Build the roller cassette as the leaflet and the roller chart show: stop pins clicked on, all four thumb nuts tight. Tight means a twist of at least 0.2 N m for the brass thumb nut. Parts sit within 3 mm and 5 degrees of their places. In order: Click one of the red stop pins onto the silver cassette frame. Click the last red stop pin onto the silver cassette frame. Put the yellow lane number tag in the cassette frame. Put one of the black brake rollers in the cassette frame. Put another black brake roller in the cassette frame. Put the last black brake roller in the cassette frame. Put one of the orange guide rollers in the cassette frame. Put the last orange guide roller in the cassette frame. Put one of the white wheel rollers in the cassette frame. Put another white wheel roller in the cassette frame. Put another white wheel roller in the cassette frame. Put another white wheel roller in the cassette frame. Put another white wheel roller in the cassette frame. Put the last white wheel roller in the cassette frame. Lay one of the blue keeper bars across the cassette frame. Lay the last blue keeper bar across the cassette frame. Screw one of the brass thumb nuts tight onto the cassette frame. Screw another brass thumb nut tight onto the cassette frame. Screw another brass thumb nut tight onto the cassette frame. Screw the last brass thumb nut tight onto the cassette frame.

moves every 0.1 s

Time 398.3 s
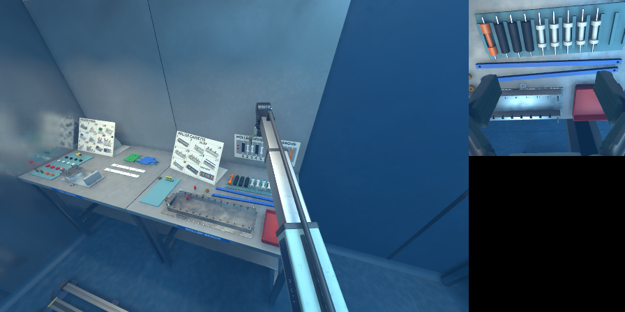C534 R535624452500600500596500471096e536574428

hold
R494502496
R484505490500500500460
R469510482500500500460
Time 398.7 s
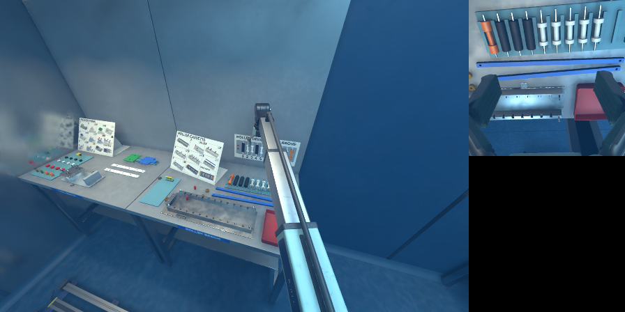C534 R532625450500600500596500471096e534575427

R456515474500500500460
R447518468
R443520466500500500460
R441520465500500500468
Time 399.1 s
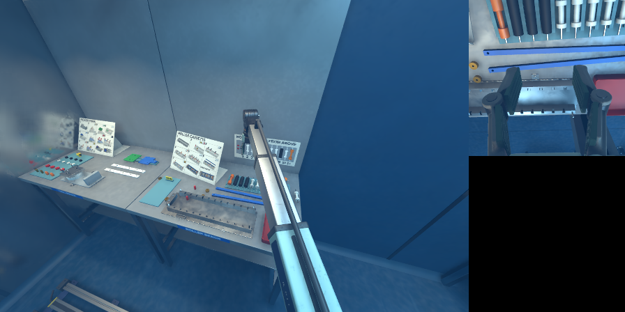C534 R518630442500600500596500471056e520580418

R441521465
R441520465
R441520464
R441520465
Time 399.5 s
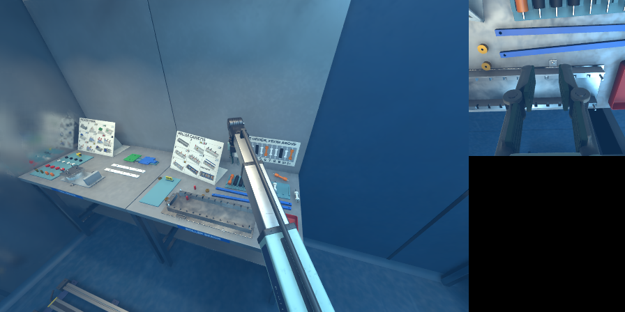C534 R498636431501600500596499471026e503586407

R441520465
R442520465
R442520464
R441520464
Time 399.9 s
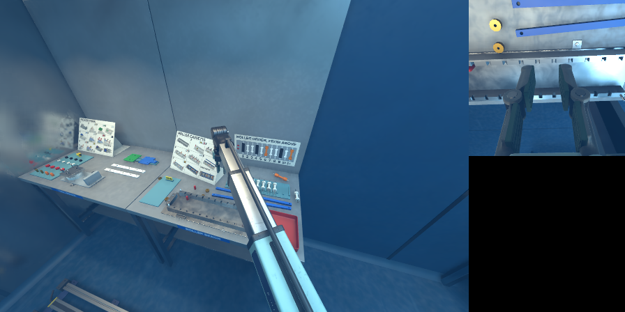C534 R476644418501600500596499471026e486592396

R441520465
R441520465
R441520465
R442520465
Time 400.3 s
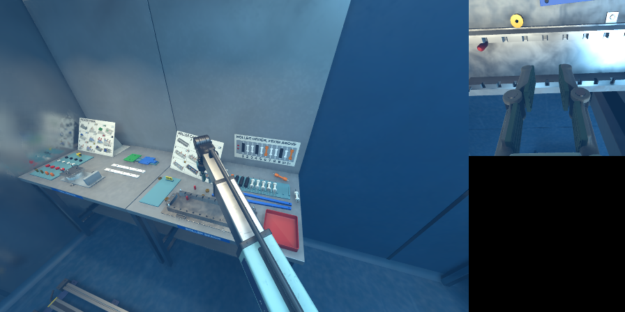C534 R457651407501600500596499471026e469598386

R443519465
R450517470
R461513476
R474509485
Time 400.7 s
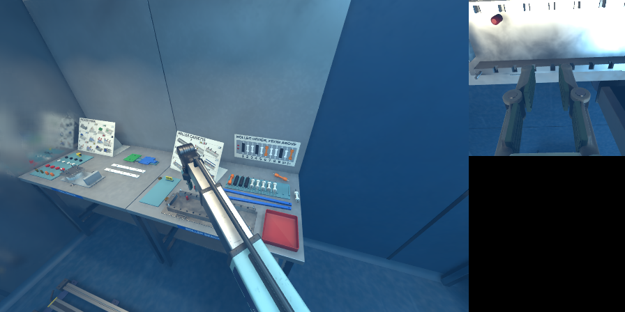C534 R442655398501600500596499471026e455603377

hold
hold
R499500499
hold
hold
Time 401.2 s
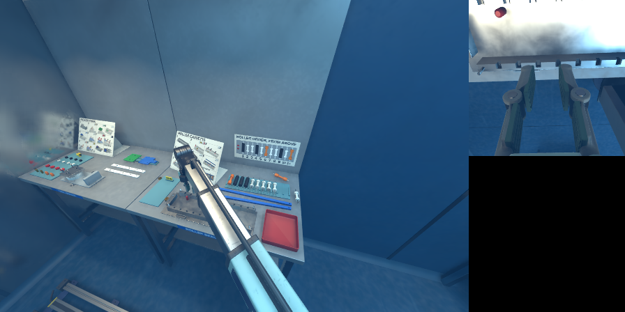C534 R439657396500600500596500471026e452604375

R497505510
R494510522
R490517539
R488522551
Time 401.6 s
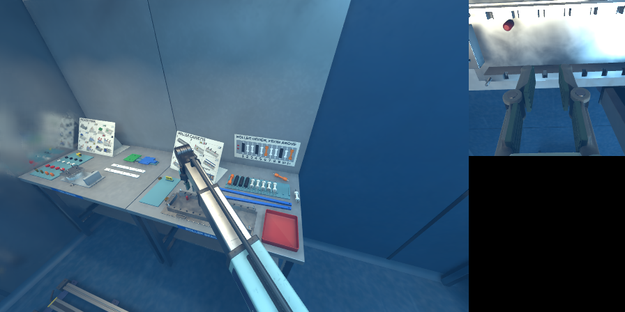C534 R437660404500600500596500471026e450606381

R486525558
R485526561
R484527560
R486528557
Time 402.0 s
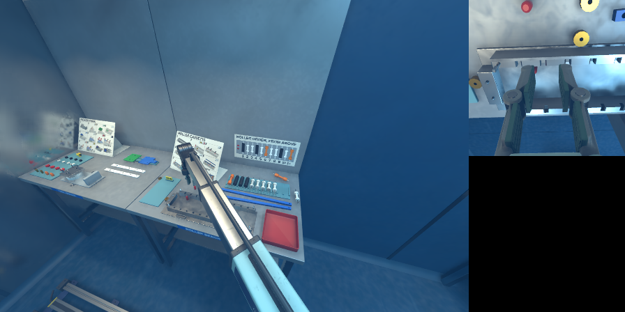C534 R432669424500600500596500471026e445613400

R489526545
R493522531
R496514516
R498507507
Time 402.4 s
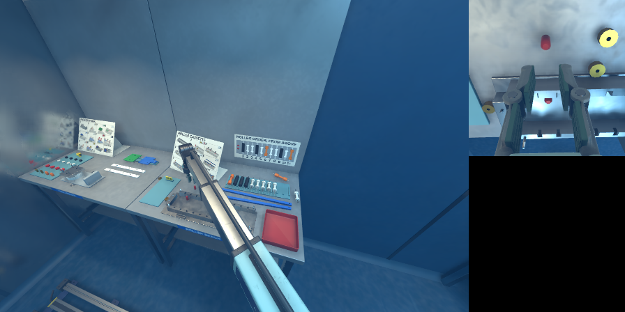C534 R430675433500600500596500471026e442620412

hold
hold
hold
R501510504
R502520507
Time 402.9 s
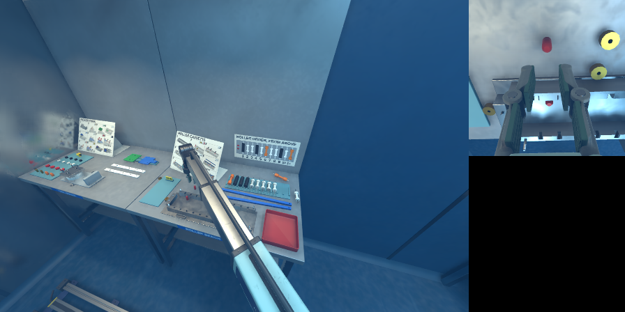C534 R430676434500600500596500471026e442621412

R503532509
R502537507
R501532504
R501525502
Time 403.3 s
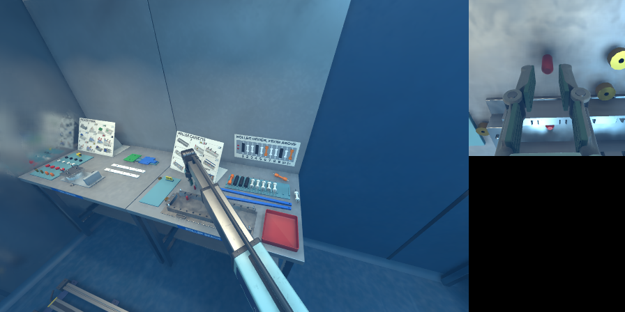C534 R430686436500600500596500471026e442630415

R501515501
R500509500
hold
hold
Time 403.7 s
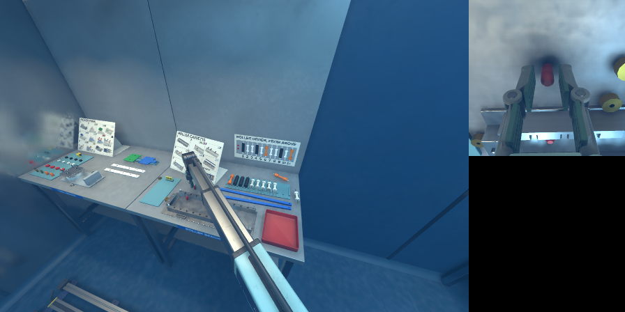C534 R431691437500600500596500471026e443634415

hold
R500500500500500500474
hold
hold
hold
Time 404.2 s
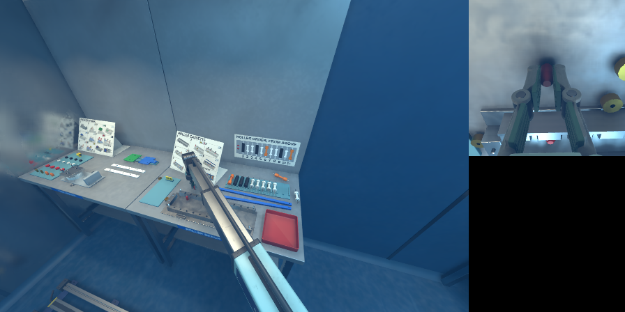C534 R431691437500600500596500471013e443634415

hold
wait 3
R500489500
R500476499
R495459496
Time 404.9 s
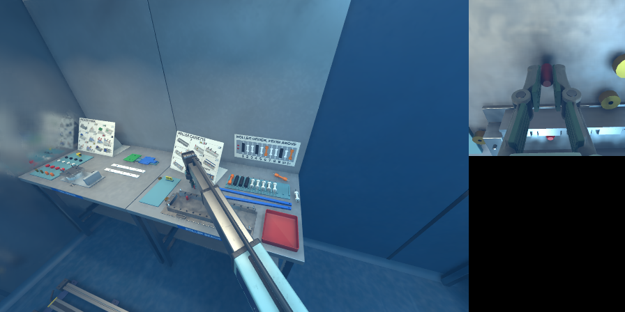C534 R431688437500600500596500471013e443631415

R488450490
R475453480
R463465470
R453480463
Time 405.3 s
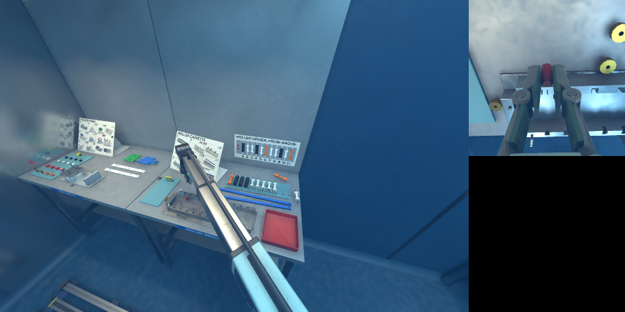C534 R424674431500600500596500471013e437618410

R449492460
R448502460
R452510462
R464517472
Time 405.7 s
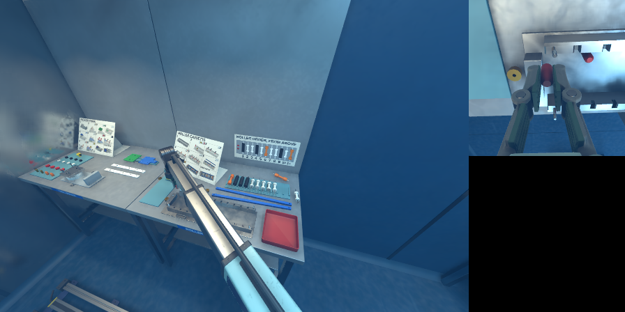C534 R407673419501600500596500471013e422618399

R478520483
R490515492
R497509497
hold
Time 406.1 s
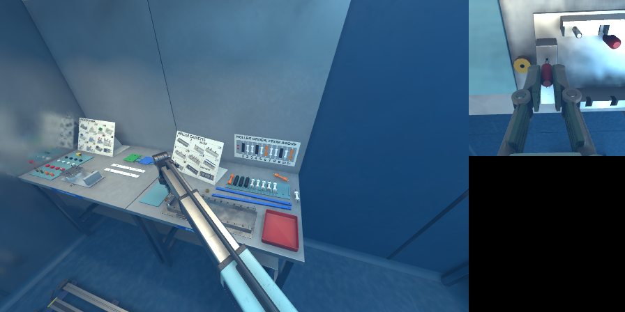C534 R402678414500600500596500471013e417622395

R500501500
hold
hold
R500503501
R501506501
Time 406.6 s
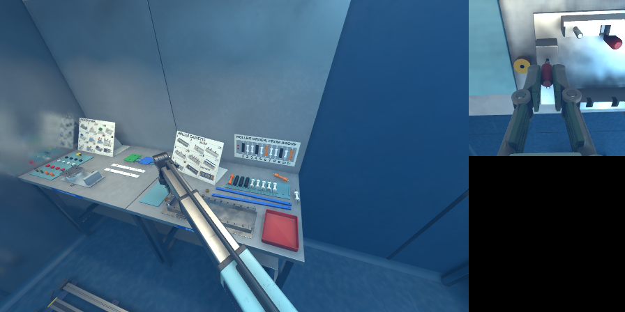C534 R402678415500600500596500471013e417623395

R501507501
R500507501
R500506501
R500507500
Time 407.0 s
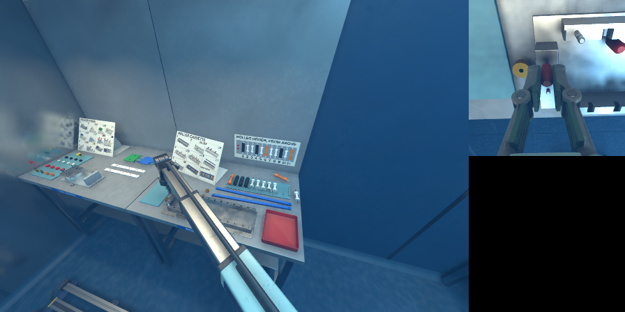C534 R402681415500600500596500471013e417625395

R500507500
R500509500500501501500
R500510500
R500512500
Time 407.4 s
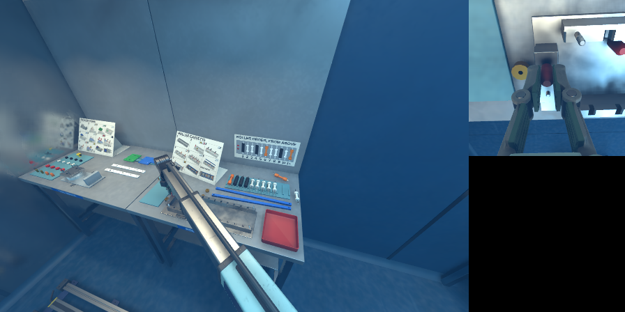C534 R402682415499600500595501470013e417626395

R500511500500500500500
R499508500
R499505500
R499502500
R500500500
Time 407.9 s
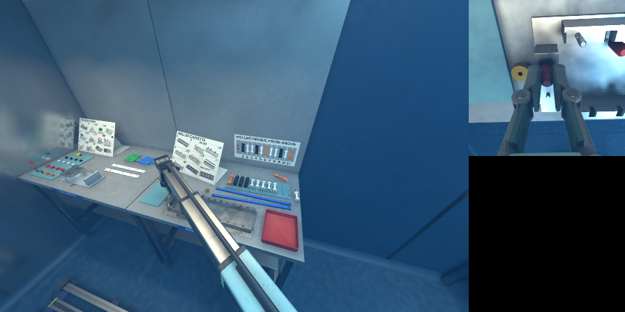C534 R402683415500600500595500470013e417627395

R500498500
hold
hold
R500499500500500500514
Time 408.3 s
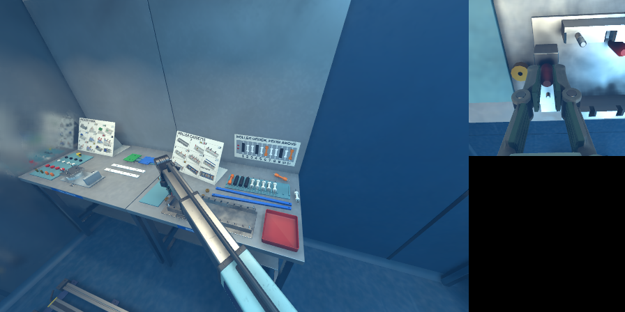C534 R402683415500600500595500470013e418626395

hold
R500500500
hold
hold
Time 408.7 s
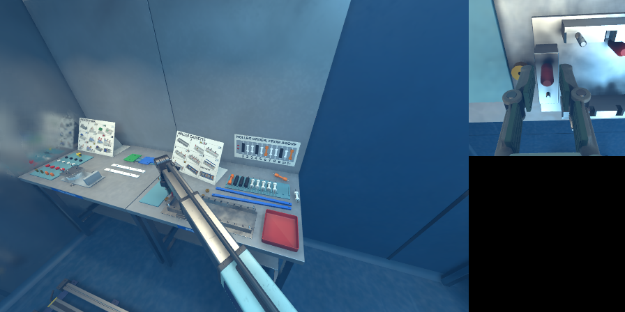C534 R402682415500600500595500470027e417626395

hold
R500499500
R500496500
R500488500
R502479500
R516475497
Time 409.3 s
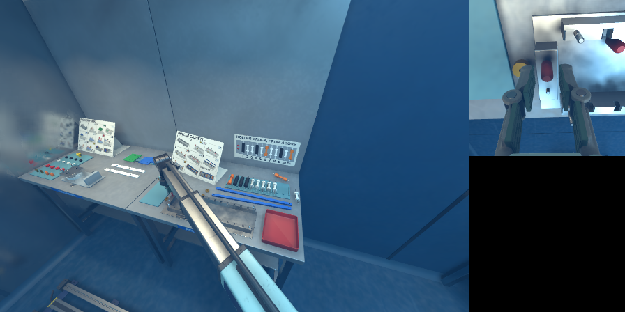C534 R402679415500600500595500470027e418624395

R532476494
R546484490
R551492489
R543499491
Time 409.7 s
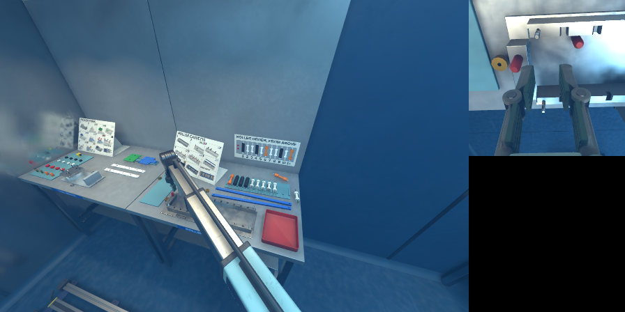C534 R412673413500600500595500470027e429618392

R533503494
R518503496
R508502498
hold
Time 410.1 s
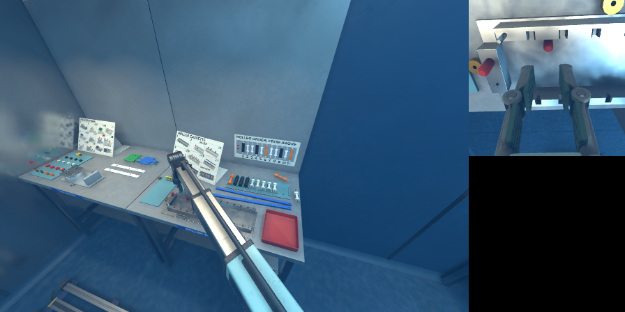C534 R422674410500600500596500470027e437619390

hold
hold
R502510504
R503521507
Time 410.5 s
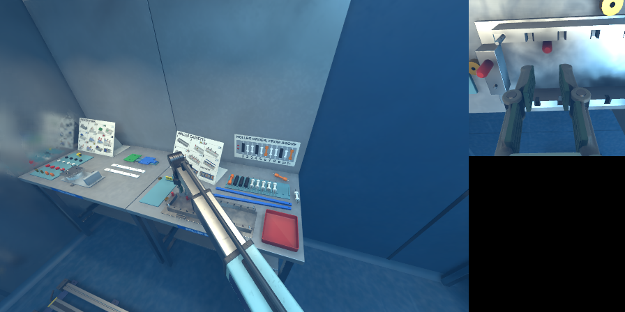C534 R423675411500600500595500470027e437619390

R504533509
R503538507
R502533504
R501525501
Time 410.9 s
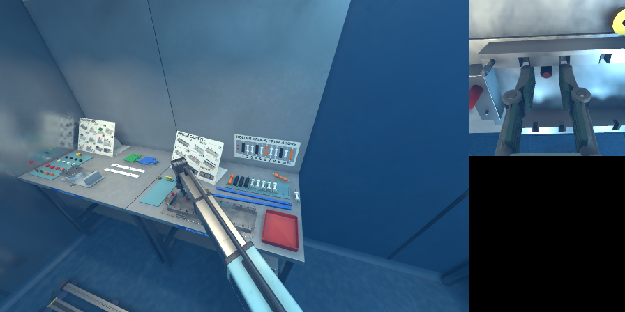C534 R424687413500600500595500470027e438629392

R500515500
R500508500
R500504500
hold
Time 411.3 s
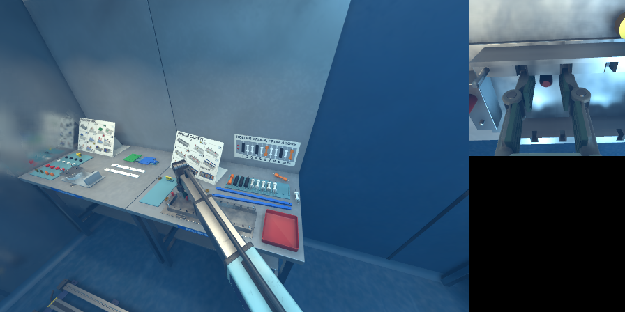C534 R424689413500600500595500470027e438632392

R500501500500500500473
hold
hold
hold
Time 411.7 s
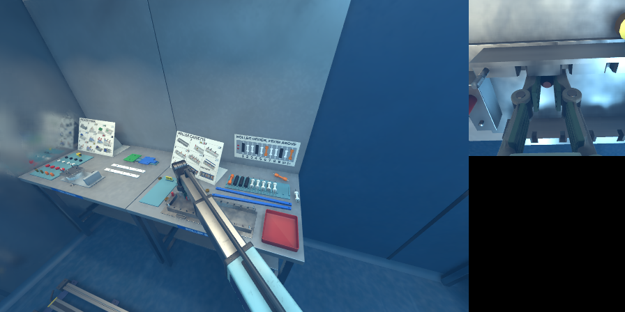C534 R424690413500600500595500470013e438633392

hold
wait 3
R500489500
R499476499
R493459497
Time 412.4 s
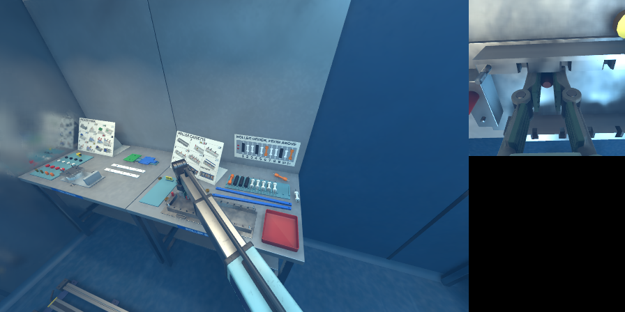C534 R424688413500600500595500470013e438630392

R484451495
R467457490
R453470485
R444490482
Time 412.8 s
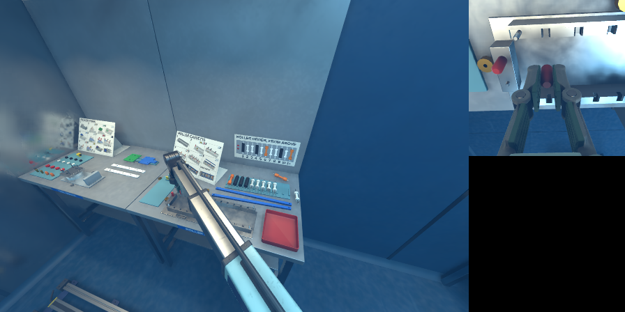C534 R415673410500600500595500470013e430618390

R444504482
R457515486
R474520491
R488516496
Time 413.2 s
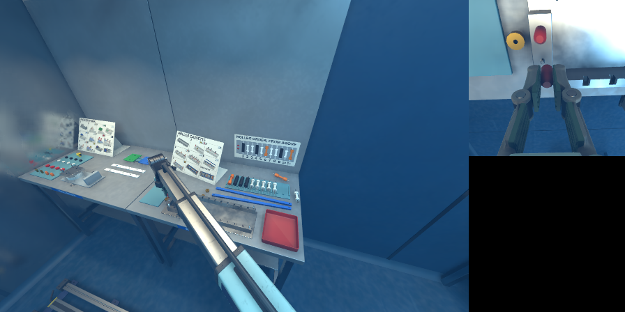C534 R401675406500600500596500470013e416620386

hold
hold
hold
hold
R500503500
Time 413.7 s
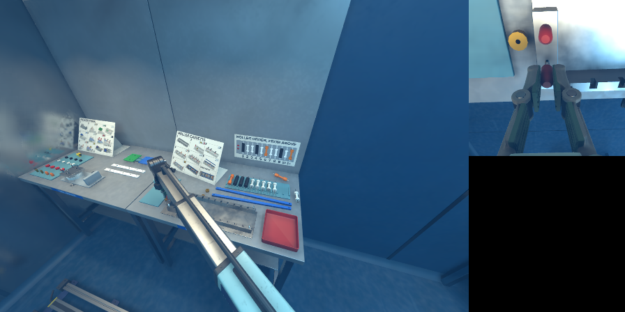C534 R399678405500600500595500470013e415623386

R500505500
R500507500
R500507500
R500507500
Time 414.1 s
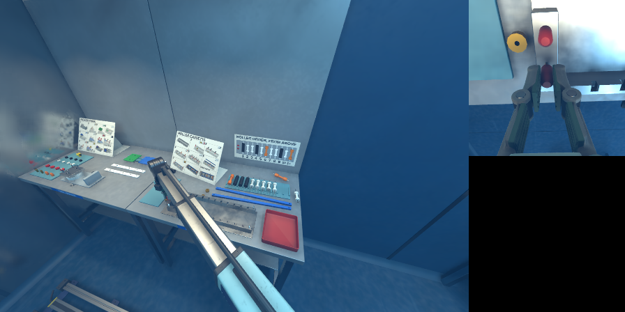C534 R399680405500600500595500470013e415624386

R500507500
R500507500
R500508500
R500510500
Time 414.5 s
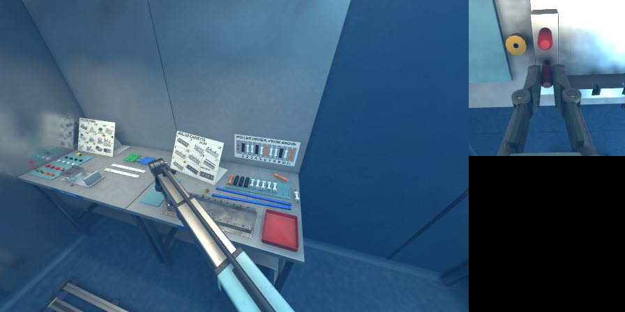C534 R399682405500600500595500470013e415626386

R500512500
hold
hold
R500505500
R500502500
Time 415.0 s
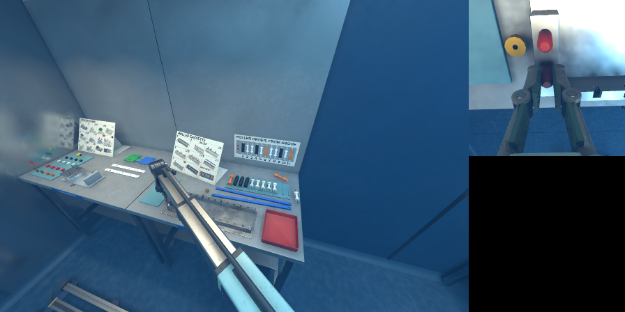C534 R399683406500600500595501470013e415627387

R500500500
R500498500
hold
hold
R500499500500499500514
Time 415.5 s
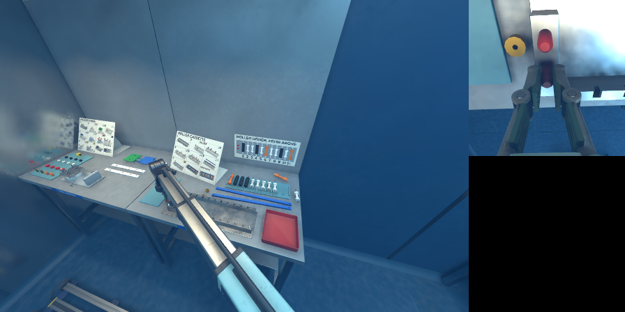C534 R399683405500600500595500470013e415626386

hold
R500500500
R500500500500500500500
hold
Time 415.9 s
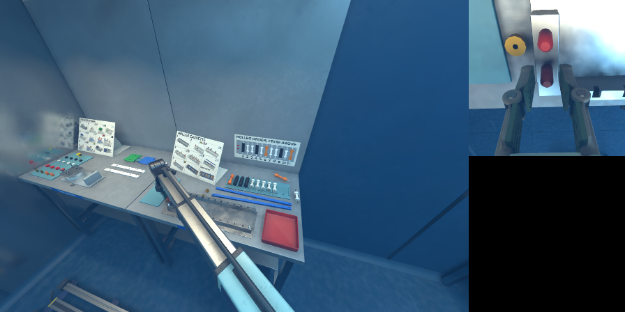C534 R399683405500600500596500471027e415626386

hold
R500499500
R500496500
R500490500
R500483500
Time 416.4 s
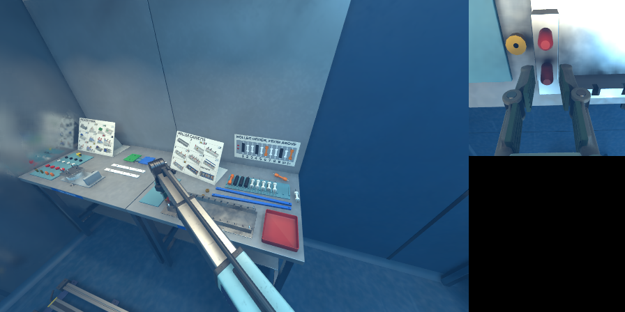C534 R399681405500600500596500471027e415625386

R500473500
R500466500
R500467500
R500475500
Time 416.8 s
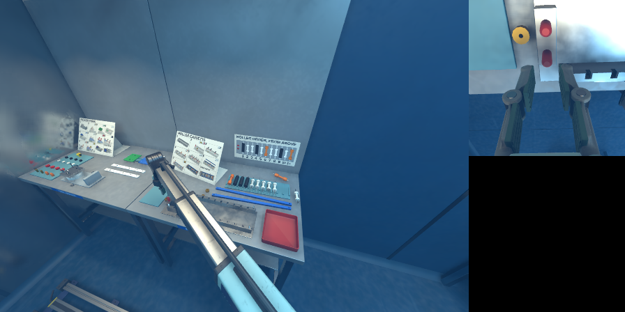C534 R399672405500600500596500471027e415617386

R500485500
hold
hold
hold
B500501500
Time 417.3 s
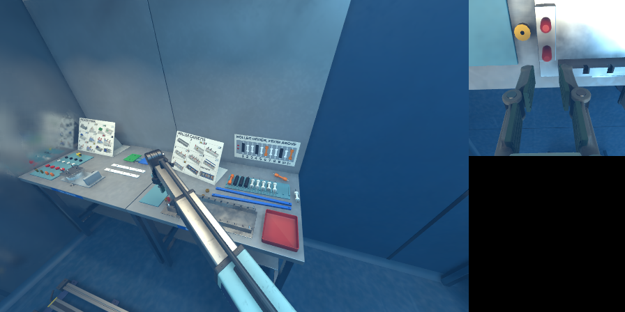C534 R399668405500600500596500471027e415614386

B500509500
B500523500
B500538499
B500549499
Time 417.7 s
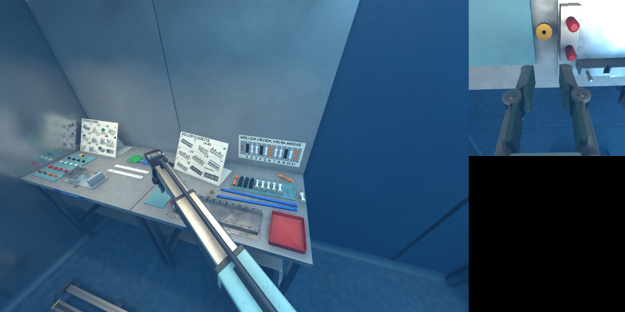C534 R398664410500600500596500472027e416609391

B500555499
B500555499
B500550499
B500539499
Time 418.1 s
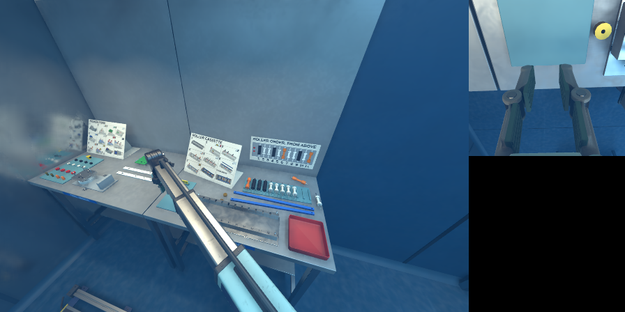C534 R402665406500600500596500472027e420611386

B500524499
hold
hold
hold
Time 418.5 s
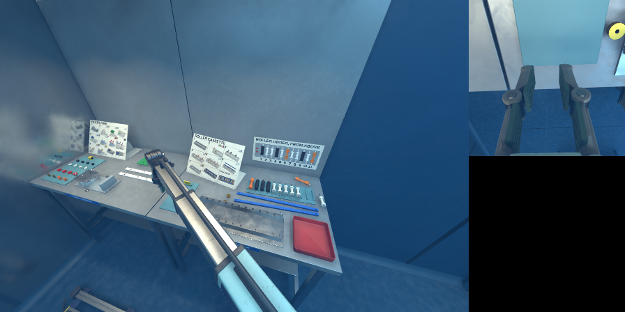C534 R404664407500600500596500472027e420609388

hold
hold
hold
R504501509
R509503519500501500535
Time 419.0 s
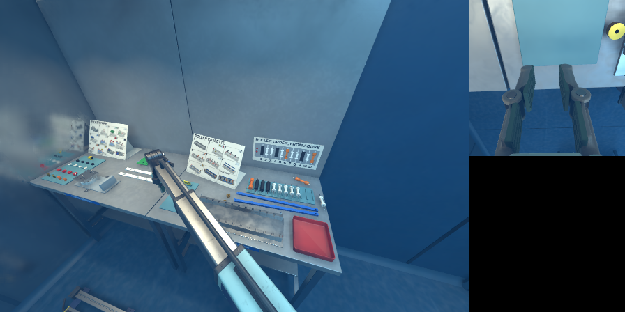C534 R404664407500600500596500472027e420609389

R517505535
R523506546
R526507553500501500500
R527507556500502500500
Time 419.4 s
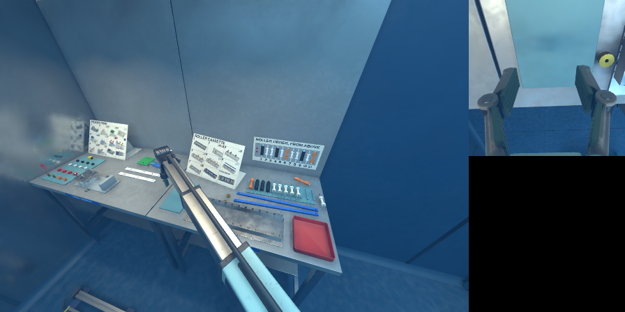C534 R409665418500600500596500471062e426611401

R527507555
R526507553
R521506543500501500500
R515504532
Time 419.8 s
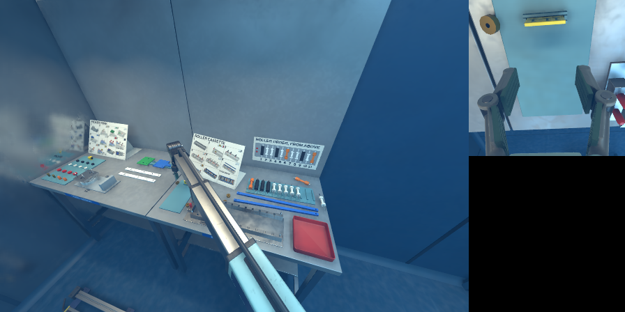C534 R418667436500600500595500470062e432613417

R509502518
hold
hold
R500500501
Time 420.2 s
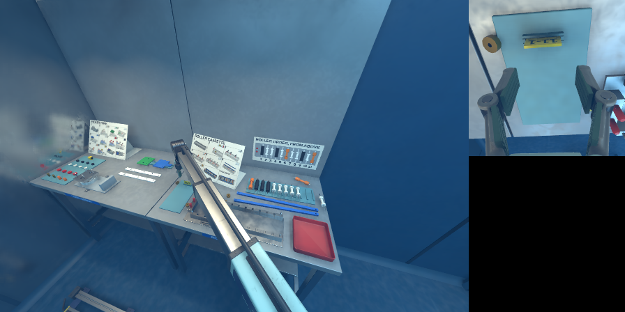C534 R421668442500600499595500469062e434613421

hold
hold
R499509504500499500500
R499519507500498500500
R499531509500497500500
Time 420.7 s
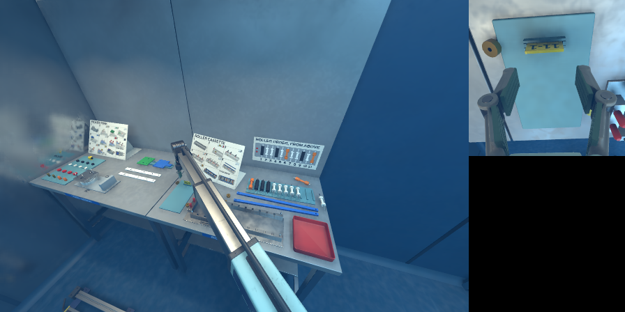C534 R421672444500600500596500470062e434615422

R499537507501497500500
R500533504
R500525502
R500516501500499500500
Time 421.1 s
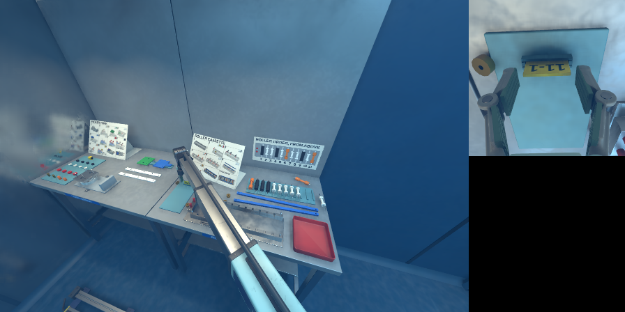C534 R421681445500600500596500473062e434625424

R500509500
R500505500
hold
hold
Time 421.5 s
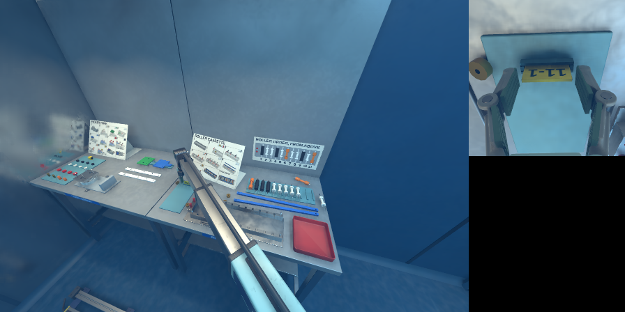C534 R421684445500600500596500473062e434627424

R500500500500500500474
hold
R500500500
hold
hold
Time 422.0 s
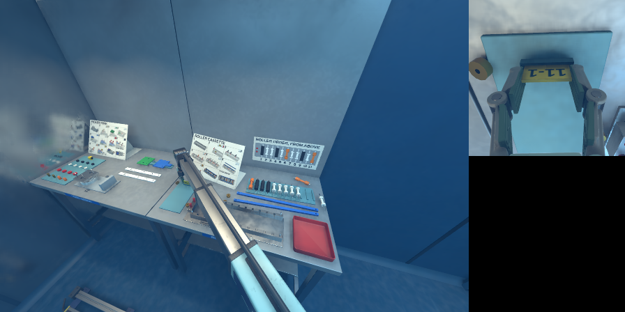C534 R421684445500600500596500473049e434627424

hold
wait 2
R500488500
R501475499
R505460490
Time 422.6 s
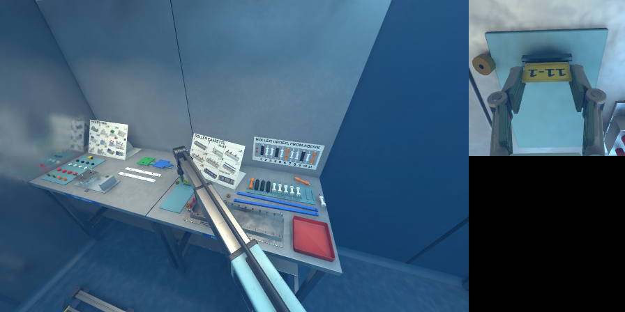C534 R421679445500600500596500473049e434624424

R512454479
R521462463
R528473451
R532487443
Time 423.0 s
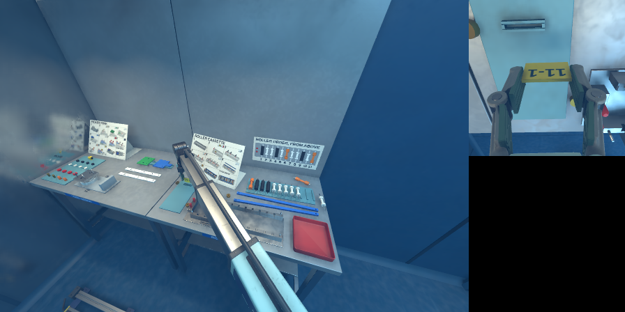C534 R426668435500600500596500473049e440613414

R534494440
R534498439
R535500438
R535500438
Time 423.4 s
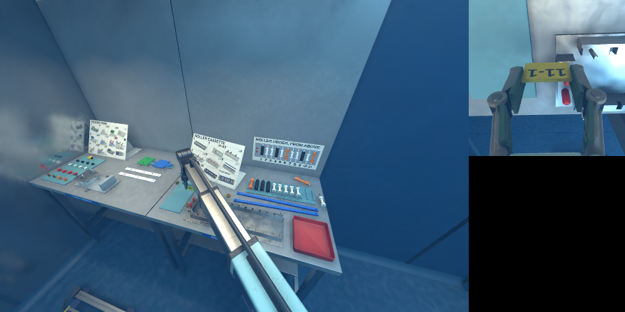C534 R439667413500600501596501473049e451612394

R535500438
R535500439
R534501439
R534502439
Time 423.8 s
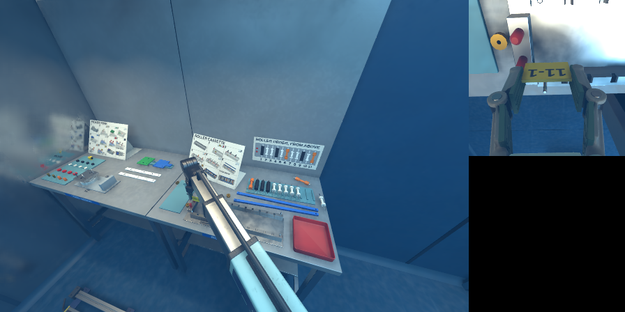C534 R450667393500600500596500473049e462612374

R534505439
R532515444
R528526451
R519531467
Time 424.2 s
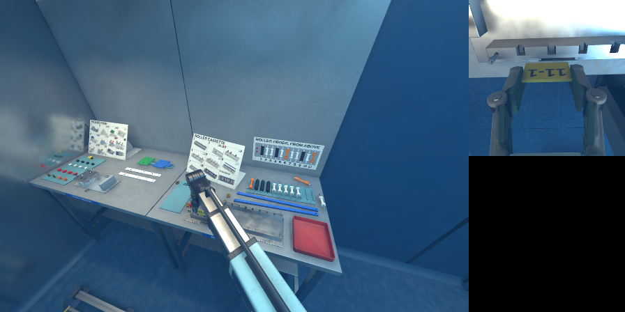C534 R460672375500600500596500473049e473616356

R511529481
R505519493
hold
hold
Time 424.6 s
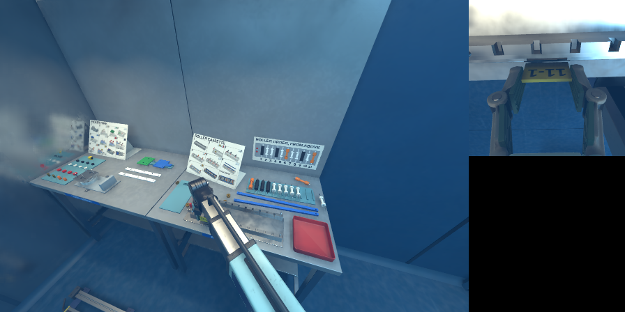C534 R462678372500600500596500473049e476622351

R500501500
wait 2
R500506500
R500512500
R500515500
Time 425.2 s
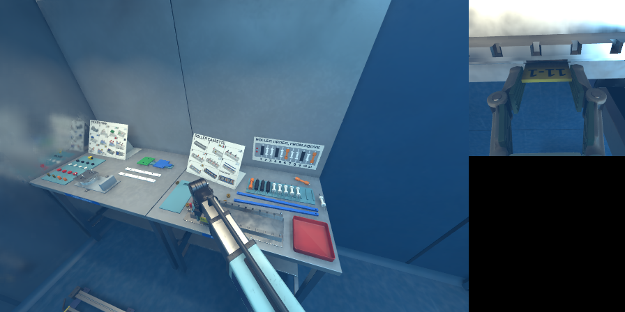C534 R462679372500600500596500473049e476624351

R500514500
R500510499
R500507499500500500514
R500504500500500500513
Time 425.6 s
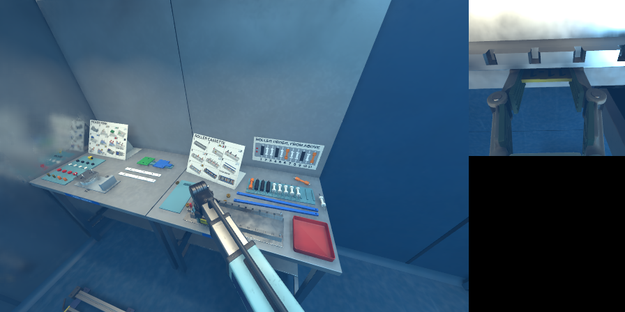C534 R462683372500600500596500473049e476627351

hold
hold
hold
hold
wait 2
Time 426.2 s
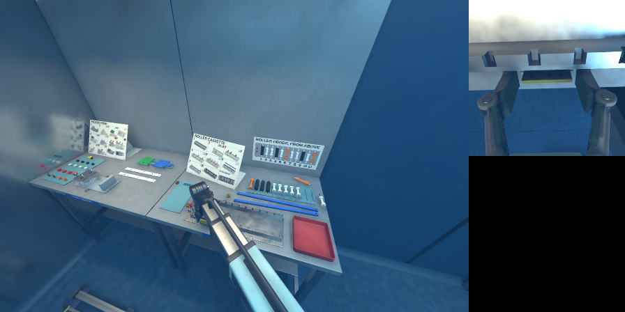C534 R462684372500600500596500473062e476627351

R500488500
R501476501500500500466
R510462506
R522457514
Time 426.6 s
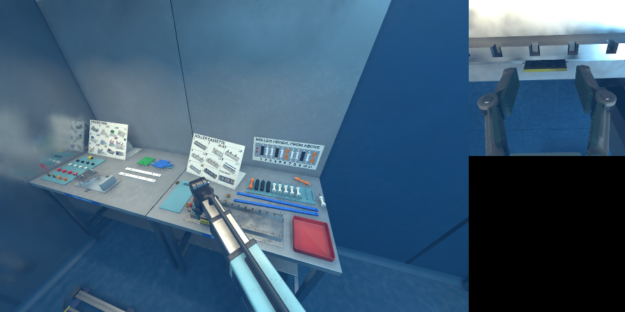C534 R463678372500600500596500473062e477622351

R536465524
R547477530
R554489535
R558495537500499499500
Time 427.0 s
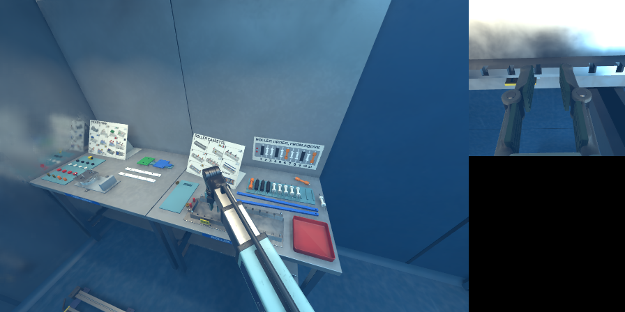C534 R479669383499600500596500473028e488614359

R559498538
R559499538
R558500537
R558500537500499500500
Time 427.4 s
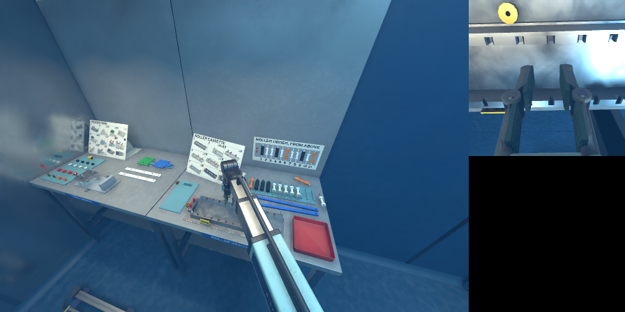C534 R498668395500600500597500474028e504614370

R558500537
R559500538
R559500538
R558500538
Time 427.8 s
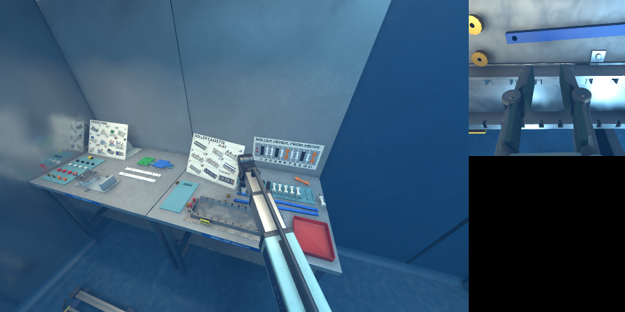C534 R517668407499600500597500475028e520614382

R558500538
R558500538501499499500
R559500538
R559501537
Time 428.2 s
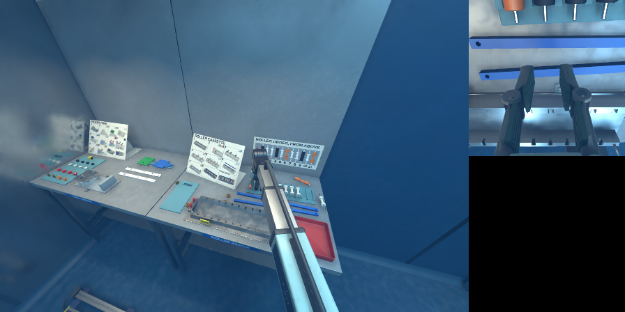C534 R534668418500600500597500476028e536614394

R558501537
R555502535
R545502529500499500500
R533503521
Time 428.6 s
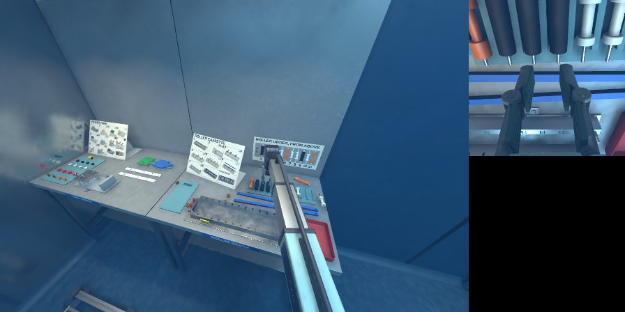C534 R553669431500600500597500476028e551614405

R519503512
hold
hold
hold
hold
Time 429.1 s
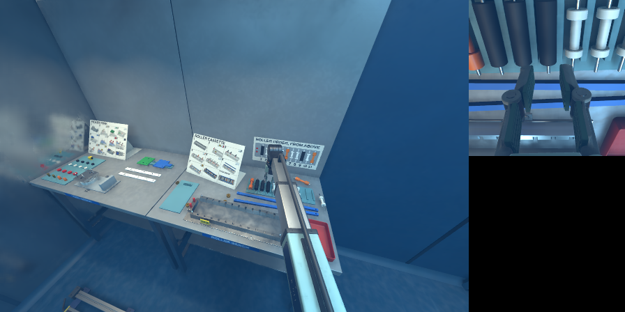C534 R556669433500600500597500477028e556615408

R502508507
R504517514
R506530518
R506537517
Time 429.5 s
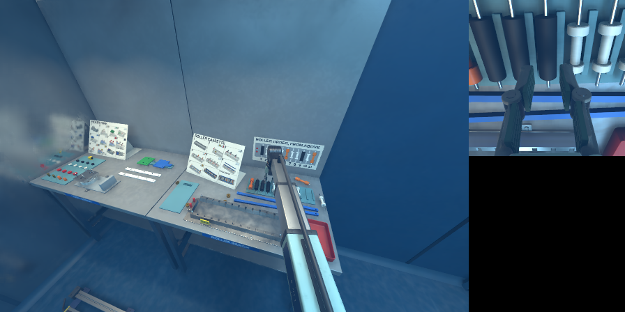C534 R557674436500600500597500477028e556618411

R504535511
R502526506
R501517502
R500509500
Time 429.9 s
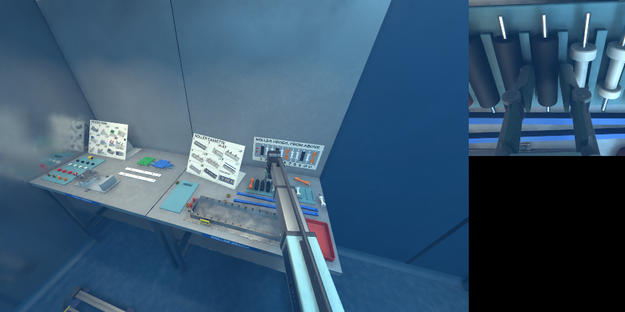C534 R558684439500600500597500477028e557627414

hold
hold
R500501500500500500484
hold
R500501500
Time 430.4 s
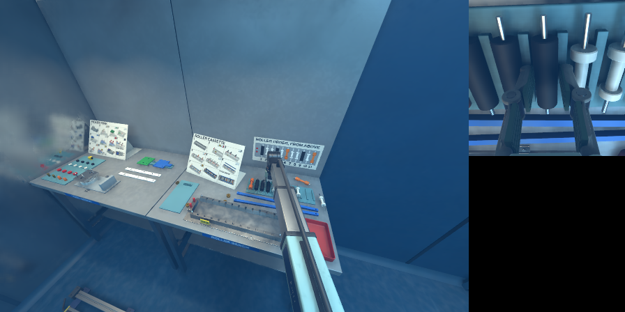C534 R558685439500600500597500477026e557628414

hold
hold
hold
R500490500
R500478499
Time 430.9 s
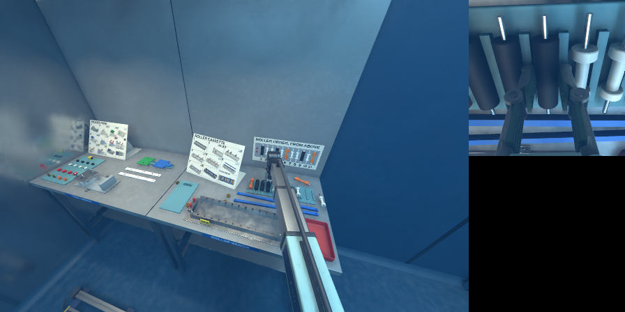C534 R558684439500600500597500477025e557627414

R497461492
R493452483
R487457468500501500500
R482468455
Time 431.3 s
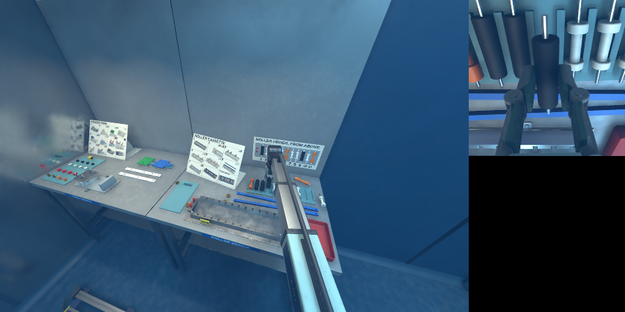C534 R557671435500600500597500476025e556616409

R478482444
R476491439499501500500
R475497438
R475500438499501500500
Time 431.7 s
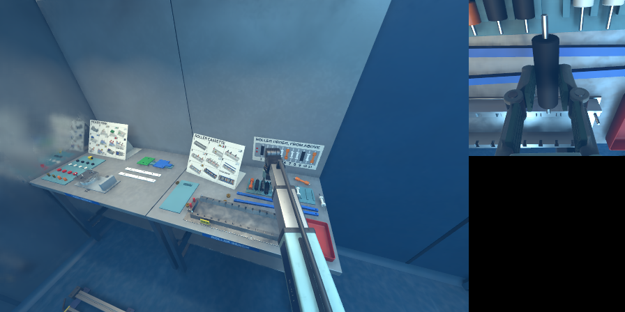C534 R549666416500600500597500475025e549612391

R475500438500501500500
R476500437500501500500
R476500437500501500500
R476502438
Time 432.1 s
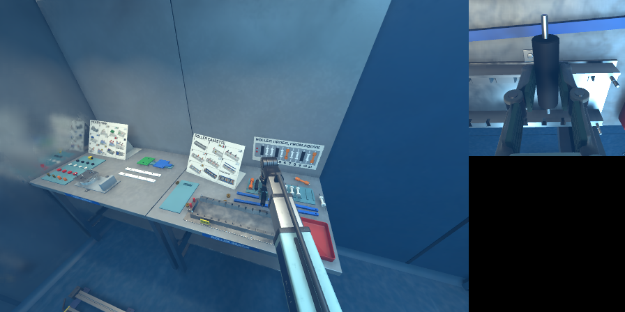C534 R541666395500600500597500474025e542612370

R476507440499501500500
R478513445
R484518459
R491520475500501500500
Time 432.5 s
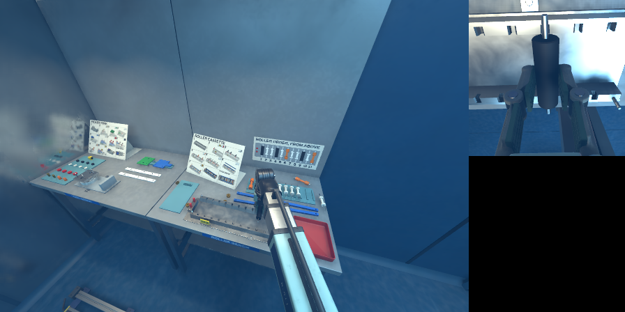C534 R534670377501600500596499473025e536616353

R496515489
hold
hold
hold
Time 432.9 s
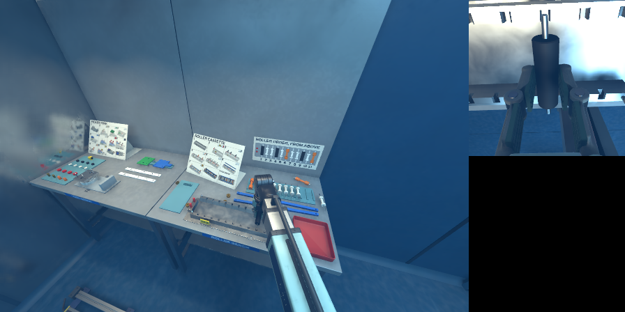C534 R533674374501600500596499473025e536619350

hold
R500505499
R500511499500500501500
R500516499
R500518499
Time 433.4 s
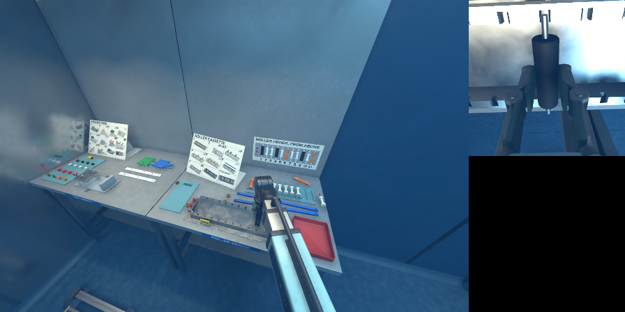C534 R533676374500600500596500473025e536621349

R500516500
R500512500
R500508500
R500505500500500500514
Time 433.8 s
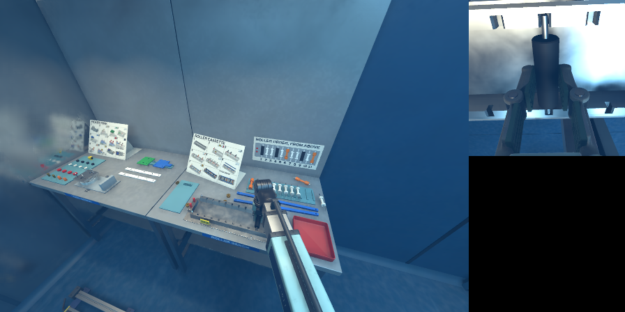C534 R533681374500600500596500473025e536625349

R500503500500500500508
hold
hold
hold
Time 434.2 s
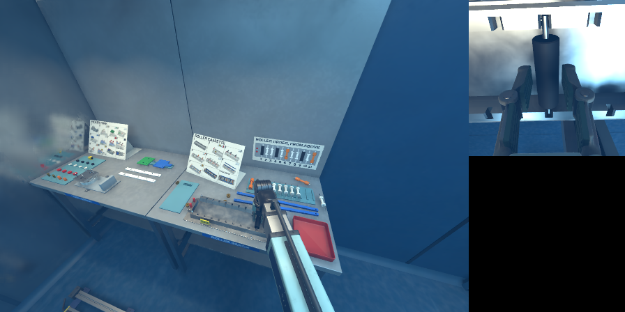C534 R533682374500600500596500473033e536625349

hold
R500490500
R500479502
R503468512
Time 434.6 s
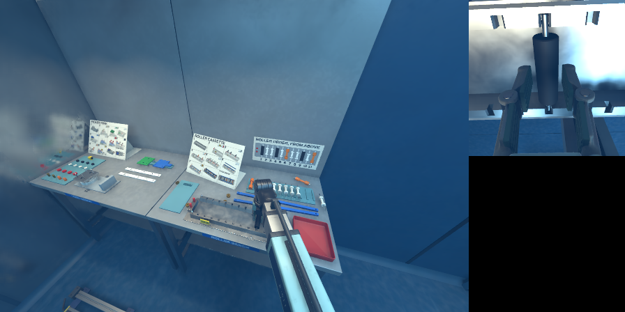C534 R533680374500600500596500473033e536623349

R506464526500499500495
R510470542
R513481553
R514491560
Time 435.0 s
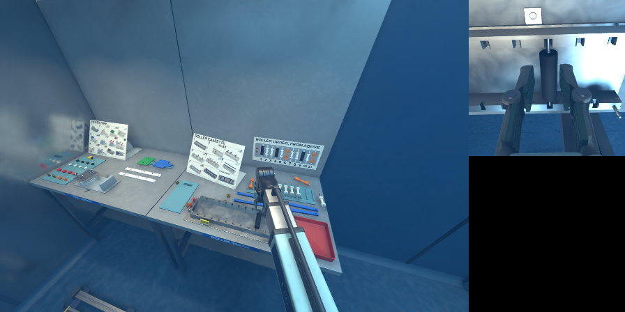C534 R535669385500600500596500474028e538615361

R515496563500499500500
R515499564
R515500564
R515500563500499500500
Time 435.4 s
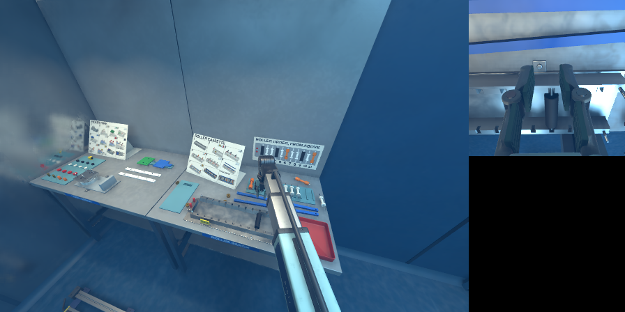C534 R540668406500600500597500474028e542614381

R515500563
R515501562500499499500
R514502559
R511503548501499500500
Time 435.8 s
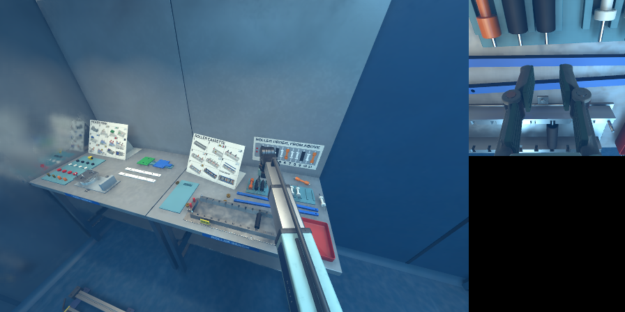C534 R545669426500600499597500475028e545614402

R508503535501499500500
R505502520
hold
hold
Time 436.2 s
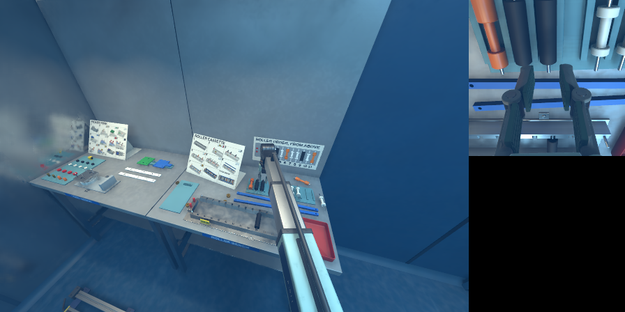C534 R547669435500600500597500476028e547614410

hold
hold
R502509507
R504518514
R506531518
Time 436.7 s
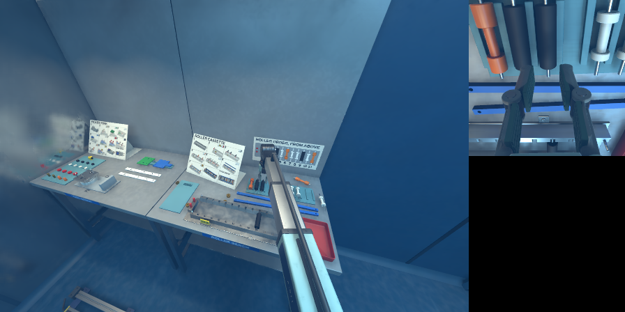C534 R547671436500600500597500476028e548616412

R505537517
R503535510
R501526505
R500517501
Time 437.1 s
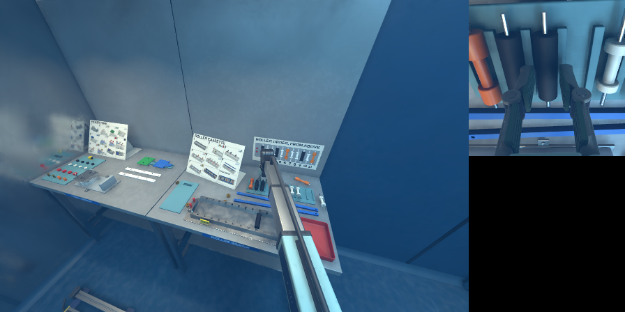C534 R549683441500600500597500476028e549626416

R500509500
hold
hold
R500502501500500500484
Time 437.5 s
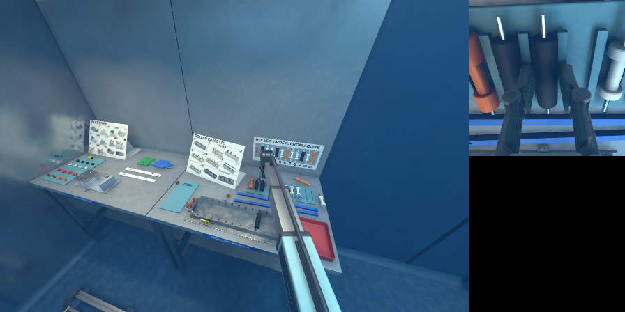C534 R549685441500600500597500476028e549628416

hold
hold
hold
hold
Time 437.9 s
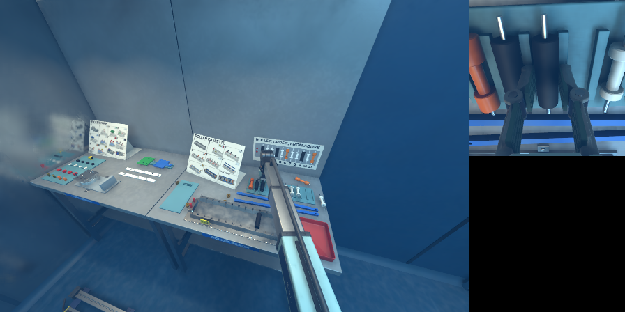C534 R549685441500600500597500476025e549628417

hold
R500490500
R499477499
R493460494
R484451487
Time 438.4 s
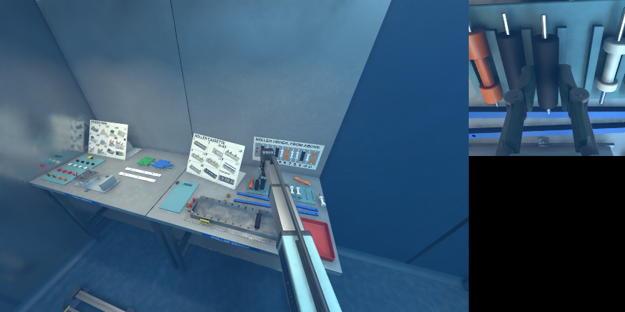C534 R549679441500600500597500476025e549623416

R471457476
R460469467
R453484460500501500500
R449492457
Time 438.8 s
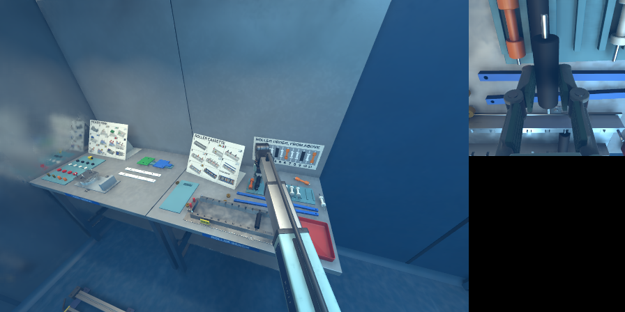C534 R537667432500600500597500476025e539612407

R448498455
R447499455
R447500455
R447500456500501501500
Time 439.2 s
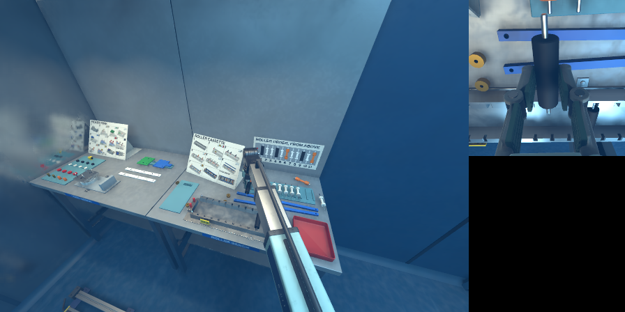C534 R520667417500600500597500475025e524612392

R447500456
R447500456
R447500455499501500500
R447501455
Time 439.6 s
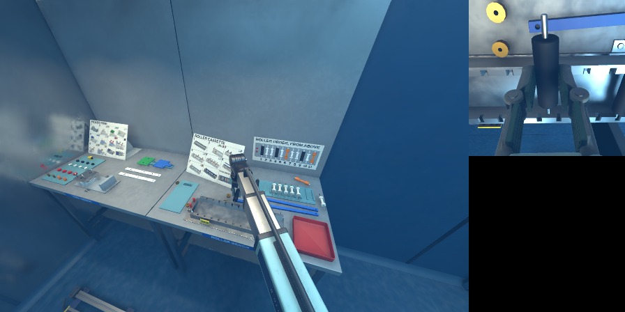C534 R503667403500600500597500474025e509612378

R449506457
R453512460500501500500
R465518470
R478520482
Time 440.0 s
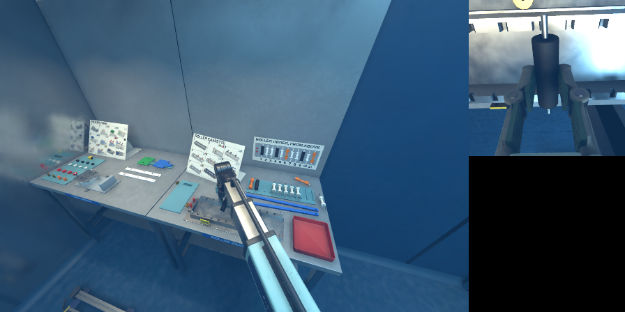C534 R487670390501600500596499473025e496615366

R490515492
hold
R499503499
hold
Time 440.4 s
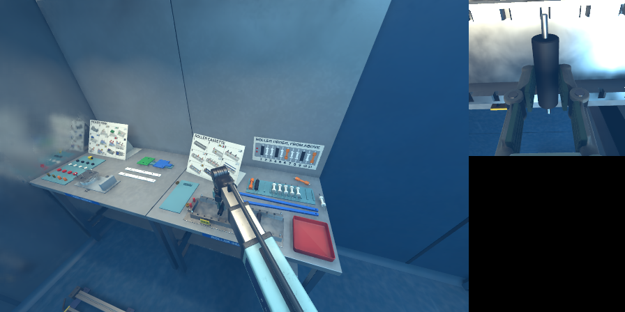C534 R485674387500600500596500473025e494618365

hold
hold
hold
R500505500
R500511501
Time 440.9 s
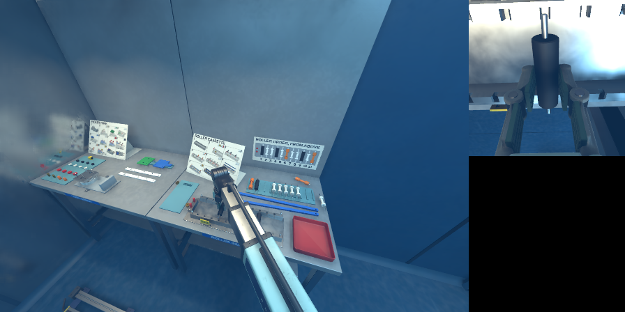C534 R485675387500600500596500473025e494619364

R500516501
R501517501
R501515500
R500511500500500501500
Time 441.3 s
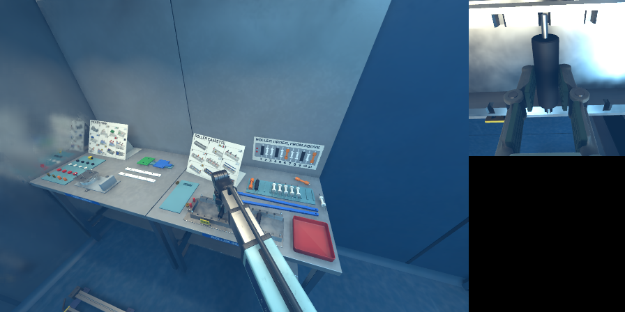C534 R485679388500600500596500473025e495623365

R500508500
R500505500500500500515
R500503500500500500508
hold
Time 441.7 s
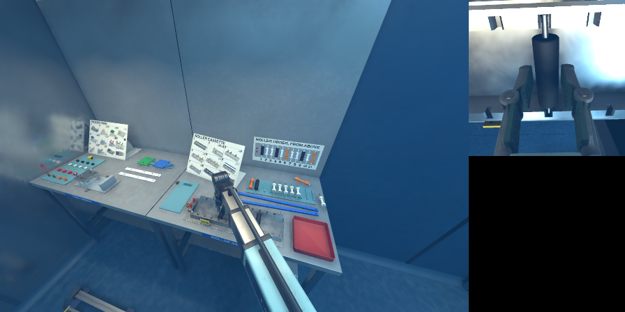C534 R485682388500600500596500473031e495625365

hold
hold
hold
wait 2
R500487500
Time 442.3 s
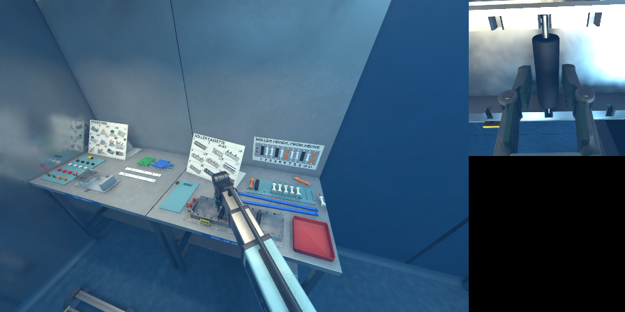C534 R485682388500600500596500473033e495625365

R502474502500500500495
R513465512
R526464524
R539473536
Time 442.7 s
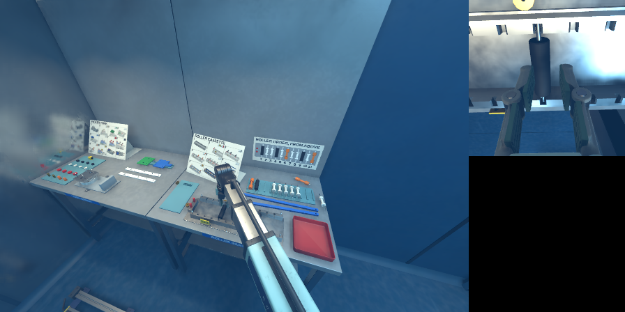C534 R488672391500600500596500473028e498617368

R547484544500499500500
R551493548
R553498550
R554500550500499500500
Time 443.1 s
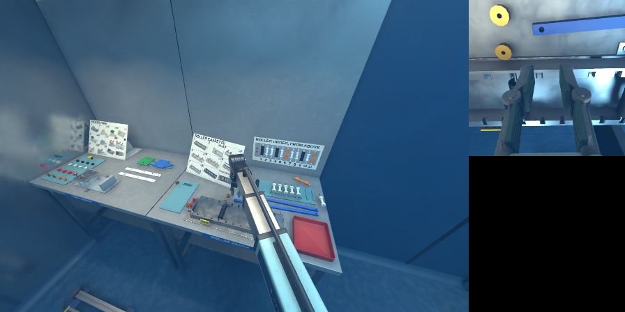C534 R506668408499600500597501474028e511614382

R554500550
R554500550500499499500
R553500549500499499500
R552501549
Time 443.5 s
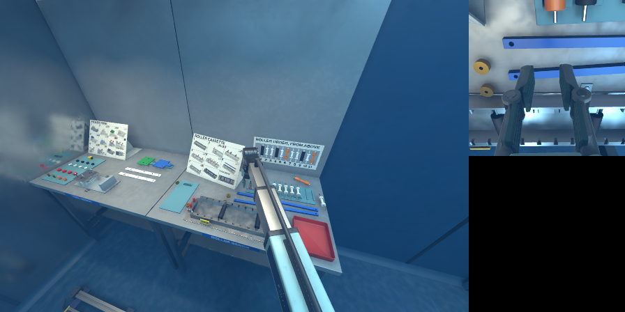C534 R523668424500600499597500475028e525613398

R550502547500499500500
R542503539
R532504529501499500500
R518503516
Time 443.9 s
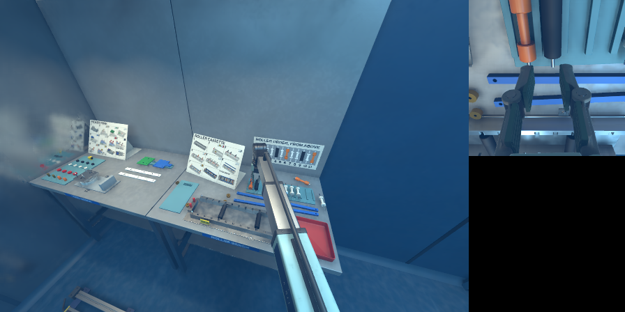C534 R536669436499600499597501476028e538614411

R509502508
hold
hold
hold
hold
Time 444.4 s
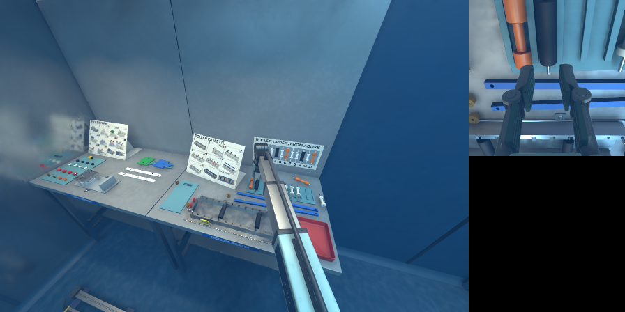C534 R538670438499600500597501476028e540615413

R502508507
R504517514500500499504
R505530518
R505537516
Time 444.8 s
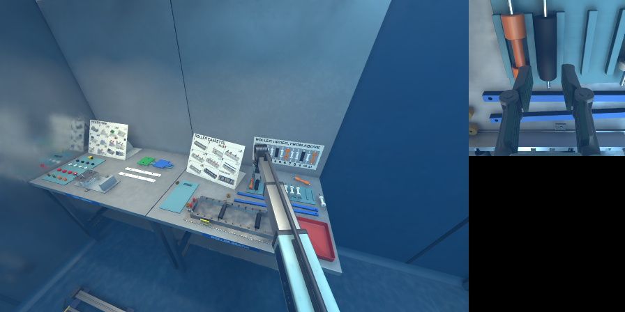C534 R539676442500600500597500476032e540618416

R503534510
R502526505
R501516501
R500509500
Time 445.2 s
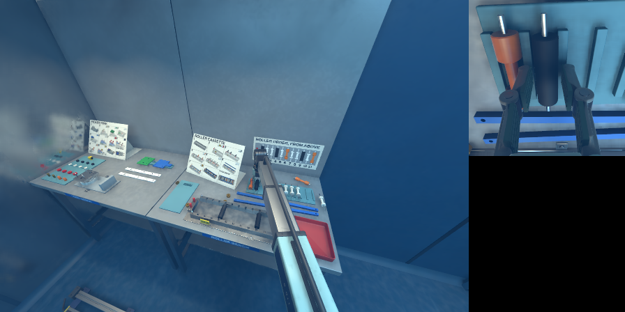C534 R540684443500600500597500476032e541627419

R500505500
hold
R500501500
R500500500500499500480
hold
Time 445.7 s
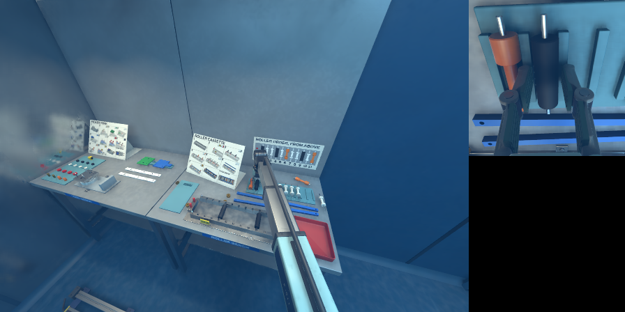C534 R540685444500600500597500476032e541628418

hold
hold
hold
hold
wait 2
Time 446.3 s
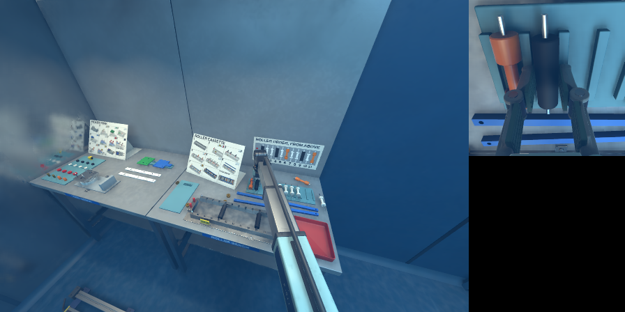C534 R540685444500600500597500477025e541628418

R500488500
R499475499
R492459496
R482451490500501500500
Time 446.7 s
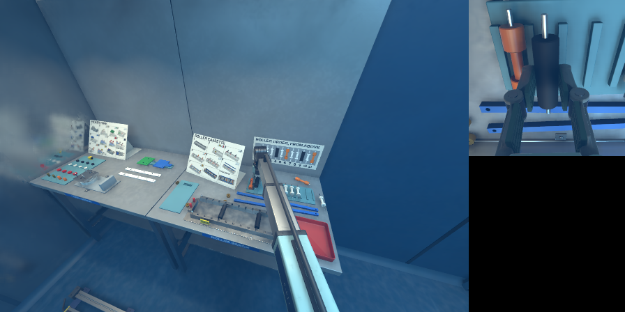C534 R539676443500600500597500477025e540622418

R467458481
R454469474
R445484469
R441492466499501500500
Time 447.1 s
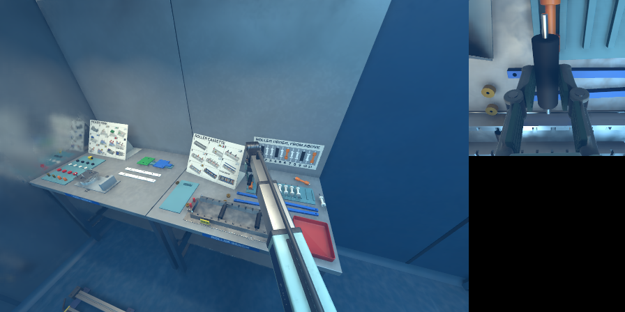C534 R524667435501600500597499476025e529612411

R440498465
R440500465
R439500465500501501500
R439500465
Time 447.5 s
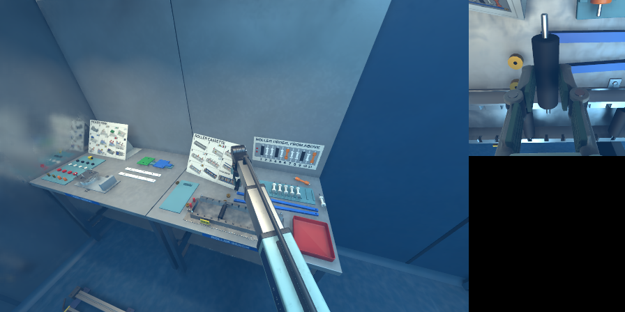C534 R504666423501600500597499475025e512612401

R439500465
R439500466
R439500466
R439500465
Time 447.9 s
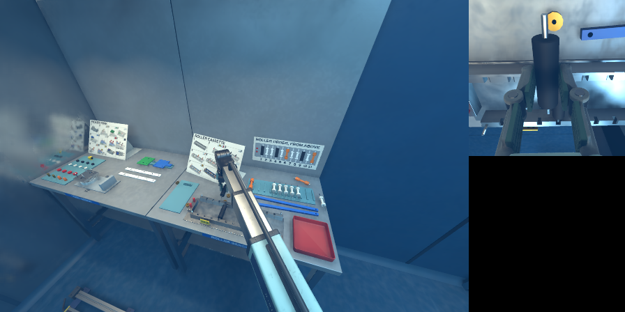C534 R484666412500600500597500475025e495612390

R439500465500501500500
R440501465
R441506466
R446512469
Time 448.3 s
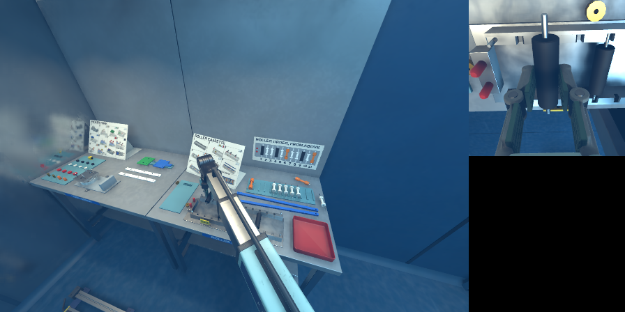C534 R465667401501600500596499474025e478613380

R460518477499501501500
R475520486
R489515493
hold
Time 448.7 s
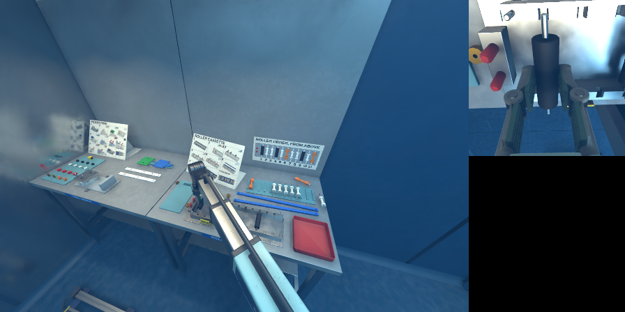C534 R456673396500600499596500473025e469618375

hold
hold
hold
R500506500
R499512500
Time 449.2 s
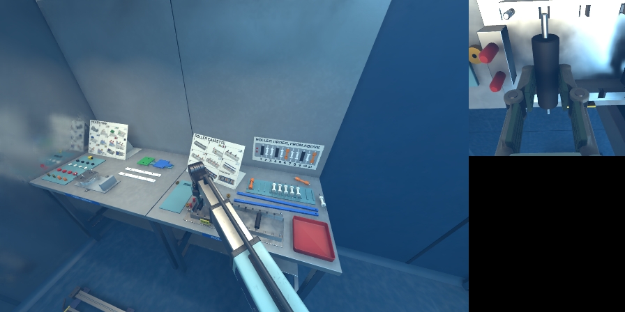C534 R456674396500600499596500473025e469618375

R499517500
R499519500501500500500
R500516500
R500513500
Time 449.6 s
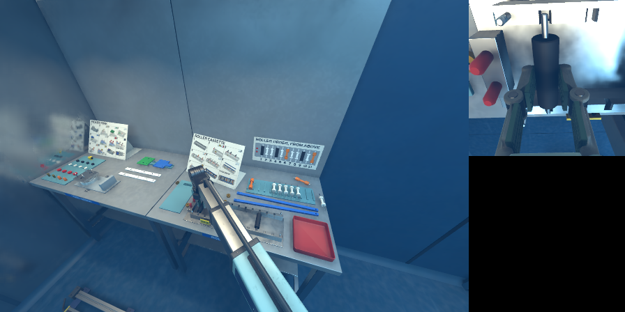C534 R456680396500600500596500473025e469623374

R500508500
R500506500500500500514
R500503500500500500508
hold
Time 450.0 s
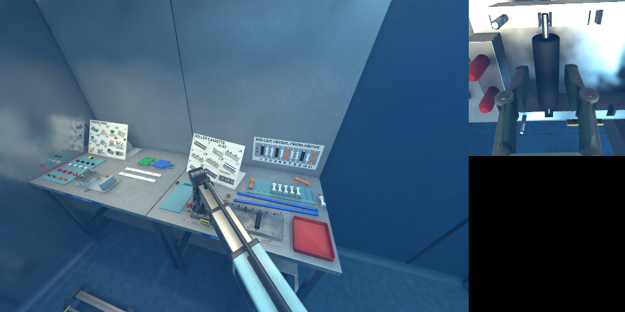C534 R456682396500600500596500473037e469625374

hold
hold
hold
R500487500
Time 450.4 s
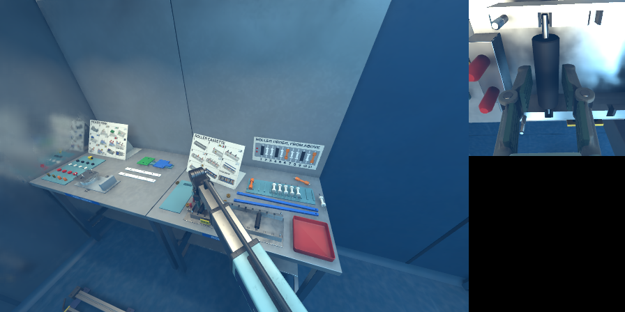C534 R456682396500600500596500473033e469625374

R503474502500500500489
R515464509
R530464518
R545473528500499500500
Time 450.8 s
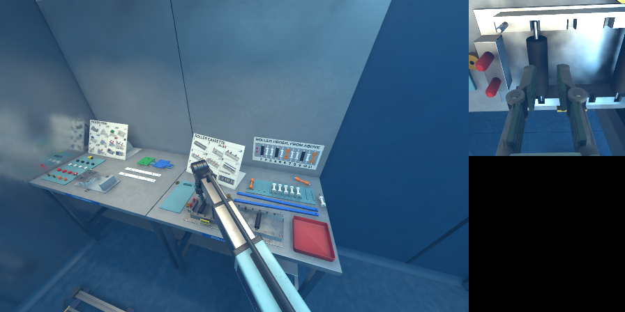C534 R460672398500600500596500473022e472617376

R556484534
R560493536
R562497537500499500500
R563499537
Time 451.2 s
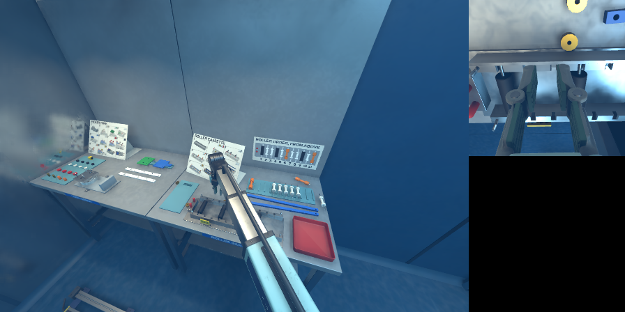C534 R481668411499600500597501474022e488614386

R563500538500499499500
R563500538500499499500
R563500538
R563500538500499500500
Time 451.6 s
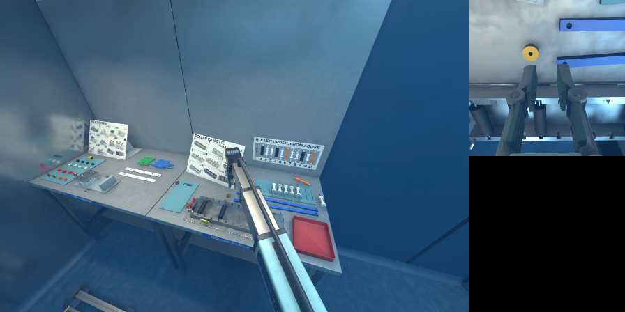C534 R499668422500600500597500475022e505614398

R563500538
R562501537
R559501536500499499500
R549502530
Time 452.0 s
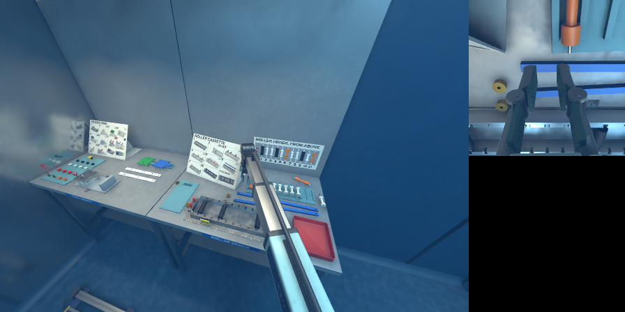C534 R521669436500600499597500476022e523614410

R537503522
R522503513
hold
hold
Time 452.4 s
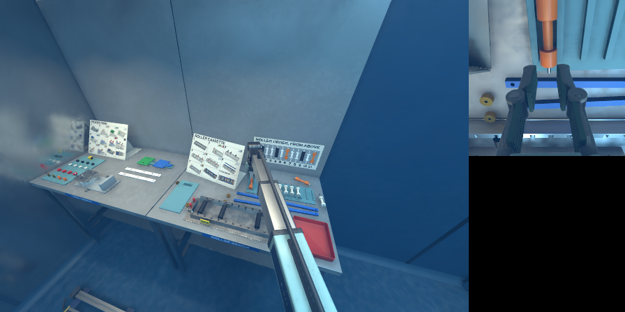C534 R529669440500600499597500477022e531614415

hold
hold
R502508507
R504517514
R506530518
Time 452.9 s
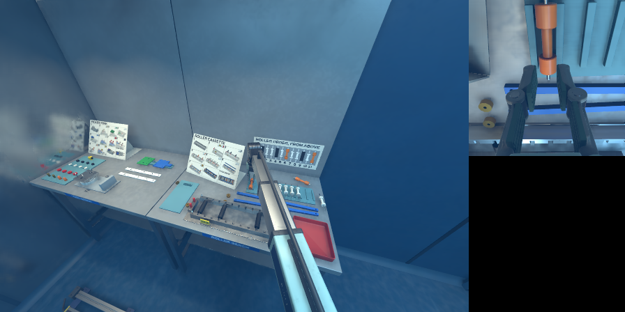C534 R530672443500600500597500476022e532616417

R506537517
R504535510501500500500
R502526505
R500517501
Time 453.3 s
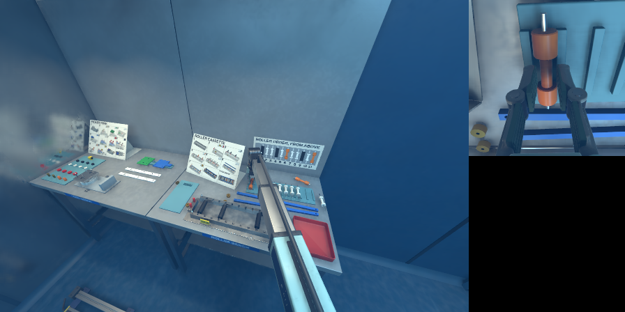C534 R531683446500600500597500476022e533626421

R500509500
hold
R500502500
hold
R500501500500500500478
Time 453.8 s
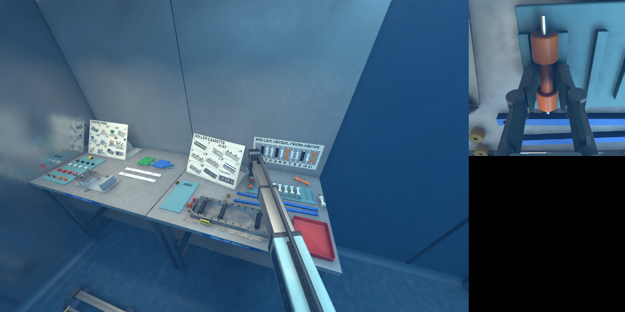C534 R531685446500600500597500476022e533628421

hold
hold
hold
hold
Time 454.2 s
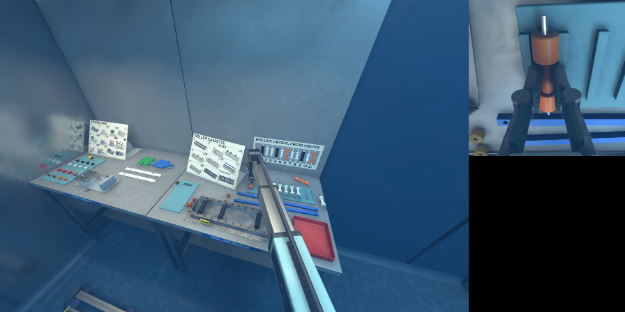C534 R531685446500600500597500476013e533628421

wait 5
R501500500
hold
hold
R501489500
R500477499
R497461493
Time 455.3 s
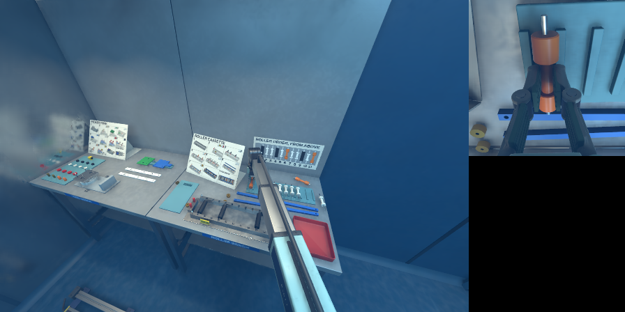C534 R531682446500600500597500476013e533626421

R493453484
R486457468
R481468455500501500500
R477482445
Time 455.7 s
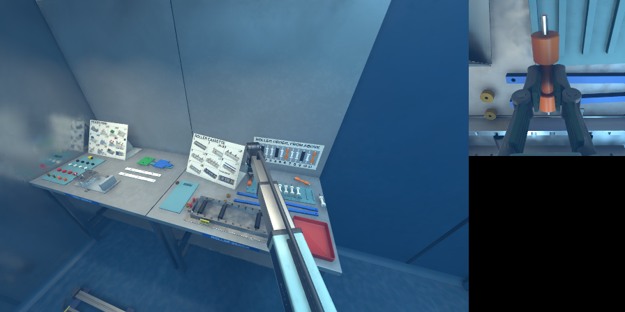C534 R526668435500600501597500476013e530614413

R476492441
R475497439499501500500
R474500438
R474500438
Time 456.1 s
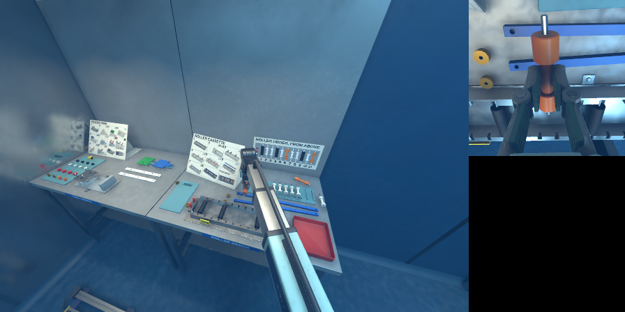C534 R518667415501600500597499475013e523612393

R474500438500501501500
R474500438
R475502439
R475507441499501500500
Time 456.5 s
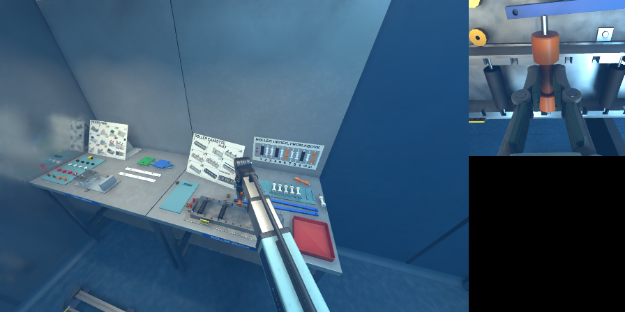C534 R510667395500600501597500474013e516613373

R477513446
R483518460
R490519476
R496514489
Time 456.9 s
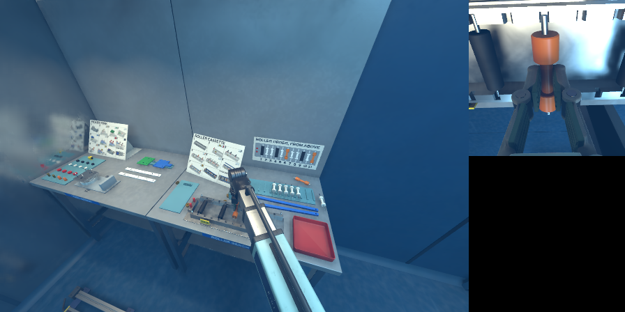C534 R504672383500600500596500473013e512617359

R499508496
hold
hold
hold
R500506500
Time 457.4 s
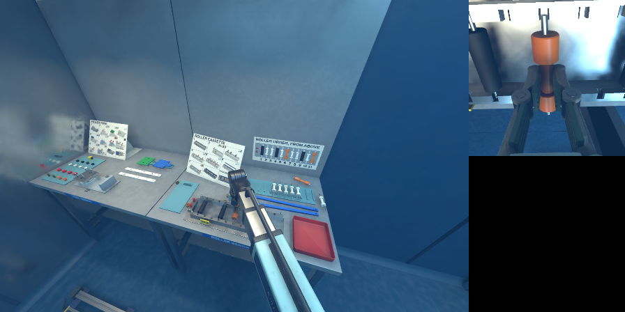C534 R504674382500600500596500473013e512619358

R499512500501501500500
R499517500
R499518500
R500516500
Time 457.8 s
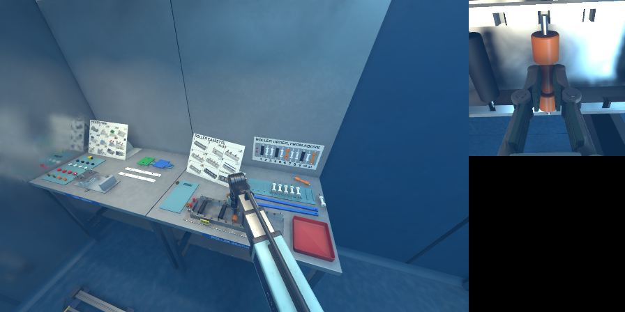C534 R504678382500600500596500473013e511622358

R500512500
R500508500
R500506500500500500514
R500504500500500500509
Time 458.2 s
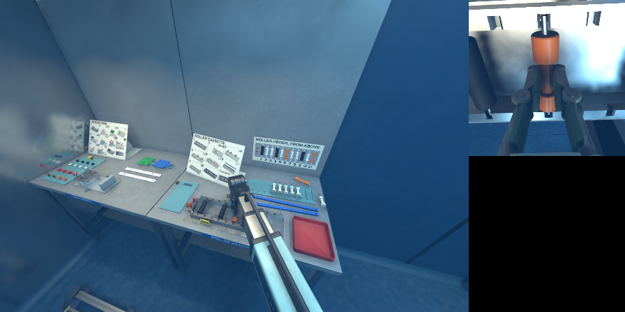C534 R504682382500600501596500473016e511625358

hold
hold
hold
hold
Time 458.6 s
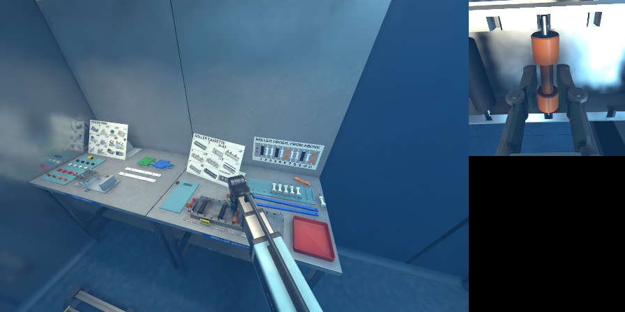C534 R504682382500600501596500473022e511626358

R500487500
R502475501500499500500
R514464508500496500500
R529463516500492500500
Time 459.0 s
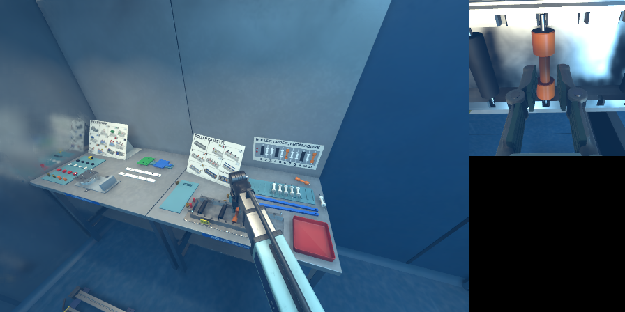C534 R506674383500600501597500475022e512621359

R545472525499488500500
R554483531499485500500
R559493534500484500500
R561497535500483500500
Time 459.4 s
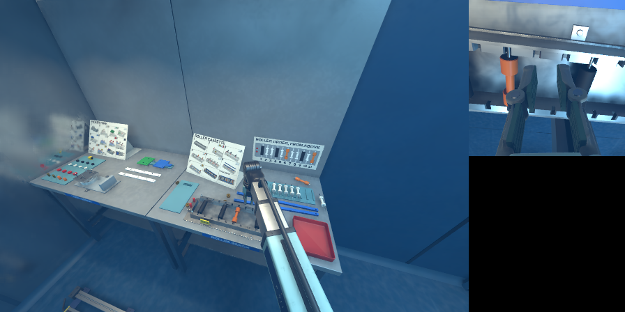C534 R523669393500600500600500491022e526614367

R562499535500483500500
R562499535500483499500
R562500535500483499500
R562500535501483499500
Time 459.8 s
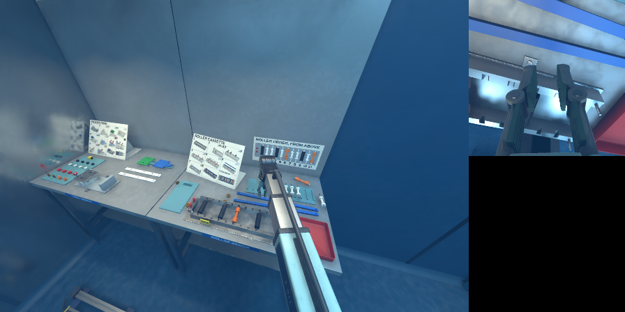C534 R541668403500600500600500508022e542614379

R562500535501483500500
R562500535501483500500
R562500535500483499500
R562500535500483499500
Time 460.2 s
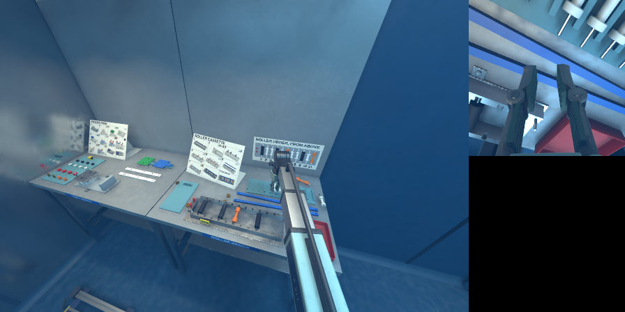C534 R561668415499600500596501527022e560614390

R562500535500483499500
R563500535500484500500
R563500535500484499500
R562500535500483499500
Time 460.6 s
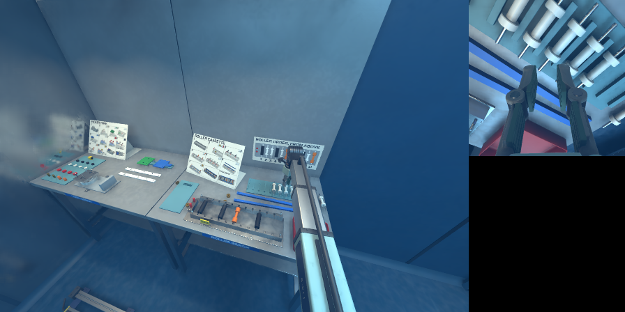C534 R584668428500600500588500547022e578614402

R562500535500483499500
R562500535501483500500
R562500535501483500500
R562500535500483500500
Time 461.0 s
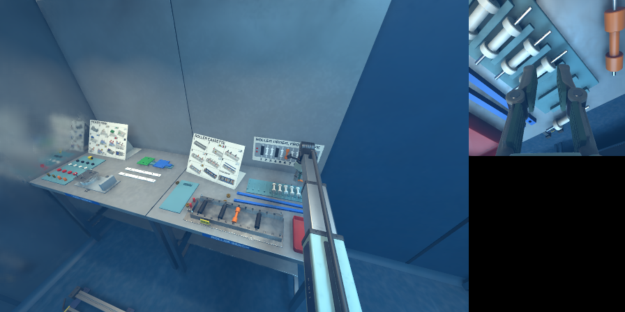C534 R605668439499600500577500563022e596613414

R561501535500484499500
R559503533500484499500
R547507526500487500500
R534509519500490500500
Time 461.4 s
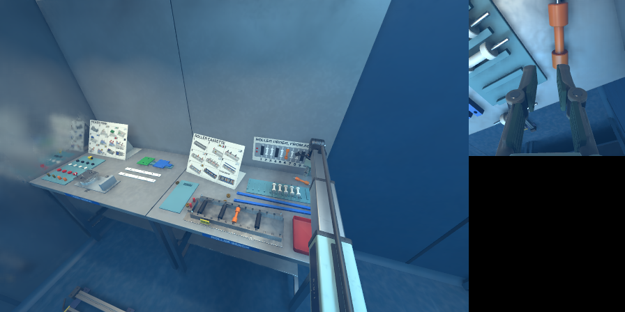C534 R622670450499600500566501575022e613614425

R519508510
R509505505
hold
hold
hold
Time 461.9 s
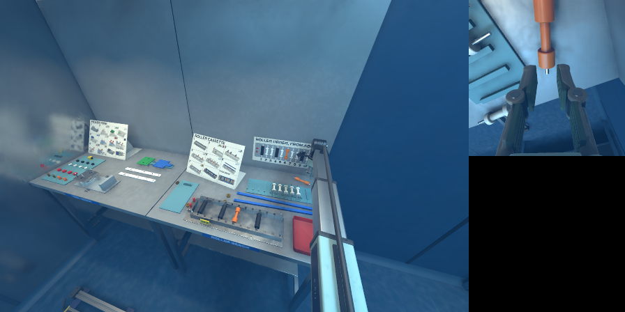C534 R626671451500600500563500578022e618616428

R494509504
R489518508
R486531511500499500500
R488537510
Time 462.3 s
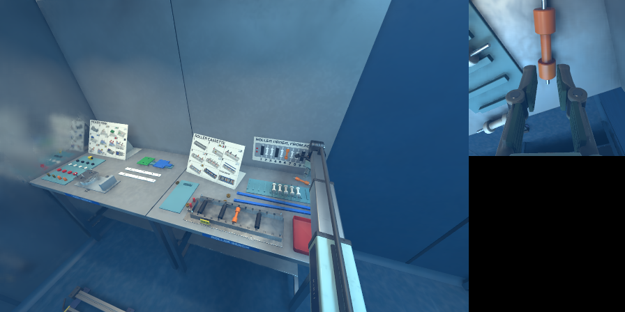C534 R624675453500600500563500578022e615620430

R492534506
R496526503
R498516501
R499509500
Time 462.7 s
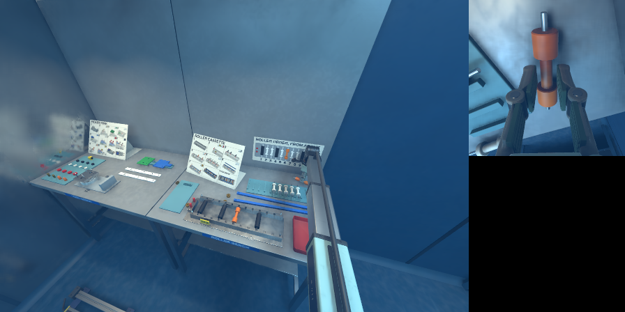C534 R621685455500600500562500578022e613629431

R500505500
hold
hold
R500500500500500500478
hold
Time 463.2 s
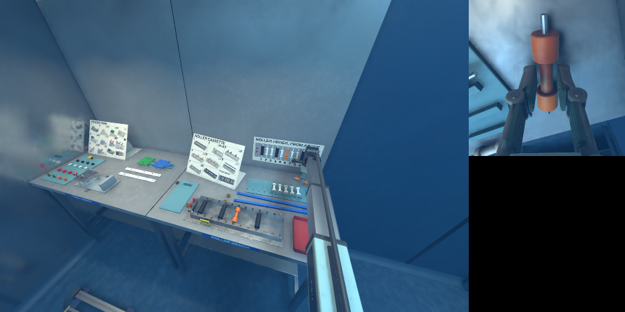C534 R621687455500600500562500578022e613630431

R500501500
hold
hold
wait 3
R500488500
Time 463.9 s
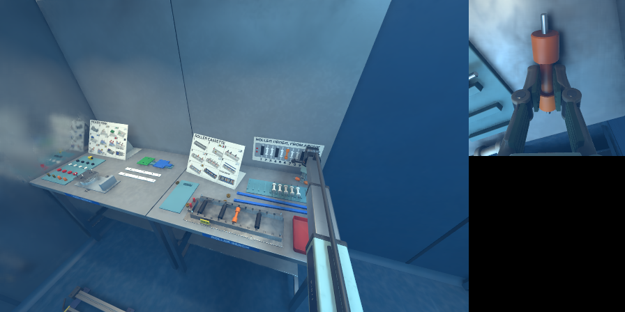C534 R621687455500600500562500578013e613630431

R499474499500501500500
R495456494501505500500
R488447485501509500500
R477453472500514500500
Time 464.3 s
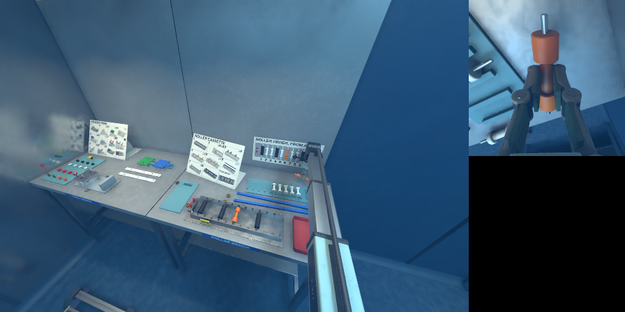C534 R620676453500600501566500575013e612620429

R467465459500517500500
R460481450499520500500
R457491446500521500500
R456497444500521500500
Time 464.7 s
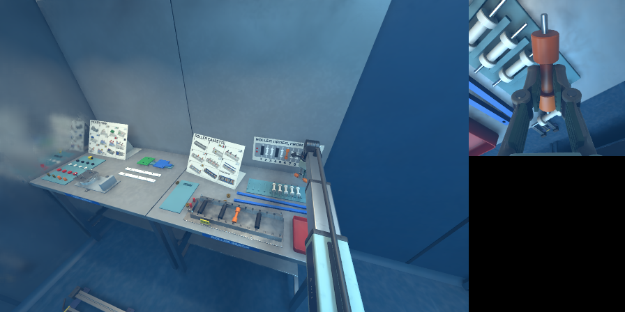C534 R608667439500600501580499560013e601612415

R455499444500520500500
R455500443499520500500
R455500443499520501500
R455501444500521501500
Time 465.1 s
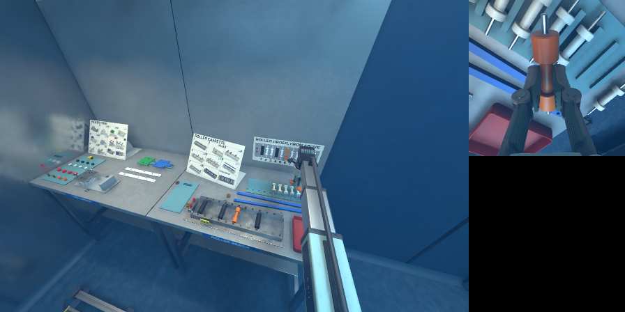C534 R594667420501600500592499540013e587612396

R455500444500521501500
R455500444500521500500
R455500444500520500500
R455500444500520500500
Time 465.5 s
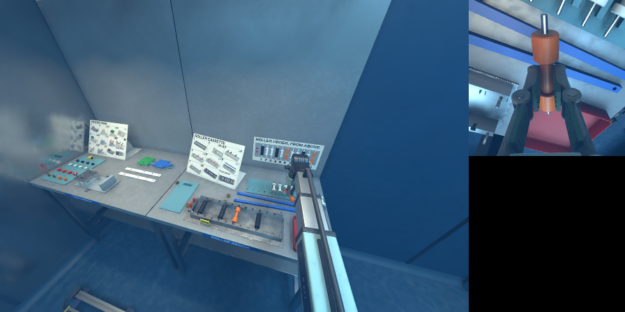C534 R581667404500600501598499520013e574613377

R455500444500520501500
R455500443499520501500
R456502443499520501500
R456507445499520500500
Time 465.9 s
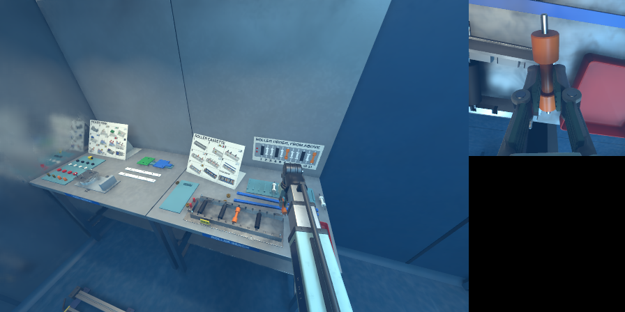C534 R564667383500600501600500494013e561613358

R459512449500520500500
R469518462500516500500
R481520476500511501500
R492516489500506501500
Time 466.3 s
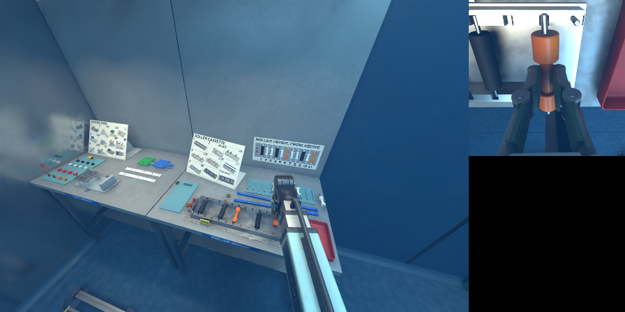C534 R553672370501600500597499475013e552617345

hold
hold
hold
hold
R500505499
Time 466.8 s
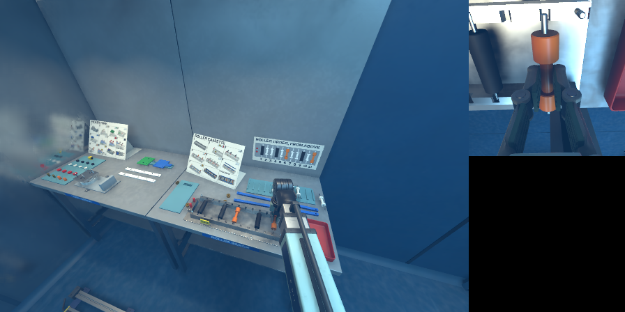C534 R552674369500600501596500473013e552619343

R500511499
R500516499
R500518500500501500500
R500516500
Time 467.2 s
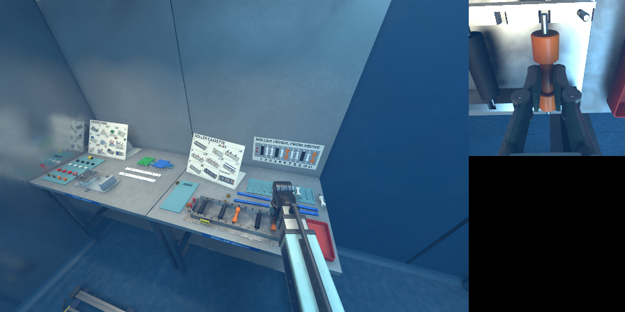C534 R552678368500600500596500473013e552623343

R500513500
R500508500
R500505500500500500515
R500503500500500500509
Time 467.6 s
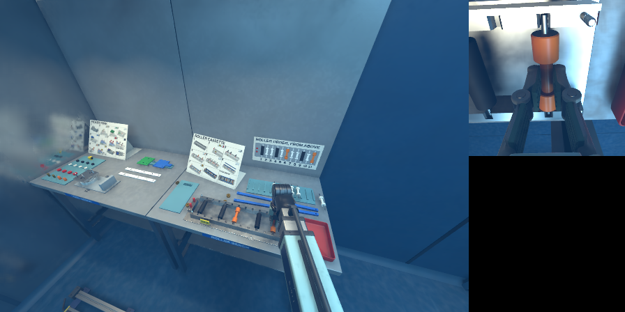C534 R552682368500600500596500472013e552626343

hold
hold
hold
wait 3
R500488500
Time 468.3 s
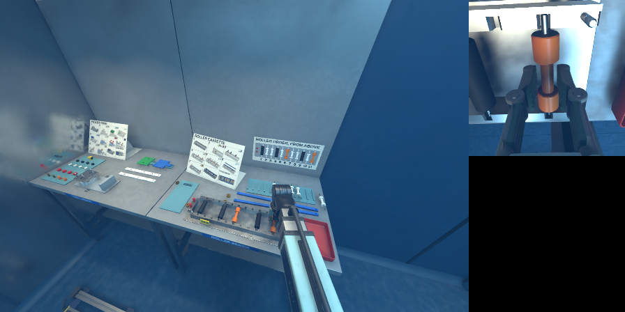C534 R552682368500600500596500472022e552626343

R502476500
R513466505500499500500
R528463512
R543471519499498500500
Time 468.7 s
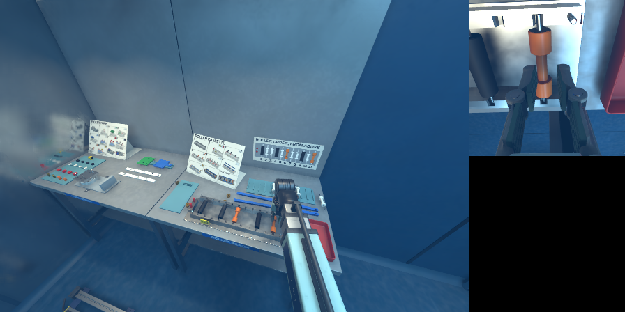C534 R554675369500600501596500473022e554618345

R554482524499498500500
R560492527500498500500
R563497528500498500500
R564499527500498499500
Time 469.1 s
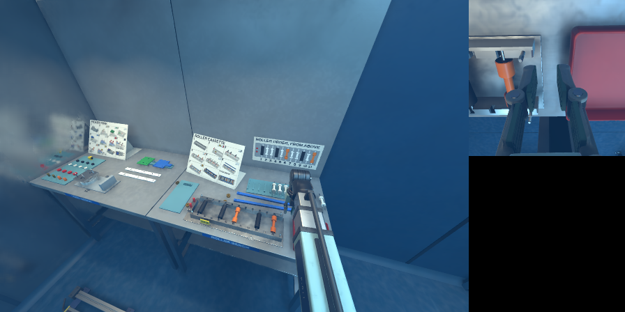C534 R574668378499600500597501475022e570614353

R564500527500498499500
R564500527500498499500
R564500528500498500500
R564500528500497500500
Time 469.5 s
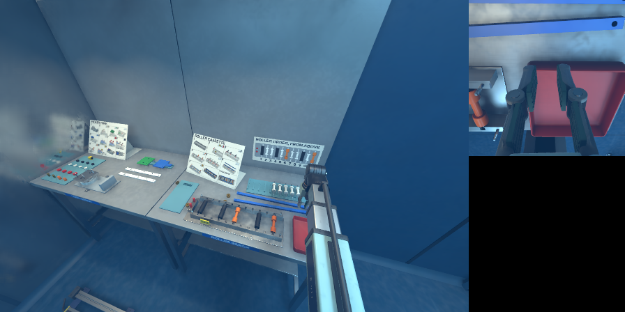C534 R592668386500600500597500477022e588614363

R564500528
R563500527500498499500
R563500527500498499500
R562502527500498499500
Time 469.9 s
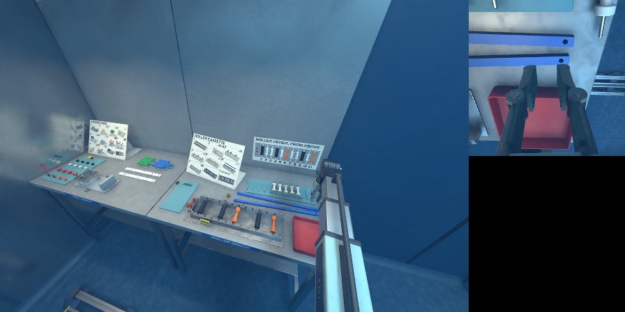C534 R613668395499600500598501480022e606614373

R560504526500498499500
R548507521
R534509514
R519507508501499500500
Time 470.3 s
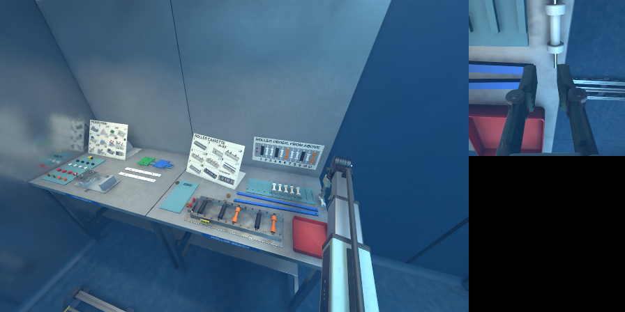C534 R632670403500600499598500482022e621615381

hold
hold
hold
hold
R501509507
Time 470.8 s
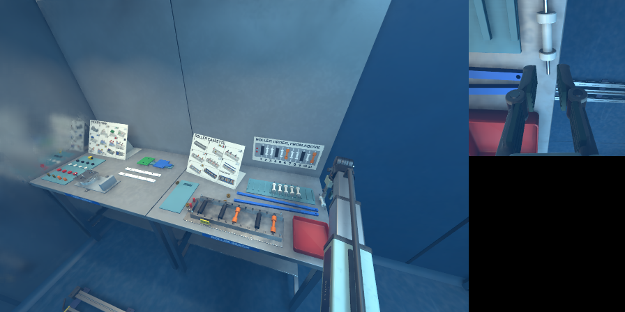C534 R634671404500600500598500483022e623616382

R503518513
R504531517
R503538515
R502534510
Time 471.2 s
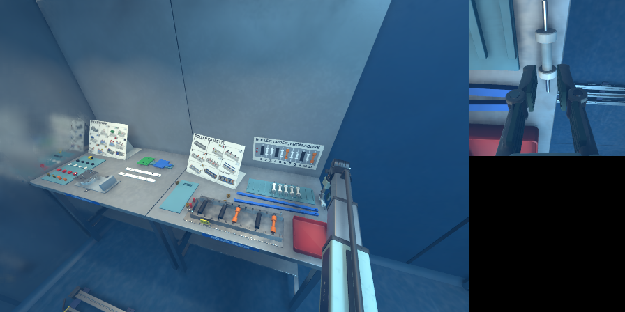C534 R635679409500600500598500483022e624623386

R501526505
R500516502
R500509500
hold
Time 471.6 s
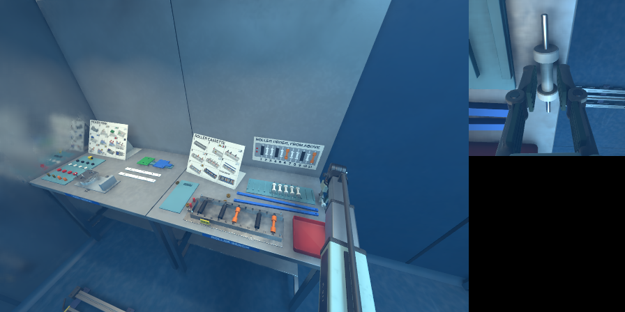C534 R636686410500600500598500483022e624629388

hold
R500501500500500500478
hold
hold
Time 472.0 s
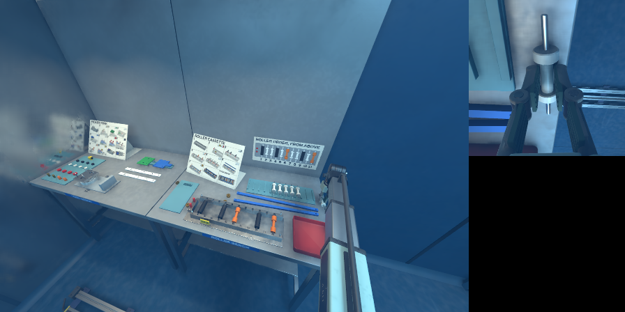C534 R636687410500600500598500483014e624630387

hold
hold
hold
R500487500
R499473499
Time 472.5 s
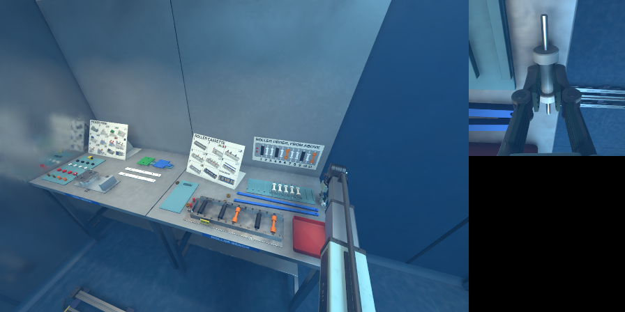C534 R636685410500600500598500483013e624629387

R492456496
R481448492500501500500
R464454486
R450466479499502500500
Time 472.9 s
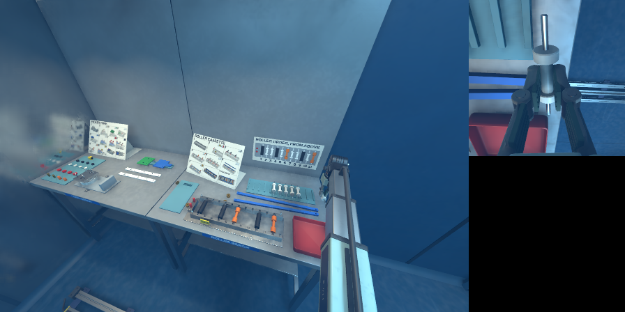C534 R629670407500600500598500482013e620616385

R440482475
R435492472500502500500
R433498472500502500500
R433499472500502500500
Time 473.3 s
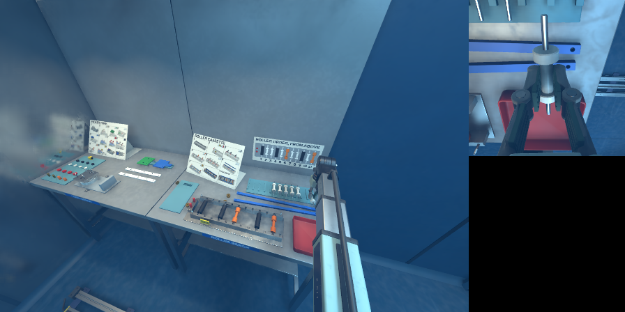C534 R607667398501600500598499479013e601613376

R432499472500502500500
R433500472
R432500471500502501500
R433500472500502501500
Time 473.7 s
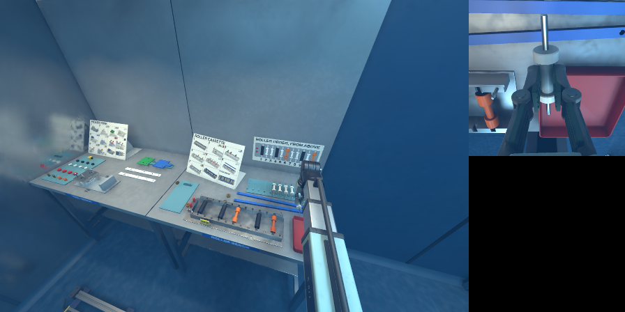C534 R588667390501600500598499478013e581613366

R433500472500502501500
R433500472500502501500
R432501471
R432502471499502500500
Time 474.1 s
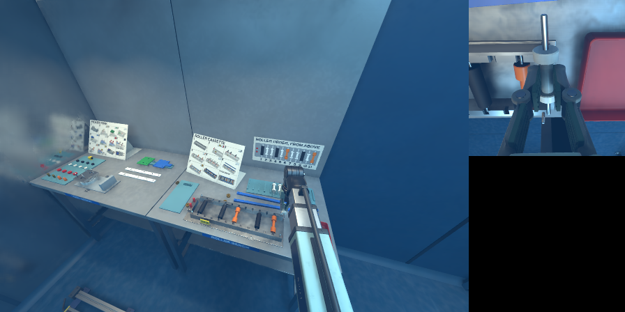C534 R566667381501600500597500475013e563613356

R434506472499502500500
R439511474500502501500
R454518481500502501500
R471521488
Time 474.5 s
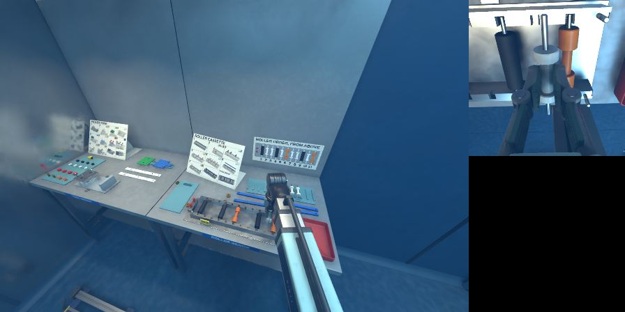C534 R546670372501600500596499473013e546616348

R486516495
R495509498
hold
hold
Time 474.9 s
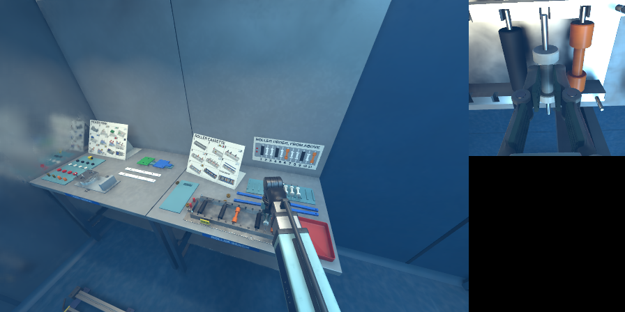C534 R542674371500600500596500473013e544619346

hold
R500505500
R500511501
R500517501
R500518501
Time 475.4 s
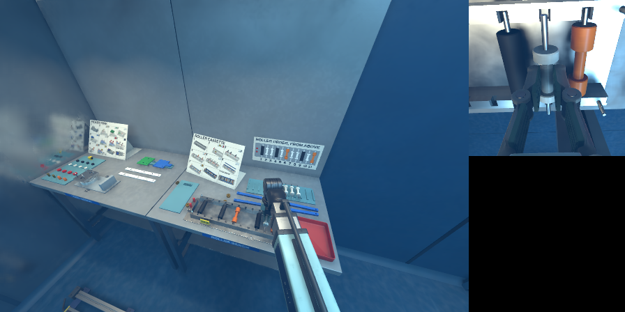C534 R542677371500600500596500473013e544621346

R500516500
R500512500
R500508500
R500505500500500500514
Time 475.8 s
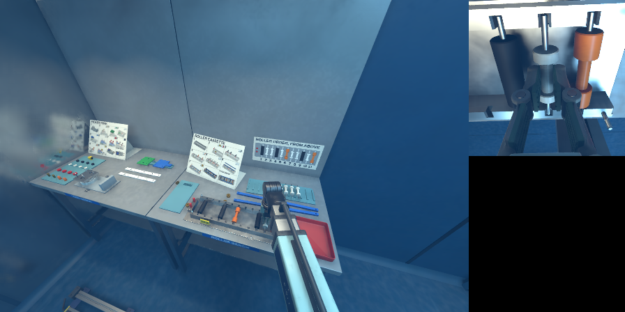C534 R542681371500600500596500473013e544625346

R500503500500500500509
hold
hold
hold
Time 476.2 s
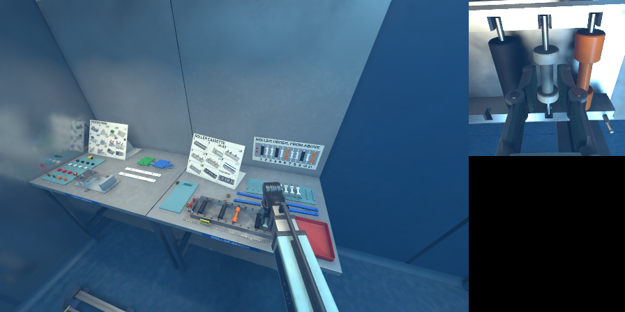C534 R542682371500600500596500473022e544626346

hold
hold
hold
R500489500
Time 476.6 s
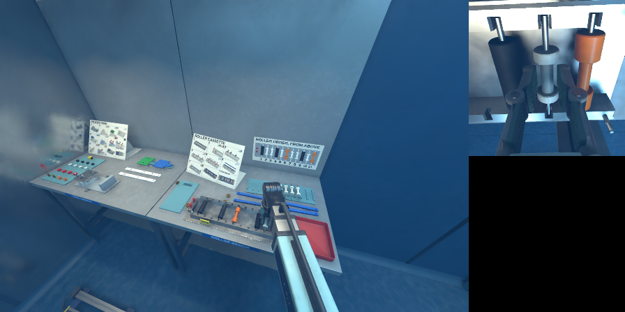C534 R542682371500600500596500473022e544626346

R502477501
R511466509
R523463519
R536471531500499500500
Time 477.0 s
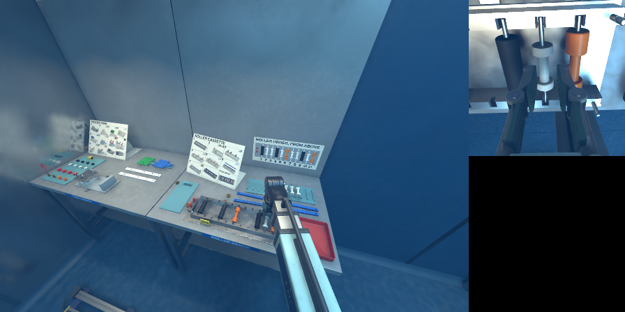C534 R545673374500600500596500473022e546618349

R545481538
R550491542
R552497544500499500500
R553499544
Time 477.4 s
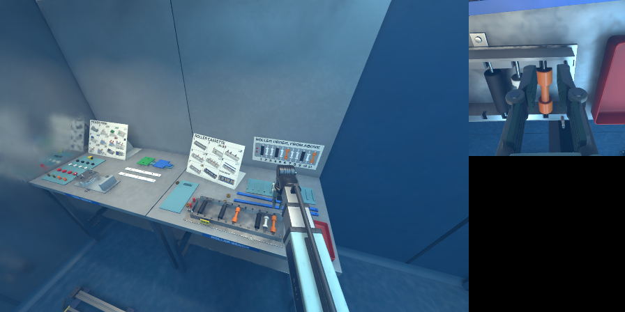C534 R560668386500600500596500474022e559614362

R553500544
R553500544500499499500
R553500544
R553500545500499499500
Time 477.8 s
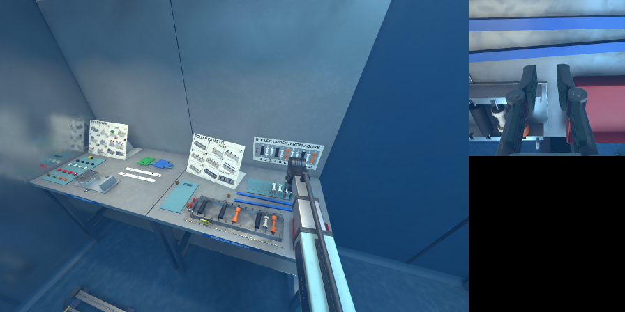C534 R576668399500600500597500475022e573614377

R553500545
R552500544501499500500
R549501541501499500500
R540502534
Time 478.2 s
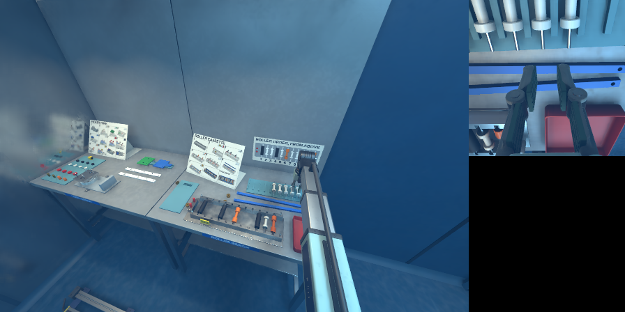C534 R595668415500600500597500476022e589614391

R530503525500499500500
R518503514
hold
hold
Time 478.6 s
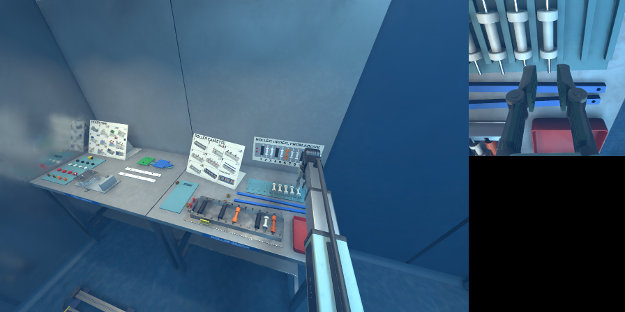C534 R603669422499600500597500477022e596614398

hold
R502508507
R505518514500500499500
R506531518
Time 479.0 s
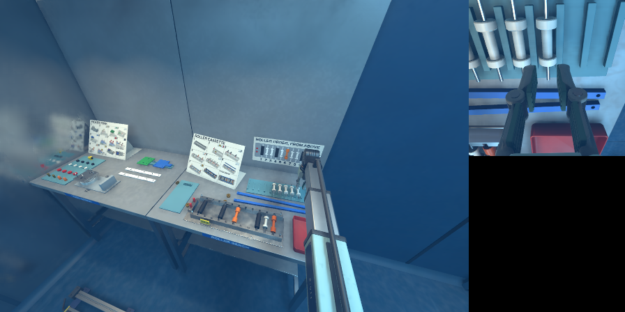C534 R604673424500600500597500477022e596616400

R506538517
R504535511
R502526505
R501516501
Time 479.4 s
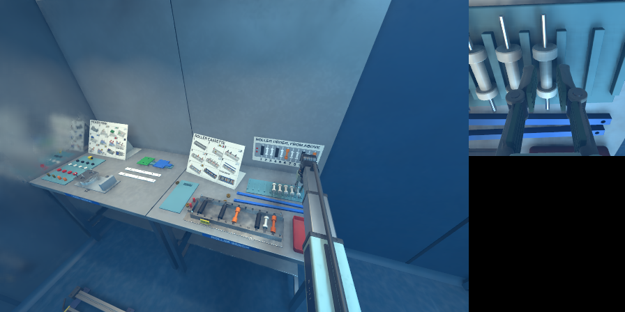C534 R605683428500600500597499477022e597626404

R500509500
hold
hold
hold
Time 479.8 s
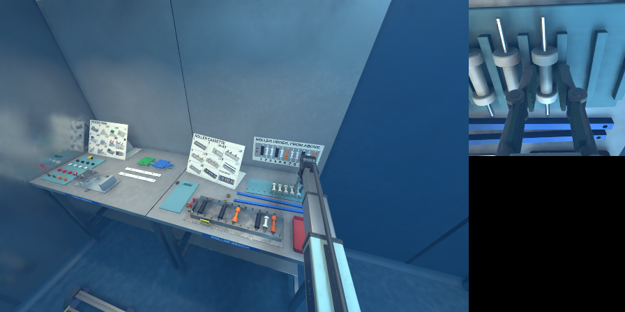C534 R605685428501600500597499477022e597628404

R500500500500500500478
hold
hold
hold
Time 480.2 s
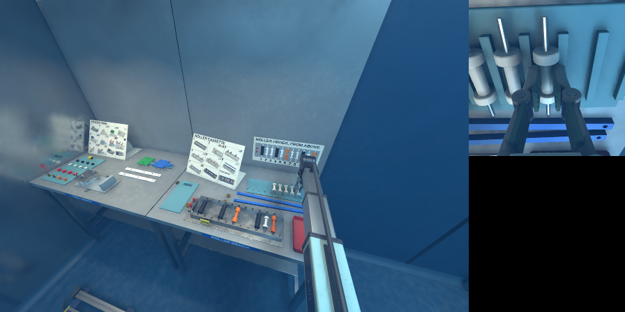C534 R605685428500600500597499477013e597628404

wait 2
R500489500
R499475499
R492460495
R482451489
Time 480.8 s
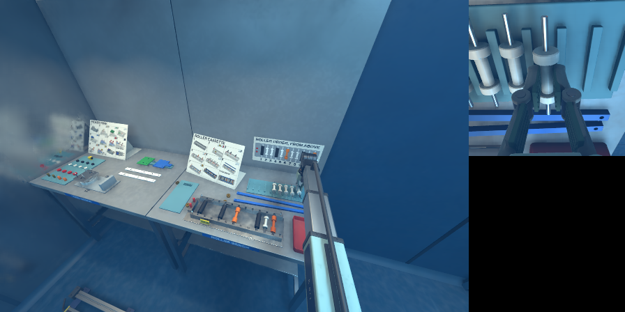C534 R605680428501600500597499477013e597622404

R467458480
R455470472500501500500
R447484466
R443493464
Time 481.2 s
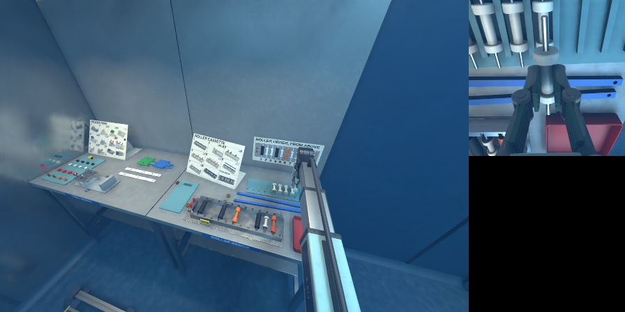C534 R592667420501600500597499476013e585613396

R442498463
R441500463500501501500
R441500463
R441500463
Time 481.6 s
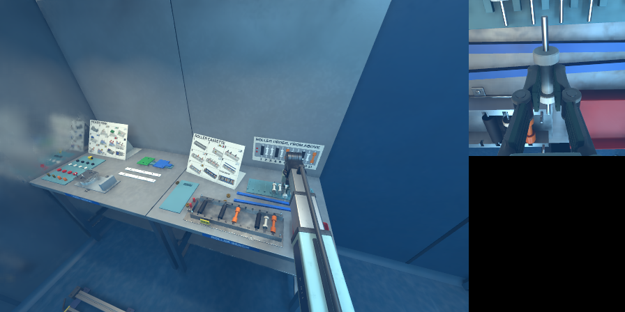C534 R575667409501600500597499475013e569612383

R441500463
R441500462500501500500
R441500462
R441500462
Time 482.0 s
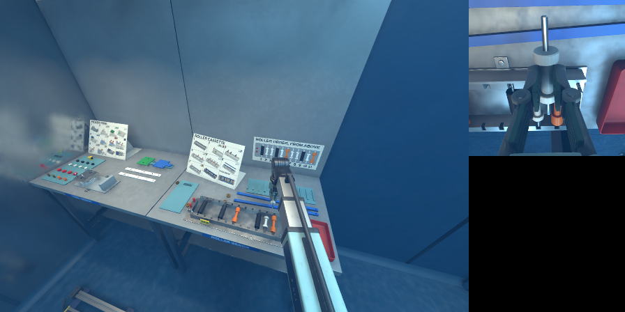C534 R555667397501600500597499475013e552613370

R441501463
R441502463499501501500
R443507464
R447512466
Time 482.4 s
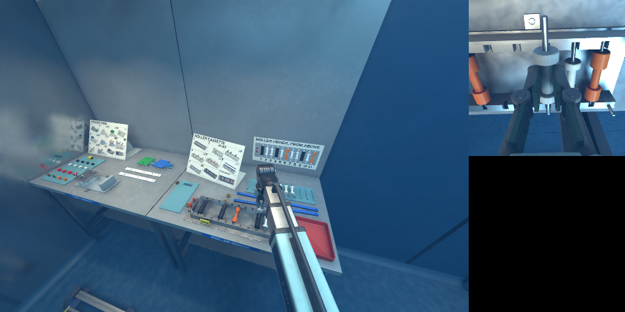C534 R534667383501600500596499473013e536613359

R461518475
R476520485
R489515493
hold
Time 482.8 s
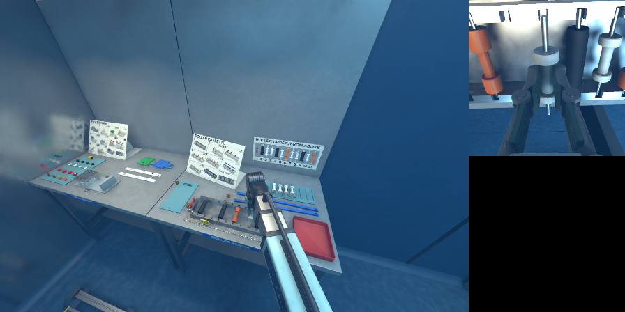C534 R524673377500600500596499473013e528618352

hold
hold
hold
R500506501
R500512502
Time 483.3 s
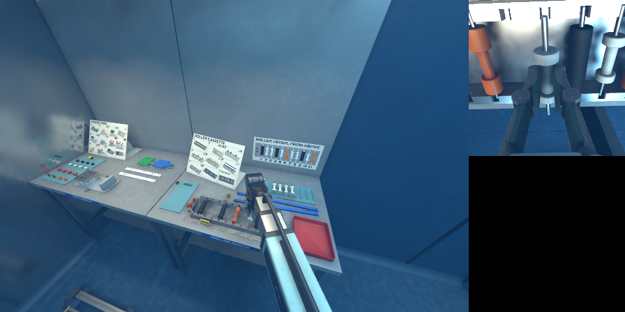C534 R523674377500600500596500473013e528619352

R500517502
R500518501
R500516500
R500512500
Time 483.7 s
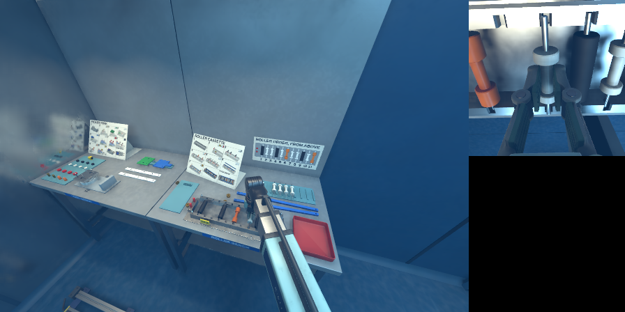C534 R523680377500600500596500473013e528624353

R500508500
R500506500500500500514
R500503500500500500509
hold
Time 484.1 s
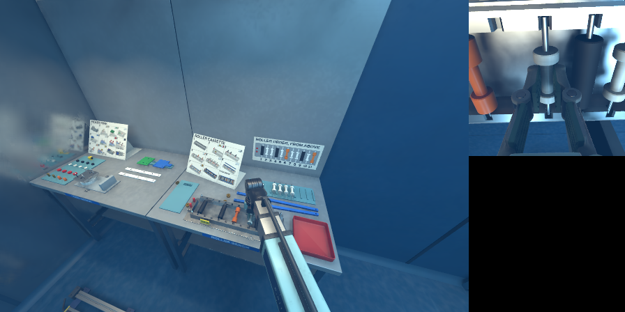C534 R523682377500600500596500473013e528626353

hold
hold
hold
R500488500
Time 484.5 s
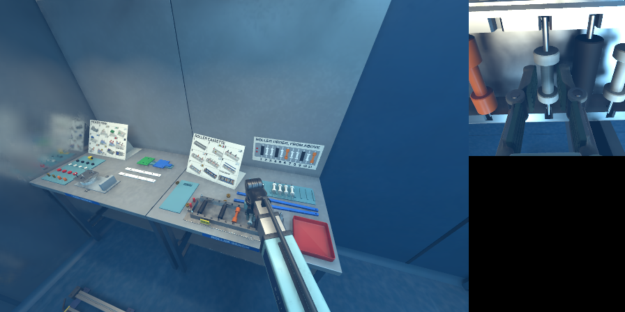C534 R523682377500600500596500473022e528626353

R502475502
R514464510
R529463519
R544472529
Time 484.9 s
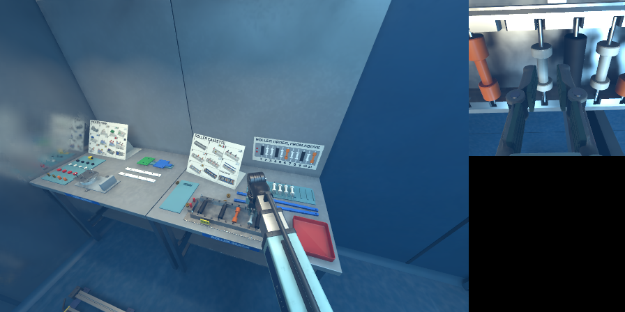C534 R525674379500600500596500473022e531618355

R553483535
R558493539500499500500
R560497541
R561499541
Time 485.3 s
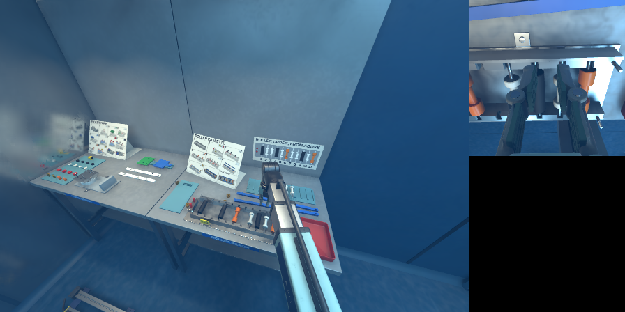C534 R545668392500600500597500474022e546614367

R561499541501499499500
R561500540
R561500540
R561500540500499499500
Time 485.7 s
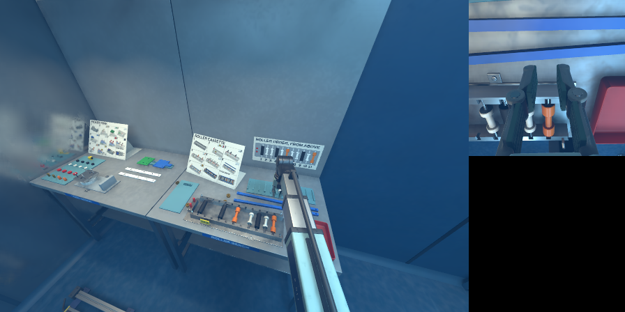C534 R562668403500600500597500475022e562614380

R561500541
R560500540500499500500
R557501538500499500500
R548502532
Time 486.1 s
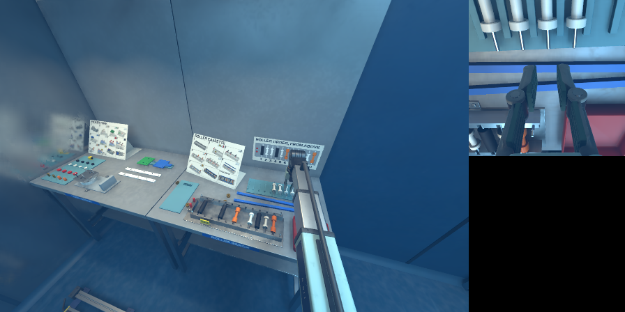C534 R584668418500600500597500476022e579614394

R535503524
R521503514
hold
hold
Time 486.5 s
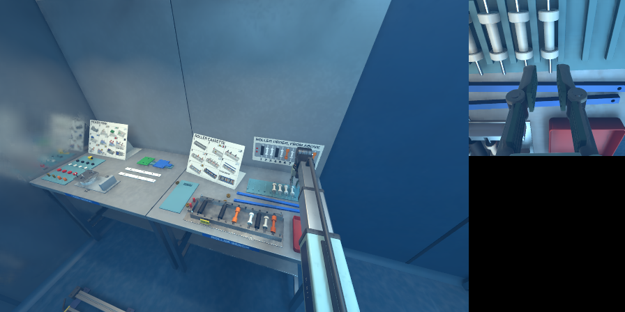C534 R593669424500600500597500476022e587614400

hold
hold
R503508506
R505518513
R507531517
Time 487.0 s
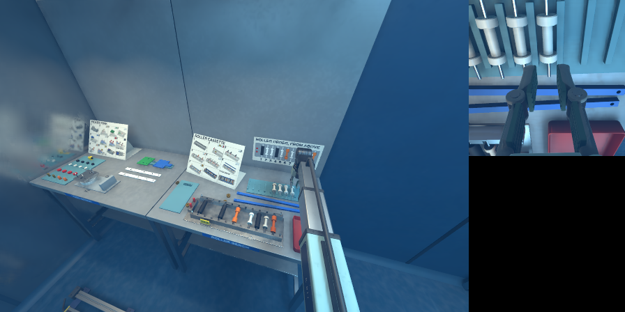C534 R594671426500600500597500476022e588616402

R506537516
R504534510
R502526505
R501517501
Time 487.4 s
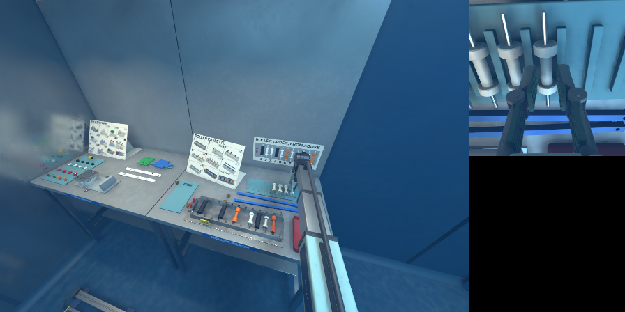C534 R596682430500600500597500476022e590626406

R500509500
R500504500
hold
R500501500500499500478
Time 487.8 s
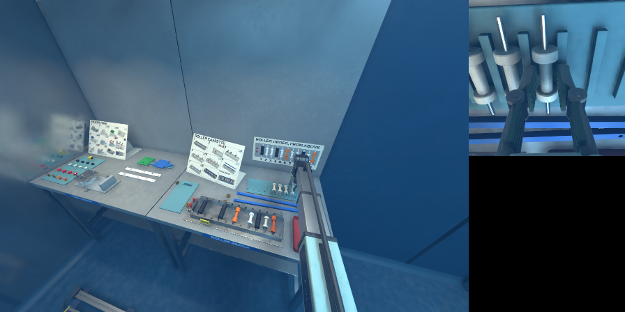C534 R596684430500600500597500476022e590628406

hold
hold
hold
hold
hold
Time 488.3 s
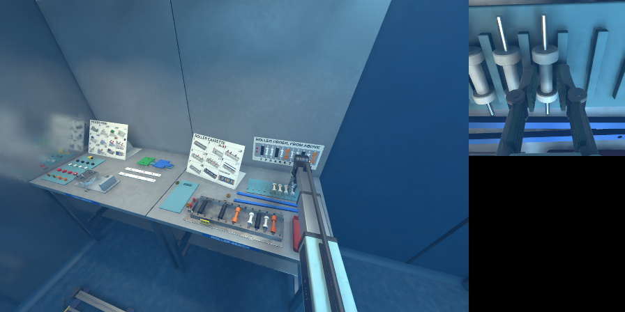C534 R596685430500600500597500477022e590628406

hold
hold
hold
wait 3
R500488500
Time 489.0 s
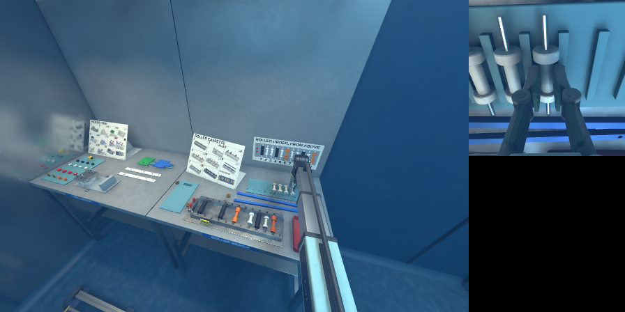C534 R596685430500600500597500477013e590628406

R499475499
R492460495
R482452489500501500500
R467458480
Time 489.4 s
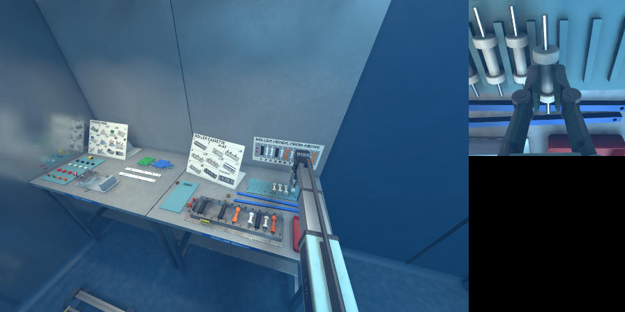C534 R594674429500600500597500477013e588619404

R455470472
R446484467
R442493464500501500500
R441498463
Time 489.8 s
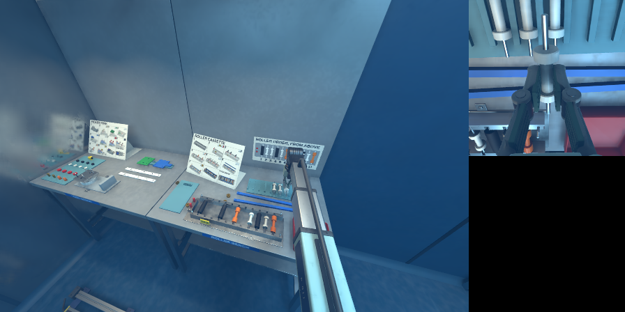C534 R578667419501600500597499476013e573612394

R441500463
R441500463
R441500464
R440500464500501501500
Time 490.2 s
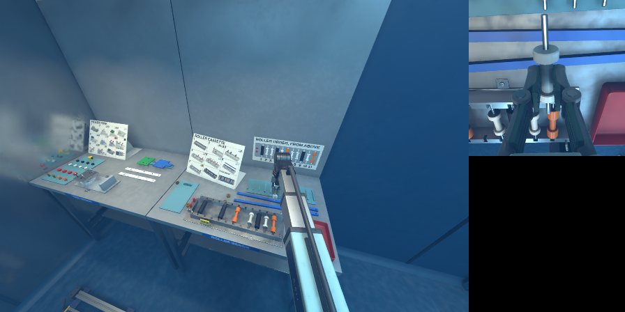C534 R558667407501600500597499475013e556612382

R440500463
R441500463
R441500463
R441501463
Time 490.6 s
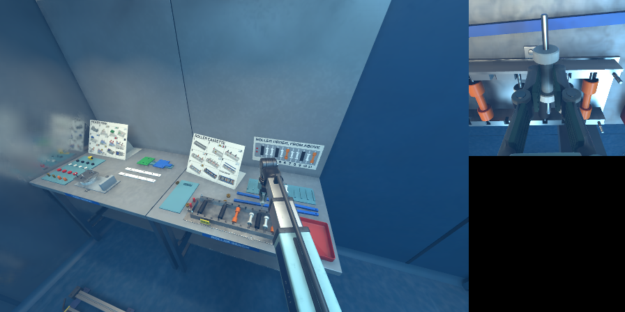C534 R541667396500600501597500474013e540613370

R441502463499501500500
R442507464
R447512467
R461518476
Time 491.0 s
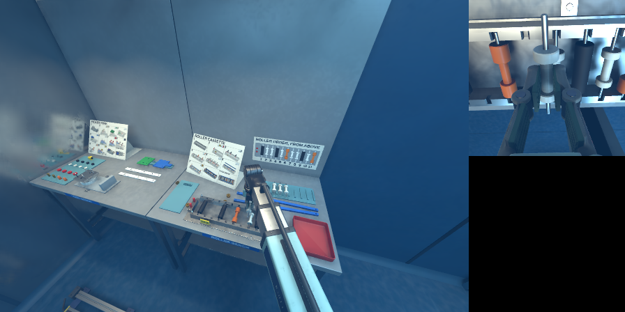C534 R522668384501600500596499474013e524614359

R476520485
R489515493
hold
hold
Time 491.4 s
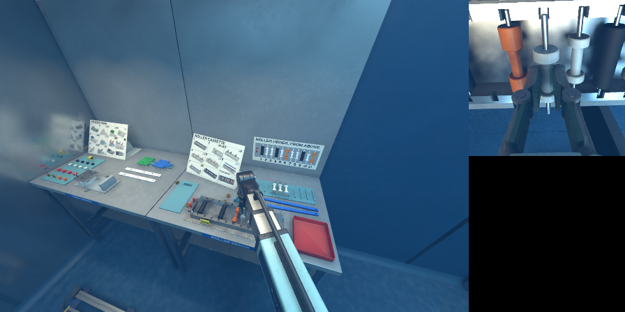C534 R514674379501600500596499473013e520619355

hold
hold
R500506501
R500512501
R500517501501501500500
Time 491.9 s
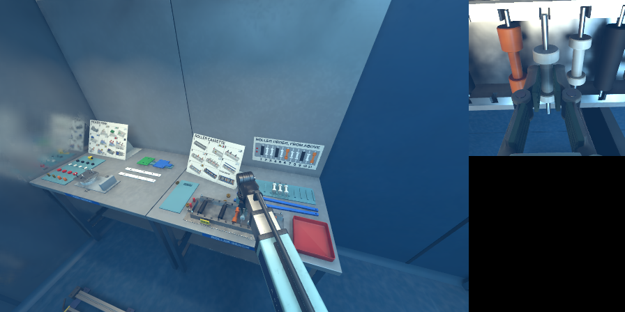C534 R514675379500600500596499473013e520620355

R500518501
R500516500
R500512500
R500508500
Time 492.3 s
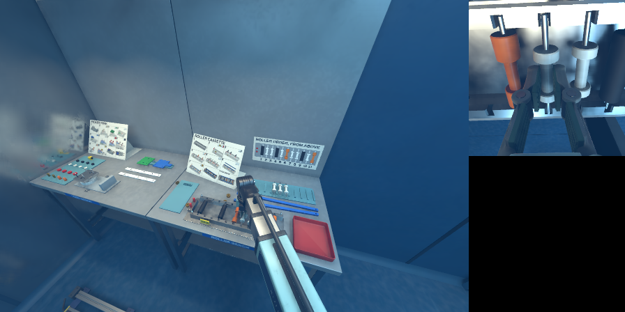C534 R514680379500600500596500473013e520624355

R500505500500500500514
R500503500500500500509
hold
hold
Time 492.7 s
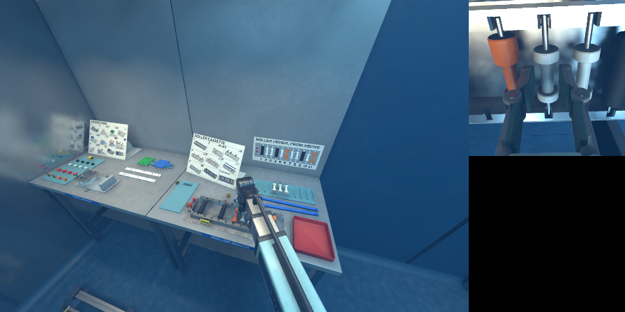C534 R514682379500600501596500473025e520626355

hold
hold
hold
hold
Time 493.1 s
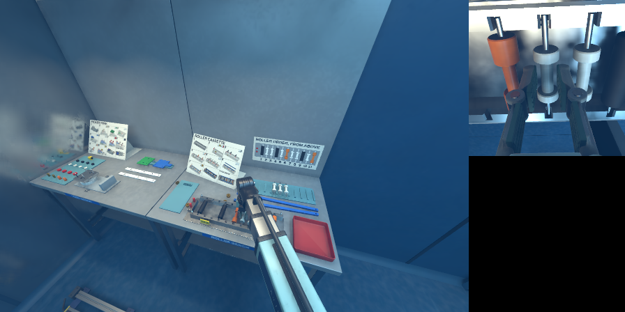C534 R514682379500600501596500473022e520626355

R500487500
R502475501
R514465509
R529464519500499500500
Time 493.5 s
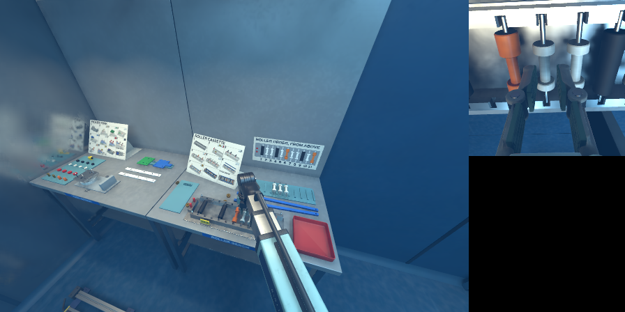C534 R516674381500600501596500473022e520620356

R544472530
R554483536
R559493539499499500500
R561497540
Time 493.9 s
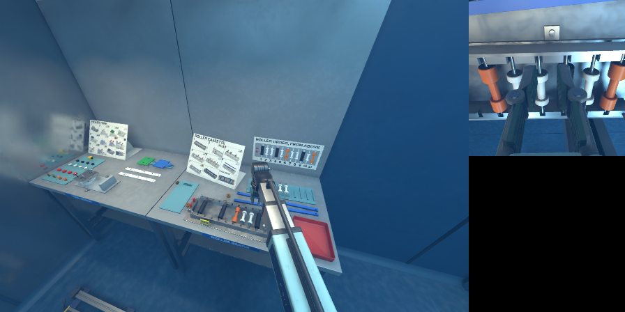C534 R533668392500600500597500474022e533614366

R561499540500499500500
R561500540
R560500540
R561500540500499499500
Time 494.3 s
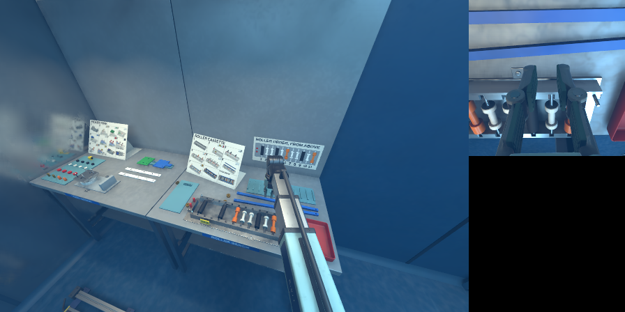C534 R553668405499600500597501475022e550614379

R561500540
R561500540
R560500540501499500500
R558501538
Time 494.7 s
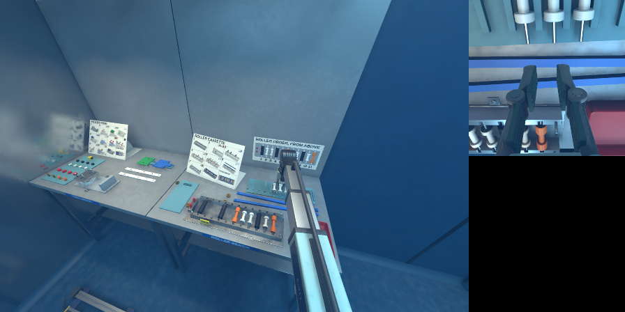C534 R570668417500600500597500475022e567614392

R548502532
R536503523500499499500
R520503514
R510502506
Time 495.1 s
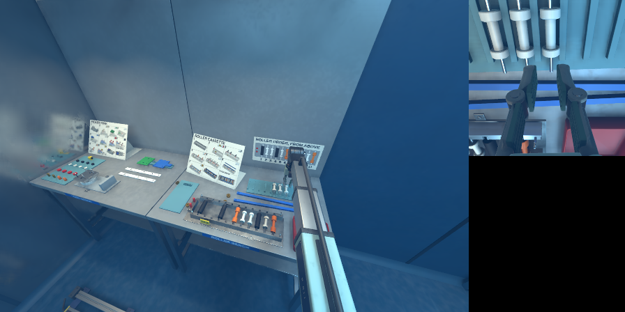C534 R584669426500600500597500477022e579614401

hold
hold
hold
R502508507
R505518514
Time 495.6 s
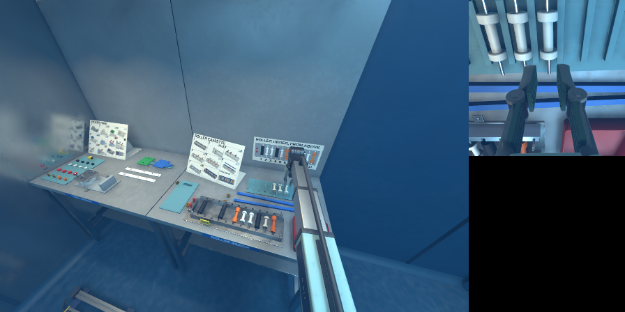C534 R584670427500600500597500477022e580615402

R507530517
R507537516
R504534509
R502526505
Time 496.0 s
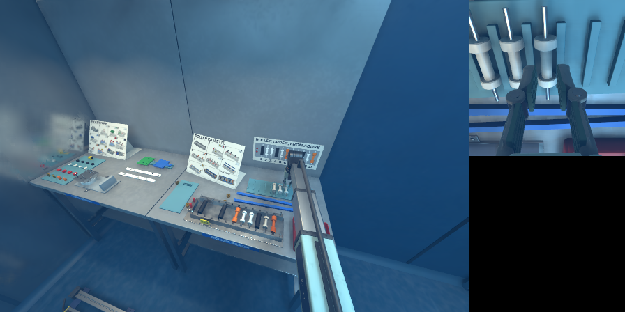C534 R586679431500600500597500477022e581624407

R500517501
R500509500
hold
R500502500
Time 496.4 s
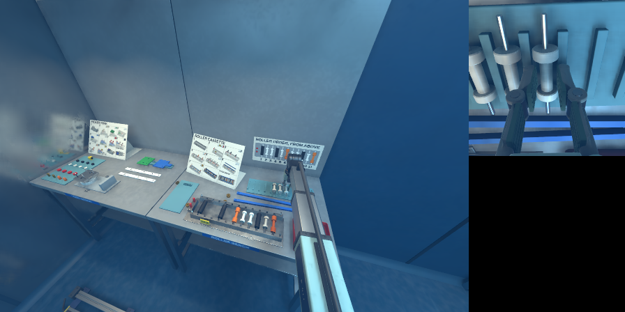C534 R586684432500600500597500477022e582628407

R500501500500500500478
hold
hold
hold
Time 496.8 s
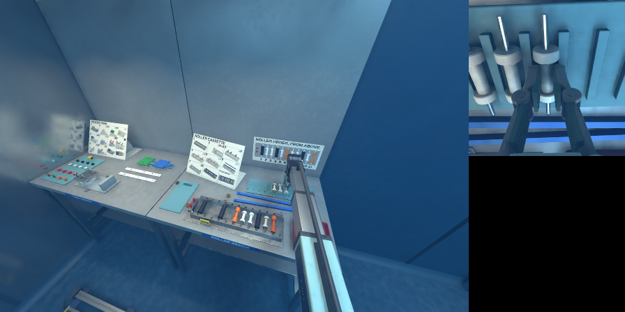C534 R586685432500600500597500477013e582628407

hold
hold
R500487500
R498473499
R490457495
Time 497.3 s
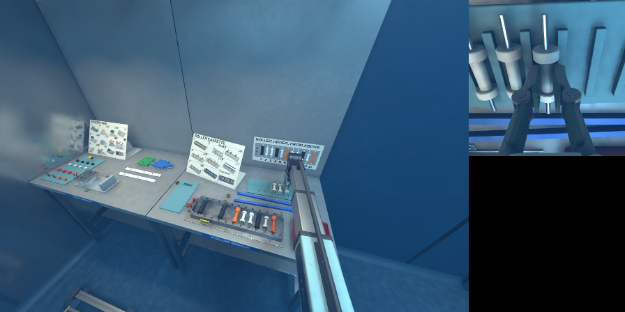C534 R586682432500600500597500477013e581625407

R478451489
R461459480500501500500
R448472473
R440486469
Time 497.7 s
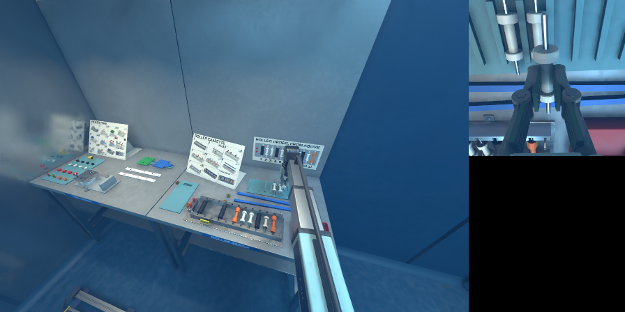C534 R576668427501600500597500476013e572613402

R436494467
R435498467500501501500
R434499467
R434500466
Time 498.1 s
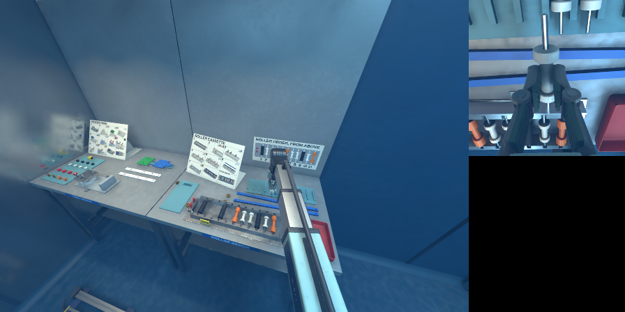C534 R555666416500600501597500475013e554612391

R434500466
R434500466
R435500467499501500500
R435500467
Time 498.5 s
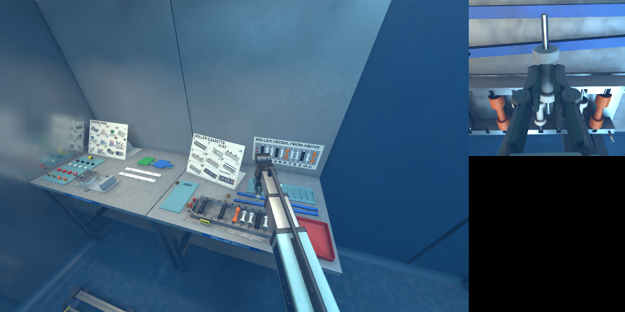C534 R533666405500600501597500475013e535612380

R435500466
R434500466500501501500
R434501466
R436506467
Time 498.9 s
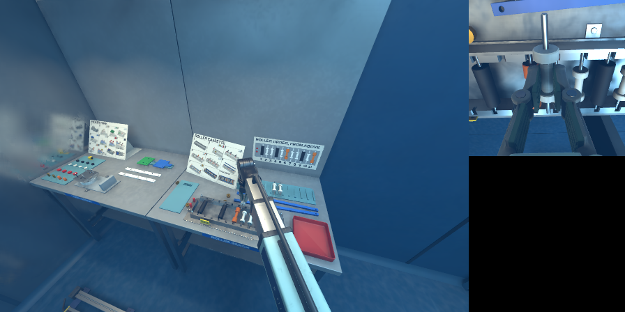C534 R515666395501600500596499474013e517612370

R440511469
R455518477
R471520485
R487516493
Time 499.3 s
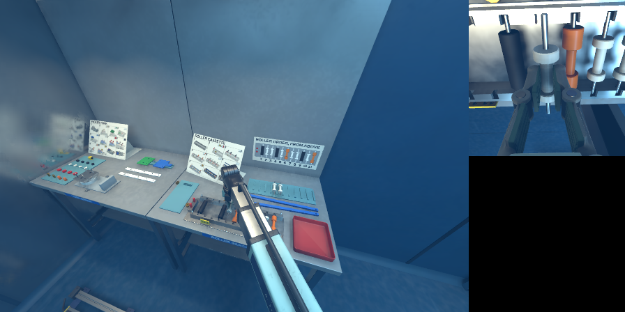C534 R496671386500600500596500473013e504617362

R495509497
hold
hold
hold
R500506500
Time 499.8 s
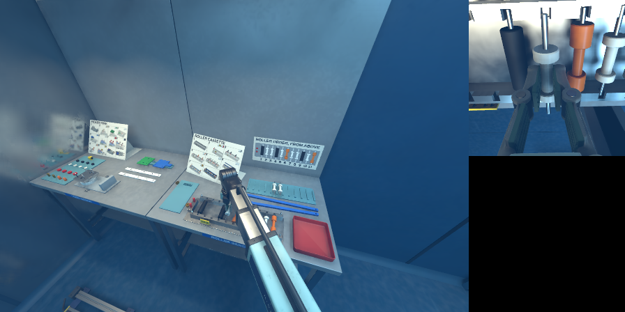C534 R494674385500600500596500473013e503618361

R500512500500501500500
R500517500
R500519500
R500517500
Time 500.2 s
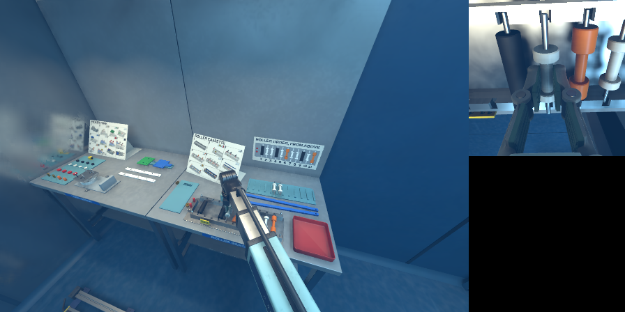C534 R494678385500600500596500473013e503622361

R500513501
R500508501
R500506500500500500514
R500503500500500500509
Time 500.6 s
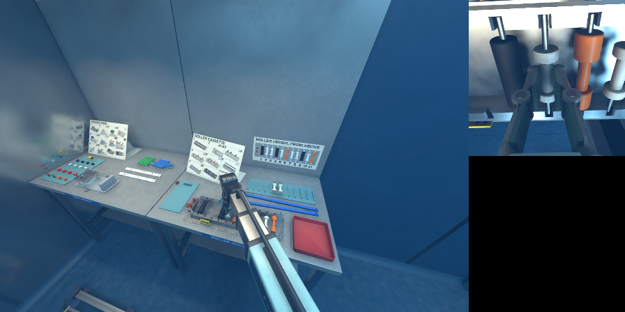C534 R494681385500600500596500473013e503625362

hold
hold
R500500500
hold
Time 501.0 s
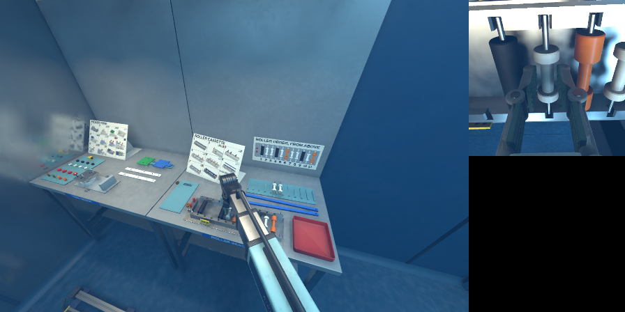C534 R494682385500600500596500473022e503626362

hold
R500488500
R502476501
R514466507
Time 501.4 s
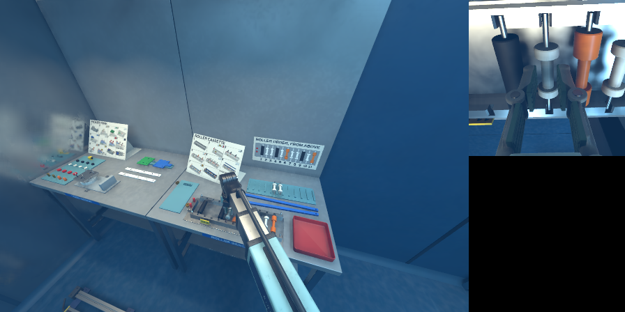C534 R494679385500600500596500473022e503623362

R528464515
R543471523
R552482528500499500500
R558492531
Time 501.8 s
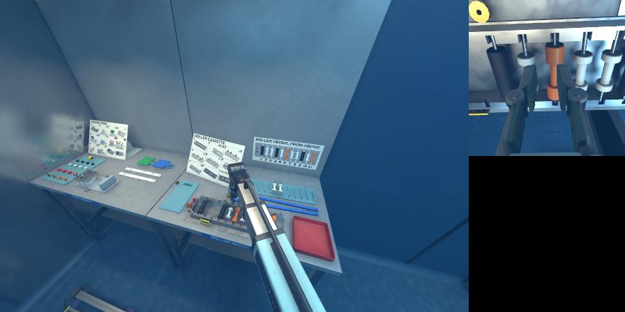C534 R506669391500600500596500473022e513615367

R561497533
R562499533500499499500
R562500533
R561500533
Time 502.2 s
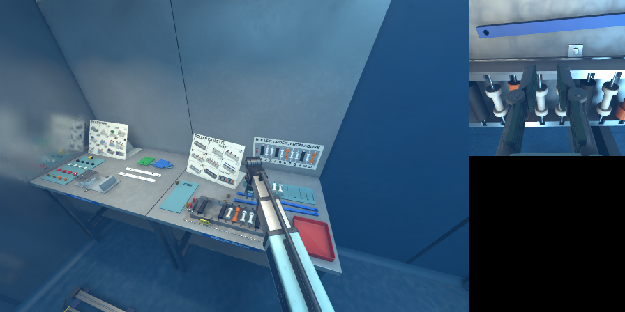C534 R526668402500600500597500474022e529614377

R561500533500499500500
R561500533
R562500533
R562500533501499499500
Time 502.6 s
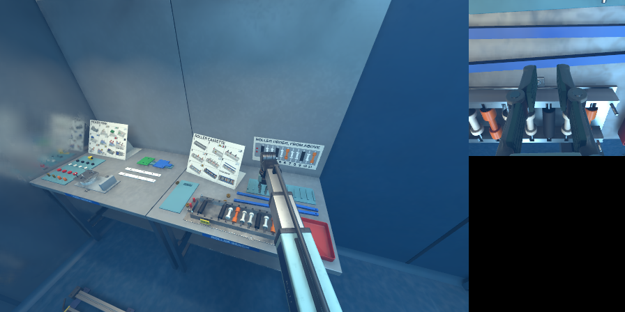C534 R546668413499600500597501475022e547614388

R562500533
R561501533
R558501531500499500500
R548502525
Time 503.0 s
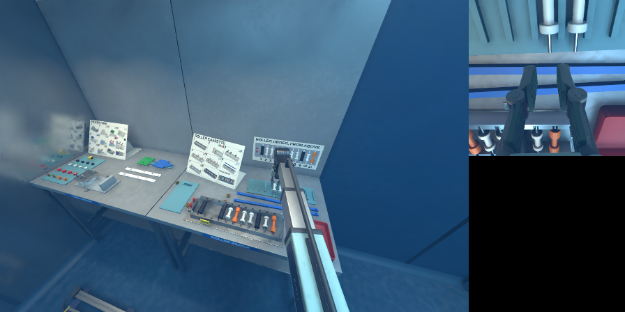C534 R563668422500600500597500476022e564614399

R535503518
R520503511
hold
R503500502
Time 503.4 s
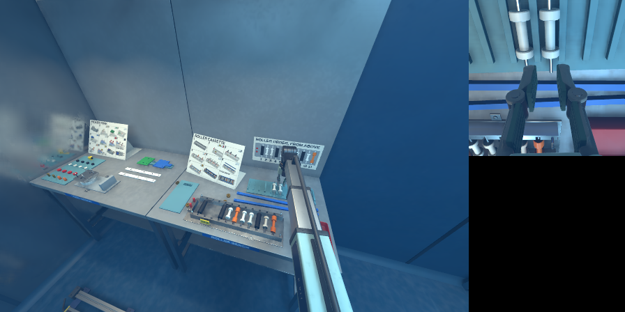C534 R575669429499600500597501476022e572615404

hold
hold
R503508507
R506518513
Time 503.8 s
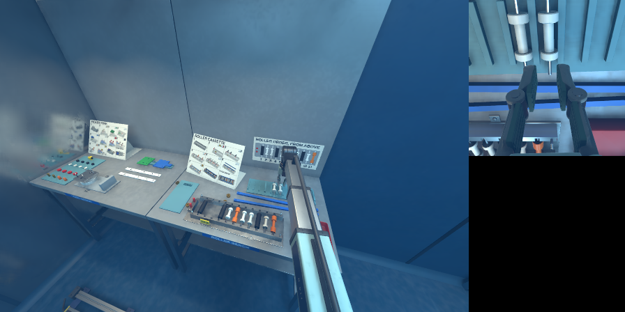C534 R575670430500600500597500476022e572615404

R508531517
R507537516500500499500
R505534510
R502526505
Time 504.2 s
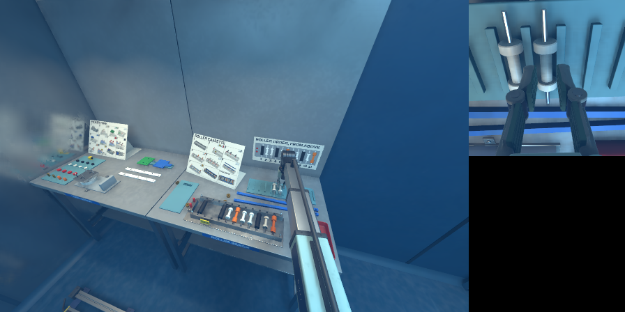C534 R577680434500600500597500476022e574624409

R501517501
R500509500
hold
R500502500
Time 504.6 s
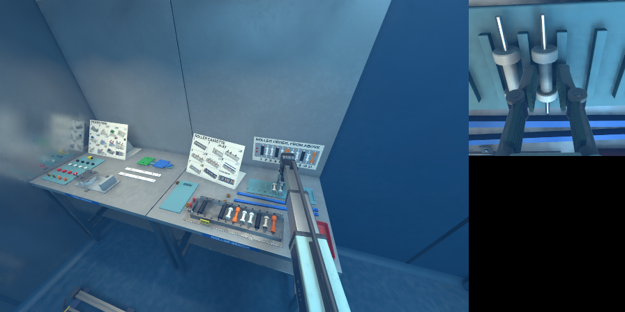C534 R578684434501600500597499476022e574628410

R500501500500500500478
hold
hold
hold
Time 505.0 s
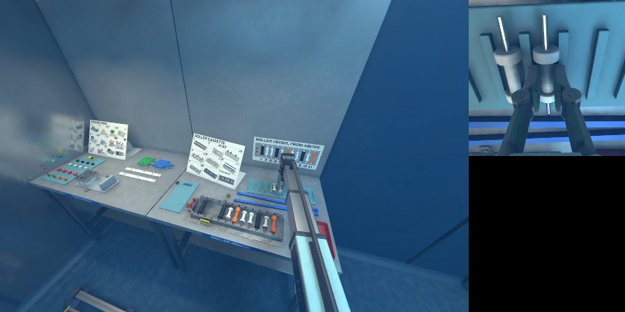C534 R578685434501600500597499476013e574628410

hold
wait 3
R500488500
R499474500
R490459496
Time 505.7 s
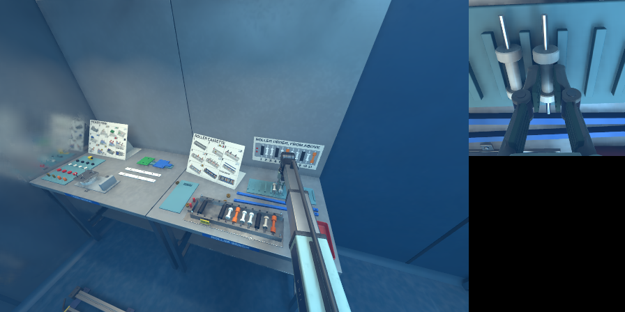C534 R578683434501600500597499476013e574625409

R479451491
R462459484
R449471478
R440485474500501500500
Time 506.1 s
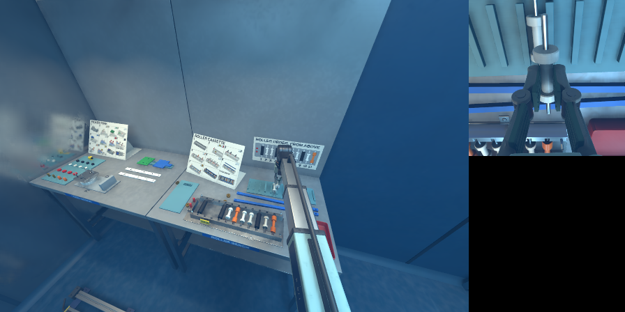C534 R568668430501600500597499476013e565613405

R436494472
R435498472
R434500472
R434500472500501501500
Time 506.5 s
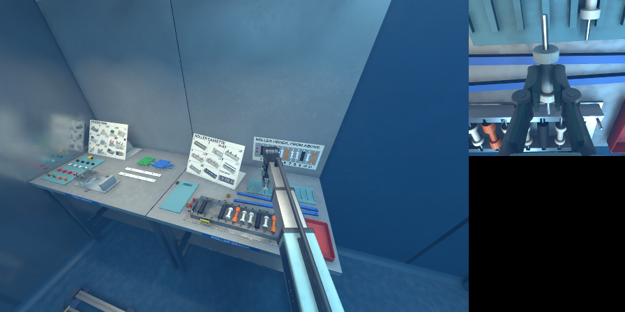C534 R546667421501600500597499475013e546612396

R434500472
R434500472
R434500472
R434500471
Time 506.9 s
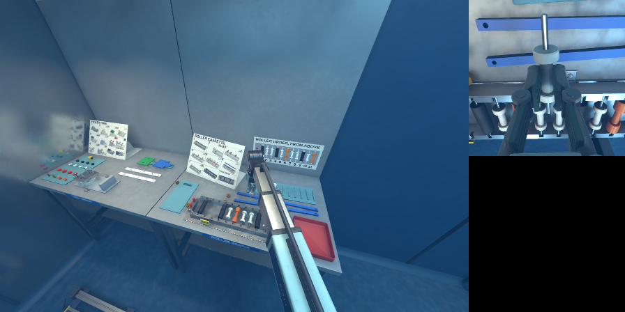C534 R525667412501600500597499475013e528612387

R434500471
R435500471500501501500
R435500472
R435500472
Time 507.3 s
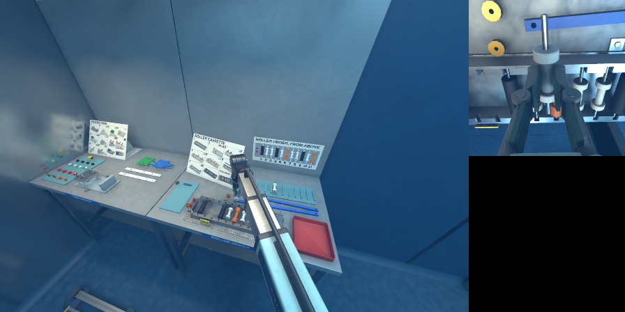C534 R506667404501600501597500474013e510612378

R434502472499501500500
R436506472
R440512474
R455517481
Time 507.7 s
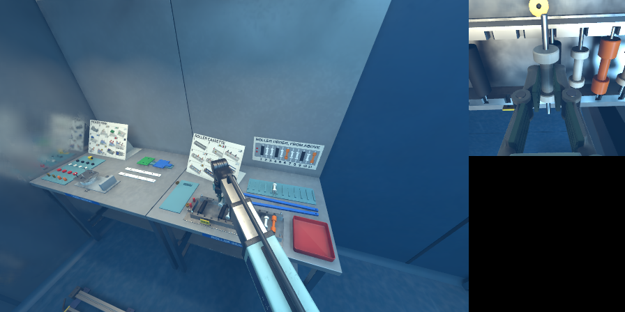C534 R482668393501600500596499473013e492614371

R472520488
R487516494
hold
R499503499
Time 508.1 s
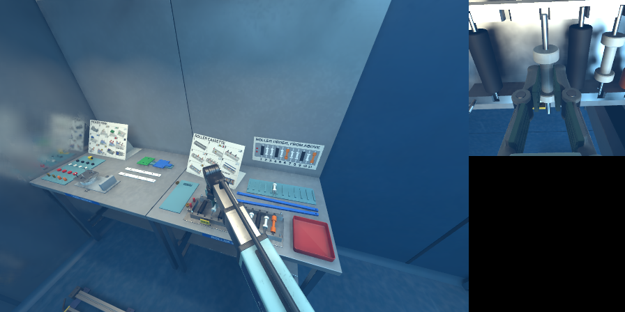C534 R475673390501600500596499473013e486618368

hold
hold
hold
R500506501
R501511501
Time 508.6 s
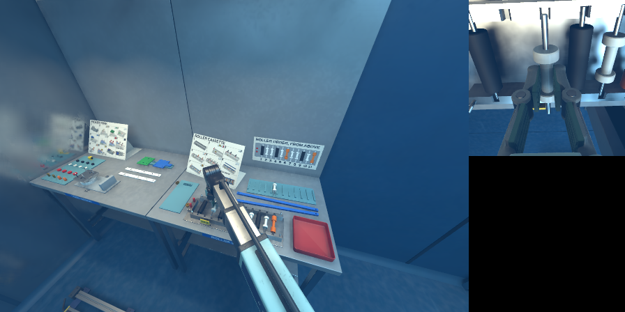C534 R475674390500600500596499473013e486619368

R501516501
R500518501500501500500
R500515500
R500512500
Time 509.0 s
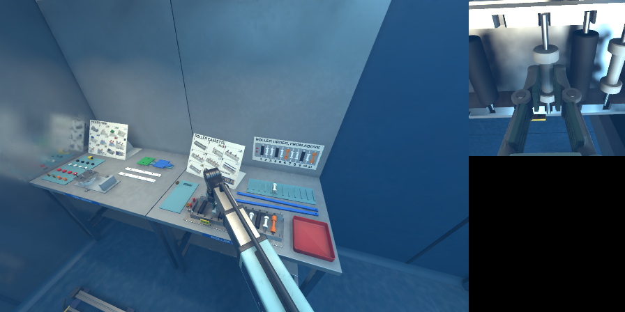C534 R475679391500600500596499473013e486623368

R500508500
R500506500501500500515
R500503500500500500509
hold
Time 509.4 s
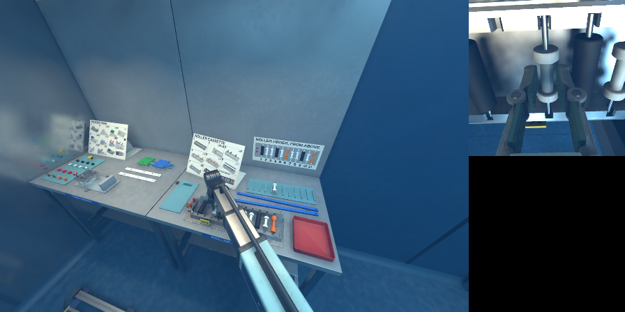C534 R475682391500600500596500472021e486625368

hold
hold
hold
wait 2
R500489500
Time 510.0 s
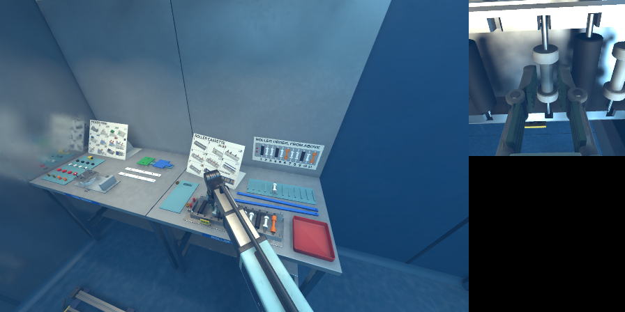C534 R475682391500600500596499472022e486626368

R502478501
R513466506
R526463512
R542470518500499500500
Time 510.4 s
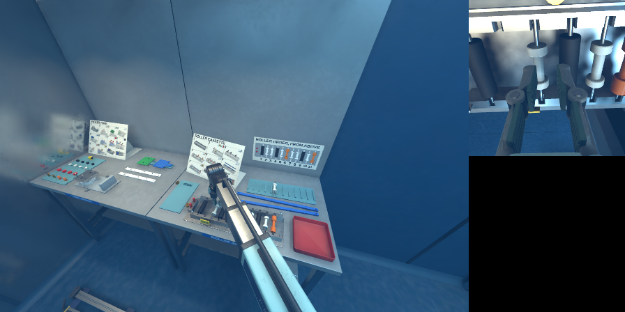C534 R480672393500600500596500472022e489618370

R552482523
R559492526
R561497527500499500500
R562499527
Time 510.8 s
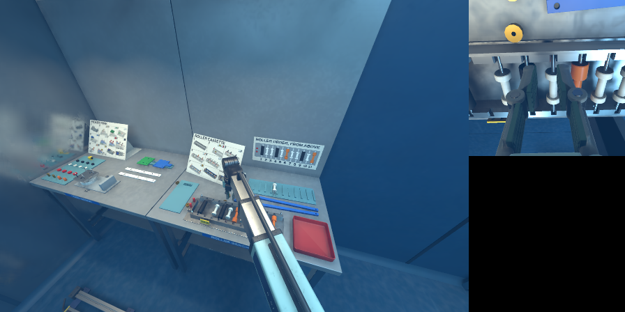C534 R499668401500600500596500473022e504614377

R562500527
R562500527
R562500527
R562500527501499500500
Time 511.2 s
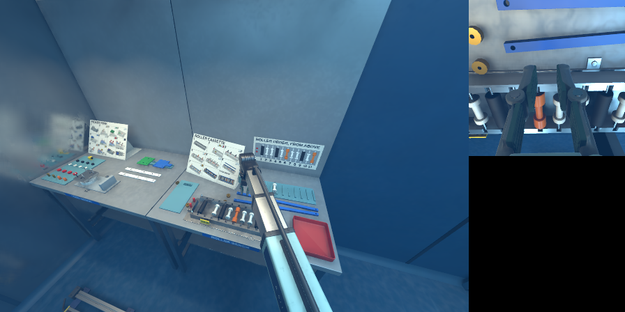C534 R519668410500600500597500474022e521614385

R562500527
R562500527
R562500528500499499500
R562500528
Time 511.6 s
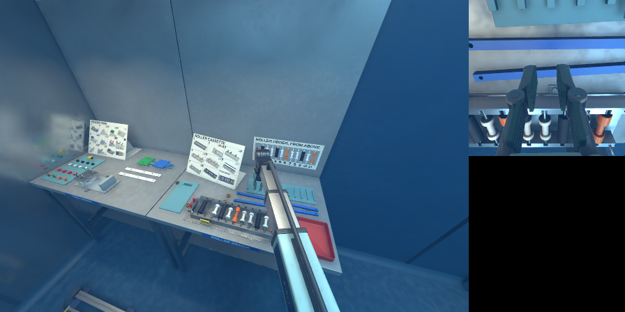C534 R539668419500600500597500475022e539614393

R562500527
R561500526
R558501525
R547503521500499500500
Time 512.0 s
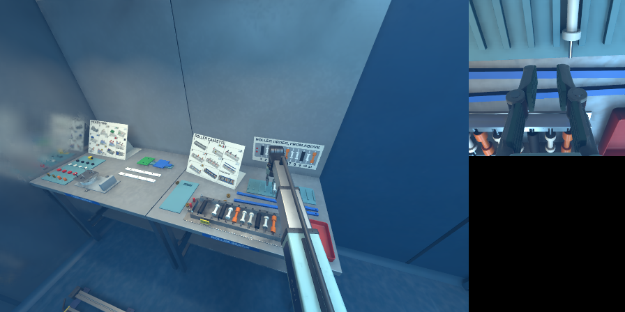C534 R557668427500600500597500475022e556614402

R534504516
R520503509
hold
hold
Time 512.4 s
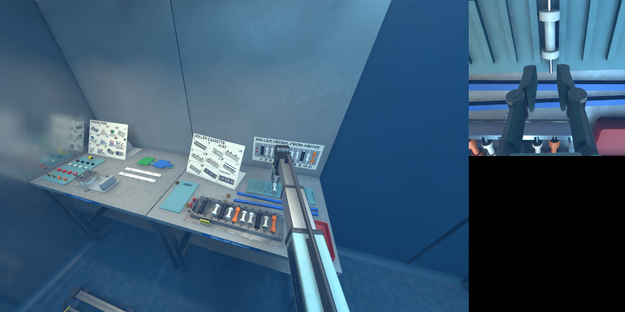C534 R566669431500600500597500476022e564614406

hold
hold
R503508507
R506518513
R508530517
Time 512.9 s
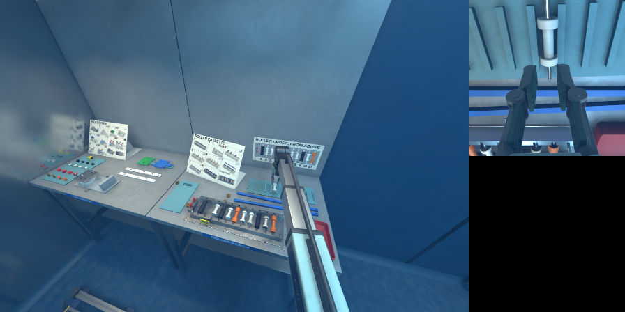C534 R567673433500600500597500476022e565616408

R507537515
R504534510
R502526505
R501516502
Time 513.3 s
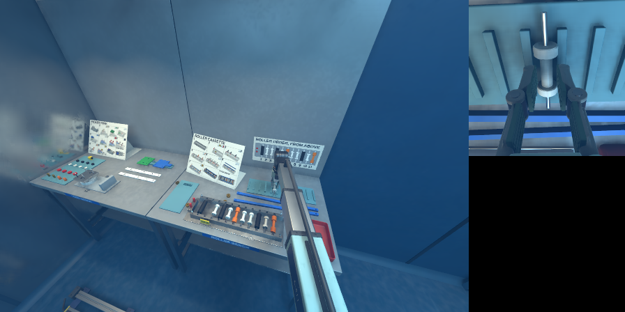C534 R568683436500600500597500476022e566626412

R500509500
hold
hold
R500501500
R500501500500500499478
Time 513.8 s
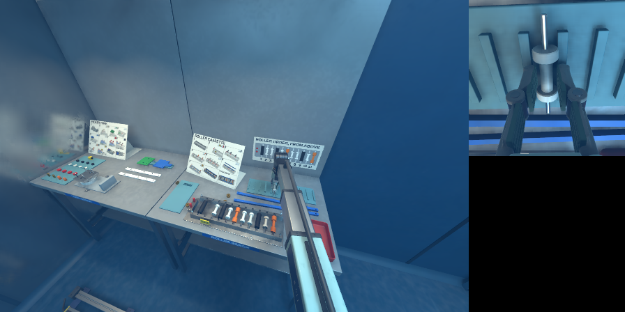C534 R568685437500600500597500476022e566628412

hold
hold
R500500500500500500500
hold
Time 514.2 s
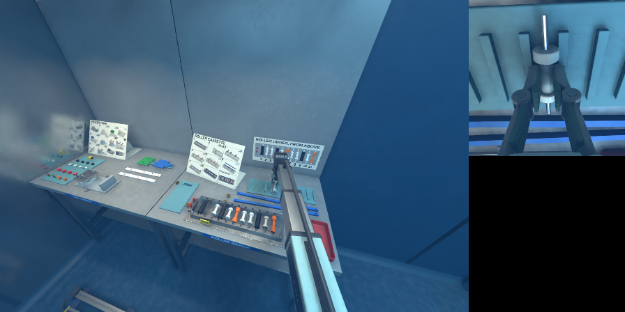C534 R568685437500600500597500476013e566628412

hold
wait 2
R500488500
R499474499
R491458496
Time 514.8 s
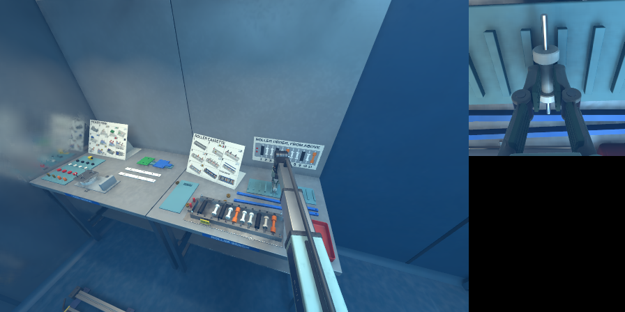C534 R568680436500600500597500476013e566625412

R479451491
R462458484
R449471478500501500500
R440485474
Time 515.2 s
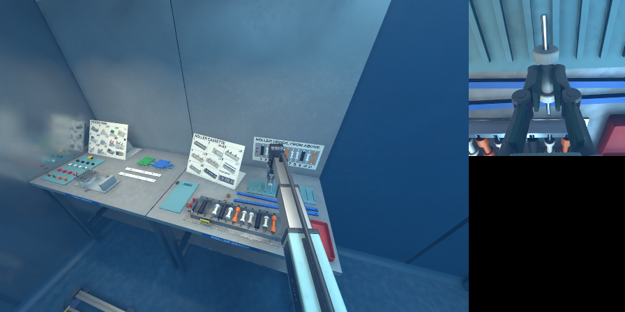C534 R558668432500600500597500476013e557613407

R436494473
R434498472
R434500473
R434500472
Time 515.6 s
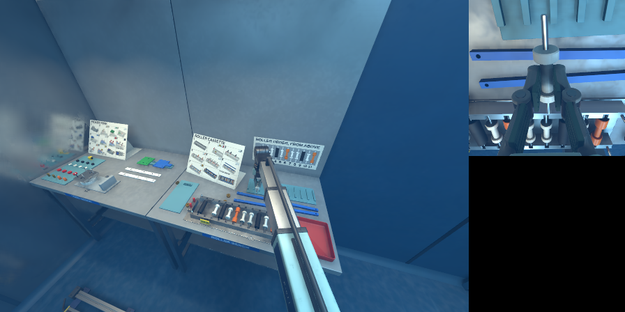C534 R537666423501600500597499475013e538612398

R434500472500501501500
R434500472
R434500472
R434500473
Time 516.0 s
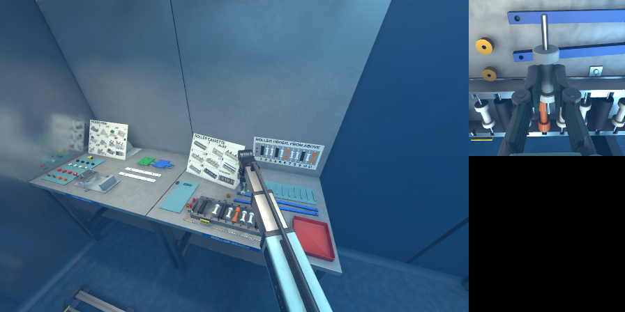C534 R513667413500600500597500475013e520612390

R434500472500501500500
R433500472
R433500472
R434500472
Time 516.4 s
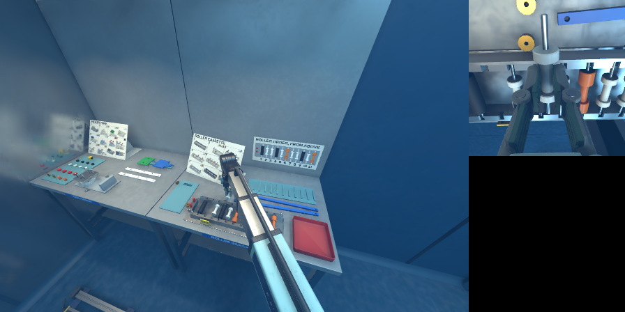C534 R494667405501600501596499474013e501612381

R434502472
R436506473
R440512475500501501500
R455518481
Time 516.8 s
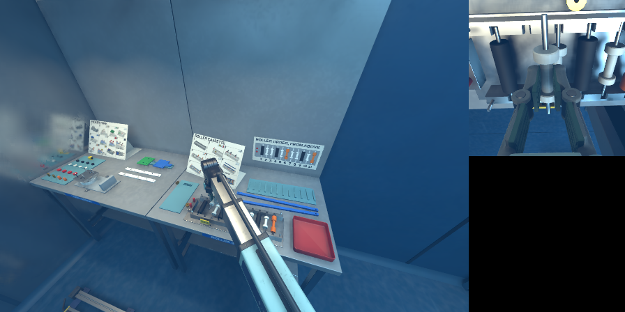C534 R471669395501600501596500473013e483614374

R472520488
R487516494
hold
hold
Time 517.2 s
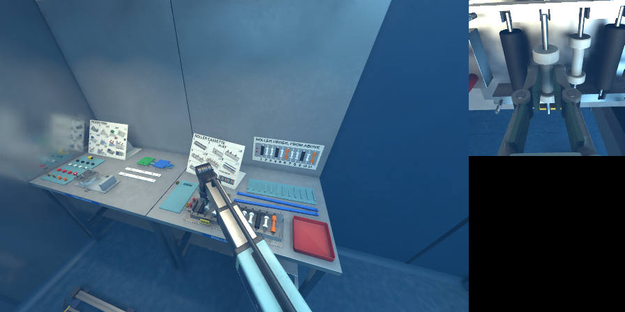C534 R466674393500600501596500473013e477618371

hold
hold
R500506500
R500512500
R500517500499500500500
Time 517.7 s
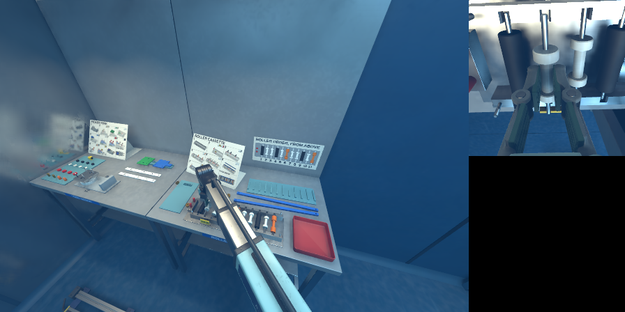C534 R465676393500600500596500473013e477620371

R500518500
R500515500
R500512500
R500508500
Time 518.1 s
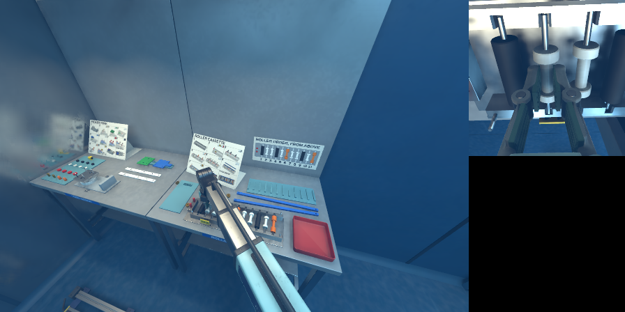C534 R466681393500600500596500473013e477624371

R500506500500500500514
R500503500500500500509
hold
hold
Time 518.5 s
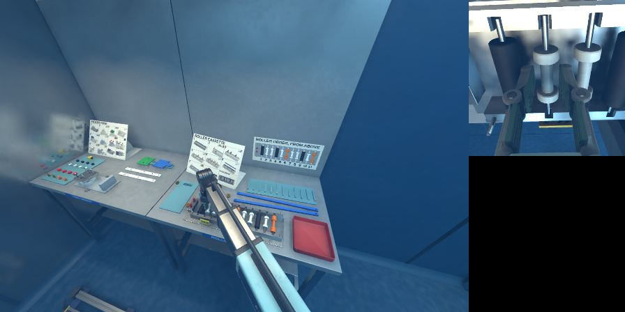C534 R466682393500600500596500473023e477626371

hold
hold
hold
hold
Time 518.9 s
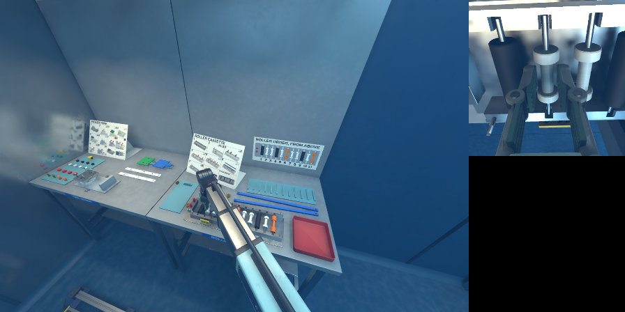C534 R465682393500600500596500473022e477626371

hold
R500488500
R502476500
R513465502500495500500
R526464504500488500500
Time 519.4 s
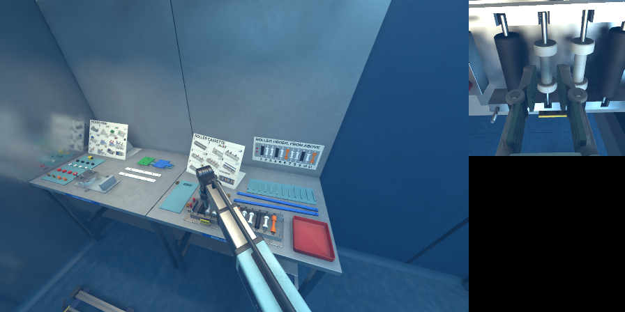C534 R466676393500600500597500474022e478620372

R541472507500482500500
R550483508500478500500
R555492509500476500500
R557497509500476500500
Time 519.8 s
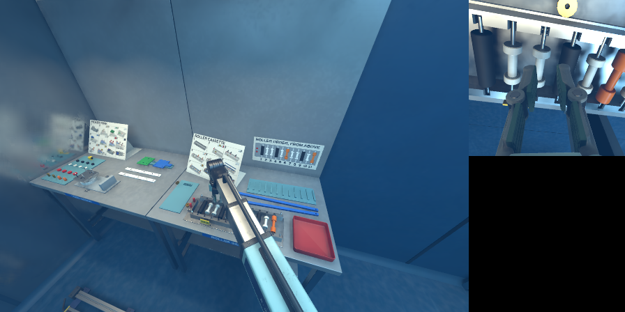C534 R479669395500600500600500493022e491614373

R558499509500476499500
R558499509500476499500
R558500509500475499500
R558500509500475500500
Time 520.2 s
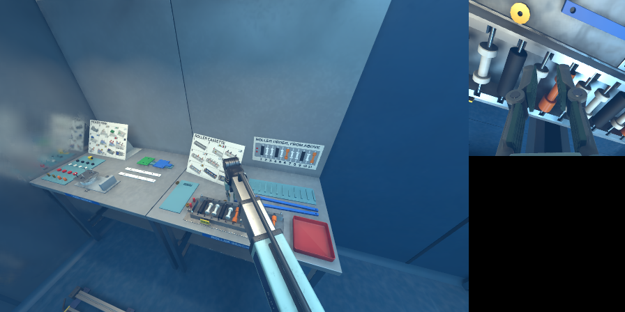C534 R498668398500600500598500520022e507614375

R558500509500475500500
R558500509500475500500
R558500509500475499500
R558500510500476499500
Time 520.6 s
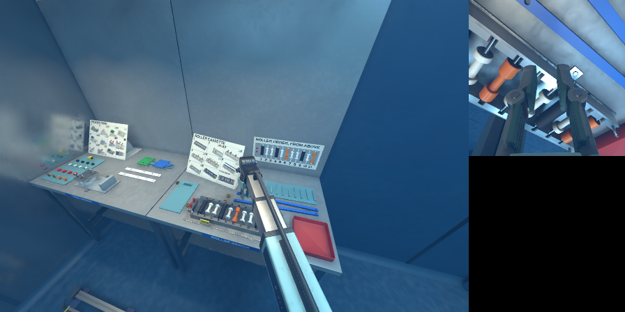C534 R517668401500600500588501547022e524614378

R558500510500476499500
R558500510500476500500
R558500509500475500500
R558500509501475500500
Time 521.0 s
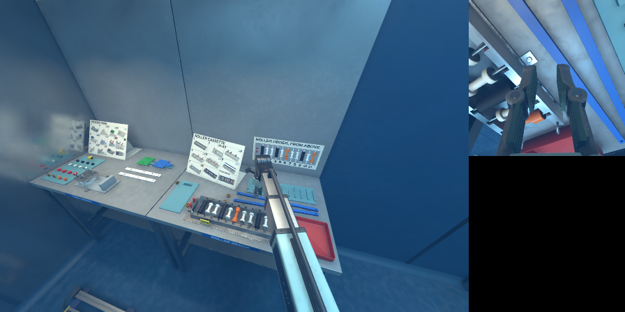C534 R538668405500600499570501572022e540614381

R557500509501475499500
R557500509500475499500
R557503509500475499500
R555506509500476500500
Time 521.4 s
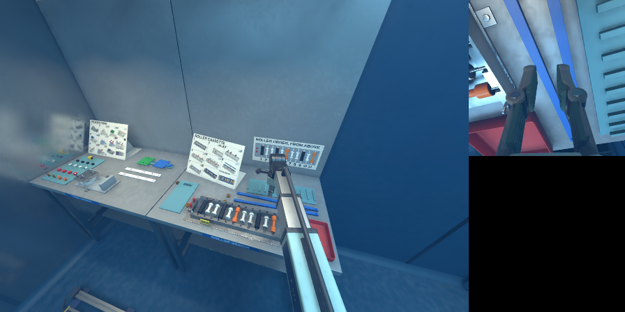C534 R557668408500600500547500588022e556614383

R545511507500480500500
R532514505500484500500
R517512502
R508506501
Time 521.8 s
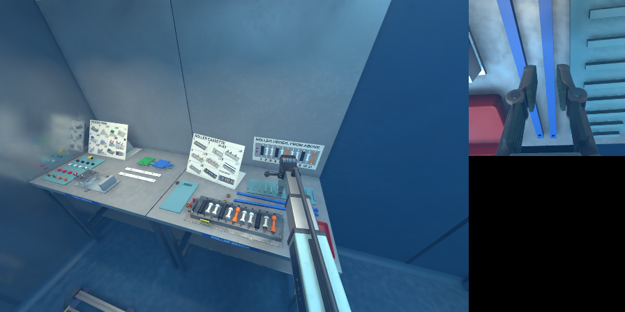C534 R569672410500600500528500596022e566617385

hold
hold
hold
R500511500
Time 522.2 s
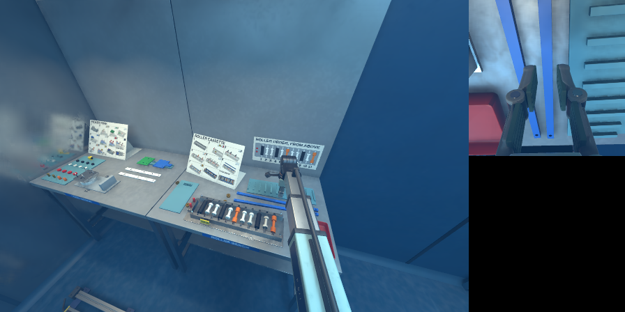C534 R570673410500600500527500596022e567618386

R500521500
R501533500
R501537500500499500500
R501532500
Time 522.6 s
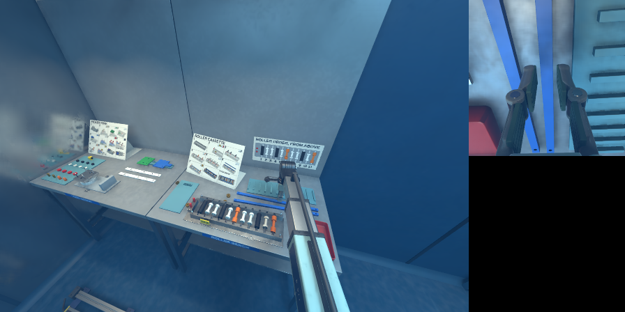C534 R570681410500600500527500596022e567625386

R500524500
R500514500
R500508499
hold
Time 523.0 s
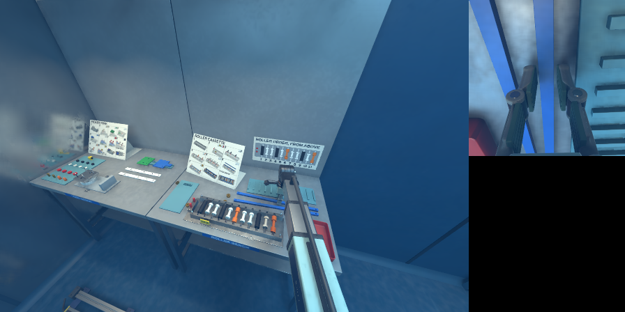C534 R570688410500600500527500596022e567631385

R500501500
R500500500500500500484
hold
R500501500
hold
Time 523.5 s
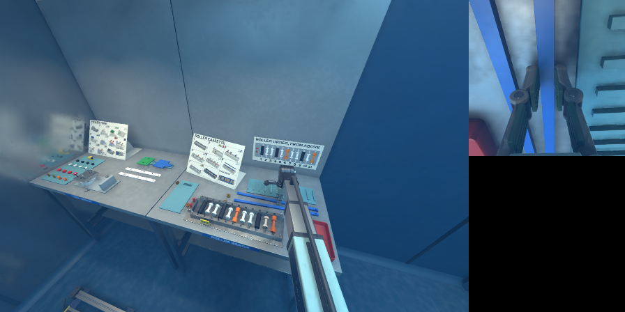C534 R570688410500600500527500596016e567631385

hold
hold
R500489500
R499476500
R494458499
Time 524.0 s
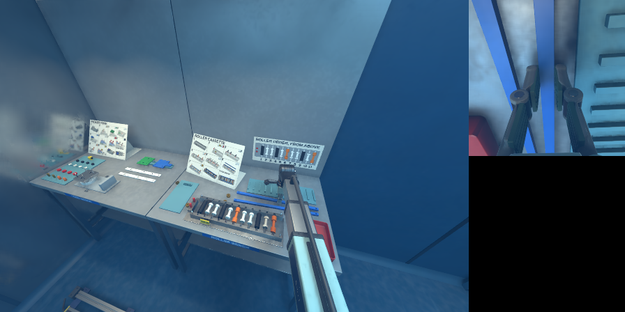C534 R570685410500600500527500596015e567628385

R487448496
R472450493
R458460489
R445475486
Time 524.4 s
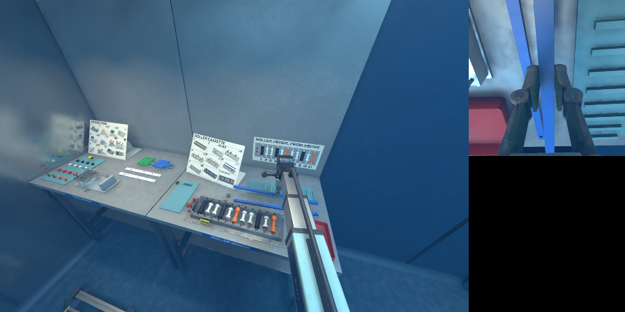C534 R563670408500600500527500596015e560615384

R438487484500500500500
R435495483
R434499483
R434500483
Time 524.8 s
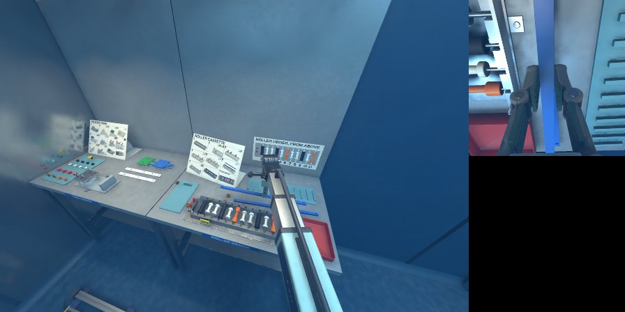C534 R542667403501600500527500596015e543612378

R434501483
R435503483
R439506484
R453510487
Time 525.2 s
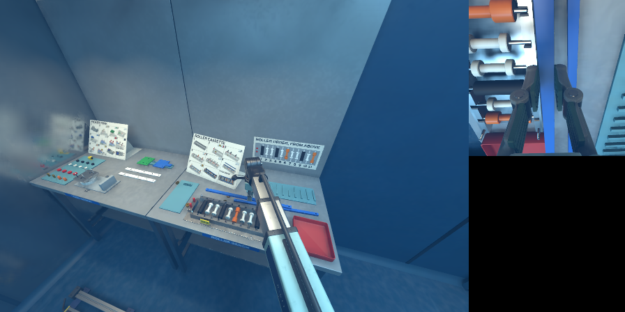C534 R521668397501600500527500596015e525613373

R469513492
R484511496
hold
hold
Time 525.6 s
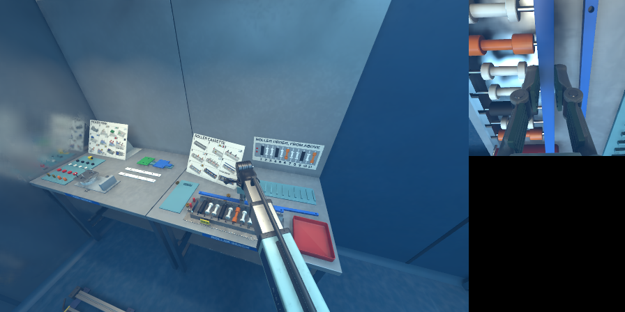C534 R513671395500600500527500596015e518616371

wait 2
R501500499
R503502498
R503503498
R502505499
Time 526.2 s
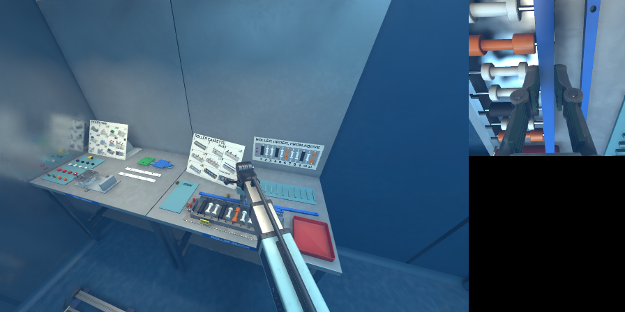C534 R513672395500600500527500596015e519617371

R501506500
R501507501
R501507501
R500506501
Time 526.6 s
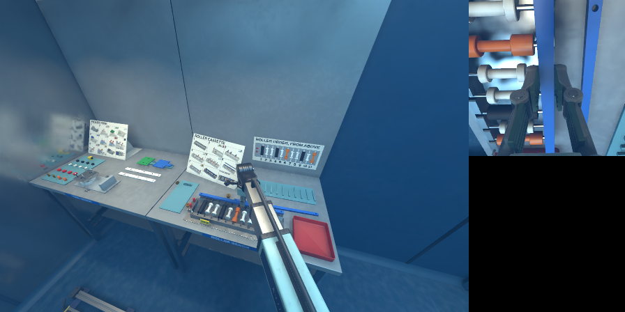C534 R514674395500600500527500596015e519619371

R500506501
R500505501
R500504500
R500502499
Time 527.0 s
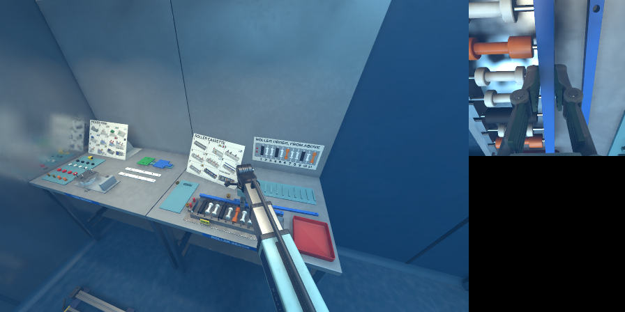C534 R514676395501600500527500596015e519620371

R499501498
R499501497
R500501497
R502501499
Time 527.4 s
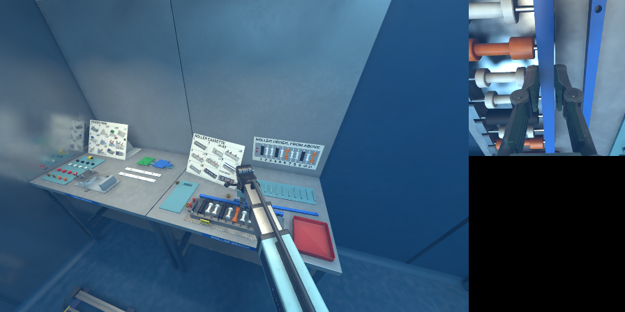C534 R513676395501600500527500596015e519621370

R501500500
R499500501
R497501501
R499503501
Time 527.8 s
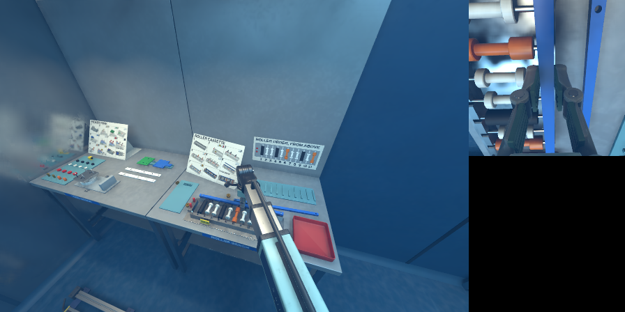C534 R513676395500600500527500596015e519621371

R500505500
R500507500
R500506500
R500504500
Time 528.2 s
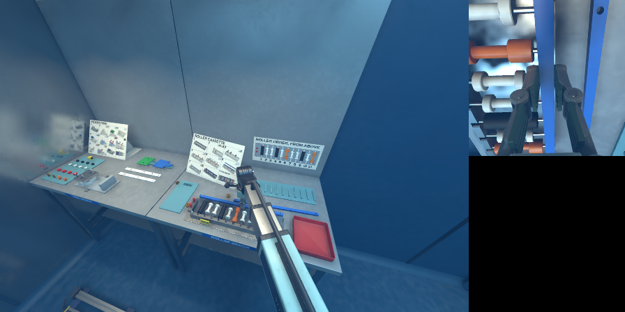C534 R513678395500600500527500596015e519622371

hold
hold
R500500500
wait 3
R500500500500500500514
R500500500500500500506
hold
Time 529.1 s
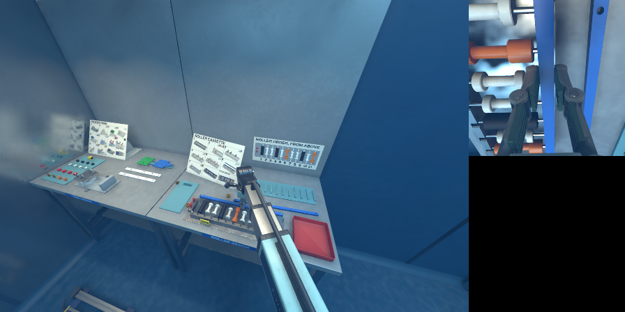C534 R513678395500600500527500596023e519622371

hold
hold
hold
R500500500500500500503
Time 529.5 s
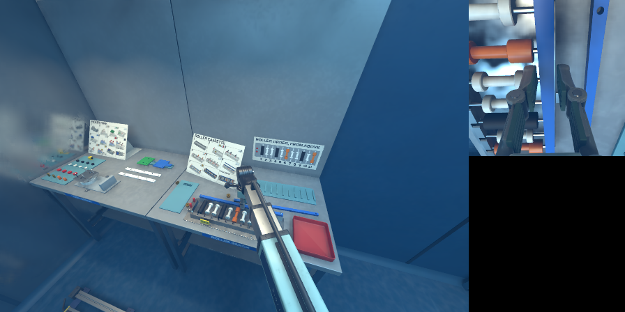C534 R514678395500600500527500596021e519622371

hold
hold
hold
R501499500
R501491500
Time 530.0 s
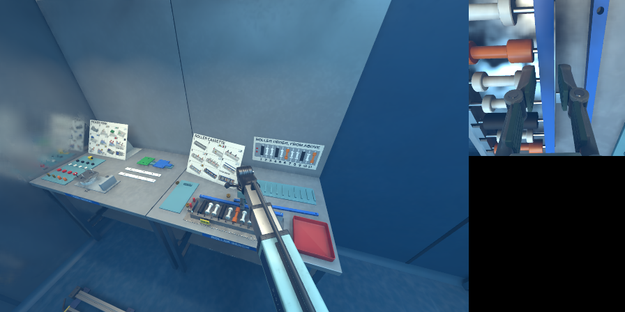C534 R514678395500600500527500596025e519622371

R502481500
R515475501
R532474502500499500504
R548481504
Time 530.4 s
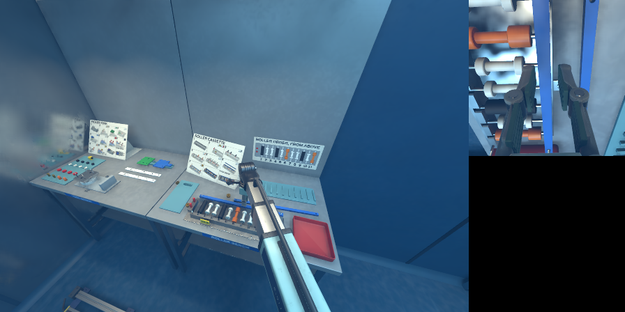C534 R518671395500600500527500596024e523617371

R558488505500498500500
R562495506
R564498506500498499500
R564500506500498499500
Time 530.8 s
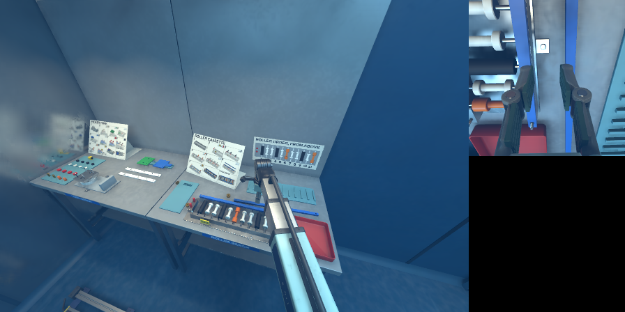C534 R537668397500600500525500597029e539614372

R564501506500497499500
R562504506
R559507505500498500500
R546511504
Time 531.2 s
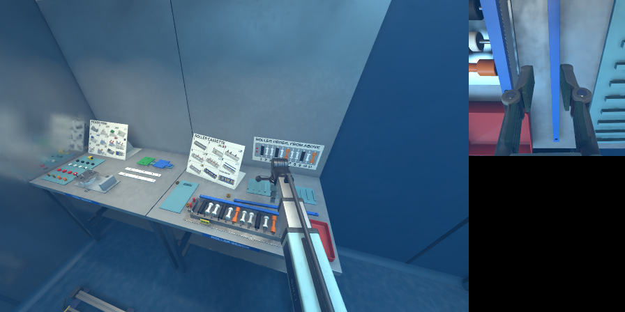C534 R557669399500600500522500598028e556615374

R531513503500499500500
R516511502500499499500
hold
R502502500
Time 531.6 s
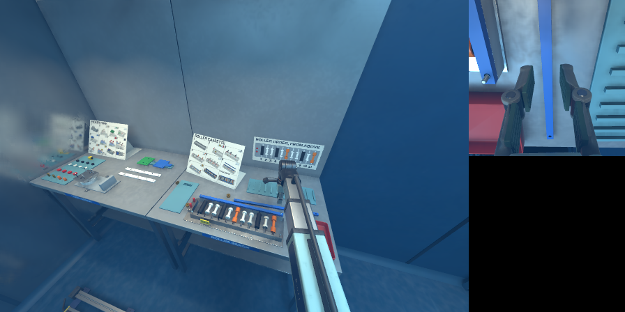C534 R565673400500600500521500598028e563618375

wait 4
R499500500
hold
hold
hold
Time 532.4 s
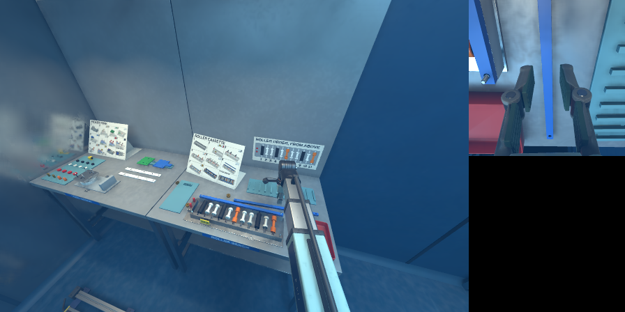C534 R565673400500600500521500598028e563618375

R500510500
R501521500
R501532499
R501537499
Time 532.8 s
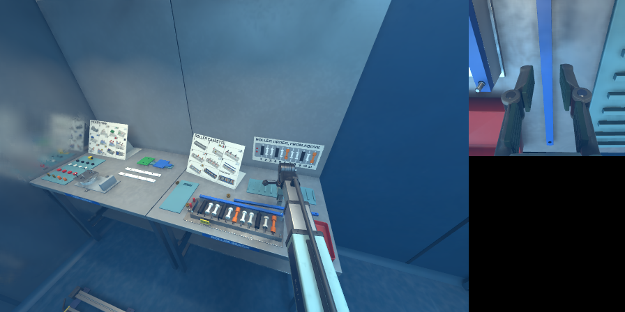C534 R565677400500600500521500598028e563622375

R501532499
R500524500
R500514500
R500508500
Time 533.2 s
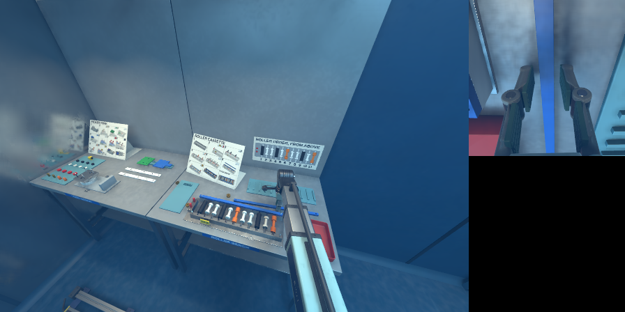C534 R566687399500600500521500598029e563630375

R500504500
hold
hold
R500500500500500500478
hold
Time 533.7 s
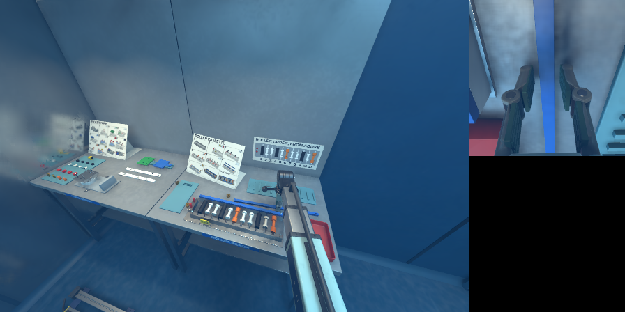C534 R566688400500600500521500598029e563631375

hold
hold
hold
hold
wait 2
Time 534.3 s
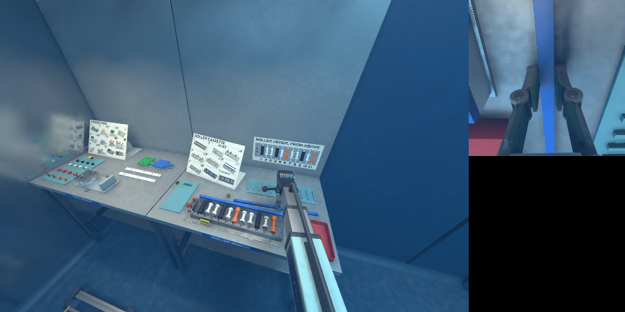C534 R566688399500600500521500598015e563631375

R500489500
R499476500
R495459497
R489449493
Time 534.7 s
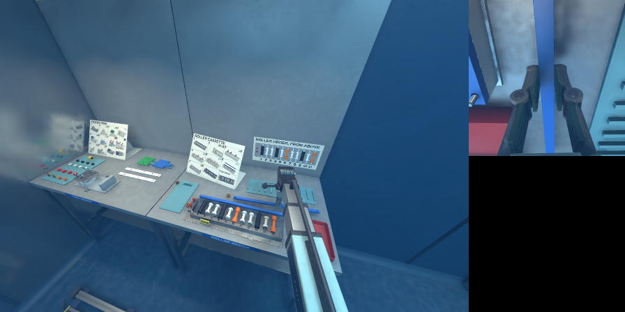C534 R565680399501600500521500598015e562626374

R476450486500501500500
R462459479
R451475473500502501500
R444487470
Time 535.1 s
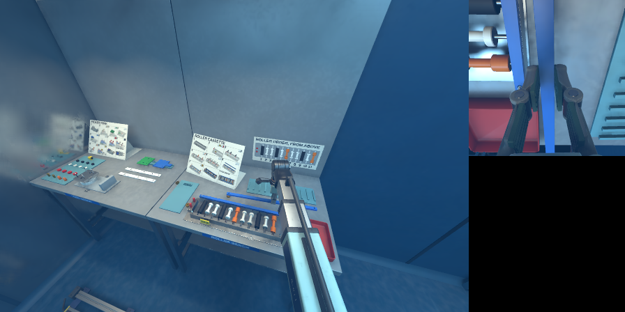C534 R553667392501600500523500597015e554614369

R442495468500502501500
R441498468
R440499467500502500500
R440500468
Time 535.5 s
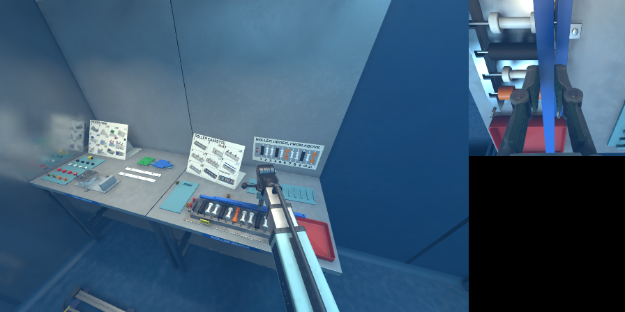C534 R536666383501600500524499597015e538613358

R440500467
R441501468499501501500
R442503468499502501500
R445506470
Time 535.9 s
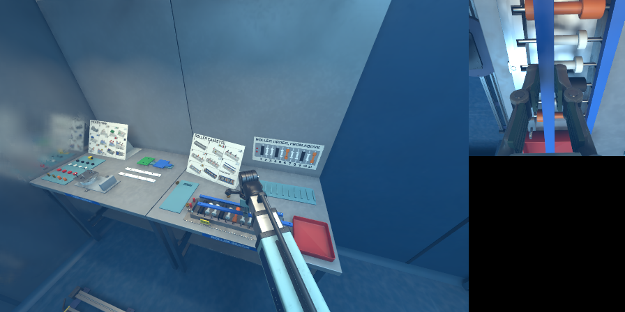C534 R514667371501600500526500597015e522613349

R458510477
R472513485
R487511493
hold
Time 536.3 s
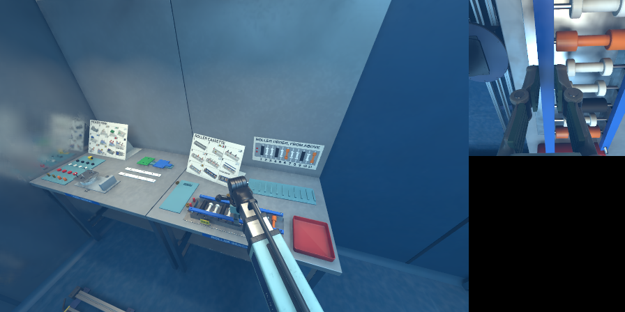C534 R505671366500600500527500596015e513616343

R498502499
hold
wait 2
R501500500
R501501500501501500500
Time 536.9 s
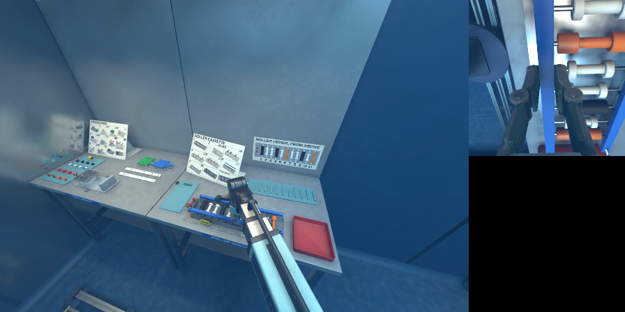C534 R504671366500600500527500596015e513617343

R501503500
R501505500
R500506500500500500500
R500507500
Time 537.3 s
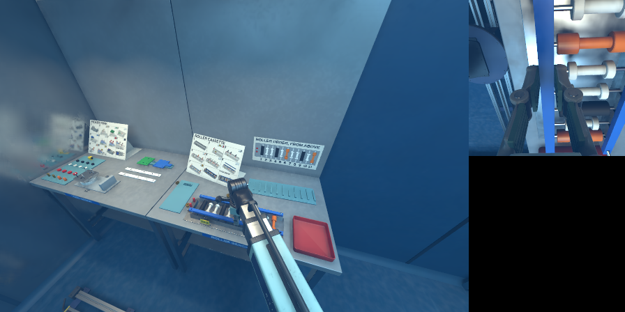C534 R505672366500600500528500596015e513618343

R500507501
R501506501
R501505502
R501504501
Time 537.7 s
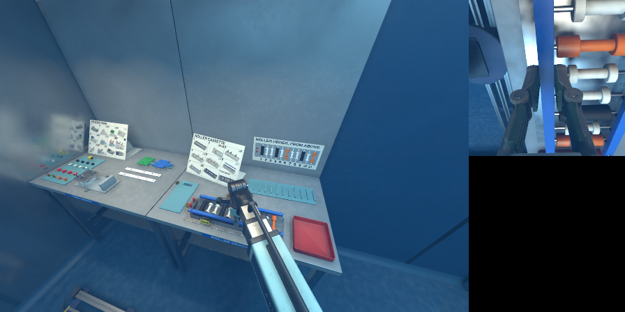C534 R505675366500600500527500596015e513620343

R500503500
R500502499
R499502498
R499502497
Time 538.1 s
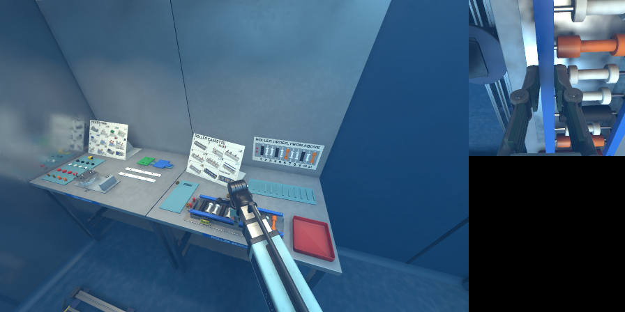C534 R505675366500600500527500596015e513620343

hold
R501501499
R501500500
R499500501
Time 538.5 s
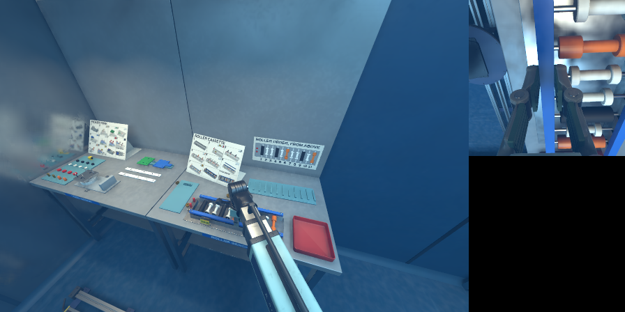C534 R505676366500600500527500596015e513621342

R498501501
R499503501
R500505500
R500507500
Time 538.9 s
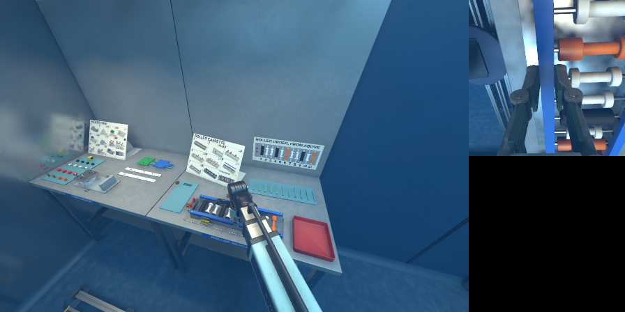C534 R505677366500600500527500596015e513621343

R500507500
hold
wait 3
R500501500500500500515
R500501500500500500506
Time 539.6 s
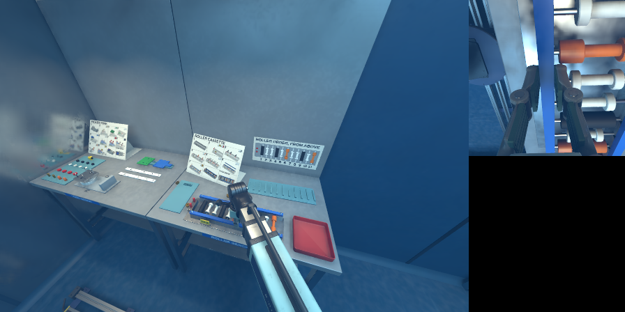C534 R505678366500600500527500596015e513623343

hold
hold
hold
R500500500500500500503
hold
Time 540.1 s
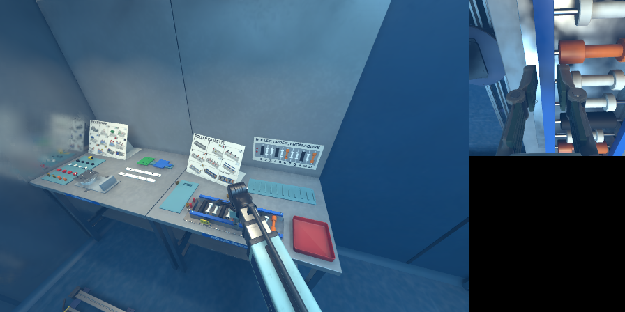C534 R505678366500600500527500596021e513623343

R500499500
R500495500
R500485500
R496476502500500500514
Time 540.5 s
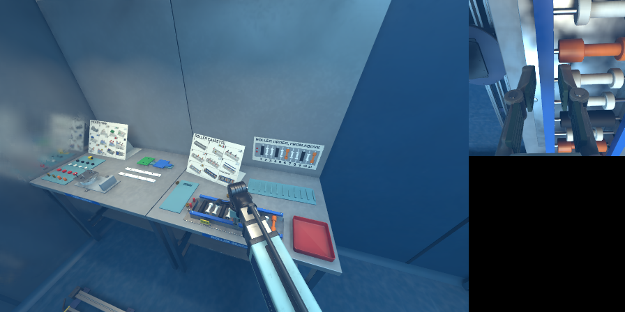C534 R505678366500600500527500596024e513621343

R481473510
R463476519
R449485526
R442492530
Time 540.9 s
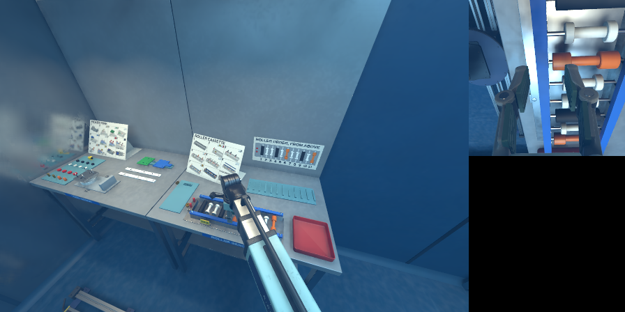C534 R498670370500600500527500596038e504615348

R440497531
R439499531
R439500531
R439500531
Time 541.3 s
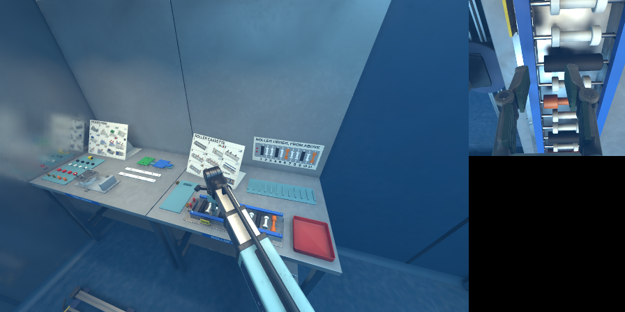C534 R476668381501600500527500596038e487614359

R439500531
R439500531
R439500531
R439501531
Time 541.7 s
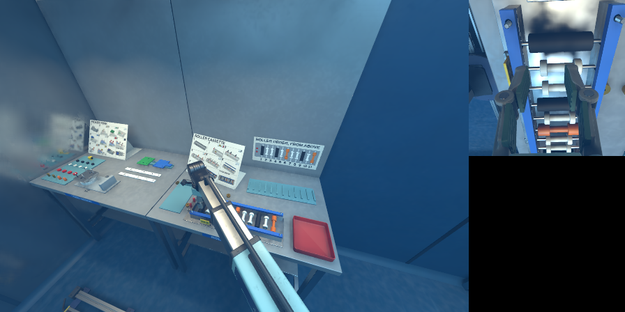C534 R456668391501600500527500596038e468614370

R440504530
R444508528
R457512522
R471513515
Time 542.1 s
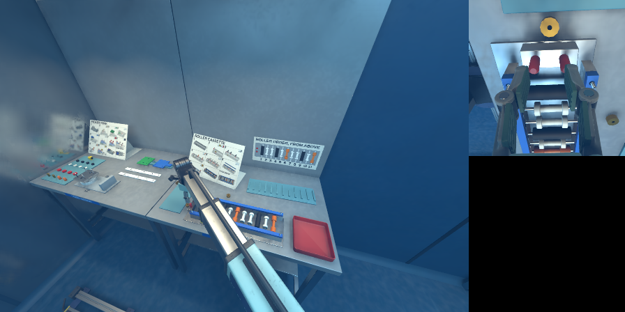C534 R437670400501600500527500596038e451615380

R486510507
R494505503
hold
hold
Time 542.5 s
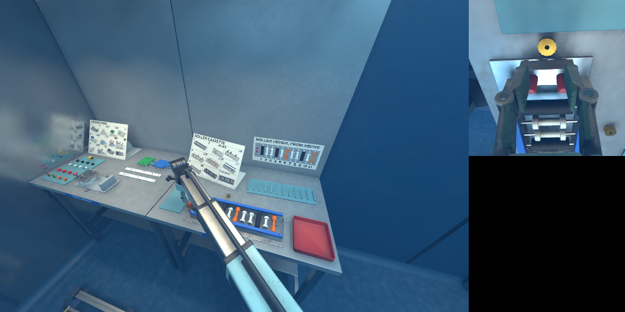C534 R434673402500600500527500596038e448617382

hold
R497511501
R495521502
R493533503
R494537503
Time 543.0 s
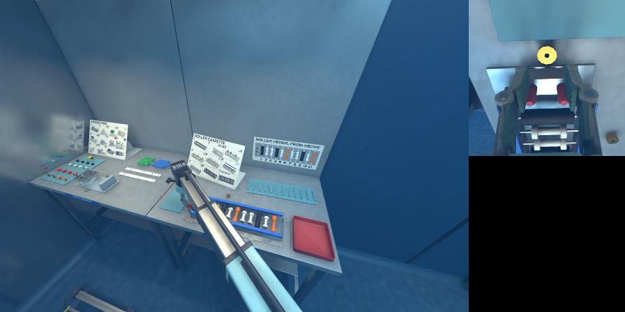C534 R433677403500600500527500596038e447622383

R496533502
R498524501
R499514500
R500509500
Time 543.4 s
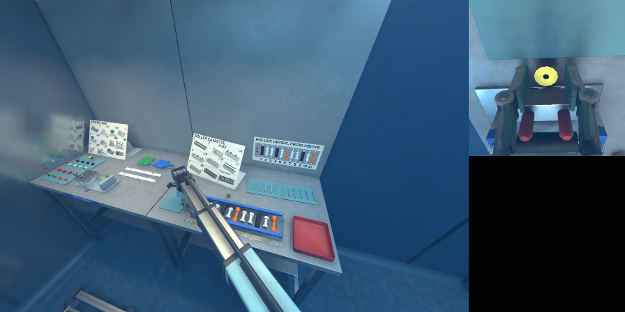C534 R431687403500600500527500596038e446630383

hold
R500502500
hold
R500500500500500501474
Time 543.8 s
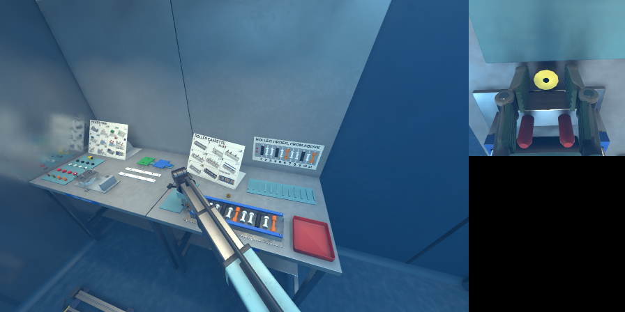C534 R431688403500600500527500596038e446631383

hold
hold
hold
hold
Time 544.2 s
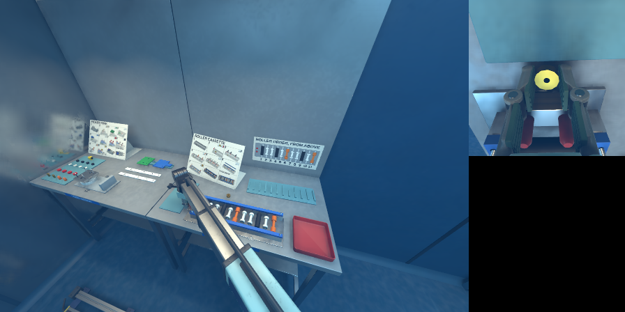C534 R431688403499600500527500596025e446631383

hold
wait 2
R500489500
R500476499
R502459496500499500500
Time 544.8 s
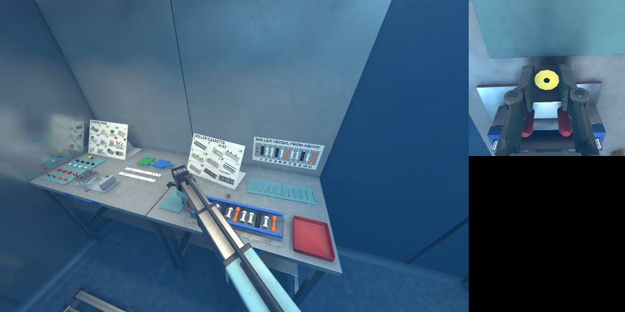C534 R431686403499600500527500596025e446629383

R505448491500498500500
R512449480500496500500
R521458467500495499500
R528475456500494499500
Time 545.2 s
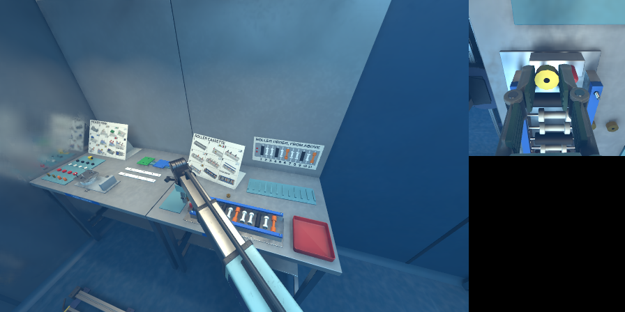C534 R436669396500600500523500597025e449615378

R530490452500494500500
R525503460500495500500
R517510473
R508510486
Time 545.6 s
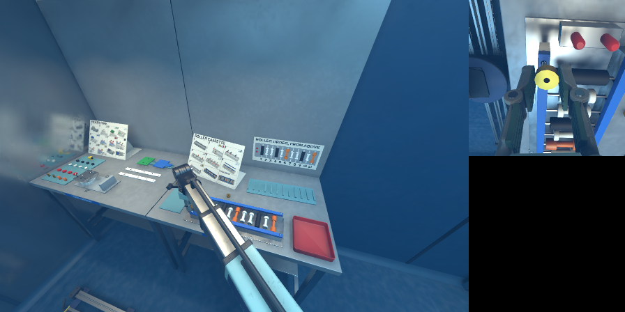C534 R443669384500600501518499598025e458614364

hold
hold
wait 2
R500501500
R500504501499499500500
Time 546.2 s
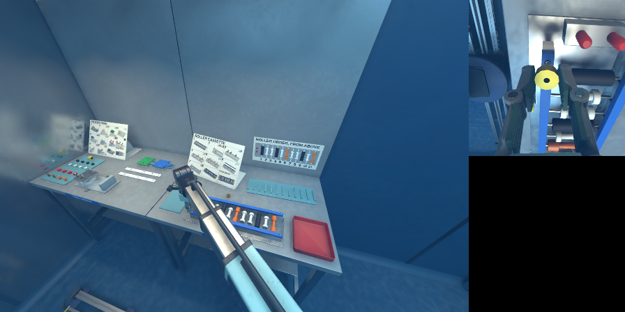C534 R444670383500600500518500598025e459615363

R500506501
R500507501
R500506501
R500506500
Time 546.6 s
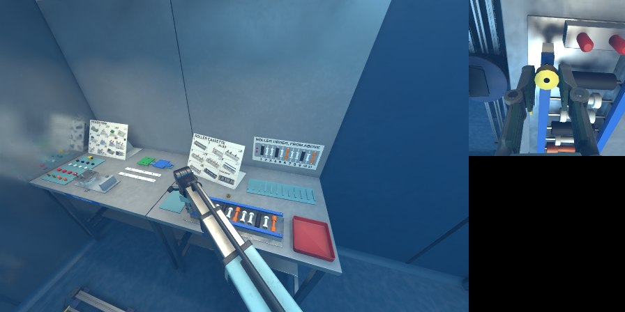C534 R444672383500600500517500598025e459617364

R500506500
R500506500
R500506500
R500505500
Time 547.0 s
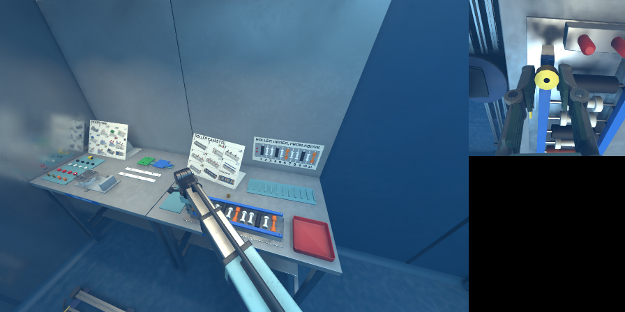C534 R444674384500600500517500599025e459619364

R500504500
hold
hold
R500502500500523500500
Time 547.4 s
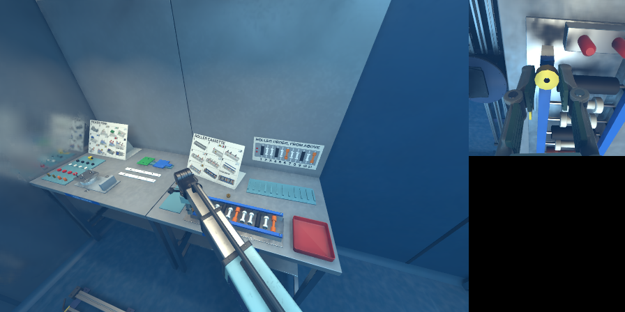C534 R444675384500600500517500598025e458619364

R500502500500546500500
R500502500500564500500
R500502500500570500500
R500502500500572500500
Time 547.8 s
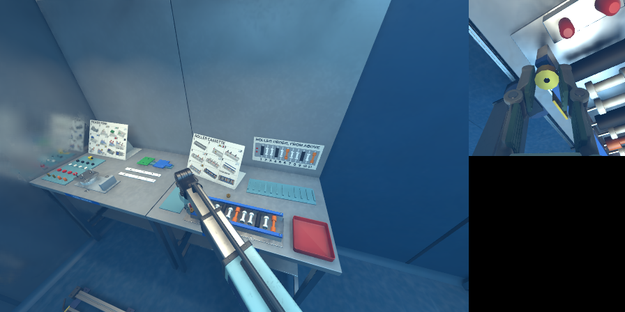C534 R444675384500600500568500573025e459619364

R500502499500573500500
R500502499500573499500
R500502499500574499500
R500502499500574500500
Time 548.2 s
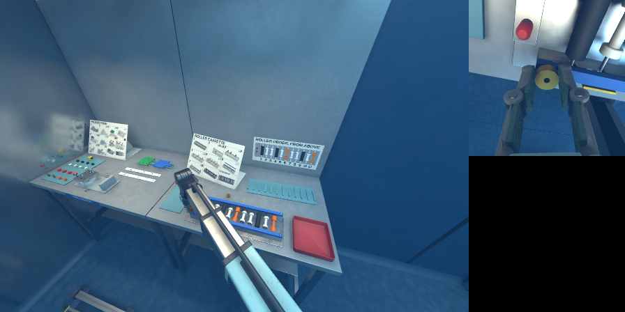C534 R444675384500600500599500490025e459619364

R499502499500574500500
R499502499500573500500
R499502499500573500500
R499502499500573500500
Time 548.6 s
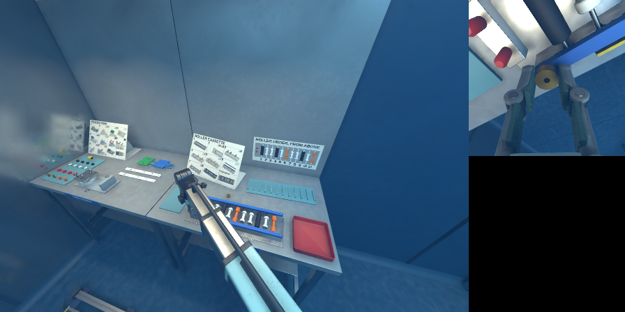C534 R444675384500600500560500420025e458619363

R499502500500573501500
R499502500500574501500
R499502500500574501500
R498502500500574500500
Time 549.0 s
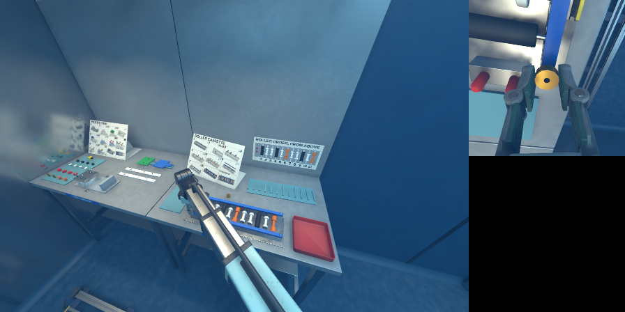C534 R444675384500600500482500402025e459619363

R498502500500570500500
R498502500500551500500
R499502500500529500514
R499502501500512500510
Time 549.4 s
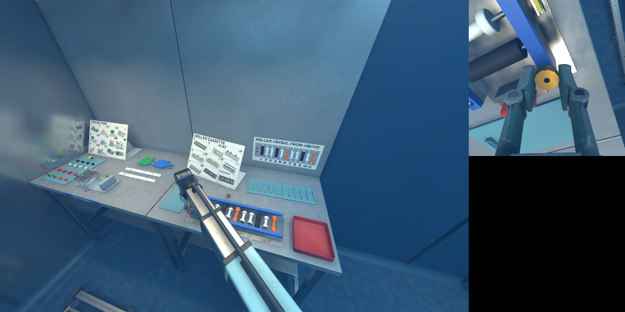C534 R444675384500600500435500424025e458619363

hold
R499502501500502501500
hold
hold
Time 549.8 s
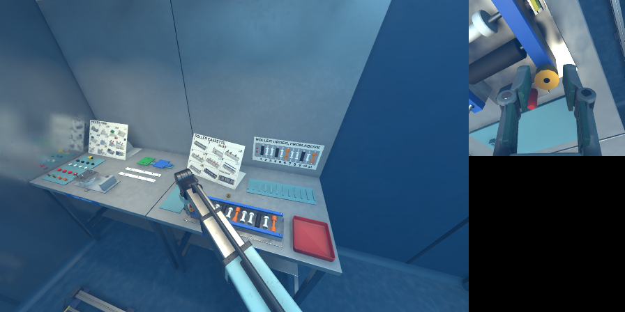C534 R444675384500600500433500426035e459620364

hold
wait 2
R500500500500477500500
R500500500500453500500
R500500500500435500500
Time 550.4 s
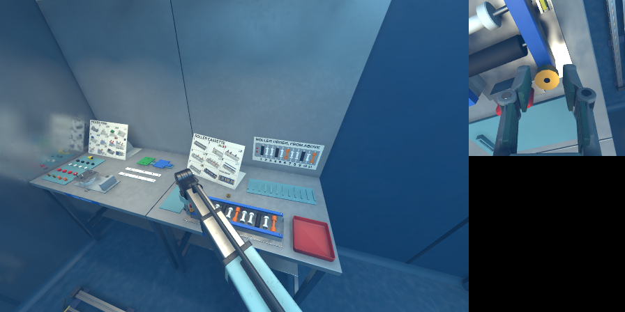C534 R444675384500600500449500414035e459620364

R500500500500429500500
R500500500500427500500
R500500500500426500500
R500500500500426500500
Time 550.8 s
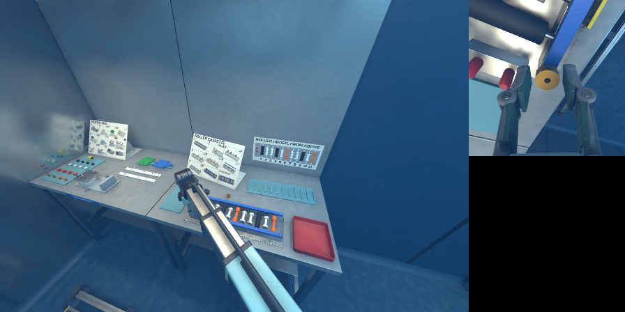C534 R444675384500600500527500404035e459620364

R500500500500426500500
R500500500500426500500
R500500500500426500500
R500500500500426500500
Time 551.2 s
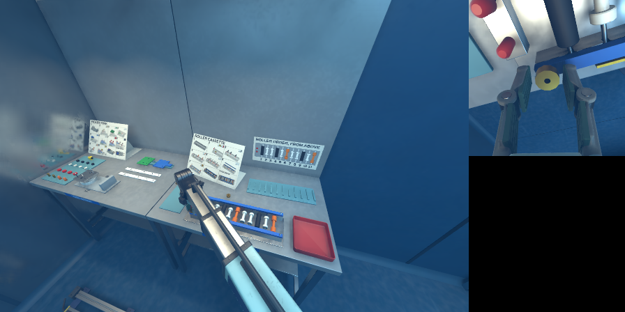C534 R444675384500600500590500455035e459620364

R500500500500426500500
R500500500500426500500
R500500500500425500500
R500500500500425500500
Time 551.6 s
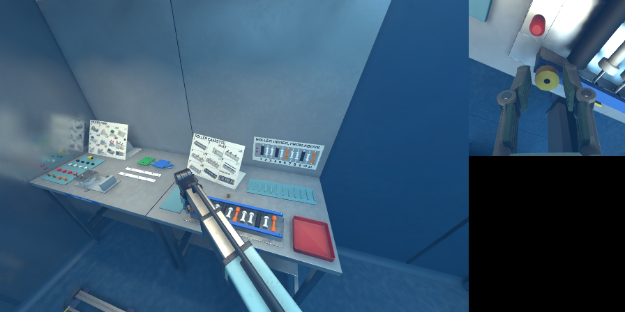C534 R444675384500600500593500537035e459620364

R500500500500426500500
R500500500500426500500
R500500500500426500500
R500500500500426500500
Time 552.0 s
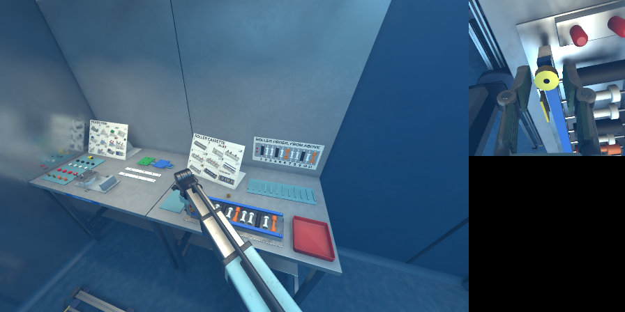C534 R444675384500600500545500590035e459620364

R500500500500426500500
R500500500500426500500
R500500500500426500500
R500500500500426500500
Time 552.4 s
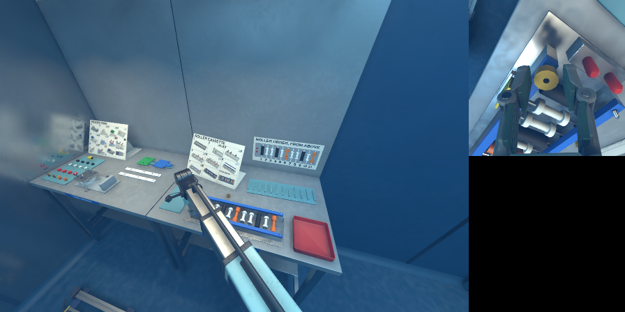C534 R444675384500600500454500589035e459620363

R500500500500426500500
R500500500500426500500
R500500500500425500500
R500500499500425500500
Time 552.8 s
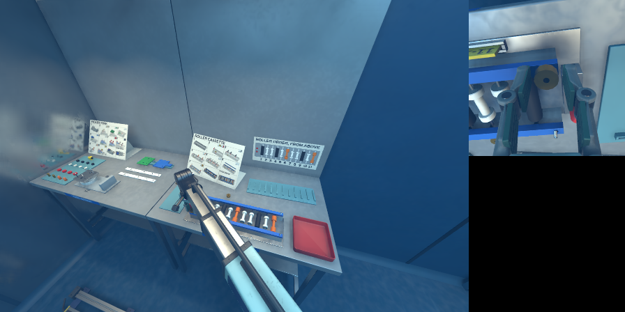C534 R444675384500600500403500525035e459620363

R500500499500429500500
R500500500500449500500
R500499500500471500477
hold
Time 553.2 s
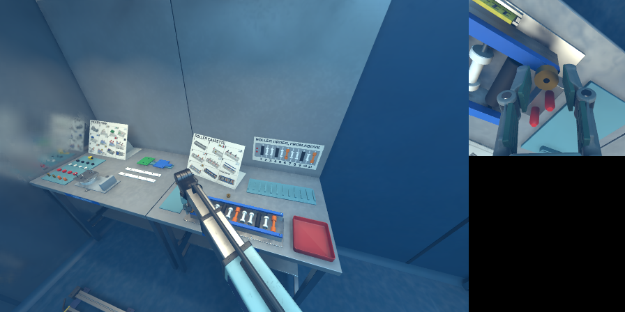C534 R444675384500600500407500463035e459620363

R500499500500496500500
hold
hold
hold
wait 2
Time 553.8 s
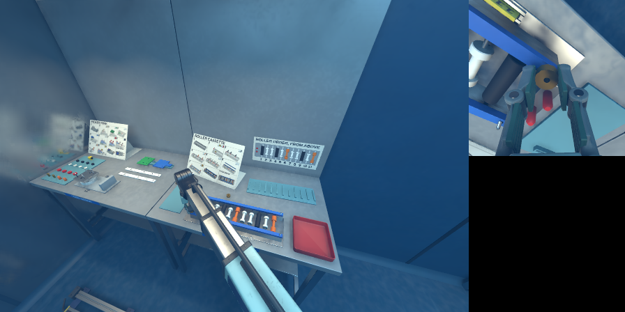C534 R444675384500600500409500459023e459619363

R500500500500523500500
R500500500500546500500
R500500500500565500500
R500500500500571500500
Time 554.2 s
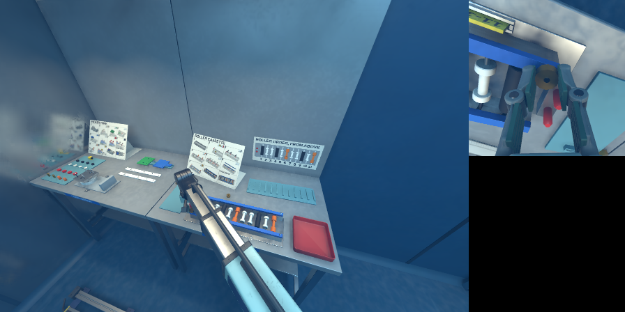C534 R444675384500600500400500497023e459619363

R500500500500573500500
R500500500500574500500
R499500500500574500500
R499499500500574500500
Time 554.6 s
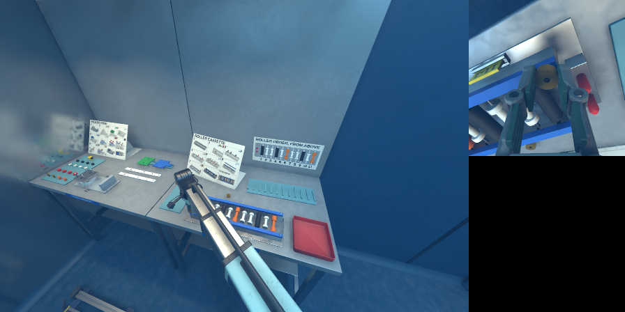C534 R444675384500600500430500572023e459619363

R499499500500574500500
R500499500500574500500
R500499500500574500500
R500499500500574500500
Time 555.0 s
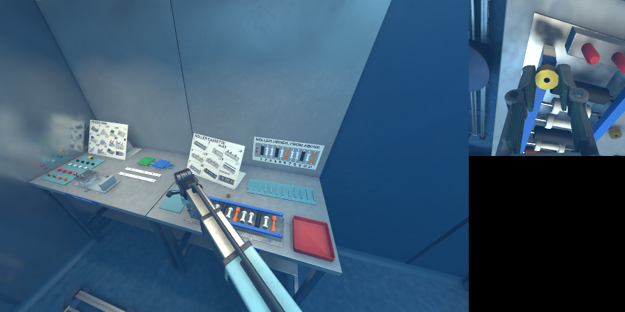C534 R444675384500600500506500600023e459619363

R500499500500575500500
R499499500500575500500
R499499500500574500500
R499499500500574500500
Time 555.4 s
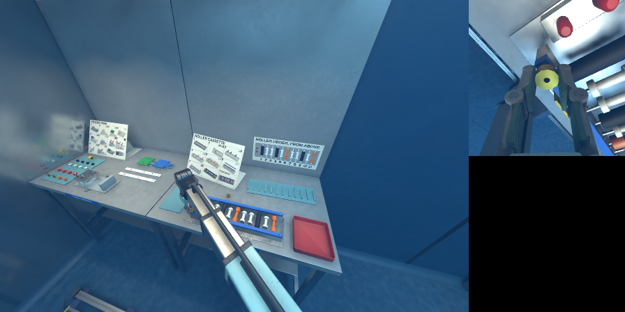C534 R444675384500600500579500562023e459619363

R500499500500574500500
R500499500500574500500
R500499500500574500500
R500499500500574500500
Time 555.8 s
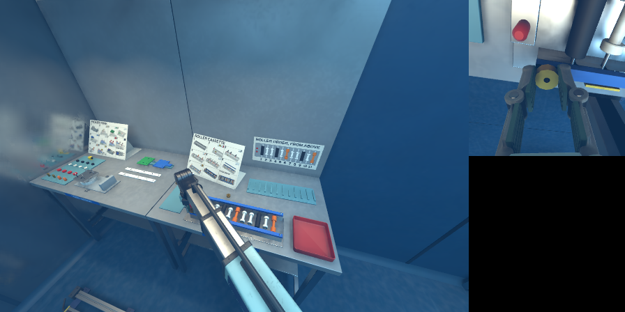C534 R444675383500600500599500484023e459619363

R500499500500575500500
R500499500500575500500
R500499500500574500500
R500499500500574500500
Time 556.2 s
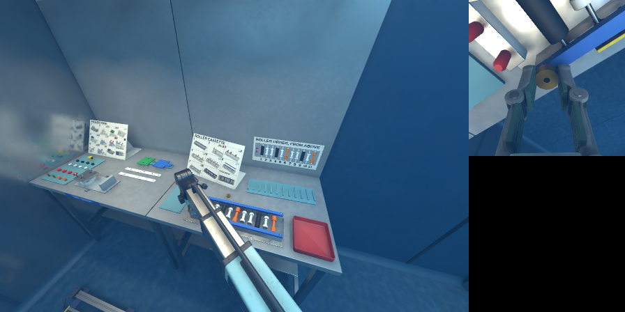C534 R444675384500600500554500416023e459620363

R500499500500574500500
R500499500500574500500
R500499500500574500500
R500499500500571500500
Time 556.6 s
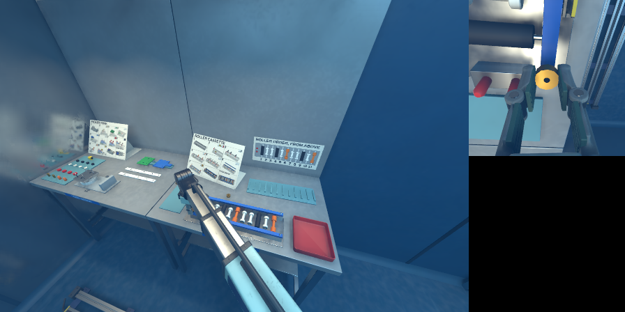C534 R444675384500600500484500401023e459620363

R500499500500552500500
R500499500500530500515
R500499500500512500512
R500499500500504500500
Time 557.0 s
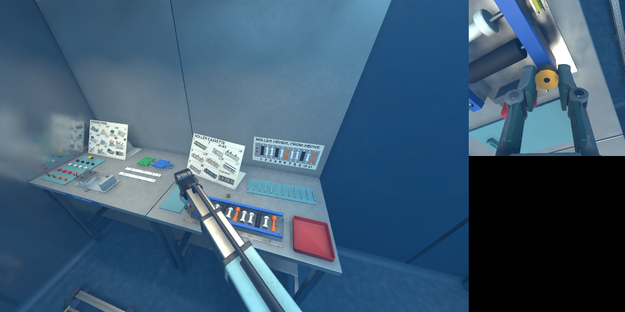C534 R444675384500600500434500425028e459619363

hold
hold
hold
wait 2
R500500500500477500500
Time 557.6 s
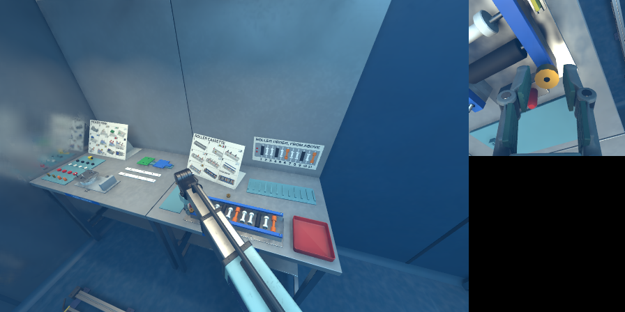C534 R444675384500600500434500425035e459619363

R500500500500454500500
R500500500500435500500
R500500500500429500500
R500500500500427500500
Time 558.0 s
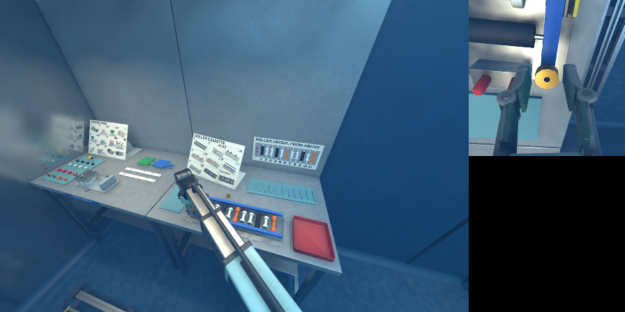C534 R444675384500600500496500400035e459619363

R500500500500426500500
R500500500500426500500
R500500500500426500500
R500500500500426500500
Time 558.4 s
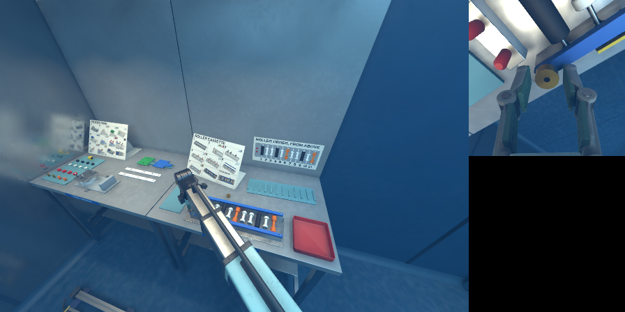C534 R444675384500600500572500430035e459619363

R500500500500426500500
R500500500500426500500
R500500500500426500500
R500500500500426500500
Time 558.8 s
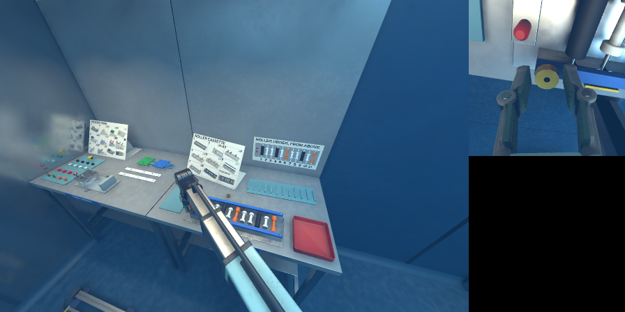C534 R444675384500600500600500506035e459619363

R500500500500425500500
R500500500500425500500
R500500500500426500500
R500500500500426500500
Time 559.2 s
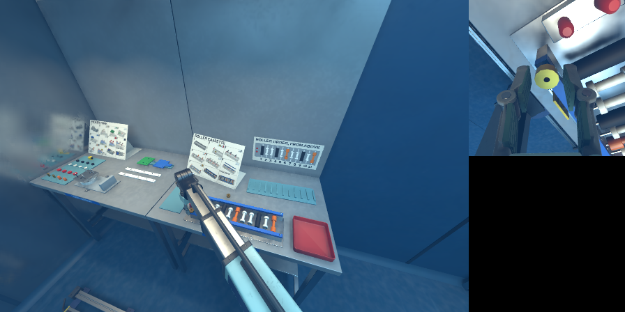C534 R444675384500600500562500578035e459619363

R500500500500426500500
R500500500500426500500
R500500500500426500500
R500500500501426500500
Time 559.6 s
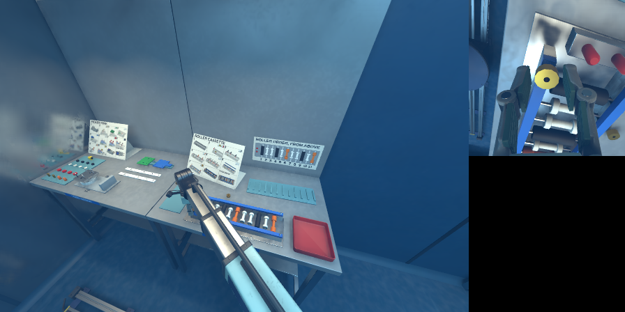C534 R444675384500600499483500599035e459619364

R499500500501426500500
R499500500500426500500
R500500500500426500500
R500500500500426500500
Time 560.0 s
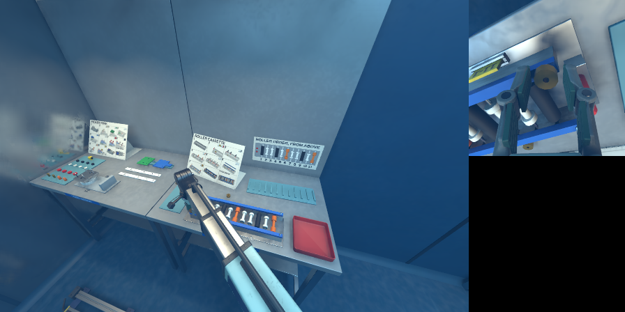C534 R444675384500600500422500562035e459619364

R500500500500426500500
R500500500500426500500
R500500500500429500500
R500500500500448500500
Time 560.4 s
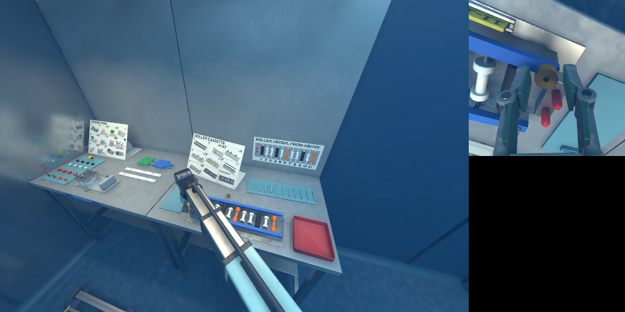C534 R444675384500600500403500476035e459619363

R500500500500471500477
R500500500500488500500
hold
hold
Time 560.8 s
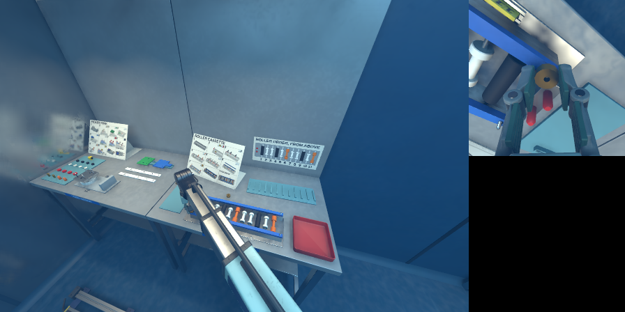C534 R444675384500600500409500459025e459619363

hold
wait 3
R500501500500523500500
R500501500500546500500
R500501500500564500500
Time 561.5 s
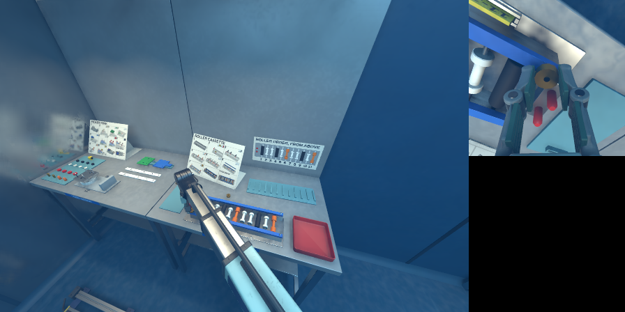C534 R444675384500600500402500478025e459619364

R500501500500571500500
R500500500500573500500
R499500500500574500500
R499500500500574500500
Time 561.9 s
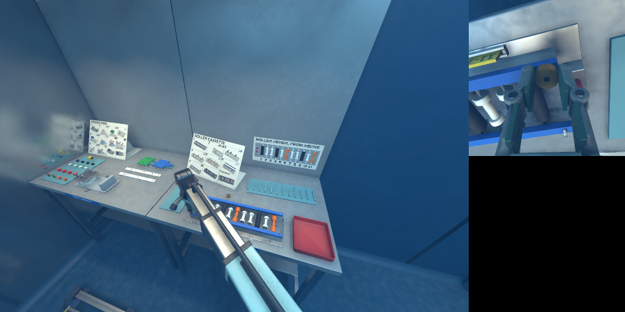C534 R444675384500600500417500556025e459619364

R499500500500574500500
R499500500500574500500
R499500500500574500500
R499500500500575500500
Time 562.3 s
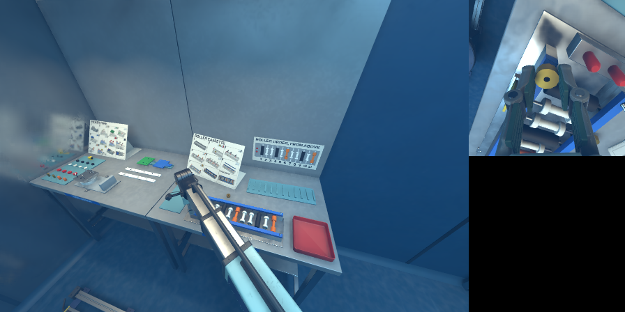C534 R444675384500600500475500597025e459619364

R499500500500575500500
R499500500500574500500
R499500500500574500500
R499500500500574500500
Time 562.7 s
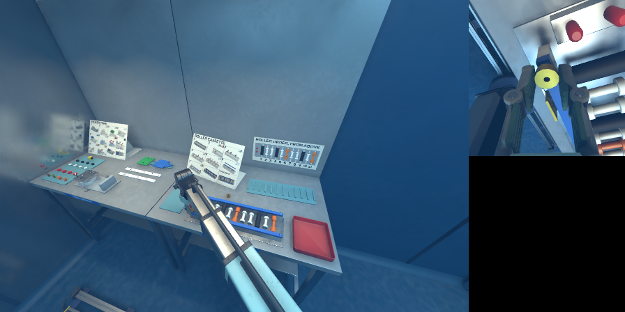C534 R444675384500600500564500577025e459620364

R499500500500574500500
R499500500500574500500
R499500501500574500500
R499500501500574500500
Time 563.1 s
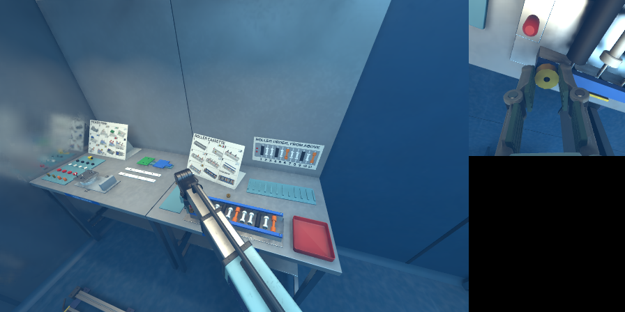C534 R444675383500600500599500515025e459620363

R499500501500574500500
R500500501500575500500
R500500501500575500500
R500500500500574500500
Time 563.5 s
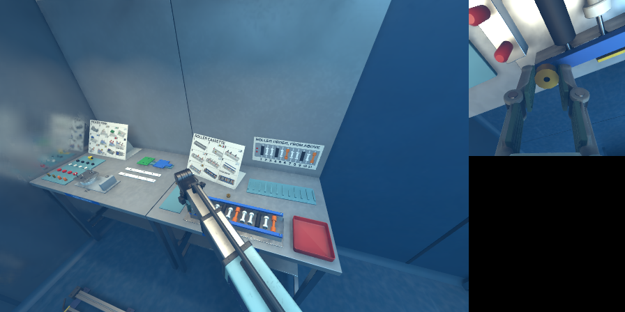C534 R444675384500600500577500436025e459620363

R500500500500574500500
R500500500500574500500
R500500500500574500500
R500500500500574500500
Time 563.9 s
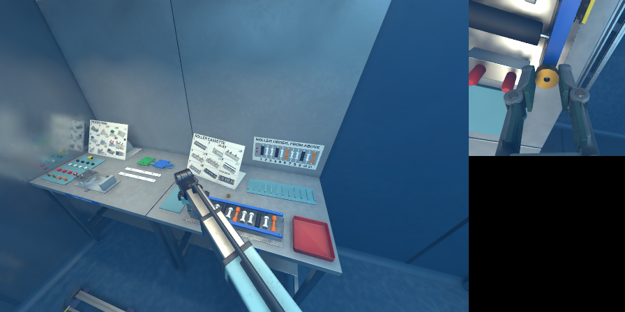C534 R444675384500600500494500400025e459620363

R500500500499571500500
R500500500499552500500
R500500500500529500515
R500500500500512500510
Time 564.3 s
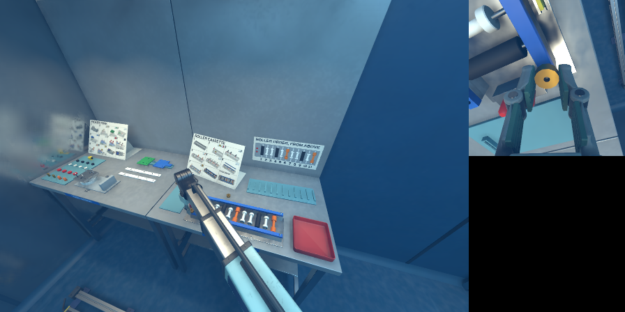C534 R444675384500600500436500423025e459620363

hold
hold
hold
hold
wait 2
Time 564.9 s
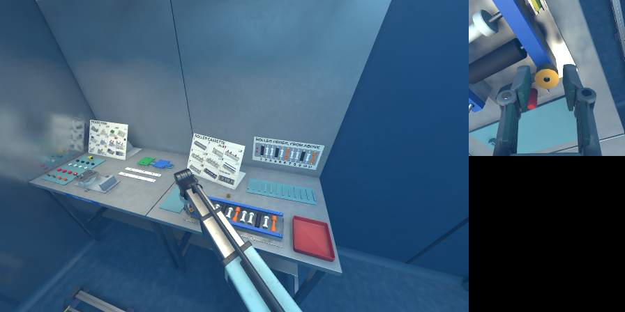C534 R444675384500600500433500425035e459620363

R500500500500477500500
R500500500500454500500
R500500500500436500500
R500500500500429500500
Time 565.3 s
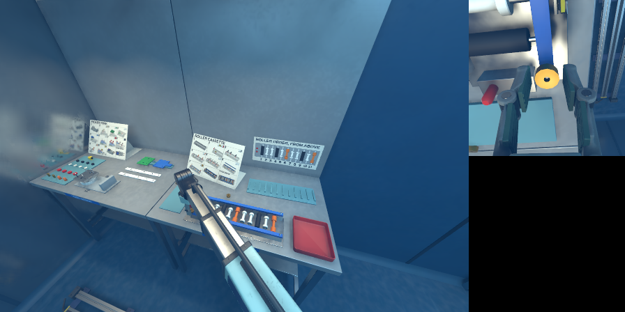C534 R444675384500600500467500406035e459620363

R500500500500427500500
R500500500500426500500
R500500500500426500500
R500500500500426500500
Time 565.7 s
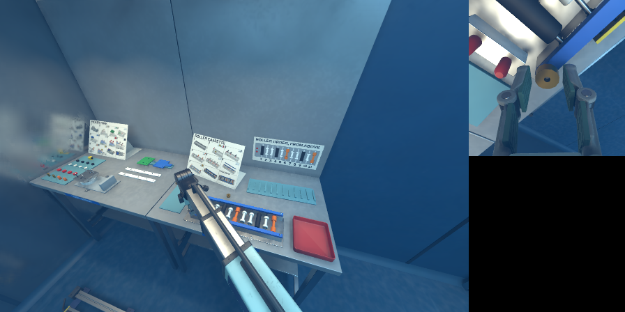C534 R444675384500600500556500417035e459620363

R500500500500426500500
R500500500500426500500
R500500500500426500500
R500500500500426500500
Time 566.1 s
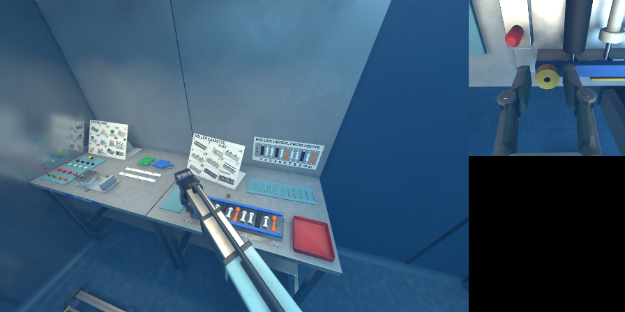C534 R444675384500600500599500486035e459620363

R500500500500426500500
R500500500500426500500
R500500500500426500500
R500500500500426500500
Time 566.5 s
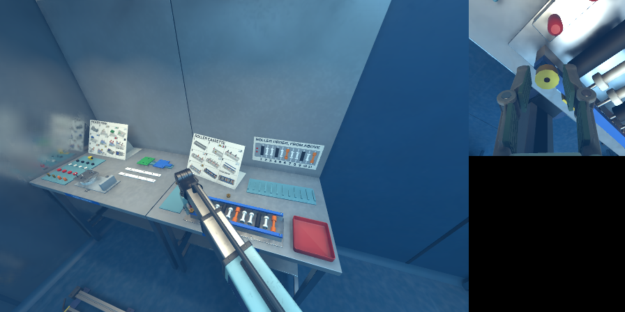C534 R444675384500600500577501564035e459620364

R500500500500425500500
R500500500501425500500
R500500500501426500500
R500500500501426500500
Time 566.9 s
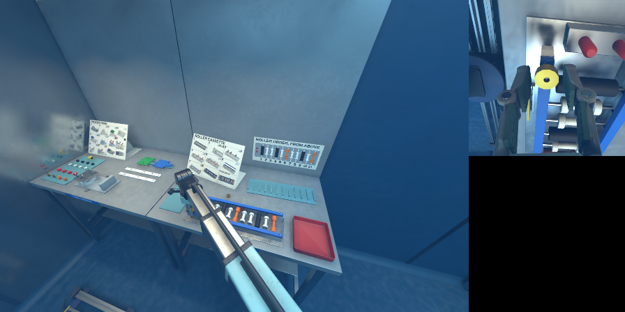C534 R444675384500600500504500600035e459620363

R500500500500426500500
R500500500500426500500
R500500500500426500500
R500500500500426500500
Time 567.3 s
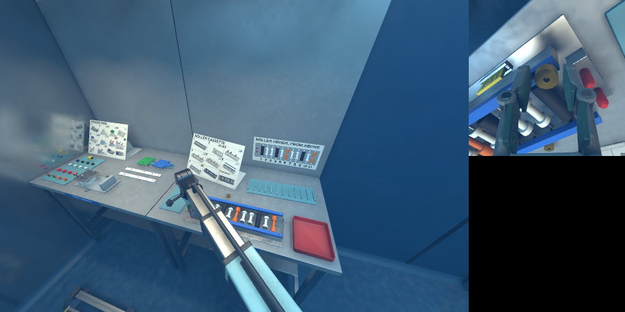C534 R444675384500600500429500570035e459620363

R500500500500426500500
R500500500500426500500
R500500500500426500500
R500500500500430500500
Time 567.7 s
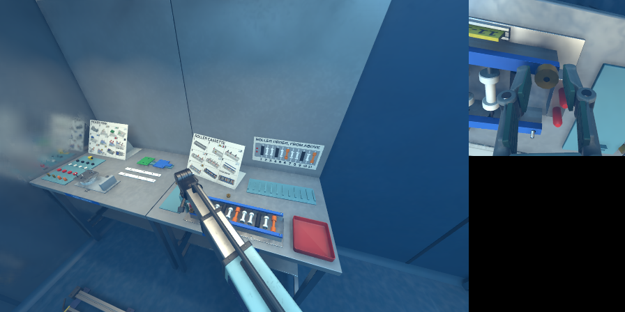C534 R444675384500600500400500494035e459620364

R500500500500449500500
R500500500500471500477
R500500500500488500500
R500501500500495500500
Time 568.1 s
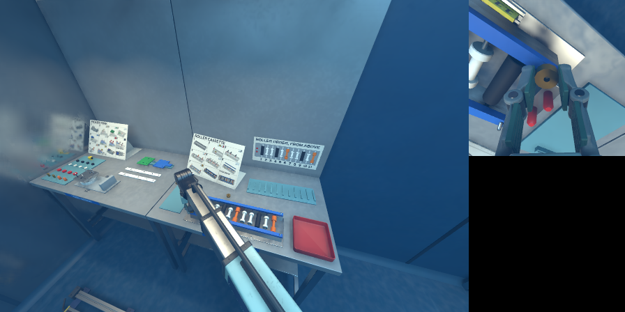C534 R444675384500600500408500460024e459620364

hold
hold
hold
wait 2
R500501500500522500500
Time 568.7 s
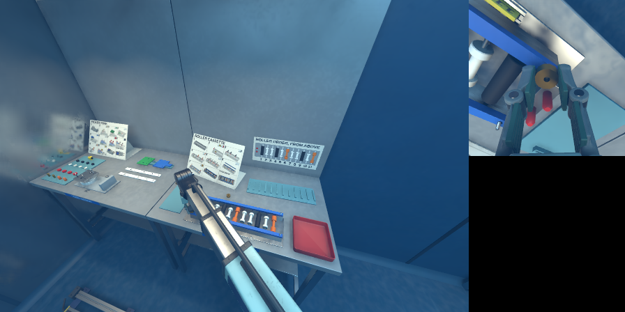C534 R444675384500600500409500459024e459620364

R500501500500544500500
R500501500500561500500
R500501500500567500500
R500500500500569500500
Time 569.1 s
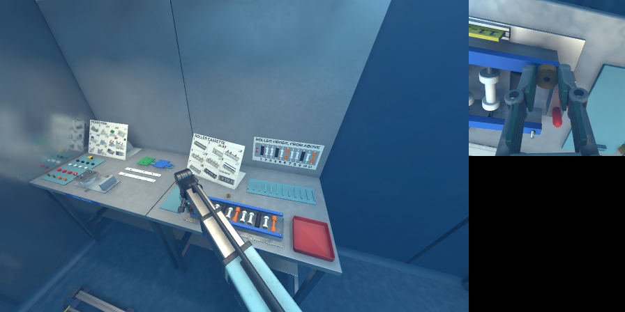C534 R444675384500600500400500504023e459620364

R500500500500569500500
R499500500500569500500
R499500500500569500500
R499500500500569500500
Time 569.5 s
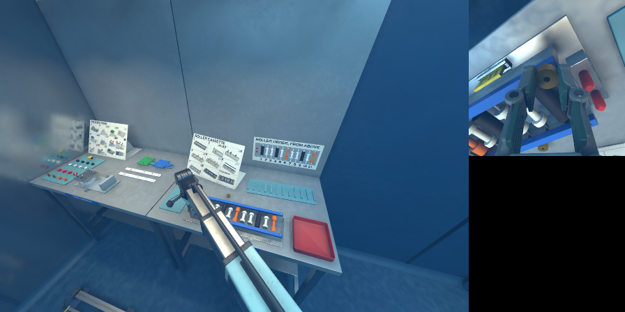C534 R444675384500600500432500573023e459620364

R499500500500569500500
R499500500500569500500
R499500500500570500500
R499500500500570500500
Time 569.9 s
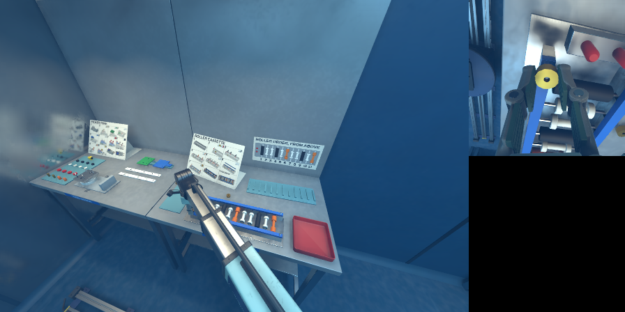C534 R444675384500600500513500599023e459620363

R499500500500569500500
R499500500500569500500
R499500500500569500500
R499500500500569500500
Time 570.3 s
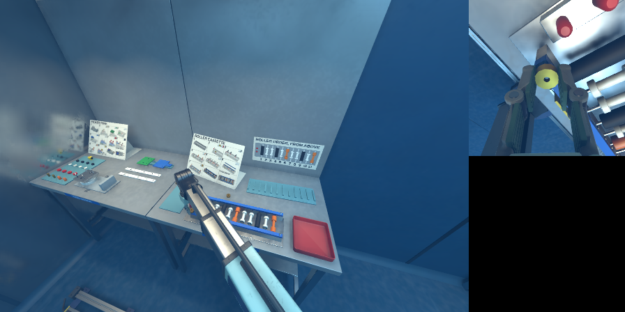C534 R444675384500600500579500562023e459620363

R499500500500569500500
R499500500500569500500
R499500500500570500500
R500500500500570500500
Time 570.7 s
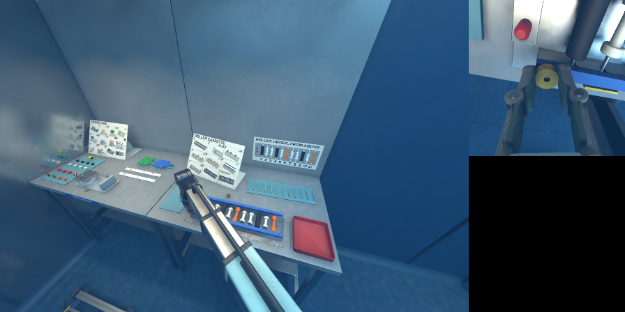C534 R444675383500600500600500498023e459620363

R500500500500570500500
R500500500500569500500
R500500500500569500500
R500500500500569500500
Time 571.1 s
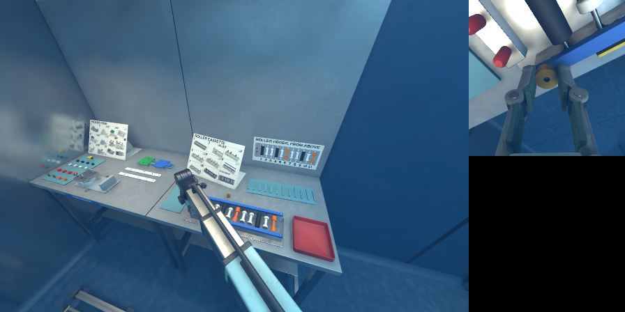C534 R444675384500600500569500428023e459620363

R500500500500569500500
R500500500500569500500
R500500500500569500500
R500500500500570500500
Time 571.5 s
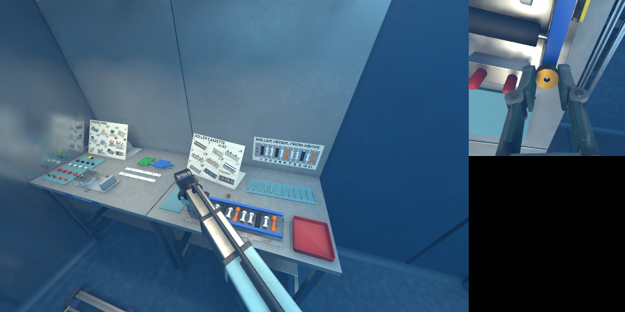C534 R444675384500600500489500401023e459620363

R500500500500566500500
R500500500500548500500
R500500500500527500515
R500500500500512500512
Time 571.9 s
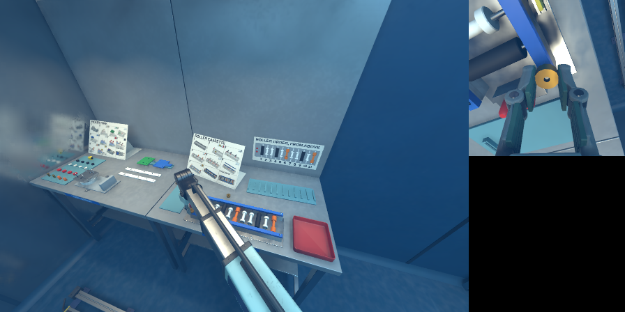C534 R444675384500600500435500424023e459620363

hold
hold
hold
hold
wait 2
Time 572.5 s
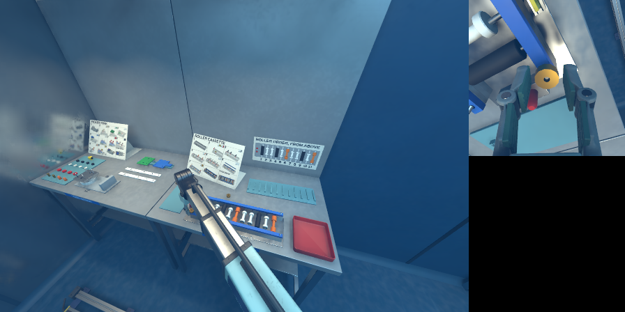C534 R444675384500600500432500426035e459620364

R500500500500477500500
R500500500500453500500
R500500500500435500500
R500500500500429500500
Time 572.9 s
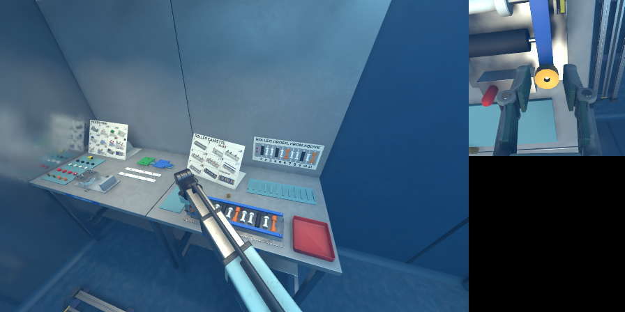C534 R444675384500600500476500403035e459620363

R500500500500427500500
R500500500500426500500
R500500500500426500500
R500500500500426500500
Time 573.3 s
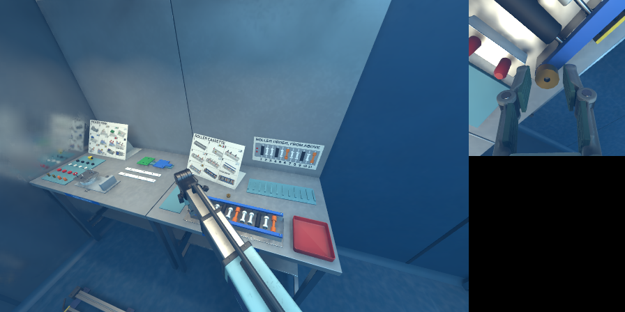C534 R444675384500600500546500411035e459620363

R500500500500426500500
R500500500500426500500
R500500500500426500500
R500500500500426500500
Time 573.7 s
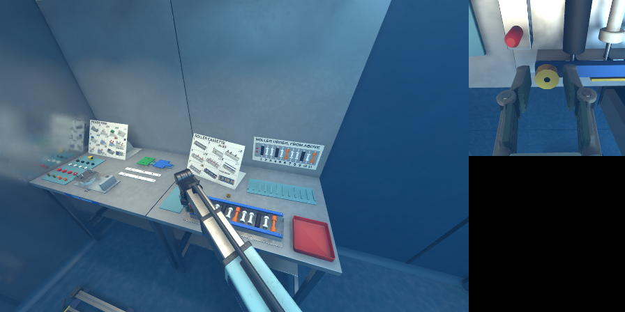C534 R444675384500600500599500485035e459620363

R500500500500425500500
R500500500500425500500
R500500500500426500500
R500500500500426500500
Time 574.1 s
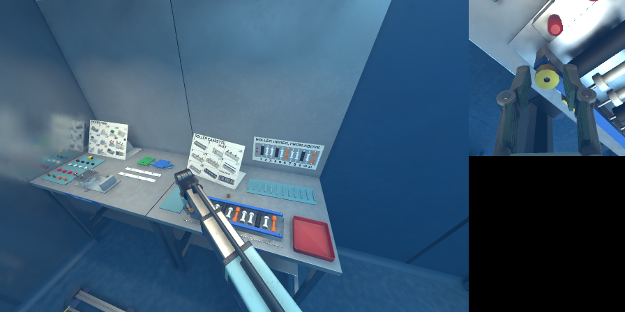C534 R444675384500600500577500564035e459620363

R500500500500426500500
R500500500500426499500
R500500500500426499500
R500500500500426500500
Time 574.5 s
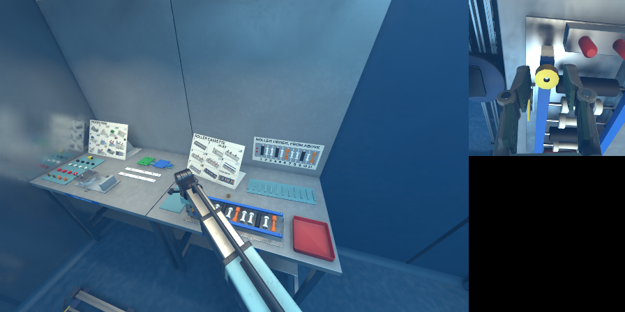C534 R444675384500600500505500600035e459620363

R500500500500426500500
R500500500500426500500
R500500500500426500500
R499500500500425500500
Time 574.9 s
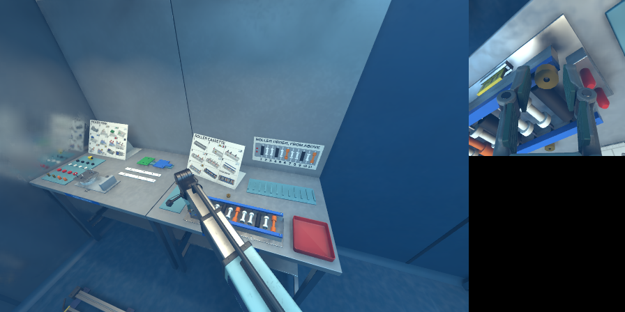C534 R444675384500600500429500571035e459620364

R500500500500425500500
R500500500500426500500
R500500500500426500500
R500500500500430500500
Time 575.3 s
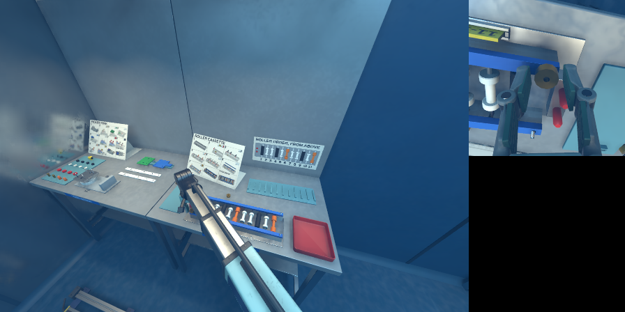C534 R444675384500600500400500494035e459620364

R500500500500449500500
R500500500500471500477
R500500500500488500500
hold
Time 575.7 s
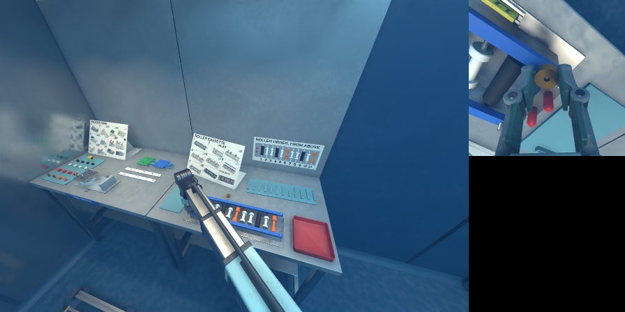C534 R444675384500600500408500460025e459620363

hold
R500501500500499501500
hold
hold
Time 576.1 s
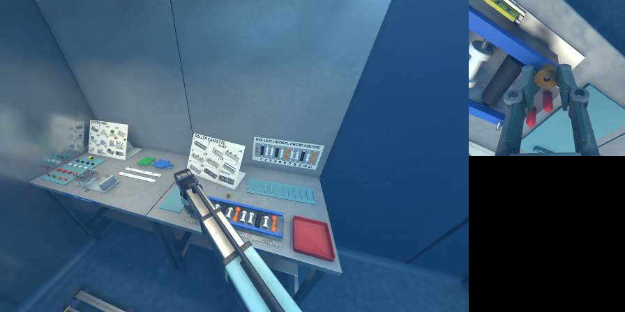C534 R444675384500600500409500459025e459620363

hold
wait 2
R500501500500523500500
R500501500500547500500
R500501500500565500500
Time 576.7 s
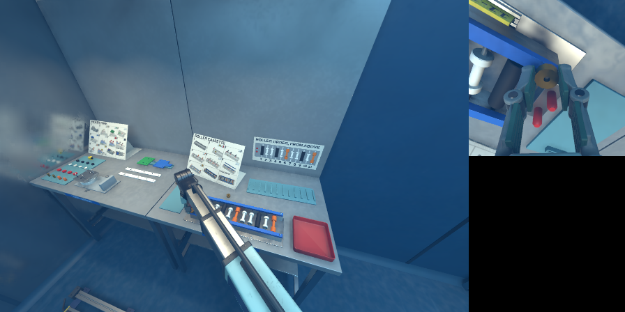C534 R444675384500600500405500470025e459620363

R500501500500572500500
R500500500500574500500
R500500500500574500500
R499500500500574500500
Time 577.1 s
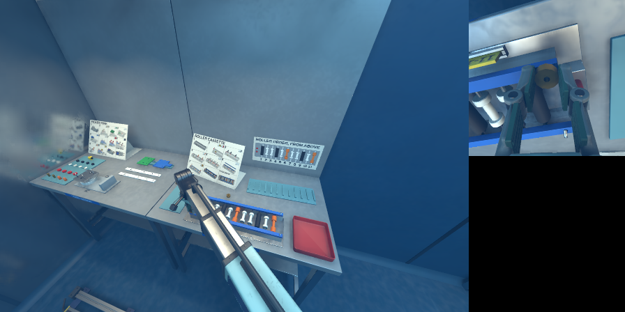C534 R444675384500600500417500556025e459620363

R499500500500574500500
R499500500500574500500
R499500500500574500500
R499500500500574500500
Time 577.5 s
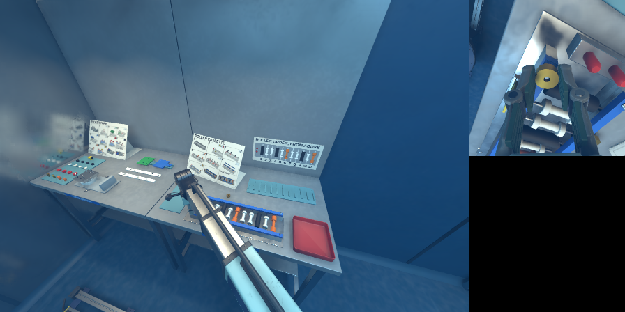C534 R444675384500600500486500599025e458620364

R499500500500574500500
R499500500500574500500
R499500500500575500500
R499500500501575500500
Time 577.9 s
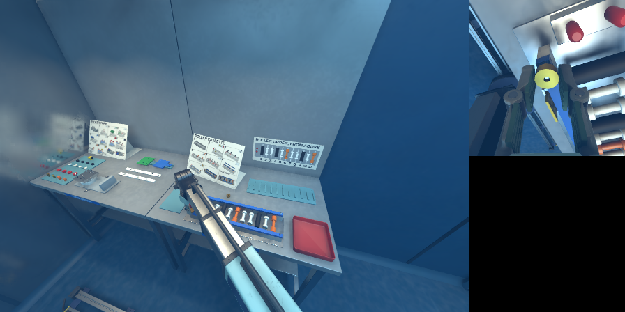C534 R444675384500600500556500583025e459620364

R499500500501574500500
R499500500501574500500
R499500501500574500500
R499500501500574500500
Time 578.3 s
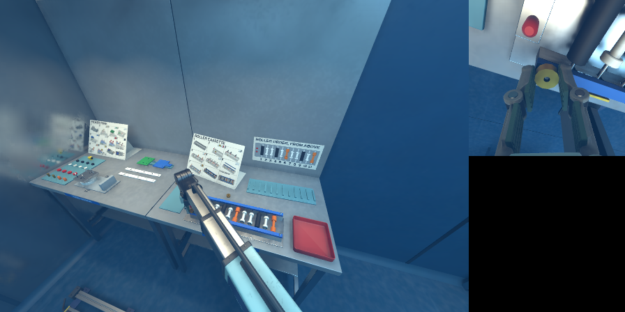C534 R444675383500600500600500504025e459620363

R500500501500574500500
R500500501500574500500
R500500500500575500500
R500500500500575500500
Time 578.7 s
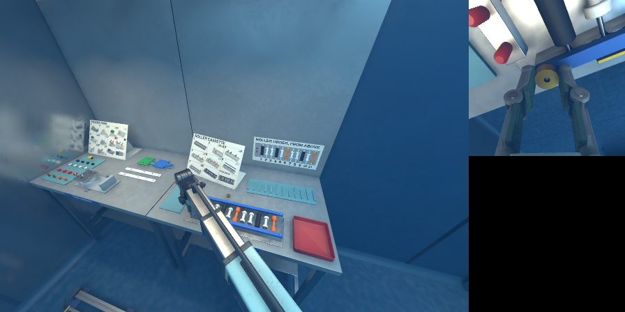C534 R444676384500600500570500429025e459620364

R499500500500575500500
R499500500500575500500
R499500500500575500500
R500500500500576500500
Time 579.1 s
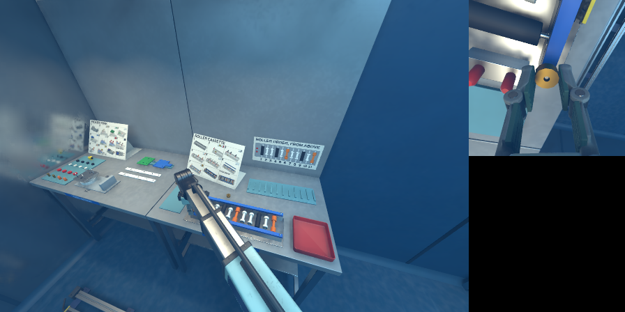C534 R444676384500600500505500400025e459620364

R501500500500572500500
R501500500500552500500
R500500500500530500500
hold
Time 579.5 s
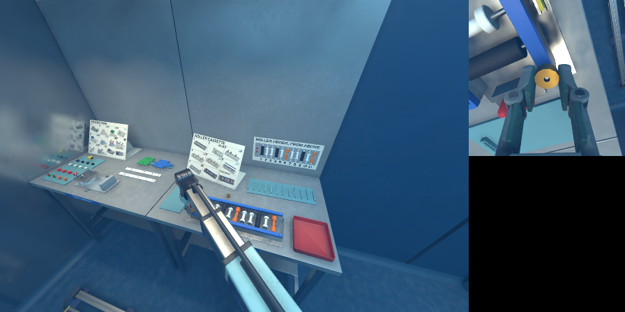C534 R444676384500600500437500423025e459620364

hold
hold
R500500500500502500514
R500500500500502500511
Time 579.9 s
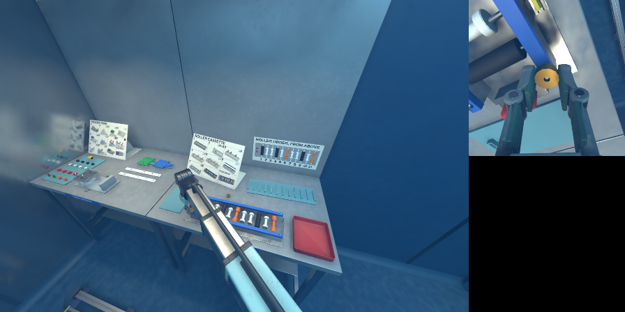C534 R444676384500600500434500425024e459620364

hold
hold
hold
hold
hold
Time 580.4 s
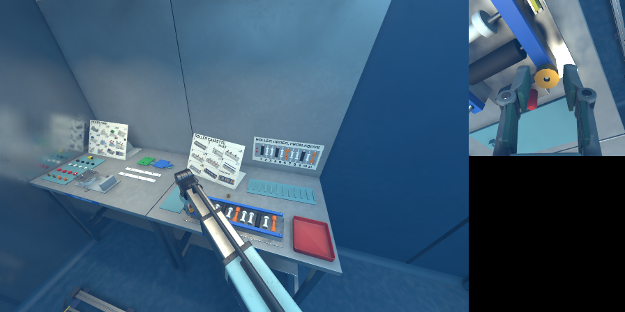C534 R444676384500600500433500426036e459620364

R500500500500478500500
R500500500500456500500
R500500500500439500500
R500500500500432500500
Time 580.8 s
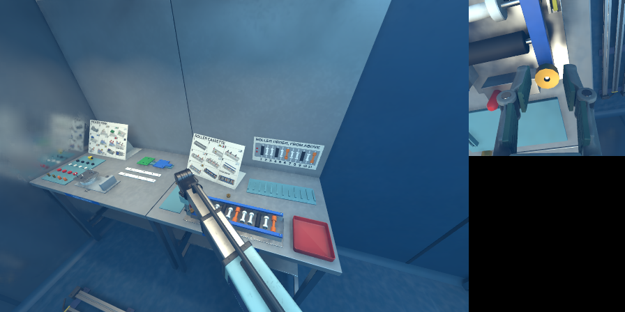C534 R444676384500600500464500407035e459620364

R500500500500430500500
R500500500500430500500
R500500500500430500500
R500500500500430500500
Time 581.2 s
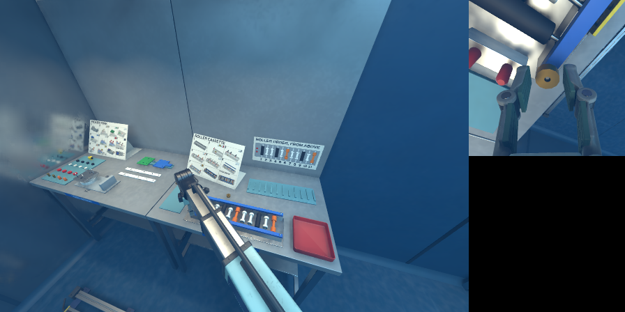C534 R444676384500600500541500409035e459620364

R500500500500429500500
R500500500500429500500
R500500500500429500500
R500500500500433500500
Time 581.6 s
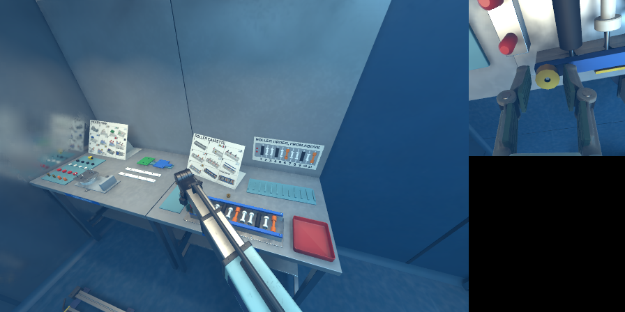C534 R444676384500600500590500456035e459620364

R500500500500451500500
R500500500500472500477
hold
hold
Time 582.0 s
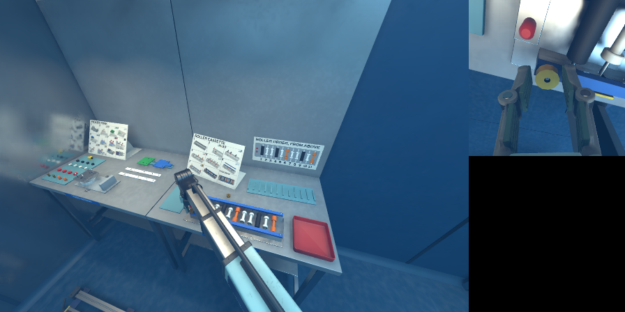C534 R444676384500600500600500507033e459620364

hold
hold
hold
hold
R500500500500522500500
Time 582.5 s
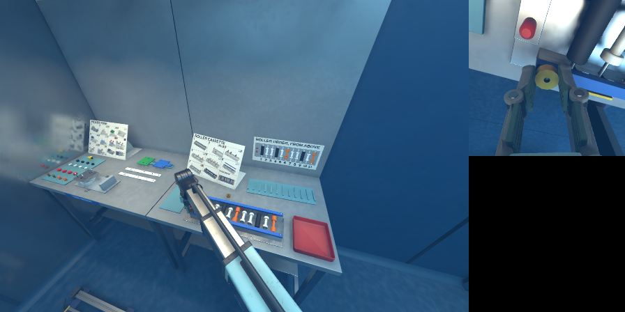C534 R444676384500600500600500508024e459620364

R500500500500544500500
R500500500500562500500
R500500500500489500500
hold
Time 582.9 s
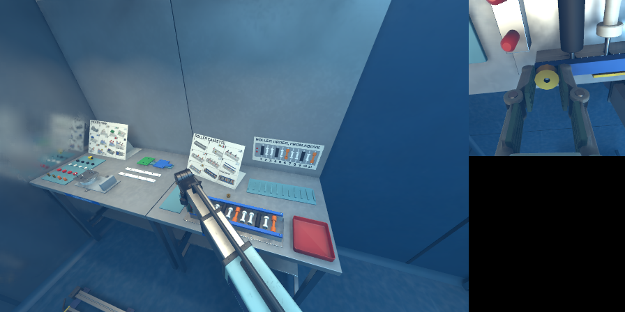C534 R444676384500600500595500470025e459620364

hold
hold
hold
R500500500500507500500
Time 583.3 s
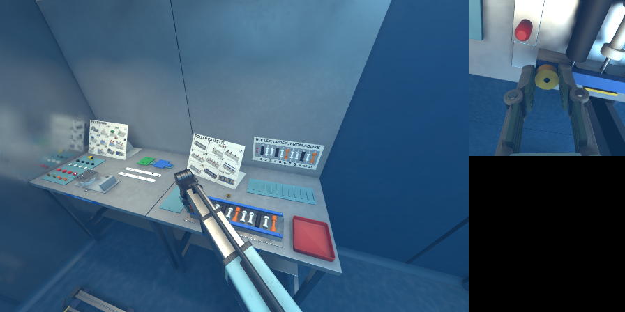C534 R444676384500600500600500500025e459620364

R500500500500517500500
R500500500500525500500
R500500500500527500500
R500500500500520500500
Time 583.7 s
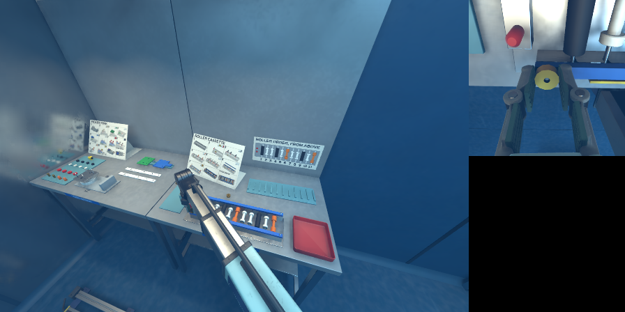C534 R444676384500600500597500475025e459620364

R500500500500512500500
hold
hold
hold
hold
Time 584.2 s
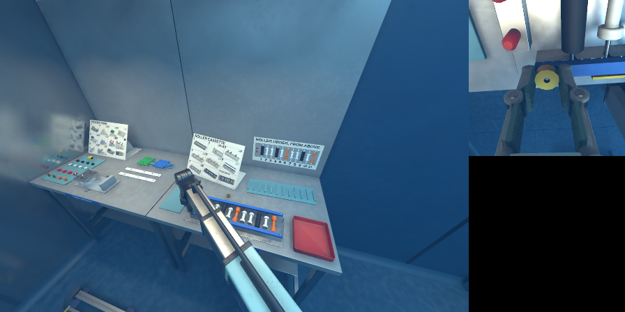C534 R444676384500600500595500469025e459620364

R500500500500507500500
R500500500500513500500
R500500500500519500500
R500500500500519500500
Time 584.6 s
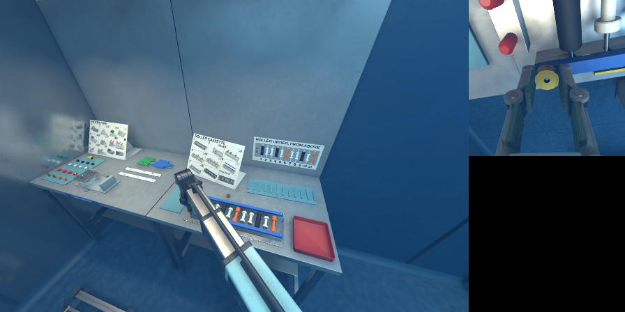C534 R444676384500600500591500458024e459620364

R500500500500514500500
R500500500500508500500
hold
hold
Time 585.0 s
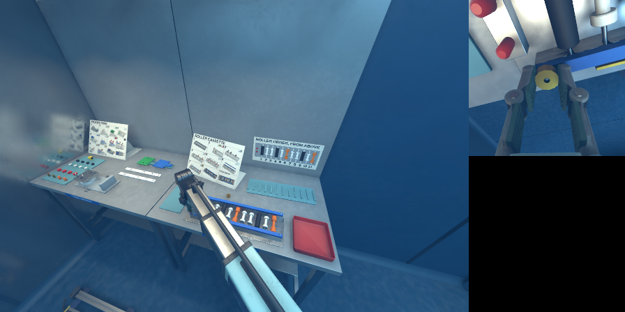C534 R444676384500600500585500448023e459620364

hold
hold
R500500500500507500500
R500500500500514500500
R500500500500520500500
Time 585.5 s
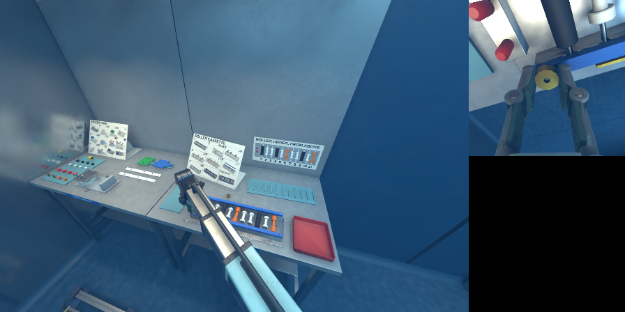C534 R444676384500600500581500442024e459620364

R500500500500521500500
R500500500500516500500
hold
hold
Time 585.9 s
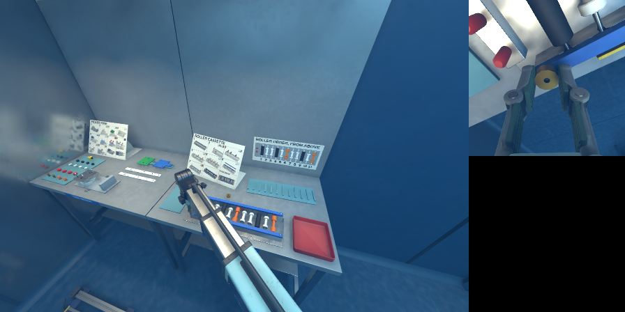C534 R444676384500600500571500430025e459620364

hold
R499500500500502500500
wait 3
R500500500500501500514
R500500500500501500508
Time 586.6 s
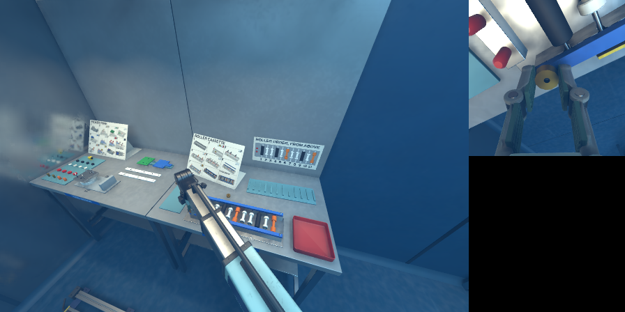C534 R444676384500600500570500429025e459620364

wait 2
R500500500500500500503
hold
R500499500
R500497500
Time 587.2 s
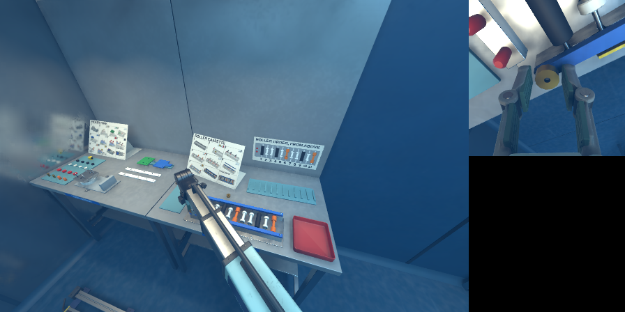C534 R444676384500600500570500429033e459620364

R500490500
R500479500
R500471500
R500468500
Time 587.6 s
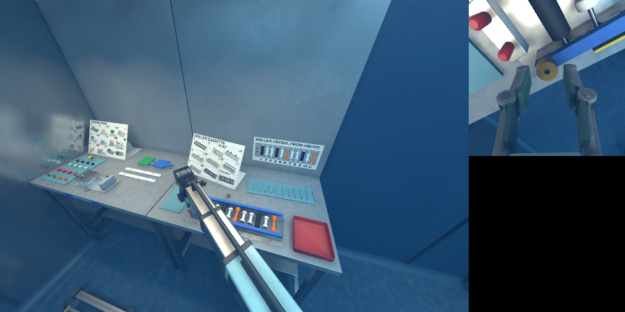C534 R444670384500600500570500429036e459615364

R500474500
R500484500
hold
hold
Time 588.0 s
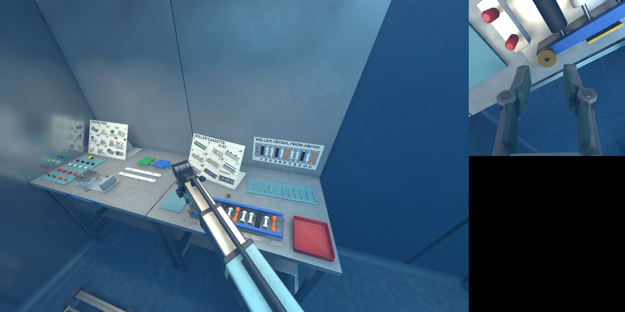C534 R444663384500600500570500429036e459610364

hold
hold
B500503500
B500512500
B500524500
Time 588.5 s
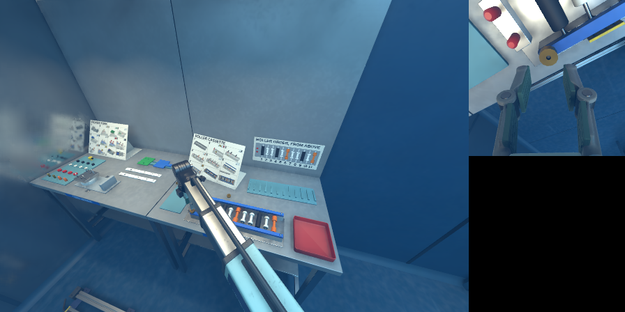C534 R443663384500600500570500429036e457610364

B500537500
B500548500
B500556500
B500561500
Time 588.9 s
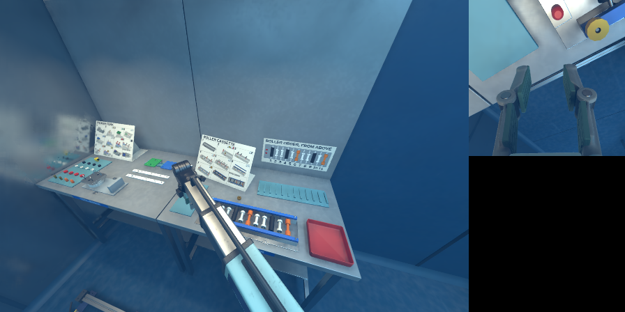C534 R444664384500600500570500429036e455610365

B500563499
B499563499
B499560500
B500555500
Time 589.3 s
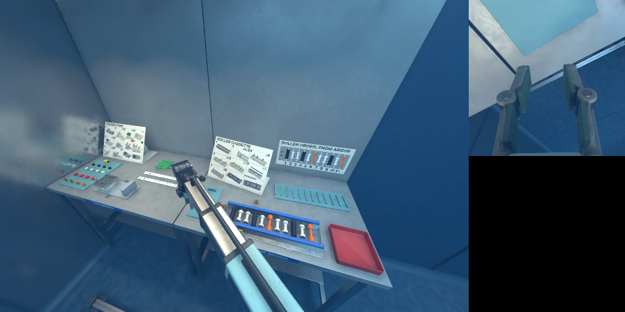C534 R441663385500600500570500429036e456610365

B500547500
B500536500
B500524500
B500512500
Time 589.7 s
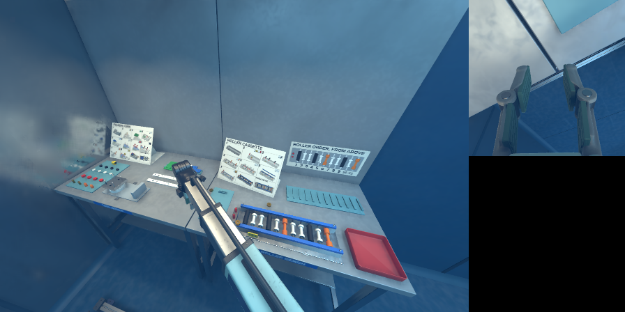C534 R443666380500600500570500428036e457612360

hold
hold
hold
hold
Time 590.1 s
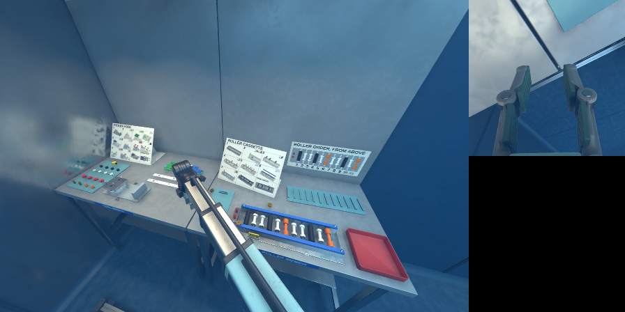C534 R443666380500600500570500429036e458612360

hold
hold
R502501506499493501500
R504501512498485501500
R506502518498479502500
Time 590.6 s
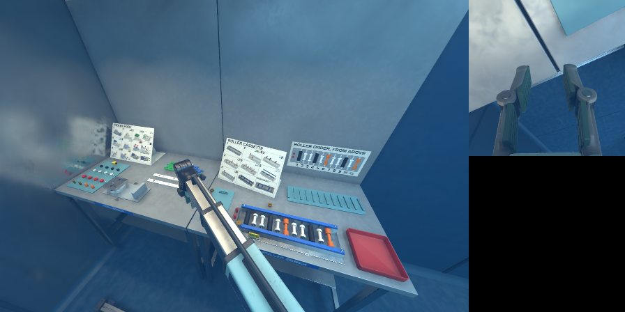C534 R444667382499600499576499435036e459613362

R507502520497476502505
R507502520497476502500
R507502520497475502500
R507502520497475502497
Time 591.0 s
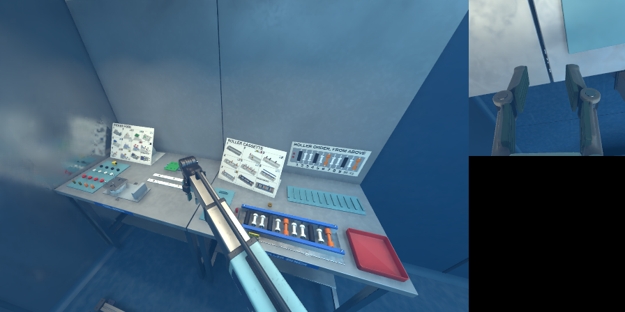C534 R446667388498600495591500459041e461613369

R508502520497475501500
R508502520497476501500
R507502520497476501500
R507502520497476501500
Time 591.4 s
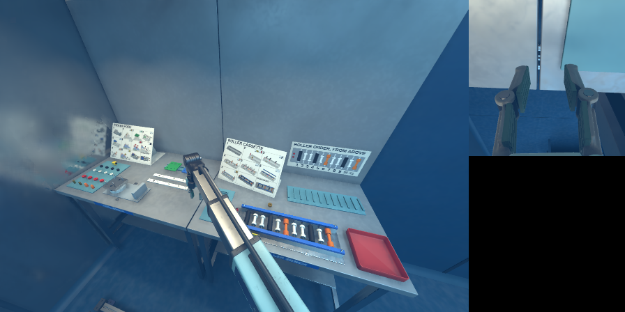C534 R449668395499600491599500486038e462614378

R507502520496475500500
R507502520496475500500
R507502520496475500500
R508502521497476500500
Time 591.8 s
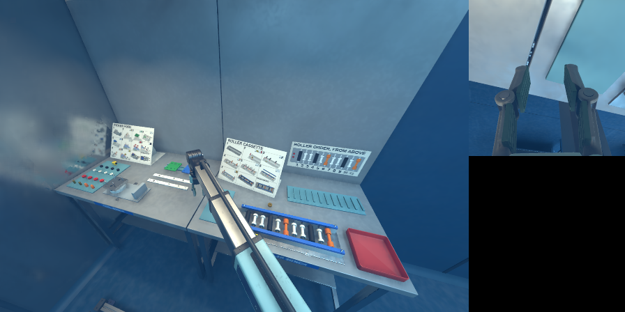C534 R451668402501599486599500514038e463614387

R508502520497476499500
R508502520497476499500
R507502520497475499500
R507502520497475499500
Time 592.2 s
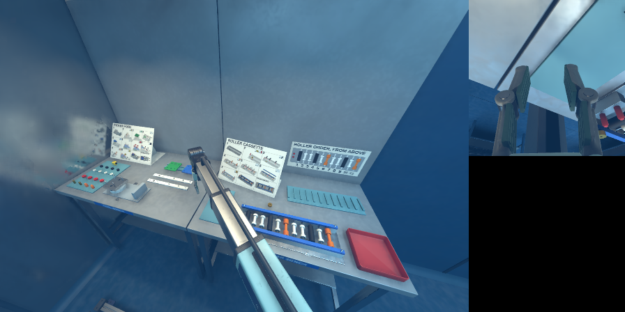C534 R454669408506599484591501541038e462615394

R507502520497475498500
R508502521497476498500
R508502521497476498500
R508502521497476498500
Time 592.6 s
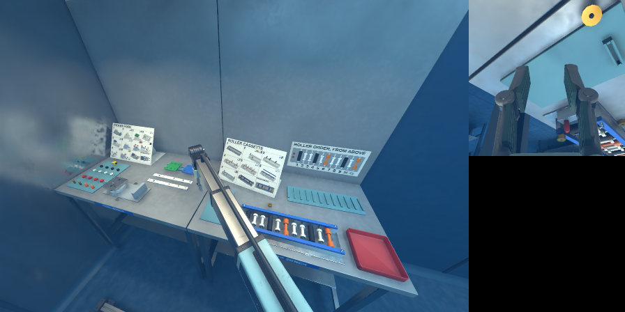C534 R456670415513598483577501564038e461616402

R508502520497475497500
R507503520498475497500
R507504520498475497500
R507505520498476497500
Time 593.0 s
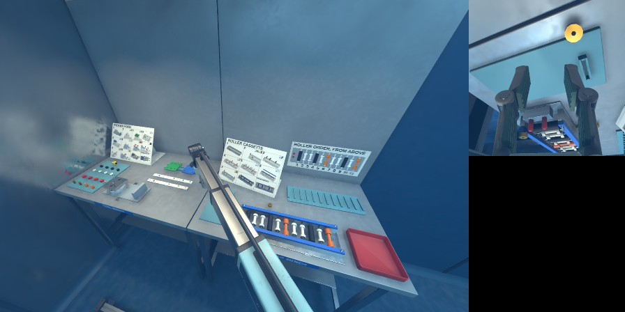C534 R458671421519597485558501581038e459617407

R508506520498476497500
R507508518499476497500
R506510515499478497500
R503508510499484498500
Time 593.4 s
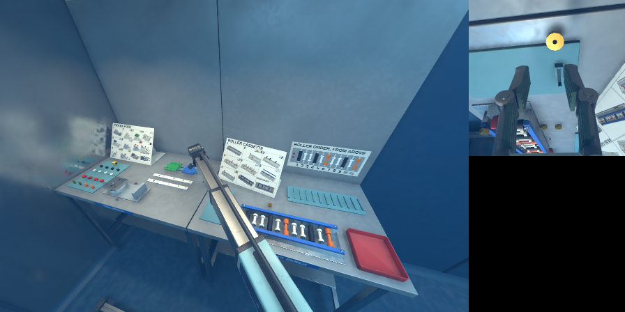C534 R461674427527596490532501595038e457620411

hold
hold
hold
hold
R500511502501500500500
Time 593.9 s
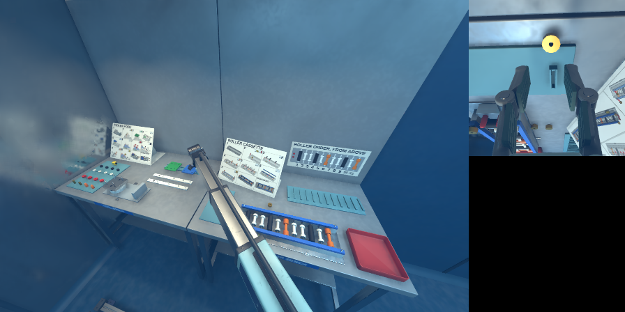C534 R461674428528596491527502596038e457621411

R501523503
R502535504502500500500
R504540503
R505535501
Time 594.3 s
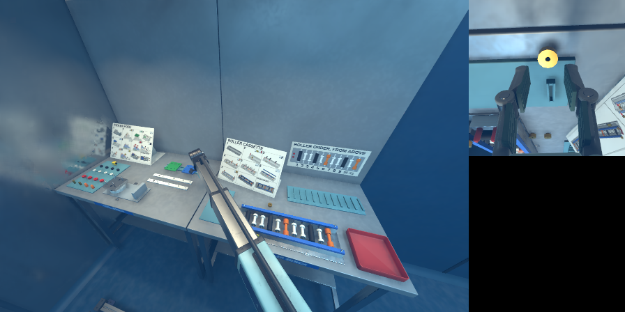C534 R461682429528596492527500596038e457629411

R505526500
R504516499
R502509499500500501500
hold
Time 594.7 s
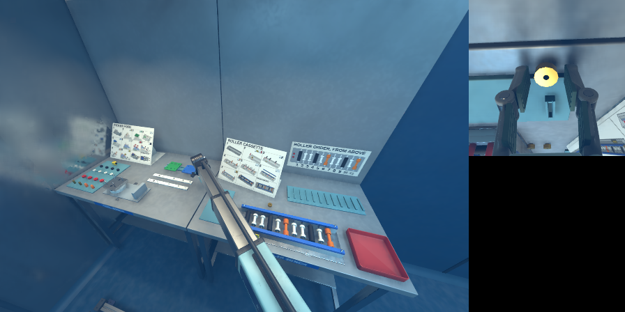C534 R463690429528596492527500596038e459635411

hold
hold
R500500500500500500474
hold
hold
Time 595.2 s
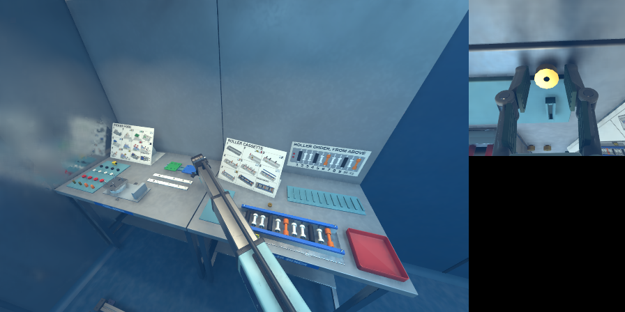C534 R463691429527596492528500596036e459636411

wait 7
R501500500
hold
hold
R500488500
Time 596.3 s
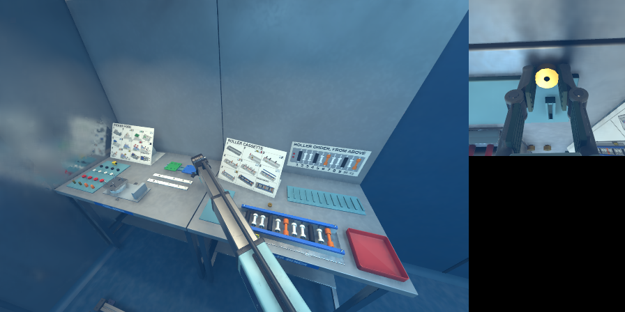C534 R463691429527596492528500596023e459636411

R501474499
R506456495501502502500
R513446489501504503500
R527451480502506505500
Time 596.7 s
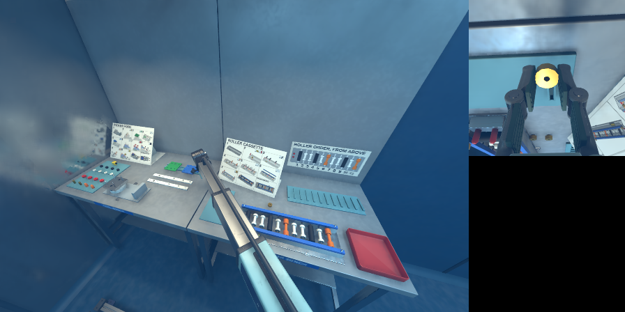C534 R465679428525596493529500596023e461625410

R540462470502508507500
R550478463503509508500
R555489459503509508500
R556496457503509507500
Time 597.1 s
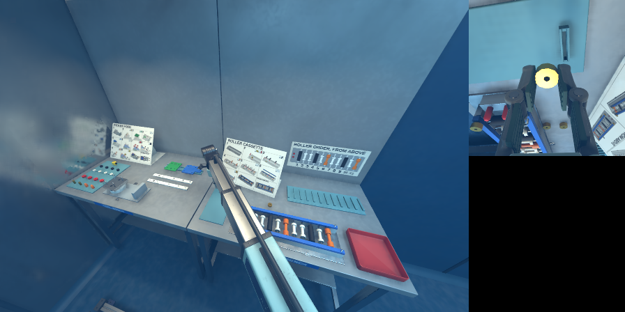C534 R477670419518598493537500593023e479616398

R557499457503509507500
R557500457503509507500
R557500457503509507500
R556501457504509507500
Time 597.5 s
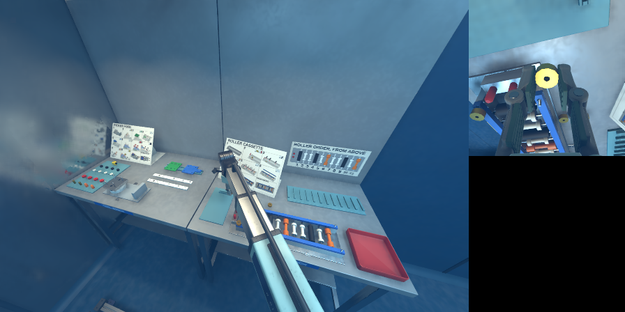C534 R495669405509599496546500589023e501615382

R554503460504509507500
R543507468503507505500
R529510478502505503500
R515509488
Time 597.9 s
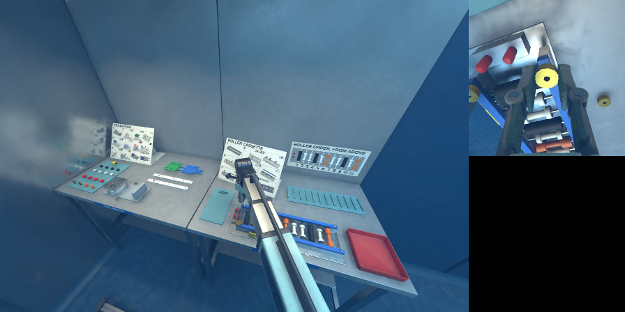C534 R513671392501600499554500584023e517617368

R507505495
hold
hold
hold
R500501500500500501500
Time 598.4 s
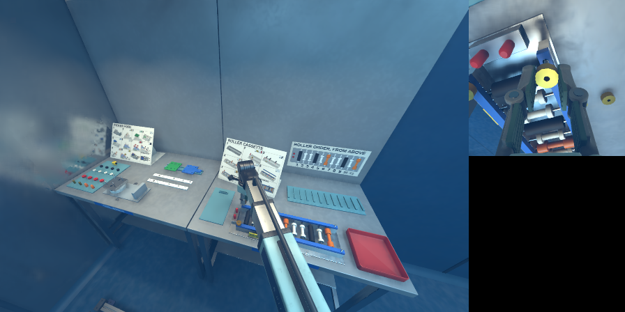C534 R515672390501600500555500583023e519618366

R501503500
R501505500
R501507500
R500507499
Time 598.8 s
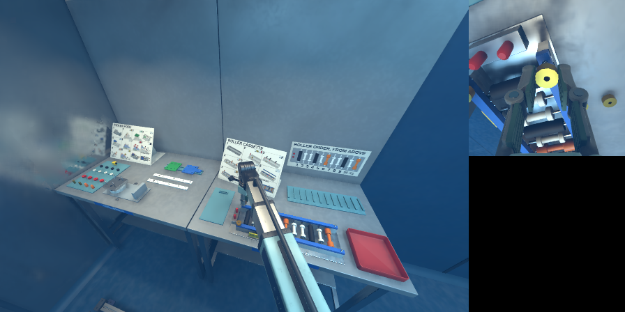C534 R515674390500600500555500583023e520619366

R500507499
R500506500
R500506500
R500505500
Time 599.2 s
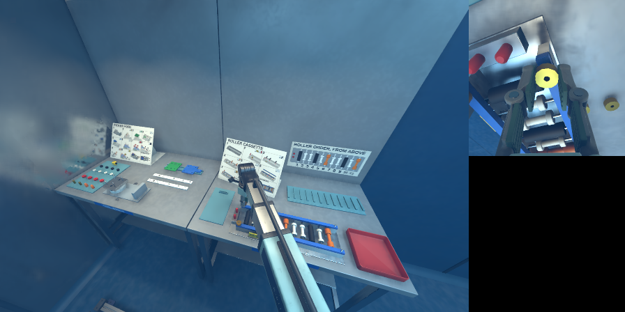C534 R515676390500600500555500583023e520621366

R500504500
R500503500
hold
hold
R501502500501523500500
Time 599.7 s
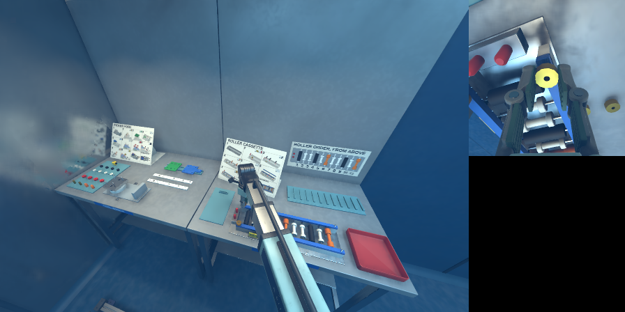C534 R515677390500600500555500583023e520622366

R501502500501546500500
R501502500500564500500
R501502500500571500500
R501502500500573500500
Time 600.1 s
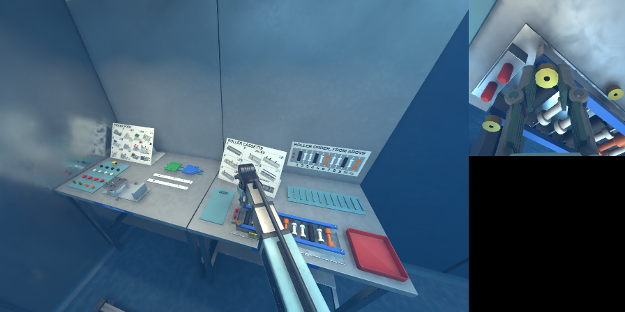C534 R515677390500600500592500539023e520622366

R501502500500573500500
R501502500500573500500
R501502500500574500500
R501501500500574500500
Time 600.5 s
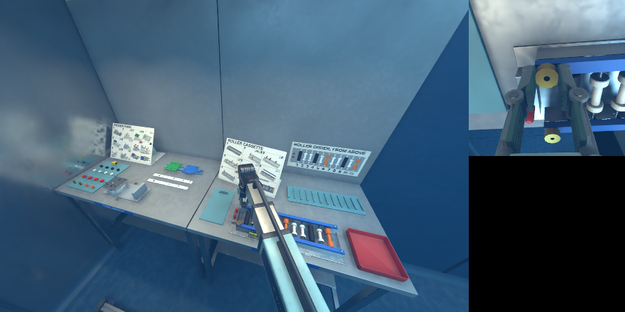C534 R515677390500600500591500460023e520622366

R501501500500574500500
R501501500500573500500
R501501500500573500500
R501501500500574500500
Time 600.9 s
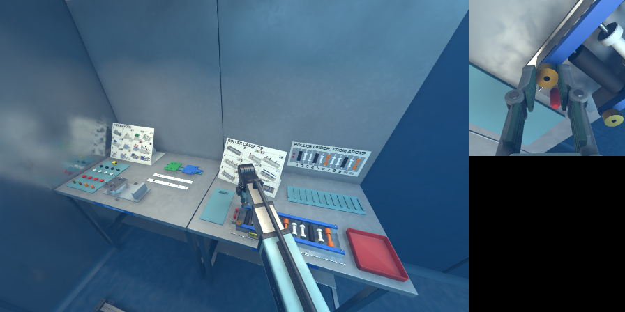C534 R515677390500600500533500406023e520622366

R501501500500574500500
R501501500500574500500
R501501500500573500500
R501501500500573500500
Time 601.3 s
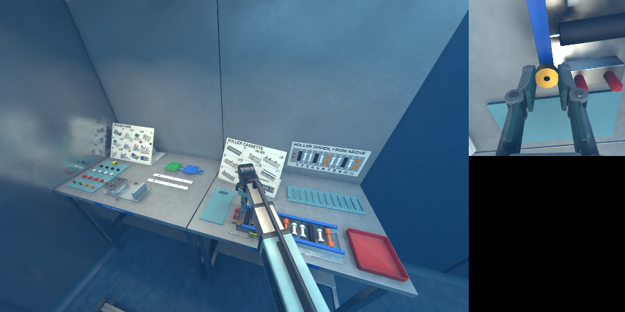C534 R515677390500600500453500412023e520622366

R501501500500570500500
R501501500500552500500
R501501500500530500514
R501501500500513500512
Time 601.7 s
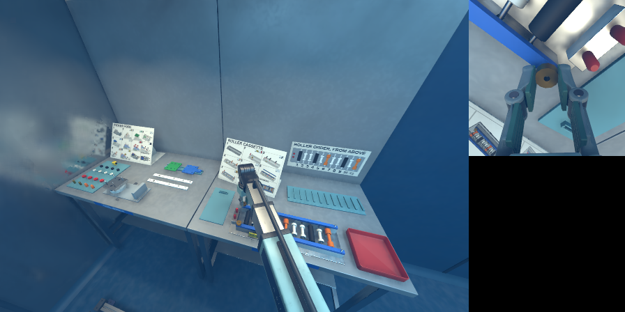C534 R515677390500600500410500456023e520622366

hold
hold
hold
hold
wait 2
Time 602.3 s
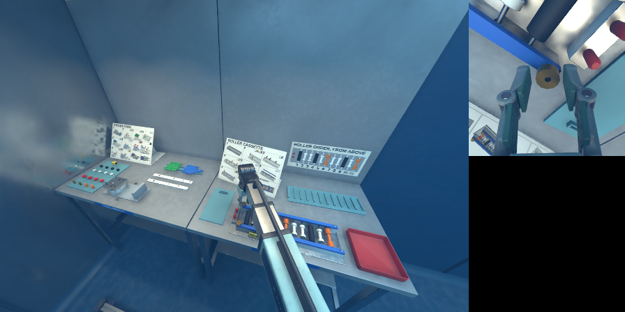C534 R515677390500600500408500460035e520622366

R500500500500477500500
R500500500500454500500
R500500500500435500500
R500500500500429500500
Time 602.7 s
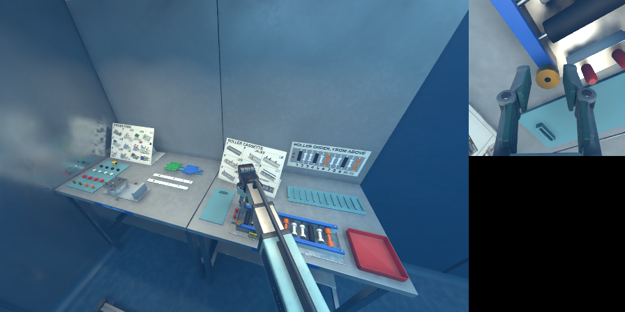C534 R515677390500600500438500421035e520622366

R500500500500427500500
R500500500500426500500
R500500500500426500500
R500500500500426500500
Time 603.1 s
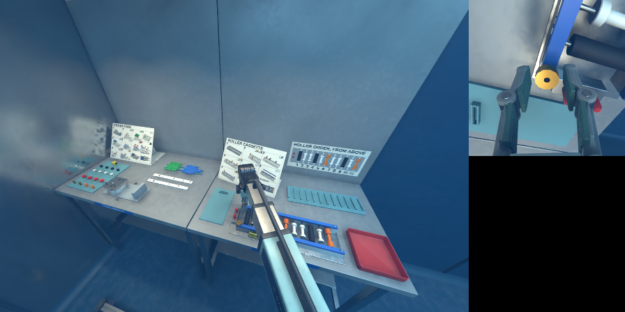C534 R515677390500600500517500401035e520622366

R500500500500426500500
R500500500500426500500
R500500500500425500500
R500500500500425500500
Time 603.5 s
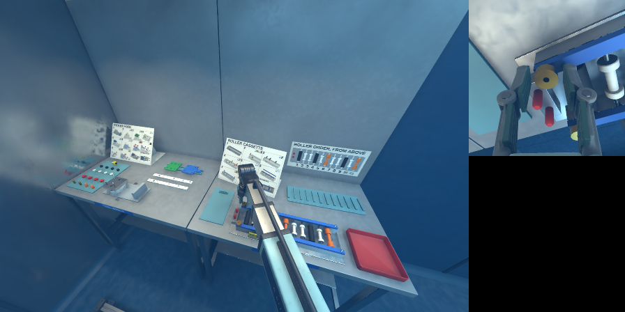C534 R515677390500600500584500447035e520622366

R500500500500426500500
R500500500500426500500
R500500500500426500500
R500500500500426500500
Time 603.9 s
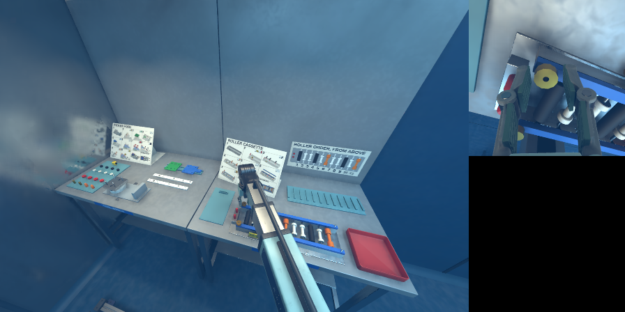C534 R515677390500600500596500527035e520622366

R500500500500426500500
R500500500500426500500
R500500500500426499500
R500500500500426499500
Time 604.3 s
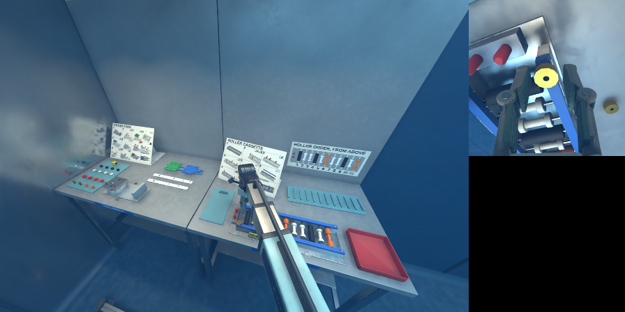C534 R515677390500600500545500589035e520622366

R500500500500426500500
R500500500500426500500
R500500500500425500500
R500500500500425500500
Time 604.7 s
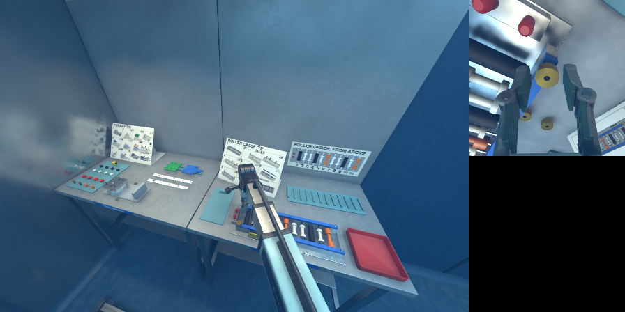C534 R515677390500600500473500596035e520622366

R500500500500426500500
R500500500500426500500
R500500500500426500500
R500500500500429500500
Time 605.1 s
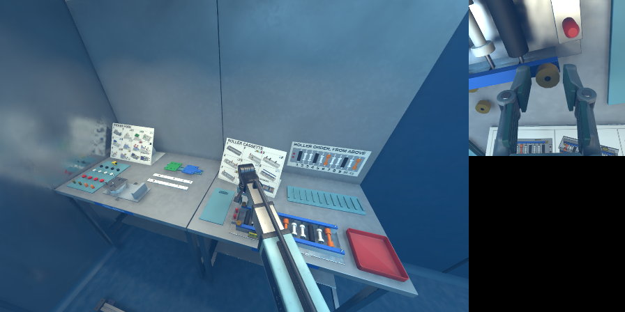C534 R515677390500600500411500545035e520622366

R500500500500449500500
R500500500500471500477
R500499500500488500500
hold
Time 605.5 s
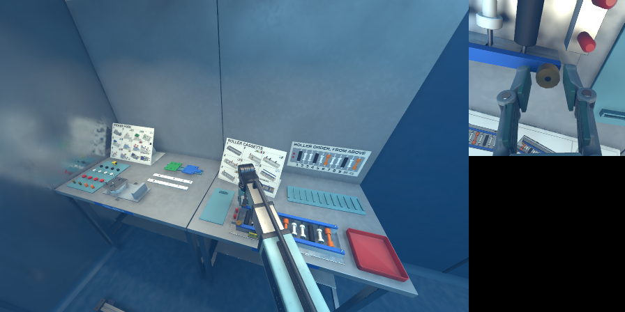C534 R515677390500600500400500501032e520622366

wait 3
R500500500500500500500
hold
hold
R501500500500523500500
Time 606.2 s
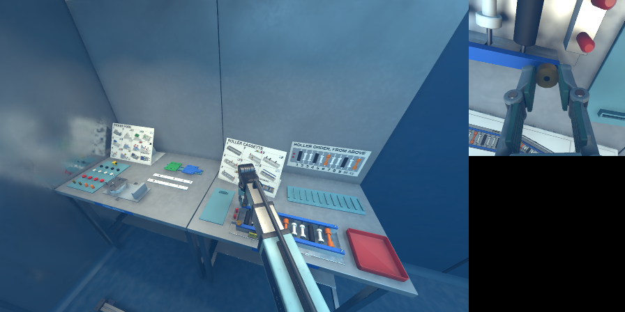C534 R515677390500600500400500500025e520622366

R501500500500546500500
R501500500500565500500
R500500500500571500500
R500500500500573500500
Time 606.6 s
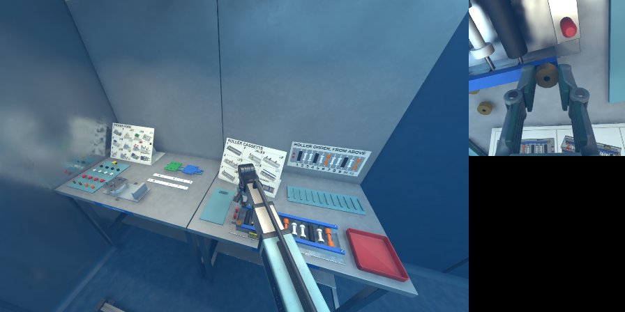C534 R515677390500600500417500556025e520622366

R500500500500574500500
R500500500500574500500
R500500500500574500500
R500500500500574500500
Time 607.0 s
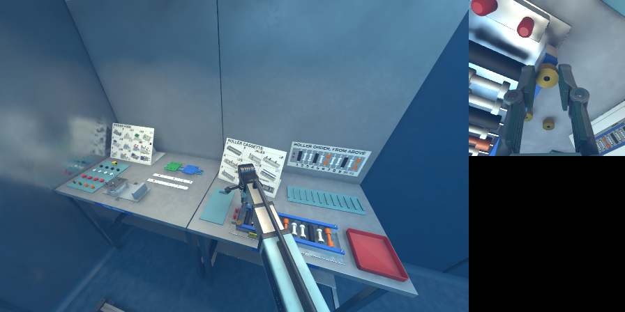C534 R515677390500600500486500599025e520622366

R500500500500574500500
R500500500500575500500
R500500500500575500500
R500499500500574500500
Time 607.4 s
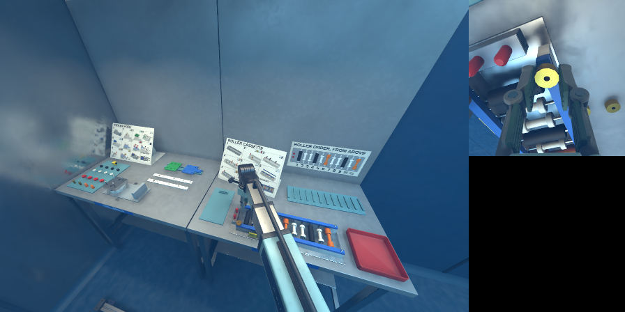C534 R515677390500600500564500577025e520622366

R500499500500574500500
R500499501500574500500
R500499501500574500500
R501499501500574500500
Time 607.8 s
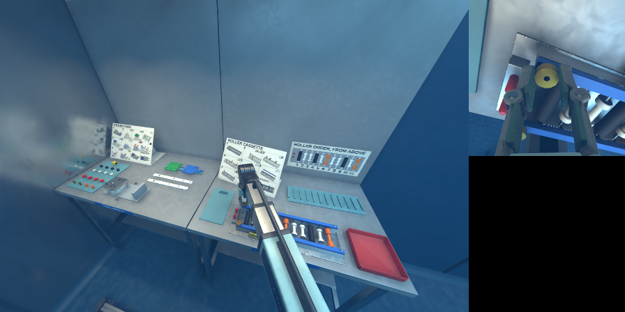C534 R515677390500600500600500504025e520622366

R501499501500574500500
R501499500500575500500
R501499500500575500500
R501499500500574500500
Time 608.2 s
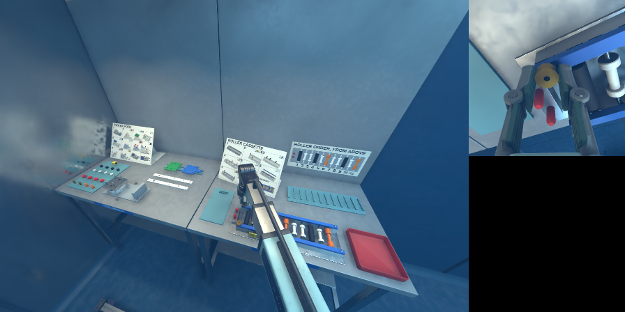C534 R515677390500600500570500428025e520622366

R501499500500574500500
R501499500500574500500
R501499500500574500500
R501499500500574500500
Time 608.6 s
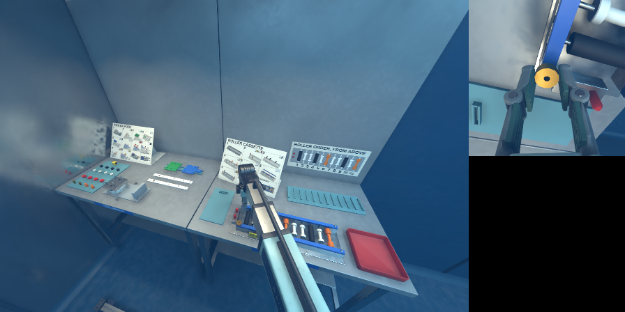C534 R515677390500600500494500400025e520622366

R501499500500574500500
R501499500500575500500
R501499500500571500500
R501499500500552500500
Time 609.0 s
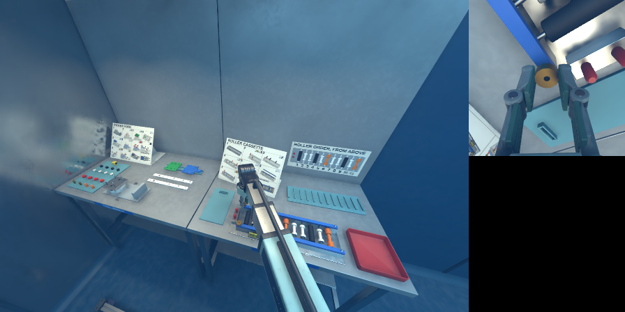C534 R515677390500600500422500437025e520622366

R501499500500529500514
R501499500500512500510
hold
hold
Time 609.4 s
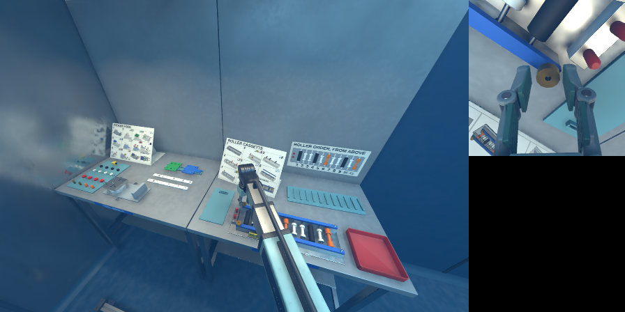C534 R515677390500600500409500459035e520622366

hold
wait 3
R500500500500477500500
R500500500500454500500
R500500500500436500500
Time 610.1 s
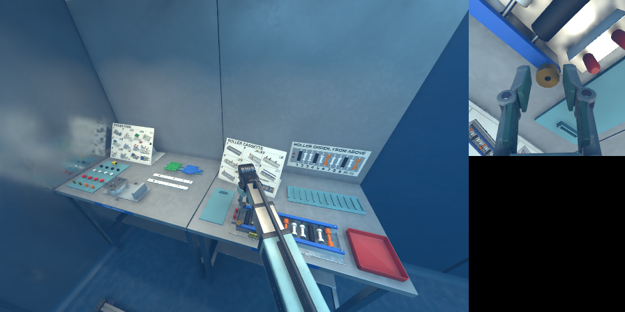C534 R515677390500600500414500449035e520622366

R500500500500429500500
R500500500500427500500
R500500500500426500500
R500500500500426500500
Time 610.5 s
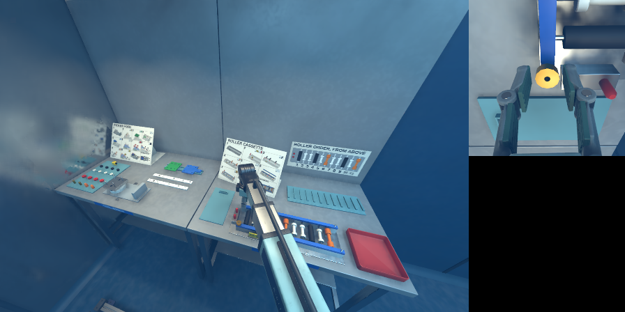C534 R515677390500600500486500401035e520622366

R500500500500426500500
R500500500500426500500
R500500500500426500500
R500500500500426500500
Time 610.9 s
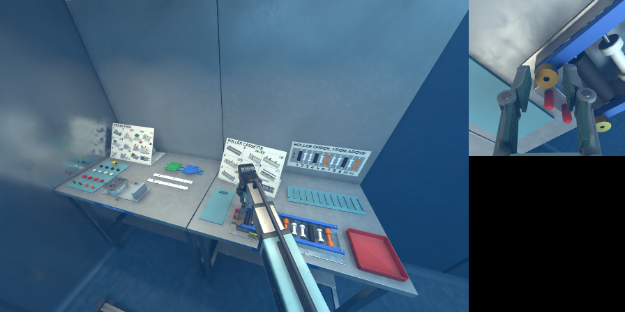C534 R515677390500600500564500423035e520622366

R500500500500426500500
R500500500500426500500
R500500500500426500500
R500500500500426500500
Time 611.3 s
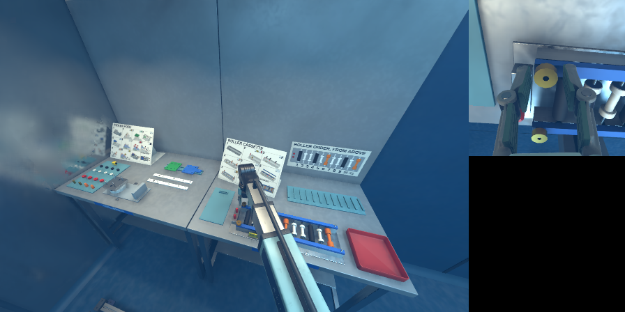C534 R515677390500600500600500496035e520622366

R500500500500426500500
R500500500500425500500
R499500500500425500500
R499500500501426500500
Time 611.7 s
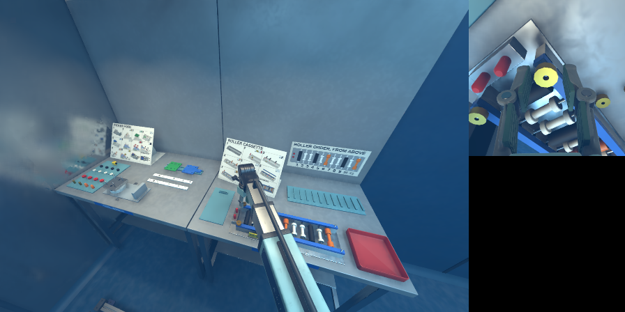C534 R515677390500600500570500572035e520622366

R500500500501426500500
R500500500500426500500
R500500500500426500500
R500500500500426500500
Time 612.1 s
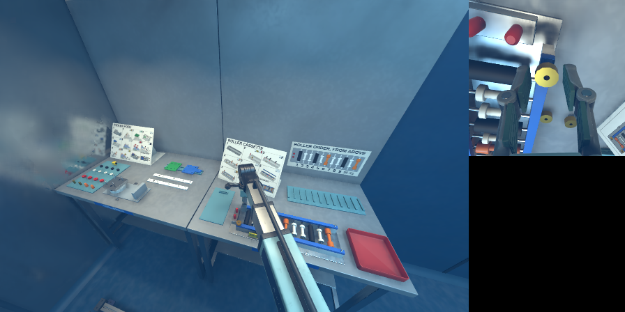C534 R515677390500600500494500600035e520622366

R500500500500426500500
R500500500500426500500
R500500500500426500500
R500500500500426500500
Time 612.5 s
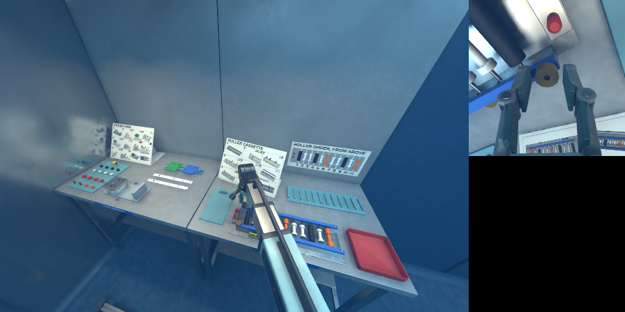C534 R515677390500600500429500570035e520622366

R500500500500430500500
R500500500501449500500
R500500500501470500477
hold
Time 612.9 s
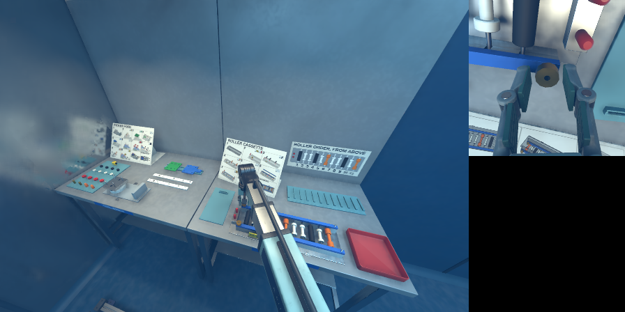C534 R515677390500600500400500504035e520622366

hold
R500501500
hold
hold
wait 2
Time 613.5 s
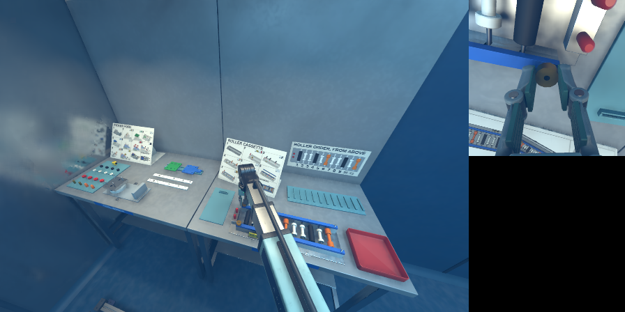C534 R515677390500600501400500500024e520622366

R500501500499523500500
R500501500499546500500
R500501500499565500500
R500501500500572500500
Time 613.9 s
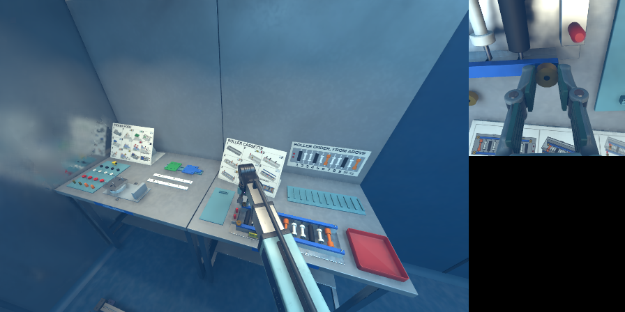C534 R515677390500600500407500538024e520622366

R500501500500574500500
R500501500500574500500
R500500500500574500500
R500500500500574500500
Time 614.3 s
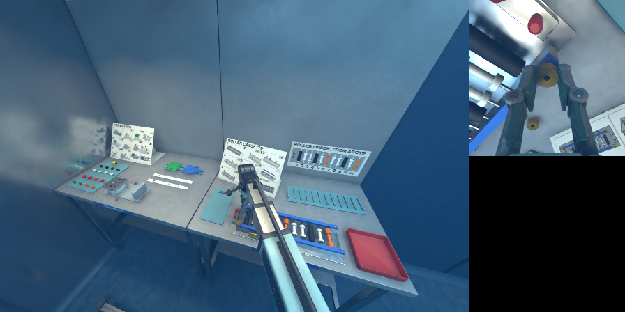C534 R515677390500600500456500590023e520622366

R500500500500574500500
R500500500500574500500
R500500500500574500500
R500500500500574500500
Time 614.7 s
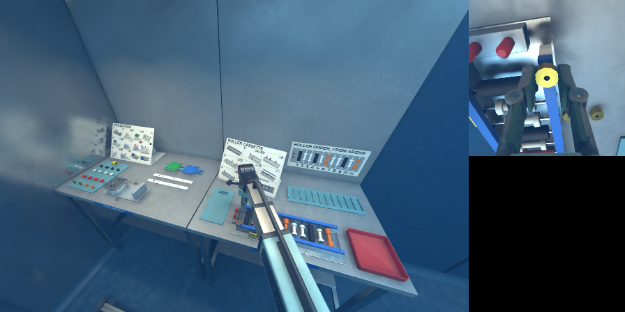C534 R515677390500600500547500588023e520622366

R500500501500574500500
R500500501500574500500
R500500501500574501500
R500500501500574500500
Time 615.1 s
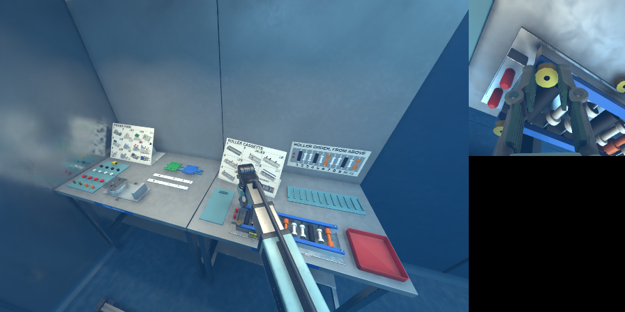C534 R515677390500600500597500525023e520622366

R500500501500574500500
R501500501500575500500
R501500501500575500500
R501500501500575500500
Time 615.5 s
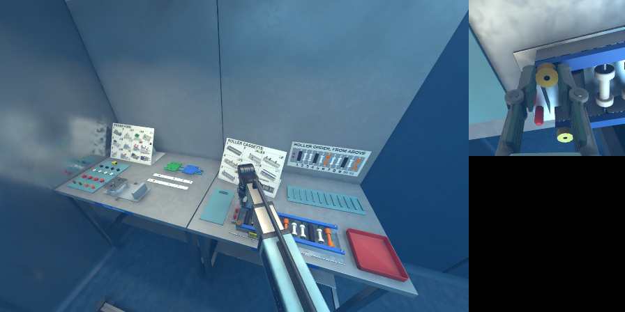C534 R515677390500600500583500445023e520622366

R501500501500574500500
R501500500500574500500
R501500500501574500500
R501500500501574500500
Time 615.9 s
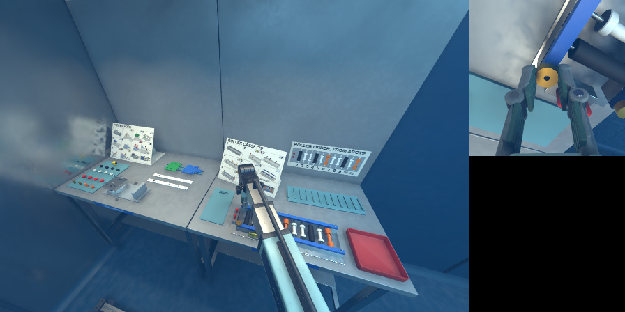C534 R515677390500600500515500401023e520622366

R501500500500574500500
R501500500500574500500
R501500500500574500500
R501500500500571500500
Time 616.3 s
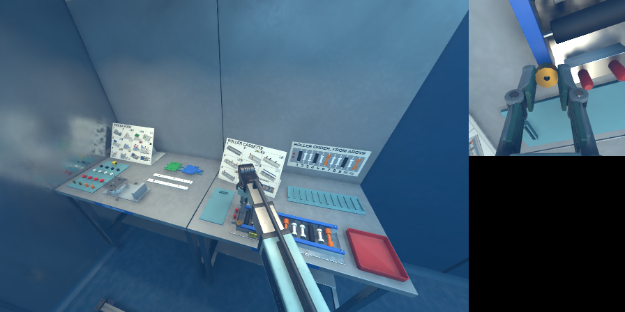C534 R515677390500600500437500422023e520622366

R501500500500552500500
R501500500500530500515
R501500500500512500512
R501500500500504500500
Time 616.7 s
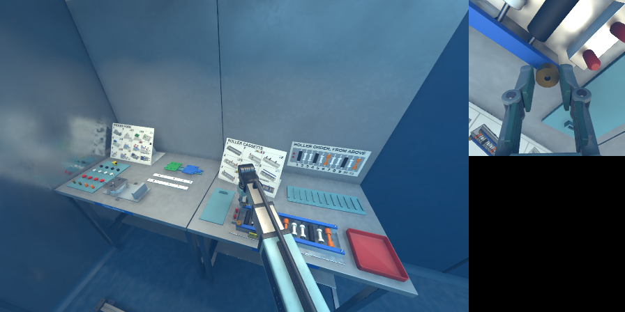C534 R515677390500600500409500457028e520622366

hold
hold
hold
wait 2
R500500500500477500500
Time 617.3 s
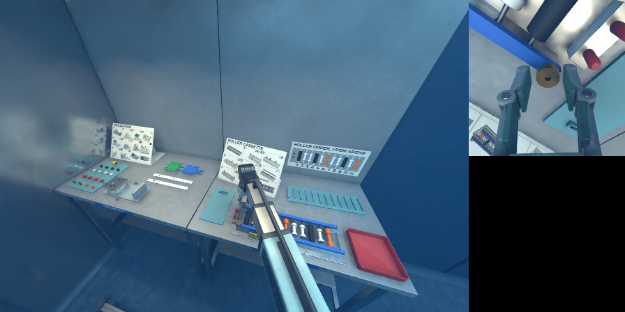C534 R515677390500600500409500459035e520622366

R500500500500454500500
R500500500500435500500
R500500500500429500500
R500500500500427500500
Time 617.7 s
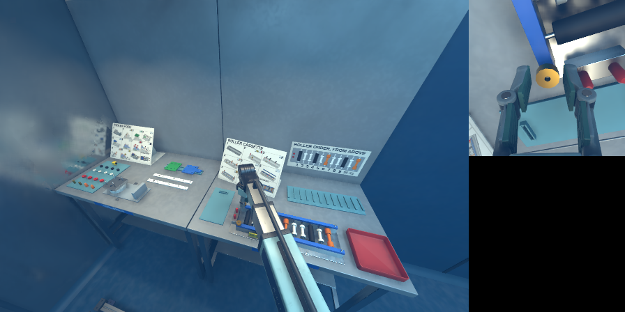C534 R515677390500600500447500415035e520622366

R500500500500426500500
R500500500500426500500
R500500500500426500500
R500500500500426500500
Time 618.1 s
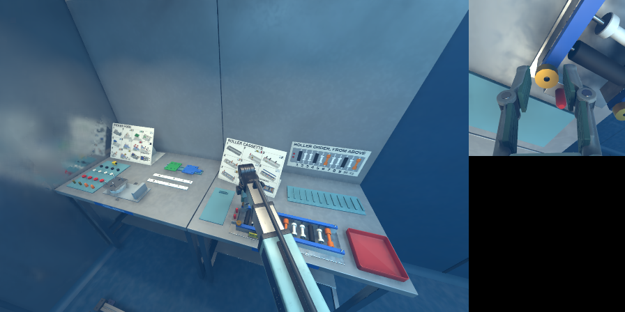C534 R515677390500600500537500407035e520622366

R500500500500426500500
R500500500500426500500
R500500500500426500500
R500500500500426500500
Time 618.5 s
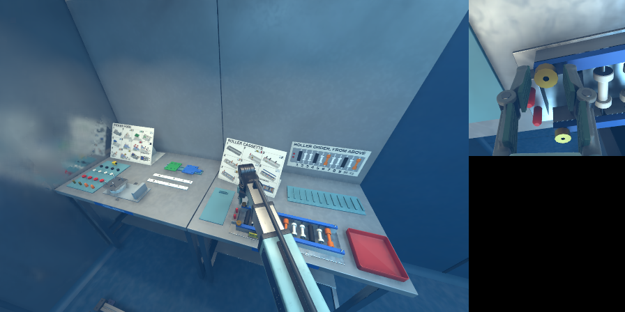C534 R515677390500600500594500465035e520622366

R499500500500426500500
R499500500500425500500
R500500500500425500500
R500500500500426500500
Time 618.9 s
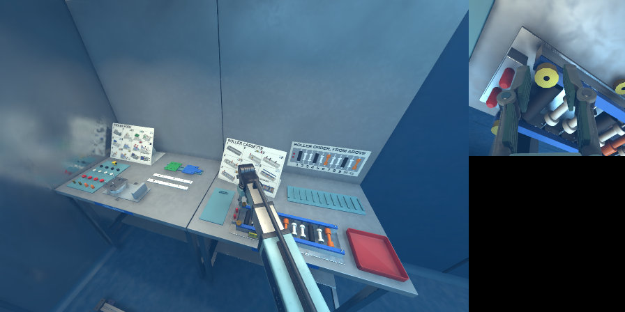C534 R515677390500600500588500547035e520622366

R500500500500426500500
R500500500500426500500
R500500500500426500500
R500500500500426500500
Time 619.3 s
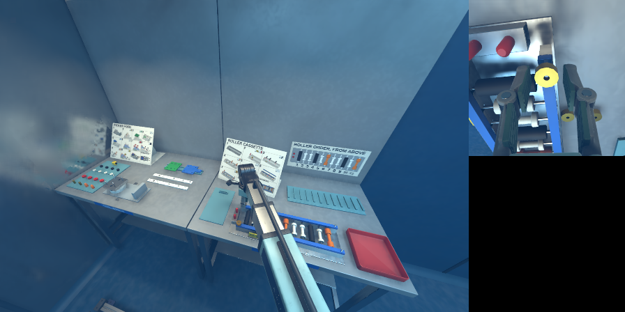C534 R515677390500600500525500597035e520622366

R500500500500426500500
R500500500501426500500
R500500500501426500500
R500500500500426500500
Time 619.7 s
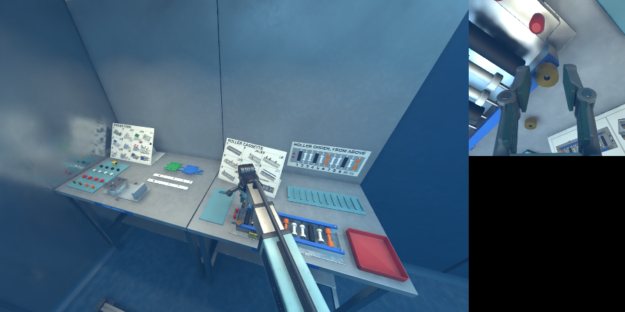C534 R515677390500600500445500583035e520622366

R500500500500426500500
R500500500500426500500
R500500500500429500500
R500500500500448500500
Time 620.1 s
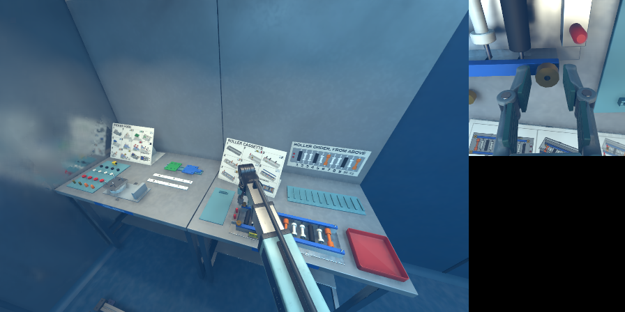C534 R515677390500600500401500517035e520622366

R500500500500471500477
R500500500500488500500
R500501500
hold
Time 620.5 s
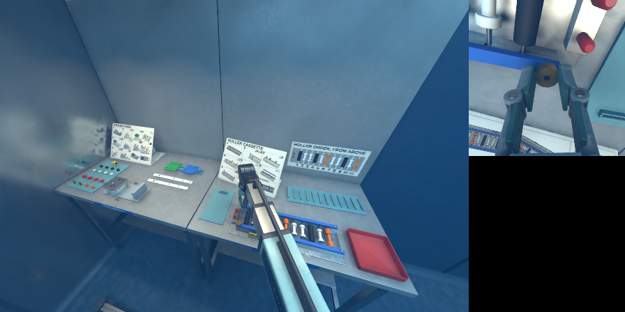C534 R515677390500600500400500500025e520622366

hold
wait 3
R500501500500523500500
R500501500500546500500
R500501500500565500500
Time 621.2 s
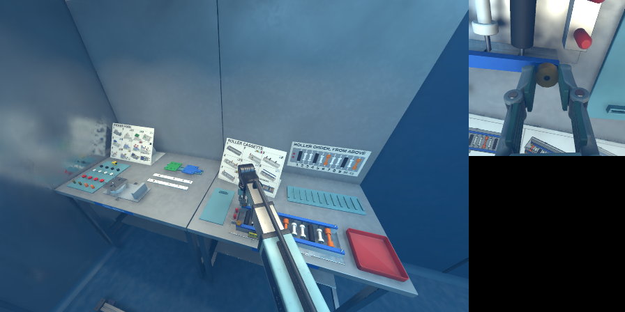C534 R515677390500600500402500519025e520622366

R501501500500572500500
R501501500500574500500
R500501500500574500500
R500501500500574500500
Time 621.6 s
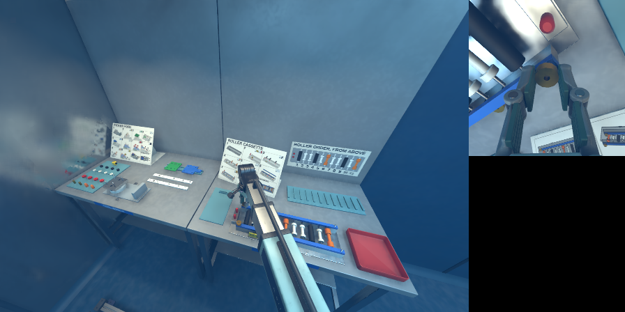C534 R515677390500600500447500585025e520622366

R500501500500574500500
R500501500500574500500
R500500500500574500500
R500500500500574500500
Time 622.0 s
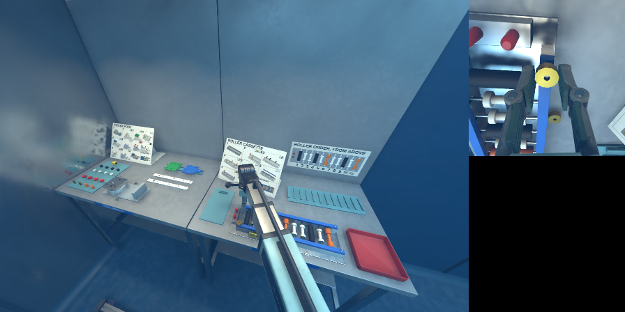C534 R515677390500600500517500599025e520622366

R500500500500575500500
R500500500500575500500
R500500500500574500500
R500500501500574500500
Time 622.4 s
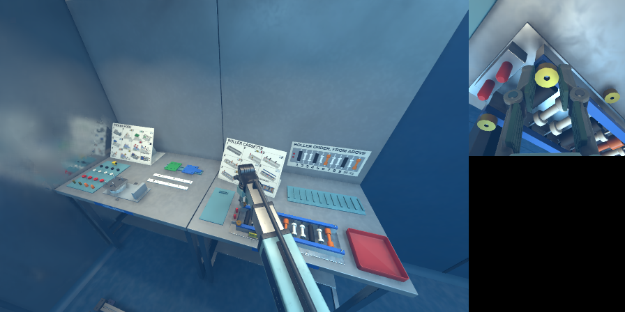C534 R515677390500600500585500553025e520622366

R501500501500574500500
R501500501500574500500
R501500501500574500500
R500500500500574500500
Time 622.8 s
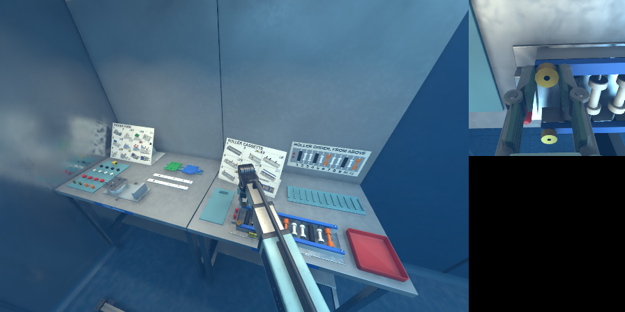C534 R515677390500600500593500464025e520622366

R500500500500575500500
R501500500500575500500
R501500500500574500500
R501500500500574500500
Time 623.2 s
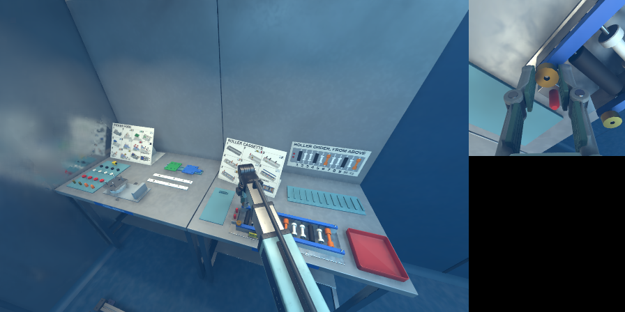C534 R515678390500600500535500406025e520622366

R501500500500574500500
R501500500500574500500
R501500500500574500500
R501500500500575500500
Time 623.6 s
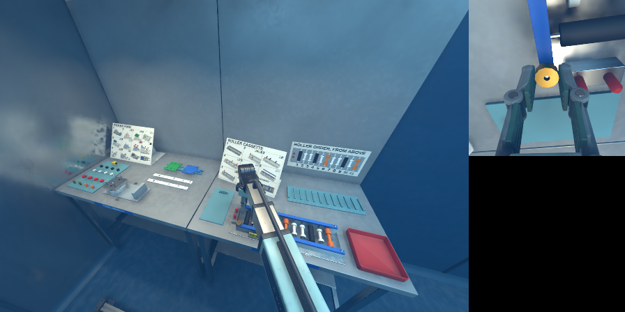C534 R515678390500600500454500411025e520622366

R501500500500571500500
R501500500500552500500
R501500500500529500515
R501500500500512500510
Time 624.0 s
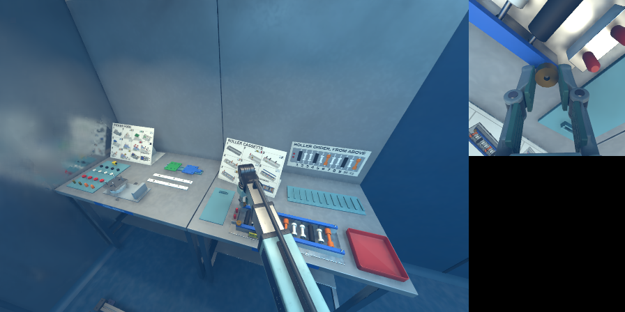C534 R515678390500600500410500456025e520622366

hold
hold
hold
hold
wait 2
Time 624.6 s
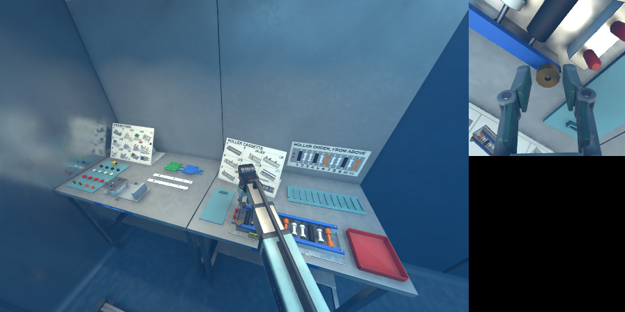C534 R515678390500600500409500459035e520622366

R500500500500477500500
R500500500500454500500
R500500500500436500500
R500500500500429500500
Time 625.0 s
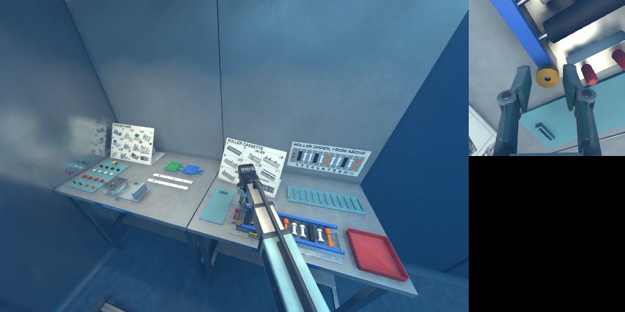C534 R515678390500600500439500421035e520622366

R500500500500427500500
R500500500500426500500
R500500500500426500500
R500500500500426500500
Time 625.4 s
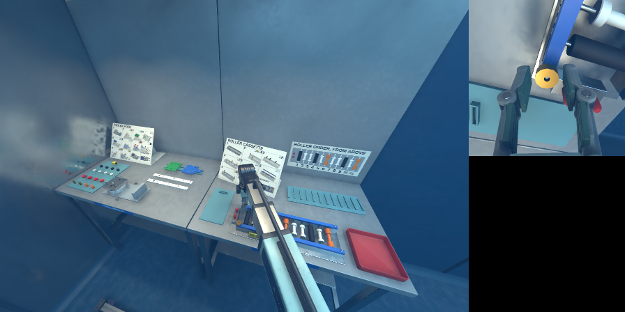C534 R515678390500600500517500401035e520622366

R500500500500426500500
R500500500500426500500
R500500500500426500500
R499500500500426500500
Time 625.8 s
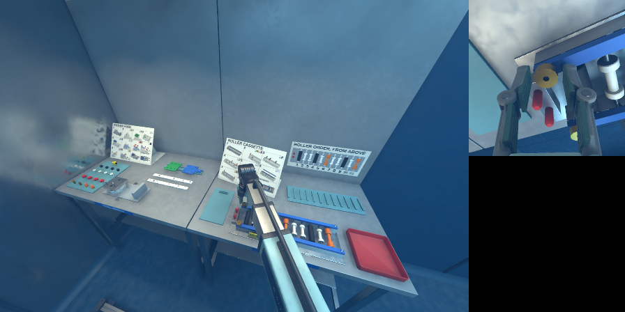C534 R515678390500600500584500447035e520622366

R499500500500426500500
R500500500500426500500
R500500500500425500500
R500500500500426500500
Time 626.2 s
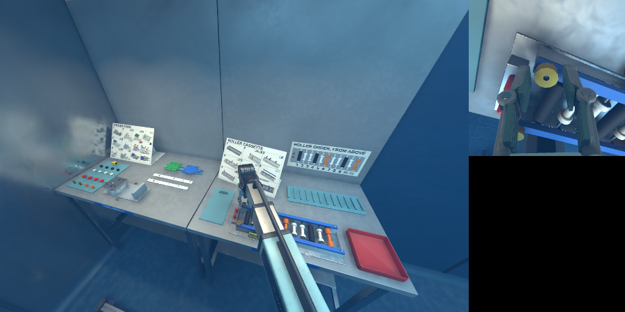C534 R515678390500600500596500527035e520622366

R500500500500426500500
R500500500500426500500
R500500500500426500500
R500500500500426500500
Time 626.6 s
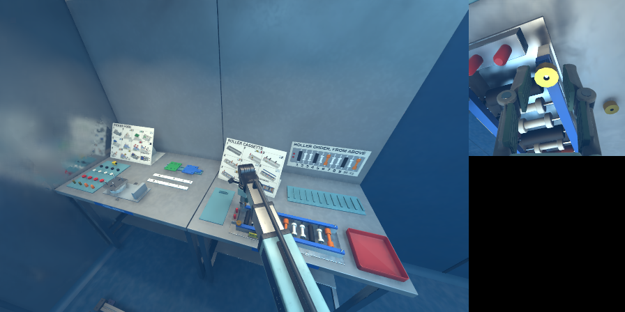C534 R515678390500600500545500589035e520622366

R500500500500426500500
R500500500500426500500
R500500500500426500500
R500500500500426500500
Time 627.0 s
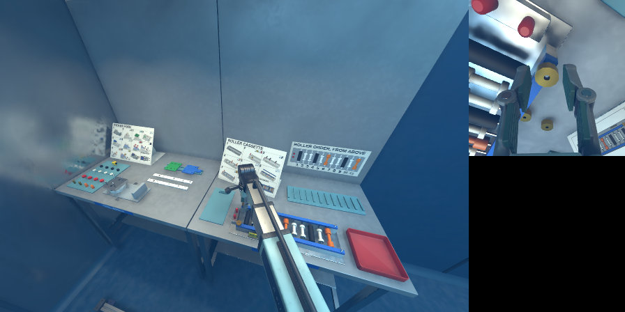C534 R515678390500600500464500593035e520622366

R500500500500426500500
R500500500500425500500
R500500500500425500500
R500500500500429500500
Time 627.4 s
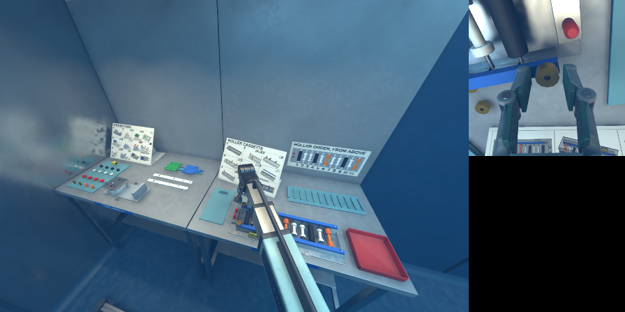C534 R515678390500600500406500535035e520622366

R500500500500449500500
R500500500500471500477
hold
R500501500
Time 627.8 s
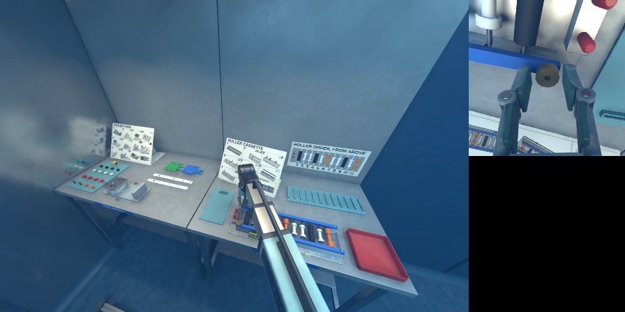C534 R515678390500600500400500501029e520622366

hold
R501501500500499500500
hold
hold
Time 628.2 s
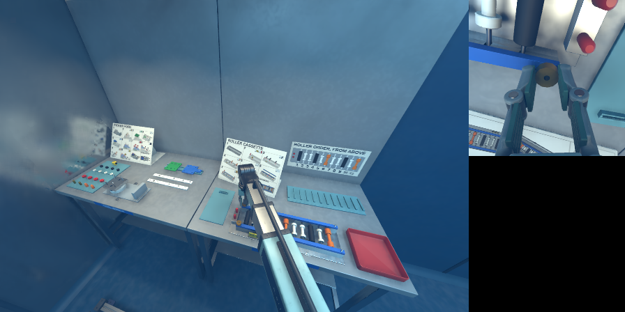C534 R515678390500600500400500499024e520622366

hold
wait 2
R500501500500522500500
R500501500500544500500
R500501500500561500500
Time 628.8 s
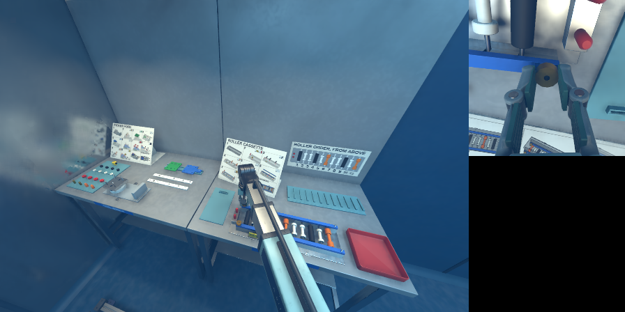C534 R515678390500600500401500510024e520622366

R501501500500567500500
R501501500500569500500
R500501500500569500500
R500501500500569500500
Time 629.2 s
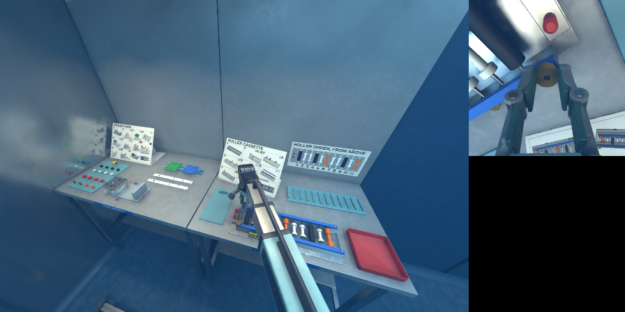C534 R515678390500600500434500575024e520622366

R500501500500569500500
R500501500500570500500
R500501500500570500500
R500501500500569500500
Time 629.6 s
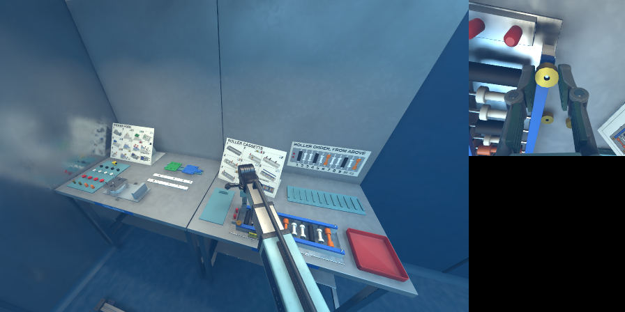C534 R515678390500600500516500599024e520622366

R500500500500569500500
R500500500500569500500
R500500501500569500500
R500500501500569500500
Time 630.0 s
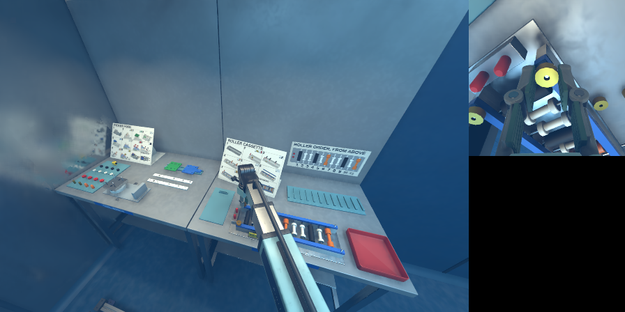C534 R515678390500600500580500560024e520622366

R500500501500570500500
R500500501500570500500
R500500501500570500500
R501500501500569500500
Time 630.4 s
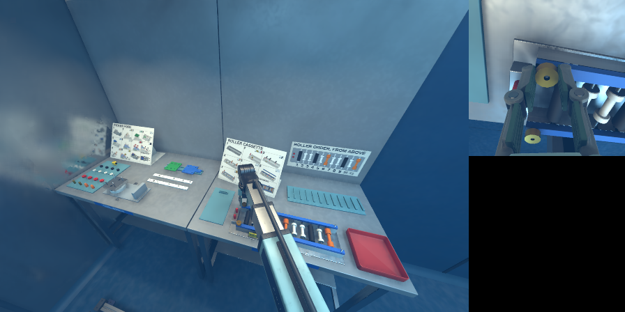C534 R515678390500600500599500485024e520622366

R501500501500569500500
R501500501500569500500
R501500501500569500500
R501500500500570500500
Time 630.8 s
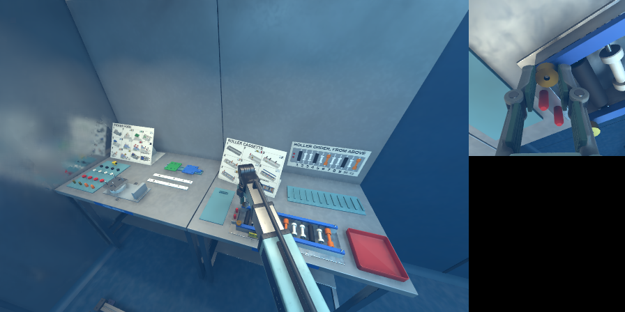C534 R515678390500600500560500420024e520622366

R501500500500570500500
R501500500500570500500
R500500500500570500500
R500500500500570500500
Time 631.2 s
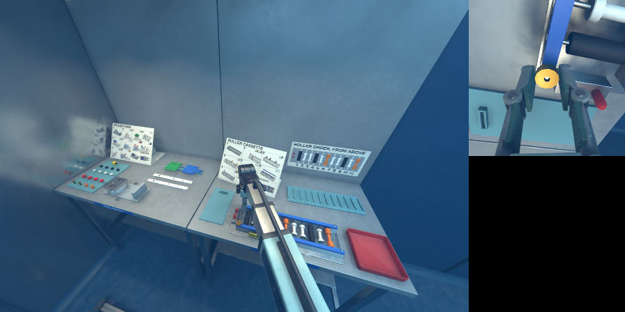C534 R515678390500600500487500401025e520622366

R500500500500570500500
R500500501500570500500
R500500501500567500500
R500500501500549500500
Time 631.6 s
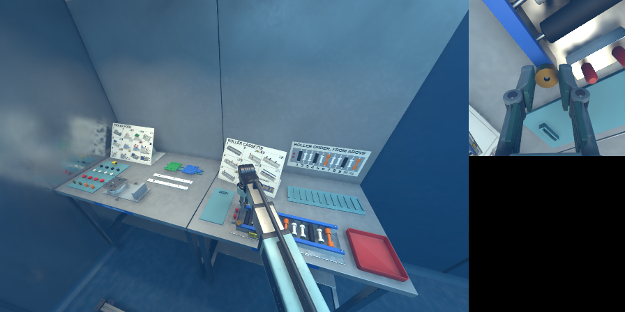C534 R515678390500600500427500431026e520622366

R500500501500528500515
R500500500500512500510
R500500500
hold
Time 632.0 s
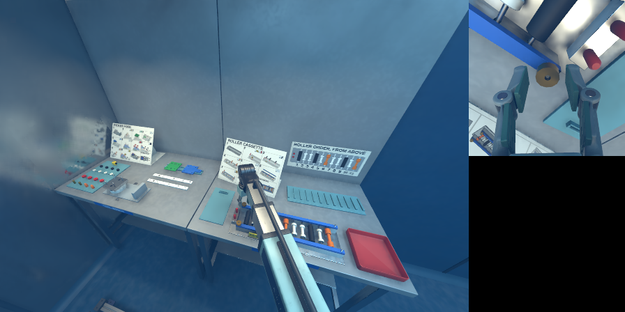C534 R515678390500600500409500460041e520622366

hold
hold
hold
hold
hold
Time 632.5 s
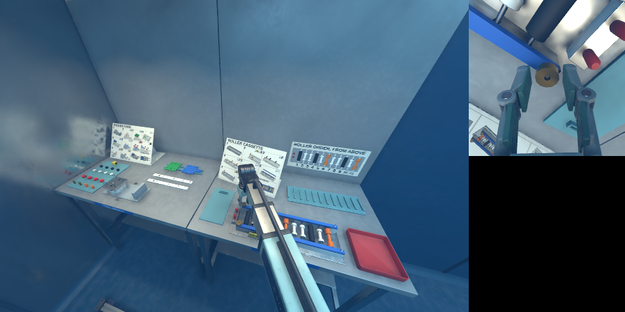C534 R515678390500600500408500460035e520622366

R500500500500478500500
R500500500500456499500
R500500500500439499500
R500500500500432500500
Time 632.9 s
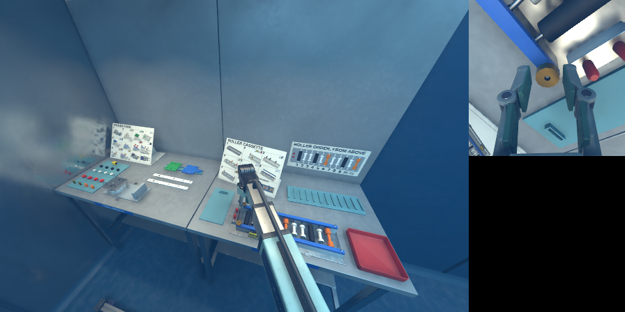C534 R515678390500600500429500429035e520622366

R500500500500430500500
R500500500500429500500
R500500500500430500500
R500500500500430500500
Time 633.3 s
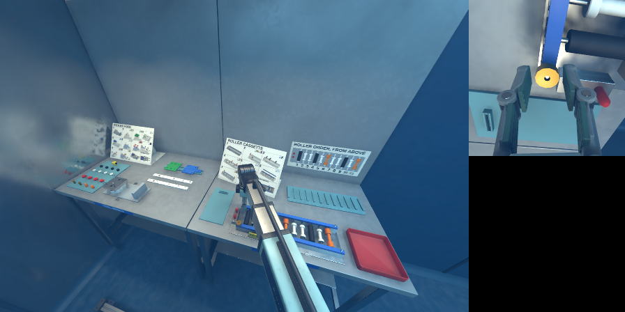C534 R515678390500600500501500400035e520622366

R500500500500430500500
R500500500500429500500
R500500500500429500500
R500500500500433500500
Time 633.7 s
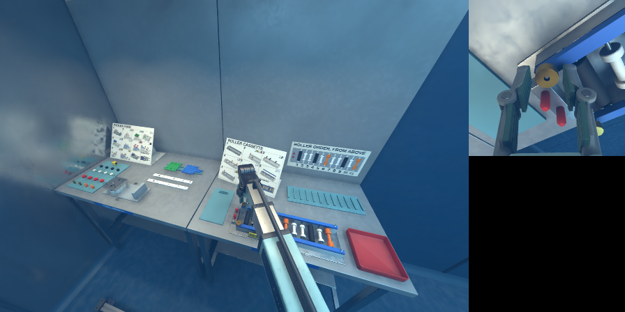C534 R515678390500600500564500424035e520622366

R500500500500451500500
R500500500500472500477
R500501500
hold
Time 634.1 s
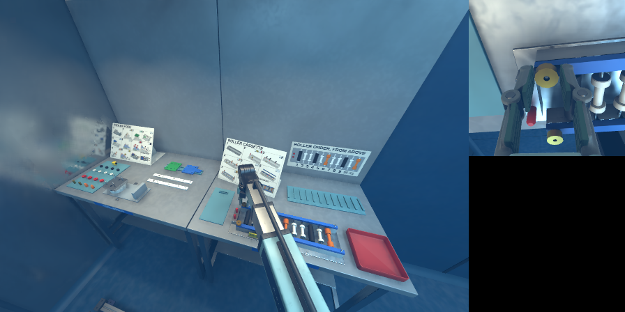C534 R515678390500600500594500467024e520622366

hold
R500501500500499500500
hold
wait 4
R500501500500521500500
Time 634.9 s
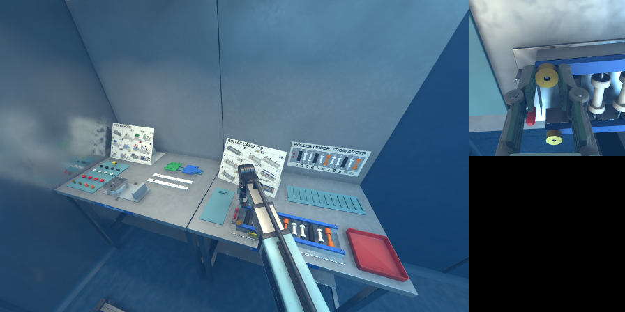C534 R515678391500600500594500467024e520622366

R500501500500543500500
R500501500500561500500
R500500500500498500500
hold
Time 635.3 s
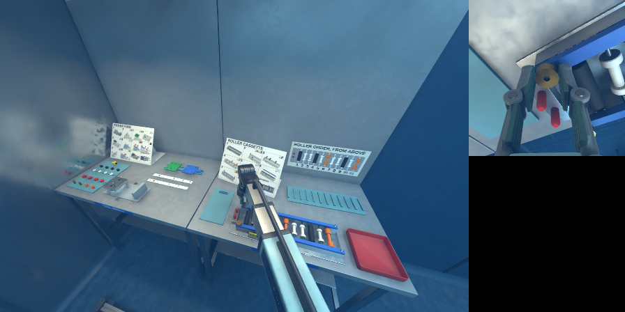C534 R515678390500600500576500434025e520623366

hold
hold
hold
R500500500500508500500
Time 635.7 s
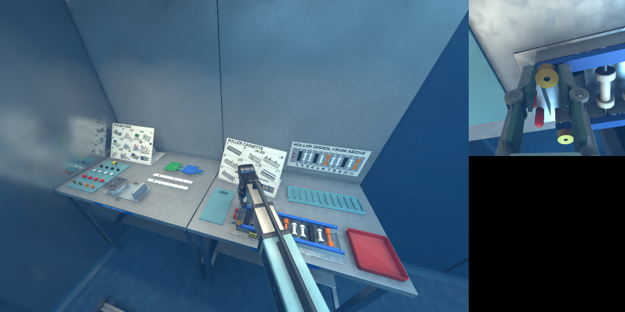C534 R515678390500600500588500453024e520623366

R500500500500518500500
R500500500500526500500
R500500500500527500500
R500500500500521500500
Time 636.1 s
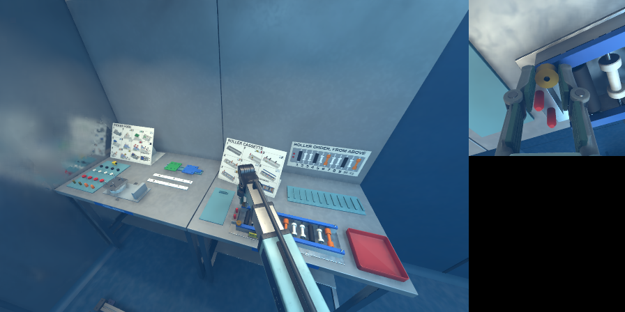C534 R515678390500600500577500436025e520623366

hold
hold
hold
hold
R500500500500507500500
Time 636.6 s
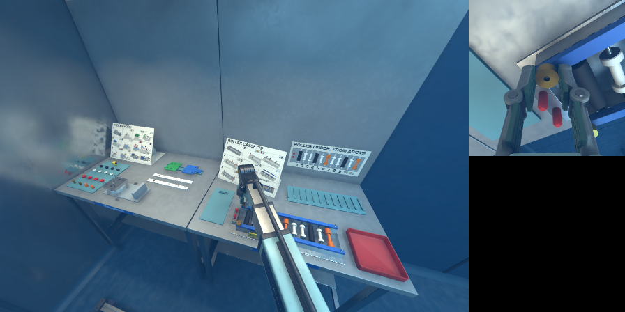C534 R515678390500600500570500428025e520623366

R500500500500514500500
R500500500500519500500
R500500500500520500500
R500500500500515500500
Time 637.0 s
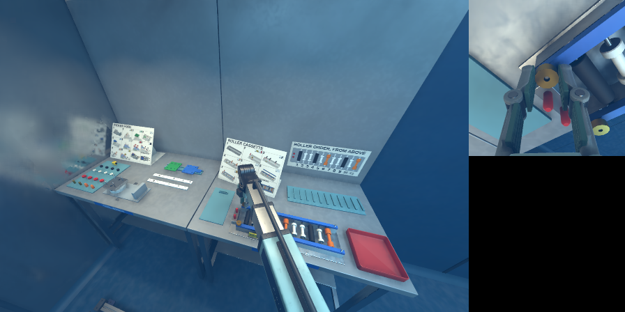C534 R515678390500600500556500417025e520623366

hold
hold
hold
hold
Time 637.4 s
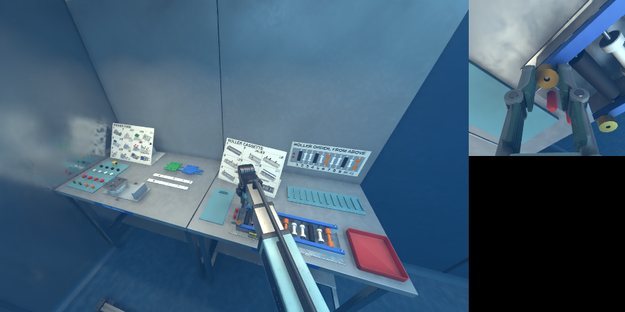C534 R515678390500600500550500413024e520623366

R500500500500507500500
R500500500500513500500
R500499500500519501500
R500499500500519501500
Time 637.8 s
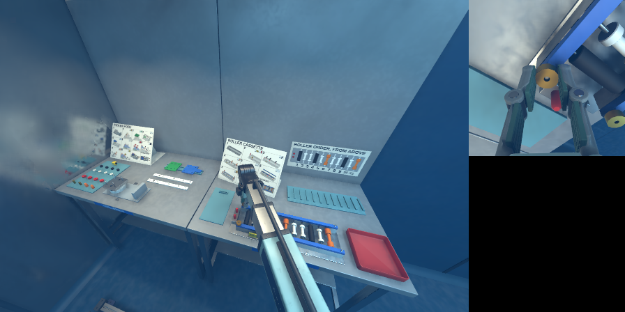C534 R515678390500600500538500407024e520623366

R500499500500514500500
hold
hold
hold
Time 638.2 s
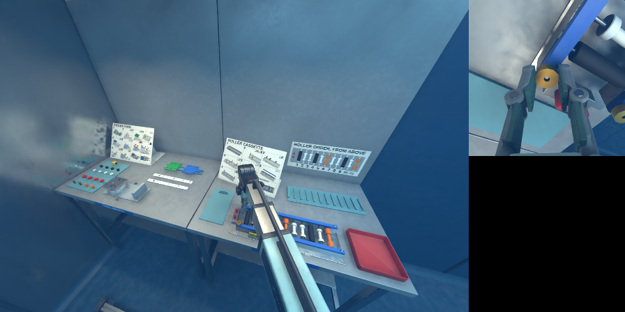C534 R515678390500600500530500405024e520623366

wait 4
R499499500
hold
hold
R499499501500502500514
R499499501500501500509
hold
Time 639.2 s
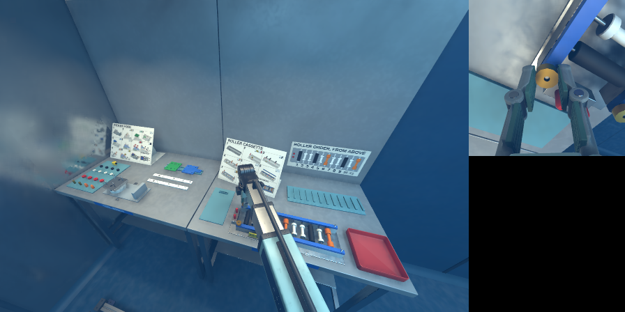C534 R514678390500600500529500404027e520622366

R500499500
hold
hold
R500500500500501500503
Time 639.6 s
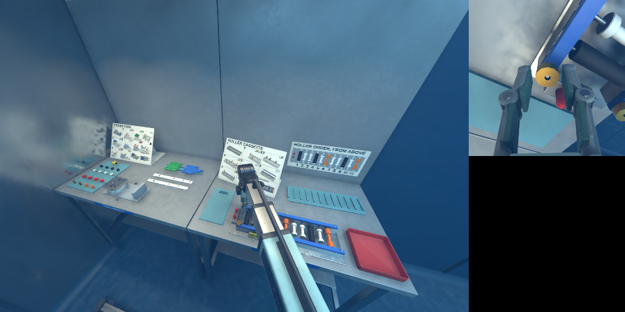C534 R515678391500600500529500404033e520622366

hold
R500499500
R500498500
R501492500
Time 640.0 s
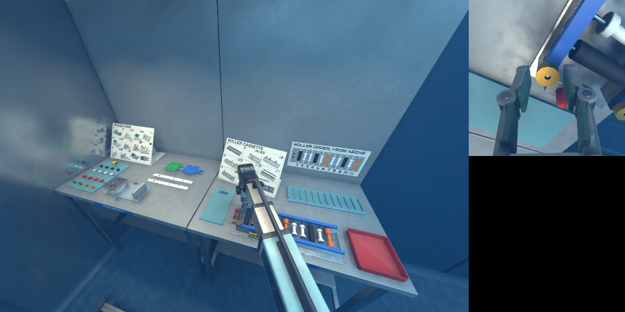C534 R514677391500600500528500404036e520622366

R503484499
R508480498500496500500
R516483497500490500500
R523490496500483500505
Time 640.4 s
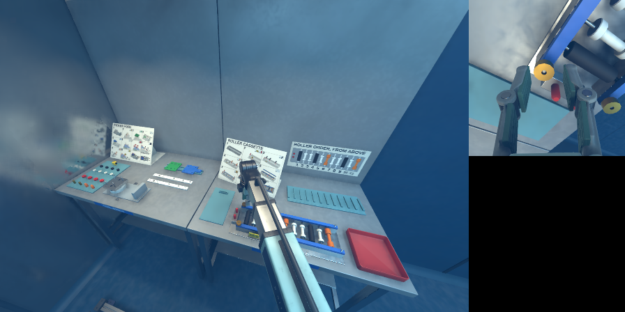C534 R518672390500600500534500406036e521618366

R526495496500479500500
R527497495500478500500
R527498495500477500497
R527499495500477500500
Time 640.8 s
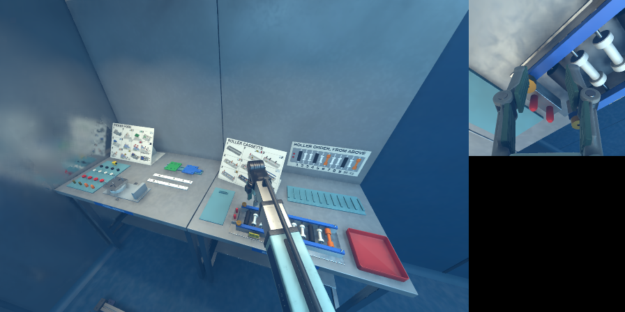C534 R526671388500600500556500417041e529616364

R526500495500477500500
R526500495500478500500
R526501495500478500500
R527501496500477500500
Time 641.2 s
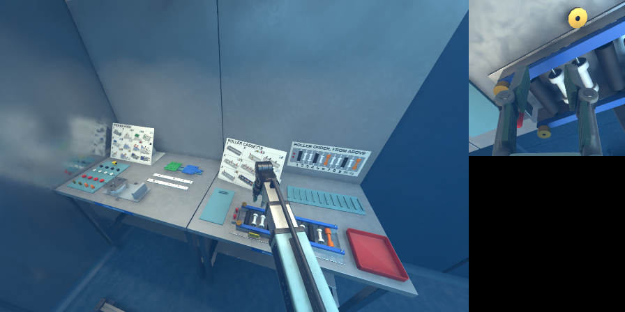C534 R535671387500600500575501434038e536617362

R527502496500477499500
R527504496500477499500
R526506495500477499500
R523509496500478500500
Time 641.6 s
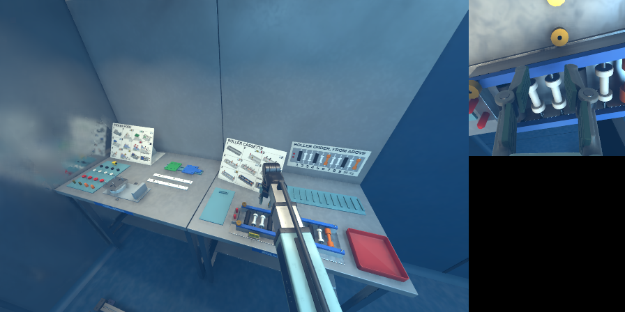C534 R544672385500600500590500456038e544617361

R519512497500480500500
R513511498500484500500
hold
R503504499
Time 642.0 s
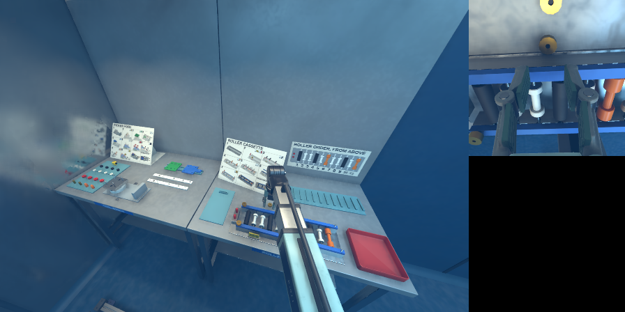C534 R548675385500600500596500472038e548620360

hold
hold
hold
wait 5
R502509505
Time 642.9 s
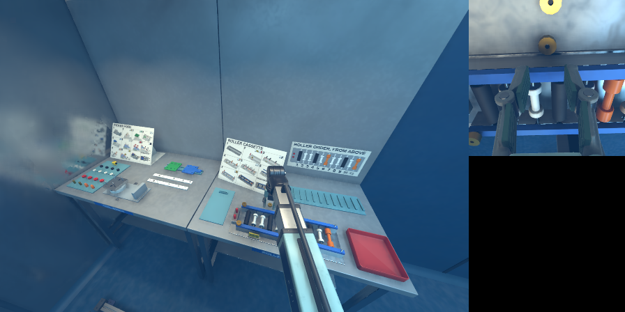C534 R548676385500600500596500472038e548621360

R503519509
R503531509
R502537506
R501534502
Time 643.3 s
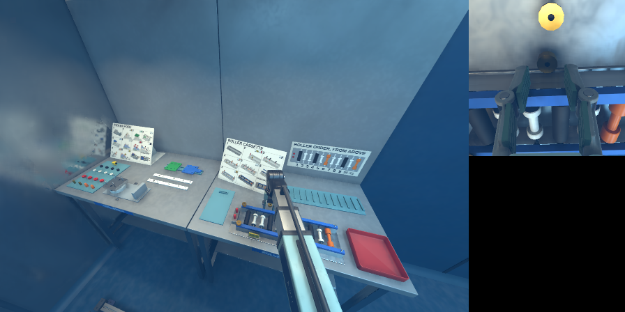C534 R549684387500600500596500472038e549627362

R500526501
R500516500
R500509500
hold
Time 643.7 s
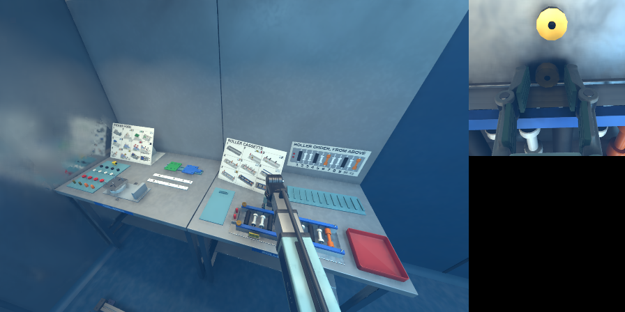C534 R549691387500600500596500472038e549633362

hold
hold
R500500500500499500474
hold
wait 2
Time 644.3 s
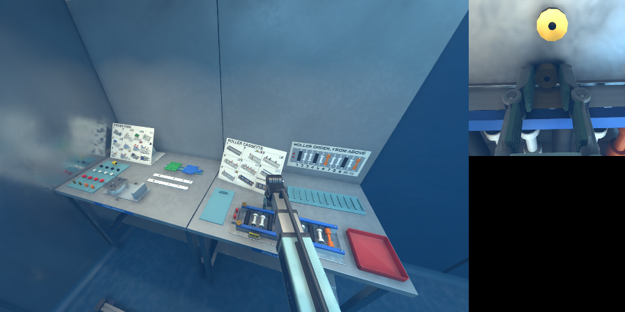C534 R549691387500600500596500473025e549634362

hold
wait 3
R500496500
R500492500
R500485500
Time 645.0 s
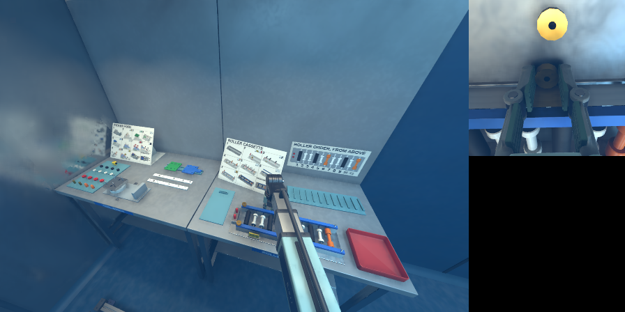C534 R549690387500600500596500473025e549633362

R500480500
R500472499
R502466499
R513459495500498500500
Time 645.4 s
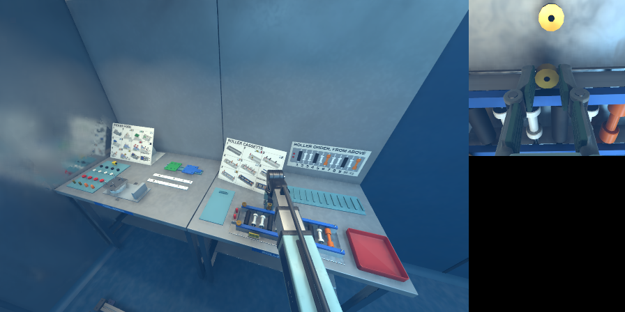C534 R549683387500600500596500473025e549626362

R528457490500495500500
R545466483500492500500
R558478478500489500500
R565490476500488500500
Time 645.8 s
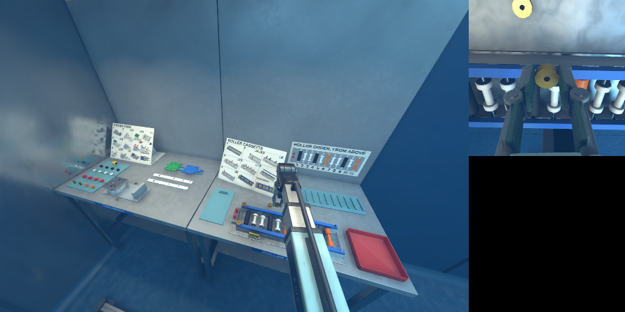C534 R561670383499600501598501480025e559616358

R568496475500488499500
R569499475500488499500
R569500474500488499500
R569501474500488499500
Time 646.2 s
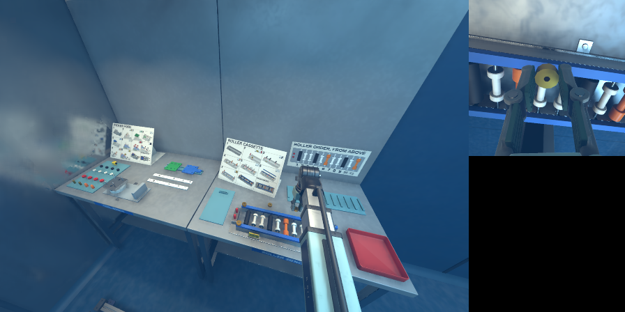C534 R583669375499600501600501494025e578615350

R569501474500488499500
R569500475500488499500
R569500475499488499500
R568501475499488499500
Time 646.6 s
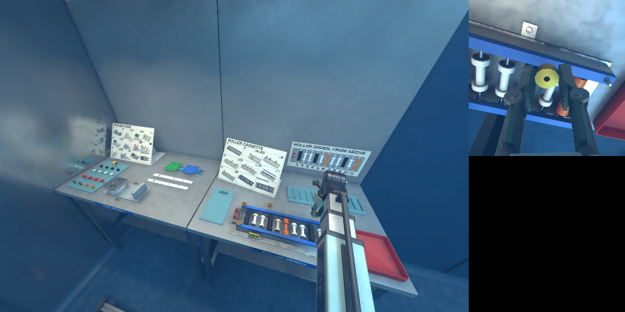C534 R606669366499600501600501508025e596616343

R565504476499489499500
R552508481500491499500
R536511487500494499500
R519509493
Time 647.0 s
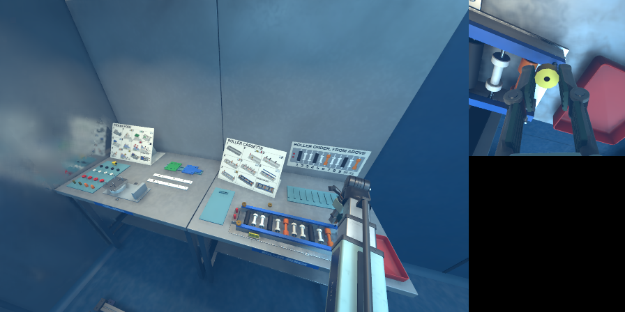C534 R623671360500600500598500518025e611617338

R508505497500498500500
R503502499500499500500
hold
hold
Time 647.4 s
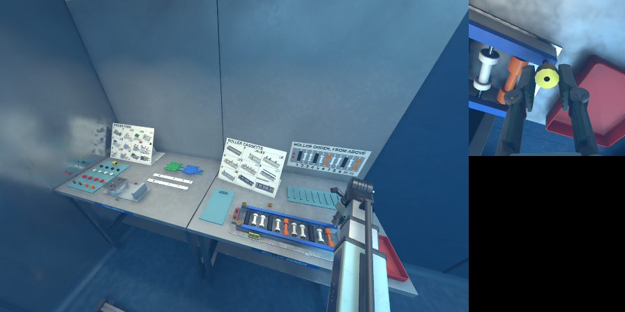C534 R626673359500600500598500520025e613618338

hold
R499501500
R499503499
R499505499
R500506499
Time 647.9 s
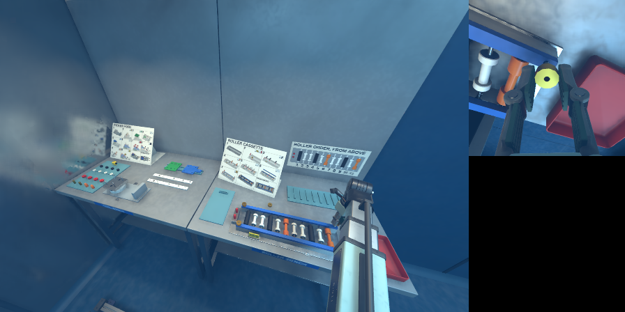C534 R626674359500600500598500520025e613619337

R500506500
R500507500
R500506500
R500506500
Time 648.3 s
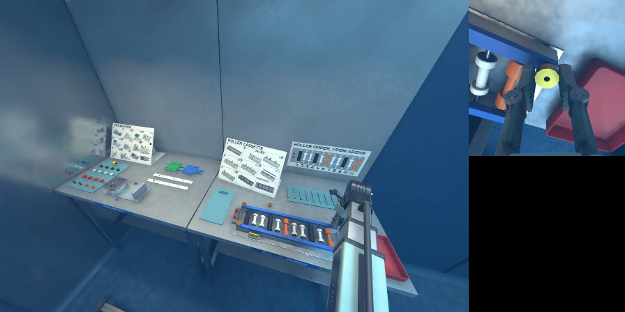C534 R626676359500600500598500520025e613621337

R500505500
R500504500
R500503500
R500502500
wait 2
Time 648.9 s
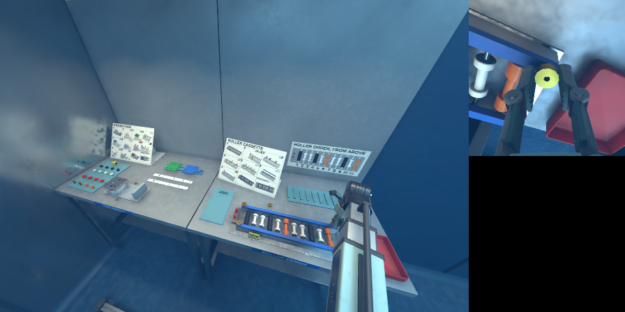C534 R626677359500600500598500520025e613622337

R500502500500523500500
R500502500500546500500
R500502500500564500500
R500502500500570500500
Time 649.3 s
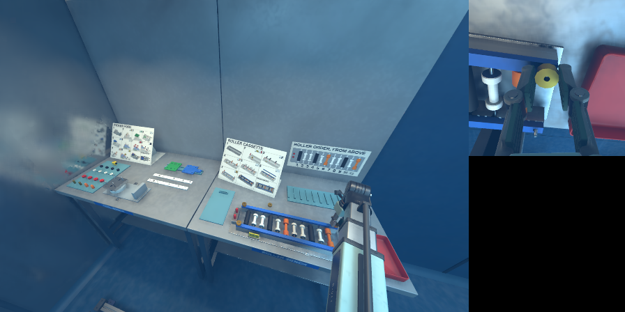C534 R626677359500600500598500482025e613622337

R500502500500572500500
R500502500500573501500
R500502500500573501500
R500502500500574500500
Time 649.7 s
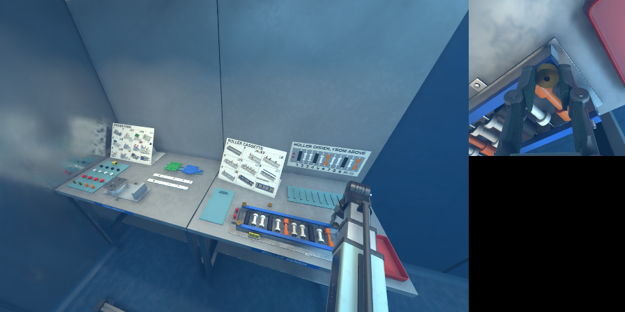C534 R626677359500600500563500423025e613622338

R500502500500574500500
R500502500500574500500
R500502500501573500500
R500502500501573500500
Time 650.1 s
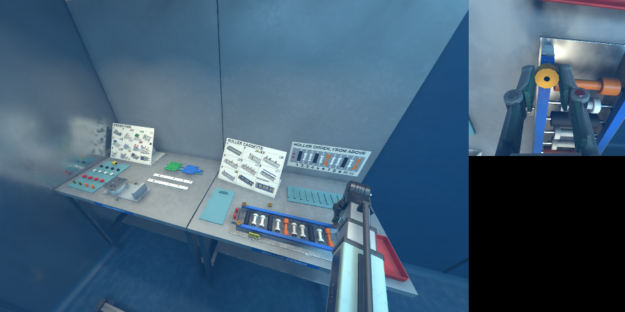C534 R626677359500600500476500403025e613622338

R500502500501573500500
R500502500500573500500
R500502500500574500500
R500502500500574500500
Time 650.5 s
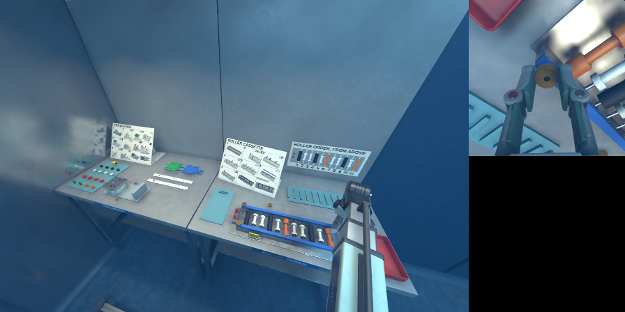C534 R626677359500600500413500451025e613622338

R500502500500574500500
R500502500500570500500
R500502500500551500500
R500502500500529500515
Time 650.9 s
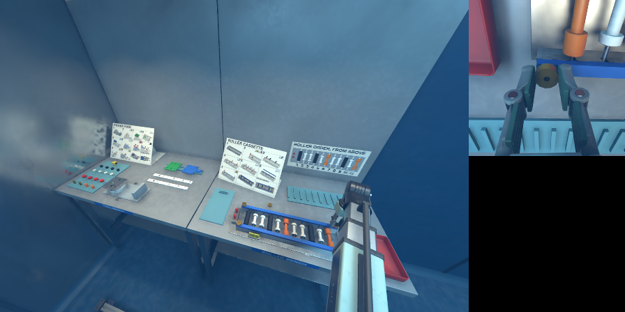C534 R626677359500600500402500518025e613622338

R500502500500512500510
hold
R500502500500502500500
R500500500
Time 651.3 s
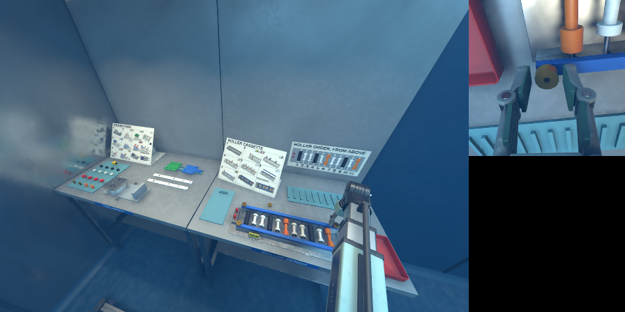C534 R626678358500600500406500535035e613622337

hold
hold
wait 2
R500500500500477500500
R500500500500454500500
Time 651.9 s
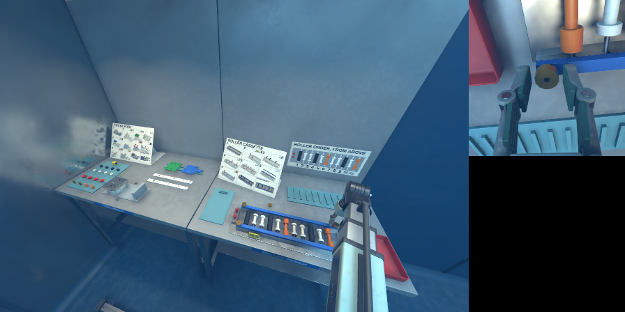C534 R626678358500600500405500531035e613622338

R500500500500435500500
R500500500500429500500
R500500500500426500500
R500500500500426500500
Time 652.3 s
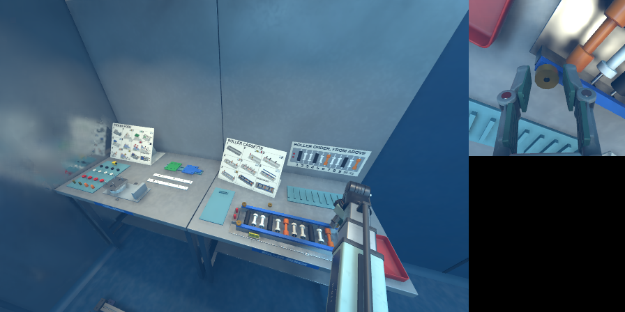C534 R626678358500600500406500467035e613622337

R500500500500426500500
R500500500500426500500
R500500500500426500500
R500500500500426500500
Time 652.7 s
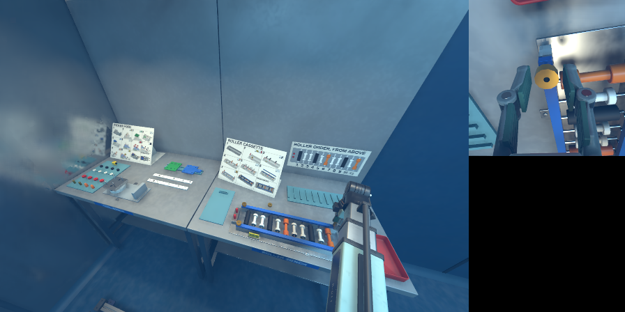C534 R626678358500600500462500408035e613622337

R500500500500426500500
R500500500500426500500
R500500500500426500500
R500500500500426500500
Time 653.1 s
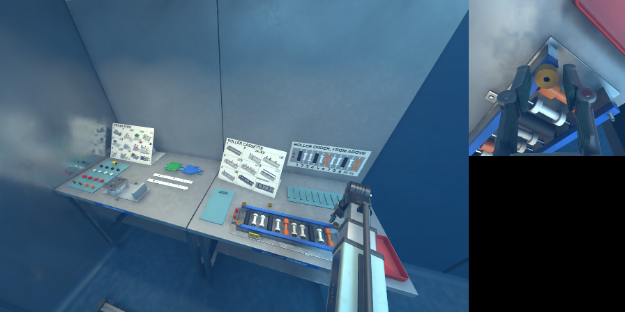C534 R626677358500600500543500410035e613622337

R500500500500425500500
R500500500500425500500
R500500500500426499500
R500500500500426499500
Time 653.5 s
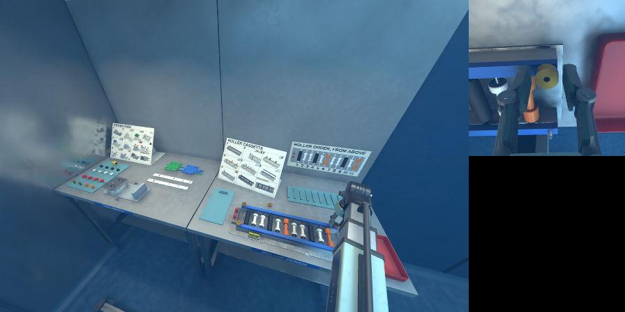C534 R626677358500600500598500482035e613622337

R500500500500426499500
R500500500500426500500
R500500500500426500500
R500500500500426500500
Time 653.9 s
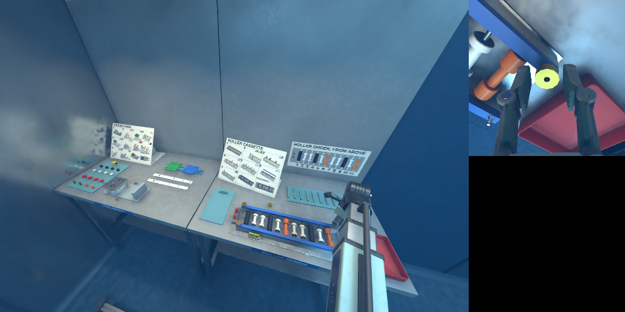C534 R626677358500600500586500552035e613622337

R500500500500426500500
R500500500500426499500
R500500500500426499500
R500500500500425499500
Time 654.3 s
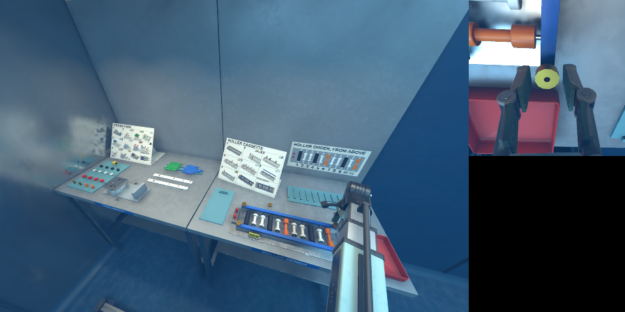C534 R626677358500600500509500600035e613622337

R500500500500425500500
R500500500500429500500
R500500500500449500500
R500499500500471500477
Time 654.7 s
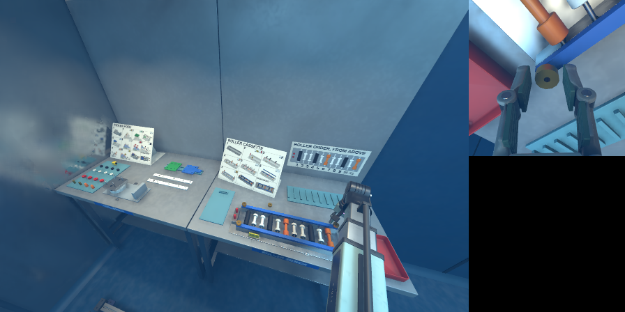C534 R626677358500600500436500577035e613622337

hold
R500499500500496500500
hold
hold
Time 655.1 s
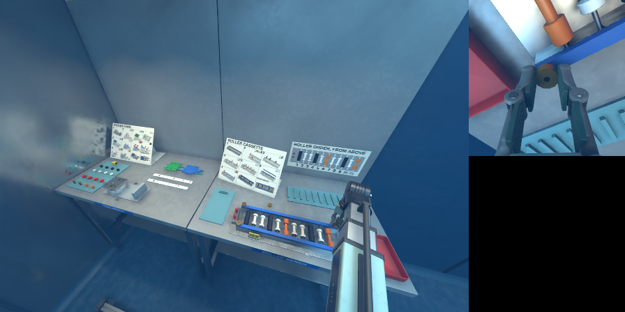C534 R626677358500600500428500570023e613622337

hold
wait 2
R500499500500523500500
R500499500500546500500
R500499500500565500500
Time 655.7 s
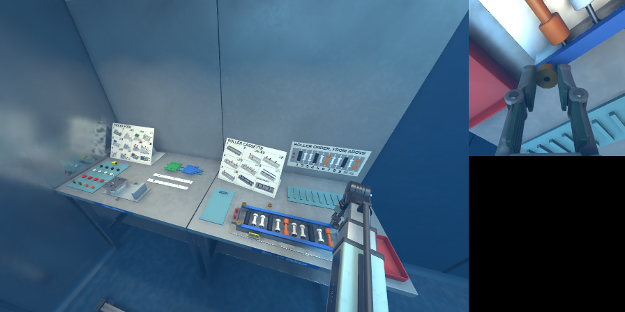C534 R626677358500600500444500583023e613622337

R500499500500571500500
R500499500500573500500
R500499500500574500500
R500499500500574500500
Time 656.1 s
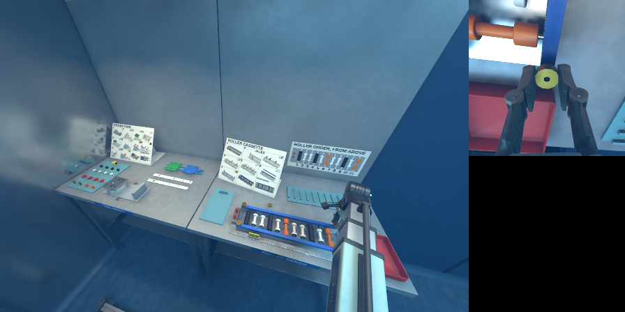C534 R626677358500600500511500599023e613622337

R500499500500574500500
R500499500500574500500
R500499500500575500500
R500499500500575500500
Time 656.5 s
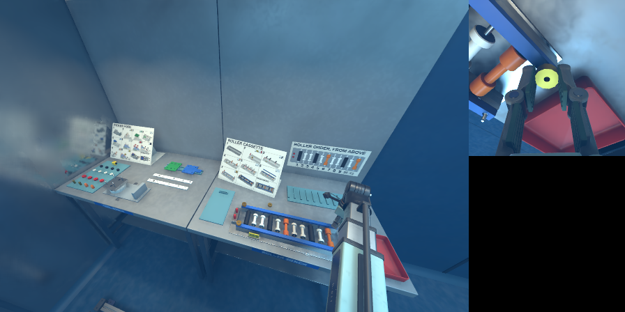C534 R626677358500600500587500550023e613622337

R500499500501574500500
R500499500501574500500
R500499500501574500500
R500499500500574500500
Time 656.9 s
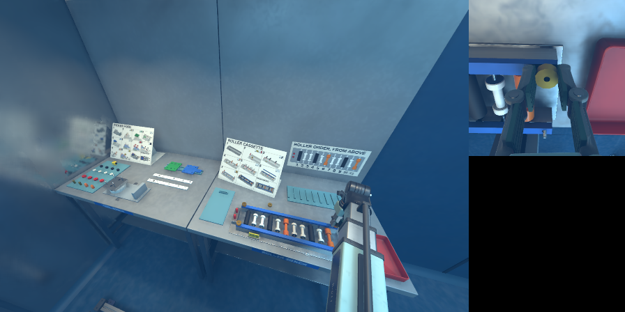C534 R626677358500600500595500469023e613622337

R500499500500574500500
R500499500500574500500
R500499500501575500500
R500499500501575500500
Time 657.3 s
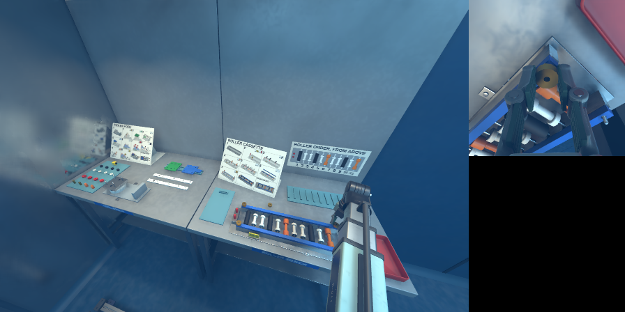C534 R626677358500600500550500414023e613622337

R500499500501575500500
R500499500500574500500
R500499500500574500500
R500499500501574500500
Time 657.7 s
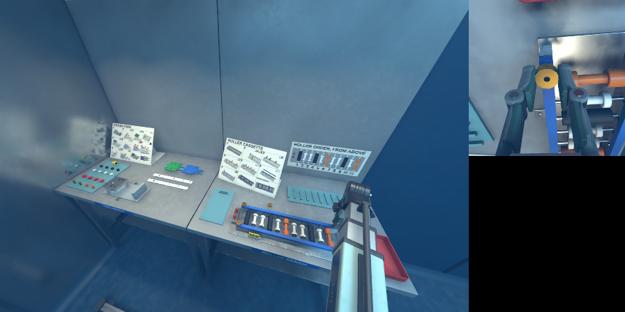C534 R626677358500600500459500409023e613622338

R500499500501574500500
R500499500500574500500
R500499500500574500500
R500499500500574500500
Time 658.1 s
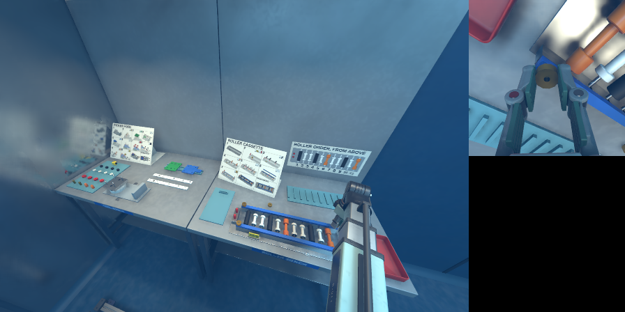C534 R626677358500600500409500459023e613622337

R500499500500571500500
R500499500500552500500
R500499500500530500514
R500499500500512500512
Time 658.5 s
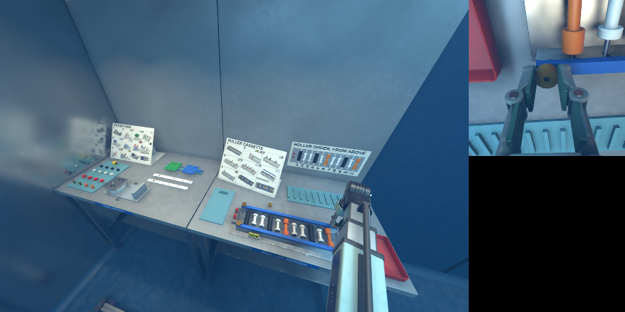C534 R626677358500600500405500532025e613622337

R500499500500504500500
hold
hold
hold
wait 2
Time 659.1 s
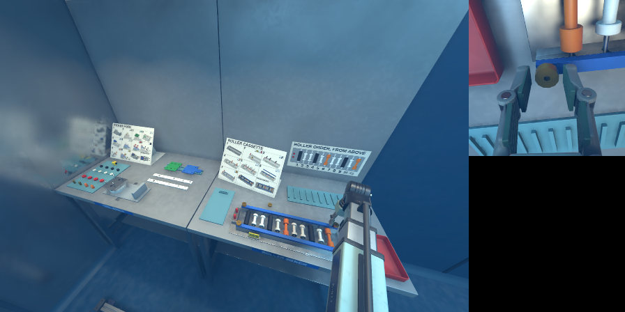C534 R626677359500600500406500535035e613622337

R500500500500477500500
R500500500500454500500
R500500500500435500500
R500500500500429500500
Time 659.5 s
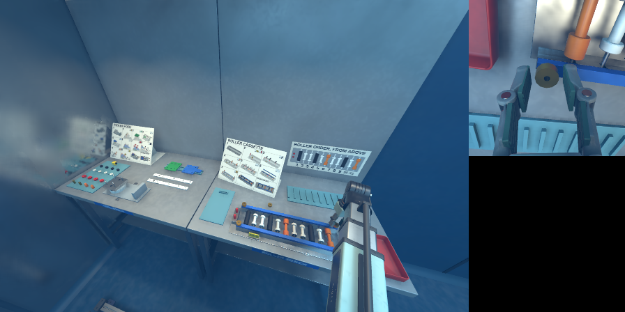C534 R626677359500600500400500506035e613622338

R500500500500427500500
R500500500500426500500
R500500500500426500500
R500500500500426500500
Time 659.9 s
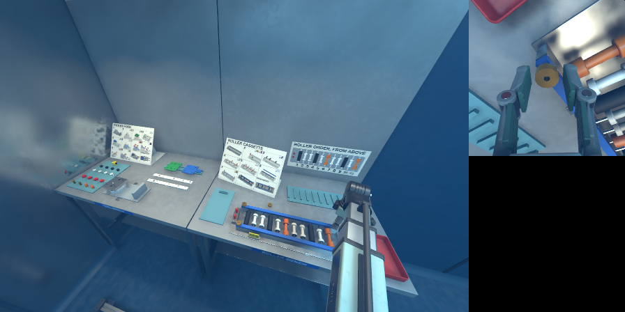C534 R626677359500600500427500431035e613622338

R500500500500426500500
R500500500500426500500
R500500500500426500500
R500500500500425500500
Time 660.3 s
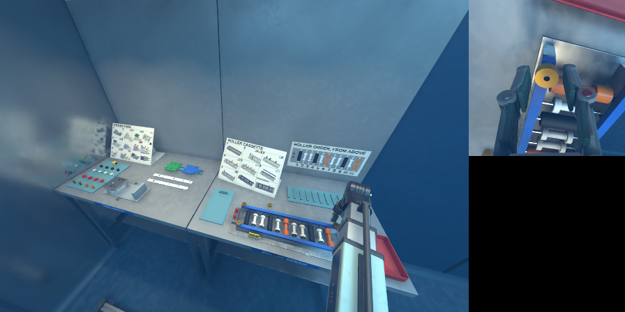C534 R626677359500600500502500400035e613622337

R500500500500425500500
R500500500500426500500
R500500500500426500500
R500500500500426500500
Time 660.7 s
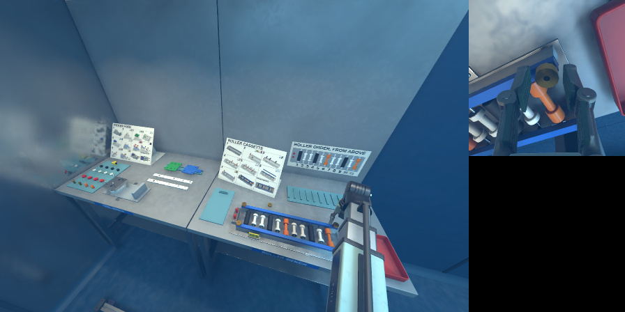C534 R626677359500600500576500435035e613622337

R500500500500426500500
R500500500500426500500
R500499500500426500500
R500499500500426500500
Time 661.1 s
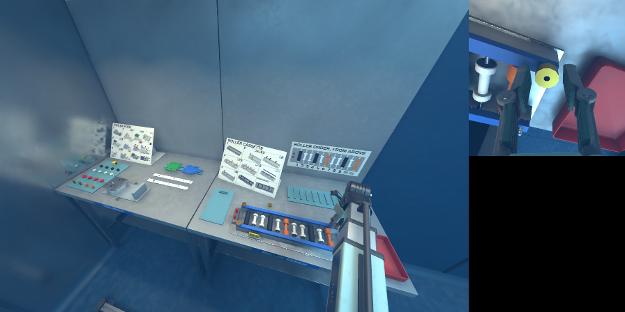C534 R626677358500600500597500523035e613622337

R500500500500426500500
R500500500500426500500
R500500500500426500500
R500500500500425500500
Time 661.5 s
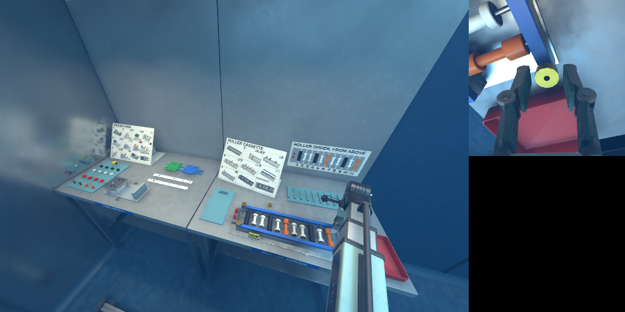C534 R626677358500600500557500582035e613622337

R500500500500425499500
R500500500500426500500
R500500500500426500500
R500500500500430500500
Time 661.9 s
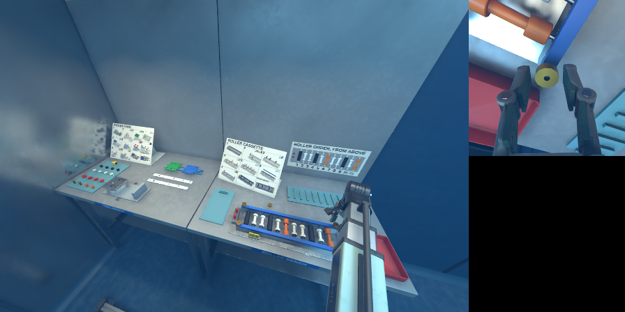C534 R626677359500600500477500597035e613622338

R500500500500449500500
R500501500500471500477
R500501500500488500500
hold
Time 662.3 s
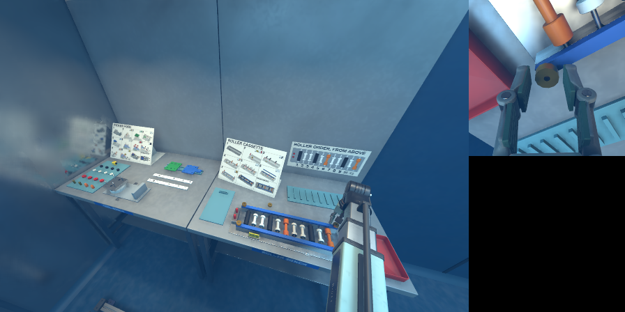C534 R626677359500600500430500571035e613622338

hold
R500500500500499500500
hold
hold
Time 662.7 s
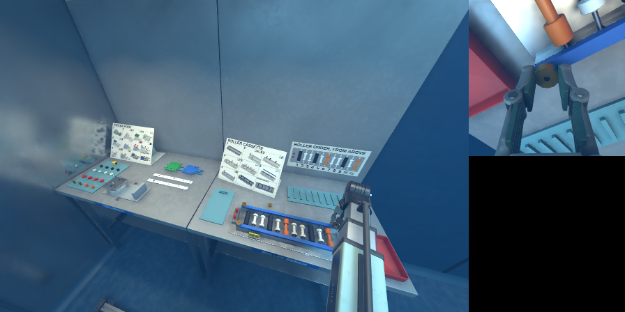C534 R626677359500600500428500570025e613622338

hold
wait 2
R500500500500522500500
R500500500500544500500
R500500500500561500500
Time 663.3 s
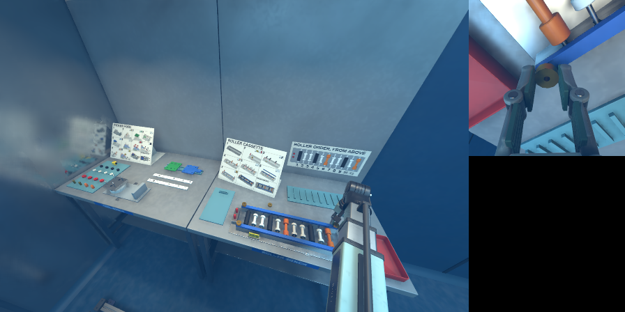C534 R626677359500600500443500582025e613622338

R500500500500566500500
R500500500500568500500
R500500500500569500500
R500500500500569500500
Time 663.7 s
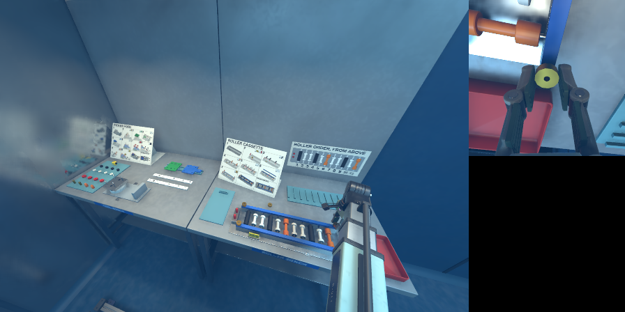C534 R626677359500600500505500600025e613622338

R500500500500569500500
R500500500500569500500
R500500500500570500500
R500500500500570500500
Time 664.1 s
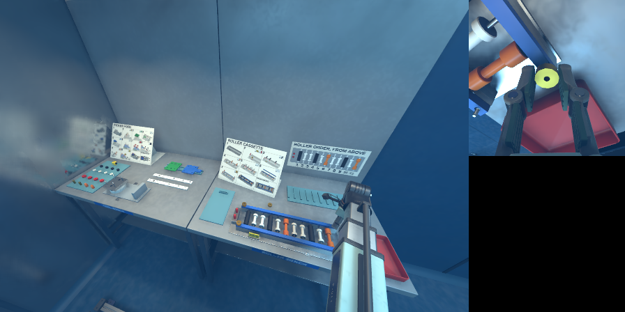C534 R626677359500600500580500560025e613622337

R500500500500569500500
R500500500500569500500
R500500500500569500500
R500500500500569500500
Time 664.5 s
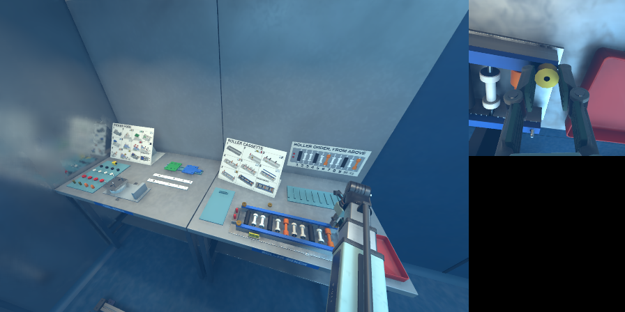C534 R626677358500600500600500496025e613622337

R500500500500569500500
R500500500500570500500
R500500500500570500500
R500500500500570500500
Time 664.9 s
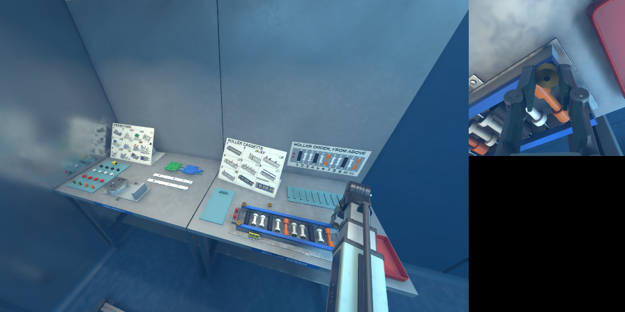C534 R626677359500600500561500420025e613622337

R500500500500569500500
R500500500500569500500
R500499500500569500500
R500499500500569500500
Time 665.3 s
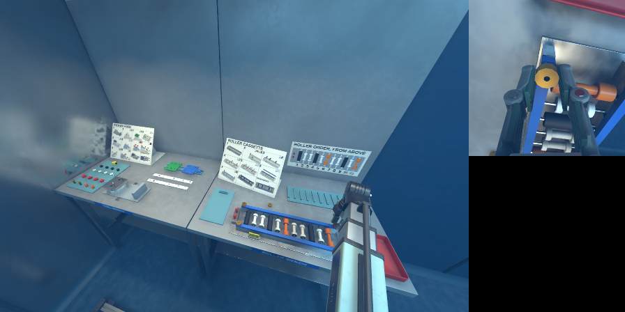C534 R626678359500600500487500401025e613622337

R500499500500569500500
R500499500500569500500
R500499500500569500500
R500499500500570500500
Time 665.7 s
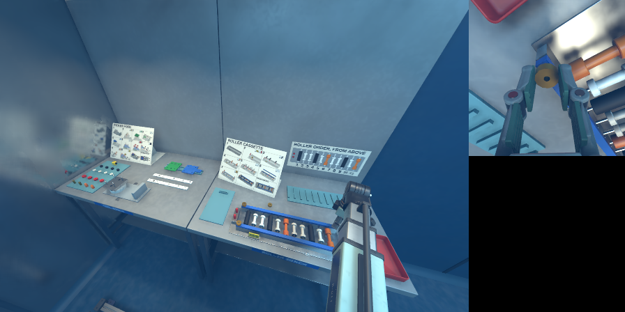C534 R626678358500600500421500438025e613622337

R500499500500570500500
R500499500500570500500
R500499500500566500500
R500499500500548500500
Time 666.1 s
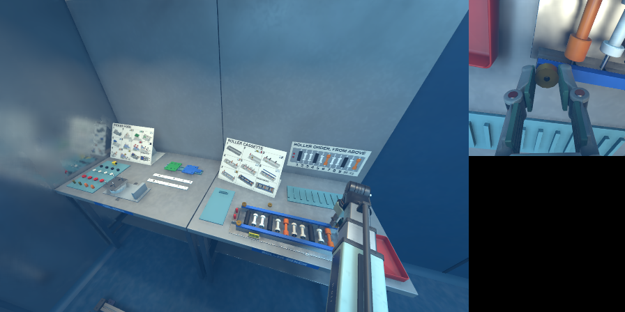C534 R626678358500600500401500512025e613622337

R500499500500527500515
R500499500500511500510
hold
hold
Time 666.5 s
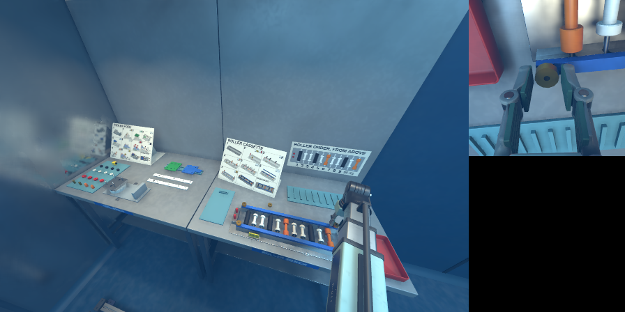C534 R626677359500600500406500535035e613622338

hold
hold
hold
R500500500500477500500
R500500500500454500500
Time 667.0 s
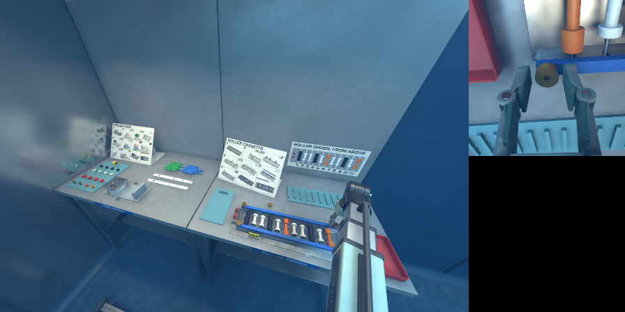C534 R626677359500600500403500524035e613622338

R500500500500436500500
R500500500500429500500
R500500500500427500500
R500500500500426500500
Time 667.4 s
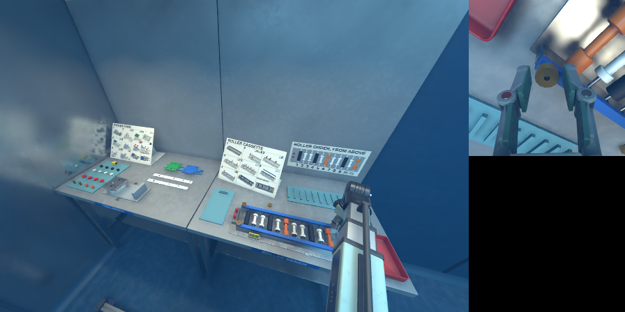C534 R626677359500600500415500448035e613622337

R500500500500426500500
R500500500500426500500
R500500500500426500500
R500500500500426500500
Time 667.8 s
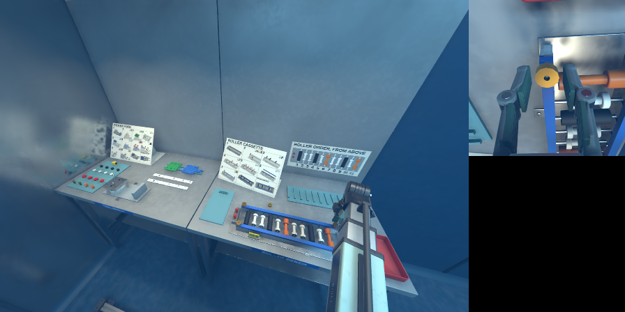C534 R626677359500600500481500402035e613622337

R500500500500425500500
R500500500500425500500
R500500500500426500500
R500500500500426500500
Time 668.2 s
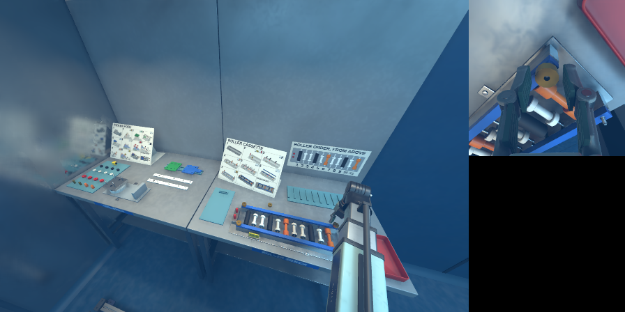C534 R626677359500600500561500420035e613622337

R500500500500426500500
R500500500500426499500
R500500500500426499500
R500500500500426499500
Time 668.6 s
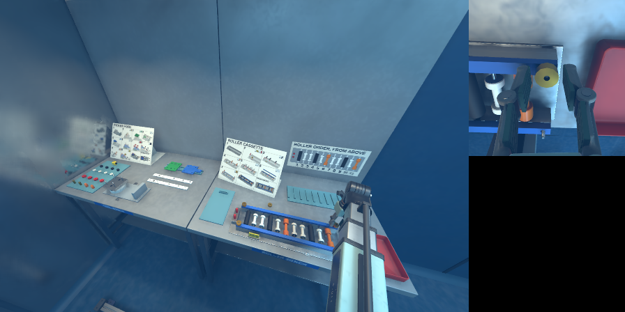C534 R626677359500600500600500492035e613622337

R500500500500426500500
R500500500500426500500
R500500500500426500500
R500500500500425500500
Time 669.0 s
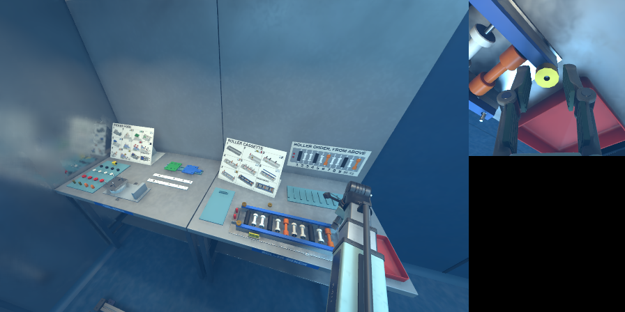C534 R626677359500600500573500568035e613622337

R500500500500425499500
R500500500500426499500
R500500500500426499500
R500500500500426500500
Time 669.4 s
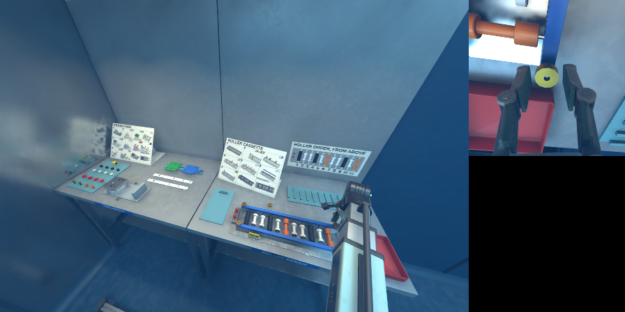C534 R626677359500600500498500600035e613622337

R500500500500426500500
R500500500500430500500
R500500500500449500500
R500501500500470500477
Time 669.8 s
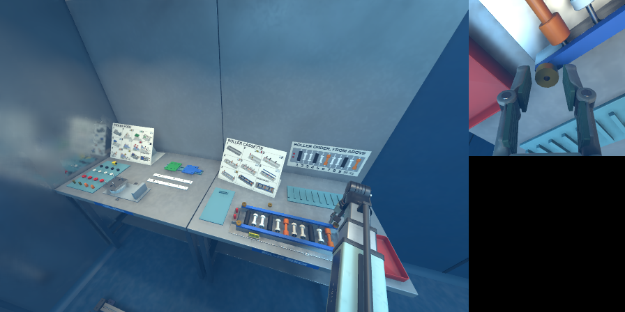C534 R626677359500600500433500575035e613622337

hold
hold
hold
hold
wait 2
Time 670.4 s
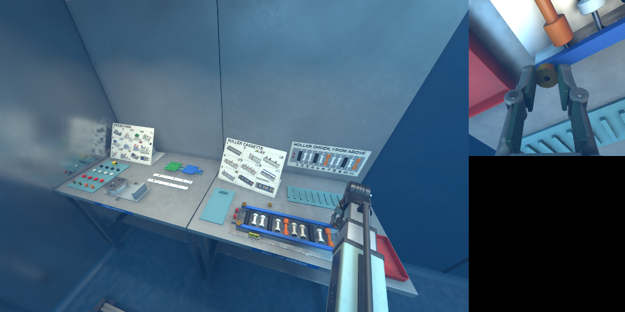C534 R626678359500600500428500570024e613622337

R500500500500523500500
R500500500500546500500
R500500500500565500500
R500500500500571500500
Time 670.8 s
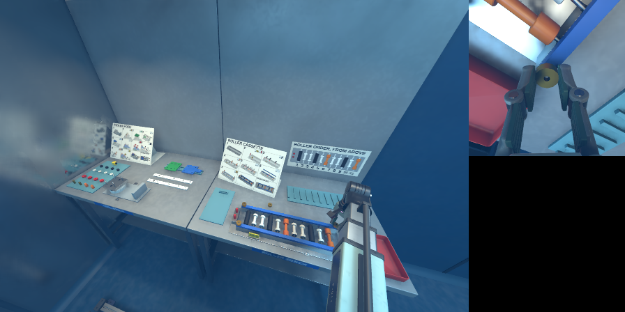C534 R626678359500600500470500595024e613622337

R500500500500573500500
R500500500500574500500
R500500500500574500500
R500500500500574500500
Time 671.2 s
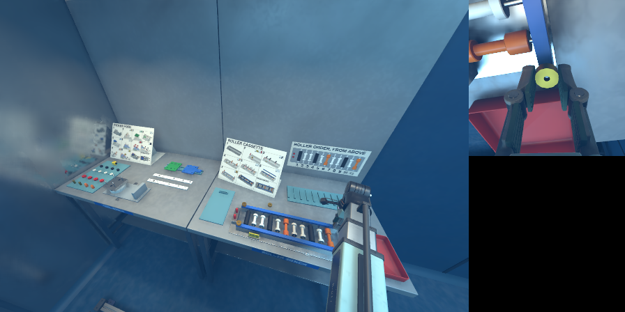C534 R626678359500600500541500591024e613622337

R500500500500574500500
R500500500500575500500
R500500500500575500500
R500500500500574500500
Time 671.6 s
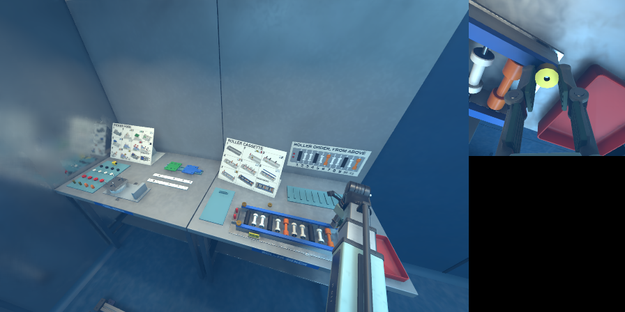C534 R626678359500600500595500531024e613622337

R500500500500574500500
R500500500500574500500
R500500500500574500500
R500500500500574500500
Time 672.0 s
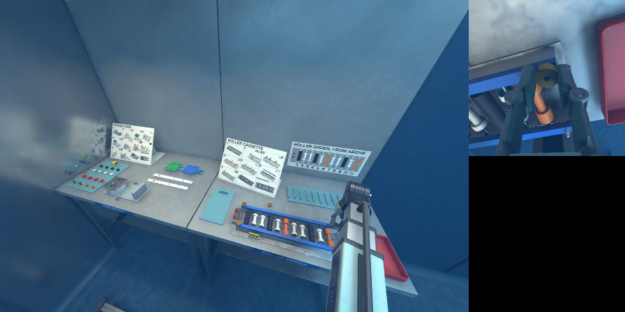C534 R626678359500600500587500450024e613622338

R500500500501574500500
R500500500501575500500
R500500500500575500500
R500500500500574500500
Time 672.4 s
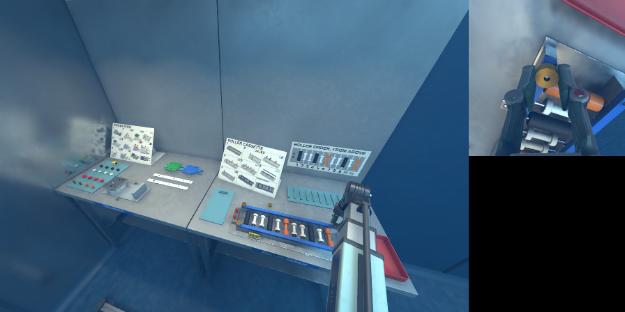C534 R626678359500600500510500401024e613623337

R500500500500574500500
R500500500500574500500
R500500500500574500500
R500500500501574500500
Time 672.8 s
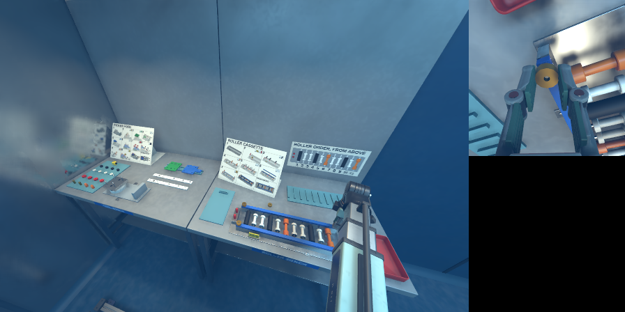C534 R626678359500600500441500419024e613623338

R500500500501574500500
R500500500501575500500
R500500500500575500500
R500499500500571500500
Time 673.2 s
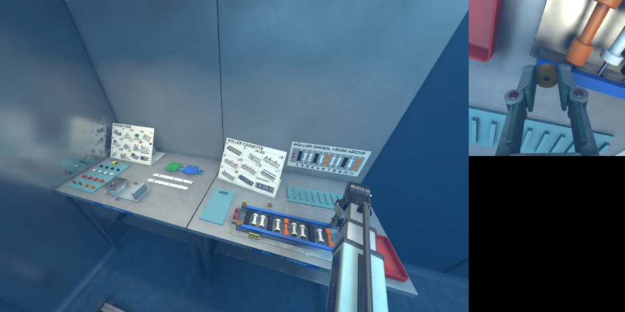C534 R626678359500600500400500500023e613623337

R500499500500551500500
R500499500500529500515
R500499500500512500512
hold
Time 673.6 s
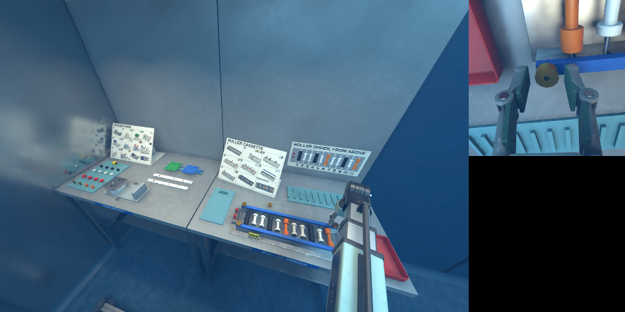C534 R626678359500600500406500534038e613622337

hold
hold
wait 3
R500500500500477500500
R500500500500454500500
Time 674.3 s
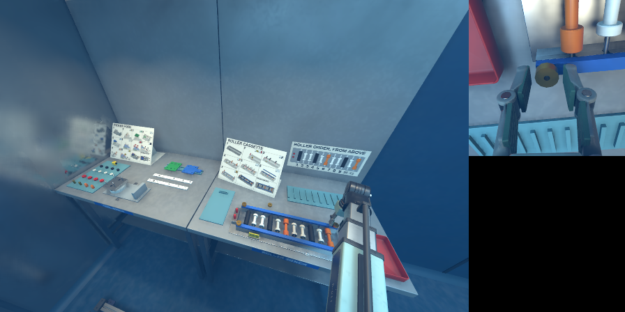C534 R626678359500600500405500530035e613622337

R500500500500436500500
R500500500500429500500
R500500500500427500500
R500500500500426500500
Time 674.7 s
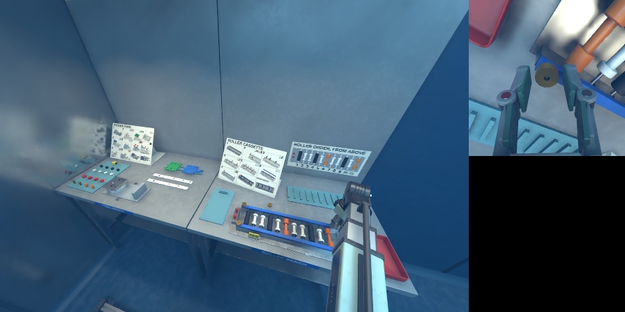C534 R626678359500600500410500457035e613622337

R500500500500426500500
R500500500500426500500
R500500500500426500500
R500500500500426500500
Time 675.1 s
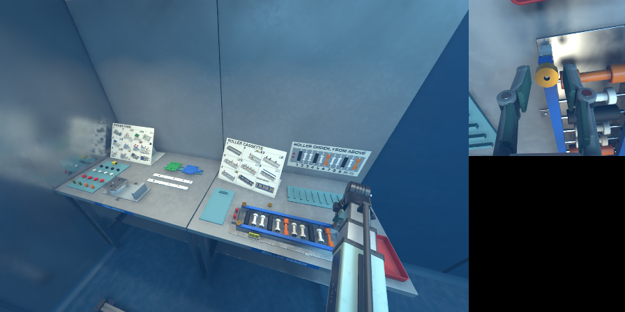C534 R626678359500600500471500404035e613622337

R500500500500426499500
R500500500500426499500
R500500500500425499500
R500500500500425500500
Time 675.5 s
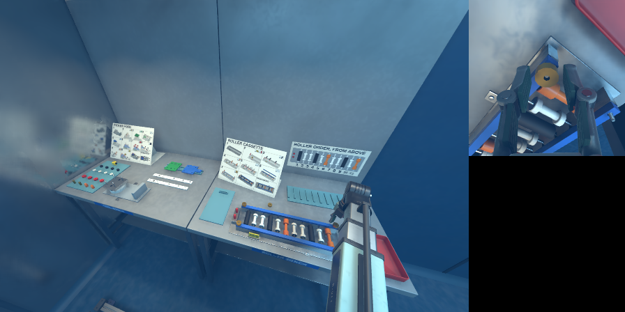C534 R626678358500600501543500409035e613622337

R500500500500426500500
R500500500499426500500
R500500500500426500500
R500500500500426500500
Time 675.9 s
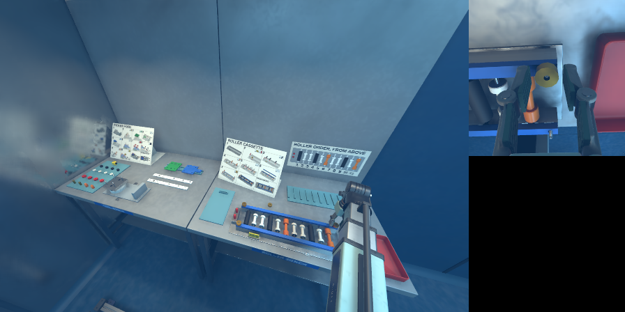C534 R626678359500600500598500481035e613622337

R500500500500426500500
R500500500500426499500
R500500500500426499500
R500500500500426500500
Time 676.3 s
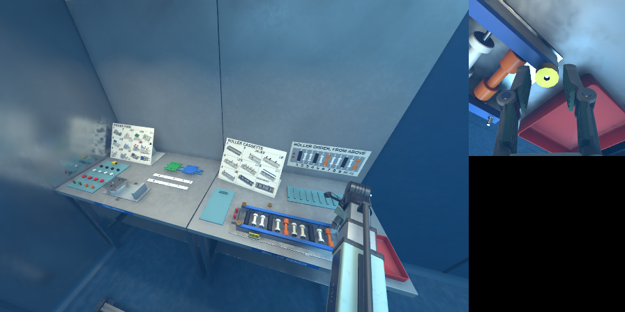C534 R626678358500600500586500552035e613622337

R500500500500426500500
R500500500500426500500
R500500500500426500500
R500500500500425500500
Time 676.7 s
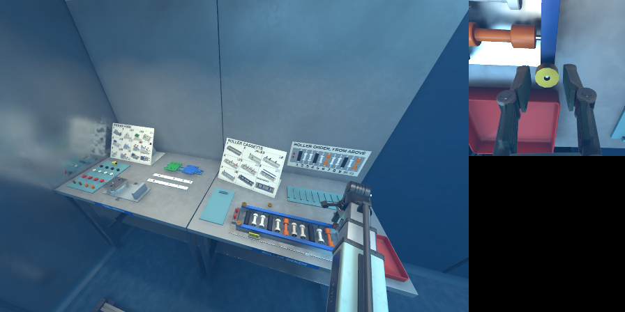C534 R626678358500600500509500600035e613622337

R500500500500425500500
R500500500500429500500
R500501500500449500500
R500501500500471500477
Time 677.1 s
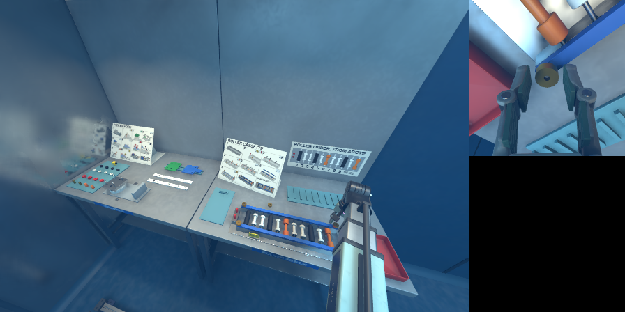C534 R626678358500600500436500577035e613622338

hold
R500500500500496500500
hold
hold
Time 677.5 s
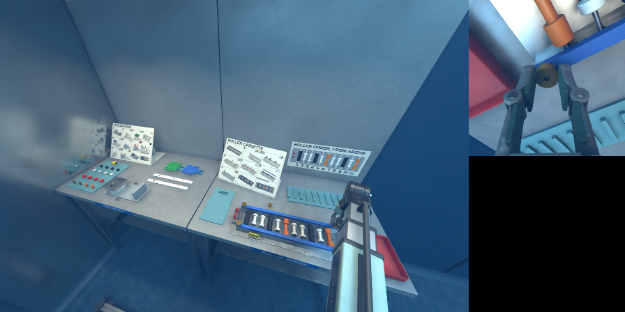C534 R626678359500600500428500570025e613623338

hold
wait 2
R500500500500523500500
R500500500500546500500
R500500500500565500500
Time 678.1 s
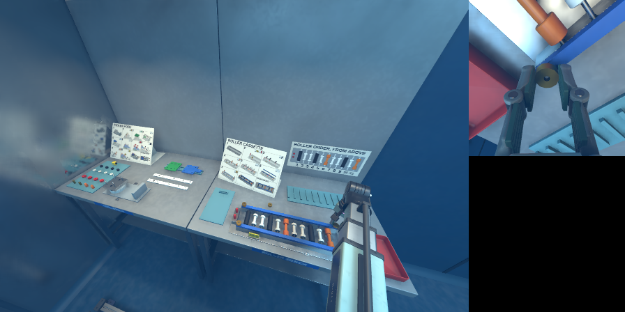C534 R626678359500600500444500583025e613623338

R500500500500571500500
R500500500500573500500
R500500500500574500500
R500500500500574500500
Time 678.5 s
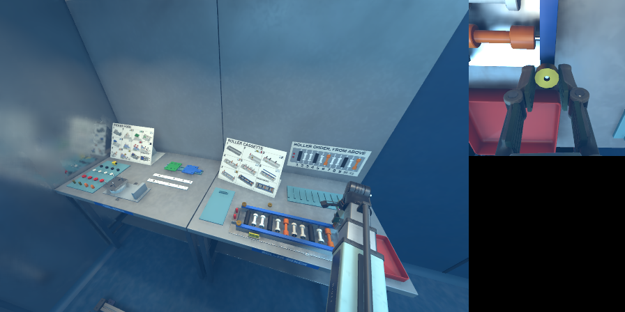C534 R626678359500600500531500595025e613623337

R500500500500574500500
R500500500500574500500
R500500500500574500500
R500500500500574500500
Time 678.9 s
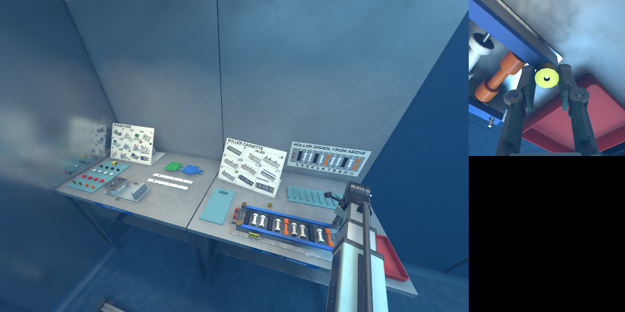C534 R626678359500600500591500541025e613623337

R500500500500574500500
R500500500500575500500
R500500500500575500500
R500500500500575500500
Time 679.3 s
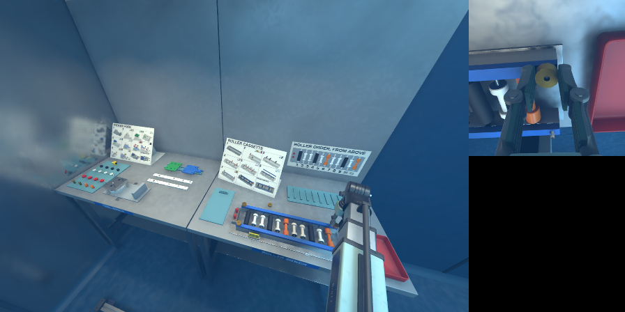C534 R626678359500600500591500459025e613623337

R500500500500574500500
R500500500500574500500
R500500500500574500500
R500500500500574500500
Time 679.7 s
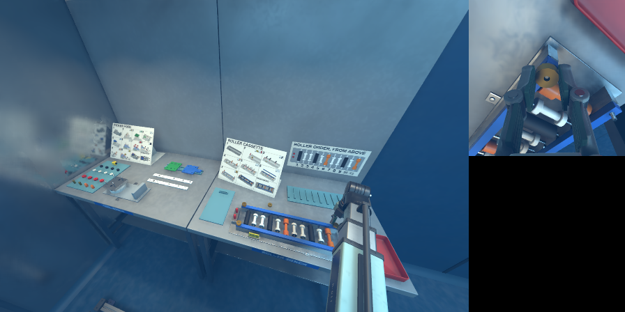C534 R626678359500600500531500405025e613623337

R500500500500574500500
R500500500500574500500
R500500500500575500500
R500500500500575500500
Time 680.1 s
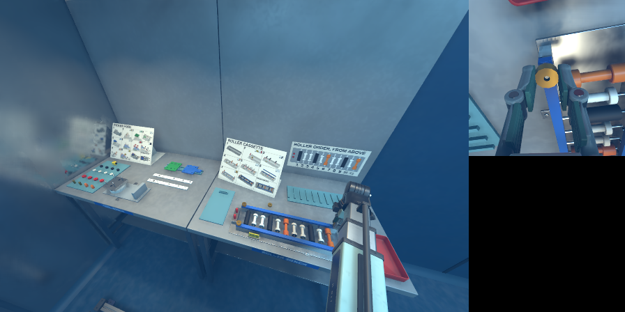C534 R626678359500600500451500413024e613623338

R500500500500575500500
R500500500501575500500
R500500500501576500500
R500500500500576500500
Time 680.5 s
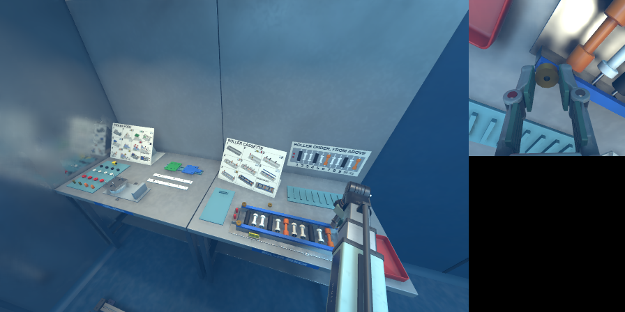C534 R626678359500600500402500478026e613623337

R500500500500572500500
R500500500500552500500
R500500500500530500515
R500500500500513500510
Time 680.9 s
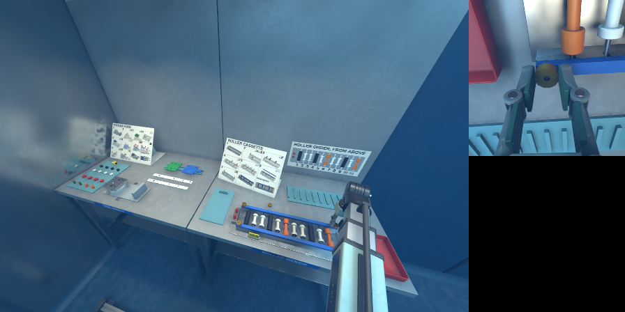C534 R626678359500600500405500532025e613623337

hold
R500500500500502500500
hold
hold
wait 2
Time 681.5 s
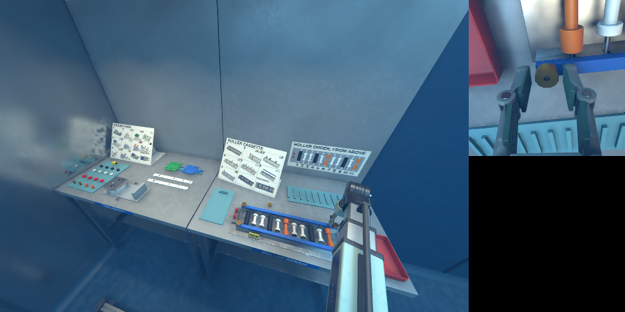C534 R626678359500600500406500535035e613623337

R500500500500478500500
R500500500500456500500
R500500500500439500500
R500500500500433500500
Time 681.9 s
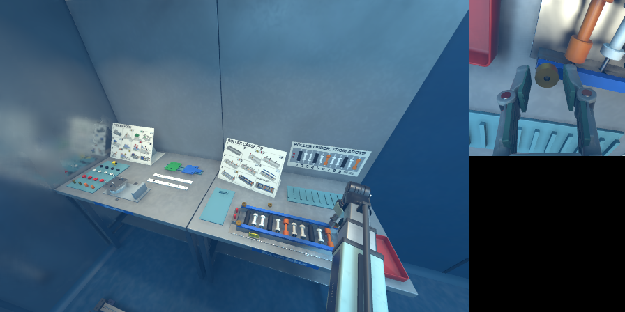C534 R626678359500600500400500498035e613623337

R500500500500430500500
R500500500500429500500
R500500500500429500500
R500500500500430500500
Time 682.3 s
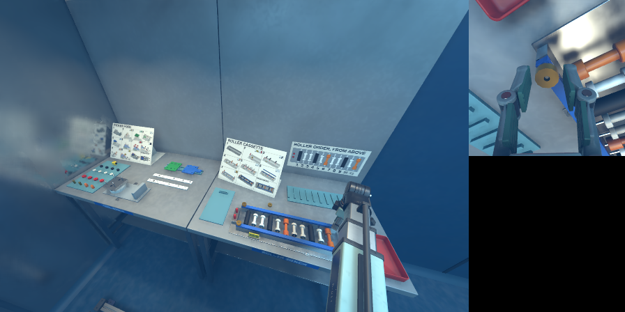C534 R626678359500600500438500421035e613623337

R500500500500430500500
R500500500500430500500
R500500500500429500500
R500500500500433500500
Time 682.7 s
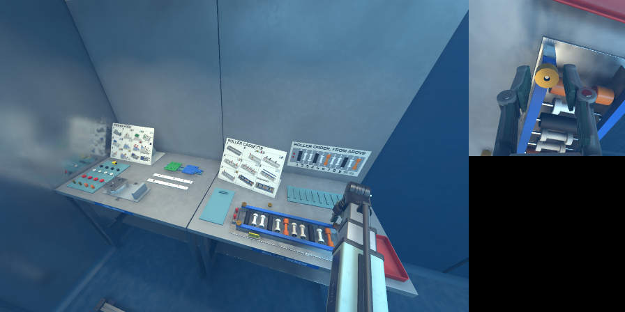C534 R626678359500600500513500401035e613623337

R500500500500451500500
R500500500500472500477
hold
R500500500500496500500
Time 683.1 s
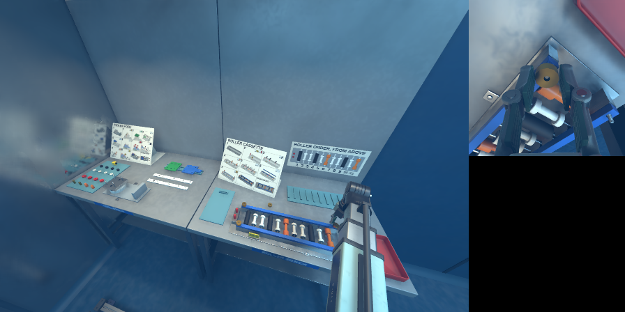C534 R626678359500600500545500411025e613623337

hold
hold
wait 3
R500500500500522500500
R500500500500544500500
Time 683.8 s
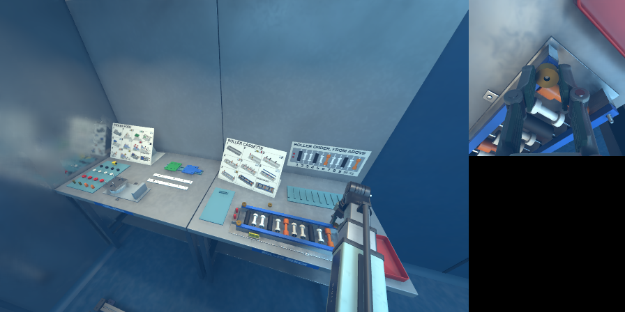C534 R626678359500600500542500409025e613623337

R500500500500562500500
R500500500500566500500
R500500500500555500500
R500500500500542500500
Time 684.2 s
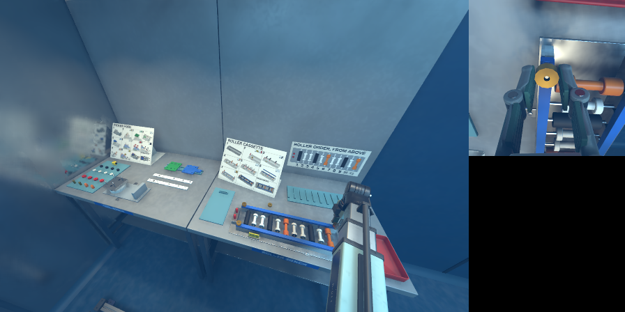C534 R626678359500600500477500403025e613623337

R500500500500488500500
hold
hold
hold
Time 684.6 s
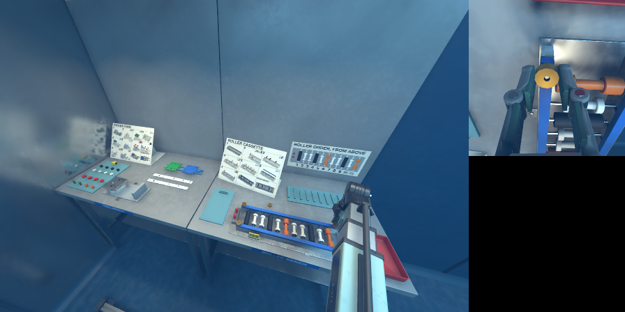C534 R626678359500600500484500401025e613623337

hold
R500500500500508500500
R500500500500518500500
R500500500500526500500
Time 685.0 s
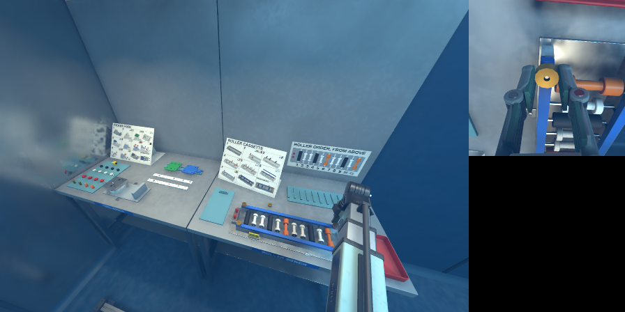C534 R626678359500600500481500402025e613623337

R500500500500527500500
R500500500500520500500
hold
R500500500500505500500
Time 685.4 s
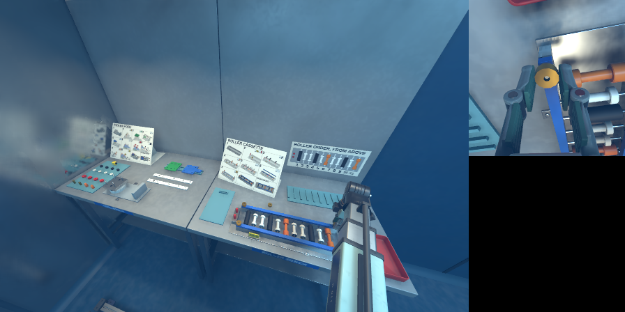C534 R626678359500600500458500409025e613623337

hold
hold
hold
R500500500500507500500
R500500500500514500500
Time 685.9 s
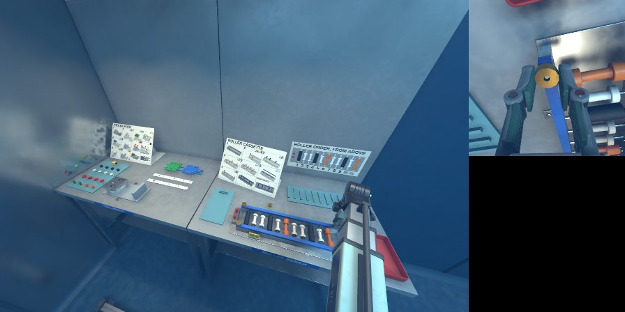C534 R626678359500600500457500410025e613623337

R500500500500519500500
R500500500500520500500
R500500500500515500500
hold
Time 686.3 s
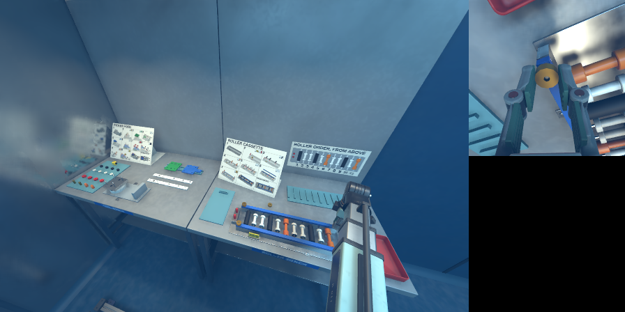C534 R626678359500600500438500421024e613623337

hold
hold
hold
R500500500500506500500
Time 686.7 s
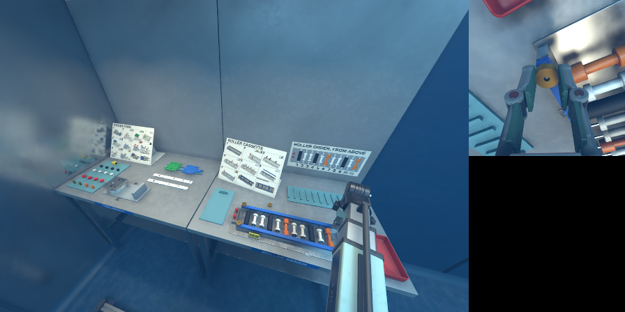C534 R626678359500600500436500423024e613623337

R500500500500513500500
R500500500500519500500
R500500500500519500500
R500500500500515500500
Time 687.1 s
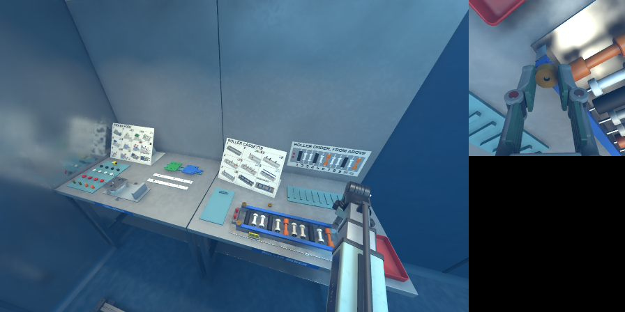C534 R626678359500600500424500435024e613623337

R500500500500510500500
hold
hold
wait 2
R500500500500501500515
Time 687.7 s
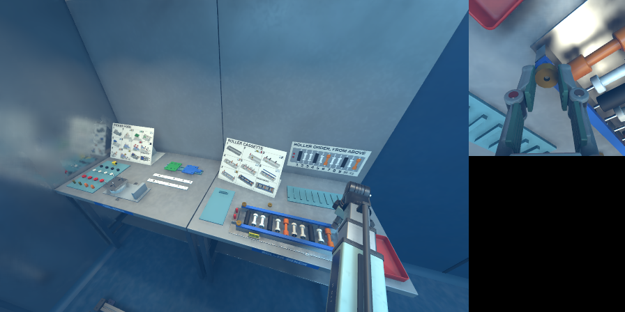C534 R626678359500600500420500439024e613623337

R500500500500501500509
hold
hold
R500500500500501500503
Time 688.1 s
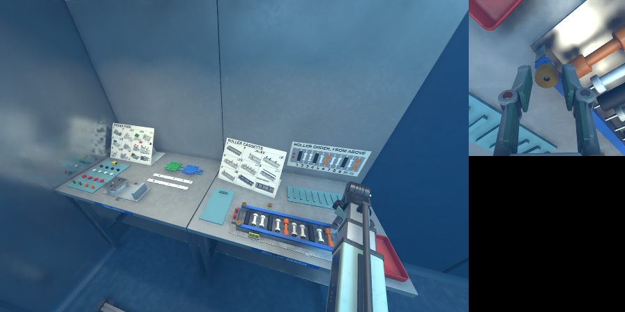C534 R626678359500600500420500440033e613623337

hold
R500499500
R500497500
R499491501
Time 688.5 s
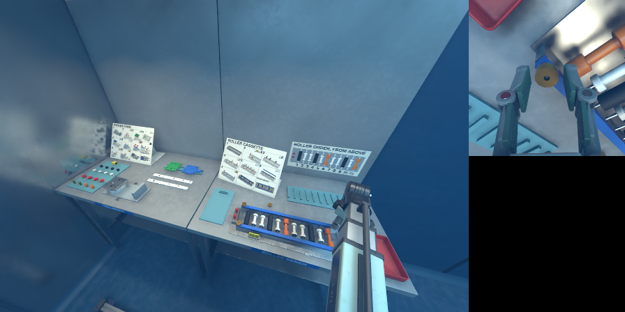C534 R626678359500600500420500441036e613623337

R496483502
R487479507500495500500
R473483514500488500505
R462490520500481500500
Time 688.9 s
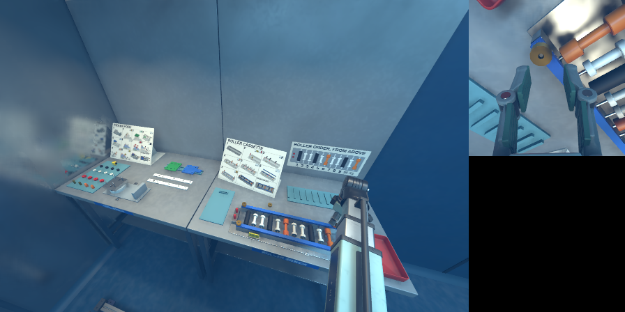C534 R622672361500600500422500437036e610618339

R455495524500478500500
R453498525500476500500
R452499526500476500497
R452500526500476501500
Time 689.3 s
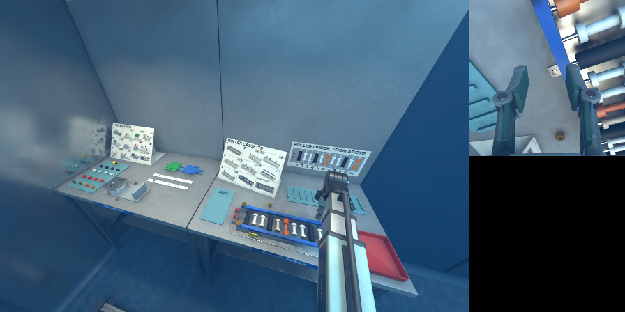C534 R606671370501600500444500417041e597617346

R452500526500476501500
R452500526500476501500
R452500526500475500500
R452500525500475500500
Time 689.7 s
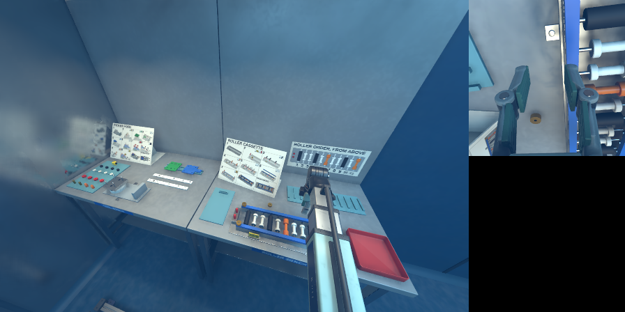C534 R590671378500600500469500405038e584617354

R452500525500475500500
R452500525500476501500
R452500526501476501500
R452500526501476501500
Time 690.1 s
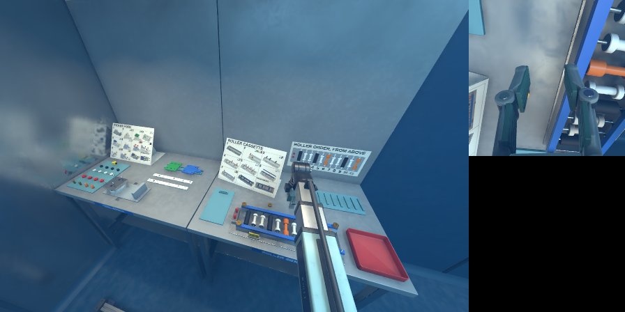C534 R574671386500600500496500400038e571617361

R452500526500476500500
R453502526500476500500
R453505526500476500500
R459509522500478501500
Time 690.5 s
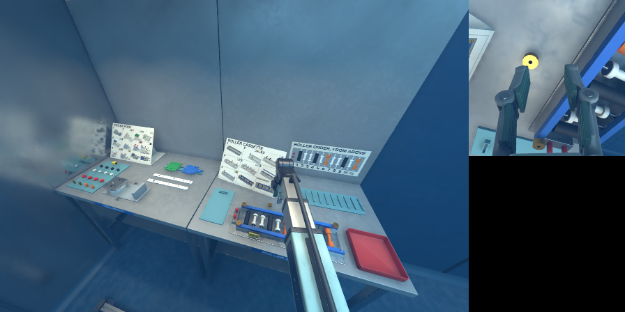C534 R559672395501600500524500403038e558617369

R468513517500481501500
R479513511500487501500
hold
R495504502500497500500
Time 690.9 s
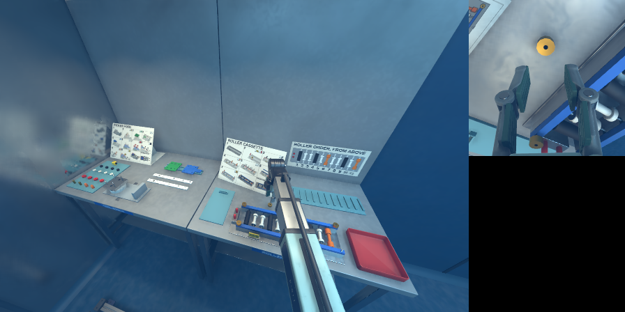C534 R552675399500600500537500407038e551620374

hold
hold
hold
R504510501
R506521503
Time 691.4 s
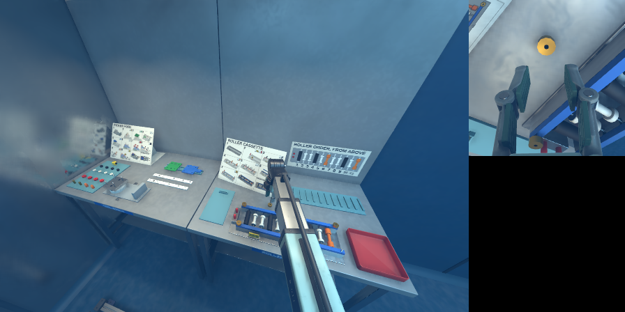C534 R552676399500600500538500407038e551621374

R508532503
R507537503
R504532502
R502525501
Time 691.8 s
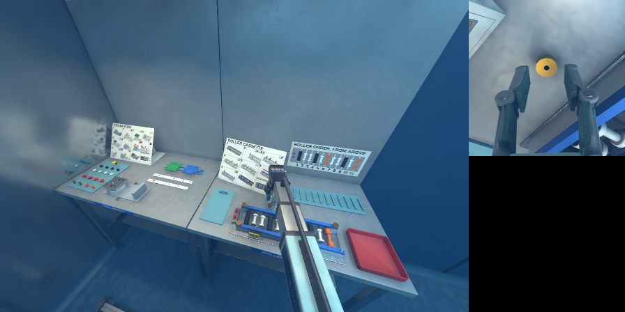C534 R554686400500600500538500407038e553630375

R501515501
R500509500
R500504500
hold
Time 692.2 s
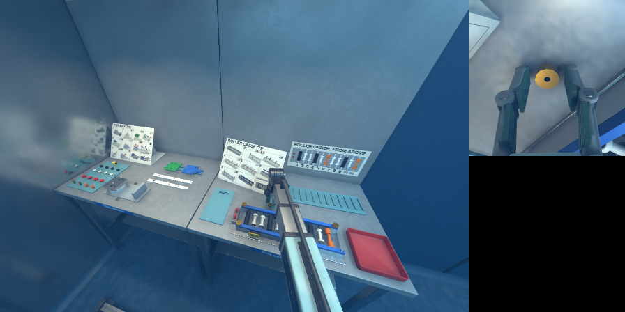C534 R554691400500600500538500407038e553634375

hold
R500500500501500500474
hold
hold
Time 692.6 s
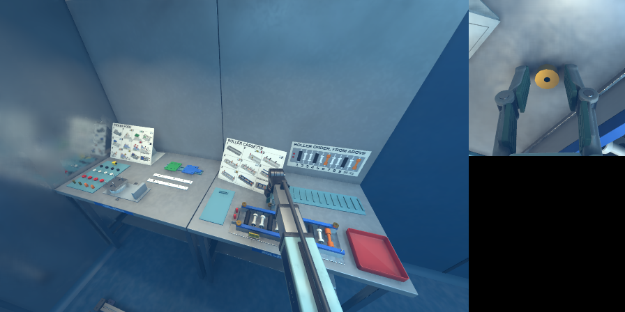C534 R554691400500600500538500407038e553634375

hold
hold
hold
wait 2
R500487500
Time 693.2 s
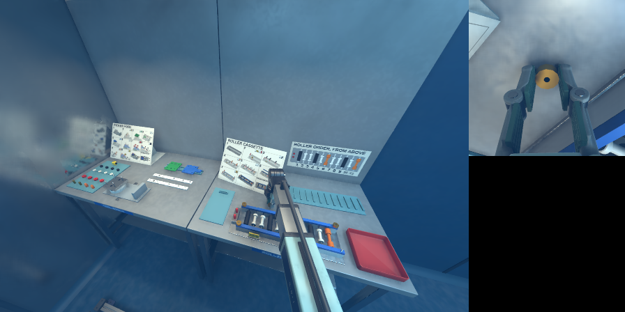C534 R554691400500600501538500407025e553634374

R501473499500499500500
R504456495500494500500
R510448488499488500500
R521451477499482500500
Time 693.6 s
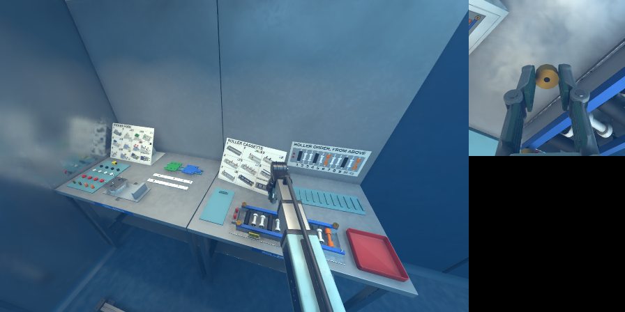C534 R555680398500600501543500410025e554624373

R531461466500478500500
R540477456500476500500
R543489451500475500500
R545496450500474500500
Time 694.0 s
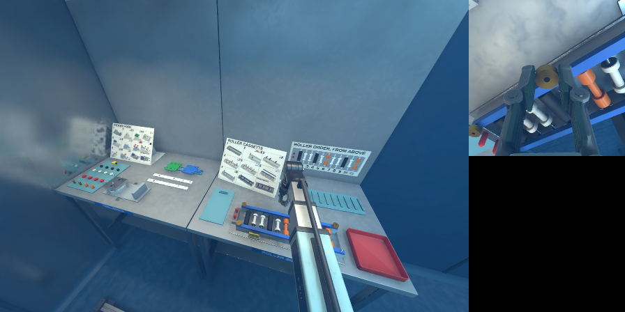C534 R569669384500600501567501426025e564616361

R546499450499474499500
R546500450499475499500
R546500450499475499500
R546500449500475500500
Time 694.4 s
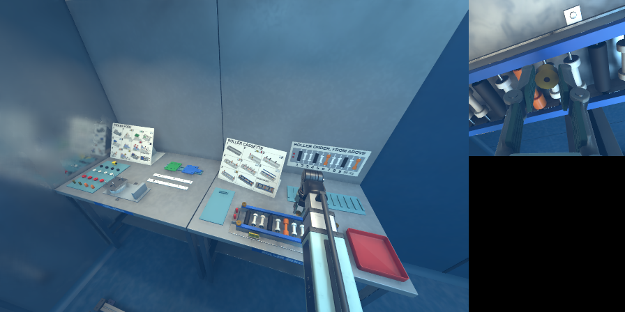C534 R584669368500600500586500448025e576616345

R546500449500474500500
R546500449500474499500
R546500450500474499500
R546500450500475499500
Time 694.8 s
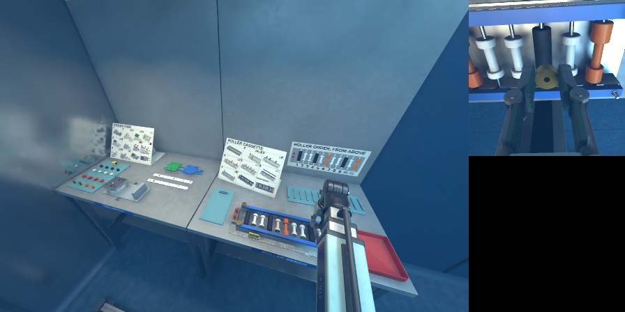C534 R599669351499600501597501475025e588616330

R546500450500475499500
R545502449499475499500
R543504451499476499500
R535508461499480499500
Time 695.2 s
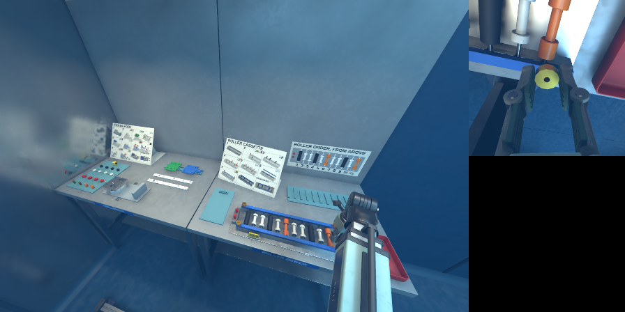C534 R612670337499600501600501500025e599617315

R524510473500485499500
R513509486
R506505494
hold
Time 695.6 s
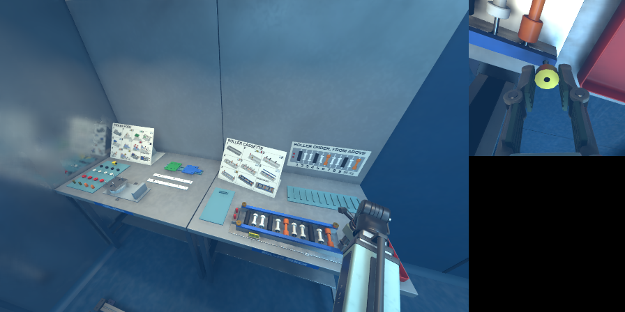C534 R618673330500600501599500513025e603619309

hold
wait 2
R499502500499500500500
R499505501
R499507501
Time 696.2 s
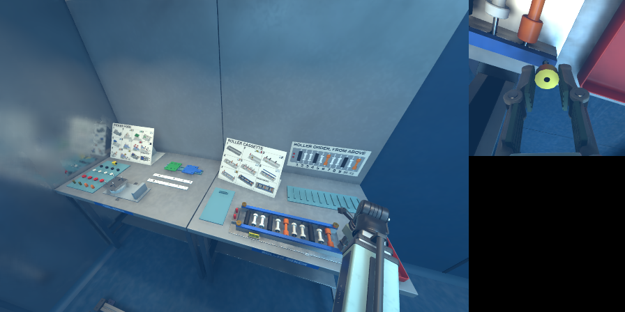C534 R618674330500600500599500513025e603620310

R500507501
R500506500
R500506500
R500506500
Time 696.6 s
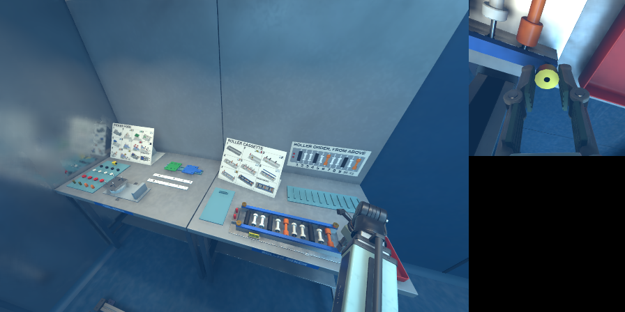C534 R618676330500600500599500513025e603621310

R500506500
R500505500
R500504500
hold
hold
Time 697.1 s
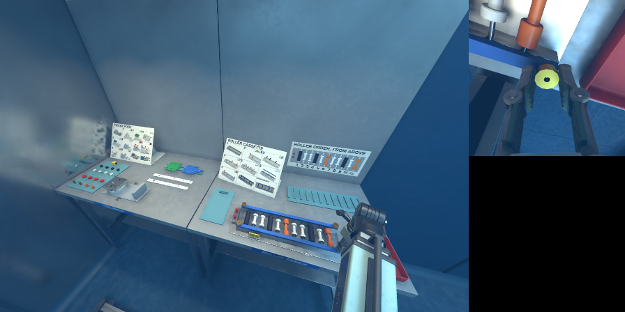C534 R618677330500600500599500513025e603623310

R500503499500522500500
R501503499500545500500
R501503499500563500500
R500503499500570500500
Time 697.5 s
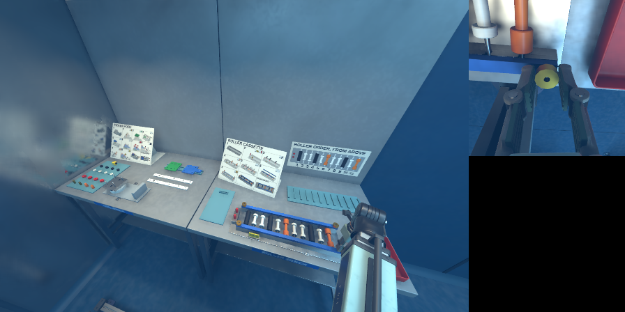C534 R618677330500600500599500485025e603623310

R500503500500573500500
R500503500500573500500
R500502500500573501500
R500502500500573501500
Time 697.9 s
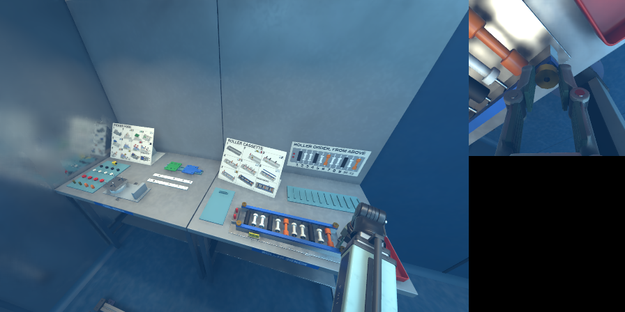C534 R618677330500600500549500413025e603623310

R500502500500574500500
R500502500500574500500
R500502500500573500500
R500502500500573500500
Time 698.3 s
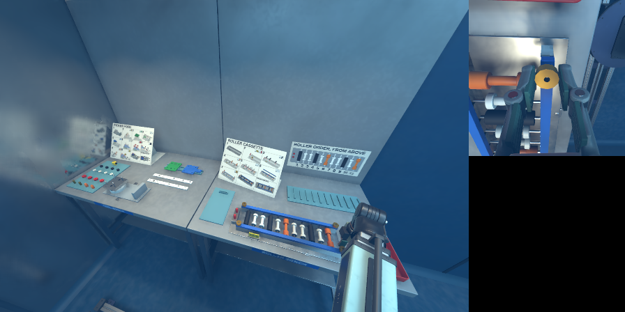C534 R618677330500600500479500402025e603623310

R500502500500573500500
R500502500500573500500
R500502501500573500500
R500502501500574500500
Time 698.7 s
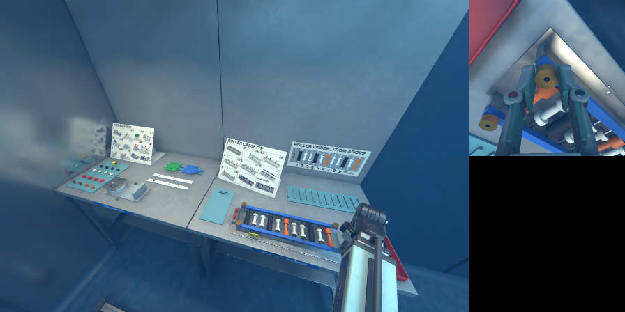C534 R618677330500600500410500457025e603623310

R500502501500574500500
R500502501500570500500
R500502501500551500500
R500502501500529500514
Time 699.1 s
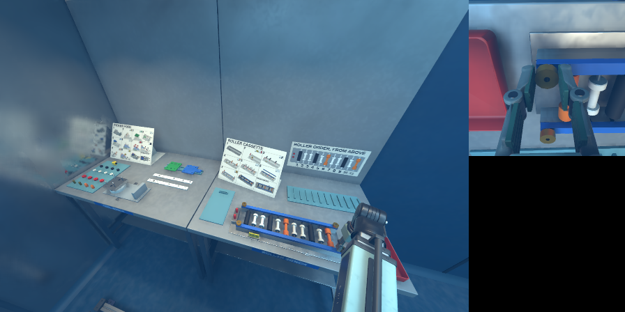C534 R618677330500600500403500525025e603623310

R501502501500512500510
R501502501500505500500
hold
hold
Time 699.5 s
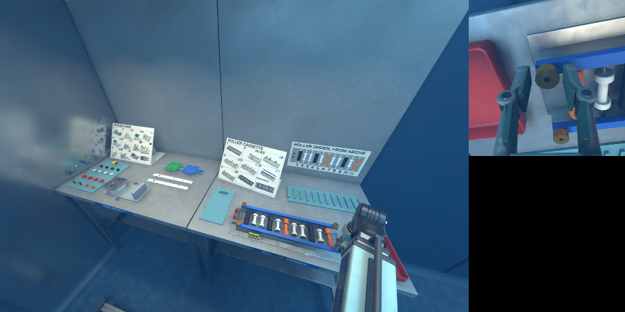C534 R618678330500600500409500541035e603623310

hold
hold
hold
R500500500500477500500
R500500500500453500500
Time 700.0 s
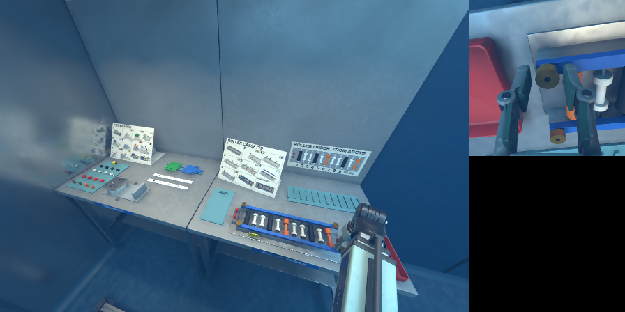C534 R618678330500600500405500530035e603623310

R500500500500435500500
R500500500500429500500
R500500500500427500500
R500500500500426500500
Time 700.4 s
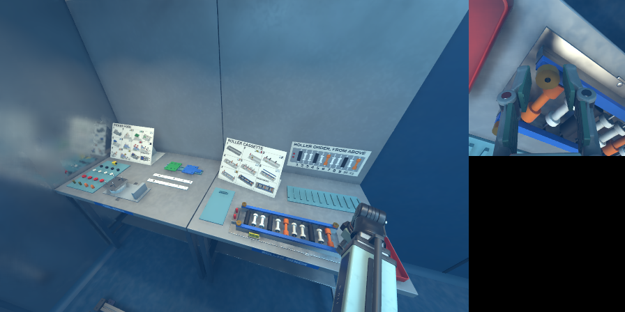C534 R618678330500600500411500454035e603623310

R500500500500426500500
R500500500500426500500
R500500500500426500500
R500500500500426500500
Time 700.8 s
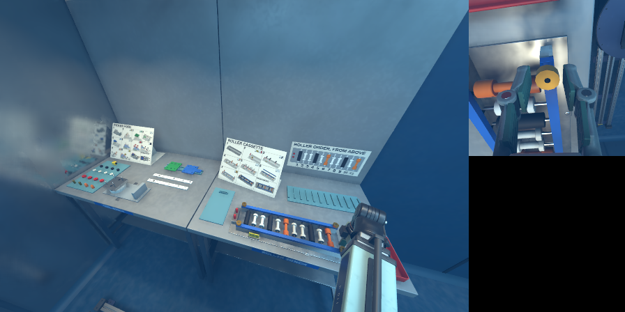C534 R618678330500600500465500406035e603623310

R500500500500426500500
R500500500500426500500
R500500500500426500500
R500500500500426500500
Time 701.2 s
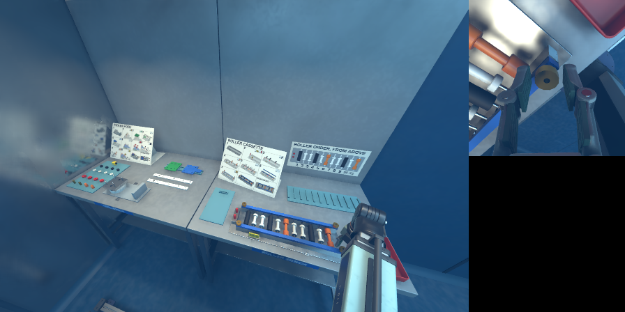C534 R618678330500600500546500411035e603623310

R500500500500426500500
R500500500500425500500
R500500500500425500500
R500500500500426500500
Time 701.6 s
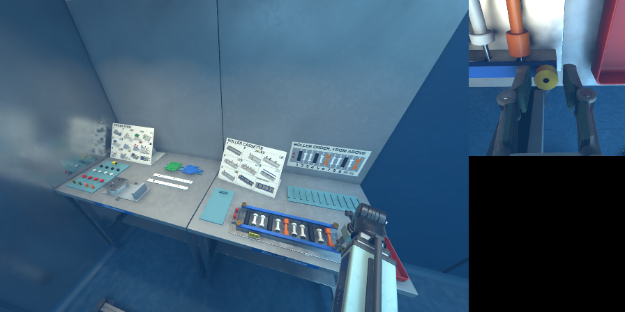C534 R618678330500600500599500485035e603623310

R500500500500426500500
R500501500500426500500
R500501500500426500500
R500500500500426500500
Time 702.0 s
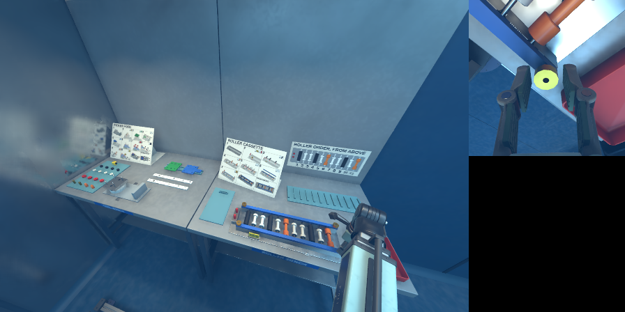C534 R618678330500600500584500555035e603623310

R500500500500426500500
R500500500500426500500
R500500500500426500500
R500500500500426500500
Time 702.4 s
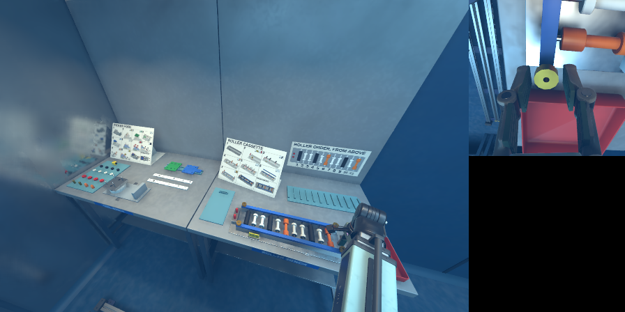C534 R618678330500600500515500599035e603623310

R500500500500426500500
R500500500500429500500
R500500500500448500500
R500499500501471500477
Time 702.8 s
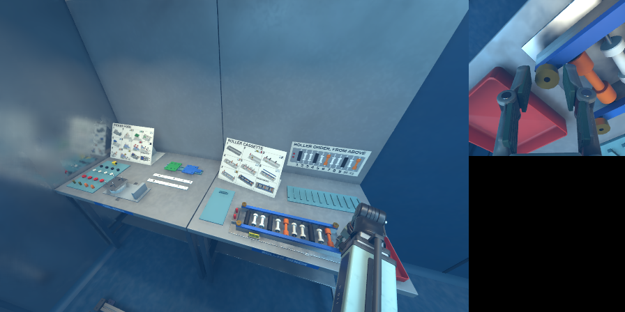C534 R618678330500600499442500581035e603623310

R500499500501488500500
hold
hold
hold
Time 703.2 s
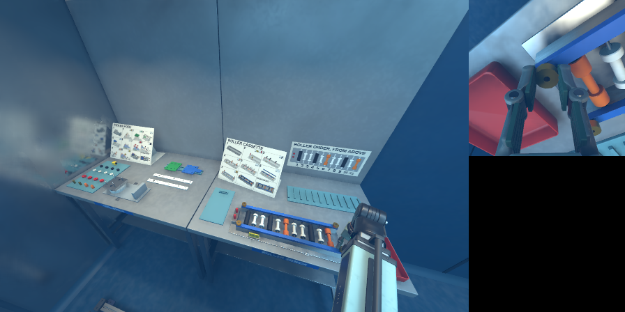C534 R618678330500600500433500575023e603623310

hold
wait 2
R500499499500521500500
R500499499499543500500
R500499499499560500500
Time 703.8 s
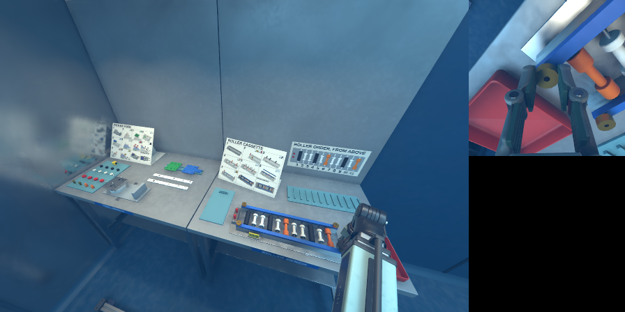C534 R618678330500600500456500590023e603623309

R500499500500567500500
R500499500500569500500
R500499500500569500500
R500499500500569500500
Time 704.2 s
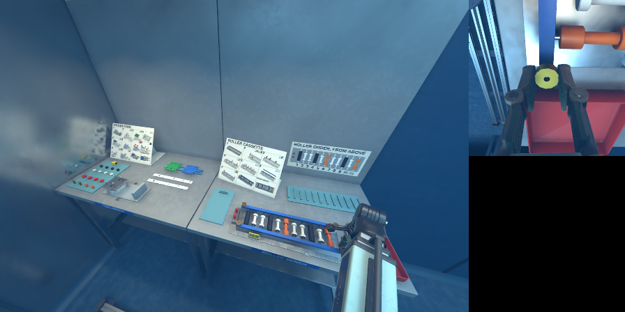C534 R618678330500600500531500595023e603623309

R500499500500569500500
R500499500500569500500
R500499501500569500500
R500499501500569500500
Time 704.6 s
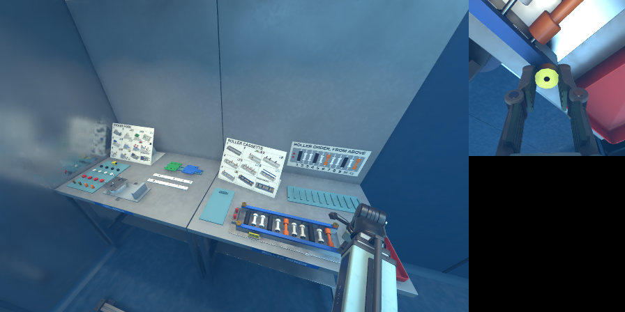C534 R618678329500600500589500546023e603623309

R500499501500570500500
R500499501500570500500
R500499501500569500500
R501499501500569500500
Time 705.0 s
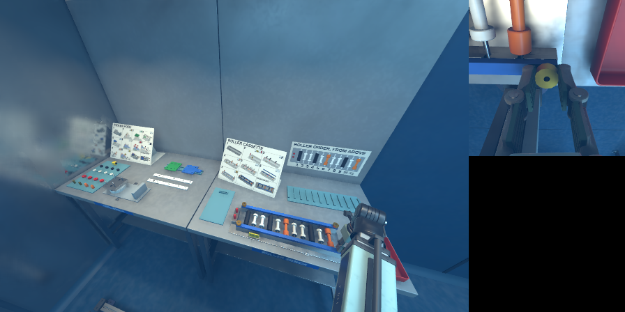C534 R618678329500600500595500470023e603623310

R501499501500569500500
R501499501500569500500
R501499501500569500500
R501499501500570500500
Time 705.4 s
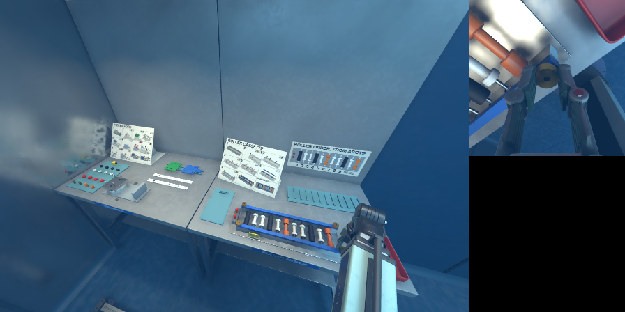C534 R618678330500600500555500417023e603623310

R501499501500570500500
R501499500500570500500
R501499500500569500500
R501499500500569500500
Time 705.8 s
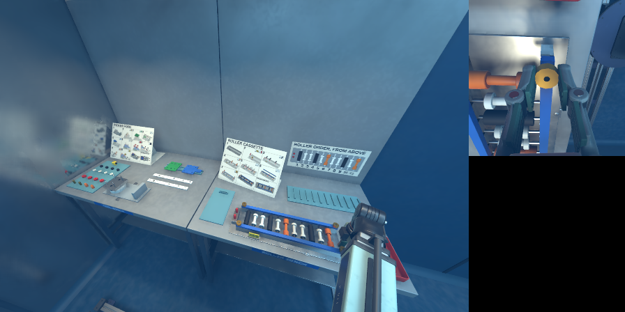C534 R618678330500600500471500404023e603623310

R501499500500569500500
R501499500500569500500
R501499499500569500500
R501499499500570500500
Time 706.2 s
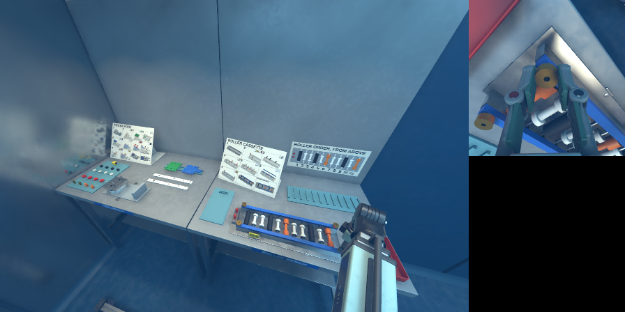C534 R618678330499600500417500444023e603623310

R501499499500570500500
R501499499500570500500
R501499499500566500500
R500499499500548500500
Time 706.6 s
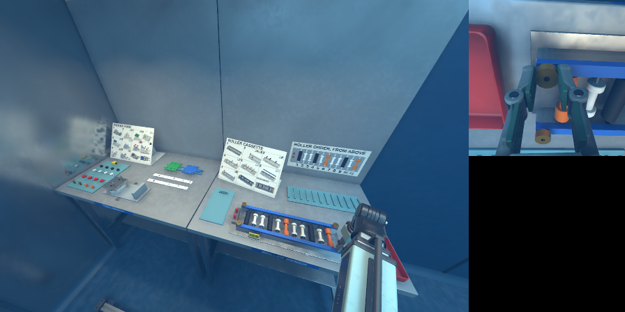C534 R618678330500600500404500526023e603623310

R500499499499527500514
R500499499499511500512
R500499499500504500500
hold
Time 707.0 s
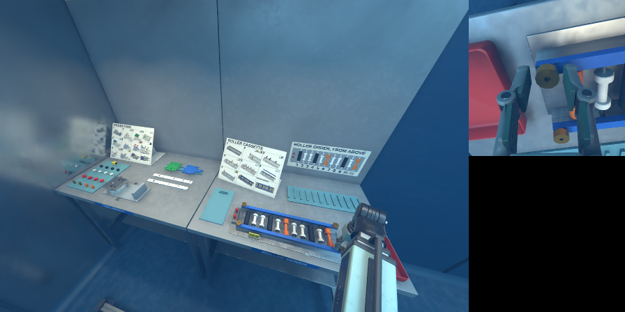C534 R618678330500600500409500541036e603623310

hold
hold
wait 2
R500500500500477500500
R500500500500453500500
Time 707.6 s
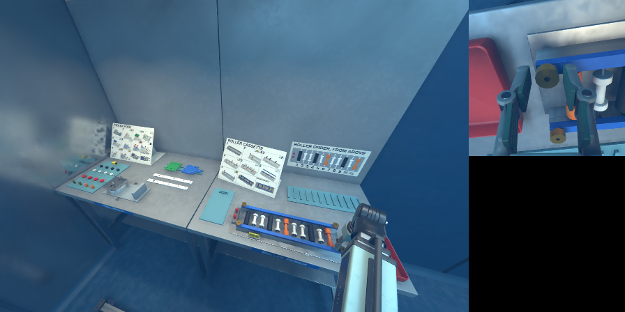C534 R618678330500600500405500531035e603623309

R500500500500435500500
R500500500500429500500
R500500500500427500500
R500500500500426500500
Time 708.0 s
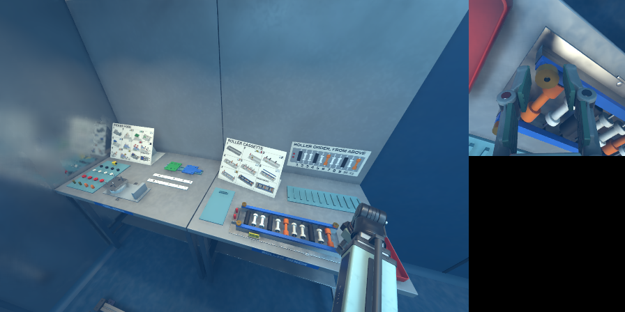C534 R618678330500600500411500454035e603623310

R500500500500426500500
R500499500500426500500
R500499500500426500500
R500500500500426500500
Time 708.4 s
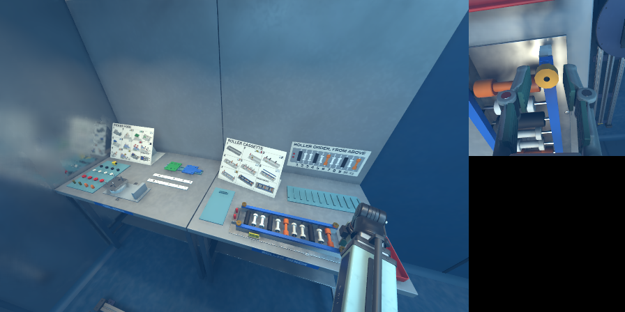C534 R618677330500600500474500403035e603623310

R500500500500426500500
R500500500500426500500
R500500500500426500500
R500500500500425500500
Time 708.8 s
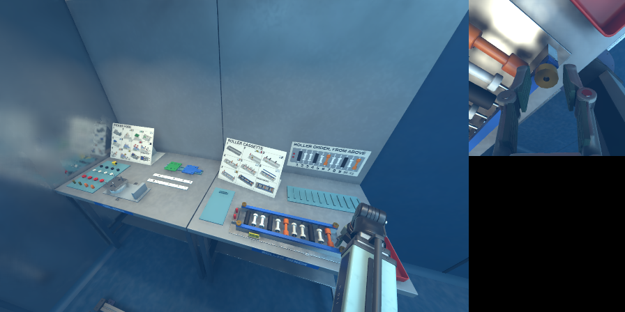C534 R618677330500600500546500411035e603623310

R500500500500425500500
R500500500500426500500
R500500500500426500500
R500500500500426500500
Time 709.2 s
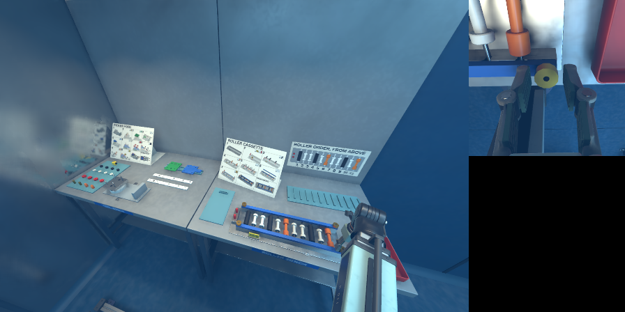C534 R618677330500600500599500485035e603623310

R500500500500426500500
R500500500500426500500
R500500500500426500500
R500500500500426500500
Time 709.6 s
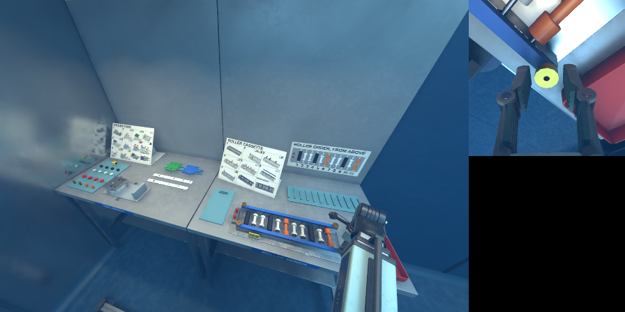C534 R618677330500600500584500555035e603623310

R500500500500426500500
R500500500500426500500
R500500500500426500500
R500500500500426500500
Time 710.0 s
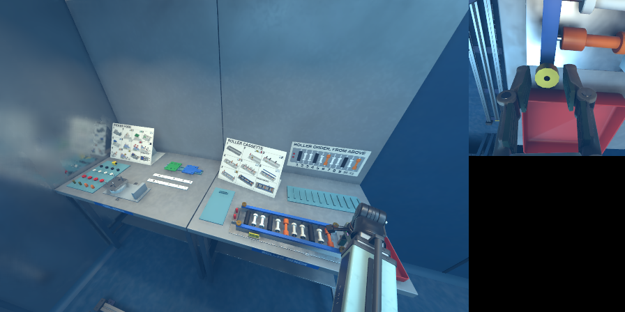C534 R618677330500600500505500600035e603623310

R500500500500425500500
R500500500500429500500
R500500500500448500500
R500501500500471500477
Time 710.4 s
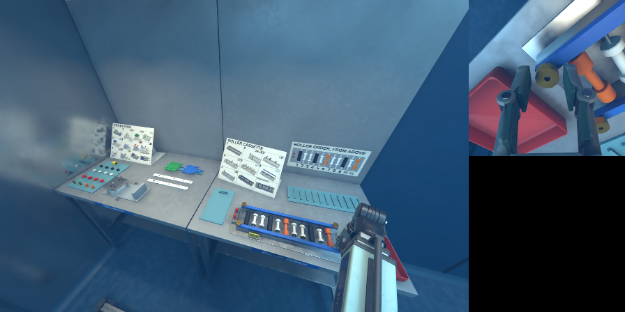C534 R618677330500600500438500579035e603623310

R500501500500488500500
hold
hold
hold
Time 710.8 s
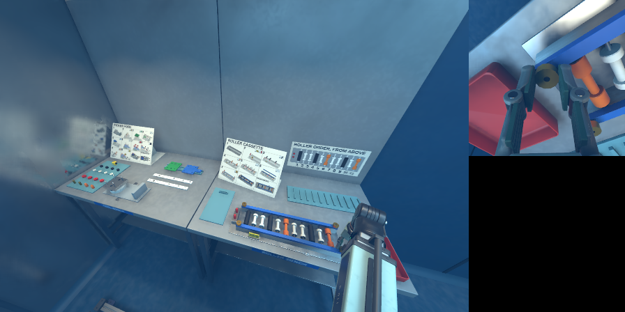C534 R618678330500600500434500575025e603623310

hold
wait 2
R500500500500523500500
R500500500500546500500
R500500500500565500500
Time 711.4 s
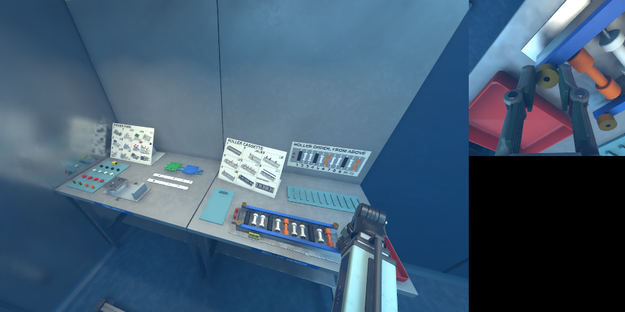C534 R618678330500600500450500587025e603623310

R500500500500571500500
R500500500500573500500
R500500500500574500500
R500500500500574500500
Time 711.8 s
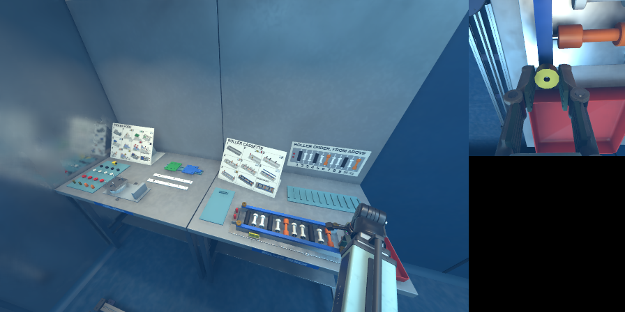C534 R618678330500600500538500593025e603623310

R500500500500574500500
R500500500500574500500
R500500500500574500500
R500500500500574500500
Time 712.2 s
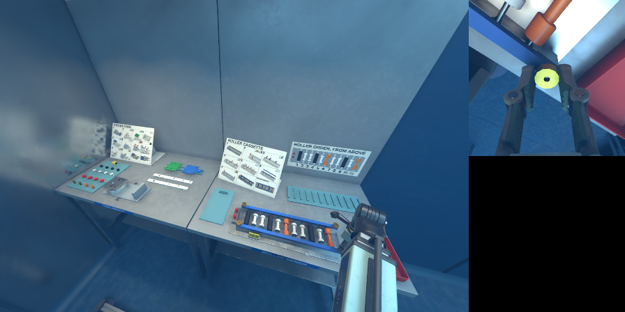C534 R618678330500600500594500534025e603623310

R500500500500575500500
R500500500500575500500
R500500500500574500500
R501500500500574500500
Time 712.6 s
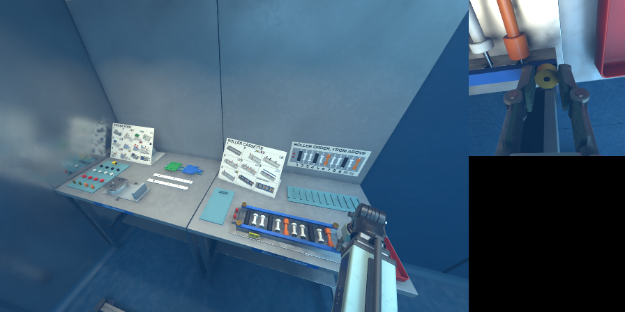C534 R618678330500600500588500453025e603623310

R501500500500574500500
R501500500500574500500
R501500500500574500500
R501500500500574500500
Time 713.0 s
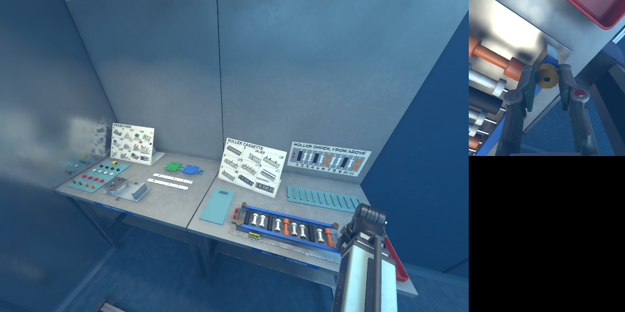C534 R618678330500600500534500406025e603623310

R501500500500575500500
R501499500500575500500
R501499500500575500500
R501499500500574500500
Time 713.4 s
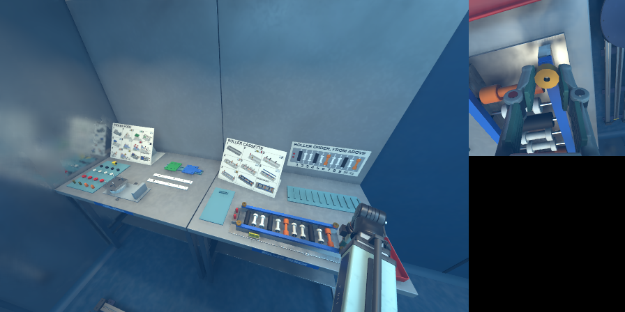C534 R618678330500600500444500417025e603623310

R501499500500574500500
R501499500500574500500
R501499500500574500500
R501499500500574500500
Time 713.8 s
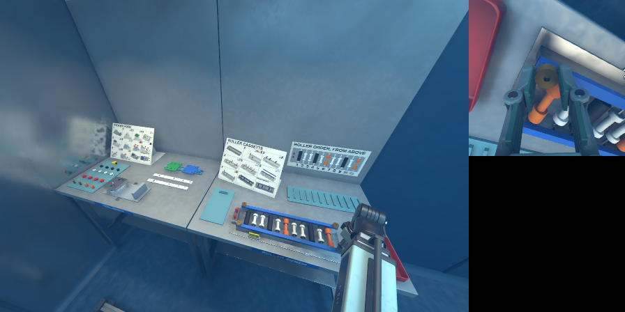C534 R618678330500600500401500486025e603623310

R501499500500571500500
R500499500500552500500
R500499500500529500515
R500499500500512500510
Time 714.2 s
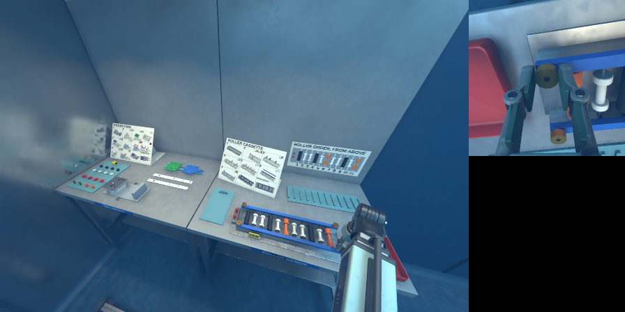C534 R618678330500600500408500539031e603623310

hold
hold
hold
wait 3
R500500500500477500500
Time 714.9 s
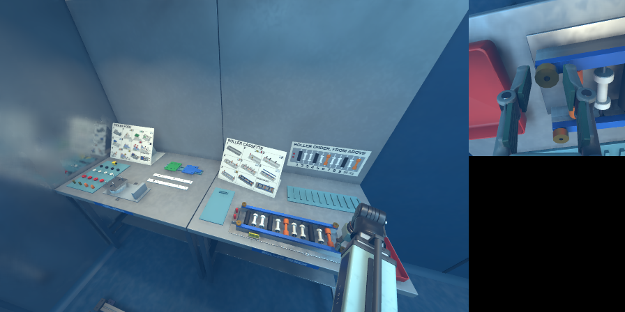C534 R618678330500600500409500541035e603623310

R500500500500454500500
R500500500500436500500
R500500500500429500500
R500500500500427500500
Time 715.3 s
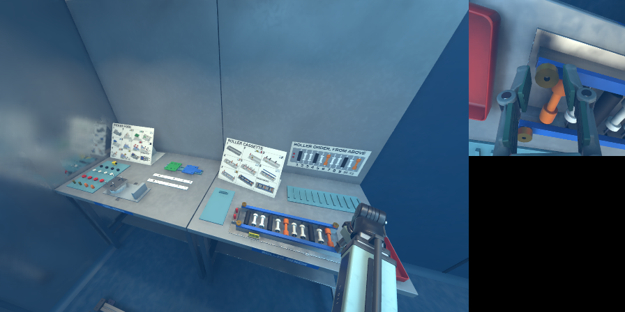C534 R618678330500600500401500483035e603623310

R500500500500426500500
R500500500500426500500
R500500500500426500500
R500500500500426500500
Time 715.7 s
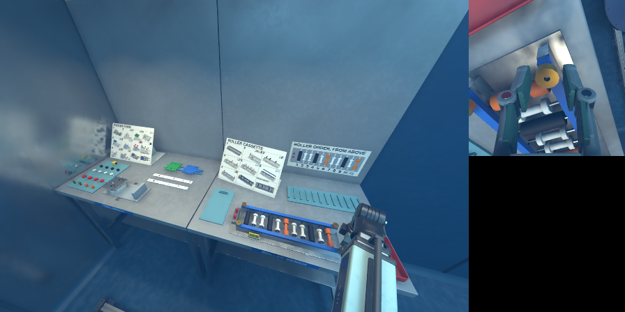C534 R618678330500600500446500416035e603623310

R500500500500426500500
R500500500500426500500
R500500500500425500500
R500500500500425500500
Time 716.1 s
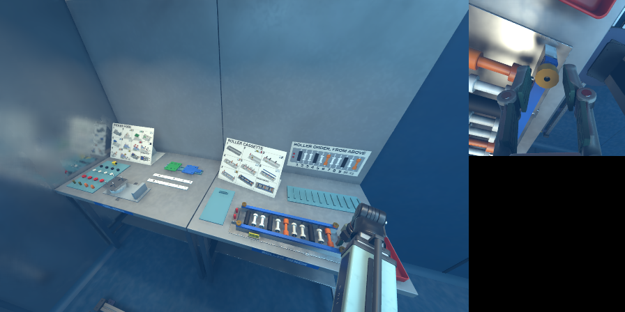C534 R618678330500600500526500404035e603623310

R500500500500426500500
R500500500500426500500
R500500500500426500500
R500500500500426500500
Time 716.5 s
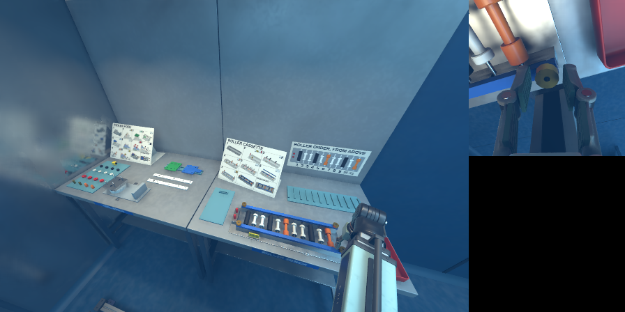C534 R618678330500600500589500455035e603623310

R500500500500426500500
R500500500500426500500
R500500500500426500500
R500500500500426500500
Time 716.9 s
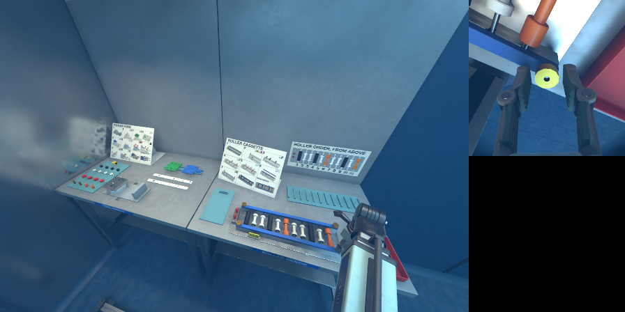C534 R618678330500600500593500536035e603623310

R500500500500426500500
R500500500500426500500
R500500500500426500500
R500500500500426500500
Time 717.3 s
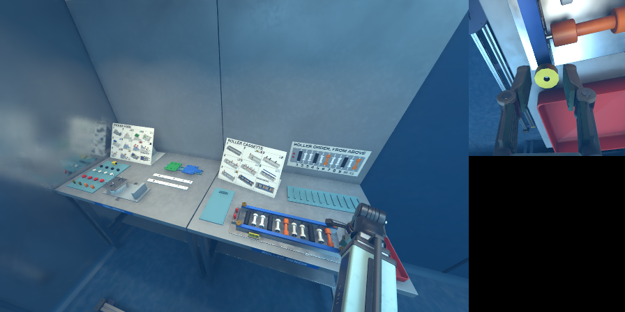C534 R618678330500600500536500593035e603623310

R500500500501426500500
R500500500501425500500
R500500500501429500500
R500500500500448500500
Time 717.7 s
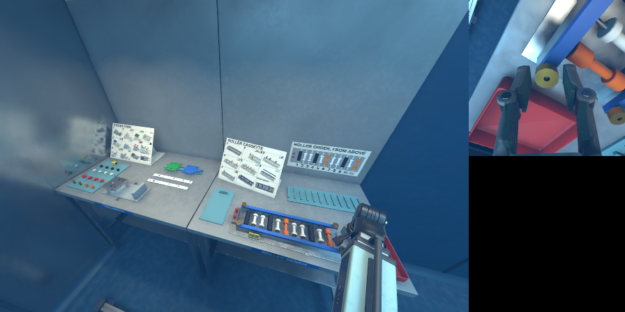C534 R618678330500600500455500589035e603623310

R500501500500471500477
hold
R500501500500496500500
hold
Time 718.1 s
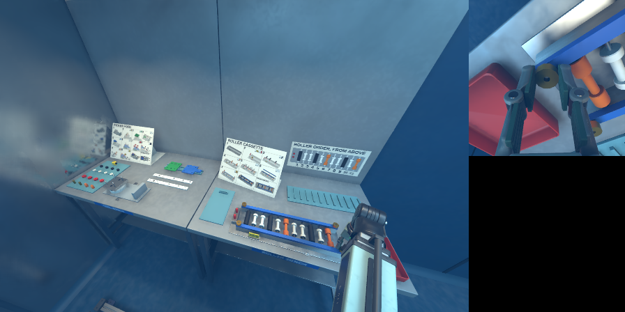C534 R618678330500600500434500575024e603623310

hold
hold
hold
hold
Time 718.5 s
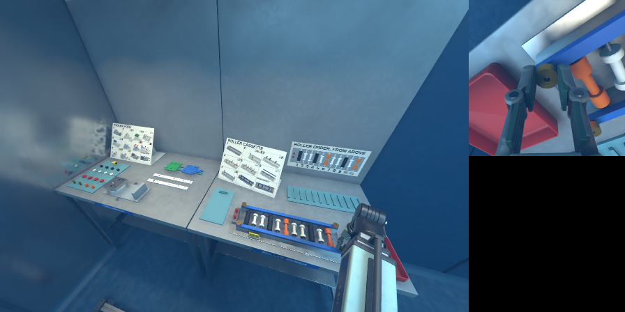C534 R618678330500600500433500575023e603623310

R500500500500522500500
R500500500500544500500
R500500500500560500500
R500500500500566500500
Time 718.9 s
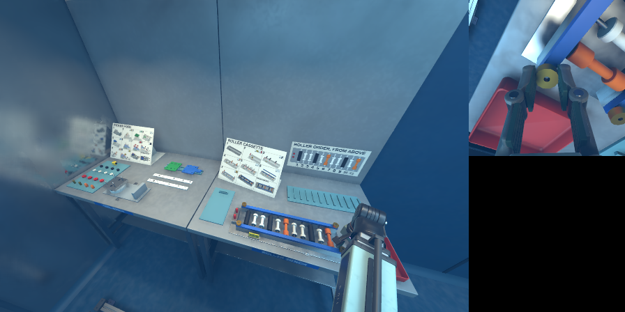C534 R618678330500600500474500596023e603623310

R500500500500568500500
R500500500500569500500
R500500500500569500500
R500500500500569500500
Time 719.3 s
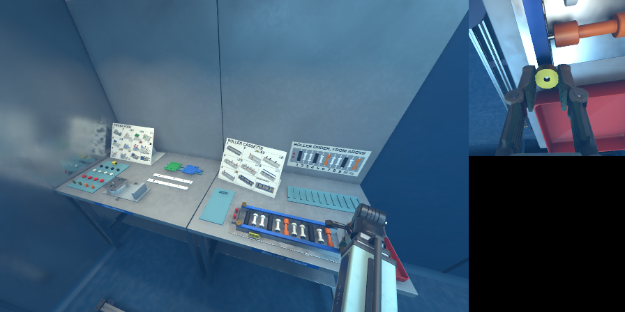C534 R618678330500600500549500587023e603623309

R500500500500570500500
R500500500500570500500
R500500500500570500500
R500500500500569500500
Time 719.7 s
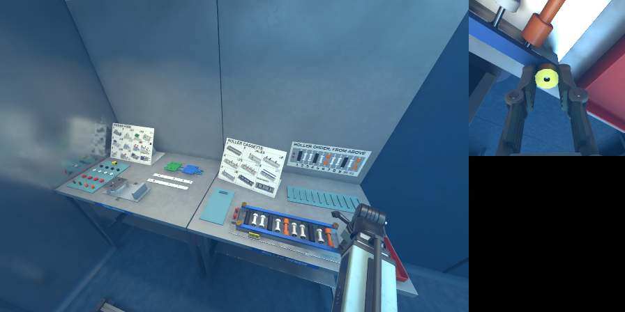C534 R618678330500600500593500537023e603623309

R500500500500569500500
R500500500500569500500
R500500500500569500500
R501500500500569501500
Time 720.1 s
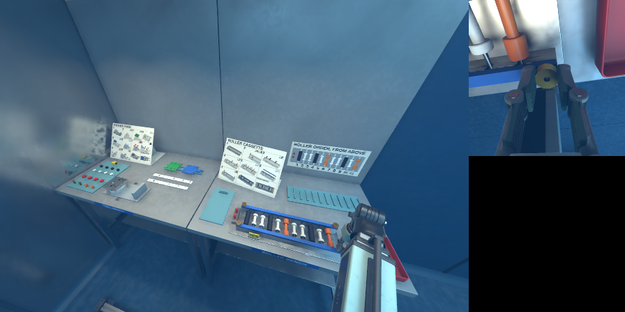C534 R618678330500600500588500452023e603623310

R501500500500569501500
R501500500500570500500
R500500500500570500500
R500500500500569500500
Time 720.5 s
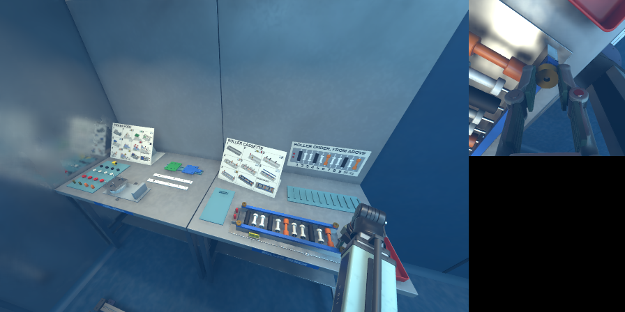C534 R618678330500600500537500407023e603623310

R501500500500569500500
R501500500500569500500
R501500500500569500500
R501500500500569500500
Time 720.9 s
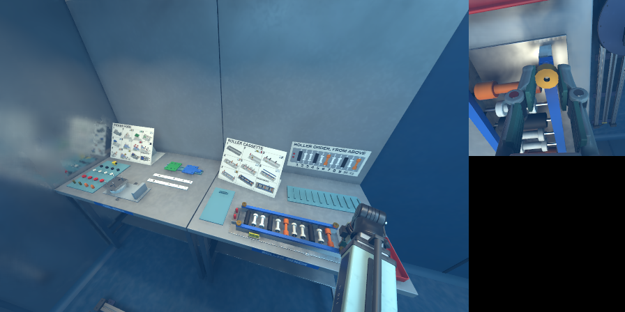C534 R618678330500600500453500412023e603623310

R501499500500570500500
R501499500500570500500
R501499500500570500500
R500499500500569500500
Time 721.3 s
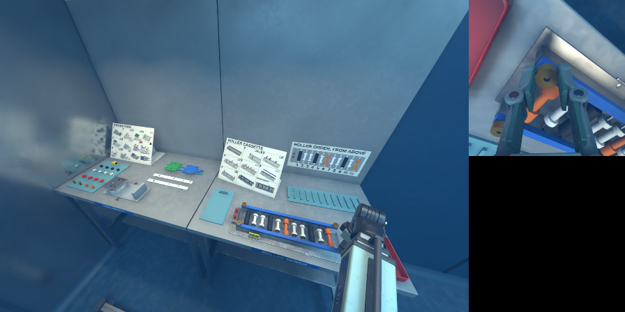C534 R618678330500600500404500471023e603623309

R500499500500569500500
R500499500500566500500
R501499500500548500500
R501499500500527500514
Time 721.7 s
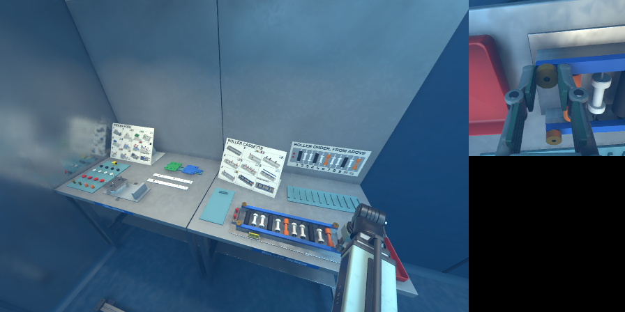C534 R618678330500600500407500536023e603623309

R501499500500511500512
R500499500500504500500
hold
hold
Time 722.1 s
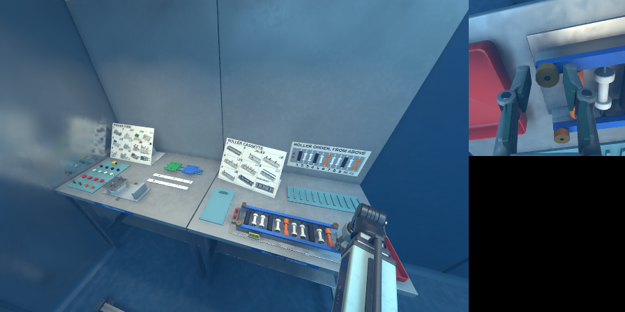C534 R618678330500600500409500542035e603623310

hold
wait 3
R500500500500477500500
R500500500500454500500
R500500500500435500500
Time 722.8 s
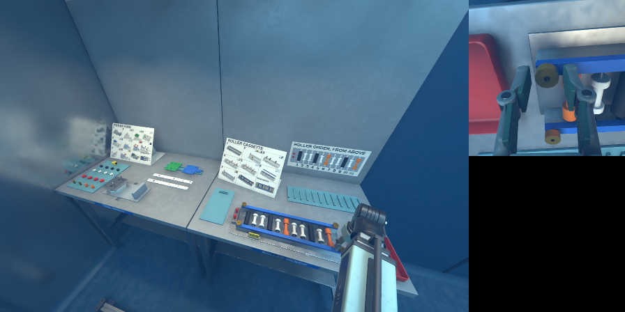C534 R618678330500600500403500523035e603623310

R500500500500429500500
R500500500500427500500
R500500500500426500500
R500500500500426500500
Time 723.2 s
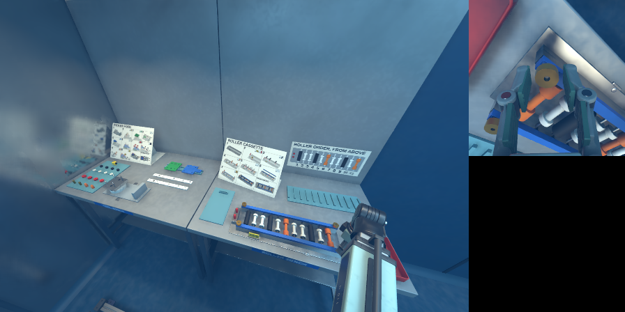C534 R618678330500600500416500445035e603623310

R500500500500426500500
R500500500500426500500
R500500500500425500500
R500500500500425500500
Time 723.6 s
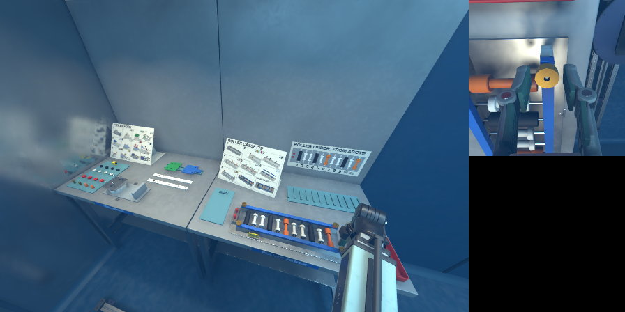C534 R618678330500600500485500401035e603623310

R500500500500426500500
R500500500500426500500
R500500500500426500500
R500500500500426500500
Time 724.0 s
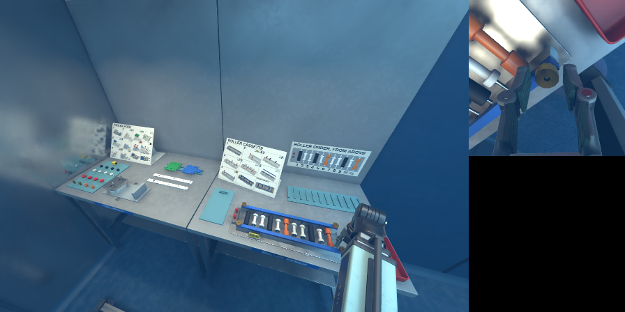C534 R618678330500600500563500422035e603623310

R500500500500426500500
R500500500500426500500
R500500500500426500500
R500500500500426500500
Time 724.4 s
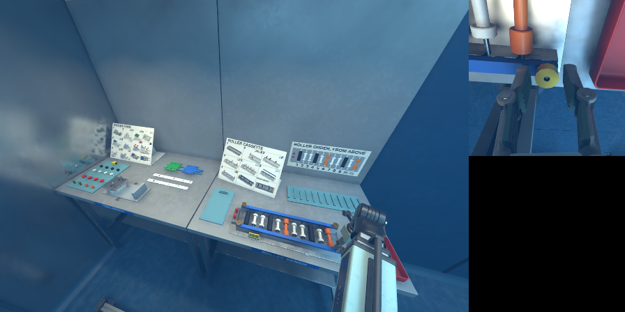C534 R618678330500600500600500495035e603623310

R500500500500426500500
R500500500500425500500
R500500500500425500500
R500500500500426500500
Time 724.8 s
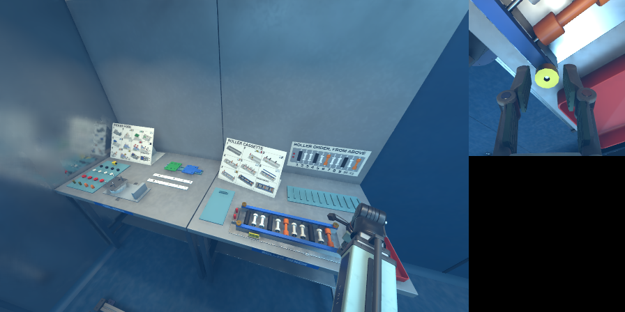C534 R618678330500600500570500571035e603623310

R500500500500426500500
R500500500501426500500
R500500500501426500500
R500500500500426500500
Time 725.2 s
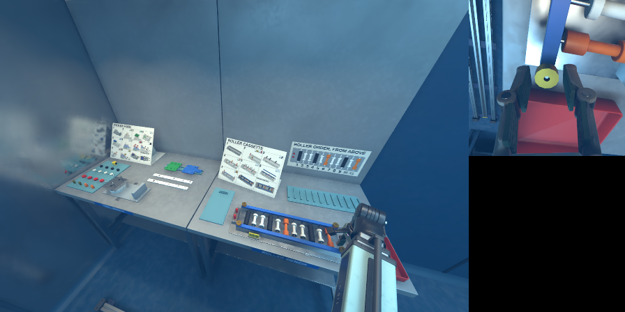C534 R618678330500600500495500600035e603623310

R500500500500430500500
R500500500500449500500
R500501500500471500477
R500501500500488500500
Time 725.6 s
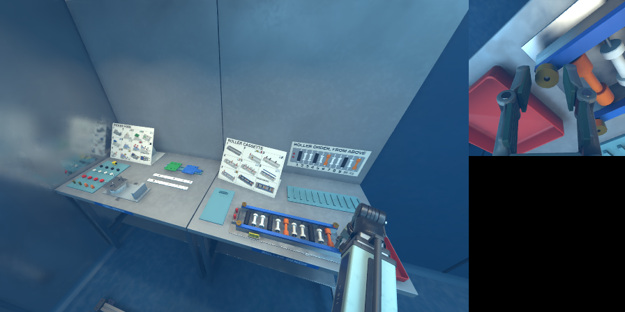C534 R618678330500600500437500577035e603623310

R500501500500495500500
hold
hold
hold
hold
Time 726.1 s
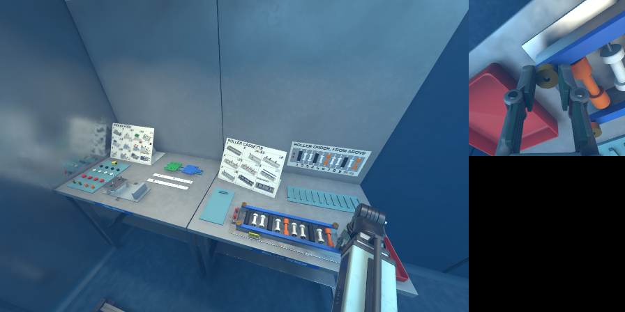C534 R618678330500600500433500575025e603623310

hold
R500500500500522500500
R500500500500544500500
R500500500500561500500
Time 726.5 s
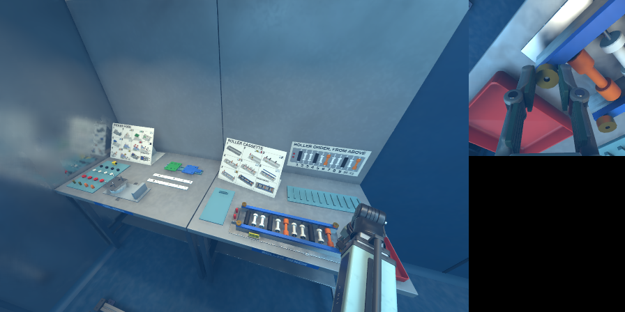C534 R618678330500600500449500586025e603623310

R500500500500566500500
R500500500500568500500
R500500500500569500500
R500500500500569500500
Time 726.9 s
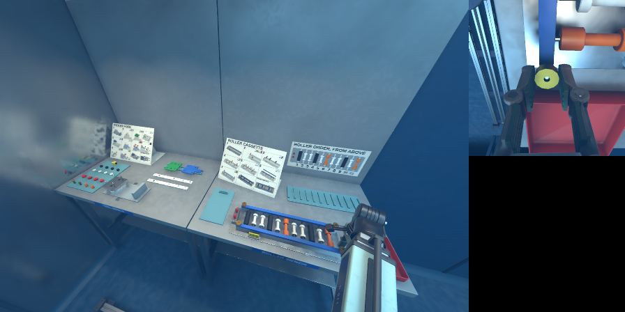C534 R618678330500600500531500595025e603623310

R500500500500569500500
R500500500500569500500
R500500500500570500500
R500500500500570500500
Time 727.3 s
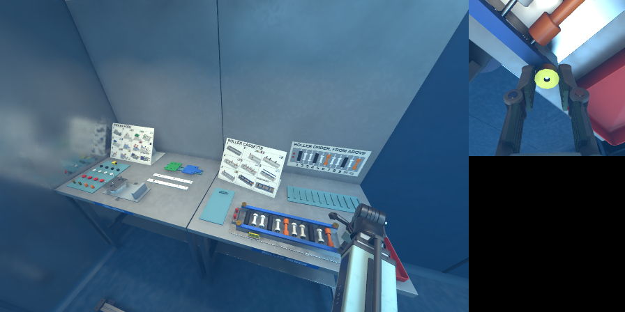C534 R618678330500600500589500546025e603623310

R500500500500569500500
R500500500500569500500
R500500500500569500500
R500500500500569500500
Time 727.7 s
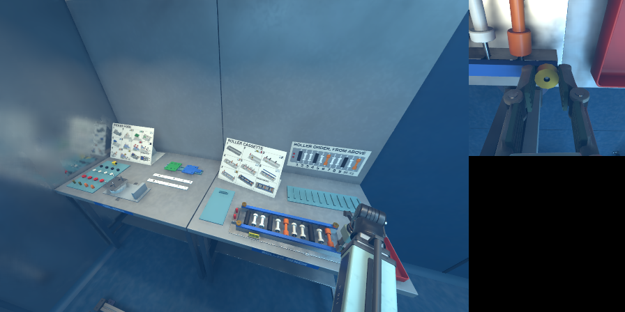C534 R618678330500600500595500470025e603623310

R500500500500569500500
R501500500500570500500
R501500500500570500500
R501500500500570500500
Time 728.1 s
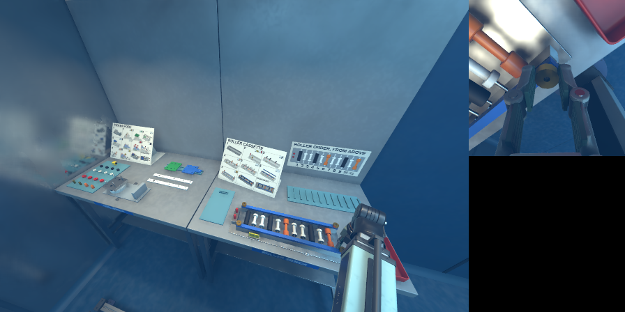C534 R618678330500600500546500411025e603623310

R500499500500569500500
R500499500500569500500
R500499500500569500500
R501499500500569500500
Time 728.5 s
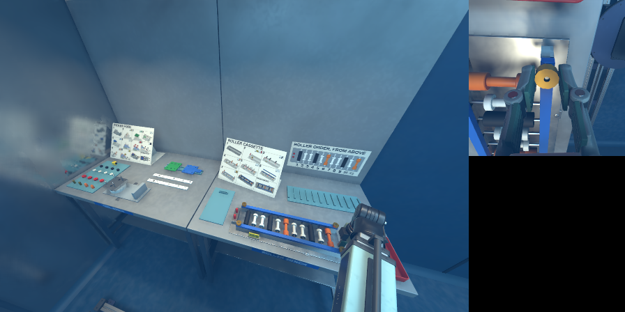C534 R618678330500600500480500402025e603623310

R500499500500570500500
R500500500500570500500
R500500500500570500500
R500500500500570500500
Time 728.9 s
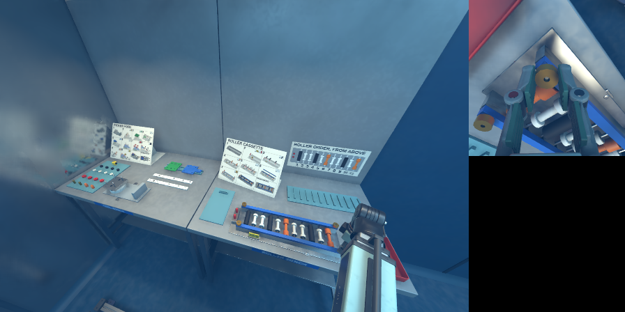C534 R618678330500600500412500452025e603623310

R500500500500568500500
R500500500500556500500
R500500500500542500500
R500500500500531500500
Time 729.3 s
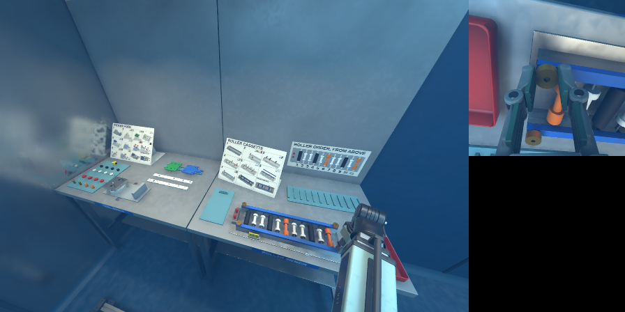C534 R618678330500600500400500510024e603623310

R500500500500526500500
R501500500500525500500
R501500500500524500500
R500500500500518500500
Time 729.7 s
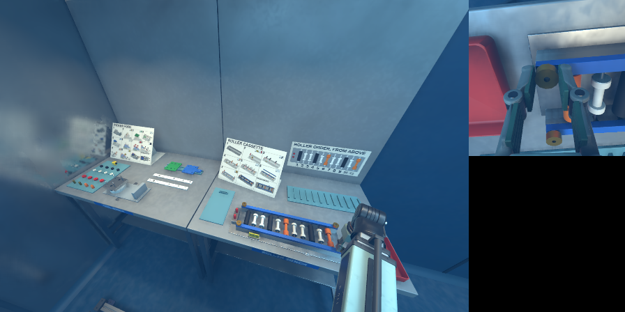C534 R618678330500600500405500533025e603623310

R500500500500511500514
R500500500500505500510
R500500500500503500500
hold
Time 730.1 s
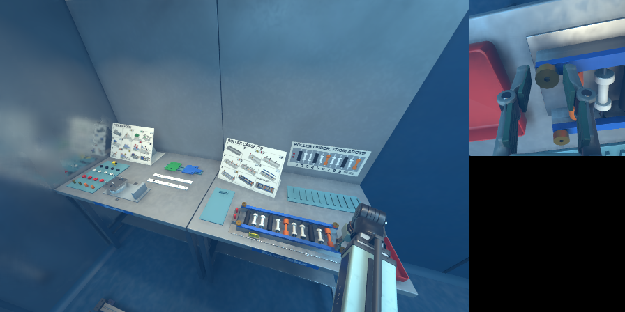C534 R618678330500600500409500542035e603623310

hold
hold
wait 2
R500500500500478500500
R500500500500456500500
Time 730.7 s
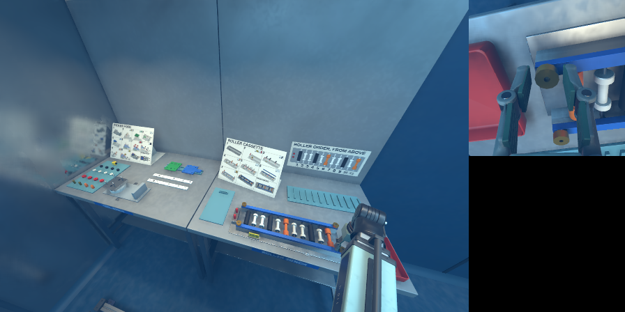C534 R618678330500600500407500538035e603623310

R500500500500438500500
R500500500500432500500
R500500500500430500500
R500500500501430500500
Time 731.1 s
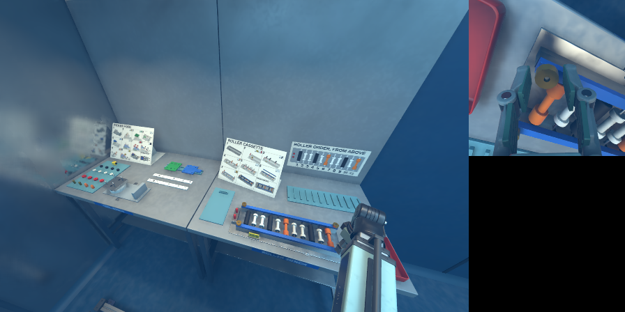C534 R618678330500600500405500467035e603623310

R500500500501430500500
R500500500500430500500
R500500500500429500500
R500500500500429500500
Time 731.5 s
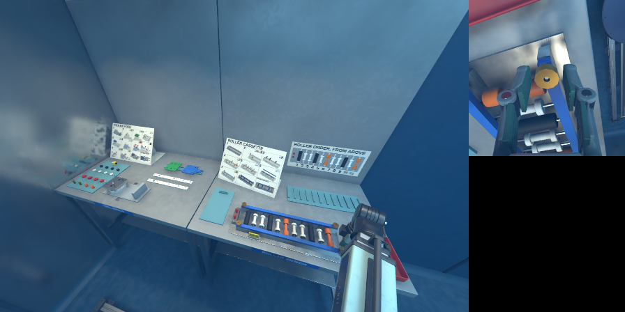C534 R618678330500600500448500415035e603623310

R500500500500429500500
R500500500500433500500
R500500500500451500500
R500500500500472500477
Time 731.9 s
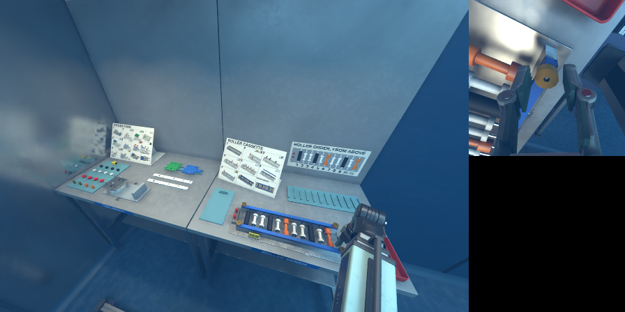C534 R618678330500600500529500404035e603623310

hold
hold
R500500500500499500500
hold
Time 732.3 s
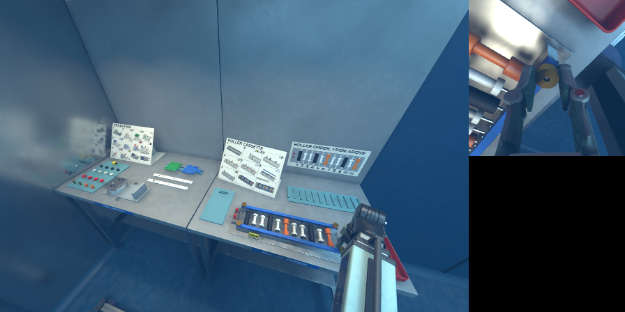C534 R618678330500600500538500408025e603623310

hold
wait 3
R500500500500522500500
R500500500500544500500
R501500500500562500500
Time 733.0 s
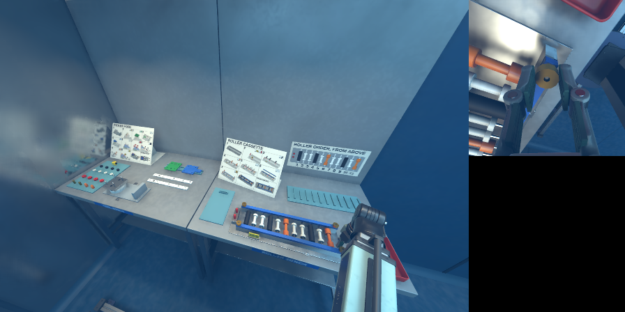C534 R618678330500600500512500401025e603623310

R501500500500566500500
R500500500500555500500
R500500500500542500500
R500500500500494500500
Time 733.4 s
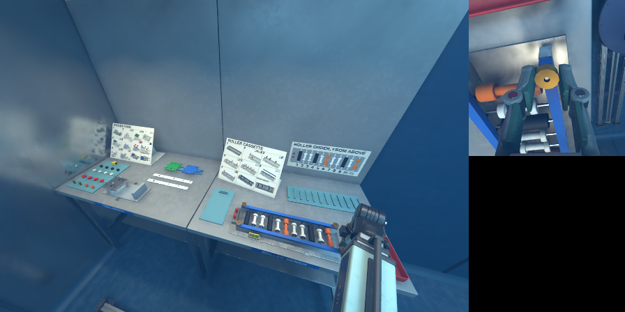C534 R618678330500600500456500410025e603623310

hold
hold
hold
hold
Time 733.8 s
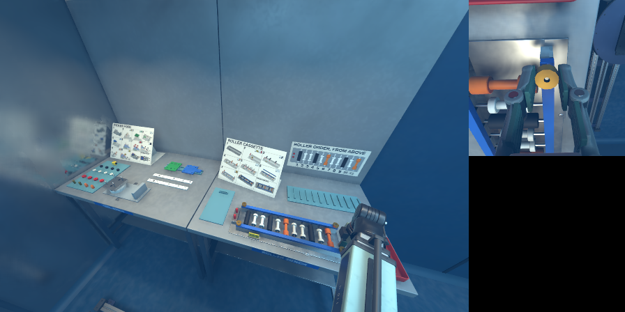C534 R618678330500600500474500403024e603623310

R500500500500508500500
R500500500500517500500
R500500500500525500500
R500500500500527500500
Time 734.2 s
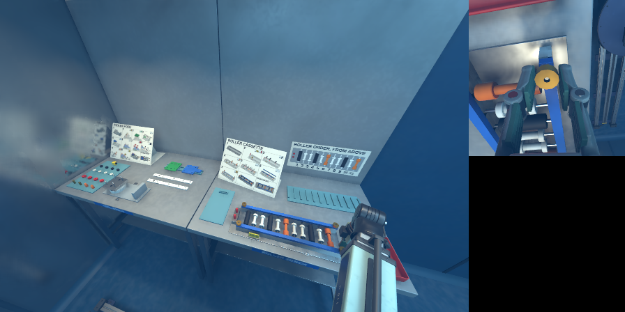C534 R618678330500600500458500409025e603623310

R500500500500521500500
hold
hold
hold
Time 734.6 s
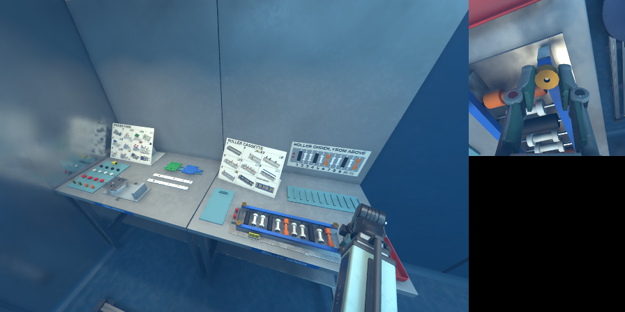C534 R618678330500600500446500416025e603623310

hold
R500500500500507500500
R500500500500514500500
R500500500500519500500
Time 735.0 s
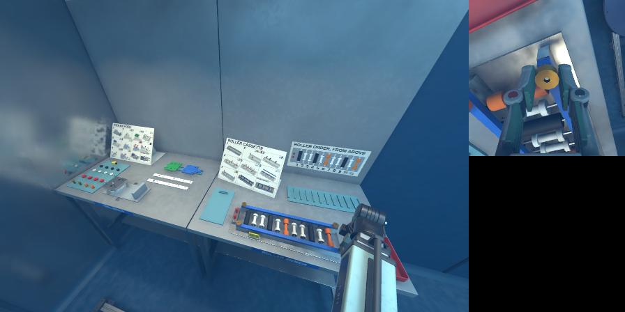C534 R618678330500600500439500421025e603623310

R500500500500520500500
R500500500500514500500
R500500500500508500500
hold
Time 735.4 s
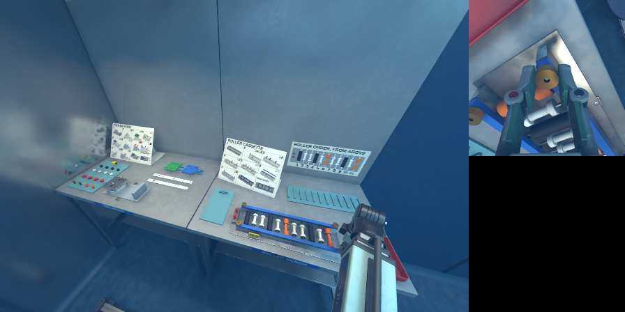C534 R618678330500600500428500431024e603623310

hold
hold
R500500500500506500500
R500500500500513500500
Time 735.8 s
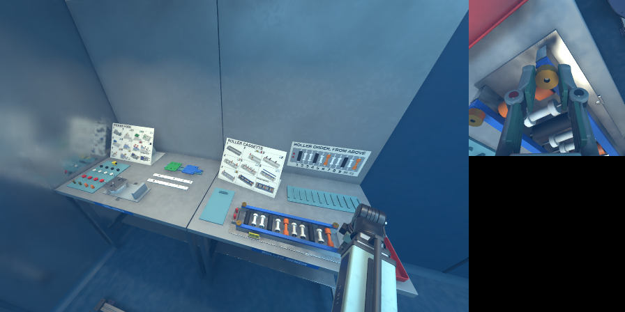C534 R618678330500600500426500433024e603623310

R500500500500518500500
R500500500500519500500
R500500500500516500500
hold
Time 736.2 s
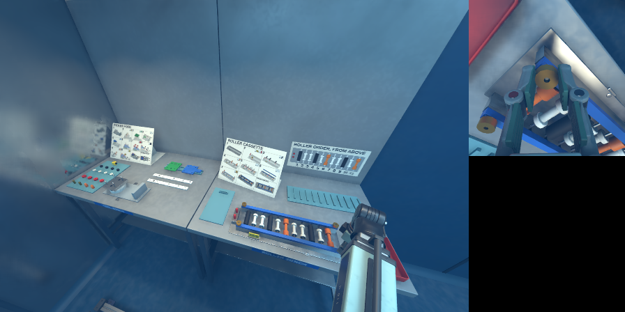C534 R618678330500600500414500448024e603623310

hold
hold
hold
R500500500500501500515
R500500500500501500509
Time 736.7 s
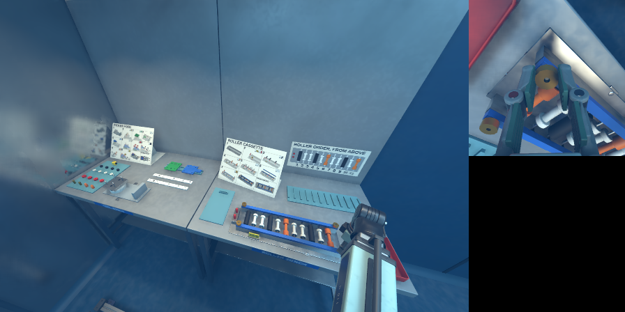C534 R618678330500600500413500450024e603623310

hold
hold
R500500500500501500503
hold
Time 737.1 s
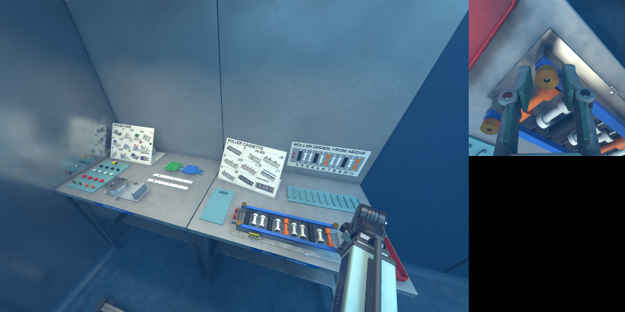C534 R618678330500600500413500451033e603623310

hold
R500498500
R500495500
R500487500
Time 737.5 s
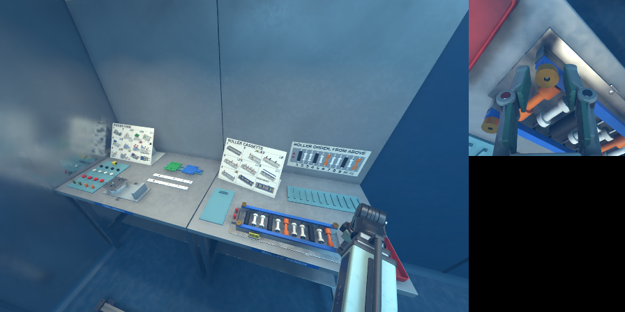C534 R618677330500600500413500451036e603623310

R500477500
R500462501
R500449501
R500443500
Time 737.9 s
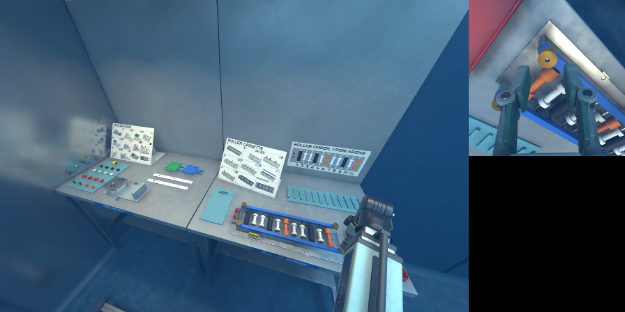C534 R618667330500600500413500451036e603615310

R500443500
R500452500
R500464500
R500479500
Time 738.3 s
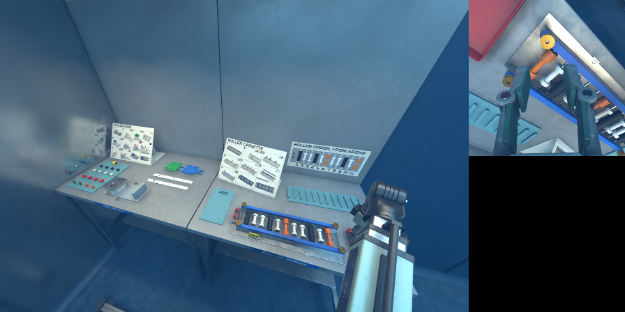C534 R618651330500600500413500451036e604601310

hold
hold
hold
hold
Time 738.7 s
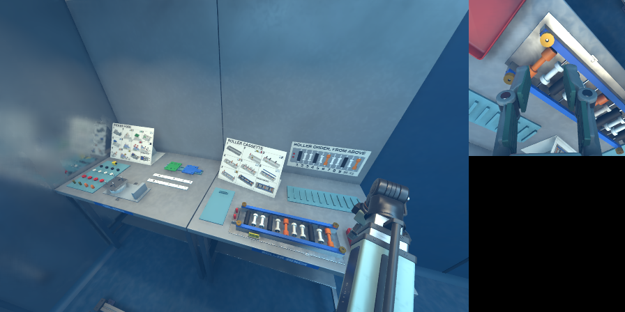C534 R618648330500600500413500451036e604599311

hold
hold
hold
hold
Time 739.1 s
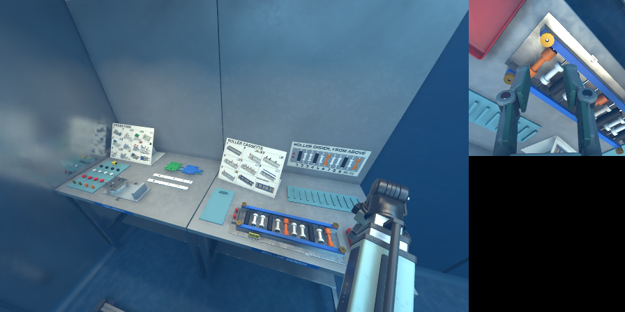C534 R618648330500600500413500451036e604599311

hold
hold
hold
hold
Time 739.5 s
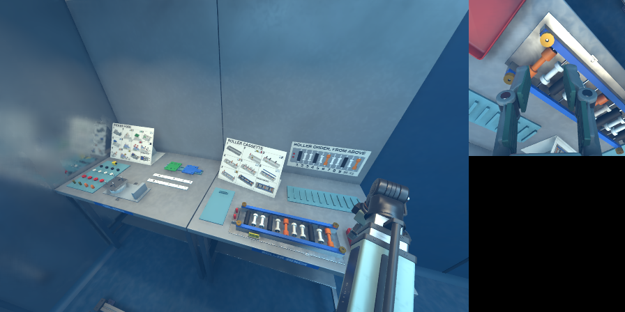C534 R618648330500600500413500451036e604599311

done
